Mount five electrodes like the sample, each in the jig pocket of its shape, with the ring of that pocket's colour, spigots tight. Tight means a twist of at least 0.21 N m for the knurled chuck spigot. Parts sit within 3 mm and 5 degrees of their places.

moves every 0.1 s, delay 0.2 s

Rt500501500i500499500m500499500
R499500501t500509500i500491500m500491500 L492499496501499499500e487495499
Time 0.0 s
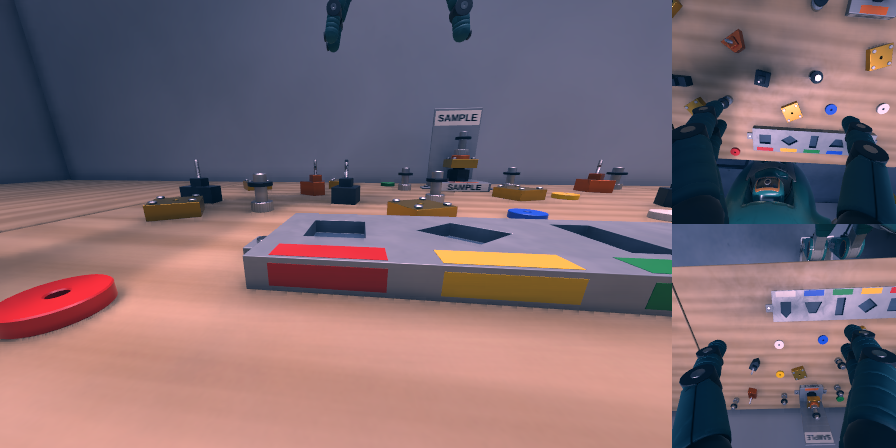C516 R584452271499600500400499508126t500425646i512574647m488574647e629423219 L521463324500600500600500491126t500575645i512426647m488426647e456430299 E505516

R498501501t500512500i500488500m500488500 L480498491502498497500e468488497
Rt500511500i500489500m500489500 L466497485502497495500e449484493
R498500500t500508499i500490499m500490499 L455497480503497494500e437489490
Rt500507500i500489500m500489500 L450498478503496494500e433497487
Rt500506500i500489500m500489500 L450498477503496494500
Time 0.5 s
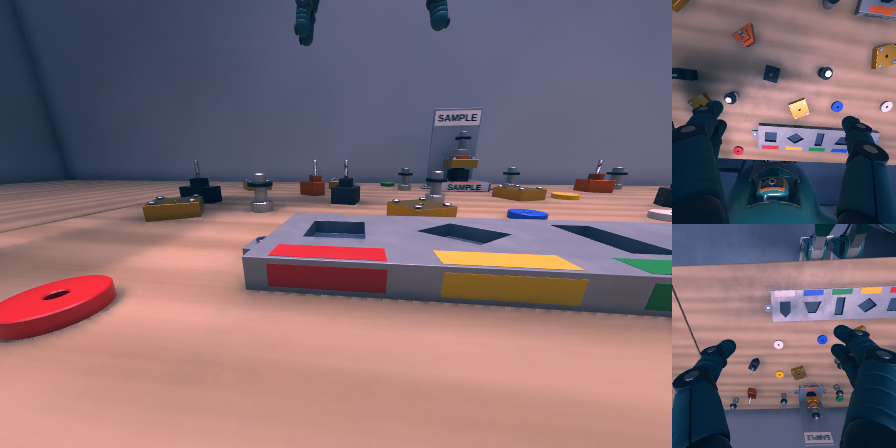C516 R584452272499600500400499508104t500438646i512560647m488560647e629423219 L508462318506600505600494494126t500575645i512426647m488426647e436425296 E505516

Rt500506500i500488500m500488500 L450497477503496494500
Rt500507500i500489500m500489500 L450497477503496494500
Rt500508500i500489500m500489500 L450497478503496494500
Rt500508500i500488500m500488500 L450497477503496494500
Rt500508500i500495500m500495500 L450497477503495494500e447510455
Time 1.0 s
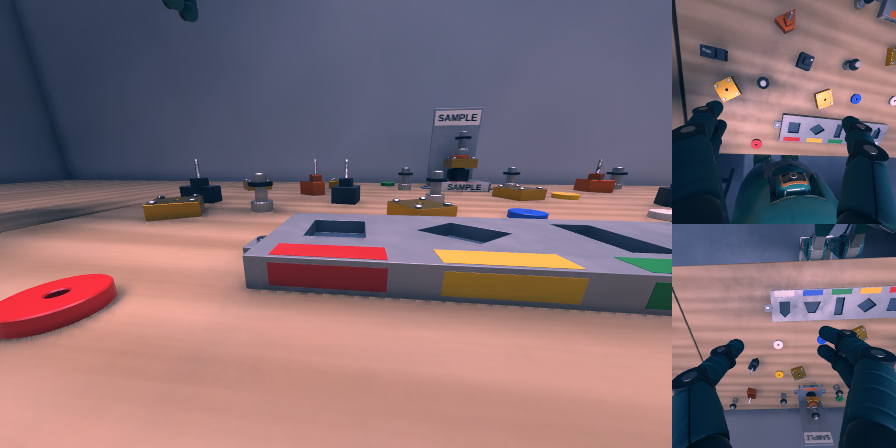C516 R584452272499600500400499508078t500448646i512543647m488543647e629423219 L481460306517598513598482501126t500575645i512426647m488426647e402428283 E505516

Rt500509500i500495500m500495500 L451497477503496494500e451514451
Rt500509500i500496500m500496500 L450497477503496494500
Rt500510500 L451497478503496494500
Rt500504499i500495499m500495499 L458497481503496495500
Rt500515497i500487497m500487497 L468498486502497497500
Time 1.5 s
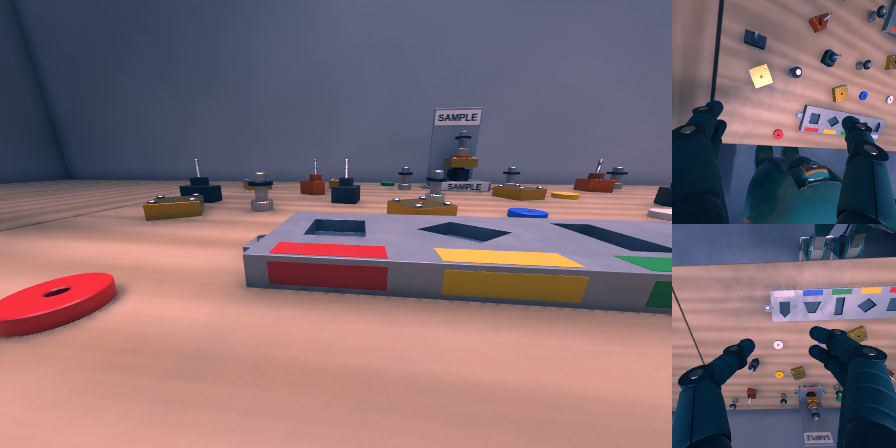C516 R584452272499600500400499508056t500461646i512535647m488535647e629423219 L455459293528594521595470508126t500575645i512426647m488426647e376437254 E505516

Rt500504499i500497499m500497499 L482499492501499498500
R501500501t500500501i500503501m500503501 L493500497
hold
Rt500497501
hold
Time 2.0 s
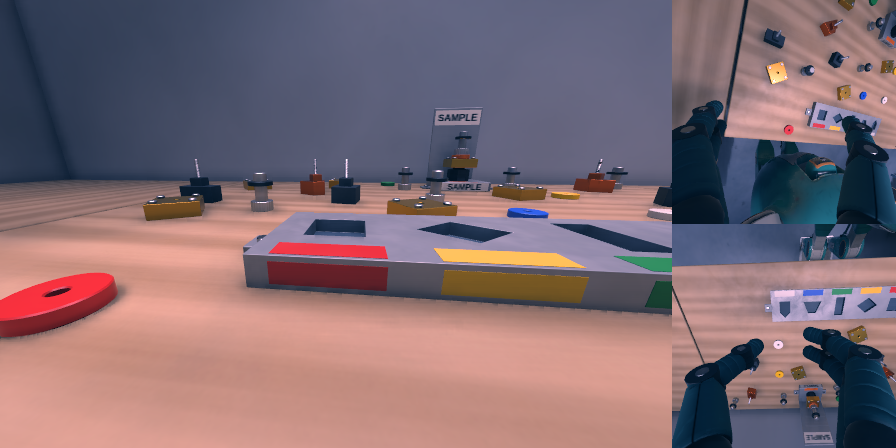C516 R584452272499600500400499508048t500466646i512532647m488532647e629423219 L446458289531592524594466509126t500575645i512426647m488426647e371441241 E505516

hold
R501500500
R502501501500499500500
R504501501501499501500
R505501501501498502500e503503497
R507501502501497502500e503502495
R508501502502497501500e503504496
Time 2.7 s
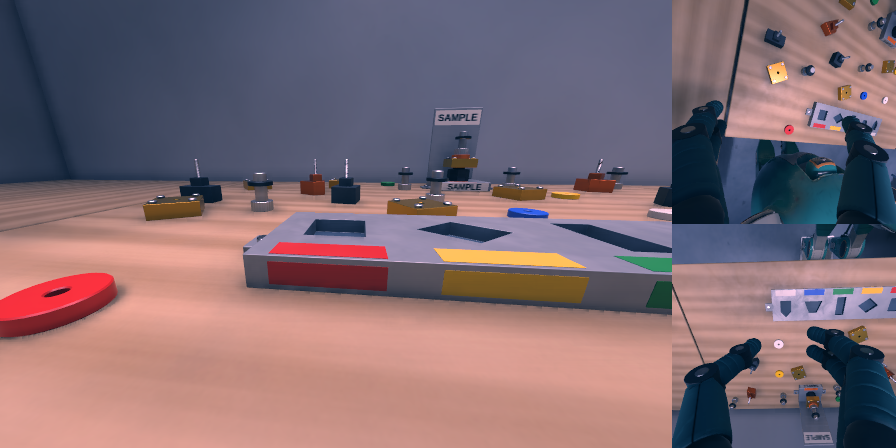C516 R585452272498600501400498507050t500466646i512533647m488533647e630424218 L446458289531592524594466509126t500575645i512426647m488426647e371441242 E505516

R509502503502497502500e505507497
R510503503501496502500e506508497
R510503504502495502500e506508498
R510504505502494503500e506510498
R511505505502493503500e507511498
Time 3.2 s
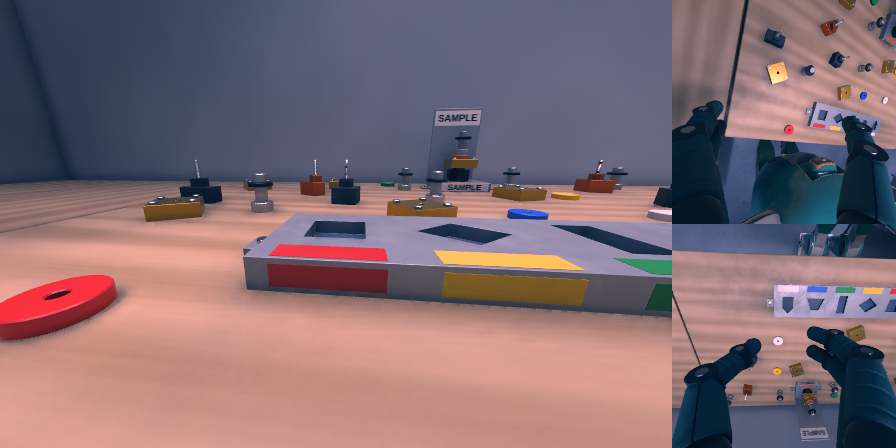C516 R589453274495600503400495501050t500466646i512533647m488533647e632427217 L446458289531592524594466509126t500575645i512426647m488426647e371441242 E505516

R511506506502492503500e507512500
R510507507502491503500e507512501
R509508508502490503500e507513503
R508508509503489503500e507513504
R507510510503488503500e506514506
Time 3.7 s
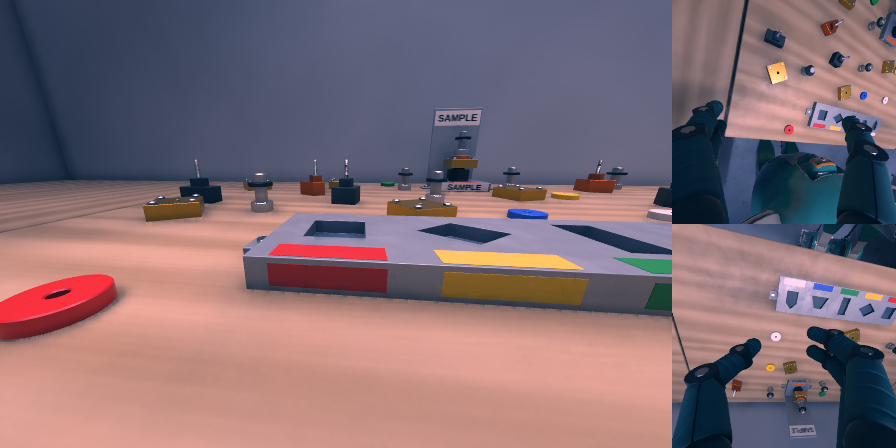C516 R595457277487599506402488485050t500466646i512533647m488533647e637435217 L446458289531592524594466509126t500575645i512426647m488426647e371441242 E505516

R505510511502487502500e505513508
R503511512502486502500e505512511
R501511513502485501500e503512513
R498510514503484501500e503510515
R496510515503483501500e501508516
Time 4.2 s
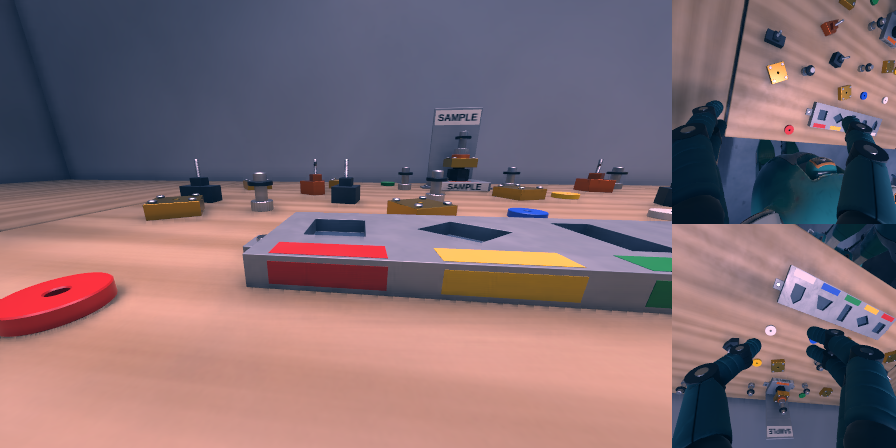C516 R598461283481598507408485464050t500466646i512533647m488533647e639440221 L446458289531592524594466509126t500575645i512426647m488426647e371441242 E505516

R493510517502482500500e500507519
R490509520502481499500e498506526
R484508526503481499500e495505533
R476507534503481499500e491504541
R468505539502483500500e484501550
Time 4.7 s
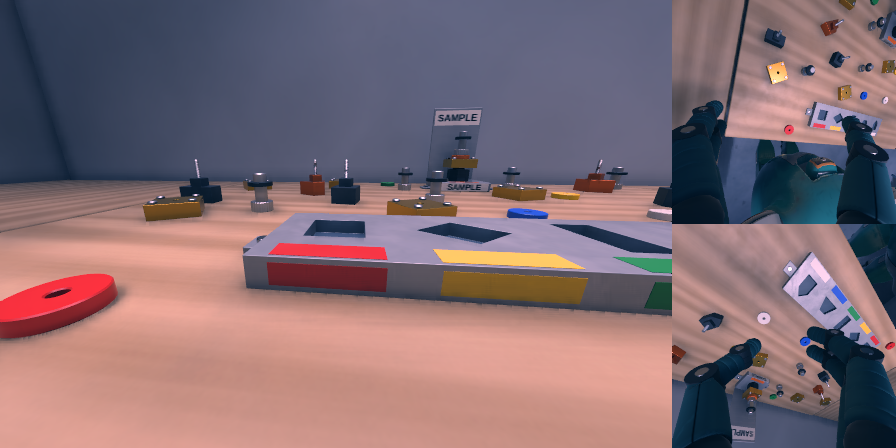C516 R595467291478597504425486436050t500466646i512533647m488533647e639445231 L446458289531592524594466509126t500575645i512426647m488426647e371441242 E505516

R463504539501487500500e479503553
R460503537500490499500e474502552
R457502534500492499500e471499547
R455502530501493499500
R454503527501494499500
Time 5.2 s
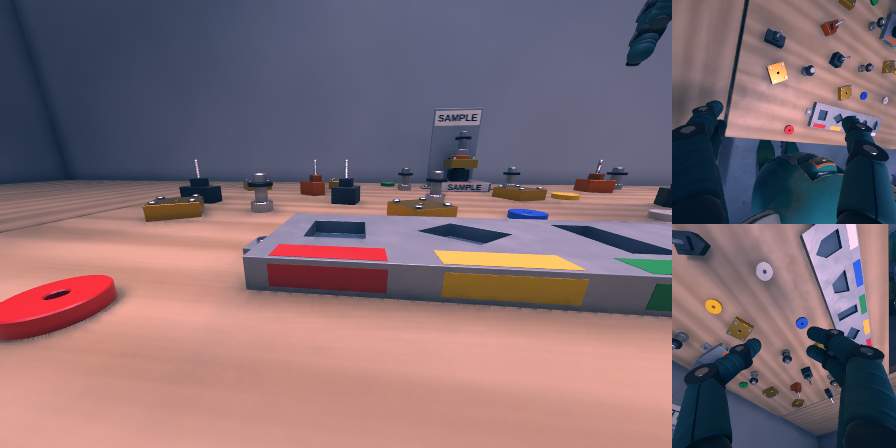C516 R575469313479598500448488416050t500466646i512533647m488533647e626446262 L446458289531592524594466509126t500575645i512426647m488426647e371441242 E505516

R453503524500494498500
R452503520500494497500
R452503516501494497500
R454503513501495496500
R456503510501495496500
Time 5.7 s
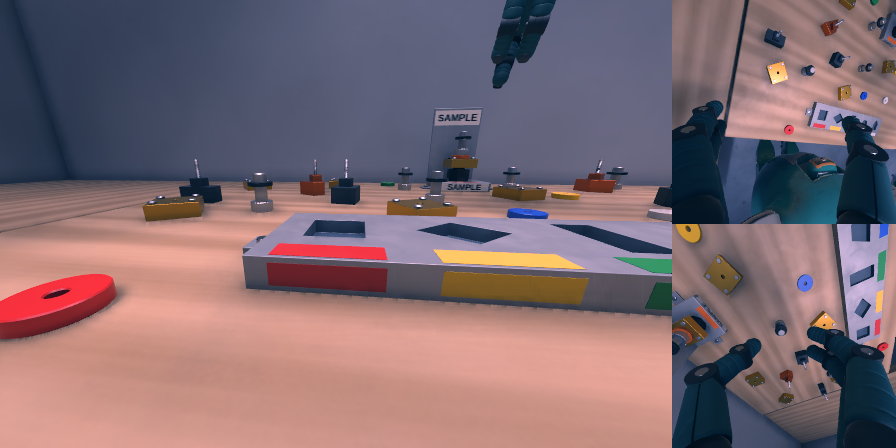C516 R550471326483598497458490410050t500466646i512533647m488533647e606446282 L446458289531592524594466509126t500575645i512426647m488426647e371441242 E505516

R458504507501495496500
R460504505501496496500
R463504503502496496500
R466504501502496496500
R469504500501497497500
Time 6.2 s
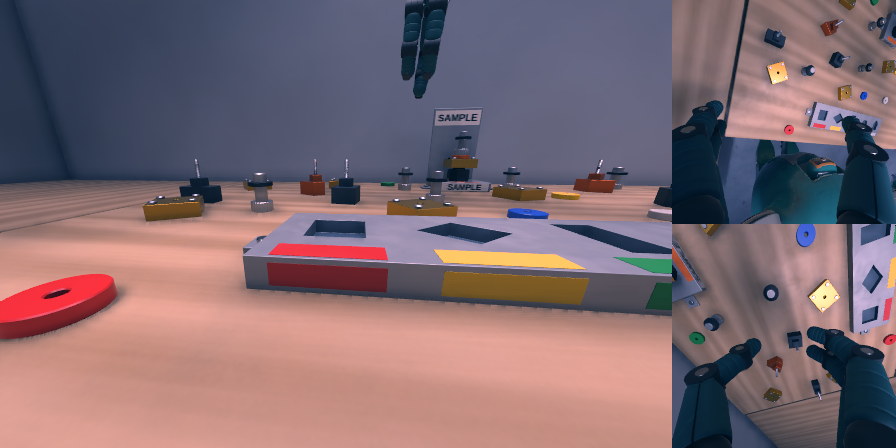C516 R527473330491600497465494406050t500466646i512533647m488533647e585443291 L446458289531592524594466509126t500575645i512426647m488426647e371441242 E505516

R472504499501497497500
R476503499502497497500
R480502498502498497500
R484502498501499498500
R487502499501499498500
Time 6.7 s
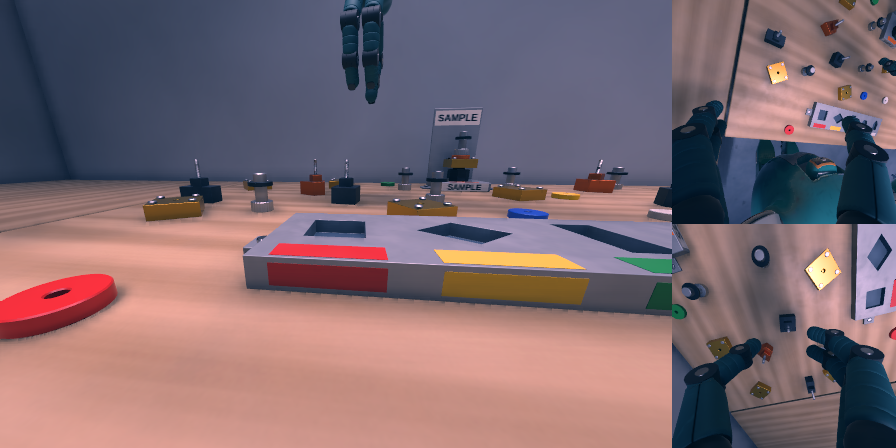C516 R512475330498600499471498404050t500466646i512533647m488533647e572442293 L446458289531592524594466509126t500575645i512426647m488426647e371441242 E505516

R491502499
R495501499500499500500
hold
R500500500500500500500
hold
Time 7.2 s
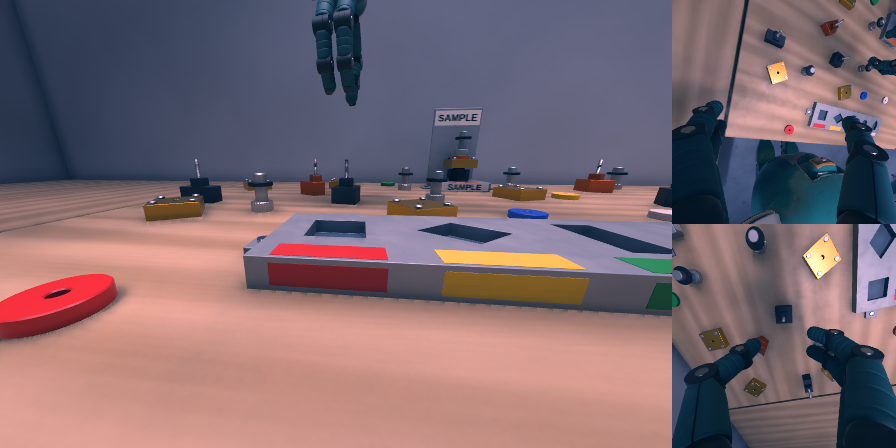C516 R507476329500600500472500404050t500466646i512533647m488533647e568441293 L446458289531592524594466509126t500575645i512426647m488426647e371441242 E505516

hold
R500507500
R500515500e505502500
R501526500e508498499
R501531500e508504501
R500529500e507510502
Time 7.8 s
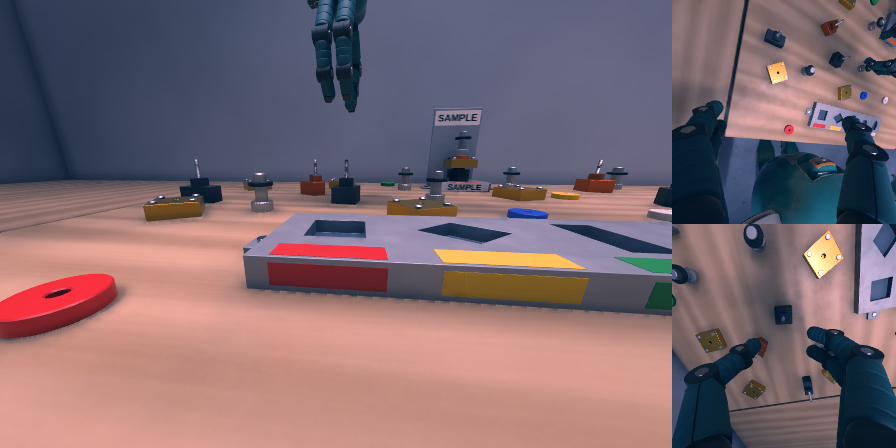C516 R507480329500600500472500404050t500466646i512533647m488533647e569441293 L446458289531592524594466509126t500575645i512426647m488426647e371441242 E505516

R500522500
R500512500
R500505500
hold
hold
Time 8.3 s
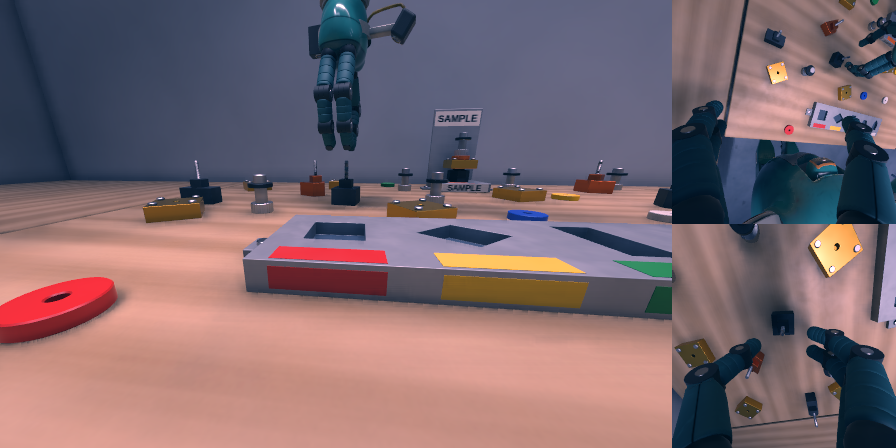C516 R507492329500600500472500404050t500466646i512533647m488533647e571446294 L446459289531592524594466509126t500575645i512426647m488426647e371441241 E505516

R500500500
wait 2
R501513500
R501526500
R501531500
R500529500t500505500i500495500m500495500
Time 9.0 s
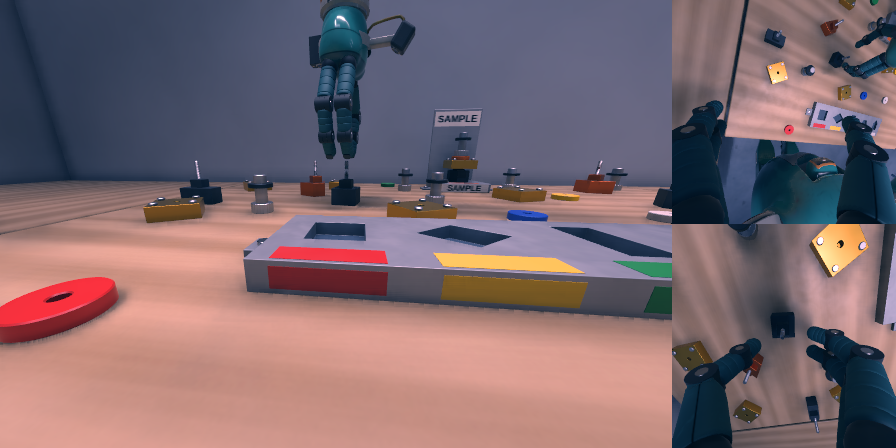C516 R507498329500600500472500404050t500466646i512533647m488533647e572449295 L446459289531592524594466509126t500575645i512426647m488426647e371441241 E505516

R500523500t500512500i500488500m500488500
R500514499t500512500i500488500m500488500
R500506500t500504499i500497499m500497499
Rt500512496i500491497m500491497
Rt500524489i500482493m500482493
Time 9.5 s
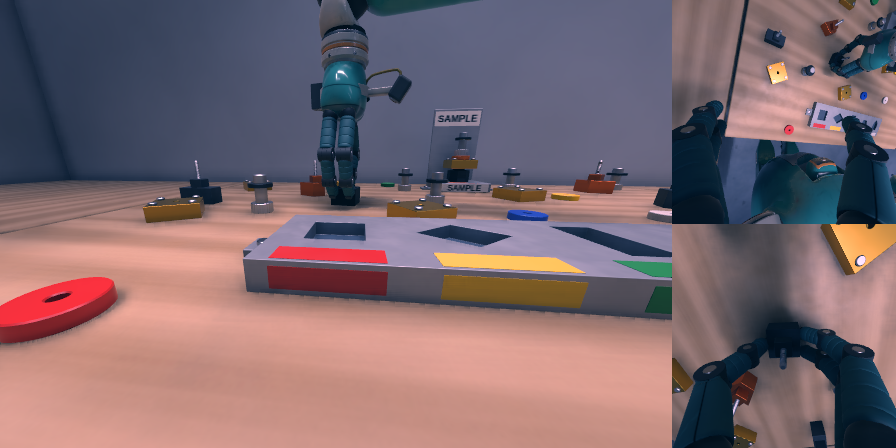C516 R507508329500600500472500404033t500474646i512525647m488525647e573454295 L446459289531592524594466509126t500575645i512426647m488426647e371441241 E505516

Rt500532484i500475490m500475490
hold
Rt500531485i500474490m500474490
Rm500473490
Ri500473490
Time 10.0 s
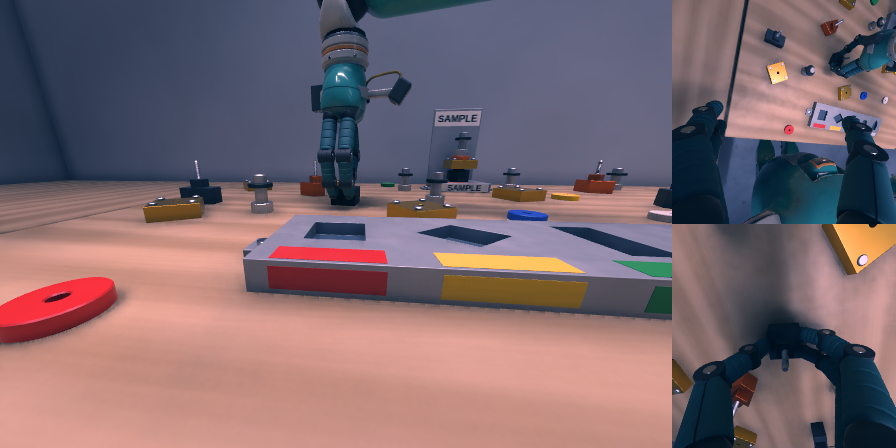C516 R507508329500600500472500404029t500477644i512524646m488524646e573454296 L446459289531592524594466509126t500575645i512426647m488426647e371441241 E505516

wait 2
R500491500
R500480500
R500471500
R500467500
R500472500
R500481500
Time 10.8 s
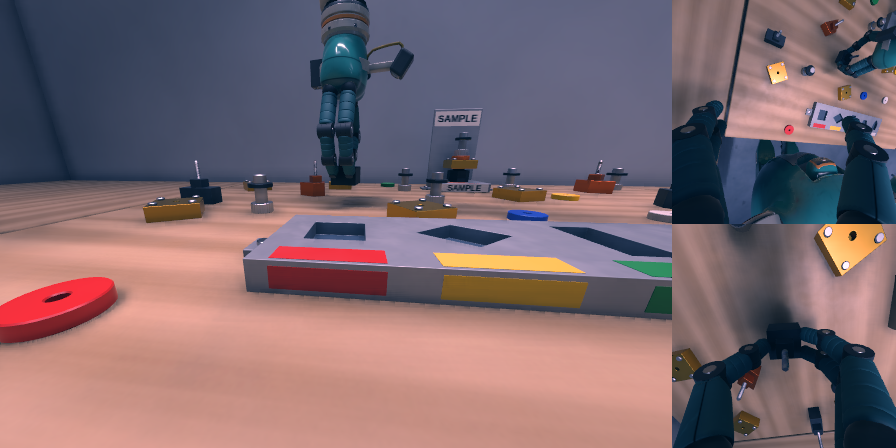C516 R507497329500600500472500404029t500477644i512524646m488524646e572449295 L446459289531592524594466509126t500575645i512426647m488426647e371441241 E505516

R500490500
hold
hold
hold
B499501503
B495503512
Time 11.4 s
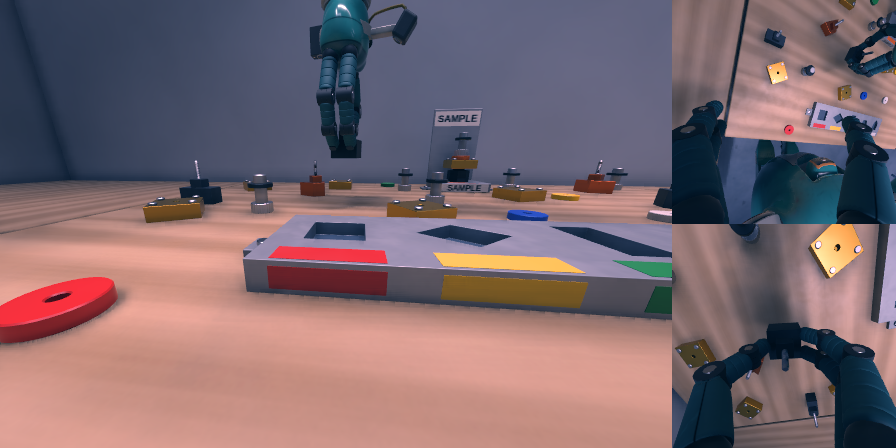C516 R507492329500600500472500404029t500477644i512524646m488524646e572446294 L446459289531592524594466509126t500575645i512426647m488426647e371441241 E505516

B489506526
B484510540
B479513551
R498499499 B475514560
B471515568
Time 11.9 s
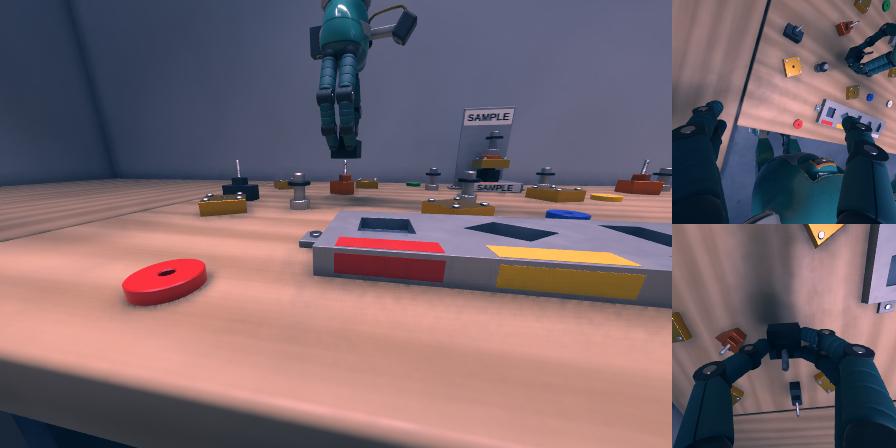C516 R507492329500600500472500404029t500477644i512524646m488524646e572446294 L446459289531592524594466509126t500575645i512426647m488426647e371441241 E505516

B469517573
B468517575
B469517574
B471516570
B473515565
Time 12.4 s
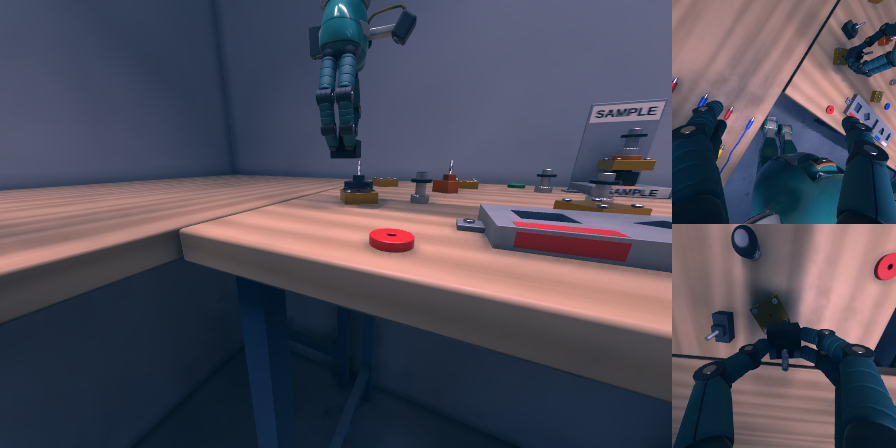C516 R507492329500600500472500404029t500477644i512524646m488524646e572446294 L446459289531592524594466509126t500575645i512426647m488426647e371441241 E505516

B476513557
B481511547
B487508534
B492505521
hold
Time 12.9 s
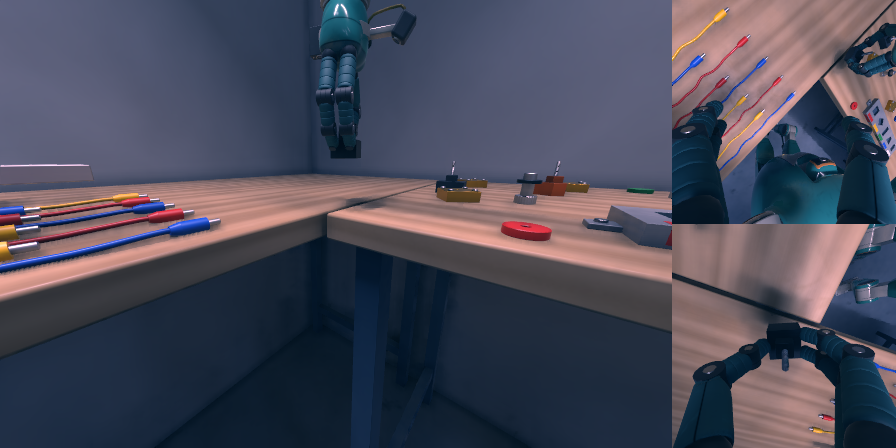C516 R507492329500600500472500404029t500477644i512524646m488524646e572446294 L446459289531592524594466509126t500575645i512426647m488426647e371441242 E505516

hold
hold
hold
hold
hold
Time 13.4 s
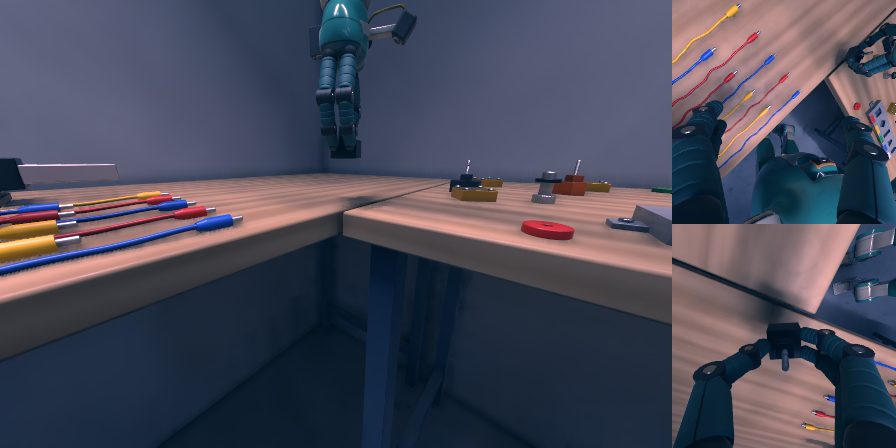C516 R507492329500600500472500404029t500477644i512524646m488524646e571446294 L446459289531592524594466509126t500575645i512426647m488426647e371441241 E505516

hold
R502500499
R512500493500502500500
R525500486500504500500
R540499479500506500500
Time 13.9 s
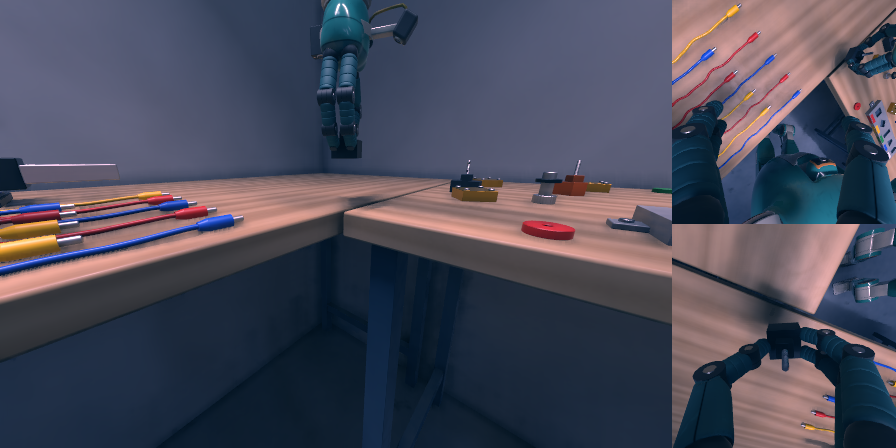C516 R509492328500600500471500404029t500477644i512524646m488524646e574446294 L446459289531592524594466509126t500575645i512426647m488426647e371441241 E505516

R550499474500508500500
R555500471499509500500
R557500469499509500500
R556499469499509500500
R556499470499509500500
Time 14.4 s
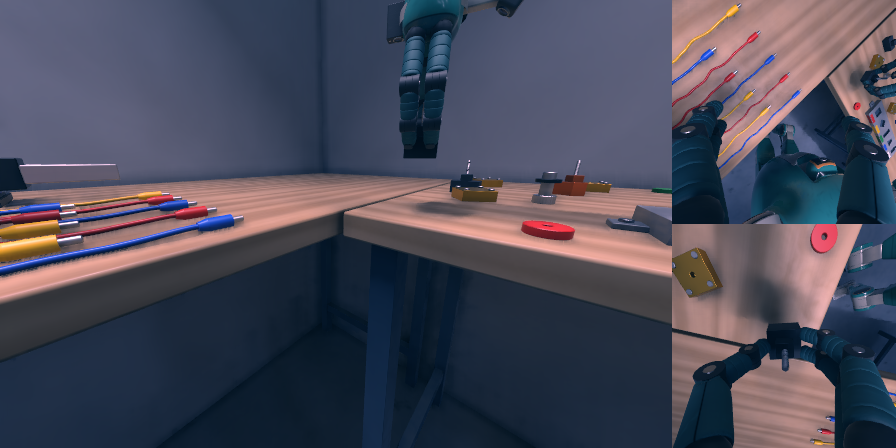C516 R535492314500600500457500410029t500477644i512524646m488524646e602446284 L446459289531592524594466509126t500575645i512426647m488426647e371441241 E505516

R557500470499509500500
R556500470500509500500e546497449
R556500469499510500500e541495444
R555500470499509500500t500530486i500473489m500473489e534497442
R548506474499508500500e527500446
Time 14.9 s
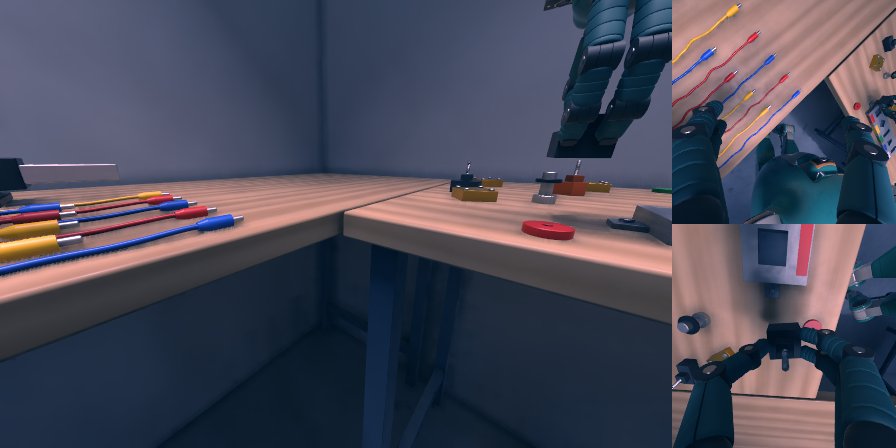C516 R566492298500600501442500418029t500477644i512524646m488524646e628445258 L446459289531592524594466509126t500575645i512426647m488426647e371441241 E505516

R538514479499506499500e519500455
R523520488499503499500
R509521495
R502515499
R501507500
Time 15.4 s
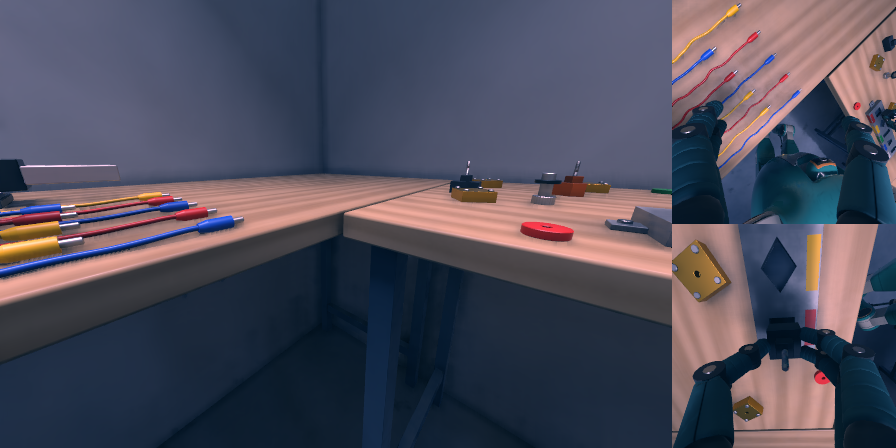C516 R583500289500600500435500424029t500477644i512524646m488524646e638446239 L446459289531592524594466509126t500575645i512426647m488426647e371441241 E505516

R500501500
hold
hold
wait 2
E492498
E470491
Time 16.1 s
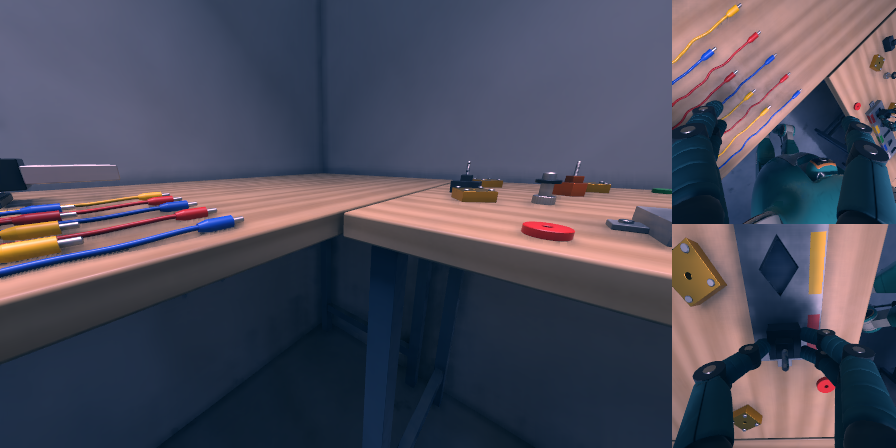C516 R583502289500600500435500424029t500477644i512524646m488524646e638446238 L446459289531592524594466509126t500575645i512426647m488426647e371441241 E505516

E438480
E405470
E380462
E369459
E374460
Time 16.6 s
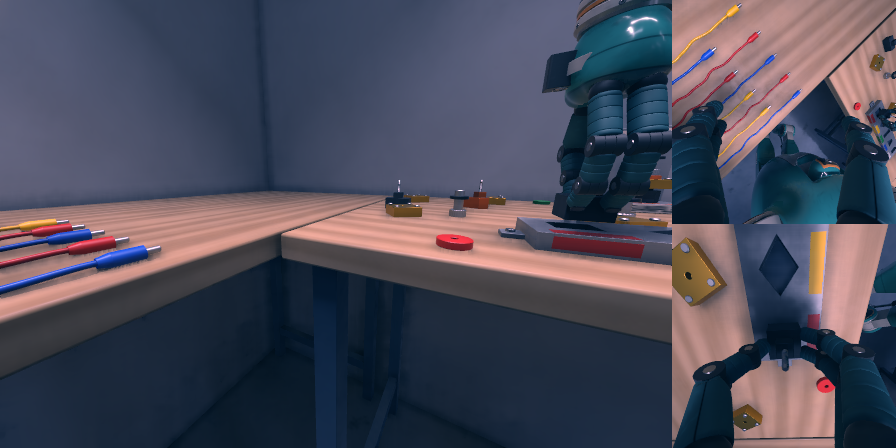C510 R556505312500600500465500406029t500477644i512524646m488524646e624449283 L427462265521592533585466541126t500575645i512426647m488426647e373444194 E485510

E393467
E426477
hold
hold
hold
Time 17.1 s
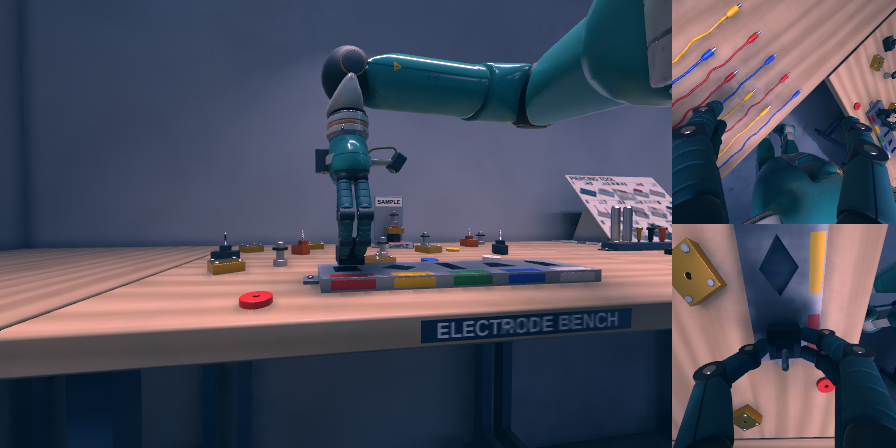C501 R505509326500600500515500401029t500477644i512524646m488524646e579454335 L416466222502592539554466577126t500575645i512426647m488426647e403448134 E456501

hold
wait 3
R498503501499501500500
R496506502
R497505501499500500500
R499503500
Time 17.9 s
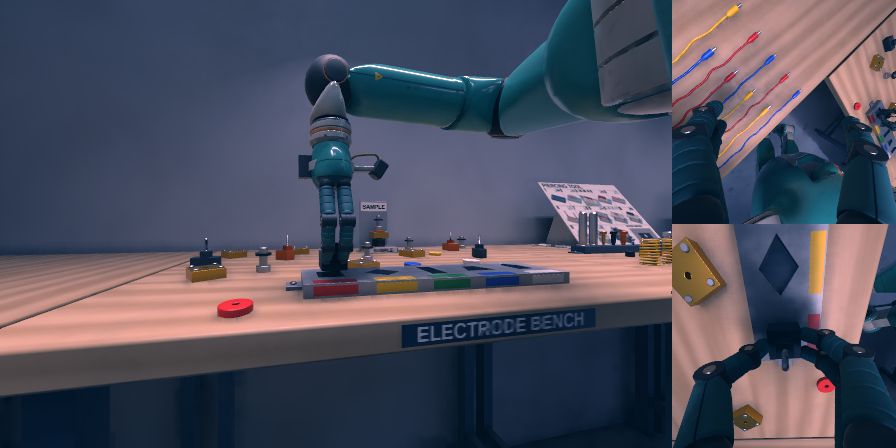C500 R501510326500600499518499402029t500477644i512524646m488524646e574454338 L416467219500592539551466579126t500575645i512426647m488426647e406449131 E454500

R500503500
R501503500
R500504500
R500505500
R500505500
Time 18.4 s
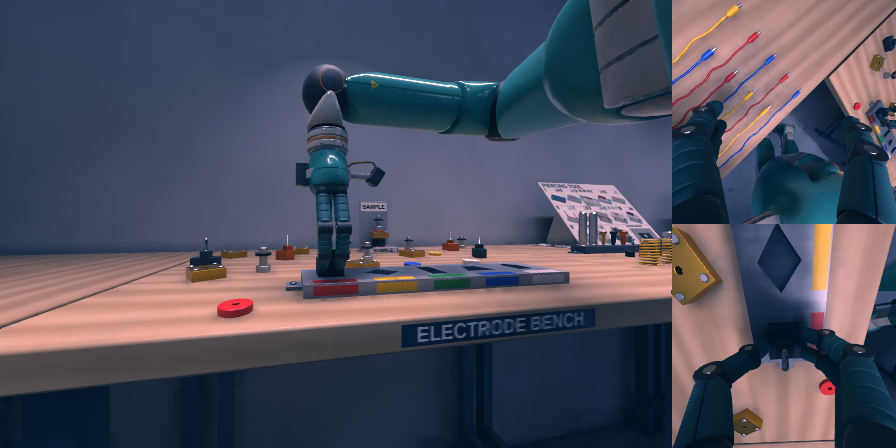C500 R501512326500600499518499402029t500477644i512524646m488524646e574455338 L416467219500592539551466579126t500575645i512426647m488426647e406449131 E454500

R500504500
Rt500529487
hold
hold
hold
hold
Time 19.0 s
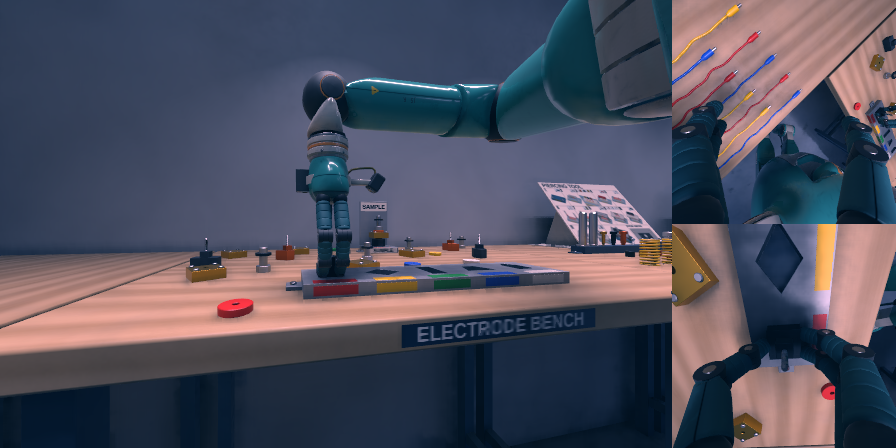C500 R501514327500600499518499402031t500476645i512524646m488524646e574455338 L416467219500592539551466579126t500575645i512426647m488426647e406449131 E454500

Rt500516495i500486496m500486496
R500500500t500501500i500499500m500499500
Rt500499500i500501500m500501500
R500500500t500498500i500503500m500503500
Rt500497500i500504500m500504500
Rt500495500i500505500m500505500
Rt500494500i500505500m500505500
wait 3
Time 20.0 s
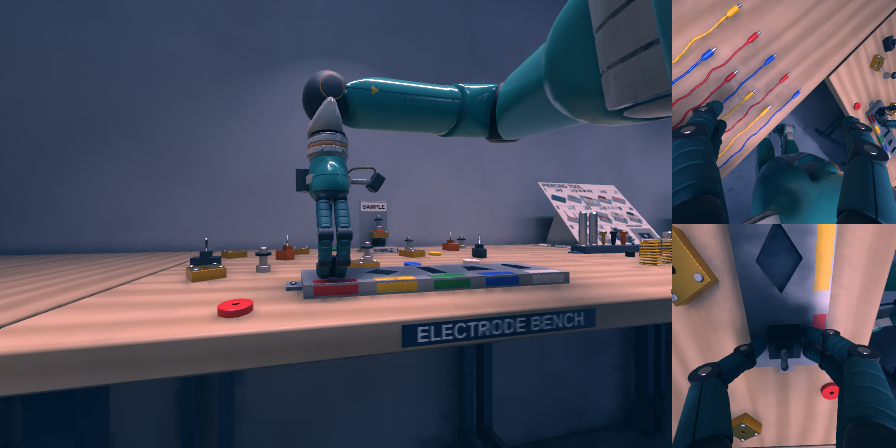C500 R501514326500600499518499402044t500469645i512530646m488530646e574455338 L416467219500592539551466579126t500575645i512426647m488426647e406449131 E454500

R500487500
R498473501t500503500i500496500m500496500
R490461506i500497500m500497500
R479458511t500514497i500489498m500489498
R464467518t500502500i500498500m500498500e460494510
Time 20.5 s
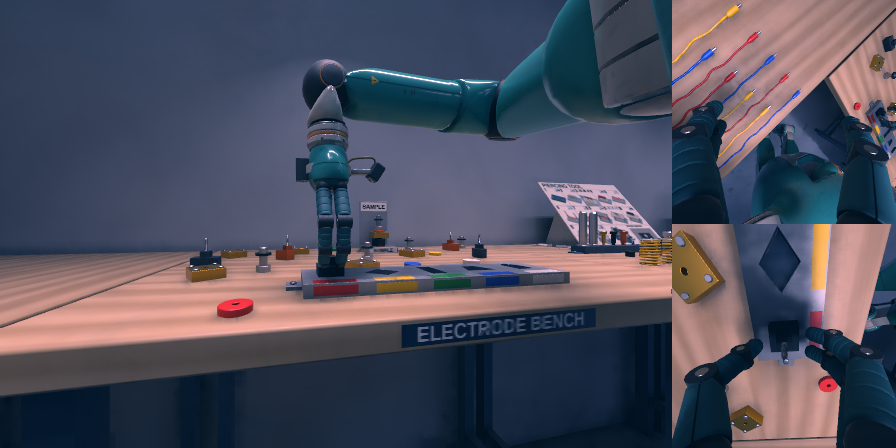C500 R500507327500600499518499402044t500469645i512530646m488530646e572454338 L416467219500592539551466579126t500575645i512426647m488426647e406449131 E454500

R453482524501500499500t500512497i500490498m500490498e450497511
R447492527t500495502i500503501m500503501
R446498528
R446501528
R445501528
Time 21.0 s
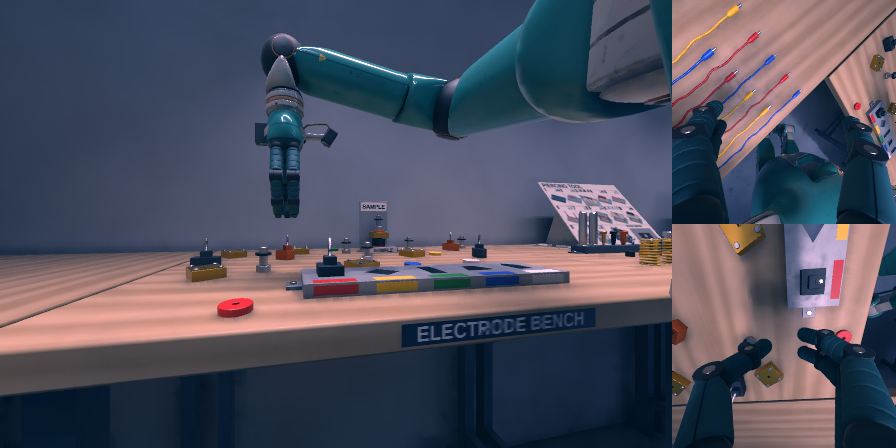C500 R478494338501600499518498402029t500477644i512523646m488523646e547453343 L416467219500592539551466579126t500575645i512426647m488426647e406448131 E454500

R445501528502500501500
R445501528
R452503525
R461506521
R475512514
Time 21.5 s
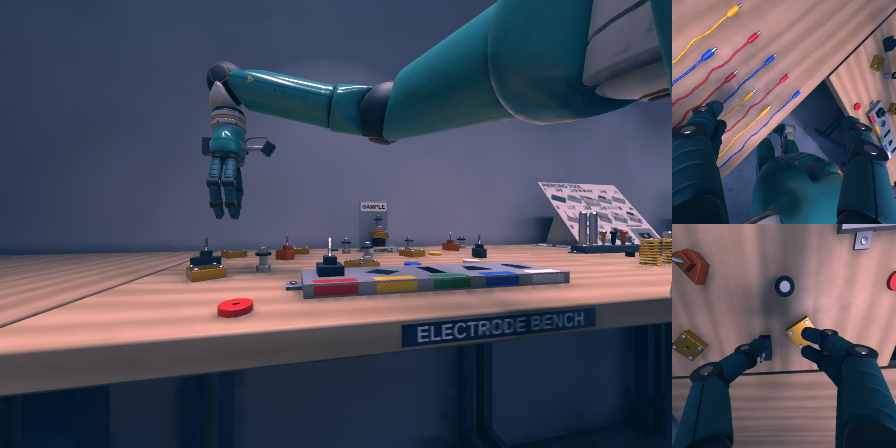C500 R449494353501600499518499402038t500472645i512527646m488527646e516455337 L416467219500592539551466579126t500575645i512426647m488426647e406448131 E454500

R488517507
R497514503
R499507501
hold
R500501500
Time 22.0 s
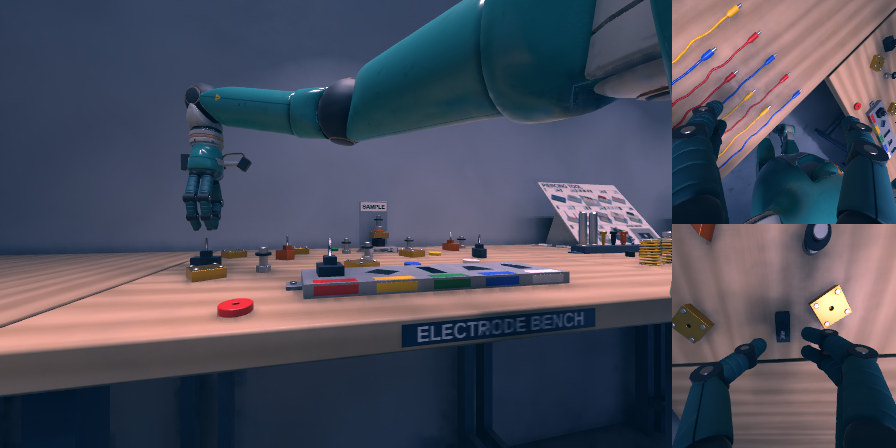C500 R439500357500600500518500402038t500472645i512527646m488527646e508458334 L416467219500592539551466579126t500575645i512426647m488426647e406448131 E454500

hold
hold
hold
R497513500500501500500
R495526499500502500500
R496532499
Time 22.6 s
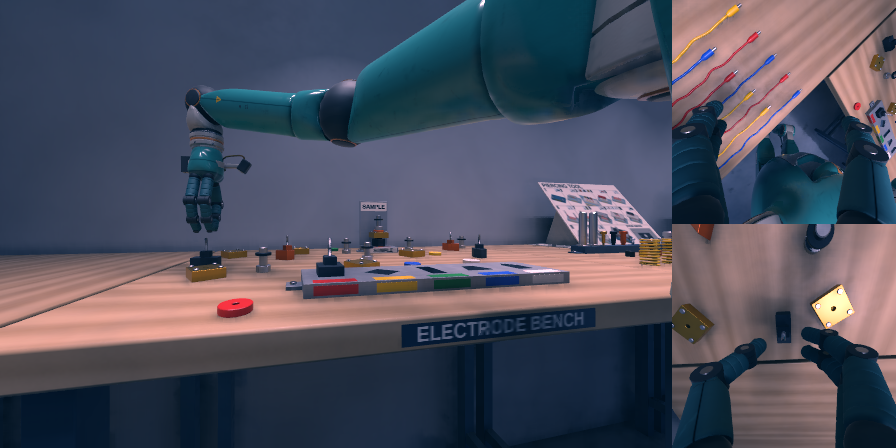C500 R439501358500600500518500402038t500472645i512527646m488527646e508459335 L416467219500592539551466579126t500575645i512426647m488426647e406449131 E454500

R499530500t500504500i500496500m500496500
R500523500t500512500i500489500m500489500
R500514500t500512500i500489500m500489500
R500506500t500508500i500492500m500492500
Rt500508497i500494498m500494498
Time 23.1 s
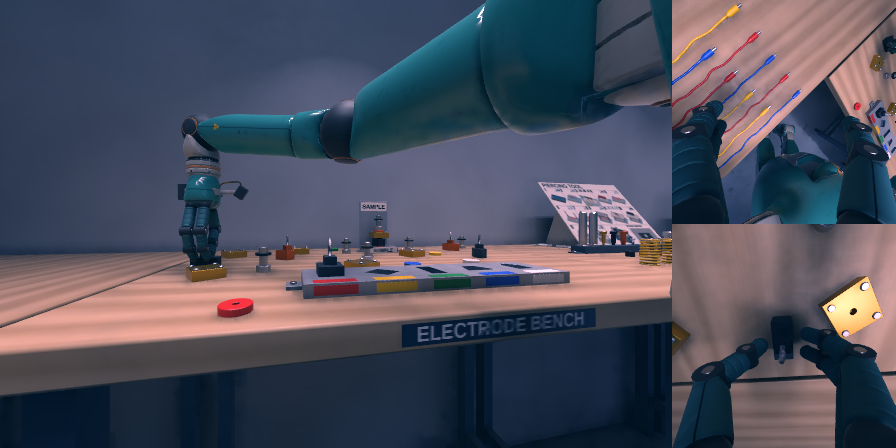C500 R438515357500600500516500401031t500475646i512524646m488524646e509465336 L416467219500592539551466579126t500575645i512426647m488426647e406449131 E454500

Rt500520490i500485494m500485494
Rt500531482i500476489m500476489
Rt500531482i500476489m500475489
Rt500531482i500474488m500474488
Rt500530483
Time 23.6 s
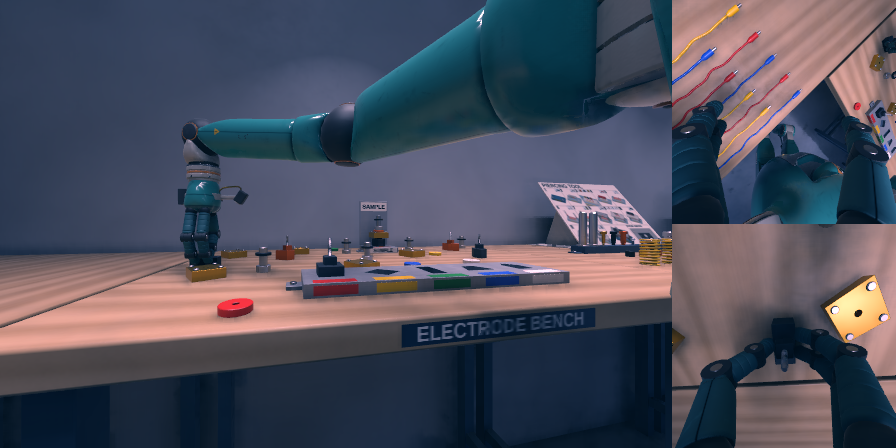C500 R438516357500600500516500401017t500483644i512518646m488518646e509466336 L416467219500592539551466579126t500575645i512426647m488426647e406449131 E454500

hold
hold
R501486500
R504471499500498500500
R517464496500492500500
R533467492500486500500
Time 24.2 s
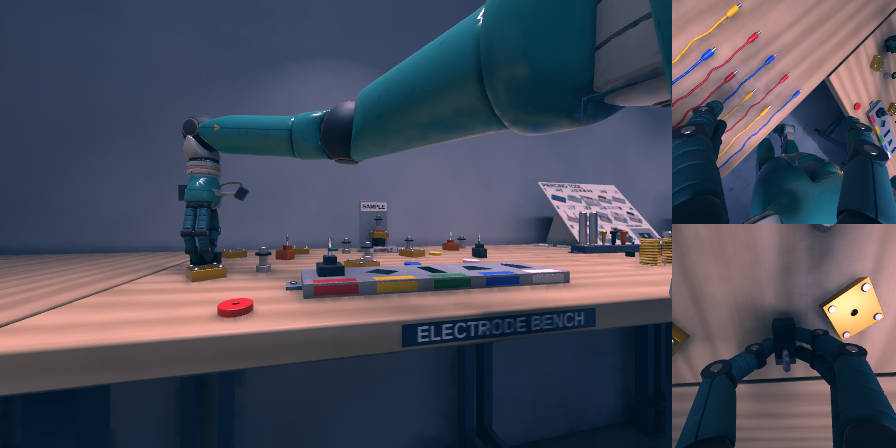C500 R439510357500600500517500402017t500483644i512518646m488518646e509463336 L416467219500592539551466579126t500575645i512426647m488426647e406448131 E454500

R549478489500479500500
R559491486499474499500e563493515
R563499486499472499500e565496511
R564500485499471499500e565497505
R565501484499470499500e566497499
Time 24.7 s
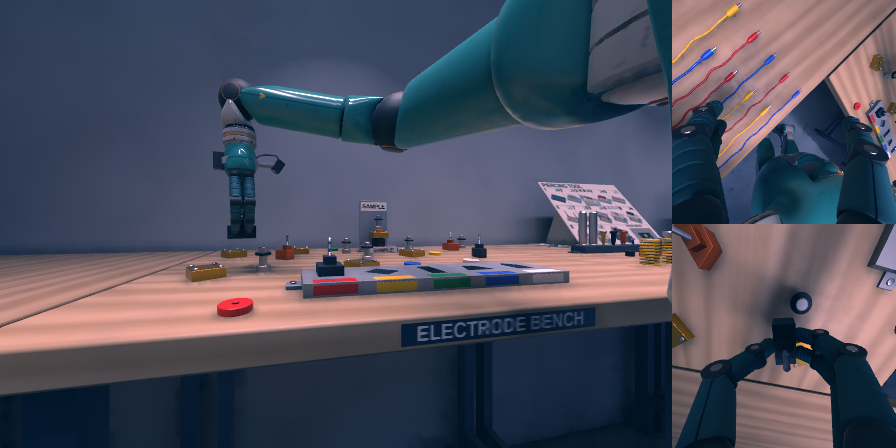C500 R464500351500600501554501416017t500483644i512518646m488518646e537457344 L416466219501592539551466579126t500575645i512426647m488426647e406448131 E454500

R565501484498471499500e566494492
R564500485498471499500
R564500485499471499500
R565501484499471499500
R564500484499471499500
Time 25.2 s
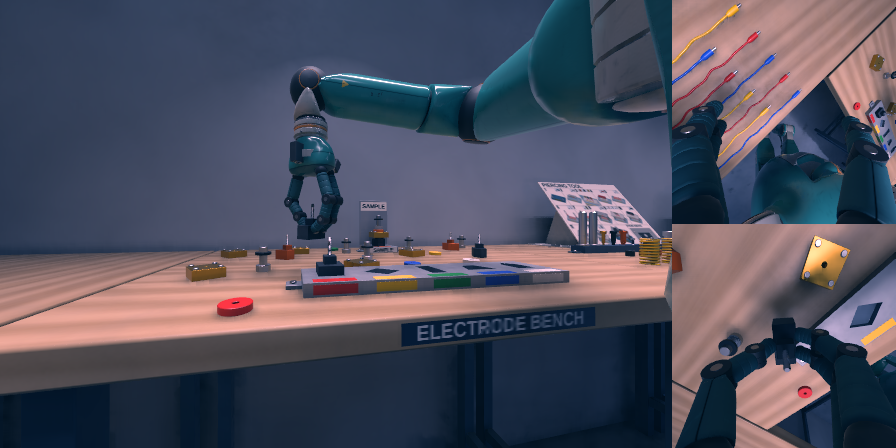C500 R499500343499600501590501456017t500483644i512518646m488518646e573454338 L416466219501592539551466579126t500575645i512426647m488426647e406448131 E454500

R563500485499472499500
R562501485499472499500
R556506486499475499500e547493450
R545512488499480499500e535498457
R527518494499487500500e520500473
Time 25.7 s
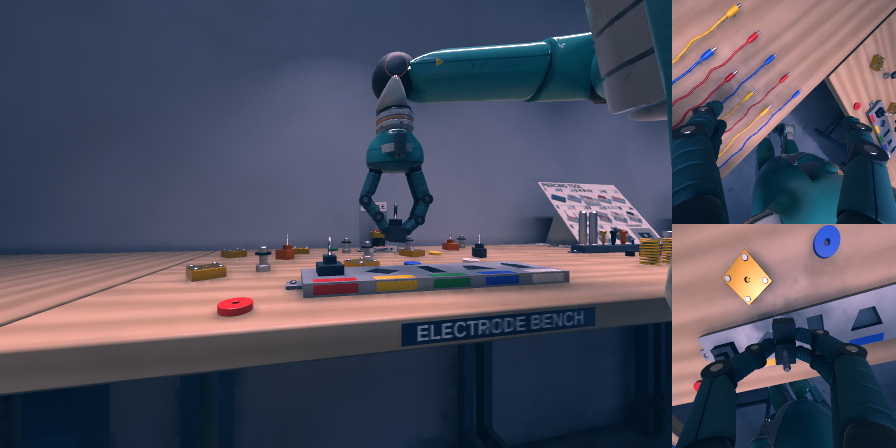C500 R530501336500600501600500502017t500483644i512518646m488518646e599449320 L416466219501592539551466579126t500575645i512426647m488426647e406449131 E454500

R512521498499494500500
R503515499
R501507500
hold
hold
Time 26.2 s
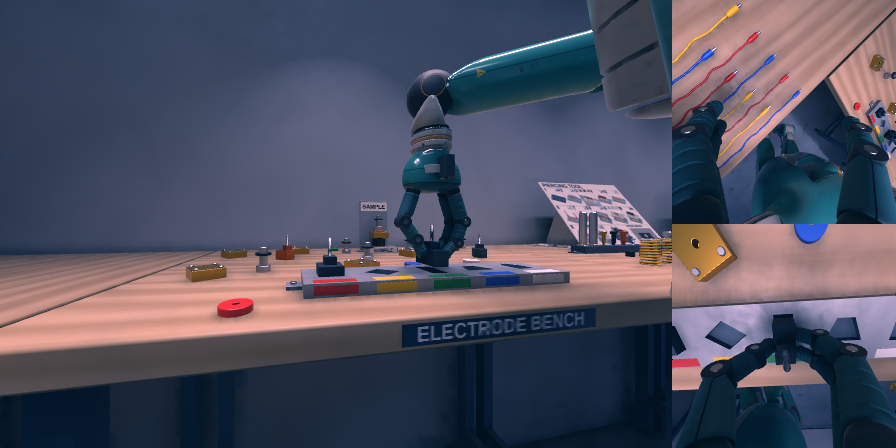C500 R540510334499600500598501518017t500483644i512518646m488518646e610448307 L416467219500592539551466579126t500575645i512426647m488426647e406449131 E454500

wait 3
R499502500501499498500t500529484i500473487m500473487
R498504501502499497500
R498504501501499498500
R500503500500500499500
R501503500
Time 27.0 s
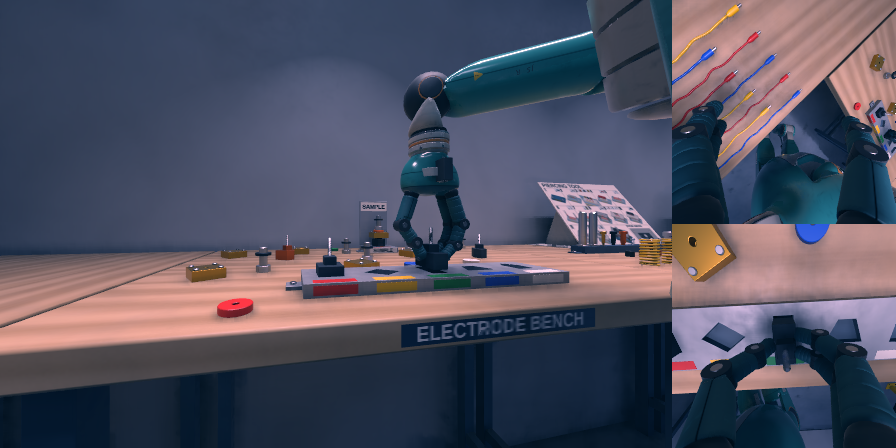C500 R540511334502600502598498519017t500483644i512518646m488518646e609448308 L416467219500592539551466579126t500575645i512426647m488426647e406448131 E454500

R500503500
R500504500
R500504500
R500504500
R500504500
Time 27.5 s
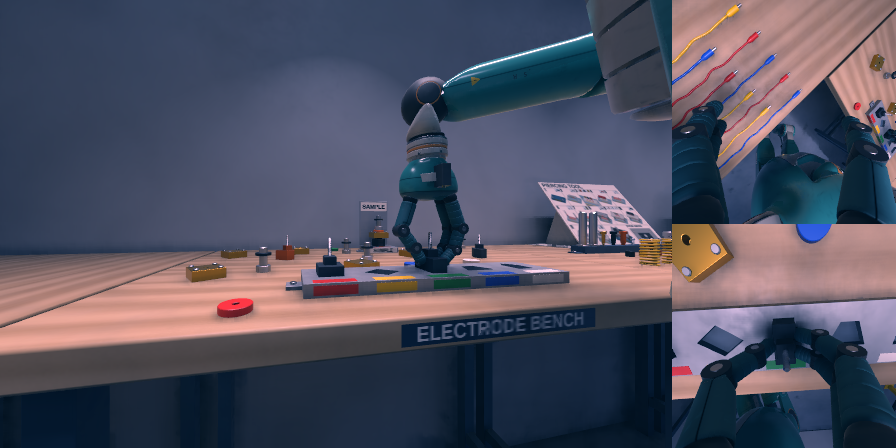C500 R540513334503600502598497519017t500483644i512518646m488518646e608448309 L416467219500592539551466579126t500575645i512426647m488426647e406449131 E454500

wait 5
Rt500516494i500486495m500486495
Rt500499500i500499500m500499500
Rt500498500i500501500m500501500
R500500500t500498500i500503500m500503500
Rt500497500i500503500m500503500
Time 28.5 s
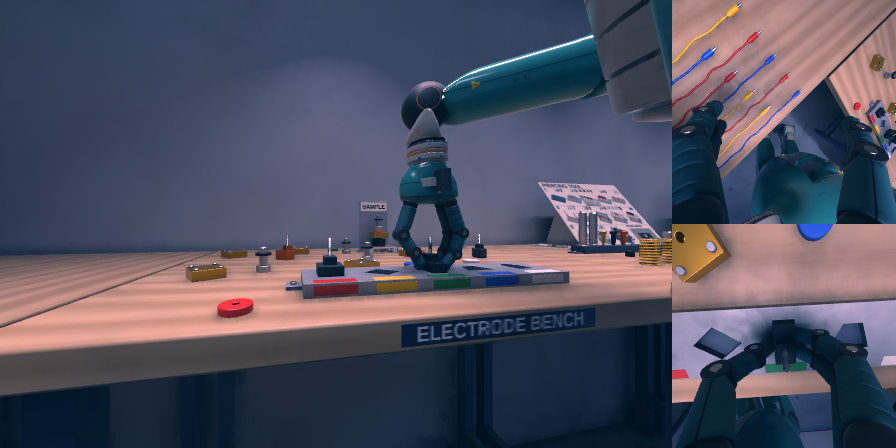C500 R540514334503600502598497519021t500481645i512519647m488519647e608448309 L416467219500592539551466579126t500575645i512426647m488426647e406449131 E454500

Rt500495500i500505500m500505500
Rt500493500
Rt500493501
Rt500494501i500502500
Rt500495501m500501500
R499498500
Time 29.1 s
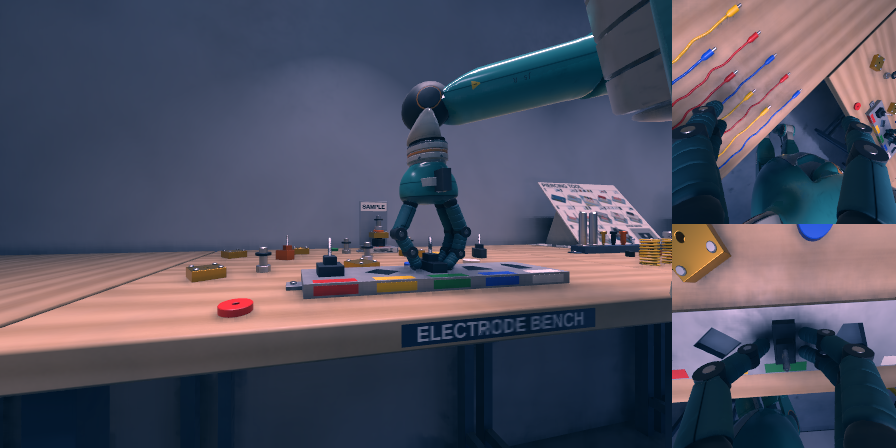C500 R540514334503600502598497519033t500474645i512525647m488525647e608448309 L416467219500592539551466579126t500575645i512426647m488426647e406449131 E454500

R499487500
R498473502500498500500t500496500i500505500m500505500
R492461507500493500500i500506500m500506500
R483458514500486500500
R471469524499477500500m500503500
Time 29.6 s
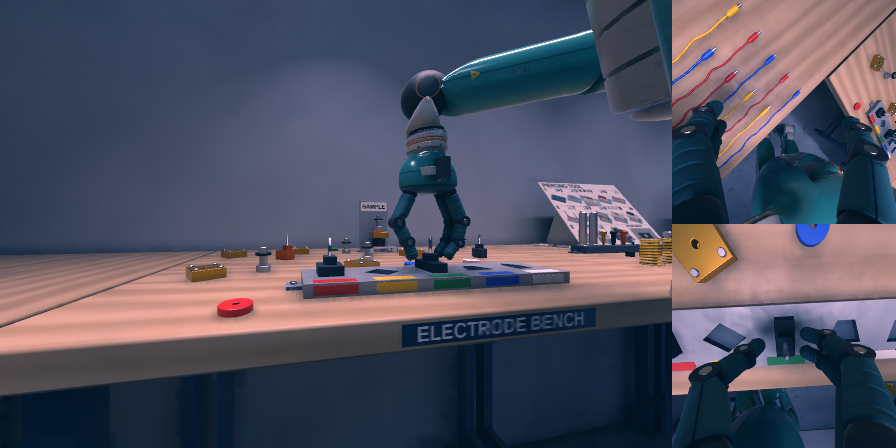C500 R539506335502600502598497522041t500469646i512527647m488527647e607448310 L416467219500592539551466579126t500575645i512426647m488426647e406449131 E454500

R463483531499470499500
R458494534499466499500
R457499534499464500500
R457500535500464500500
R458500535500465500500e455508527
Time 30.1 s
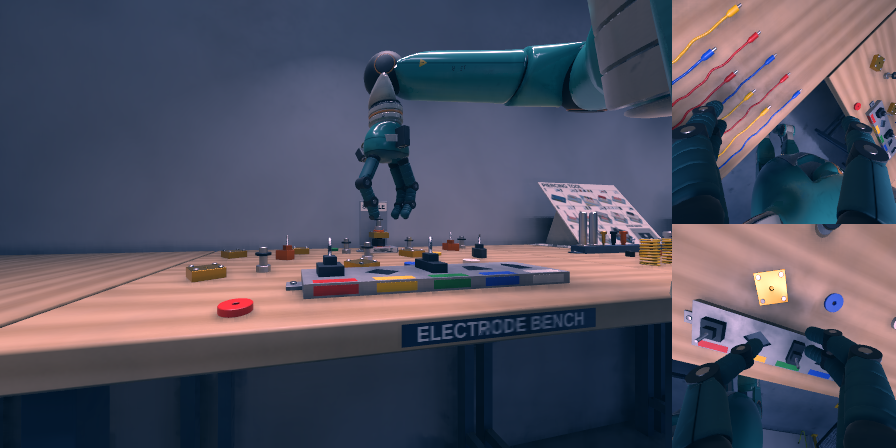C500 R521494349502600501575498566046t500467645i512531647m488531647e588451330 L416467219500592539551466579126t500575645i512426647m488426647e406448131 E454500

R457501534500465500500
R457500535500464500500
R457500535500464500500
R457500535500465500500
R457500535500465500500
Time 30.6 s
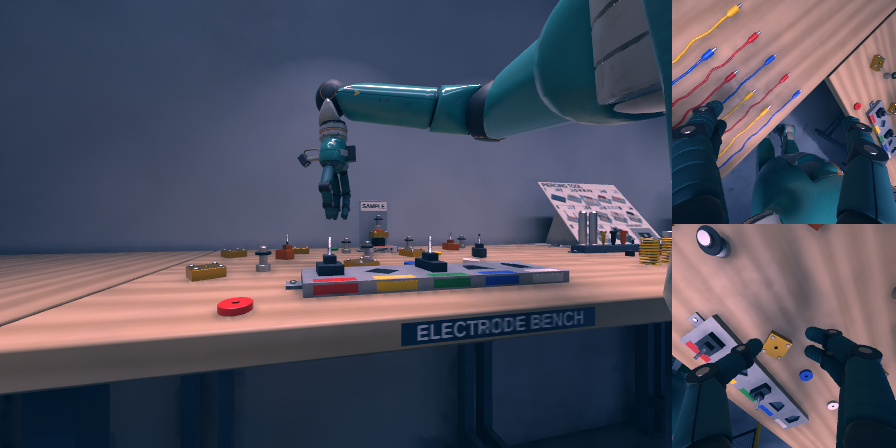C500 R498494368501600500517500598047t500467645i512531647m488531647e561456342 L416466219500592539551466579126t500575645i512426647m488426647e406448131 E454500

R458500534500465500500
R463502530500469500500
R470504525501475500500
R482511516501484500500
R492516509501492501500
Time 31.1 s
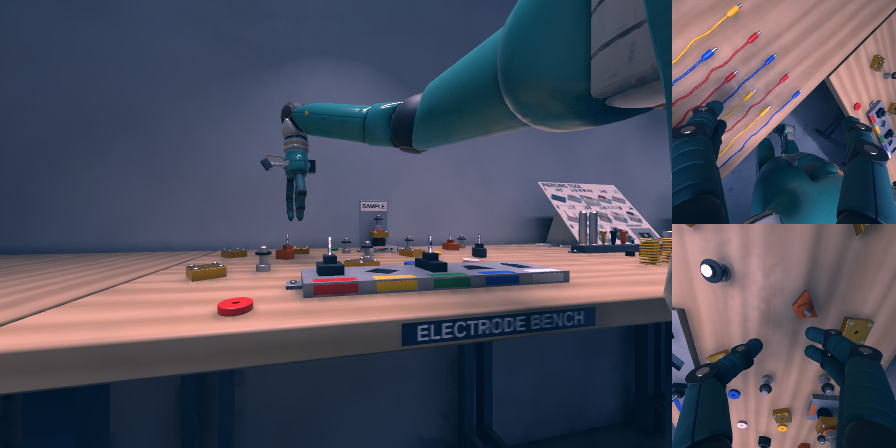C500 R476495384501600499458502591047t500467645i512531647m488531647e531458343 L416466219500592539551466579126t500575645i512426647m488426647e406448131 E454500

R498513504501497501500
R499506501
R500501500501500500500
hold
hold
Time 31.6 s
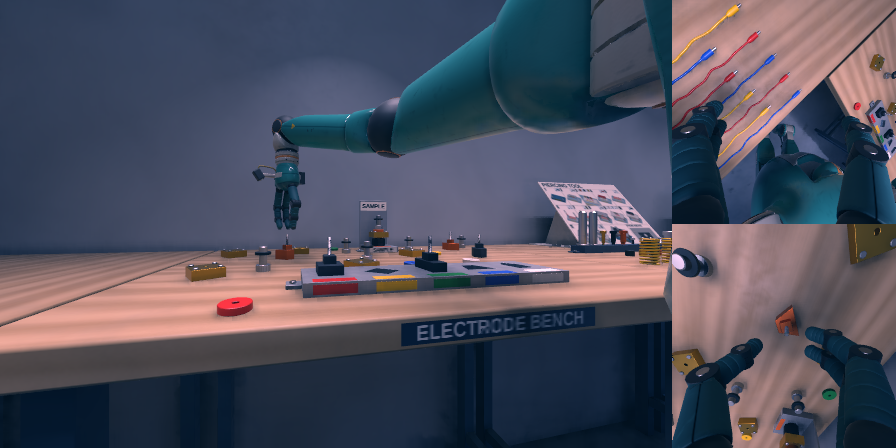C500 R472500388500600499447500585047t500467645i512531647m488531647e529460343 L416466219500592539551466579126t500575645i512426647m488426647e406448131 E454500

hold
hold
R498513502
R497526503
R497533502
R498531500t500504500i500496500m500496500
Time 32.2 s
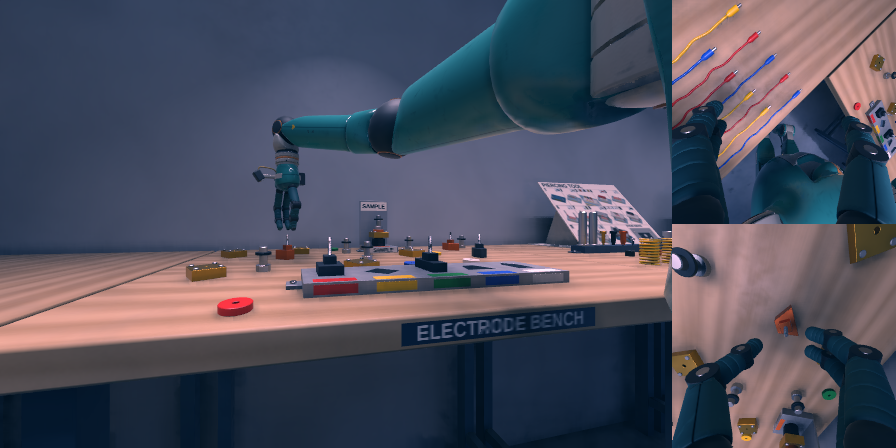C500 R472504388500600500447500585047t500467645i512531647m488531647e529463343 L416466219500592539551466579126t500575645i512426647m488426647e406449131 E454500

R499523500t500512500i500488500m500488500
R500513500t500512500i500488500m500488500
R500506500t500506500i500496500m500496500
R500502500t500508497i500495498m500494498
Rt500520491i500487494m500484493
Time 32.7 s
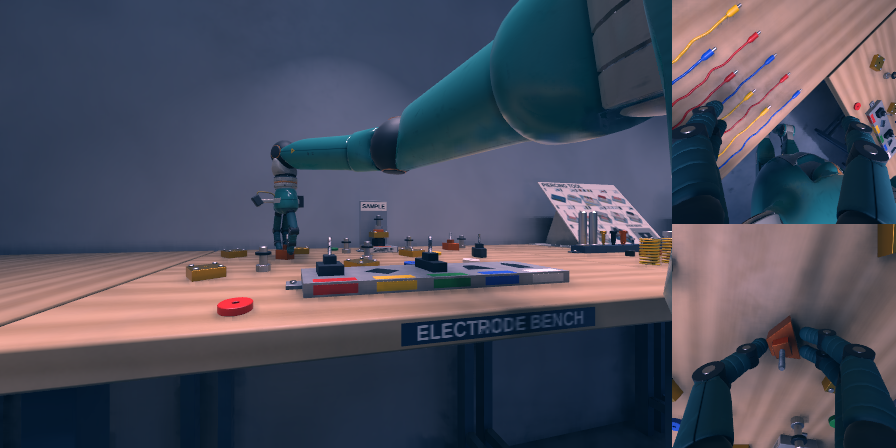C500 R471516389500600500447500585030t500476646i512522647m488524647e530467344 L416466219500592539551466579126t500575645i512426647m488426647e406448131 E454500

Rt500531484i500478490m500474489
hold
Rt500531484i500476491m500472489
hold
hold
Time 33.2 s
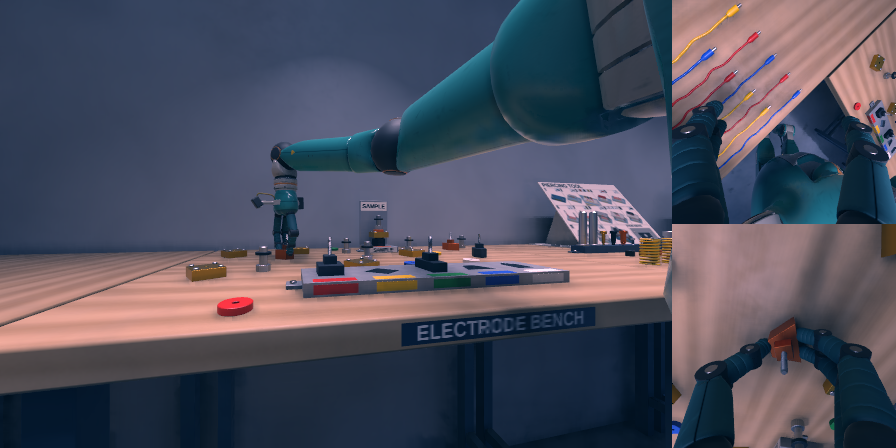C500 R471516389500600500447500585026t500478644i512520645m488523646e530468344 L416466219500592539551466579126t500575645i512426647m488426647e406448131 E454500

R500486500
R500470500
R500454500
R500447500
R500444499
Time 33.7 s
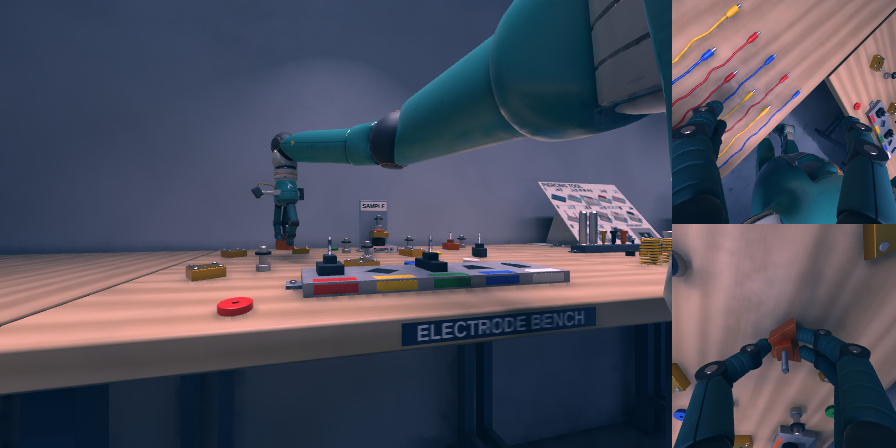C500 R472505389500600500447500585026t500478644i512520646m488523646e528462343 L416466219500592539551466579126t500575645i512426647m488426647e406448131 E454500

R500447499
R499457500
R500470500
R500485500
hold
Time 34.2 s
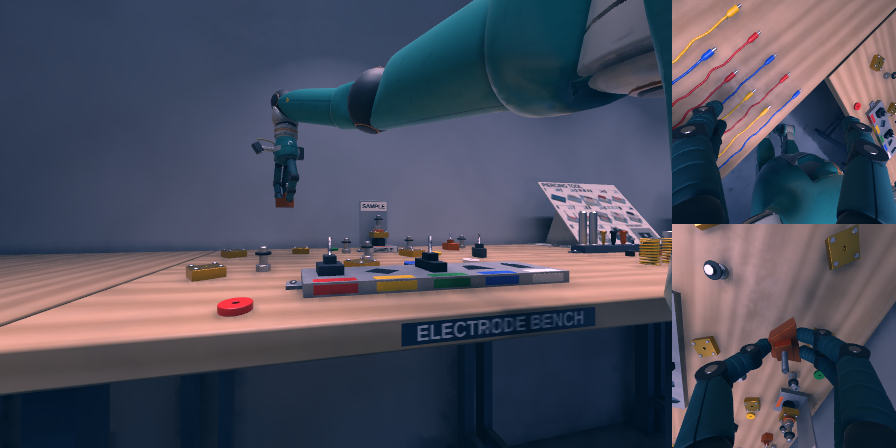C500 R471481389499600500447500585026t500478644i512520646m488523646e518449337 L416466219500592539551466579126t500575645i512426647m488426647e406448131 E454500

R500499500
hold
hold
B500498499
B499495498
B498491497
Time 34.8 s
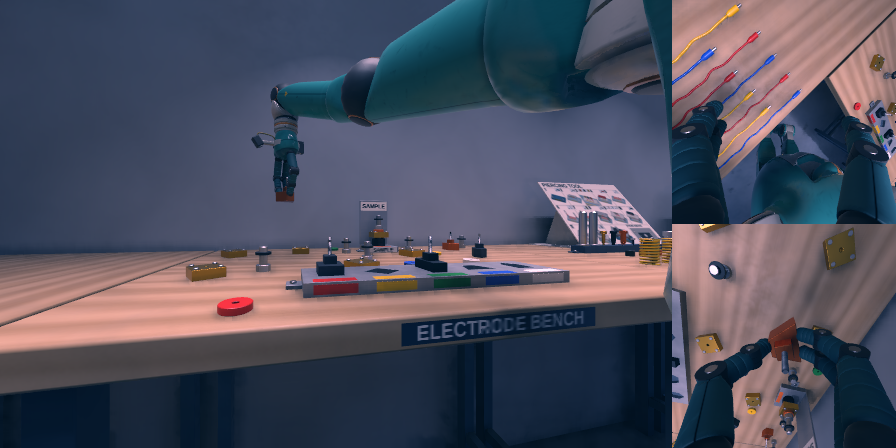C500 R472480389500600500447500585026t500478644i512520646m488523646e517449336 L416466219501592539551466579126t500575645i512426647m488426647e406448131 E454500

B498487496
R501499500 B497484495
B496481494
B496478493
B495475491
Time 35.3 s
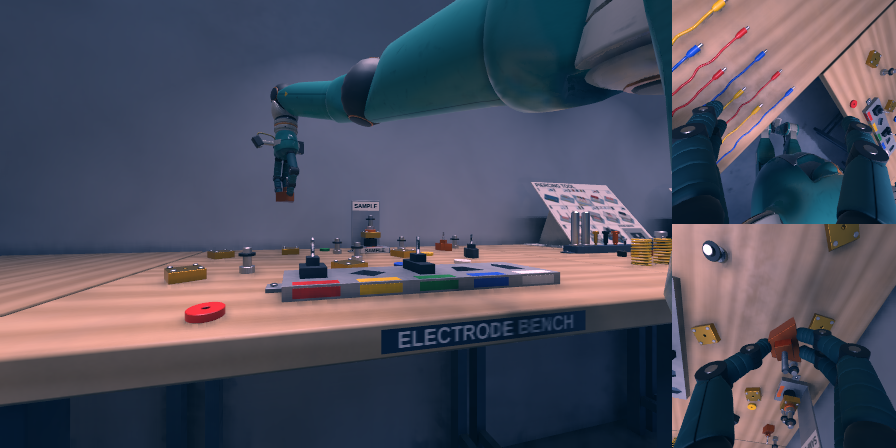C500 R472480389500600500447500585026t500478644i512520646m488523646e516448335 L416466219501592539551466579126t500575645i512426647m488426647e406448130 E454500

B495472490
B494470490
B494468490
B493466488
B493464488
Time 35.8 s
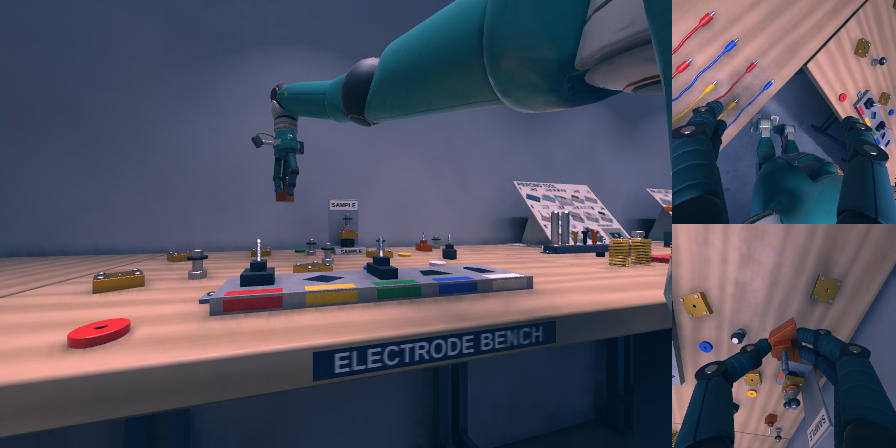C500 R472480389500600500447500585026t500478644i512520646m488523646e517448336 L416466219501592539551466579126t500575645i512426647m488426647e406448131 E454500

B493463488
B493462487
B492461487
B492461487
B492461487
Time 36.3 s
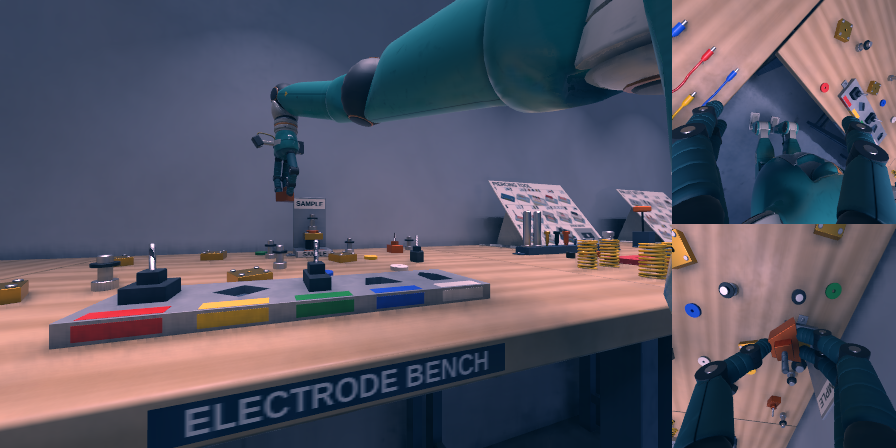C500 R472480389500600500447500585026t500478644i512520646m488523646e517448336 L416466219501592539551466579126t500575645i512426647m488426647e406448131 E454500

B493462487
B493463487
B493464488
B493465488
B494467489
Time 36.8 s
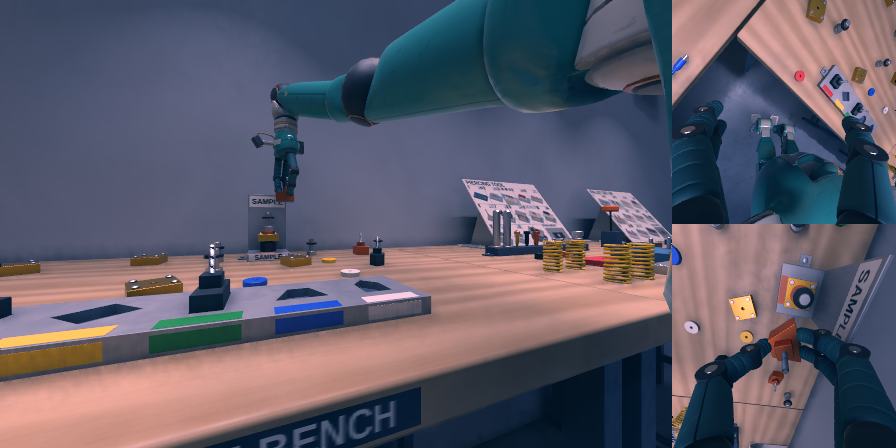C500 R472480389500600500447500585026t500478644i512520646m488523646e517448336 L416466219501592539551466579126t500575645i512426647m488426647e406448131 E454500

B494469490
Rt500530485i500476489 B494471491
B495474491
B496477492
B496480493
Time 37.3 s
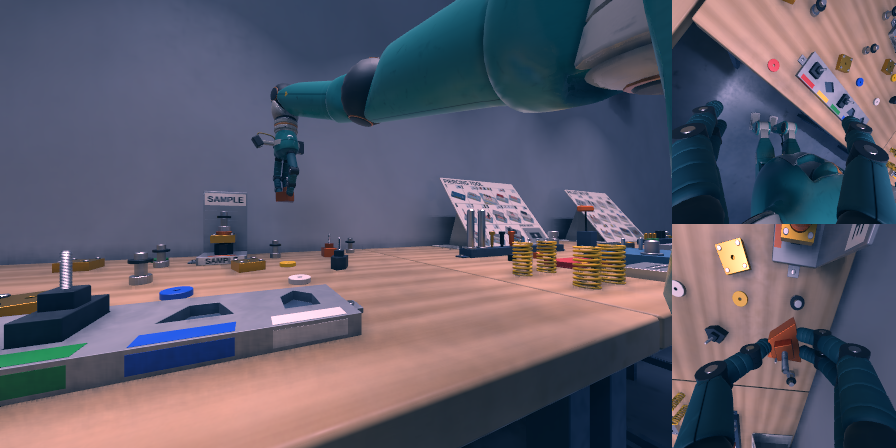C500 R472480389500600500447500585025t500478644i512520646m488523646e517448336 L416466219500592539551466579126t500575645i512426647m488426647e406448131 E454500

B497483494
B497486495
B498490497
B499494498
B500497499
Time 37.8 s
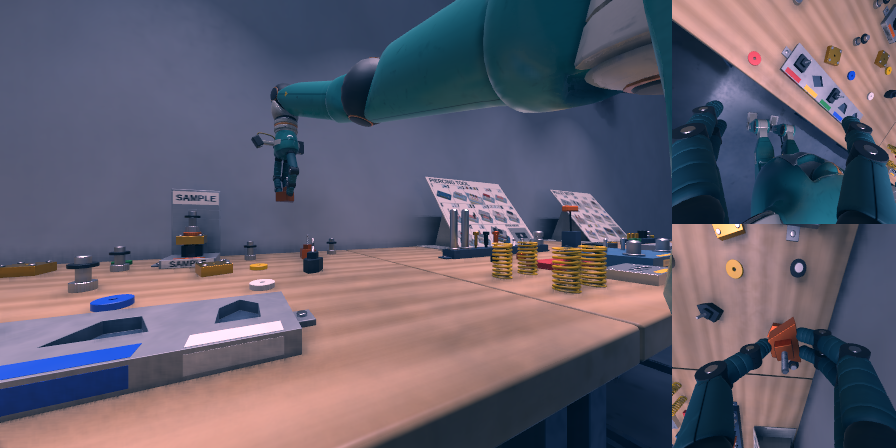C500 R472480389500600500447500585025t500478644i512520646m488523646e516448336 L416466219500592539551466579126t500575645i512426647m488426647e406448130 E454500

hold
hold
hold
R499499492500507500500
R498499482501516500500
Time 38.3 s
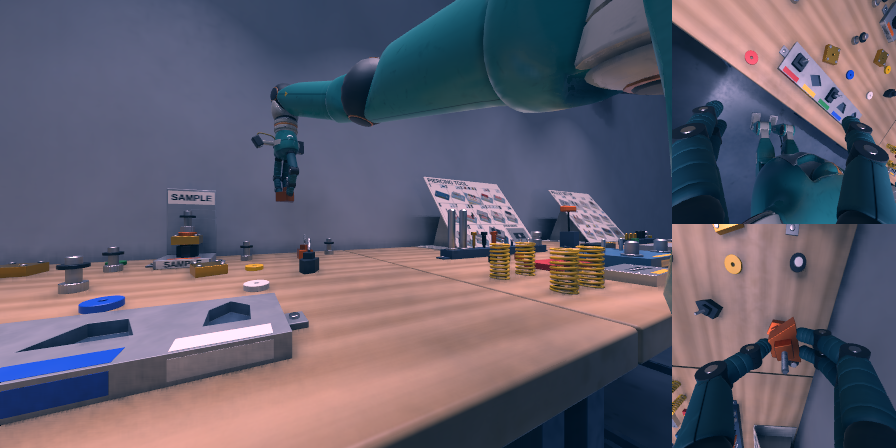C500 R472480389500600500447500585025t500478644i512520646m488523646e517448336 L416466219500592539551466579126t500575645i512426647m488426647e406448131 E454500

R499499473501525500500e534498508
R499499465500531501500e534490505
R498499461500534501500e528489502
R497500460500535501500e523493501
R497499461500535501500
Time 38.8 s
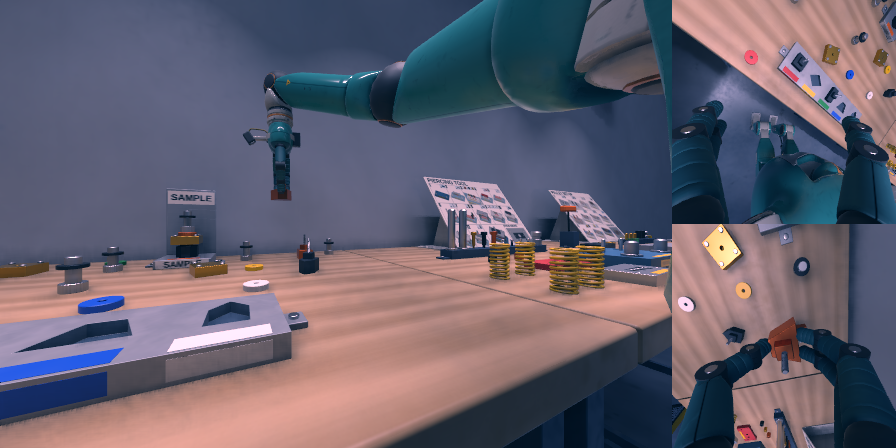C500 R470480374500600501491499600025t500478644i512520646m488523646e532447340 L416466219500592539551466579126t500575645i512426647m488426647e406448131 E454500

R497499462500535501500
R497498461500536501500
R496499461500536501500
R496499462500535501500
R497499461499535501500e502491497
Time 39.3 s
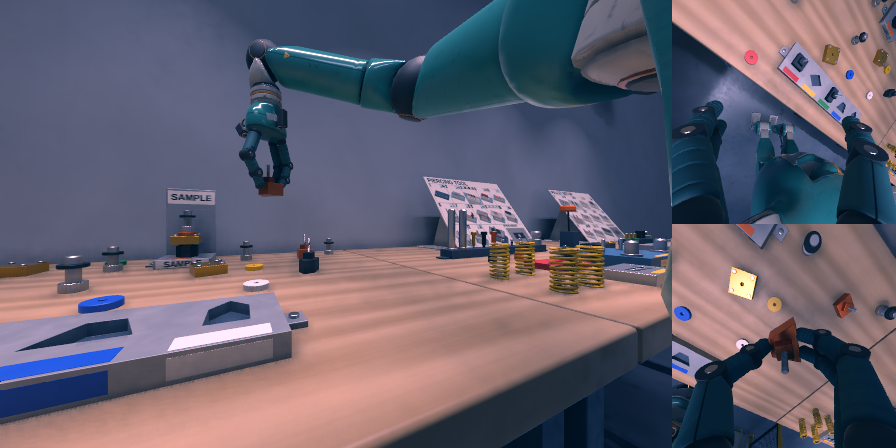C500 R469480352500600501554499584025t500478644i512520646m488523646e539445340 L416466219500592539551466579126t500575645i512426647m488426647e406448131 E454500

R497499461499535501500
R497499461500536501500
R497499461500536500500
R497499461500535500500
R497499462500535500500
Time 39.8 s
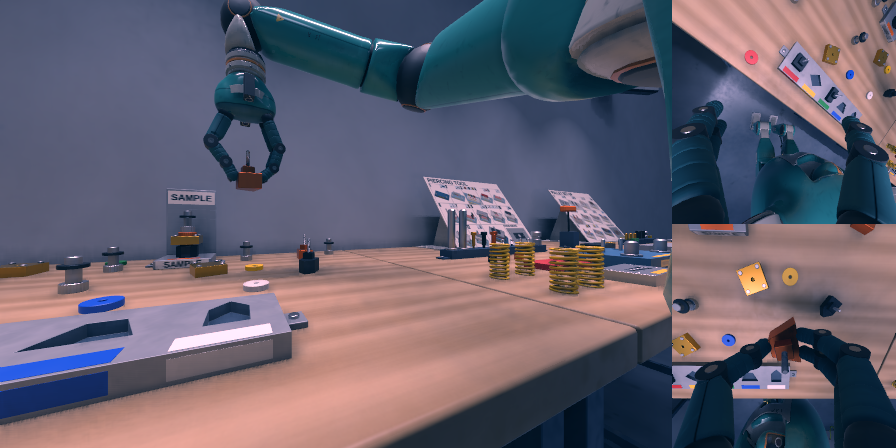C500 R468480331500600501594500533025t500478644i512520646m488523646e539441338 L416466219500592539551466579126t500575645i512426647m488426647e406448131 E454500

R497499462500536501500e493487493
R496499461500536501500e492485492
R497498461500535501500e490487492
R497499461500535501500e488487491
R497500462500535500500
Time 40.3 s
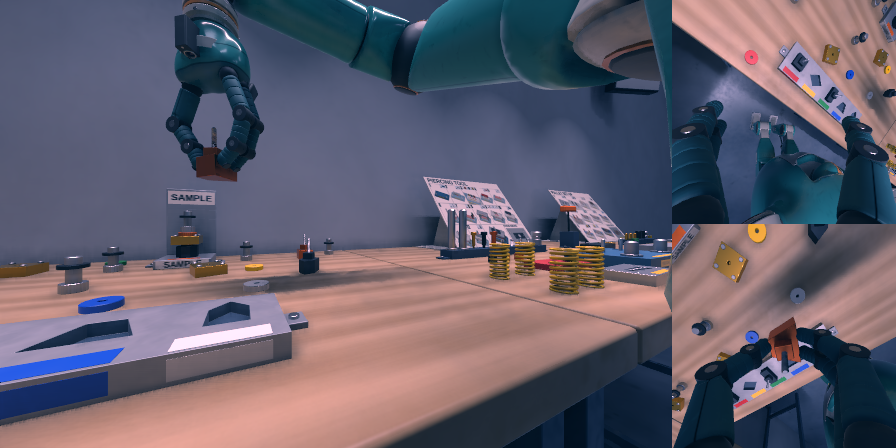C500 R466480310500600501595500469025t500478644i512520646m488523646e535434335 L416466219500592539551466579126t500575645i512426647m488426647e406448131 E454500

R497503461500535500500
R497509462500535501500
R497523465499533501500
R497536469499528501500
R499547478500520500500
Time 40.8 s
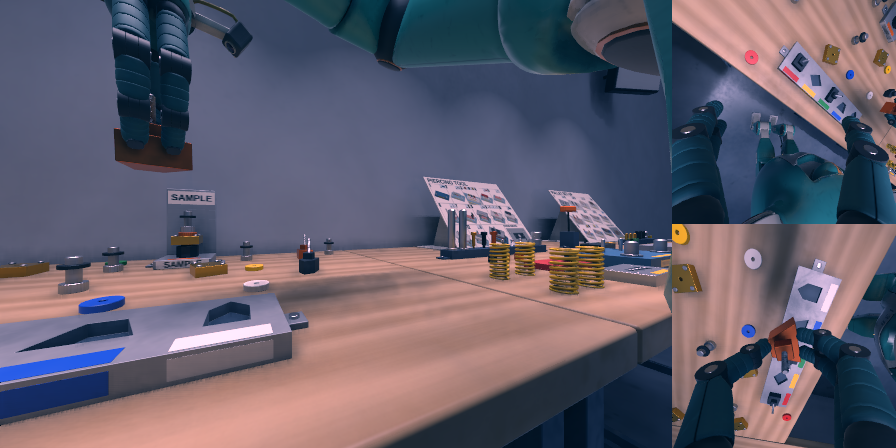C500 R464485289500600501557500418025t500478644i512520646m488523646e526428330 L416466219500592539551466579126t500575645i512426647m488426647e406448131 E454500

R500549487500512500500
R500541494499506501500
R500528499
R500514500
R500506500
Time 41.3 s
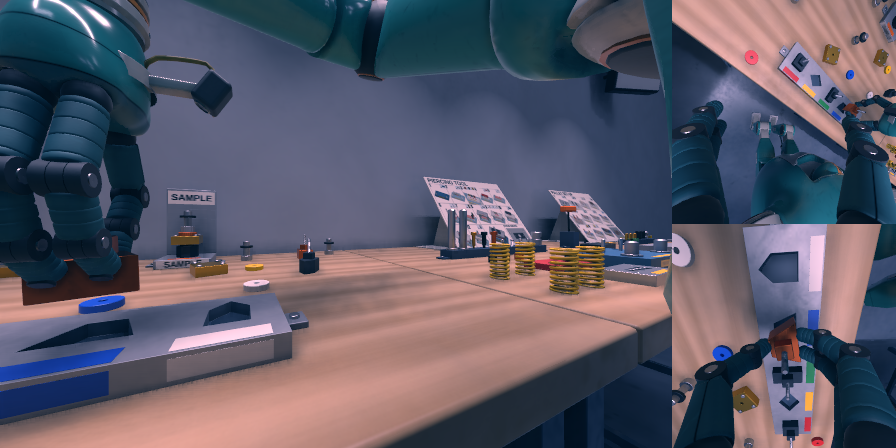C500 R464507282500600500538500408025t500478644i512520646m488523646e519434330 L416466219500592539551466579126t500575645i512426647m488426647e406448131 E454500

hold
hold
Rt500530486m500472488
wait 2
E508500
E531500
E564500
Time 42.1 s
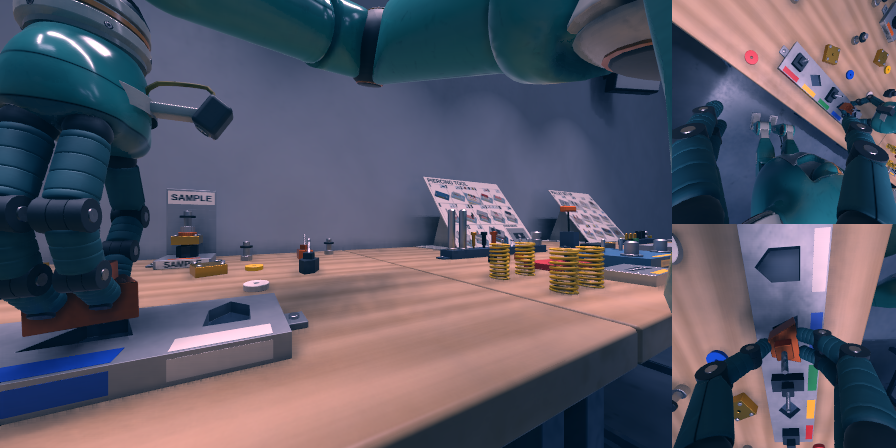C500 R464509282500600500538500408026t500478644i512520646m488523646e518435331 L416466219500592539551466579126t500575645i512426647m488426647e406448131 E454500

E595500
E614500
E615500
E597500
E564500
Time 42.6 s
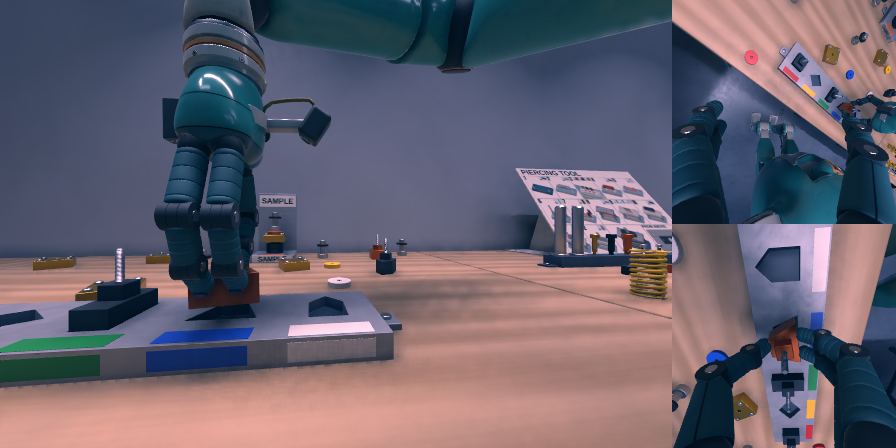C500 R486509293500600500505500400026t500478644i512520646m488523646e554435320 L420466249514592537575466557126t500575645i512426647m488426647e381448170 E474500

hold
hold
hold
hold
hold
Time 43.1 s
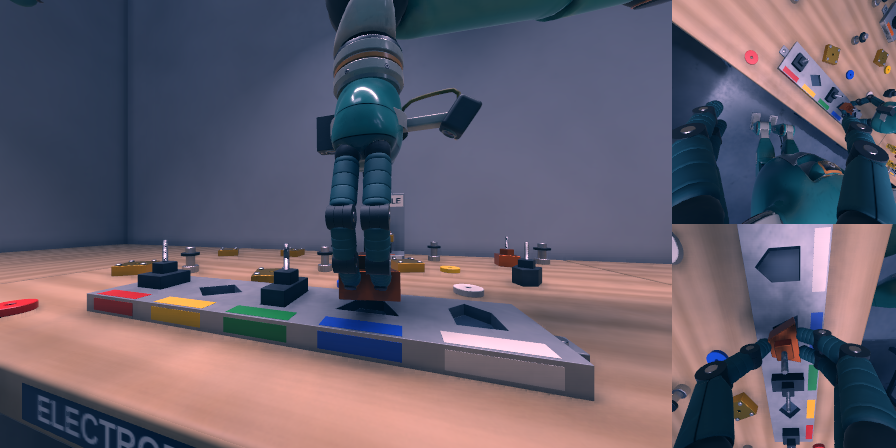C500 R511509295500600500470500405026t500478644i512520646m488523646e584435297 L434466277526592530590466528126t500575645i512426647m488426647e370448215 E494500

hold
R500500499500503501500
R500502499499507502500
R500503499499508502500
R500503499499507501500
R500502499500504501500
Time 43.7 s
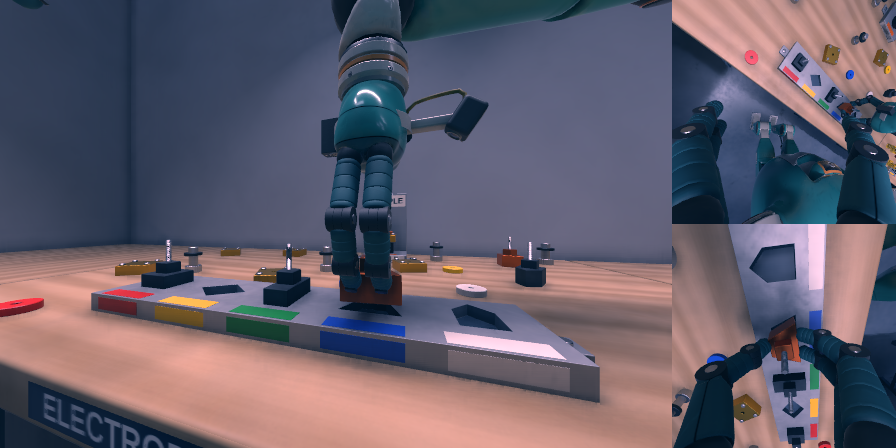C500 R511510294498600499463498407026t500478644i512520646m488523646e585436297 L434466277526592530590466527126t500575645i512426647m488426647e370448216 E494500

R500502500
R500502500
R500502500
R500503500e498497499
R500504500e498499500
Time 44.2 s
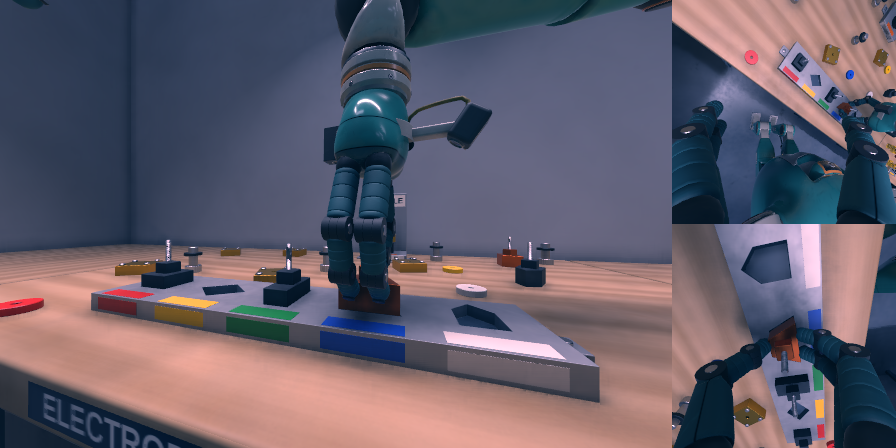C500 R511512294497600499459498409026t500478644i512520646m488523646e585436297 L434466277526592530590466527126t500575645i512426647m488426647e370448216 E494500

R500504499e499501501
R500504499
hold
hold
hold
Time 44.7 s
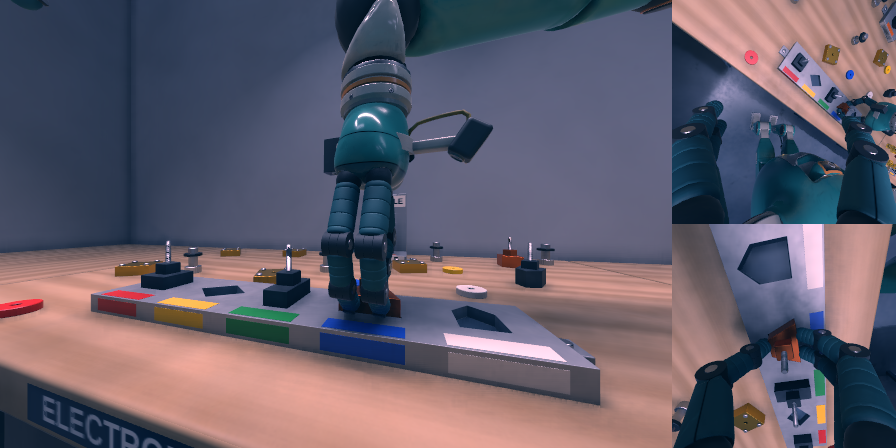C500 R511514294497600499459498409025t500478644i512520645m488522646e585437297 L434467277526592530590466527126t500575645i512426647m488426647e370449215 E494500

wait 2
R500500500t500516494i500487495m500485495
R500499500t500499500i500499500m500499500
Rt500499500i500501500m500501500
Rt500498500i500503500m500503500
Rt500498500i500504500m500504500
Rt500495500i500507500m500505500
Rt500495500
hold
Ri500503500
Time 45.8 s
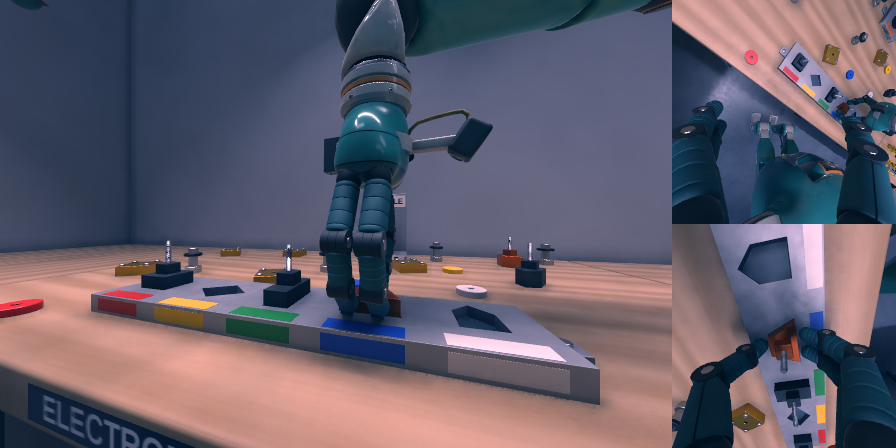C500 R511514294497600499459498409039t500471645i512527646m488528646e585437297 L434467277526592530590466527126t500575645i512426647m488426647e370449216 E494500

Ri500502501
R500498500
R500486500
R502472501500499500500t500499501i500501500m500501500
R512461506500495500500
R523458512500489499500
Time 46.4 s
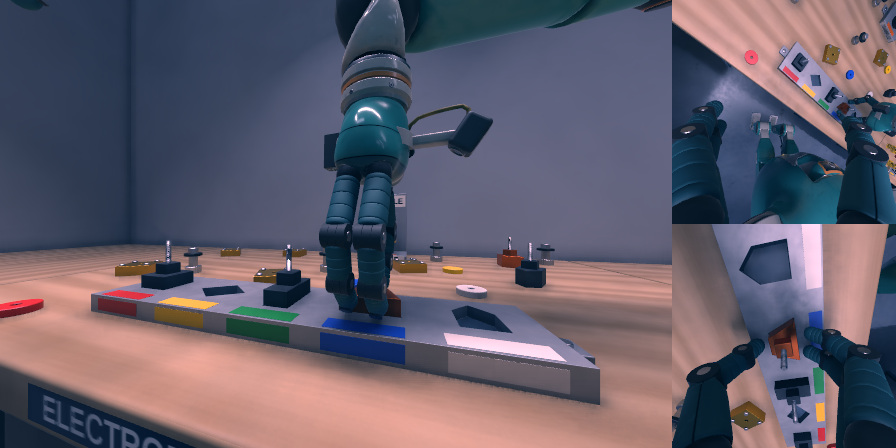C500 R511510294497600499460498409043t500470645i512530647m488529647e586435296 L434467277526592530590466527126t500575645i512426647m488426647e370448215 E494500

R538469520500482499500
R549484526500476499500
R556494528500474499500e543515480
R557499529500472499500e539514478
R557500529500472499500
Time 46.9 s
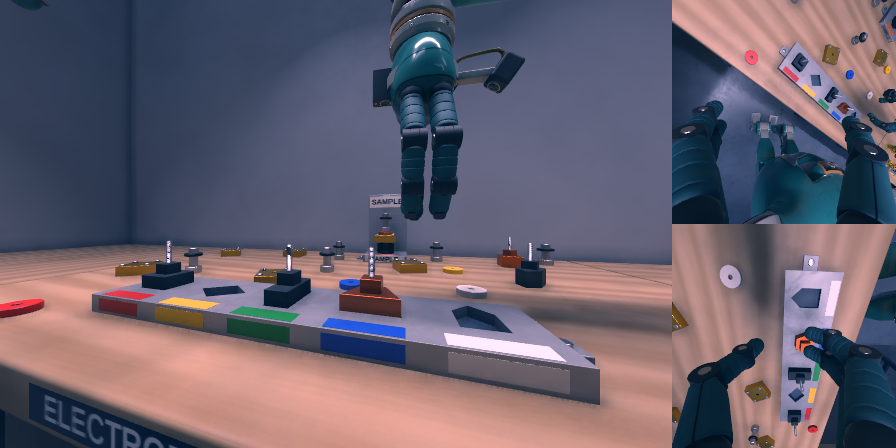C500 R530494304498600499489499401044t500469646i512531647m488530647e606437287 L434467277526592530590466527126t500575645i512426647m488426647e370449215 E494500

R556500529500472498500
R556500529500472498500
R556501529501472499500
R550502526501475499500
R542505521500479499500
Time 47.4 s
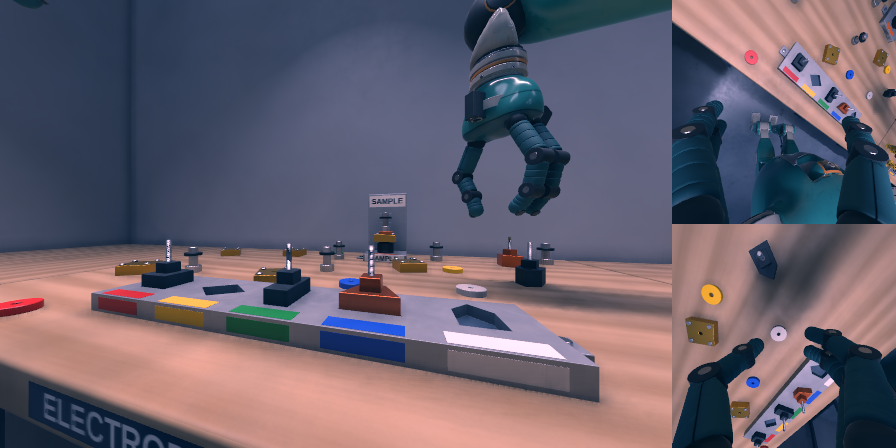C500 R558494319499600499535499406044t500469646i512531647m488530647e620443278 L434466277526592530590466527126t500575645i512426647m488426647e370448216 E494500

R526511514500486499500
R512516507501493499500
R503513502
R501507500
Re499496499
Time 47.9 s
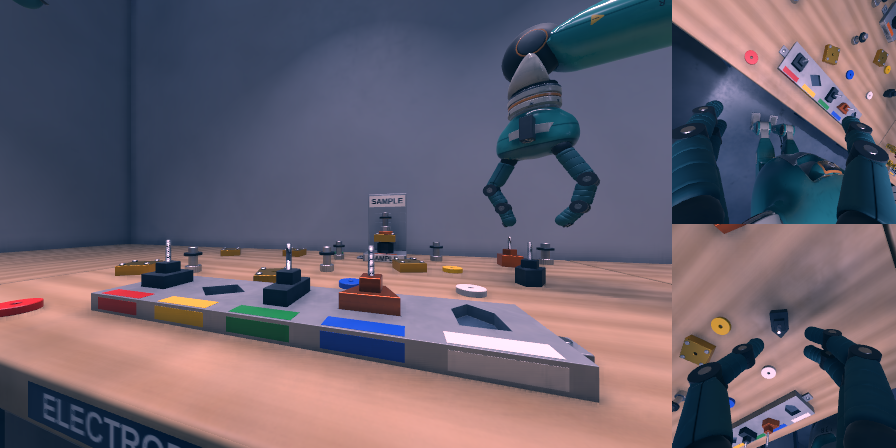C500 R576499328500600500563500422044t500469646i512531647m488530647e626449273 L434466277526592530590466527126t500575645i512426647m488426647e370448216 E494500

hold
hold
hold
hold
R498512502500499500500
R497525504500498500500
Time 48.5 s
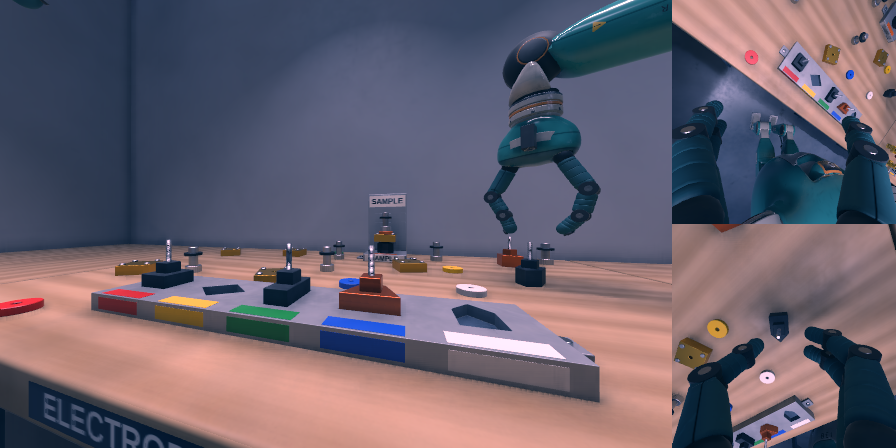C500 R577500329500600500563500422044t500469646i512531647m488530647e625448273 L434466277526592530590466527126t500575645i512426647m488426647e370448216 E494500

R497532504
R498530502t500505500i500496500m500496500
R499523500t500513500i500488500m500488500
R500514500500500501500t500513500i500488500
R500506500t500506500i500489500m500489500
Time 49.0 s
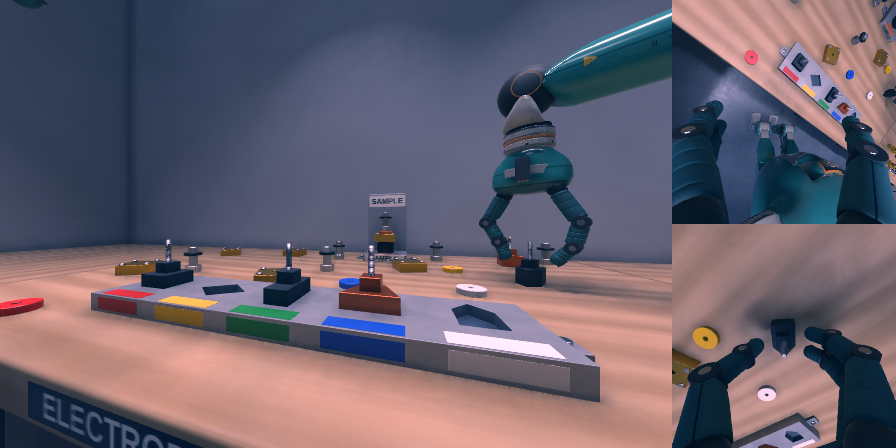C500 R575513330500600500564500423041t500471646i512529647m488528647e625451275 L434466277526592530590466527126t500575645i512426647m488426647e370448216 E494500

Ri500499500m500499500
Rt500514495i500491497m500491497
Rt500526488i500483493m500483493
Rt500531485i500478491m500478491
Rt500528486
Rt500529486i500477491m500477491
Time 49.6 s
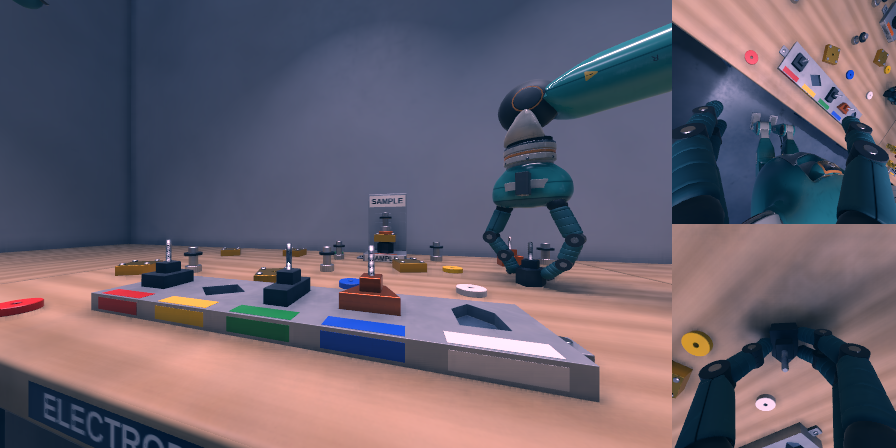C500 R575516330500600500564500423024t500480645i512521647m488521647e625452275 L434466277526592530590466527126t500575645i512426647m488426647e370448216 E494500

hold
hold
R500486500500499500500
R499473499500497500500
R496470497500491500500
R493475493500483500500
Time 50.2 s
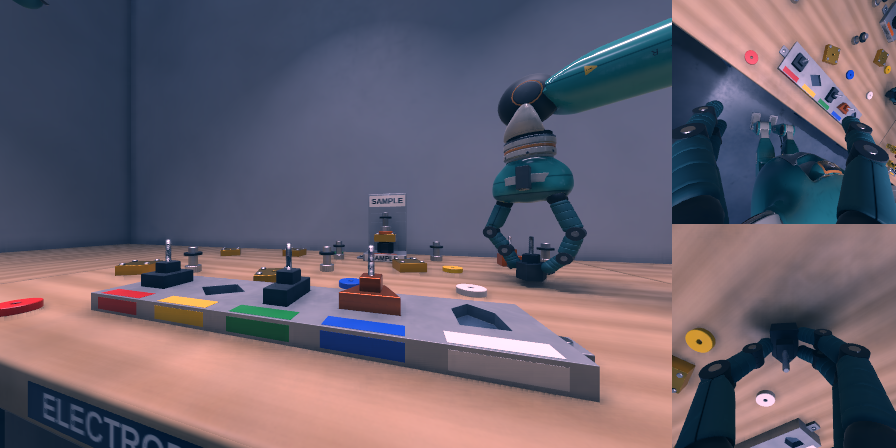C500 R575510330500600500566500425023t500480645i512521647m488521647e625451275 L434466277526592530590466527126t500575645i512426647m488426647e370448216 E494500

R489485490500473500500
R486495488499467500500e497496502
R484500486499464499500e497496502
R484500486499463500500
R484500486499463500500
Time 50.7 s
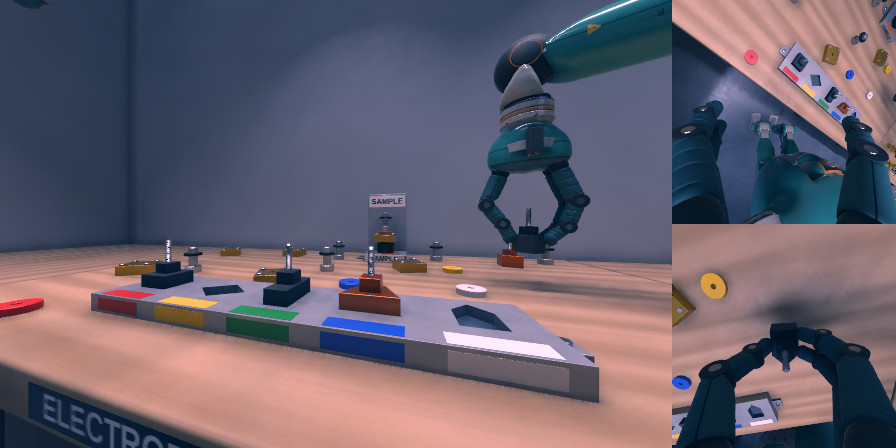C500 R569503324500600500594500466023t500480645i512521647m488521647e624448275 L434466277526592530590466527126t500575645i512426647m488426647e370448216 E494500

R484500486499464500500
R485500486499463500500
R485500486499463501500
R484500485499463501500e496497503
R484500486499464500500e495495504
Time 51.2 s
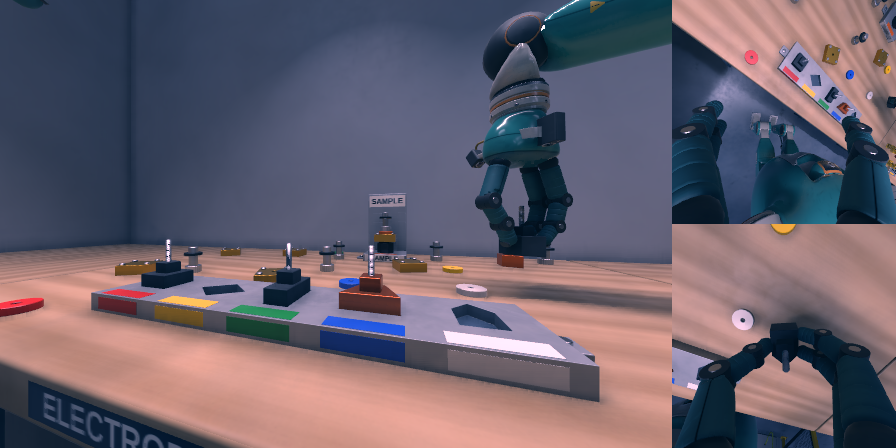C500 R561503316500600499594500534023t500480645i512521647m488521647e623449277 L434466277526592530590466527126t500575645i512426647m488426647e370448216 E494500

R484499486500463500500
R484500486500463500500
R484500486499463500500
R485500486499464500500
R485500485499463500500
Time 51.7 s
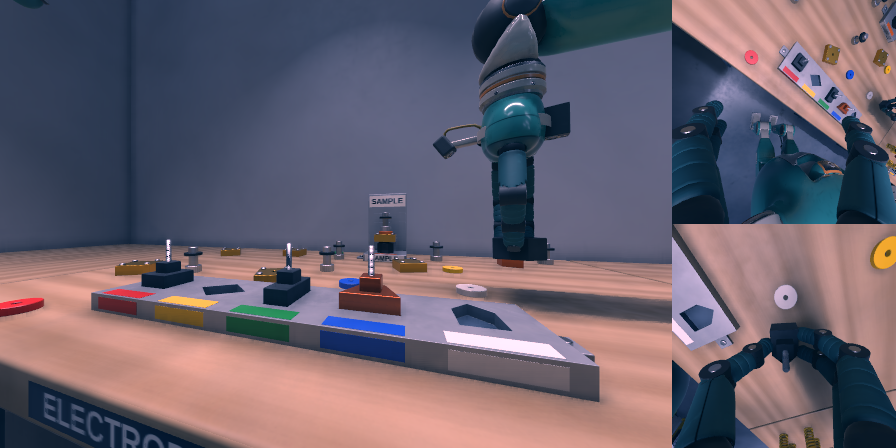C500 R553504309501600500556500583023t500480645i512521647m488521647e621447279 L434466277526592530590466527126t500575645i512426647m488426647e370448216 E494500

R484500486499463500500e492498508
R484500486499463500500e491497508
R484499486499463500500e491497508
R484500486499463500500
R484500486499463500500
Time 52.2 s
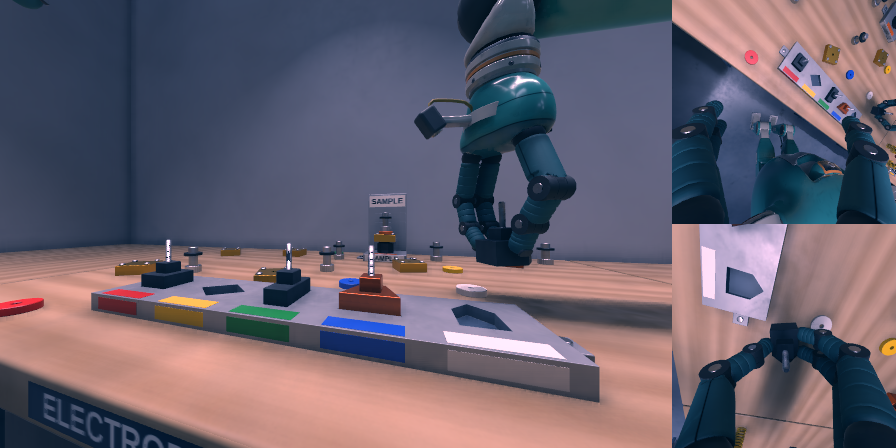C500 R544503300501600500483500599023t500480645i512521647m488521647e615447284 L434466277526592530590466528126t500575645i512426647m488426647e370448216 E494500

R485500486499464500500
R485500486499464500500
R484500486500463500500e487498510
R484500486500464500500e487498510
R487501488499469500500e487500509
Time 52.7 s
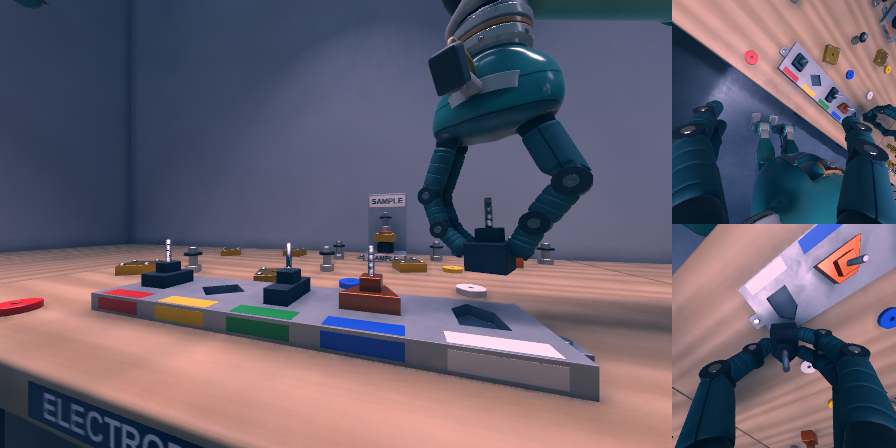C500 R535504293501600500424501565023t500480645i512521647m488521647e609447290 L434466277526592530590466527126t500575645i512426647m488426647e370448216 E494500

R490504490499475500500
R493511494500484501500
R497516497500492501500
R500513499
R500506500499500500500
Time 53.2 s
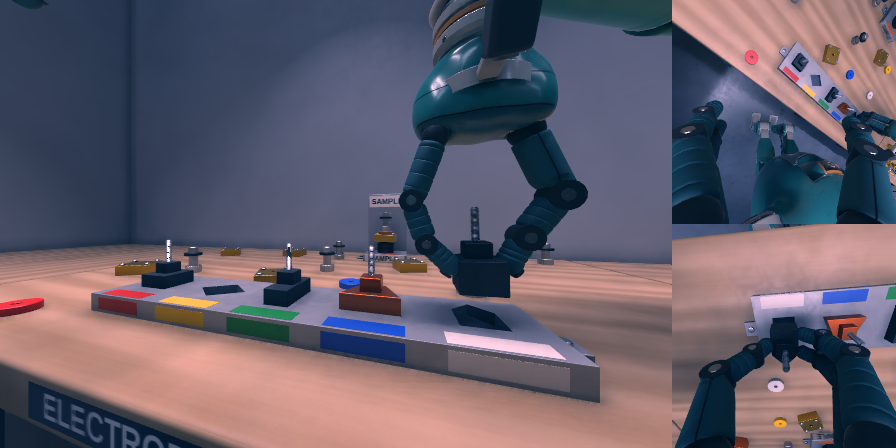C500 R530508288501600501405500530023t500480645i512521647m488521647e604450294 L434466277526592530590466527126t500575645i512426647m488426647e370448216 E494500

R500502500499500500500
hold
hold
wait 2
R501502500500500502500
R501503501500499504500
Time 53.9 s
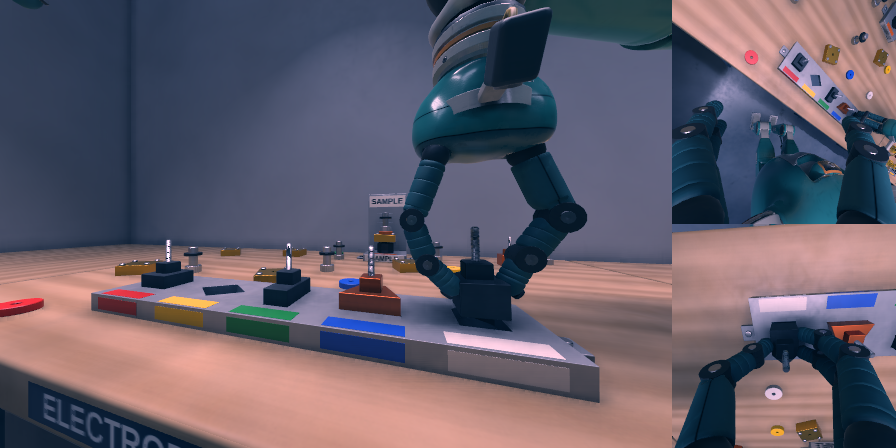C500 R530510288500600500404500529023t500480645i512521647m488521647e604451294 L434466277526592530590466527126t500575645i512426647m488426647e370448216 E494500

R501503501
R500503500
R500503500
R500503500
R500504500
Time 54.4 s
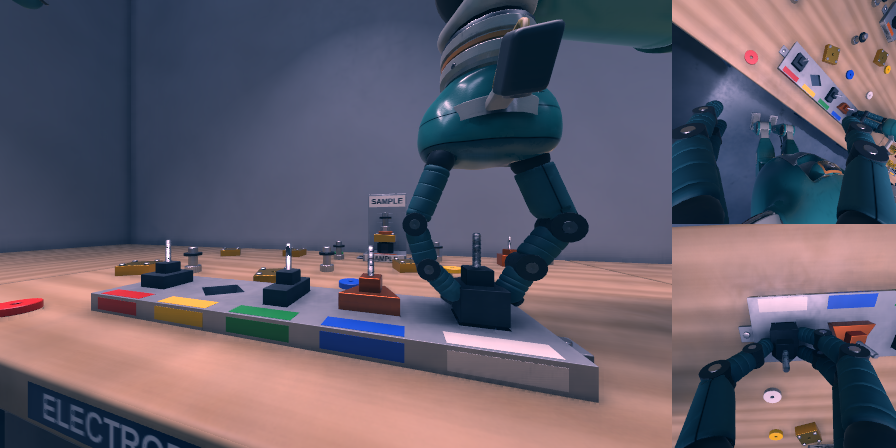C500 R531511288497600500404497529023t500480645i512521647m488521647e607453293 L434466277526592530590466527126t500575645i512426647m488426647e370448216 E494500

R500505500
R500505500
R500504500
Rt500528486i500477490m500476490
hold
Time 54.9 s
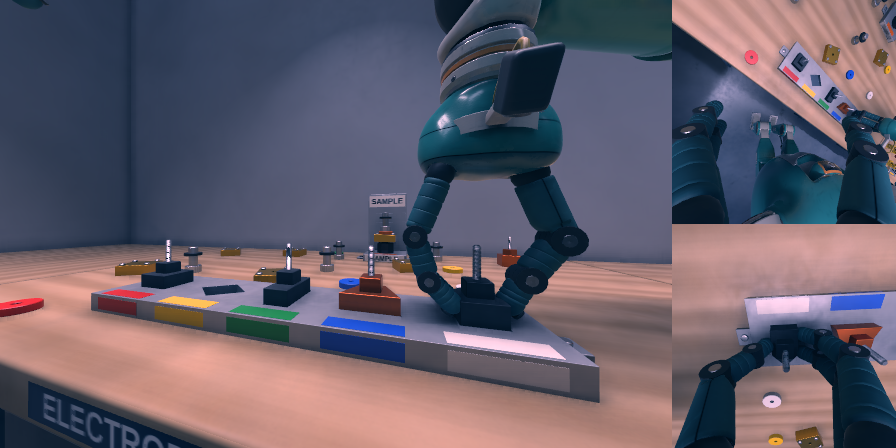C500 R531514288497600500404497529023t500480645i512521647m488521647e607454294 L434466277526592530590466527126t500575645i512426647m488426647e370448216 E494500

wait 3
Rt500515494i500487496m500487496
Rt500499500i500499500m500499500
R500499500t500498500i500501500m500501500
Rt500498500i500503500m500503500
Rt500498500i500504500m500504500
Rt500493500i500507500m500507500
Ri500505500m500505500
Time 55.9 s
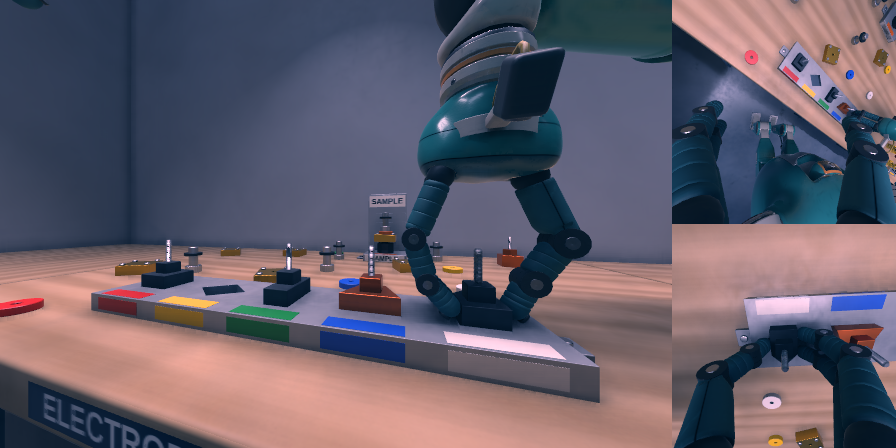C500 R531514288497600500404497529029t500477646i512523647m488523647e607454294 L434466277526592530590466527126t500575645i512426647m488426647e370448216 E494500

hold
hold
hold
R500487500
R501473501500501500500t500496500i500504500m500504500e501485494
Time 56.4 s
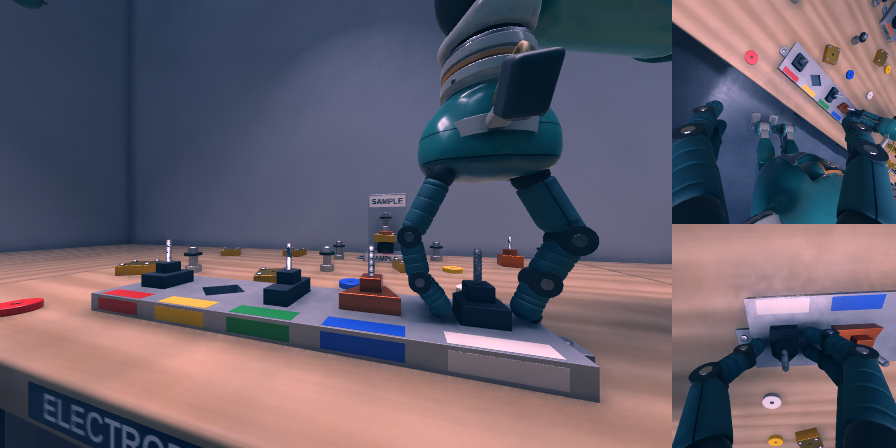C500 R531514288497600500404497529041t500470646i512529647m488528647e607454294 L434466277526592530590466527126t500575645i512426647m488426647e370448216 E494500

R505462506500507500500e505480489
R510458511500514500500t500497500e509482486
R515468517500522500500e512488485
R520483523501528500500
R523493527501533500500
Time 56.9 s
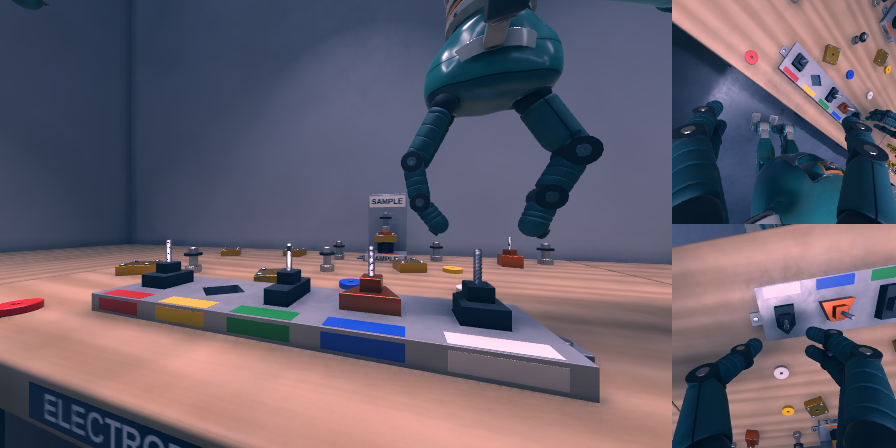C500 R534497292496600500409496542048t500467646i512532647m488532647e609447289 L434466277526592530590466527126t500575645i512426647m488426647e370448216 E494500

R524498528501535500500
R524501527500535500500
R524501528501535500500e511500489
R524500528501535499500
R524499528501535499500
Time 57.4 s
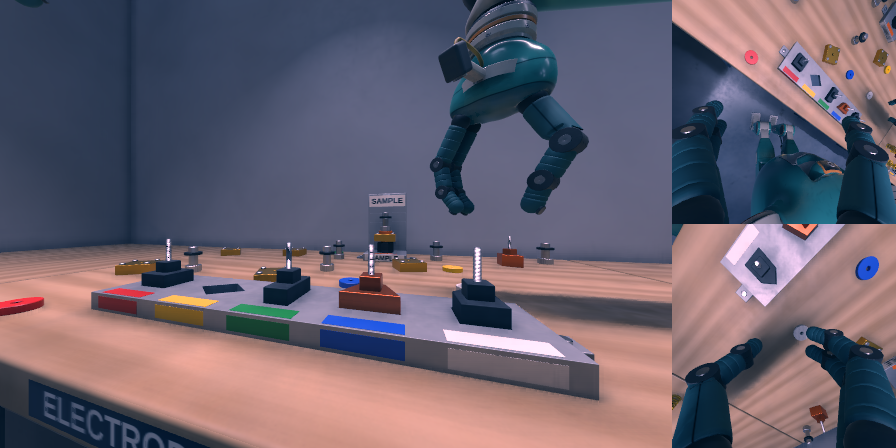C500 R547494308497600503458497591048t500467646i512532647m488532647e618446281 L434466277526592530590466527126t500575645i512426647m488426647e370448216 E494500

R524500528501535500500
R524501527501535500500
R524501527501535500500
R524500528502535499500e501500499
R524500528502535499500e499498500
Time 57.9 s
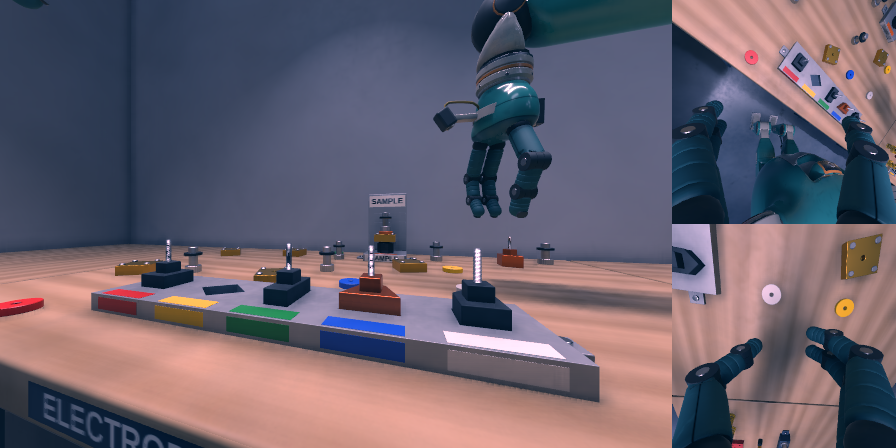C500 R560494323500600504523496597048t500467646i512532647m488532647e621448279 L434466277526592530590466527126t500575645i512426647m488426647e370448216 E494500

R524500528501535500500e498499502
R524500528501534500500
R524500528501534499500
R523500528501535499500
R524500528502536500500
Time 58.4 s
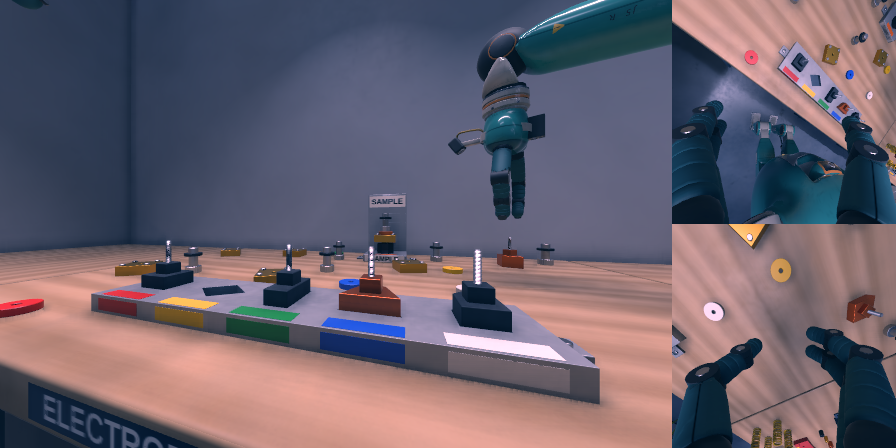C500 R572494337503600503573496568048t500467646i512532647m488532647e620448280 L434466277526592530590466527126t500575645i512426647m488426647e370448216 E494500

R524500527502535500500
R525500528501535499500
R524500528501535499500e486499513
R523501527501534499500e484498514
R520501524501529500500
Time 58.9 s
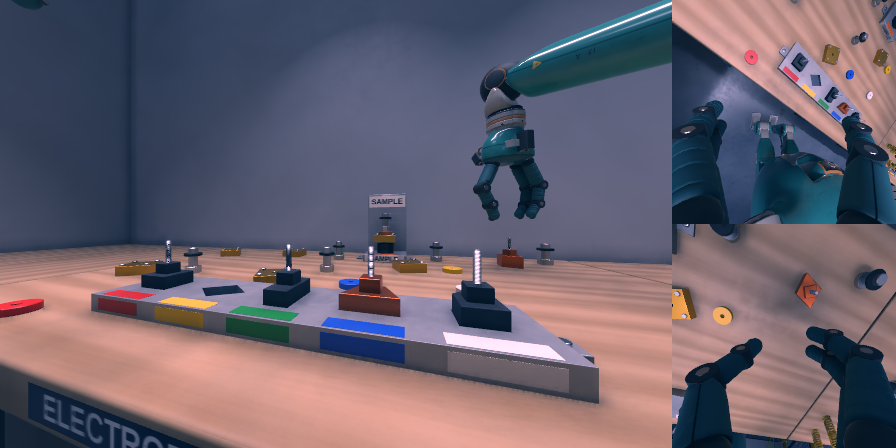C500 R587494354505600501600495501048t500467646i512532647m488532647e614449287 L434466277526592530590466528126t500575645i512426647m488426647e370448216 E494500

R516504519501523500500
R510512511501514499500
R504517505501507500500
R502513502501502503500
R501506501501500505500
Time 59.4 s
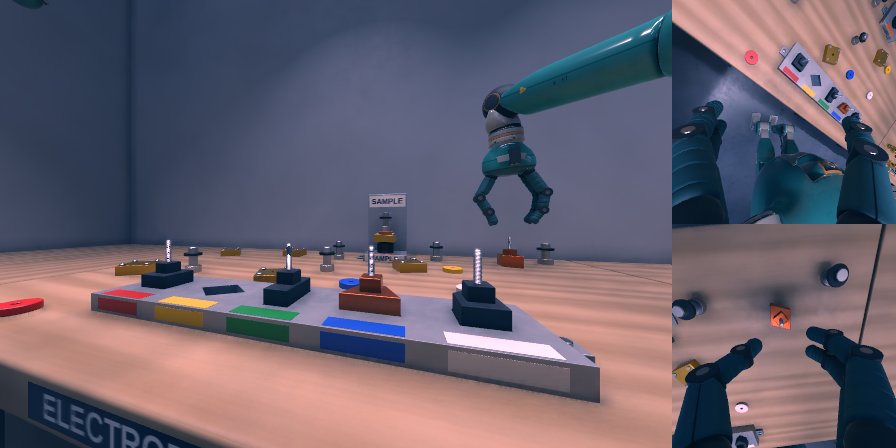C500 R594499363505600500594495465048t500467646i512532647m488532647e609451291 L434466277526592530590466527126t500575645i512426647m488426647e370448216 E494500

R501502500500500504500
hold
hold
hold
hold
R499512502
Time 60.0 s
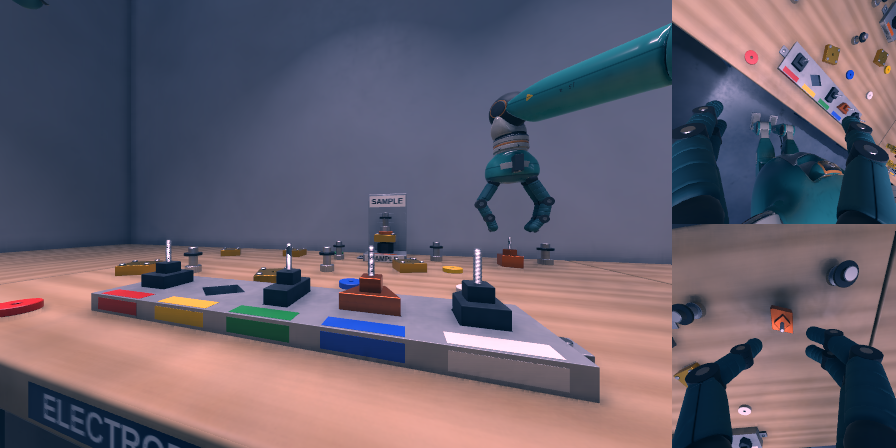C500 R594500363500600500593500464048t500467646i512532647m488532647e610453291 L434466277526592530590466527126t500575645i512426647m488426647e370448216 E494500

R499525503
R500532502
R500530501t500505500i500495500m500495500
R500522500501500500500t500512500i500488500m500487500
R500513500t500512500i500488500
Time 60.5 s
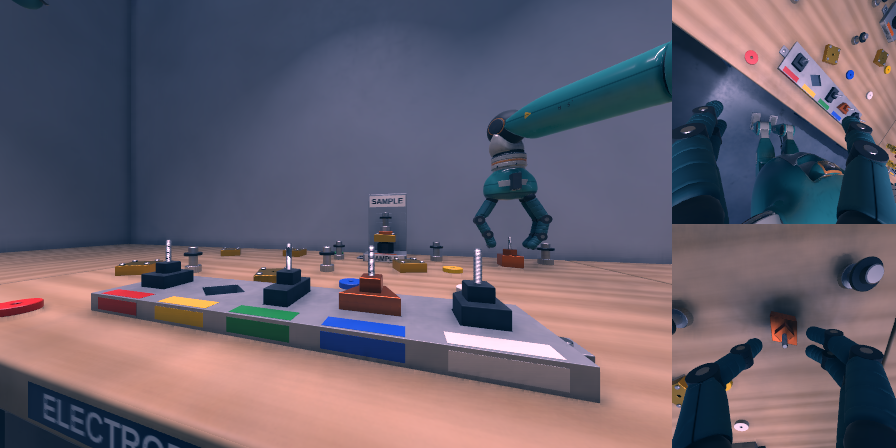C500 R594512364500600500593500464047t500467646i512532647m488532647e611457292 L434466277526592530590466527126t500575645i512426647m488426647e370448216 E494500

R500506500t500504499i500497499m500497499
Rt500513496i500490497m500490497
Rt500524489i500481493m500481493
Rt500532484i500474490m500474490
hold
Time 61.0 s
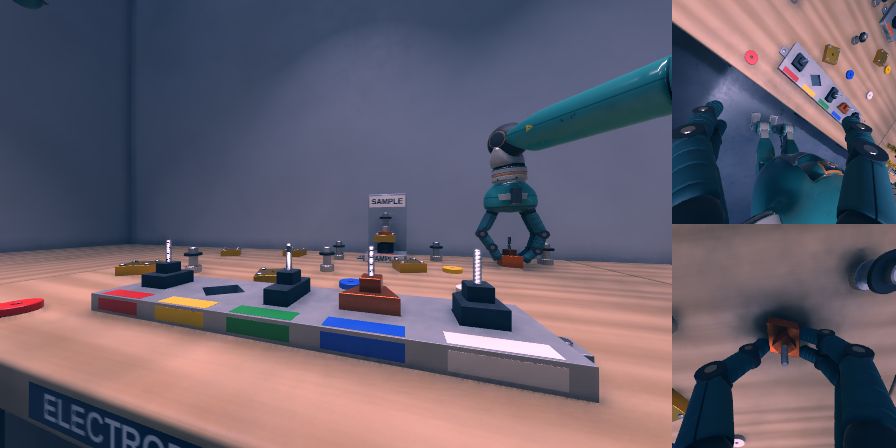C500 R594516364500600501593500464028t500478645i512523646m488523646e612459291 L434466277526592530590466527126t500575645i512426647m488426647e370448216 E494500

Rt500532484i500473489m500473489
hold
Rt500531484
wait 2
R499486500
R495472498500499500500
R483466493500496500500
R470470485500493500500
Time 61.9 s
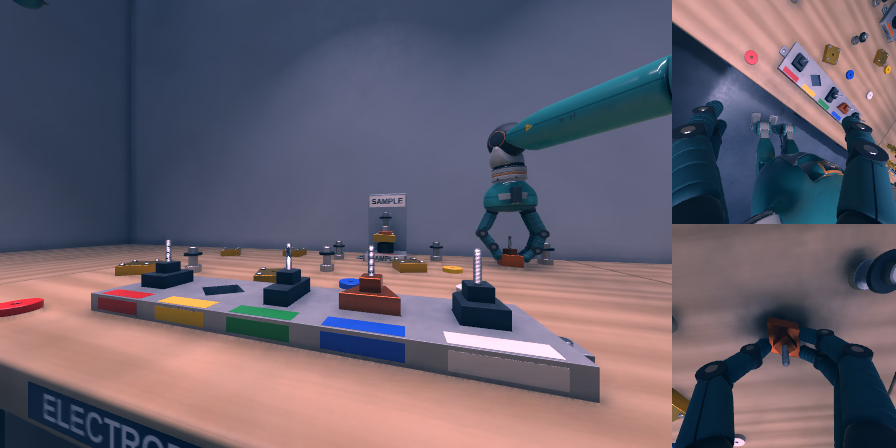C500 R593512364500600500593500465027t500478644i512523646m488522646e611456291 L434466277526592530590466527126t500575645i512426647m488426647e370448216 E494500

R456481479500490500500e499487497
R447492475500487500500e498490498
R442498473500486500500e495494502
R441499472500486501500e491494505
R441499472499486501500
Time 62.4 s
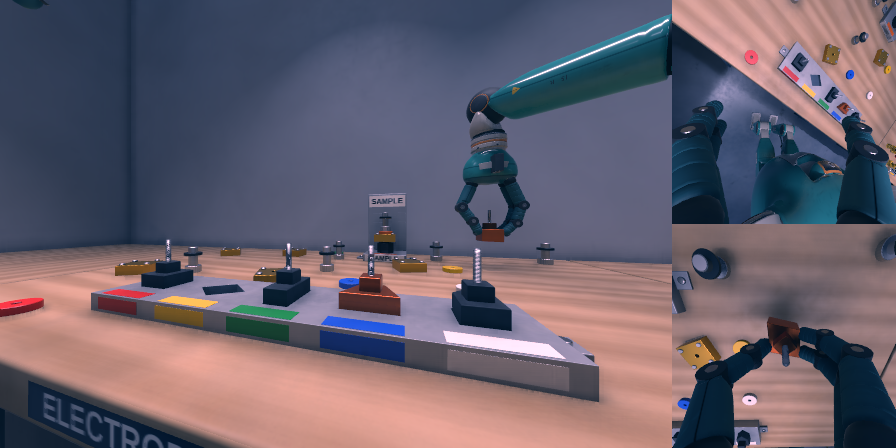C500 R572502353500600501598500482027t500478644i512523646m488522646e610451290 L434466277526592530590466527126t500575645i512426647m488426647e370448216 E494500

R442499472499487500500
R441499473500487500500
R442499473500486501500
R442499473500486501500e470493514
R442499472500486500500
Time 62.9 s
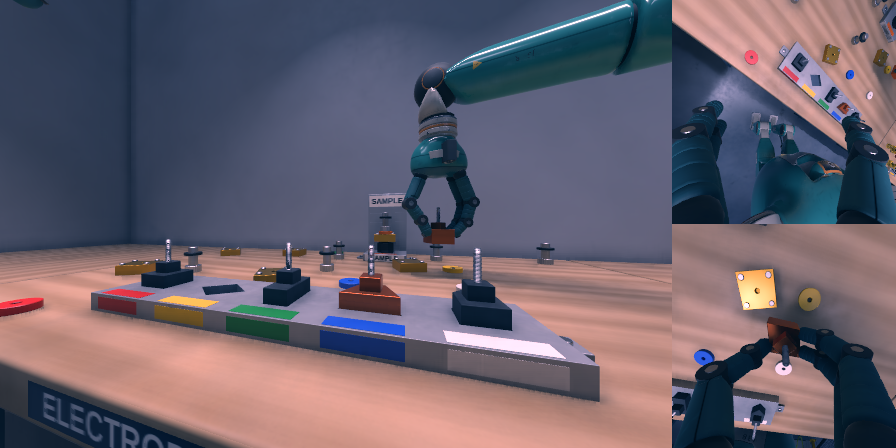C500 R544502339501600500600499505027t500478644i512523646m488522646e603449295 L434466277526592530590466527126t500575645i512426647m488426647e370448216 E494500

R442499472499486500500
R442500473499487501500
R442499473500487501500
R442498472500486500500e452495508
R441498472500486500500e449496505
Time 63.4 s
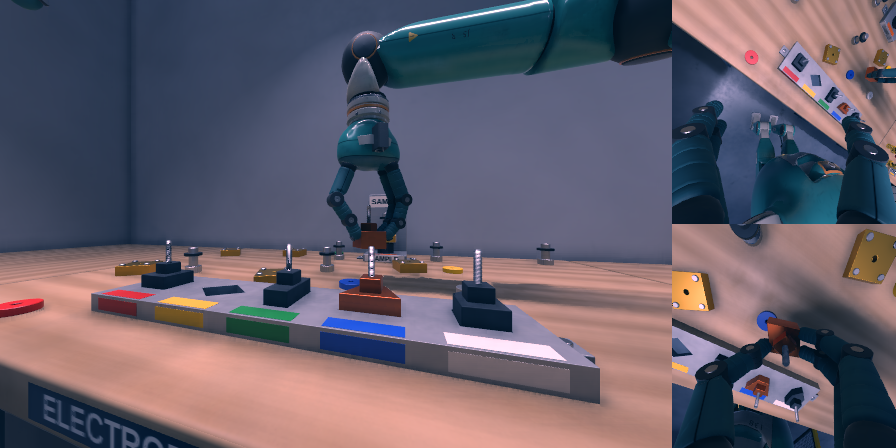C500 R512502324500600500595500530027t500478644i512523646m488522646e583447302 L434467277526592530590466528126t500575645i512426647m488426647e370448216 E494500

R443499473500487501500e449498502
R448501476500488501500e452499499
R456503480500489501500e459500497
R472511487500493500500
R488516494500497500500
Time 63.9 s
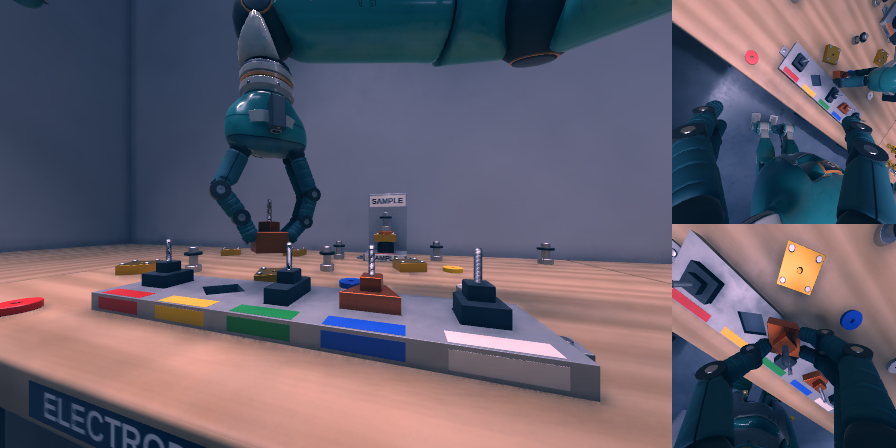C500 R479502308500600500584500555027t500478644i512523646m488522646e551446304 L434466277526592530590466527126t500575645i512426647m488426647e370448216 E494500

R497512498
R500506499
hold
hold
hold
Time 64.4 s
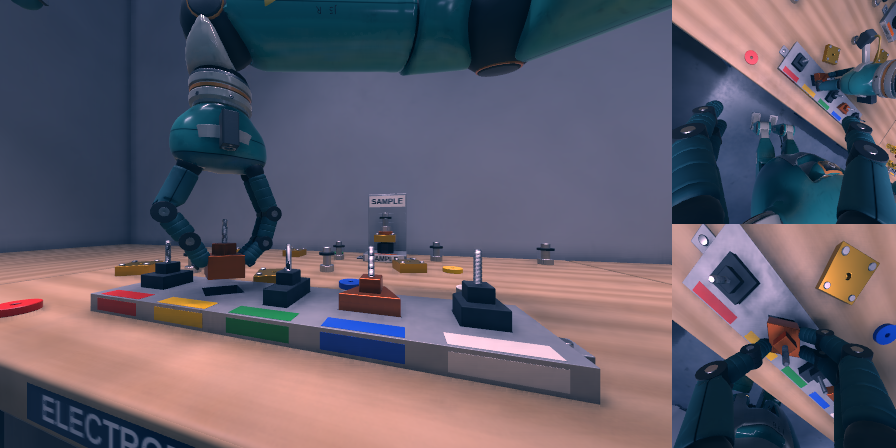C500 R474508305500600500581500559027t500478644i512523646m488522646e548449304 L434467277526592530590466527126t500575645i512426647m488426647e370448216 E494500

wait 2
R500501499
R500504498501499500500
R499505498
R499505499501499499500
R500504499
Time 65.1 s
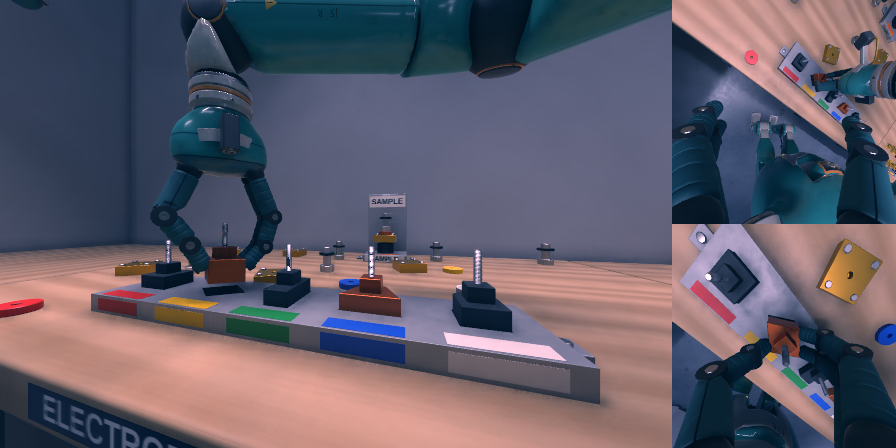C500 R474509305500600500581500559027t500478644i512523646m488522646e548449304 L434467277526592530590466527126t500575645i512426647m488426647e370448216 E494500

R500502499501500500500
R500501500
R500502500
R500504500
R500504500
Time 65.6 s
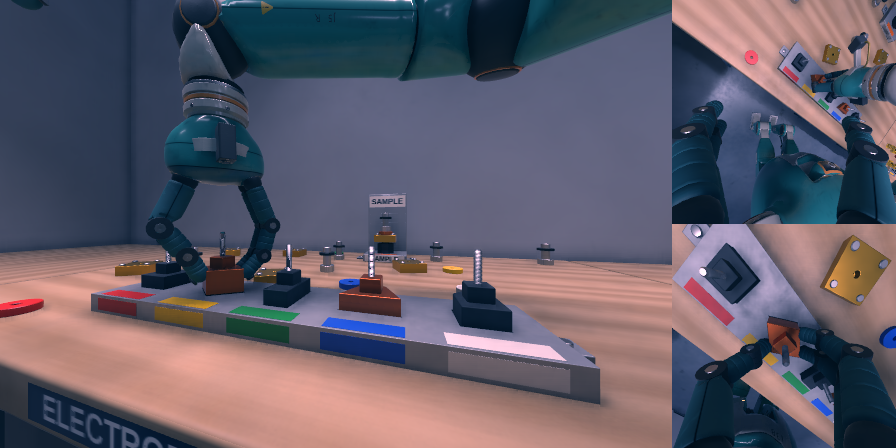C500 R474511305501600502580498559027t500478644i512523646m488522646e548450305 L434467277526592530590466527126t500575645i512426647m488426647e370448216 E494500

R500504500
R500503500
hold
R500500500
hold
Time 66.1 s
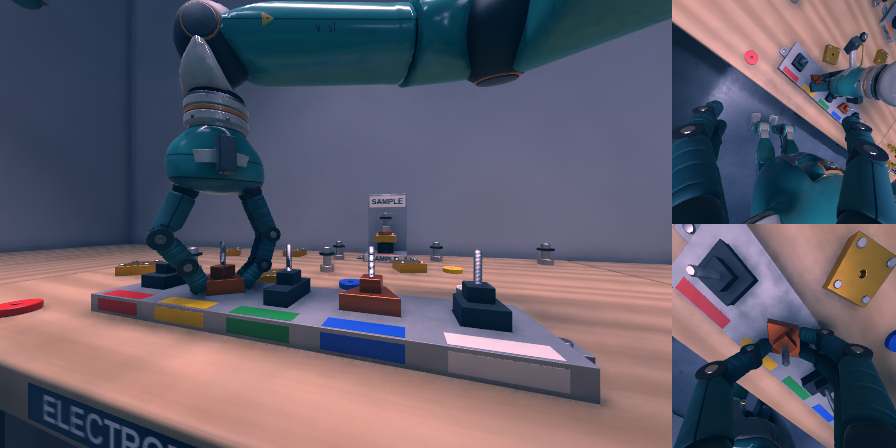C500 R474514305501600502580498560029t500477645i512524647m488524647e547451305 L434467277526592530590466527126t500575645i512426647m488426647e370448216 E494500

hold
hold
Rt500516494i500486496m500486496
R500499500t500501500i500499500m500499500
Rt500499500i500501500m500501500
Rt500498500i500503500m500503500
Rt500497500i500503500m500503500
Rt500494500i500506500m500506500
Rt500494500i500504500
Ri500503500
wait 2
R500489500
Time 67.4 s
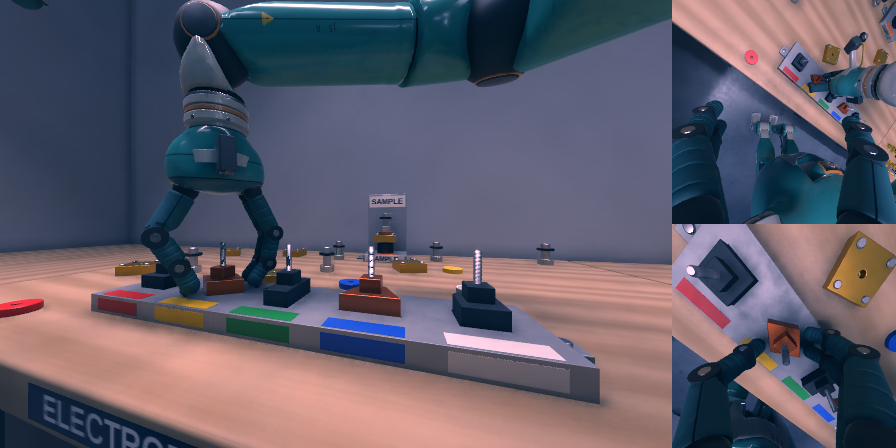C500 R474514305501600502580498560043t500469645i512530647m488530647e547451305 L434467277526592530590466527126t500575645i512426647m488426647e370448216 E494500

R501477502500502500500t500495501i500505500m500504500
R503475512500507500500t500489501i500511500m500510500
R506480524499512500500
R510488538499519500500t500493500
R512497547499525501500
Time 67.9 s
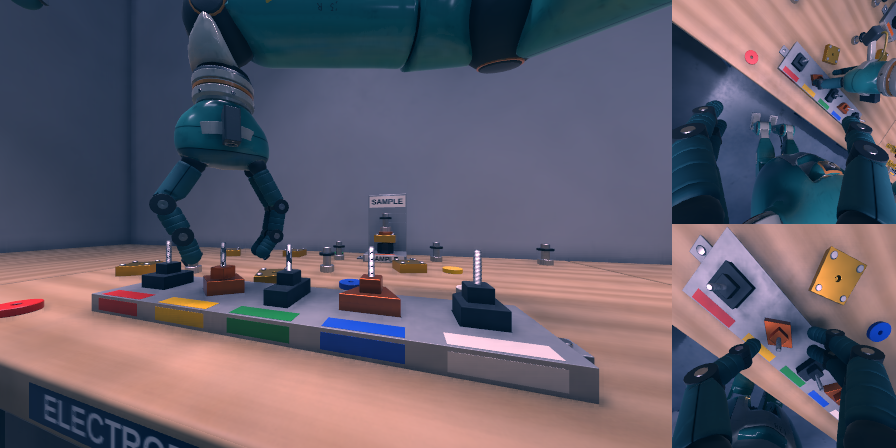C500 R475504310501600501586499552059t500461646i512538647m488538647e549447304 L434467277526592530590466527126t500575645i512426647m488426647e370449216 E494500

R512504545500524501500
R510506536500519500500
R506511521500511500500
R502516509500505500500
R500512503501502500500
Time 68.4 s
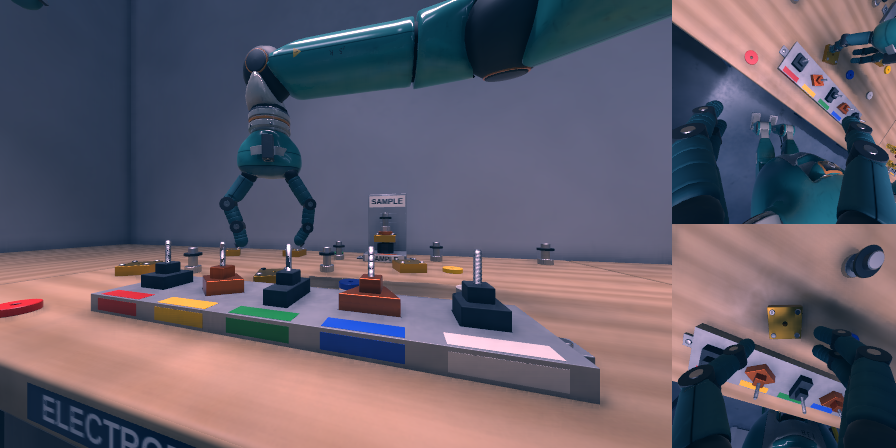C500 R480506330500600499598500518065t500458646i512540647m488540647e550450305 L434467277526592530590466527126t500575645i512426647m488426647e370448216 E494500

R500506501
hold
hold
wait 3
R500507499
R499515497500499500500e501504501
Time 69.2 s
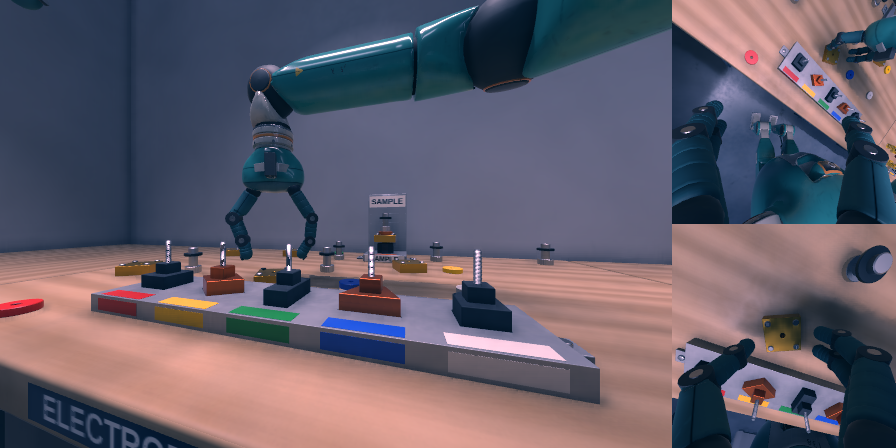C500 R480510331500600500599500516065t500458646i512540647m488540647e550452306 L434467277526592530590466527126t500575645i512426647m488426647e370448216 E494500

R499517498e499504501
R500514499t500504500i500496500m500496500
R500511500t500512500i500488500m500488500
R500508500t500512500i500488500m500488500
R500505500t500501500i500499500m500499500
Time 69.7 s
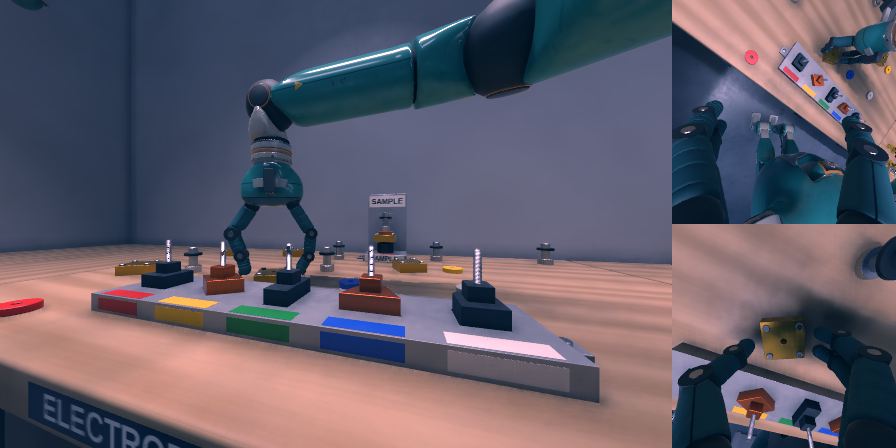C500 R480516330500600500599500517062t500460646i512539647m488539647e550454306 L434466277526592530590466528126t500575645i512426647m488426647e370448216 E494500

Rt500509498i500493499m500493499
Rt500522493i500484496m500484496
Rt500535486i500473491m500473491
Rt500534486i500473491m500473491
hold
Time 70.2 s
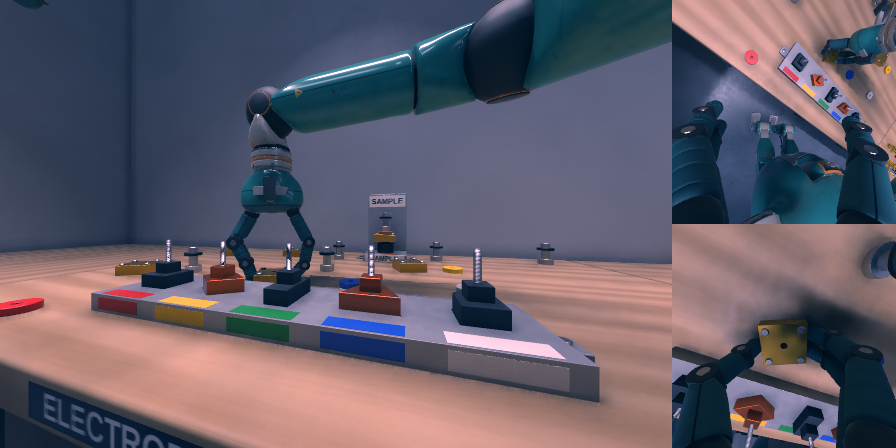C500 R480518330500600500599500517043t500469645i512530646m488530646e550455306 L434466277526592530590466527126t500575645i512426647m488426647e370448216 E494500

Rt500532487i500474492m500474492
Rt500531488i500475493
Rm500475493
Ri500476493
R500498500t500530489m500476493
R500488500
R501475499
R505462494500502500500
R511454487500505500500
R520457477500509500500
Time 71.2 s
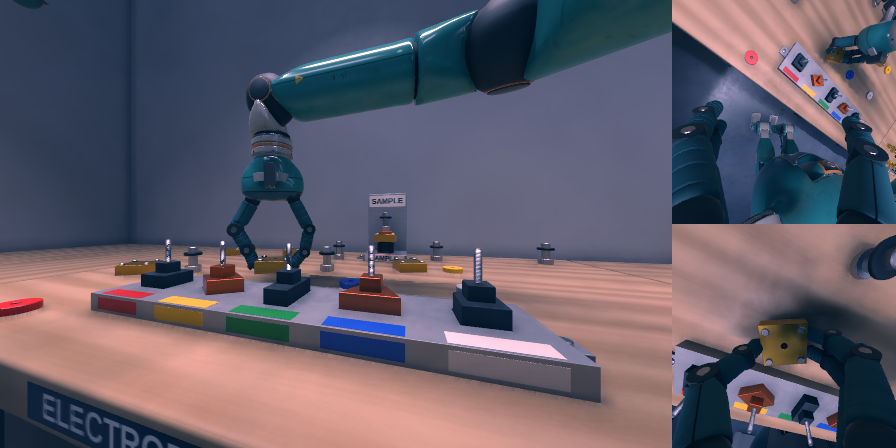C500 R481509329500600500599500515043t500470645i512530646m488530646e551450305 L434466277526592530590466527126t500575645i512426647m488426647e370448216 E494500

R528468468500512500500
R534483461500514500500
R537492458500515500500e544485491
R537498457500516500500e542487489
R535499458499516500500e537487487
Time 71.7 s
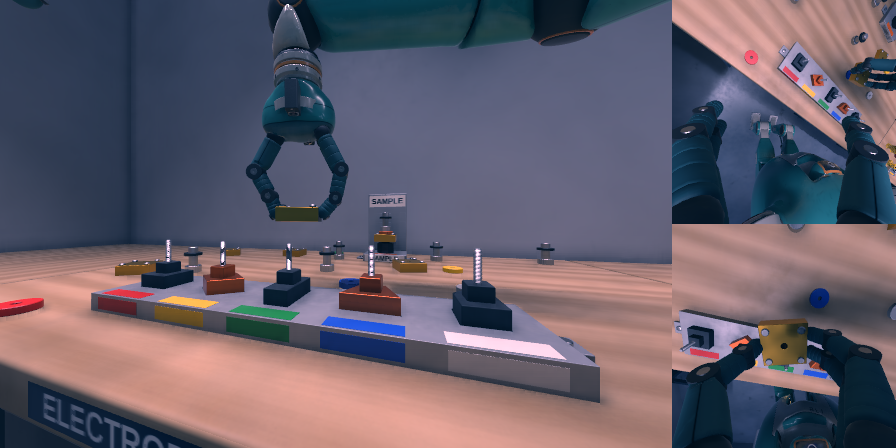C500 R496495312500600501600500493043t500470645i512530646m488530646e570439302 L434466277526592530590466527126t500575645i512426647m488426647e370448216 E494500

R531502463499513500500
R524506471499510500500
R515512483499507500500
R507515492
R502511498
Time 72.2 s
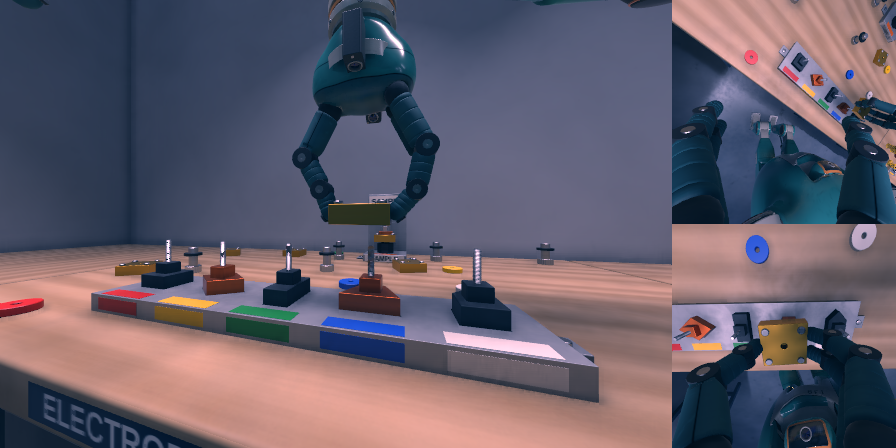C500 R511497295500600501596501472043t500470645i512530646m488530646e585436297 L434466277526592530590466527126t500575645i512426647m488426647e370449216 E494500

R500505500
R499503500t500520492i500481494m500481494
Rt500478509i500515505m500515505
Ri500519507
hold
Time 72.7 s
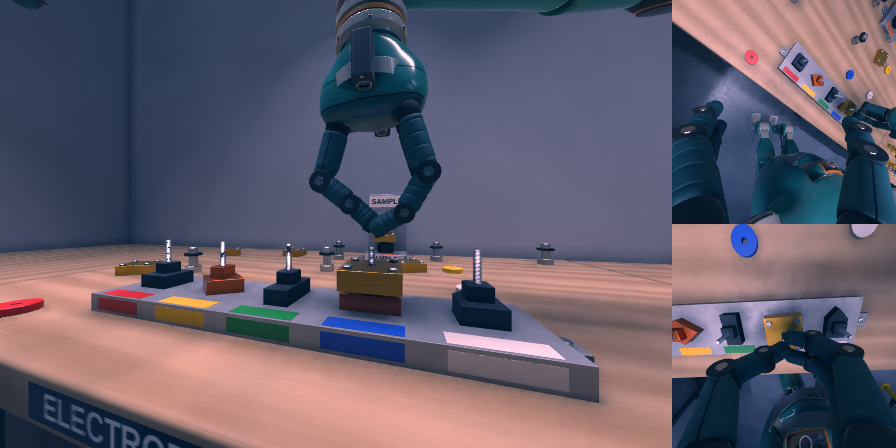C500 R511501294500600500596500471000t500496637i512509641m488509641e586438298 L434466277526592530590466527126t500575645i512426647m488426647e370448216 E494500

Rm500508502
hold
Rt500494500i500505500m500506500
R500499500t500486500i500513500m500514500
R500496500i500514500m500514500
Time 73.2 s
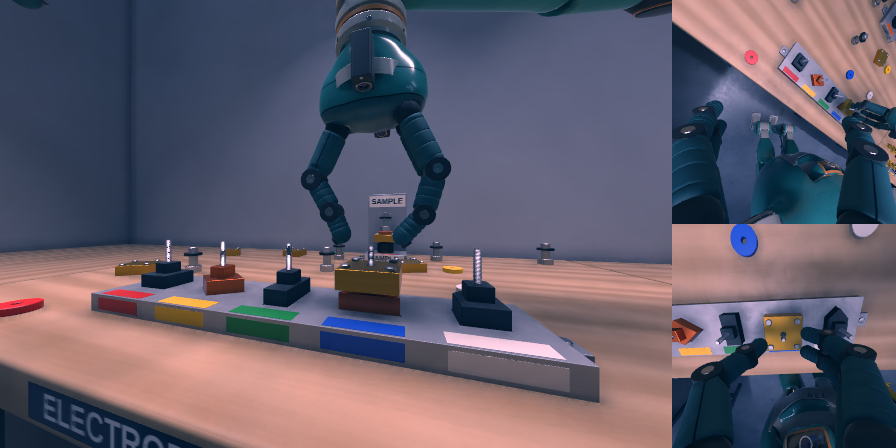C500 R511501294500600500596500471038t500472645i512527647m488527646e586438298 L434466277526592530590466527126t500575645i512426647m488426647e370448216 E494500

R500491500t500490500
R500487500i500505500
R500487500
R500489500
R500494500
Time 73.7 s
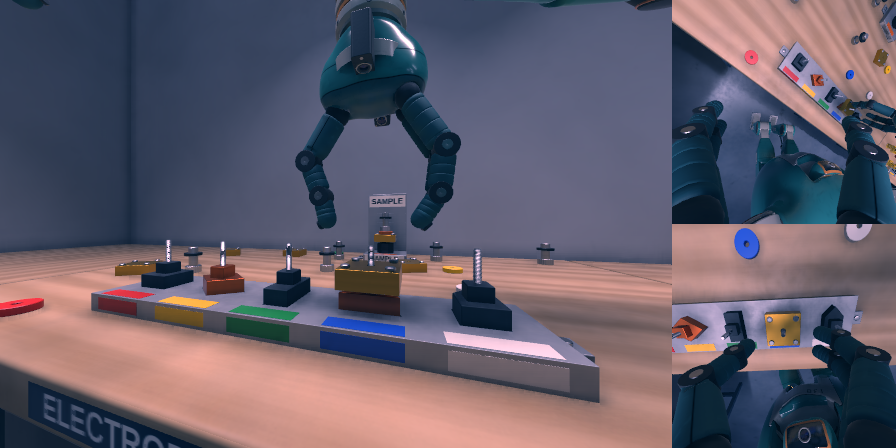C500 R511497294500600500596500471064t500459645i512540647m488540646e586436297 L434466277526592530590466527126t500575645i512426647m488426647e370448216 E494500

hold
hold
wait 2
R505500512500507500500
R512500525500515500500
R519500539500523500500
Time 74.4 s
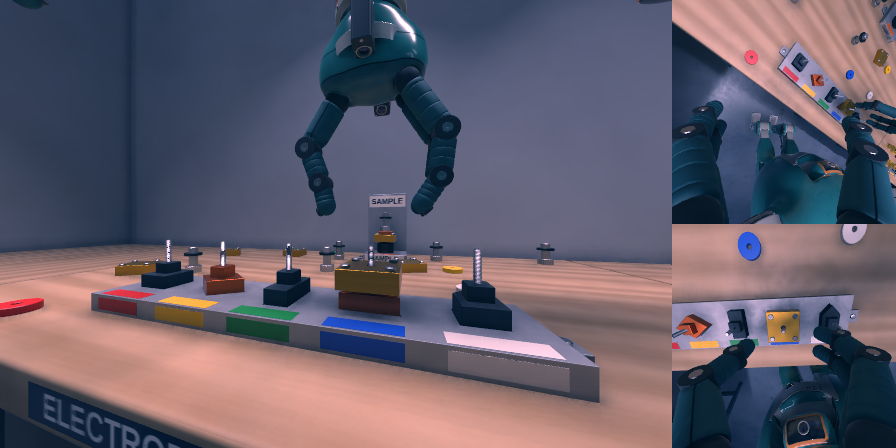C500 R511494295500600500596500470065t500458645i512540647m488540646e586435296 L434466277526592530590466527126t500575645i512426647m488426647e370448216 E494500

R523500549501529500500e515504496
R525500553501532500500e513503496
R525500555501534500500e508505499
R526500555500534500500e503505501
R526500555501533500500
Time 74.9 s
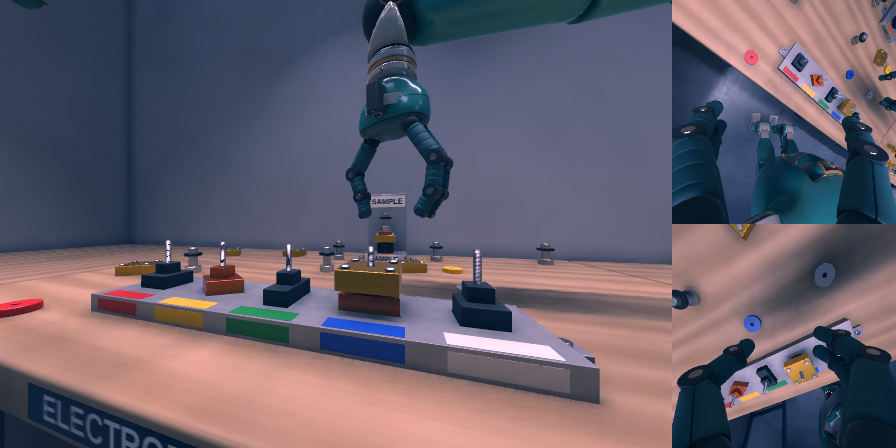C500 R524495322499600500565500424065t500458645i512540647m488540646e593439295 L434467277526592530590466527126t500575645i512426647m488426647e370449216 E494500

R525502554501532499500
R524506551501531499500
R519519542501526500500
R513530530501518500500
R507531516501510499500
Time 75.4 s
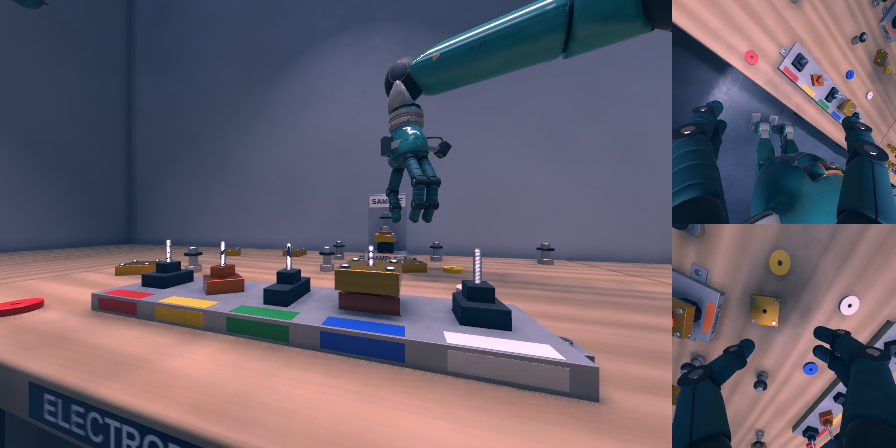C500 R537498350499600499512499401065t500458645i512540647m488540646e590443298 L434466277526592530590466527126t500575645i512426647m488426647e370448216 E494500

R502524506
R500514501
R500507499
hold
hold
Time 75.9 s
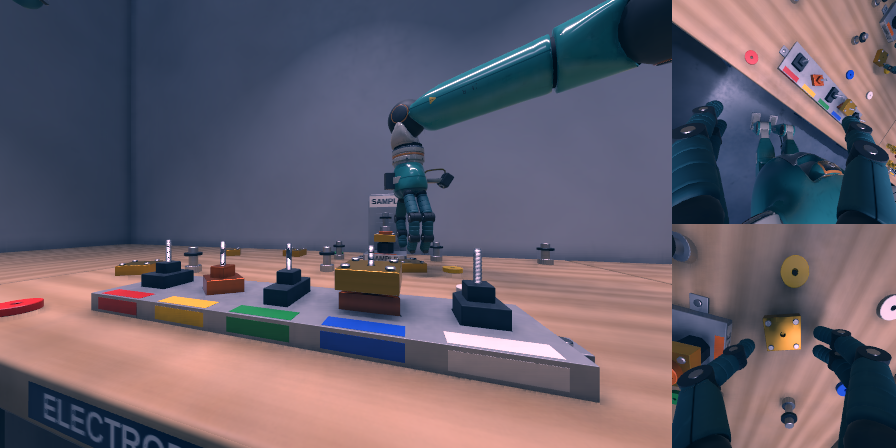C500 R539509354500600500503500400065t500458645i512540647m488540646e590448301 L434466277526592530590466527126t500575645i512426647m488426647e370448216 E494500

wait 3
R499507501500500501500
R498515502
R498518501
R499515500t500504500i500496500m500496500
R500511500t500512500i500488500m500488500e500501500
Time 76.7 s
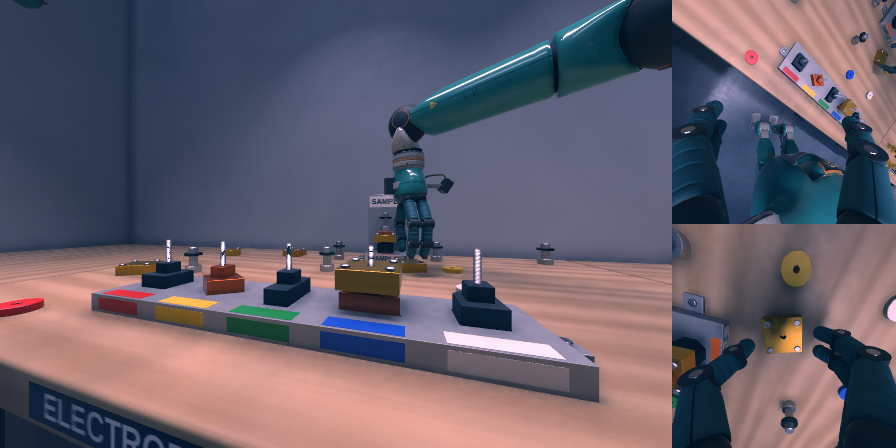C500 R538513354500600500503500400065t500458645i512540647m488540646e590451301 L434466277526592530590466527126t500575645i512426647m488426647e370448216 E494500

R500508500t500512500m500488500
Rt500504500i500497500m500497500
R500502500t500508498i500494498m500494499
R500501500t500521493i500484495m500484496
Rt500533487i500474492m500474492
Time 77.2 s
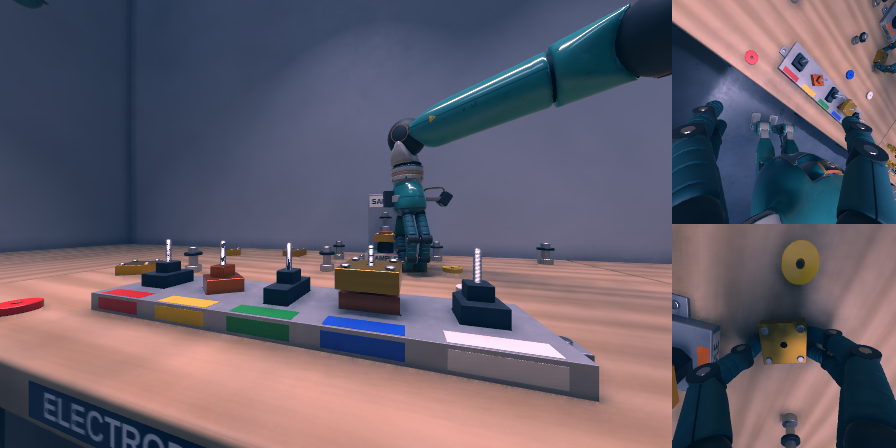C500 R538517355500600500503500400048t500467646i512532647m488532647e590451302 L434466277526592530590466527126t500575645i512426647m488426647e370448216 E494500

Rt500534486i500474492m500474492
Rt500535486i500473492m500473492
hold
Rt500533487
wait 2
R500487499t500532487i500474492m500474492
R500473498
R499458491500502500500t500531488m500475492
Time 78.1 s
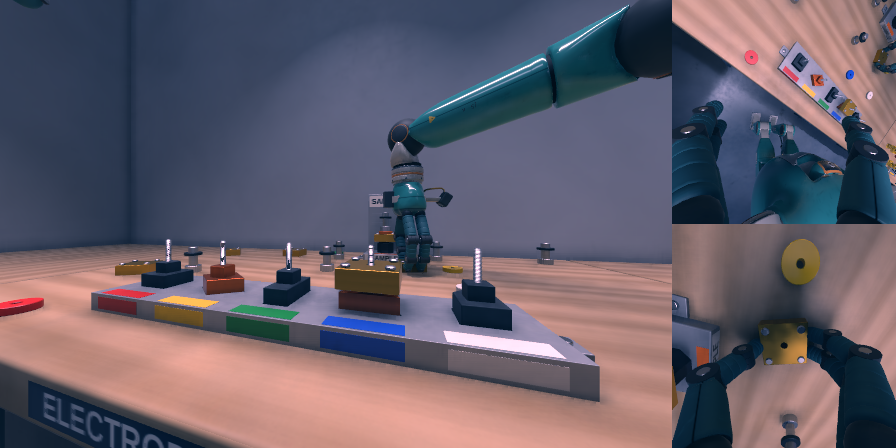C500 R538516354500600500503500400043t500470645i512530646m488530646e590450301 L434466277526592530590466527126t500575645i512426647m488426647e370448216 E494500

R497451480500503500500
R495457464501505500500
R494471451500507500500
R494485444500508500500e520483481
R494494442500508500500e519486482
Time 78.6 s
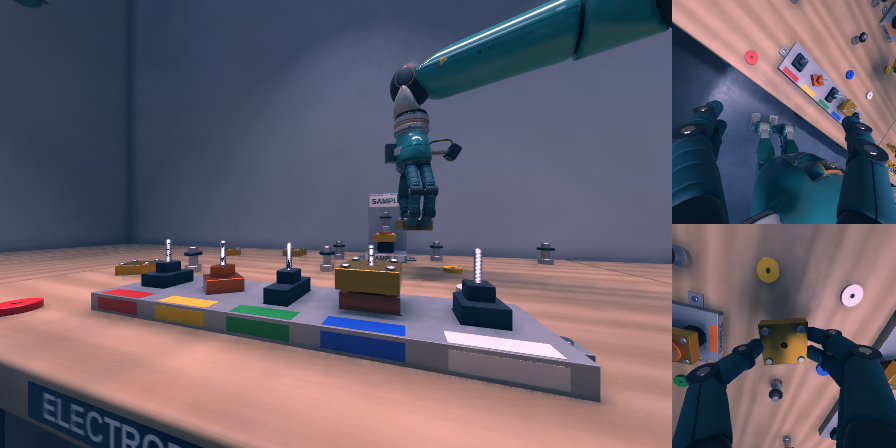C500 R536496340500600501496501400043t500470645i512530646m488530646e596440295 L434466277526592530590466527126t500575645i512426647m488426647e370448216 E494500

R493499440499509500500e516489484
R492500440499509500500e512490486
R492500440499509500500e509490487
R493499442499508501500e506491489
R494501448499508501500e504491491
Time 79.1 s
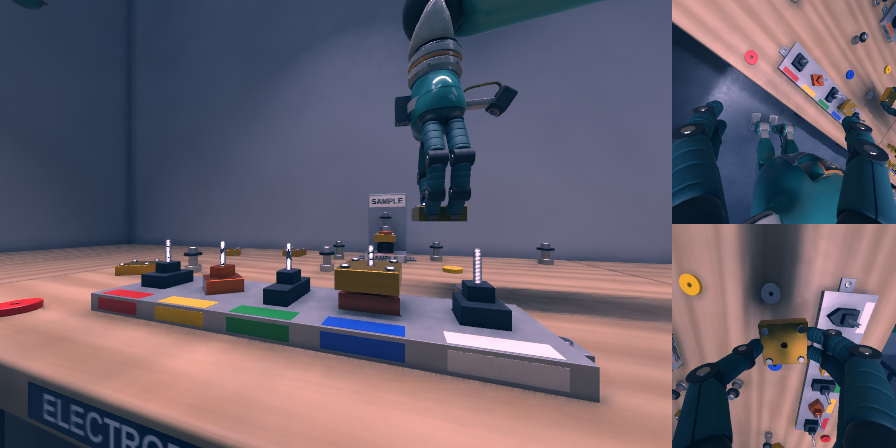C500 R533495307500600501480501402043t500470645i512530646m488530646e604434286 L434466277526592530590466527126t500575645i512426647m488426647e370448216 E494500

R495505457499506500500e500492495
R496511473499504500500e498498500
R498515488e498503503
R499512497e499503503
R500505499
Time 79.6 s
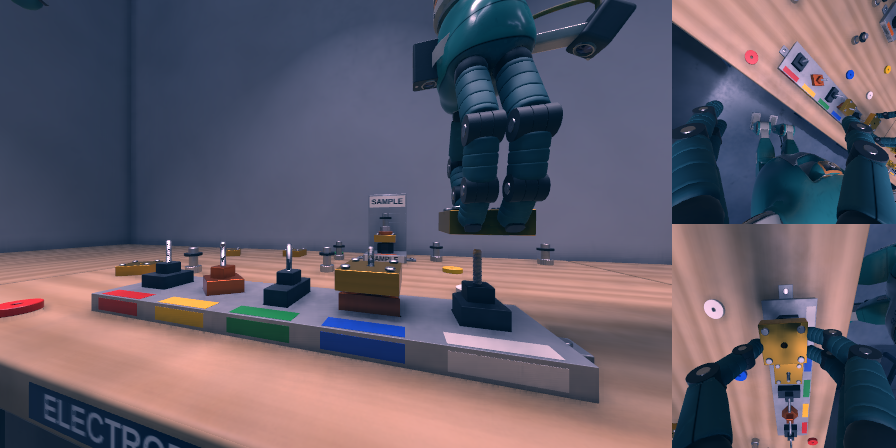C500 R531499289500600500471500404043t500470645i512530646m488530646e604431284 L434466277526592530590466528126t500575645i512426647m488426647e370448216 E494500

R499501500
hold
hold
hold
hold
R499500499
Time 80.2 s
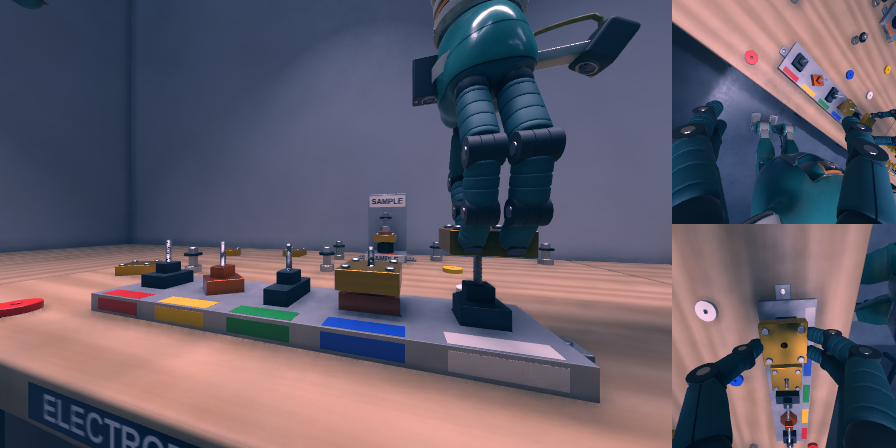C500 R530501288500600500471500404043t500470645i512530646m488530646e604432285 L434466277526592530590466527126t500575645i512426647m488426647e370448216 E494500

R499502499
R499502500
R499502500499500500500
R500502500
R500502500
R500501500
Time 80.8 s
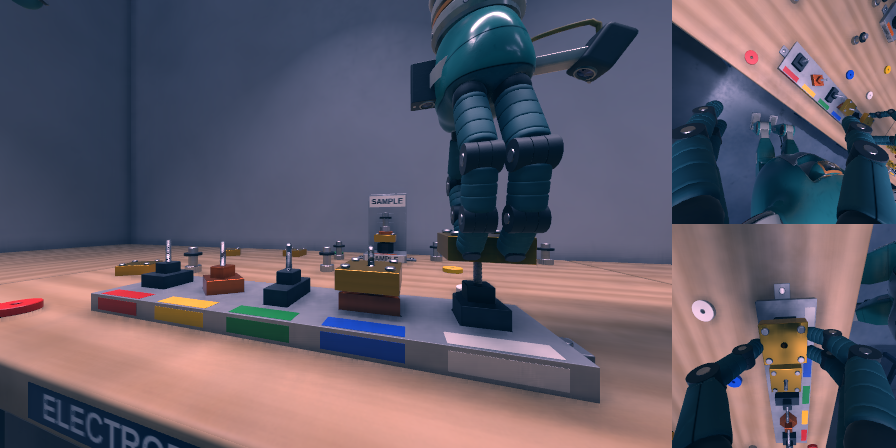C500 R530502288500600499471499404043t500470645i512530646m488530646e604432286 L434466277526592530590466527126t500575645i512426647m488426647e370448216 E494500

R500501500
hold
hold
hold
hold
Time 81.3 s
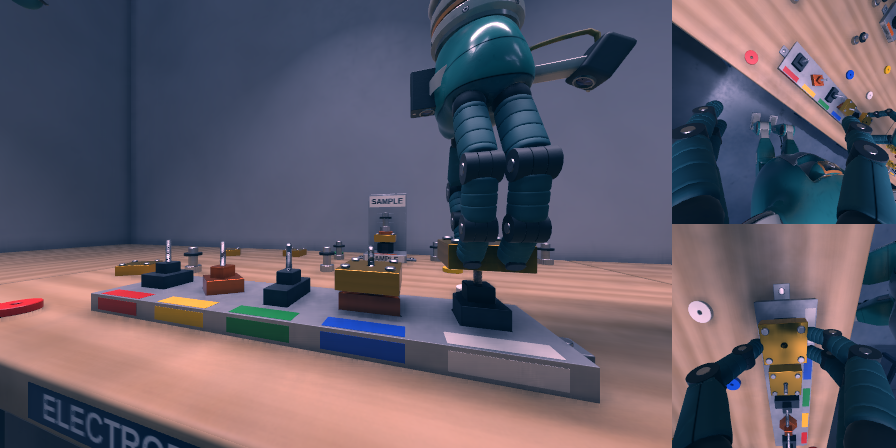C500 R530503288500600499471499404043t500470645i512530646m488530646e603433286 L434466277526592530590466527126t500575645i512426647m488426647e370448216 E494500

hold
R500502500
R500505500
R500506500
R500505500
R500504499
R500503499
R500502500
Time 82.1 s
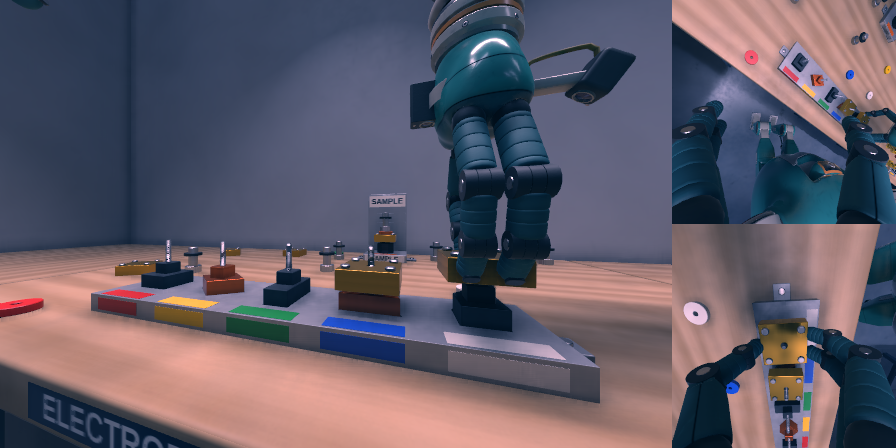C500 R530506288500600499471499404043t500470645i512530646m488530646e603434287 L434466277526592530590466527126t500575645i512426647m488426647e370448216 E494500

R499502500
R499502500
R500504500t500524492i500481495m500480494
R500504499t500508498i500493499m500493499
R500502499t500499500i500501500m500501500
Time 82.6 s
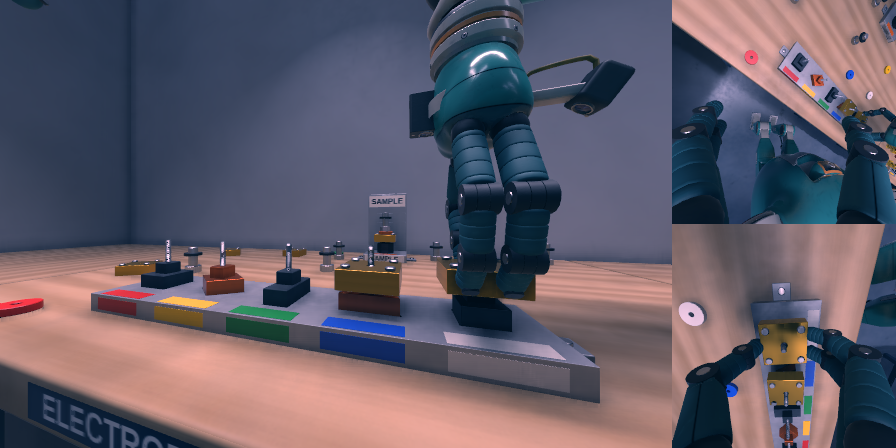C500 R530508288500600499471499404043t500470645i512530646m488530646e603435287 L434466277526592530590466527126t500575645i512426647m488426647e370448216 E494500

R500501500t500498500i500502500m500502500
Rt500498500i500504500m500504500
Rt500497500i500504500m500504500
R500500500t500494500i500506500m500506500
hold
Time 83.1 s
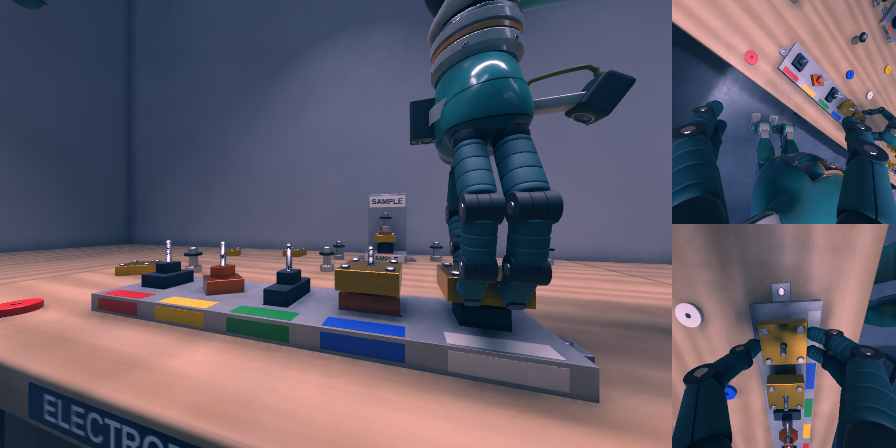C500 R530509288500600499471499404050t500466645i512533646m488533646e603435288 L434466277526592530590466527126t500575645i512426647m488426647e370448216 E494500

hold
hold
hold
R500491500t500500501
R500482500
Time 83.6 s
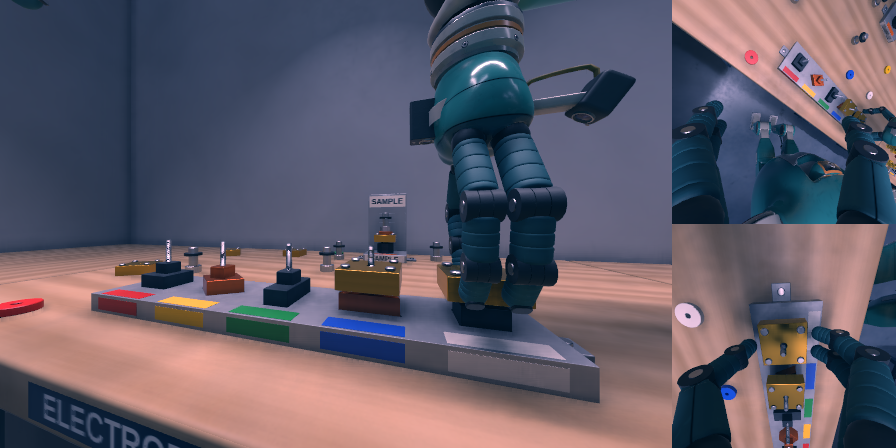C500 R530509288500600499471499404060t500461645i512538646m488538646e603435288 L434466277526592530590466527126t500575645i512426647m488426647e370448216 E494500

R500474500
R500471500
R500475500e500489492
R500483500
R500492500
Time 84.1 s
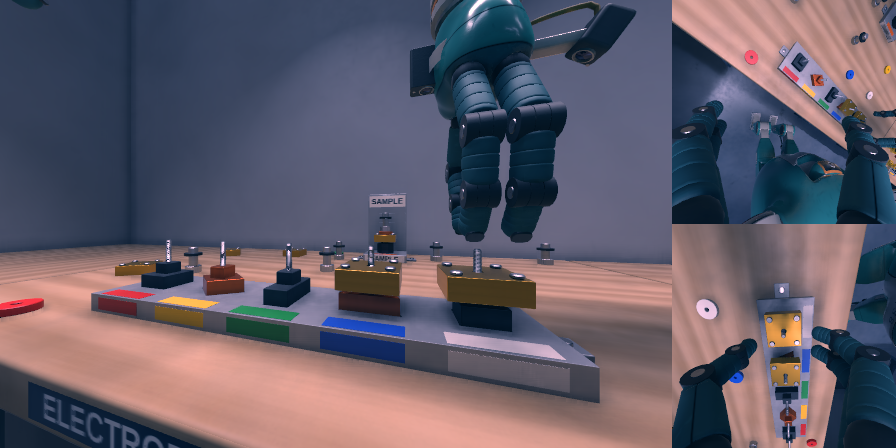C500 R530497288500600499471499404060t500461646i512538646m488538646e604431284 L434467277526592530590466527126t500575645i512426647m488426647e370448216 E494500

R500498500
hold
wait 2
B502502501
B505506503
B509511505
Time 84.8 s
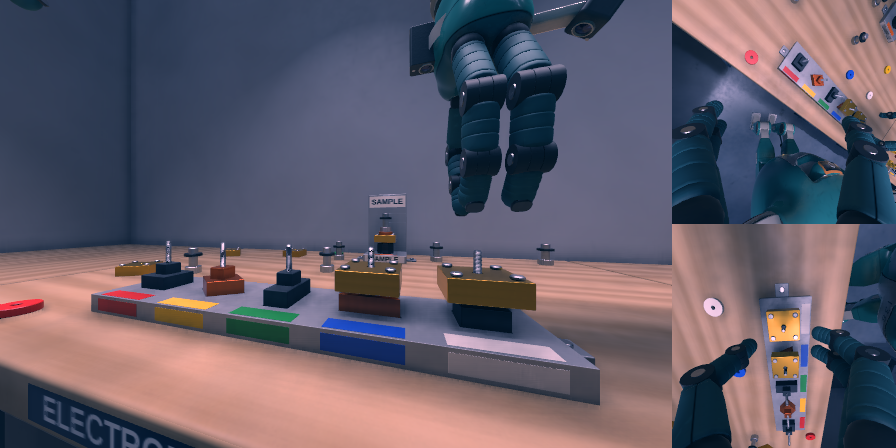C500 R530494288500600499471499404060t500461646i512538646m488538646e604430284 L434467277525592530590466527126t500575645i512426647m488426647e370449216 E494500

B512516506
B516520508
B519523510
B521527511
B524530512
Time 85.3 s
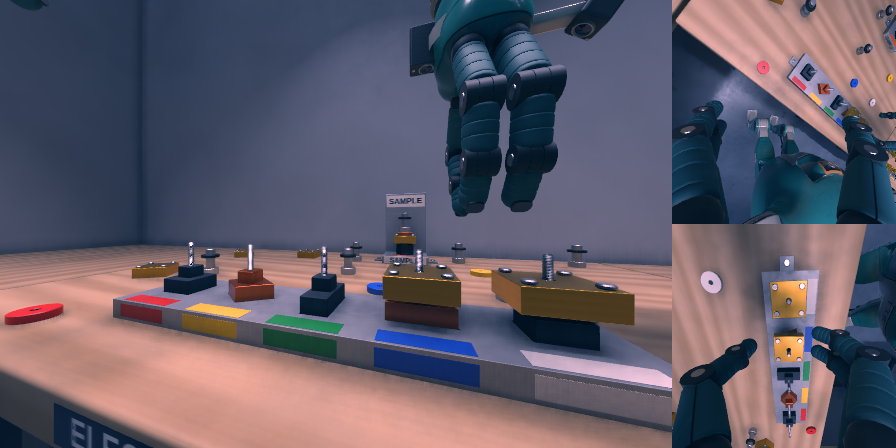C500 R530495288500600499471499404060t500461646i512538646m488538646e604430283 L434467277525592530590466527126t500575645i512426647m488426647e370449216 E494500

B526532513
B527534515
B529537516
B529538516
B530538515
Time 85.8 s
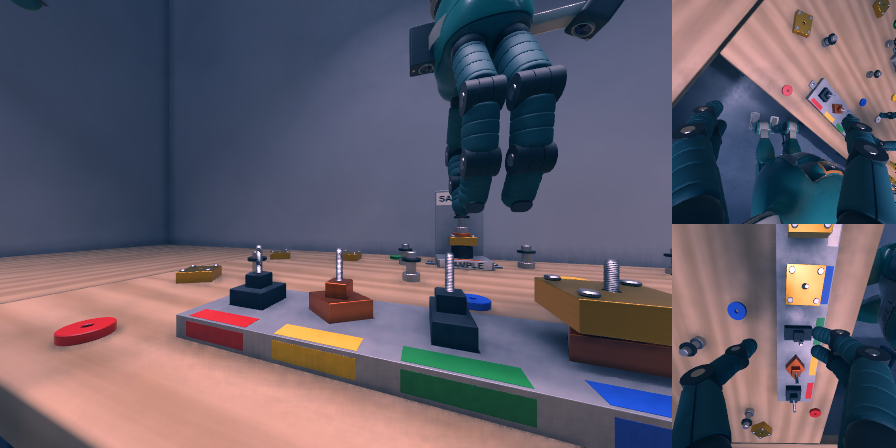C500 R530495288500600499471499404060t500461646i512538646m488538646e606430281 L434467277525592530590466527126t500575645i512426647m488426647e372449215 E494500

B530538515
B530538516
B529537516
B528535515
B526533513
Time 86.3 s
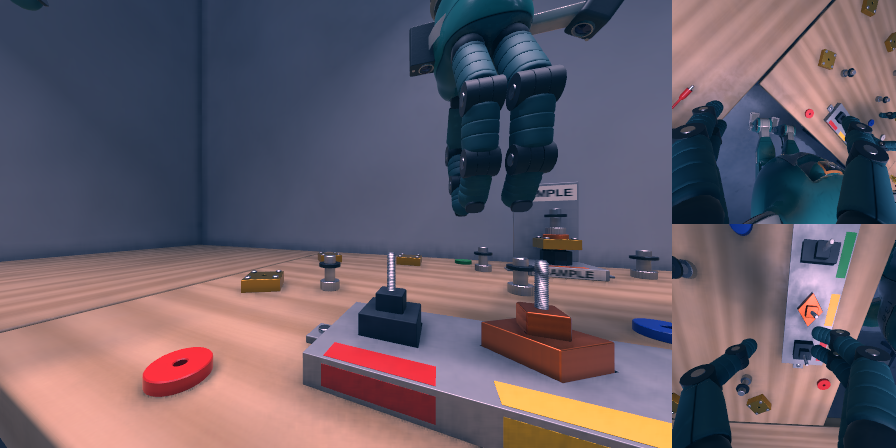C500 R530495288500600499471499404060t500461646i512538646m488538646e604430283 L434467277526592530590466527126t500575645i512426647m488426647e370448215 E494500

B524530512
B521527511
B518523510
B516520509
B513515507
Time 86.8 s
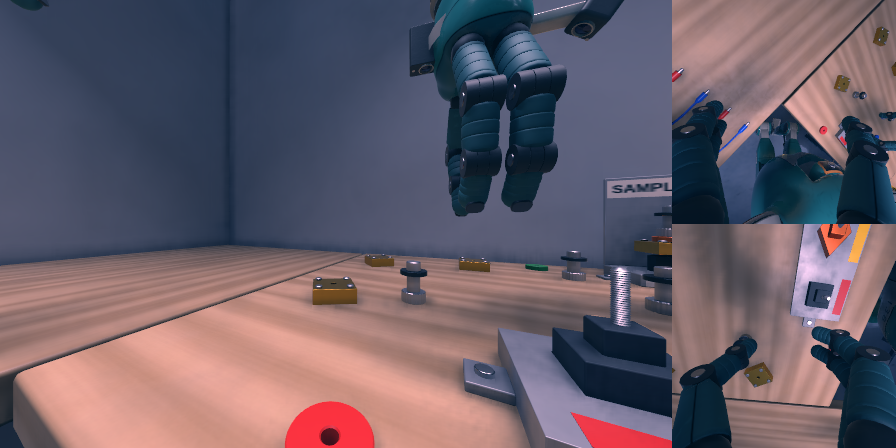C500 R530494288500600499471499404060t500461646i512538646m488538646e604430283 L434467277526592530590466527126t500575645i512426647m488426647e370448215 E494500

B509511505
B505507503
hold
hold
hold
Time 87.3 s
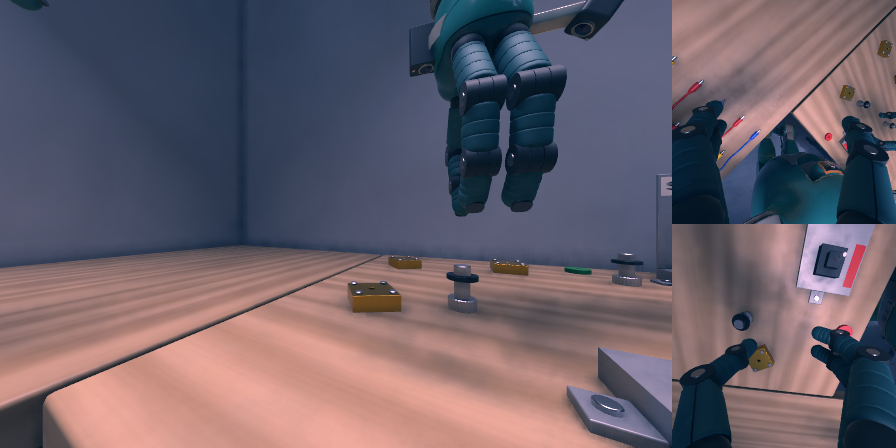C500 R530495288500600499471499404060t500461646i512538646m488538646e604430283 L434467277526592530590466527126t500575645i512426647m488426647e370448215 E494500

hold
hold
hold
hold
R501500502t500499500
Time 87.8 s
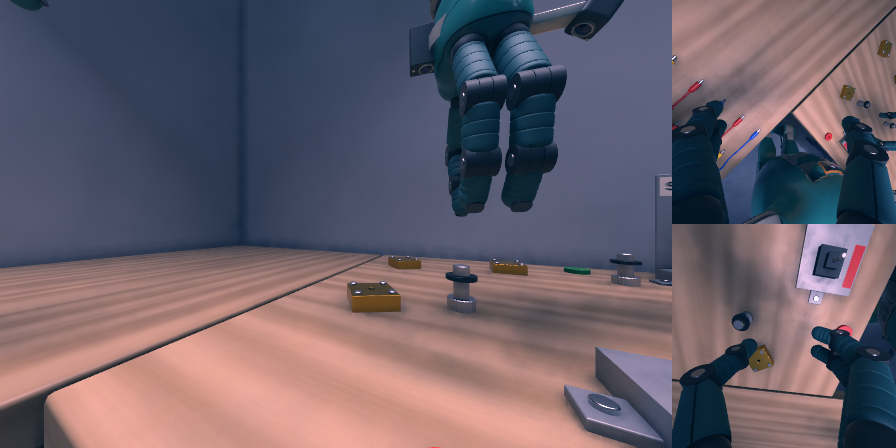C500 R530495288500600499471499404060t500461646i512538646m488538646e604430283 L434467277526592530590466527126t500575645i512426647m488426647e370449215 E494500

R502500513500498500500t500497500i500502500m500502500
R504500526500496500500
R506500540500493500500t500498500
R507500552500491500500
R508500558500490500500e494509510
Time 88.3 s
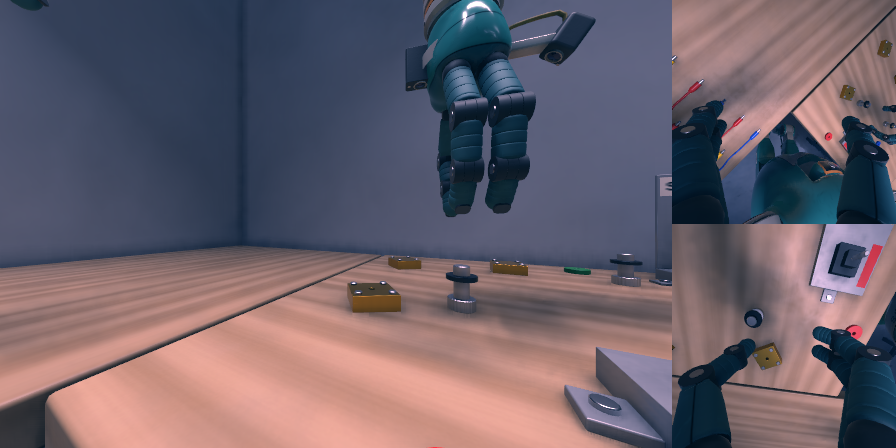C500 R531494299500600499477499403064t500458646i512540646m488540646e605433285 L434467277526592530590466527126t500575645i512426647m488426647e370449216 E494500

R509500559501490499500e491507511
R509500559501490499500e488508513
R509500560501490500500e485510515
R509501560501490500500e481510516
R509500560501490500500e477510517
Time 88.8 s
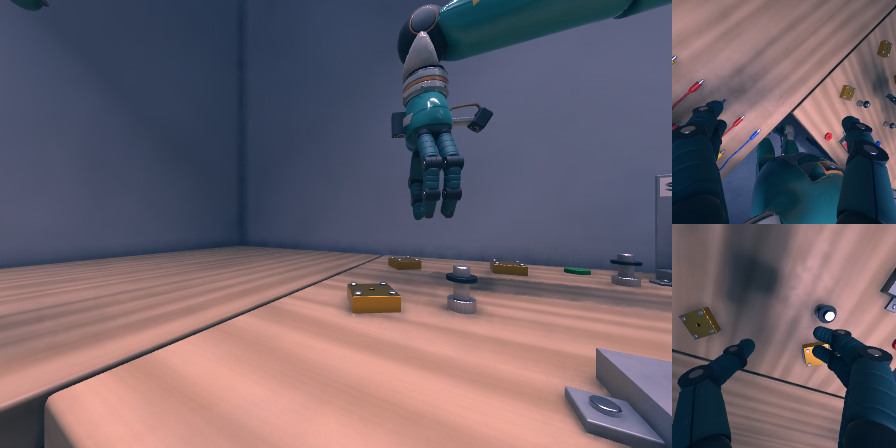C500 R535495327500600499493499400064t500458646i512540646m488540646e601437290 L434467277526592530590466527126t500575645i512426647m488426647e370448215 E494500

R508502559501490500500e473511518
R507507556501491500500
R506520545501493500500
R504531532501494499500
R502530517
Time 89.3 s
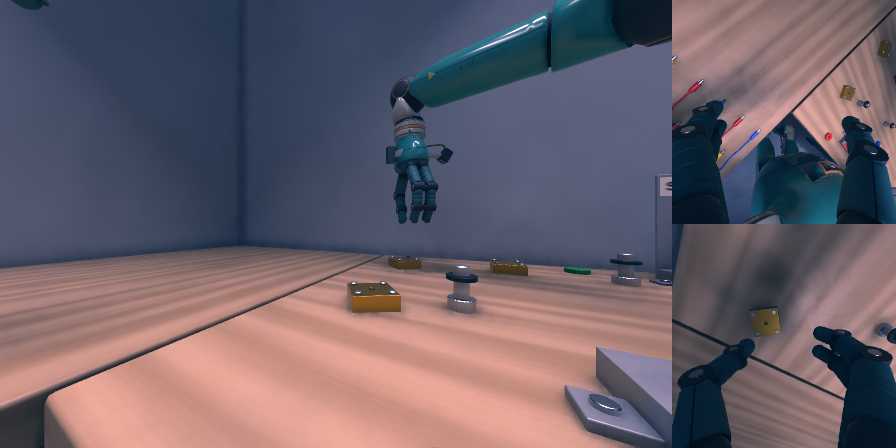C500 R540497358499600499511499401064t500458646i512540646m488540646e587444300 L434467277526592530590466527126t500575645i512426647m488426647e370448216 E494500

R500524507
R500514501
R499506500
hold
R500501500
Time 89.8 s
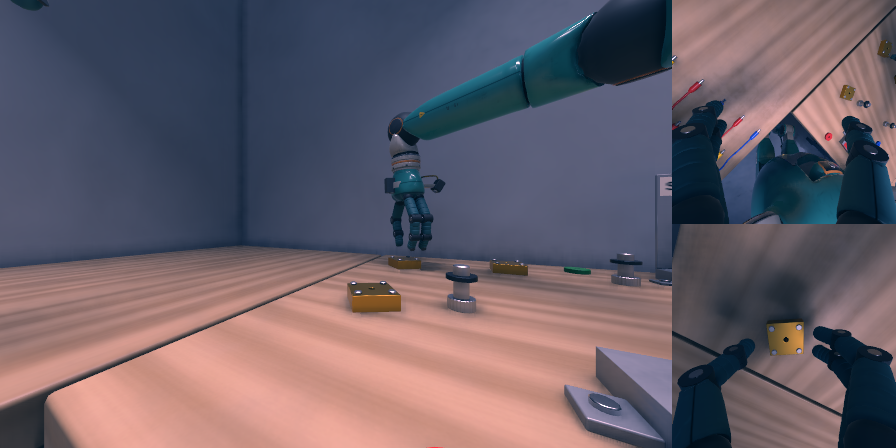C500 R541509365500600500515499401064t500458646i512540646m488540646e583451304 L434467277526592530590466527126t500575645i512426647m488426647e370448215 E494500

hold
R500500500
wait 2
R495506498501499501500
R492513496
R495517496
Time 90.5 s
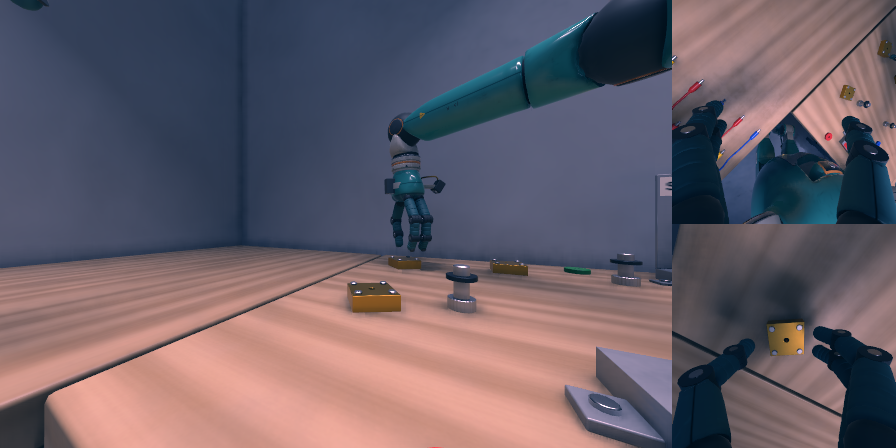C500 R541510365500600500515500401064t500458646i512540646m488540646e583452304 L434467277526592530590466527126t500575645i512426647m488426647e370448215 E494500

R498515499t500504500i500496500m500496500
R500512500t500512500i500488500m500488500
R499509500t500512500
R500505500t500501500i500499500m500499500
Rt500509498i500494499m500494499
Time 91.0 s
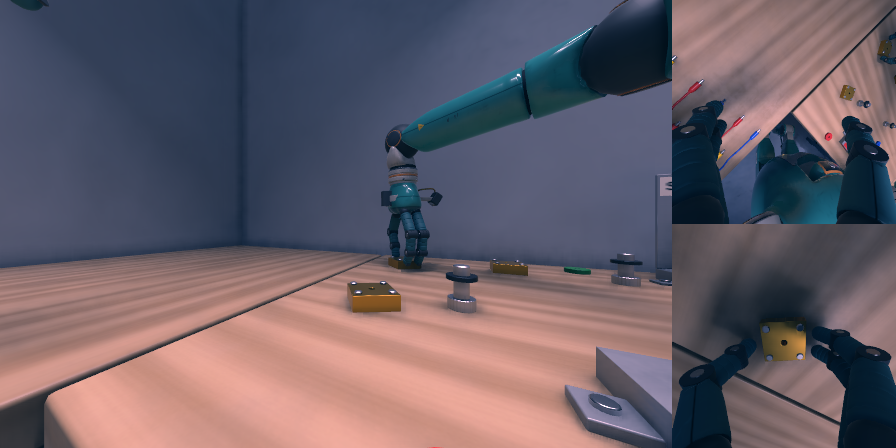C500 R539517364500600501515501401052t500465646i512534646m488534646e584455304 L434467277526592530590466527126t500575645i512426647m488426647e370449215 E494500

Rt500522493i500484496m500484496
Rt500535486i500473492m500473492
Rt500534486i500473492m500473492
Rt500534486i500472492m500472492
Rt500533487i500473492m500473492
Rt500532487
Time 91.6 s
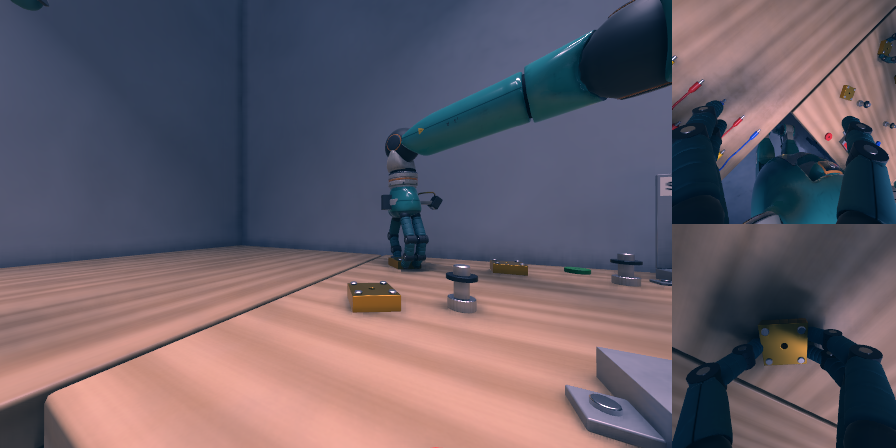C500 R539518364500600500515500401043t500470645i512530646m488530646e584455305 L434467277526592530590466527126t500575645i512426647m488426647e370449215 E494500

Ri500474492m500474492
Rt500531488i500475493m500475493
R500499500
R500494500t500530489i500476493m500476493
R500489499
R499486500
R499487500
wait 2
R501499500
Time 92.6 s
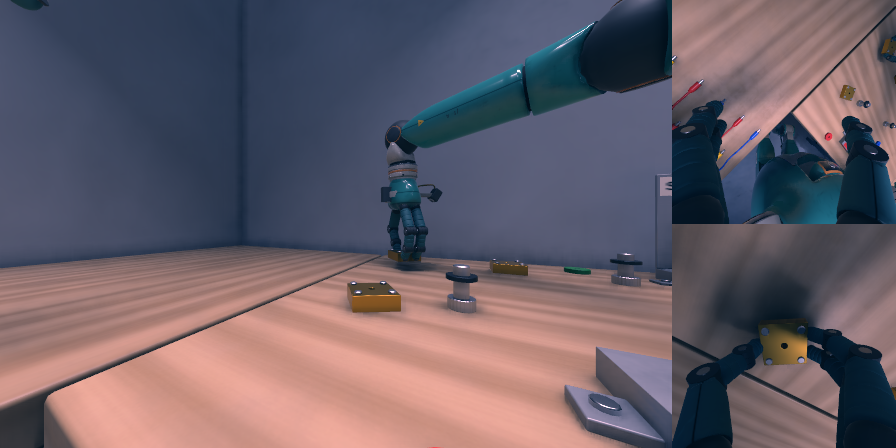C500 R538513364499600500516501401043t500470645i512530646m488530646e583453304 L434467277526592530590466527126t500575645i512426647m488426647e370448215 E494500

hold
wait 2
B496500497
B485501488
B469502476
B456503466
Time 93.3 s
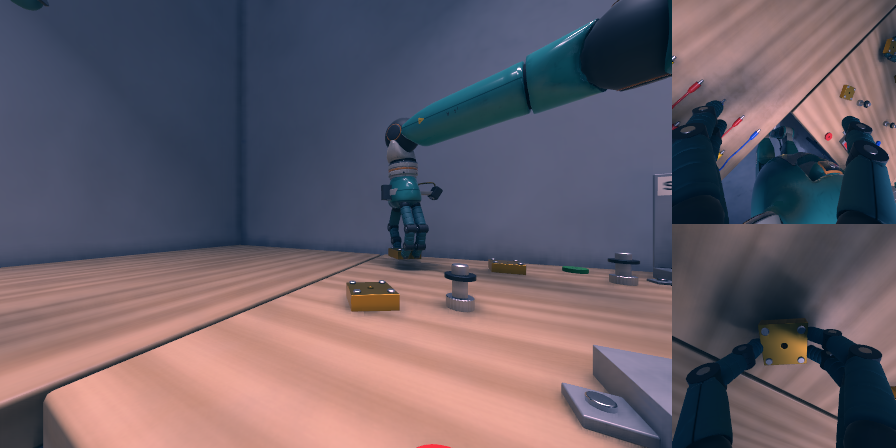C500 R538514364500600500516500401043t500470645i512530646m488530646e584453303 L434467277526592529590466528126t500575645i512426647m488426647e370448214 E494500

B447503460
B444503458
B448504460
B457503466
Rt500529490 B471502477
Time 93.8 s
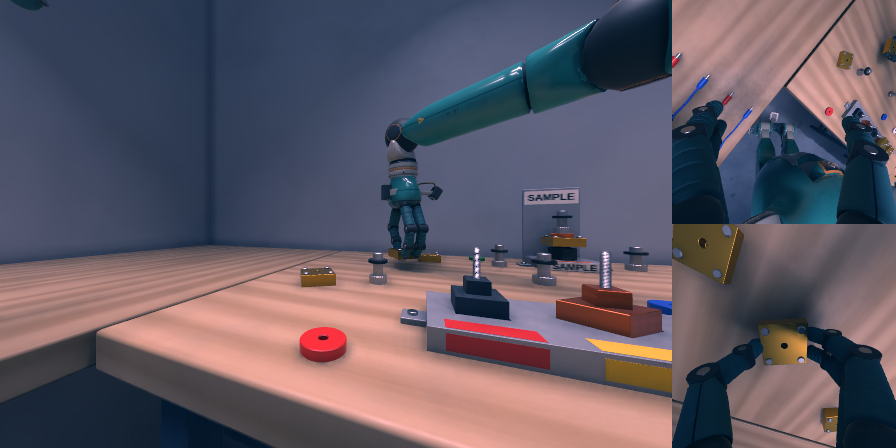C500 R538513364499600501516501401043t500470645i512530646m488530646e583453304 L434467277525592530590466527126t500575645i512426647m488426647e370449216 E494500

B487501489
hold
hold
hold
hold
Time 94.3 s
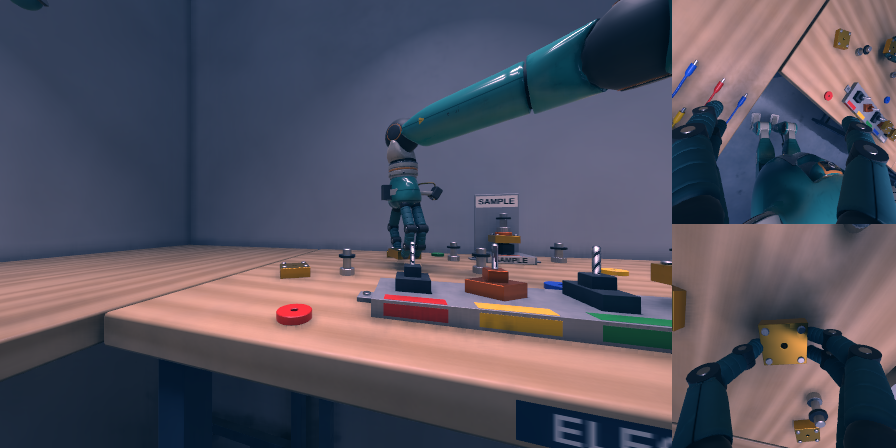C500 R538513364499600500516501401043t500470645i512530646m488530646e584453304 L434467277526592530590466528126t500575645i512426647m488426647e370448215 E494500

hold
hold
hold
R500485499
R500470495500498500500
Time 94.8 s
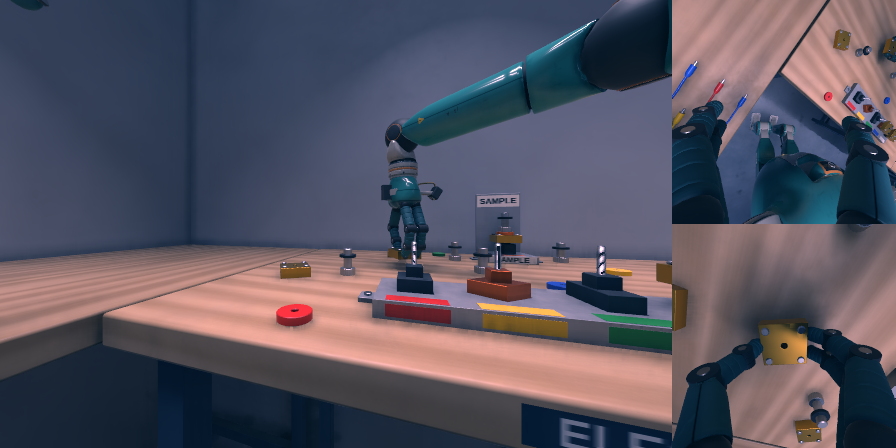C500 R538513364499600500516501401043t500470645i512530646m488530646e584453304 L434467277526592530590466527126t500575645i512426647m488426647e370448215 E494500

R501458484500491500500
R503458470500484500500
R504467455500476500500
R506483443499470500500
R506493438499468499500
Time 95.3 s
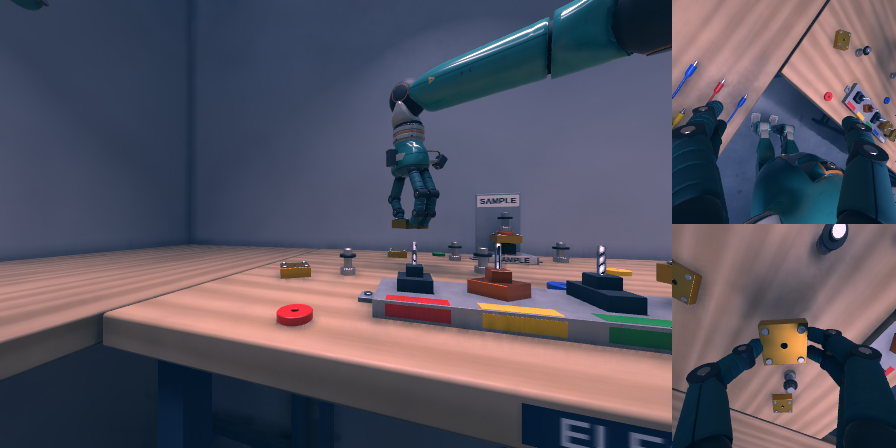C500 R540495351499600501538501407043t500470645i512530646m488530646e592444298 L434467277526592530590466527126t500575645i512426647m488426647e370449215 E494500

R506497436499467499500e534495477
R505499436498466500500e530495477
R505500437498466500500e528497477
R505502443498470500500e522499481
R504504452498475500500
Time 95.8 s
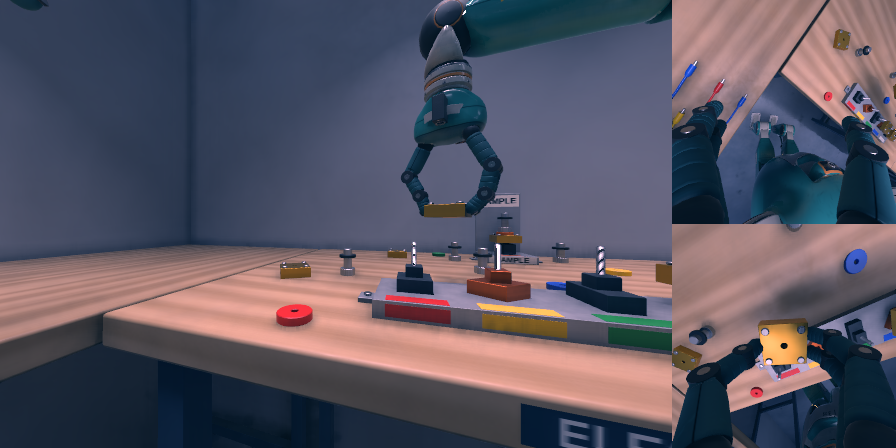C500 R543494318500600501584501446043t500470645i512530646m488530646e610441286 L434467277526592530590466527126t500575645i512426647m488426647e370449215 E494500

R502510470499484500500
R501516486499492500500
R500513495499497500500
R500506499
hold
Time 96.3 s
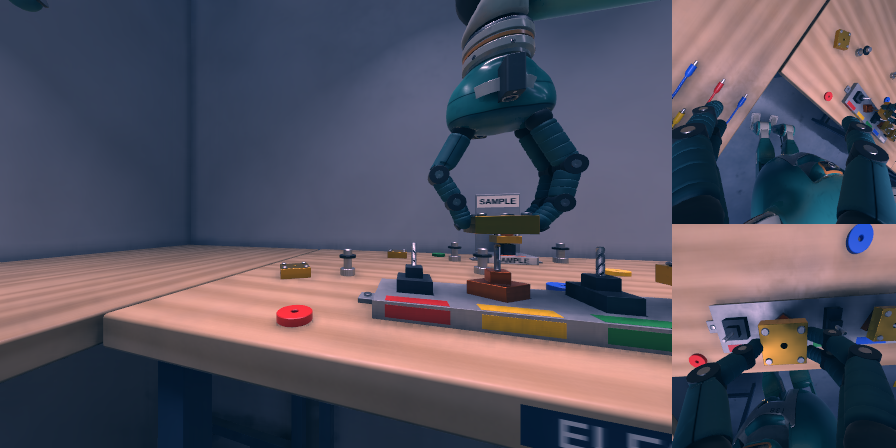C500 R544499303500600500596500470043t500470645i512530646m488530646e616443282 L434467277526592530590466527126t500575645i512426647m488426647e370449215 E494500

hold
hold
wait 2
R499501499
R499504499501499499500
R499505499502499499500
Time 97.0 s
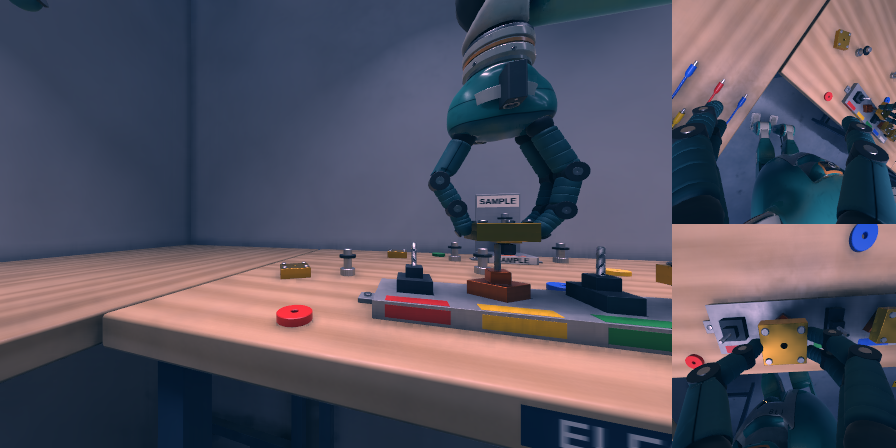C500 R544500303500600500596500470043t500470645i512530646m488530646e616444282 L434467277526592530590466527126t500575645i512426647m488426647e370449215 E494500

R499504499
R499503499501499500500
R500502499
R500501499
R500501500
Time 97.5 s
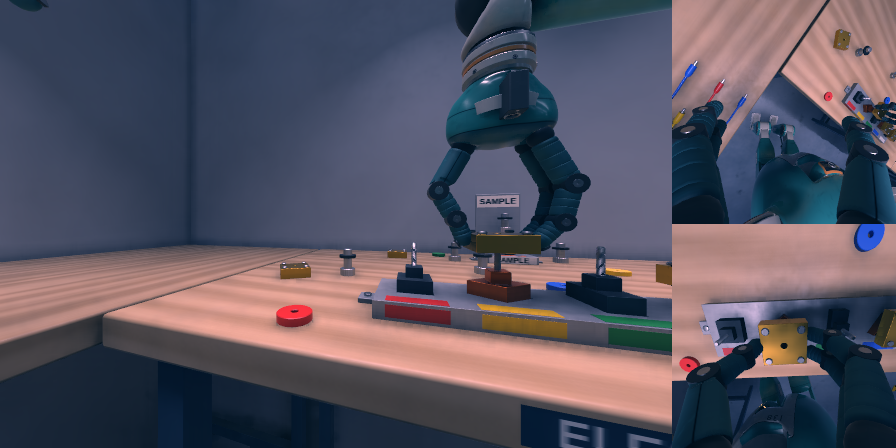C500 R544503303501600502596500472043t500470645i512530646m488530646e616444282 L434467277526592530590466527126t500575645i512426647m488426647e370449215 E494500

R500502500
R500502500
hold
hold
hold
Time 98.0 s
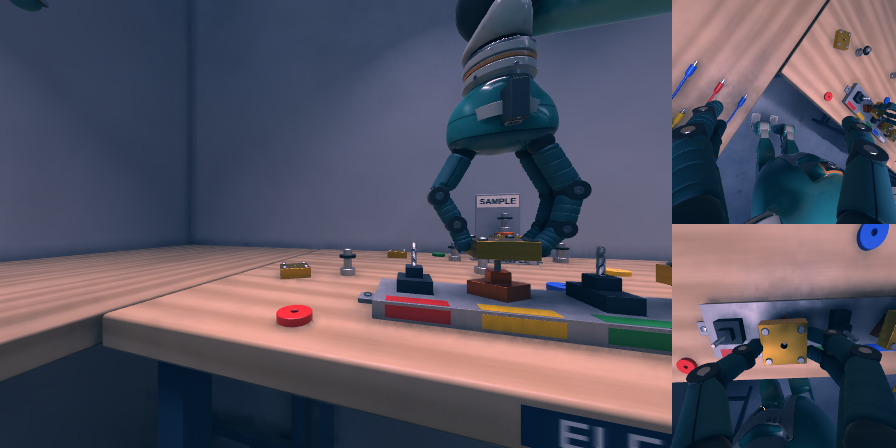C500 R544504303501600502596500472043t500470645i512530646m488530646e616445283 L434467277526592530590466527126t500575645i512426647m488426647e370449215 E494500

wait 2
R500502500
R500504500
R500505500
R500505500
R500504499t500528491
R500503499
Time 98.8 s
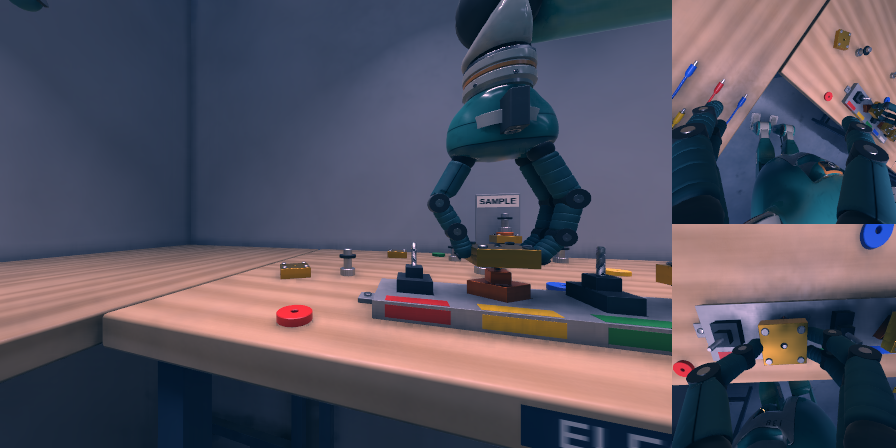C500 R544506303501600502596500472043t500470645i512530646m488530646e616446283 L434467277526592530590466527126t500575645i512426647m488426647e370449215 E494500

R500502500
R500502500
R500502500
R499504500t500521493i500482495m500483495
R499504500t500507499i500494499m500494499
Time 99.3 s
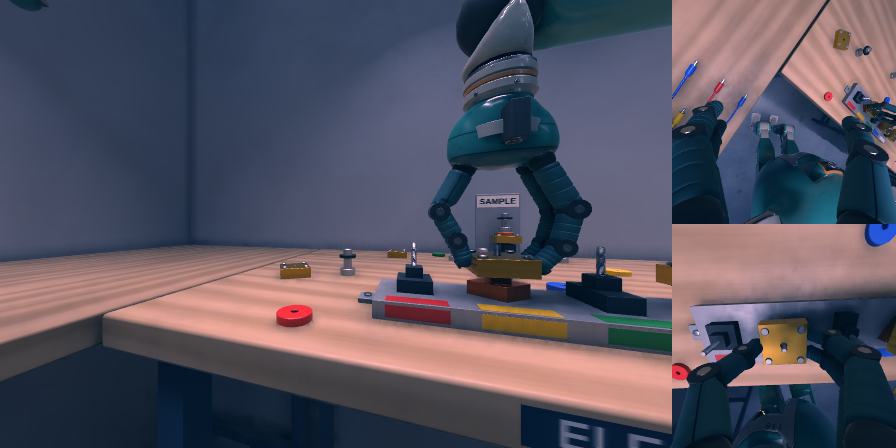C500 R544508303501600502596500472043t500469645i512530646m488530646e616446283 L434467277526592530590466527126t500575645i512426647m488426647e370449215 E494500

R500502500t500499500i500501500m500501500
Rt500498500i500502500m500502500
R500501500t500497500i500503500m500503500
Rt500496500i500504500m500504500
Rt500493500i500506500m500506500
Rt500495500
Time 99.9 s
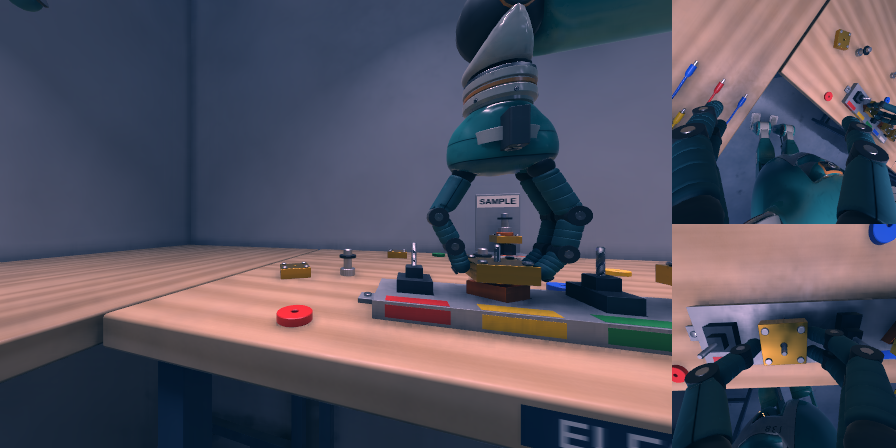C500 R544510303501600502596500472050t500466645i512533647m488533646e616447284 L434467277526592530590466527126t500575645i512426647m488426647e370449215 E494500

hold
hold
hold
R500488500
R498475501500501500500t500498500i500502500m500502500e498488496
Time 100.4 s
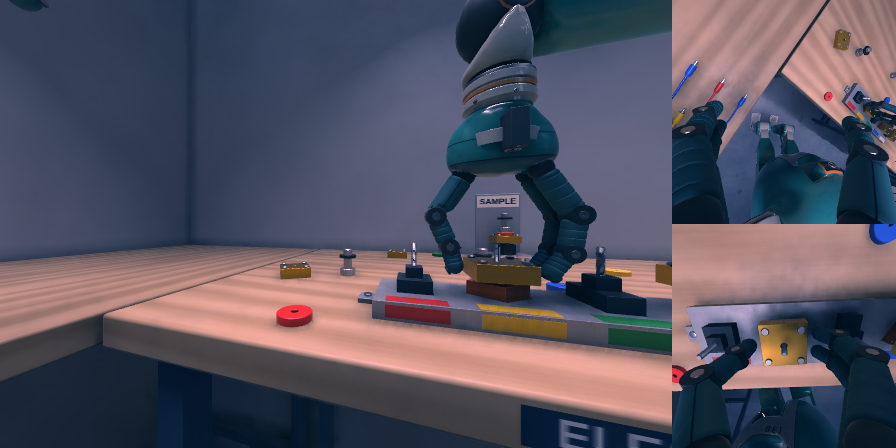C500 R544510303501600502596500472060t500461645i512538647m488538646e616447284 L434467277526592530590466527126t500575645i512426647m488426647e370449215 E494500

R490470507500505500500
R480471514500509500500t500498500
R468482523500515500500
R459493530500520500500
R454499534500523500500
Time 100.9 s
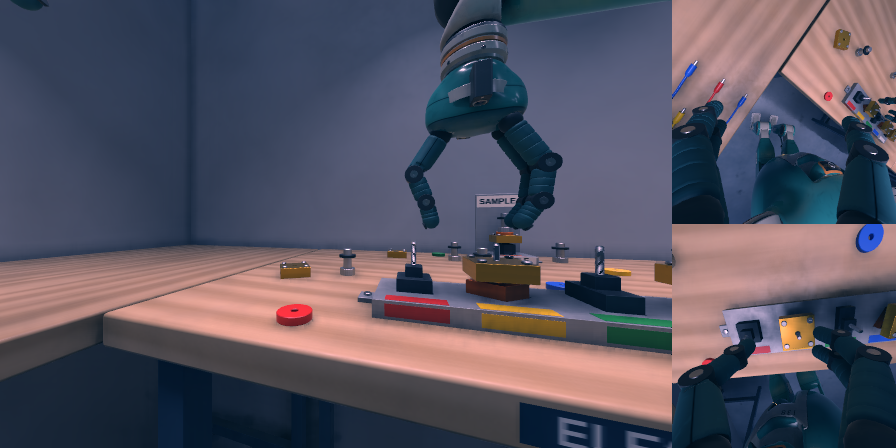C500 R536496308501600502591500459064t500459645i512540646m488540646e607441288 L434467277526592530590466527126t500575645i512426647m488426647e370449216 E494500

R452500534500523501500e450494523
R452500534501523501500
R453500534501523501500
R453501535501523501500
R453501535501523501500
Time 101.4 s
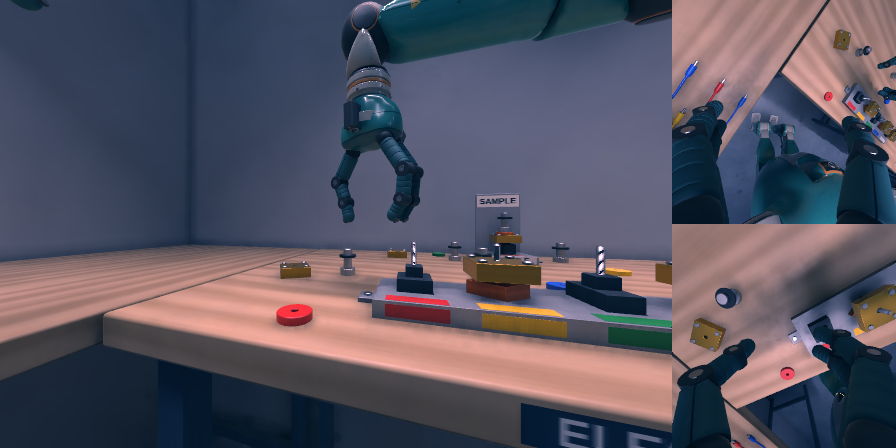C500 R513496325501600500569500428064t500459645i512540646m488540646e585439298 L434467277525592530590466528126t500575645i512426647m488426647e370448216 E494500

R453502534501523500500
R455506532501522500500
R464517526501517501500
R476528519501512501500
R488529511501507501500
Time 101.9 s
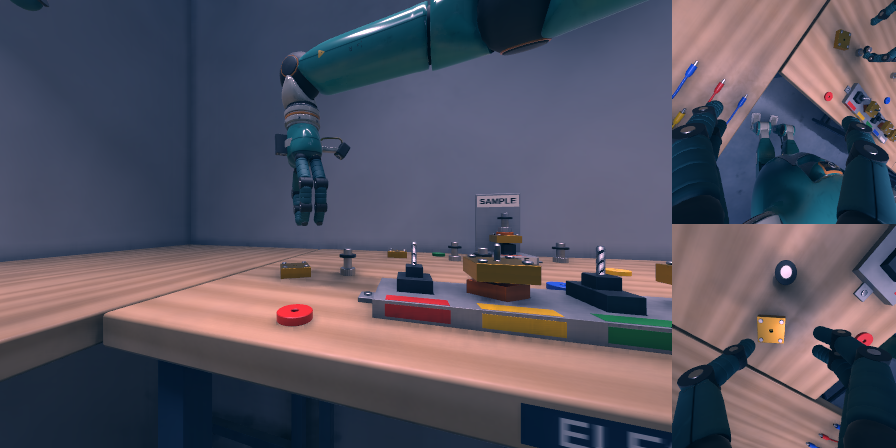C500 R488498342501600499534499406064t500459645i512540646m488540646e553443303 L434467277525592530590466528126t500575645i512426647m488426647e370448216 E494500

R495523504
R499514501
R500506500
hold
hold
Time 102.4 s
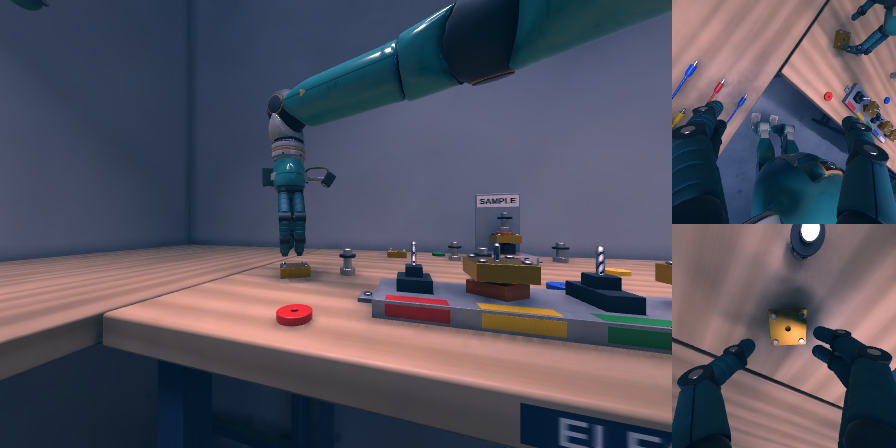C500 R483509346500600500526500403064t500459645i512540646m488540646e544451304 L434467277526592530590466527126t500575645i512426647m488426647e370449215 E494500

hold
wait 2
R504508498
R506515496500501500500
R505517497
R502514499t500504500i500496500m500496500
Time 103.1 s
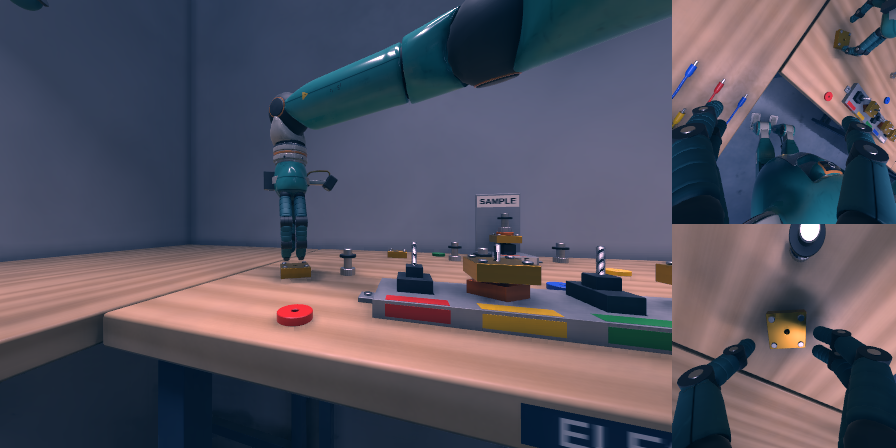C500 R484513345500600500525500403064t500459645i512540646m488540646e547452305 L434467277526592530590466527126t500575645i512426647m488426647e370449215 E494500

R500512500t500512500i500488500m500488500
R500509500t500512500i500488500
R500505499t500503500i500498500m500498500
Rt500513497i500491498m500491498
Rt500526491i500481495m500481495
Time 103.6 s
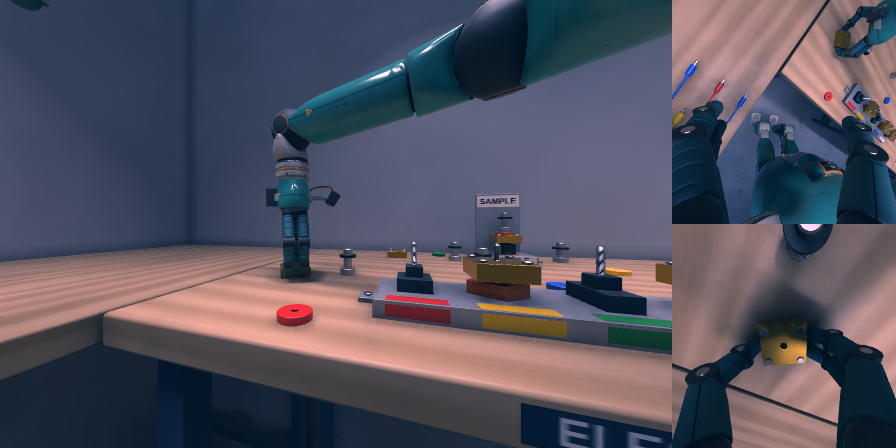C500 R485518345500600500525500403047t500467646i512531647m488531646e548454306 L434467277526592530590466527126t500575645i512426647m488426647e370449215 E494500

R500500500t500535486i500473492m500473492
Ri500474492
Rt500534486i500473491m500473491
Rt500533487i500473492m500473492
Rt500532487i500474492m500474492
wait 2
R500487500t500531488i500475492m500475492
R502473499m500475493
R508458495501502500500
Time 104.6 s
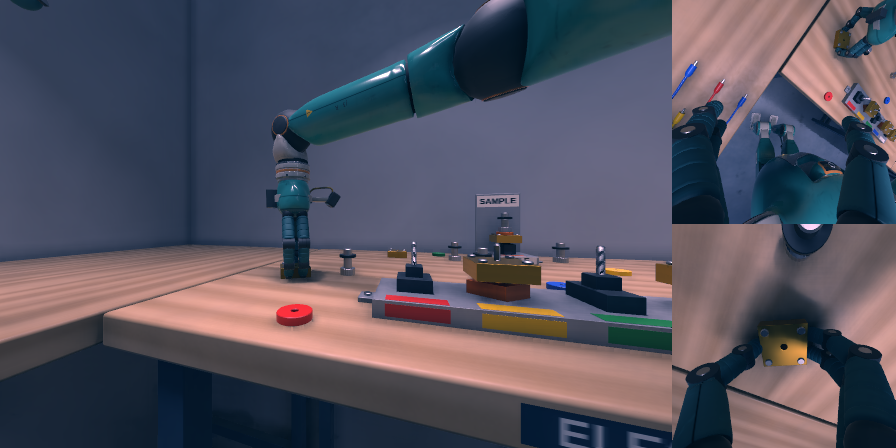C500 R485518345500600500525499403043t500469645i512530646m488530646e548454306 L434467277526592530590466527126t500575645i512426647m488426647e370449215 E494500

R517451489501503500500e518468493
R529456482500506500500
R541469475500508500500
R548483471500510500500
R551493469500510500500
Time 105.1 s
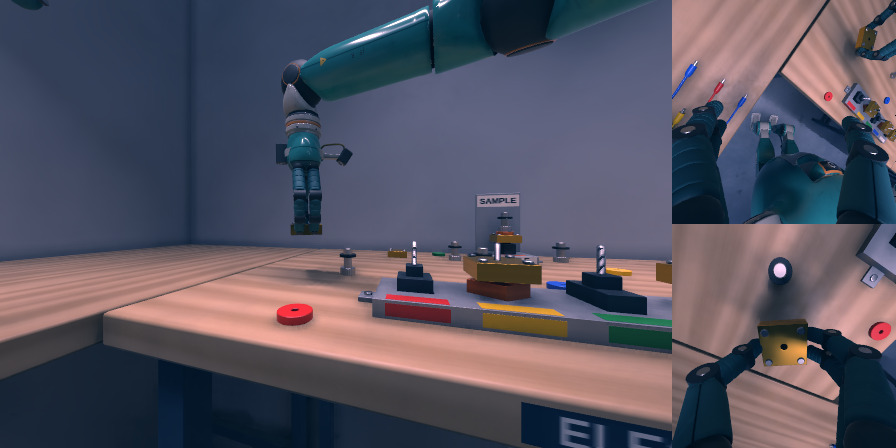C500 R494497339500600501519501402043t500469645i512530646m488530646e563439302 L434467277526592530590466527126t500575645i512426647m488426647e370449216 E494500

R551499468499510500500
R552500468499511500500t500530489i500476493m500476493
R552499468499511500500e553495476
R552499468499510500500e551497472
R551499468499510500500e549501469
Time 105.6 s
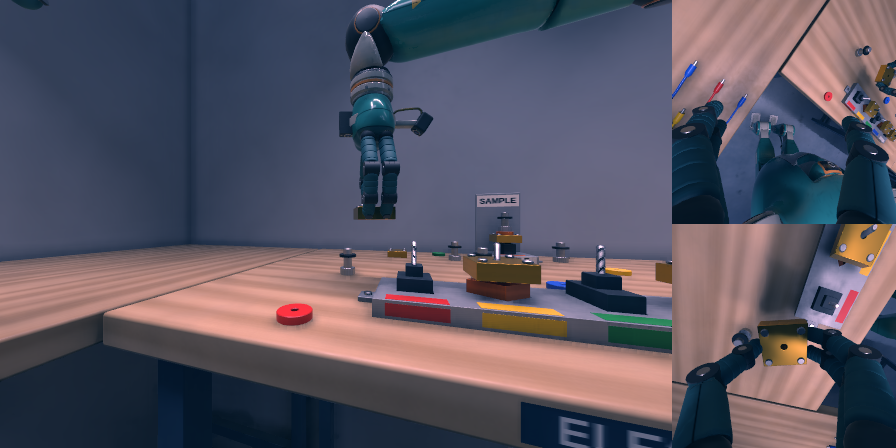C500 R522494322500600501500501400043t500469645i512530646m488530646e594435293 L434467277526592530590466527126t500575645i512426647m488426647e370448215 E494500

R551500468499511499500e549506466
R552499468500511499500e547509462
R551500469500510500500e545512458
R544502473499509500500
R536505477499507500500
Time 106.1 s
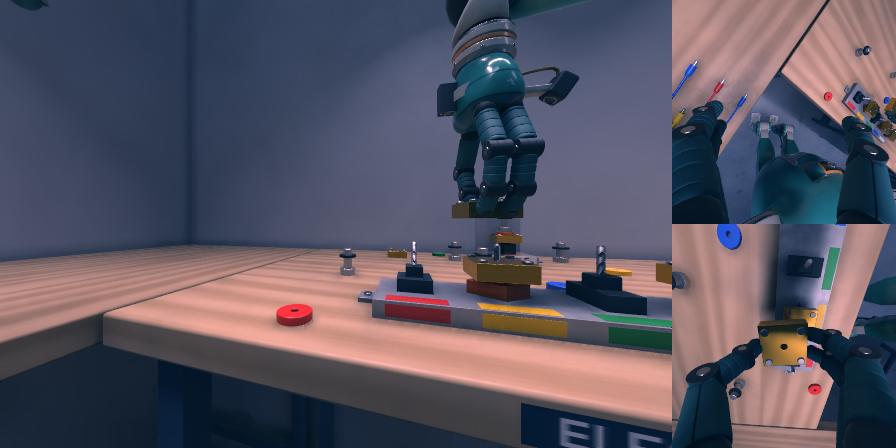C500 R550494305500600501480501402043t500469645i512530646m488530646e621439273 L434467277526592530590466527126t500575645i512426647m488426647e370449215 E494500

R522511486499504499500
R510515494499502499500
R503511499
R500505500500500500500
hold
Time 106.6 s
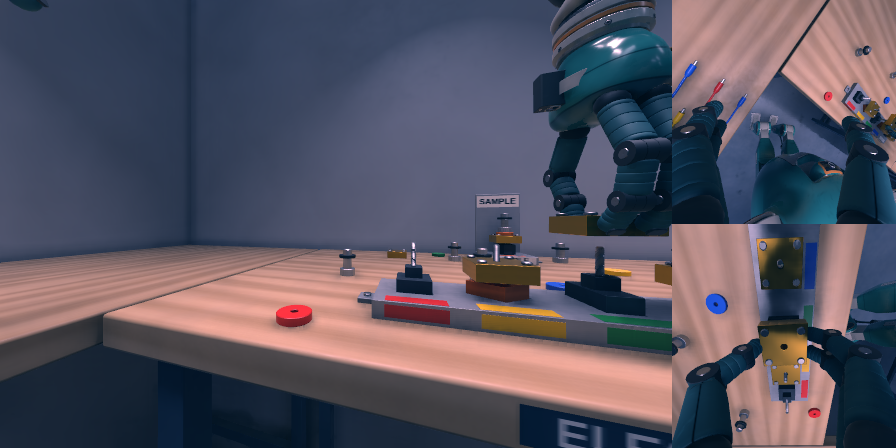C500 R563499297500600501472501404043t500469645i512530646m488530646e630444263 L434467277526592530590466527126t500575645i512426647m488426647e370449215 E494500

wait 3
R500499500
hold
hold
E492500
E468500
E435500
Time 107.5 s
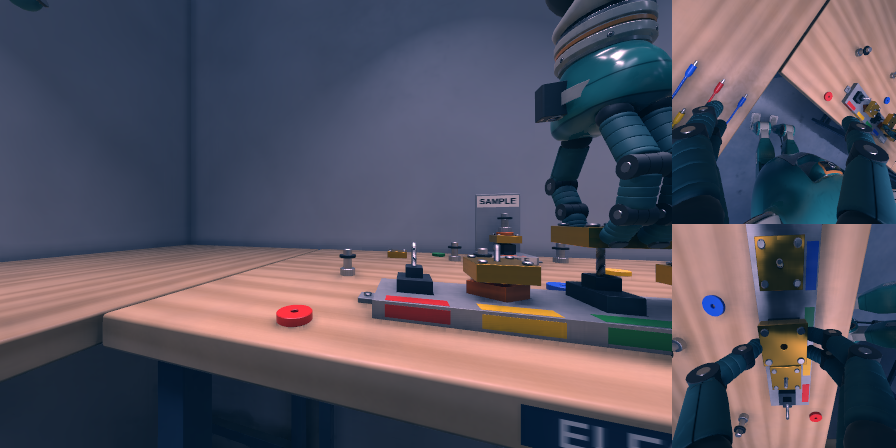C500 R563501297500600501472501404043t500469645i512530646m488530646e630445263 L434467277526592530590466527126t500575645i512426647m488426647e370449215 E494500

E405500
E390500
E393500
E416500
E449500
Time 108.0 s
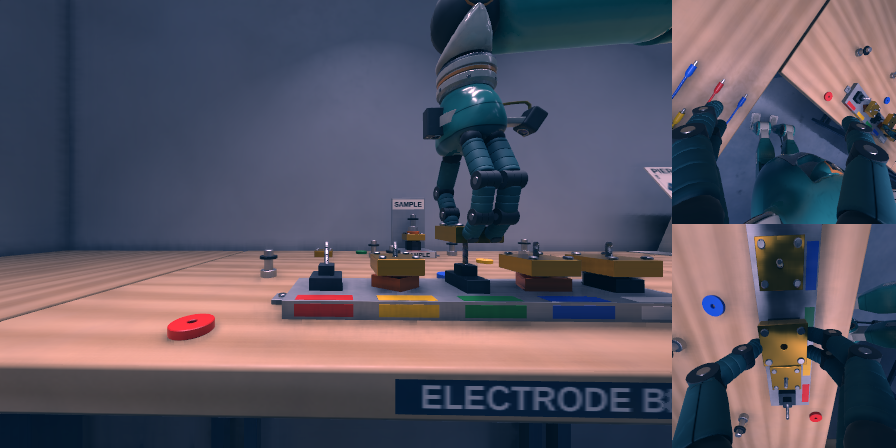C500 R530501314500600501512501401043t500469645i512530646m488530646e604445310 L418467245512592538572466561126t500575645i512426647m488426647e384449163 E471500

hold
hold
hold
hold
hold
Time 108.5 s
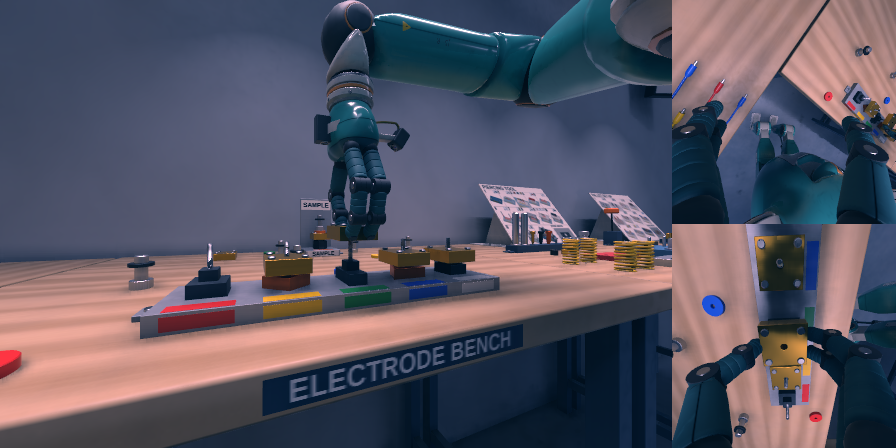C500 R508501317500600501534501406043t500469645i512530646m488530646e581445330 L416467224503592539556466576126t500575645i512426647m488426647e401449136 E458500

hold
R500502500499500500500
R499505500
R499504500499500500500
R500502500
R500502500
R500502499
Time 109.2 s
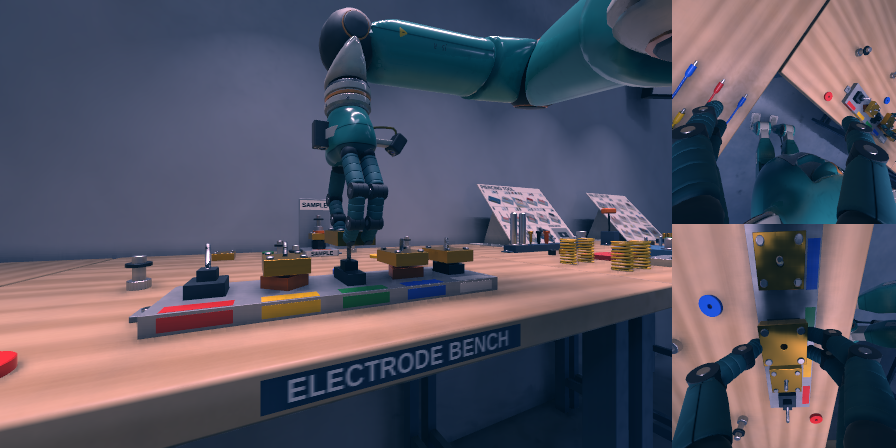C500 R507503317500600499535499406043t500469645i512530646m488530646e581445331 L416467224503592539556466576126t500575645i512426647m488426647e401449136 E457500

R500502499
R500501500
R500500500
hold
hold
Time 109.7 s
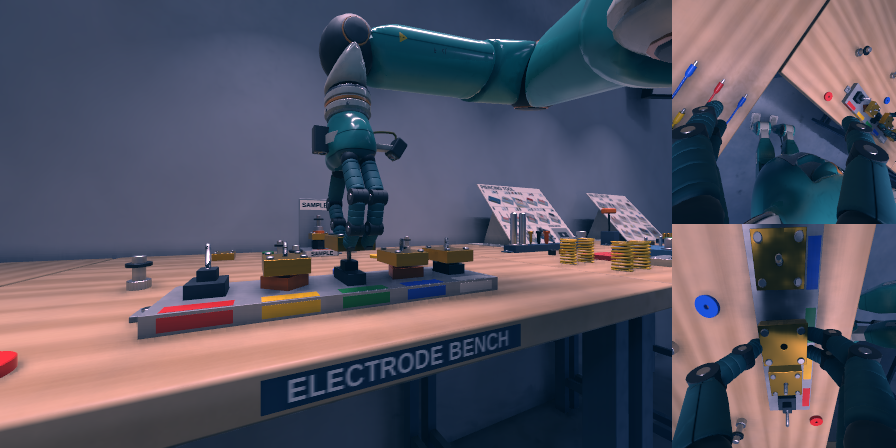C500 R507504317500600499535499406043t500469645i512530646m488530646e581445331 L416467224503592539556466576126t500575645i512426647m488426647e401449136 E457500

hold
R500499500
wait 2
R500502500
R500505500
R500506500
R500505500
R500503499
R500502499
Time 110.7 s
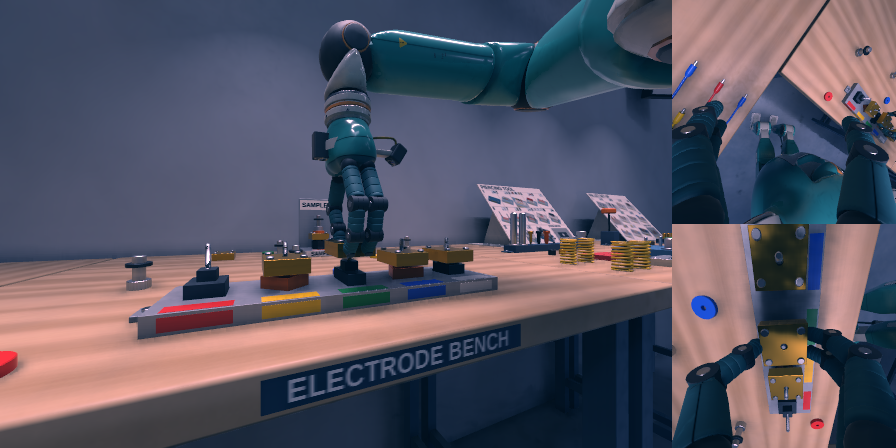C500 R507507318500600499535499406043t500469645i512530646m488530646e581446331 L416467224503592539556466576126t500575645i512426647m488426647e401449136 E457500

R500502500
R500503500
R500503500
R500504500t500522493i500482495m500481494
R500503500t500508499i500494499m500493499
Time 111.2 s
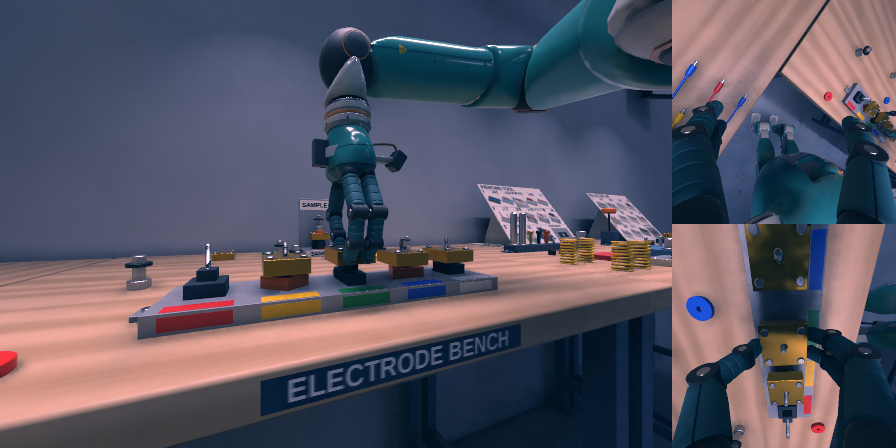C500 R507509317500600499535499406043t500469645i512530646m488530646e581446331 L416467224503592539556466576126t500575645i512426647m488426647e401449136 E457500

R500502499t500499500i500501500m500501500
Rt500498500i500502500m500502500
Rt500497500i500503500m500503500
Rt500497500i500504500m500504500
Rt500494500i500506500m500506500
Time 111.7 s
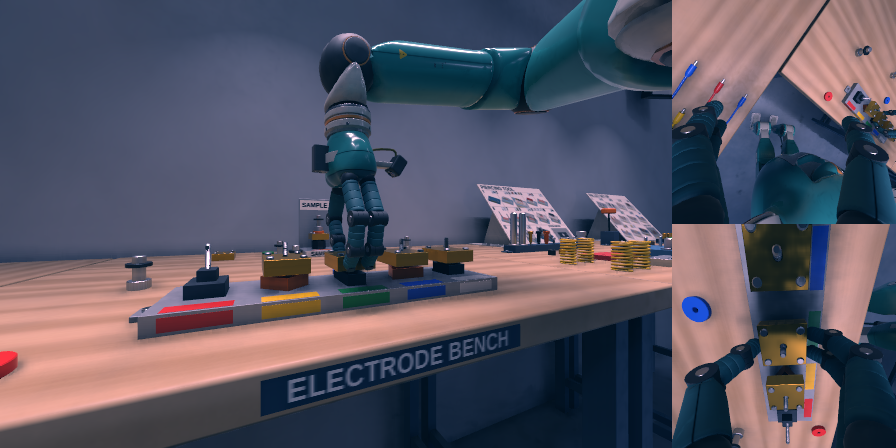C500 R507510317500600499535499406049t500466645i512532646m488532646e580447331 L416467224503592539556466576126t500575645i512426647m488426647e401449136 E457500

Rt500495500
hold
hold
hold
R500492500
R500482501
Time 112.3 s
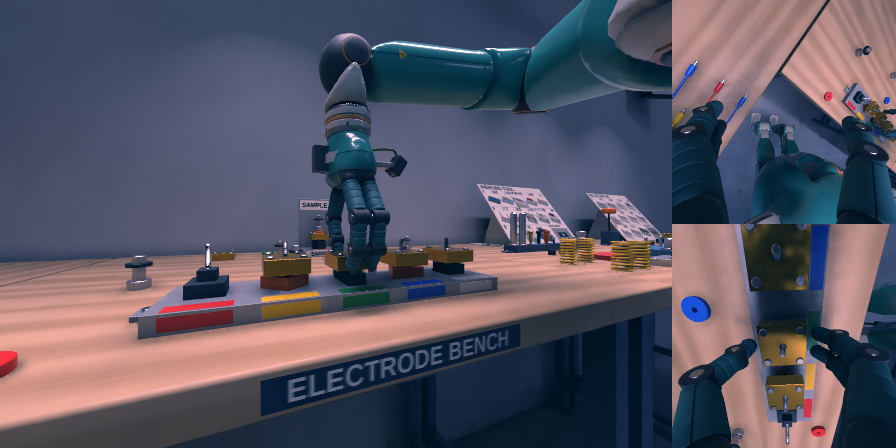C500 R507510317500600499535499406060t500460645i512538646m488538646e580447331 L416467224503592539556466576126t500575645i512426647m488426647e401449136 E457500

R499474501
R500471500
R500475500
R500483500
R500492500
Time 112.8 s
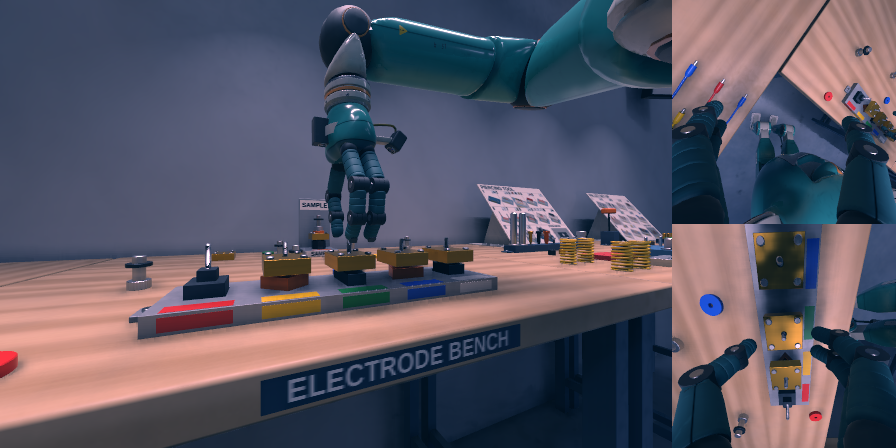C500 R507500317500600499535499406060t500460645i512538646m488538646e581445331 L416467224503592539556466576126t500575645i512426647m488426647e401449136 E457500

hold
hold
hold
B502498503
B507492512
B514484524
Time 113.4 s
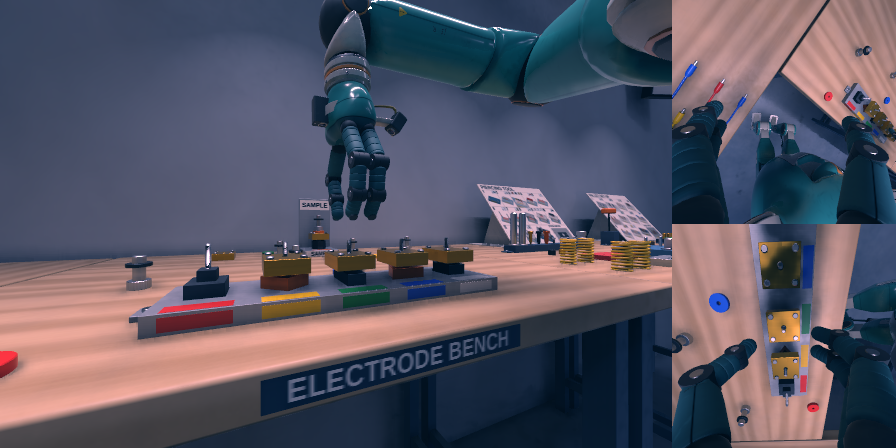C500 R507495317500600499535499406060t500460645i512538646m488538646e580444331 L416467224503592539556466576126t500575645i512426647m488426647e402449136 E457500

R500501503 B520477534
B524473541
B526471544
B525472542
B522476537
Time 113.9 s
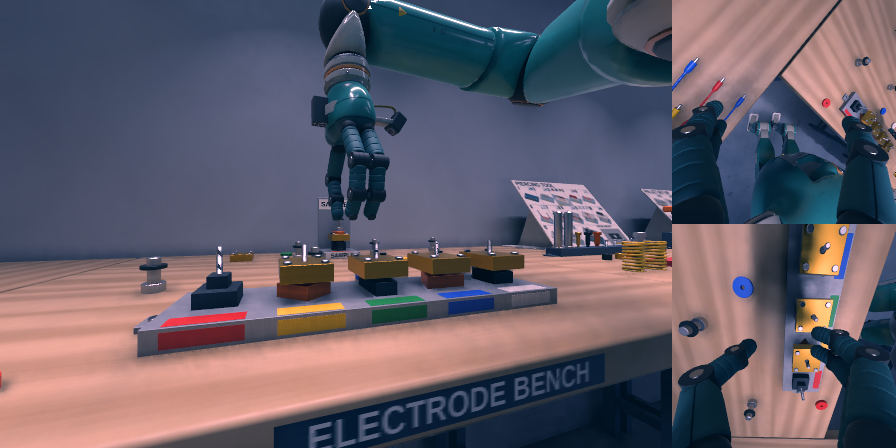C500 R507495317500600499535499406060t500460645i512538646m488538646e578444333 L416467224503592539556466576126t500575645i512426647m488426647e403449136 E457500

B517481529
B509489517
hold
hold
hold
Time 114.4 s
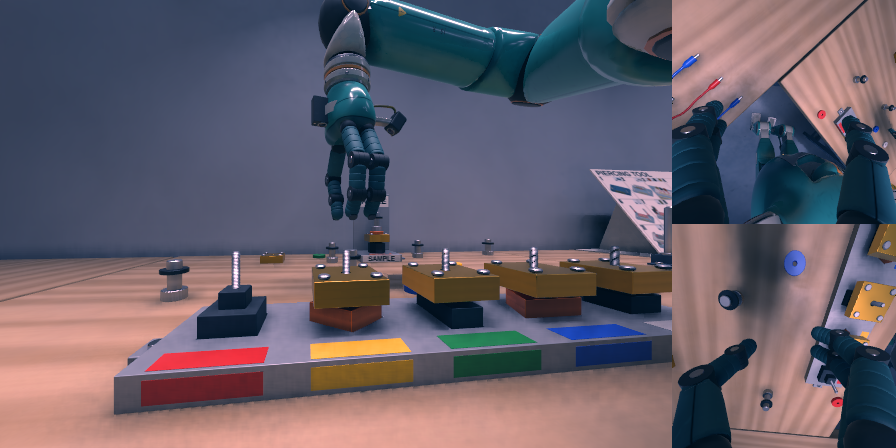C500 R507495317500600499535499406060t500460645i512538646m488538646e580444330 L416467224503592539556466576126t500575645i512426647m488426647e401448135 E457500

hold
hold
hold
hold
hold
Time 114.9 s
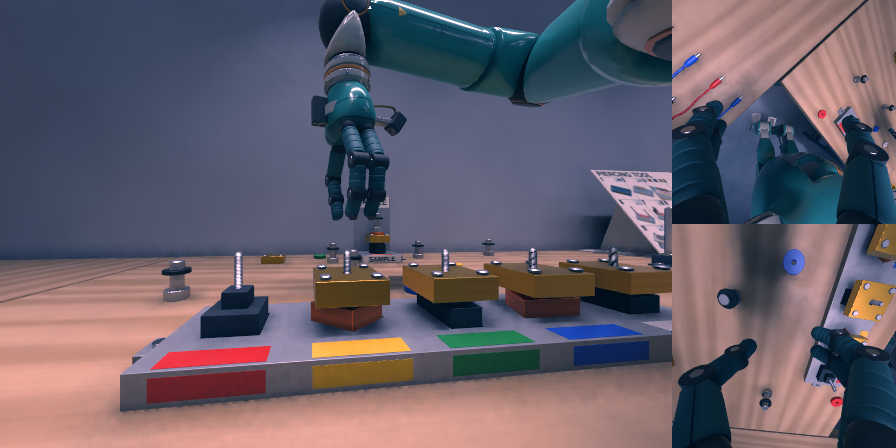C500 R507495317500600499535499406060t500460645i512538646m488538646e580444330 L416467224503592539556466576126t500575645i512426647m488426647e401449136 E457500

hold
R494500509500507500500t500498500i500503500m500503500
R488500518500516500500
R481500528500524500500
R477501535501530500500
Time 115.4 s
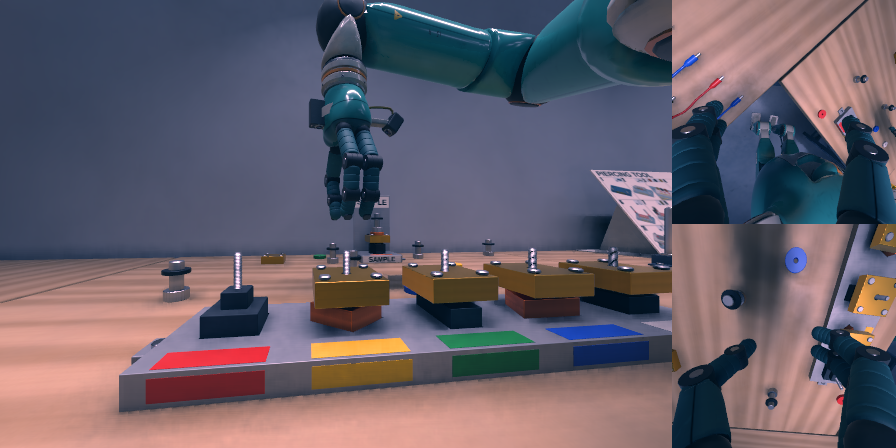C500 R505495321500600499524499403063t500459645i512539646m488540646e578444331 L416467224503592539556466576126t500575645i512426647m488426647e401449136 E457500

R474501539501533500500
R474500539501534500500e474494506
R474500539501534500500
R473500540501534501500
R473500540501534501500
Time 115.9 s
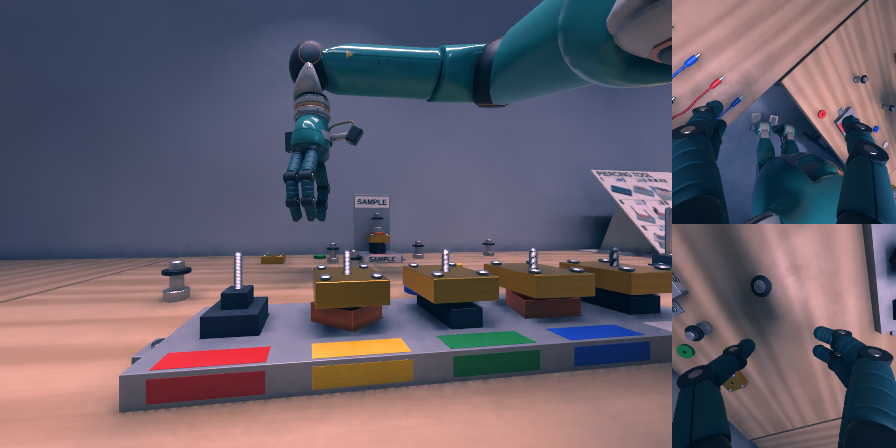C500 R491495342500600499464499407064t500459645i512540646m488541646e565442335 L416467224503592539556466576126t500575645i512426647m488426647e401449136 E457500

R474500540501534500500
R474500540501535500500
R473500539502534500500
R473502539502534500500e459502499
R475506537501532500500e458504497
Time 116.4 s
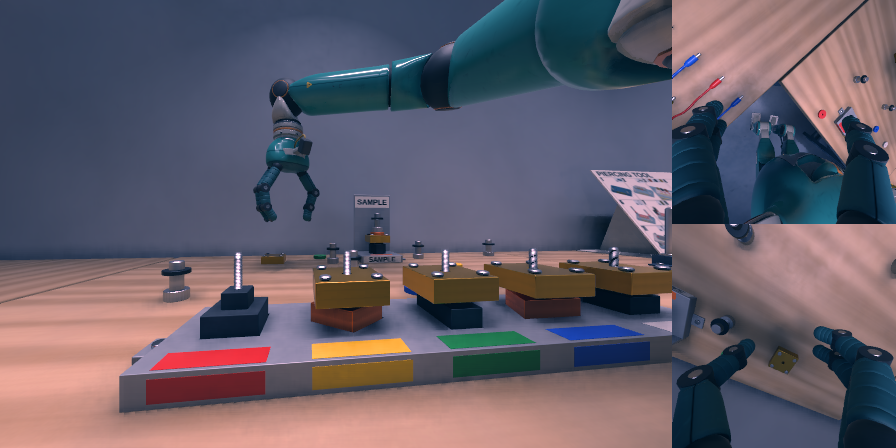C500 R478495361500600499418499442064t500459645i512540646m488541646e550442337 L416467224503592539556466576126t500575645i512426647m488426647e401449136 E457500

R480518530501526500500
R485530522501519500500
R492531513501510501500
R497524505501504501500
R500514501
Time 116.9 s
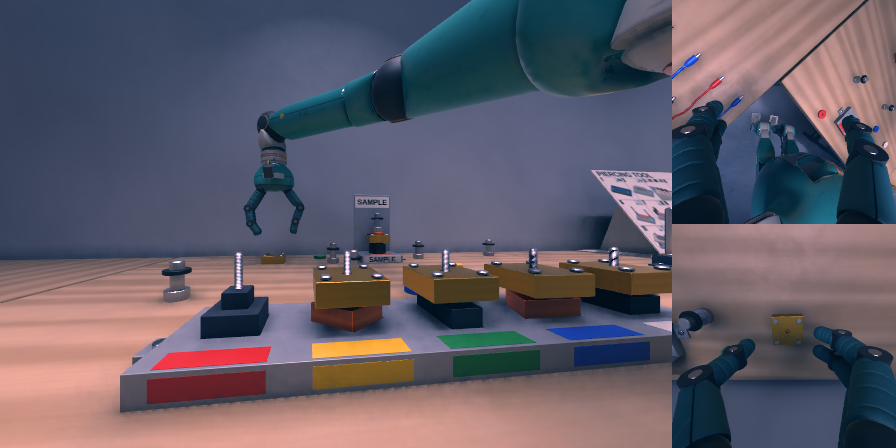C500 R467506377500600499401500487064t500459645i512540646m488541646e529449337 L416467224503592539556466576126t500575645i512426647m488426647e402448136 E457500

R500506500
R500502500
hold
hold
hold
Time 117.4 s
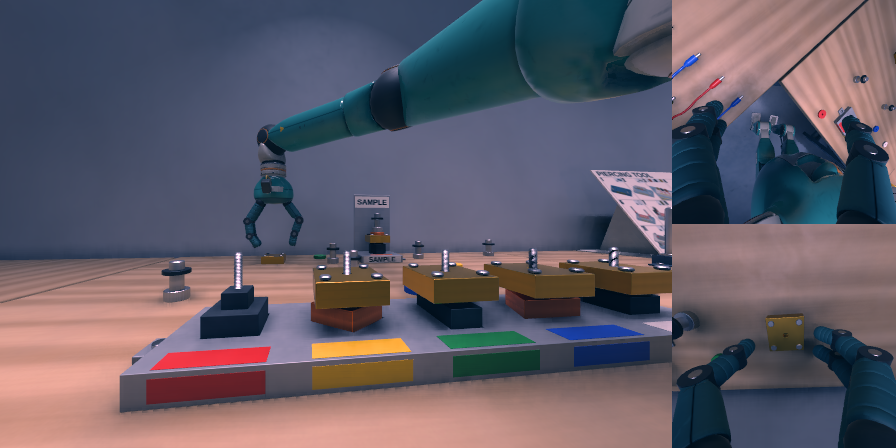C500 R467510378500600500401500488064t500459645i512540646m488541646e529450337 L416467224503592539556466576126t500575645i512426647m488426647e401449136 E457500

hold
R498507500501499500500
R497514501
R498517501
R499514501t500504500i500496500m500496500
R500511500t500512500i500488500m500488500
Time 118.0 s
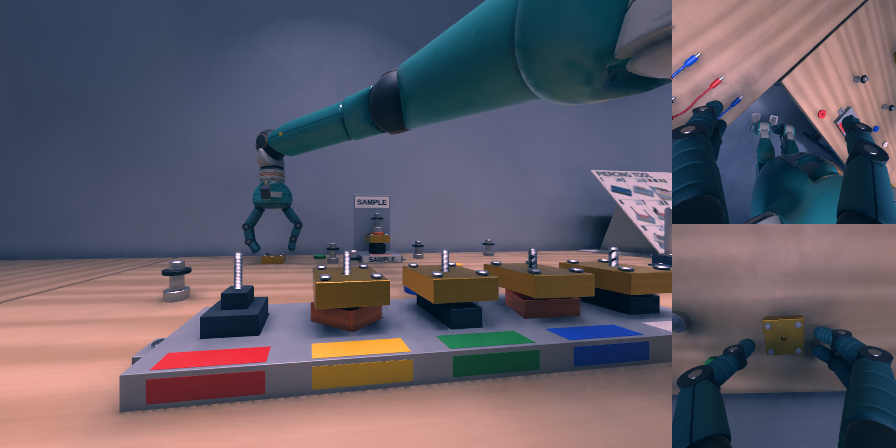C500 R466515378500600501401500488064t500459645i512540646m488541646e529452338 L416467224503592539556466576126t500575645i512426647m488426647e402449136 E457500

R500508499m500488500
R500505500t500504500i500497500m500497500
Rt500507498i500496499m500496499
Rt500520494i500486497m500486497
Rt500532488i500476493m500476493
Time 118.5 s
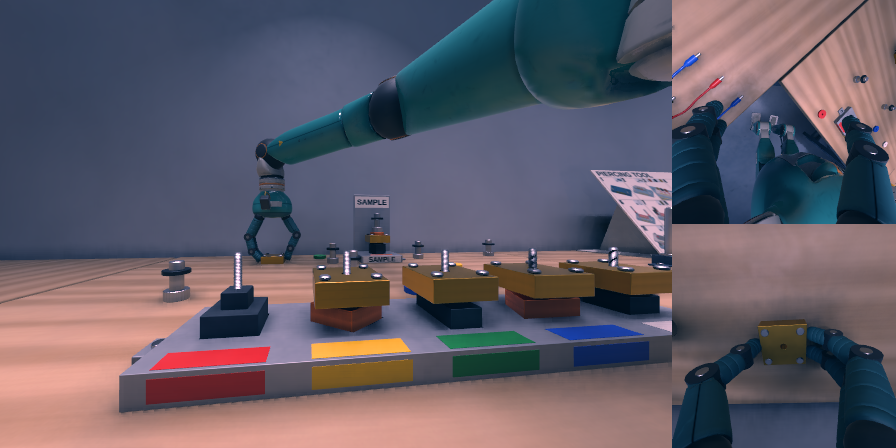C500 R466518378500600501401500488048t500467645i512532646m488532646e529454338 L416467224503592539556466576126t500575645i512426647m488426647e401449136 E457500

Rt500532487i500475492m500475492
Rt500535486i500473492m500473492
Rt500534486
hold
Rt500533487
hold
R500498500
R500487499
R500472498500499500500
R501457490500495500500t500532488i500474492m500474492
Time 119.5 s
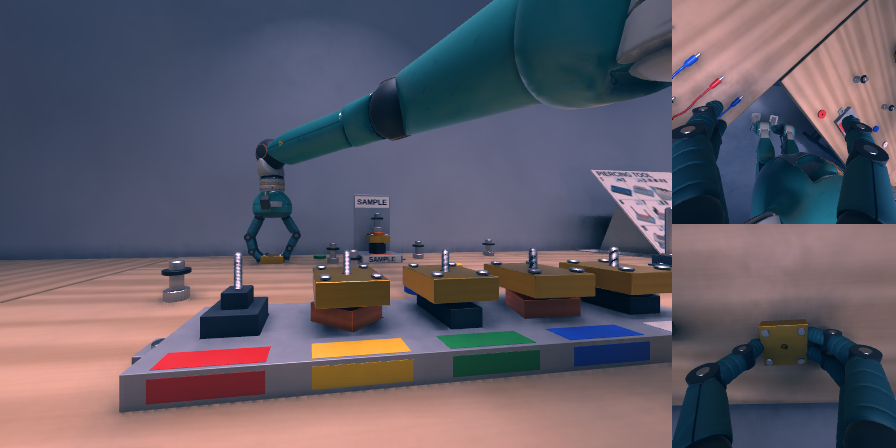C500 R466518378500600500401500487043t500470644i512530646m488530646e529454338 L416467224503592539556466576126t500575645i512426647m488426647e401449136 E457500

R504450480500491500500
R507456466500484500500
R510468453499477499500t500531488
R512483445499473499500
R512493441499471500500e529488497
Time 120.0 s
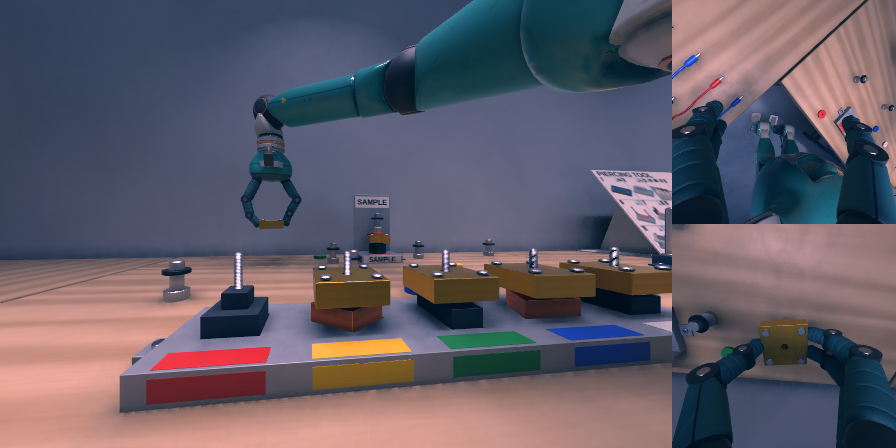C500 R469495364500600500407500464043t500470644i512531646m488531646e538442336 L416467224503592539556466576126t500575645i512426647m488426647e401449136 E457500

R513499440499471500500
R513499439499471499500
R512499439499470499500
R512500439499470499500
R512500439499471500500
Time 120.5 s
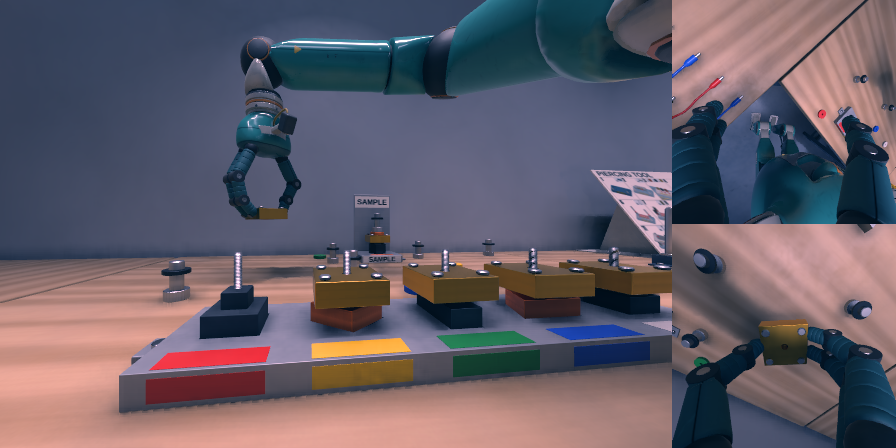C500 R475494335500600501434501424043t500470644i512530646m488531646e549438335 L416467224503592539556466576126t500575645i512426647m488426647e401449136 E457500

R512499440498471500500e500492496
R512499439498470499500e495489495
R512500440499471499500
R511502447499474499500
R509504456499479499500
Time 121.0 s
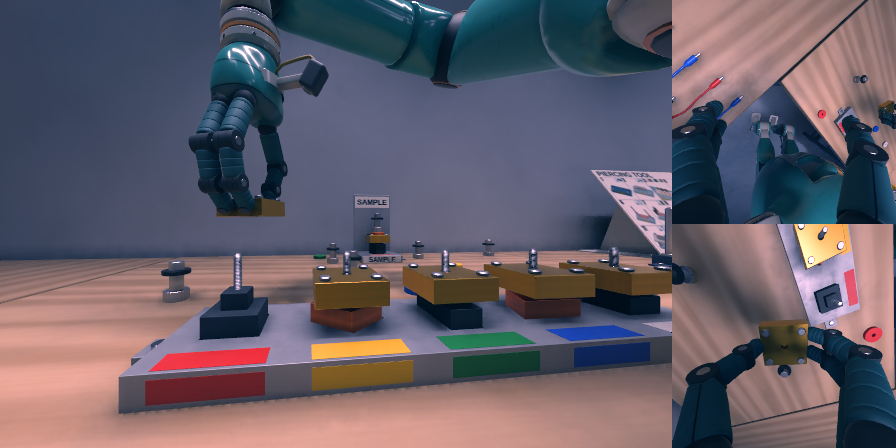C500 R483494299500600501489501401043t500470644i512530646m488531646e549433333 L416467224503592539556466576126t500575645i512426647m488426647e401449136 E457500

R506511471498487500500
R502515487498494500500
R500512496
R500506499
R500501500500500500500
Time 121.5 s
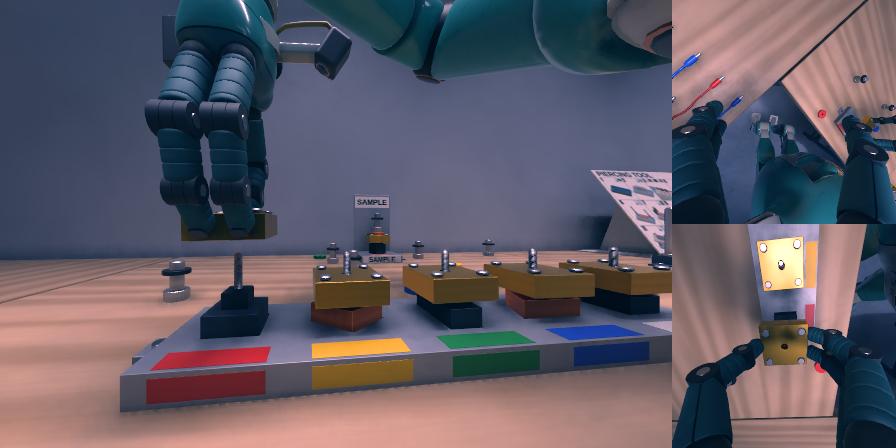C500 R486499286501600500511500401043t500470644i512530646m488531646e543433332 L416467224503592539556466576126t500575645i512426647m488426647e401449136 E457500

hold
Rt500530489
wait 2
R500502499500499501500
R501504499
R501504499500498501500
R501503499
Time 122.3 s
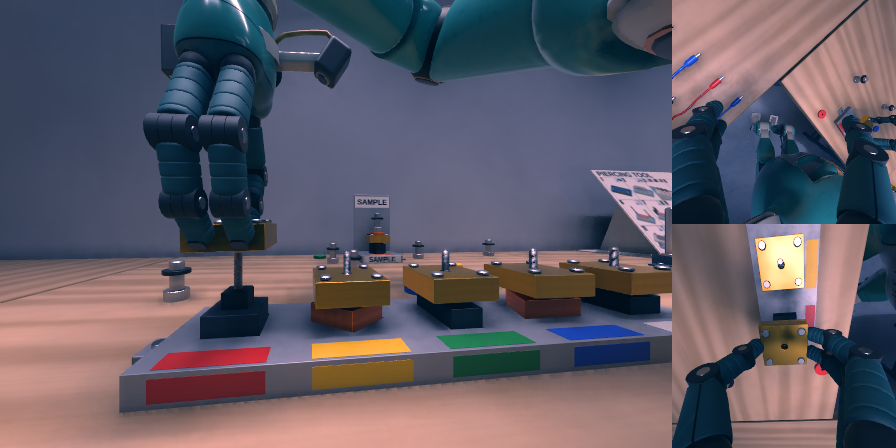C500 R486501286500600500512500401043t500470644i512530646m488531646e543434333 L416467224503592539556466576126t500575645i512426647m488426647e402449136 E457500

R501503500500499501500
R500502500
R500502500
R500502499
R500502499
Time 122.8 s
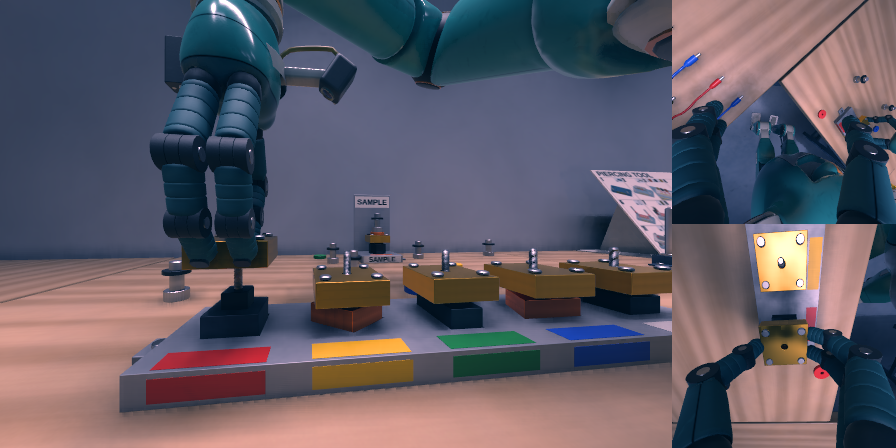C500 R486503286498600500514500401043t500470644i512530646m488531646e543435333 L416467224503592539556466576126t500575645i512426647m488426647e401449136 E457500

R500501500e500497498
hold
hold
hold
R500499500
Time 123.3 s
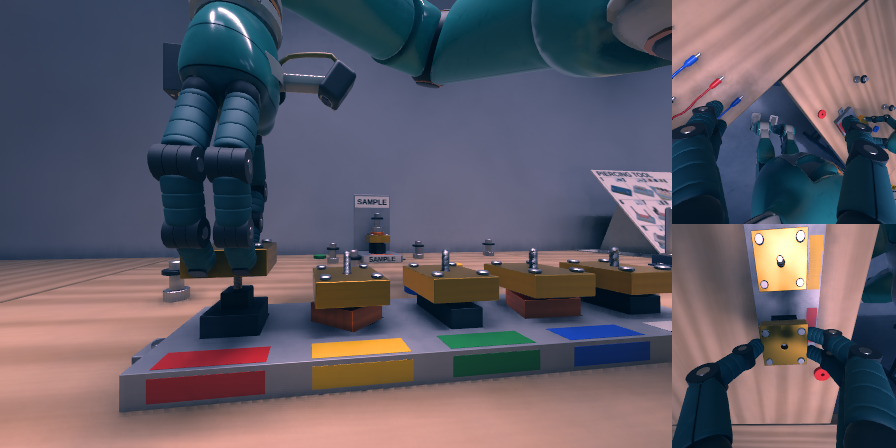C500 R486504286498600500514500401043t500470644i512530646m488531646e543434333 L416467224503592539556466576126t500575645i512426647m488426647e401449136 E457500

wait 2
R500502500
R500505500
R500506500
R500505499
R500503499
R500502500
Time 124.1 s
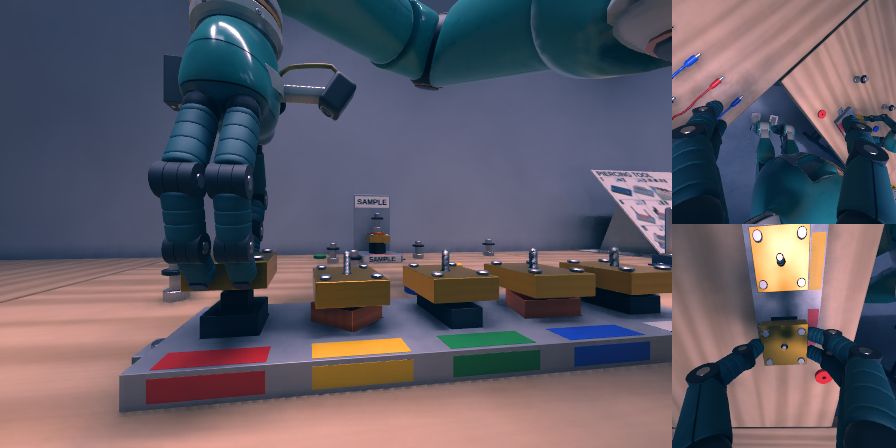C500 R486506286499600500514500401043t500470644i512530646m488531646e543435333 L416467224503592539556466576126t500575645i512426647m488426647e401449136 E457500

R500503500
R500503500
R500502500
R500504500t500523493i500480495m500480495
R500504500t500508499i500493499m500493499
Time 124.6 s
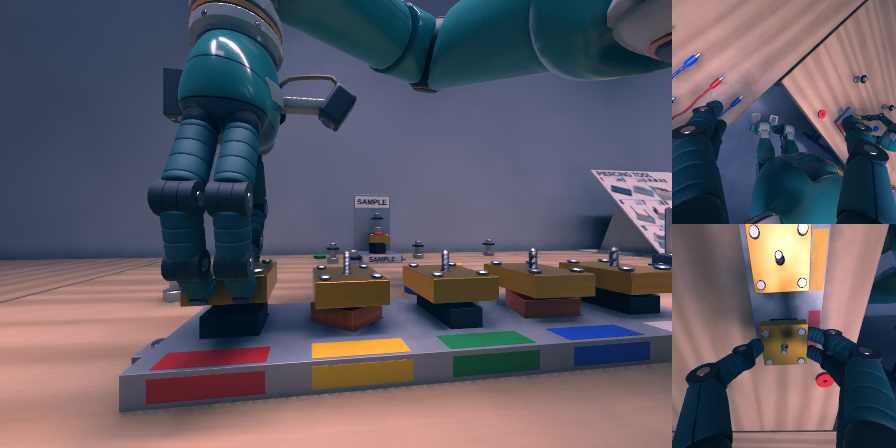C500 R486508286499600500514500401043t500470644i512530646m488531646e542436334 L416467224503592539556466576126t500575645i512426647m488426647e401449136 E457500

R500502500t500499500i500501500m500501500
Rt500498500i500502500m500502500
R500501500t500497500i500503500m500503500
Rt500497500i500504500m500504500
Rt500494500i500506500m500506500
Ri500505500m500505500
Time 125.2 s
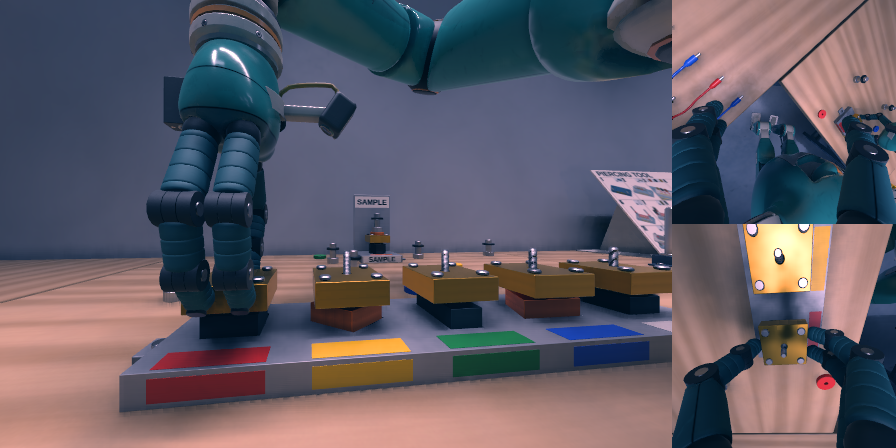C500 R486509286498600500514500401050t500466645i512533646m488533646e542437334 L416467224503592539556466576126t500575645i512426647m488426647e401449136 E457500

Rm500503500
hold
hold
R500493500
R500488500
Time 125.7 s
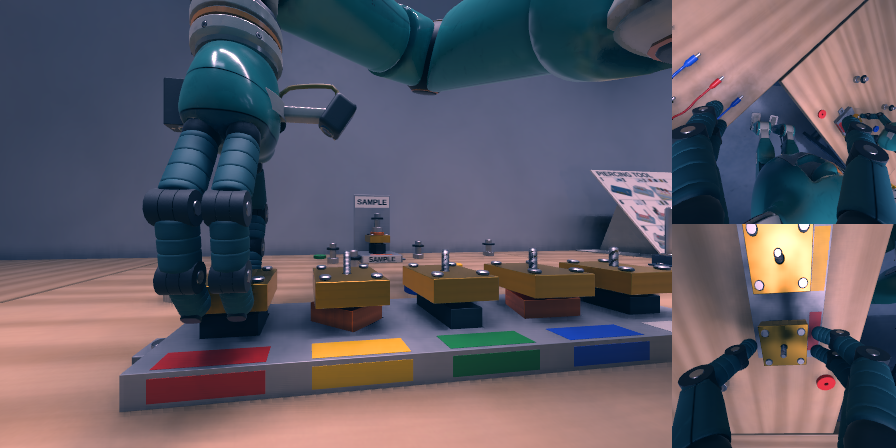C500 R486509286499600500514500401060t500461645i512538646m488538646e541437334 L416467224503592539556466576126t500575645i512426647m488426647e401449136 E457500

R500490500
hold
hold
hold
Rt500498501i500502501m500502501
Rt500489503i500510502m500511502
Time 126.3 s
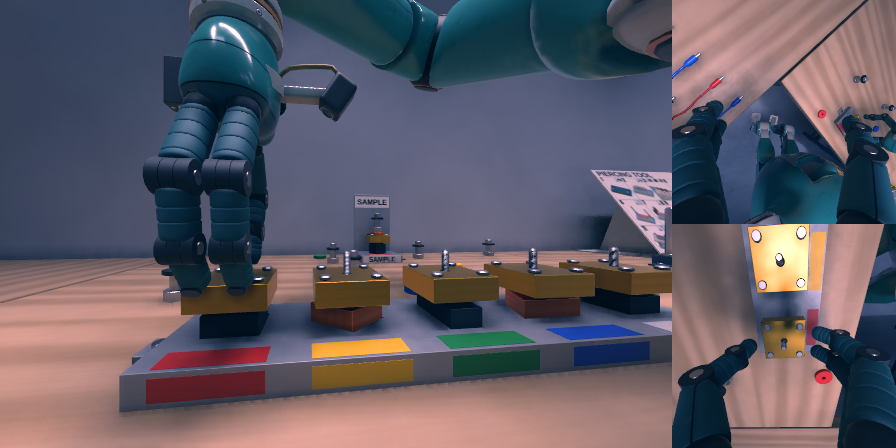C500 R486506286498600500514500401060t500461645i512538646m488538646e543435334 L416467224503592539556466576126t500575645i512426647m488426647e401449136 E457500

Rt500478503i500523502m500520502
Rt500470500i500526501m500529500
Ri500526498m500526498
Rt500487498
Rt500492498m500508498
hold
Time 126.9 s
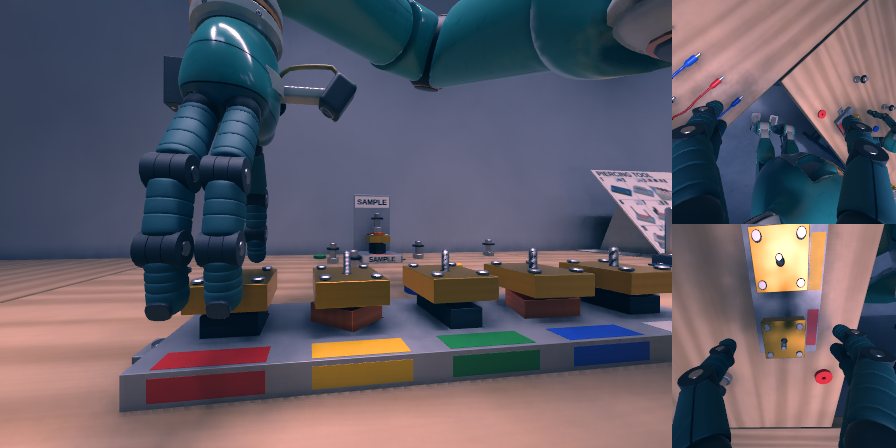C500 R486506286499600500514500401121t500430647i512569648m488569648e543435334 L416467224503592539556466576126t500575645i512426647m488426647e401449136 E457500

Rt500497499
hold
R500494501
R500483504500501500500
R501478515500504500500t500509500i500492500m500491500
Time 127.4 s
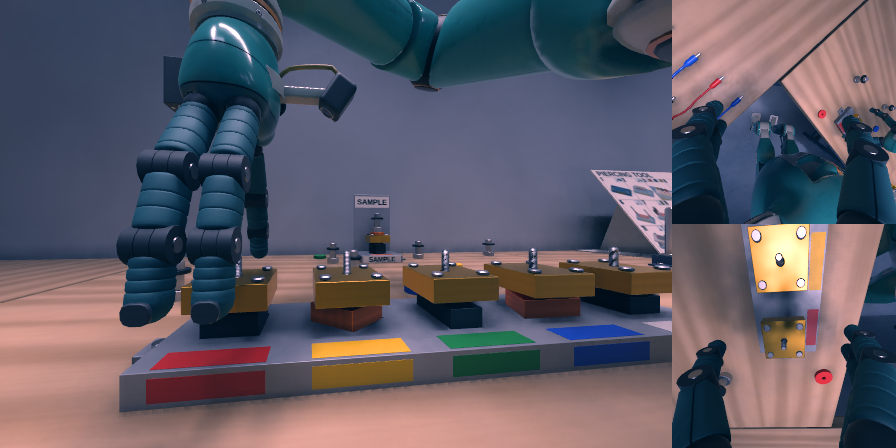C500 R486506286499600500514500401126t500425645i512573647m488574646e543435334 L416467224503592539556466576126t500575645i512426647m488426647e401449136 E457500

R502482530500507500500t500513500i500488500m500488500
R503490544500509500500t500512500i500489500m500488500
R504496554500511499500t500509500i500490500m500489500e530510503
R505499559500512499500t500506500i500489500m500488500e527511502
R504500559501512500500t500506500i500489500m500488500e521510501
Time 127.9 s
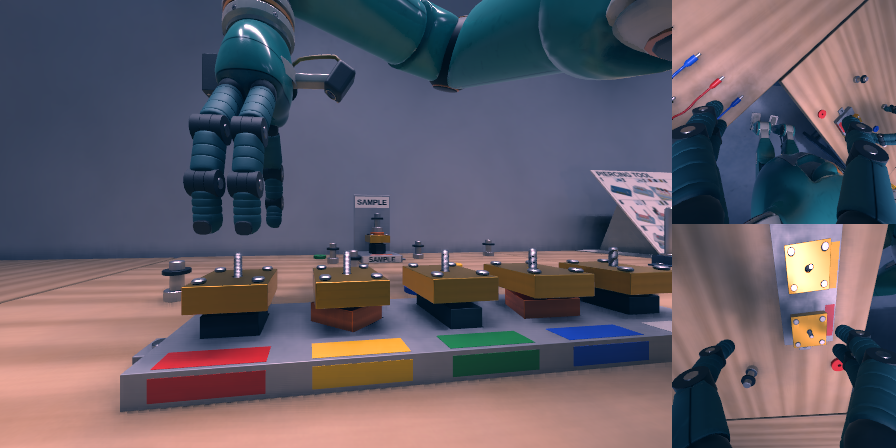C500 R487497300498600499503500400106t500438646i512562647m488561647e556438334 L416467224503592539556466576126t500575645i512426647m488426647e401449136 E457500

R504501559501513500500t500506500i500489500m500489500
R504500559501513499500t500507500i500489498m500488496
R504500559501512499500t500507500i500489494m500488491
R504500560501512500500t500508500i500488489m500487486
R504500559501512500500t500509497i500488485m500490487
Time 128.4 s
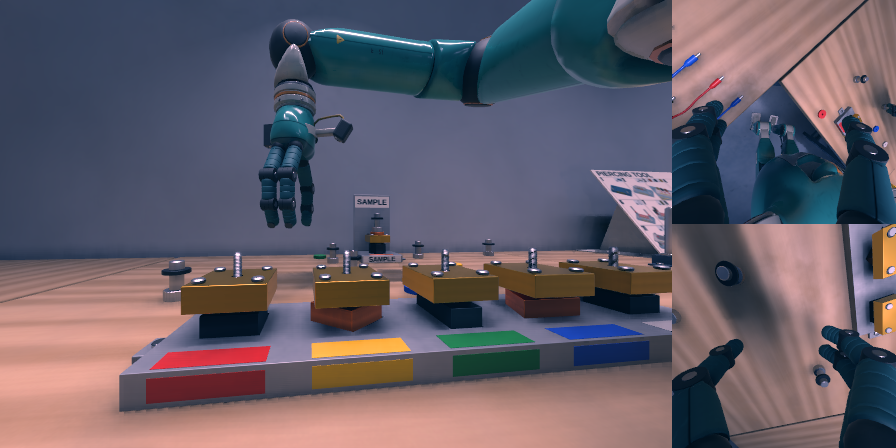C500 R489497333499600499479499402080t500447646i512545646m488543645e564443336 L416467224503592539556466576126t500575645i512426647m488426647e401449136 E457500

R504501559501512500500t500509494i500496493m500497493
R504501559501513500500t500509491i500497494m500498497e487503504
R504500559501513500500t500510488i500498498e482501504
R503500558501512500500t500509493i500499499
R503501559501512499500t500504502i500497499m500497499
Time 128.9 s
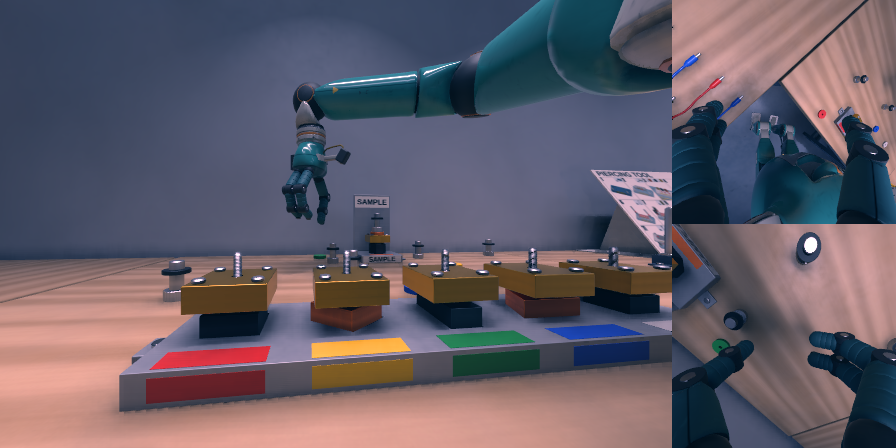C500 R491498365499600499457499410054t500461639i512533632m488532631e559445337 L416467224503592539556466576126t500575645i512426647m488426647e401448136 E457500

R503508552501511499500t500498501i500499499m500500499
R501520540501508500500t500501495
R500526526501505500500t500501496i500499499m500499499
R499525513501503500500t500500497i500501500m500500501
R499518504t500500499i500499500m500499500
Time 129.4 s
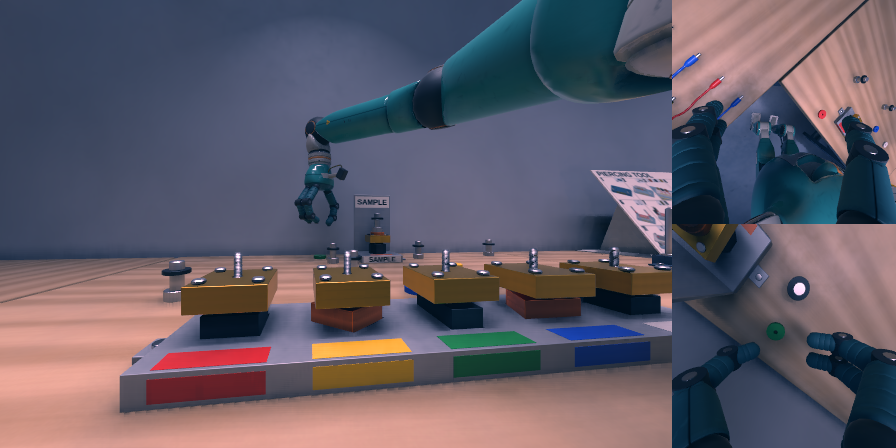C500 R493503392500600499441499419046t500467632i512530631m488531630e545451340 L416467224503592539556466576126t500575645i512426647m488426647e402449136 E457500

R499510500t500503498i500497499m500497499
R500504500t500501498i500501500m500501500
hold
Rm500502501
hold
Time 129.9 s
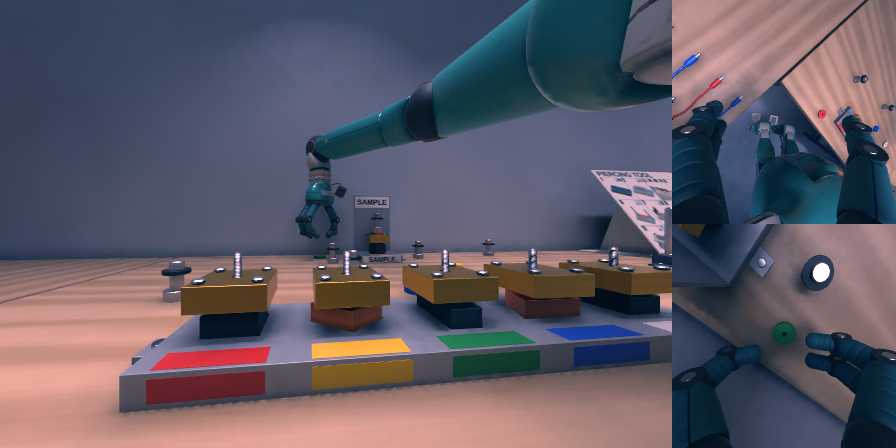C500 R493510394500600500439500421044t500468630i512530630m488530630e544454341 L416467224503592539556466576126t500575645i512426647m488426647e402449136 E457500

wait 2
R498511501
R496523501500499500500
R497528501
R499526500t500506500i500496500m500496500
R500520500t500507500i500495500m500495500
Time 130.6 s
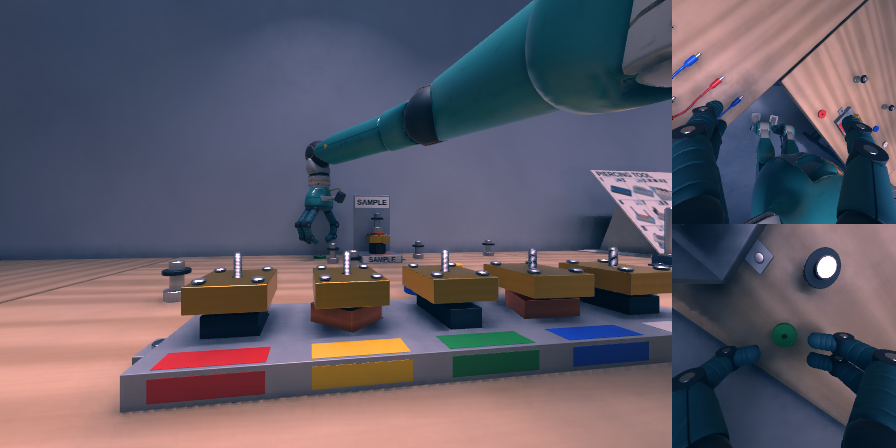C500 R492516395500600500440500420046t500468629i512531630m488531631e544457341 L416467224503592539556466576126t500575645i512426647m488426647e402449136 E457500

R500513500m500495500
Rt500504500i500495500m500495500
Ri500495500m500495500
R501502501t500502500
Rt500502500i500496501m500496501
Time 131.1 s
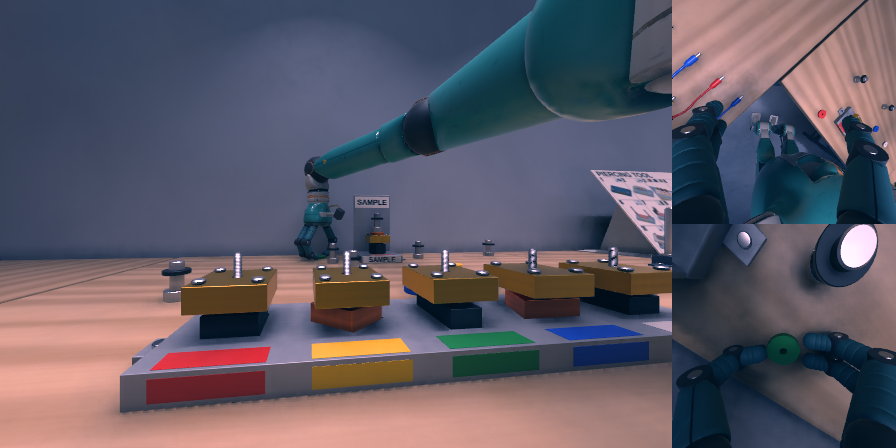C500 R491523395500600500440500420034t500474630i512526630m488526630e544459342 L416467224503592539556466576126t500575645i512426647m488426647e401449136 E457500

Rt500502500i500496501m500496501
Rt500503500i500496501m500496501
Rt500498500i500501500m500495500
Rt500500499i500499500m500499500
R501502501t500503498i500497499m500498499
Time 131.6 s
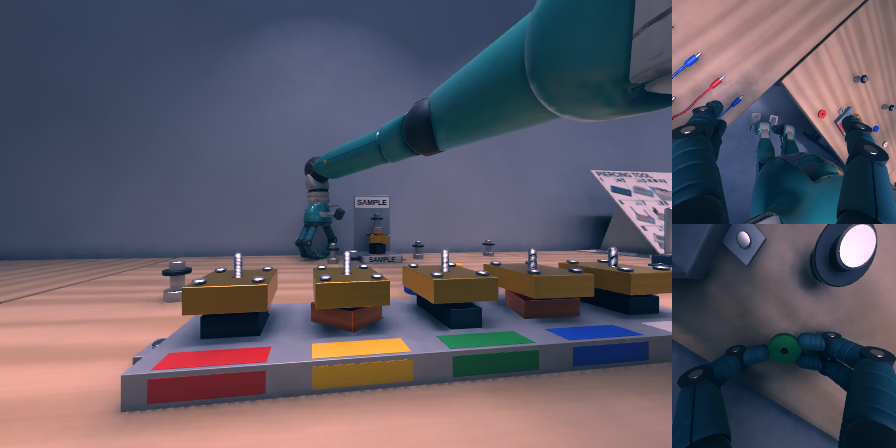C500 R491523395500600500440500420027t500476630i512521631m488520631e544459342 L416467224503592539556466576126t500575645i512426647m488426647e402449136 E457500

R501497501t500507497i500495498m500497498
R501490501
R500480500t500507498i500494498m500495498
R500472500
R500461500
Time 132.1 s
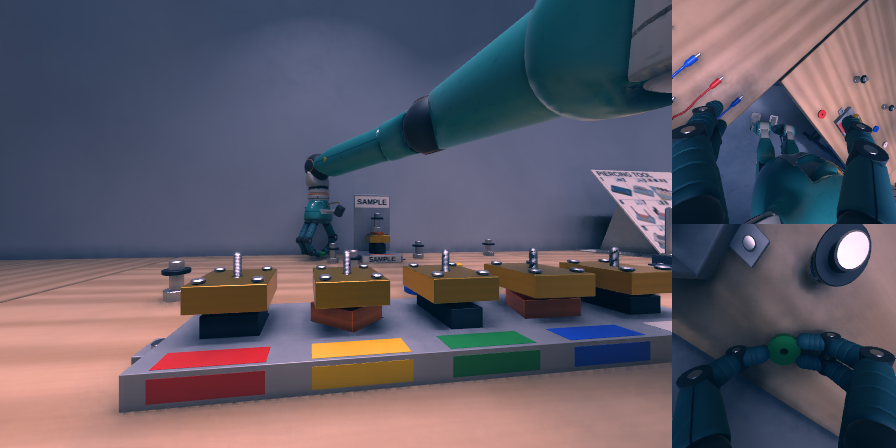C500 R492519395500600500440500420025t500477629i512520630m488519630e544458341 L416467224503592539556466576126t500575645i512426647m488426647e401449136 E457500

R499452500e493479493
R499447500
R499446500
R499447499
R500449500
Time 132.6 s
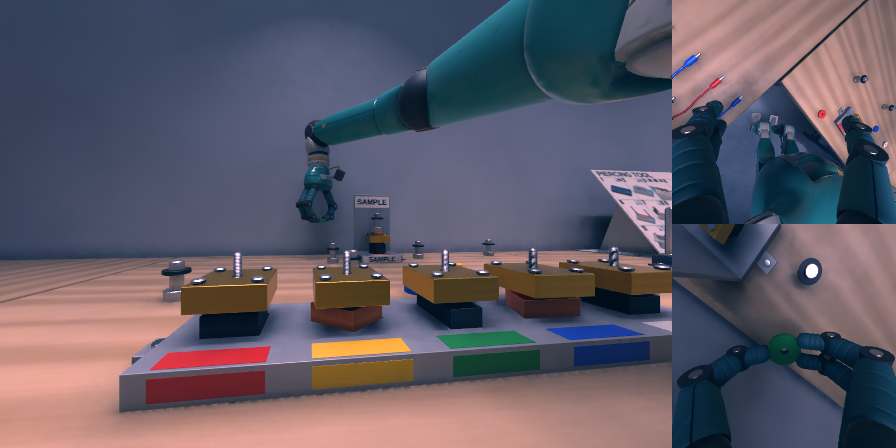C500 R492494395499600500440500420025t500478629i512520631m488520630e539448339 L416467224503592539556466576126t500575645i512426647m488426647e401449136 E457500

R500460500500501499500
R499472500
R500486500
R500496500
hold
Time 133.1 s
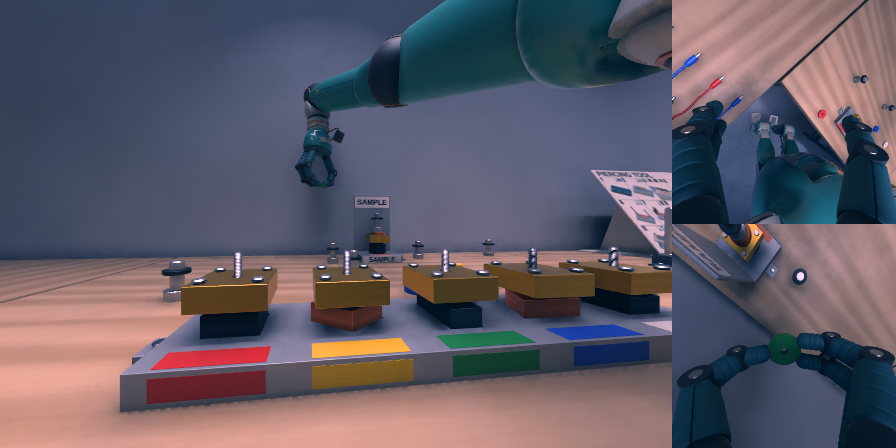C500 R492475395500600500440500420025t500478629i512520631m488520630e526442334 L416467224503592539556466576126t500575645i512426647m488426647e402449136 E457500

hold
B500500499
B500502493
R500500500 B499504482
B499507468
B499510455
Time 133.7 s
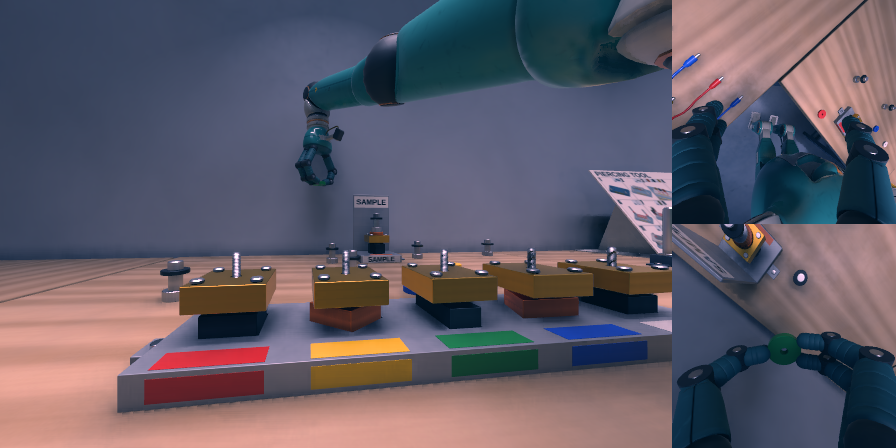C500 R491475395500600500440500420025t500478629i512520631m488520630e526442333 L416467224503592539556466576126t500575645i512426647m488426647e401449136 E457500

B499512444
B499514436
B499515430
B499516427
B499516425
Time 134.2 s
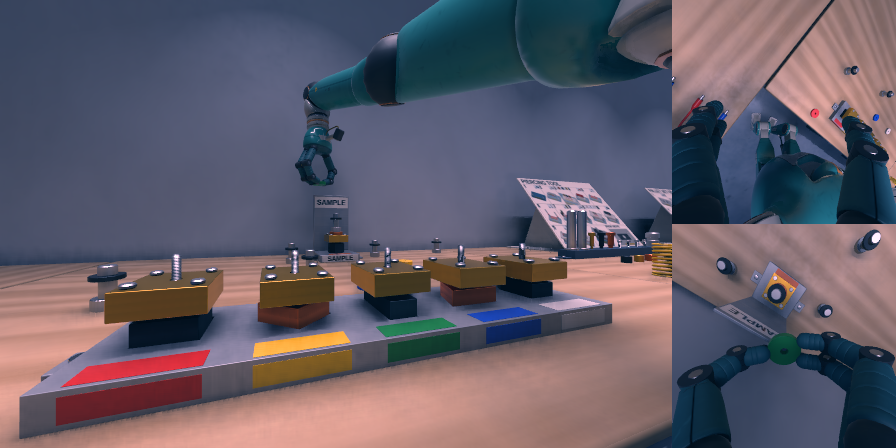C500 R492475395500600500440500420025t500478629i512520631m488520630e529442333 L416467224503592539556466576126t500575645i512426647m488426647e399448139 E457500

B499516426
B499515430
B499514436
B499512444
B499510454
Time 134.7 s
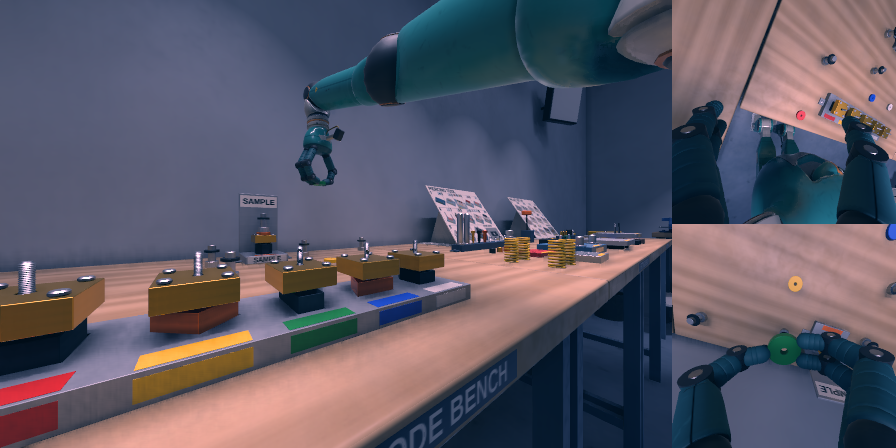C500 R492475395500600500440500420025t500478629i512520631m488520630e526442333 L416467224503592539556466576126t500575645i512426647m488426647e401449136 E457500

B499507466
Rt500505499i500493497m500494497 B499505479
hold
hold
hold
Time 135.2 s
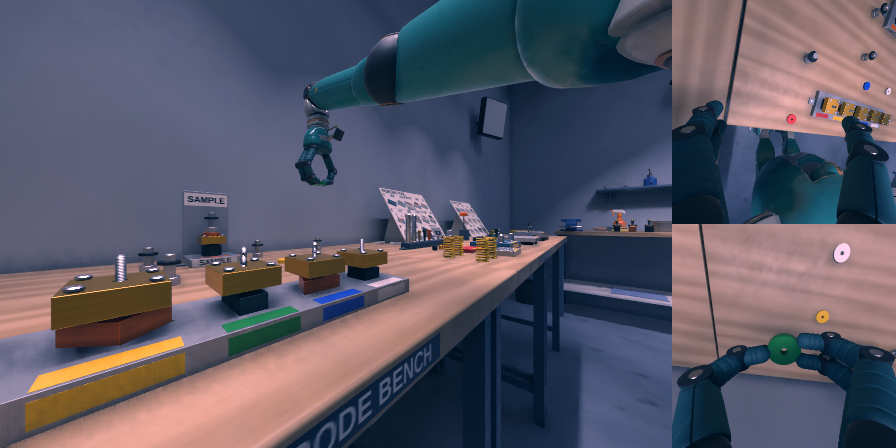C500 R491475395500600500440500420025t500478629i512520631m488520630e526442333 L416467224503592539556466576126t500575645i512426647m488426647e401449136 E457500

hold
hold
hold
R499500491500494500500
R498500483500489500500
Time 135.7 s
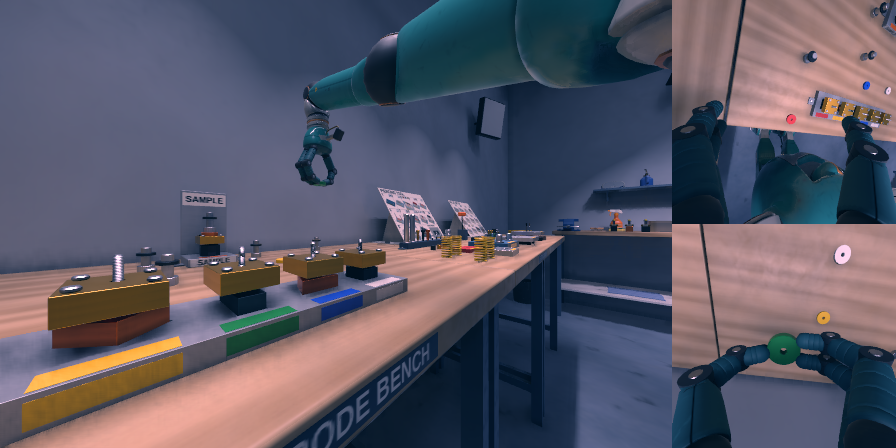C500 R492475395500600500440500420025t500477630i512520631m488519630e526442333 L416467224503592539556466576126t500575645i512426647m488426647e401449136 E457500

R499500474500484500500
R497500465499478500500
R496500457499473500500
R495500451499469500500
R495500448499466500500
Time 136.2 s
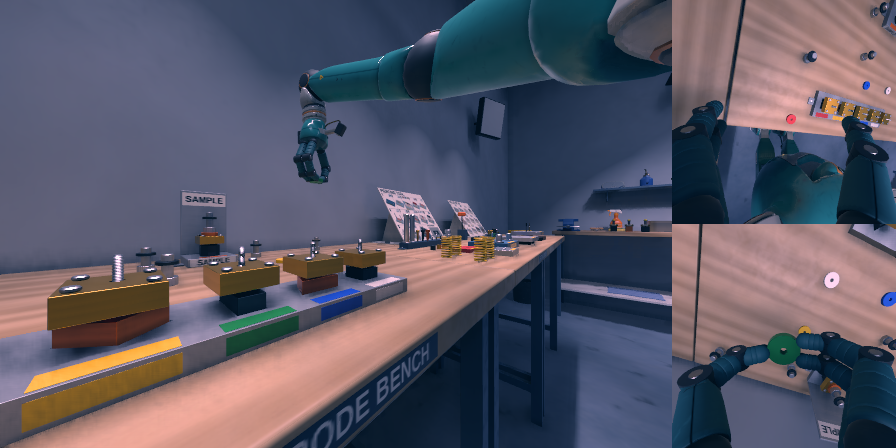C500 R490475379501600500470501405025t500477630i512520631m488519630e546439335 L416467224503592539556466576126t500575645i512426647m488426647e402449136 E457500

R495500447499466500500
R495500446498465500500
R494500446498465500500
R494500447499466500500e506495497
R494500447499466500500e503494497
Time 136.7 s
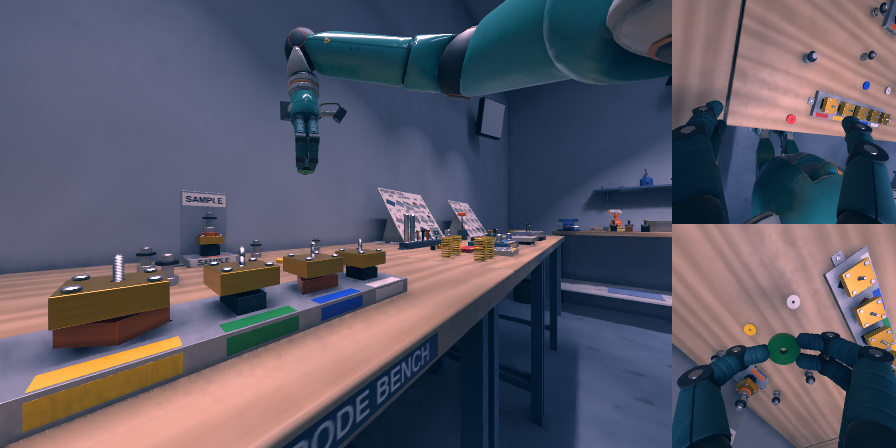C500 R488475350500600501533501406025t500477630i512520631m488519630e557438335 L416467224503592539556466576126t500575645i512426647m488426647e401449136 E457500

R495500447498466499500e498495498
R494501446498466499500e494495498
R494501446499465500500
R494505446499465500500
R494512448499467499500
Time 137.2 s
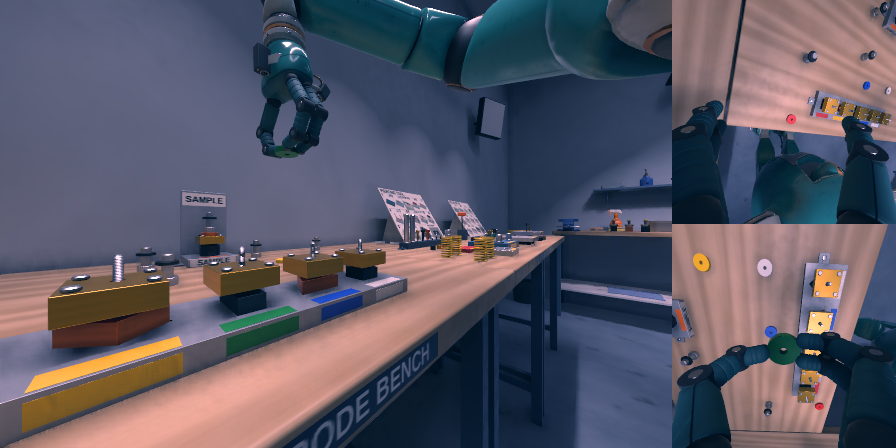C500 R485475324500600501579500439025t500477630i512520631m488519630e557436333 L416467224503592539556466576126t500575645i512426647m488426647e401448136 E457500

R495526453499470499500
R496539461499475500500
R497547473499483500500e488510506
R499548484499490500500e490512506
R500538493499495500500e495512506
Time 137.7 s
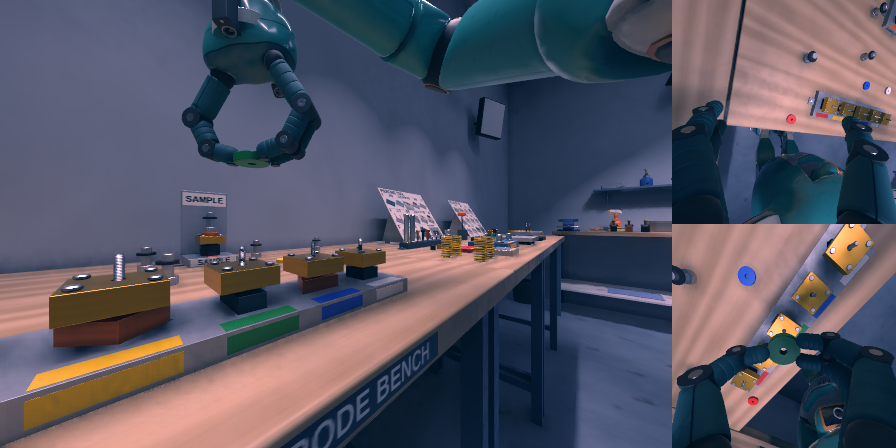C500 R483488299500600501599500489025t500477630i512520631m488519630e548436334 L416467224503592539556466576126t500575645i512426647m488426647e401449136 E457500

R500527498
R499514500
R500505501
R500501501
hold
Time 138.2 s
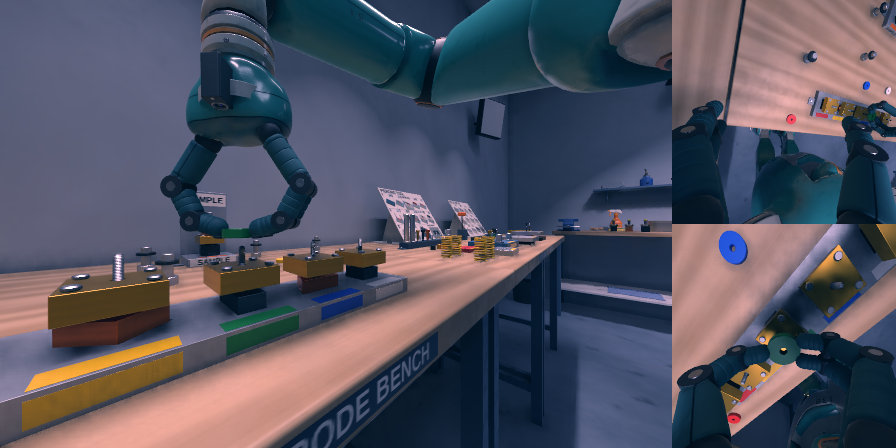C500 R483504296501600500600500496025t500477630i512520631m488519630e544441336 L416467224503592539556466576126t500575645i512426647m488426647e401449136 E457500

R500500500
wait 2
R500502499
R499504499
R499504499
R500503500
R500503500
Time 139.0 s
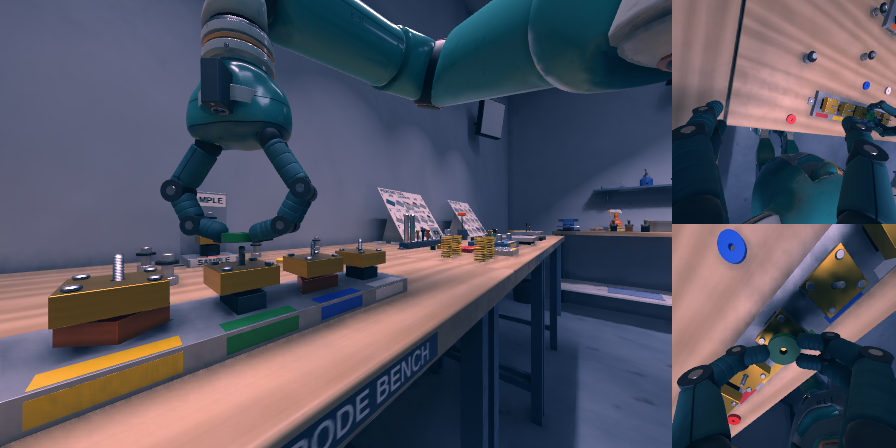C500 R482505296500600500600500496025t500477630i512520631m488519630e544442337 L416467224503592539556466576126t500575645i512426647m488426647e401449136 E457500

R500503500
R500503500
R500502500
R500501500
hold
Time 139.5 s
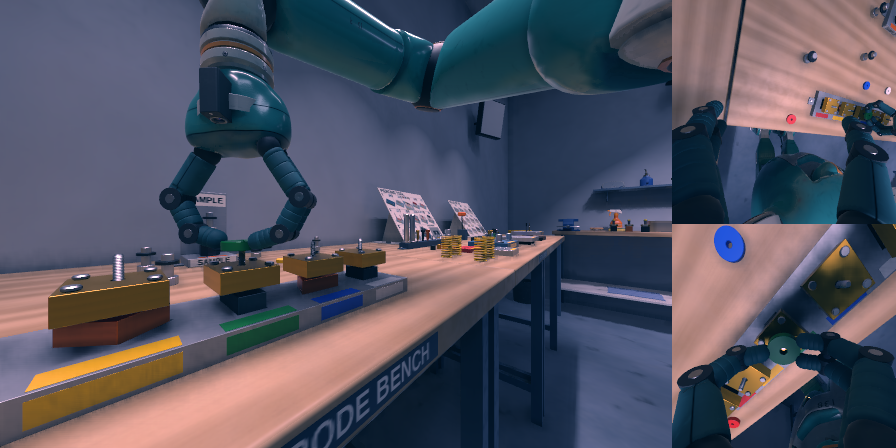C500 R482507296500600500600500496025t500477630i512520631m488519630e544443337 L416467224503592539556466576126t500575645i512426647m488426647e401449136 E457500

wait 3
R500501500
R500502500
R500503500
R500504500t500505498i500495497m500496498
R500504500t500502499i500498499m500499499
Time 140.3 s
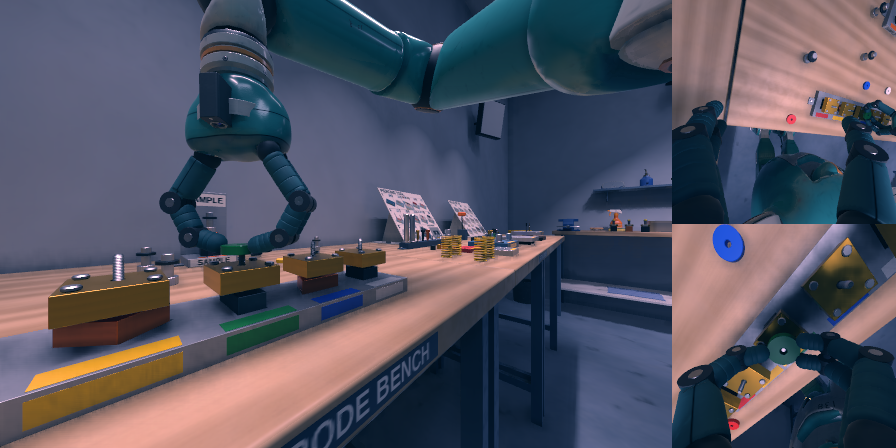C500 R482507296500600500600500496025t500477630i512520631m488519630e544443337 L416467224503592539556466576126t500575645i512426647m488426647e401449136 E457500

R500503500t500499500i500501500m500501500
Rt500498500i500502500m500502500
Rt500496500i500504500m500504500
Rt500495500i500505500m500505500
Rt500494500i500508500m500508500
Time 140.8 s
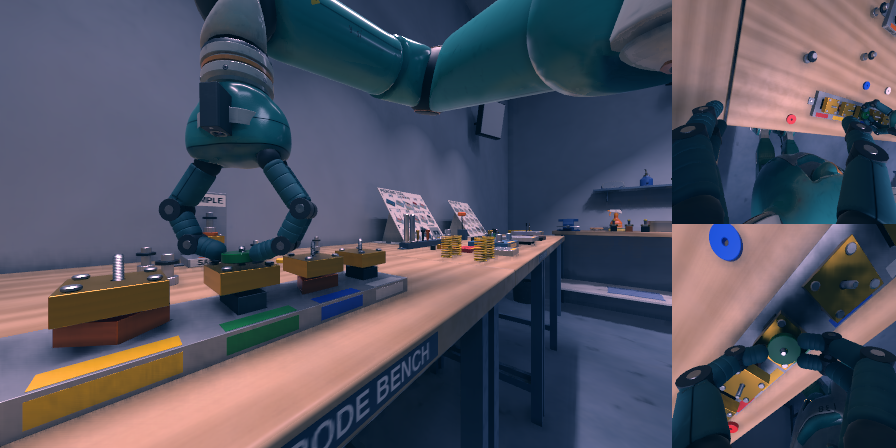C500 R482509296501600500600499496028t500475630i512521631m488521630e543444337 L416467224503592539556466576126t500575645i512426647m488426647e401449136 E457500

Ri500506500
Rt500498500
hold
hold
R499489501
R498479504500501501500t500499500i500501500m500502500
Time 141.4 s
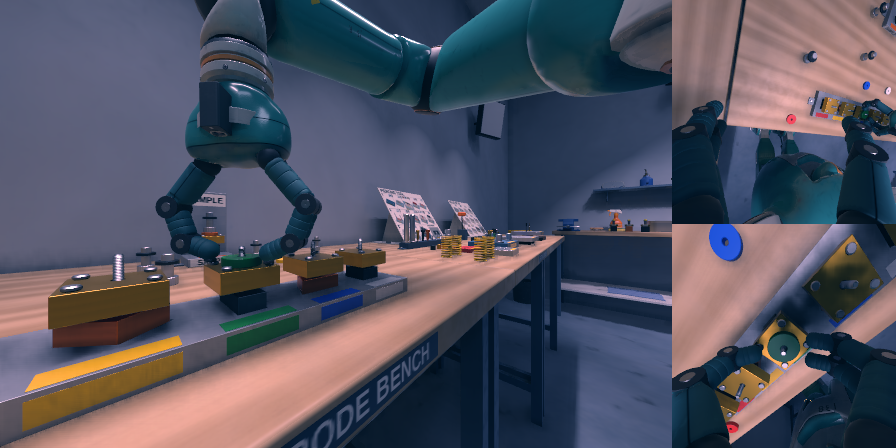C500 R482509296500600500600500496042t500469630i512529631m488529630e543444337 L416467224503592539556466576126t500575645i512426647m488426647e401449136 E457500

R493481514500504500500
R487490526500507500500i500501500
R481497539499510500500e500503501
R476500548500513500500e497504502
R478505545500512500500e493506502
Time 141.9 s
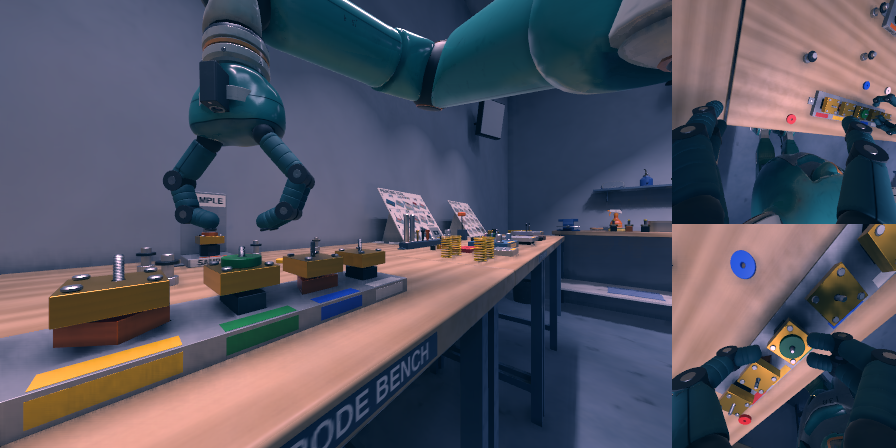C500 R478502304500600500599500488045t500469630i512530631m488531630e545443337 L416467224503592539556466576126t500575645i512426647m488426647e401449136 E457500

R482511536501509500500
R489517521501506501500
R495519509
R499514503
R500506500
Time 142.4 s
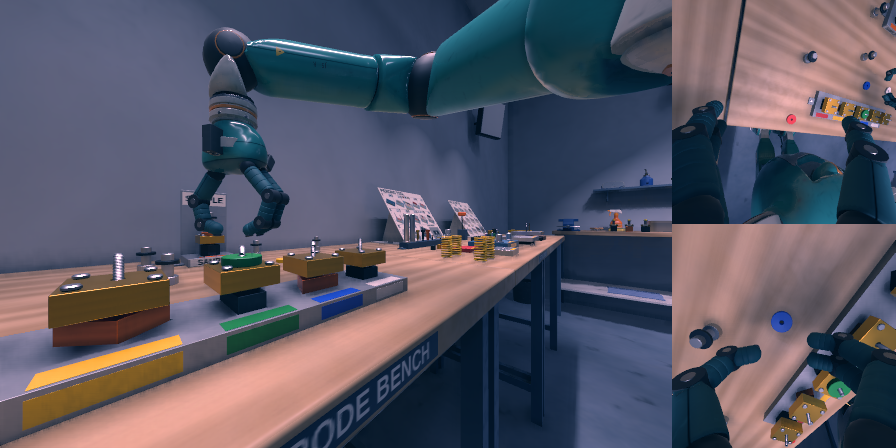C500 R469507322500600499596500472045t500468630i512530631m488531630e542447338 L416467224503592539556466576126t500575645i512426647m488426647e401449136 E457500

R500502499500500500500
hold
hold
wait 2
R500512501
R500523502
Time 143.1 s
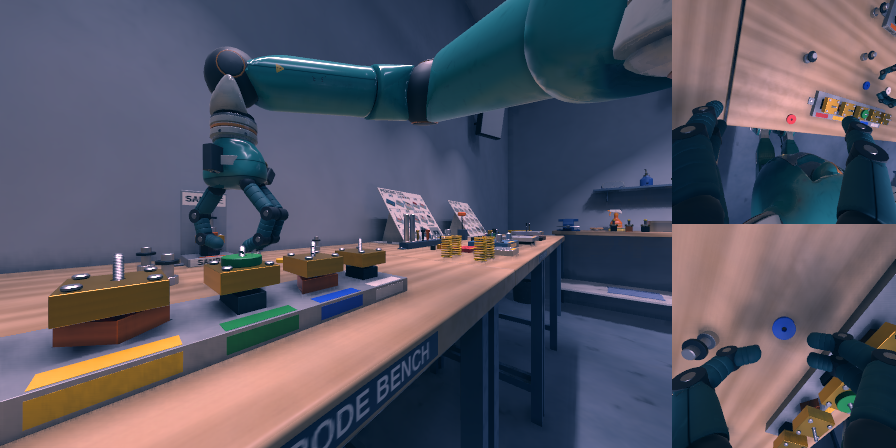C500 R469510322499600500596500471045t500468630i512530631m488531630e541448339 L416467224503592539556466576126t500575645i512426647m488426647e401449136 E457500

R501528502
R501526501t500506500i500496500m500496500
R500520500i500495500m500495500
R499513499t500506500i500495500
R500506499i500495500m500495500
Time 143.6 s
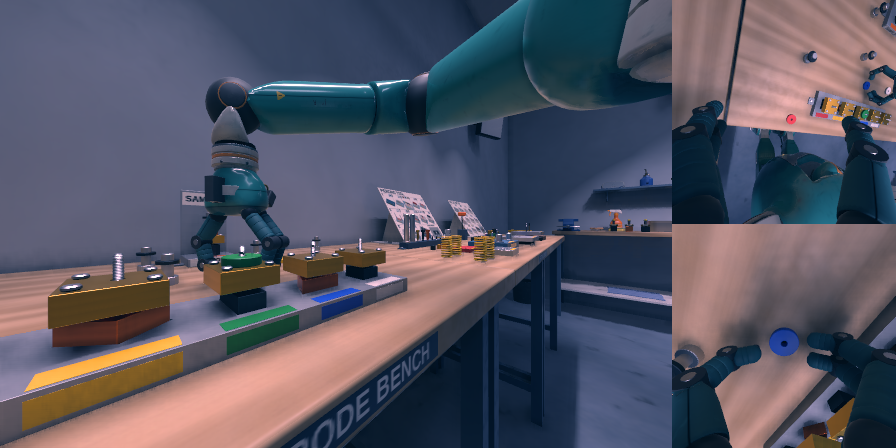C500 R469521323500600500596500471041t500471630i512529631m488529630e541453340 L416467224503592539556466576126t500575645i512426647m488426647e401448136 E457500

Rt500502500i500495500m500495500
Ri500495500
Rt500502500i500495500m500496500
Rt500502500i500495500m500496500
Rt500498500i500501500m500496500
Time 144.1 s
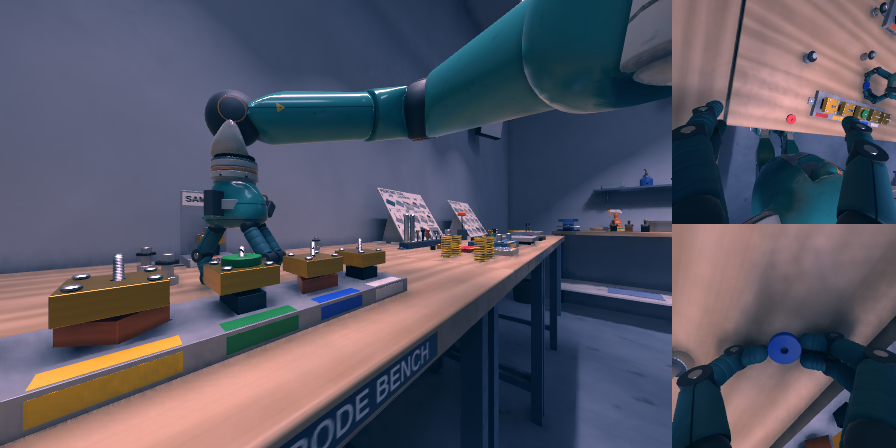C500 R469523323499600500596501471029t500475629i512522630m488523630e540454340 L416467224503592539556466576126t500575645i512426647m488426647e401449136 E457500

R501502501500500499500m500496500
Rm500496500
Ri500501501m500499501
Rt500503500i500498500
R500498501t500506499i500496499m500499499
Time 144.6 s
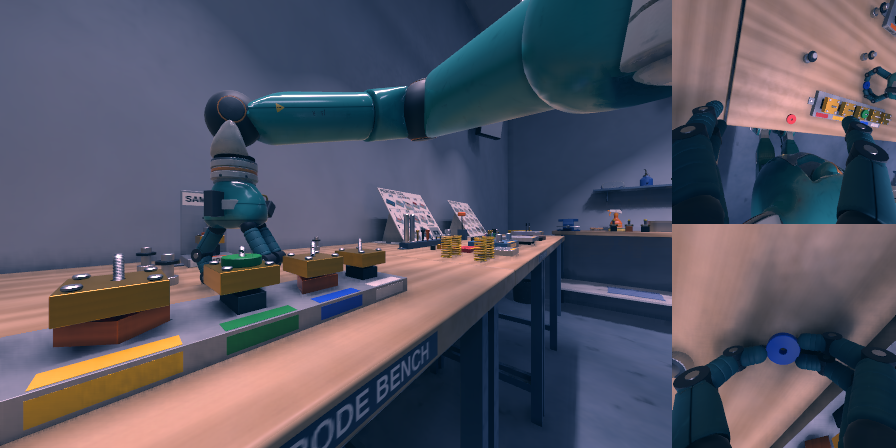C500 R469523323500600500596500472028t500474629i512522630m488518630e540454340 L416467224503592539556466576126t500575645i512426647m488426647e401449136 E457500

R500495501t500508498i500495499m500497499
R500493500m500496498
R500491500t500506498i500494498m500494498e501492498
R500484500t500506498
R500475500
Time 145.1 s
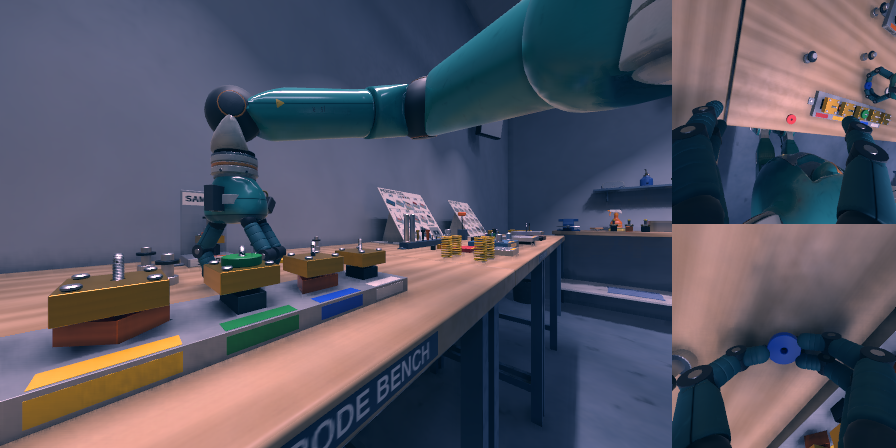C500 R469521323500600500596500471025t500477629i512521630m488519630e541452340 L416467224503592539556466576126t500575645i512426647m488426647e401449136 E457500

R503465498
R509457495501498500500
R521461490500495500500
R533471484500492500500
R542484480500490499500
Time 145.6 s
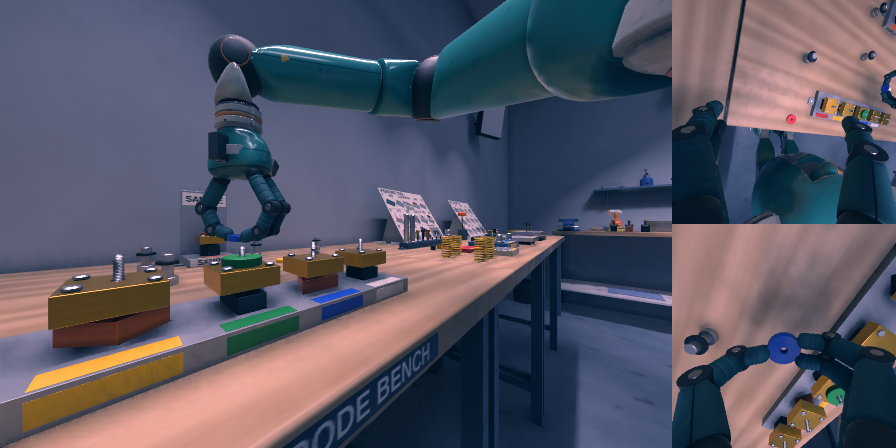C500 R473502321499600500597501475025t500477629i512521630m488519631e546445338 L416467224503592539556466576126t500575645i512426647m488426647e402449136 E457500

R546494478500490499500e539495494
R541502480499491499500
R532507484499492499500
R519512491
R508515496500498500500
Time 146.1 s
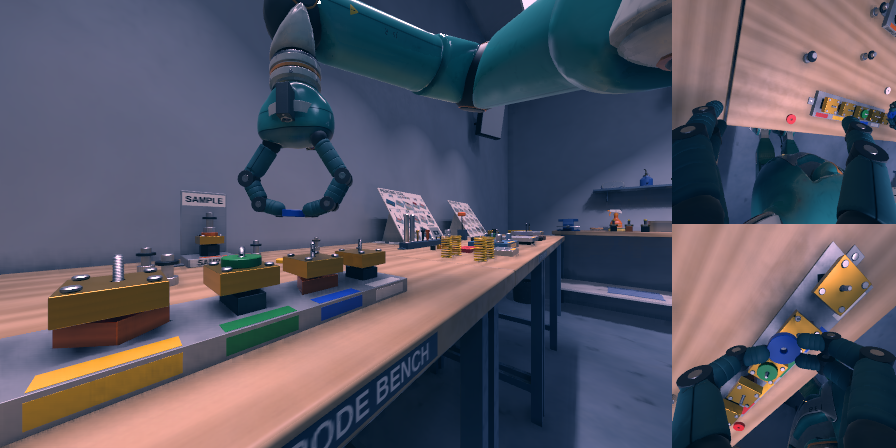C500 R495499311500600501600500492025t500477629i512521630m488519631e565444336 L416467224503592539556466576126t500575645i512426647m488426647e401449136 E457500

R502512499
R501506500
R500502500
hold
hold
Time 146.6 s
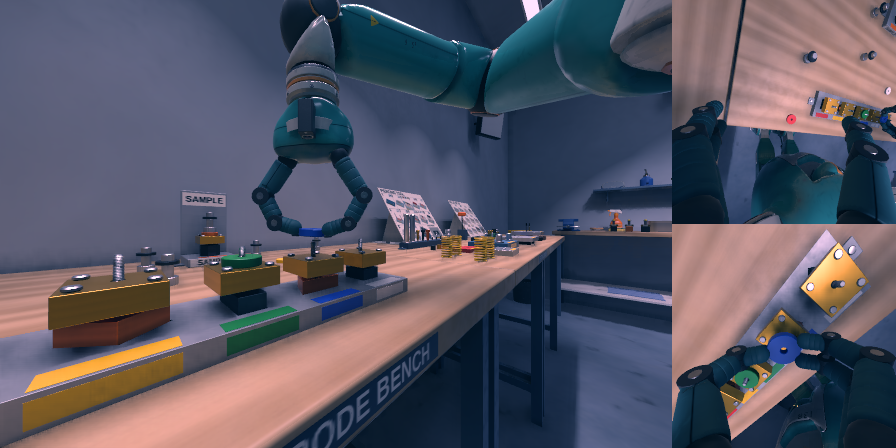C500 R497504310500600501600500494025t500477629i512521630m488519631e567445336 L416467224503592539556466576126t500575645i512426647m488426647e401449136 E457500

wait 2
R500501500
R500503500
R500503500
R500503500
R500503500
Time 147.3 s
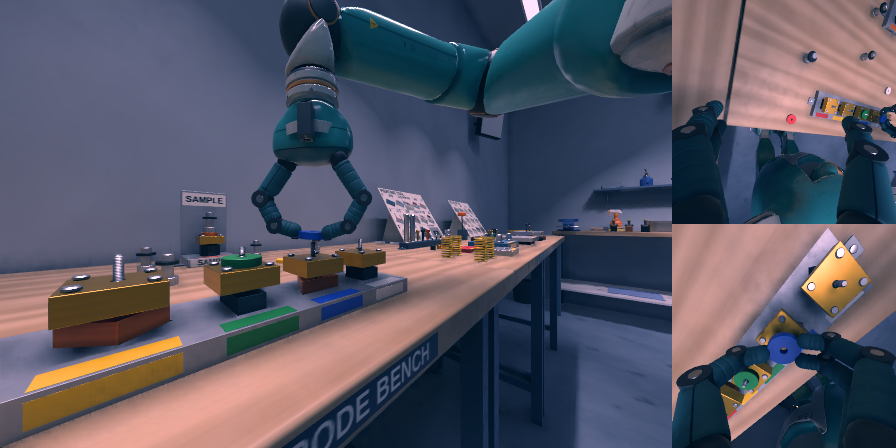C500 R497505310500600501600500494025t500477629i512521630m488519631e567446336 L416467224503592539556466576126t500575645i512426647m488426647e401449136 E457500

R500503500
R500503499t500506498m500493497
hold
R500501500
hold
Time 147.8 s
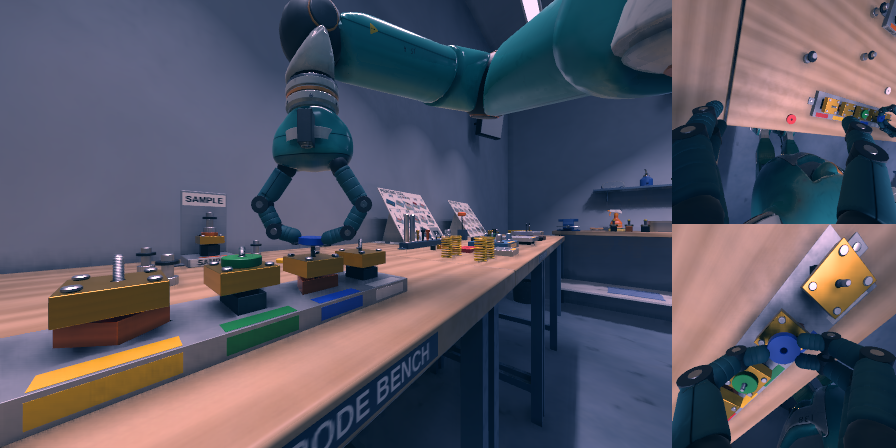C500 R497507309500600501600500493025t500477629i512520630m488518631e566446336 L416467224503592539556466576126t500575645i512426647m488426647e401449136 E457500

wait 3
R500501500
R500502500
R500504500
R500504500t500504498i500496498m500495497
R500504500t500501499i500498499m500498499
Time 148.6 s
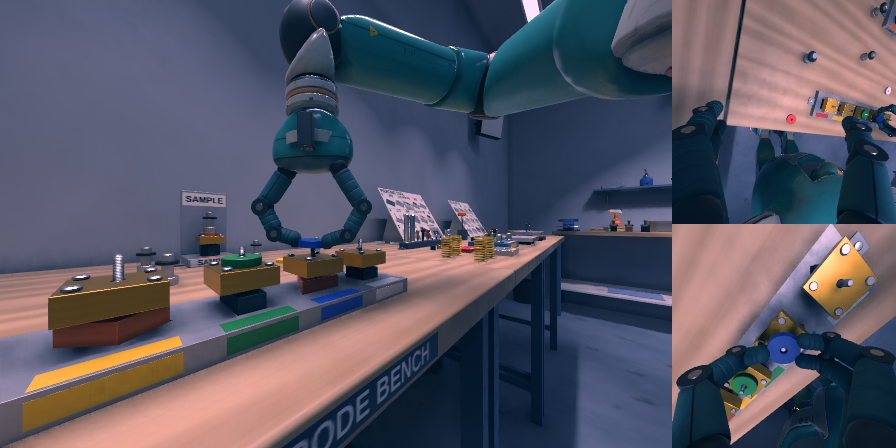C500 R497508310500600501600500493025t500477629i512520630m488518631e566446336 L416467224503592539556466576126t500575645i512426647m488426647e401449136 E457500

Rt500499500i500501500m500501500
Rt500498500i500502500m500502500
Rt500497500i500504500m500504500
Rt500496500i500505500m500505500
R500501500t500494500i500507500m500509500
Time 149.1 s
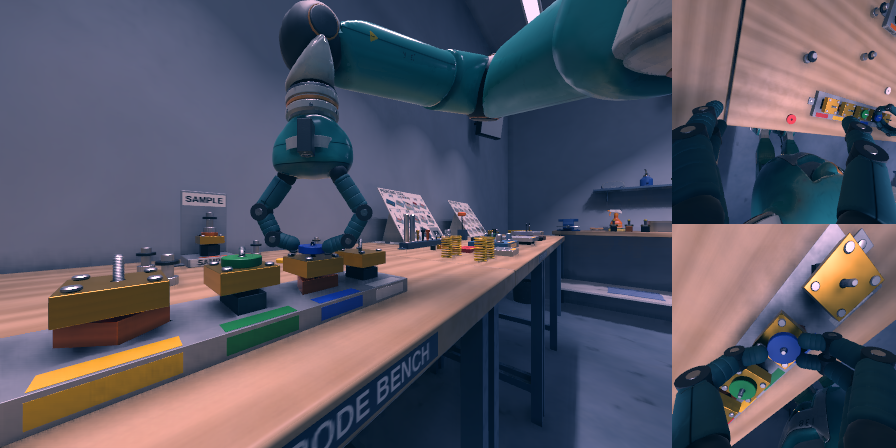C500 R497509310500600501600500493028t500475629i512522631m488520631e566447336 L416467224503592539556466576126t500575645i512426647m488426647e401449136 E457500

Rt500496500
hold
hold
hold
R500489501
R500479504500501500500t500499501i500502500m500502500
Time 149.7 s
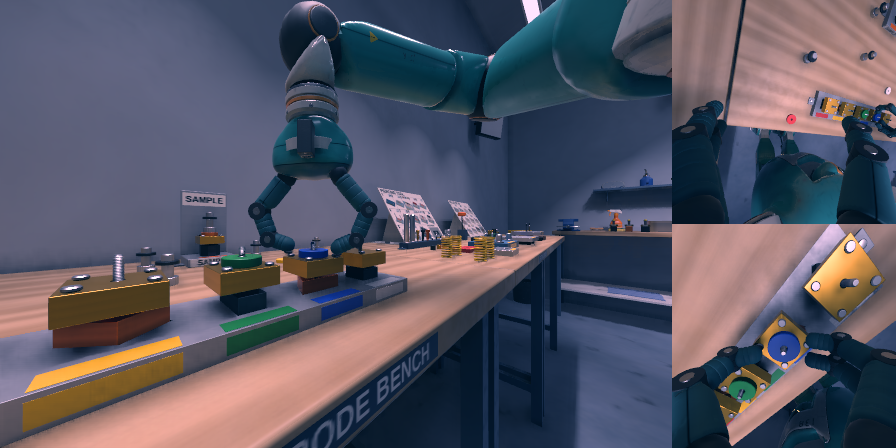C500 R497509310500600501600500493042t500470629i512529631m488529631e566447336 L416467224503592539556466576126t500575645i512426647m488426647e401449136 E457500

R499481515500505500500
R498490528499510499500i500501500
R498496542499515499500
R498499553500518500500e507503499
R498500558501519500500e503502500
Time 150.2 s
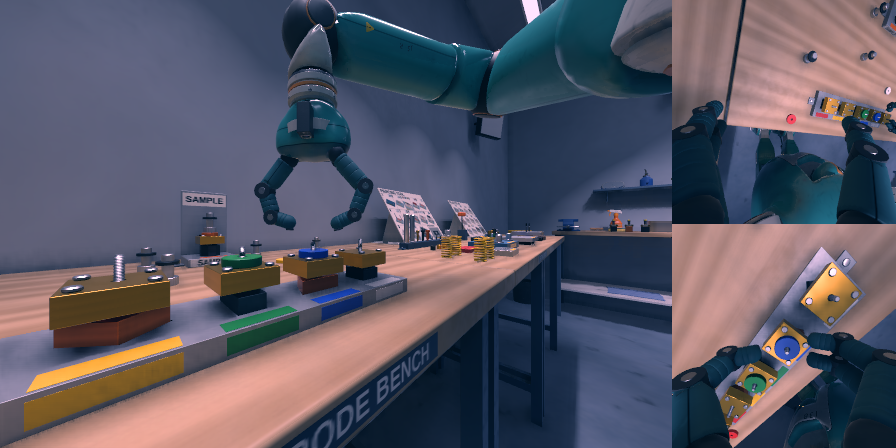C500 R496502318500600500599500483045t500468630i512531631m488531631e569447336 L416467224503592539556466576126t500575645i512426647m488426647e401449136 E457500

R498501557501519500500e498504502
R498506550501517500500e494504503
R498512539501513500500
R498516523501508500500
R500519509
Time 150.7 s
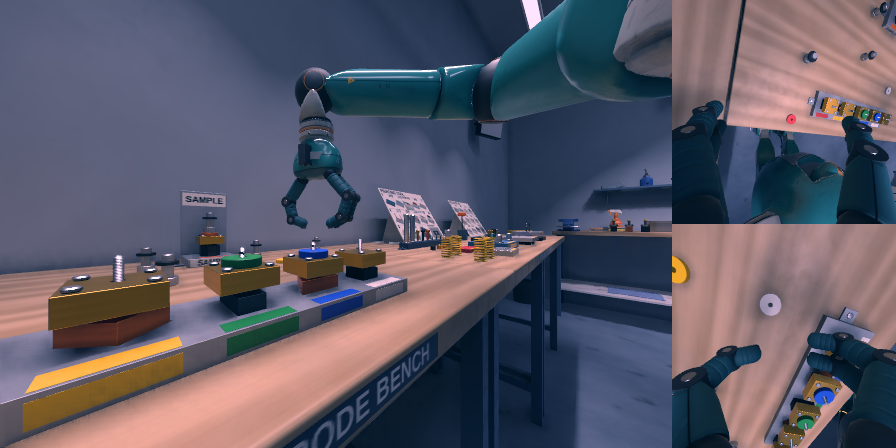C500 R495503347500600499588499452045t500468630i512531631m488531631e568449337 L416467224503592539556466576126t500575645i512426647m488426647e402449136 E457500

R500513502
R500506500
hold
R500501500
hold
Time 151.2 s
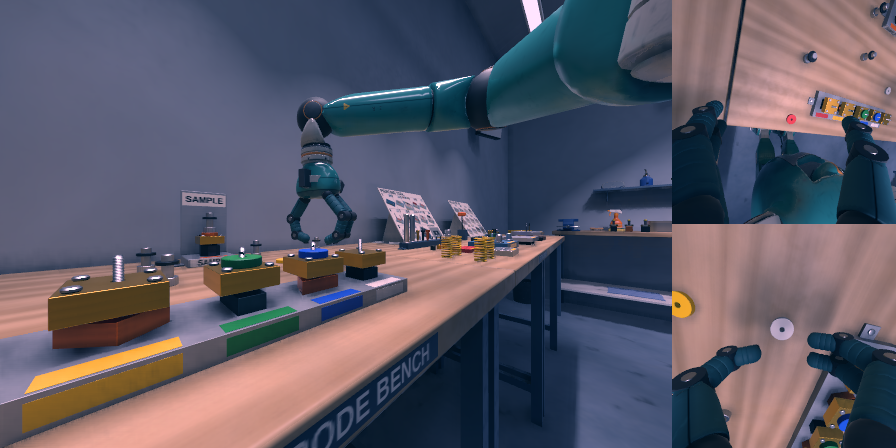C500 R495510351500600500585499448045t500468630i512531631m488531631e568451337 L416467224503592539556466576126t500575645i512426647m488426647e401449136 E457500

R500500500
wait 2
R500511501
R500523502500501501500
R500528502
R500526501500500500500t500506500i500496500m500496500
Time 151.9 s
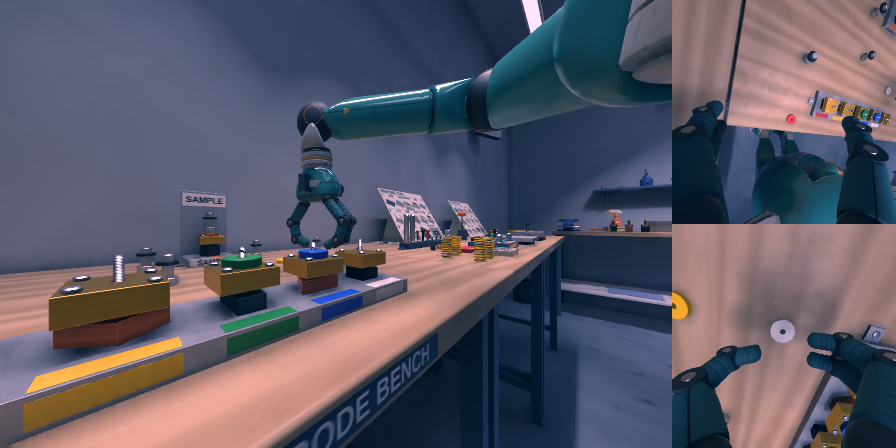C500 R495515351500600500585500447045t500468630i512531631m488531631e568452338 L416467224503592539556466576126t500575645i512426647m488426647e402449136 E457500

R500520500i500495500m500495500
R500512500t500506500i500495500m500495500
R500505500i500495500m500495500
R500503499t500502500i500495500m500495500
Ri500495500m500495500
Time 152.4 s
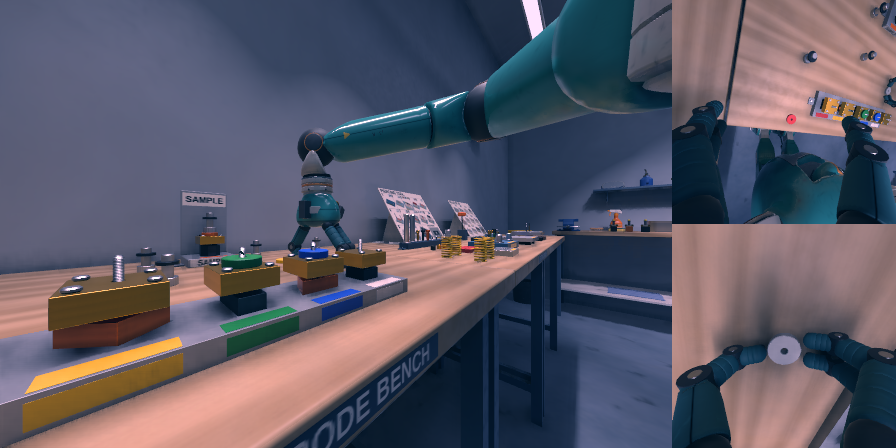C500 R495523352500600500585500447035t500474630i512526631m488527630e567455339 L416467224503592539556466576126t500575645i512426647m488426647e402449136 E457500

R500502500t500502500i500495500m500495500
Rt500502500i500495500m500495500
Rt500498500i500501500m500495500
Rt500500499i500499500m500499500
Rt500503499i500498499m500499499
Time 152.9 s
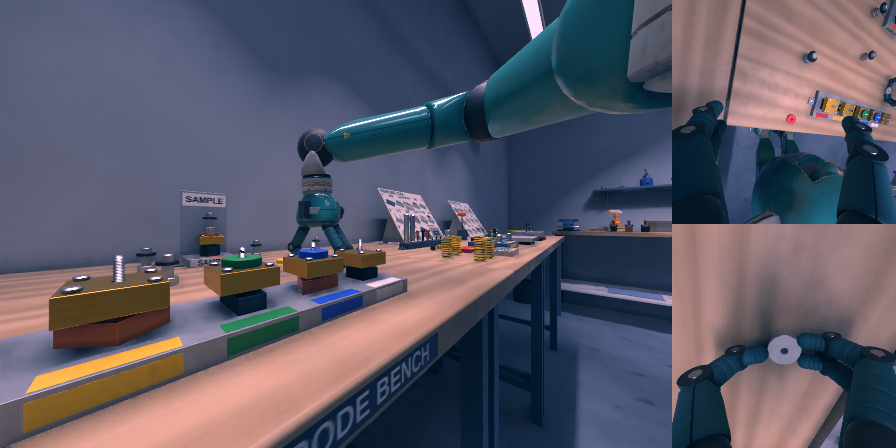C500 R494523352500600500585500447027t500476629i512521631m488520630e567455339 L416467224503592539556466576126t500575645i512426647m488426647e401449136 E457500

Rt500506498i500495499m500498499
R500498500t500506498i500495498m500497499
R501495500t500507498i500494498m500495499
R500493500
R500491500
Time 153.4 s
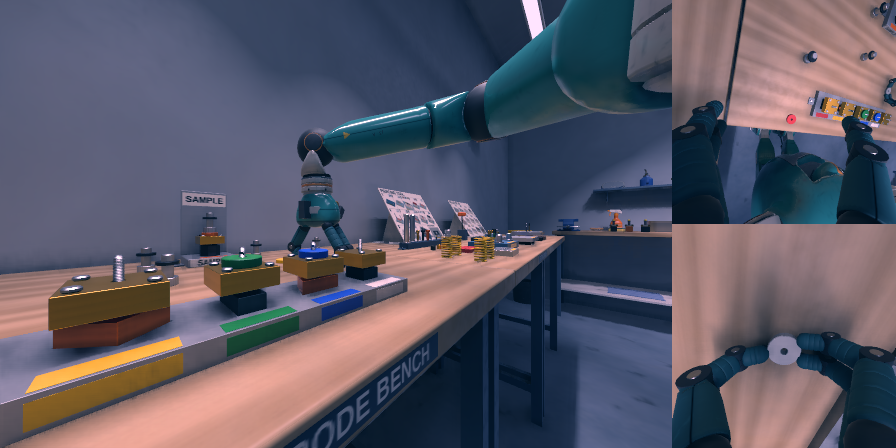C500 R495523352500600500585500447026t500477629i512520630m488520630e567455339 L416467224503592539556466576126t500575645i512426647m488426647e402449136 E457500

R500484500m500494498
R500475500e501490497
R502463496500499500500
R507457489500498500500
R514462477500495500500
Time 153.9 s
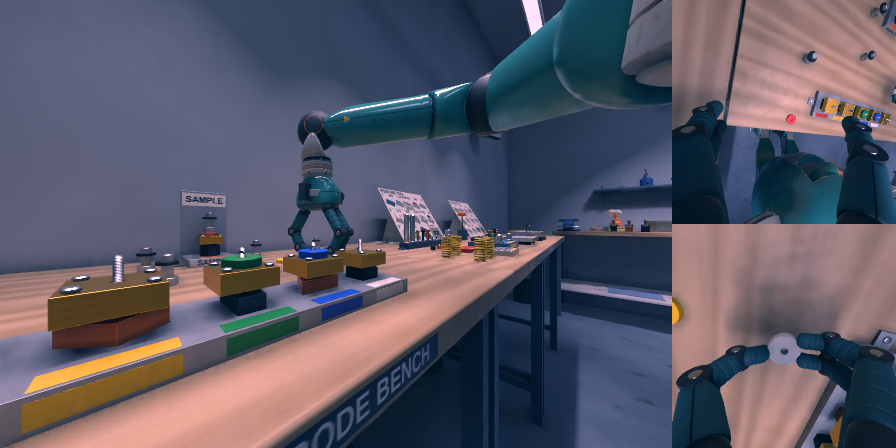C500 R495514351500600500585500448026t500477629i512520630m488520631e568452338 L416467224503592539556466576126t500575645i512426647m488426647e402449136 E457500

R520472466500491499500
R525485459500489499500
R527495456499489500500
R523502460499490500500
R518506468499492499500
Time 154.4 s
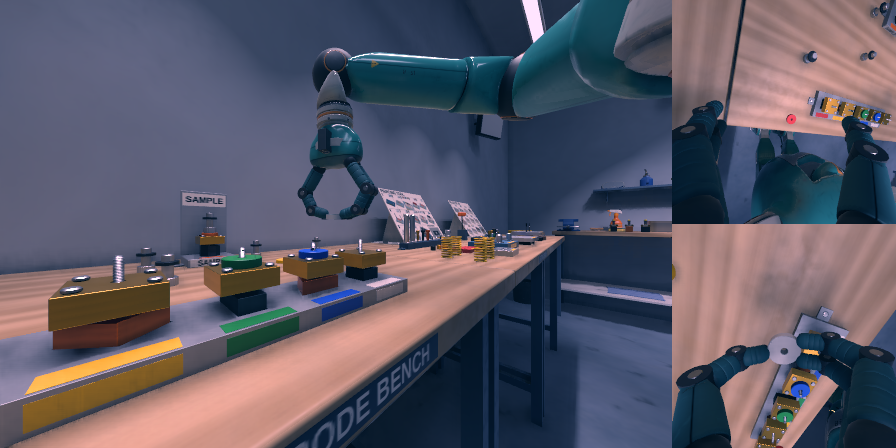C500 R506498333500600501592500462026t500477629i512520630m488520631e580448332 L416467224503592539556466576126t500575645i512426647m488426647e402449136 E457500

R511512481499495499500
R505516491
R502512497
R500506500
hold
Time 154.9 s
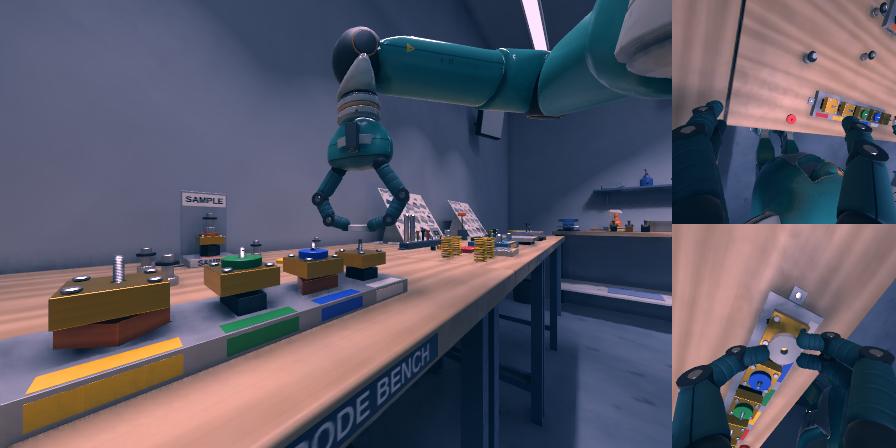C500 R512504323500600500595500469026t500477629i512520630m488520631e586449330 L416467224503592539556466576126t500575645i512426647m488426647e402449136 E457500

hold
R500500500
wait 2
R500501500
R500502499
R500503499
R500503500
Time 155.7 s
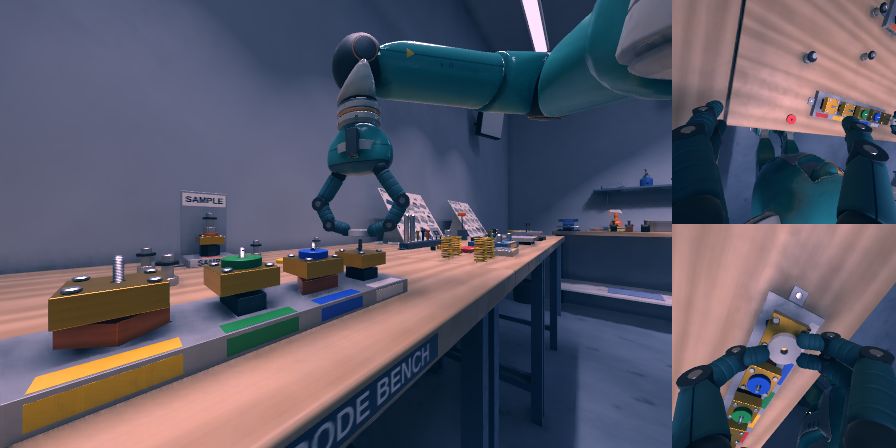C500 R512505323501600500595499469026t500477629i512520630m488520631e586450330 L416467224503592539556466576126t500575645i512426647m488426647e402449136 E457500

hold
R500502500
R500503500
R500503500
R500502500
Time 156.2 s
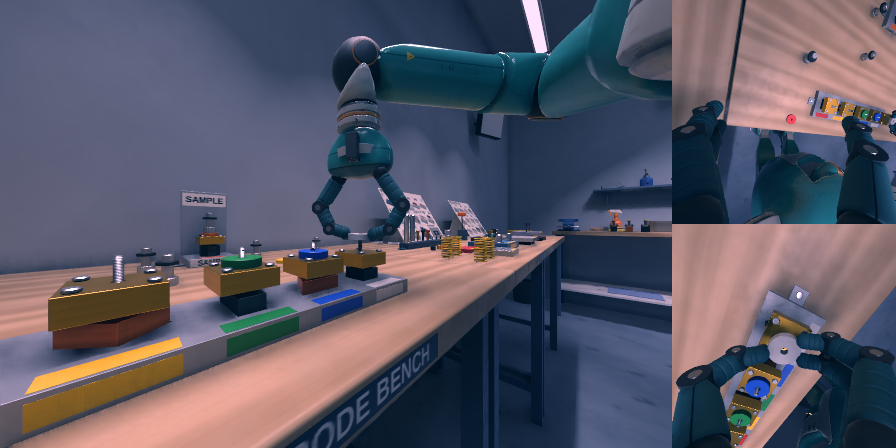C500 R512506323501600500595499469026t500477629i512520630m488520631e586450330 L416467224503592539556466576126t500575645i512426647m488426647e402449136 E457500

hold
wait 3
R500501500
R500502500
R500504500
R500504500t500504499i500495499m500495498
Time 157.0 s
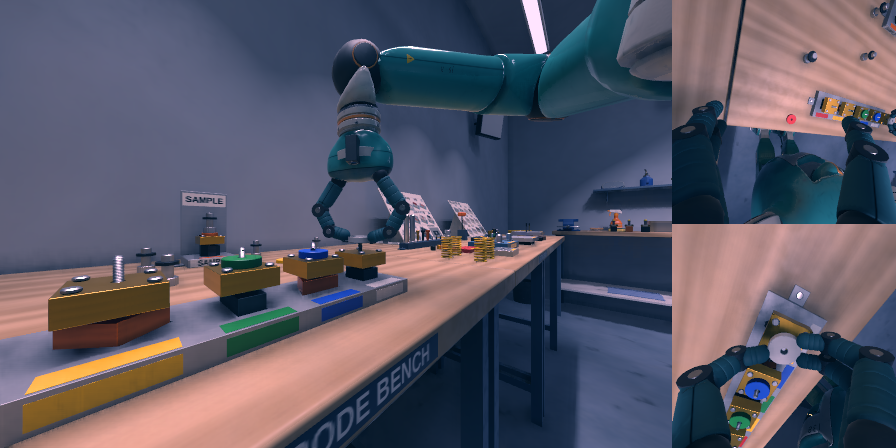C500 R512507323501600500595499469026t500477629i512520630m488520631e586450330 L416467224503592539556466576126t500575645i512426647m488426647e402449136 E457500

R500503500t500501499i500498499m500498499
R500502500t500499500i500501500m500501500
R500502500t500498500i500503500m500502500
Rt500497500i500504500m500504500
Rt500496500i500505500m500505500
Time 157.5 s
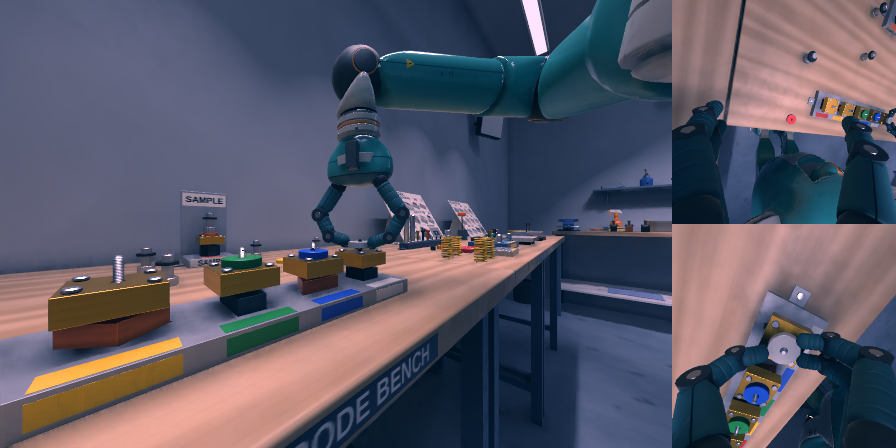C500 R512509323501600500595499469028t500475629i512521631m488520631e586450330 L416467224503592539556466576126t500575645i512426647m488426647e402449136 E457500

Rt500494500i500507500m500508500
Rt500496500m500506500
hold
hold
hold
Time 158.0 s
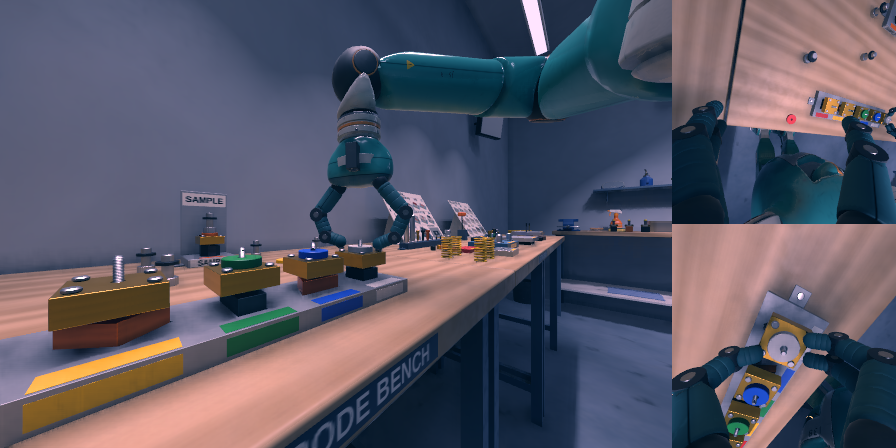C500 R512509323501600500595499469041t500470629i512528631m488528631e586450330 L416467224503592539556466576126t500575645i512426647m488426647e402449136 E457500

R499489500
R497479503500501500500t500499500i500502500m500502500
R491481512500504500500
R484490523500509500500e485494506
R475496535500514500500
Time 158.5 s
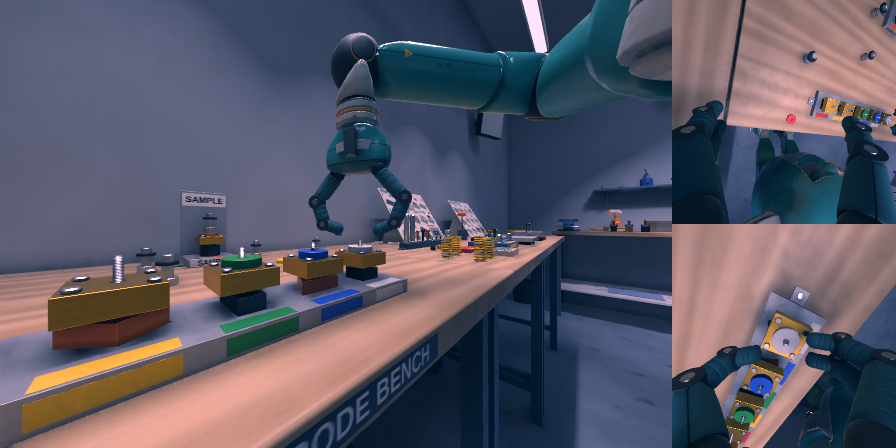C500 R510503325500600500594500467044t500469629i512530631m488530631e584449331 L416467224503592539556466576126t500575645i512426647m488426647e401449136 E457500

R469498543501517500500
R466501547501519500500
R466501547501519501500
R466500548501519501500e461498509
R465500549501520500500
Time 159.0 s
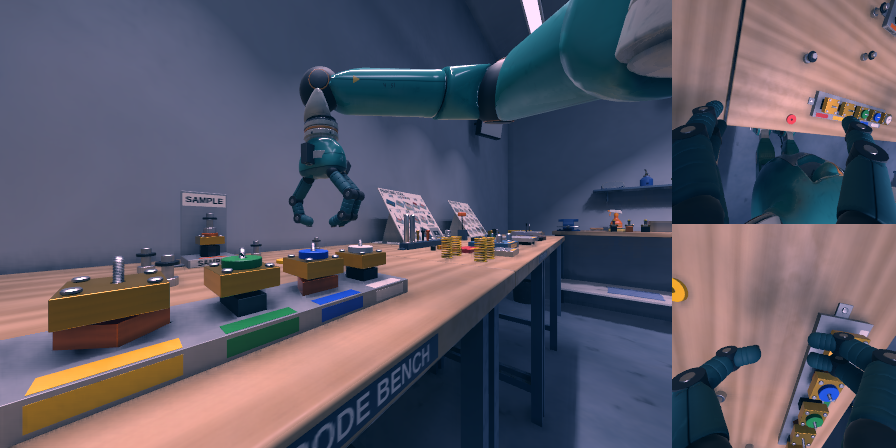C500 R494502348500600499580499440045t500468629i512531631m488531631e567449337 L416467224503592539556466576126t500575645i512426647m488426647e402449136 E457500

R465500548501520500500
R466502546501519500500
R471506540502516501500
R478511532502513501500
R487517519501508500500
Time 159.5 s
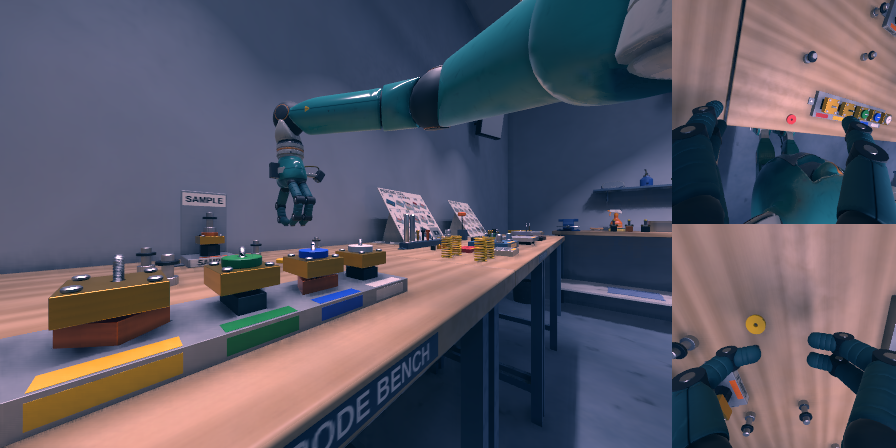C500 R476502372500600499554499416045t500468629i512531631m488531631e542450339 L416467224503592539556466576126t500575645i512426647m488426647e402448136 E457500

R494520508
R498514503
R500506501
hold
hold
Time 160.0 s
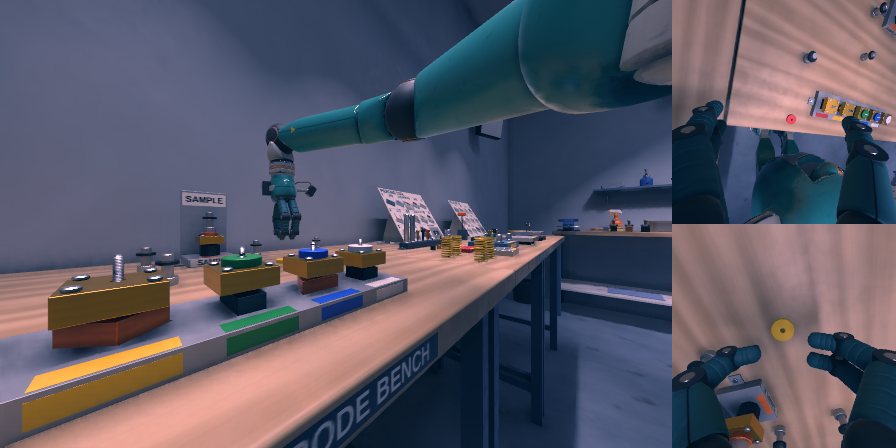C500 R472509378500600500548500412045t500468629i512531631m488531631e536454340 L416467224503592539556466576126t500575645i512426647m488426647e401449136 E457500

hold
R500501500
hold
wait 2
R499511500
R499523501500501500500
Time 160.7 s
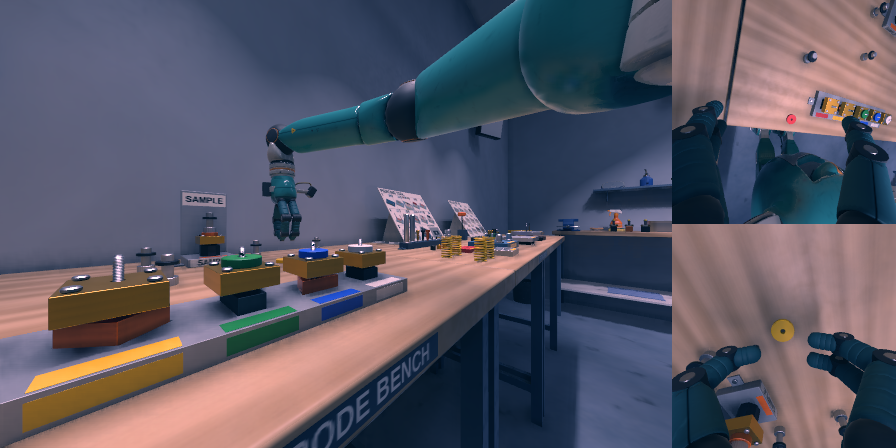C500 R472510378500600500548500412045t500468629i512531631m488531631e536454340 L416467224503592539556466576126t500575645i512426647m488426647e401449136 E457500

R499529501
R500527501t500506500i500495500m500496500
R500520500m500495500
R500512500t500506500i500495500m500495500e501501501
R500506500i500495500m500495500
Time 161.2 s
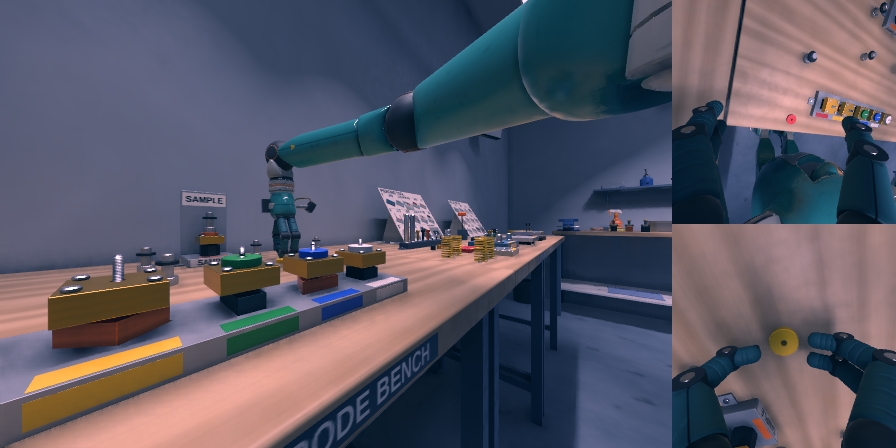C500 R472522378500600500547500412041t500471629i512529631m488529631e536460341 L416467224503592539556466576126t500575645i512426647m488426647e401449136 E457500

Rt500502500i500495500m500495500
Rt500502500i500495500m500495500
Rt500502500i500495500m500495500
Rt500503500i500495500m500495500
Rt500498500i500500501
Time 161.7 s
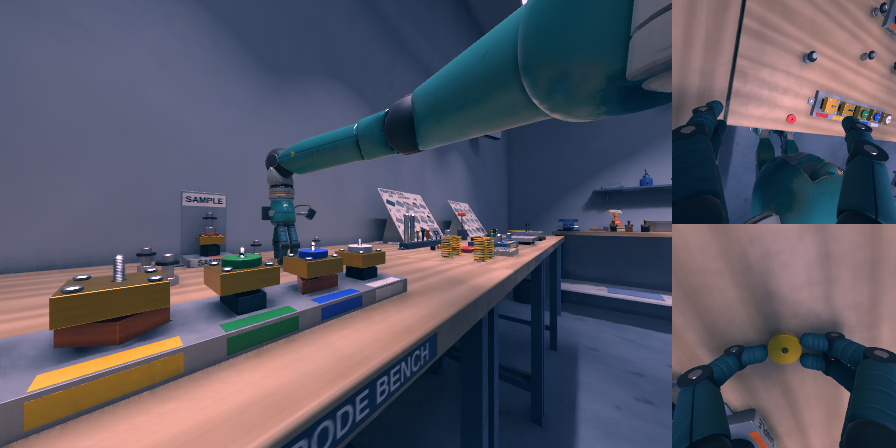C500 R471523378500600500547500412030t500475629i512523630m488523630e536459341 L416467224503592539556466576126t500575645i512426647m488426647e401449136 E457500

Rt500499500m500500501
R500502500500500500500t500501499i500498499m500499500
Rt500505498i500497499m500498499
R501499500t500507497i500495498m500496498
R501495500t500506498
R500492501t500506498i500494498m500495498
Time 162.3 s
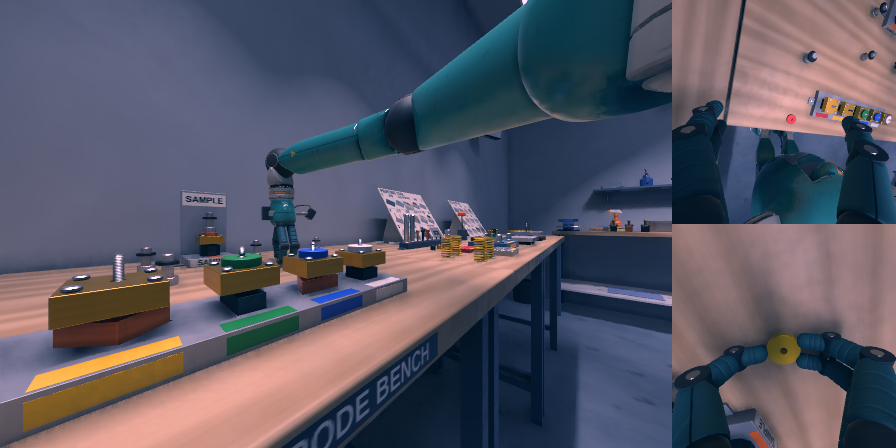C500 R471523378500600500547500412026t500476629i512520630m488520630e536459341 L416467224503592539556466576126t500575645i512426647m488426647e401449136 E457500

R500490500
R499482499
R499472497500499500500
R499461488500496500500
R499454477500493500500
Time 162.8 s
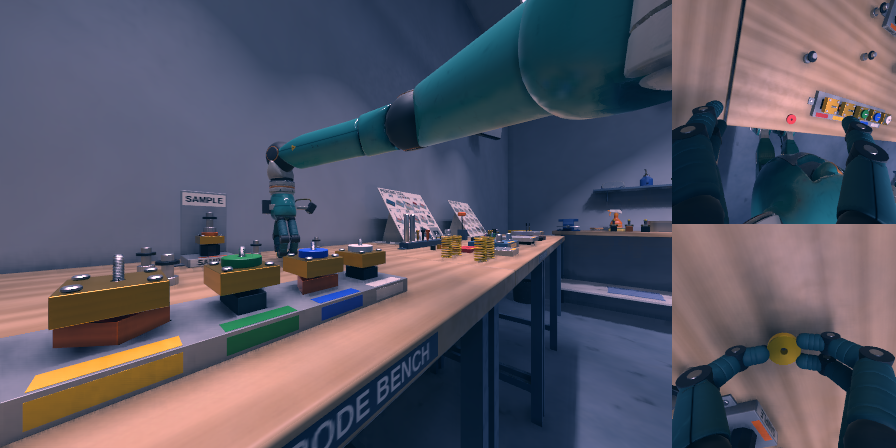C500 R471516378500600500547500412025t500477629i512520630m488519630e536456340 L416467224503592539556466576126t500575645i512426647m488426647e401449136 E457500

R499460462500489500500
R498473450500485500500
R497487443500482499500
R496495440500481499500e509490497
R497500439499481500500e505491497
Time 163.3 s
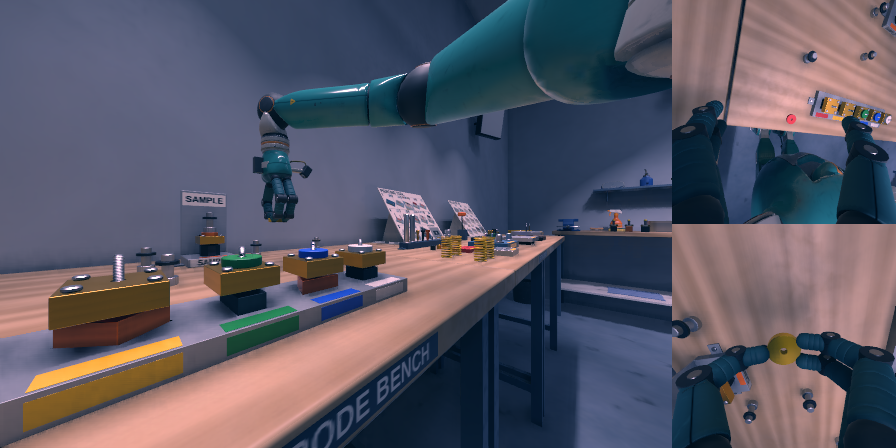C500 R471499362499600501561501421025t500477629i512520630m488519630e542448339 L416467224503592539556466576126t500575645i512426647m488426647e401449136 E457500

R497501439499480500500
R497501439499480499500
R496500438499481500500
R496501438499481500500
R496501439499481499500
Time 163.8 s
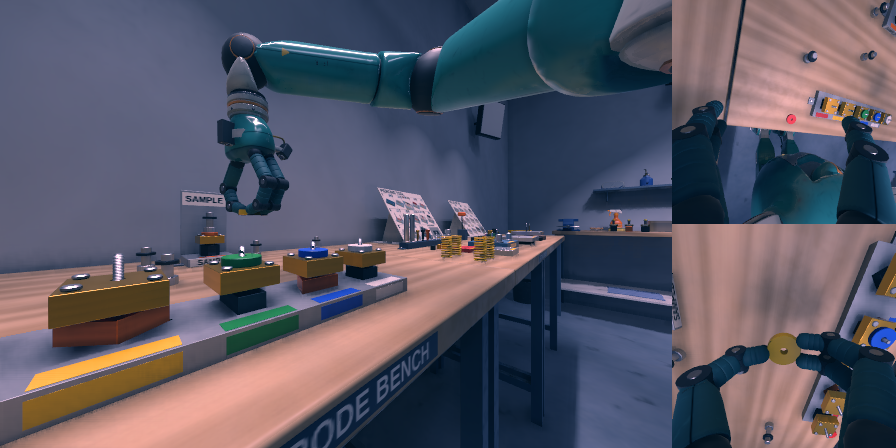C500 R469497326500600501587501451025t500477629i512520630m488519630e542443337 L416467224503592539556466576126t500575645i512426647m488426647e401449136 E457500

R496500439499481499500e476490493
R496500441499482500500e474489491
R498503447499483500500e473493491
R498506457499486500500e475497492
R498512473499492500500e483500495
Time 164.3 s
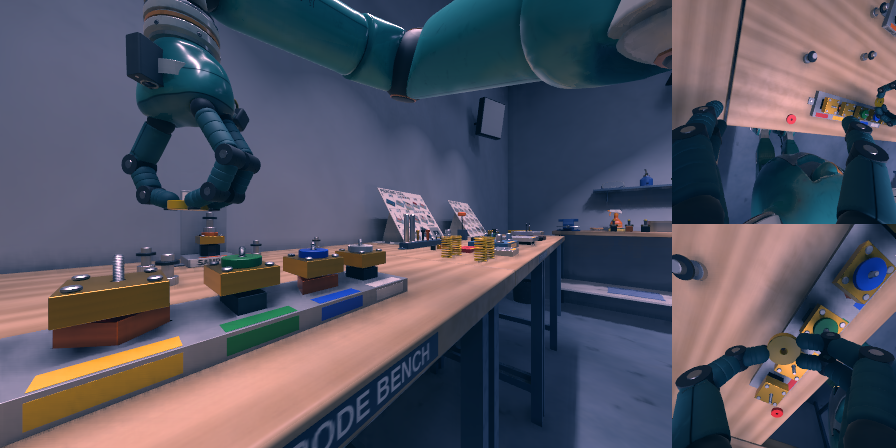C500 R468497296500600501598500481025t500477629i512520630m488519630e532439334 L416467224503592539556466576126t500575645i512426647m488426647e401449136 E457500

R499516488499496500500e490505499
R500512497
R500506499
hold
hold
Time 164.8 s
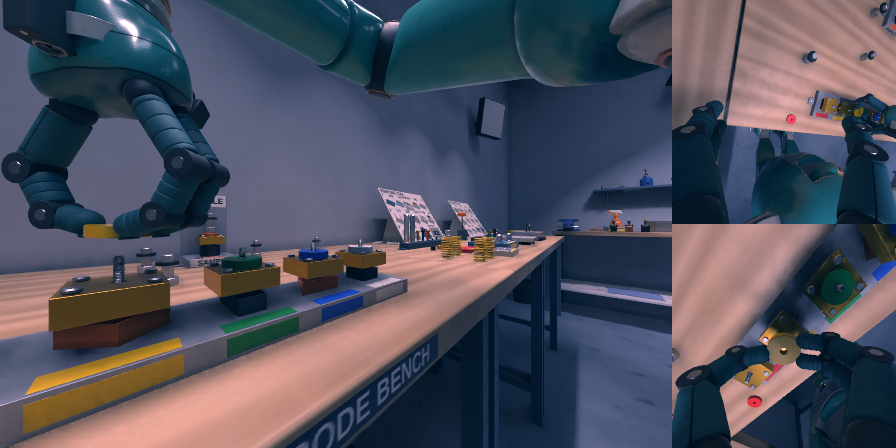C500 R467503283500600500600500496025t500477629i512520630m488519630e523440331 L416467224503592539556466576126t500575645i512426647m488426647e402449136 E457500

hold
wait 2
R501503499
R502506498
R501506498
R500504499
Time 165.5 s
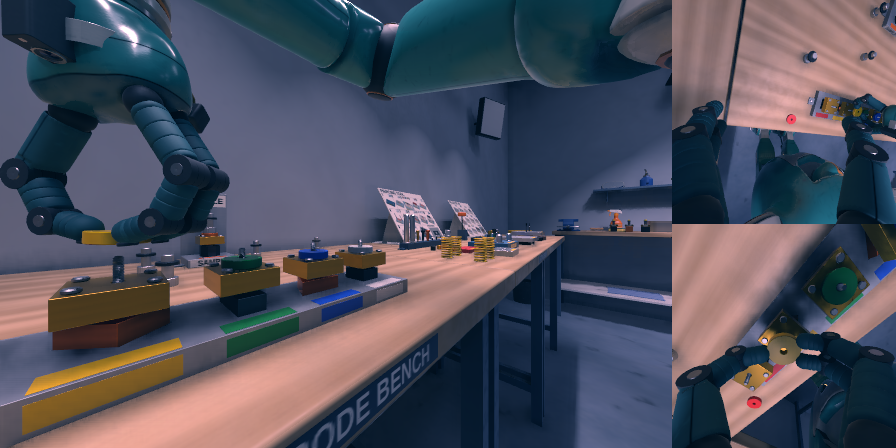C500 R468505282500600500600500496025t500477629i512520630m488519630e523441332 L416467224503592539556466576126t500575645i512426647m488426647e402449136 E457500

R500503500
R500503500
R500503500
R500502500
R500501500
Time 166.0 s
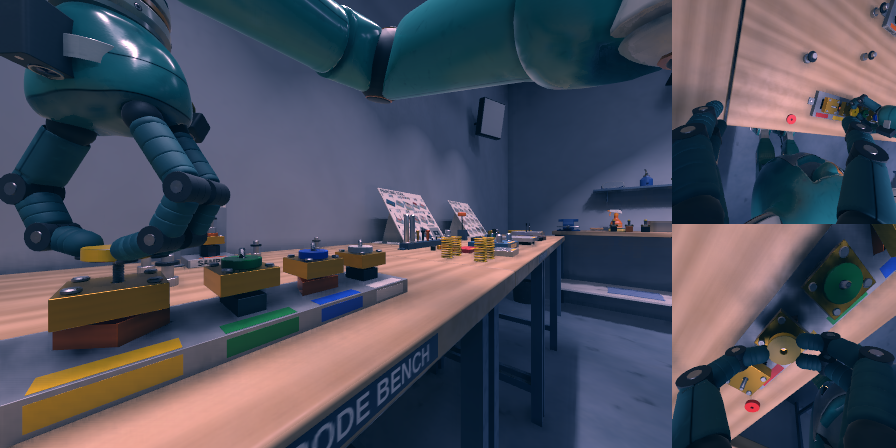C500 R468507282500600500600500495025t500477629i512520630m488519630e522441332 L416467224503592539556466576126t500575645i512426647m488426647e402449136 E457500

hold
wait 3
R500501500
hold
R500503500
R500504500t500504500i500495498m500496499
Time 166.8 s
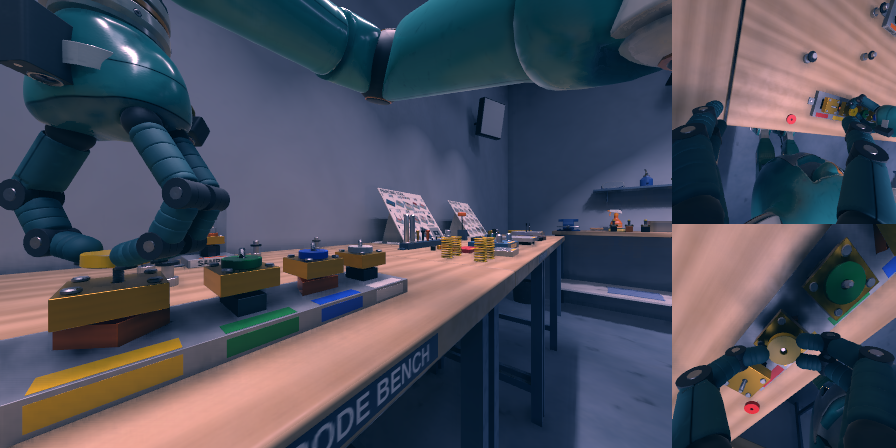C500 R468507282500600500600500495025t500477629i512520630m488519630e522442332 L416467224503592539556466576126t500575645i512426647m488426647e402449136 E457500

R500504500t500501500i500498500m500499500
R500502500t500499500i500501500m500501500
R500501500t500498499i500502500m500502500
Rt500497500i500504500m500504500
Rt500496500i500505500m500505500
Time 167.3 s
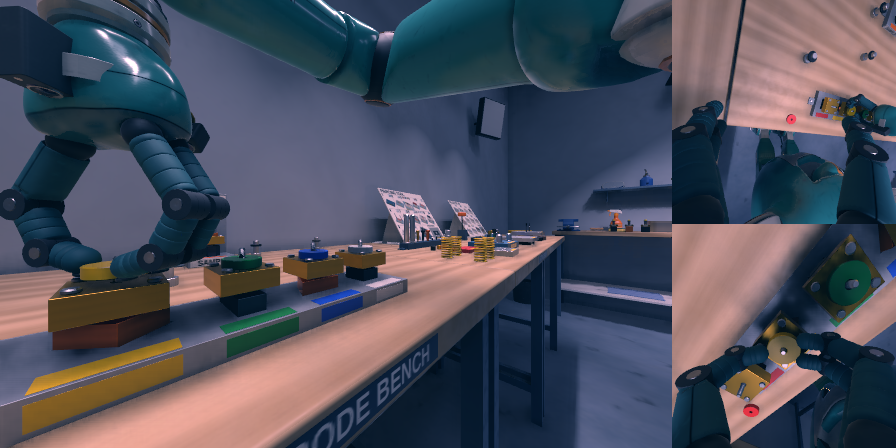C500 R468509282500600500600500495028t500475629i512521631m488520630e522442332 L416467224503592539556466576126t500575645i512426647m488426647e402449136 E457500

Rt500495500i500508500m500508500
Rt500496500i500506500
hold
hold
hold
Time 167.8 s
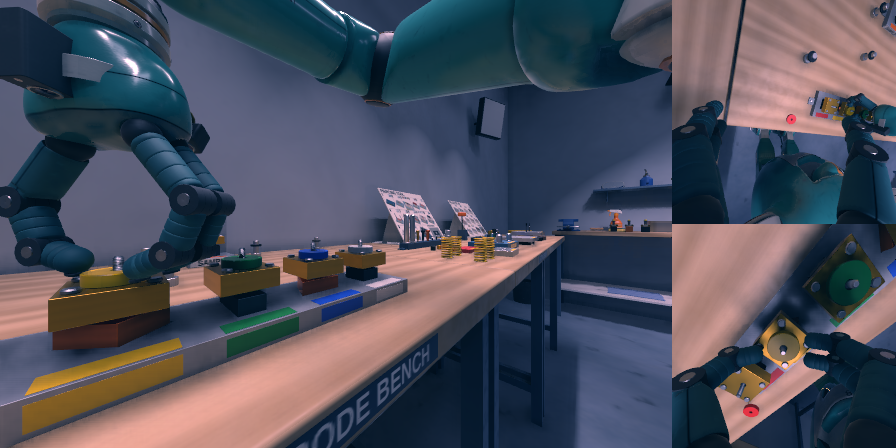C500 R468509282500600500600500495042t500470629i512529631m488529630e522442332 L416467224503592539556466576126t500575645i512426647m488426647e402449136 E457500

R500488499
R498477497500499500500t500499500i500502499m500502500
R493475488500496500500
R487481477500492500500i500501500
R480489464500488500500
R475497454500485500500e456493472
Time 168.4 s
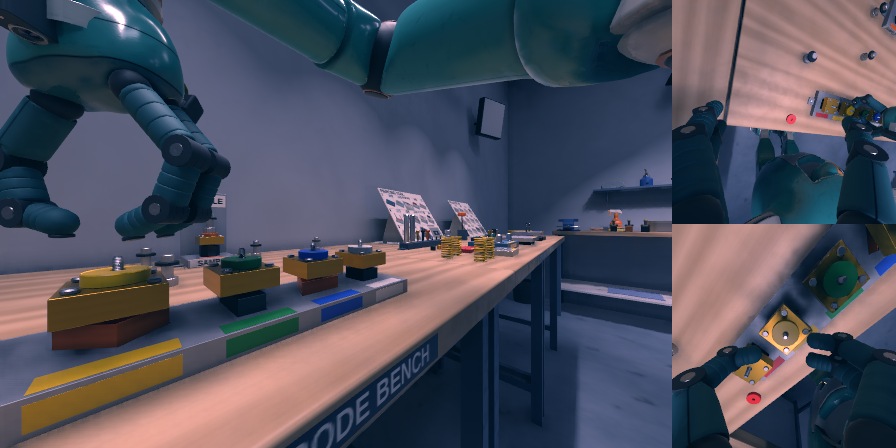C500 R467501280500600500600500498044t500469629i512530630m488530630e521439330 L416467224503592539556466576126t500575645i512426647m488426647e401449136 E457500

R472500449500483500500e453495466
R471501448500482500500e454499463
R472501449500482500500e457502461
R473502450500483500500e462503460
R478512459499486500500e469509467
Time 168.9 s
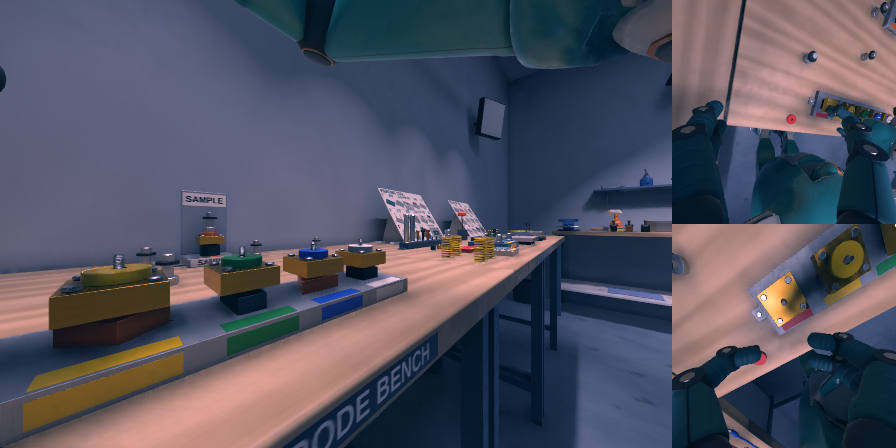C500 R452499253500600501596500529045t500469629i512531631m488531630e494436310 L416467224503592539556466576126t500575645i512426647m488426647e401448136 E457500

R484522470499490500500
R491524484499494501500
R497521494
R499513499
R500506500
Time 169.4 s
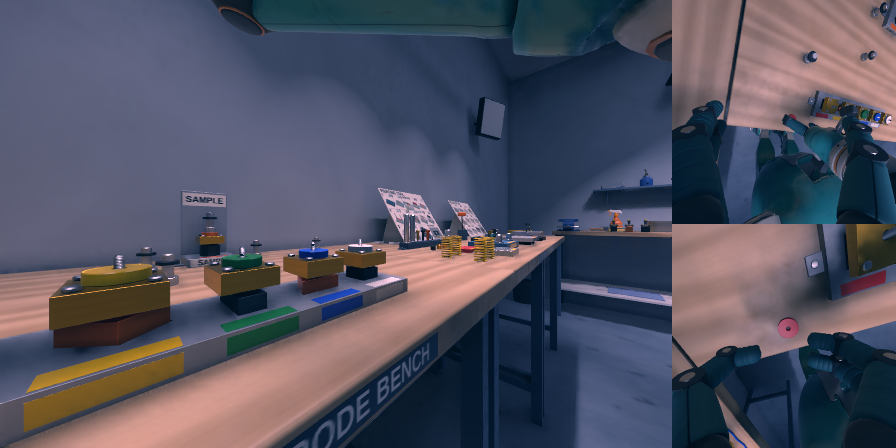C500 R443507236501600500588499548045t500469629i512531631m488531630e483442299 L416467224503592539556466576126t500575645i512426647m488426647e402449136 E457500

hold
R500501500
hold
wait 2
R505511501
R509522502
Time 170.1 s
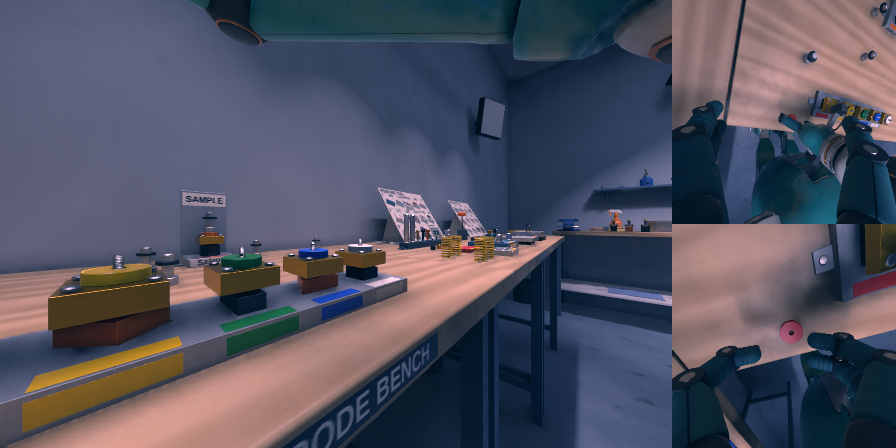C500 R443510236500600500588500548045t500469629i512531631m488531630e482443299 L416467224503592539556466576126t500575645i512426647m488426647e401449136 E457500

R507527502
R503526501t500505500i500496500m500496500
R501521500t500506500i500495500m500495500
R500513499i500495500
R500506500t500504500i500495500m500495500
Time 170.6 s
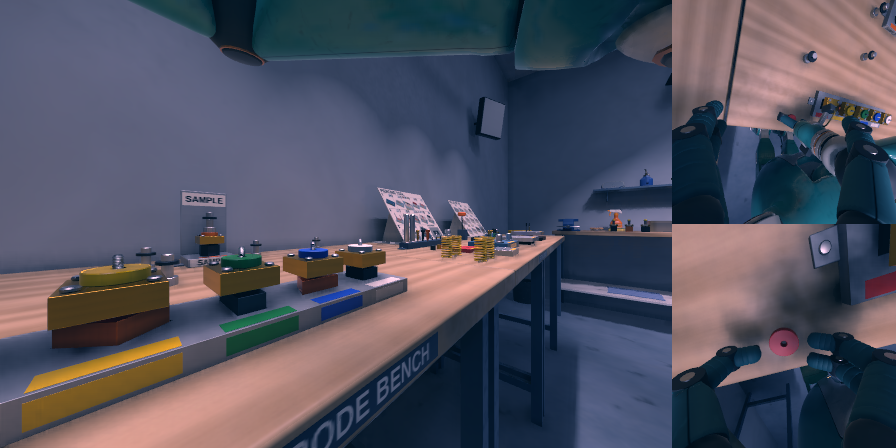C500 R446522236500600500588500547041t500471629i512529631m488529630e481449300 L416467224503592539556466576126t500575645i512426647m488426647e401449136 E457500

Ri500495501m500496501
Rm500496501
Rt500502501i500496501m500496501
Rt500502501i500495501m500496501
Rt500503501m500496501
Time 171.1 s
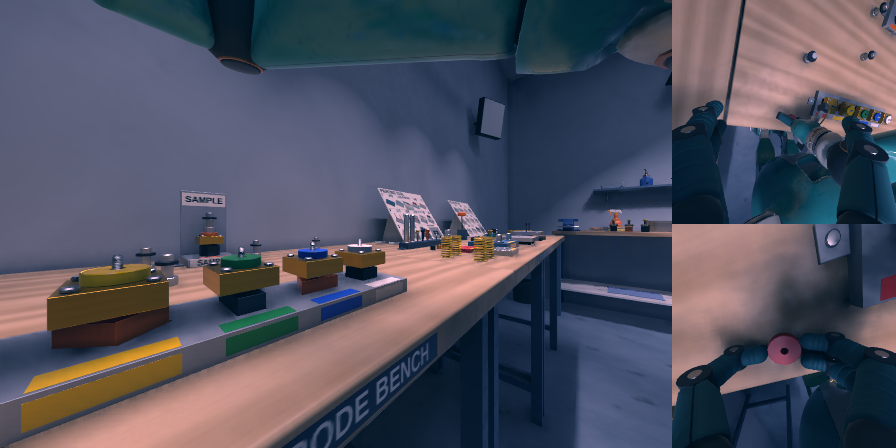C500 R446523236500600500588500547030t500475629i512523630m488523630e481450300 L416467224503592539556466576126t500575645i512426647m488426647e401449136 E457500

Rt500498500i500501500m500495500
Rm500495500
R500502500t500500499i500499500m500499500
R499499500t500504499i500497500m500499500
R499496500t500507498i500495499m500498499
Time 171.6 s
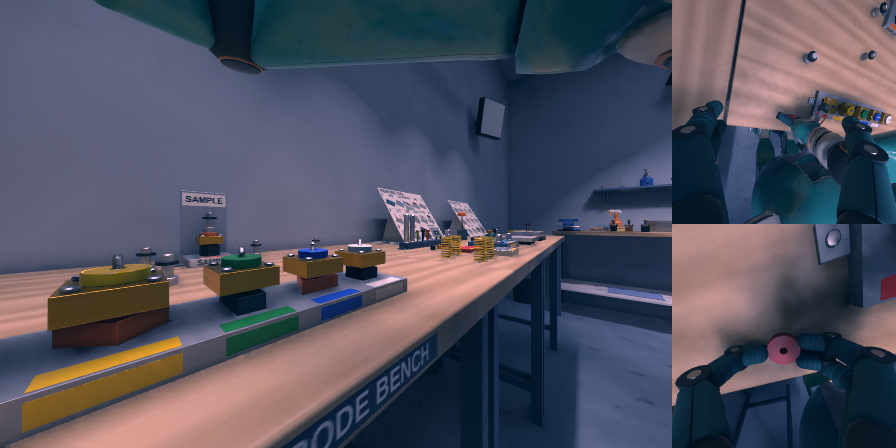C500 R446523236500600500588500547028t500475629i512521630m488519630e481450300 L416467224503592539556466576126t500575645i512426647m488426647e401449136 E457500

R500493500501500500500
R500491500t500505499m500497499
R500484500
R500475501
R501463505500499500500i500495498
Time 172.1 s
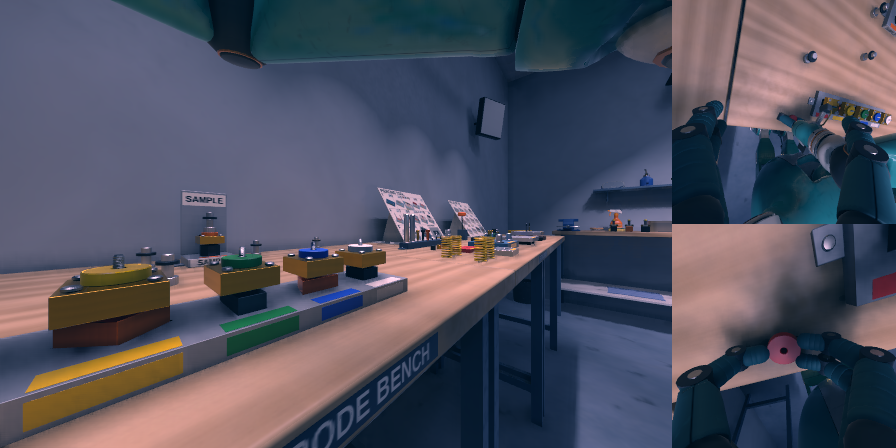C500 R446521236500600501588500547026t500477629i512521631m488519630e481448300 L416467224503592539556466576126t500575645i512426647m488426647e401449136 E457500

R502456511500498500500e515477507
R505461525500495500500e521481517
R509471538500492499500
R512484548500489499500t500505498m500496498
R512494551500489499500
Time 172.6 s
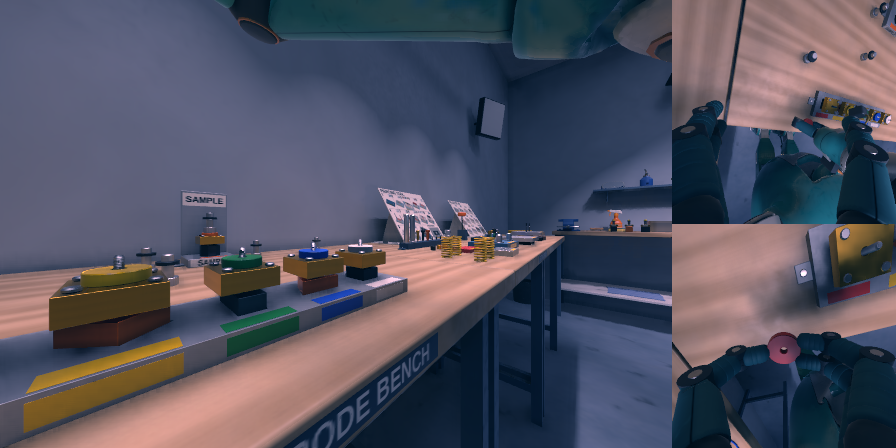C500 R447501244500600500585500552025t500477629i512520630m488519630e491439308 L416467224503592539556466576126t500575645i512426647m488426647e402449136 E457500

R511502546500490499500
R509506536501492499500
R505512521501495500500
R502515509
R500512503
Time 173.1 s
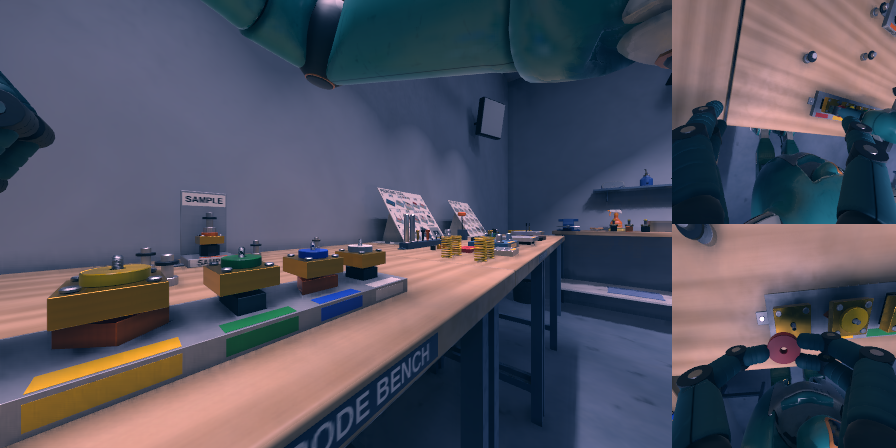C500 R453499266500600500575500566025t500477629i512520630m488519630e502442321 L416467224503592539556466576126t500575645i512426647m488426647e402449136 E457500

R500506500
hold
hold
hold
hold
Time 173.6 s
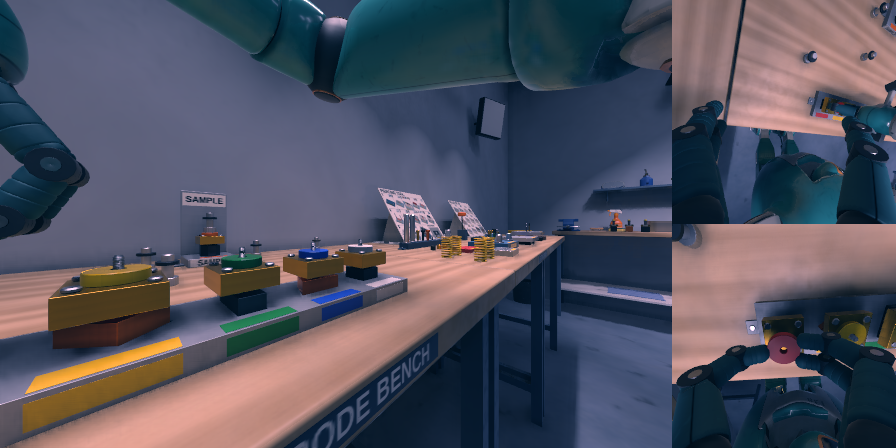C500 R453504269500600501574499567025t500477629i512520630m488519630e503445323 L416467224503592539556466576126t500575645i512426647m488426647e402449136 E457500

hold
E508500
E531500
E558500
E574500
E568500
E544500
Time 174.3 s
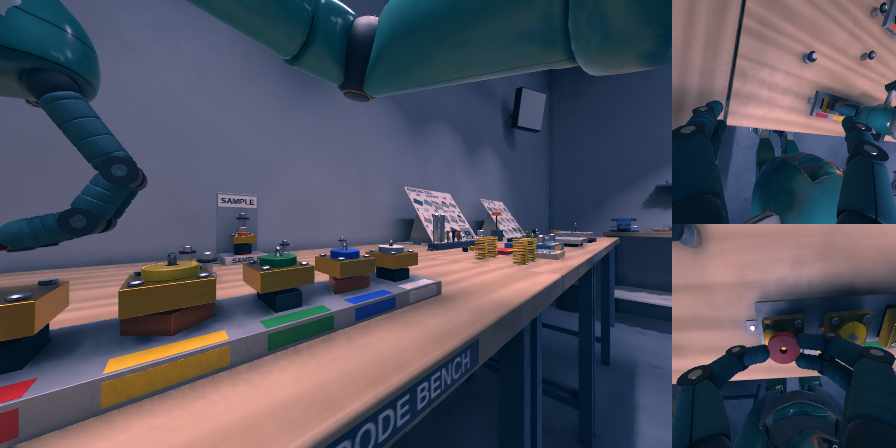C500 R463504278500600501586499552025t500477629i512520630m488519630e522445322 L418467241510592538569466564126t500575645i512426647m488426647e387449157 E468500

hold
hold
hold
hold
hold
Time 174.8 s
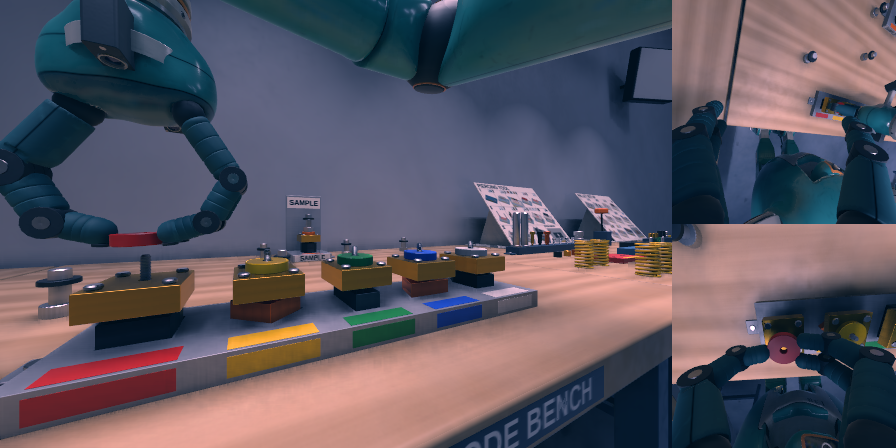C500 R471504283500600501592499538025t500477629i512520630m488519630e537445318 L421467254516592536578466553126t500575645i512426647m488426647e378449176 E477500

hold
R501502500
R501504499
R501504499
R500503500
R500503500
R500503500
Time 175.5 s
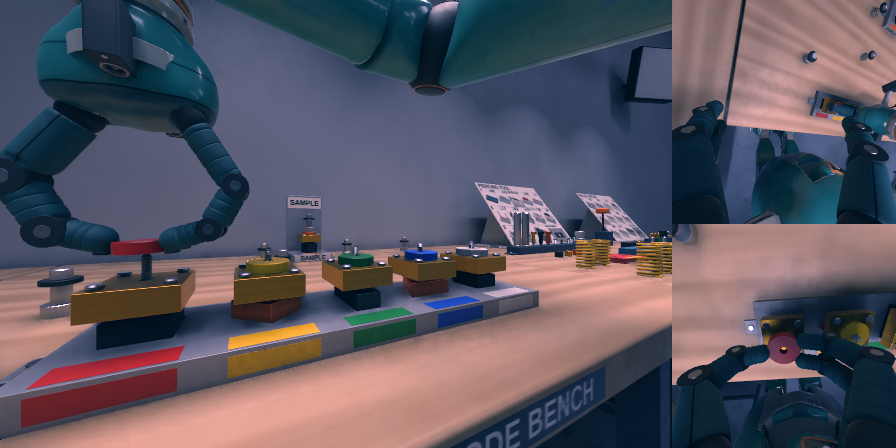C500 R472505283500600501592499538025t500477629i512520630m488519630e537446318 L421467254516592536578466553126t500575645i512426647m488426647e378449176 E477500

R500503500
R500502500
R500501500
hold
hold
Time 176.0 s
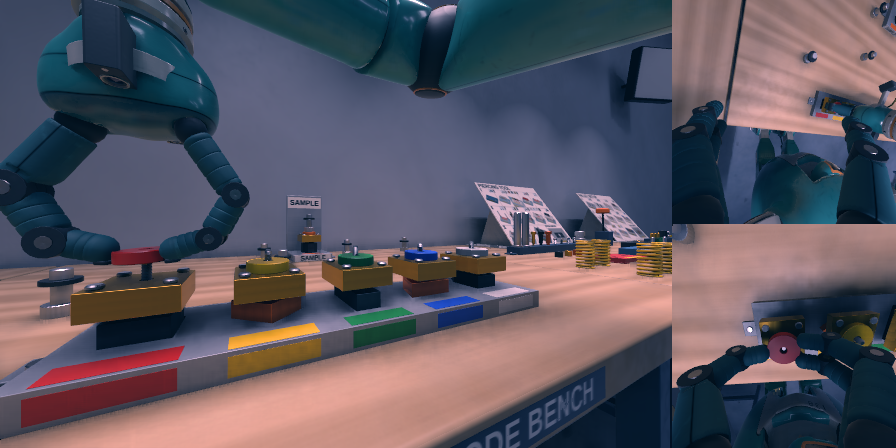C500 R472507283500600501592499538025t500477629i512520630m488519630e537447318 L421467254516592536578466553126t500575645i512426647m488426647e378449176 E477500

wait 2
R500501500
R500503500
R500504500
R500504500t500503499i500497499m500497499
R500504500t500501500i500499500m500499500
R500503500t500499500i500501500m500501500
Rt500498500i500502500m500502500
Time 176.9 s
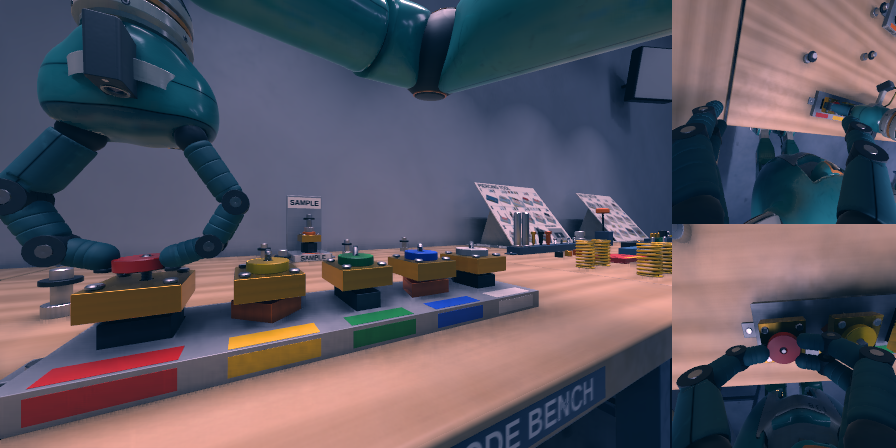C500 R472508283500600501593499538026t500477630i512520630m488519630e537448319 L421467254516592536578466553126t500575645i512426647m488426647e378449176 E477500

Rt500497500i500503500m500504500
Rt500496500i500504500m500505500
Rt500494500i500507500m500508500
Rt500496500m500507500
hold
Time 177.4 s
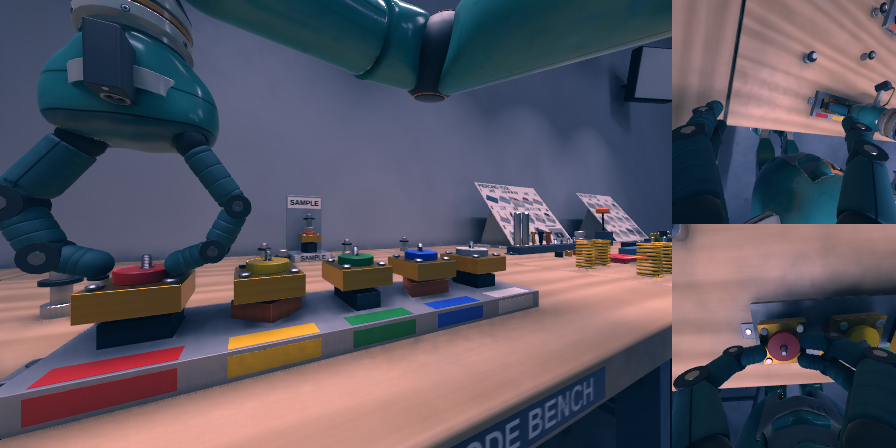C500 R472509283500600501592499538034t500473630i512524631m488523631e536448319 L421467254516592536578466553126t500575645i512426647m488426647e378449176 E477500

hold
hold
R500487500
R500474500e503484495
R500471499
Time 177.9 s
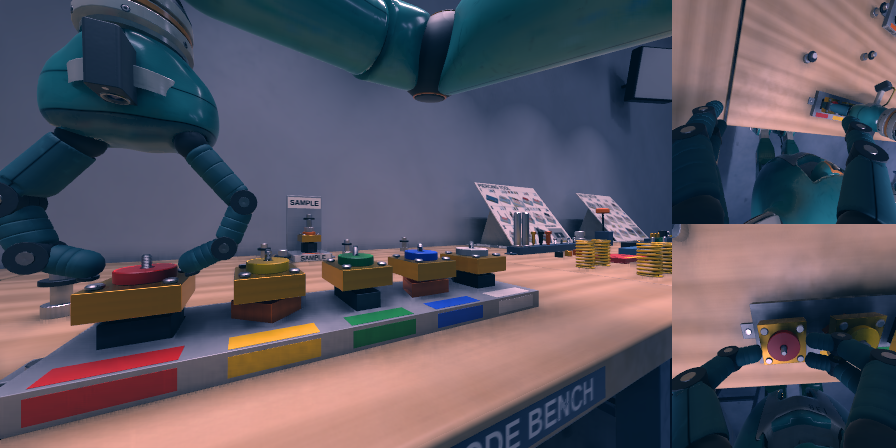C500 R472509283501600501592499538042t500469630i512529631m488529631e537447319 L421467254516592536578466553126t500575645i512426647m488426647e378449176 E477500

R500476500
R500486500
R500495500
hold
hold
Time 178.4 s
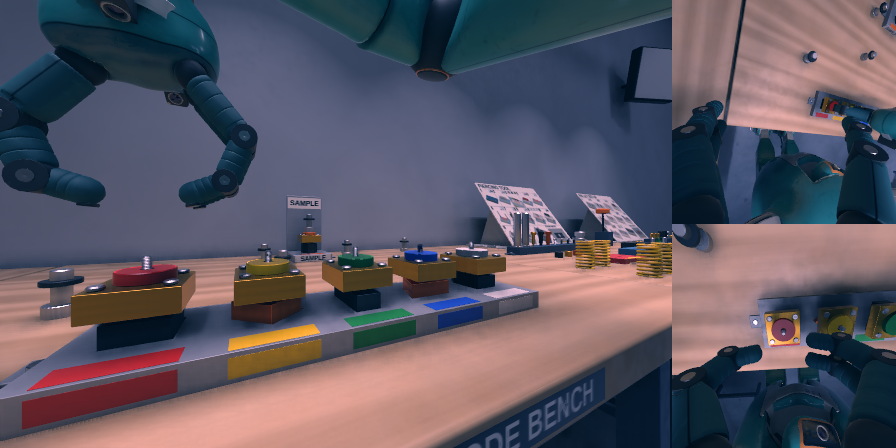C500 R472497283500600501592500538042t500469630i512529631m488529631e538442317 L421467254516592536578466553126t500575645i512426647m488426647e378449176 E477500

Rt500498502i500502502m500502502
Rt500489510i500511510m500511510
Rt500473516i500527516m500527516
Rt500466514i500534514m500534514
Rt500470507i500529507m500529507
Rt500480500
Rt500489499i500510499m500510499
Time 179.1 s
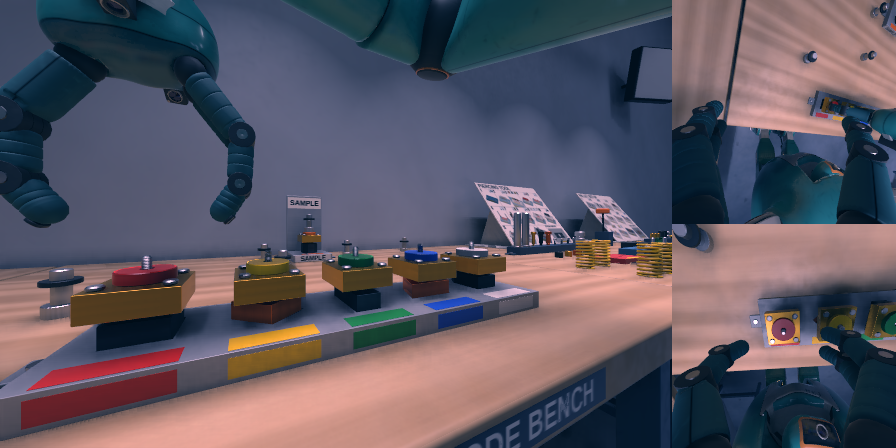C500 R472497283500600501592500538102t500440646i512560647m488559647e538442317 L421467254516592536578466553126t500575645i512426647m488426647e378449176 E477500

Rt500495499
hold
R494500503500499500500t500509500i500491500m500491500
R482500509500496500500t500512500i500488500m500488500
R468500516500493500500t500511500i500489500m500489500
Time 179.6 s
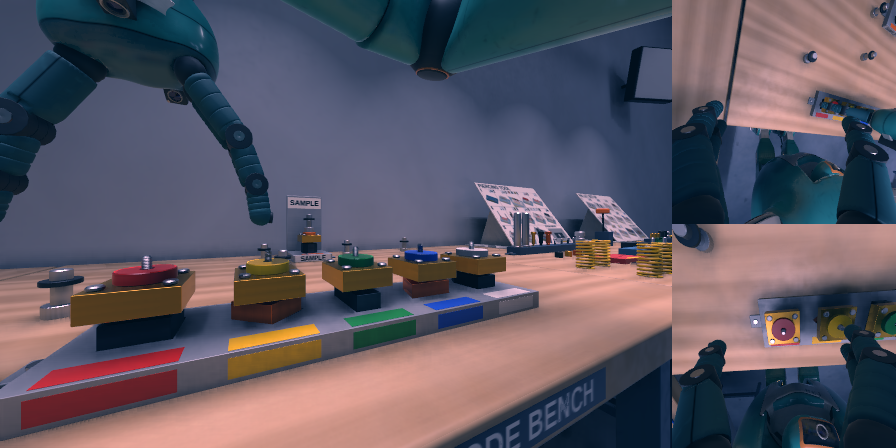C500 R472497283500600501592500538126t500425646i512574647m488573647e537442317 L421467254516592536578466553126t500575645i512426647m488426647e378449176 E477500

R456500522500491500500t500509499i500490499m500490499
R448501525500489500500t500507500i500489500m500489500
R445501527500488500500t500506500i500489500m500489500
R449503526500489500500t500506500i500488500m500488500
R456507522500491500500t500507500i500489500m500488500
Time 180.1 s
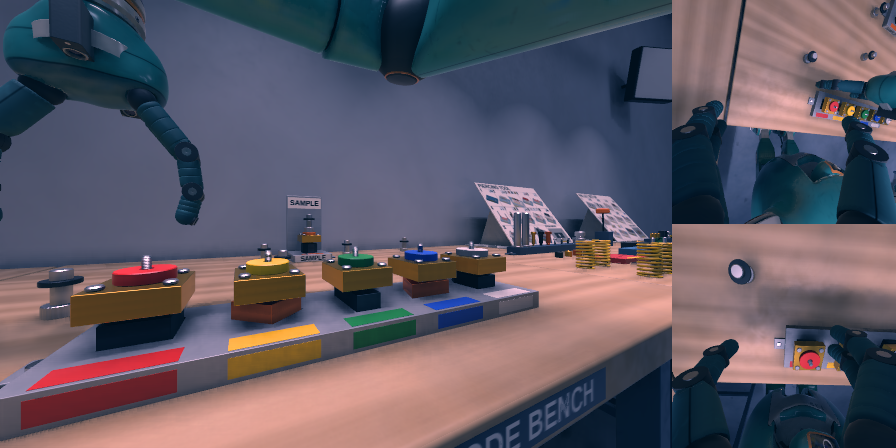C500 R453497292500600500586500550099t500441646i512556647m488556647e524445313 L421467254516592536578466553126t500575645i512426647m488426647e378449176 E477500

R469512515501493501500t500507500i500489500m500488500
R484518508501496501500t500508500i500488500m500488500
R494517503t500508500i500488500m500488500
R498510501t500509500i500490500m500495500
R500504500t500509500i500495500m500495500
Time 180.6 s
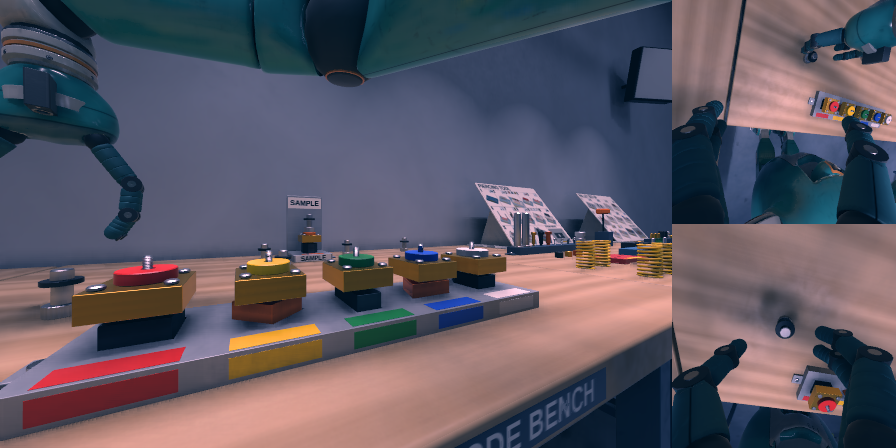C500 R433503302501600500578500563069t500451646i512538647m488538647e507453304 L421467254516592536578466553126t500575645i512426647m488426647e378449176 E477500

Rt500509500i500497500m500497500
Rt500511500
Rt500508499i500492499m500493499
Rt500503500i500499500m500499500
Rt500506498i500496499m500496499
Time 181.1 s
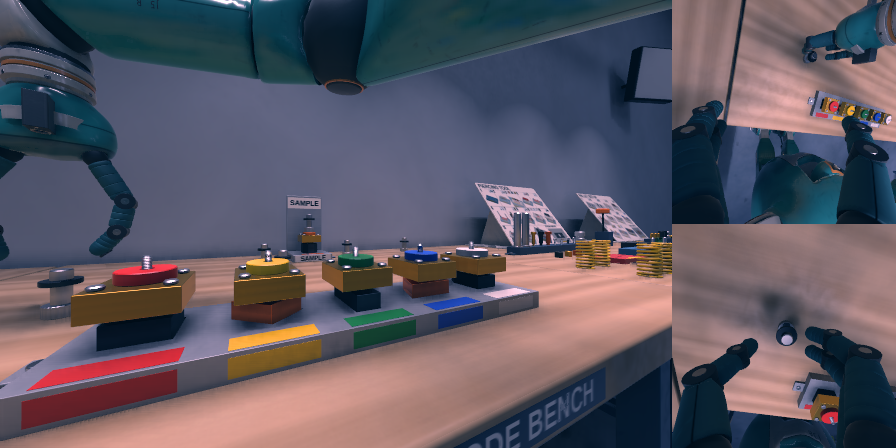C500 R433505302500600500578500563048t500465646i512531647m488531647e507453304 L421467254516592536578466553126t500575645i512426647m488426647e378449176 E477500

Rt500501500i500503500m500502500
Rt500501500i500502500
hold
R501506499
R504517498
R504526498
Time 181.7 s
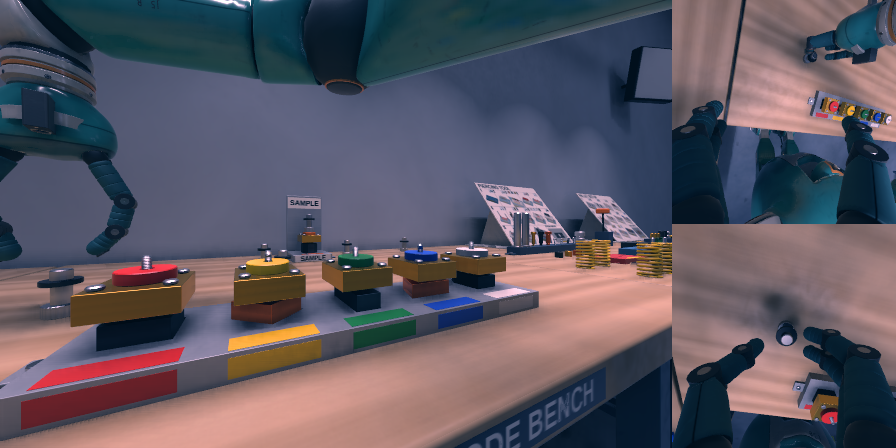C500 R433506302500600500578500563043t500469645i512529646m488530646e507454305 L421467254516592536578466553126t500575645i512426647m488426647e378449176 E477500

R502528498
R501524499t500508500i500492500m500492500
R500517499t500512500i500488500m500489500
R500509500t500512500i500488500m500489500
R500503500t500503499i500498499m500498499
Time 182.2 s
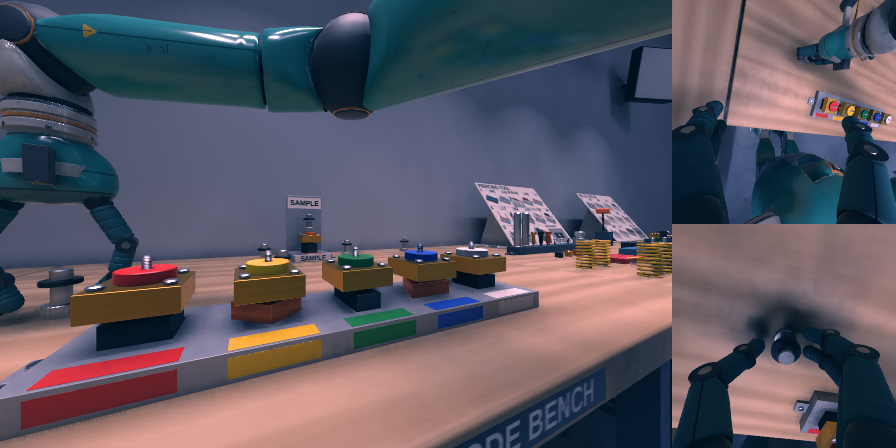C500 R434518301500600500578500562032t500475646i512524647m488525646e508460307 L421467254516592536578466553126t500575645i512426647m488426647e378449176 E477500

Rt500514495i500490497m500490497
R500501500t500524489i500482493m500482493
Rt500531483i500475489m500475490
Rt500526486i500477490m500479492
Rt500520490i500482493m500484494
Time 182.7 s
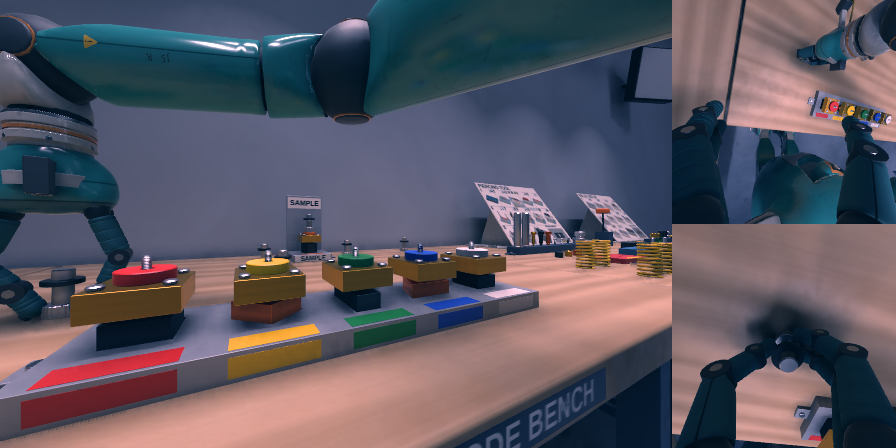C500 R434519301500600500578500562015t500484644i512517645m488516645e508461307 L421467254516592536578466553126t500575645i512426647m488426647e378449176 E477500

Rt500516493i500485495m500487496
Rt500515494m500488496
Ri500486495
Rt500514494m500488496
R500493500t500514494i500487495m500490496
R501481500i500488496
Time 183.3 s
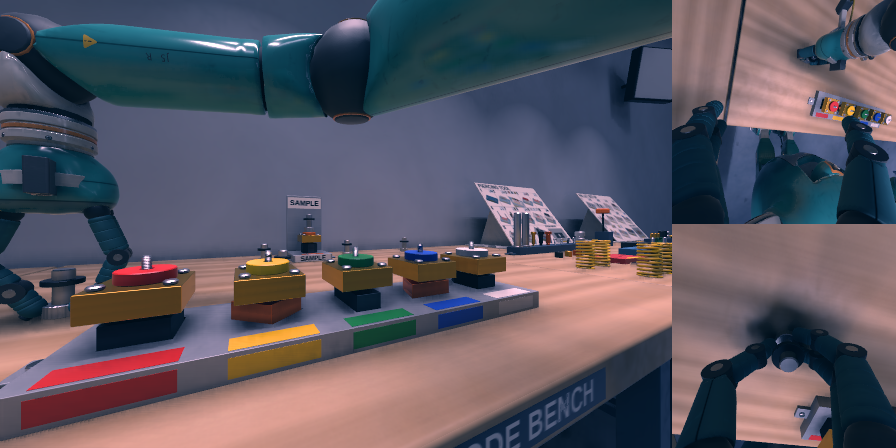C500 R434519301500600500578500562015t500484644i512517646m488516645e508461307 L421467254516592536578466553126t500575645i512426647m488426647e378449176 E477500

R506466501500497500500t500513495m500491497
R513454501500492500500
R526453502499486500500t500515494i500487495m500489496
R541462503499478500500t500517492i500486494m500488495e539477517
R553476504500471499500t500518492i500484494m500486495e547487522
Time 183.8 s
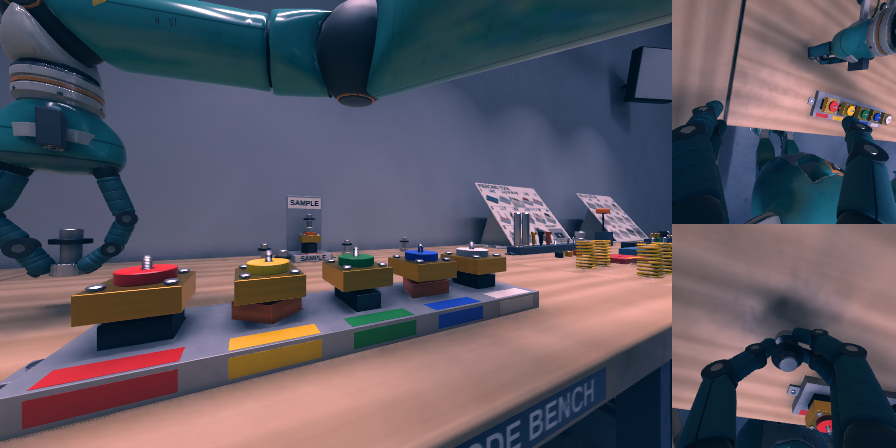C500 R438503301500600500573500569015t500484644i512517646m488516645e514451309 L421467254516592536578466553126t500575645i512426647m488426647e378449176 E477500

R559488503500467499500i500485494m500487495e552496523
R561496503499466499500e556501521
R561500504499466499500
R561501504499466499500
R561500503499466499500
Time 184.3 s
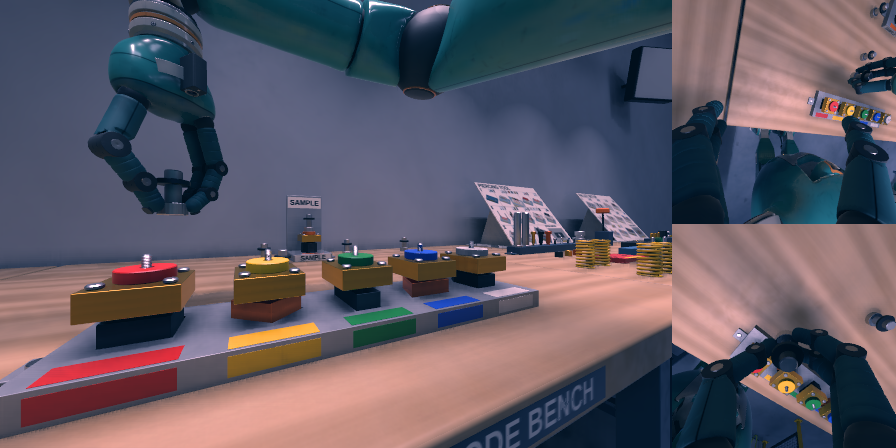C500 R464494303499600500531500595015t500484644i512517646m488516645e537447319 L421467254516592536578466553126t500575645i512426647m488426647e378449176 E477500

R561500503499466499500
R562501504499465499500t500516492
R562501504499465499500e561506492
R562501503499465499500
R557501502500468499500
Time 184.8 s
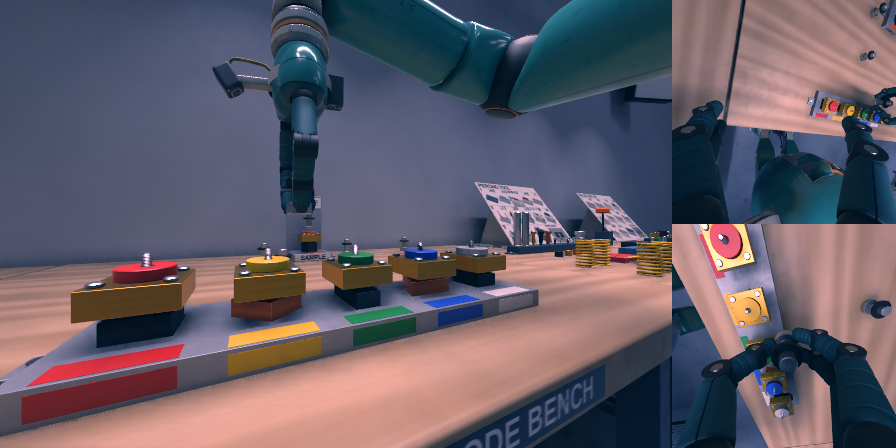C500 R501494306499600500462500592015t500484644i512517646m488516645e576453322 L421467254516592536578466553126t500575645i512426647m488426647e378448176 E477500

R549504502500473498500t500518492m500487495
R535508502499480499500i500484494m500486495
R519515501499489499500
R507515501500495499500
R502509501
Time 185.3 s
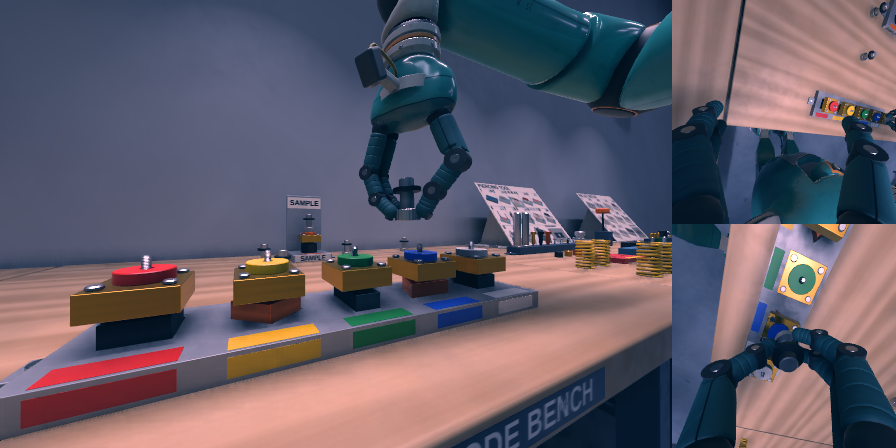C500 R526497307499600500423499564015t500484644i512517646m488516645e599456313 L421467254516592536578466553126t500575645i512426647m488426647e378449176 E477500

R500504500
hold
hold
hold
hold
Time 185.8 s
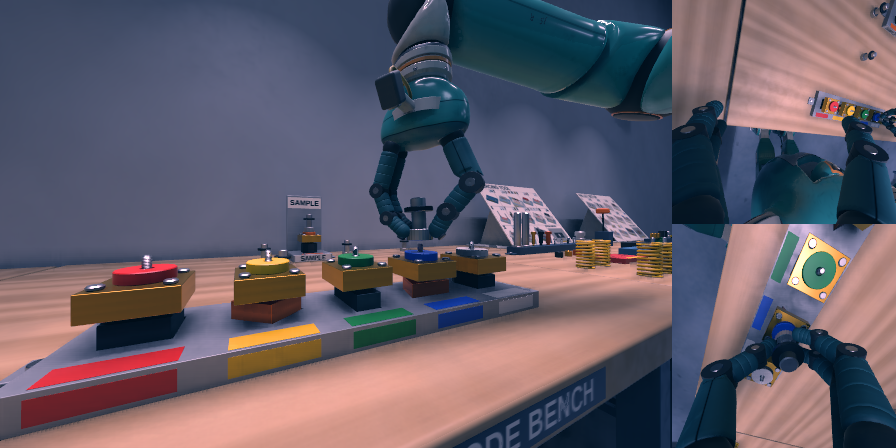C500 R527501307500600500421500562015t500484644i512517646m488516645e600457313 L421467254516592536578466553126t500575645i512426647m488426647e378449176 E477500

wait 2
R500500500
R500501500t500517493i500485494m500487495
R500502500
R500502500
R500503500
R500504500
R500504500
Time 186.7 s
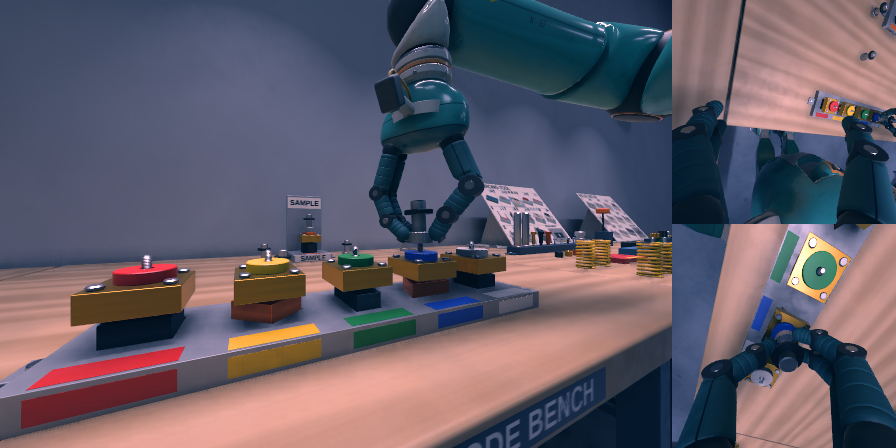C500 R527502307500600500421500562015t500484644i512517646m488516645e600458313 L421467254516592536578466553126t500575645i512426647m488426647e378449176 E477500

Rt500516493i500486494m500488495
hold
Ri500487495
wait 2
R500500500500523500500e501495498
R499500499500545500500
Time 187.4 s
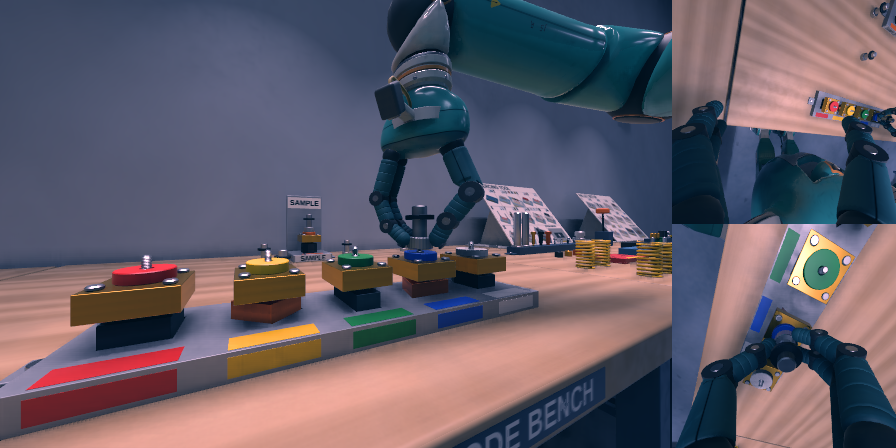C500 R527503307500600500421500562015t500484644i512516645m488516645e600458313 L421467254516592536578466553126t500575645i512426647m488426647e378449176 E477500

R499500499500553500500
R499500500500554501500
R499500500500555501500e502494497
R499500500500554500500
R499500500500554500500
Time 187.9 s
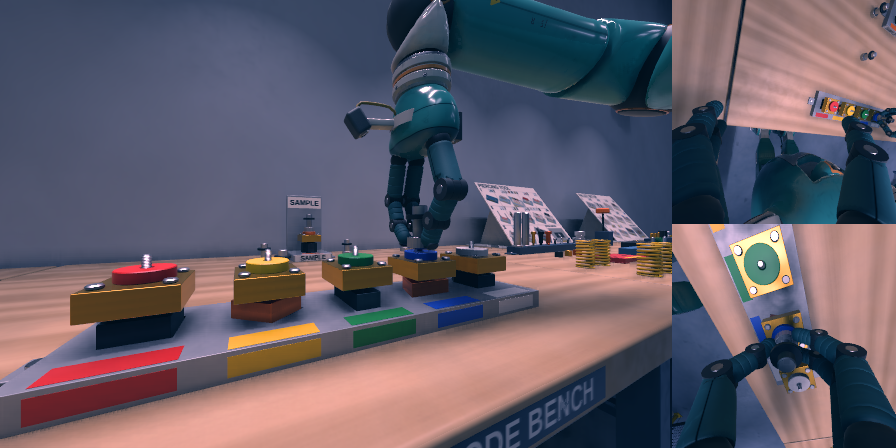C500 R527503307499600499492501600015t500484644i512516645m488516645e600456313 L421467254516592536578466553126t500575645i512426647m488426647e378449176 E477500

R499500501500554500500
R499500501501554500500e500493498
R500500501501554500500
R500500501500555500500
R500500501500554500500
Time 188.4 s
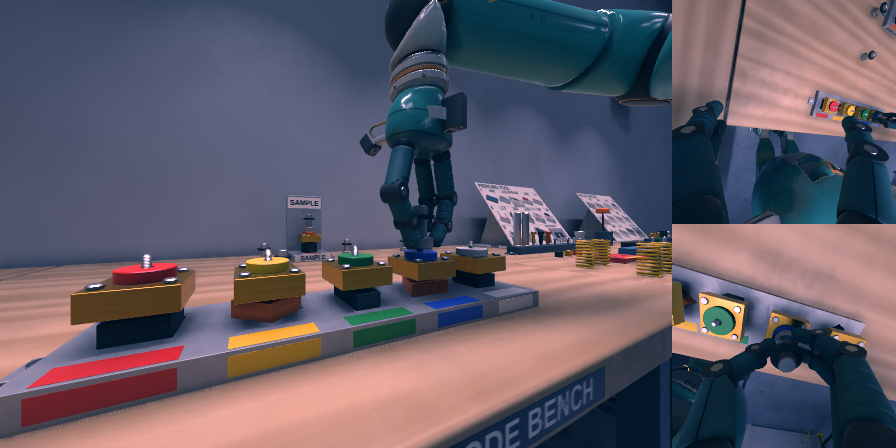C500 R526503307500600500586500551015t500484644i512516645m488516645e600453312 L421467254516592536578466553126t500575645i512426647m488426647e378449176 E477500

R500500501500554500500
R501500501500555500500e501494497
R501500501500554500500
R501500500501554500500
R501500500501554500500
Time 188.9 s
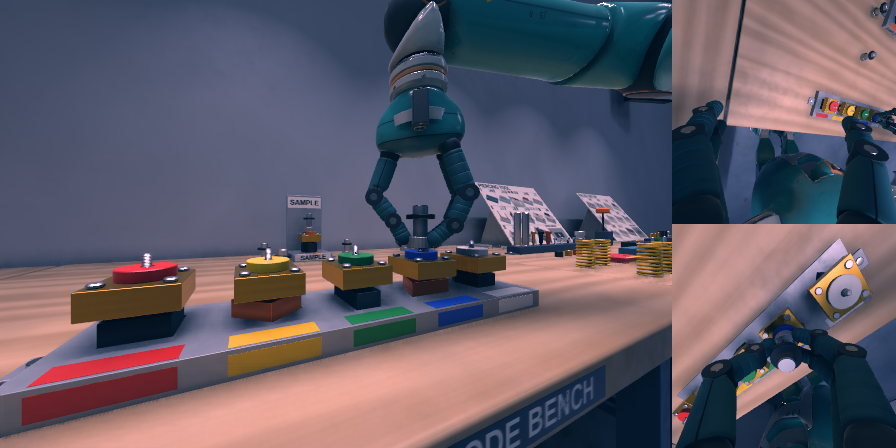C500 R526503308500600499593500463015t500484644i512516645m488516645e600451311 L421467254516592536578466553126t500575645i512426647m488426647e378449176 E477500

R501500500500554500500
R501500500500554500500e501496498
R501500500500555500500
R501500499500555500500
R501500499500554500500e501494497
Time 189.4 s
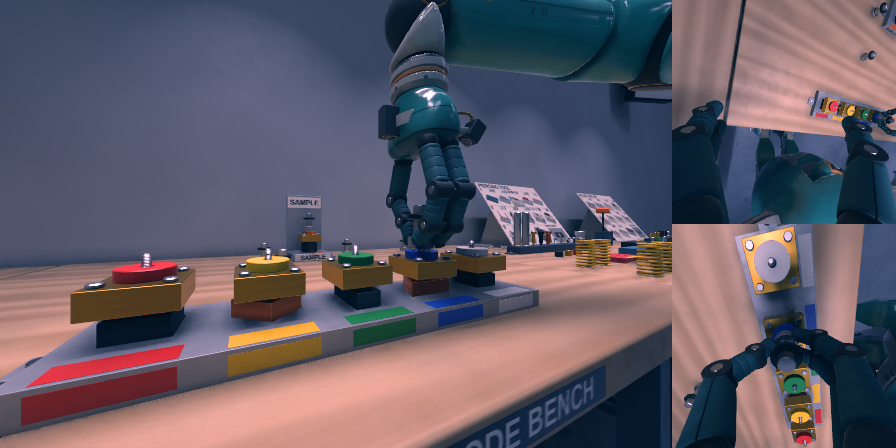C500 R527503308500600499518499402015t500484644i512516645m488516645e601450310 L421467254516592536578466553126t500575645i512426647m488426647e378449176 E477500

R500500499501554500500
R500500499501554500500
R500500499500554500500
R500500499500551501500t500513494i500490496m500491497
R500498499500532500500t500505498i500496499m500497499
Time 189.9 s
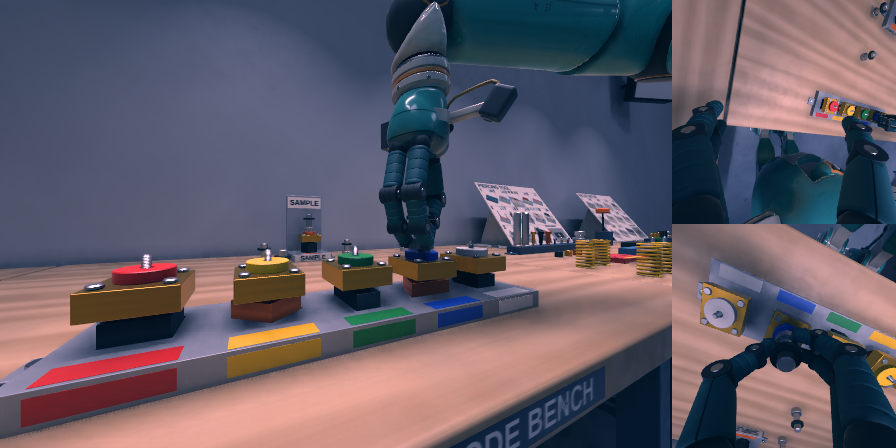C500 R527503308500600499419500441015t500484644i512516645m488516645e601448309 L421467254516592536578466553126t500575645i512426647m488426647e378449176 E477500

R499497499500512500500t500499500i500501500m500501500
Rt500498500i500502500m500502500
Rt500497500i500504500m500503500
Ri500504500m500503500
R500499500t500498500i500503500m500503500
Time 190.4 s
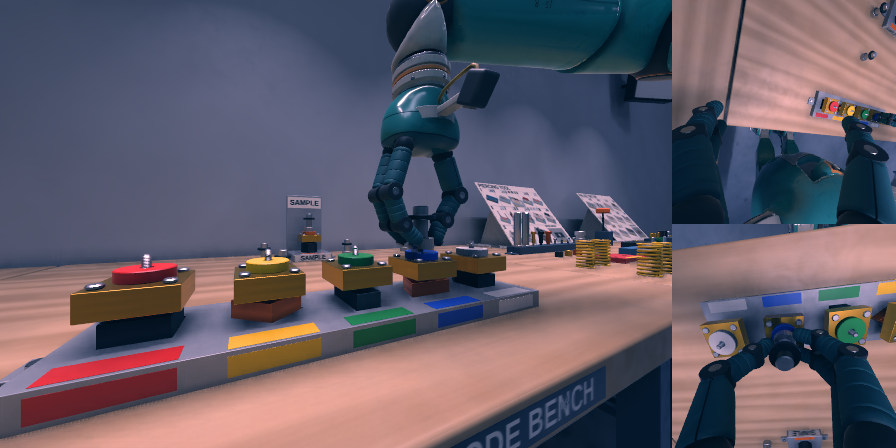C500 R527502307500600499406499466021t500480645i512518646m488518645e601447309 L421467254516592536578466553126t500575645i512426647m488426647e378449176 E477500

Rm500501500
Rt500498500i500501500m500502500
R500500500500487500500t500498500i500502501m500502501
R500500501500465500500m500503501e500498499
R500501501500450500500
R500500501500445500500t500499500i500501500
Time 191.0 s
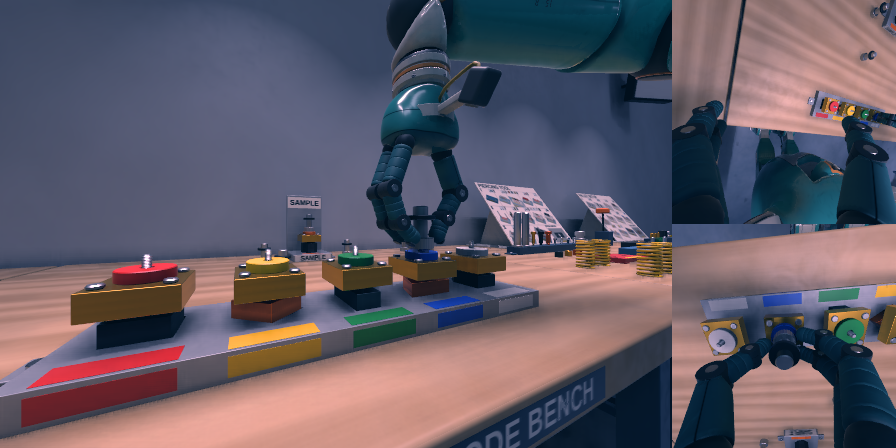C500 R527502307500600499409499459027t500477645i512521646m488521645e601447309 L421467254516592536578466553126t500575645i512426647m488426647e378449176 E477500

R500500500500444500500
R499500500500444500500
R499500500500444499500
R500500500500444499500e499501501
R500500500499444500500
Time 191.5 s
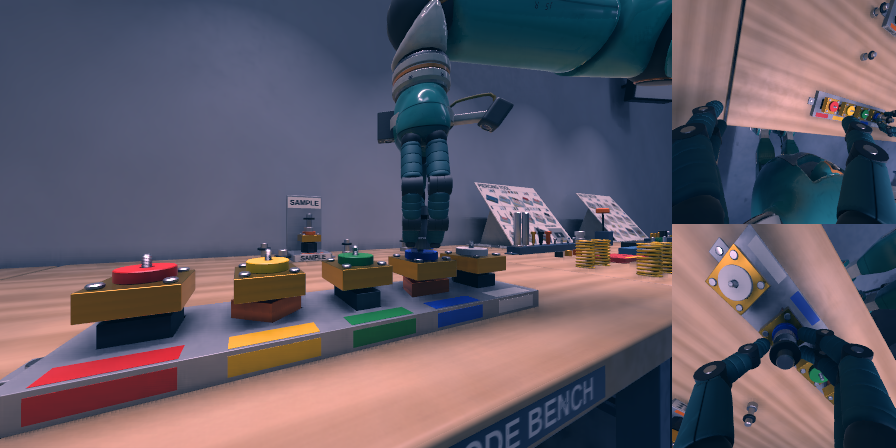C500 R527502308499600500495500400030t500476645i512523646m488523646e601450310 L421467254516592536578466553126t500575645i512426647m488426647e378449176 E477500

R500500499499444500500
R499500499500444500500
R499500500500444500500e499503502
R500500500500445500500
R500500499500445500500
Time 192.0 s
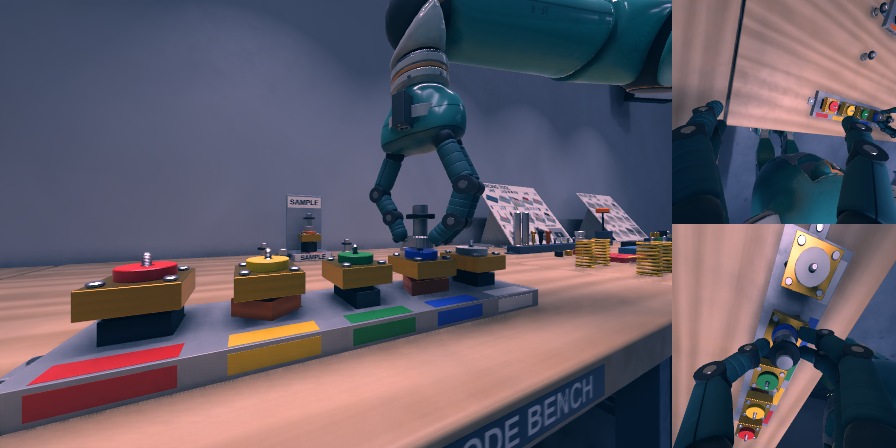C500 R526502308499600499578500438030t500476645i512523646m488523646e601451311 L421467254516592536578466553126t500575645i512426647m488426647e378449176 E477500

R500500499500444500500e500503501
R500500500500443500500
R500500500500444500500
R500500500500444499500e499503502
R501500500500444499500
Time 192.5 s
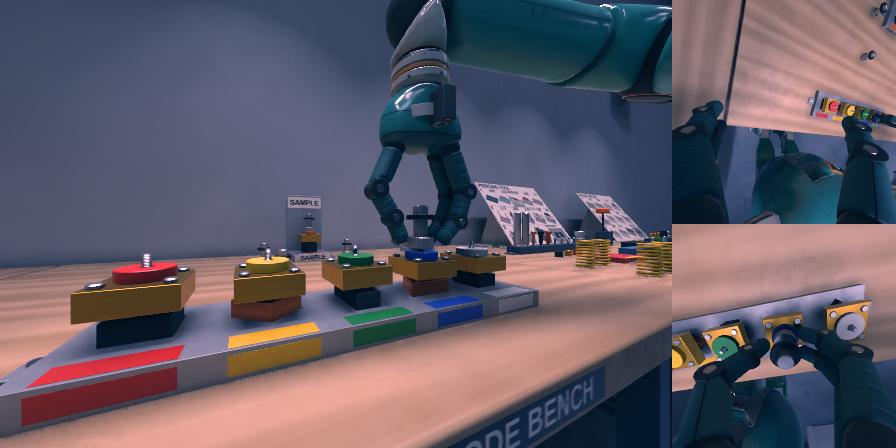C500 R526502307499600500593501536030t500476645i512523646m488523646e601453311 L421467254516592536578466553126t500575645i512426647m488426647e378449176 E477500

R500500500499444500500
R500501499499444500500
R500500500500444500500e500503501
R501500500500444500500
R501500500500444500500
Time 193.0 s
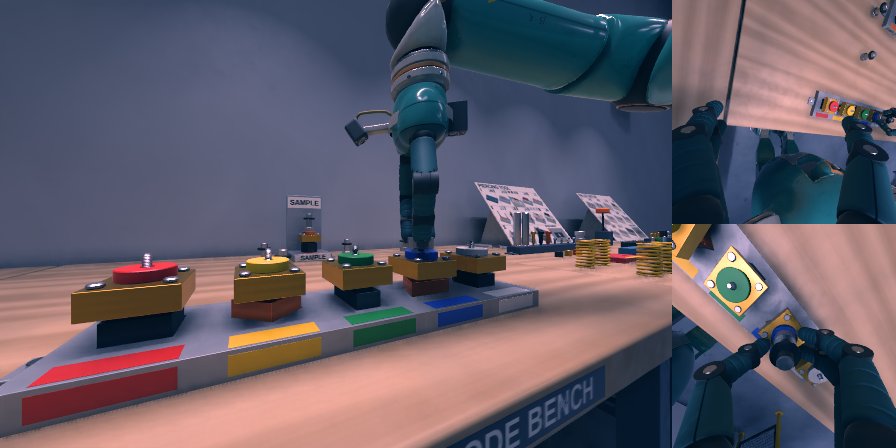C500 R527502307500600499505501600030t500476645i512523646m488523646e600456312 L421467254516592536578466553126t500575645i512426647m488426647e378449176 E477500

R500500500500444500500
R500500501500444500500e499503501
R500500501500444499500
R500500500500444499500
R500501500500456500500t500504500i500495500m500496500
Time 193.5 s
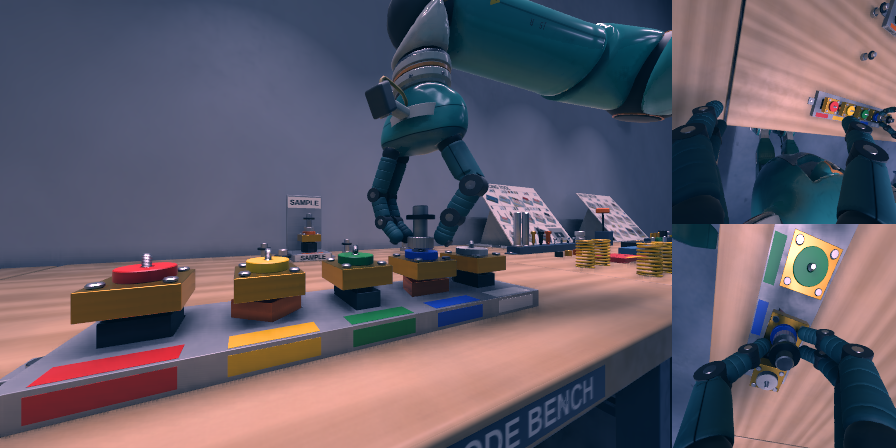C500 R527502307499600500416500555030t500476645i512523646m488523646e600458313 L421467254516592536578466553126t500575645i512426647m488426647e378449176 E477500

R500501500500479500500
R501501500m500496500
Rt500504500i500496500m500496500
Rt500506498i500496499m500496499
Rt500515494i500489496m500490496
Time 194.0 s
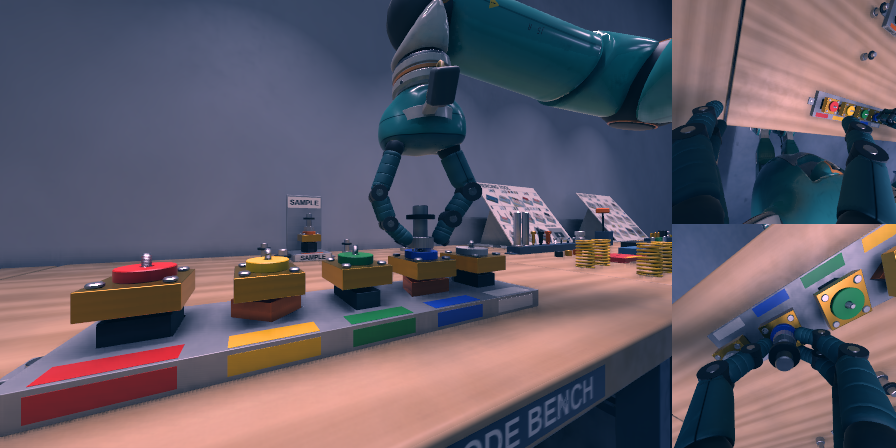C500 R527502307500600500400500507023t500479645i512519646m488519646e600460314 L421467254516592536578466553126t500575645i512426647m488426647e378449176 E477500

R500500500500512500500t500519491i500486494m500486494e502495498
R499500500500534500500t500517493i500488495m500487495
R499499500500550500500t500518493i500487495m500486495
R499499500500555501500m500485495
R499499500500556501500t500518492i500487495e502493497
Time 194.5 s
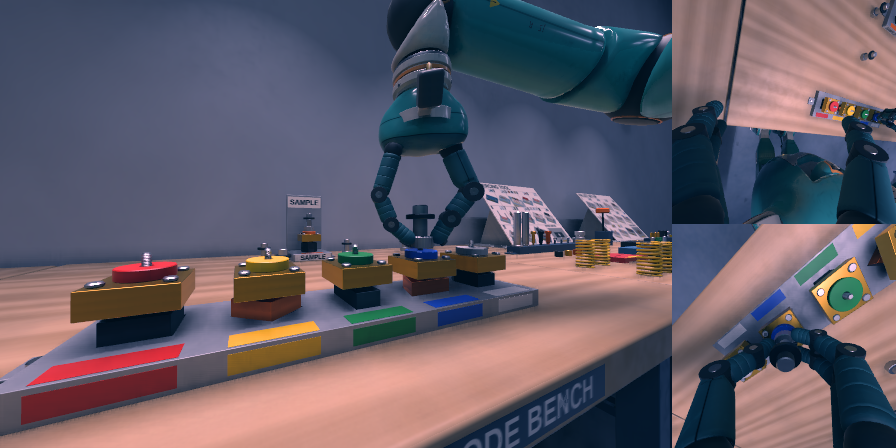C500 R527502307500600500408500539017t500482644i512515645m488517646e600458314 L421467254516592536578466553126t500575645i512426647m488426647e378449176 E477500

R499499499500556500500
R499500500501556500500
R499500500501556500500t500516493i500489496m500487495
R500499500500556500500e500492497
R499499500500556500500t500515494
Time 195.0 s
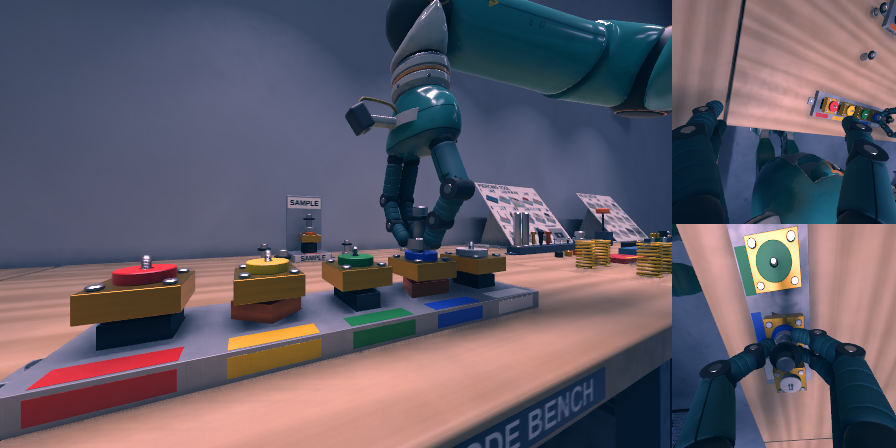C500 R527503307500600499478501597016t500482644i512515645m488517646e600456313 L421467254516592536578466553126t500575645i512426647m488426647e378449176 E477500

R499499500501556500500
R500500500501555501500
R500500500500556501500
R500499500500556500500e500494498
R500500501500555500500t500514494i500490496m500488495
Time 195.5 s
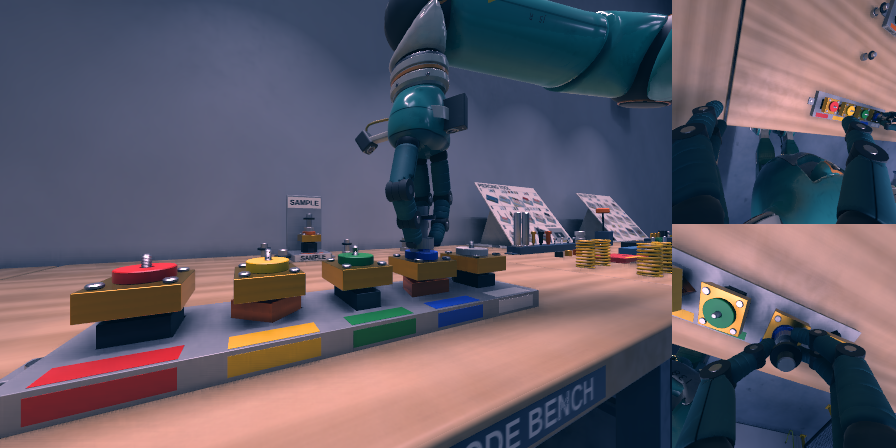C500 R526503307499600500580501561017t500482644i512516646m488517646e601454312 L421467254516592536578466553126t500575645i512426647m488426647e378449176 E477500

R500500501501555500500
R500499500500556500500m500488496
R500499500500556500500t500515494e500495498
R500500501500556500500
R500500500501556500500
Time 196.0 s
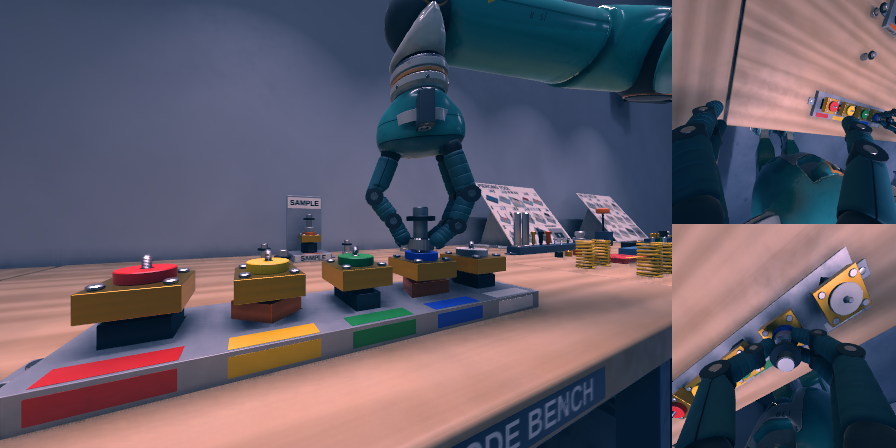C500 R526503308500600499592500462017t500482644i512516646m488517646e601451311 L421467254516592536578466553126t500575645i512426647m488426647e378449176 E477500

R500500500501556500500e501495498
R501500500500555500500
R501499500500556500500
R500500500500556500500
R500500500501556500500e501495498
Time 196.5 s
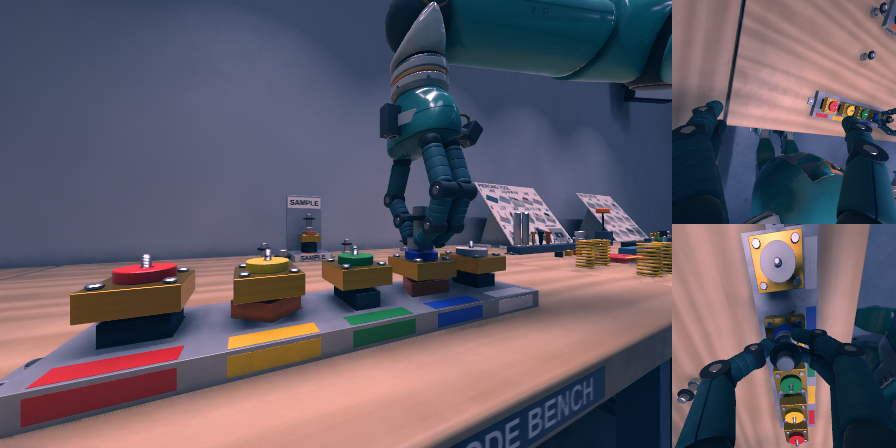C500 R527503308500600499524500403017t500482644i512516646m488517646e601450310 L421467254516592536578466553126t500575645i512426647m488426647e378449176 E477500

R501499500501556500500
R500500500500555500500
R500500500500556500500
R500499500500544500500t500507498i500495499m500493498
R500499500500521500500t500501500i500500501m500500501e500496498
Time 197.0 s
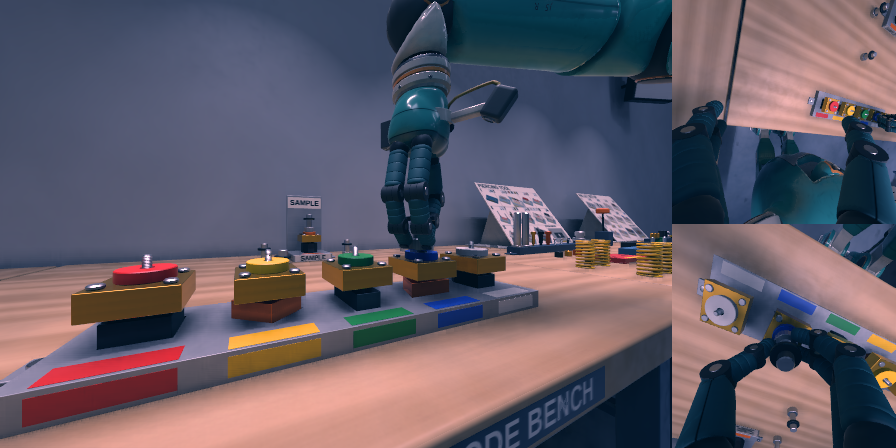C500 R527503308500600499421499438017t500482644i512516646m488517646e601448309 L421467254516592536578466553126t500575645i512426647m488426647e378449176 E477500

Rt500499500i500502500m500502500
R500499500t500498500i500503500m500503500
Rt500497499i500503499m500503499
hold
Ri500503500m500502500
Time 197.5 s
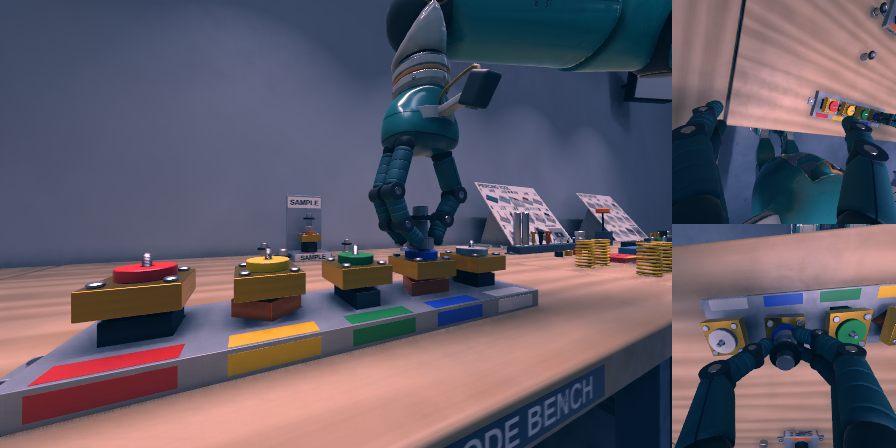C500 R527502308500600499407500463022t500480645i512518646m488520646e601447309 L421467254516592536578466553126t500575645i512426647m488426647e378449176 E477500

R500500500500488500500t500498500i500503500m500502500
R499500501500465500500t500498501i500503501
R499500501500449500500
R499500500500445500500m500501500
R500500500500445500500i500501500e499502501
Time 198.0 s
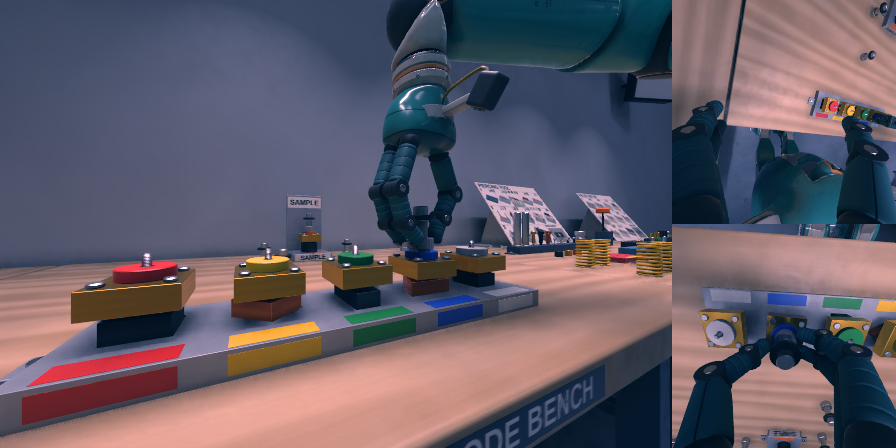C500 R527502308500600499425499434028t500477645i512522646m488522646e601448309 L421467254516592536578466553126t500575645i512426647m488426647e378449176 E477500

R500500500499444500500
R500500500499444500500t500499500
R500501499500443500500e499503501
R499500499500443500500
R499500499500444500500
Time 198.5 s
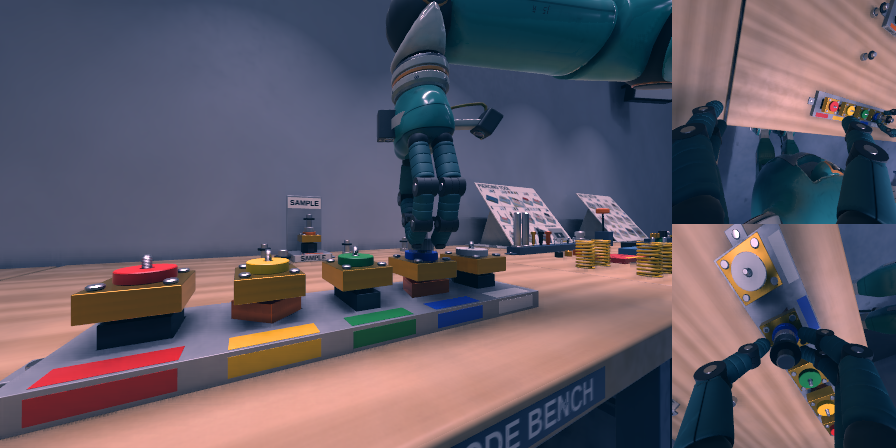C500 R527502308499600499518499402030t500476645i512523647m488523646e601450310 L421467254516592536578466553126t500575645i512426647m488426647e378449176 E477500

R499500500500444500500e498503502
R500500500500445500500
R500500500500445500500
R500500499500444500500e499502501
R500500499500444499500
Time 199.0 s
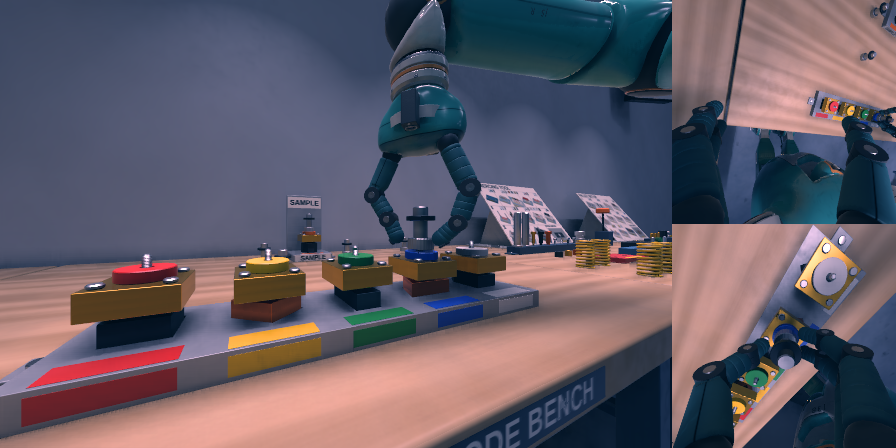C500 R526502308499600499594500466031t500475645i512523646m488523646e601452311 L421467254516592536578466553126t500575645i512426647m488426647e378449176 E477500

R500500500500444500500
R500500500499443500500
R501500500500444500500e500502500
R500500500500444500500
R500500500500444500500
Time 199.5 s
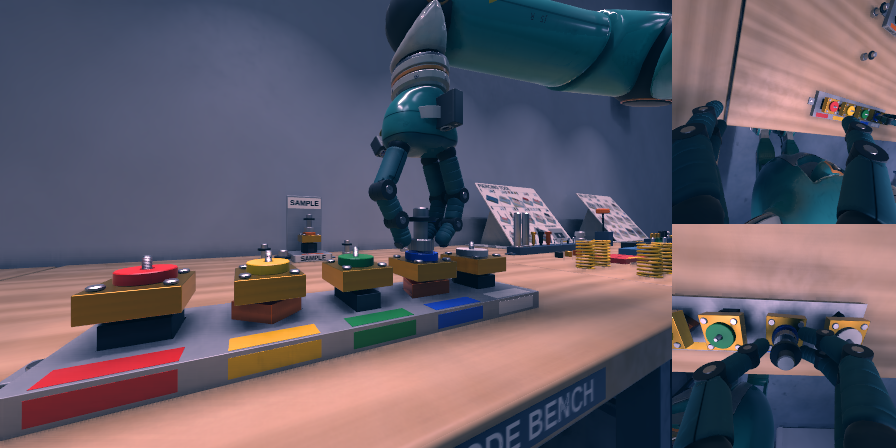C500 R526503307500600499576501565031t500475645i512523646m488523646e600454312 L421467254516592536578466553126t500575645i512426647m488426647e378449176 E477500

R500500500500444500500
R501500500500444500500e500502500
R501500500500444499500
R500500500500444499500
R500500500499444500500
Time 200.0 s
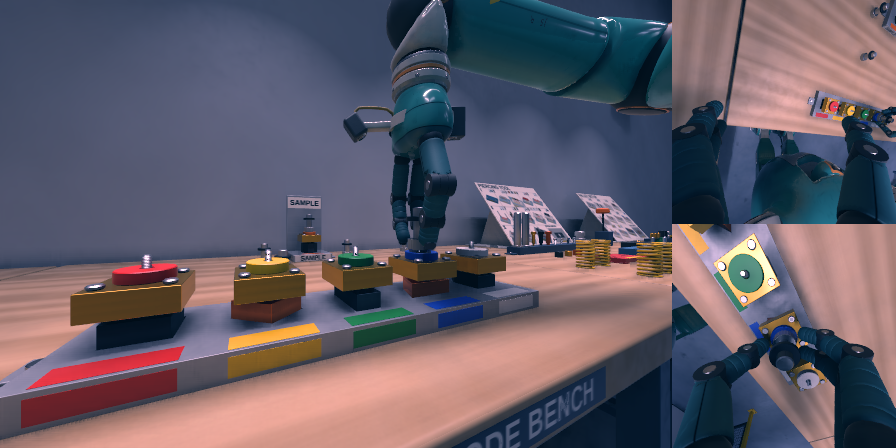C500 R527502307499600500493500600031t500475645i512523646m488523646e600456312 L421467254516592536578466553126t500575645i512426647m488426647e378449176 E477500

R500500500499444500500e500504501
R501500500500444500500
R500500501500443500500
R500500501500456500500t500504500i500495500m500496500
R500501500500479500500
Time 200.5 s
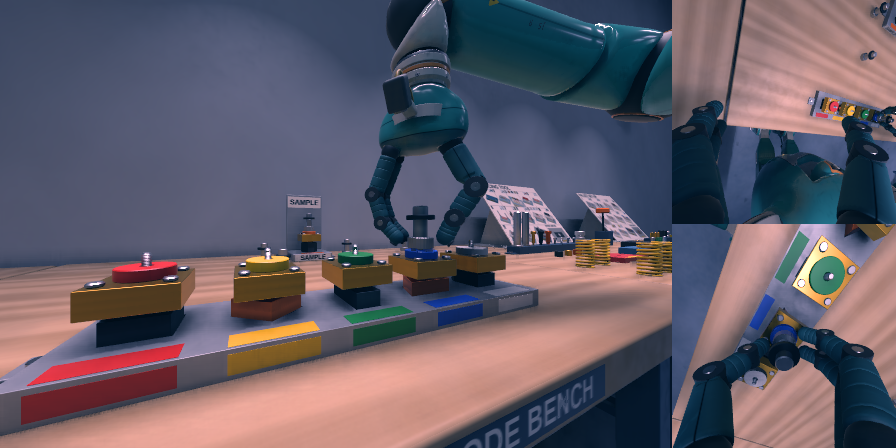C500 R527502307499600500406499534031t500475645i512523646m488523646e600459314 L421467254516592536578466553126t500575645i512426647m488426647e378448176 E477500

Rt500504500
R500501500t500504500i500496500m500496500
R500500500500500500500m500499500
R500500500t500511496i500491497m500492498
R500500500500512500500t500519492i500485494m500487495
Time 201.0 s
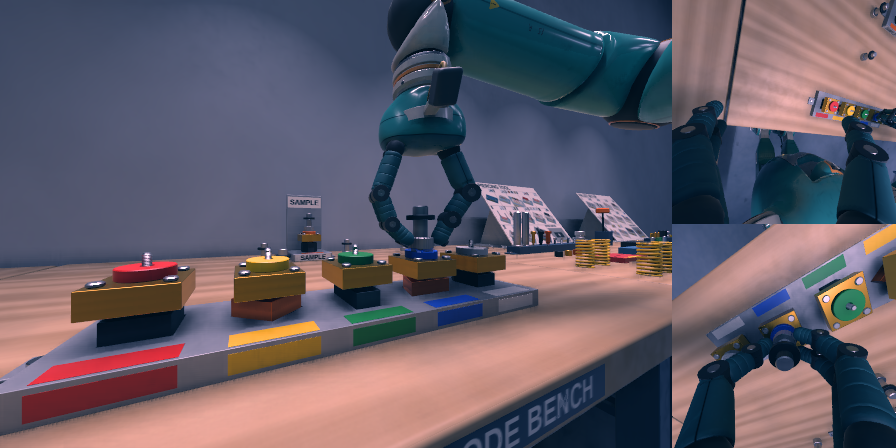C500 R527502307499600499400499505021t500480645i512518647m488518646e600460314 L421467254516592536578466553126t500575645i512426647m488426647e378448176 E477500

R500500500500535500500t500519491i500485494m500486495e501494498
R499500499500551500500t500518493
R499500499500555500500t500516493m500489496
R499500500500556500500t500516494i500487496e500493498
R499500500500556500500t500515494i500488496m500490497
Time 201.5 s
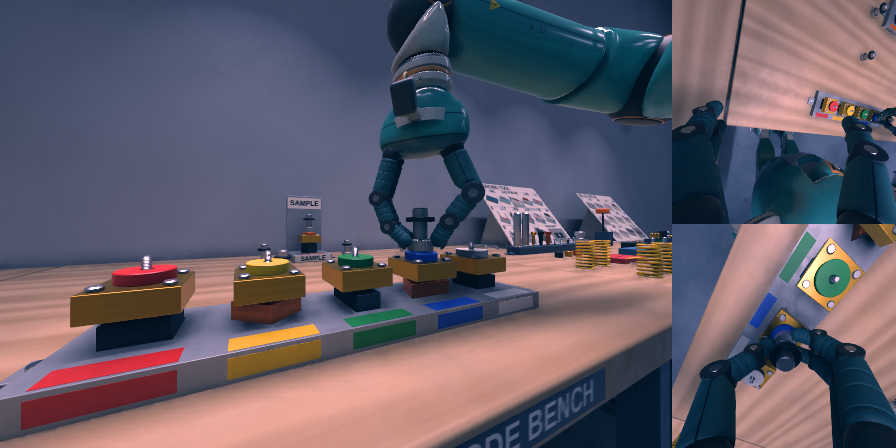C500 R527503307500600499423500564016t500483644i512516646m488515645e600459313 L421467254516592536578466553126t500575645i512426647m488426647e378449176 E477500

R499500500501556500500t500514494
R499500500501556500500t500514495i500489496m500491497
R499500500500556500500t500513495i500490496e501494498
R499500500500556501500t500512495m500492497
R499500500501557500500t500511496i500491497
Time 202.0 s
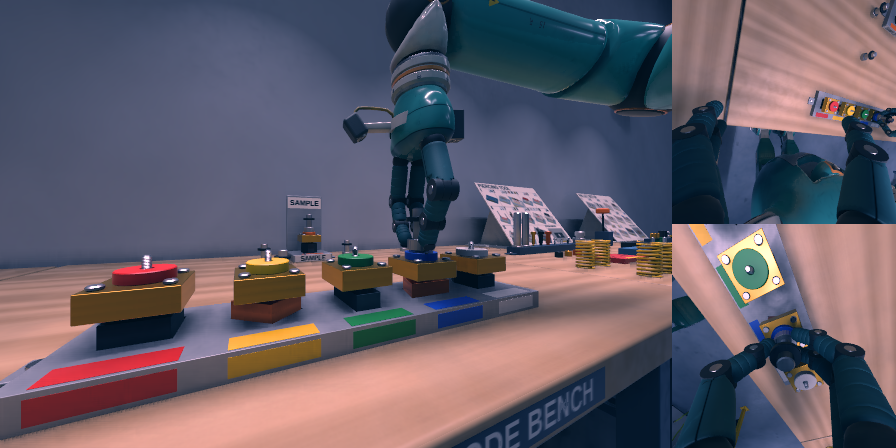C500 R527503307500600499516501599016t500482645i512516646m488516646e600455312 L421467254516592536578466553126t500575645i512426647m488426647e378449176 E477500

R499500500500556500500m500493498
R499500500500556500500e501494498
R500500501500556500500
R500500501501557500500t500510497
R500500500501556500500
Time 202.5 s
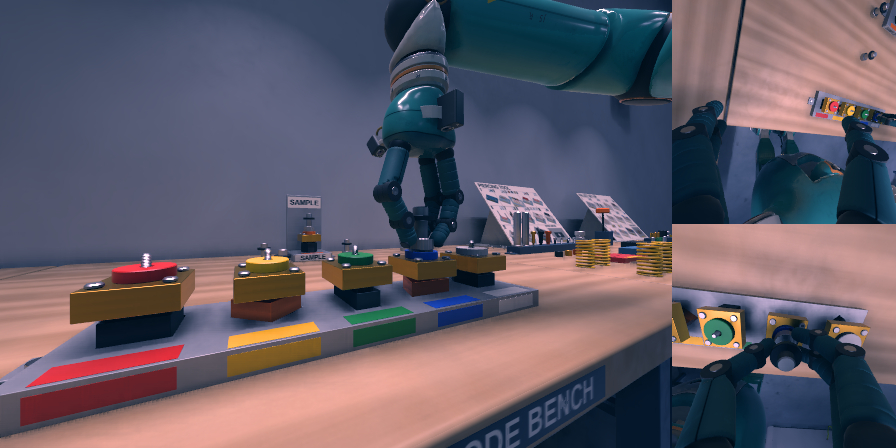C500 R526503307500600499594501535016t500482645i512516646m488516646e600453312 L421467254516592536578466553126t500575645i512426647m488426647e378449176 E477500

R500500500500556500500i500491497
R500500501500556500500t500509497i500492497m500494498e500494498
R500500501500556500500t500508497
R500500500501557500500t500507497i500493497m500495498
R500500500501556500500
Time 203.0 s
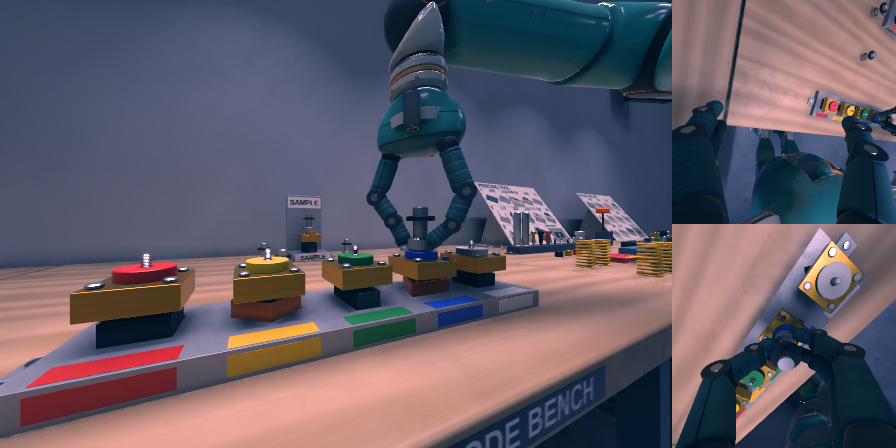C500 R526503308500600499577500436017t500482645i512517646m488516646e601451311 L421467254516592536578466553126t500575645i512426647m488426647e378449176 E477500

R500500500500556500500i500493498e502494497
R501500501500556501500t500508497
R501500500501556500500t500510496i500491497m500493498
R500500500501557500500
R500500500500556500500
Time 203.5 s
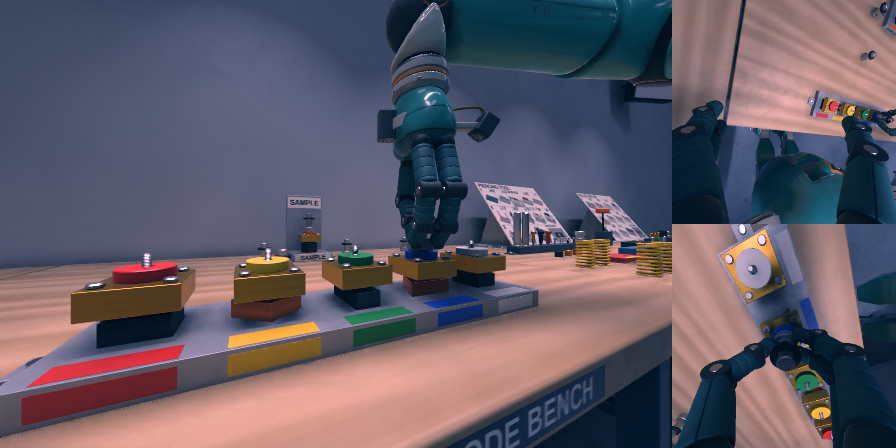C500 R527503308500600500483500401017t500482645i512517646m488516646e601449310 L421467254516592536578466553126t500575645i512426647m488426647e378449176 E477500

R500500500500555500500e501495498
R500500500500556500500
R500500500500544500500t500505499i500495499m500496499
R500499500500522500500t500501500i500500501m500501500
Rt500499500i500502500m500502500
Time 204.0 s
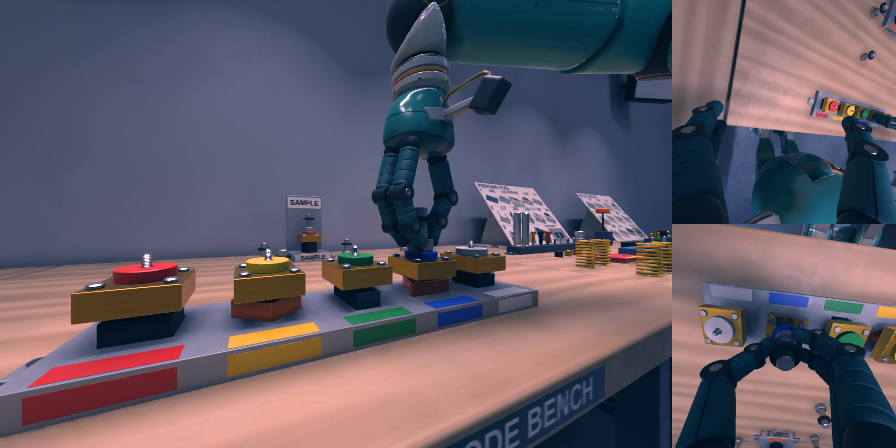C500 R527503308500600499409500459017t500482645i512516646m488516646e601447309 L421467254516592536578466553126t500575645i512426647m488426647e378449176 E477500

Rt500498500i500503500m500503500
R500500501500500500500t500496499i500504499m500504500
hold
R500500500
Rt500499500i500503500m500502500
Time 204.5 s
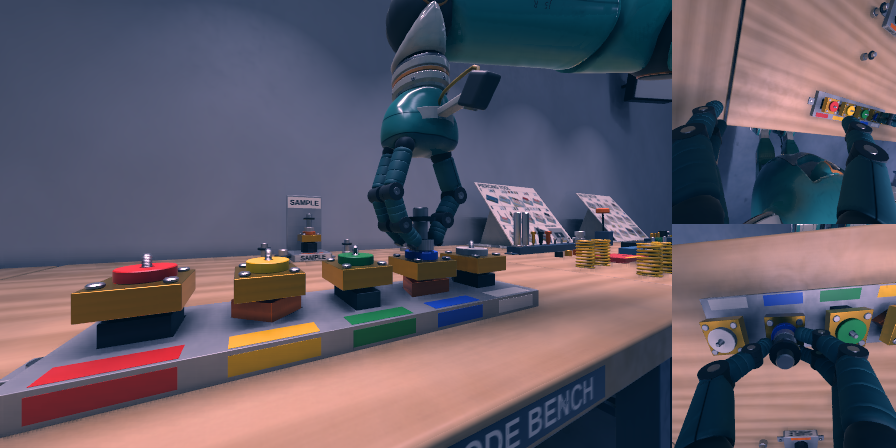C500 R527503308500600499407500463024t500479645i512520647m488520646e601447309 L421467254516592536578466553126t500575645i512426647m488426647e378449176 E477500

R500500500500487500500t500499501m500502500
R500500500500465500500t500499501
R500500500500450500500
R499500500500445500500t500499500e500501501
R499500500499444500500m500501500
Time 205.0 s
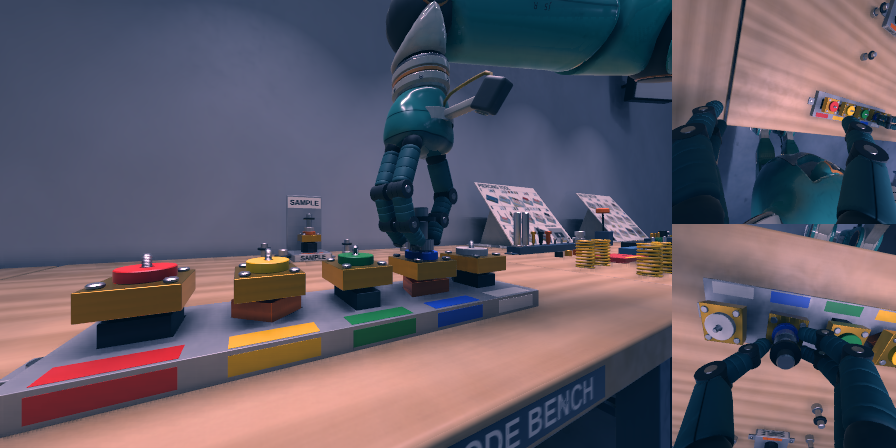C500 R527503308500600500431500427030t500476645i512523646m488523646e601448309 L421467254516592536578466553126t500575645i512426647m488426647e378449176 E477500

R499500500499443500500
R500500500500444500500
R500500500500444500500e499502501
R500500499500444500500
R499500499500444500500
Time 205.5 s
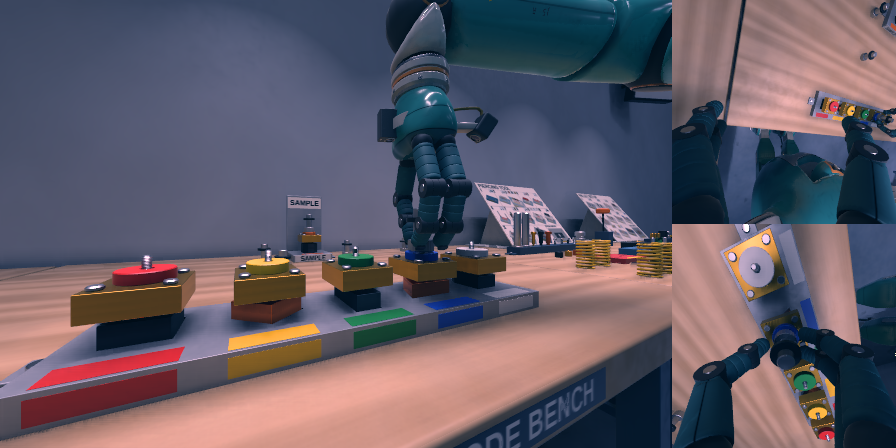C500 R527503308499600499518500402031t500475645i512523646m488523646e601450310 L421467254516592536578466553126t500575645i512426647m488426647e378449176 E477500

R499500500500444500500
R500500500500444500500e499503501
R500500500500444500500
R500500499500444499500
R500500499500444499500e499503502
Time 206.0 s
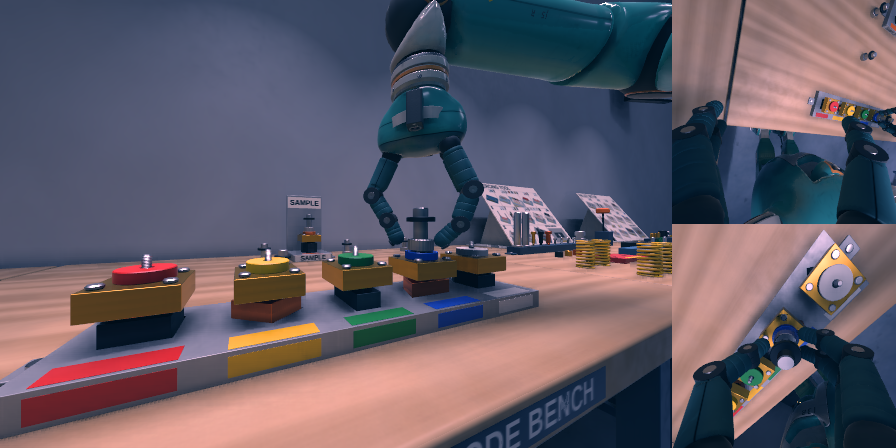C500 R526503308499600500597501477031t500475645i512523646m488523646e601452311 L421467254516592536578466553126t500575645i512426647m488426647e378449176 E477500

R500500500499444500500
R500500500499444500500
R500500500500444500500e500503501
R500500499500444500500
R500500499500444500500
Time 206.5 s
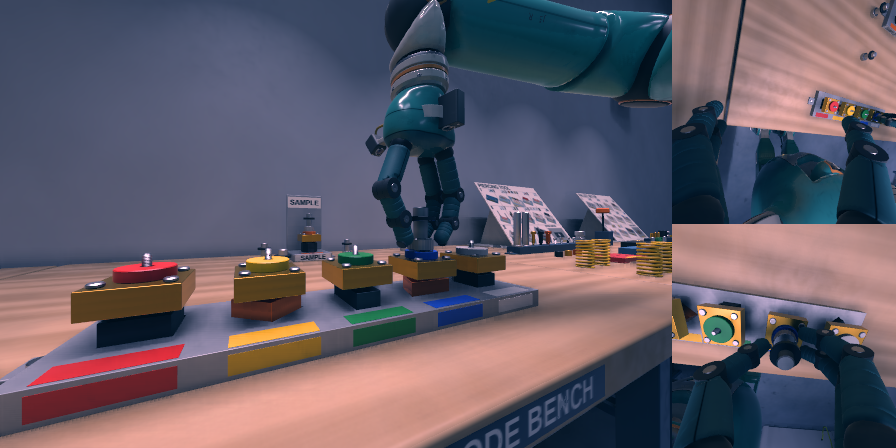C500 R526502307500600499569501573031t500475645i512523646m488523646e600454312 L421467254516592536578466553126t500575645i512426647m488426647e378448176 E477500

R500500500500444500500e499503501
R501500501500444500500
R501500500500444500500
R501501500499444499500
R500500500499444499500e499503502
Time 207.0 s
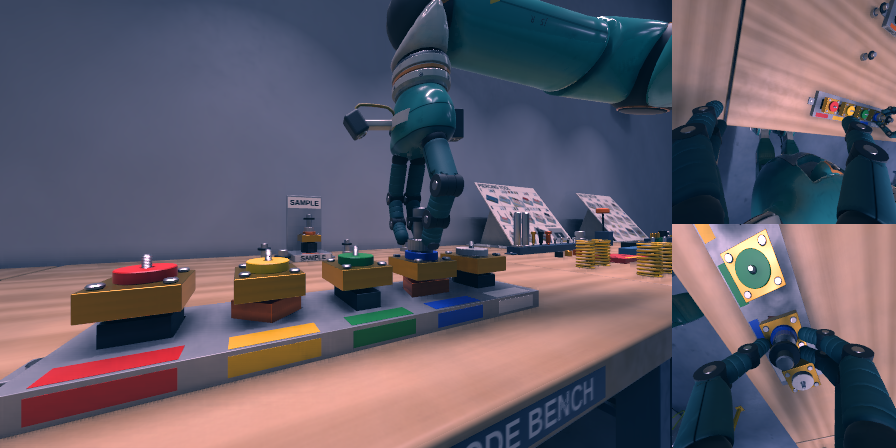C500 R527503307499600500472500596031t500475645i512523646m488523646e600457313 L421467254516592536578466553126t500575645i512426647m488426647e378449176 E477500

R500500501500444500500
R500500501500444500500
R500500500500444500500
R500500500500457500500t500504500i500496500m500496500
R500501500500479500500e500501500
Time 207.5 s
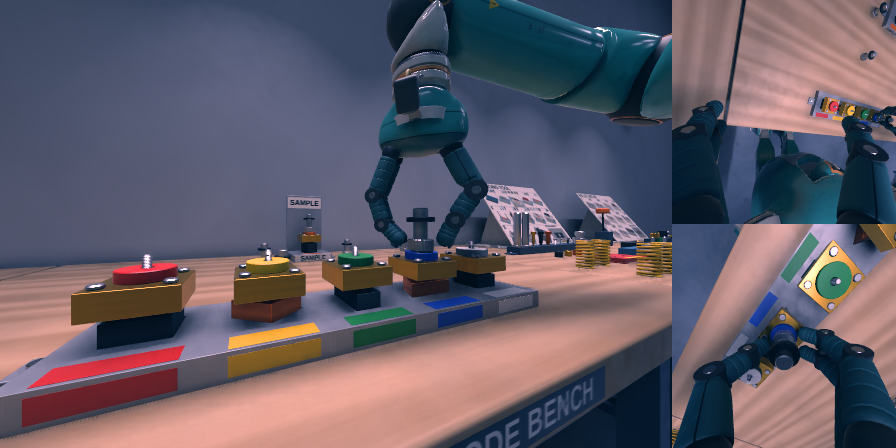C500 R527503307499600500403500523031t500475645i512523646m488523646e600460314 L421467254516592536578466553126t500575645i512426647m488426647e378449176 E477500

R500501500t500504500i500496500
Rt500504500i500496500m500496500
Ri500498500m500499500
Rt500512496i500492498m500492498
R500500500500512500500t500520490i500486494m500486494
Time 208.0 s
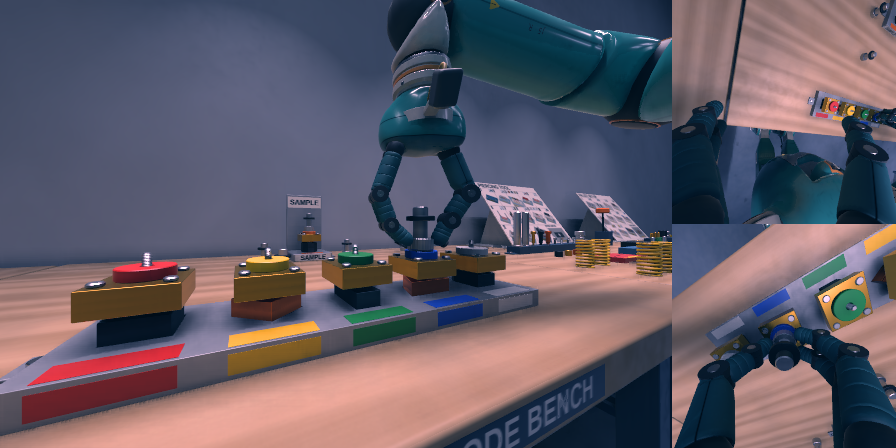C500 R527503307499600500400499505021t500480645i512518646m488519646e600460314 L421467254516592536578466553126t500575645i512426647m488426647e378448176 E477500

R500500499500535500500t500514493i500490496m500490496
R499500499500550500500t500514495i500490497m500490497e502493498
R499500499500555500500i500489497m500490497
R499500499500556500500t500518493i500487495m500487496
R499500500500556500500
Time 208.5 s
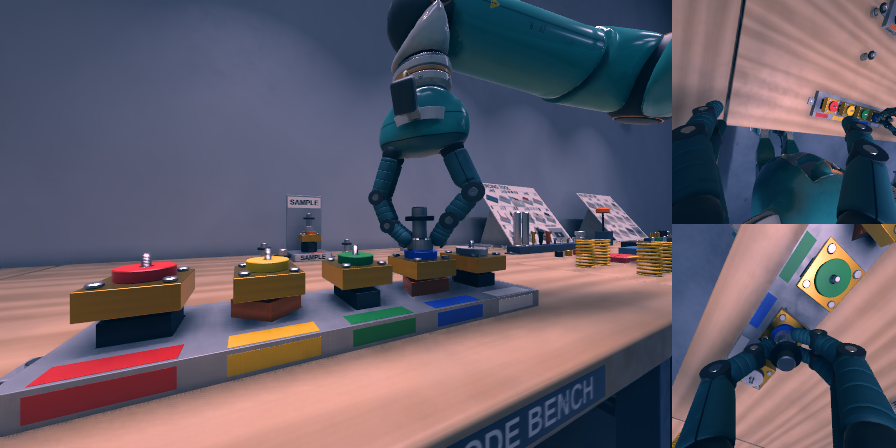C500 R527503307500600500423500564016t500483644i512516646m488516645e600458313 L421467254516592536578466553126t500575645i512426647m488426647e378449176 E477500

R499500500500556500500t500515494i500488496m500489496e502494498
R499500500501556500500t500513495i500490497m500490497
R499500500501556500500t500512495i500491497m500491497
R499500500500556501500t500511496i500492497m500492498
R499500501500556501500t500510496m500493497e502494497
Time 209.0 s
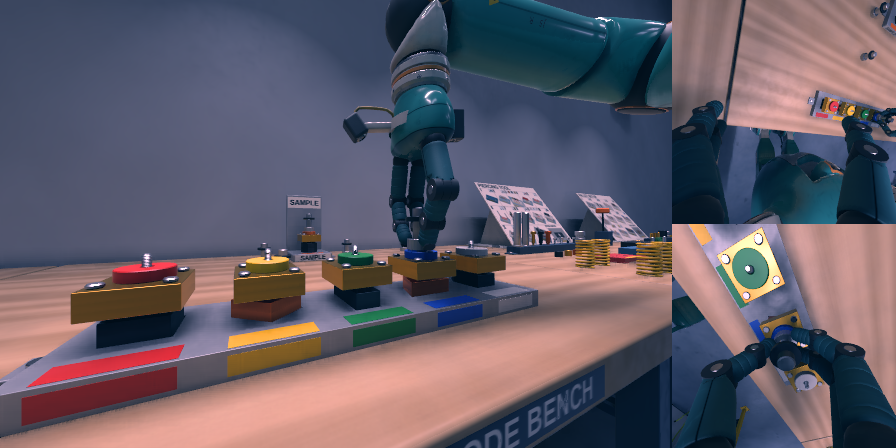C500 R527503307500600500517500599016t500483645i512516646m488516646e600455313 L421467254516592536578466553126t500575645i512426647m488426647e378449176 E477500

R499500501500556500500t500509497i500493498m500493498
R499500501500556500500
R499500501501556500500i500494498m500494498
R500500501501556500500t500508497e500494498
R500500501500557500500
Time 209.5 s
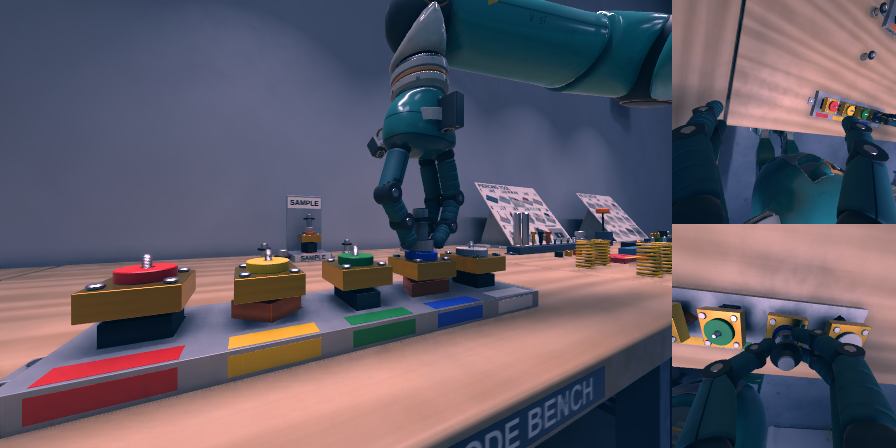C500 R526503307500600499594501535016t500483645i512516646m488517646e600454312 L421467254516592536578466553126t500575645i512426647m488426647e378449176 E477500

R500500501500556500500t500507497i500494498
R500500501500556500500m500494498
R501500501500556500500e501495497
R501500501501556500500
R501500500501556500500
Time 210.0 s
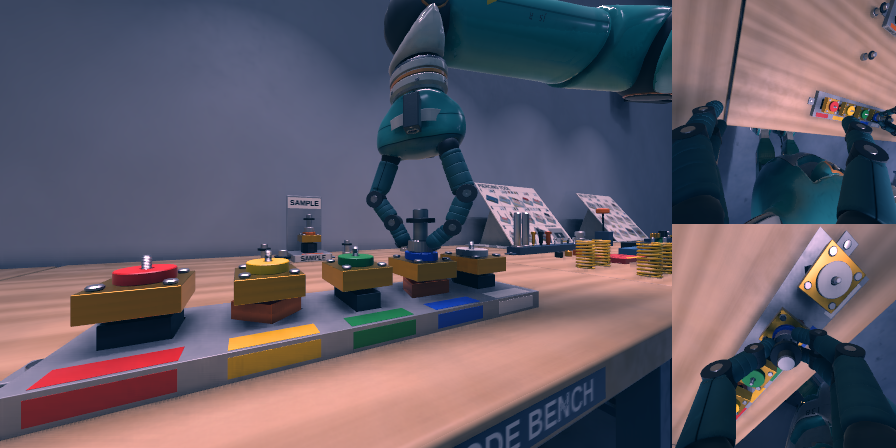C500 R526503308500600499577500436017t500482645i512516646m488517646e601451311 L421467254516592536578466553126t500575645i512426647m488426647e378449176 E477500

R501500500500556500500
R501500500500556500500t500509497e501495498
R501500500500556500500i500493498
R501500500501556500500m500493498
R501500500501556500500
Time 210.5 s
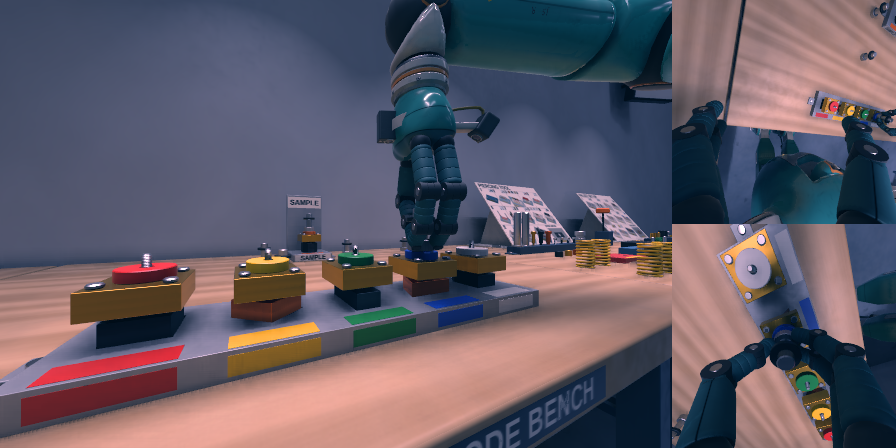C500 R527503308500600499483499401016t500482645i512516646m488517646e601449310 L421467254516592536578466553126t500575645i512426647m488426647e378449176 E477500

R500500500500556500500m500494498e500495498
R500500500500556500500
R500500500500544500500t500504499i500497499m500497499
R500499500500521501500t500501500i500499500m500500501
Rt500499500i500502500m500502500
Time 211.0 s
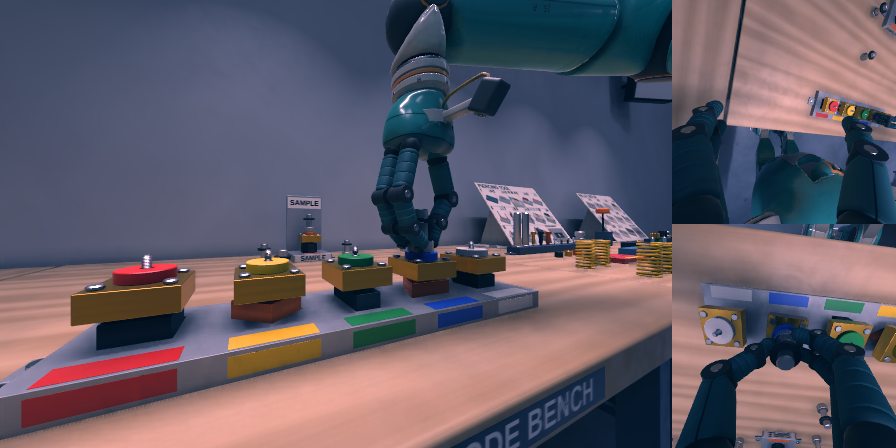C500 R527503308500600499409500459017t500482645i512516646m488517646e601448309 L421467254516592536578466553126t500575645i512426647m488426647e378449176 E477500

Rt500497500i500503500m500503500
Rt500496500i500504500m500504500
Ri500504500m500504500
Ri500504500
Rt500498500m500502500
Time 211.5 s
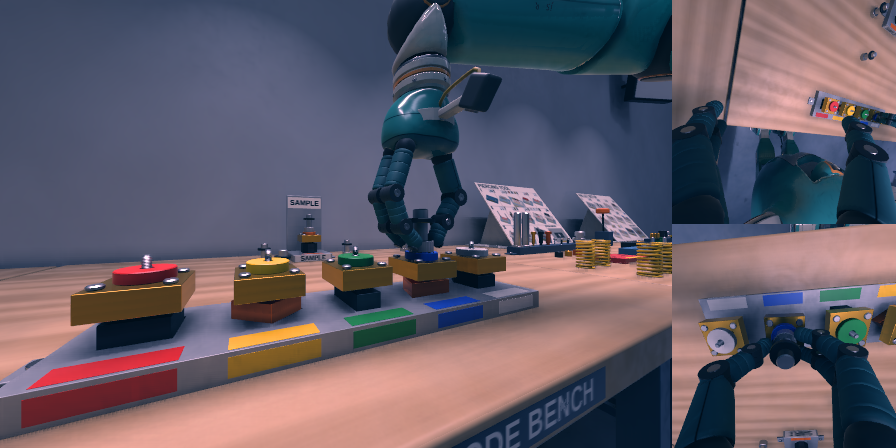C500 R527503308499600499407499463024t500479645i512520647m488520646e602448309 L421467254516592536578466553126t500575645i512426647m488426647e378449176 E477500

R500500500500488499500i500502500
R499500500500465499500m500501500
R499500500500450500500t500499500m500501500e499501501
R500500500500446500500
R500500500500444500500
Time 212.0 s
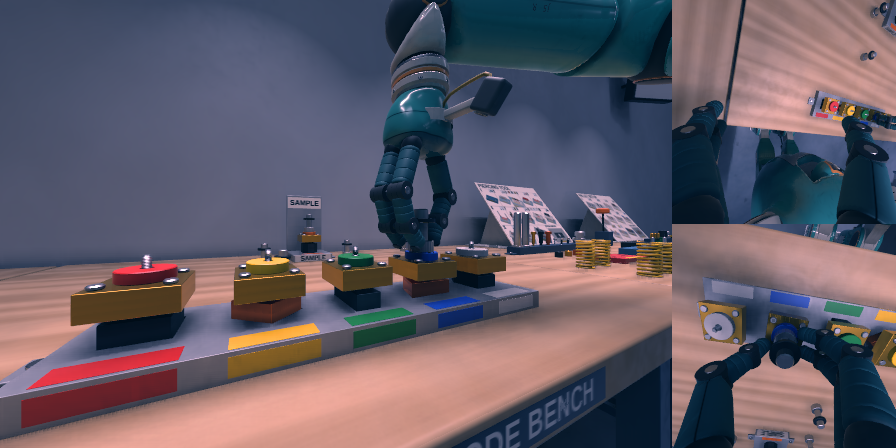C500 R527503308500600499431499427029t500476645i512523647m488523646e601448309 L421467254516592536578466553126t500575645i512426647m488426647e378449176 E477500

R499501500499444500500
R499500500499444500500e499502501
R500500500500444500500
R500500499500444500500
R500500499500444500500
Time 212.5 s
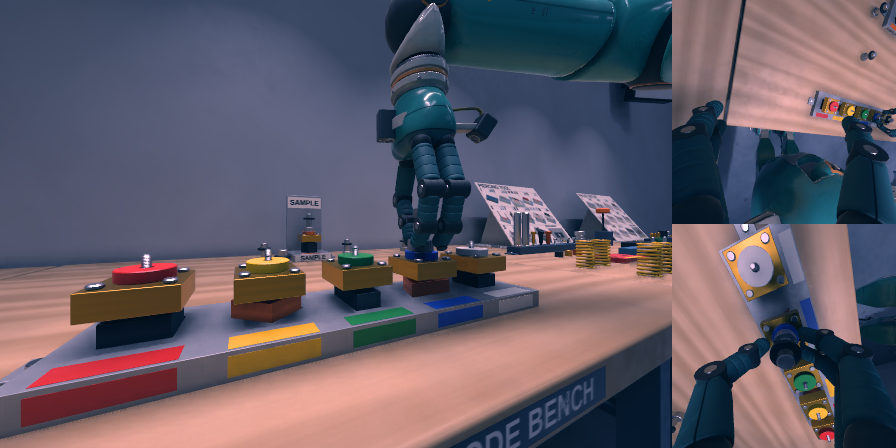C500 R527503308499600499528500404030t500476646i512523647m488523646e601450310 L421467254516592536578466553126t500575645i512426647m488426647e378449176 E477500

R499500500500444500500e499501501
R500500500500445500500
R500500499500444500500
R500501499500444499500
R500500500500444499500
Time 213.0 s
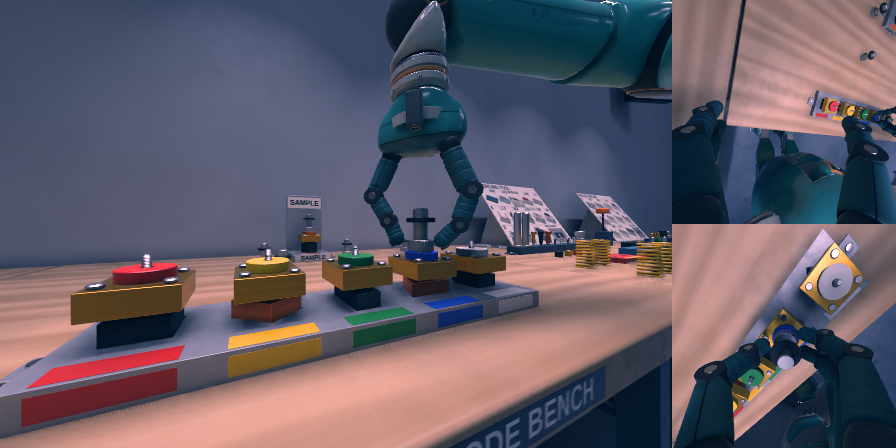C500 R527503308499600499594500466030t500476646i512523647m488523646e601451311 L421467254516592536578466553126t500575645i512426647m488426647e378449176 E477500

R500500500499444500500e500503501
R500500500499445500500
R500500500500444500500
R500500500500444500500e500503501
R500500500500445500500
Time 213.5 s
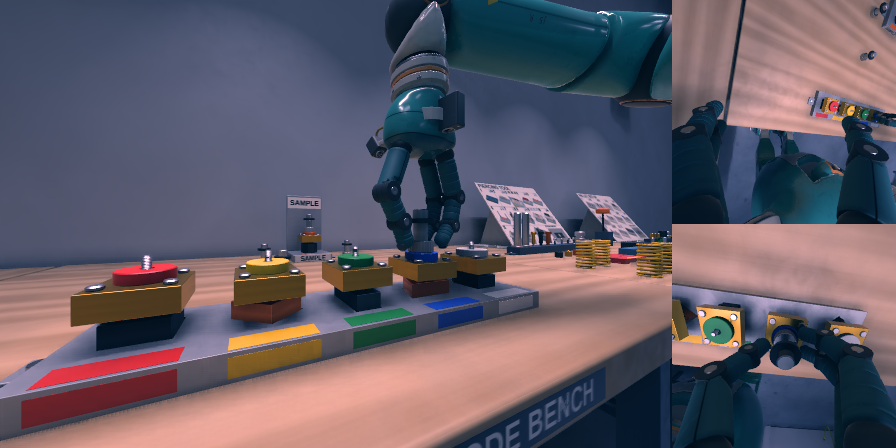C500 R527503307500600499569501572030t500476646i512523647m488523646e600455312 L421467254516592536578466553126t500575645i512426647m488426647e378449176 E477500

R500500500500445500500
R501500499500444500500
R501500500500444500500e501503500
R500500500499444499500
R500500500499445499500
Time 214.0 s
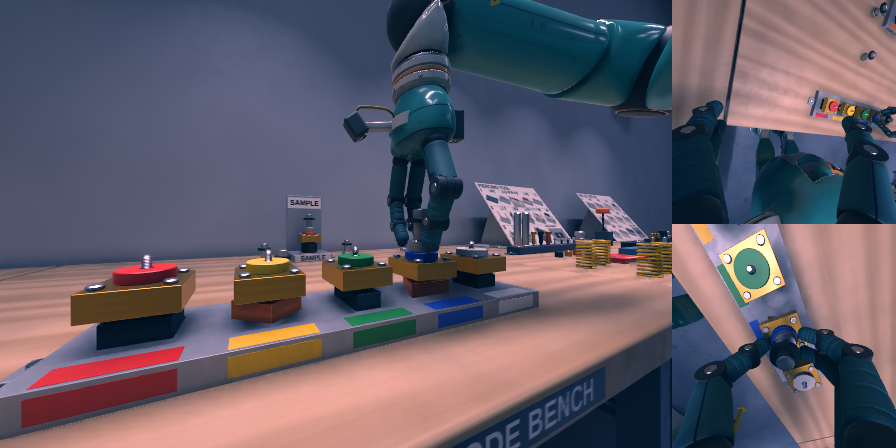C500 R527503307499600500473500596030t500476646i512523647m488523646e600457313 L421467254516592536578466553126t500575645i512426647m488426647e378449176 E477500

R500500500500444500500e500504501
R500500501500457500500t500508500i500492500m500492500
R500501501500478500500t500504499i500497499m500498499
Rt500514495i500489497m500490497
R500501501t500499500i500495500m500495500
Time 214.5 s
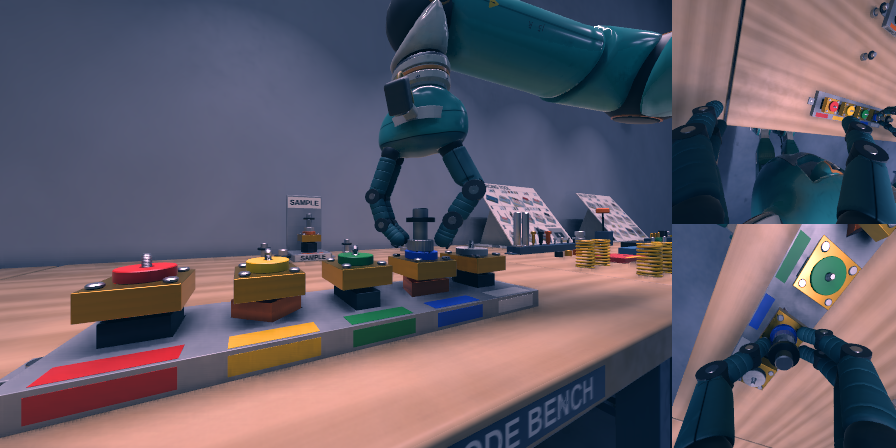C500 R527503307500600499412500547022t500480646i512519647m488519646e600459314 L421467254516592536578466553126t500575645i512426647m488426647e378449176 E477500

R500500501t500499501i500497501m500497501
Rt500507498i500497499m500498499
R500500500500512500500t500522490i500488494m500489495
R501501500500533500500t500526488i500485493m500486494
R500500500500547500500t500524488i500485493m500486494
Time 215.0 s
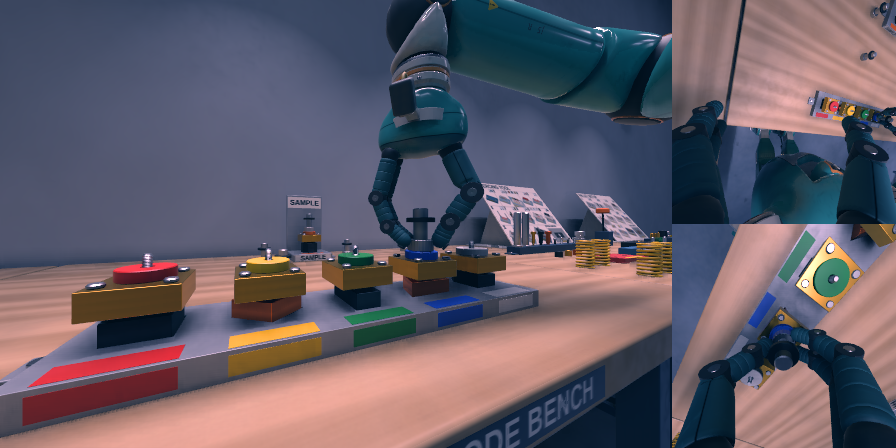C500 R527503308500600499415500552016t500482645i512515646m488515645e600459313 L421467254516592536578466553126t500575645i512426647m488426647e378449176 E477500

R500500500500552500500t500525487i500482492m500483493e501492497
R500500500500553500500t500528484i500479490m500481491
R500500500501552500500t500529484i500478490m500479491
R500500500501553500500
R500500501501552500500t500528484
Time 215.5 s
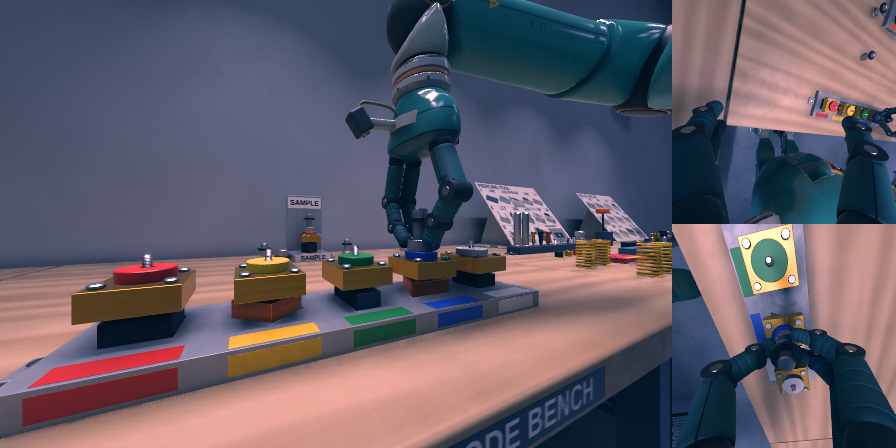C500 R527503307500600499492501600014t500484644i512515645m488515645e600456313 L421467254516592536578466553126t500575645i512426647m488426647e378449176 E477500

R500500501500553500500e500494498
R500500500500553501500
R500500500501552501500
R500500500501552500500
R500500500500553500500e500494498
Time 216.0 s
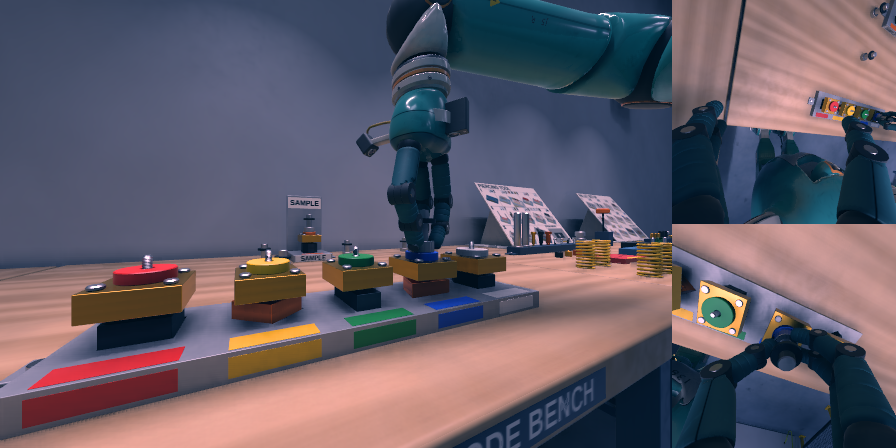C500 R527503307499600499572501570014t500484644i512515645m488515645e601454312 L421467254516592536578466553126t500575645i512426647m488426647e378449176 E477500

R501500500500553500500
R501499500500552500500
R500500500500552500500
R500500500500553500500
R500500499500553500500e500494498
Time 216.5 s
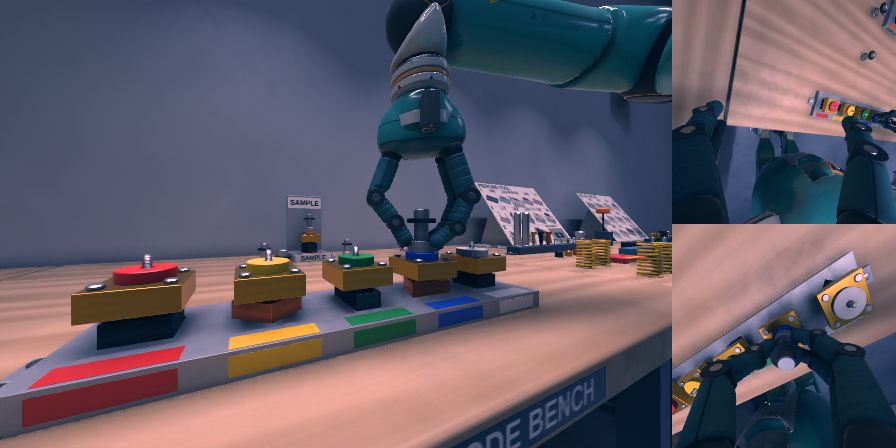C500 R526503307499600499595500470014t500484644i512515645m488515645e601452311 L421467254516592536578466553126t500575645i512426647m488426647e378449176 E477500

R500500499500549500500
R500500500500545500500
R500500500500542500500
R499500500500541500500
R499500499500531500500
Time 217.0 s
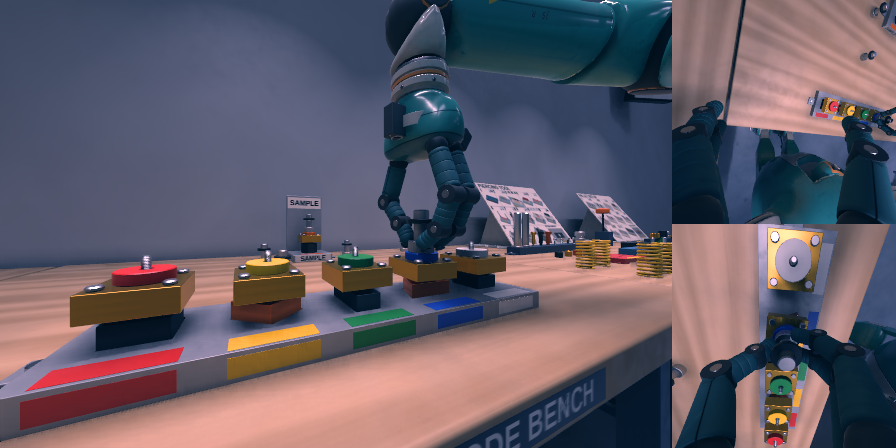C500 R527504308500600499544500410014t500484644i512515645m488515645e601451310 L421467254516592536578466553126t500575645i512426647m488426647e378449176 E477500

R499500499500516500500
hold
hold
R499500499500512500500t500527485i500478489m500478489
R499500499500522500500e500497499
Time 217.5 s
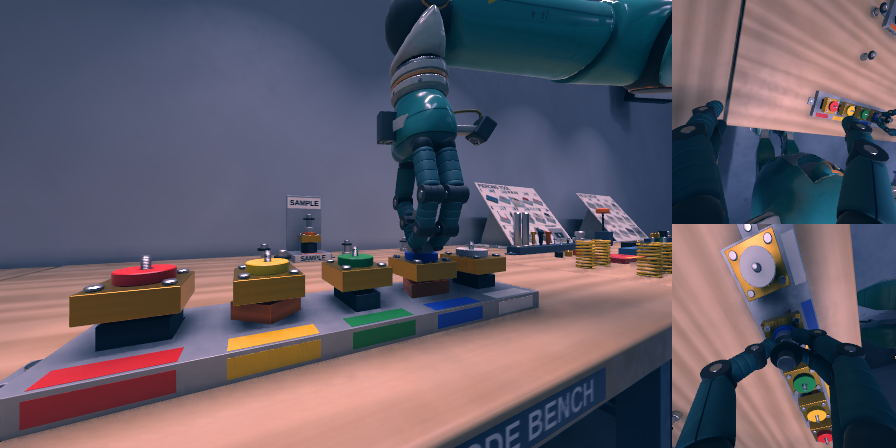C500 R527503308500600500510500400014t500484643i512515645m488516645e601450310 L421467254516592536578466553126t500575645i512426647m488426647e378449176 E477500

R498502499500516500500t500521490i500477489m500475488
hold
hold
R498502500500501501500
hold
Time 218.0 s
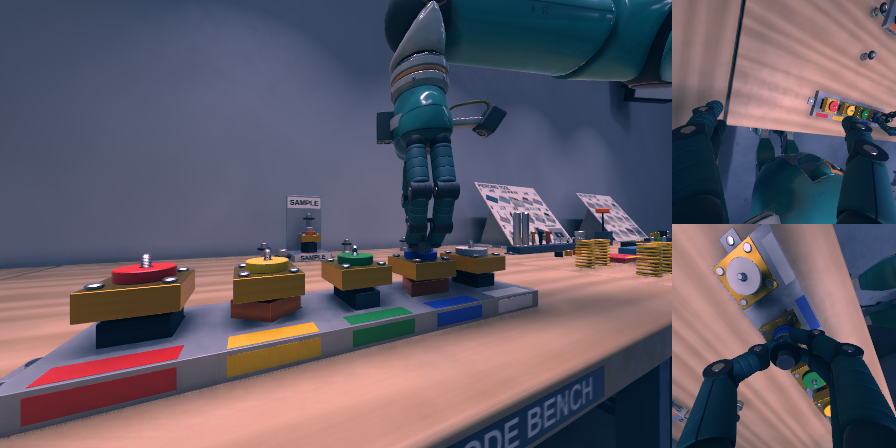C500 R527503308500600500490500401008t500489641i512514645m488515645e601449310 L421467254516592536578466553126t500575645i512426647m488426647e378449176 E477500

Rt500516492i500482491m500481491
Rt500506498i500494498m500493498
R499501499t500499500i500501500m500501500
Rt500498500i500502500m500502500
Rt500497500i500503500m500503500
Rt500496501i500505500m500504500
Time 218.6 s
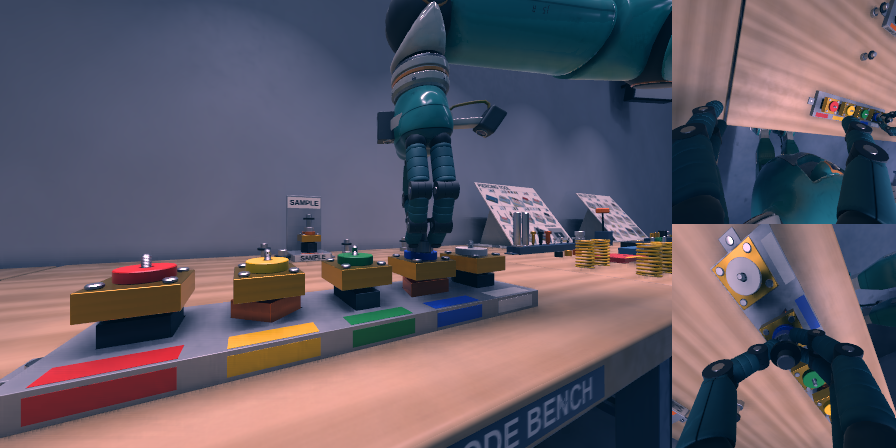C500 R527503308500600499489499401010t500488641i512515646m488517646e601449310 L421467254516592536578466553126t500575645i512426647m488426647e378449176 E477500

Rt500484503i500515500m500512500
Rt500479504i500517500
Rt500476505i500511501m500508501
Rt500490502i500504501
Rt500500501i500499501
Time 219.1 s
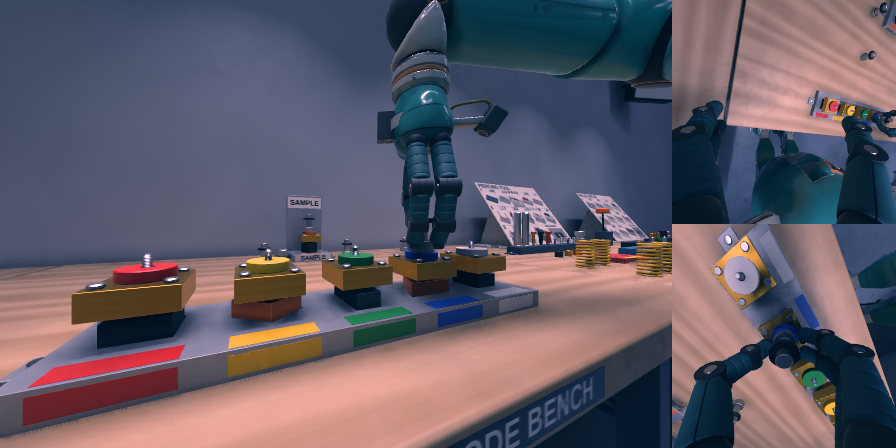C500 R527503308500600500489500401039t500472644i512529646m488527646e601449310 L421467254516592536578466553126t500575645i512426647m488426647e378449176 E477500

Rt500505500
Ri500499500
R500498500
R500487501
R499475501m500501500
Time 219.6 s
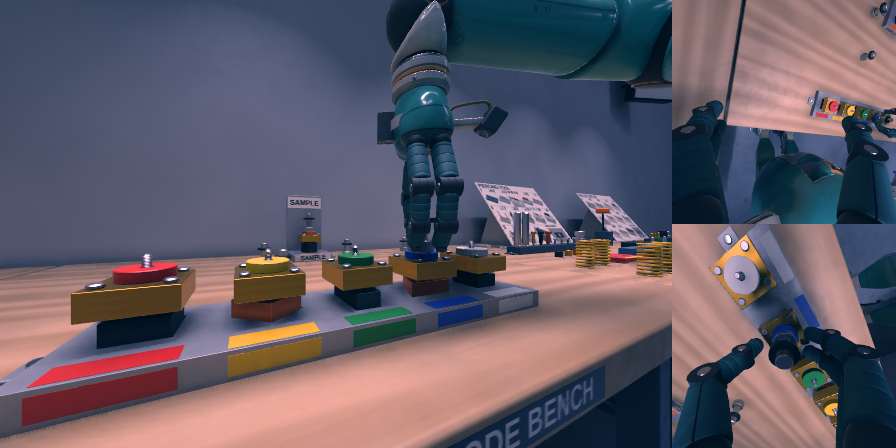C500 R527503308500600500489500401043t500469646i512530647m488529647e601449310 L421467254516592536578466553126t500575645i512426647m488426647e378449176 E477500

R494466504500497500500
R488463510500492500500
R476473520500484499500e472491513
R464486529500476499500e460494518
R456496535500472499500
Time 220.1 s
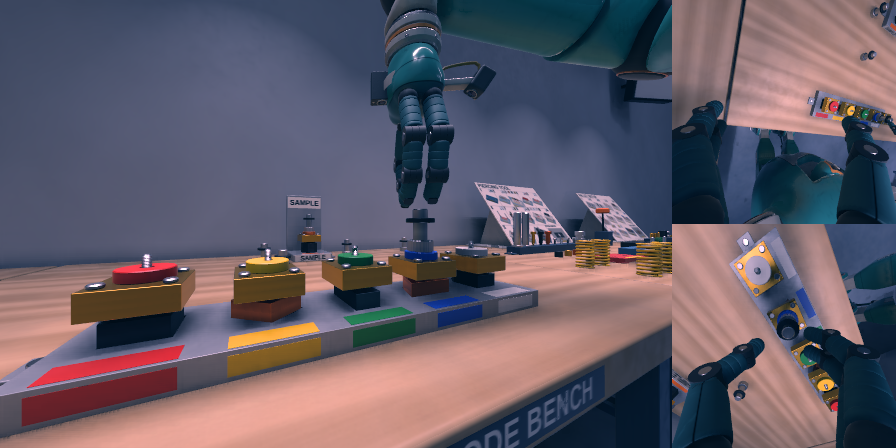C500 R524489310499600500494500400043t500469646i512529647m488530647e598446311 L421467254516592536578466553126t500575645i512426647m488426647e378449176 E477500

R454500537500470500500
R454501537500469500500
R454502537501469500500
R455508537501470500500
R458517535501472500500
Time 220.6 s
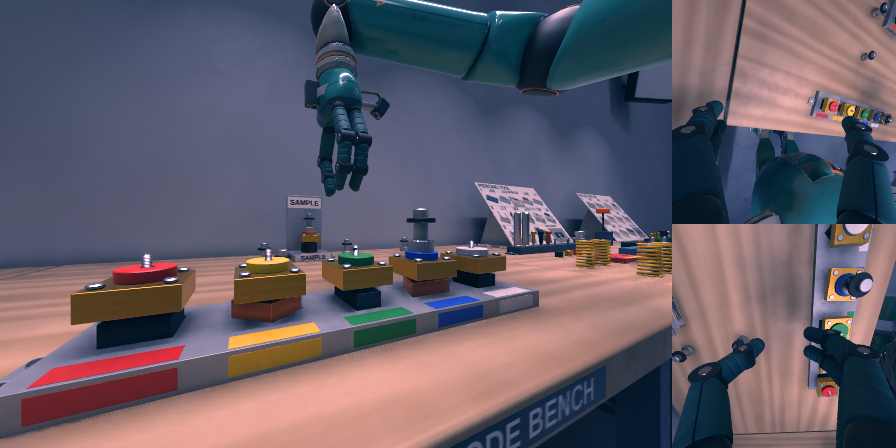C500 R499485329500600499550499413043t500469646i512529647m488530647e567447321 L421467254516592536578466553126t500575645i512426647m488426647e378449176 E477500

R468530527501478500500
R479539517501485501500
R489536509501492501500
R496526504
R499515501
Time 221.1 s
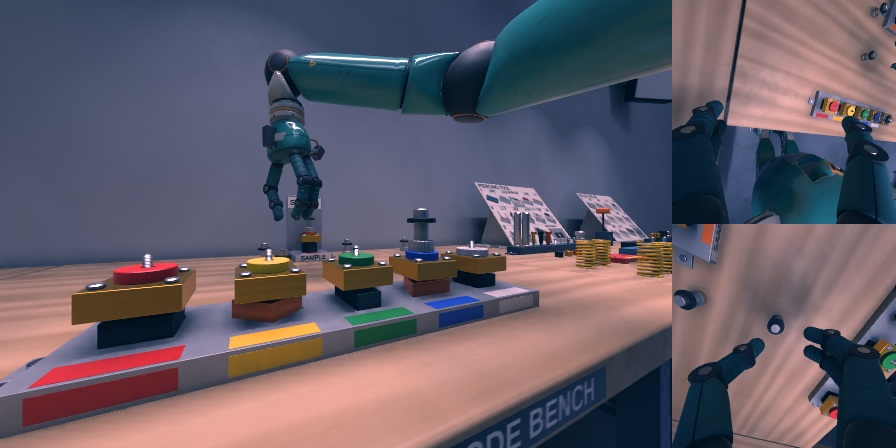C500 R482499343501600499580499440043t500469646i512529647m488530647e551456324 L421467254516592536578466553126t500575645i512426647m488426647e378449176 E477500

R500507500
hold
R501501500
hold
R500500500
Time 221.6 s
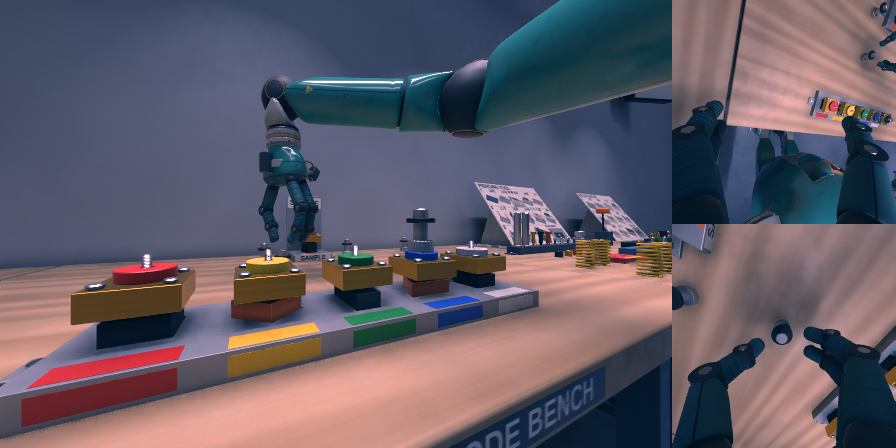C500 R481505344500600500581500441043t500469646i512529647m488530647e552458324 L421467254516592536578466553126t500575645i512426647m488426647e378449176 E477500

hold
hold
R497511499
R495523499
R496529500e498512502
R498527500t500505500i500496500m500496500e502509501
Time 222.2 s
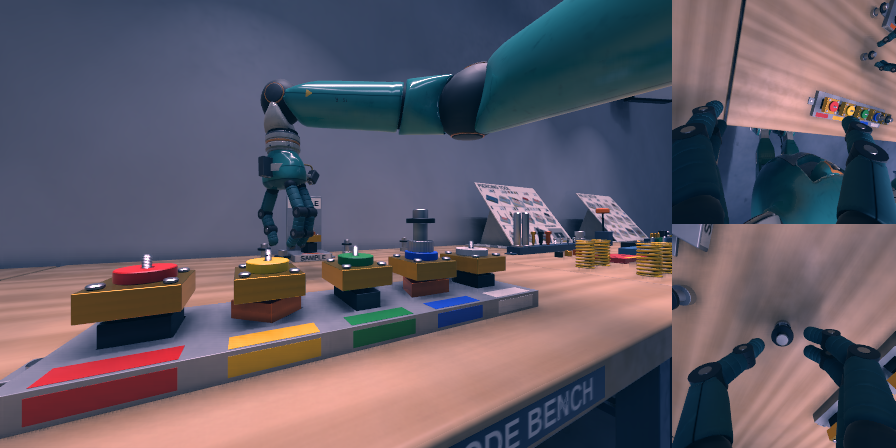C500 R480508344500600500580500441043t500469646i512529647m488530647e552459325 L421467254516592536578466553126t500575645i512426647m488426647e378449176 E477500

R500521500t500512500i500488500m500488500
R500513500t500512500i500488500m500488500
R500506500t500502500i500496500m500495500
Rt500510497i500493498m500493498
Rt500521491i500485494m500485494
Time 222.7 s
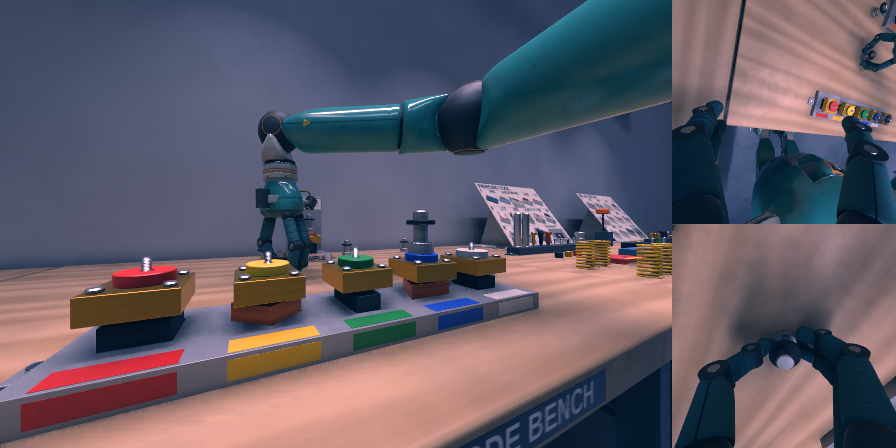C500 R480519344500600500580500441023t500480646i512520647m488520647e551464325 L421467254516592536578466553126t500575645i512426647m488426647e378449176 E477500

Rt500530485i500477491m500478491
Rt500521490i500482493m500484494
Rt500515493i500485495m500488496
R500500500t500514494i500486495m500489496
hold
hold
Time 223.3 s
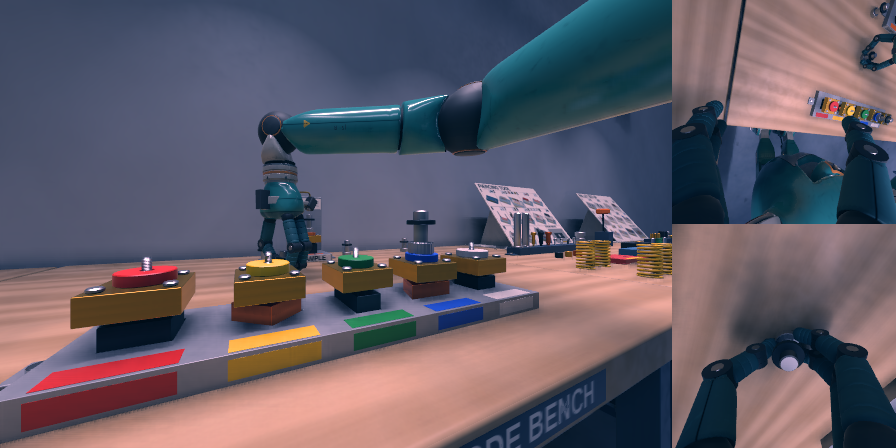C500 R480520344500600500580500441015t500485644i512518646m488516645e551465325 L421467254516592536578466553126t500575645i512426647m488426647e378449176 E477500

R500487500
R501472500500499500500
R505457498500494500500
R509450496500488500500t500516493i500484494m500488496
R516456493500480500500t500518492i500483494m500486495
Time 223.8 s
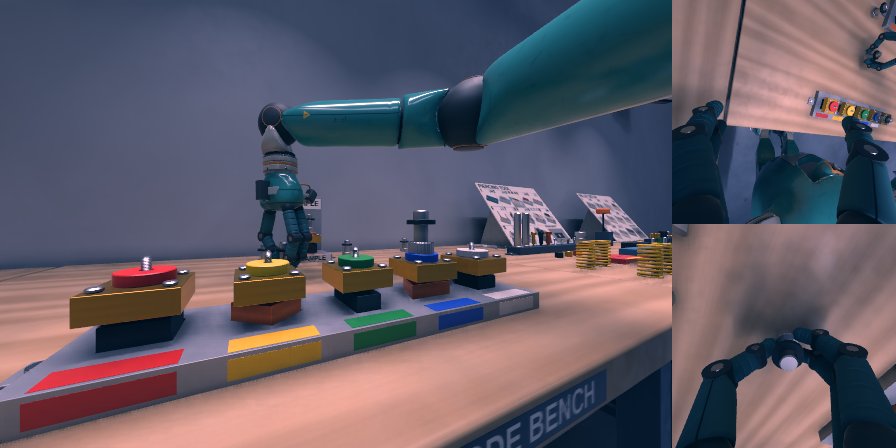C500 R480512343500600500581500442015t500484644i512518646m488516645e552460325 L421467254516592536578466553126t500575645i512426647m488426647e378449176 E477500

R521468490499474500500
R525483489499469499500m500487495
R527493488500466499500
R528499488499465500500t500517493i500485494m500488496
R528500488499465500500
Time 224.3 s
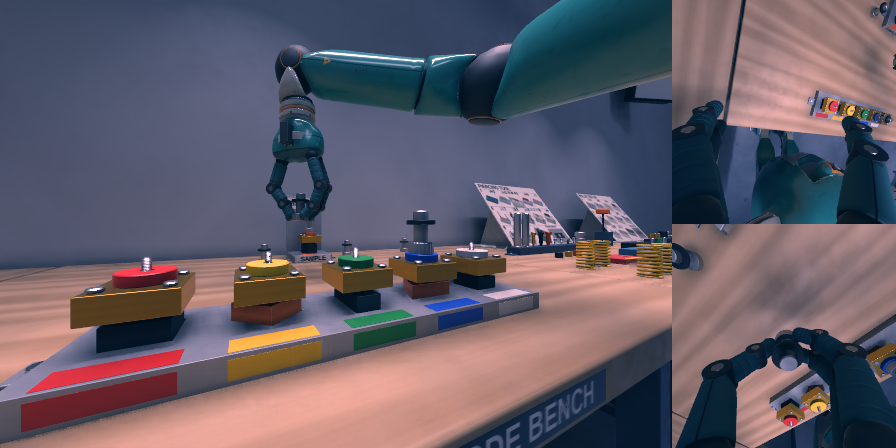C500 R490495339500600500599500484015t500484644i512517646m488516645e563454324 L421467254516592536578466553126t500575645i512426647m488426647e378449176 E477500

R528500488499465499500
R527500488499466499500t500515493m500489496
R527500488499466499500i500486494m500490496
R528499487499465500500t500514494i500487495e527499492
R528499487499465500500
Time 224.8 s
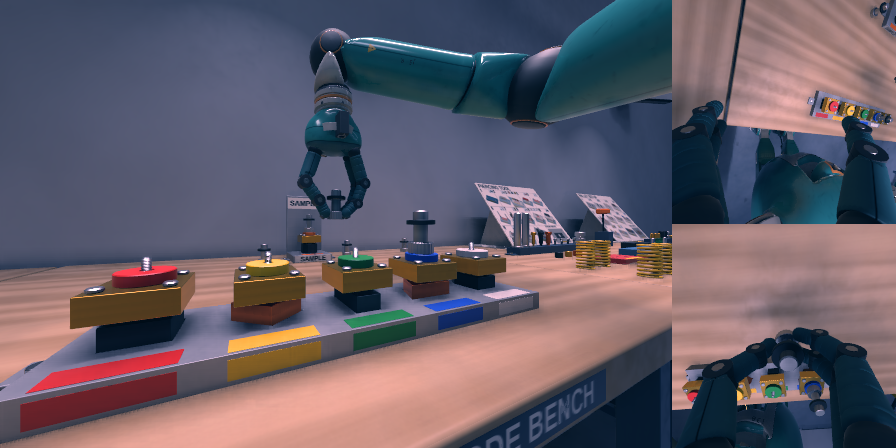C500 R506495332500600500588500547015t500484644i512517646m488516646e578456322 L421467254516592536578466553126t500575645i512426647m488426647e378449176 E477500

R528500487499465500500m500491497
R527499488500465499500
R527500488500465499500
R527500488499466500500t500513494
R528500488499466500500
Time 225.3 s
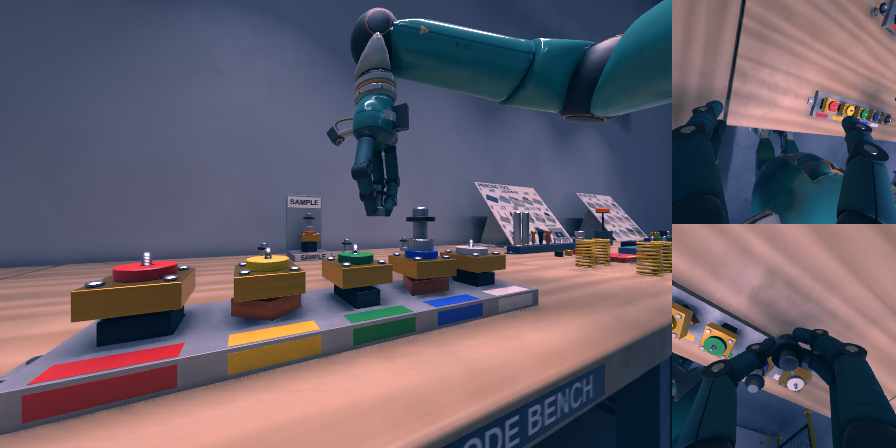C500 R521494326500600501541500591015t500484644i512517646m488516646e593456316 L421466254516592536578466553126t500575645i512426647m488426647e378448176 E477500

R528500488499465499500e528496482
R527500488499465499500
R527499488499465499500
R527500488499466500500
R523501490499471500500
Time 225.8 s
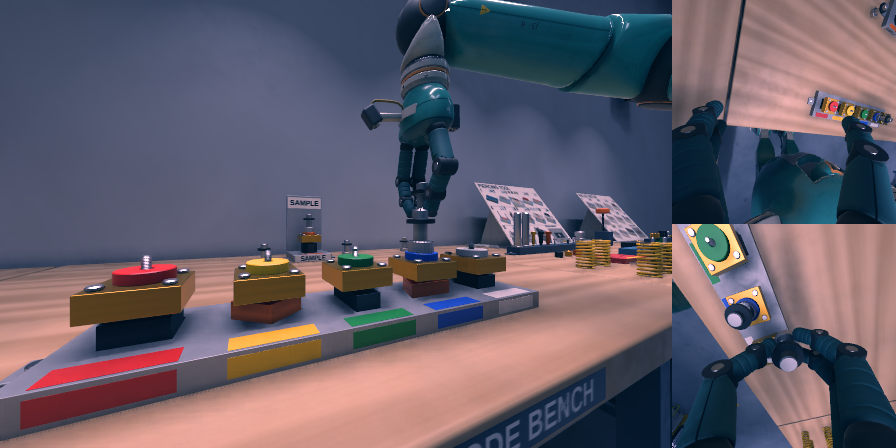C500 R536494319500600500477500597015t500484644i512517646m488516646e608455307 L421467254516592536578466553126t500575645i512426647m488426647e378449176 E477500

R518505492500478500500
R510511495500486500500
R505516497500493499500
R502512499
R500506500
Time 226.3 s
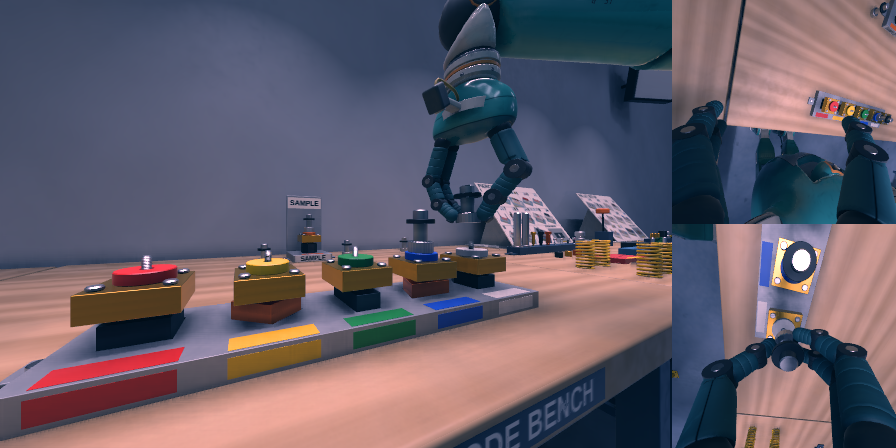C500 R545497315499600500440499580015t500484644i512517646m488516646e617454298 L421467254516592536578466553126t500575645i512426647m488426647e378449176 E477500

hold
R500500500
hold
hold
hold
R500501500
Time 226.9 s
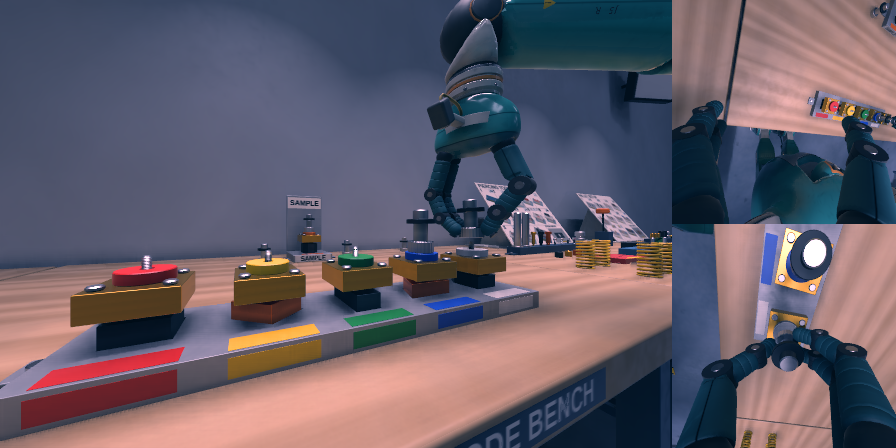C500 R546500315500600500439500579015t500484644i512517646m488516646e617454298 L421467254516592536578466553126t500575645i512426647m488426647e378449176 E477500

hold
R500502500
R500502500
R500502500
R500503500
R500504499
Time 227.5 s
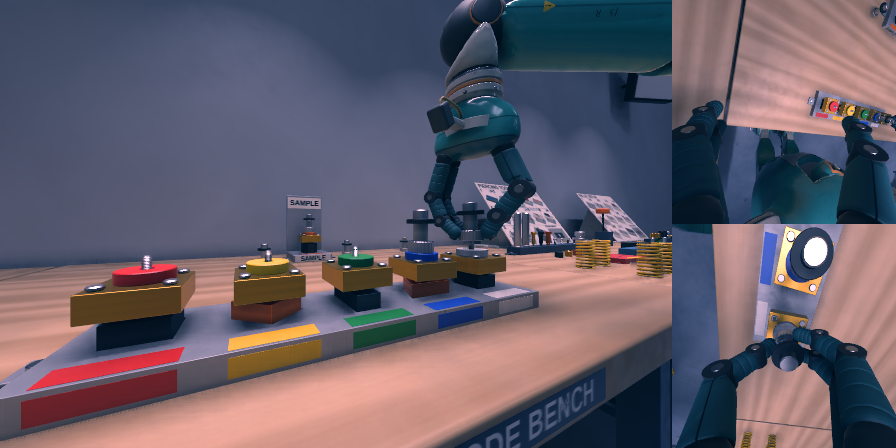C500 R546501315500600500439500579015t500484644i512517646m488516646e617455298 L421467254516592536578466553126t500575645i512426647m488426647e378449176 E477500

R500504499
hold
R500501500
hold
hold
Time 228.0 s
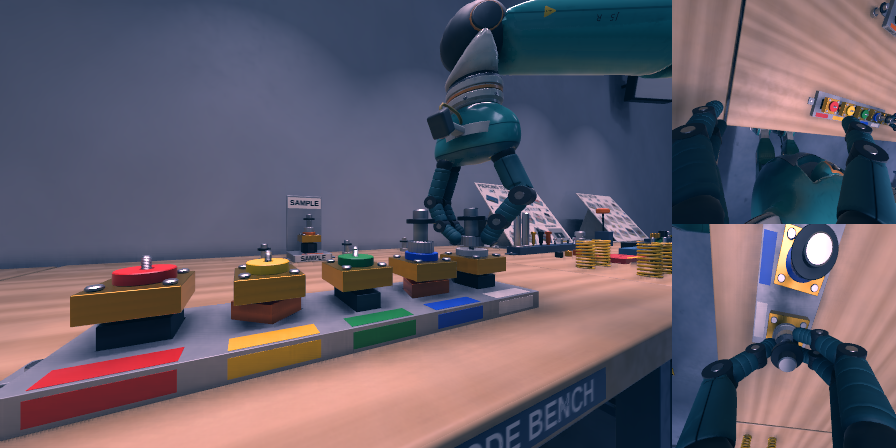C500 R546503315500600500439500579015t500484644i512517646m488516646e617455298 L421467254516592536578466553126t500575645i512426647m488426647e378449176 E477500

hold
R499500500500522501500
R498500500500545501500
R499500500500554500500
R499500501500555500500t500515494i500486495m500490496
R499500501500555500500
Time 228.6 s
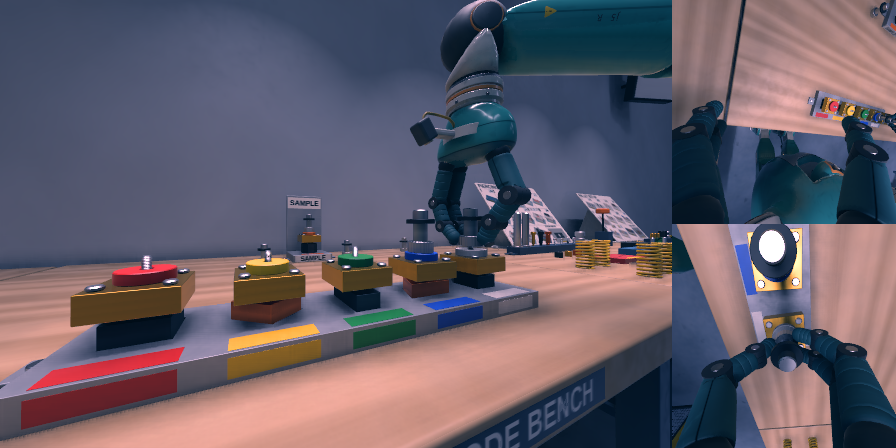C500 R545503315500600500487500599015t500484644i512517646m488516646e617455298 L421467254516592536578466553126t500575645i512426647m488426647e378449176 E477500

R499500501500555500500e499497500
R499500501501555500500
R499500501501555500500
R500500501500555500500
R500500501500555500500
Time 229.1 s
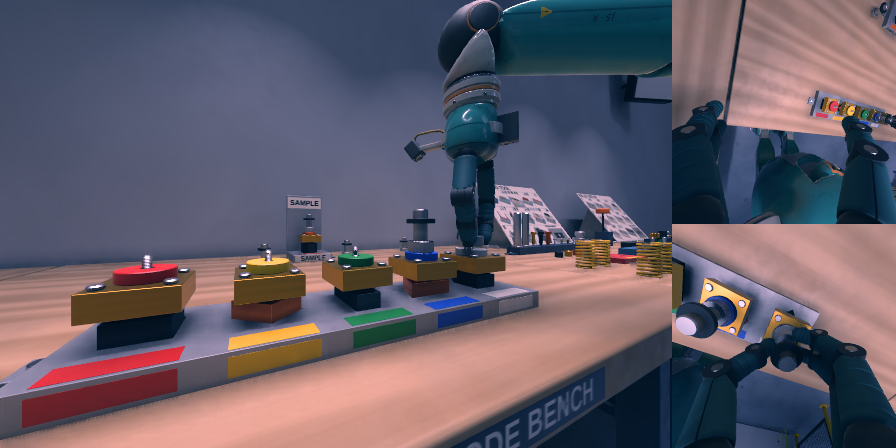C500 R545503315500600500578500562015t500484645i512516646m488515645e617454298 L421467254516592536578466553126t500575645i512426647m488426647e378449176 E477500

R500500501501555500500t500515494i500488495m500492497
R500500501501555500500
R500500501501555500500
R501500501500555500500
R501500500500555500500e500496498
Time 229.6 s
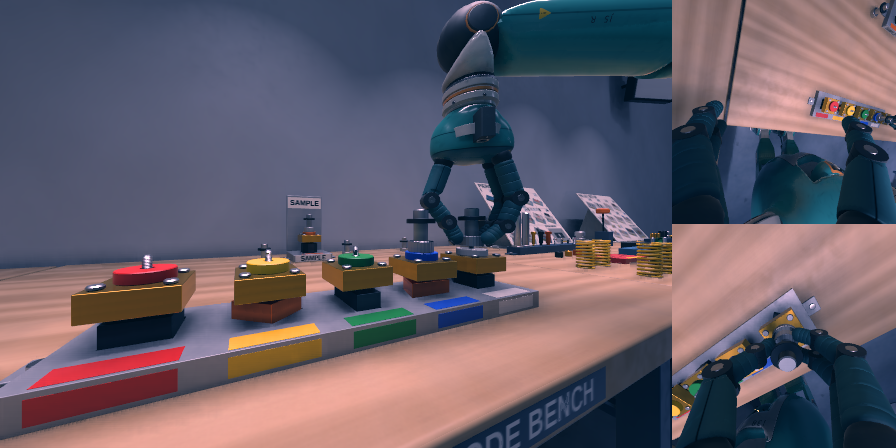C500 R545503315500600500594500465015t500484645i512517646m488515645e617455298 L421467254516592536578466553126t500575645i512426647m488426647e378449176 E477500

R501500500500555500500
R501500500501555500500
R501500500501555500500
R501500500500555500500
R501500500500555500500
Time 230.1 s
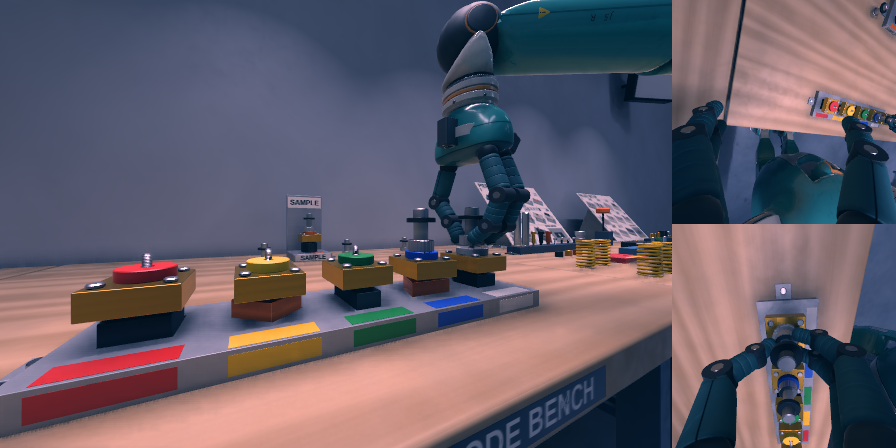C500 R545503316500600500519500402015t500484645i512517646m488515645e617453298 L421467254516592536578466553126t500575645i512426647m488426647e378449176 E477500

R501500500500555500500
R501500499501555500500
R501500499501554500500
R501500499500555501500
R500500499500555501500
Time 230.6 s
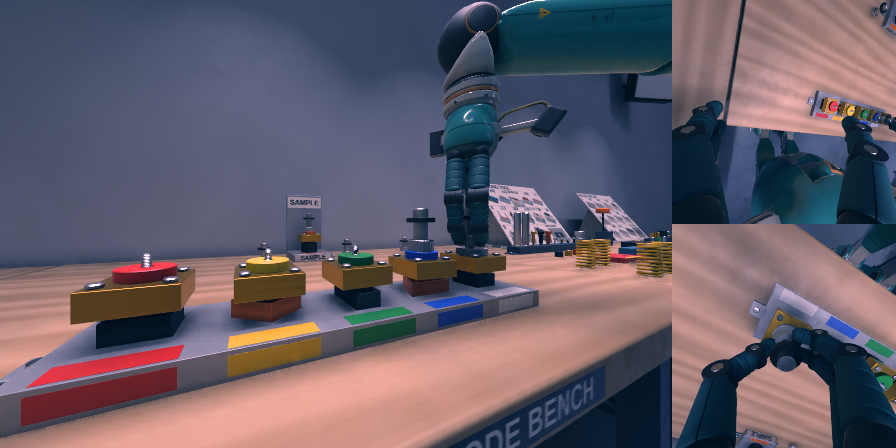C500 R545503316500600500426500433015t500484645i512517646m488515645e617453298 L421467254516592536578466553126t500575645i512426647m488426647e378449176 E477500

R500500499500551500500t500511496i500491497m500494498e499496499
R500498499500532500500t500504499i500497499m500498499
R499497499500512500500t500499500i500501500m500501500
Rt500498500i500502500m500502500
Rt500497500i500503500m500503500
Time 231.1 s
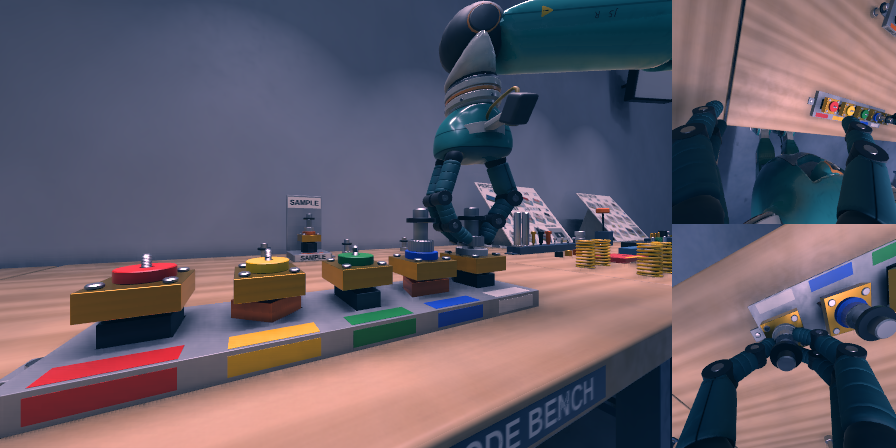C500 R546503315500600500400500496017t500483645i512517646m488516646e617452297 L421467254516592536578466553126t500575645i512426647m488426647e378449176 E477500

Rt500497500i500504500m500504500
Ri500503500
Rt500497500
R500500500500496500500i500501500m500502500
R500500500500477500500t500498500i500501500
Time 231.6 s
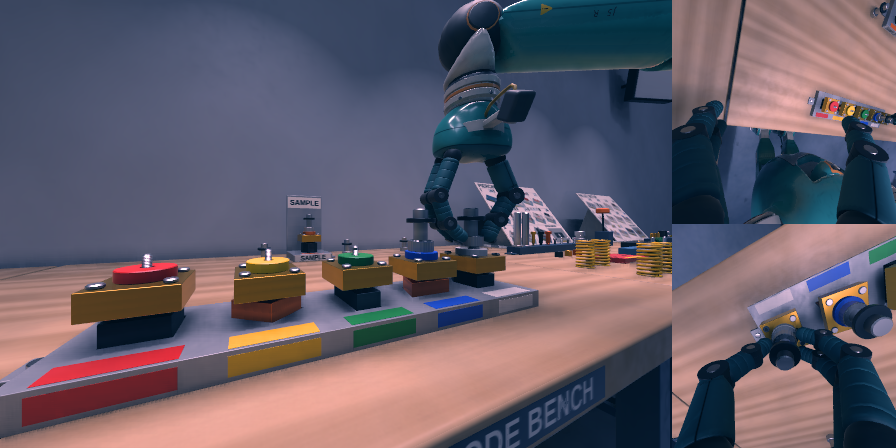C500 R545502315500600500400500496026t500478645i512522646m488521646e617452297 L421467254516592536578466553126t500575645i512426647m488426647e378449176 E477500

R500500500500456500500t500498500m500502501
R500500500500446500500i500501501
R500500500500444500500
R500500500499444499500i500501500
R500500501499444499500
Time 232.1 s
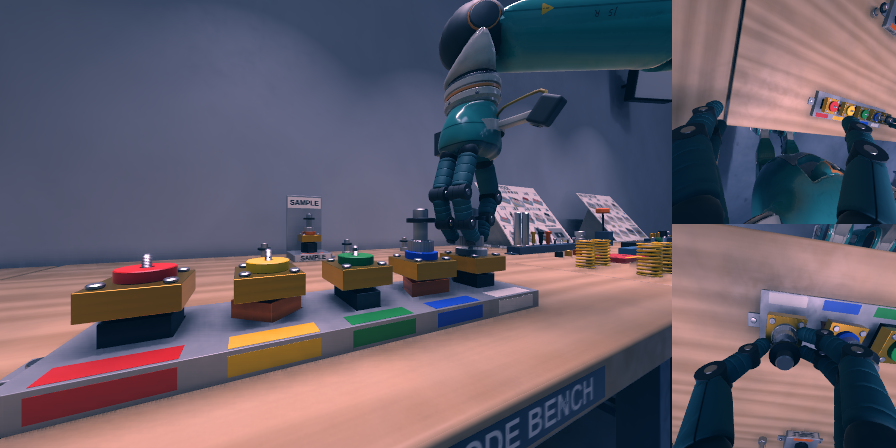C500 R545502315499600500423500437030t500476645i512523647m488523647e617453297 L421467254516592536578466553126t500575645i512426647m488426647e378449176 E477500

R499500501500444500500
R499500500500444500500
R500500500500444500500e500498499
R500500500499444500500
R500500500500444500500
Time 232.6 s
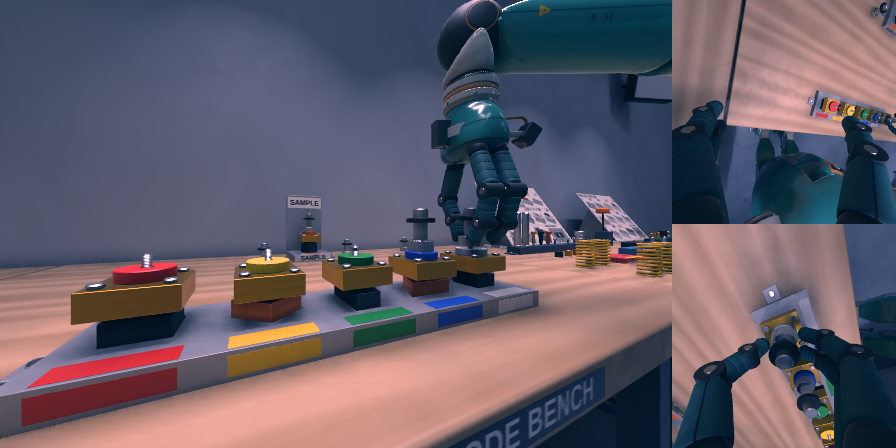C500 R545502315500600500517500401030t500475645i512523646m488523647e617454298 L421467254516592536578466553126t500575645i512426647m488426647e378449176 E477500

R500500500500445500500
R500500500500445500500
R500500499499444500500
R500500499499443499500
R500500500500444500500e500498499
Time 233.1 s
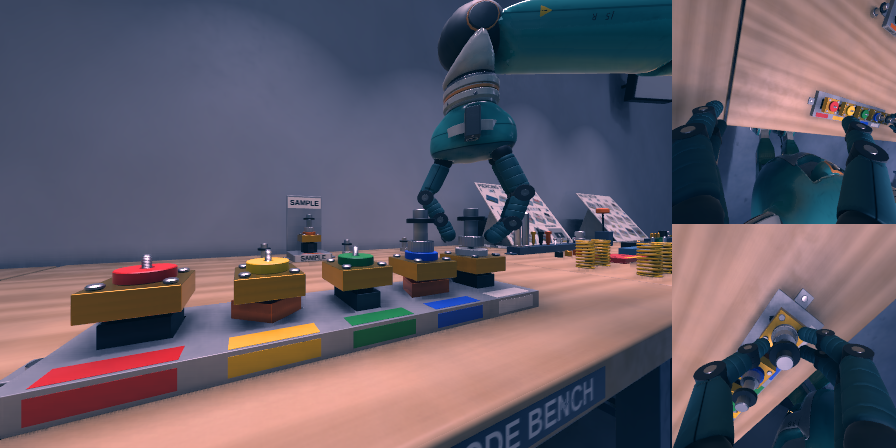C500 R545502315500600500597500475031t500475645i512523646m488523647e617454298 L421467254516592536578466553126t500575645i512426647m488426647e378449176 E477500

R500500500500444500500
R500500499500444500500
R500500499499444500500
R500500500499444500500
R500500500500444500500
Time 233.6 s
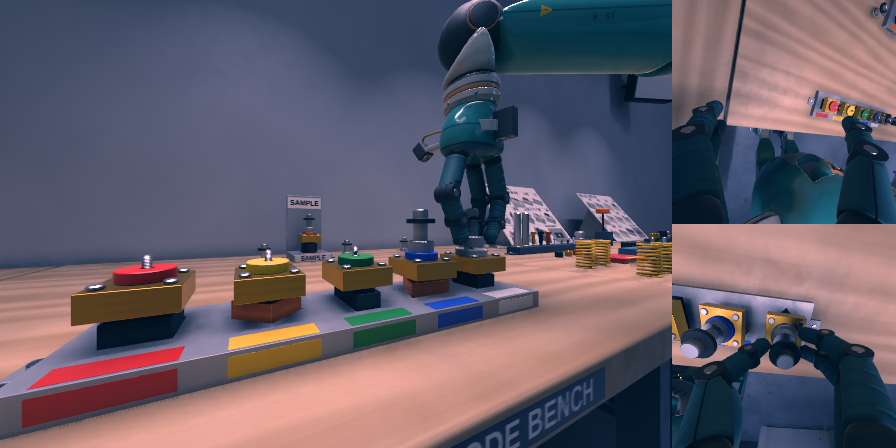C500 R545502315500600500578500563031t500475645i512523646m488523647e617454298 L421467254516592536578466553126t500575645i512426647m488426647e378449176 E477500

R500500500500444500500
R501500500500444500500e499499499
R501500500499444500500
R500500500499444500500
R500500500500444500500
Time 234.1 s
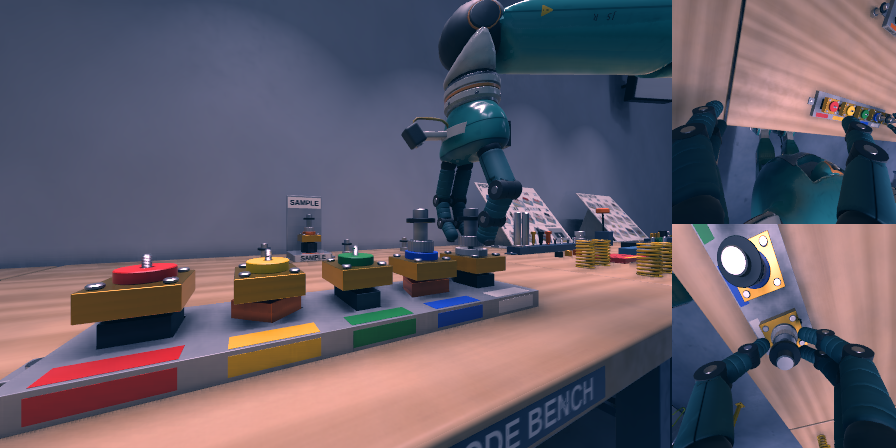C500 R545502315500600500474500597031t500475645i512523646m488523647e617455298 L421467254516592536578466553126t500575645i512426647m488426647e378449176 E477500

R500500501500444500500
R501500500500448499500t500504500i500496500m500496500e501498499
R501501500500467500500t500505500m500495500
Ri500496500m500495500
R500501500t500504500i500496500m500496500
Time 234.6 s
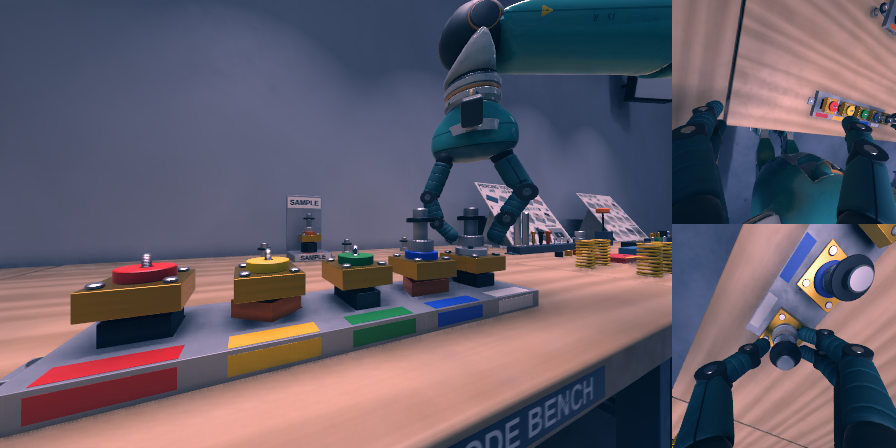C500 R545502315500600500408500539025t500478645i512521646m488521647e617455298 L421467254516592536578466553126t500575645i512426647m488426647e378449176 E477500

Rt500503499i500498500m500497499
Rt500511496i500492498m500491497
R500500500500504500500t500519492i500487495m500486494
R500500500500523500500
R500500499500543500500t500517493m500486495
R499500499500553500500t500515494m500487496
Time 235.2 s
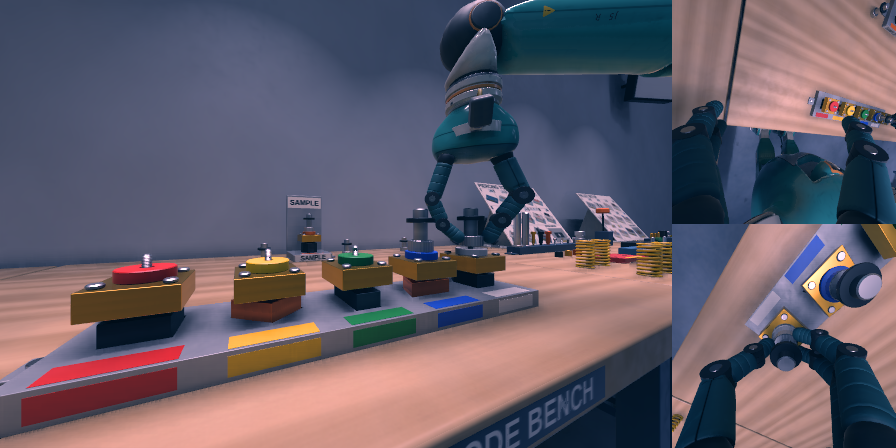C500 R546503315499600500410500544017t500482645i512517646m488517646e617455298 L421467254516592536578466553126t500575645i512426647m488426647e378449176 E477500

R499500500500555500500i500490497m500488496
R499500500500555500500t500514495i500491497
R499500500501555500500t500513495m500489496
R500500500501556500500
R500500500500555500500t500512495i500492497e500497499
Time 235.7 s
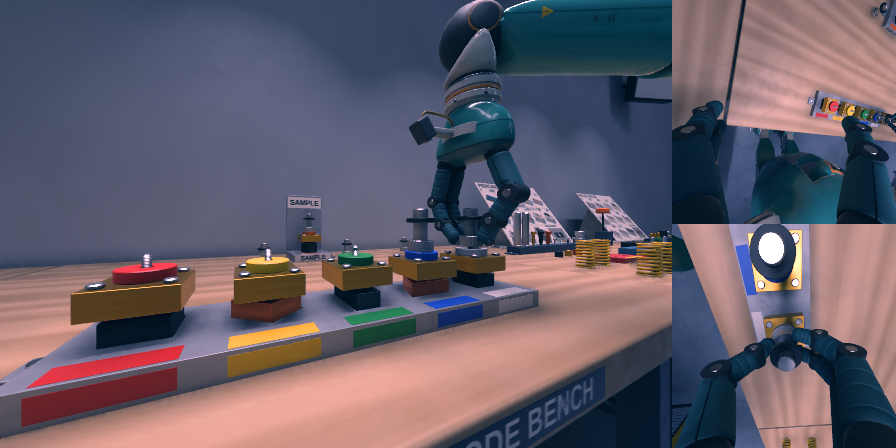C500 R545503315500600500487500599017t500482645i512517646m488517646e617455298 L421467254516592536578466553126t500575645i512426647m488426647e378449176 E477500

R500500501500556500500m500490497
R500500501501556500500
R500500500501555500500t500512496
R500500500500555500500
R500500501500555500500
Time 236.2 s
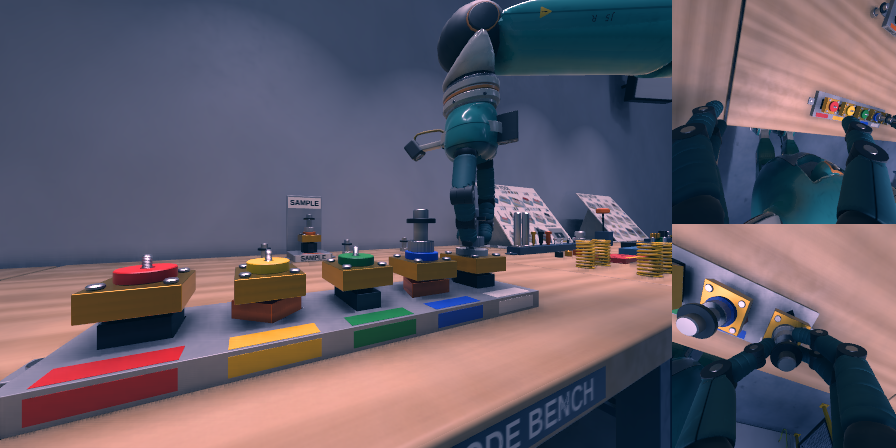C500 R545503315500600500579500562017t500482645i512517646m488517646e617454298 L421467254516592536578466553126t500575645i512426647m488426647e378449176 E477500

R500500501501556500500
R500500500501555500500t500511496i500493498m500491497
R501500500500555500500e501497498
R501500500500556500500i500494498m500492497
R501500500501556500500
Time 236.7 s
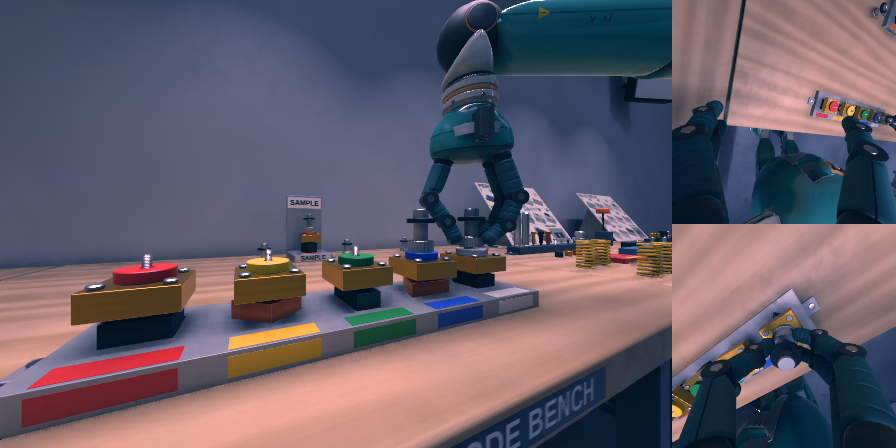C500 R545503315500600500594500465018t500482645i512517646m488517646e617454298 L421467254516592536578466553126t500575645i512426647m488426647e378449176 E477500

R501500500501555500500t500510496
R501500500500555500500
R501500500500556500500
R501500500500555500500
R501500500501555500500
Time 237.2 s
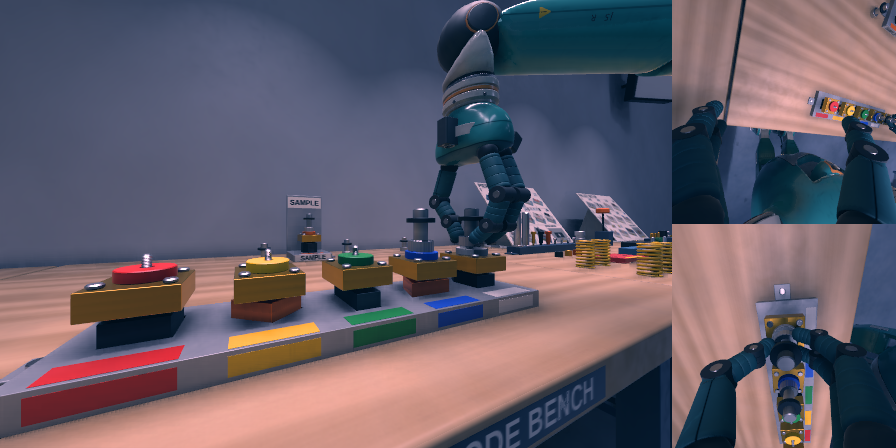C500 R545503316500600500517500401018t500482645i512517646m488517646e617454298 L421467254516592536578466553126t500575645i512426647m488426647e378449176 E477500

R500500499501555500500e501496498
R500500499500556500500
R500500499500556500500
R500500499500555500500t500512496i500493498m500491497
R500500499501551500500t500509497i500495498m500493498
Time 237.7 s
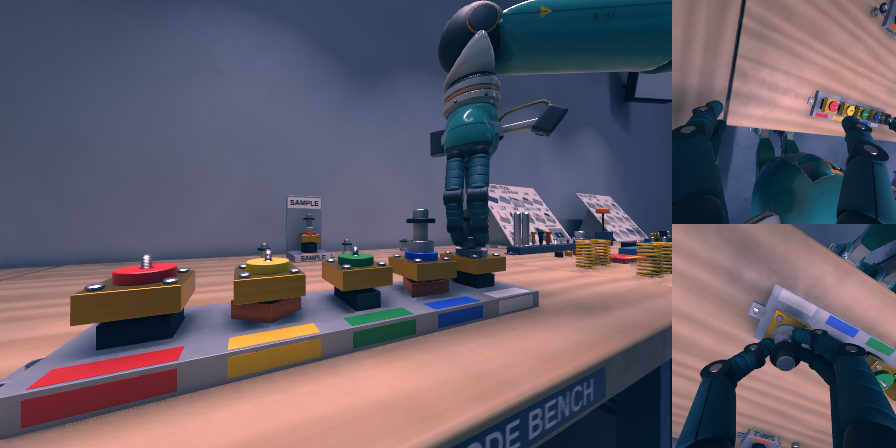C500 R545503316500600500424500435018t500482645i512517646m488517646e617453297 L421467254516592536578466553126t500575645i512426647m488426647e378449176 E477500

R500499499501532500500t500503499i500498499m500498499
R500499500500512500500t500499500i500501500m500501500
R499499500t500498500i500502500m500502500
Rt500497500i500503500m500503500
R500499500t500496500i500504500m500504500
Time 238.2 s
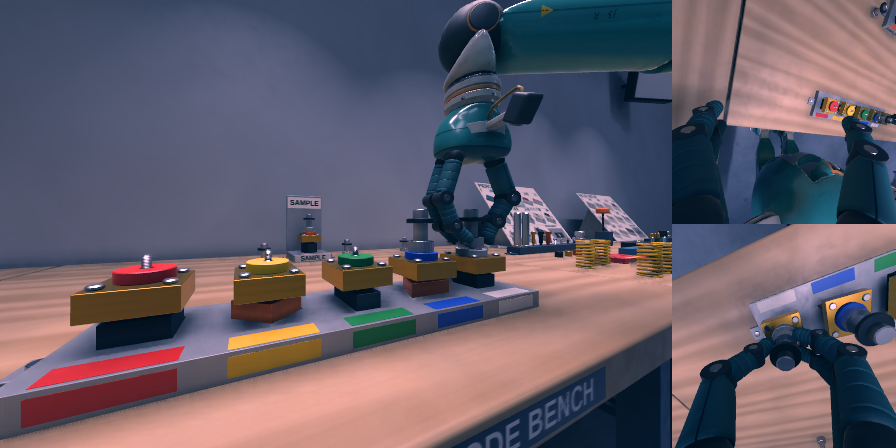C500 R546503315500600500401500489020t500480645i512518646m488518646e617453298 L421467254516592536578466553126t500575645i512426647m488426647e378449176 E477500

hold
hold
R500500500500477500500i500502500
R500500501500454500500m500501500
R500500501500445500500
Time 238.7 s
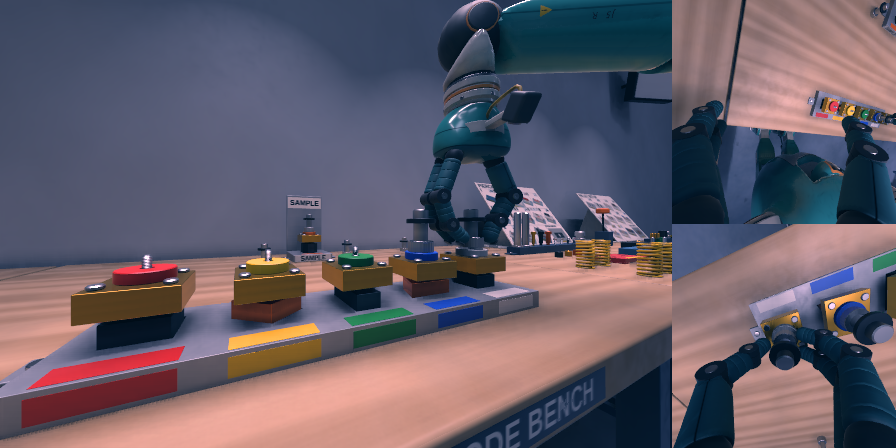C500 R545502315500600500401500485029t500476645i512522646m488522647e617453298 L421467254516592536578466553126t500575645i512426647m488426647e378449176 E477500

R500500500499444500500
R500500500499443500500t500499500e500498499
R499500500500444500500
R499500500500444500500
R500501500499444500500
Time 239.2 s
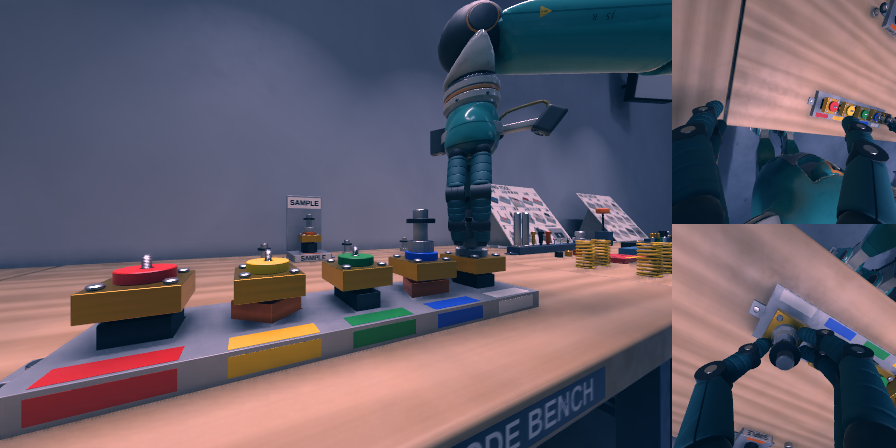C500 R545502316500600500462500408030t500476645i512523646m488523647e617453297 L421467254516592536578466553126t500575645i512426647m488426647e378449176 E477500

R500500500499445500500
R500500500500445500500
R500500500500444500500
R500500500500444500500
R499500499500444500500e499498500
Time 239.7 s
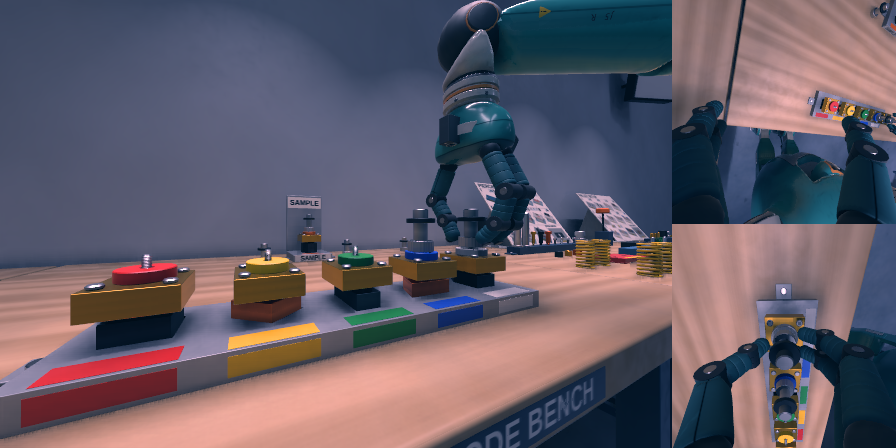C500 R545502315500600499552500414031t500475645i512523646m488523647e617454298 L421467254516592536578466553126t500575645i512426647m488426647e378449176 E477500

R499500499500444500500
R500500500500444500500
R501500500500444499500
R500500500500444500500
R500500499499444500500
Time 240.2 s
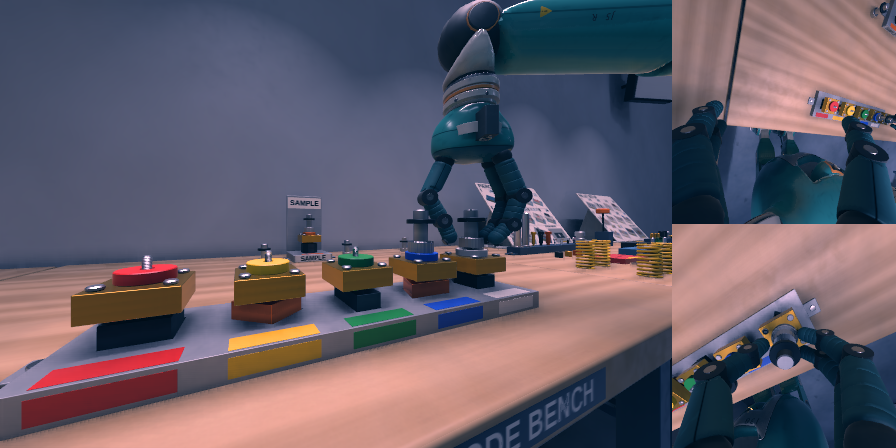C500 R545503315500600500600501502031t500475645i512523646m488523647e617454298 L421467254516592536578466553126t500575645i512426647m488426647e378449176 E477500

R500500499499444500500
R500500500500445500500e500499499
R500500500500444500500
R501500500500444500500
R501500500499444500500
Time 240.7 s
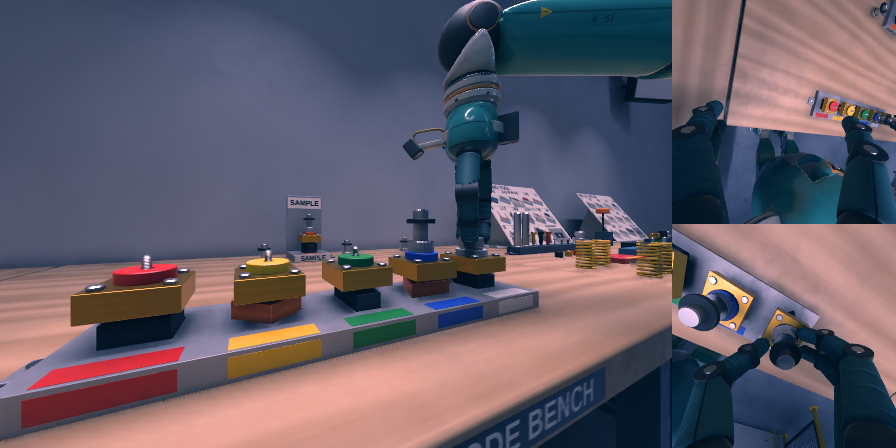C500 R545502315500600500539500592031t500475645i512523646m488523647e617454298 L421467254516592536578466553126t500575645i512426647m488426647e378449176 E477500

R500500500499444499500
R500500500500444500500
R500500500500445500500e501497498
R501500500500444500500
R500500501500448500500t500504500i500497500m500496500
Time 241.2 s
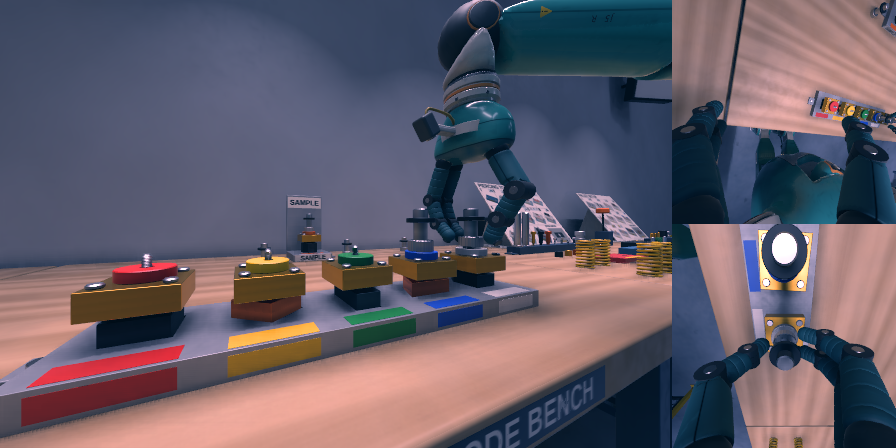C500 R545502315500600500439500579031t500475645i512523646m488523647e617455298 L421467254516592536578466553126t500575645i512426647m488426647e378448176 E477500

R501501501499467499500t500505500i500496500m500495500
R500501500500488500500t500505500m500495500
R500501500500498500500t500505500i500496500m500496500
Rt500503499i500499500
Rt500510496i500493498m500493497
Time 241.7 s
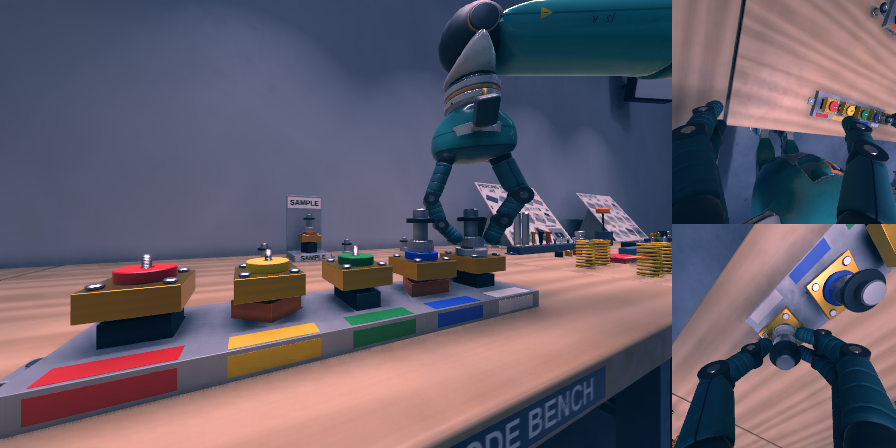C500 R545503315500600500405500531023t500479645i512520646m488519647e617455298 L421467254516592536578466553126t500575645i512426647m488426647e378449176 E477500

R500500500500504500500t500515494i500489497m500488496
R500500499500523500500m500489496
R500500499500544500500i500490497
R499500499501554500500
R499500500501556500500t500511496i500491497m500491497
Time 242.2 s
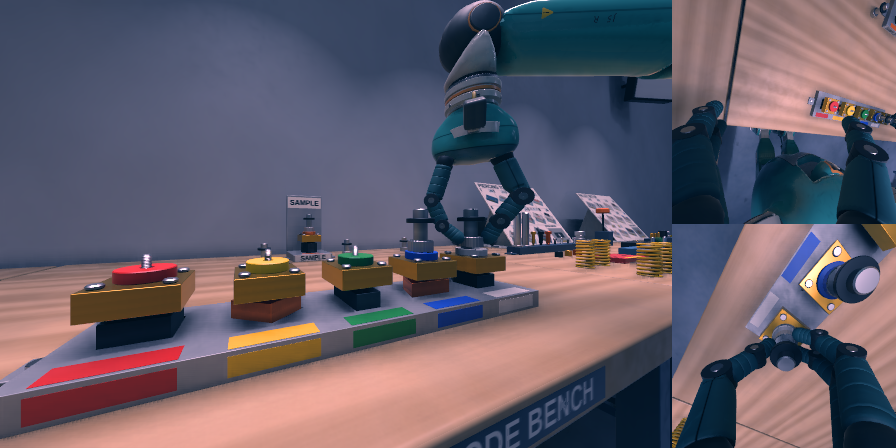C500 R546503315500600499420500560016t500483645i512517646m488516646e617455298 L421467254516592536578466553126t500575645i512426647m488426647e378449176 E477500

R499500500500556500500i500492497
R499500500500556501500t500510496m500492497
R499500500501556500500i500493498m500493498e501495498
R499500500501556500500t500510497
R499500501501556500500
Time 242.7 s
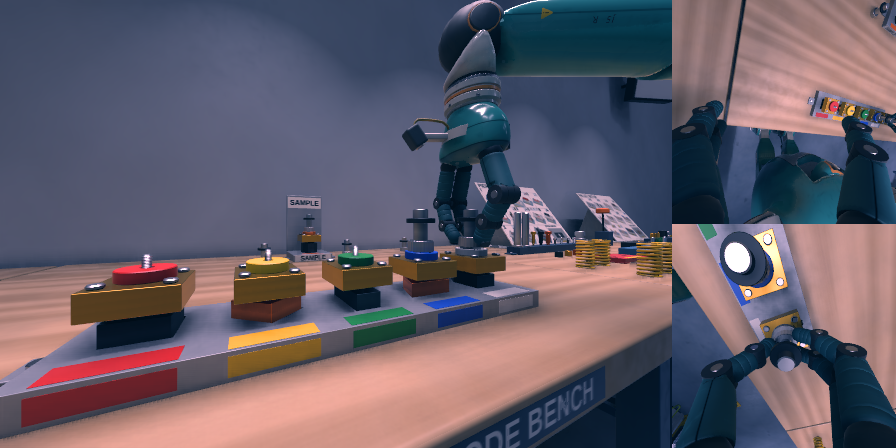C500 R545503315500600500512500599016t500483645i512517646m488516646e617454298 L421467254516592536578466553126t500575645i512426647m488426647e378449176 E477500

R500500501500556500500t500509497
R500500501500556500500i500494498m500493498
R500500501501557500500t500508497m500494498
R500500501501556500500t500507497i500495498m500495498
R500500501500556500500t500506498
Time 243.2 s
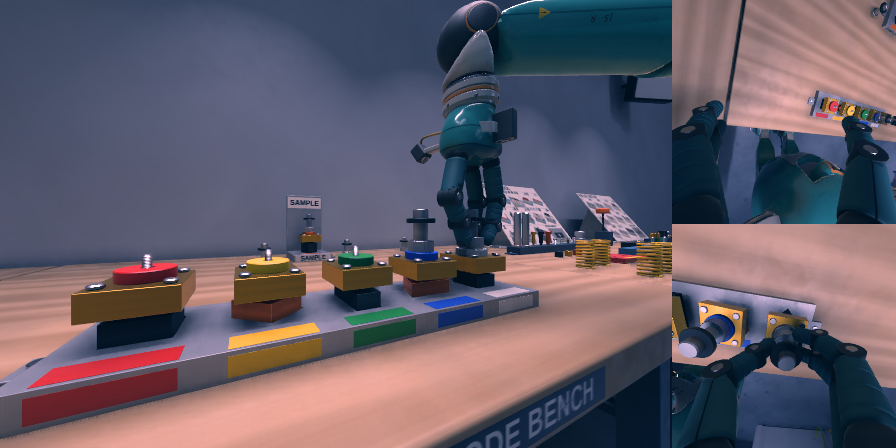C500 R545503315500600500592500539017t500483645i512517646m488516646e617454298 L421467254516592536578466553126t500575645i512426647m488426647e378449176 E477500

R500500501500556500500
R501500501501556500500
R501500500501555500500t500508497
R501500500501557500500
R501500500500556500500e500496498
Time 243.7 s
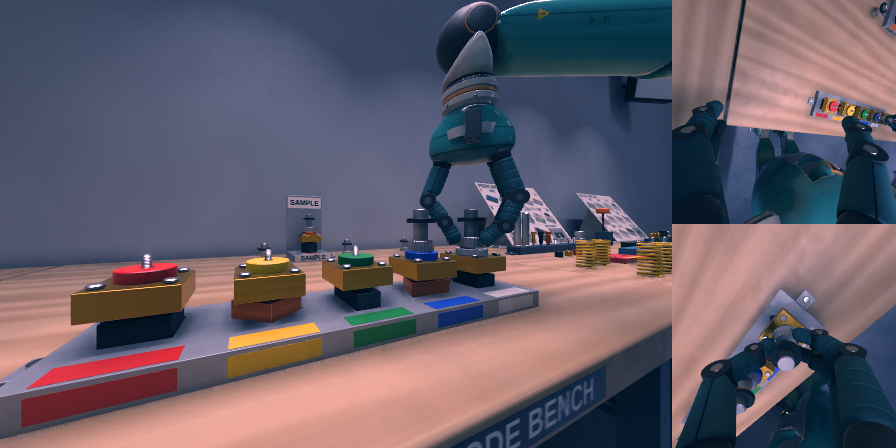C500 R545503316500600500580500440017t500482645i512517646m488516646e617454298 L421467254516592536578466553126t500575645i512426647m488426647e378449176 E477500

R501500500500556500500
R501500500500556500500i500494498
R501500500501556500500m500494498
R501500500501556500500
R501500499500556500500
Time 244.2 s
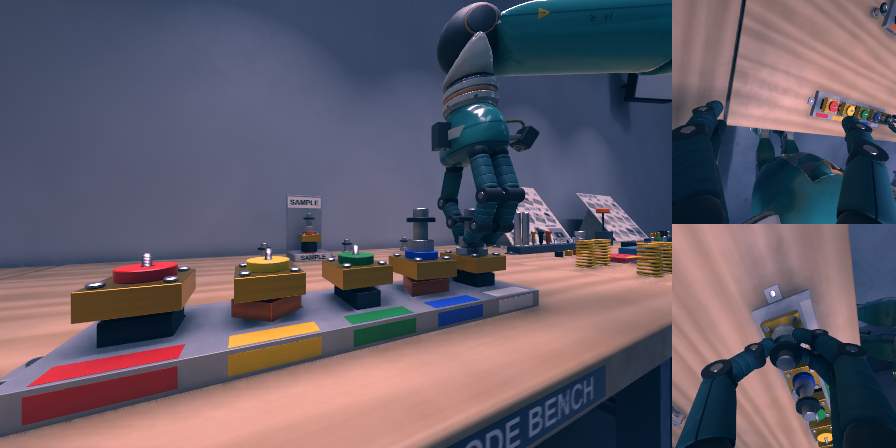C500 R545503316500600500489500401017t500482645i512517646m488516646e617453298 L421467254516592536578466553126t500575645i512426647m488426647e378448176 E477500

R501500499500556501500
R501500499501556500500
R500500499500556500500
R500500499500552500500t500506498i500495499m500496499
R500499500500533500500t500502500i500498500m500499500
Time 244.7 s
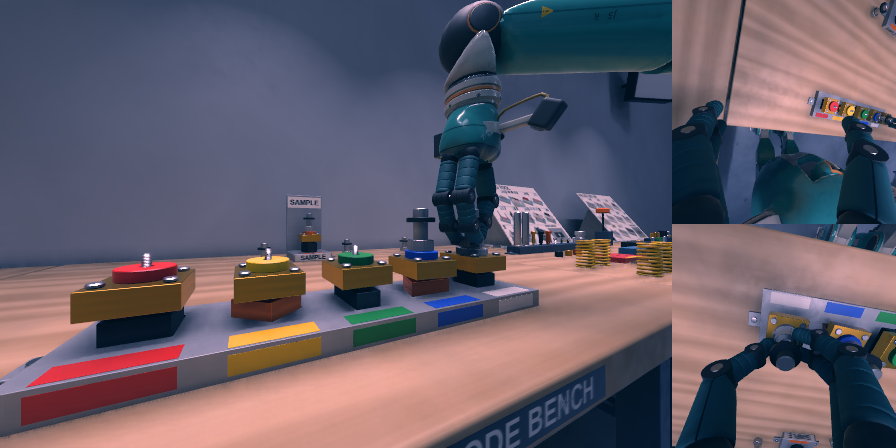C500 R546503315500600500408500460017t500482645i512517646m488516646e617453297 L421467254516592536578466553126t500575645i512426647m488426647e378449176 E477500

R500499500500512500500t500499500i500501500m500501500
R499499500t500498500i500502500m500502500
Rt500497500i500503500m500503500
Rt500496500i500504500m500504500
hold
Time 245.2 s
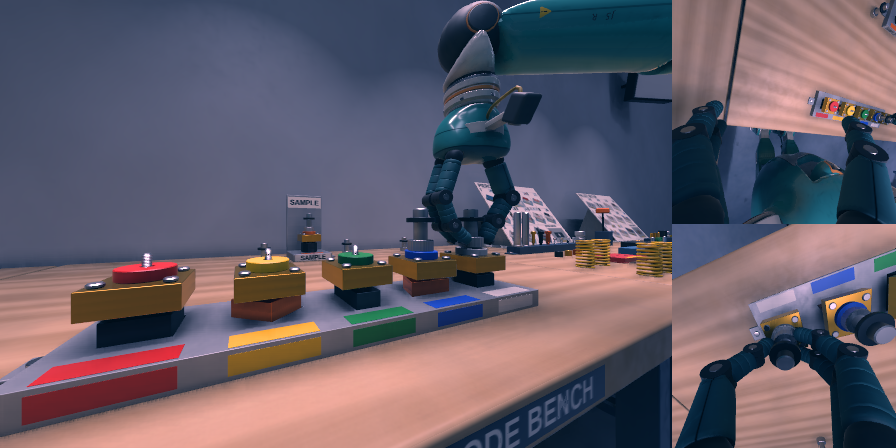C500 R545503315500600500401500488022t500480646i512519646m488518646e617453298 L421467254516592536578466553126t500575645i512426647m488426647e378449176 E477500

Rt500497500m500503500
R500500500500497500500m500502500
R500500500500477500500i500501500m500502500e501497498
R500500500500456500500
R500499500500446500500i500501500
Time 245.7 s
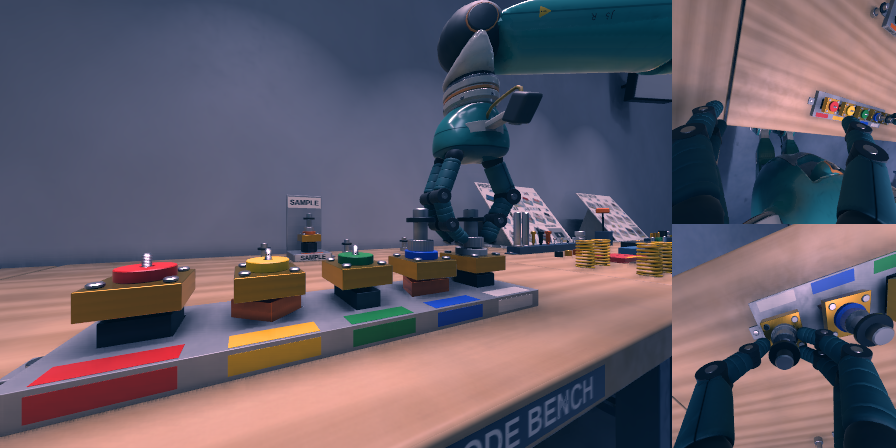C500 R545503315500600500403500474029t500476646i512522646m488522647e617453298 L421467254516592536578466553126t500575645i512426647m488426647e378449176 E477500

R500500500499444500500
R500500500499444500500
R500501500500444500500
R499500500500444500500
R499500500500444500500
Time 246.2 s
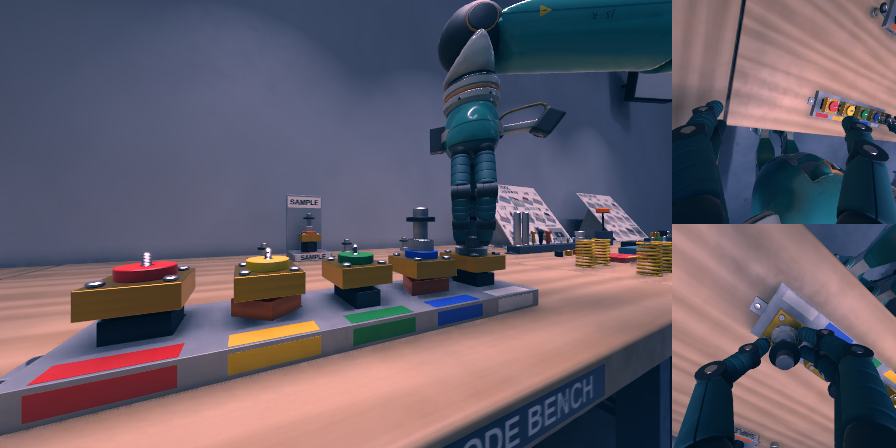C500 R545502315499600500472500404030t500476646i512523646m488523647e617453297 L421467254516592536578466553126t500575645i512426647m488426647e378449176 E477500

R500500500500444500500e499499500
R500500500500444499500
R500500500500444499500
R500500500499444500500
R500500500499444500500
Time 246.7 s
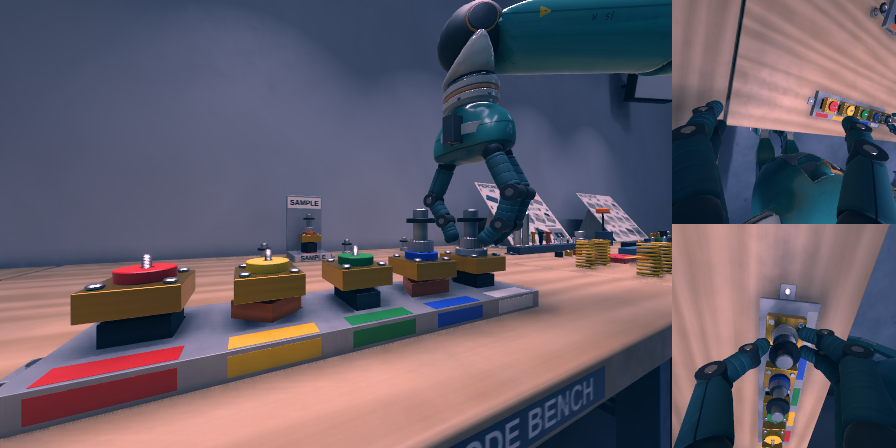C500 R545503315500600500569500428030t500476646i512523646m488523647e617454298 L421467254516592536578466553126t500575645i512426647m488426647e378449176 E477500

R500500500500444500500e500498499
R500500499500444500500
R500500499500444500500
R500500500499444500500
R500500500499444500500
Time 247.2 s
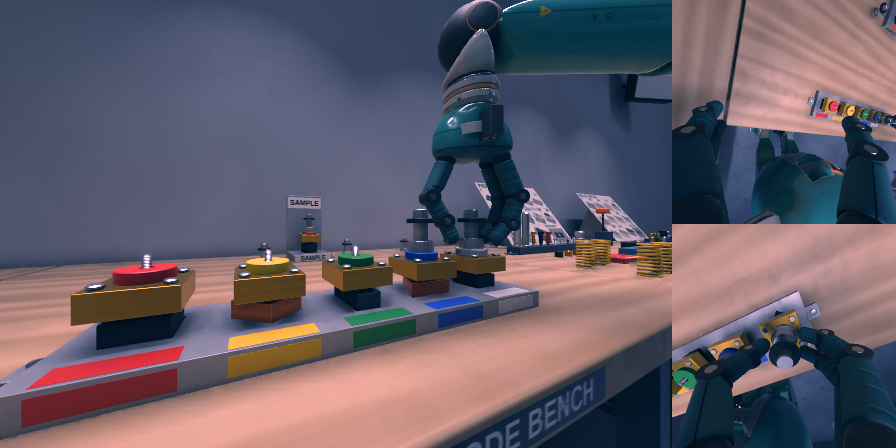C500 R545503315500600500597500523030t500476646i512523646m488523647e617454298 L421467254516592536578466553126t500575645i512426647m488426647e378449176 E477500

R500500500500444500500
R500500499500444500500
R500500499500444500500e500499499
R500500500500443500500
R501500500500444500500
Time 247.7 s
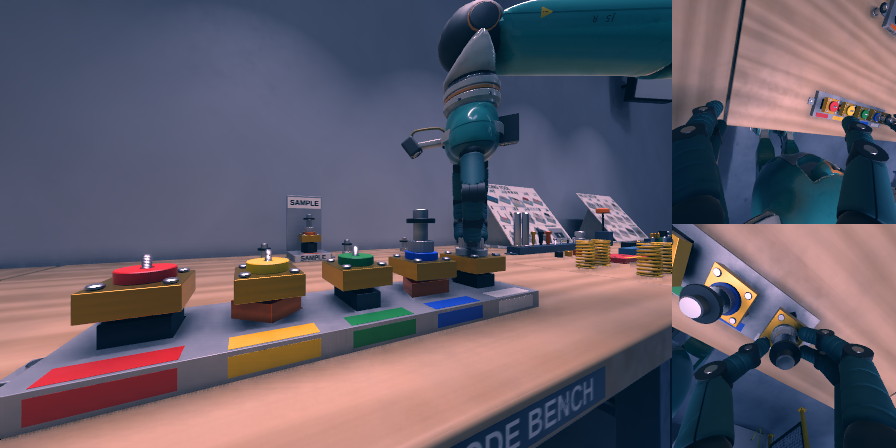C500 R545503315500600500528500596030t500476646i512523646m488523647e617455298 L421467254516592536578466553126t500575645i512426647m488426647e378449176 E477500

R501500500499444499500
R501500500499444499500
R500500501499444500500e501498499
R500500501500444500500
R500500500500448500500t500505500i500496500m500496500
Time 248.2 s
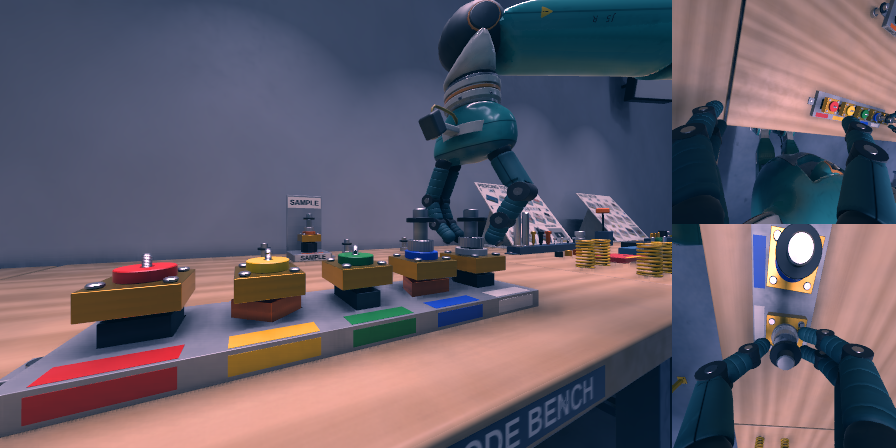C500 R545503315500600499431500572030t500476646i512523646m488523647e617455298 L421467254516592536578466553126t500575645i512426647m488426647e378449176 E477500

R501501500500467500500i500495500m500495500
R501501500500488500500t500505500
R500501500t500501500i500499500m500499500
Rt500507498i500496499m500495499
Rt500514495i500490497m500490497
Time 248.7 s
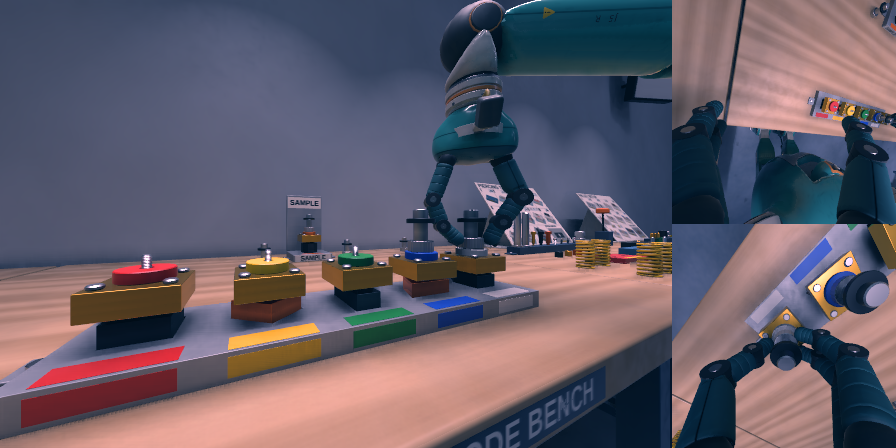C500 R546503315500600500405500530021t500480646i512519646m488519647e617455298 L421467254516592536578466553126t500575645i512426647m488426647e378449176 E477500

R500500500500504500500t500519492i500487495m500486495
R500500500500523500500t500516493i500489496m500488495
R499500500500544500500t500514494i500490497m500488496
R499500500500554500500t500512496i500492498m500490497
R499499500501556500500
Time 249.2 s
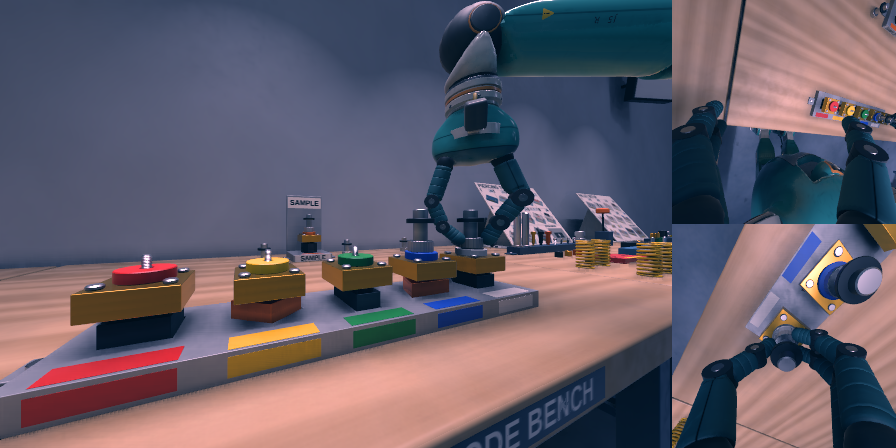C500 R546503315500600500420500560016t500483645i512516646m488517646e617455298 L421467254516592536578466553126t500575645i512426647m488426647e378449176 E477500

R499500500501556500500t500511496i500493498m500491497
R499500500501556500500t500510496i500494498m500492498
R499500500500557501500t500509497i500495498m500494498
R500500500500556501500t500508497i500496498e500495497
R500500501501556500500t500507498i500496499
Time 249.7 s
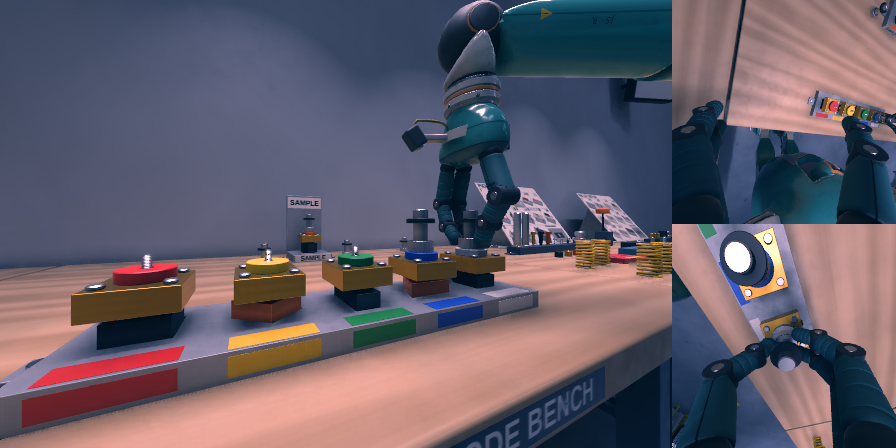C500 R545503315500600500501500600017t500483645i512516646m488517646e617455299 L421467254516592536578466553126t500575645i512426647m488426647e378449176 E477500

R500500501501557500500i500497499m500495499
R500500501500556500500t500506498
R500500501500556500500
R500500501500556500500m500495498
R500500501501557500500t500505498i500498499m500496498
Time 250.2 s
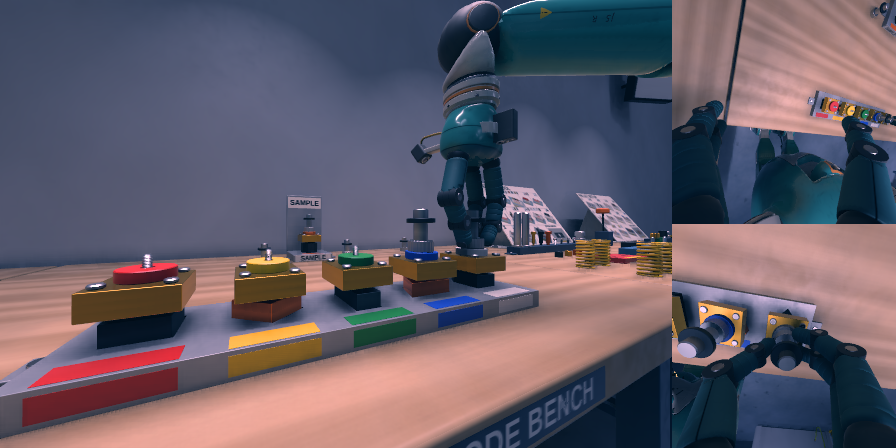C500 R545503315500600500592501540018t500482646i512517646m488518647e617454298 L421467254516592536578466553126t500575645i512426647m488426647e378449176 E477500

R500500500501556500500
R501500500500556500500
R501500501500556500500t500507498i500496499m500495499
R501500501500557500500t500509497i500495499m500494498e500496498
R501500500501556500500t500510496m500493498
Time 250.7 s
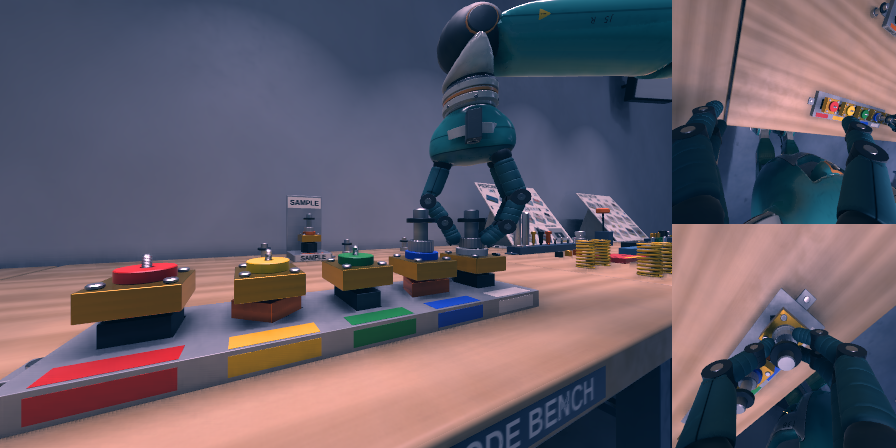C500 R545503316500600500580500440018t500482645i512517646m488518646e617454298 L421467254516592536578466553126t500575645i512426647m488426647e378449176 E477500

R501500500501556500500t500509497
R501500500500556500500t500508497
R501500500500556500500m500494498
R501500499500556500500t500507498
R501500499500556500500i500496499
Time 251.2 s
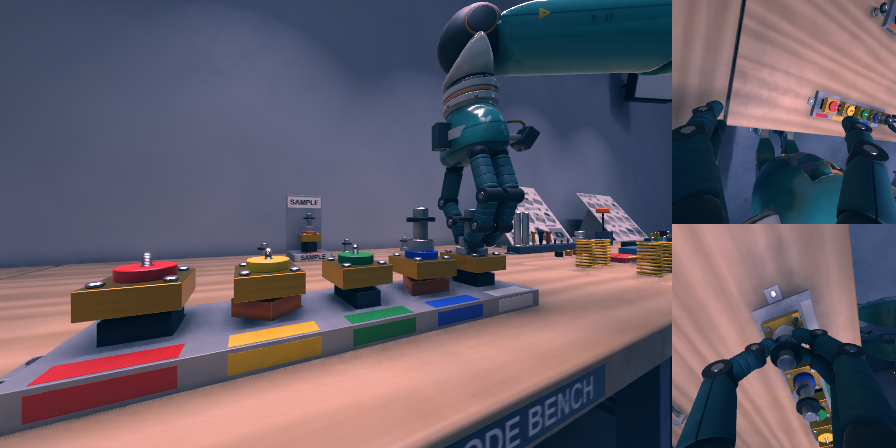C500 R545503316500600500488500401017t500483645i512517646m488518646e617453298 L421467254516592536578466553126t500575645i512426647m488426647e378449176 E477500

R501500499501556500500m500495499
R500500499501556500500t500507498i500497499
R500500499500556500500t500506498
R500500499500553501500t500504498i500498499m500497499e501495497
R500500499500533500500t500502500i500499500m500499500
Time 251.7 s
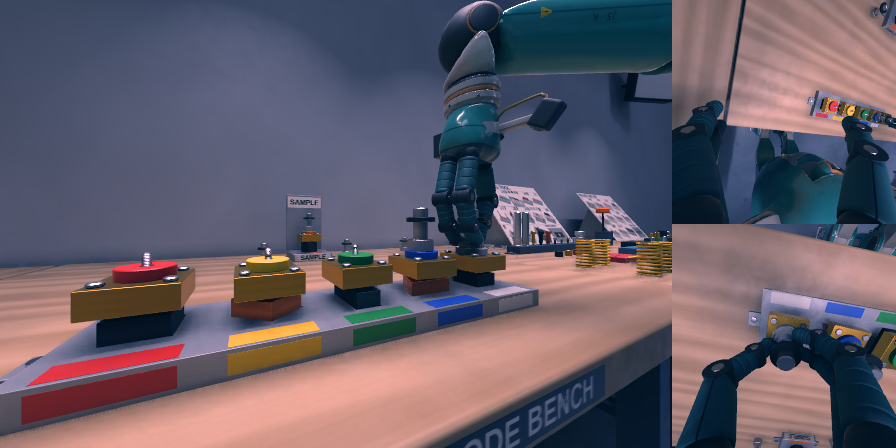C500 R546503316500600500408500460018t500482646i512517646m488518647e617453298 L421467254516592536578466553126t500575645i512426647m488426647e378448176 E477500

R499499500t500499500i500501500m500501500
R499499500500502500500t500498500i500502500m500502500
Rt500497500i500504500m500503500
Rt500496500i500505500m500505500
Rt500495500m500504500
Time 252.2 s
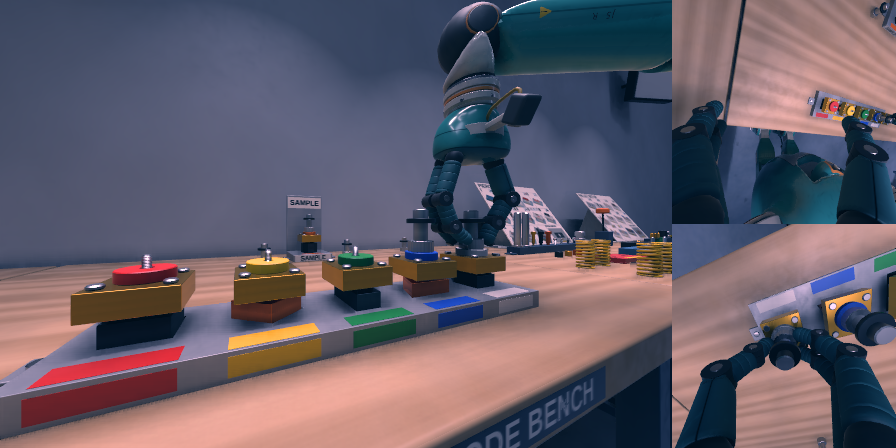C500 R545503315500600500401500489022t500480646i512519646m488520647e617452297 L421467254516592536578466553126t500575645i512426647m488426647e378449176 E477500

Ri500503500
R500500500500496500500
R500500501500477500500
R500500501500456500500i500501500
R500500500499446500500
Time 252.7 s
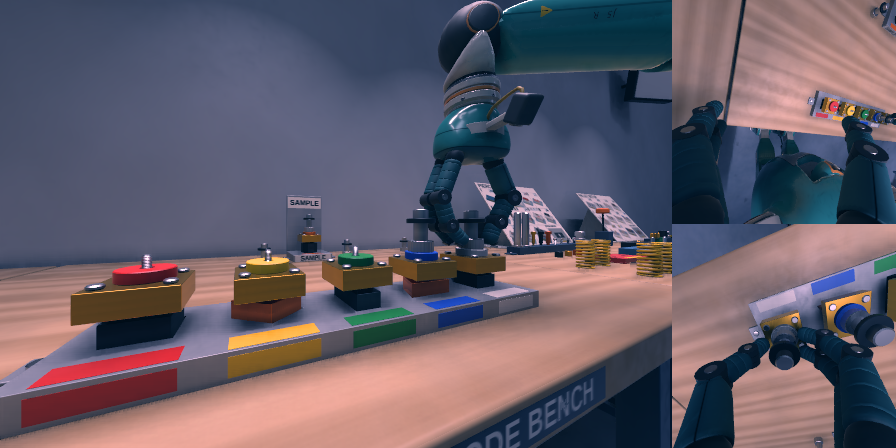C500 R545503315500600500403500475031t500475646i512523646m488524647e617453297 L421467254516592536578466553126t500575645i512426647m488426647e378449176 E477500

R500500500499445500500
R500500500500445500500
R500500500500444500500
R500500500500444500500
R499500500500445500500
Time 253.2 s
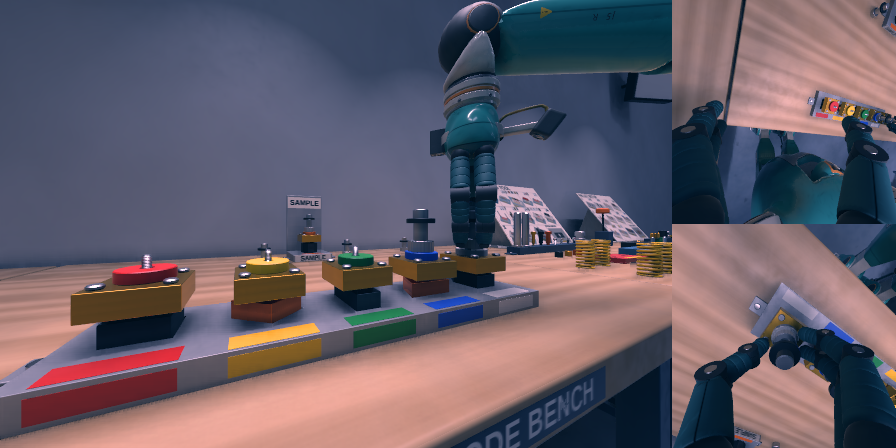C500 R545503315500600500472500404031t500475646i512524646m488524647e617453297 L421467254516592536578466553126t500575645i512426647m488426647e378449176 E477500

R500500500500445499500
R500500500500444499500
R500500500499444500500e500498499
R500500500499444500500
R500500500500444500500
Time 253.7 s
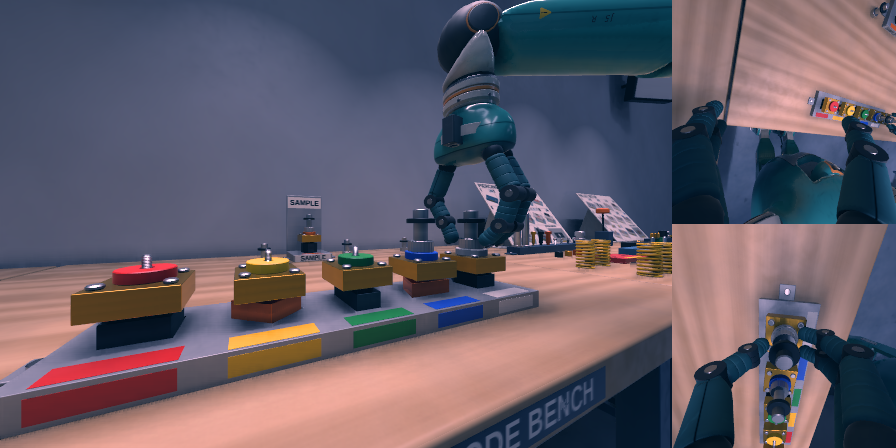C500 R545503315500600500568500427031t500475646i512524646m488524647e617454298 L421467254516592536578466553126t500575645i512426647m488426647e378449176 E477500

R500500499500444500500
R500500499500444500500
R500500500499444500500
R500500500499444500500
R500500500500444500500
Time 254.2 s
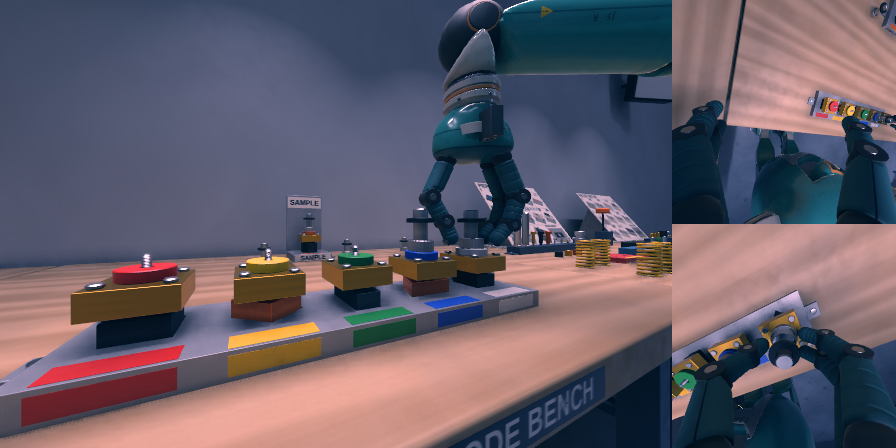C500 R545503315500600500598500522031t500475646i512524646m488524647e617454298 L421467254516592536578466553126t500575645i512426647m488426647e378449176 E477500

R500500499500444500500e500498499
R500500499500444500500
R500500500500444500500
R501501500499445499500
R501500500499445499500
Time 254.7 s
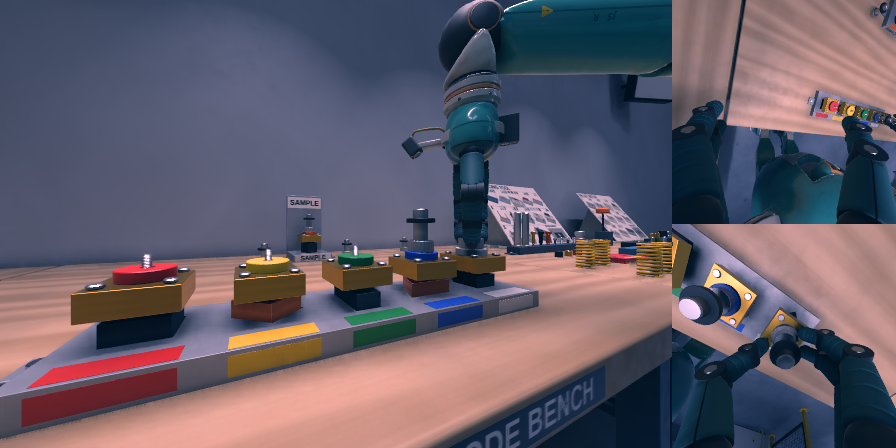C500 R545503315499600500530500595031t500475646i512524646m488524647e617454298 L421467254516592536578466553126t500575645i512426647m488426647e378449176 E477500

R500500500500444500500
R500500500500444500500
R500500501499449500500t500505500i500496500m500495500e500497499
R500501501499467500500t500512500i500488500m500488500
R500501501t500510497i500494499m500493498
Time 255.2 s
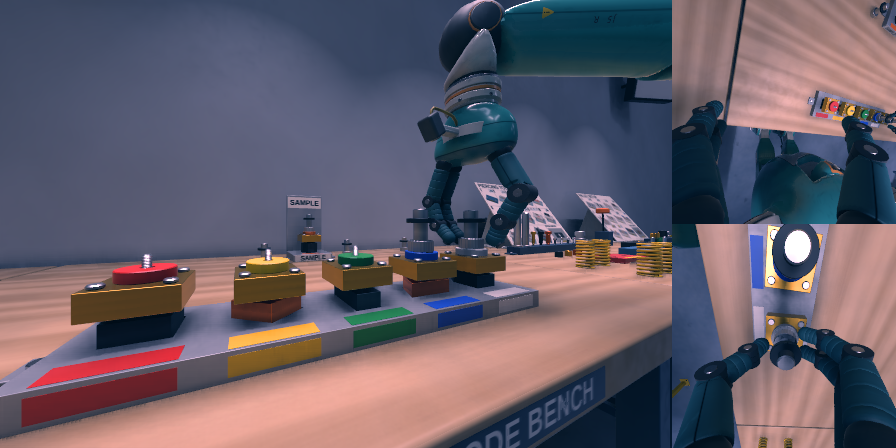C500 R545503315500600500442500581031t500475646i512524646m488524647e617455298 L421467254516592536578466553126t500575645i512426647m488426647e378449176 E477500

Rt500503499i500498500m500497499
Rt500508497i500496498m500495498
R500500501t500519492i500486495m500486495
R500500501500503500500t500530485i500477491m500478491
R500500501501521500500t500534480i500474488m500474488
R500500500501542500500t500533481
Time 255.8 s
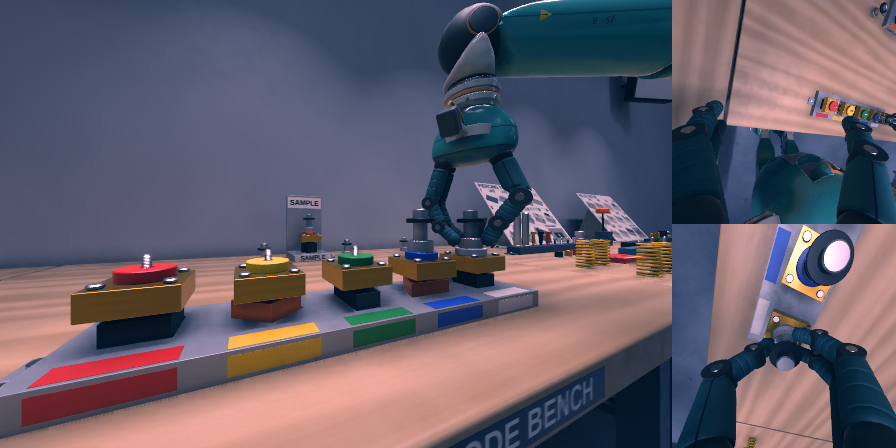C500 R545503315500600499428500569016t500483645i512516646m488515646e617455298 L421467254516592536578466553126t500575645i512426647m488426647e378449176 E477500

R500500500500551500500m500476489
R500499500500552500500
R500499500501552500500
R500500500501553500500
R500500500501552500500
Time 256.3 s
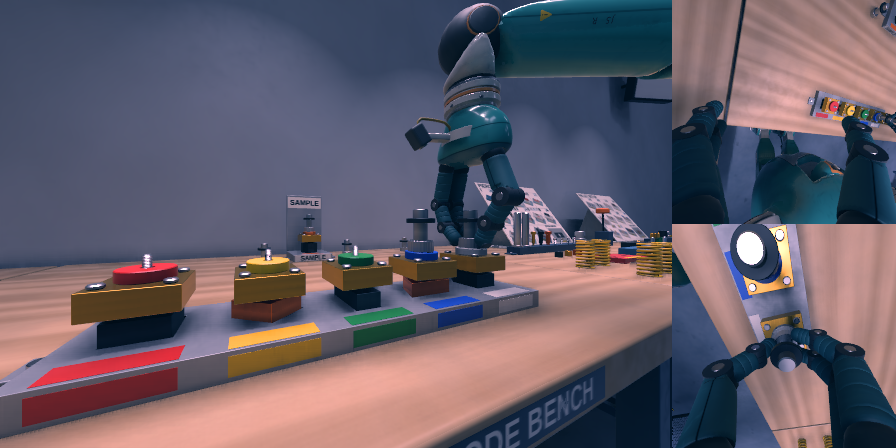C500 R545503315500600499498501600014t500484645i512516646m488515646e617455298 L421467254516592536578466553126t500575645i512426647m488426647e378449176 E477500

R500500500501552500500
R500500500500552500500
R500499500500552501500
R500499500501553500500
R500500499501553500500e500495498
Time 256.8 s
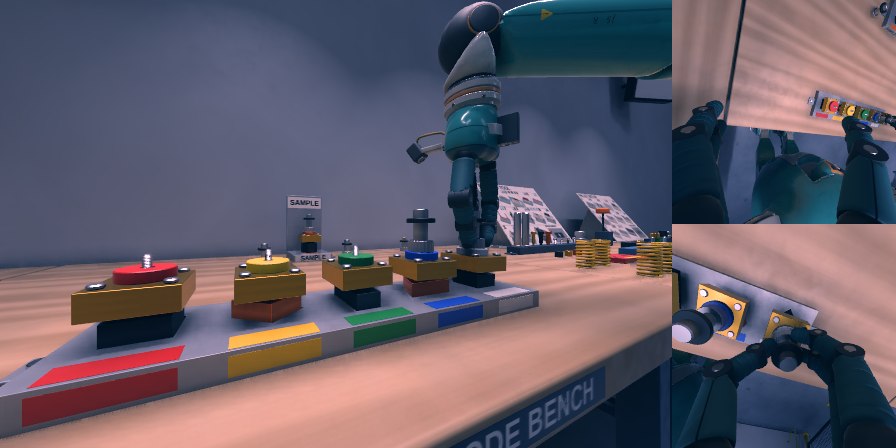C500 R545503315500600499582500558014t500484645i512516646m488515646e617455298 L421467254516592536578466553126t500575645i512426647m488426647e378449176 E477500

R500500499500552500500
R500499500500552500500
R500500500500552500500
R500500500501553500500
R500500500501552500500
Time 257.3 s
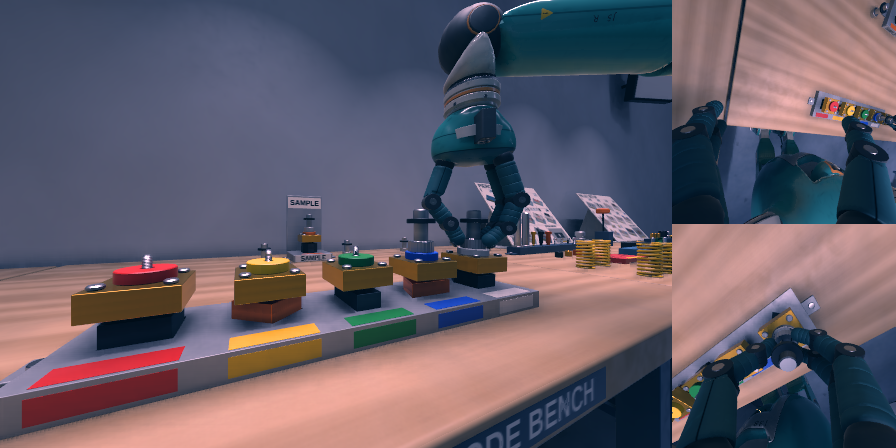C500 R545503315500600500593500464014t500484645i512516646m488515646e617454298 L421467254516592536578466553126t500575645i512426647m488426647e378449176 E477500

R500500500500551500500
R500499500500547500500
R500499500500543500500
R500500500500541500500
R500499500500538500500
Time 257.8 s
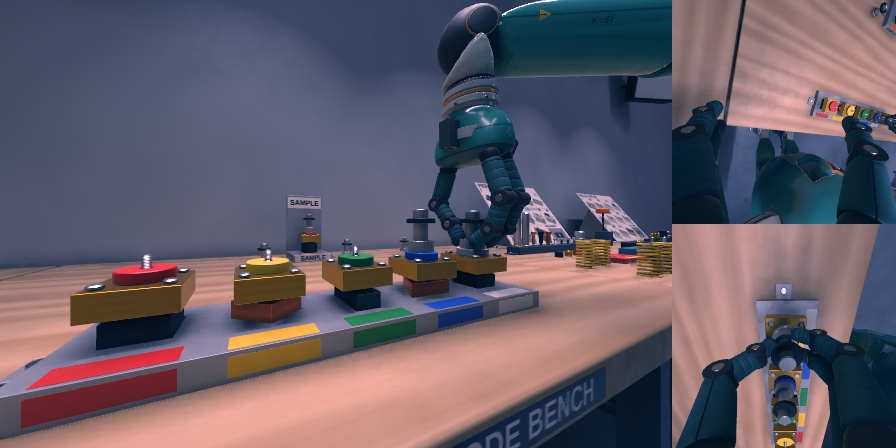C500 R545504315500600500536500407014t500484645i512516646m488515646e617454298 L421467254516592536578466553126t500575645i512426647m488426647e378449176 E477500

R499499500501524500500
hold
R499499500500502500500
hold
R500500500500503500500t500531482m500475488
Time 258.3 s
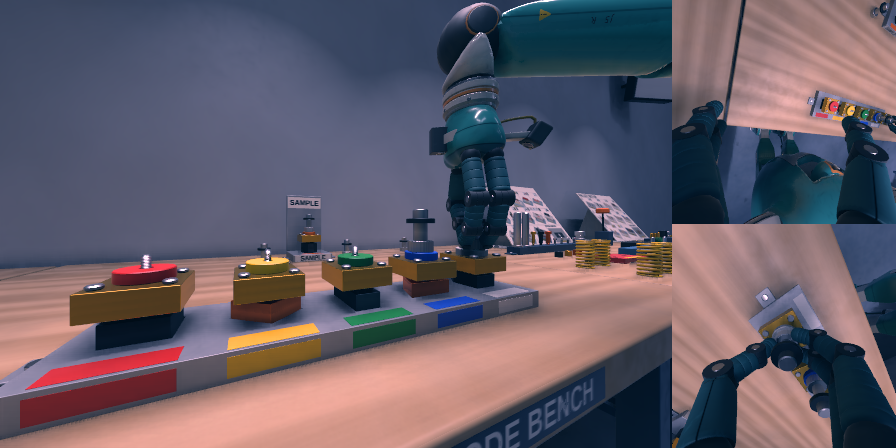C500 R545504315500600500486500401014t500484645i512516646m488515646e617454298 L421467254516592536578466553126t500575645i512426647m488426647e378449176 E477500

R500500500500513500500
R500499500500521500500
R500499500500516500500
R500500500500507500500
hold
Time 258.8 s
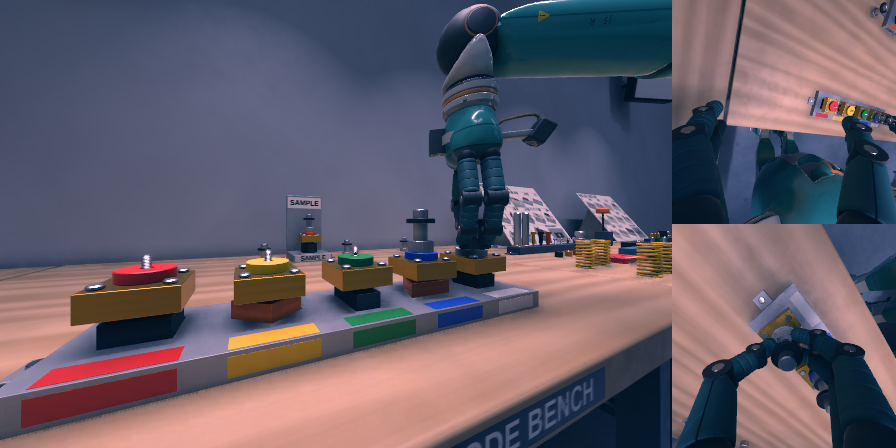C500 R545504315500600499468499405014t500484645i512515646m488515646e617454298 L421467254516592536578466553126t500575645i512426647m488426647e378449176 E477500

hold
R500499500t500517493i500487495m500486495
R501498500t500501500i500499500m500499500
Rt500499500i500501500m500501500
Rt500497500i500503500m500502500
Rt500497499i500504499m500503499
Rt500493500i500508500m500508500
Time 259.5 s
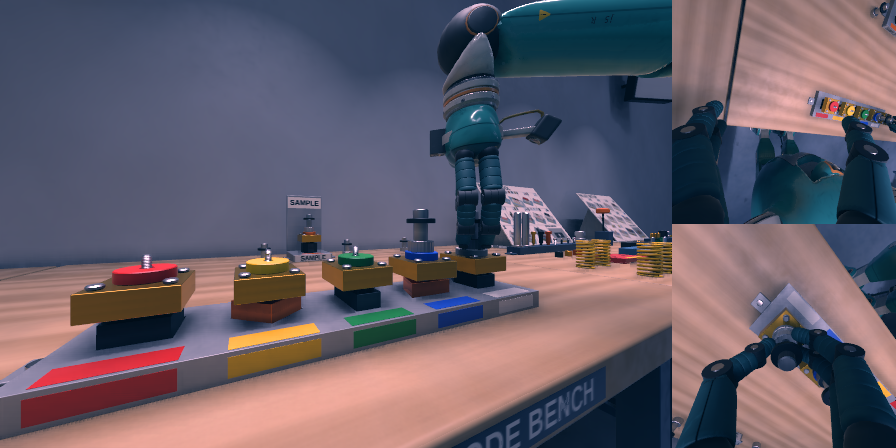C500 R545503316500600499465499406018t500481646i512517646m488517647e617454298 L421467254516592536578466553126t500575645i512426647m488426647e378449176 E477500

Rt500488500i500512500m500512500
Rt500491500i500510500m500510500
Ri500506500
Rm500502500
hold
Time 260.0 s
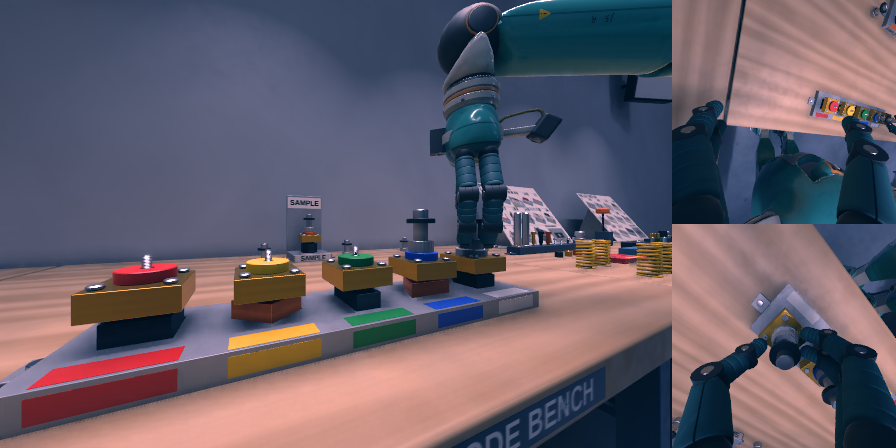C500 R545503316500600499464499407041t500470645i512528646m488528647e617454298 L421467254516592536578466553126t500575645i512426647m488426647e378449176 E477500

hold
R500490500
R500479500
R499469500e496491501
R500465500e495491502
R500470500
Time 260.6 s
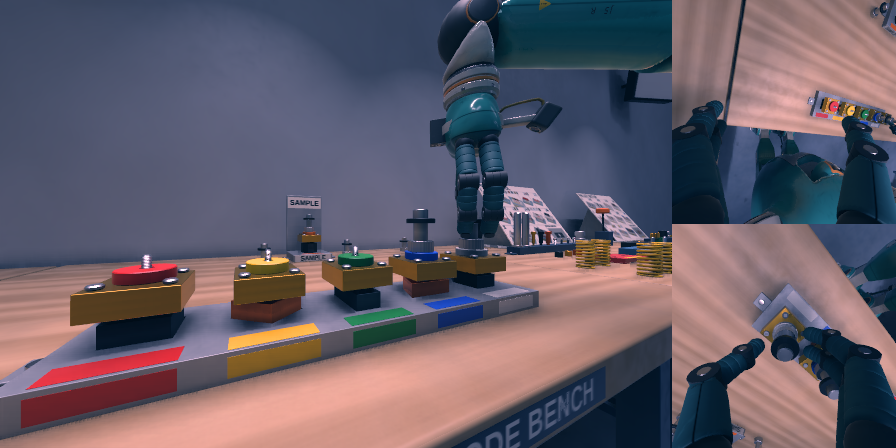C500 R545499316500600499464499407042t500470645i512529646m488530647e617453298 L421467254516592536578466553126t500575645i512426647m488426647e378449176 E477500

R500481500
R500490500
hold
hold
hold
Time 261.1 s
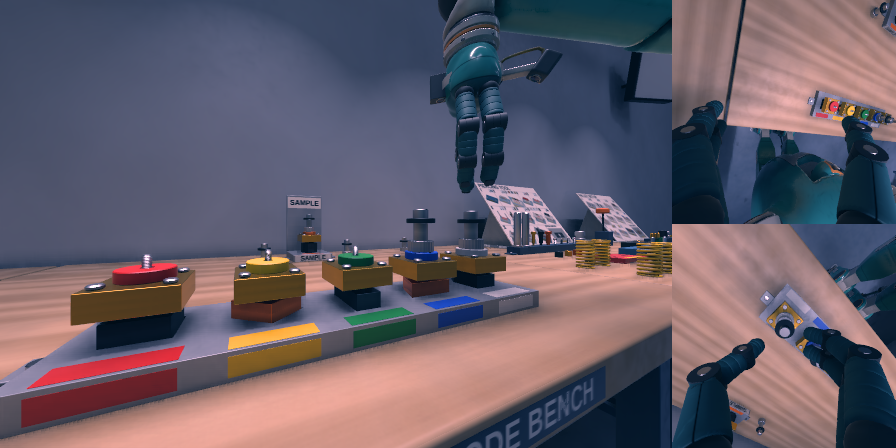C500 R545485315500600499465499406042t500470645i512529646m488530647e614450299 L421467254516592536578466553126t500575645i512426647m488426647e378449176 E477500

B500499502
B499495507
R500500500 B498490514
B498486521
B497481528
B496477534
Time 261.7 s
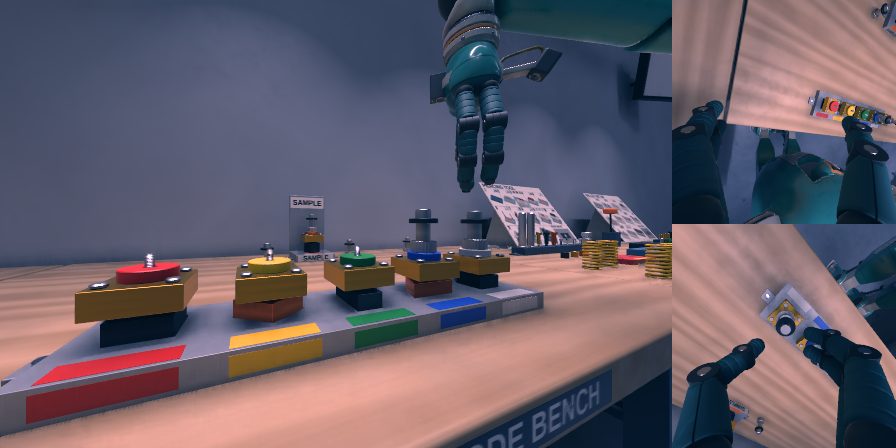C500 R545485315500600499465499406042t500470645i512529646m488530647e614450301 L421467254516592536578466553126t500575645i512426647m488426647e380449175 E477500

B496473539
B495469544
B495467549
B495465552
B495463554
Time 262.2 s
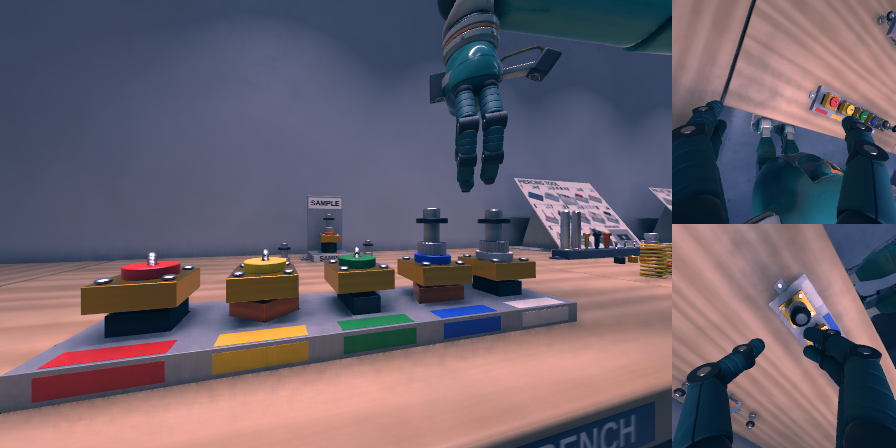C500 R545485315500600499465499406042t500470645i512529646m488530647e614450300 L421467254516592536578466553126t500575645i512426647m488426647e378449176 E477500

B495463555
B495463555
B495463554
B495464552
B495466549
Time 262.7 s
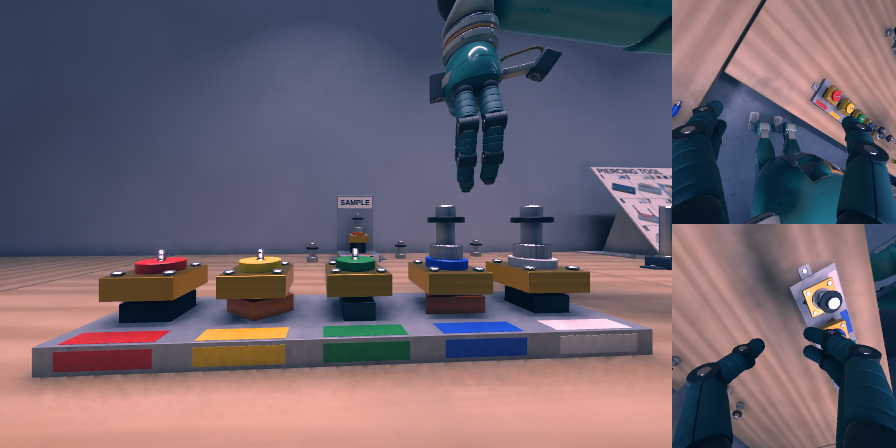C500 R545485315500600499465499406042t500470645i512529646m488530647e614450302 L421467254516592536578466553126t500575645i512426647m488426647e381449174 E477500

B495469546
B496472541
B496476536
B497480530
B497485523
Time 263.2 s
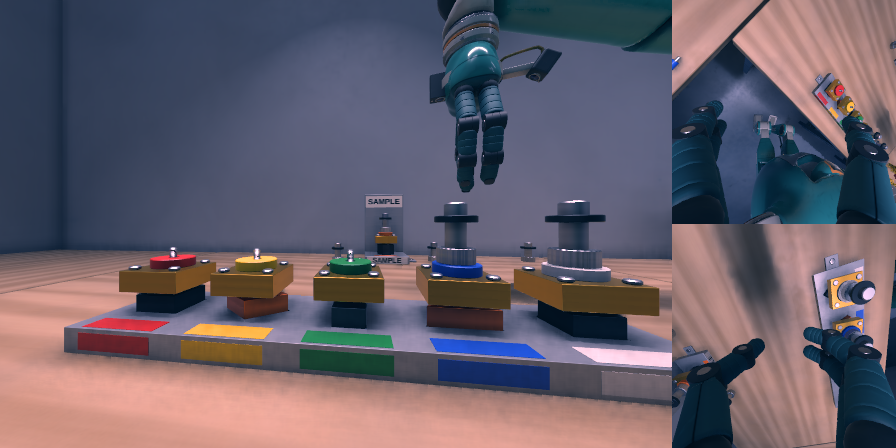C500 R545485315500600499465499406042t500470645i512529646m488530647e614450301 L421467254516592536578466553126t500575645i512426647m488426647e380449175 E477500

B498489516
B499494509
hold
hold
hold
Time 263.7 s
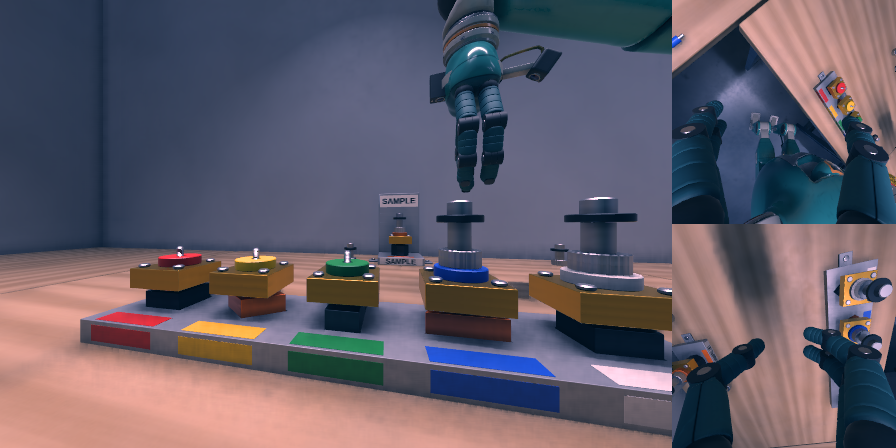C500 R545485315500600499465499406042t500470645i512529646m488530647e614450300 L421467254516592536578466553126t500575645i512426647m488426647e378449176 E477500

hold
hold
hold
hold
R512500508500498500500
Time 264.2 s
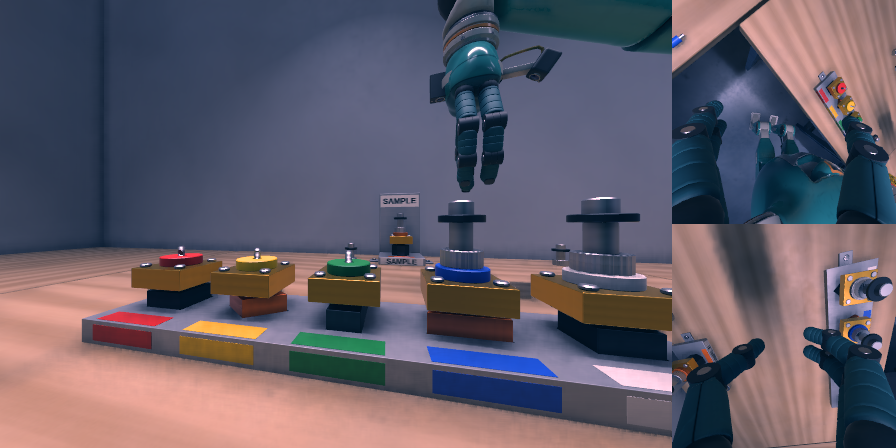C500 R545485315500600499465499406042t500470645i512529646m488530647e614450299 L421467254516592536578466553126t500575645i512426647m488426647e378449176 E477500

R526500517500496500500
R540500526500495500500
R549500531500493500500
R554500535500492499500
R554500536500492499500
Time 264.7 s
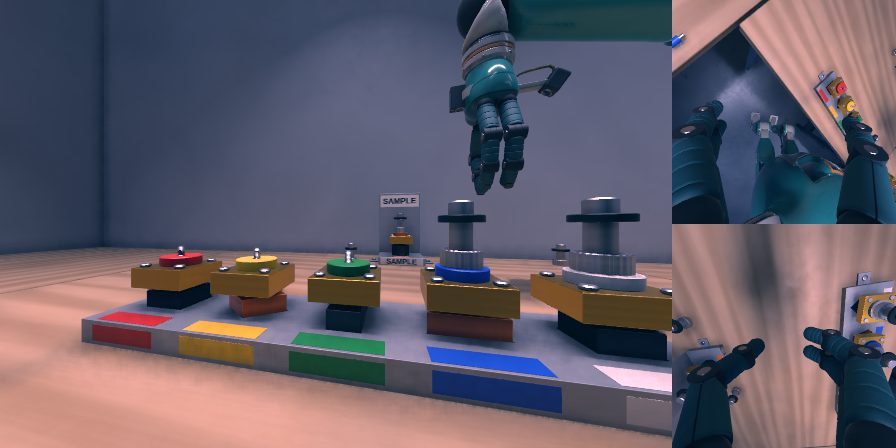C500 R561485326499600499472499404043t500470645i512529646m488530647e622450290 L421467254516592536578466553126t500575645i512426647m488426647e378449176 E477500

R554500536500492499500
R555500536500492500500
R555500536501492500500
R554500536501492499500
R553500536500492499500
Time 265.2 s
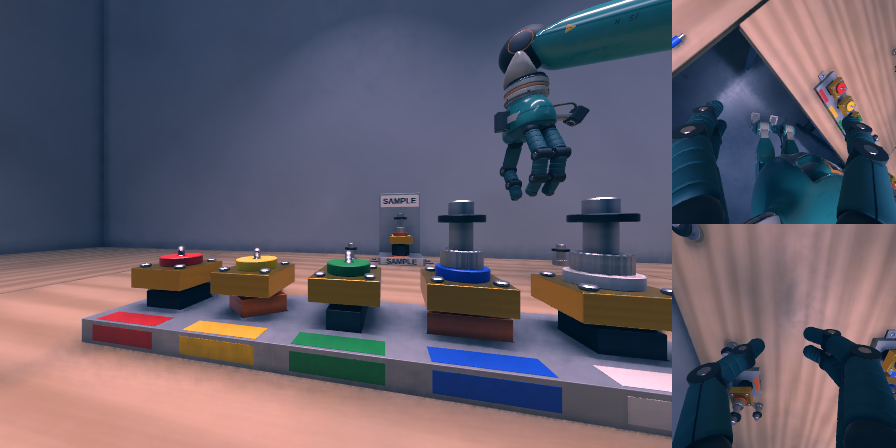C500 R590485346499600499487499401043t500470645i512529646m488530647e625450284 L421467254516592536578466553126t500575645i512426647m488426647e378449176 E477500

R553501537500492499500
R553505537501492499500
R550512535501492499500
R540527527500494499500e487508520
R527540519500496499500
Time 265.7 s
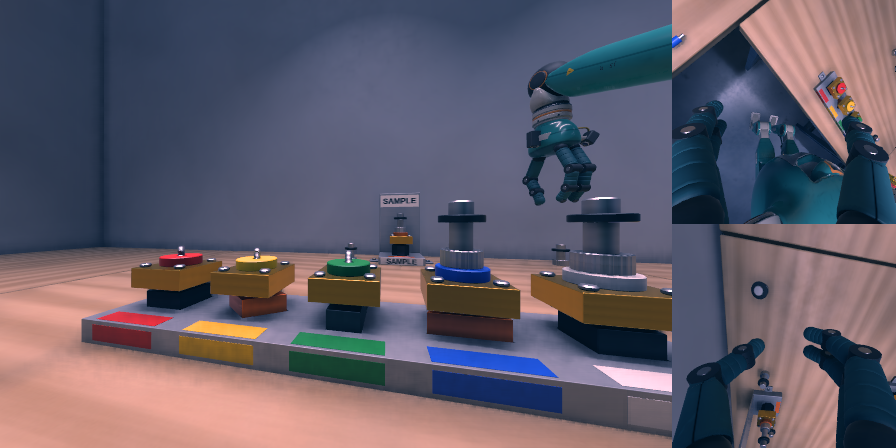C500 R617487363499600499500499400043t500470645i512529646m488530647e621453292 L421467254516592536578466553126t500575645i512426647m488426647e378449176 E477500

R515538512
R505530505501499499500
R501517501
R500507500
hold
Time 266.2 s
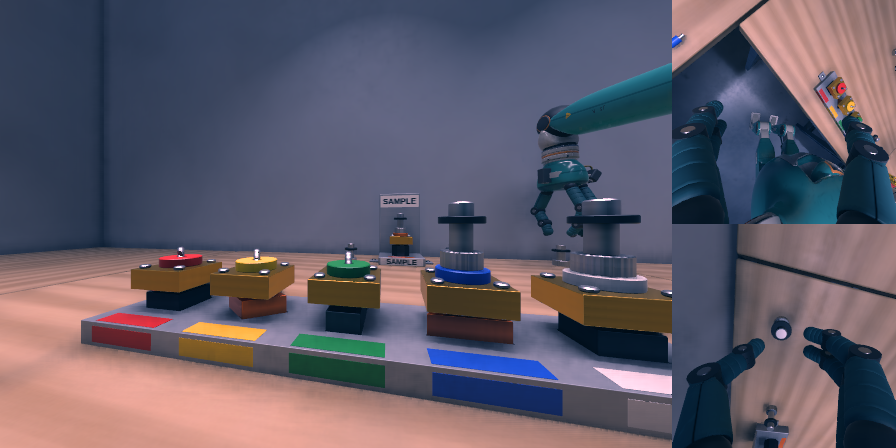C500 R627504370500600499505499400043t500470645i512529646m488530647e619458298 L421467254516592536578466553126t500575645i512426647m488426647e378449176 E477500

hold
hold
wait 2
R499512503
R499524505
R499530503500499501500
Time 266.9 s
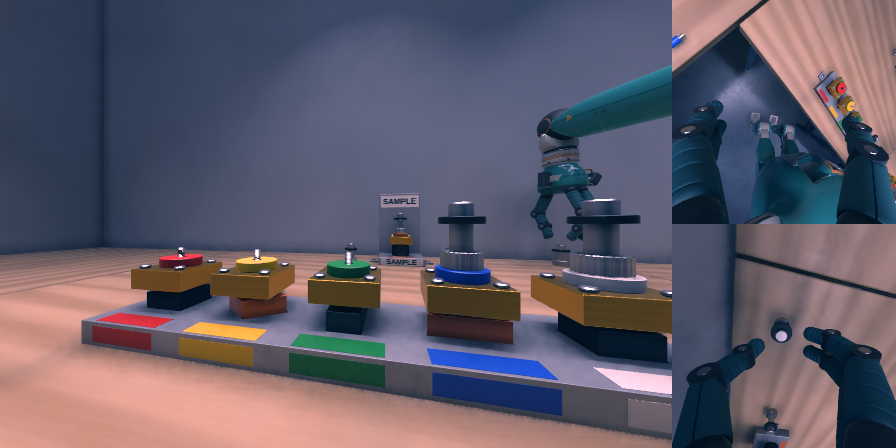C500 R627505371500600500505500400043t500470645i512529646m488530647e619458297 L421467254516592536578466553126t500575645i512426647m488426647e378449176 E477500

R500528500t500503500i500497500m500496500
R501521499t500511500i500489500m500488500
R500512500m500488500
R500505500t500511500i500489500m500489500
R500502500t500507498i500495499m500494498
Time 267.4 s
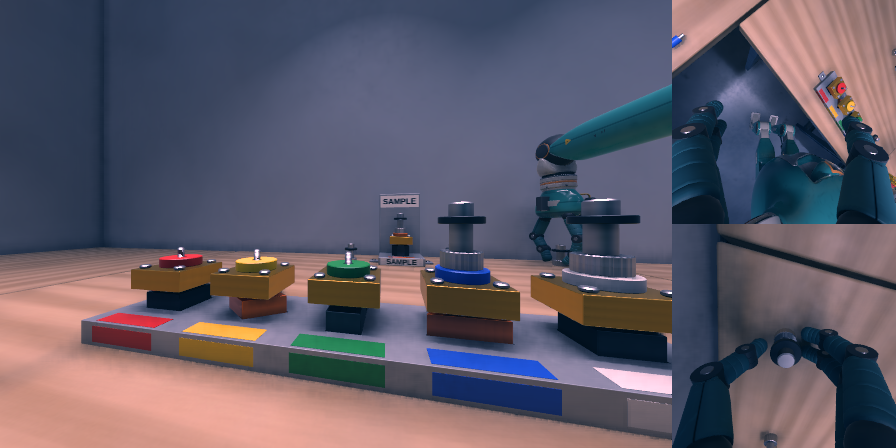C500 R627519372500600500506500400027t500477645i512522646m488521647e619461298 L421467254516592536578466553126t500575645i512426647m488426647e378449176 E477500

Rt500519492i500485495m500485494
Rt500526487i500480491m500480491
Rt500524488i500481492m500482492
Rt500523489i500480492m500483493
Rt500518492i500484494m500487495
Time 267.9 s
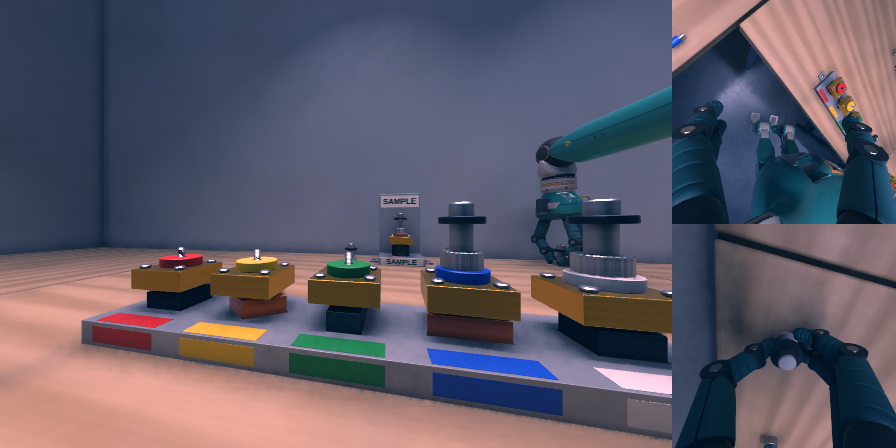C500 R627519372500600500506500400015t500484644i512518646m488515645e619461298 L421467254516592536578466553126t500575645i512426647m488426647e378449176 E477500

Rt500515494i500486495m500490497
hold
hold
R500487500t500519492i500483494m500487495
R499471499500499500500t500518492i500484494m500488495
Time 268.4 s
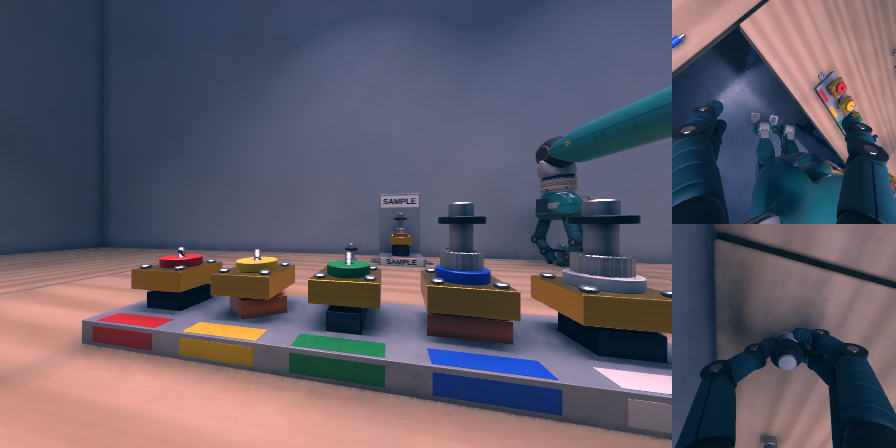C500 R627519372500600500506500400016t500483644i512518646m488515645e619461298 L421467254516592536578466553126t500575645i512426647m488426647e378449176 E477500

R494454496500494500500t500514494i500486495m500490496
R487446492500487500500t500515494
R478454487500478500500t500517493i500484494m500488496
R472469482500471500500t500519491i500483493m500487495
R468484478499466500500i500482493m500486495
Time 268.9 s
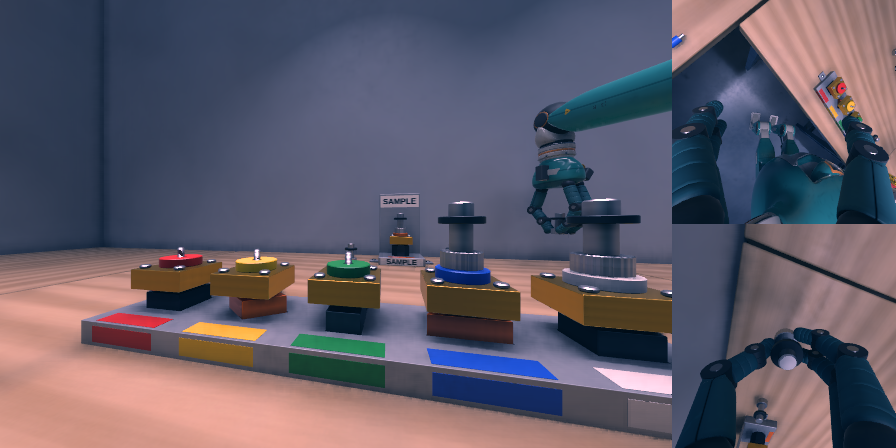C500 R623499369499600501520501402016t500483644i512518646m488515645e619457297 L421467254516592536578466553126t500575645i512426647m488426647e378449176 E477500

R466494477499464500500m500487495
R465499477499463501500t500518492i500483493
R465500477499463501500
R465500477499464501500
R465500478499464501500
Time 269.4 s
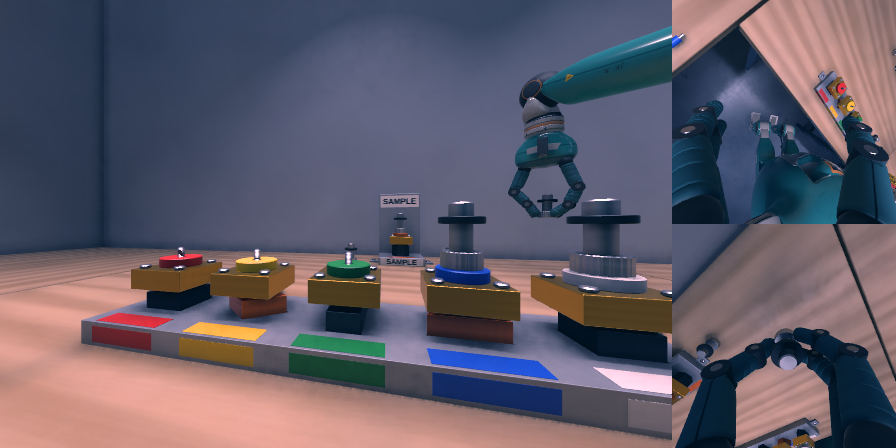C500 R603493356500600500580500440015t500484644i512518646m488515646e625451286 L421467254516592536578466553126t500575645i512426647m488426647e378449176 E477500

R466500478499464501500
R465500477499463500500e502501497
R465500477500464500500e501502499
R466499478500464501500
R466500478499464501500
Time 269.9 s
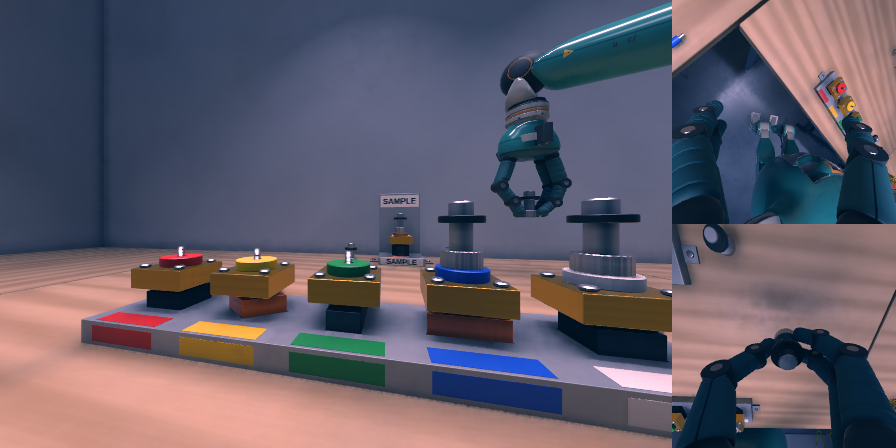C500 R584493343501600501600499504015t500484644i512518646m488515646e626450284 L421467254516592536578466553126t500575645i512426647m488426647e378449176 E477500

R465500477499464500500
R465500477499464500500
R465499478499464500500
R466500478499464500500t500517493m500488496
R465500477499464500500
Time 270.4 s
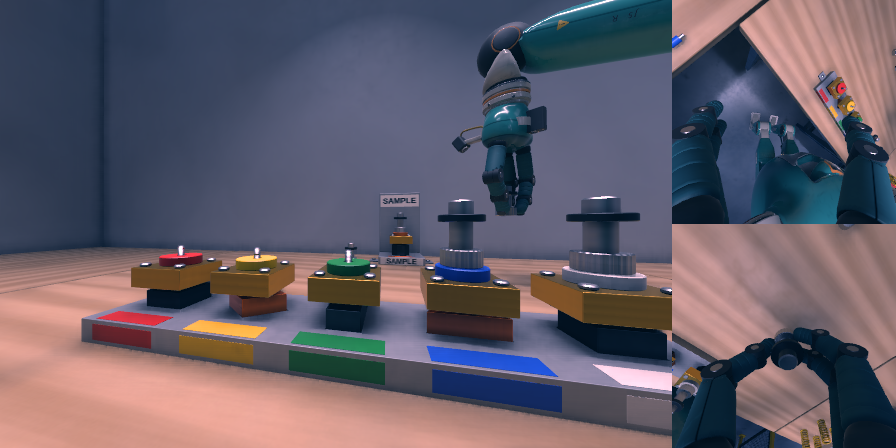C500 R566493331501600501575499566015t500484644i512518646m488515646e624451287 L421467254516592536578466553126t500575645i512426647m488426647e378449176 E477500

R465499477499464501500
R465499478499463501500e485501520
R466500478499464500500e482500522
R465500477499464500500t500516493i500484494m500489496
R465500478499464500500
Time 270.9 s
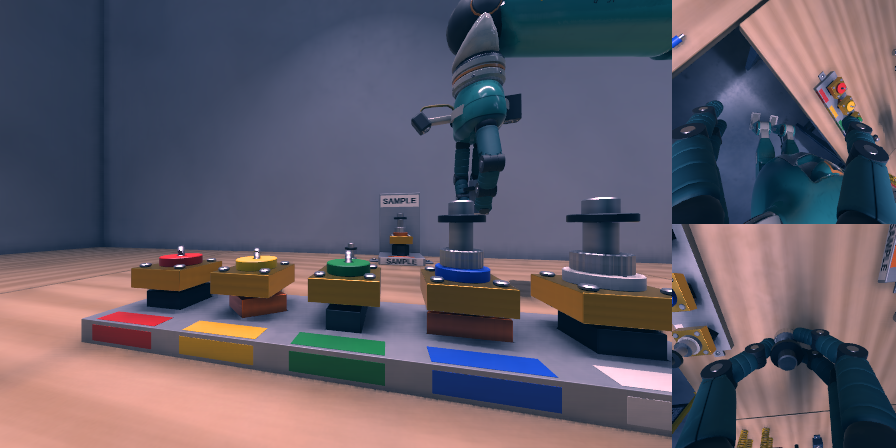C500 R547493318501600501516499599016t500483644i512518646m488515646e616452298 L421467254516592536578466553126t500575645i512426647m488426647e378449176 E477500

R466500478500464500500
R466500477500464500500i500485494m500490496e469501525
R466500477499464500500
R465499478499464500500
R465499478499464500500
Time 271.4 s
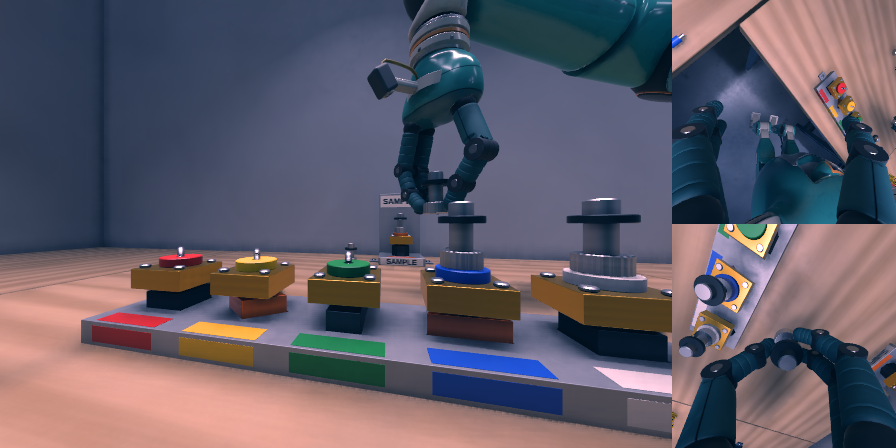C500 R529494305501600501449500586016t500483644i512518646m488515646e600454312 L421467254516592536578466553126t500575645i512426647m488426647e378449176 E477500

R465500477500464500500e456501520
R466500478500465500500
R471501481499470500500
R476504484499476500500
R485511490500484501500
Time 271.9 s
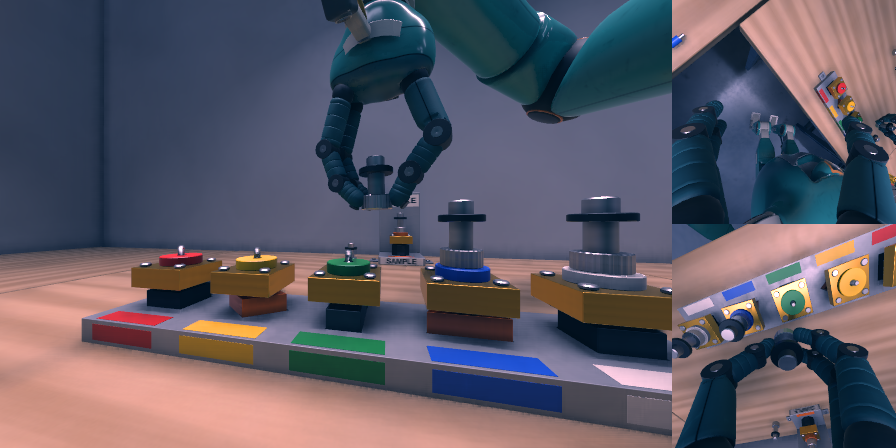C500 R511493294501600501407500538016t500483644i512518646m488515646e576455322 L421467254516592536578466553126t500575645i512426647m488426647e378449176 E477500

R493516495500492501500
R498513498
R500507500499500500500
R500502500499500500500
hold
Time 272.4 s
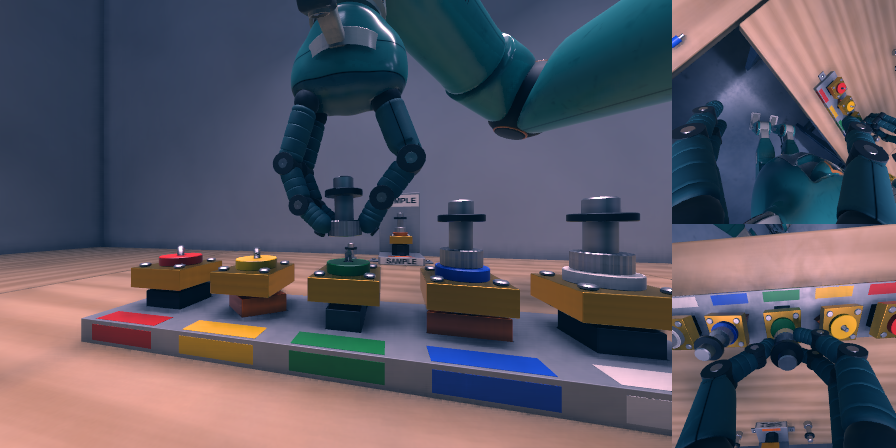C500 R506499291500600501403500523016t500483644i512518646m488515646e570459324 L421467254516592536578466553126t500575645i512426647m488426647e378449176 E477500

hold
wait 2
R502502500
R503505499
R502505499
R500503500
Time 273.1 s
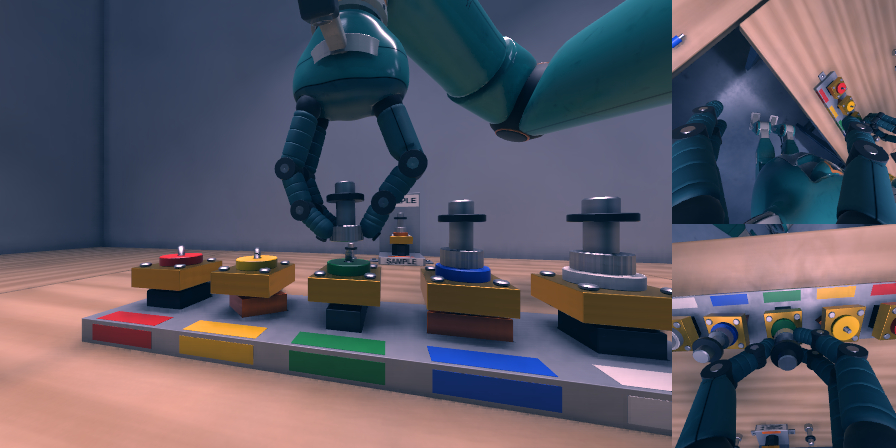C500 R507501290500600500403500523016t500483644i512518646m488515646e571460324 L421467254516592536578466553126t500575645i512426647m488426647e378449176 E477500

R500502500
R500502500
R500503500
R500504500
R500503500
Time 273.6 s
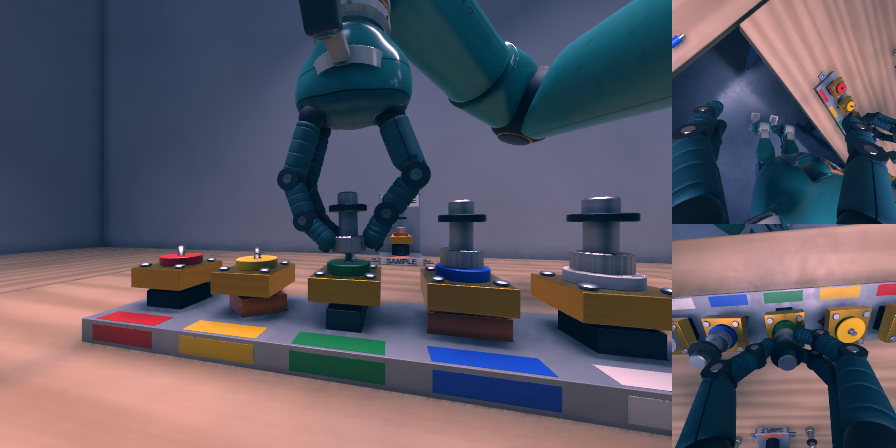C500 R507502290500600500403500523016t500483644i512518646m488515646e571461324 L421467254516592536578466553126t500575645i512426647m488426647e378449176 E477500

hold
hold
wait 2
R499500499500522500500e500490498
R499500498500545500500
R500500498500554501500
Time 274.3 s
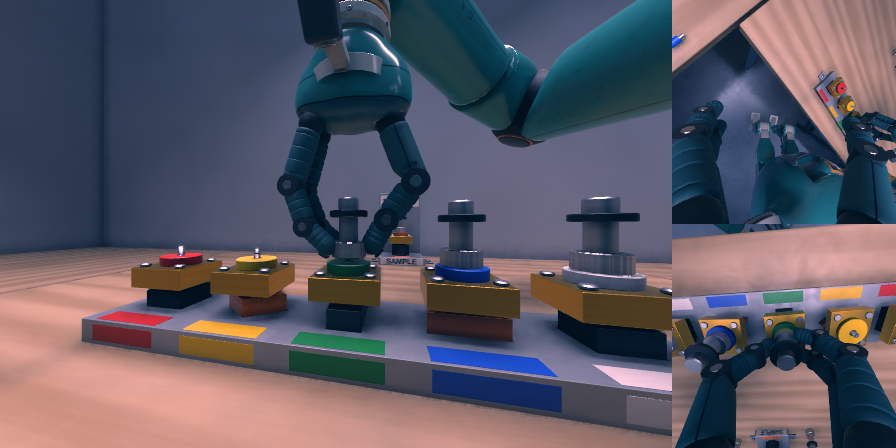C500 R507503290500600500404500527016t500483644i512518646m488514646e571460324 L421467254516592536578466553126t500575645i512426647m488426647e378449176 E477500

R500500499500554501500
R499500499501554501500e502488497
R499500500501554501500
R500500500500555501500e503489496
R500500500500555501500
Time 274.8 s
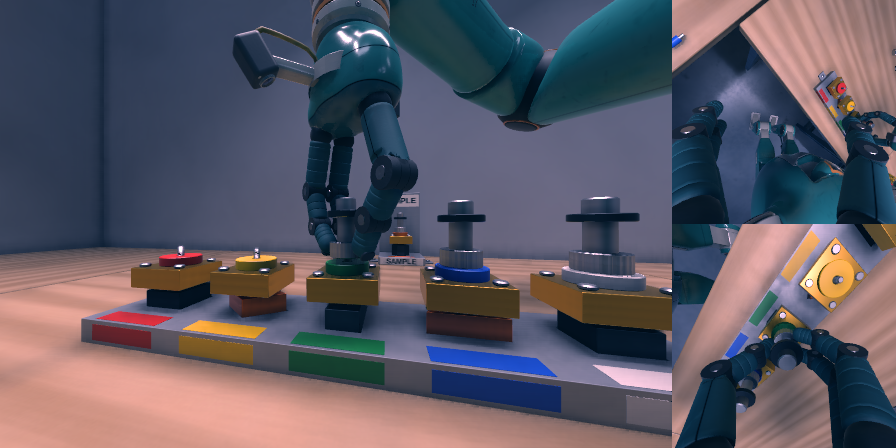C500 R507503290500600501470499595016t500483644i512518646m488514646e573454323 L421467254516592536578466553126t500575645i512426647m488426647e378449176 E477500

R499500501500554501500e502489496
R499500501500554501500
R499500501500555500500e502488496
R499501501500555500500
R499500501501555501500
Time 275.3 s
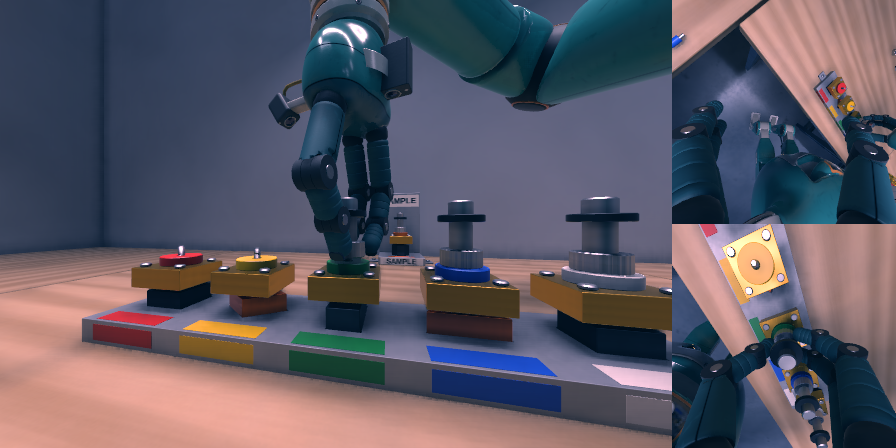C500 R506503289500600500557500582016t500483644i512518646m488514646e574450321 L421467254516592536578466553126t500575645i512426647m488426647e378449176 E477500

R500500501501555501500e502488495
R500500501501554501500
R500500501500555500500
R500501502500555500500
R501500502501555501500e502490495
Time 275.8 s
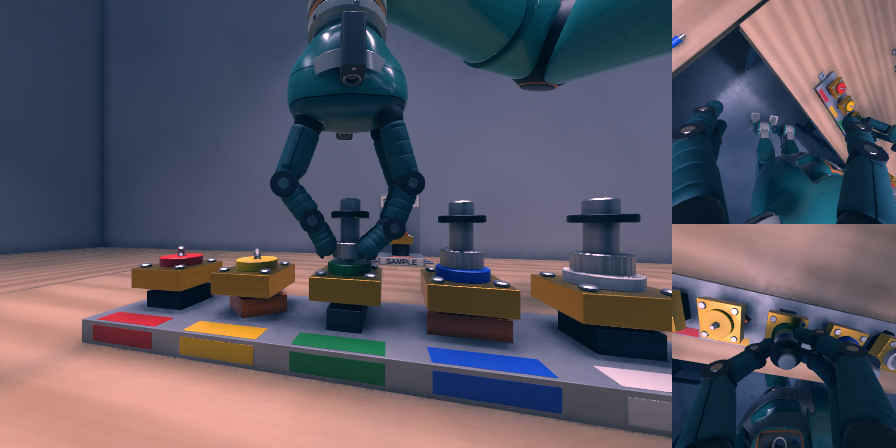C500 R506503289500600500599500485016t500483644i512518646m488514646e574443319 L421467254516592536578466553126t500575645i512426647m488426647e378449176 E477500

R501500501501555501500
R501501501500554501500e503491495
R501500501500554500500
R501500501500555500500
R501501501501555501500t500517493i500484494e501489494
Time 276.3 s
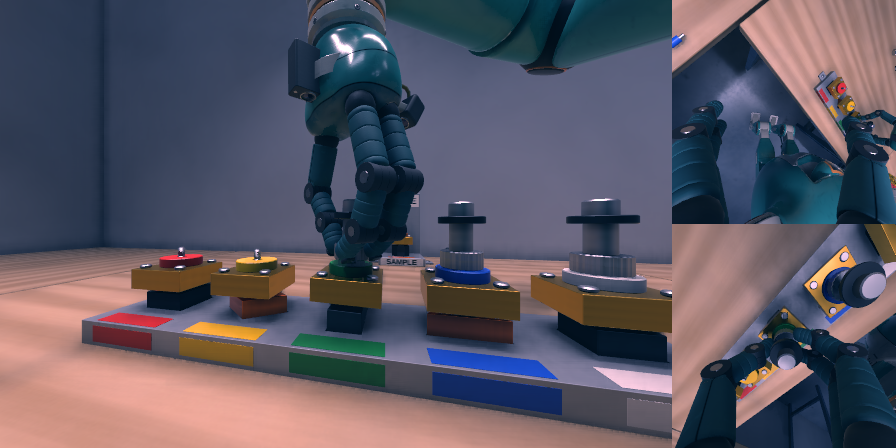C500 R506503290500600500538500408016t500483644i512518646m488514646e575438316 L421467254516592536578466553126t500575645i512426647m488426647e378449176 E477500

R501500500501554501500
R501500500500554501500
R501500500500551500500t500513495i500488496m500493498e501491495
R501499499500532500500t500505498i500496499m500497499
R501497498t500499500i500501500m500501500
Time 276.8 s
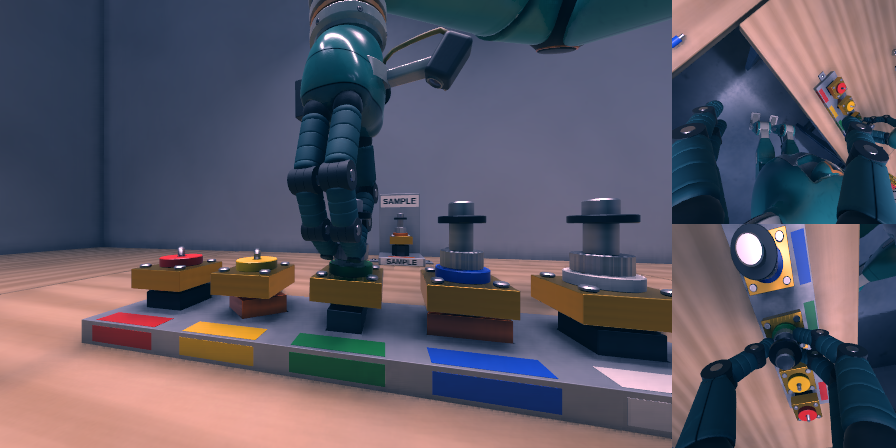C500 R506503290500600500442500419016t500483645i512517646m488514646e576433313 L421467254516592536578466553126t500575645i512426647m488426647e378449176 E477500

R501497499500502500500t500498500i500502500m500502500
Rt500498500i500504500m500503500
Rt500497500i500504500m500504500
Ri500502500
hold
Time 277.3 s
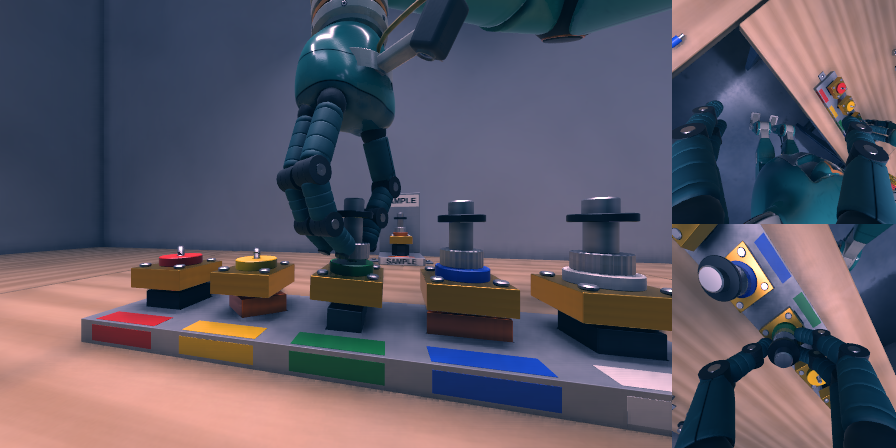C500 R507502290500600500427500431022t500479645i512520646m488518646e576432313 L421467254516592536578466553126t500575645i512426647m488426647e378449176 E477500

R500500500500496500500
R500500500500477500500t500499500m500503500
R500500500500456500500i500501500
R500501500500447499500t500499500e499508505
R499501500500445499500t500499500m500502500
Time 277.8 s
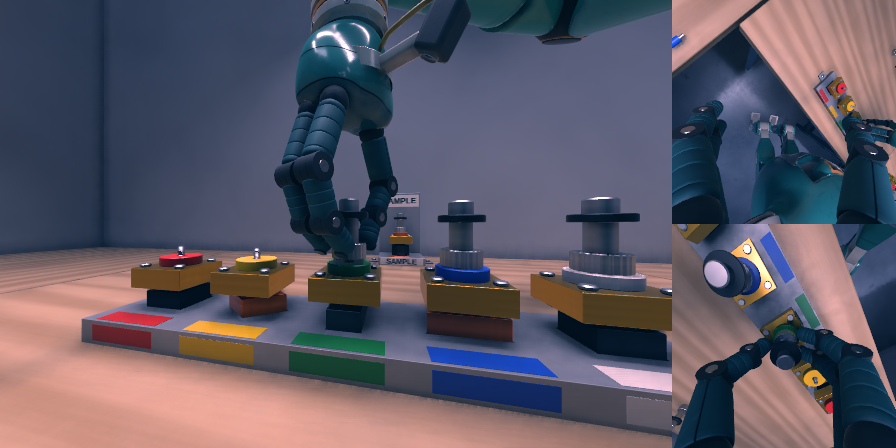C500 R507502290500600500445500416027t500477645i512522646m488521646e577434314 L421467254516592536578466553126t500575645i512426647m488426647e378449176 E477500

R499500500499444499500t500499500
R499500500499444499500e499509505
R500500500500445499500
R500500500500445500500
R500500500500445499500e500509505
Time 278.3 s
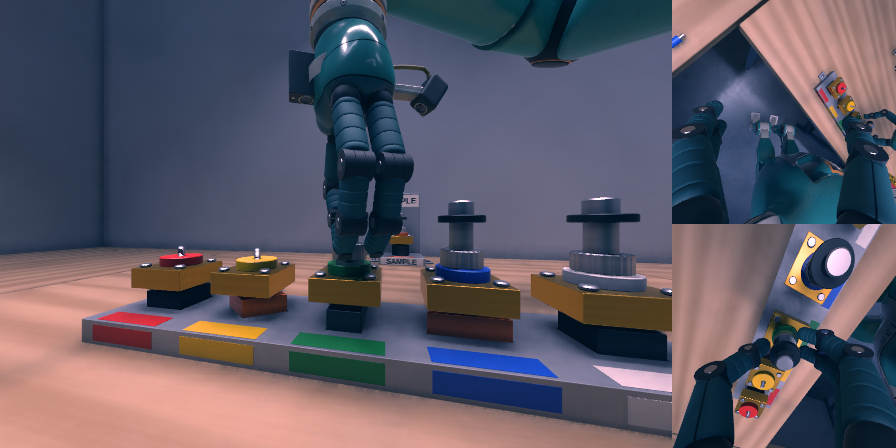C500 R506502290500600500535500406030t500476645i512523646m488523646e576438316 L421467254516592536578466553126t500575645i512426647m488426647e378449176 E477500

R500500500500445499500
R499500499499444499500
R499500499499444499500e498508504
R500500500500445499500
R500500499500445500500
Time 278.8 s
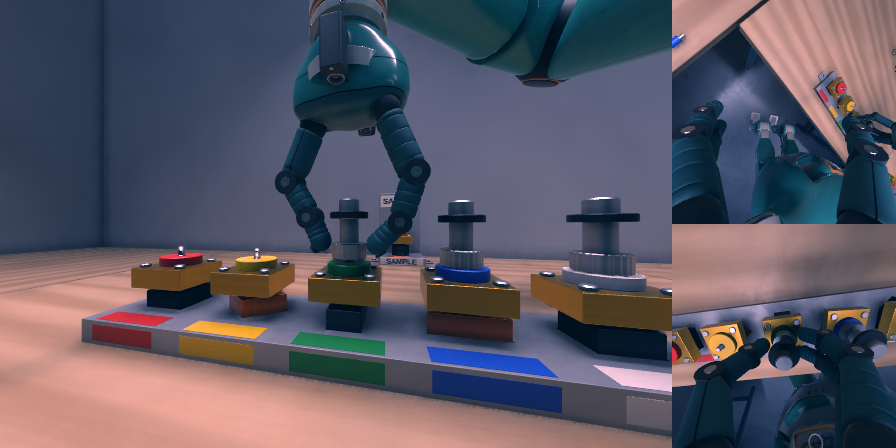C500 R506502290500600500600500492030t500476645i512523646m488523646e574444319 L421467254516592536578466553126t500575645i512426647m488426647e378449176 E477500

R500500499499445499500
R500500500500444499500e499509504
R500500500500444499500
R501500500500445499500
R500500500499445499500e499510504
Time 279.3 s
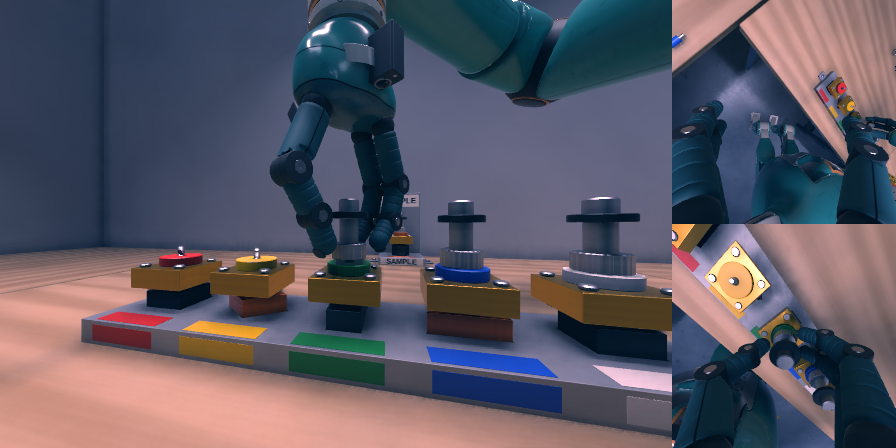C500 R506502290500600501557499582030t500476645i512523646m488523646e573450321 L421467254516592536578466553126t500575645i512426647m488426647e378449176 E477500

R500500500499445499500
R500500500500445500500
R500501500500445500500e499511503
R500500500500445499500
R500500500500444499500
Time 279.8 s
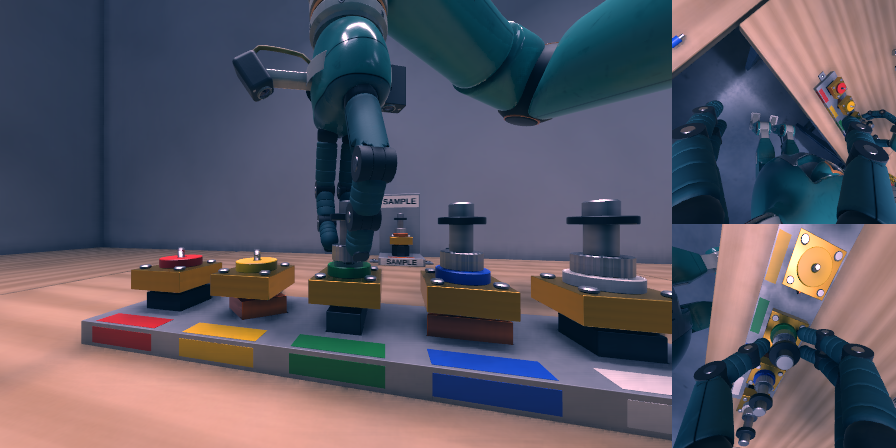C500 R506502290499600500459499591030t500476645i512523646m488523646e572456323 L421467254516592536578466553126t500575645i512426647m488426647e378449176 E477500

R500500500500445499500e497511503
R501500500500445499500
R500500500500445499500
R500501501500449499500t500504500i500497500m500497500e494512502
R500501501500468499500m500496500
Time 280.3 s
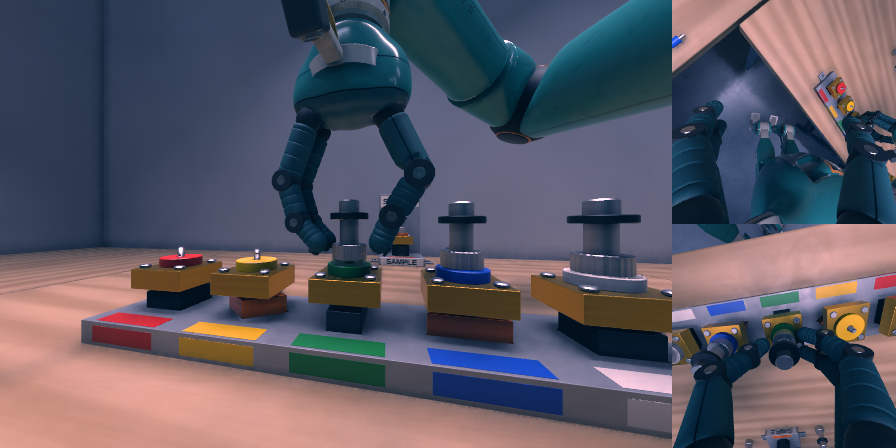C500 R507502290500600501402500521030t500476645i512523646m488523646e570461324 L421467254516592536578466553126t500575645i512426647m488426647e378449176 E477500

R500501500500488500500t500505500i500496500
R500500500500498500500t500504500i500496500m500496500
Rm500496500
Rt500506498i500497499m500497499
R500500500500504500500t500514494i500491497m500492497
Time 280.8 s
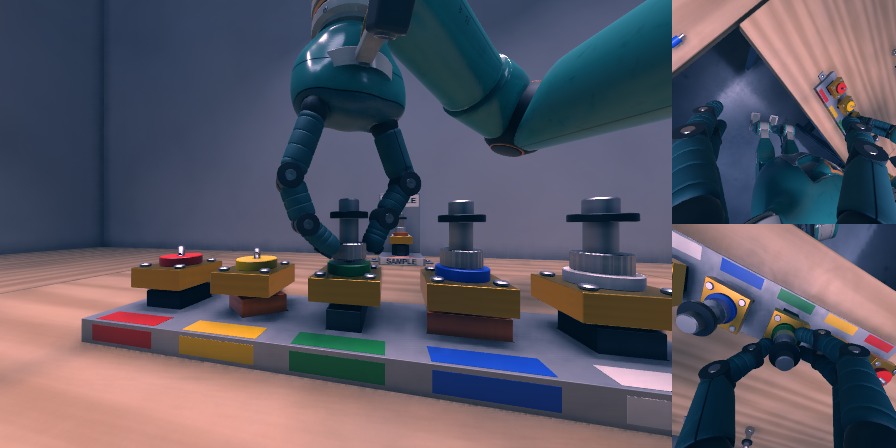C500 R507502290500600500404500472021t500480646i512519646m488519646e569465325 L421467254516592536578466553126t500575645i512426647m488426647e378449176 E477500

R500500500500523500500t500519491i500487495m500488495
R500500499500544501500t500516493i500488496m500489496e503488497
R500500499500554501500t500516494i500487496m500488496
R500500499500555501500t500515494
R500500500500555501500e504487496
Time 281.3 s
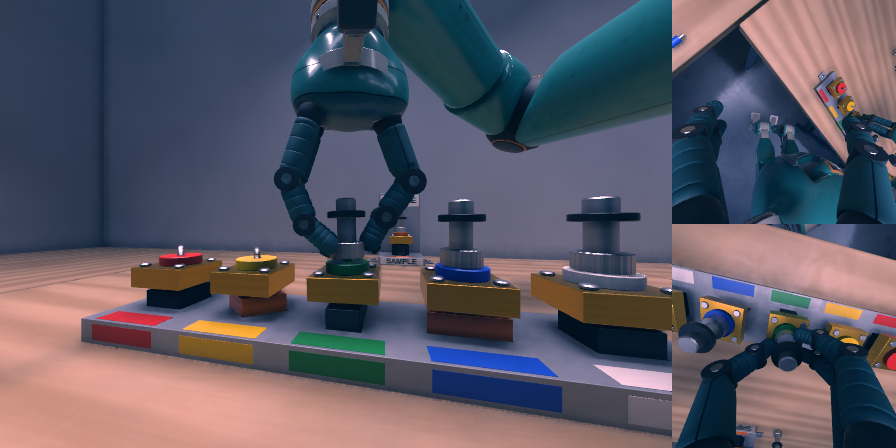C500 R507502290500600500401500516016t500484644i512518646m488517645e570461325 L421467254516592536578466553126t500575645i512426647m488426647e378449176 E477500

R500500500500555500500t500515494
R499500500500555501500t500514495i500489496m500490497
R499500500500555501500t500513495m500491497e502488496
R499500500500556501500t500513495i500490496m500492497
R499500501501556501500t500512496i500491497
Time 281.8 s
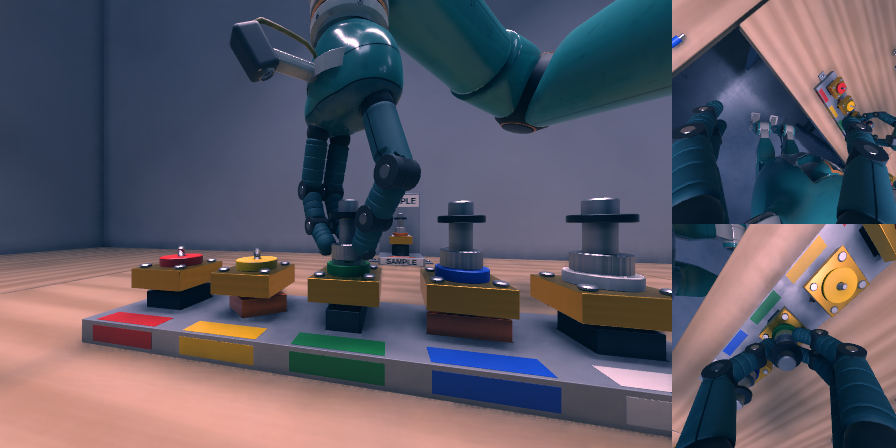C500 R507503289500600500463500593016t500483645i512517646m488516645e572455323 L421467254516592536578466553126t500575645i512426647m488426647e378449176 E477500

R500500501501555500500t500511496i500492497m500493498e504488497
R500500501500555501500m500494498
R500500501500556501500t500510496
R500500501500556501500i500493498e502488495
R500500501500555500500m500495498
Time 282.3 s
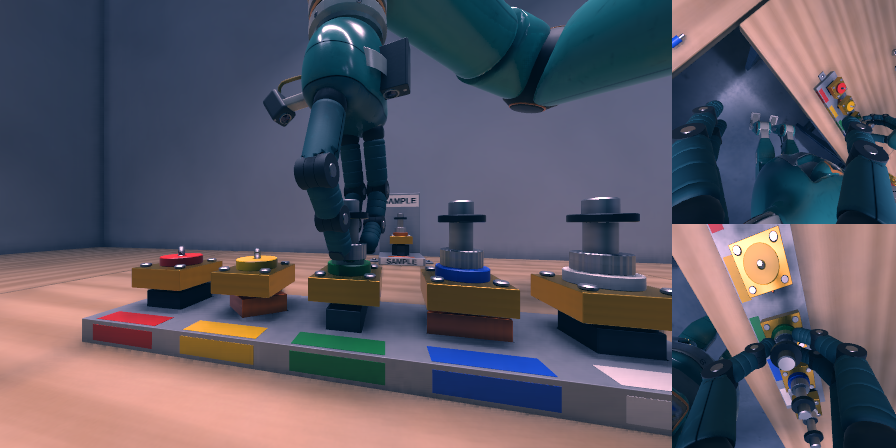C500 R506503290500600500552500585016t500483645i512517646m488516646e573450321 L421467254516592536578466553126t500575645i512426647m488426647e378449176 E477500

R500500501501555500500
R500501501501555501500e503490496
R501500501501556501500
R501500501500556501500
R500501501500555501500e502490495
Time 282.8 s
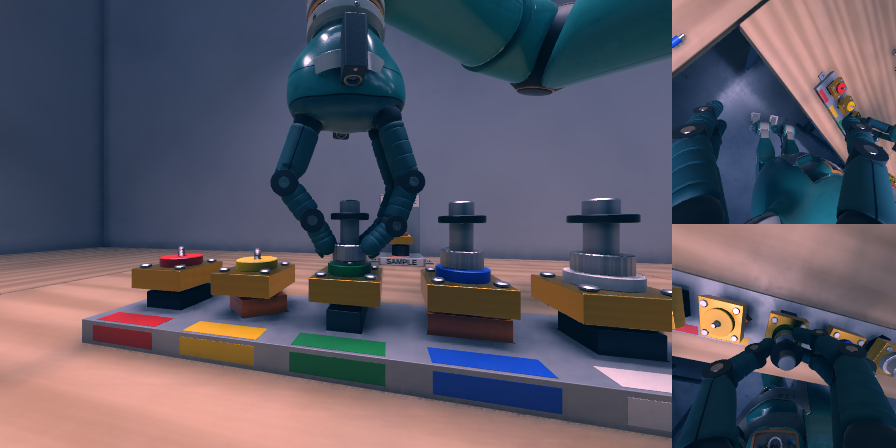C500 R506503290500600501599500488017t500483645i512517646m488516645e575443319 L421467254516592536578466553126t500575645i512426647m488426647e378449176 E477500

R501500501500556501500
R501500500500555500500
R501501500500555500500t500510496i500492497m500493498e501489495
R501500500501556501500
R501500500501556501500
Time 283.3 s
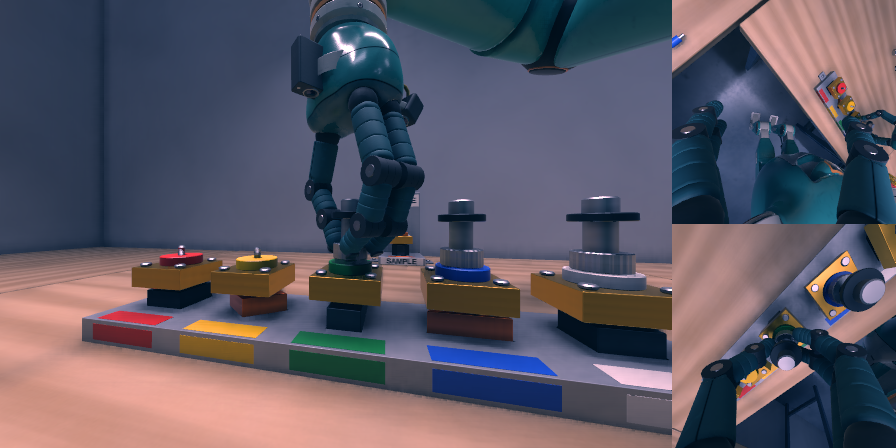C500 R506503290500600500540500408017t500483645i512517646m488516645e576438316 L421467254516592536578466553126t500575645i512426647m488426647e378448176 E477500

R501500500500555501500
R501500500500555501500e501490494
R501500499500551500500t500508497i500494498m500495499
R500500499500532500500t500503499i500498499m500498499
R500499499500512500500t500499500i500501500m500501500
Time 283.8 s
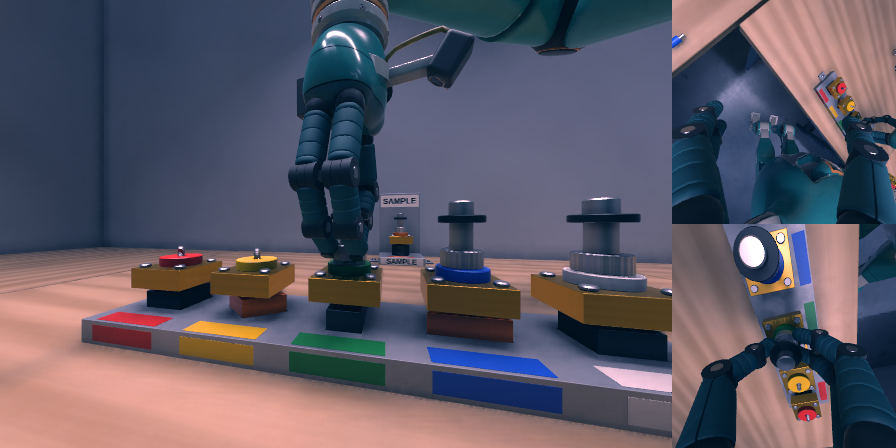C500 R507503290500600500442500418016t500483645i512517646m488516646e576433313 L421467254516592536578466553126t500575645i512426647m488426647e378449176 E477500

Rt500498500i500502500m500502500
Rt500497500i500503500m500503500
R500500500t500497500i500504500m500504500
Rt500497500i500503500
R500500501500496500500t500497500
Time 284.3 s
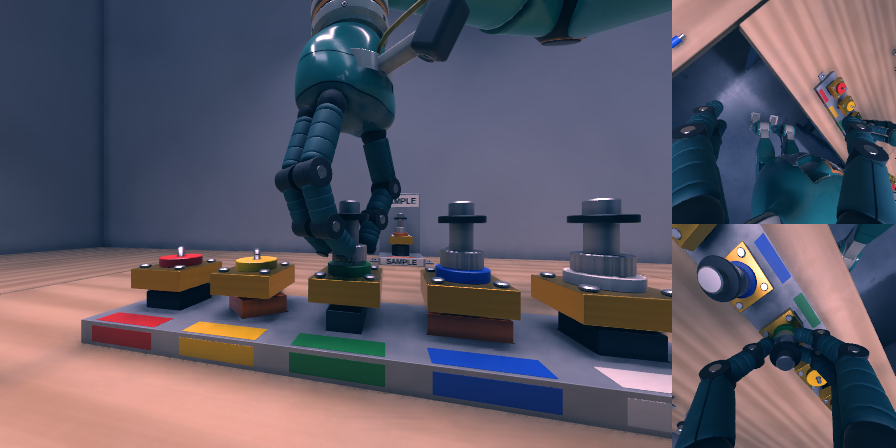C500 R507503290500600500428500431022t500480645i512520646m488519646e576433313 L421467254516592536578466553126t500575645i512426647m488426647e378449176 E477500

R499500500500477500500i500501500m500502500
R499500500500457500500t500498500i500501500
R499500500500447499500m500502500e499507504
R500500500500444499500m500501500
R499500500499444499500m500501500
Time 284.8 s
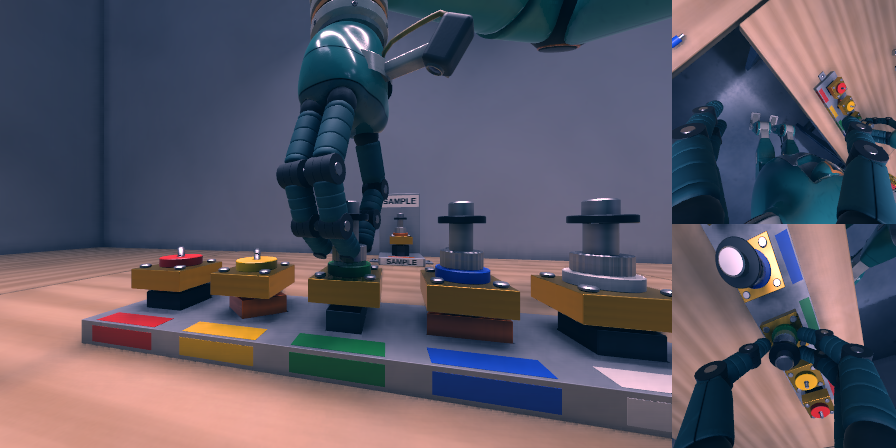C500 R506503290500600500454500411029t500476645i512522646m488522646e576435314 L421467254516592536578466553126t500575645i512426647m488426647e378449176 E477500

R499500500499445499500m500500501e499508505
R500500500500445499500
R500500500500445500500
R500500500499444499500
R500500500499444499500e498508504
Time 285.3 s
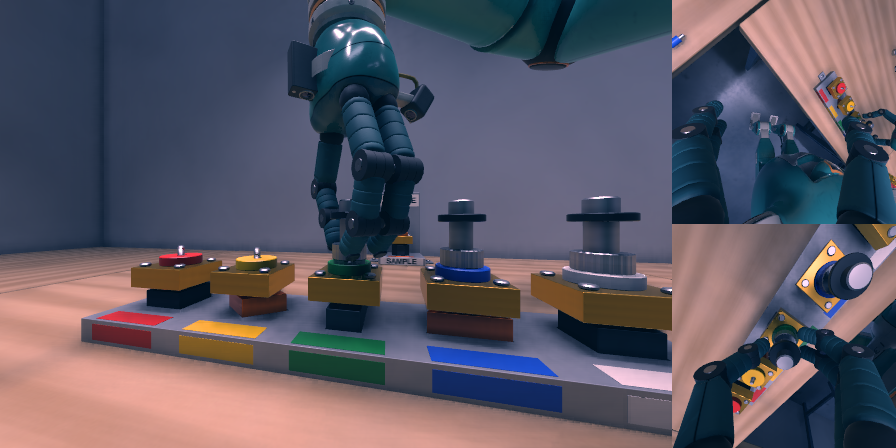C500 R506502290500600501561500421030t500476645i512523646m488523647e575441317 L421467254516592536578466553126t500575645i512426647m488426647e378449176 E477500

R500500499500445499500
R500500499500445500500
R500501499500444500500
R500500500500444499500e499509504
R500500500500445499500
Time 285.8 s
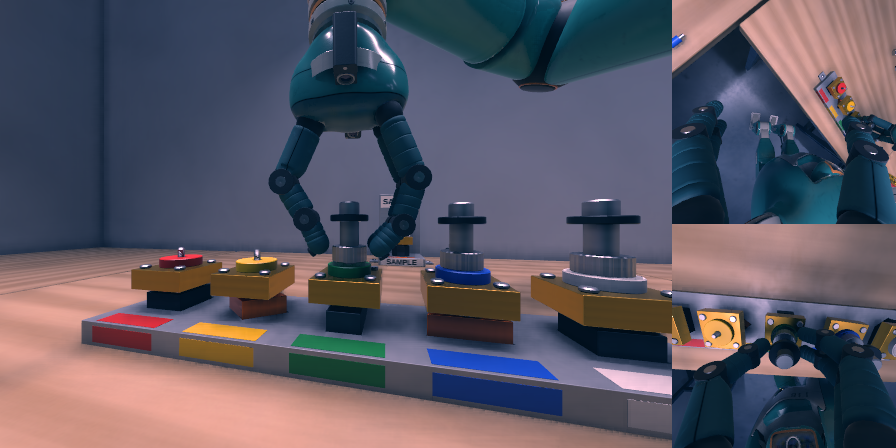C500 R506503290500600500599500513030t500476645i512523646m488523647e574447320 L421467254516592536578466553126t500575645i512426647m488426647e378449176 E477500

R499500500499445499500
R500500500499444499500e498508503
R500500500500445499500
R501500499500445500500
R501500499500445499500
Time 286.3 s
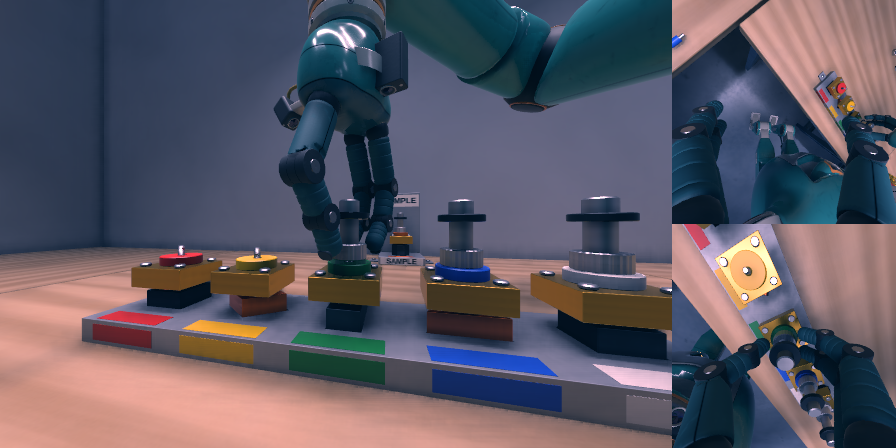C500 R506502290500600500539500592030t500476645i512523646m488523647e573451322 L421467254516592536578466553126t500575645i512426647m488426647e378449176 E477500

R500500500500445499500e497509503
R499500501499444499500
R500500501499444499500
R500500500500445499500
R500500500500445500500e496510502
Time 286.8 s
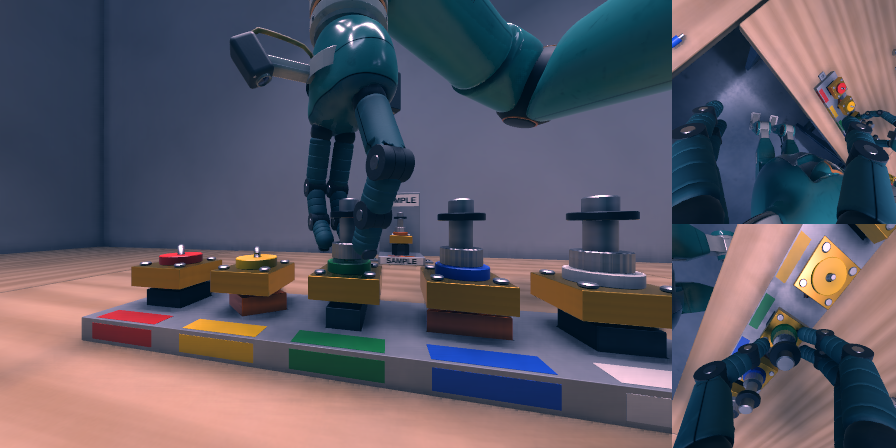C500 R506502290500600500450500586030t500476645i512523646m488523647e572456323 L421467254516592536578466553126t500575645i512426647m488426647e378449176 E477500

R500500500500445499500
R501500500500445499500
R500501500500448499500t500504500i500497500m500495500e495510502
R500501501500467500500i500496500
R500501500500488500500t500504501m500495500
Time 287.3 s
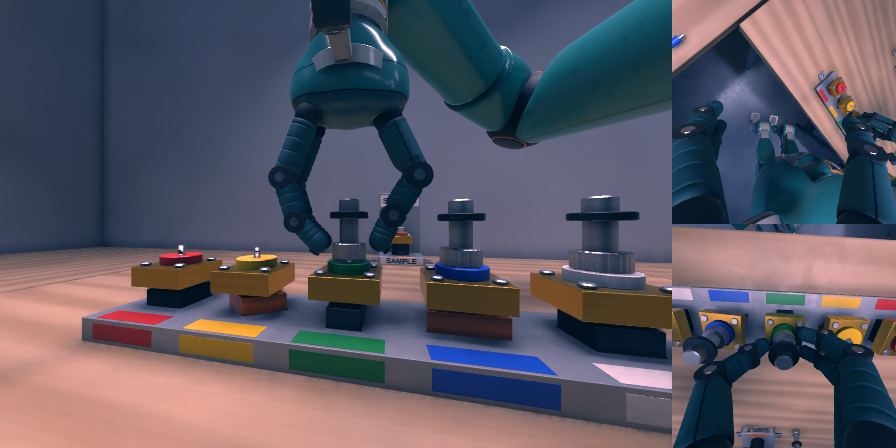C500 R507502290500600500400500491030t500476645i512523646m488523647e569464325 L421467254516592536578466553126t500575645i512426647m488426647e378449176 E477500

R501501500t500504500i500496500m500496499
Rt500503499i500499500
Rt500509496i500494498m500493497
R500500500500504500500t500511496i500493498m500491497
R500500500500523500500t500510496m500491497
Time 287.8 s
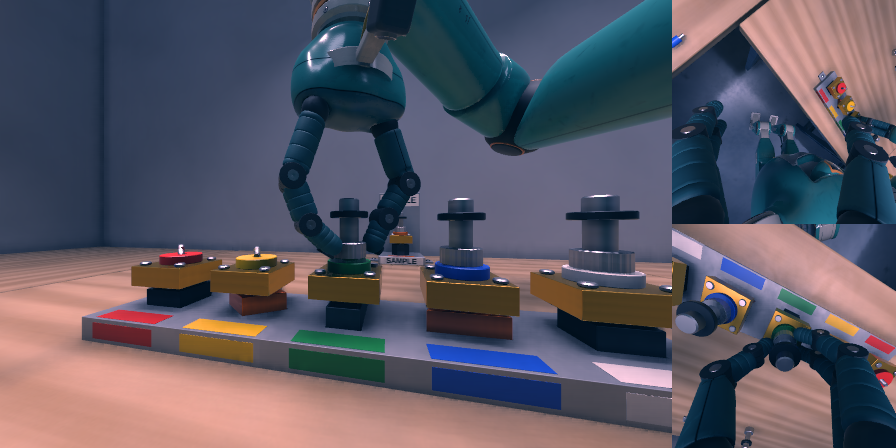C500 R507503290500600500404500472020t500481645i512518646m488518646e569464325 L421467254516592536578466553126t500575645i512426647m488426647e378448176 E477500

R499499499500544501500t500510496i500494498m500490497
R499499499500554501500i500495498m500492497e504486497
R500500499500555501500i500494498m500491497
R500500499500556501500t500511496
R500499499500556501500t500512496i500492498m500489497e503487496
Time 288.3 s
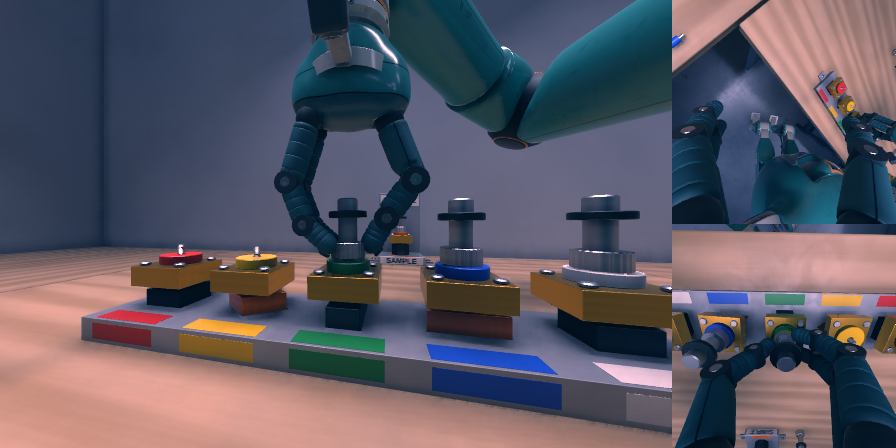C500 R507503290500600500406500535016t500482644i512516645m488516646e571460324 L421467254516592536578466553126t500575645i512426647m488426647e378448176 E477500

R499499500500555501500t500513495i500491497m500488496
R499500500500555500500t500513495
R499500500500556501500t500508497i500495498m500492497e503487496
R499500500500556501500
R499500500500556501500
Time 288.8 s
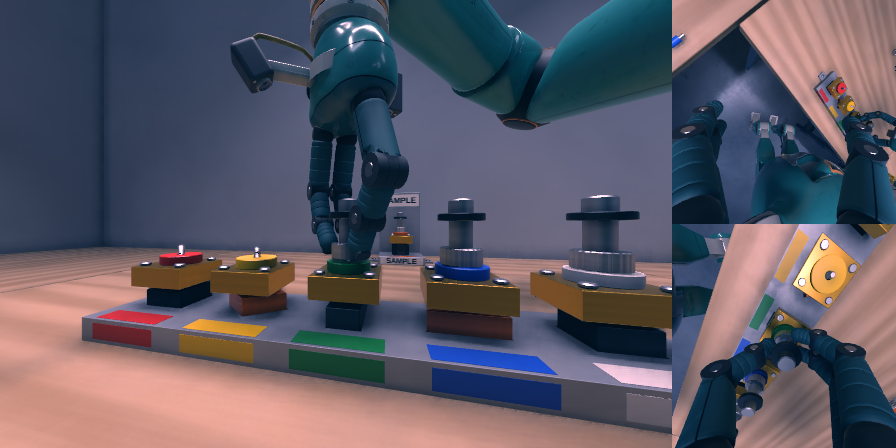C500 R506503289500600500482500598016t500483645i512516646m488516646e572454323 L421467254516592536578466553126t500575645i512426647m488426647e378448176 E477500

R499500501500556501500t500506498i500496499m500494498e502489496
R500500501501555500500t500507498m500493498
R500500500501555500500t500506498m500494498
R500500501500555501500t500508497m500493498e503489495
R500500501500556501500t500507498m500494498
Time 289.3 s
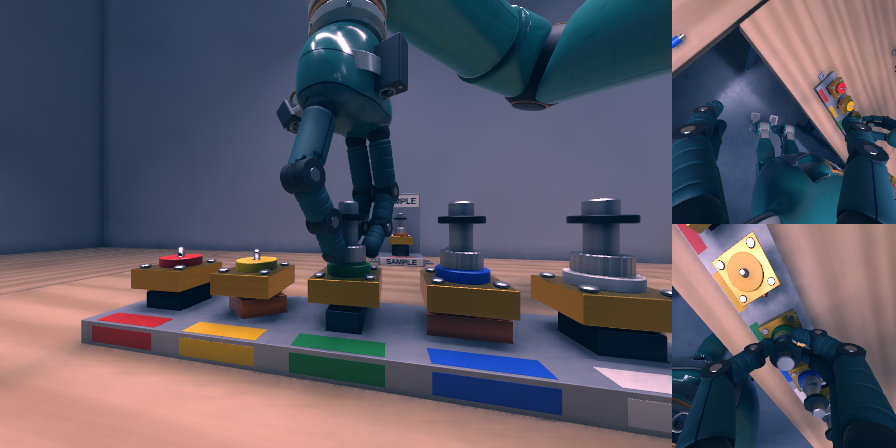C500 R506503290500600500576499565017t500482645i512516646m488516646e573449321 L421467254516592536578466553126t500575645i512426647m488426647e378449176 E477500

R500500501501556501500t500506498
R500500501501556501500t500507498
R500500501500555501500t500508497i500495498m500493498e502489495
R500500501500555501500t500506498i500497498m500495498
R501500501500555501500i500496498m500494498
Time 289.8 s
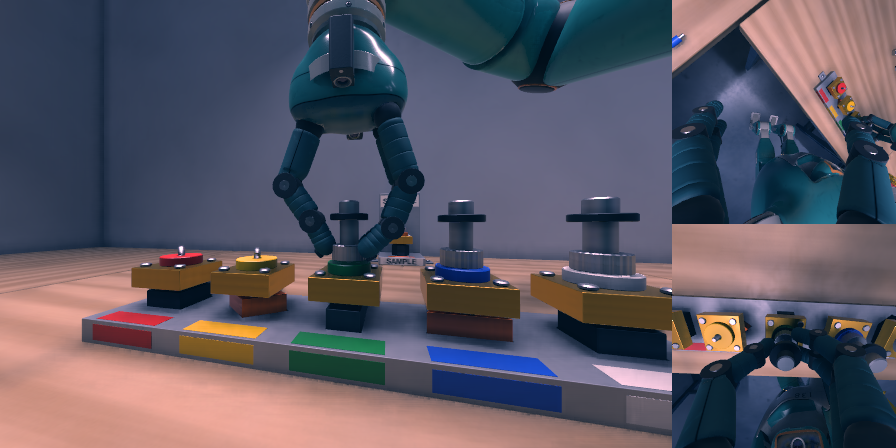C500 R506503290500600500595500468017t500482645i512516646m488516646e575443319 L421467254516592536578466553126t500575645i512426647m488426647e378448176 E477500

R501500501500556500500t500507497m500493498e502490495
R501500500501555500500t500509497i500494498m500491498
R501500500501555500500t500510496i500493498m500491497
R501500500500555501500t500511496i500492498m500490497e502490494
R501500500500556501500t500507498i500496499m500494498
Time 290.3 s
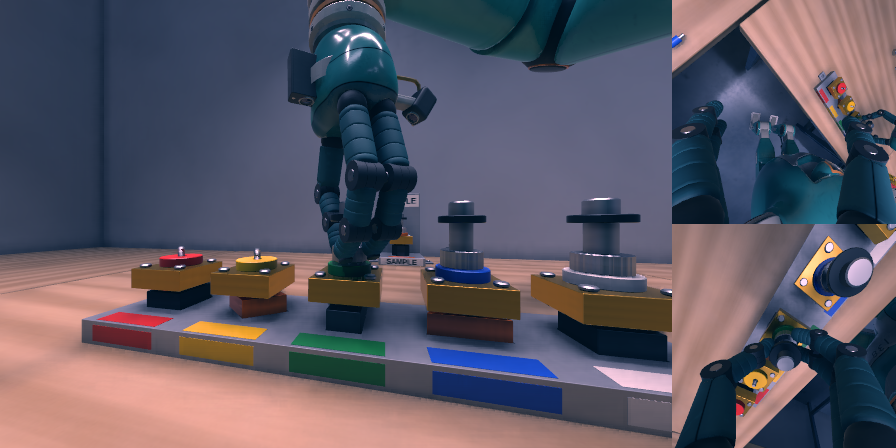C500 R506503290500600501521501402016t500482645i512516645m488516646e575438316 L421467254516592536578466553126t500575645i512426647m488426647e378449176 E477500

R501500500501556501500i500495499m500493498
R501500500501552500500t500506498i500496498m500495498
R500499500500533500500t500502499i500499499m500498499
Rt500499500i500501500m500501500
R500499500t500498500i500502500m500502500
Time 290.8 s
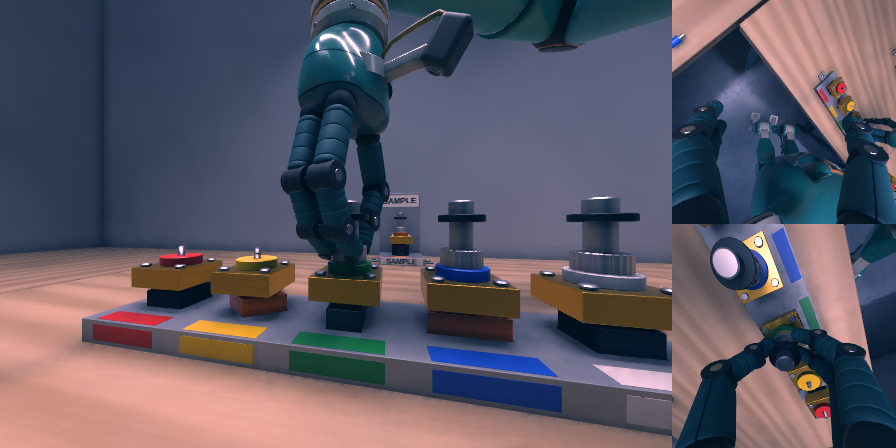C500 R507503290500600501435501424017t500482645i512516646m488516646e576434314 L421467254516592536578466553126t500575645i512426647m488426647e378449176 E477500

Rt500497500i500503500m500503500
Rt500496500i500504500m500504500
hold
Rm500503500
R500500500500496500500t500499500i500502501m500502500
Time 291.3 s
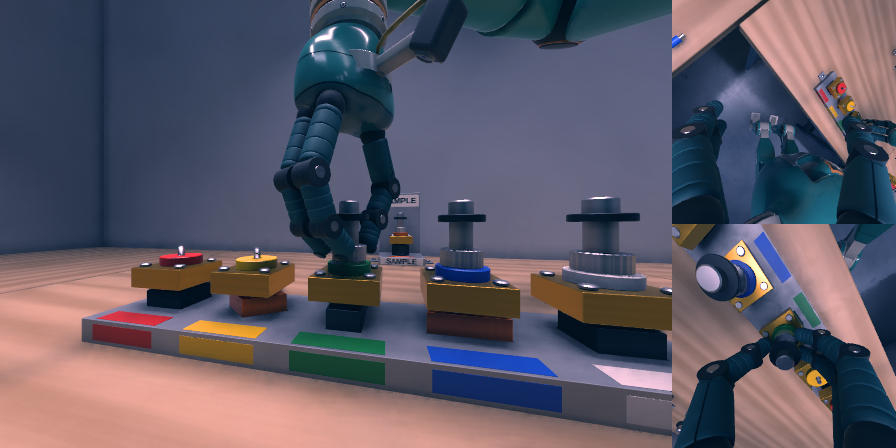C500 R506503290500600500428500431026t500477645i512520646m488521646e576434314 L421467254516592536578466553126t500575645i512426647m488426647e378449176 E477500

R500500500500477500500t500499500i500502501m500502500e500501500
R500500500500457500500
R499500500500447499500t500499500
R499500500499444499500i500501500
R499500500499444499500e499508505
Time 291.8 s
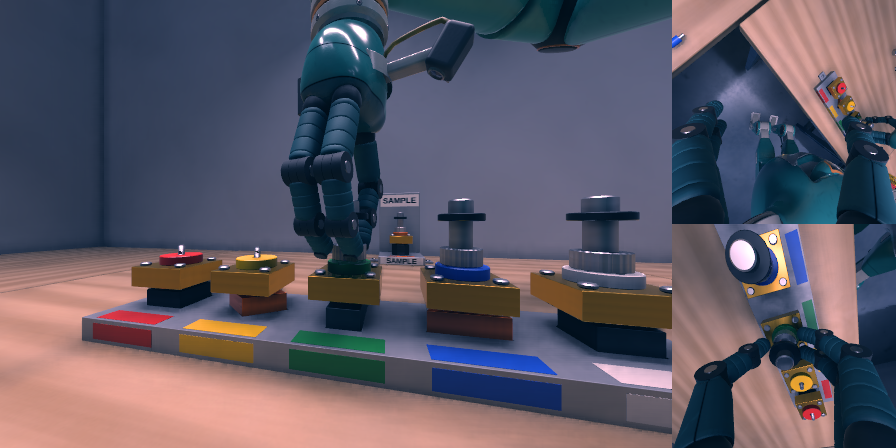C500 R506502290500600501473501404030t500476645i512522647m488523647e576436315 L421467254516592536578466553126t500575645i512426647m488426647e378449176 E477500

R500500500500445499500
R500500500500444499500
R500501500500444499500e499508504
R500500500499444500500
R500500499499444500500
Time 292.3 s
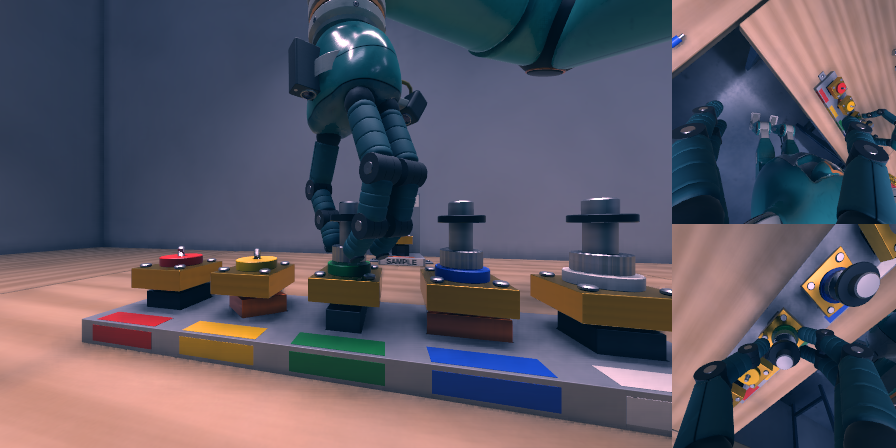C500 R506503290500600501569500428030t500476645i512523647m488523647e575441318 L421467254516592536578466553126t500575645i512426647m488426647e378449176 E477500

R500500499500445499500
R500500499500445499500e497508504
R500500500500445499500
R500500500500444499500
R500501500500445499500e497510504
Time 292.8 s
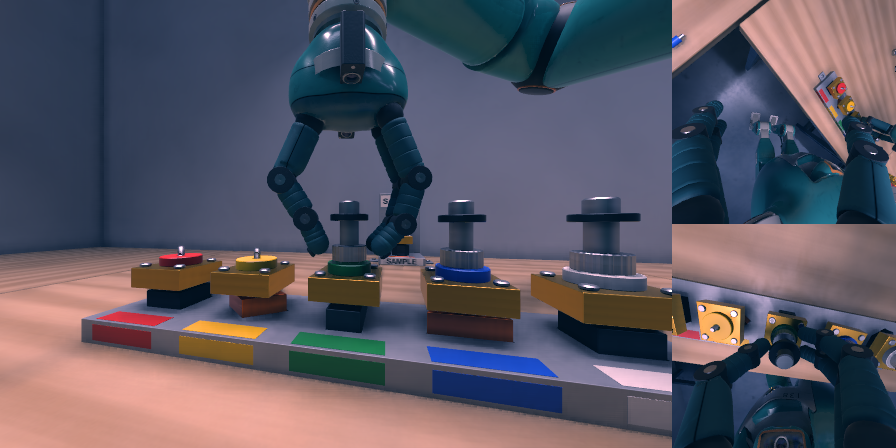C500 R506503290500600500599500513030t500476645i512523647m488523647e574445319 L421467254516592536578466553126t500575645i512426647m488426647e378449176 E477500

R500500500499444500500
R500500499499444499500
R500500499500445499500e497510504
R500500500500445499500
R500500500500445499500e497509503
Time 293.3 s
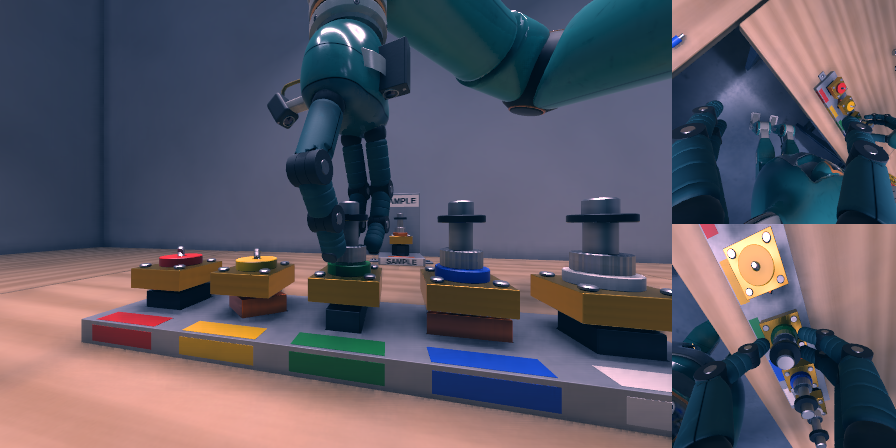C500 R506503289500600500529500596030t500476645i512523647m488523647e573452322 L421467254516592536578466553126t500575645i512426647m488426647e378449176 E477500

R500500501500445499500
R500500500499444499500
R500500500499444499500e498510503
R500500500500445500500
R501500500500445500500
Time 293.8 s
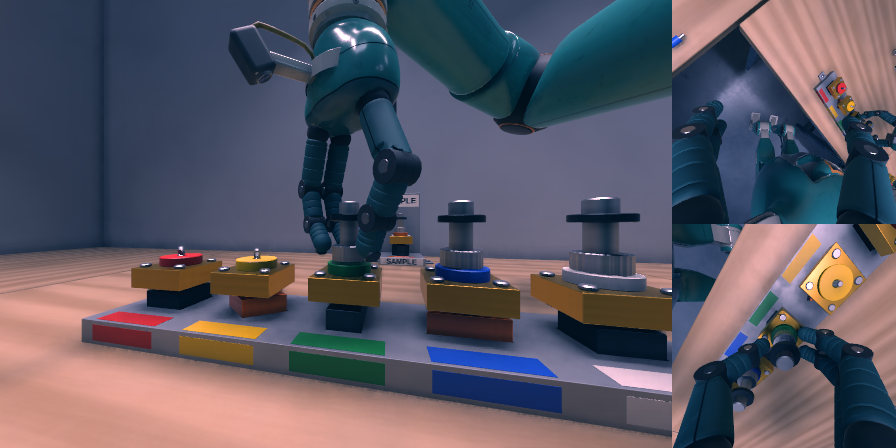C500 R506503290500600500432500574030t500476645i512523647m488523647e571458324 L421467254516592536578466553126t500575645i512426647m488426647e378449176 E477500

R500501500500444499500
R500500501500445499500e494511502
R500500501500449499500t500504500i500496500m500496500
R500501500500468499500t500505500i500495500m500495500
R500501500500488500500i500495500
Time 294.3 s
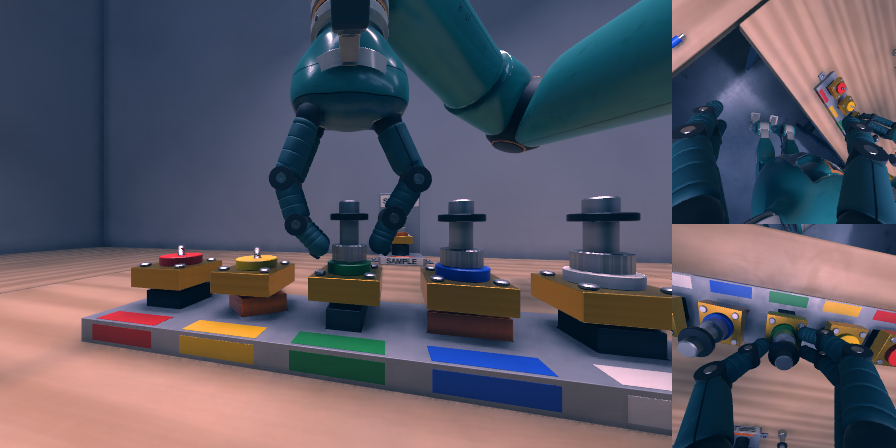C500 R507502290500600500400500491030t500476645i512523647m488523647e569463325 L421467254516592536578466553126t500575645i512426647m488426647e378448176 E477500

R500501500500498500500t500501500i500499500m500499500
Rt500506498i500496499m500496499
R500500500t500514494i500490496m500490496
R500500500500504500500t500520491i500485494m500485494
R500500500500523500500t500517493i500488495m500488495e504493499
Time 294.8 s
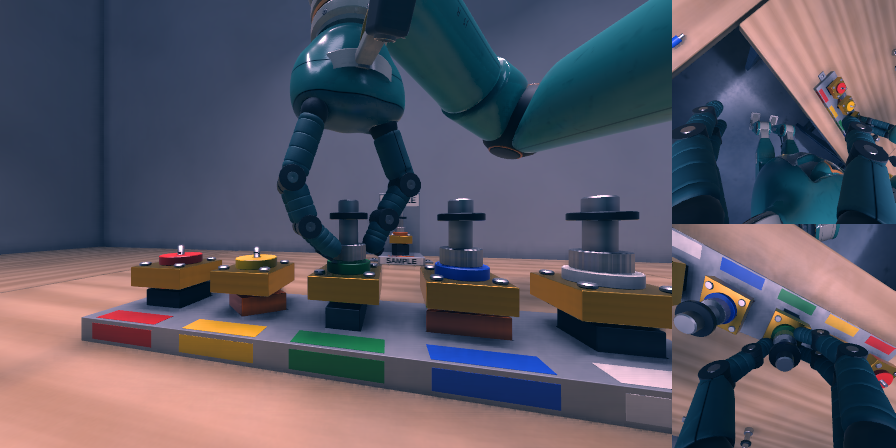C500 R507503290500600500404500471020t500480645i512518646m488518646e568465325 L421467254516592536578466553126t500575645i512426647m488426647e378449176 E477500

R500499499500544501500t500519492i500486495m500486495
R500499499501553501500t500519492i500486495m500485495
R500500500500555501500t500517493i500488495m500487495e505487497
R499499500500556501500t500513495i500491497m500489496
R499499500500556501500t500515494i500489496m500487495e504487498
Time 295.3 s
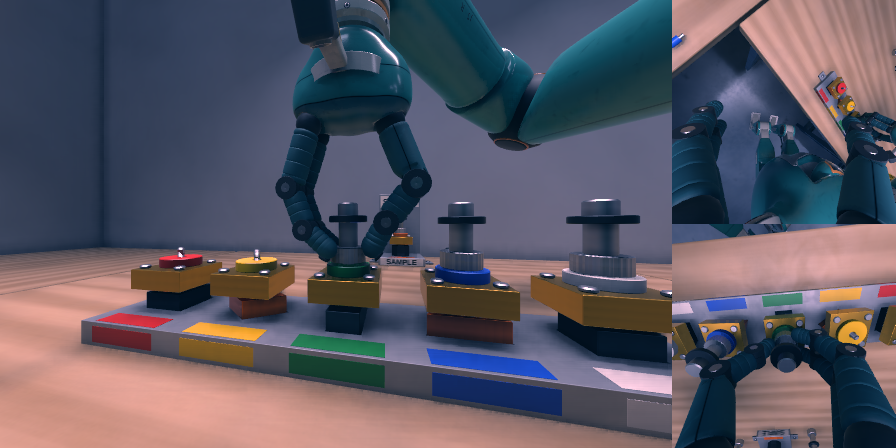C500 R507504289500600500410500544016t500483644i512516645m488517646e571461324 L421467254516592536578466553126t500575645i512426647m488426647e378449176 E477500

R499500500500556501500t500513495i500491497m500489496
R500500500500555501500t500515494i500490496m500488496e503488496
R500500500500555501500t500513495i500491497m500489496
R500499500500556500500t500514495e502487496
R500499501500556500500t500512495i500492497
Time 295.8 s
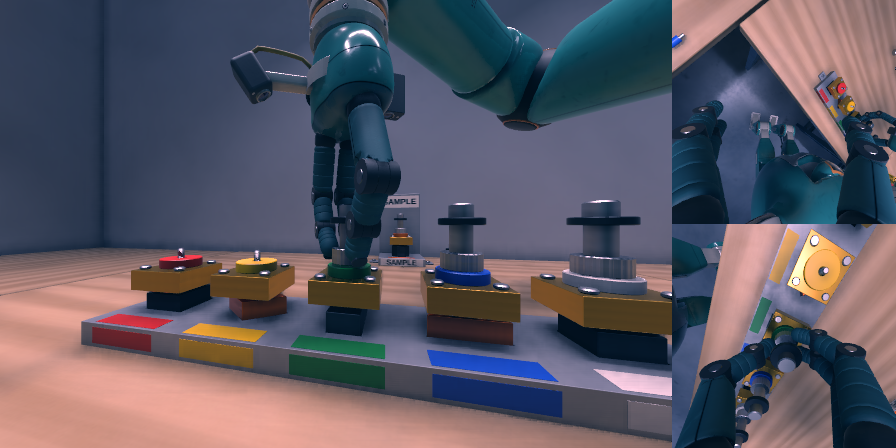C500 R506503289500600500492500600017t500482644i512516646m488517646e572455323 L421467254516592536578466553126t500575645i512426647m488426647e378449176 E477500

R500500501501556501500t500511496m500491497
R500500500501556501500t500513495m500490497e502489496
R500500500500555501500t500514494i500490496m500488496
R500500501500555501500t500516494i500489496m500487496
R500500501500556501500t500510496i500493498m500491497e502489495
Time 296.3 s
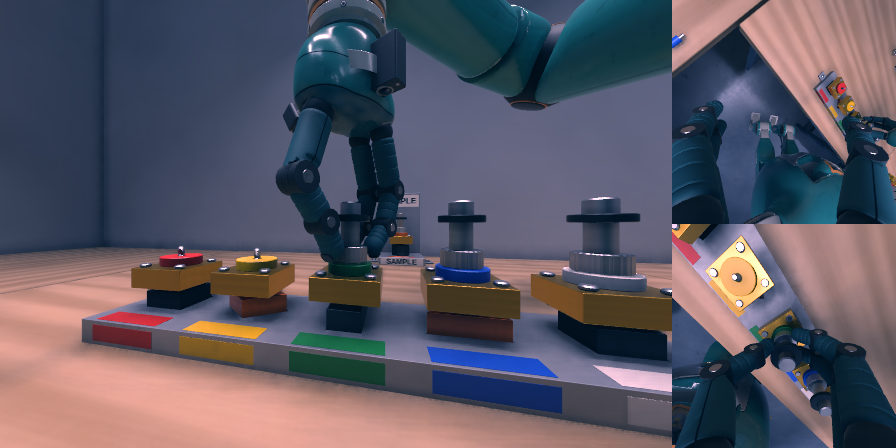C500 R506503290500600500576500565017t500482644i512516646m488517646e573450321 L421467254516592536578466553126t500575645i512426647m488426647e378449176 E477500

R500500500500555501500t500512496i500492498m500490497
R500500500501555500500t500513495i500491497m500489496
R500500500501556500500t500510496i500493497m500492497e500489496
R500500500500556501500
R501500500500555501500t500511496i500492497m500491497
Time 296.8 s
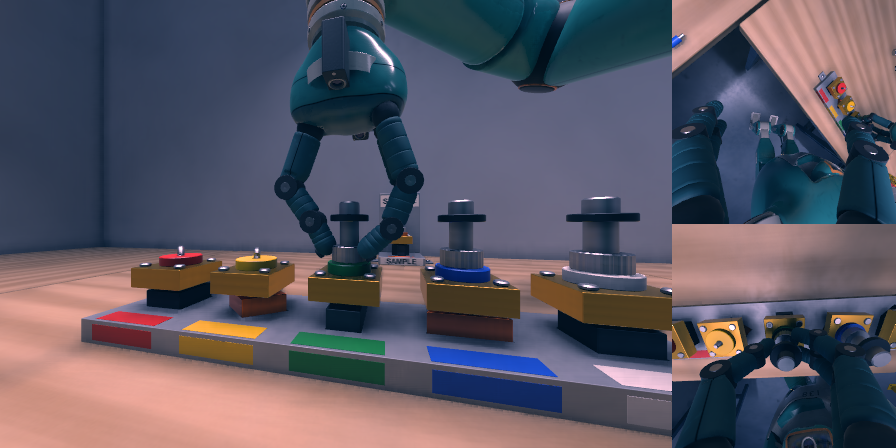C500 R506503290500600501591500458017t500482645i512516646m488517646e574443319 L421467254516592536578466553126t500575645i512426647m488426647e378449176 E477500

R501500500500556501500t500509497i500494498m500492498e502489494
R500500500501556501500t500510497
R501500500501556500500t500511496i500493498m500491497
R501500500500556500500t500512495i500492497
R500500500500556501500t500510496i500494498m500492497e501489494
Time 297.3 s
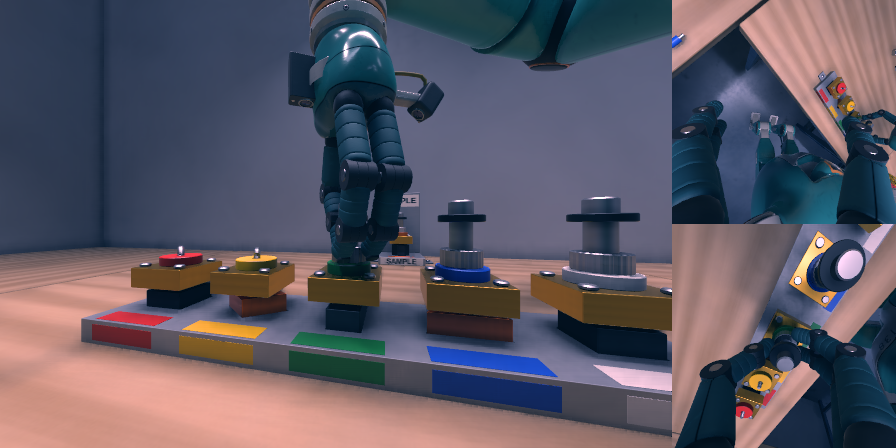C500 R506503290500600501510501401018t500482645i512516646m488517646e575438316 L421467254516592536578466553126t500575645i512426647m488426647e378449176 E477500

R500500500501555501500t500511496i500493498m500491497
R500500500501551501500t500507498i500496499m500495499
R500499500500532500500t500502499i500499499m500498499
R500499500500512500500t500499500i500501500m500501500
Rt500498500i500502500m500502500
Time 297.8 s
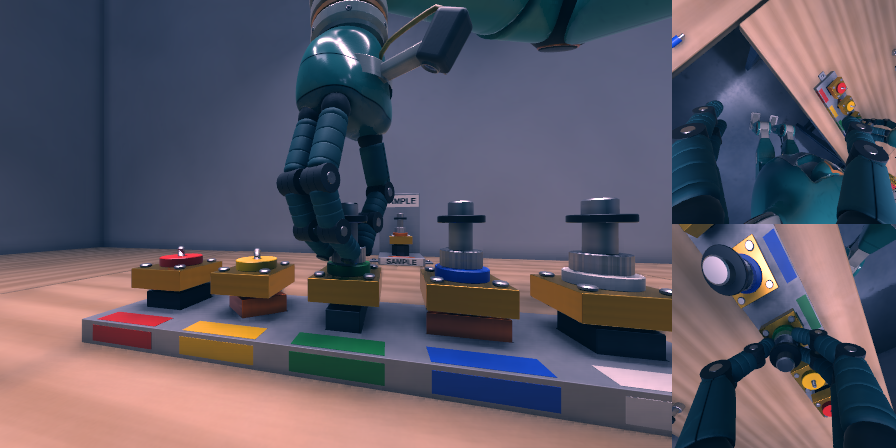C500 R507503290500600500431500428018t500482645i512516646m488518646e576434314 L421467254516592536578466553126t500575645i512426647m488426647e378449176 E477500

Rt500497500i500503500m500503500
Rt500497500i500503500m500503500
hold
R500500500500496500500t500498500i500503500m500502500
R500500500500478500500t500498500i500503500
R499500500499459499500m500501500e499505503
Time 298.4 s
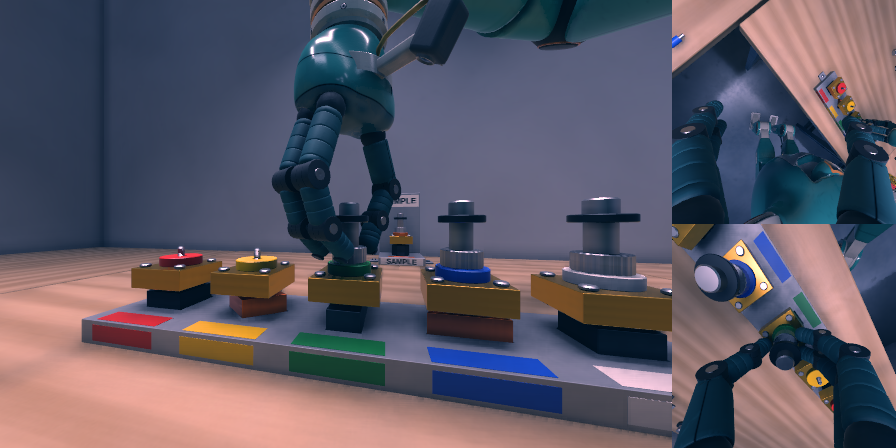C500 R506503290500600501428500431026t500477645i512520646m488522646e576434314 L421467254516592536578466553126t500575645i512426647m488426647e378449176 E477500

R499500500499450499500m500501500
R499500500500448499500
R500500500500448500500
R500500500499448499500e500507504
R500500500500448499500
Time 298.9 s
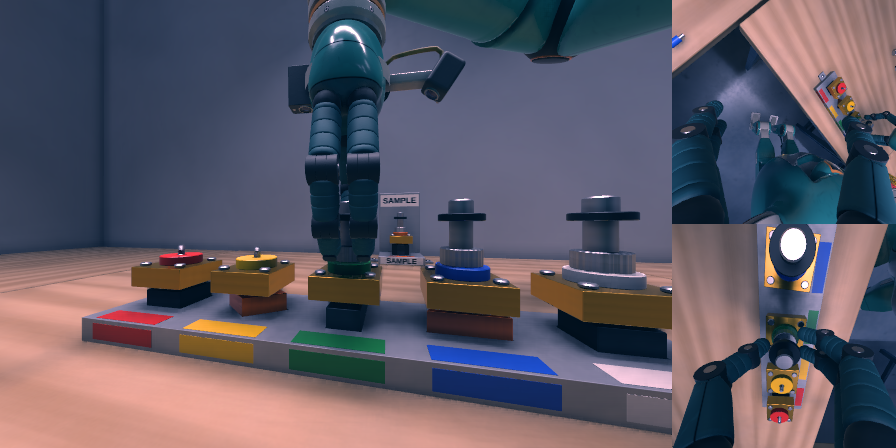C500 R506503290500600500499500400030t500476645i512523646m488523646e575437316 L421467254516592536578466553126t500575645i512426647m488426647e378449176 E477500

R500500500500447499500
R500501500500448499500
R499500500499448500500e499507503
R500500499499447499500
R500500499500448499500
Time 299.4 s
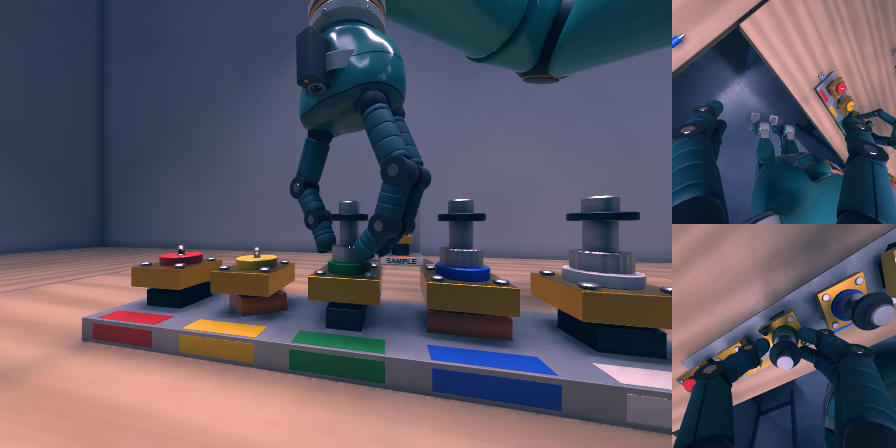C500 R506503290500600501582500443030t500476645i512523646m488523646e575442318 L421467254516592536578466553126t500575645i512426647m488426647e378449176 E477500

R500501499500448500500
R500500500500448500500e500508503
R500500500500447499500
R500500500500448499500
R500500500499449499500
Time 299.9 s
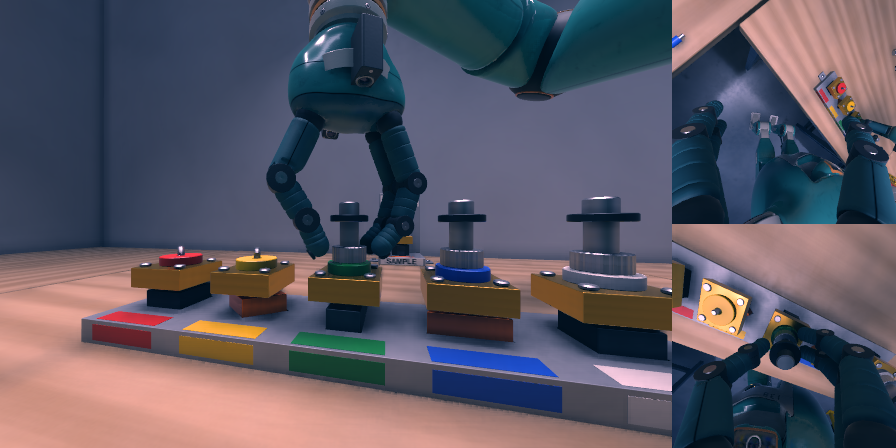C500 R506503290500600501589500546030t500476645i512523646m488523646e574448321 L421467254516592536578466553126t500575645i512426647m488426647e378449176 E477500

R500500500499448499500e497509503
R500500499500448499500
R501500500500448500500
R500500500500448500500e499510503
R500500500500448499500
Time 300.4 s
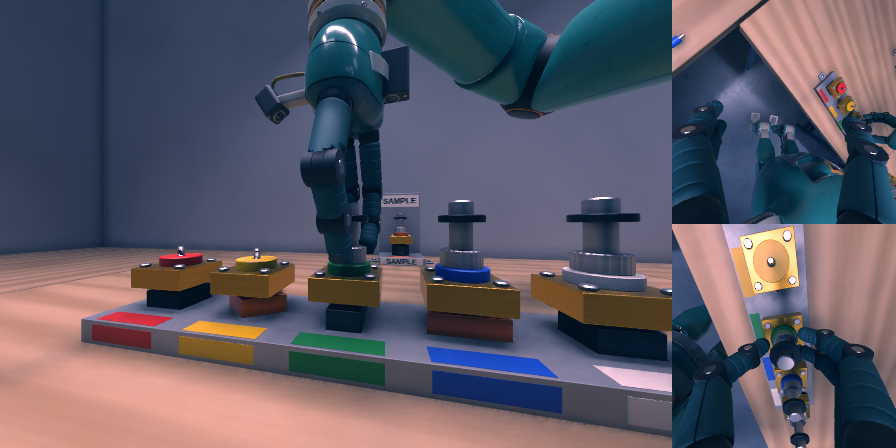C500 R506503290500600500512500599030t500476645i512523646m488523646e573454323 L421467254516592536578466553126t500575645i512426647m488426647e378449176 E477500

R500500500500448499500e498509503
R500501500499448499500
R500500500500448499500
R500500500500448499500e498509503
R500500500500447499500
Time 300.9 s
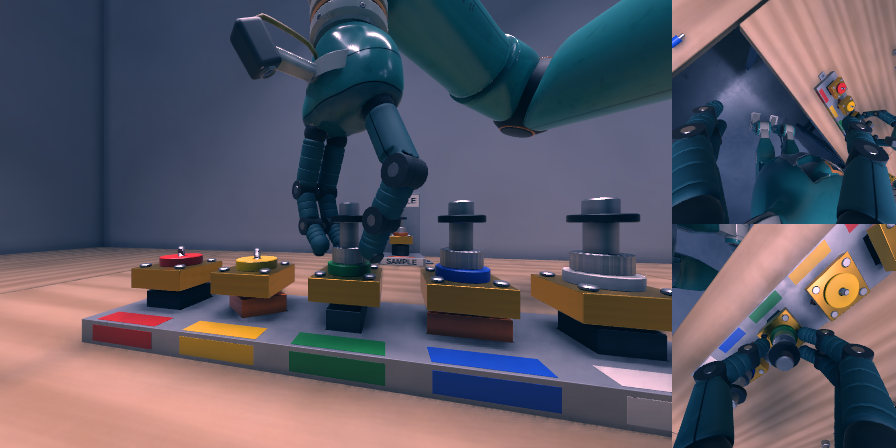C500 R506503290500600500425500566030t500476645i512523646m488523646e571460324 L421467254516592536578466553126t500575645i512426647m488426647e378449176 E477500

R500500501500452499500t500503500i500497500m500497500
R500501501500469500500t500511500i500489500m500489500
R500501501t500507498i500495499m500495499
Rt500518492i500487495m500487495
Rt500527485i500481491m500480491
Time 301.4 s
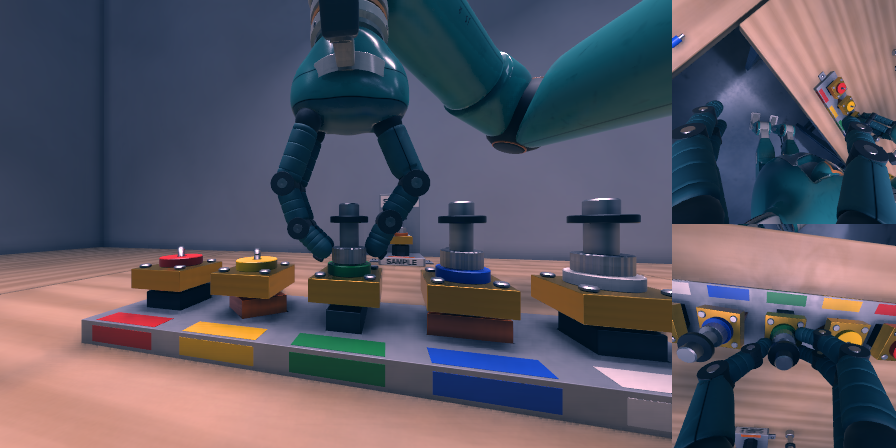C500 R507503290500600500400500505019t500481646i512517646m488518647e570464325 L421467254516592536578466553126t500575645i512426647m488426647e378449176 E477500

Rt500529484i500478490m500477490
R500500500500504500500t500529485i500477490m500476489
R500500500500522500500t500528485m500476489
R500499500500542500500i500477490e504488498
R500499500500552500500
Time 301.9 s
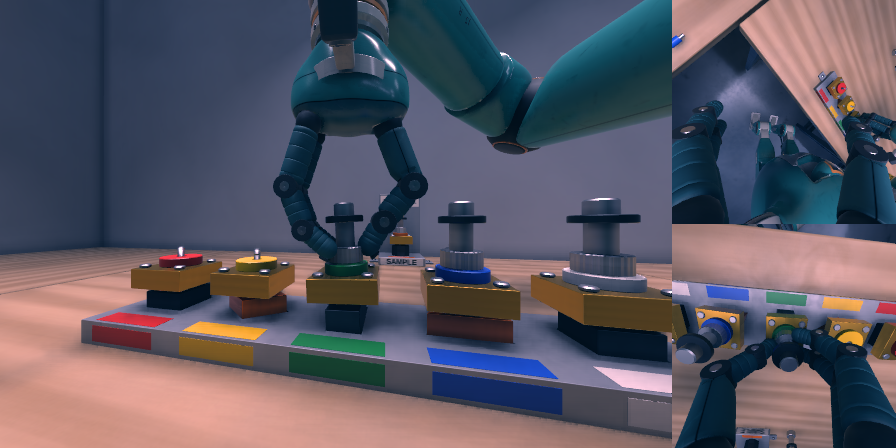C500 R507504290500600500402500518015t500485643i512516645m488517645e570463325 L421467254516592536578466553126t500575645i512426647m488426647e378449176 E477500

R500500500500554501500
R501500500501555501500e505489497
R501500500501555501500
R500500500500554501500e504487496
R500500500500554501500
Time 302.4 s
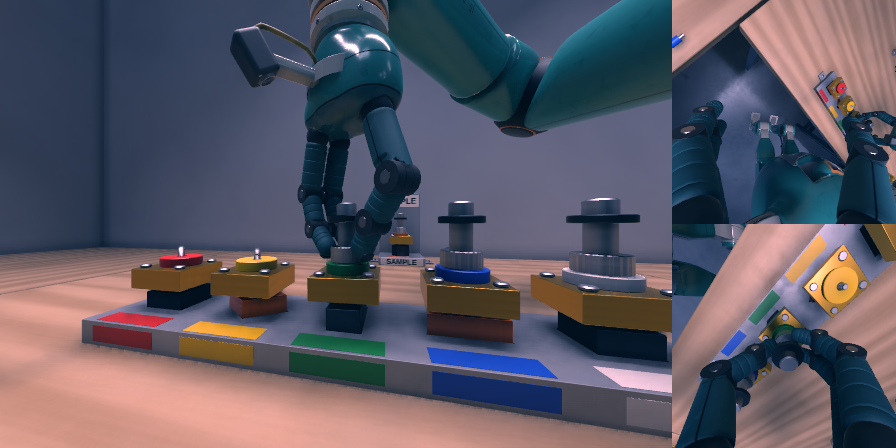C500 R507504290500600501462499592014t500484643i512516645m488516645e572457323 L421467254516592536578466553126t500575645i512426647m488426647e378449176 E477500

R500500501500554501500
R500500500500554501500e504488496
R500500500500554501500
R500500500500554500500
R500500500500554500500
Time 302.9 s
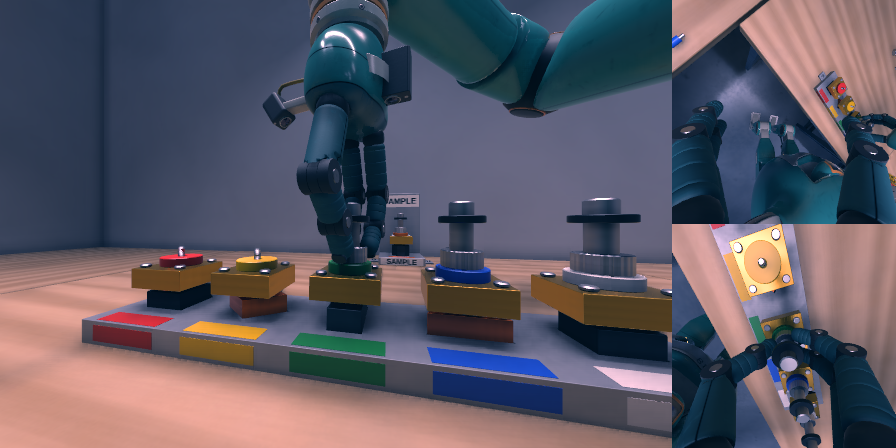C500 R506503289500600500558500581014t500484643i512516645m488516645e573451322 L421467254516592536578466553126t500575645i512426647m488426647e378449176 E477500

R500500500501554501500e504488496
R500499501501554501500
R500499500500554501500
R500500500500554501500e501489495
R500500500500553501500
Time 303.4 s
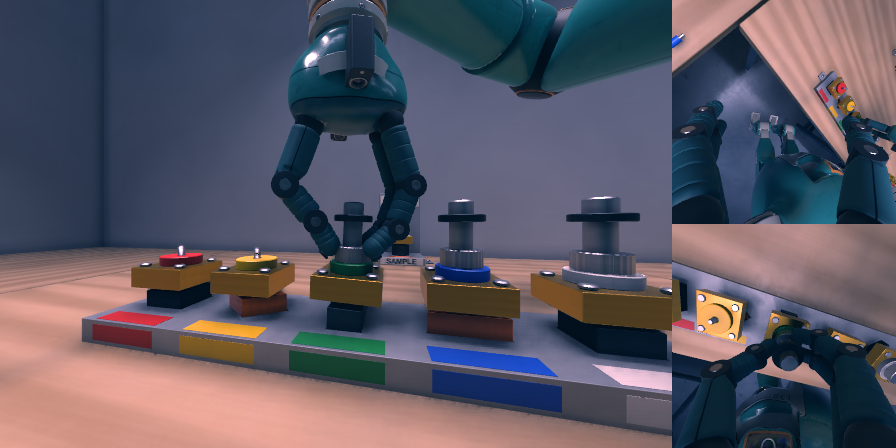C500 R506503290500600500600500494014t500485643i512516645m488516645e574446320 L421467254516592536578466553126t500575645i512426647m488426647e378449176 E477500

R500500500500549500500
R500500500500544500500t500526486i500477489m500476489
R499500499501540500500e500491497
R500500499501537500500
R500500499500524500500
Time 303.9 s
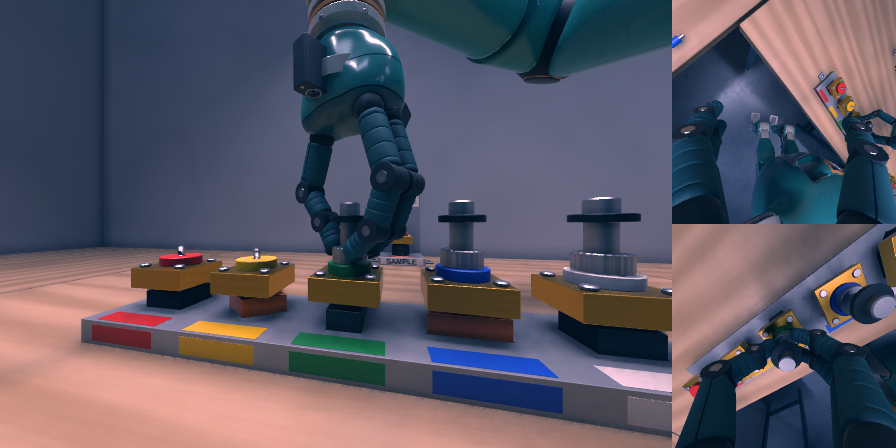C500 R506503290500600501559500420014t500484643i512514645m488516645e575441318 L421467254516592536578466553126t500575645i512426647m488426647e378449176 E477500

hold
Rt500521489i500480490m500476488
hold
R499502499500502500500t500519491m500475488
R499502499500512501500
R499502499500524501500
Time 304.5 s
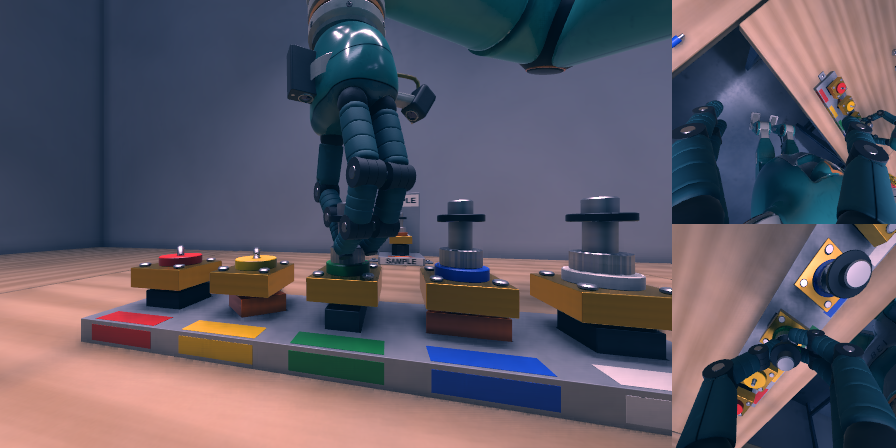C500 R506503290501600500541500409008t500489641i512513645m488516645e575440317 L421467254516592536578466553126t500575645i512426647m488426647e378449176 E477500

R499502499500530501500
R498502500500529500500e499493497
R498502500500518500500
R498503500501507501500
hold
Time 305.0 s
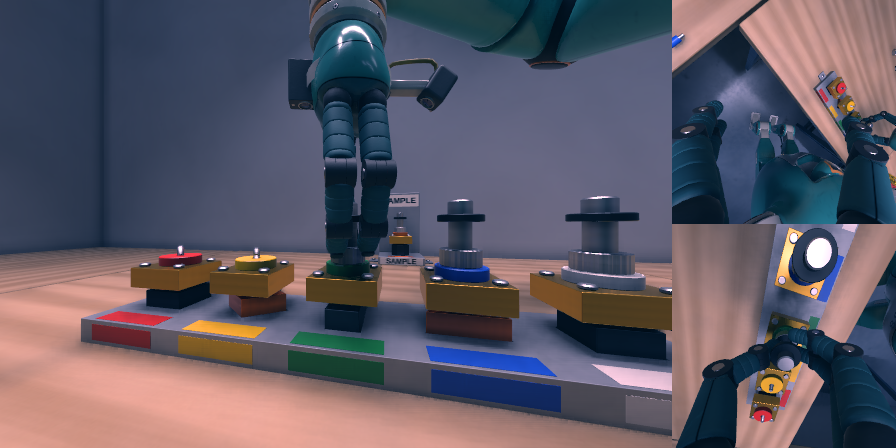C500 R506503290501600500500500400008t500489641i512513645m488516645e575437316 L421467254516592536578466553126t500575645i512426647m488426647e378449176 E477500

hold
R498502500t500514494i500484492m500480491
R499501500t500505499i500494498m500493498
Rt500499500i500501500m500501500
Rt500498500i500502500m500502500
Rt500496500i500504500m500503500
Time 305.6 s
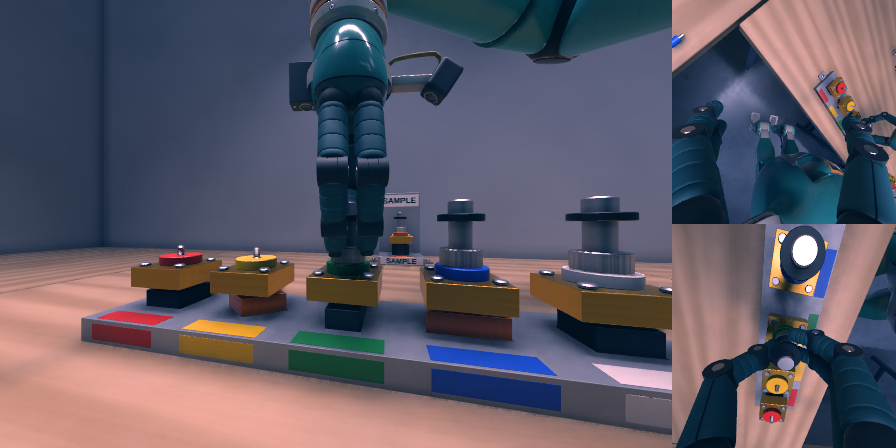C500 R507502290500600500498500400009t500489641i512513645m488517646e576437316 L421467254516592536578466553126t500575645i512426647m488426647e378449176 E477500

Rt500495501i500505501m500504500
R499501500t500484503i500516502m500512501
Rt500480504i500518502m500510501
Rt500479504i500516501
Rt500492502i500505500
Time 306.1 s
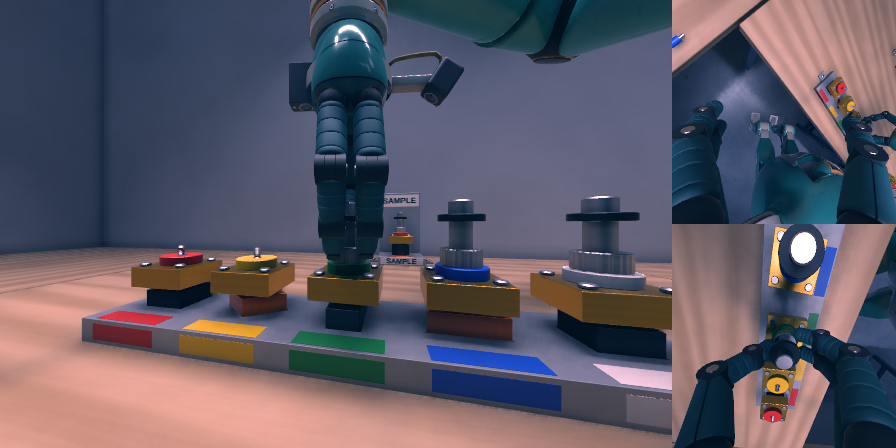C500 R506503290500600500497500400033t500475644i512525646m488526646e576437316 L421467254516592536578466553126t500575645i512426647m488426647e378449176 E477500

Rt500500501
Rt500504500i500497500m500501500
R500498500i500498500
R500487500
R500473501m500501500
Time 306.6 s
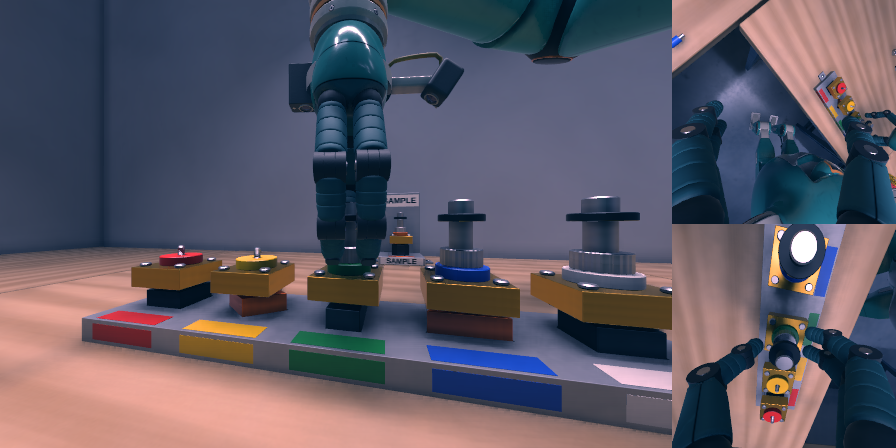C500 R506503290500600500497500400043t500469645i512530646m488529646e576437316 L421467254516592536578466553126t500575645i512426647m488426647e378449176 E477500

R504460506500499499500
R510455514500497499500
R520465527499495500500
R529480539499493499500
R535492547500491499500e536513491
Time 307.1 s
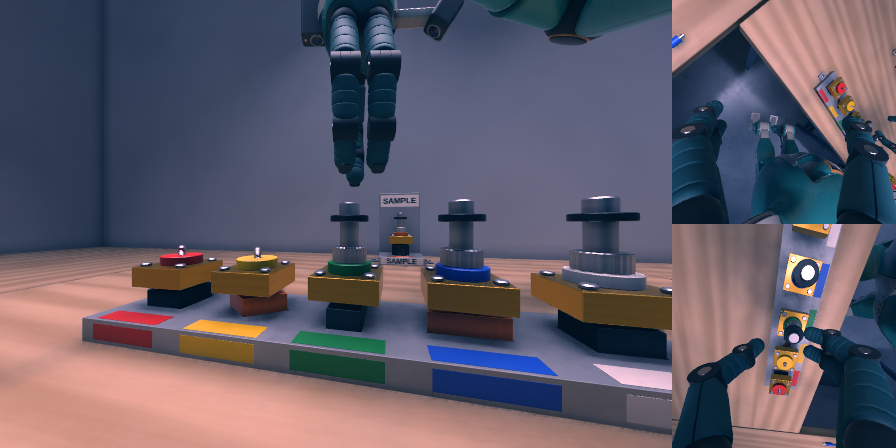C500 R511484296499600500502500400043t500469645i512530646m488530646e583434312 L421467254516592536578466553126t500575645i512426647m488426647e378449176 E477500

R537498549500490499500e534514490
R538500550500490499500e529515491
R537501550500490499500e524514492
R538500551501490499500e520511492
R538500551501490499500
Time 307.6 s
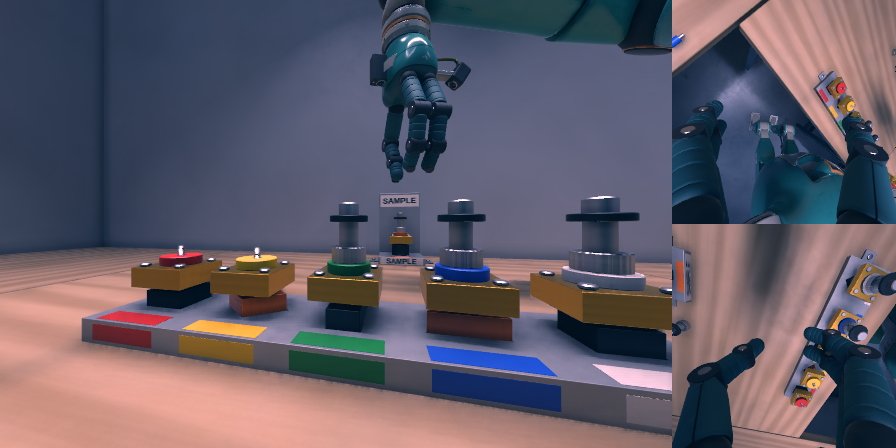C500 R528481320500600499518499402043t500469645i512530646m488530646e598440308 L421467254516592536578466553126t500575645i512426647m488426647e378449176 E477500

R537501550500490499500
R537501550500489499500
R537500551501489500500
R537500551501490500500
R536501551500490499500
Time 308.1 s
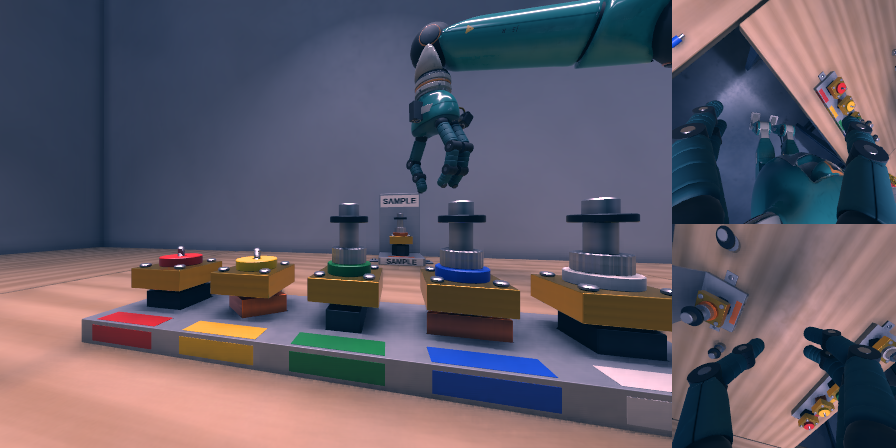C500 R551481350500600499538499408043t500469645i512530646m488530646e605446306 L421467254516592536578466553126t500575645i512426647m488426647e378449176 E477500

R535503550500490499500e486500510
R532510544501491499500
R527520537501492499500
R517537524501495499500
R507548512
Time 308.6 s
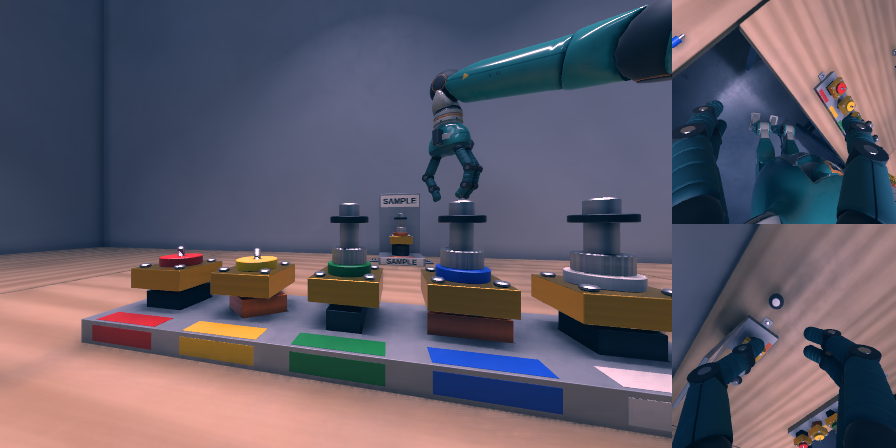C500 R569486374500600499553499415043t500469645i512530646m488530646e599448311 L421467254516592536578466553126t500575645i512426647m488426647e378449176 E477500

R502542504
R500529501
R499515500
R499507500500499500500
hold
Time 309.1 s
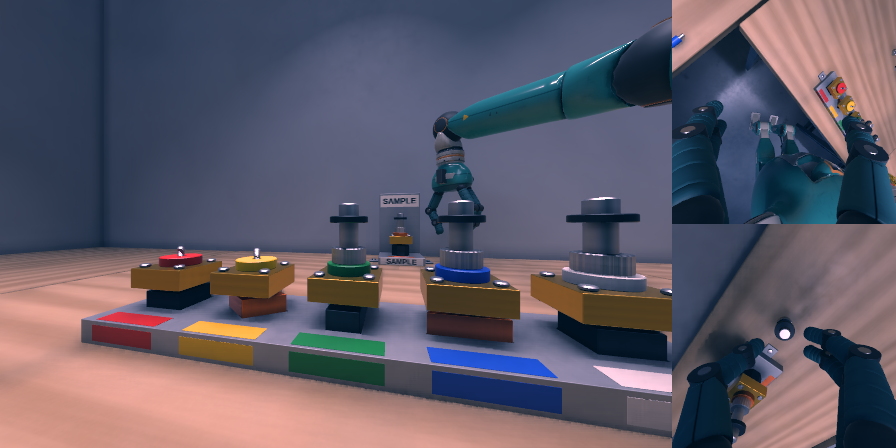C500 R571504378501600500554499416043t500469645i512530646m488530646e602454311 L421467254516592536578466553126t500575645i512426647m488426647e378449176 E477500

hold
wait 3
R500513500
R500525500501501501500
R500530499
R500528499t500504500i500496500m500496500
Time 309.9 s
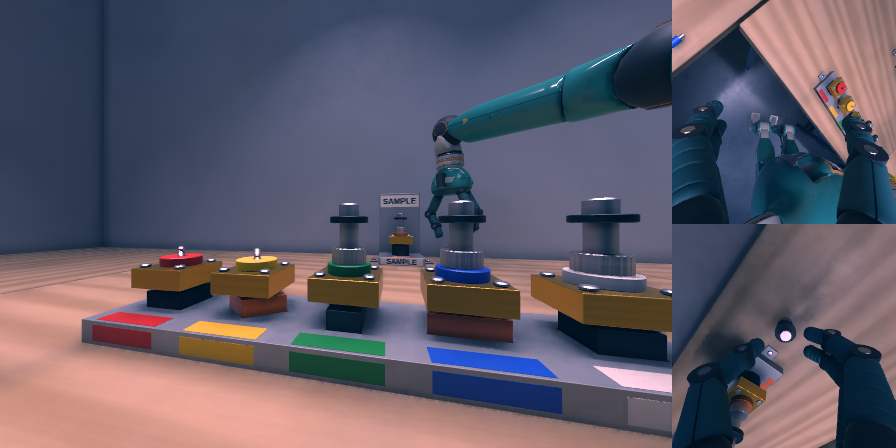C500 R571508378501600500555500416043t500469645i512530646m488530646e603456311 L421467254516592536578466553126t500575645i512426647m488426647e378449176 E477500

R500521500t500512500i500488500m500488500
R500513500t500512500
R500506500t500508500i500493500m500492500
Rt500509497i500494498m500493498
Rt500519491i500485494m500486494
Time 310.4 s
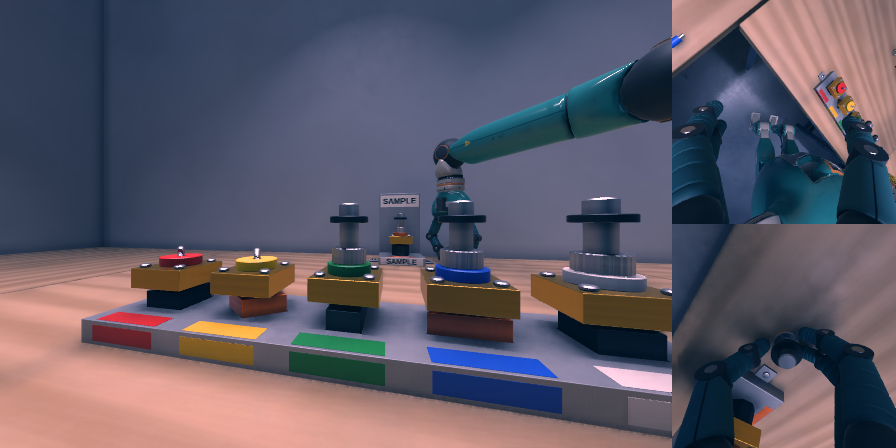C500 R570519378500600501554501416023t500479645i512520647m488520647e604459311 L421467254516592536578466553126t500575645i512426647m488426647e378449176 E477500

Rt500525487i500481492m500482492
Rt500519491i500484494m500487495
Rt500520491i500483494m500485495
Rt500521490i500481493m500484494
Rt500522489i500480492m500482493
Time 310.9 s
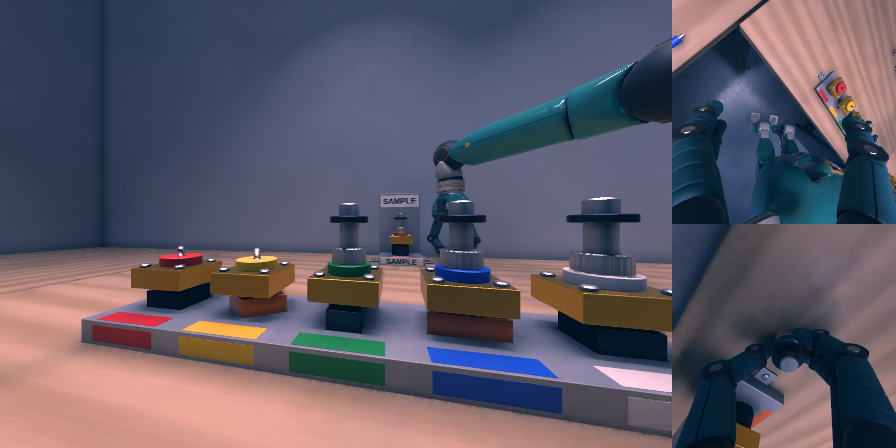C500 R570519378500600500554500416015t500484643i512518645m488516645e604459311 L421467254516592536578466553126t500575645i512426647m488426647e378449176 E477500

Rt500523489i500479492
hold
R500498500
R500487500
R500472500
R500455500t500521490i500480492m500483493e495484499
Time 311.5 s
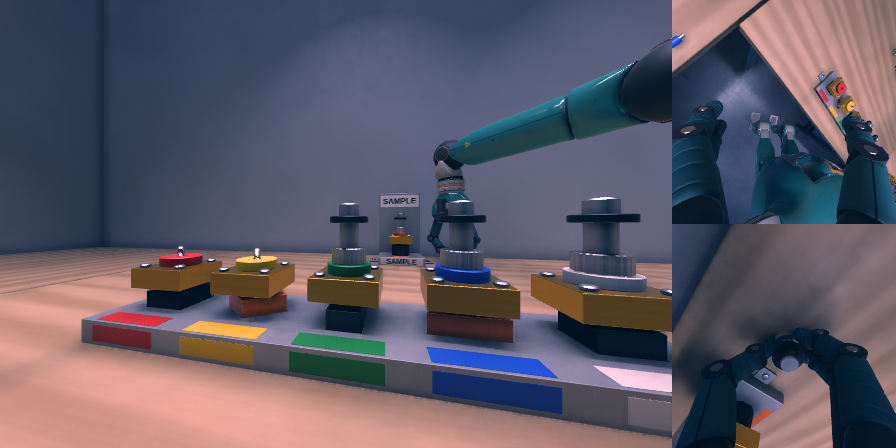C500 R570517378500600500554500416014t500485644i512517646m488515645e604458311 L421467254516592536578466553126t500575645i512426647m488426647e378449176 E477500

R499444500500499500500
R495441496500494499500t500520491i500481493m500484494
R491446491499488499500t500519491i500482493m500485494
R484461485499480500500
R479476480500472500500i500483493m500486494
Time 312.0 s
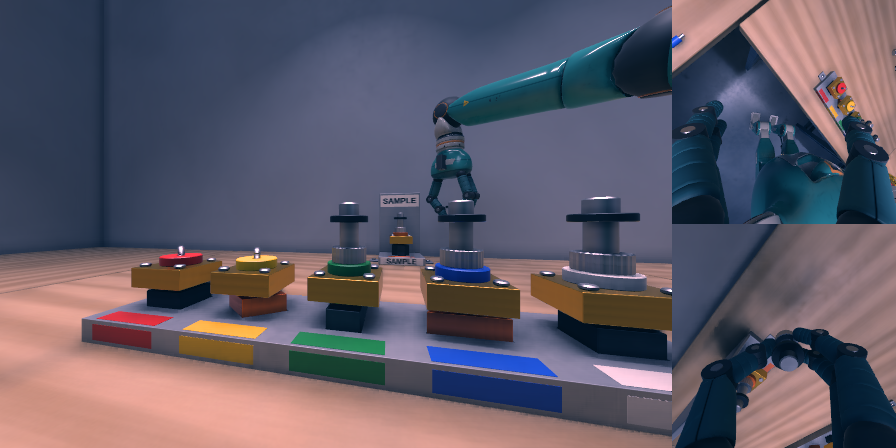C500 R569492376500600501559501420015t500484644i512517646m488515645e601451311 L421467254516592536578466553126t500575645i512426647m488426647e378449176 E477500

R477489476500467500500t500518492
R475496475499466500500m500486495
R474500475499465500500
R473500474499465500500m500487495e502497497
R474500474499465500500i500484494e501497498
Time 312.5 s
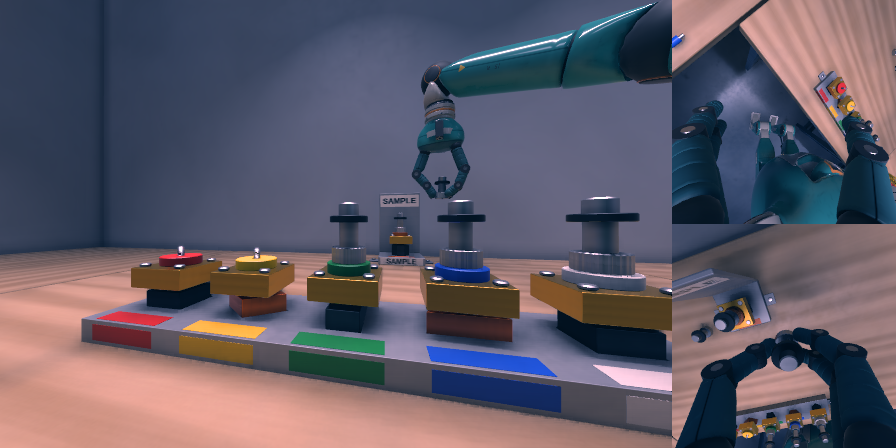C500 R556483363500600501595500470015t500484644i512517646m488515645e602448309 L421467254516592536578466553126t500575645i512426647m488426647e378449176 E477500

R474499474499465500500e499498500
R474500475499465501500t500517493e497497501
R474500475499465501500
R474500474499465500500
R474500474499465500500
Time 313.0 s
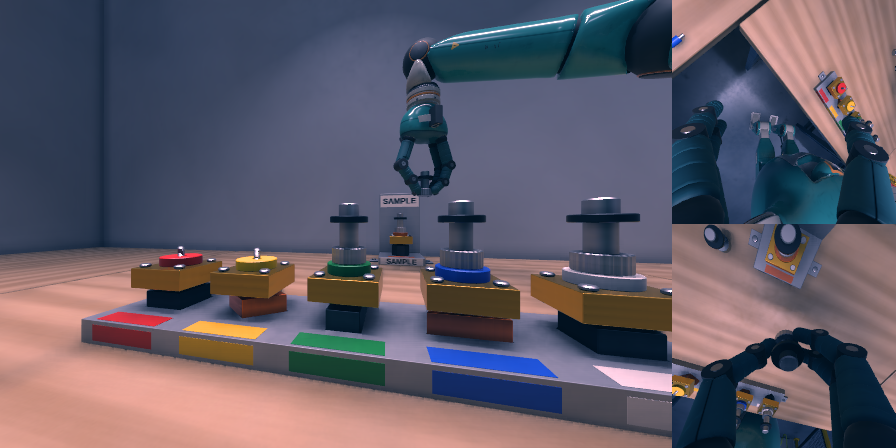C500 R542483349499600500594500535015t500484644i512517646m488515645e601447309 L421467254516592536578466553126t500575645i512426647m488426647e378449176 E477500

R474500474499465500500
R474499475499465500500t500516493i500485494m500488495
R473499474499465500500
R473500474499465500500t500515493e486497507
R474500475499465500500i500486494e485495506
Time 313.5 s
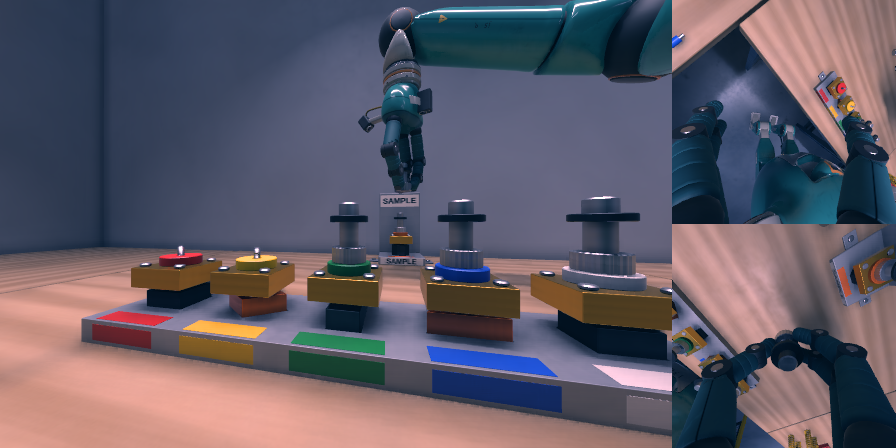C500 R529483336500600500557500582015t500484644i512517646m488515645e597446311 L421467254516592536578466553126t500575645i512426647m488426647e378449176 E477500

R474499474499465500500
R474500474499465500500
R474500474499465500500
R474500475499465500500
R474499475500465500500
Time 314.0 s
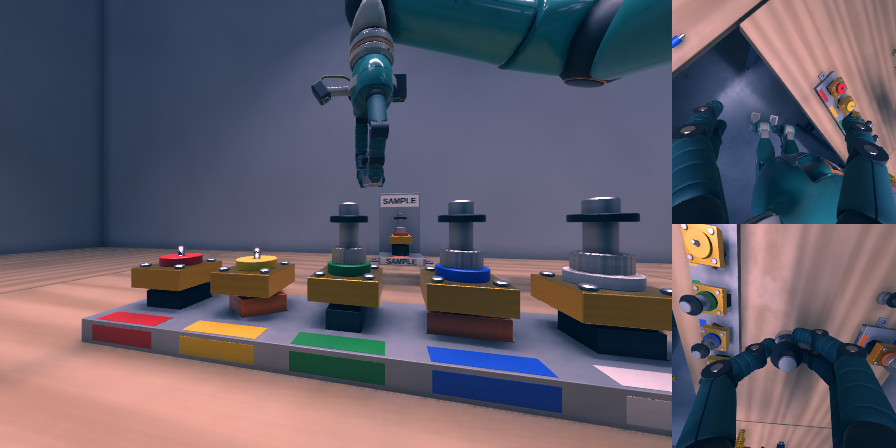C500 R515483322500600499494501600015t500484644i512517646m488515645e587445316 L421467254516592536578466553126t500575645i512426647m488426647e378449176 E477500

R474499474500465501500e475497506
R474500474499465500500
R474500475499465500500
R474501475499465500500
R474503475499466500500
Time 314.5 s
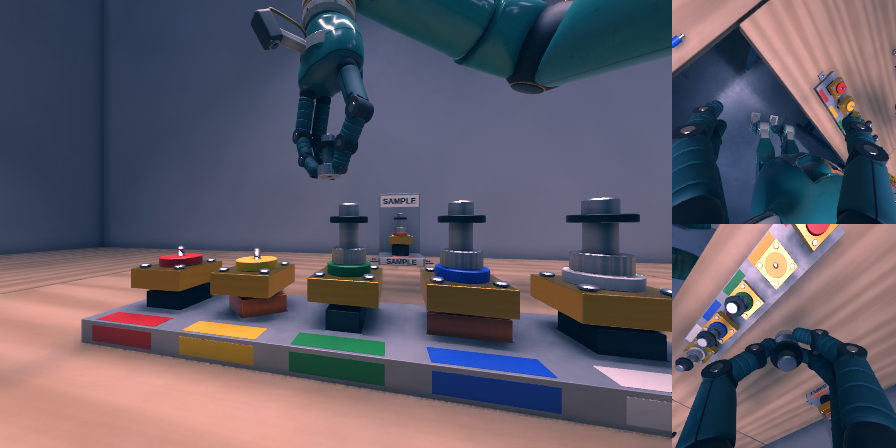C500 R501483307501600499434501575015t500484644i512517646m488515645e573445320 L421467254516592536578466553126t500575645i512426647m488426647e378449176 E477500

R476507476500468500500e471503503
R481520481500474500500e478507503
R487532486500482500500
R493533492499490500500
R497525497499496501500
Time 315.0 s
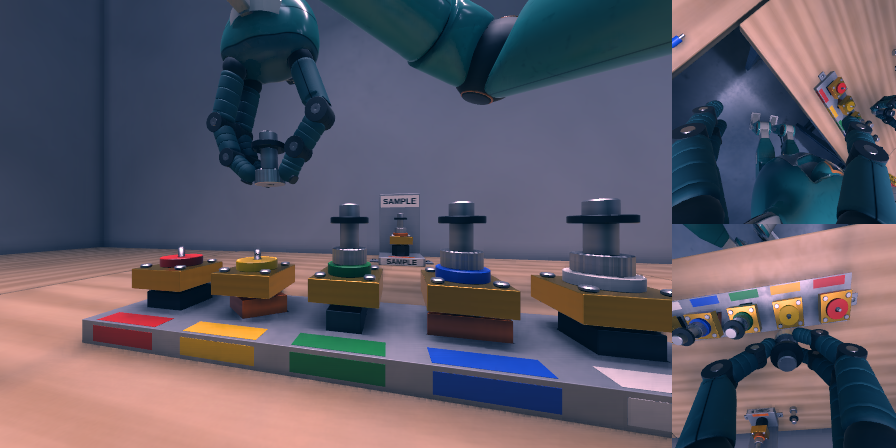C500 R488492295501600500403501525015t500484644i512517646m488515645e555449322 L421467254516592536578466553126t500575645i512426647m488426647e378449176 E477500

R500515500500499501500
R501506500
R500501500
R500500500
hold
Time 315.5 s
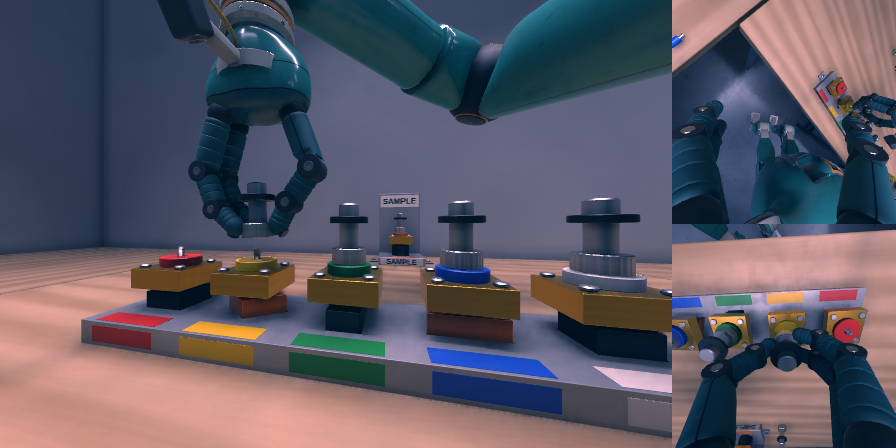C500 R488499294500600500402501521015t500484644i512517646m488515645e554454324 L421467254516592536578466553126t500575645i512426647m488426647e378449176 E477500

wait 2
R499502500
R498505500
R499505500
R500503500
R500503500
R500503500
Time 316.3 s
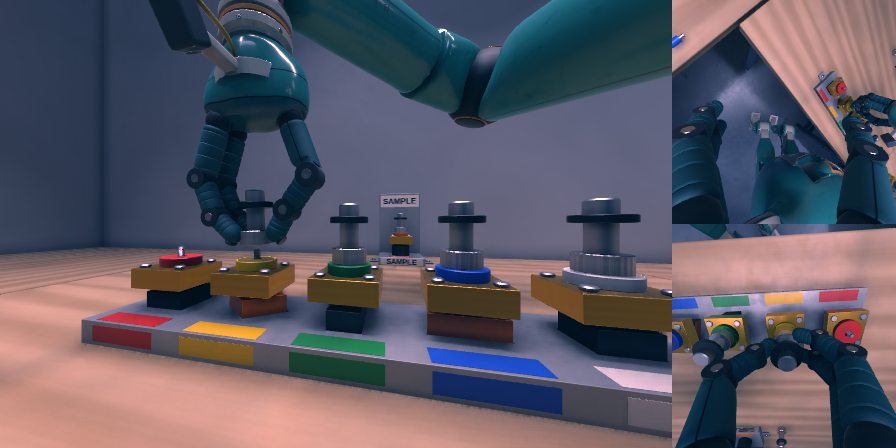C500 R487501294500600500402500521015t500484644i512517646m488515645e554455324 L421467254516592536578466553126t500575645i512426647m488426647e378449176 E477500

R500504500
R500504500
hold
Rt500517493i500485495
hold
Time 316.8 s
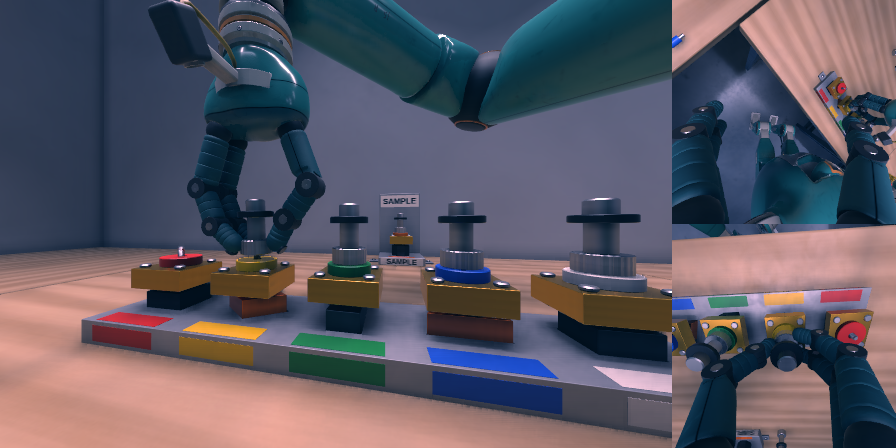C500 R487503294500600500402501521015t500484644i512517645m488515645e554456324 L421467254516592536578466553126t500575645i512426647m488426647e378449176 E477500

hold
hold
R500500499500523501500
R499500499501546501500e502488497
R499500499501554500500t500516493i500486495m500489496
R499500499500555500500
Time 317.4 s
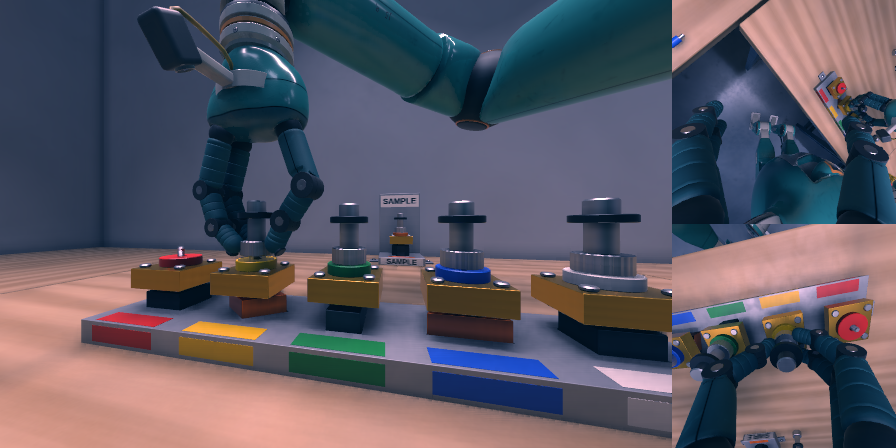C500 R487503294500600500410500543015t500484644i512517646m488515645e555455324 L421467254516592536578466553126t500575645i512426647m488426647e378449176 E477500

R499500499500556501500e501490497
R499500500500556501500
R499500500500556501500e502488496
R499500500501555501500
R499500500501555500500
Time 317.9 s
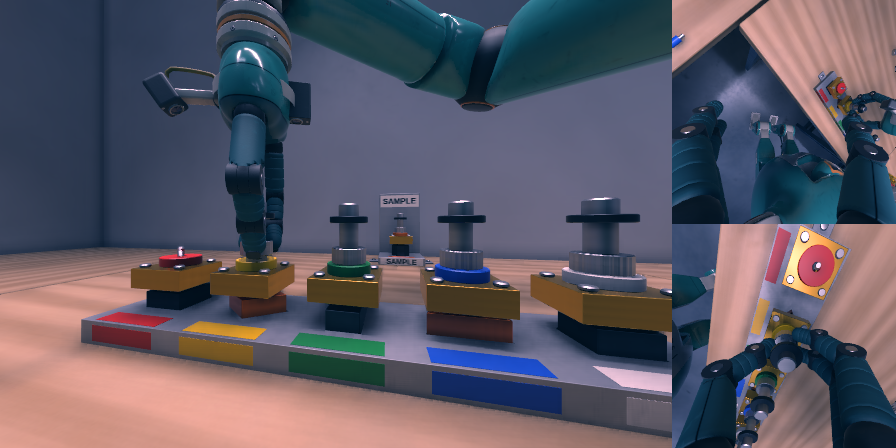C500 R487503294500600499491501600015t500483644i512517646m488515645e555449322 L421467254516592536578466553126t500575645i512426647m488426647e378449176 E477500

R499500500500555500500e501488496
R499500501500555501500
R500500501500556501500
R500500501500556500500e501488495
R500500501501556500500t500515494i500487495m500490497
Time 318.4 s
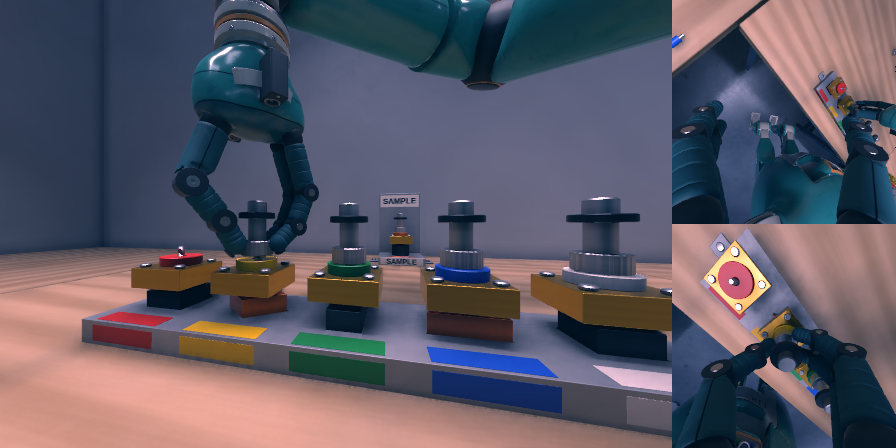C500 R486503294499600500586501551015t500483645i512517646m488515645e556442320 L421467254516592536578466553126t500575645i512426647m488426647e378449176 E477500

R500500501501555500500
R501500501500555500500e501488494
R501500501500556501500
R501501501501556501500t500515494i500488495m500491496
R501501500501556500500t500514494e500486493
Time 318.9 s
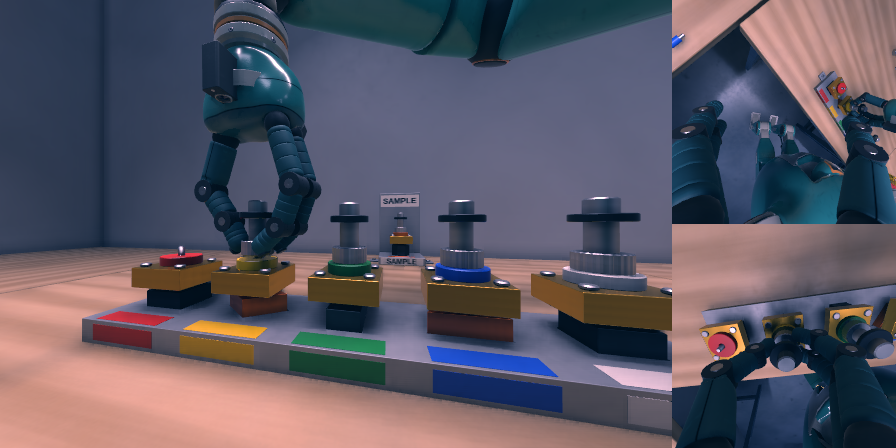C500 R486503294500600500587500452015t500483645i512517646m488515646e557435317 L421467254516592536578466553126t500575645i512426647m488426647e378449176 E477500

R501500500500555500500
R501500501500555500500
R502500500500555501500e500488492
R502500500501555500500t500516493i500487495
R502500500501555500500
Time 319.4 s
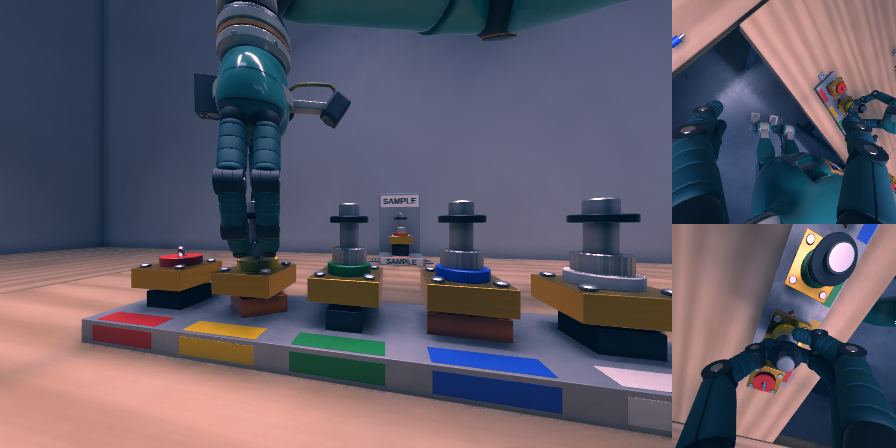C500 R486503294500600500503500400015t500483645i512517646m488515645e557429313 L421467254516592536578466553126t500575645i512426647m488426647e378449176 E477500

R501500500500555500500e499485490
R501500499500551501500t500512495i500490496m500492497
R501498499501533500500t500504499i500497499m500497499
R501497499500512500500t500499500i500501500m500501500
R500497499t500498500i500502500m500502500
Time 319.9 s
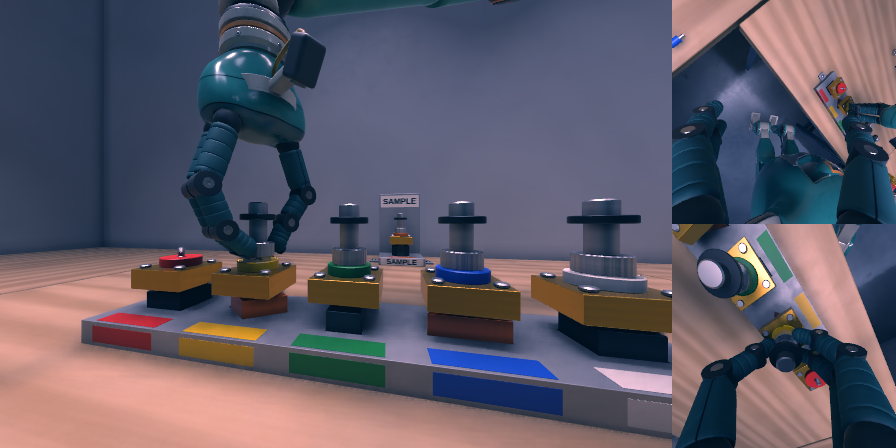C500 R487503294500600500424500435016t500483645i512517646m488516645e556422308 L421467254516592536578466553126t500575645i512426647m488426647e378449176 E477500

Rt500497500i500503500m500503500
Rt500497500i500503500m500503500
Rt500497500i500502500m500503500
hold
R500500501500496500500t500498500i500501500m500502500
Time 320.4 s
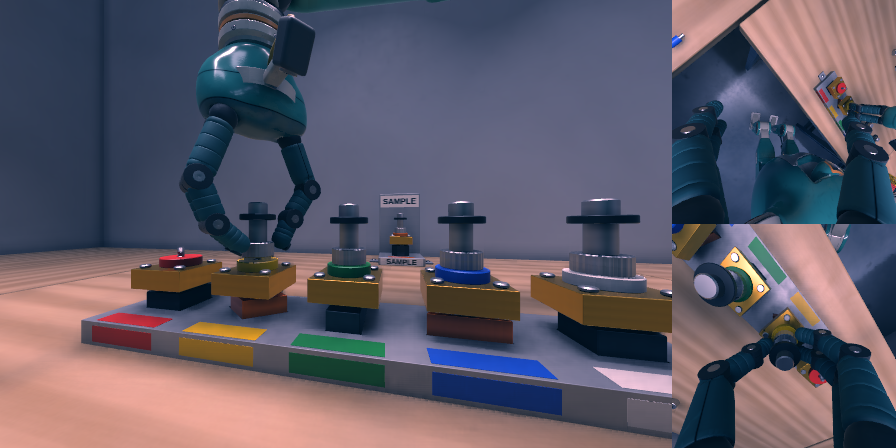C500 R487502294500600499423500436024t500479645i512521646m488520646e557422308 L421467254516592536578466553126t500575645i512426647m488426647e378449176 E477500

R500500501500477500500t500498500i500502500m500502500
R499500501500457500500i500502501m500502501
R499500500500448500500m500502501
R499500500500445499500e500512508
R500500500500445499500
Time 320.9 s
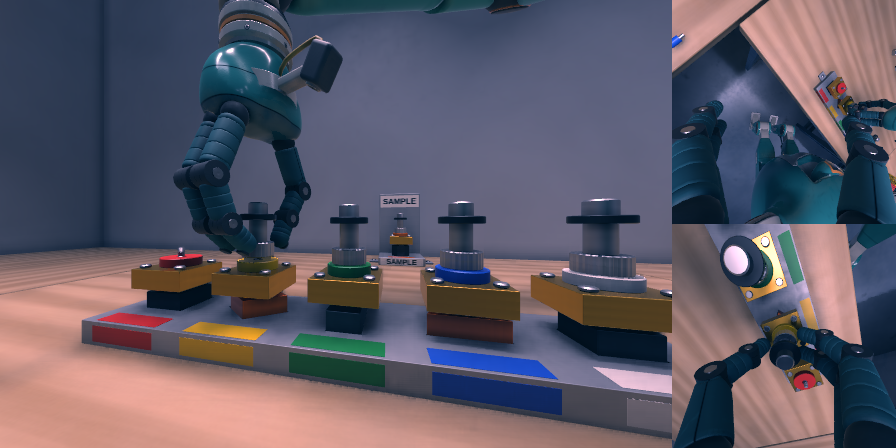C500 R487502294500600500466500406029t500476645i512523647m488523646e557426311 L421467254516592536578466553126t500575645i512426647m488426647e378449176 E477500

R499500500499445499500
R499500499499445499500e501512508
R500501500500446500500
R500500499500445500500
R500500499499445499500e499511506
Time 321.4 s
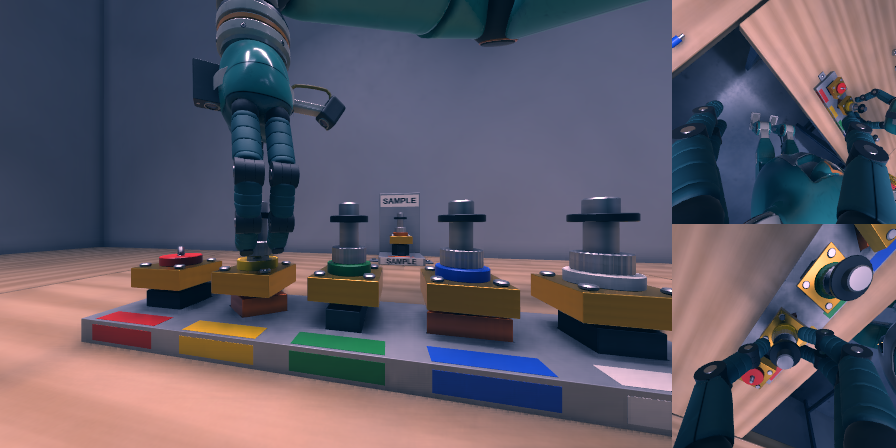C500 R486502294500600500563500422030t500476645i512523647m488523647e557433316 L421467254516592536578466553126t500575645i512426647m488426647e378449176 E477500

R499500500499445499500
R499500500500445500500
R500500499500445500500e499511505
R500500499500445499500
R500500499500446499500
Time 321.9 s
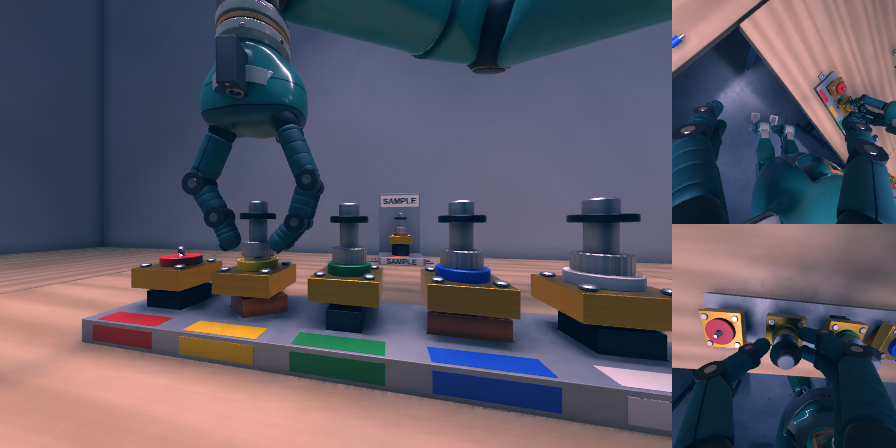C500 R486502294500600500599500514030t500476645i512523647m488523647e557440319 L421467254516592536578466553126t500575645i512426647m488426647e378449176 E477500

R500501500499445500500e500510504
R500501500499445500500
R501500500500445499500
R501500500500445499500
R500500500500445499500e500510504
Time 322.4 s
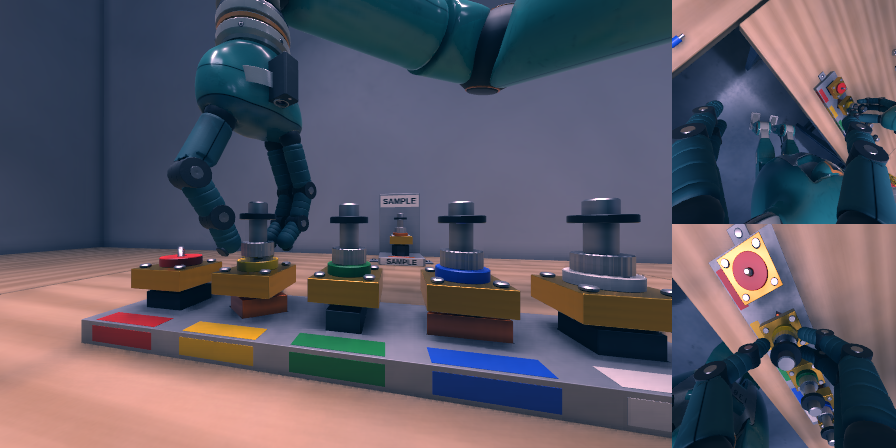C500 R487502294500600500540500592030t500476645i512523647m488523647e556446321 L421467254516592536578466553126t500575645i512426647m488426647e378449176 E477500

R500500500499445500500
R500500500499445499500
R500500500500446499500e496511503
R500500500500445500500
R500500500500445500500e498509502
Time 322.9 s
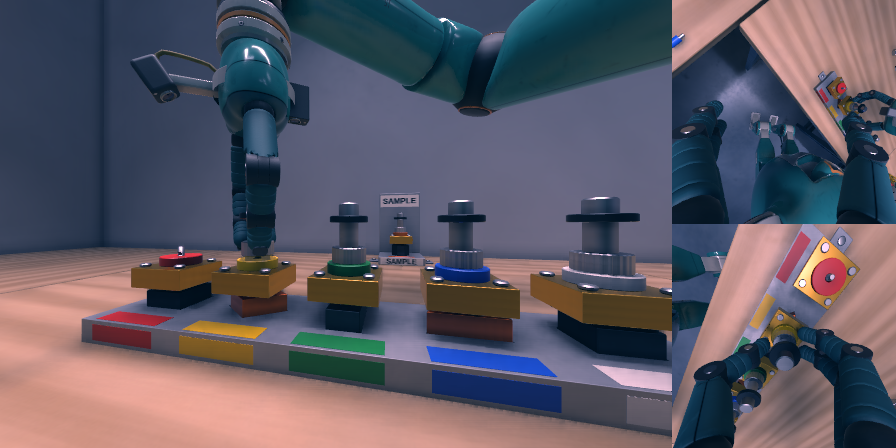C500 R487502294500600500451500587030t500476645i512523647m488523647e555451323 L421467254516592536578466553126t500575645i512426647m488426647e378449176 E477500

R500501500500445499500
R500500500500445499500
R500500501500449499500t500504500i500495500m500496500e498509502
R500500501500468500500m500495500
R501501500500488500500t500504500i500494500m500495500
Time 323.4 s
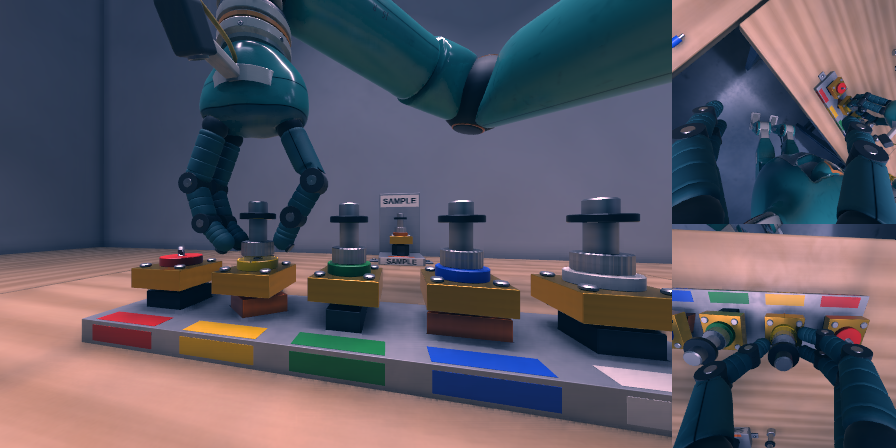C500 R487502294500600500400500495029t500476645i512522647m488523647e553457324 L421467254516592536578466553126t500575645i512426647m488426647e378449176 E477500

Rt500501500i500499500m500499500
Rt500506498i500496498m500496498
Rt500512495i500491496m500491496
R499500500500504500500t500509497i500494498m500494498
R499500500500523500500t500510496i500494498m500493498
R499500499500543500500t500513495i500492497m500491497e502491499
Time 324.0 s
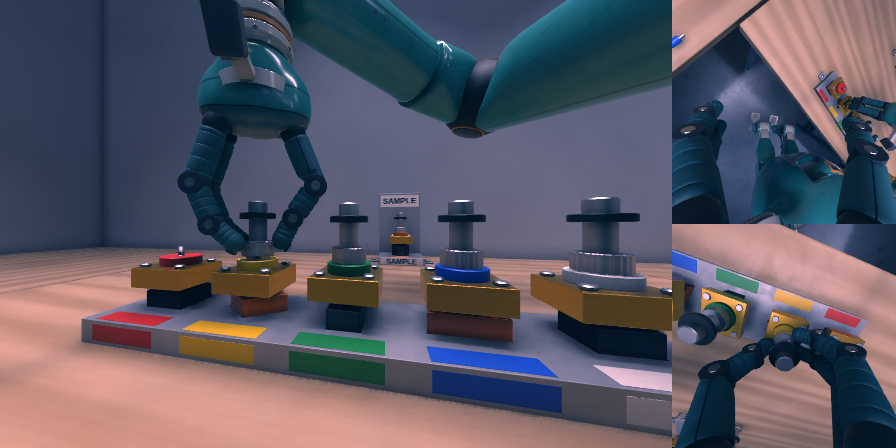C500 R487503294500600500401500485018t500481644i512516645m488517645e553458325 L421467254516592536578466553126t500575645i512426647m488426647e378449176 E477500

R500500499500553501500t500515494i500491496m500489496
R500500499500555501500
R499500500500555501500t500517493i500489496m500487495e502489497
R499500500500555501500t500518493i500487496m500486495
R499499499500555501500t500518492e503486496
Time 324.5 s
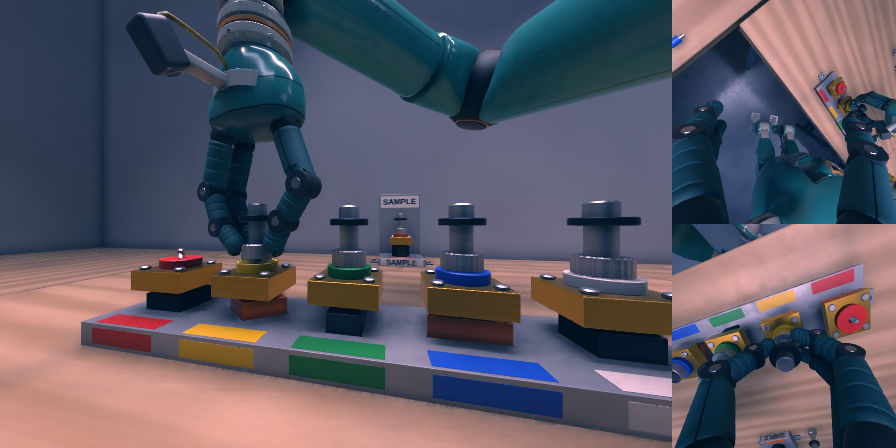C500 R487503294500600500422500563016t500482644i512515645m488517645e555453323 L421467254516592536578466553126t500575645i512426647m488426647e378449176 E477500

R499500500500555500500
R499500500501555500500t500516493i500488495
R499500500501555500500t500515494i500489496m500487496
R499500500500555501500t500514494m500488496e502488496
R499500500500555501500t500514495i500490496
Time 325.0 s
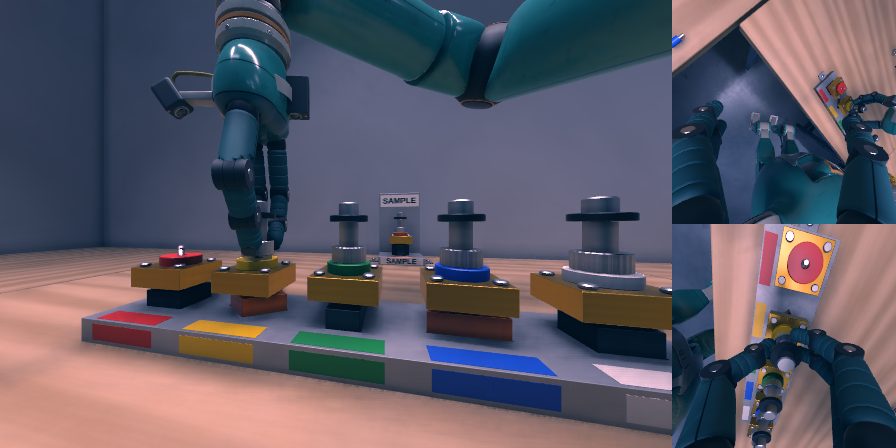C500 R487502294500600500504500600016t500483644i512515646m488517646e555448322 L421467254516592536578466553126t500575645i512426647m488426647e378449176 E477500

R500500500501555501500t500513495
R500500501501555500500t500512495m500489496e501488495
R500500501500555500500i500491496
R500500501500555501500t500511496i500491497m500490497
R500500501501555501500e501487494
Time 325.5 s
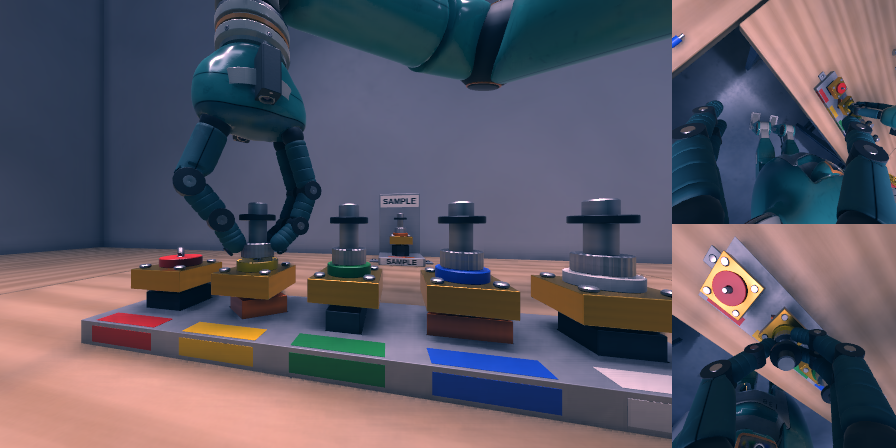C500 R486502294500600500592500539016t500483644i512515646m488517646e556441319 L421467254516592536578466553126t500575645i512426647m488426647e378449176 E477500

R500500500501555500500
R500500500500555500500i500492497
R500500501500555501500e500487493
R501500501501554501500t500510496m500491497
R501500500501555500500
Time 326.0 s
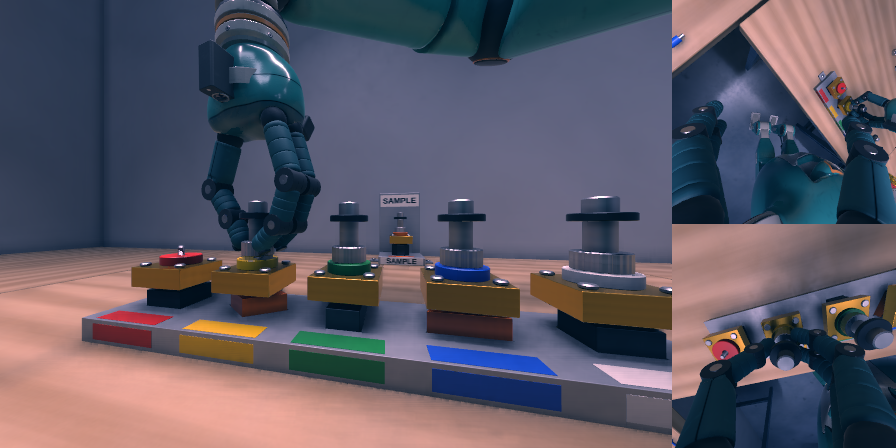C500 R486502294500600500586500450016t500482645i512515646m488517646e557436317 L421467254516592536578466553126t500575645i512426647m488426647e378449176 E477500

R501501500500556500500t500508497i500494498m500493498
R500501501500555501500t500509497i500493498e500487492
R501500500501555501500t500510496m500492497
R501500500501554500500i500492497m500491497
R501501500500555500500e498486490
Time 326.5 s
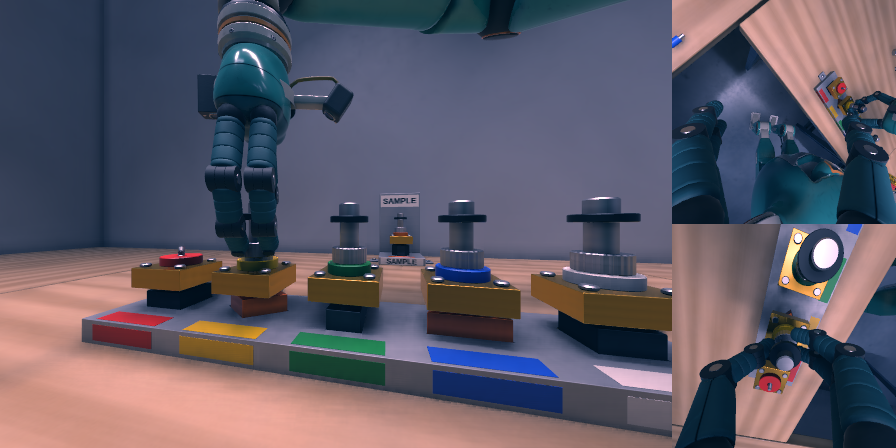C500 R487503294500600500492500400017t500482645i512516646m488517646e557428312 L421467254516592536578466553126t500575645i512426647m488426647e378449176 E477500

R501500500500551500500t500507497i500495498m500494498
R500500500500532500500t500502499i500498499m500498499
R500499500t500499500i500501500m500501500
R500499500500502500500t500498500i500502500m500502500
Rt500497500i500503500m500503500
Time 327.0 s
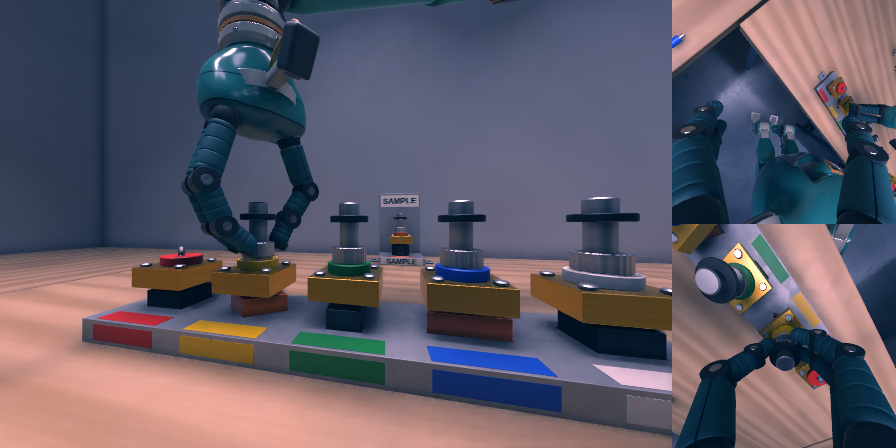C500 R487503294500600499423500436018t500481645i512516646m488517646e556423309 L421467254516592536578466553126t500575645i512426647m488426647e378449176 E477500

Rt500496500i500504500m500504500
Rt500498500
R500500500500496500500t500498500i500504500
R500500500500477500500
R499500500500457500500t500498500m500501500
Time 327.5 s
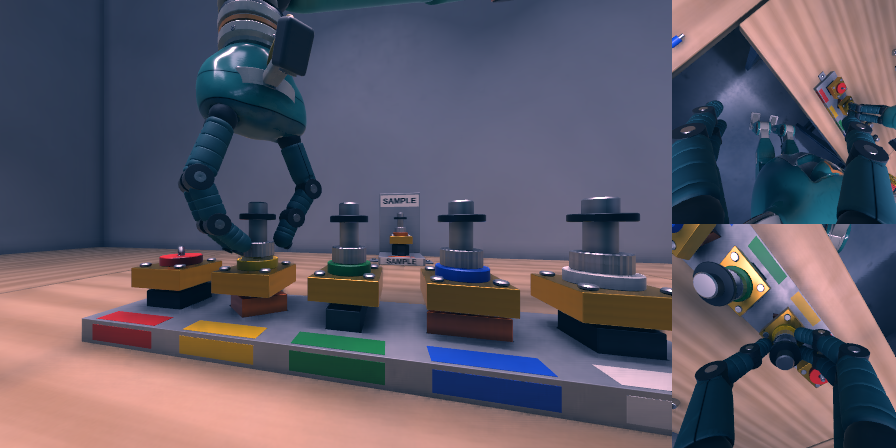C500 R487502294500600500423500436026t500478645i512520646m488522646e556423309 L421467254516592536578466553126t500575645i512426647m488426647e378449176 E477500

R499500501500447500500t500499501i500502501
R499500501499445500500t500499501e501512508
R500500500499445499500
R500500499500445499500
R499501499500445500500
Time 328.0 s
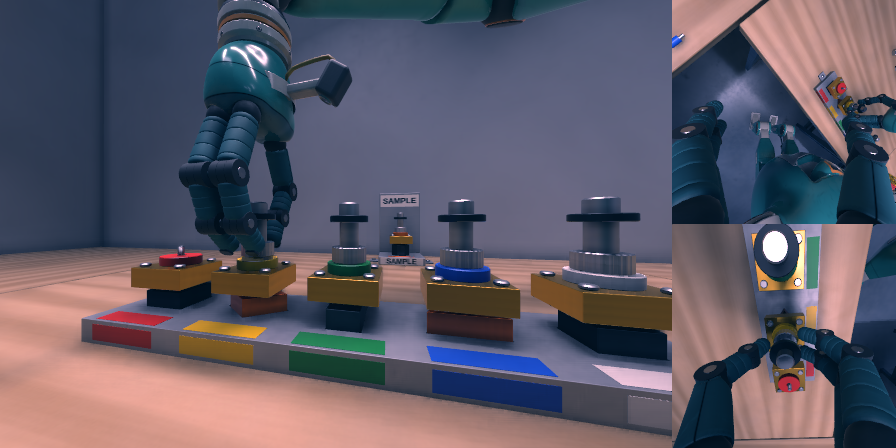C500 R486502294500600500496500400030t500476645i512524647m488523646e557429313 L421467254516592536578466553126t500575645i512426647m488426647e378449176 E477500

R500501500500445500500e500511506
R500500500499445499500
R500499500499445499500
R499500500500445499500
R500501499500446500500e500510505
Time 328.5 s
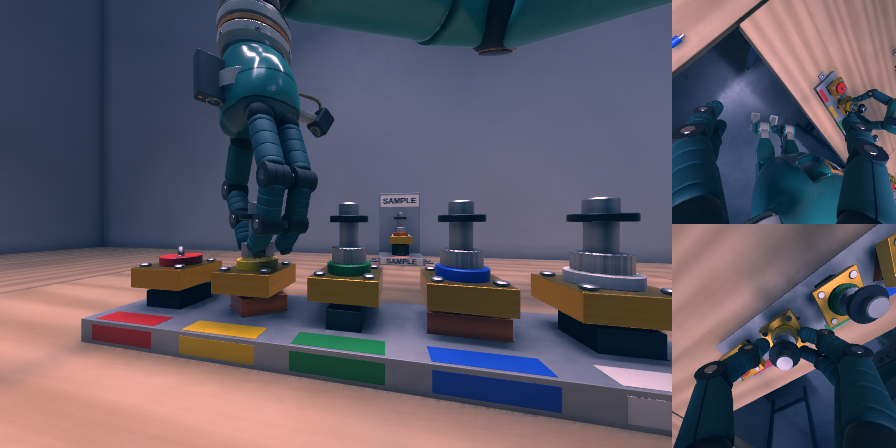C500 R486502294500600500584500445030t500476646i512524647m488523646e557436317 L421467254516592536578466553126t500575645i512426647m488426647e378449176 E477500

R500501499499446500500
R500500499500445500500
R500500500500444499500e498512505
R500500500500445499500
R500500500499445499500e499510504
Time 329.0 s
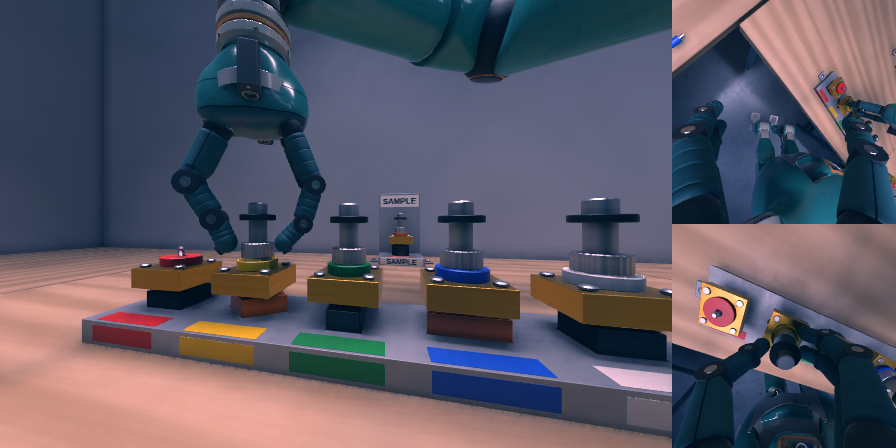C500 R486502294500600500594500534030t500476646i512524647m488523646e556442320 L421467254516592536578466553126t500575645i512426647m488426647e378449176 E477500

R500500499499445499500
R500500500500445500500
R500500500500445500500e498510503
R501500500500445499500
R500500500500445499500
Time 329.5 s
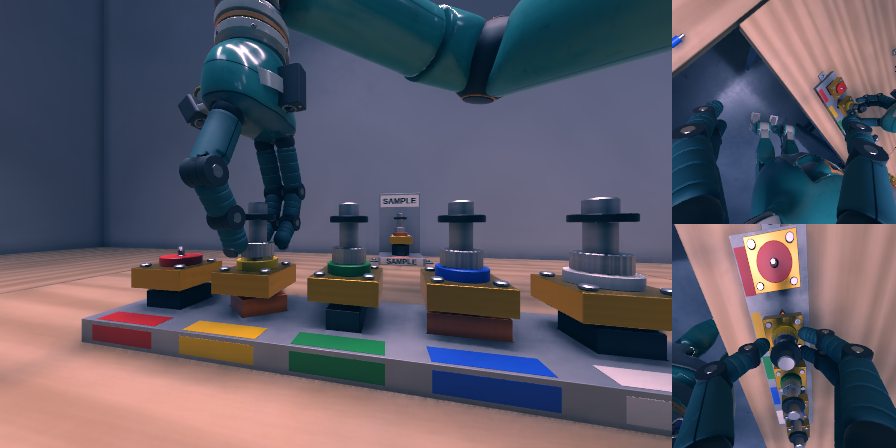C500 R487502294500600500519500598030t500476646i512524647m488523646e555448322 L421467254516592536578466553126t500575645i512426647m488426647e378449176 E477500

R500500500499445499500e497511503
R500500500499445499500
R500500500500445500500
R500501500500445500500e499509502
R500500501500445499500
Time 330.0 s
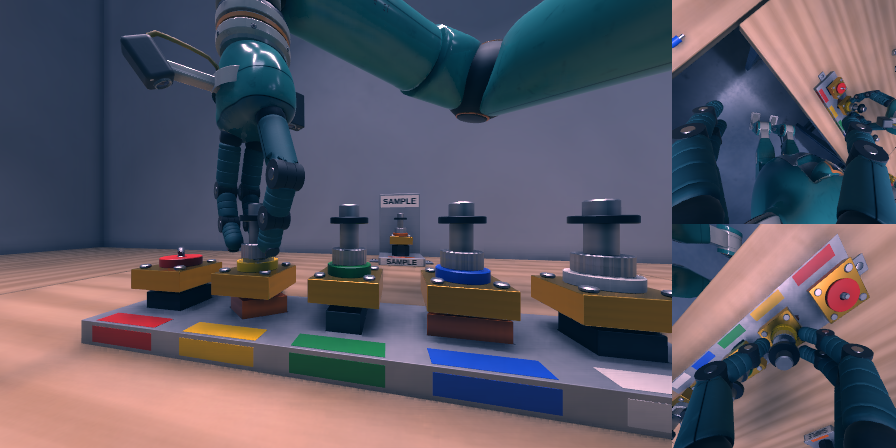C500 R487503294500600500420500560030t500476646i512524647m488523646e554455324 L421467254516592536578466553126t500575645i512426647m488426647e378449176 E477500

R500500500500449499500t500505500i500495500m500497501
R500501500500468500500i500494500m500496501
R501501500500488500500t500505500m500495500
Rt500503499i500498499m500498499
Rt500510496i500494497m500494497
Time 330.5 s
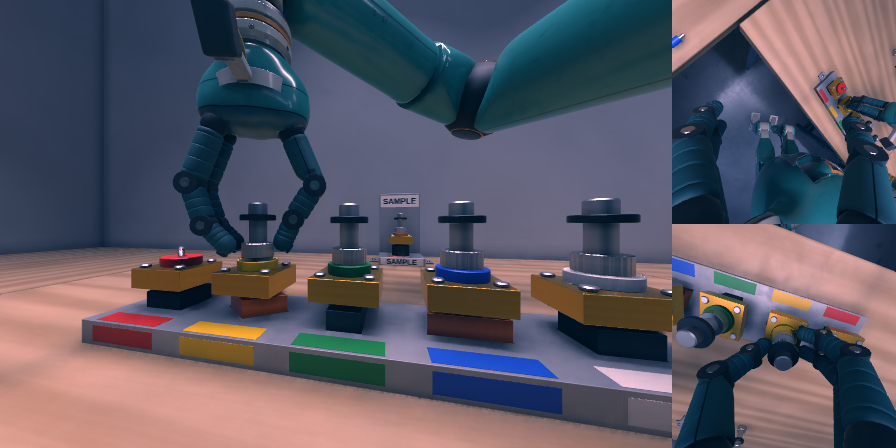C500 R487503294500600500401500485025t500478646i512521647m488521647e553459325 L421467254516592536578466553126t500575645i512426647m488426647e378449176 E477500

Rt500516493i500489496m500489496
R499500500500504500500t500518493i500488496m500489496
R499500500500523500500t500518492i500487496m500488496
R499500500500543500500t500518492e502491499
R499500500500554501500t500519492m500487496
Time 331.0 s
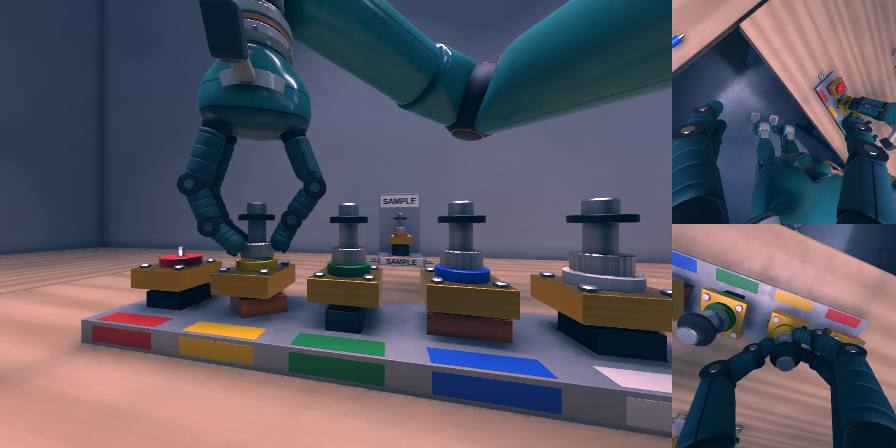C500 R487503294500600500401500486017t500482645i512516645m488517645e553459325 L421467254516592536578466553126t500575645i512426647m488426647e378449176 E477500

R499500500500556501500e504487497
R499500500500556501500t500518493i500489496
R499500500500555501500
R499500500500555500500t500516494i500490497m500488496e502488497
R499500500501555500500t500515494i500491497m500489496
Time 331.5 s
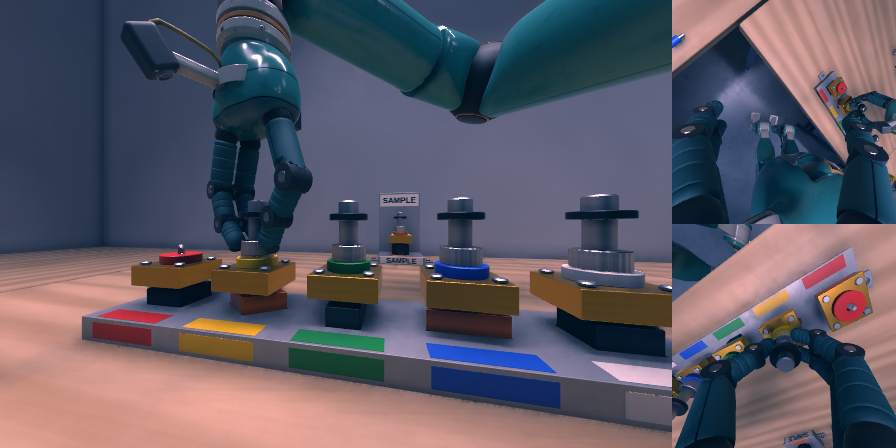C500 R487502294500600500437500577016t500482645i512515646m488517646e555452323 L421466254516592536578466553126t500575645i512426647m488426647e378448176 E477500

R499500500501555500500t500512496i500493498m500491497
R500500500500555501500t500512495i500492497e503488496
R500501500500555501500t500510496i500494497m500492497
R500501500501555501500t500507497i500496498m500494498
R500500500501555500500
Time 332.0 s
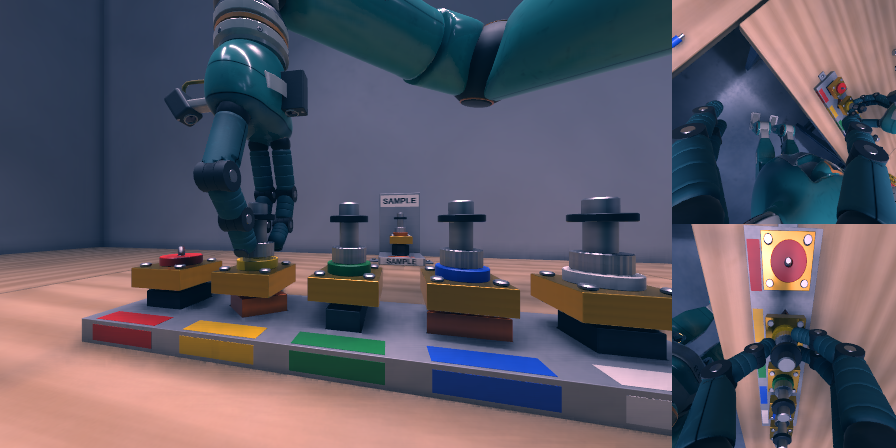C500 R486503294500600500534500594017t500482645i512516646m488517646e556446321 L421467254516592536578466553126t500575645i512426647m488426647e378449176 E477500

R500500501500555500500t500509497i500494498m500493498e503488496
R500500501500555501500t500511496i500492497m500491497
R500500500501555501500t500512496i500491497m500490497
R500500500501556501500t500513495e501489495
R500501500500555501500i500490497m500489496
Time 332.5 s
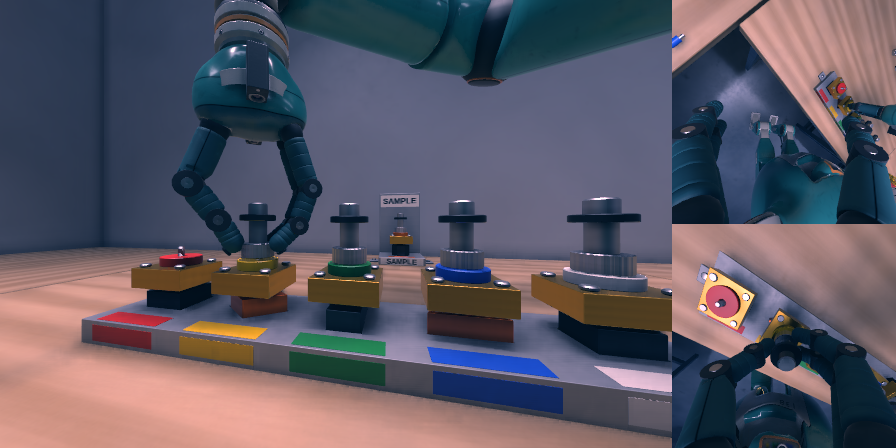C500 R486503294500600500598500520018t500482645i512516646m488518646e556441319 L421467254516592536578466553126t500575645i512426647m488426647e378449176 E477500

R501501500500555500500t500514494i500489496m500488495e501487494
R500500500500555500500i500490497m500488496
R500500500501555500500t500514495i500491497
R500500500501555501500t500509497i500495498m500493498e501487493
R500501500500554501500t500510496i500493497m500491497
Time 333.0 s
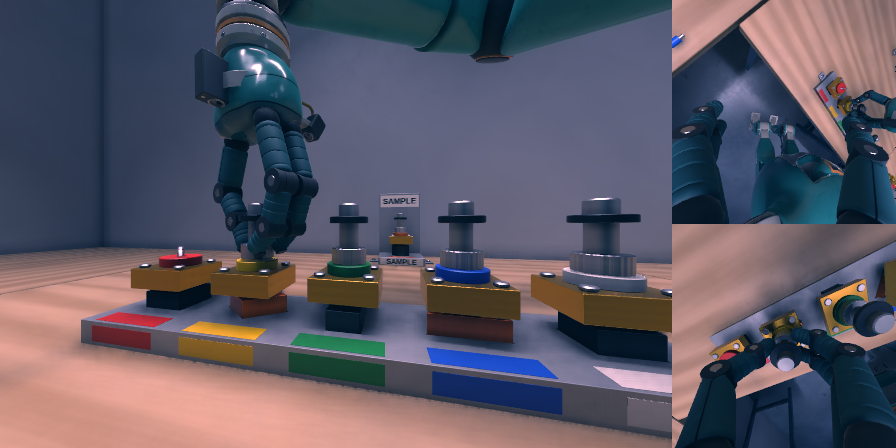C500 R486503294500600500567500426017t500482645i512516646m488517646e557434316 L421467254516592536578466553126t500575645i512426647m488426647e378449176 E477500

R500501500500555501500t500509497i500495498m500493498
R500500500501555500500t500510496i500494498m500492497e499486491
R500500500501555500500t500512496i500492498m500490497
R500500500500555500500t500514495i500491497m500489496
R500500500500552501500t500511496i500493497m500492497e499486491
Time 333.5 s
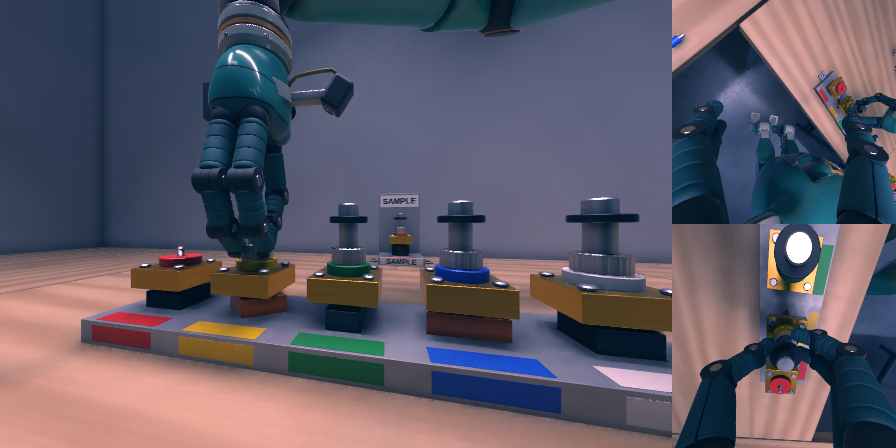C500 R487503294500600500473500404017t500482645i512516646m488517646e557427312 L421467254516592536578466553126t500575645i512426647m488426647e378449176 E477500

R500500501501533501500t500504499i500498499m500497499
R499499501t500499500i500501500m500501500
Rt500497500i500502500m500502500
Rt500497500i500503500m500503500
R500500500t500497500i500503500m500503500
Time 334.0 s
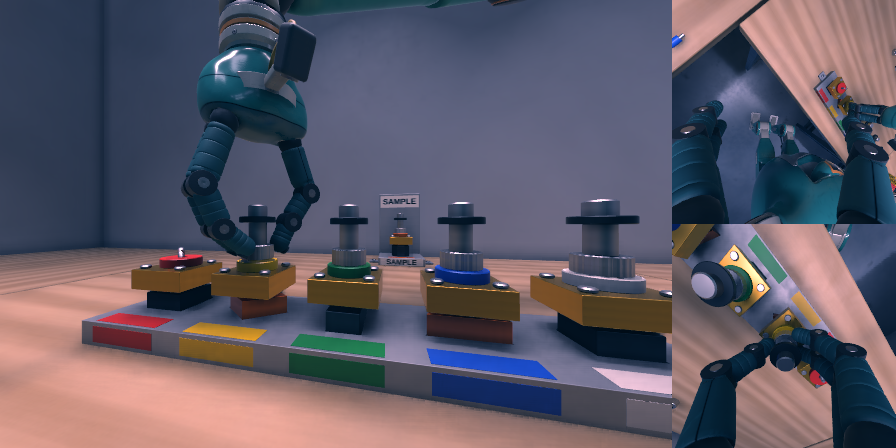C500 R487503294500600500423500436019t500481645i512517646m488518646e557423309 L421467254516592536578466553126t500575645i512426647m488426647e378449176 E477500

Ri500503500m500502500
R500500500499496500500t500498500
R500500500499477499500i500503500m500501500
R500500500500457499500t500498500m500502501
R500500500500447500500i500502501
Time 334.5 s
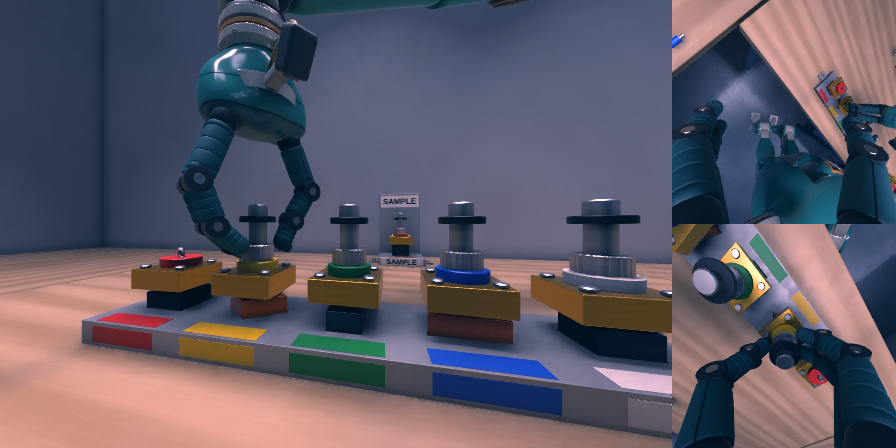C500 R487503294500600500433500426027t500477645i512521646m488521646e557425310 L421467254516592536578466553126t500575645i512426647m488426647e378449176 E477500

R500500500499445500500
R499501500499445499500e499511507
R499501500500445499500
R499500499500445500500
R500500499500445500500
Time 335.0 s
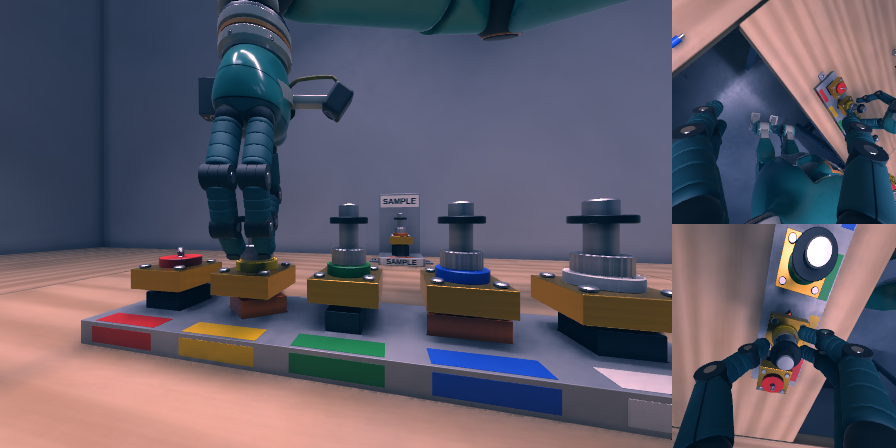C500 R486503294500600500527500404031t500475645i512523647m488523647e557432315 L421467254516592536578466553126t500575645i512426647m488426647e378449176 E477500

R500500500500446499500e500511506
R500500500500445499500
R500500499499445499500
R500500499499445499500e499510505
R499500500500446500500
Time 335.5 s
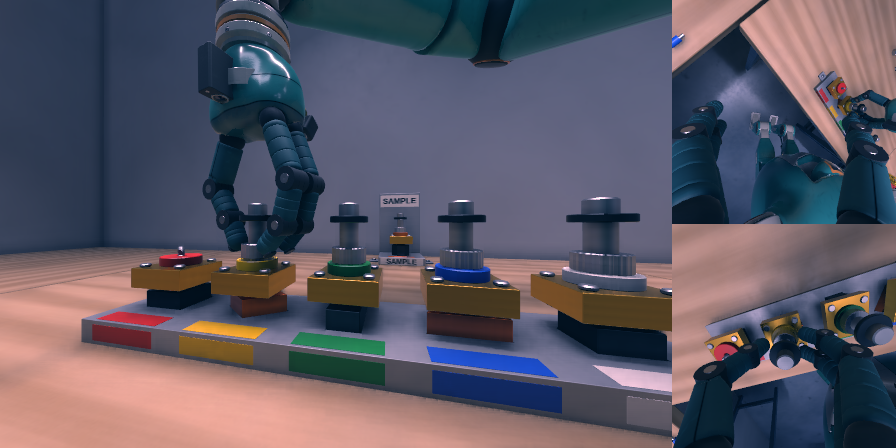C500 R486503294500600500593500464031t500475645i512523647m488523647e557437318 L421467254516592536578466553126t500575645i512426647m488426647e378449176 E477500

R500500500500445500500
R500500499499445499500
R500500500500445499500e499510504
R500500500500445500500
R500500499499445500500
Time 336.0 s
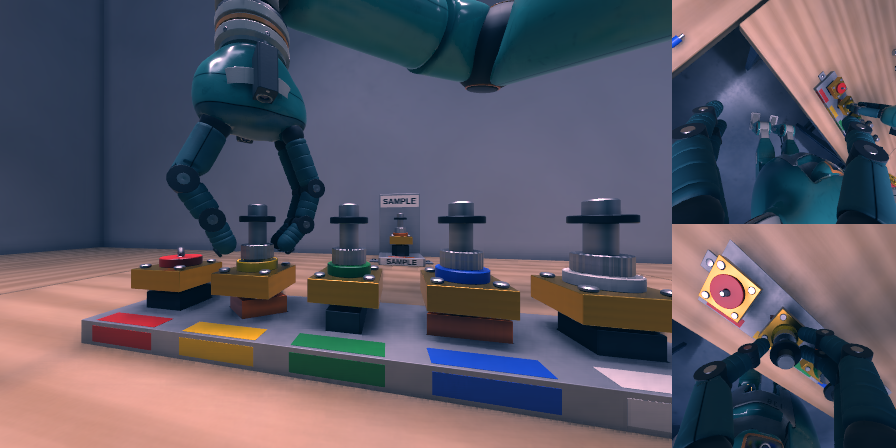C500 R486503294500600500579500561031t500475645i512523647m488523647e556444320 L421467254516592536578466553126t500575645i512426647m488426647e378449176 E477500

R500500500499445499500e498509503
R500500500500445499500
R500500500500445500500
R501501500500445500500
R501500500500445499500e498510503
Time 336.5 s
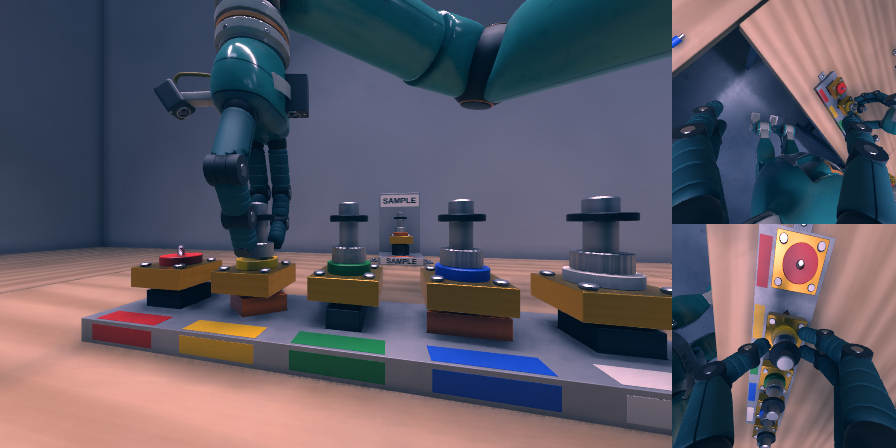C500 R487502294500600500488500599031t500475645i512523647m488523647e555449322 L421467254516592536578466553126t500575645i512426647m488426647e378449176 E477500

R500500500500445499500
R500500500500445499500
R500501500499445499500e498510503
R500500501499445499500
R500500501500448500500t500504500i500495500m500495500
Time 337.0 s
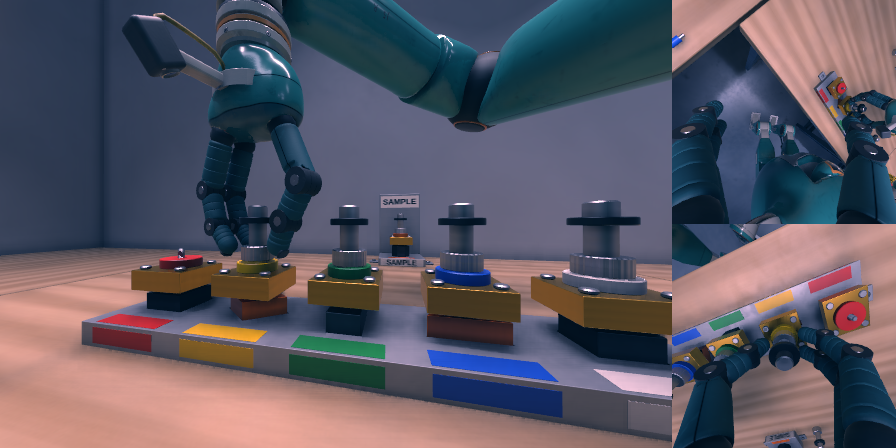C500 R487503294500600500409500541031t500475645i512523647m488523647e554456324 L421467254516592536578466553126t500575645i512426647m488426647e378449176 E477500

R500501500500468500500t500505500
R500501500500489500500i500494500m500494500
R500501500500498500500t500501500i500499500m500499500
Rt500506498i500496498m500496498
Rt500512496i500492497m500492497
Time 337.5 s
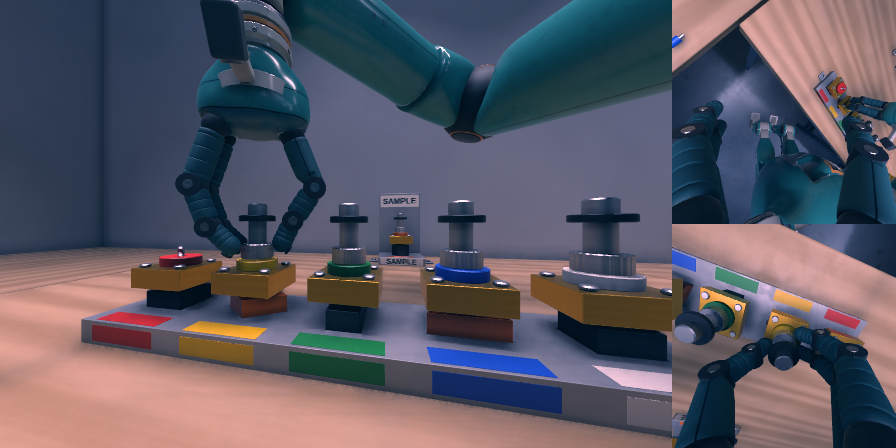C500 R487503294500600500402500483022t500479646i512518647m488518647e553460325 L421467254516592536578466553126t500575645i512426647m488426647e378449176 E477500

R500500500500504500500t500508497i500495498m500495498
R500500500500523500500t500509496i500494498m500495498e500492498
R500500499500543500500t500510496i500493498m500494498
R500500499500554501500
R499500499500556501500t500511496i500492497m500493498e502489497
R499499499500555500500t500513495i500491496m500492497
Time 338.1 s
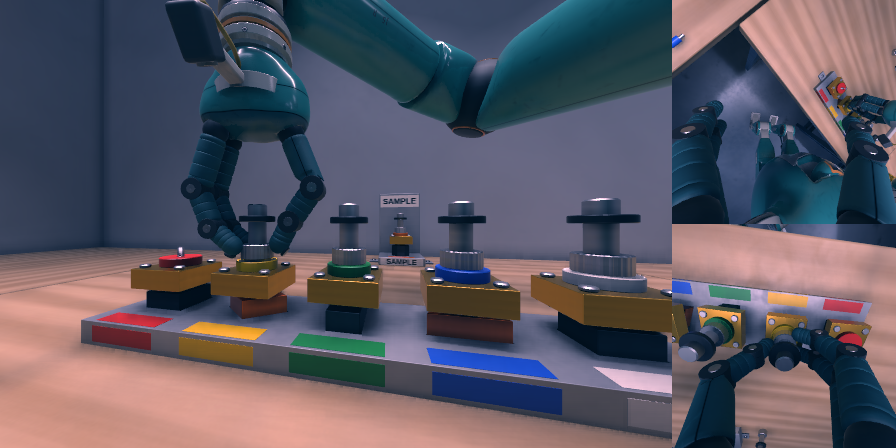C500 R487503294500600500403500525017t500481644i512517646m488516645e554457324 L421467254516592536578466553126t500575645i512426647m488426647e378449176 E477500

R499499500501554500500t500514494i500489496m500490496
R499500500501555501500t500514494e502488497
R499500500500555501500t500516494i500488496m500489496
R499500500500555501500t500517493i500487495m500488496
R499500500500555500500e502487496
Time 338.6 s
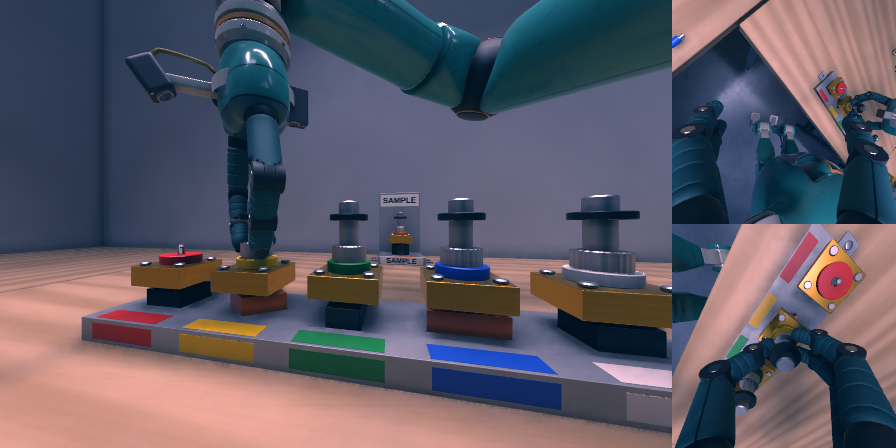C500 R487503294500600500472500596017t500482644i512516646m488515645e555451323 L421467254516592536578466553126t500575645i512426647m488426647e378448176 E477500

R499499500500555500500
R499499500501555501500t500516494
R499500500501555501500
R500500501500555501500t500514494i500488496e502487495
R500500501500556500500m500489496
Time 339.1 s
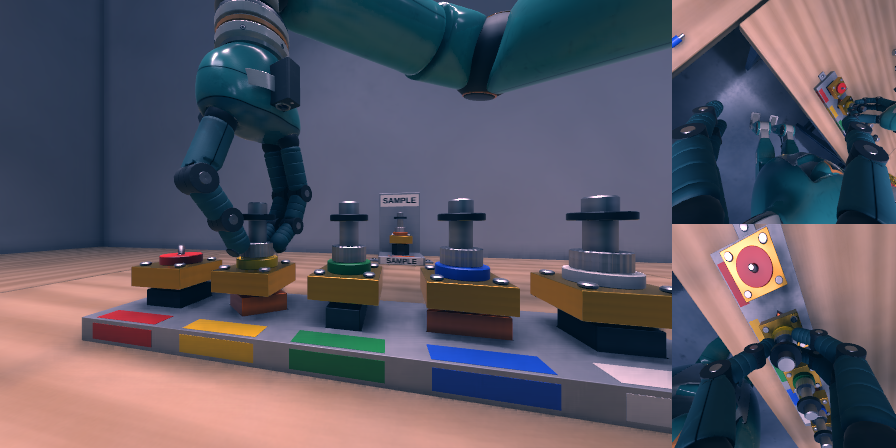C500 R486503294500600500568500574016t500483644i512516646m488516646e556445321 L421467254516592536578466553126t500575645i512426647m488426647e378448176 E477500

R500500501501556500500t500513495i500489496
R500500501501555500500t500512495m500490496
R500500501500554501500e502487494
R500500501500555501500m500490497
R500500501501556500500i500490497
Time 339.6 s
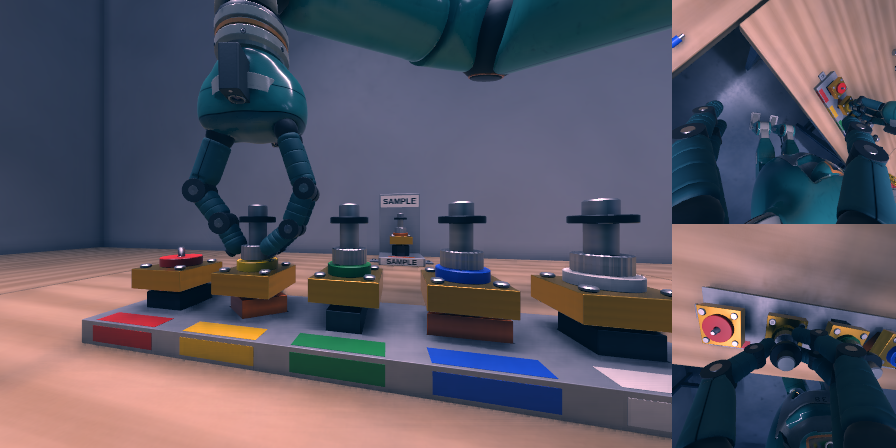C500 R486503294500600500599500490016t500482645i512517646m488516646e556440319 L421467254516592536578466553126t500575645i512426647m488426647e378449176 E477500

R500500501501555500500
R501500500501555501500e502487493
R501500500500555501500
R501500501500555500500t500511496m500491497e500486492
R501500501500555500500
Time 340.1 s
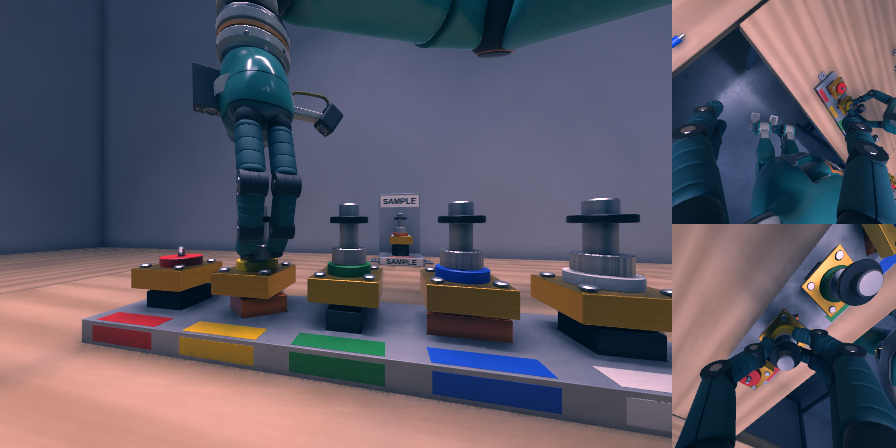C500 R486503294500600500542500409016t500482645i512517646m488516646e557433316 L421467254516592536578466553126t500575645i512426647m488426647e378449176 E477500

R501500500501555500500
R501500500501555500500t500510496
R501500500501551500500t500508498i500493498m500494498e499486490
R500500500501532500500t500503499i500498499m500498499
R500499500500512500500t500499500i500501500m500501500
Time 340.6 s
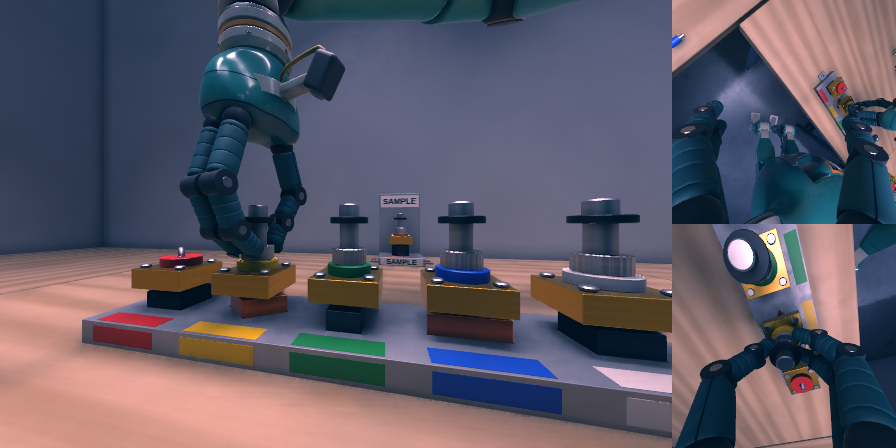C500 R487503294500600500436500423017t500482645i512517646m488516646e557425310 L421467254516592536578466553126t500575645i512426647m488426647e378449176 E477500

Rt500498499i500502500m500502500
Rt500497500i500503500m500503500
Rt500497500i500504500m500504500
hold
R500500500500496500500i500503500m500503500
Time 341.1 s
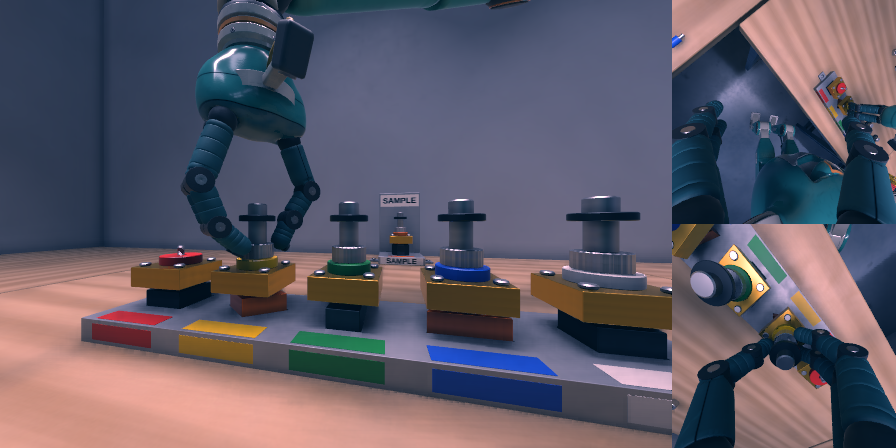C500 R487503294500600500423500437023t500479645i512520646m488518646e556424310 L421467254516592536578466553126t500575645i512426647m488426647e378449176 E477500

R500500500500478500500t500498500m500502500
R500500500500459500500m500502500
R499500500499450500500
R499500500499448499500e500510507
R499500500500448499500
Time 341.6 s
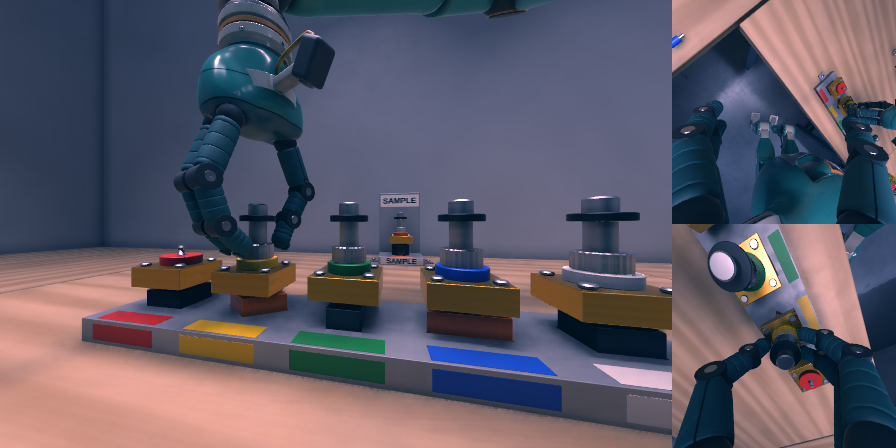C500 R487503294500600500455500411029t500476645i512523646m488522646e557428313 L421467254516592536578466553126t500575645i512426647m488426647e378449176 E477500

R499500499500447500500
R500501500499447500500
R500500500499448500500
R500500500500448499500e499509505
R500500499500448499500
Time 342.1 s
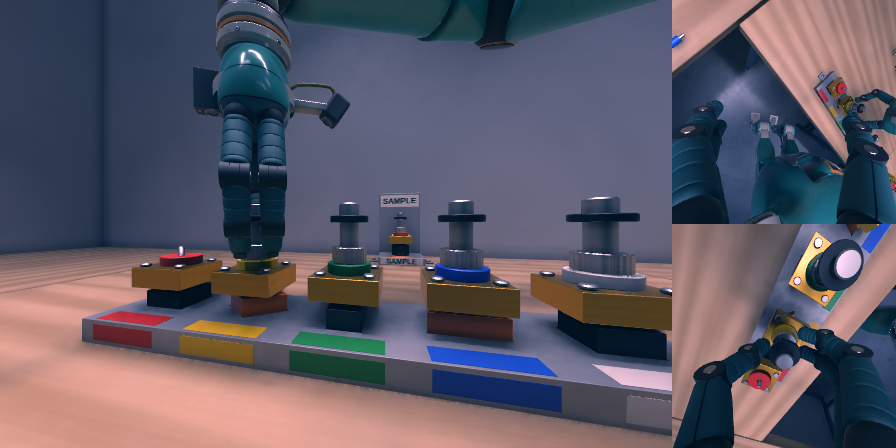C500 R487503294500600499549500413030t500476645i512523646m488523646e557435317 L421467254516592536578466553126t500575645i512426647m488426647e378449176 E477500

R499500499500448500500
R499500500499448500500
R500500500500448499500e498509504
R500500499500448499500
R500500499500448500500
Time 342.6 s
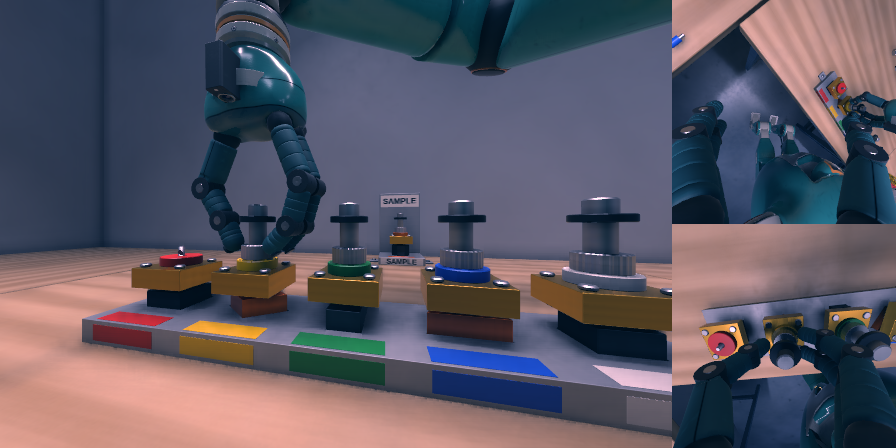C500 R486503294500600500598500482030t500476645i512523646m488523646e556440319 L421467254516592536578466553126t500575645i512426647m488426647e378449176 E477500

R500501500499447500500e500510504
R500500500499447499500
R500500500500448499500
R500500500500448500500
R501500500500448500500e499510503
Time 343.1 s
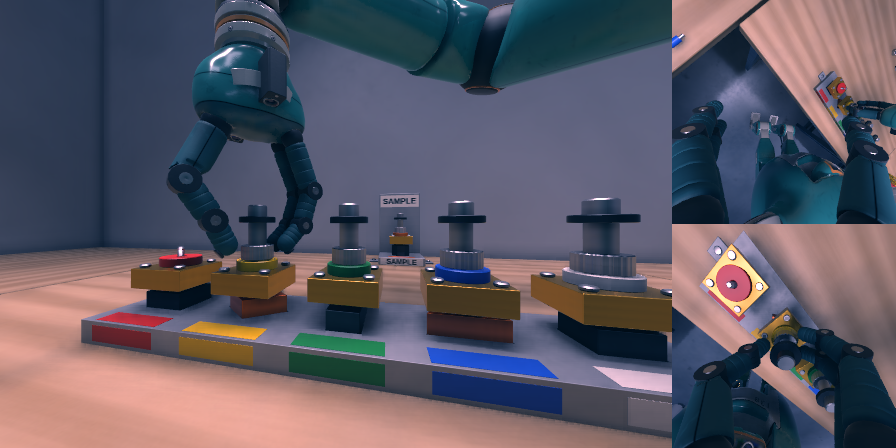C500 R486503294500600500562500578030t500476645i512523646m488523646e555446321 L421467254516592536578466553126t500575645i512426647m488426647e378449176 E477500

R501500499499448499500
R500500499500448499500
R500500500500448500500e499508502
R500500501500448499500
R500500501500448499500
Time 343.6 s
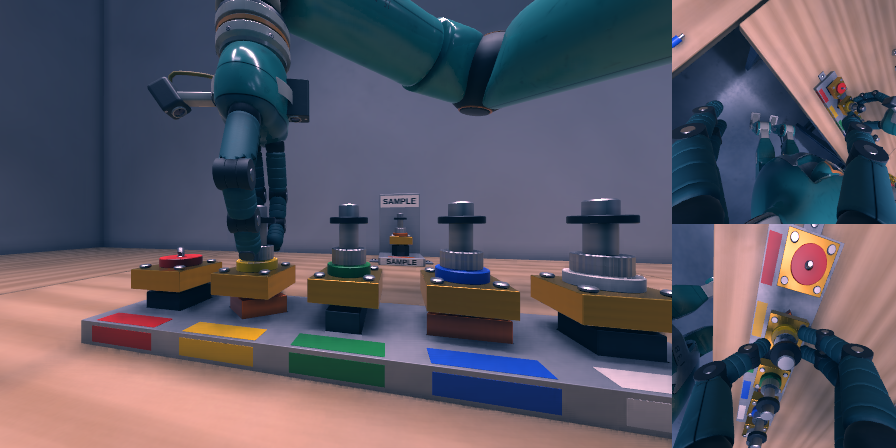C500 R487503294500600500470500595030t500476645i512523646m488523646e555452323 L421467254516592536578466553126t500575645i512426647m488426647e378449176 E477500

R500500500499447499500
R500501500499447499500e499509503
R500500500500452500500t500503500i500496500m500497500
R500500501500470500500t500511500i500489500m500489500
R500502501500489500500t500507498i500494499m500495499
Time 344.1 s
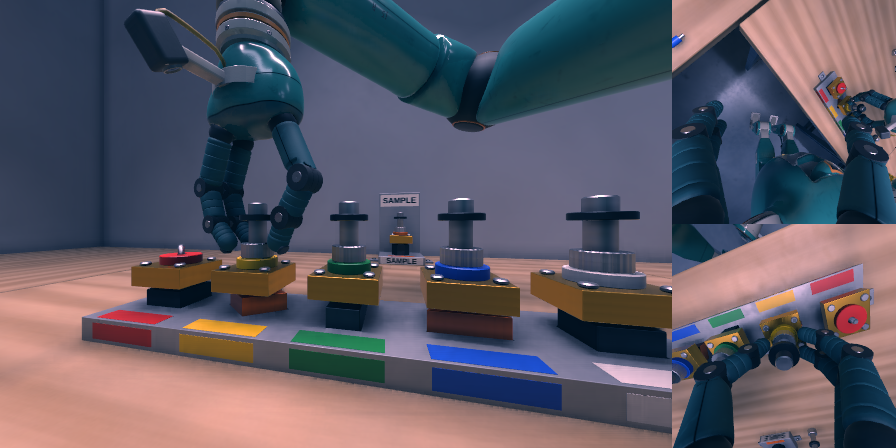C500 R487503294500600500404500529030t500476645i512523646m488523646e554457324 L421467254516592536578466553126t500575645i512426647m488426647e378448176 E477500

R500501501500498500500t500517493i500487495m500487495
Rt500527485i500481490m500482491
Rt500529484i500478490m500480491
R499500500500504500500t500530484i500476489m500479491
R499500500500523500500
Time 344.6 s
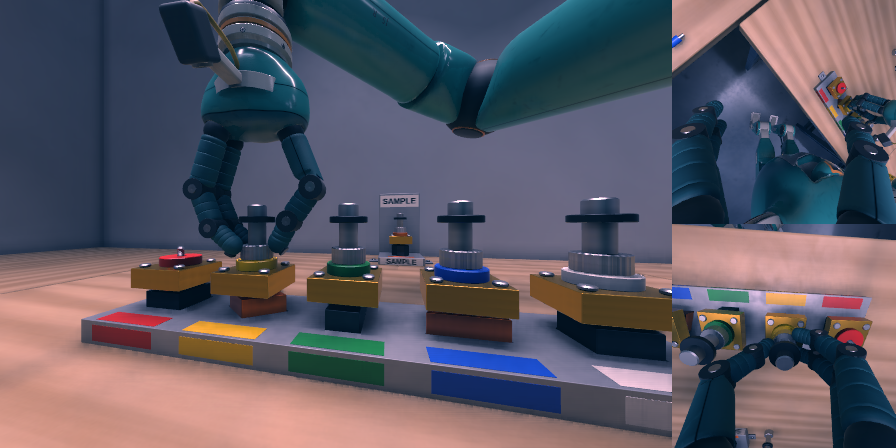C500 R487503294500600500401500511016t500482644i512516645m488515644e553458325 L421467254516592536578466553126t500575645i512426647m488426647e378449176 E477500

R499502500500544501500t500525488
R500503500500554501500t500523488m500480491e503489497
R500503500500556500500
R499503500500556500500
R499503500500556500500e503490498
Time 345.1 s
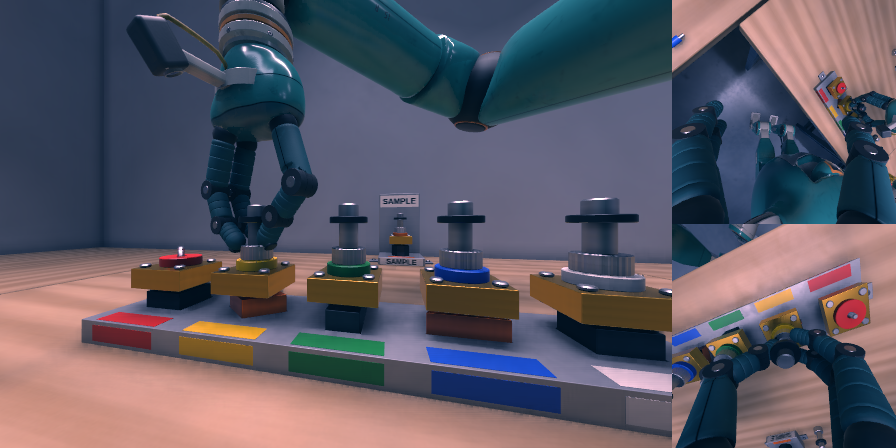C500 R487503294499600500426499567008t500489641i512515645m488513645e554454324 L421467254516592536578466553126t500575645i512426647m488426647e378449176 E477500

R500503500499557501500
R500503500499557501500
R500503500500556500500e501490497
R499503500500556500500
R499503500499557501500e502489496
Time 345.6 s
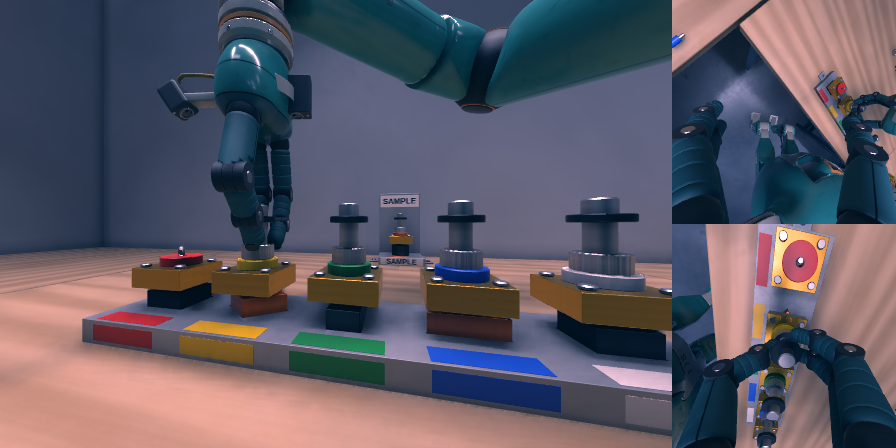C500 R487502294499600500509500600008t500489641i512515645m488513645e556450323 L421467254516592536578466553126t500575645i512426647m488426647e378449176 E477500

R500503500499556501500
R500503500500556501500
R500503500500556501500e503489496
R500503500500557501500
R500503500500557501500
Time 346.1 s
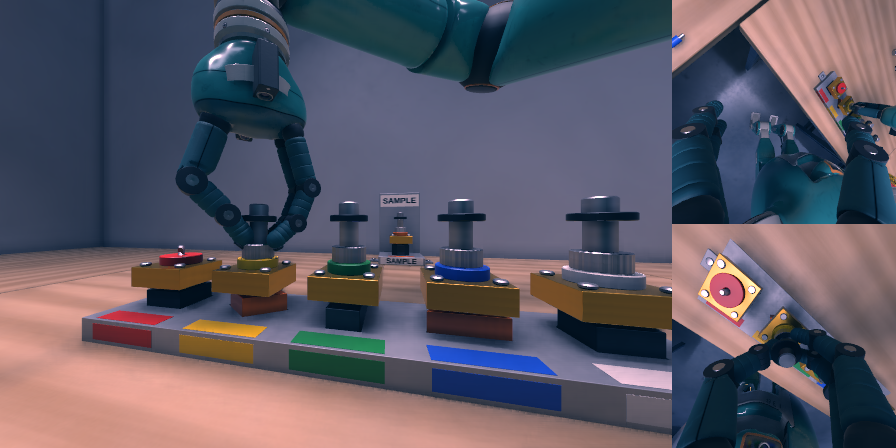C500 R487502294501600501594499535008t500489641i512515645m488513645e556442320 L421467254516592536578466553126t500575645i512426647m488426647e378448176 E477500

R500503500500556502500e503489495
R500503501501555502500
R500503501501550501500
R500503501500545501500e501491495
R500503501501543501500
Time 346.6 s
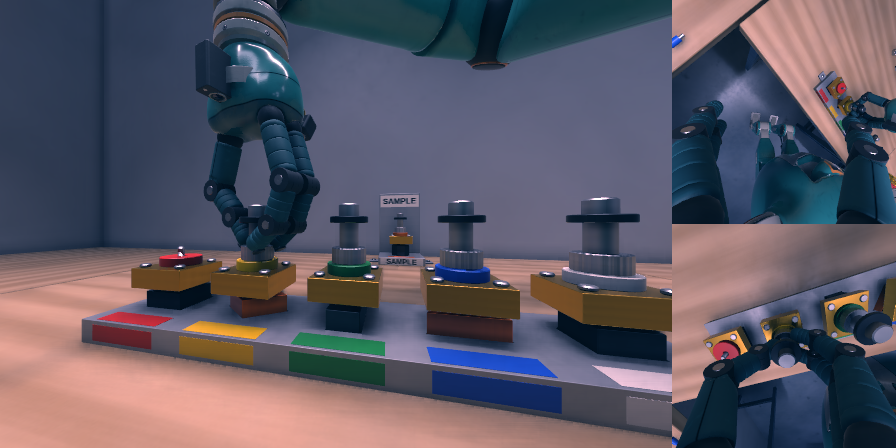C500 R486503294501600500580499439008t500489641i512515645m488513645e556436317 L421467254516592536578466553126t500575645i512426647m488426647e378449176 E477500

R500503501501540501500
R500503501501526501500
hold
hold
hold
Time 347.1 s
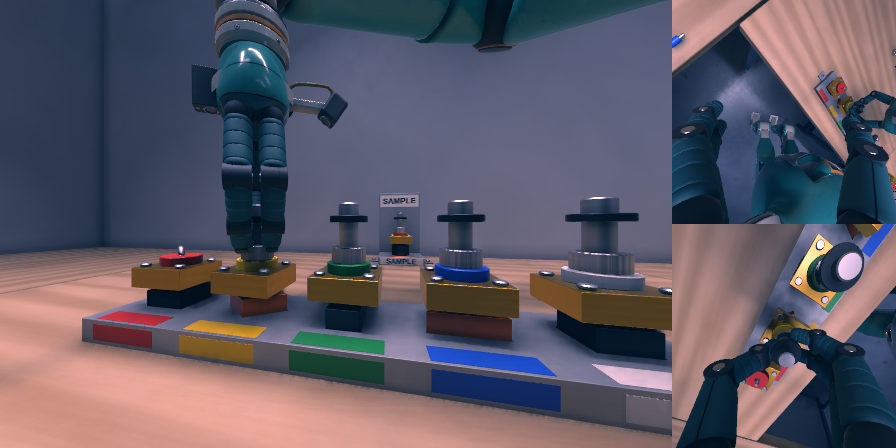C500 R486502294500600499532499405008t500489642i512515645m488513645e557433316 L421467254516592536578466553126t500575645i512426647m488426647e378449176 E477500

Rt500512495i500488496m500489496
R501502501t500499500i500499500m500499500
Rt500498500i500502500m500502500
Rt500497500i500503500m500503500
Rt500496500i500505500m500504500
Rt500490502i500510501m500510501
Rt500482503i500514501m500515501
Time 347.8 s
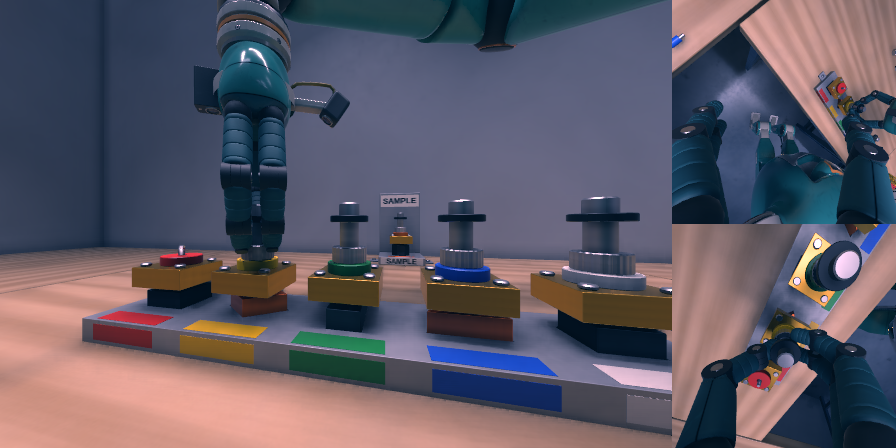C500 R486502294500600499531499405011t500487641i512516645m488516645e557433316 L421467254516592536578466553126t500575645i512426647m488426647e378449176 E477500

Rt500480504m500511501
Rt500486503i500506501
Rt500496502
Rt500502500
Rt500503500
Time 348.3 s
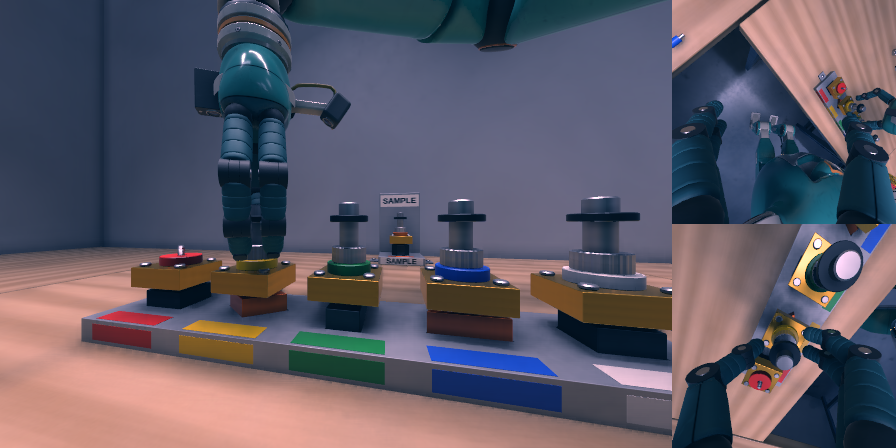C500 R487503294500600500530500405045t500467646i512530647m488529646e557433316 L421467254516592536578466553126t500575645i512426647m488426647e378449176 E477500

R500498500
R500487500
R500474501
R502465507500498500500
R505462516500496499500
R510473532500492499500e515498498
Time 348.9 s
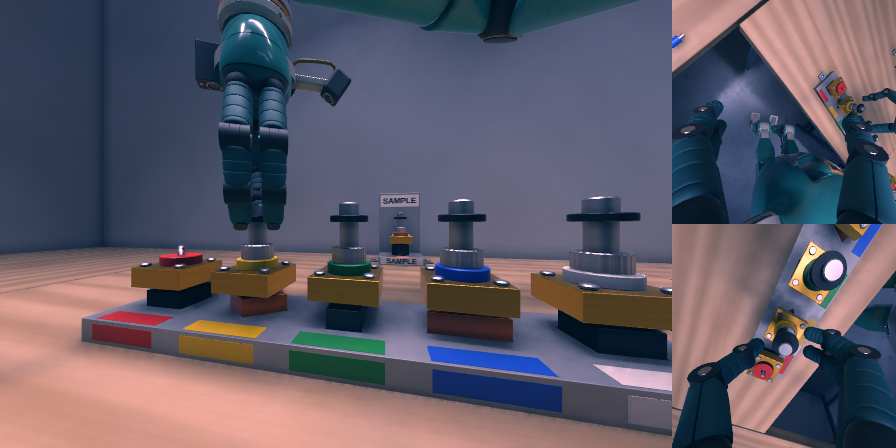C500 R487493295500600500531500405043t500469646i512530647m488529646e559430314 L421467254516592536578466553126t500575645i512426647m488426647e378449176 E477500

R514487546500487500500e519507503
R518496555499485500500e520513506
R519500558500484499500
R518501559500484499500
R518500558500484500500
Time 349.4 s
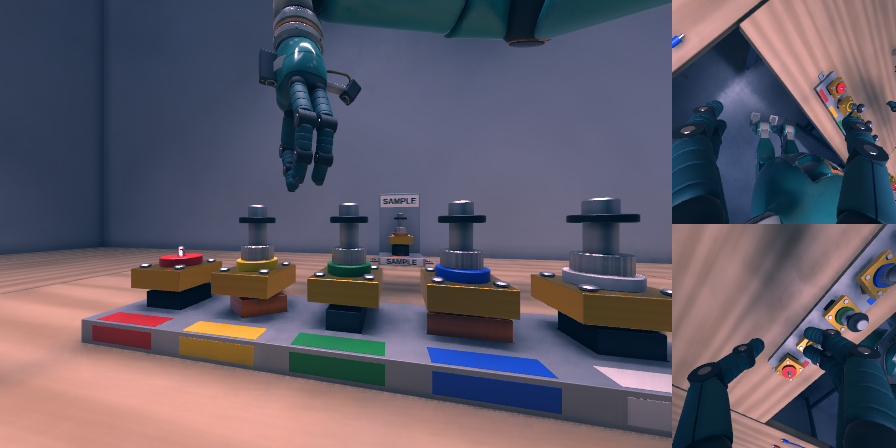C500 R495485320500600499552499415043t500469646i512530647m488529646e568434315 L421467254516592536578466553126t500575645i512426647m488426647e378449176 E477500

R518500558501484500500
R519500559501484499500
R519500559500484499500
R517501558500484500500
R517507557501484500500
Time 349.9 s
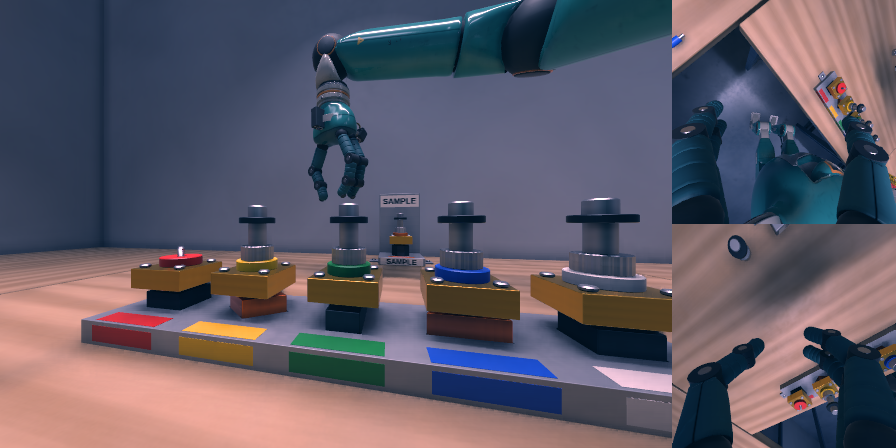C500 R505485352500600499575499434043t500469646i512530647m488529646e569441319 L421467254516592536578466553126t500575645i512426647m488426647e378449176 E477500

R517515554501485499500
R513529542501488499500
R507539528501491500500
R503537515e500515504
R501527506501498500500e503509502
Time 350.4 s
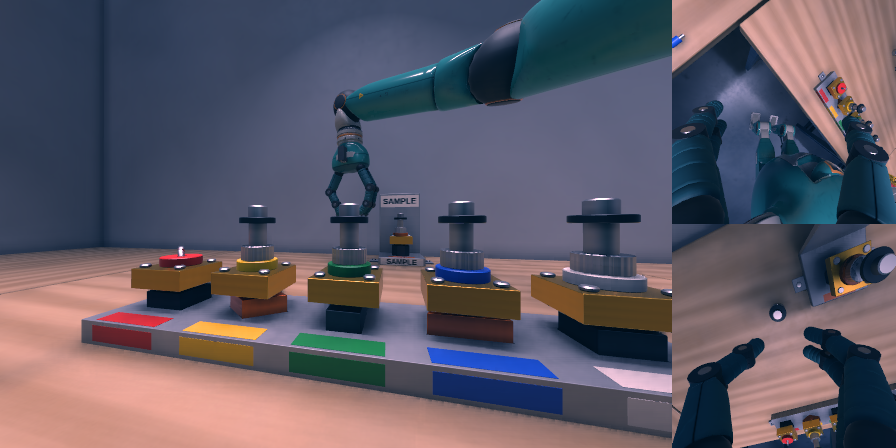C500 R512497377500600499588499453043t500469646i512530647m488529646e561450323 L421467254516592536578466553126t500575645i512426647m488426647e378449176 E477500

R500515501e504504500
R500507499
hold
hold
hold
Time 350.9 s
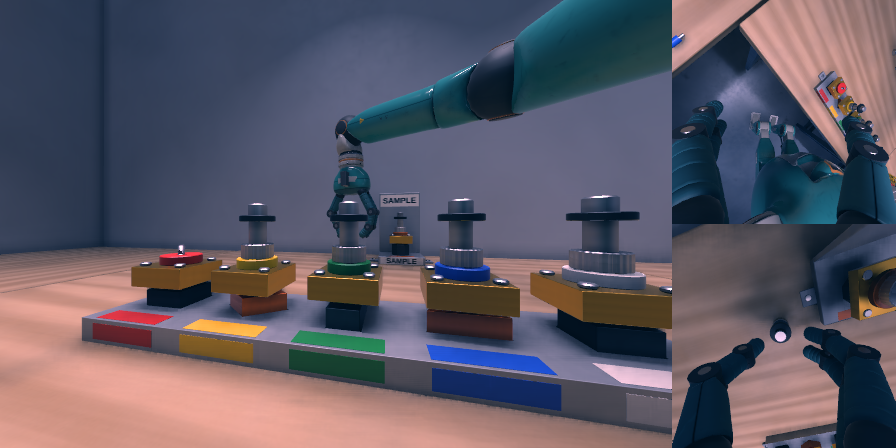C500 R513505378500600500589499455043t500469646i512530647m488529646e562452323 L421467254516592536578466553126t500575645i512426647m488426647e378449176 E477500

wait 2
R497512501
R495523502
R496529502
R498528501t500504500i500496500m500496500
R500521500501500501500t500512500i500488500m500489500
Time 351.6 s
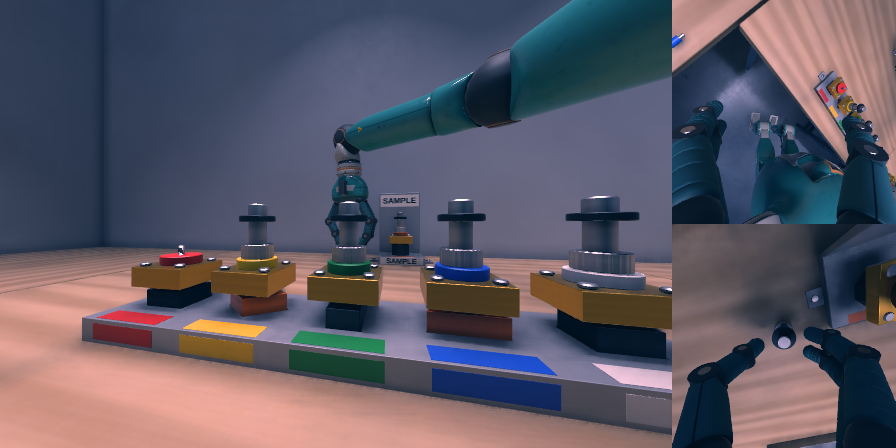C500 R511512379500600500589499455043t500469646i512530647m488529646e562456324 L421467254516592536578466553126t500575645i512426647m488426647e378448176 E477500

R501513500t500512500i500488500m500489500
R500505500t500505500i500496500m500496500
R500502500t500509497i500493498m500493498
Rt500520492i500485495m500485495
Rt500529485i500476490m500477491
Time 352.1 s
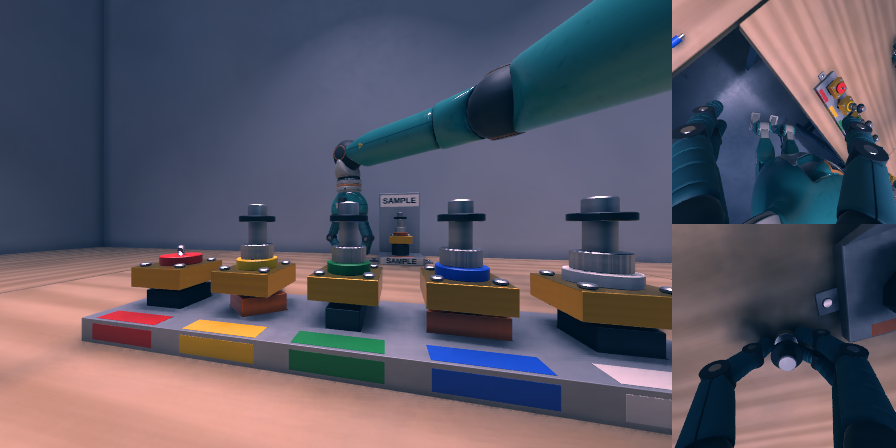C500 R511519379500600501589501455022t500480645i512520646m488520646e563459325 L421467254516592536578466553126t500575645i512426647m488426647e378449176 E477500

Rt500527485i500477490m500478491
Rt500525487i500479491m500480492
Rt500522489i500480492m500482493
Rt500521490i500481493m500483494
Rt500520491i500482493
Rm500484494
R500498500t500519491i500483493m500485494
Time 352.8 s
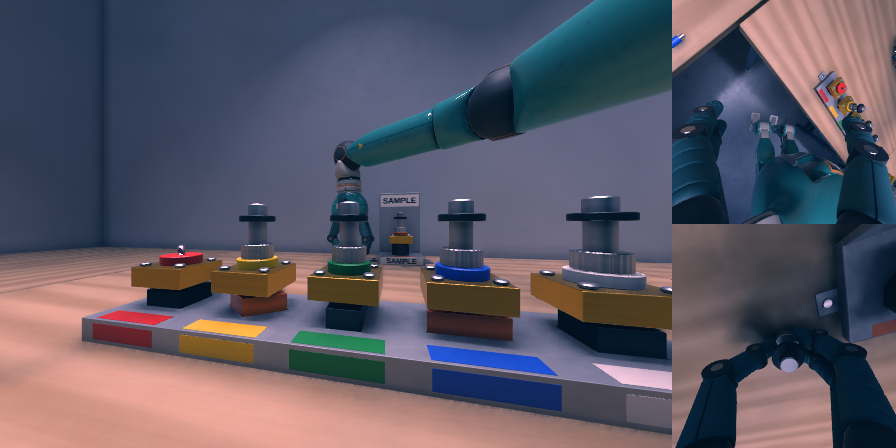C500 R511519379500600500589500455014t500485644i512517646m488516645e563459325 L421467254516592536578466553126t500575645i512426647m488426647e378449176 E477500

R500487500t500518492i500484494m500486495
R499473499500499500500t500517492i500485494
R497457495500495500500t500517493
R494449489500489500500m500487495
R489454481499481500500
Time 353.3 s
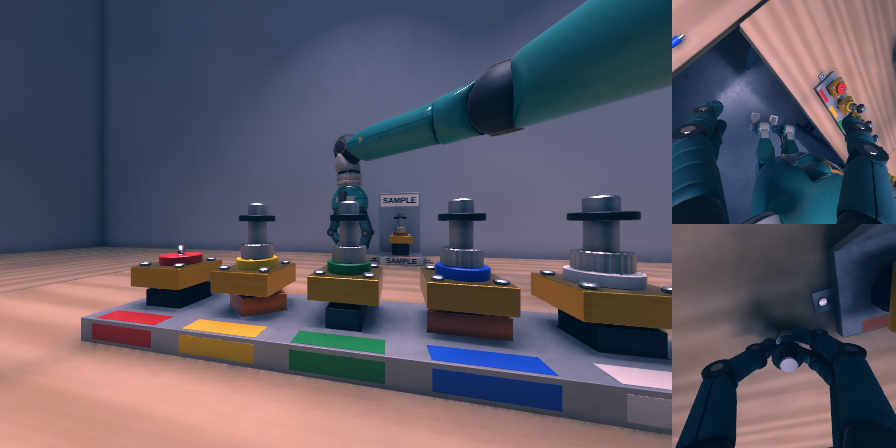C500 R511513379500600500589501455015t500484644i512517646m488516646e563457324 L421467254516592536578466553126t500575645i512426647m488426647e378448176 E477500

R485466474499473499500t500516493i500486495
R482481469500468499500
R482492467500466500500t500515493i500487495m500488495
R482498466499466500500m500488496
R482499467499466500500e501496499
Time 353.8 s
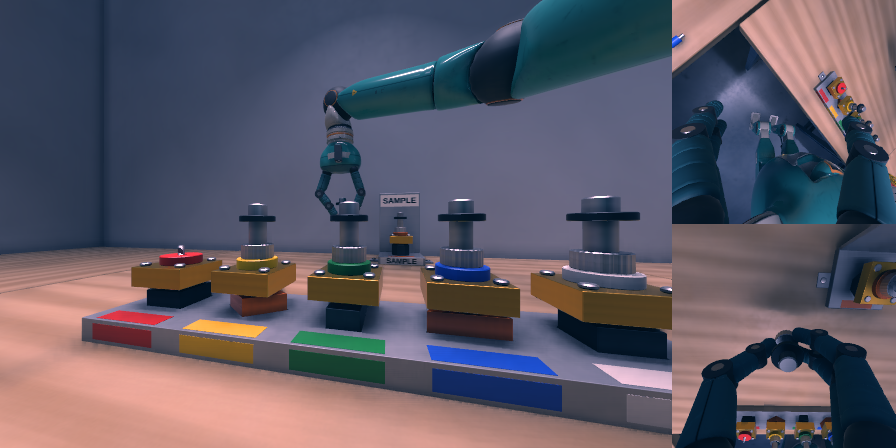C500 R504493366500600501600500500015t500484644i512517646m488516646e563447322 L421467254516592536578466553126t500575645i512426647m488426647e378449176 E477500

R481500467499465500500e498496499
R481500466499465500500e496496499
R481500466499466500500
R481498466499466500500
R482500466499466500500t500514494
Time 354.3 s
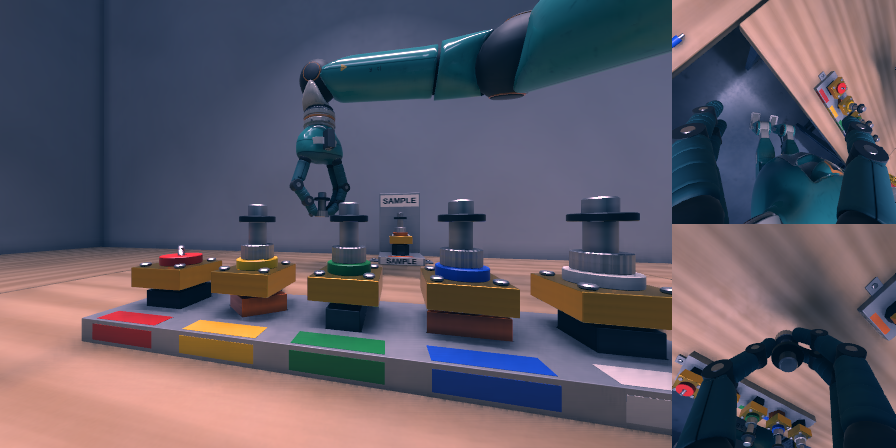C500 R494493347500600500579500561015t500484644i512517646m488516646e563445321 L421467254516592536578466553126t500575645i512426647m488426647e378448176 E477500

R481501466499465500500
R481500467499466500500
R481500467499466499500i500488496m500489496
R482499467500466500500
R481499466499465500500e483499499
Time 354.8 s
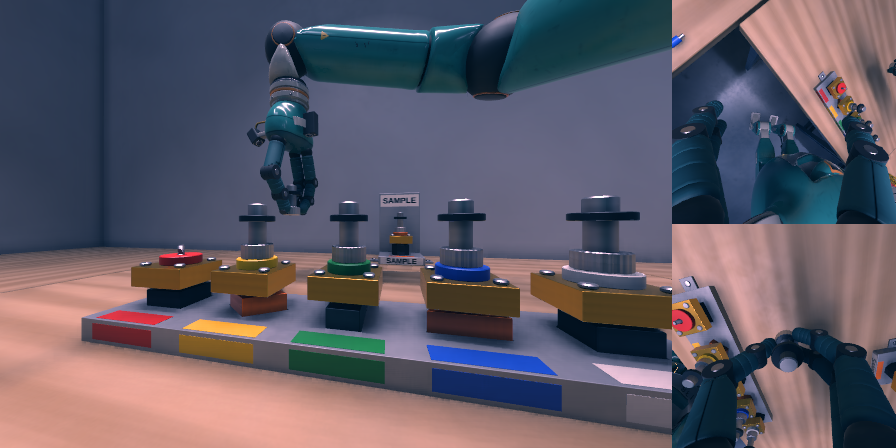C500 R484493329500600500526500597015t500484644i512517646m488516646e556446321 L421467254516592536578466553126t500575645i512426647m488426647e378449176 E477500

R482500467499466500500e481498498
R481500467499466500500
R482500466499465500500
R482499467500466500500
R484501472500471500500
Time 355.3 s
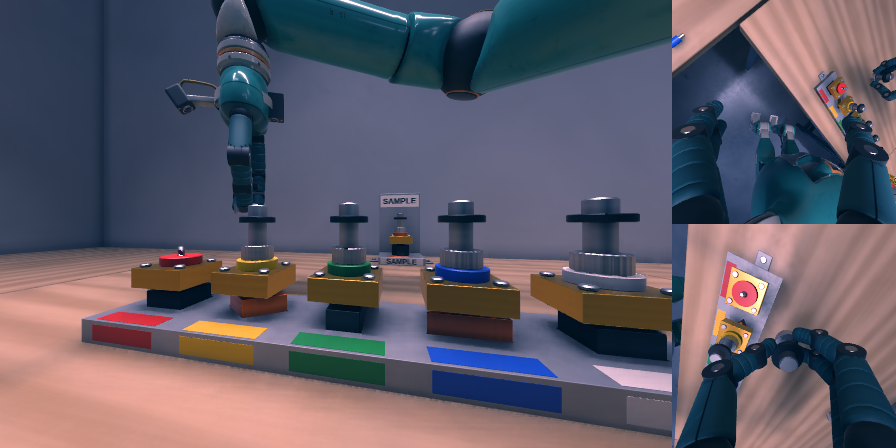C500 R474493310500600499462501592015t500484644i512517646m488516646e545446320 L421467254516592536578466553126t500575645i512426647m488426647e378449176 E477500

R487504478499478500500
R493511486499486500500
R497517494500493500500
R499513498
R500506499
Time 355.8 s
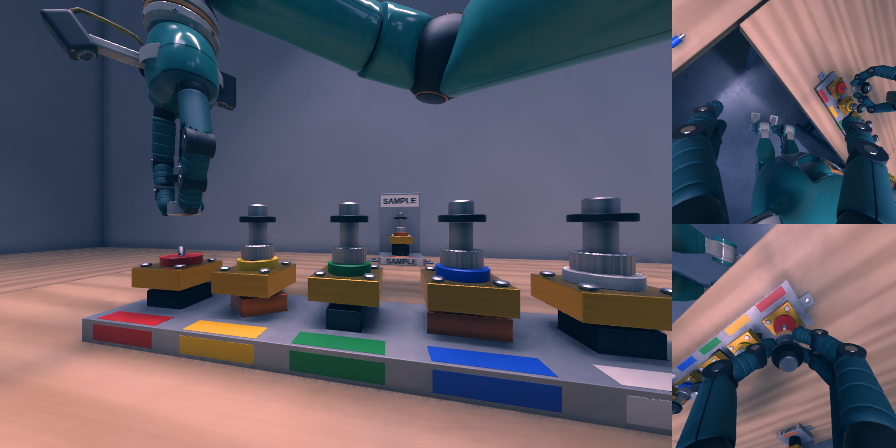C500 R468496298500600499427501568015t500484644i512517646m488516646e538450320 L421467254516592536578466553126t500575645i512426647m488426647e378449176 E477500

hold
hold
hold
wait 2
R500503501
R500506501e500500500
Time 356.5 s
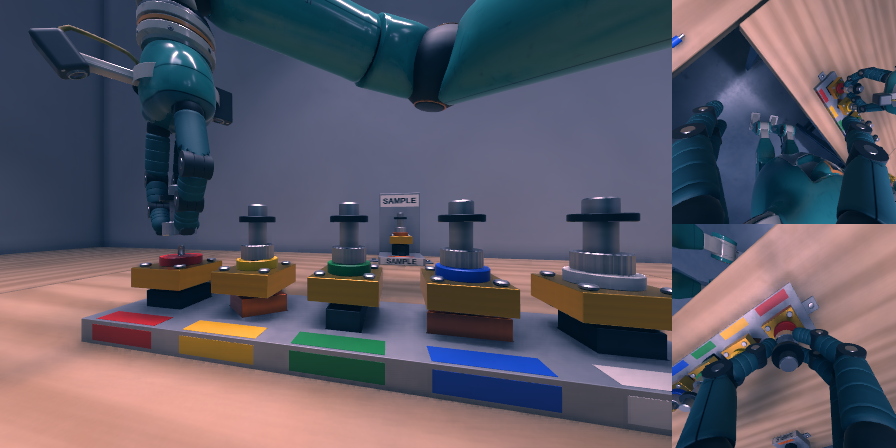C500 R468499298500600499426501568015t500484644i512517646m488516646e538450320 L421467254516592536578466553126t500575645i512426647m488426647e378449176 E477500

R501506500e501499500
R500503499
R500502500
R500503500
R500504500
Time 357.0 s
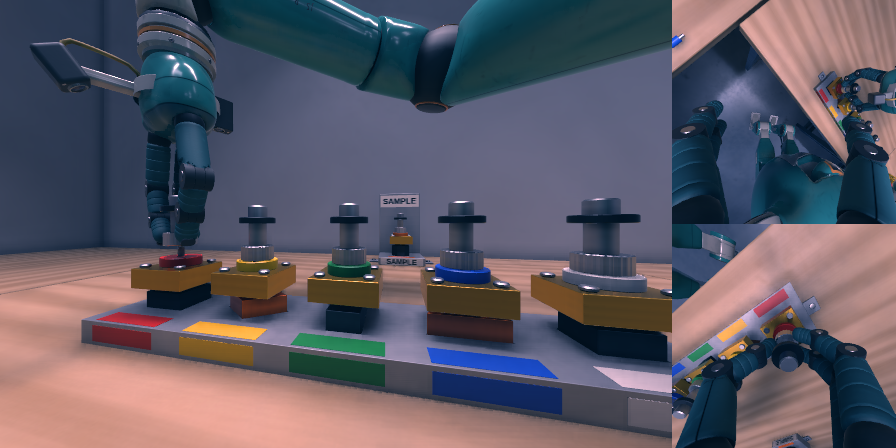C500 R468501298500600500427500568015t500484644i512517646m488516646e538451320 L421467254516592536578466553126t500575645i512426647m488426647e378449176 E477500

R500504500
R500502500
hold
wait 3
R499500500500523500500
R499500500500546500500
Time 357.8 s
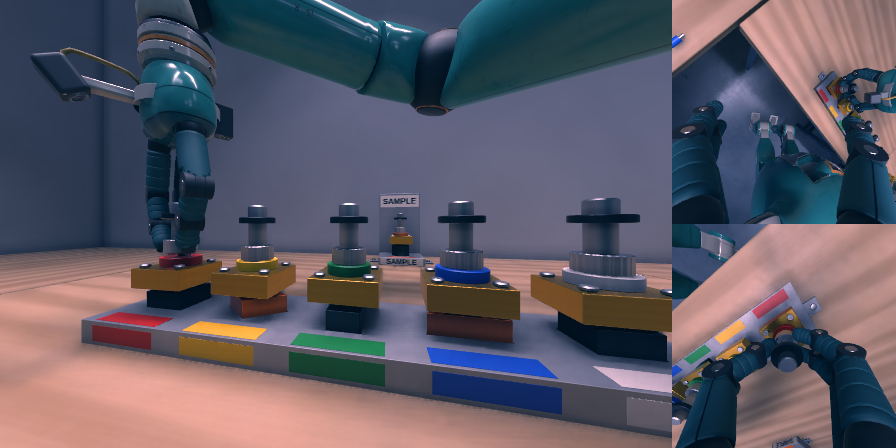C500 R468503298500600500427500568015t500484644i512517646m488516646e538452320 L421467254516592536578466553126t500575645i512426647m488426647e378449176 E477500

R499500500501554500500e502489497
R499500501501555500500
R499500501501555501500t500513495
R499500501500555501500
R499500501500555501500e501488496
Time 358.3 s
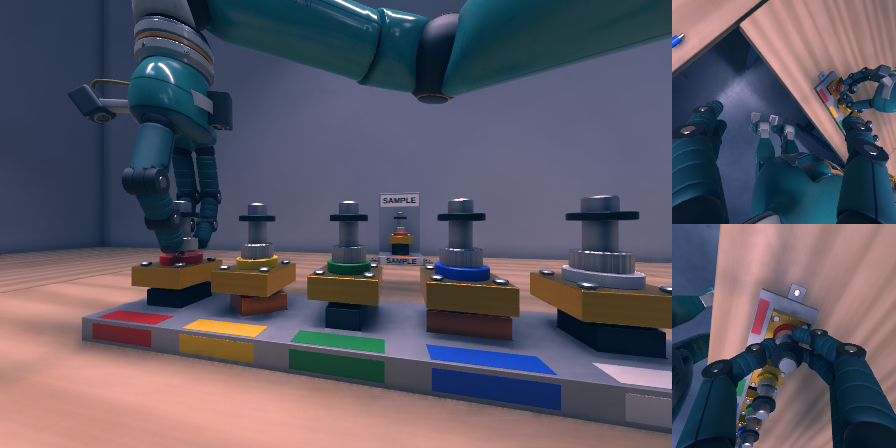C500 R467502298500600500502500600015t500484644i512517646m488516646e538447319 L421467254516592536578466553126t500575645i512426647m488426647e378448176 E477500

R499500501501555500500
R500501501501555500500
R500501501500555500500t500513495i500489496e501488495
R500500501500555501500i500490496m500490496
R500500501501555500500
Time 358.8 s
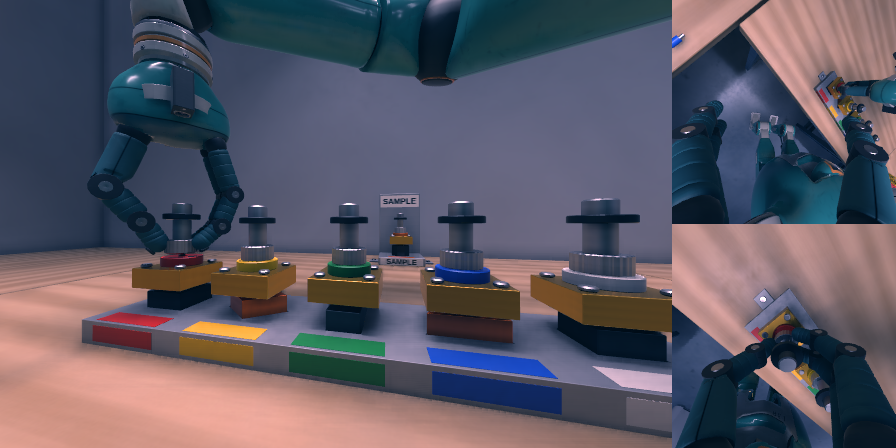C500 R467503298500600500581500558015t500484645i512516646m488516646e538443317 L421467254516592536578466553126t500575645i512426647m488426647e378449176 E477500

R501501501501555500500
R501501501501555500500e500488494
R501500501501555500500
R501500501500555500500
R501500501500555501500e500486492
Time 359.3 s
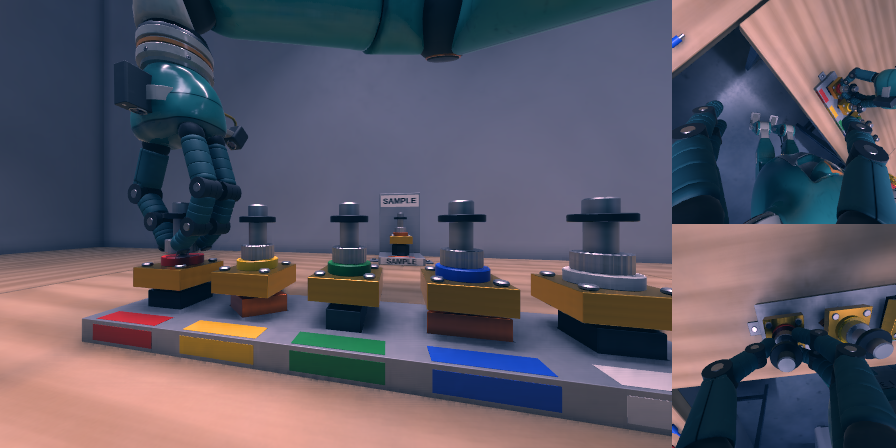C500 R467503298500600500592500460015t500483645i512516646m488516646e539436314 L421467254516592536578466553126t500575645i512426647m488426647e378449176 E477500

R501500501501555501500
R501500500501555500500
R501500500501555500500
R502501500500555500500e499484489
R502500500500556501500
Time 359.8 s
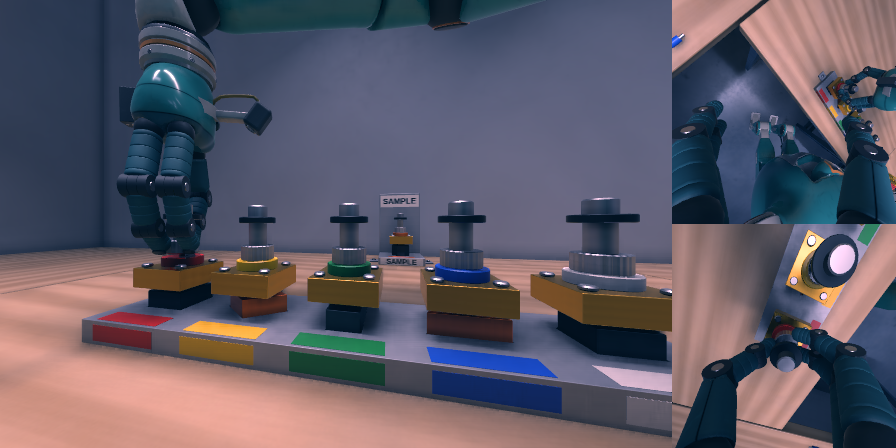C500 R467503299500600500503500400015t500483645i512516646m488516646e539428309 L421467254516592536578466553126t500575645i512426647m488426647e378449176 E477500

R501500500501555500500
R501501500501551500500t500510496i500492497m500492497
R501499499501532500500t500503499i500497499m500497499
R500497499500512500500t500499500i500501500m500501500
Rt500498500i500502500m500502500
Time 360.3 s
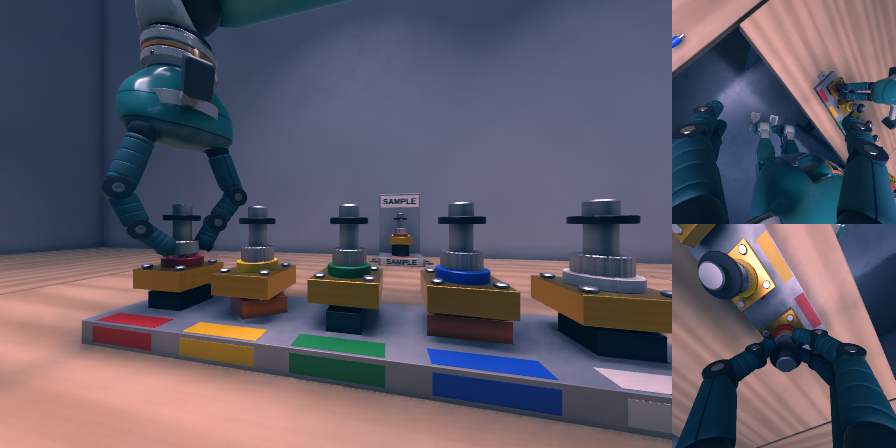C500 R467503299500600500419500441016t500483645i512517646m488516646e538421304 L421467254516592536578466553126t500575645i512426647m488426647e378449176 E477500

Rt500497500i500503500m500503500
Rt500496500i500504500m500504500
hold
Rt500497500
R500500500500496500500t500498500i500502500m500502500
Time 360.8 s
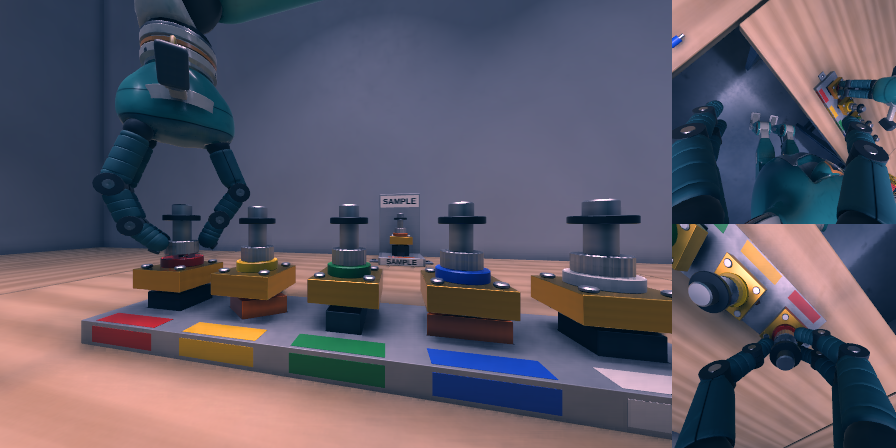C500 R467502298500600500417500445024t500479645i512521646m488520646e537420303 L421467254516592536578466553126t500575645i512426647m488426647e378449176 E477500

R500500500500477500500t500498500
R499500501499457500500
R499500501499448500500
R499501500500446500500e501513509
R500500500500445499500
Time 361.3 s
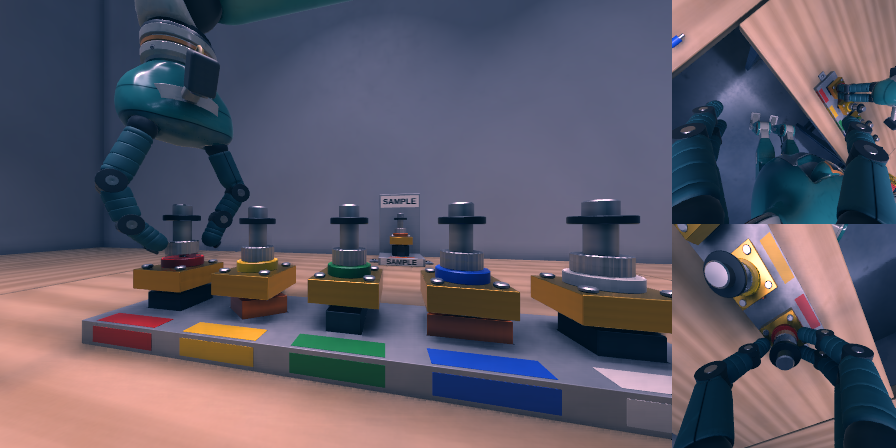C500 R467502299500600499448499415030t500476645i512523646m488523646e539425307 L421467254516592536578466553126t500575645i512426647m488426647e378449176 E477500

R500500500499446499500
R499500500499446500500
R499501500499445500500
R499500499500445500500e500511507
R500500499500446500500
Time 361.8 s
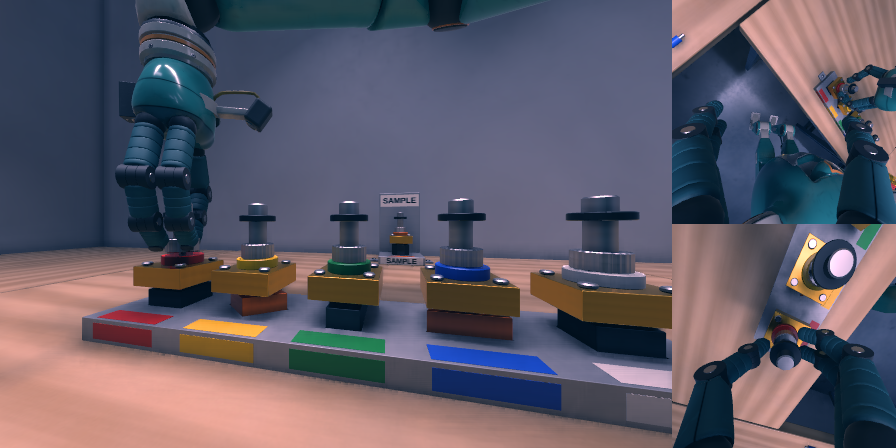C500 R467502299500600499545499411030t500476645i512523646m488523646e539432313 L421467254516592536578466553126t500575645i512426647m488426647e378449176 E477500

R500500499500446499500
R500501500499446499500
R499500500499445500500e499511505
R500500500499445500500
R500500499500445500500
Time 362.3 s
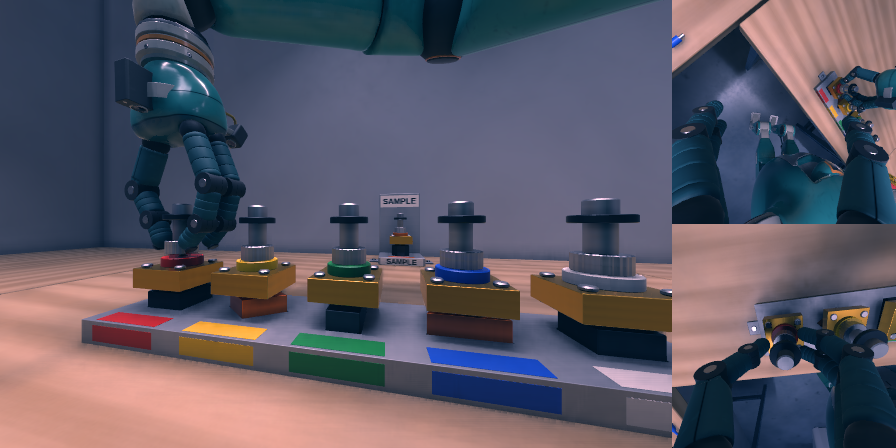C500 R467502298500600500598500481030t500476645i512523646m488523646e539438315 L421467254516592536578466553126t500575645i512426647m488426647e378449176 E477500

R500500499500445500500
R500500499500446499500e499508503
R500500500499446499500
R500500500499446499500
R500500500499445500500
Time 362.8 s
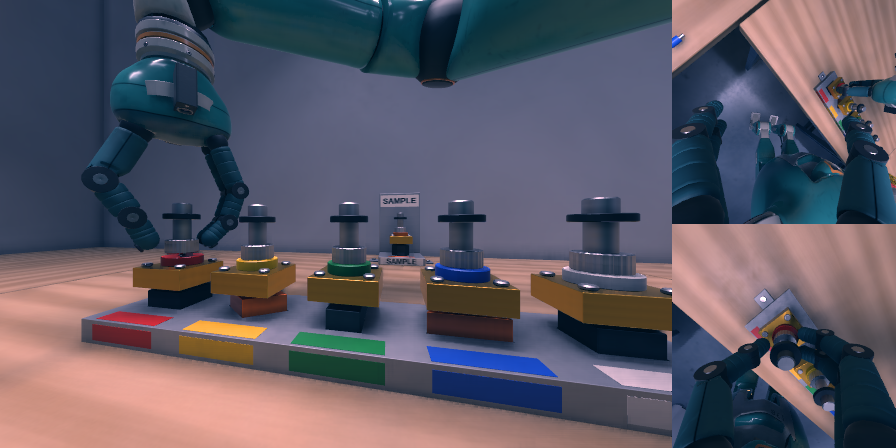C500 R467502298500600500559500581030t500476645i512523646m488523646e538445318 L421467254516592536578466553126t500575645i512426647m488426647e378449176 E477500

R500500500500445500500
R500500500500446500500e500506502
R500500500500446499500
R501500500500446499500
R501500500499445499500
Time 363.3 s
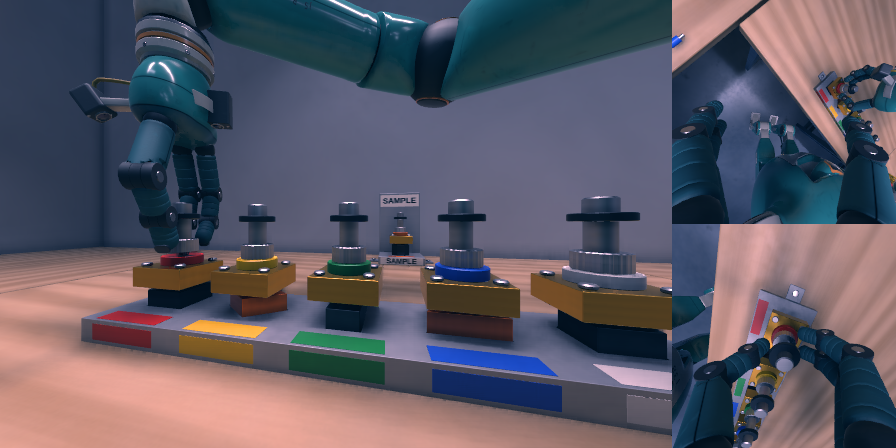C500 R467502298500600500472500596030t500476645i512523646m488523646e538449320 L421467254516592536578466553126t500575645i512426647m488426647e378449176 E477500

R500500500499445500500
R500500501499446500500
R500500500500449499500t500504500i500497500m500497500e498506501
R500501500500468499500t500505500i500496500
R500501500500489500500m500497500
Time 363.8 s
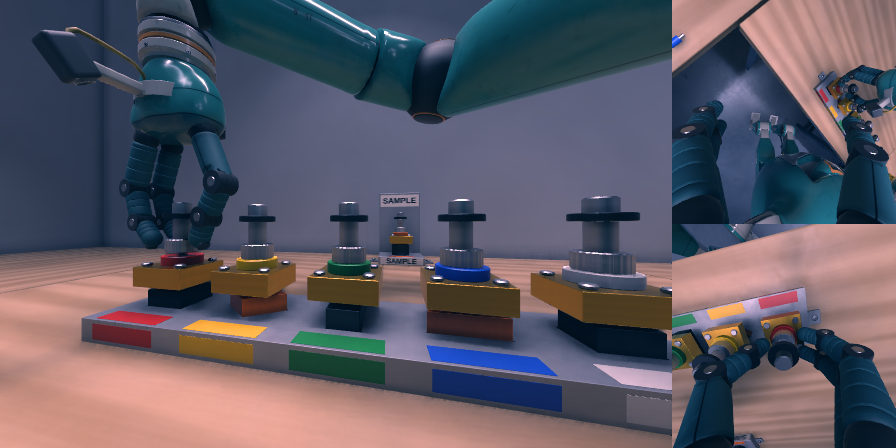C500 R467502298500600499401500517030t500476645i512523646m488523646e537455321 L421467254516592536578466553126t500575645i512426647m488426647e378449176 E477500

Rt500501500i500496500m500496500
R500500500500500500500t500499500m500497501
Rt500503499i500499500m500499500
R500501500500504500500t500512496i500494498m500495498
R500501500500523500500t500519493i500489496m500489496
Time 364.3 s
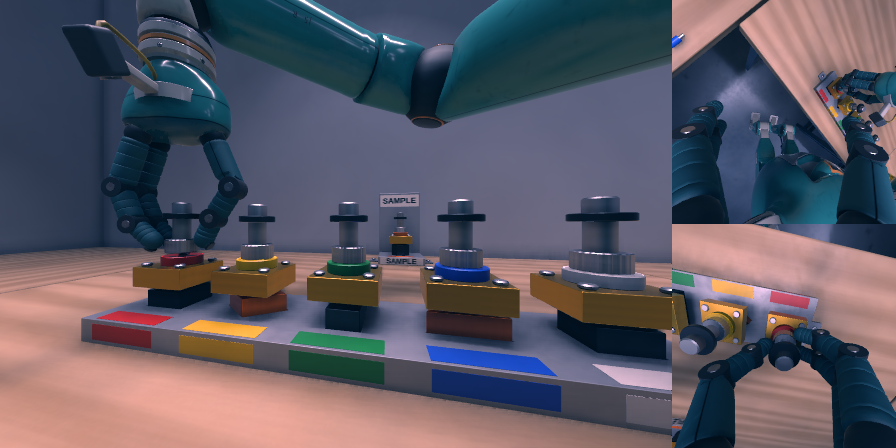C500 R467502298500600499400500498022t500479646i512518646m488518646e537456321 L421467254516592536578466553126t500575645i512426647m488426647e378449176 E477500

R500500500501543501500t500516494i500491496m500491496
R499500500501552501500i500490497m500489496e503489498
R499500500500554500500t500513495
R499500500500555500500t500512495i500491497m500490497
R499500500501555501500t500512496m500491497
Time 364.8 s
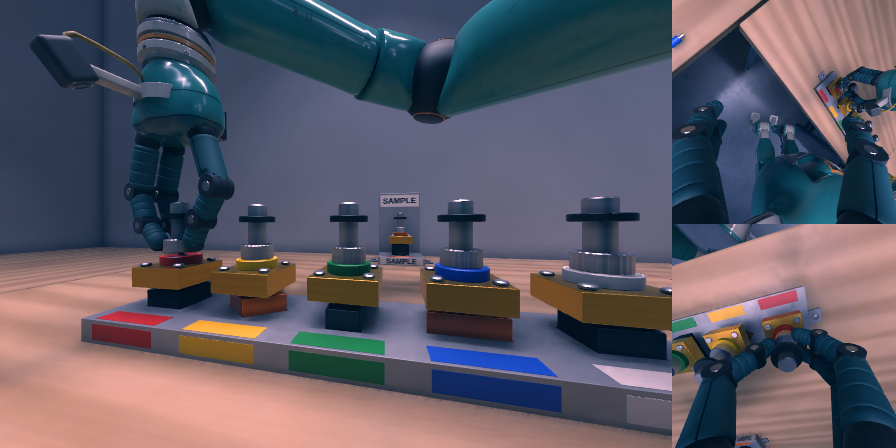C500 R467503298500600500418500557016t500483644i512516645m488517646e538453321 L421467254516592536578466553126t500575645i512426647m488426647e378449176 E477500

R499500500501555501500t500513495m500490497e502489497
R499500500500555501500t500514495i500490497
R499500500500555501500
R499500501501554500500e500488496
R500500501501555500500t500512496i500491497m500491497
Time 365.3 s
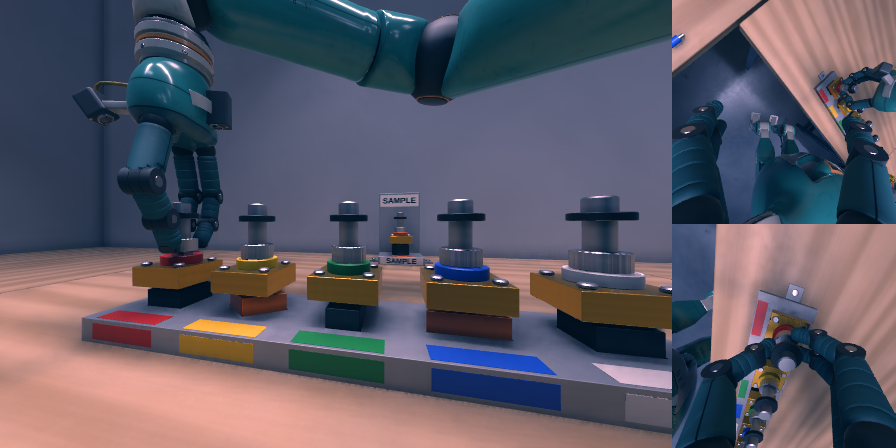C500 R467502298500600499506501600016t500483645i512516646m488517646e538447319 L421467254516592536578466553126t500575645i512426647m488426647e378448176 E477500

R500500501501555501500t500511496i500492497
R500501501500555501500t500509496i500493497m500492497e502489496
R500500501500554500500t500509497i500494498m500493498
R500500501500554500500t500508497m500494498
R500500501501554500500
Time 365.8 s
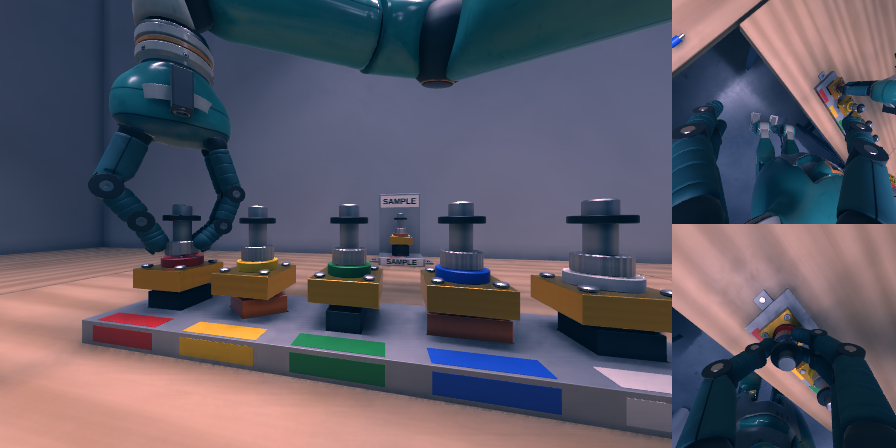C500 R467503298500600499588500547016t500483645i512516646m488517646e539441317 L421467254516592536578466553126t500575645i512426647m488426647e378449176 E477500

R500500501501555500500e500487494
R500500501501555500500
R501500501501555501500
R501500501501554501500e501487493
R501500501500555500500
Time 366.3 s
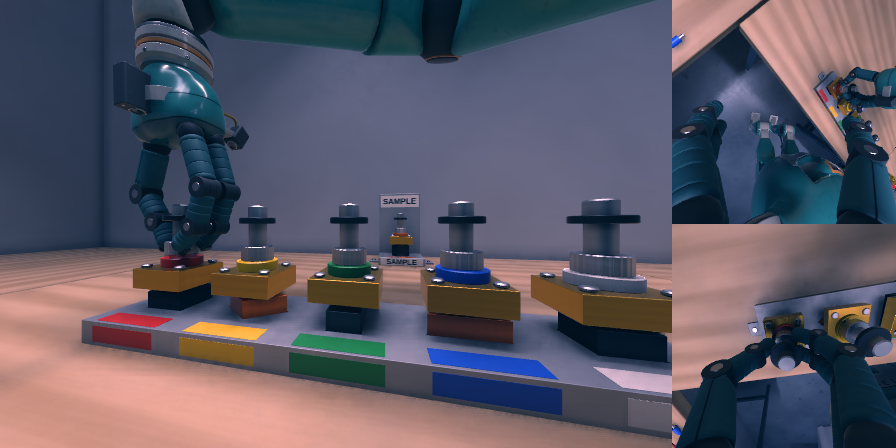C500 R467503299500600500586500450017t500483645i512516646m488517646e539436314 L421467254516592536578466553126t500575645i512426647m488426647e378449176 E477500

R501500500500555500500
R501501500501555500500e499485490
R501501500501555500500
R501500500501554501500
R501500500501554501500
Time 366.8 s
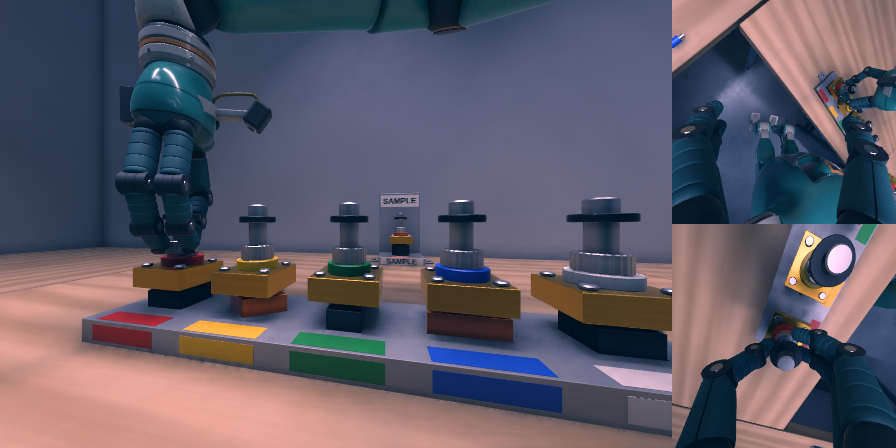C500 R467502299500600500502500400017t500483645i512516646m488517646e538428309 L421467254516592536578466553126t500575645i512426647m488426647e378449176 E477500

R501500500500554500500e497484488
R500500500500551500500t500506498i500495499m500495499
R500500500501532500500t500502499i500498499m500498499
R500499500500512500500t500499500i500501500m500501500
R500499500500502500500t500498500i500502500m500502500
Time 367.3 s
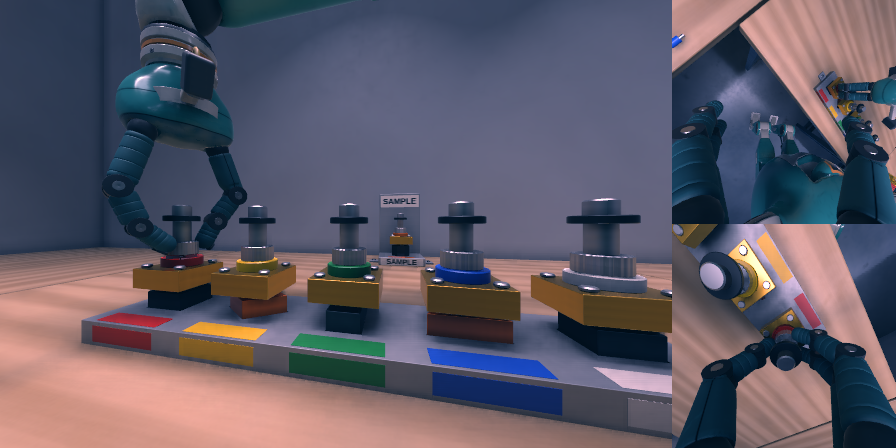C500 R467503298500600499419500441017t500483645i512516646m488518646e537421304 L421467254516592536578466553126t500575645i512426647m488426647e378449176 E477500

Rt500497500i500504500m500503500
Rt500496500i500504500m500504500
hold
Rt500497500i500503500m500502500
R500500500500496500500
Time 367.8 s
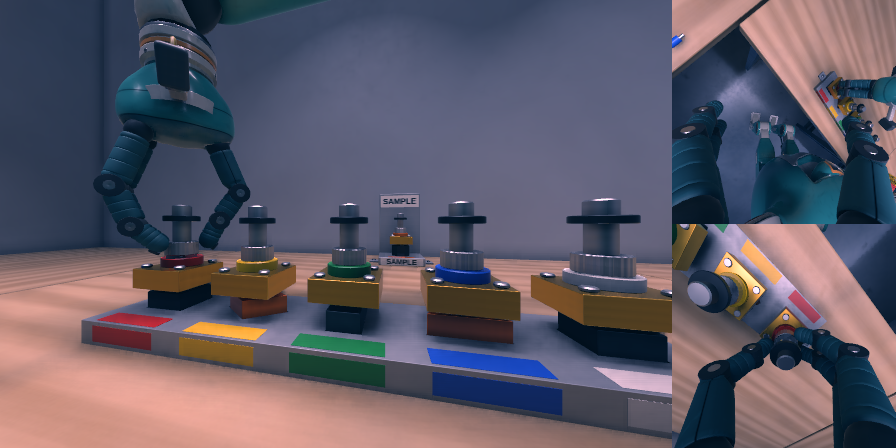C500 R467503298500600500417500445025t500478645i512520646m488521646e537421304 L421467254516592536578466553126t500575645i512426647m488426647e378449176 E477500

R499500500500477500500i500502500m500501500
R499500500499457500500t500499500
R499501500499447500500
R499500501499446500500
R500500500500446499500
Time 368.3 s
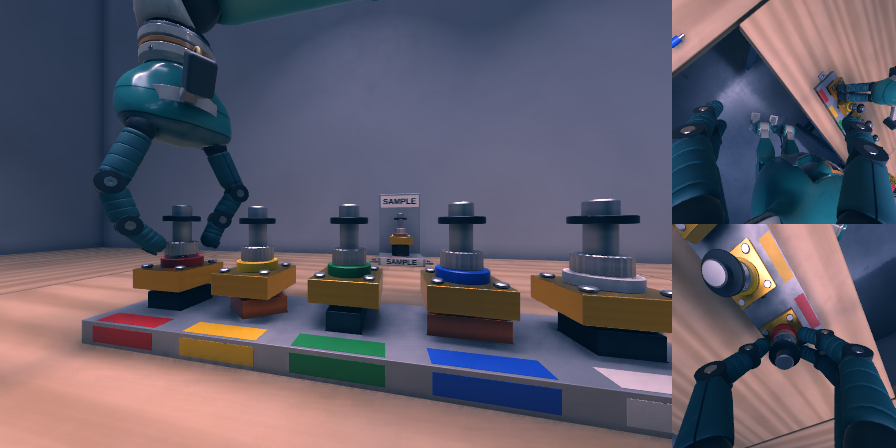C500 R467503298500600499448500415030t500476645i512523646m488523646e538425308 L421467254516592536578466553126t500575645i512426647m488426647e378449176 E477500

R500500500500446499500
R500500500499445500500e501511507
R499500500499446500500
R499500499500445500500
R500500499500445499500
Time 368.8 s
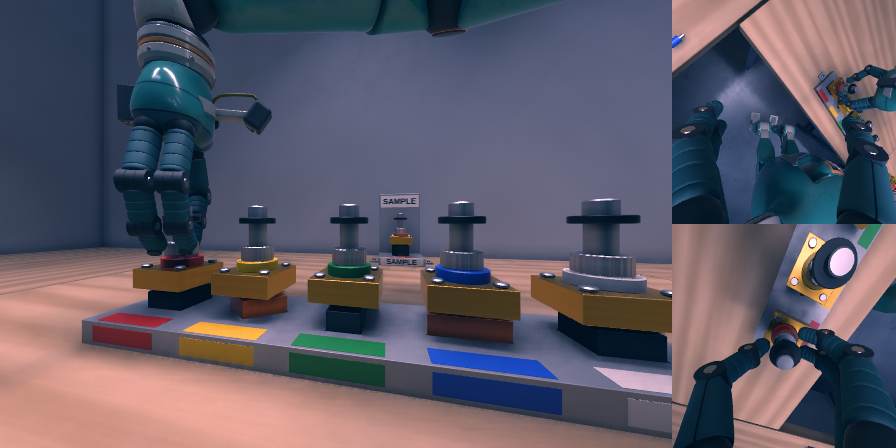C500 R467502299500600499545500411030t500476645i512523646m488523646e539432312 L421467254516592536578466553126t500575645i512426647m488426647e378449176 E477500

R500500500499446499500
R499501500499446500500
R500501499499446500500e501510505
R500500499500445500500
R500499499500445499500
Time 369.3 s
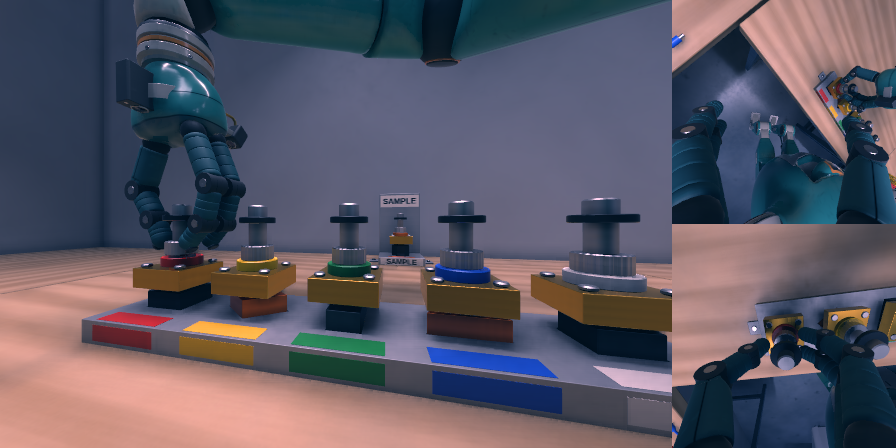C500 R467503298500600499600500492030t500476645i512523646m488523646e539440316 L421467254516592536578466553126t500575645i512426647m488426647e378449176 E477500

R500500499500445499500
R500500500499446500500
R500500500499446500500e500510504
R500500500500446499500
R500500500500446499500
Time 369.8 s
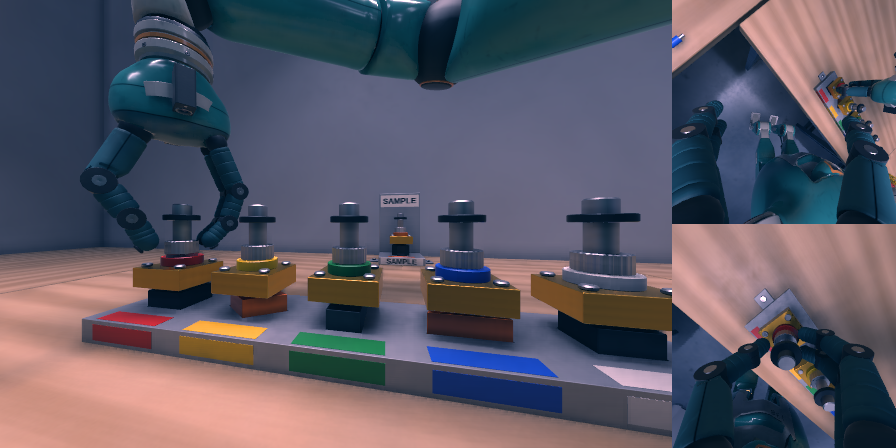C500 R467502298500600499559501581030t500476645i512523646m488523646e538446319 L421467254516592536578466553126t500575645i512426647m488426647e378448176 E477500

R500500500499445500500
R501500500499445500500e501509503
R501500500500446499500
R500500500500446499500
R499500500499445500500
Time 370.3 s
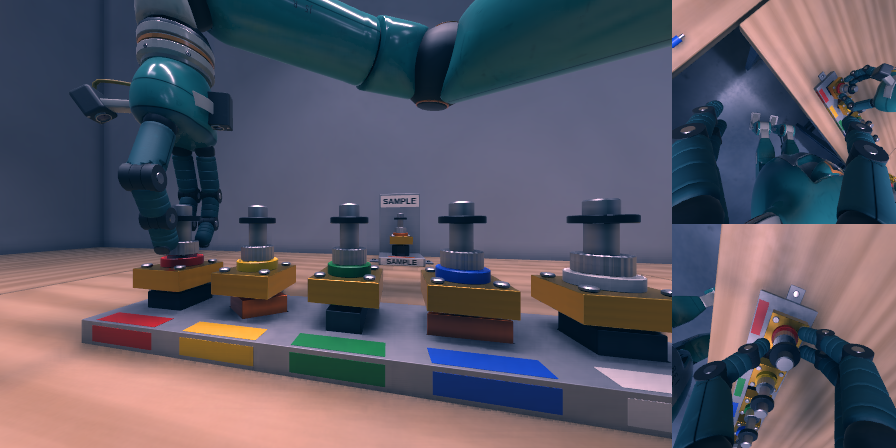C500 R467502298500600499462500593030t500476645i512523646m488523646e538451320 L421467254516592536578466553126t500575645i512426647m488426647e378449176 E477500

R500501500499446500500e499508502
R500500500500445499500
R500500500500449499500t500504500i500496500m500497500
R501501501500468500500m500496500
R501501501t500504500i500496500
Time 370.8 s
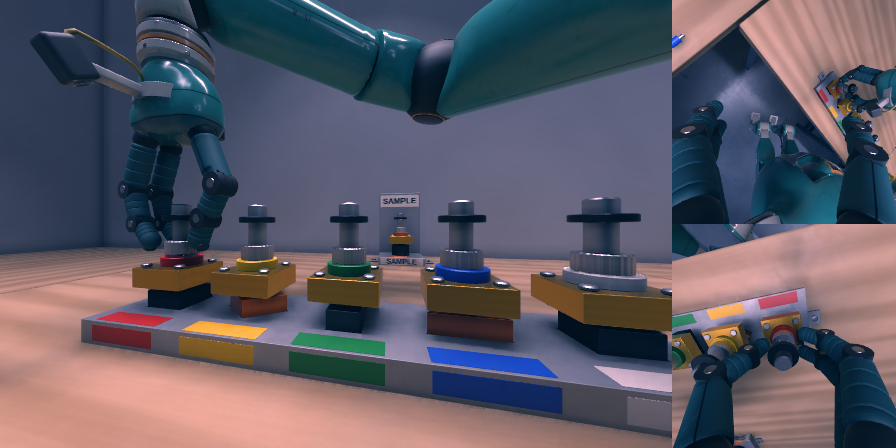C500 R467502298500600500403500526030t500476645i512523646m488523646e537455321 L421467254516592536578466553126t500575645i512426647m488426647e378449176 E477500

R500501500500498500500t500499500i500496500m500496500
Rt500502500i500499500m500499500
Rt500512496i500492498m500493498
R500500500500504500500t500522491i500486495m500486495
R500500500500523500500t500526488i500482493m500482493
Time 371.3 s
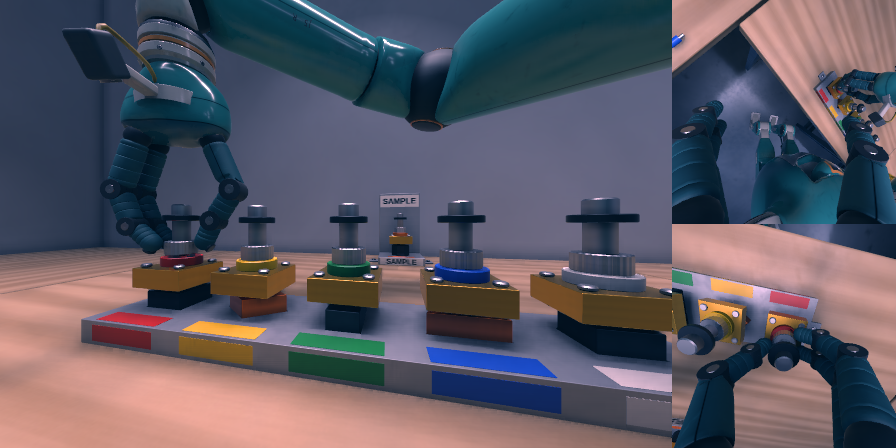C500 R467503298500600500400500497023t500478645i512518646m488519646e537457321 L421467254516592536578466553126t500575645i512426647m488426647e378449176 E477500

R500500499500543500500t500518492i500488495m500487495e502491499
R500500499501553501500t500517493i500487495m500485495
R499500500501555501500t500516494i500488496m500486495
R499500500500555500500t500515494i500489496e502491498
R499500500500555500500m500487496
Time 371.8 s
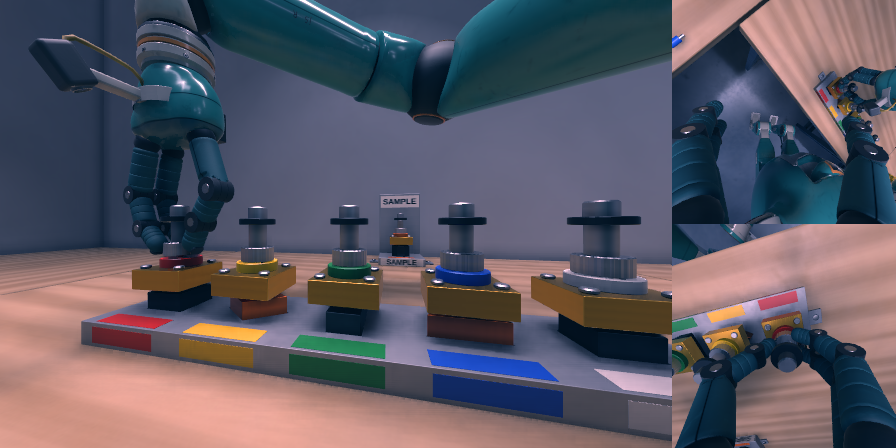C500 R467503298500600500418500557016t500483644i512516646m488517646e538454321 L421467254516592536578466553126t500575645i512426647m488426647e378449176 E477500

R499500500501554501500t500515494i500490496m500488496
R499500500501554501500t500514495i500491497e502489497
R500500500500555501500m500489496
R499500501500554501500t500513495i500492497
R499500501500555500500m500490497e500489496
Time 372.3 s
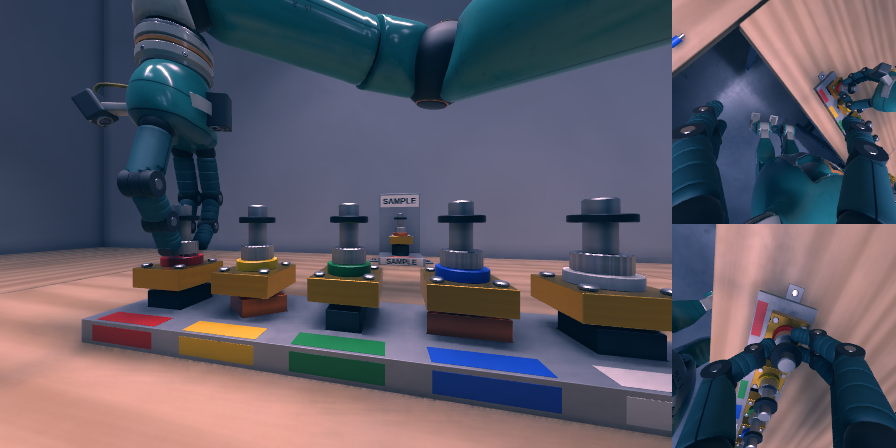C500 R467503298500600500496500600017t500482645i512515646m488517646e538449320 L421467254516592536578466553126t500575645i512426647m488426647e378449176 E477500

R499500501500555500500t500512495
R500500500501555500500t500511496i500493498m500491497
R500500501501555501500
R500500501501554501500e501487495
R500500500500554500500t500510496
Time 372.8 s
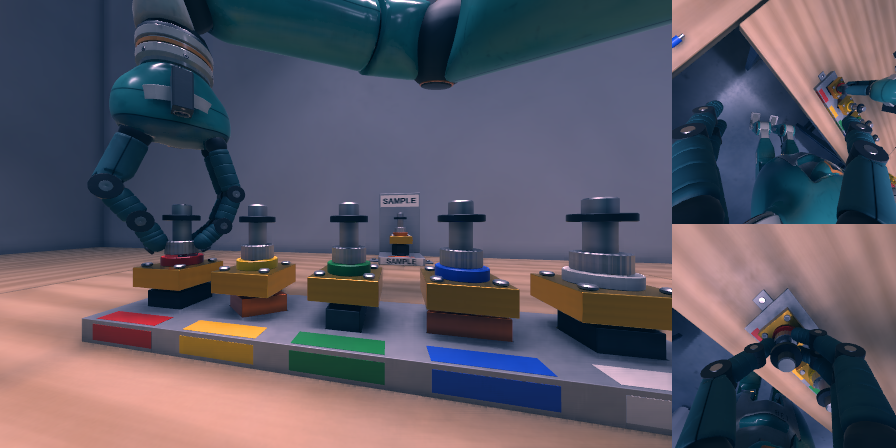C500 R467503298500600500588500547017t500482645i512516646m488518646e538443317 L421467254516592536578466553126t500575645i512426647m488426647e378449176 E477500

R500500500500554500500
R500500501501555500500i500493497m500491497e500488494
R500500501501555500500
R500500500501555501500
R500500500501554501500e501485492
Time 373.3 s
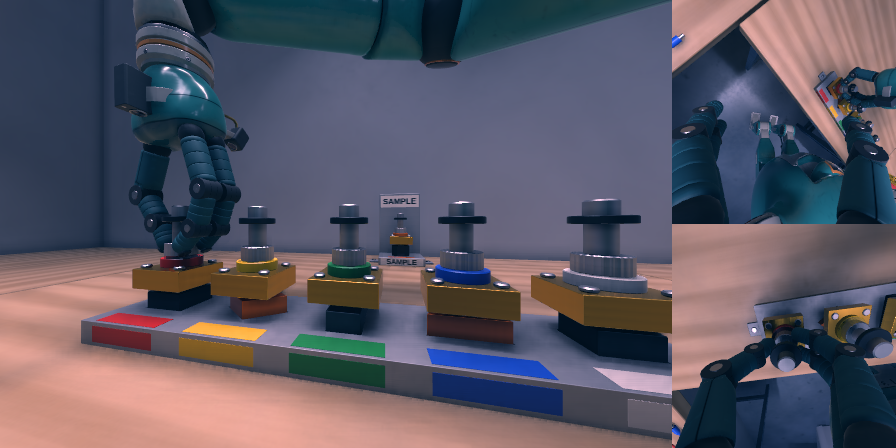C500 R467503299501600500586499449017t500482645i512516646m488518646e539436314 L421467254516592536578466553126t500575645i512426647m488426647e378449176 E477500

R501500500501554500500
R500500500501555500500
R500500500500555501500
R500500500500555501500t500511496m500490497e499485490
R501500500501554500500t500512496i500492498
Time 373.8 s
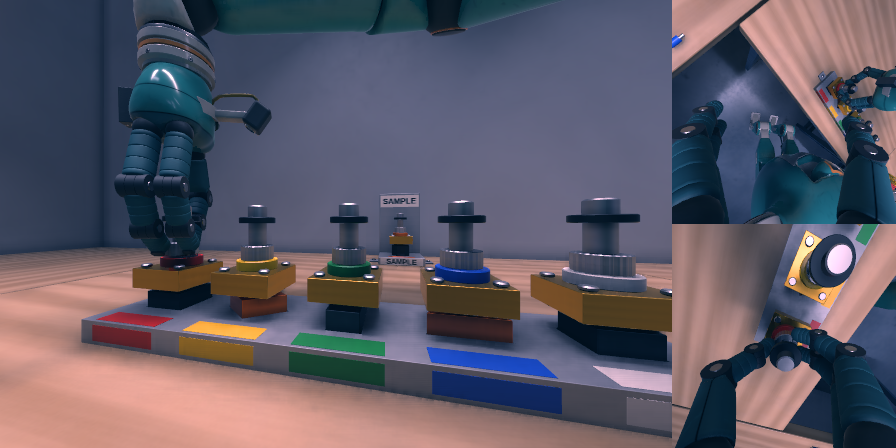C500 R467503299500600500512500401017t500482645i512516646m488517646e539430311 L421467254516592536578466553126t500575645i512426647m488426647e378449176 E477500

R500500500501554500500i500492497
R500500500501551500500t500509497i500494498m500492498
R500500500500532500500t500503499i500498499m500498499
R500499500500512500500t500499500i500501500m500501500
Rt500498500i500502500m500502500
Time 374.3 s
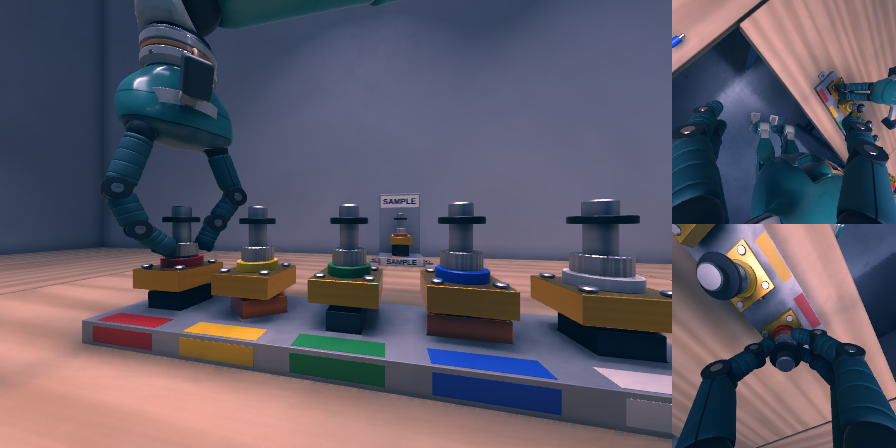C500 R467503298500600500419500441017t500482645i512516646m488517646e538422305 L421467254516592536578466553126t500575645i512426647m488426647e378449176 E477500

Rt500497500i500504500m500503500
Rt500497500i500504500m500504500
Rm500503500
Rt500498500i500503500
R500500500500496500500t500498500m500501500
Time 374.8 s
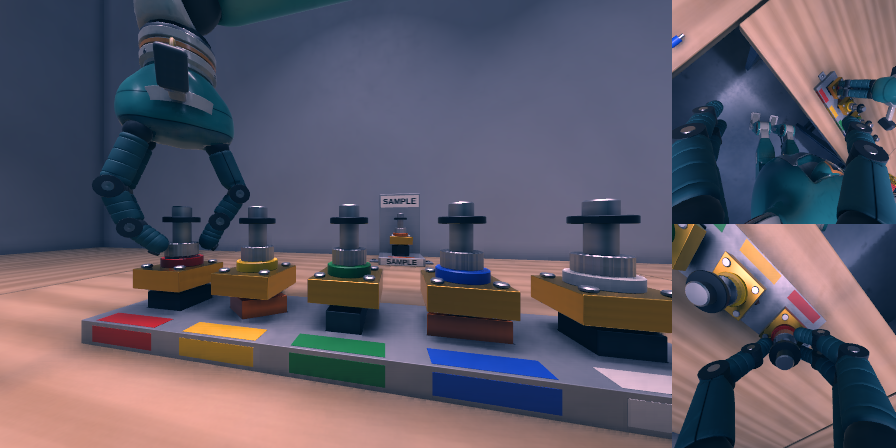C500 R467503298500600500417500445025t500478646i512520646m488521646e538422305 L421467254516592536578466553126t500575645i512426647m488426647e378449176 E477500

R500500500500477500500i500502500m500501500
R500500500499457500500
R499500501499447500500
R499500501500446500500e501513509
R500500500500446499500
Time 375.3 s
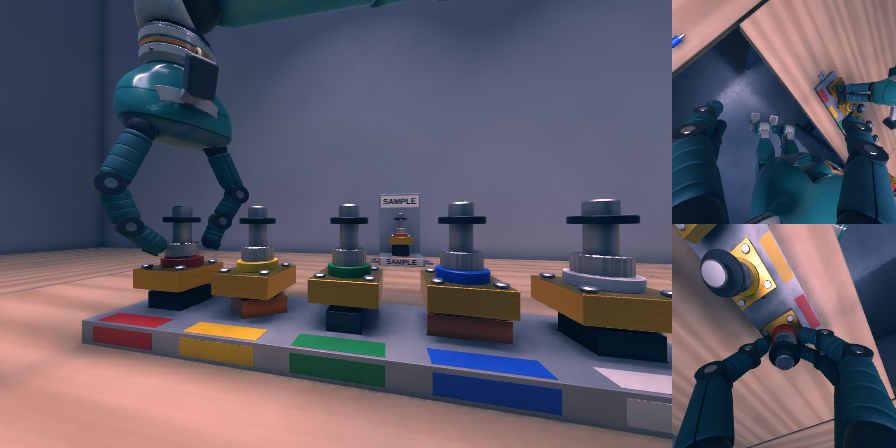C500 R467503298500600499448499415030t500476646i512523646m488523646e539427309 L421467254516592536578466553126t500575645i512426647m488426647e378449176 E477500

R500500499500445499500
R499500500499445500500
R500501500499445500500e501513508
R500500500499445500500
R499500500500445499500
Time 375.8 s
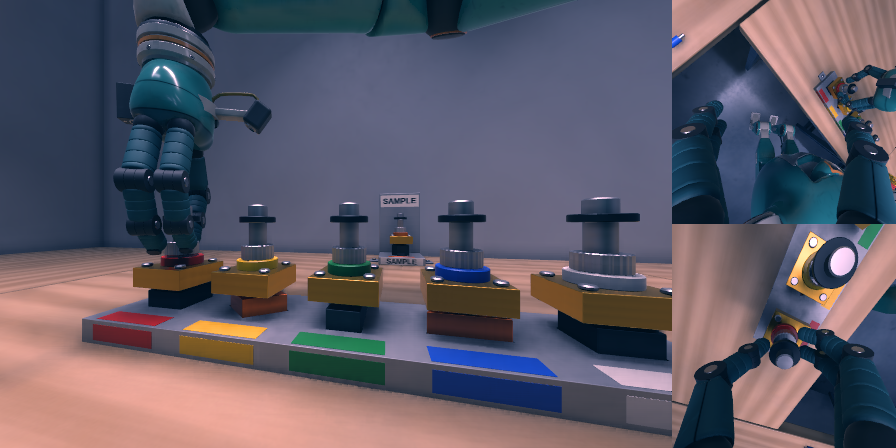C500 R467502298500600500536500407030t500476646i512523646m488523646e539432313 L421467254516592536578466553126t500575645i512426647m488426647e378449176 E477500

R499500500500445499500
R500500499500445500500e500510505
R500500499499446500500
R500500499499446499500
R500501500500446499500
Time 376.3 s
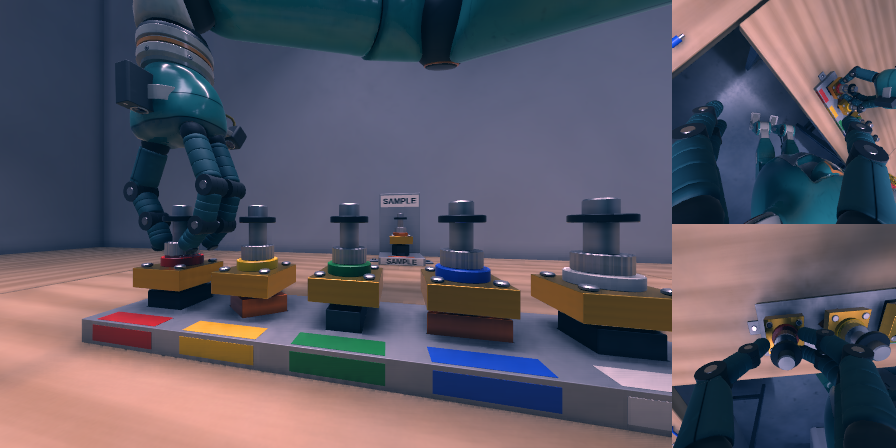C500 R467503298500600500599500483030t500476646i512523646m488523646e539439316 L421467254516592536578466553126t500575645i512426647m488426647e378449176 E477500

R500500500500445500500e500510504
R500500499499445500500
R500500500499445500500
R500500500499445499500e499509503
R500500500500446499500
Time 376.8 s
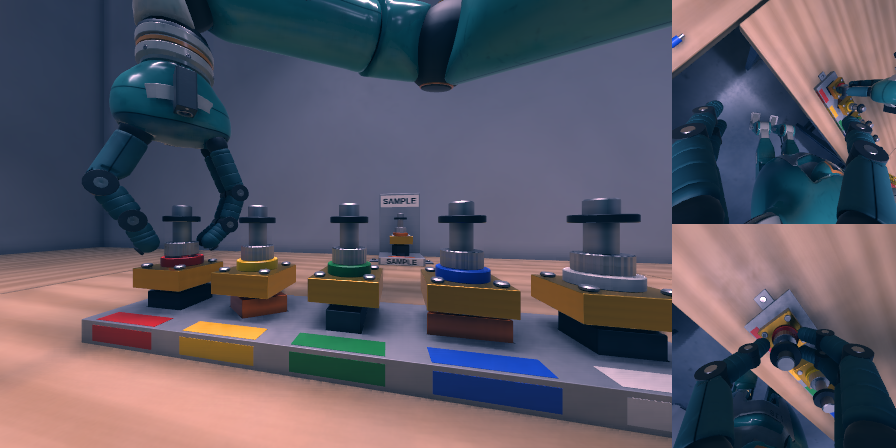C500 R467503298500600500558500582030t500476646i512523646m488523646e538447319 L421467254516592536578466553126t500575645i512426647m488426647e378449176 E477500

R500500499500445500500
R501500500499445500500
R501500500499445499500e499508502
R500500500500446499500
R500500500500446500500
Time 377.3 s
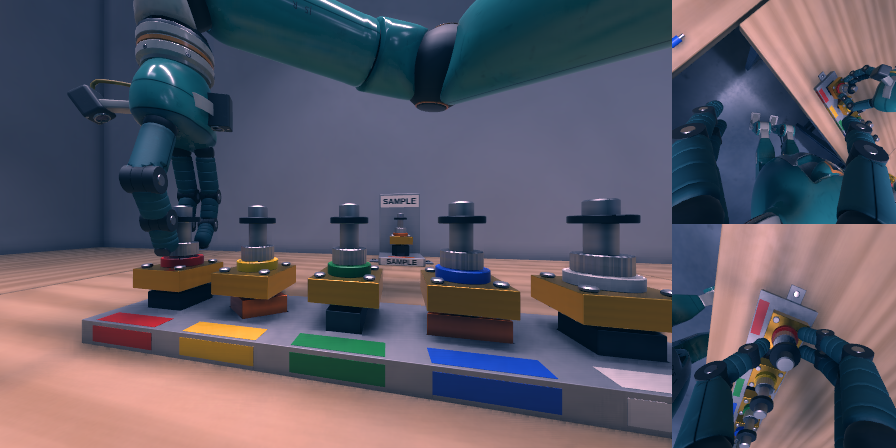C500 R467503298500600499460501592030t500476646i512523646m488523646e538452320 L421467254516592536578466553126t500575645i512426647m488426647e378449176 E477500

R500500500500445500500
R500500501500445499500
R500500501499449499500t500504500i500497500m500497500e499506501
R500501500499468500500t500505500i500496500m500496500
R500501500500488500500t500505500
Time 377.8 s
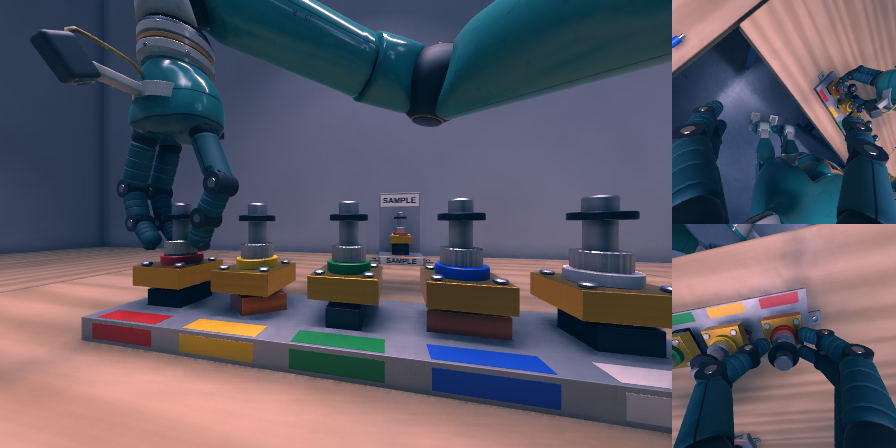C500 R467502298500600500403500524030t500476646i512523646m488523646e537456321 L421467254516592536578466553126t500575645i512426647m488426647e378448176 E477500

R501502500t500500499i500496501m500496501
Rt500503499i500499500m500499500
Rt500511496i500494498m500494498
R499500500500504500500t500518493i500489495m500489495
R499500500500523500500t500515494i500491496m500491496
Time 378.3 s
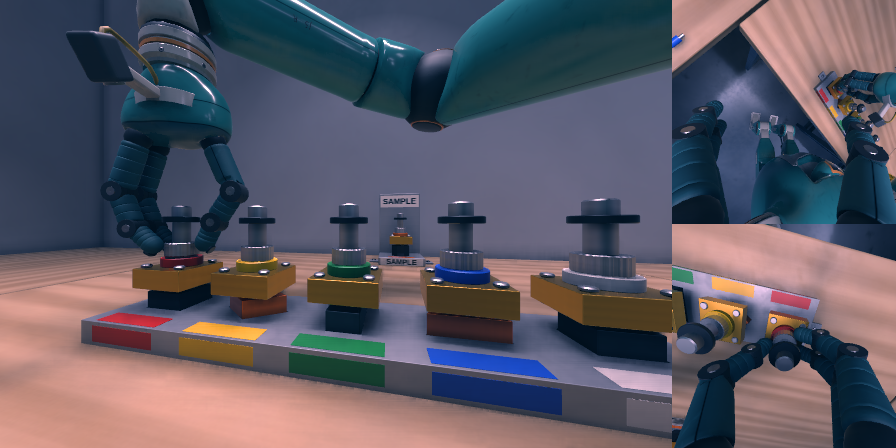C500 R467503298500600500400500495022t500479645i512519647m488519647e537457321 L421467254516592536578466553126t500575645i512426647m488426647e378449176 E477500

R499500499500543501500i500490497m500491497
R499499499501553501500t500515494i500489496m500491497e502491499
R499499499501555500500t500517493i500488495m500489496
R499500500500555500500t500519492i500486495m500488495e500489497
R499500500500555501500t500518492
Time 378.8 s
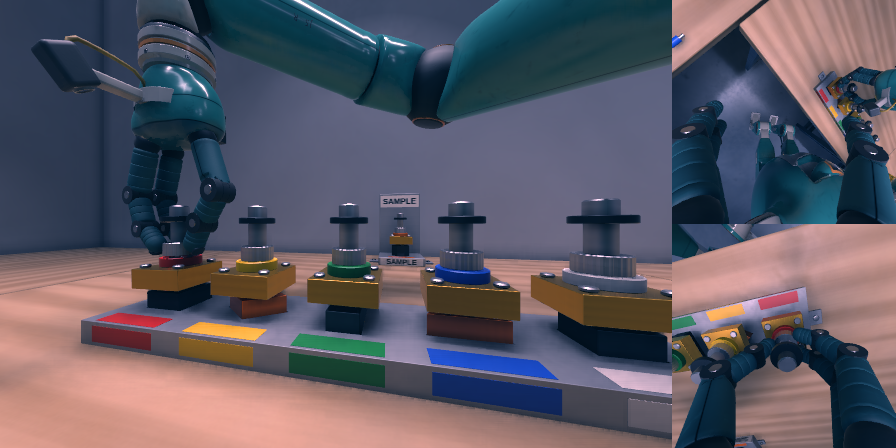C500 R467504298500600500417500555017t500483644i512518646m488517645e537454321 L421467254516592536578466553126t500575645i512426647m488426647e378449176 E477500

R500499500501555501500t500518492m500487495
R500500500501555501500i500485495m500487496
R499500500501555501500e501487496
R499499501500555500500
R499500501500555500500t500517493i500486495m500488496
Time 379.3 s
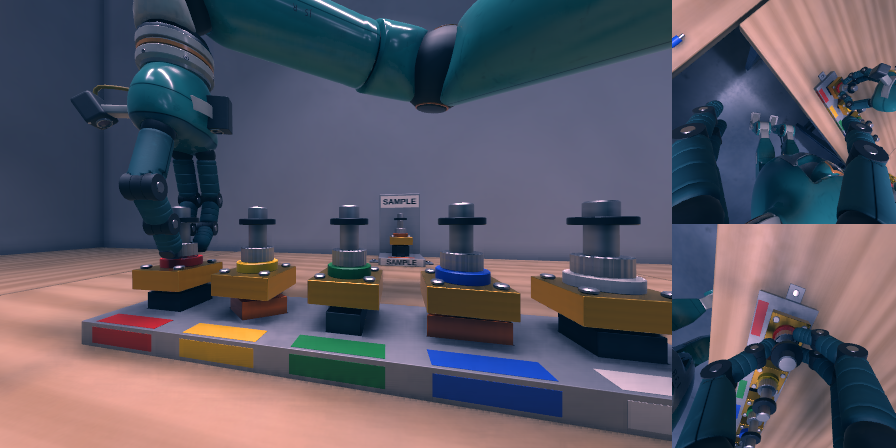C500 R467504298500600500504500600016t500483644i512517646m488516645e538449319 L421467254516592536578466553126t500575645i512426647m488426647e378449176 E477500

R499500501501555501500t500516494i500487495m500489496
R500500501501555501500t500515494i500488495m500490496e502488496
R500500501500555500500
R500500501500555500500t500514495i500489496m500491497
R500500501501554501500
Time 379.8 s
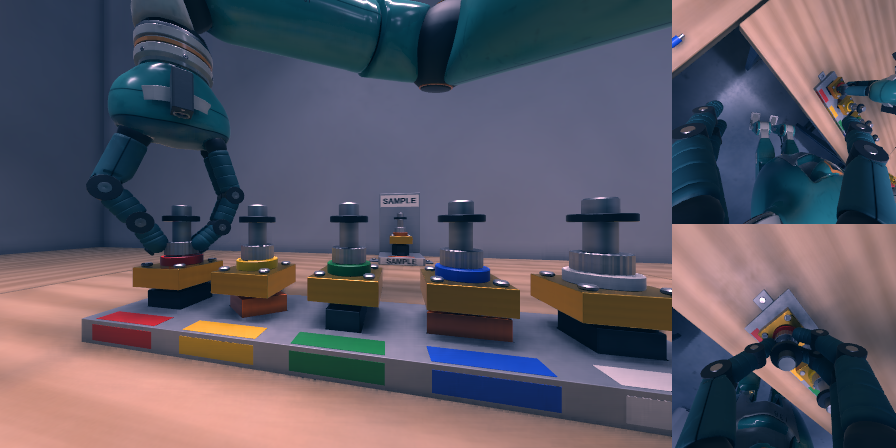C500 R467503298500600500588500548017t500483645i512517646m488516646e538443318 L421467254516592536578466553126t500575645i512426647m488426647e378449176 E477500

R500500501501554500500t500513495e501486494
R500500501500555500500i500490496m500492497
R500500501501555500500t500512495
R501500501501555500500
R501500500501555501500e501486493
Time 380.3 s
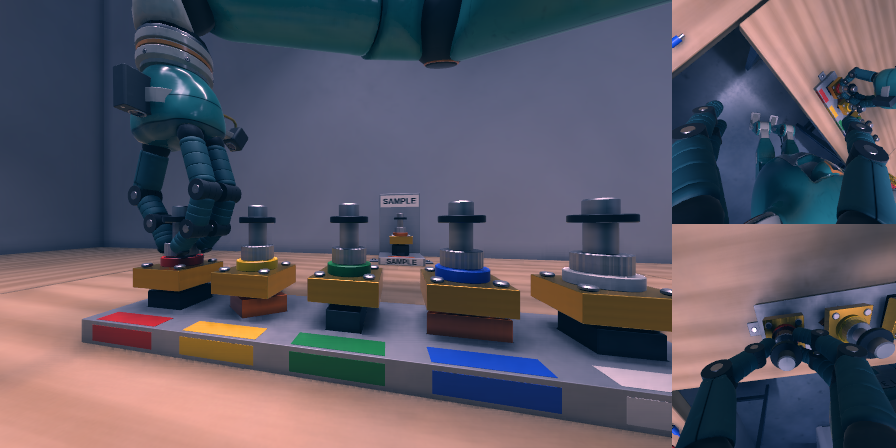C500 R467503298500600499591499459017t500483645i512518646m488516646e539438315 L421467254516592536578466553126t500575645i512426647m488426647e378449176 E477500

R501500501501554501500
R501500500500555500500
R501500500500555500500e499485490
R501500500501555500500
R501500500501554500500
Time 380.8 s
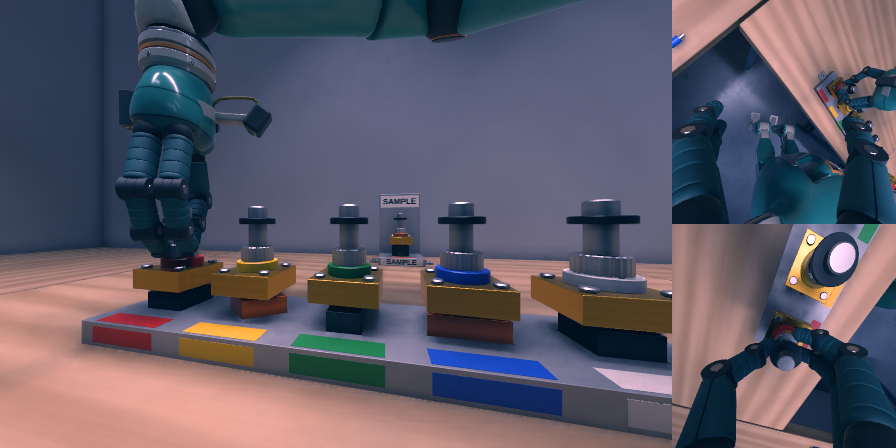C500 R467503299500600499502499400017t500483645i512518646m488516646e539430311 L421467254516592536578466553126t500575645i512426647m488426647e378449176 E477500

R501500500501555501500
R500500500501551501500t500510496i500492497m500494498
R500499499500532500500t500503499i500497499m500498499
R499499500500512500500t500499500i500501500m500501500
R499499500t500498500i500502500m500502500
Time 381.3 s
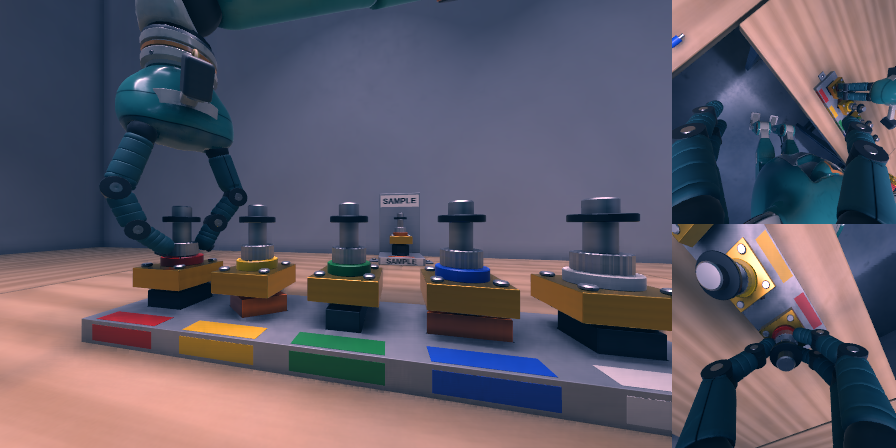C500 R467503299500600500420500441017t500483645i512518646m488517646e538423306 L421467254516592536578466553126t500575645i512426647m488426647e378449176 E477500

Rt500497500i500504500m500503500
Rt500497500m500503500
Ri500502500m500503500
R500500500500496500500t500498500
R500500500499477500500t500498500i500501500m500502500
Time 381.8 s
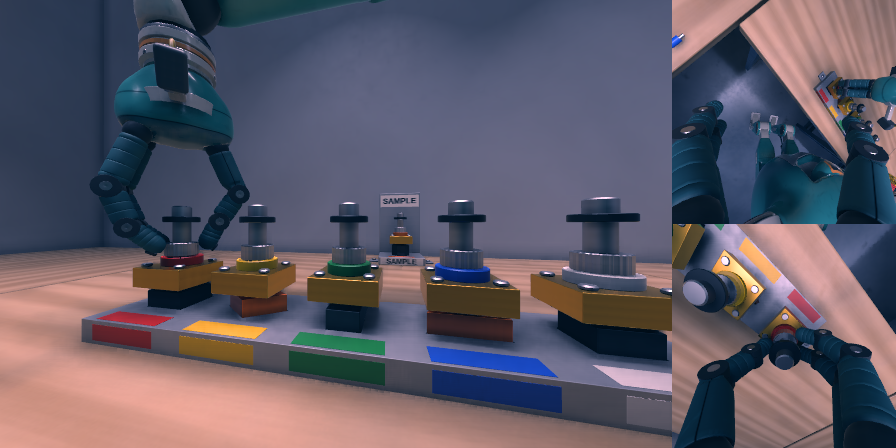C500 R467503298500600500417500444024t500479645i512521646m488519646e538423306 L421467254516592536578466553126t500575645i512426647m488426647e378449176 E477500

R500500500499457499500i500501501m500502501
R500500500499448499500e502512509
R500500500499446500500t500499500
R500500500500445500500i500501500m500501500
R499500500500445500500
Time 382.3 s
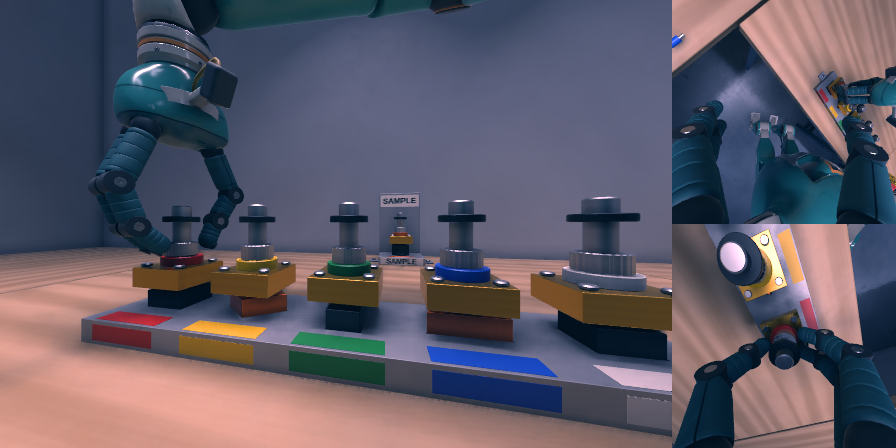C500 R467503298500600499466499406029t500476645i512523647m488523647e539428310 L421467254516592536578466553126t500575645i512426647m488426647e378449176 E477500

R499500500499445500500
R499500500499445499500e500510506
R500500500500445499500
R499500499500445500500
R500501499499445500500
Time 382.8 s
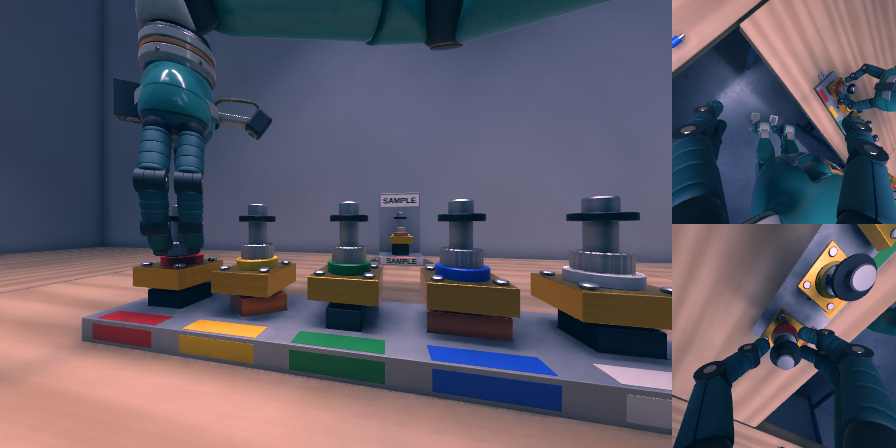C500 R467503299500600500563500422031t500476645i512524647m488523646e539435314 L421467254516592536578466553126t500575645i512426647m488426647e378448176 E477500

R500500500499445499500
R500500500500445499500
R500500499500445500500e500509504
R500500499499445500500
R500500500499446499500
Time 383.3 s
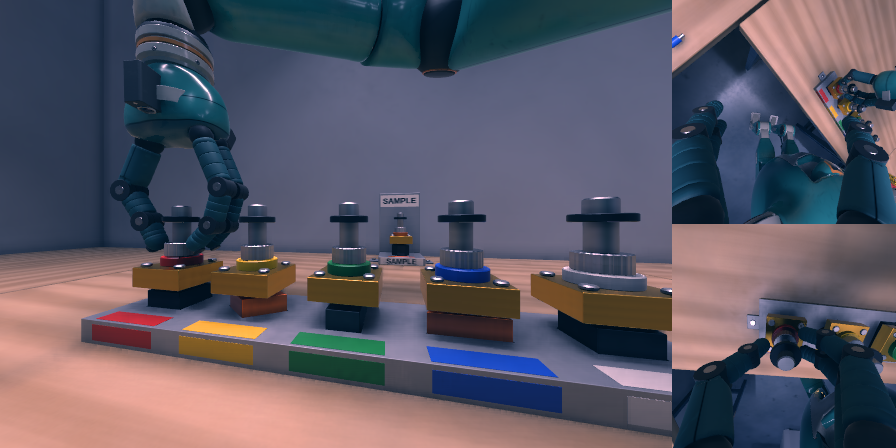C500 R467503298500600500599500514031t500475645i512524647m488523646e539442317 L421467254516592536578466553126t500575645i512426647m488426647e378449176 E477500

R500501500499445499500
R500500500500445500500e499509503
R501500499500445500500
R501500499499445500500
R500500500499446499500
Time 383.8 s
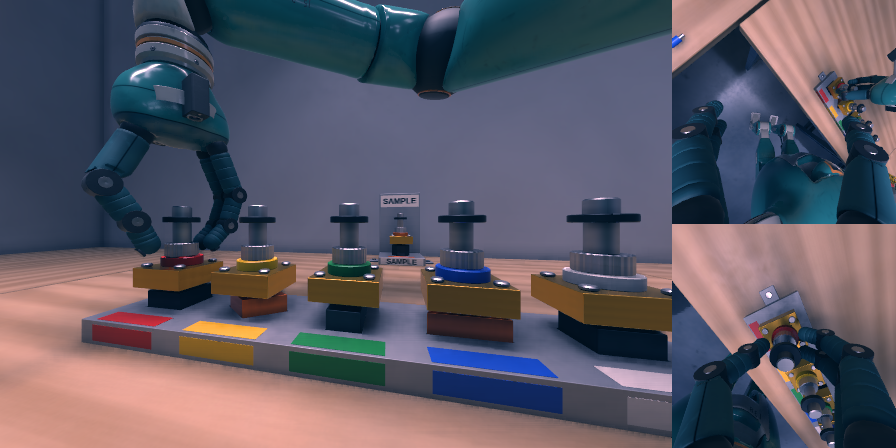C500 R467503298500600500549500587031t500475645i512524647m488523646e538447319 L421467254516592536578466553126t500575645i512426647m488426647e378449176 E477500

R499500501500446499500e498508502
R500500500500445500500
R500500499499445500500
R501501500499445499500
R500500501500445499500e499506502
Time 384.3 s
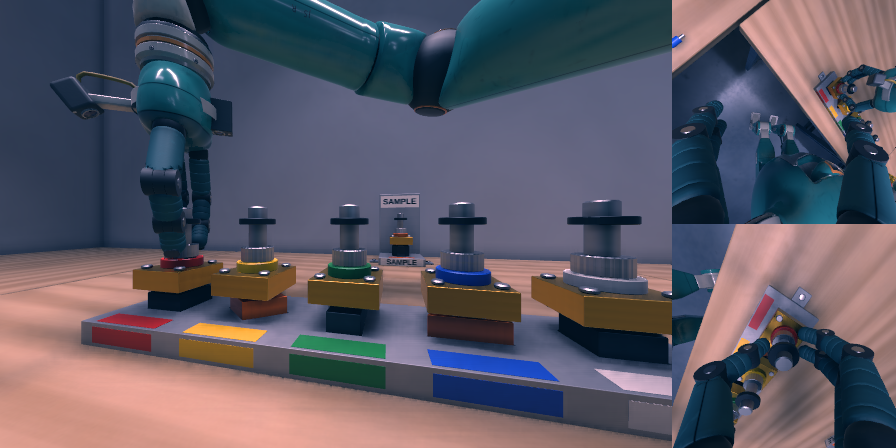C500 R467503298500600500442500581031t500475645i512524647m488523646e537454321 L421467254516592536578466553126t500575645i512426647m488426647e378449176 E477500

R500500501500445500500
R500500500500449500500t500504500i500496500m500496500
R500500501500468500500t500511500i500488500m500489500
R499501501500488499500t500508498i500494499m500494499
Rt500518492i500486495m500486495
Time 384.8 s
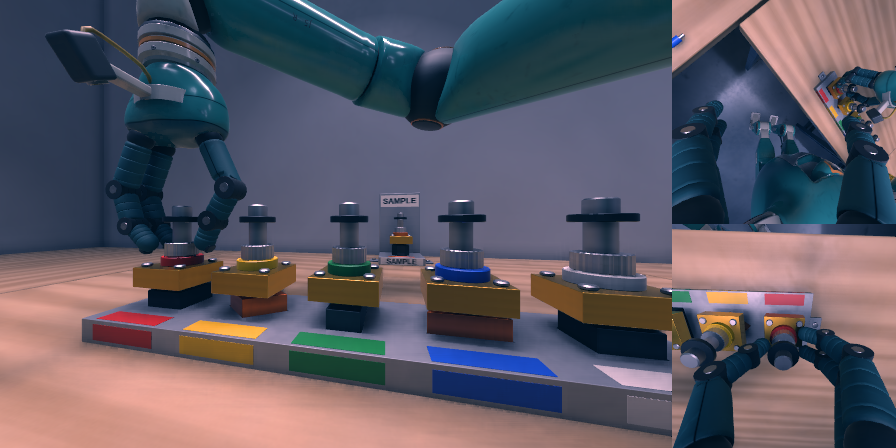C500 R467503298500600500400500499028t500477645i512522647m488522646e537457322 L421467254516592536578466553126t500575645i512426647m488426647e378449176 E477500

R499501500500500500500t500527485i500480490m500481491
Rt500529484i500477489m500479490
R500500500500504500500t500525488i500480492m500481492
R500500500500522500500t500520491i500484494m500485494
R500500500500541501500e502492499
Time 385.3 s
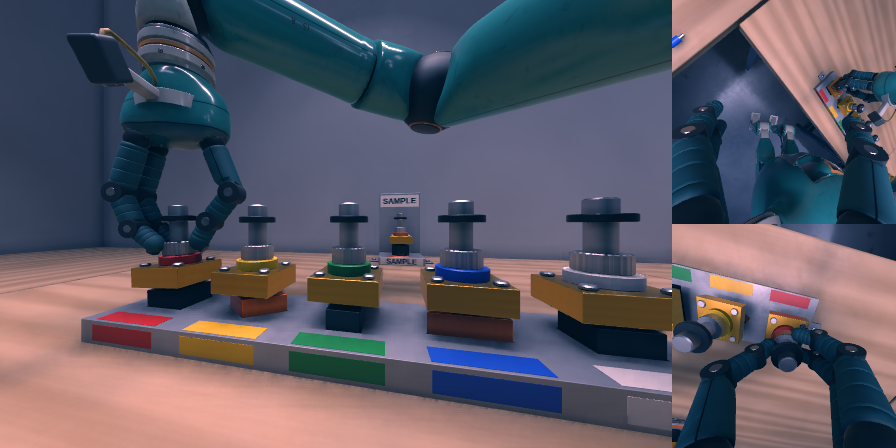C500 R467503299500600500400500495014t500484643i512516645m488515645e536458321 L421467254516592536578466553126t500575645i512426647m488426647e378449176 E477500

R500500500500550501500
R500500500501551500500
R500500500501551500500
R500500500500552501500e503490498
R501500500500552501500
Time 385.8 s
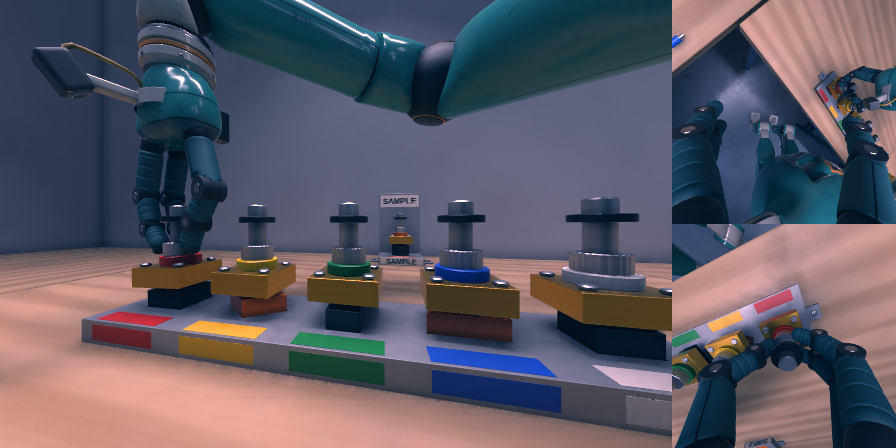C500 R467503298501600500425500567015t500484644i512516646m488515645e537454321 L421467254516592536578466553126t500575645i512426647m488426647e378449176 E477500

R500500500501552500500t500523489i500481492m500482493
R500500500500551500500
R500500500500552501500t500520491i500483493m500485494e502489497
R500500500501552501500
R500500500501551500500
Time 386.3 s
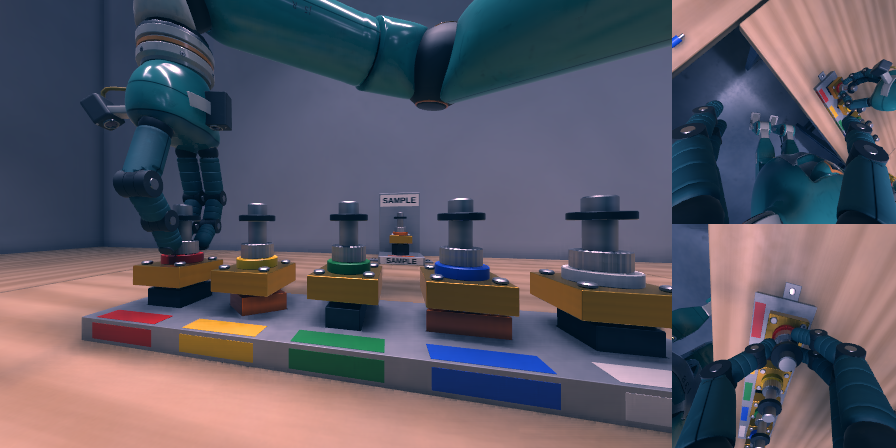C500 R467503298500600499512501599015t500484644i512516645m488515645e538448320 L421467254516592536578466553126t500575645i512426647m488426647e378448176 E477500

R500500500500551500500
R500500500500551501500
R500500500501552501500e502488496
R500500500501551500500
R500500500500552500500
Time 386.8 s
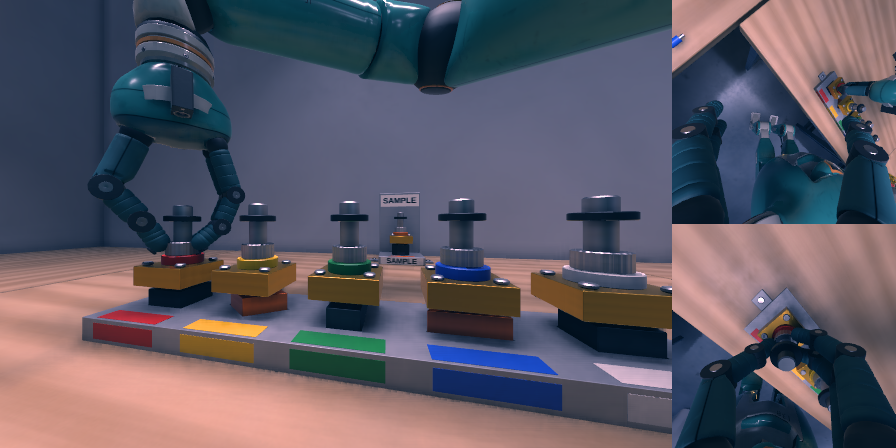C500 R467503298500600500588500547015t500483644i512516646m488515645e539443318 L421467254516592536578466553126t500575645i512426647m488426647e378448176 E477500

R500500500500551501500e501488495
R500500500501551501500
R500500500501551500500m500485494
R500500500500551500500
R500500500500551500500t500522490i500482493m500484494e500487493
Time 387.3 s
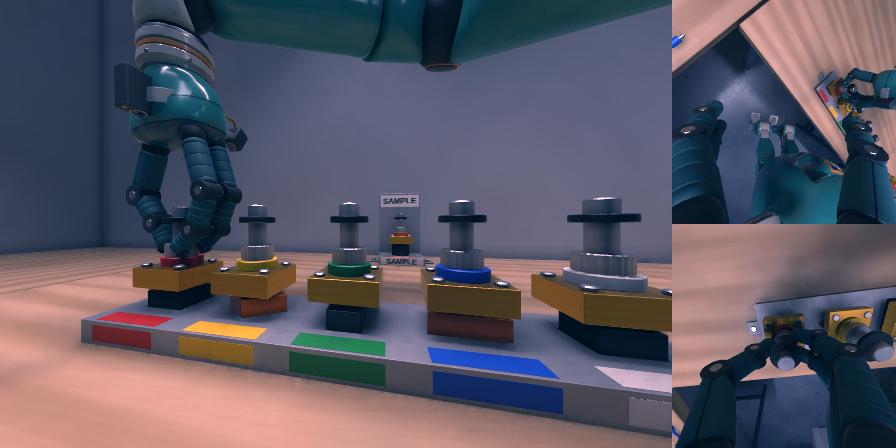C500 R467503298500600500589500454015t500483644i512516646m488515645e539438315 L421467254516592536578466553126t500575645i512426647m488426647e378449176 E477500

R500500500500547501500t500520491i500484493m500485494
R500500500501543501500t500522490i500482493m500484493
R499500500501541500500t500525488i500480492m500481492
R499500500500538500500t500528485i500478490m500479490
R499500500500524500500t500529484i500477489m500477490
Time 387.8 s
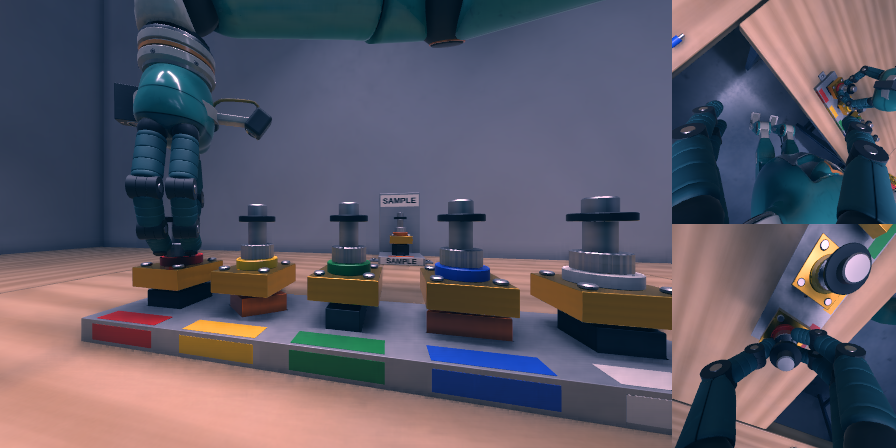C500 R467503298500600500522500402015t500483644i512516645m488515645e538432312 L421467254516592536578466553126t500575645i512426647m488426647e378449176 E477500

hold
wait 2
R500499500t500516493i500488495m500488495
Rt500501500i500499500m500499500
R500499500t500499500i500501500m500501500
Rt500497500i500503500m500502500
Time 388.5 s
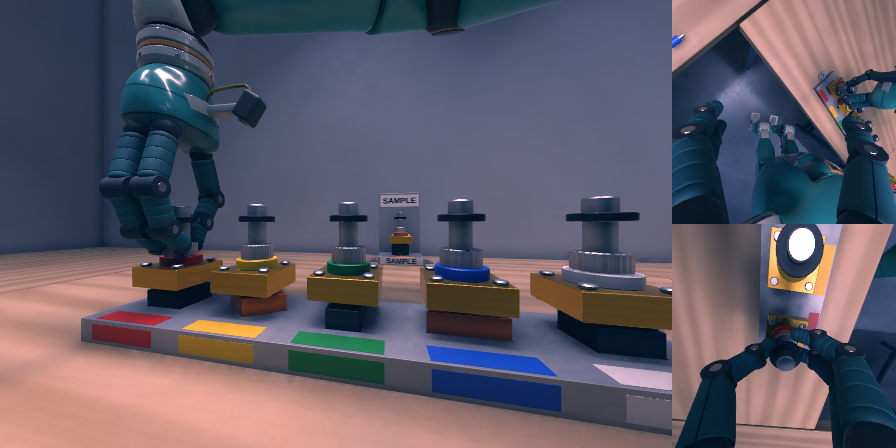C500 R467503298500600499494499400015t500483644i512516646m488515645e539431311 L421467254516592536578466553126t500575645i512426647m488426647e378449176 E477500

Rt500497500i500504500m500503500
Rt500492500i500509500m500509500
Rt500489500i500512500m500511500
Rt500492501i500509501m500510501
hold
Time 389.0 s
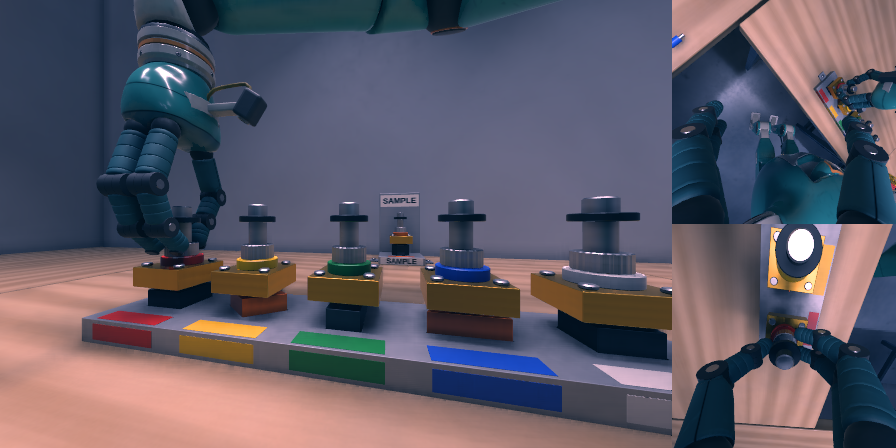C500 R467503298500600499494499400028t500476645i512522646m488521646e539431311 L421467254516592536578466553126t500575645i512426647m488426647e378449176 E477500

hold
R500487500
R500472500
R500459500500501500500
R503453501t500496500i500503500m500504500e507480488
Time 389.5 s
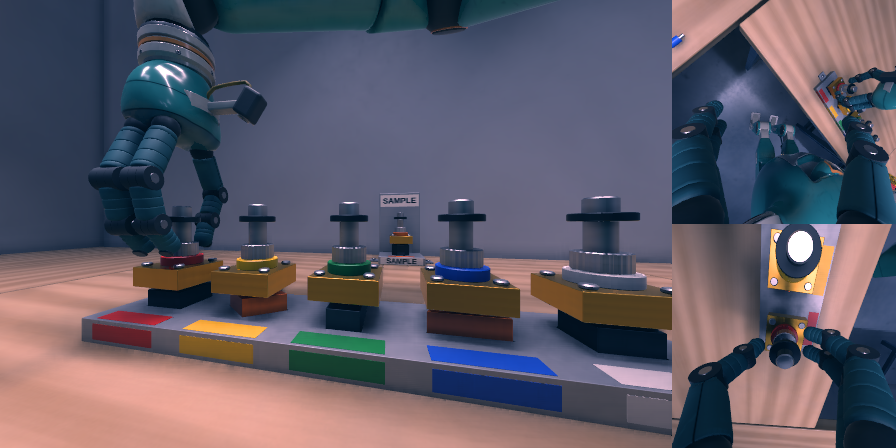C500 R467501298500600499494499400042t500470646i512530647m488529647e539430311 L421467254516592536578466553126t500575645i512426647m488426647e378449176 E477500

R509450504500503500500t500488500i500512500m500512500
R518454508500506500500t500487500i500513500m500513500
R530465513500509500500t500490500e529494500
R539476517500511500500e537502506
R545488520500513500500
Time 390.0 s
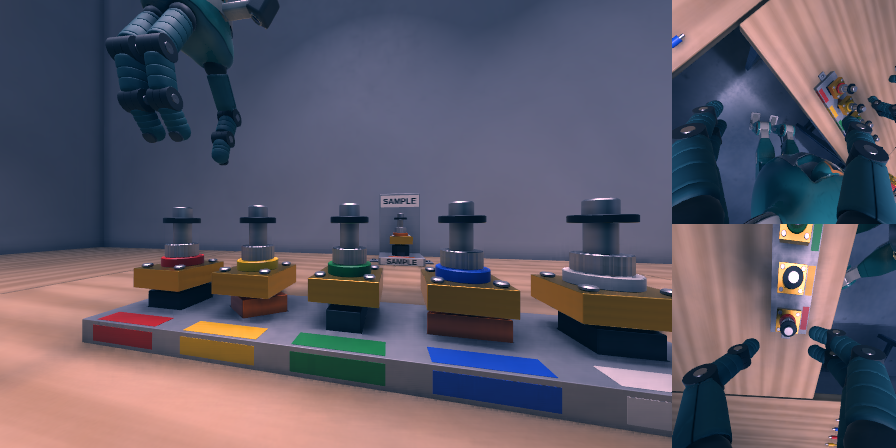C500 R473475301500600499487499401063t500459646i512540647m488539647e549421306 L421467254516592536578466553126t500575645i512426647m488426647e378449176 E477500

R547494521500514500500
R548498521500514499500m500501500
R548498521500514499500
R548499521500514499500
R548499521500514500500
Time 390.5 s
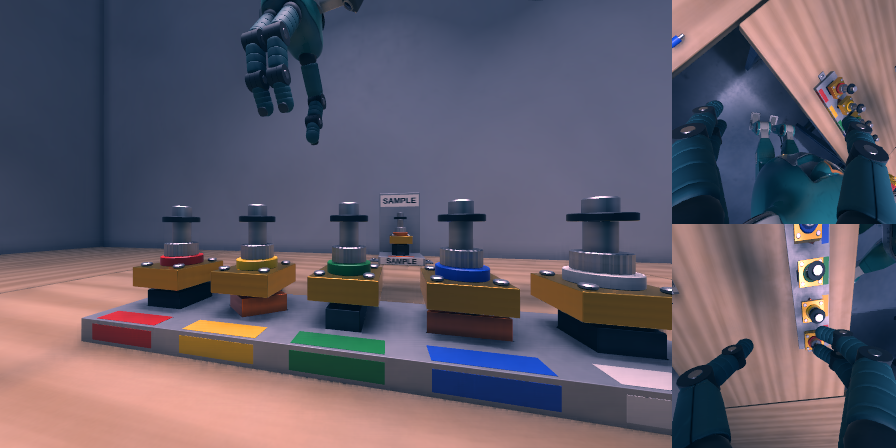C500 R495469311499600499466499406068t500457646i512542647m488542647e568423308 L421467254516592536578466553126t500575645i512426647m488426647e378449176 E477500

R548499521500514500500
R548498520500513499500e537510490
R548498521500514499500e534510488
R547498521500514499500e532512488
R547499520500514499500
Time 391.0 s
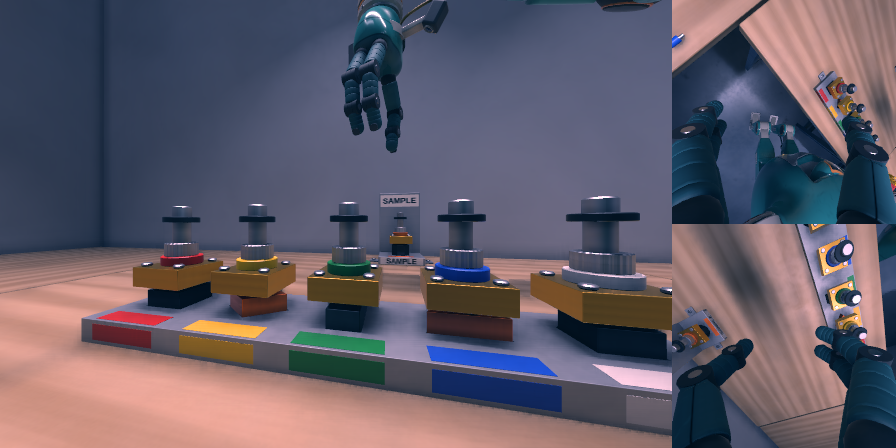C500 R521469322499600499443499418069t500456646i512542647m488543647e591429305 L421467254516592536578466553126t500575645i512426647m488426647e378449176 E477500

R545498519501513500500
R536499516500510500500
R525499511500507499500
R512500505
R503500502
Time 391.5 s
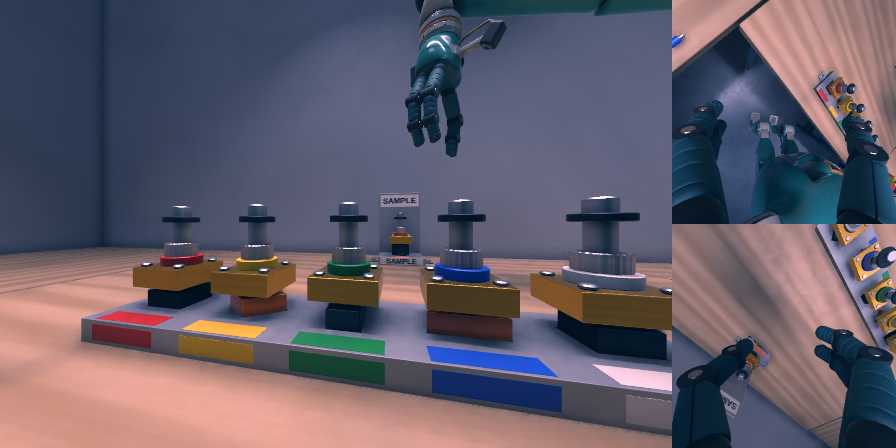C500 R546468334499600499424498435069t500456646i512542647m488543647e607437299 L421467254516592536578466553126t500575645i512426647m488426647e378449176 E477500

R500500500
hold
hold
hold
hold
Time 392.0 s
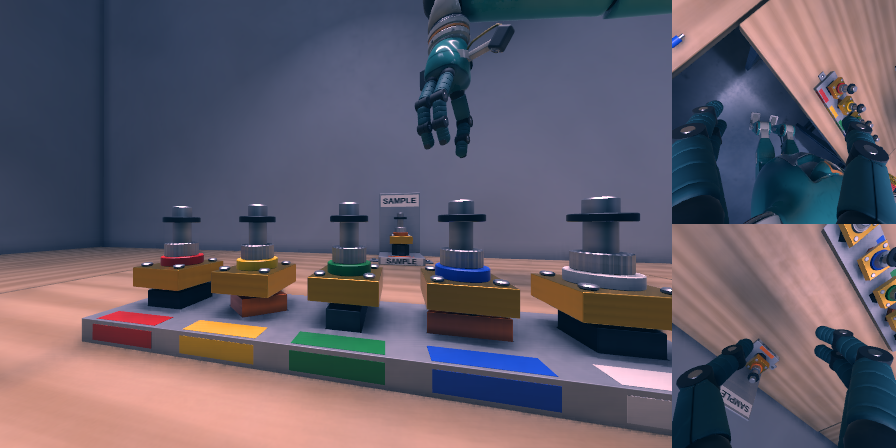C500 R548468335500600499423499436069t500456646i512542647m488543647e607437299 L421467254516592536578466553126t500575645i512426647m488426647e378449176 E477500

hold
hold
hold
hold
hold
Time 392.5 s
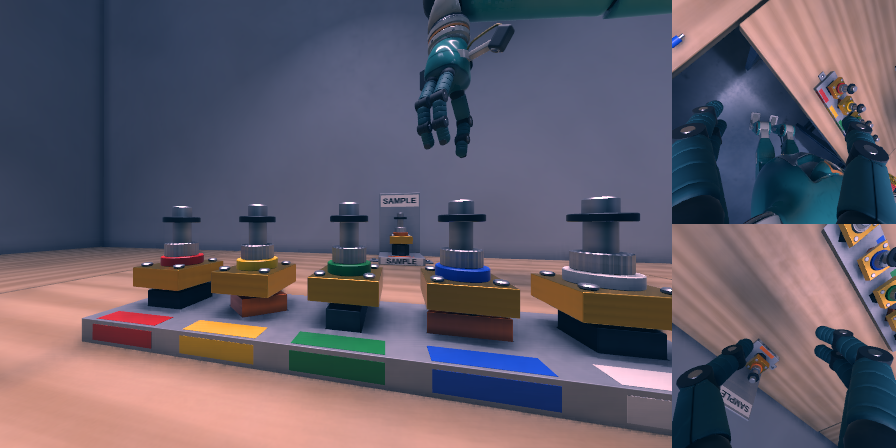C500 R548468335500600499423500436069t500456646i512542647m488543647e607437299 L421467254516592536578466553126t500575645i512426647m488426647e378449176 E477500

done
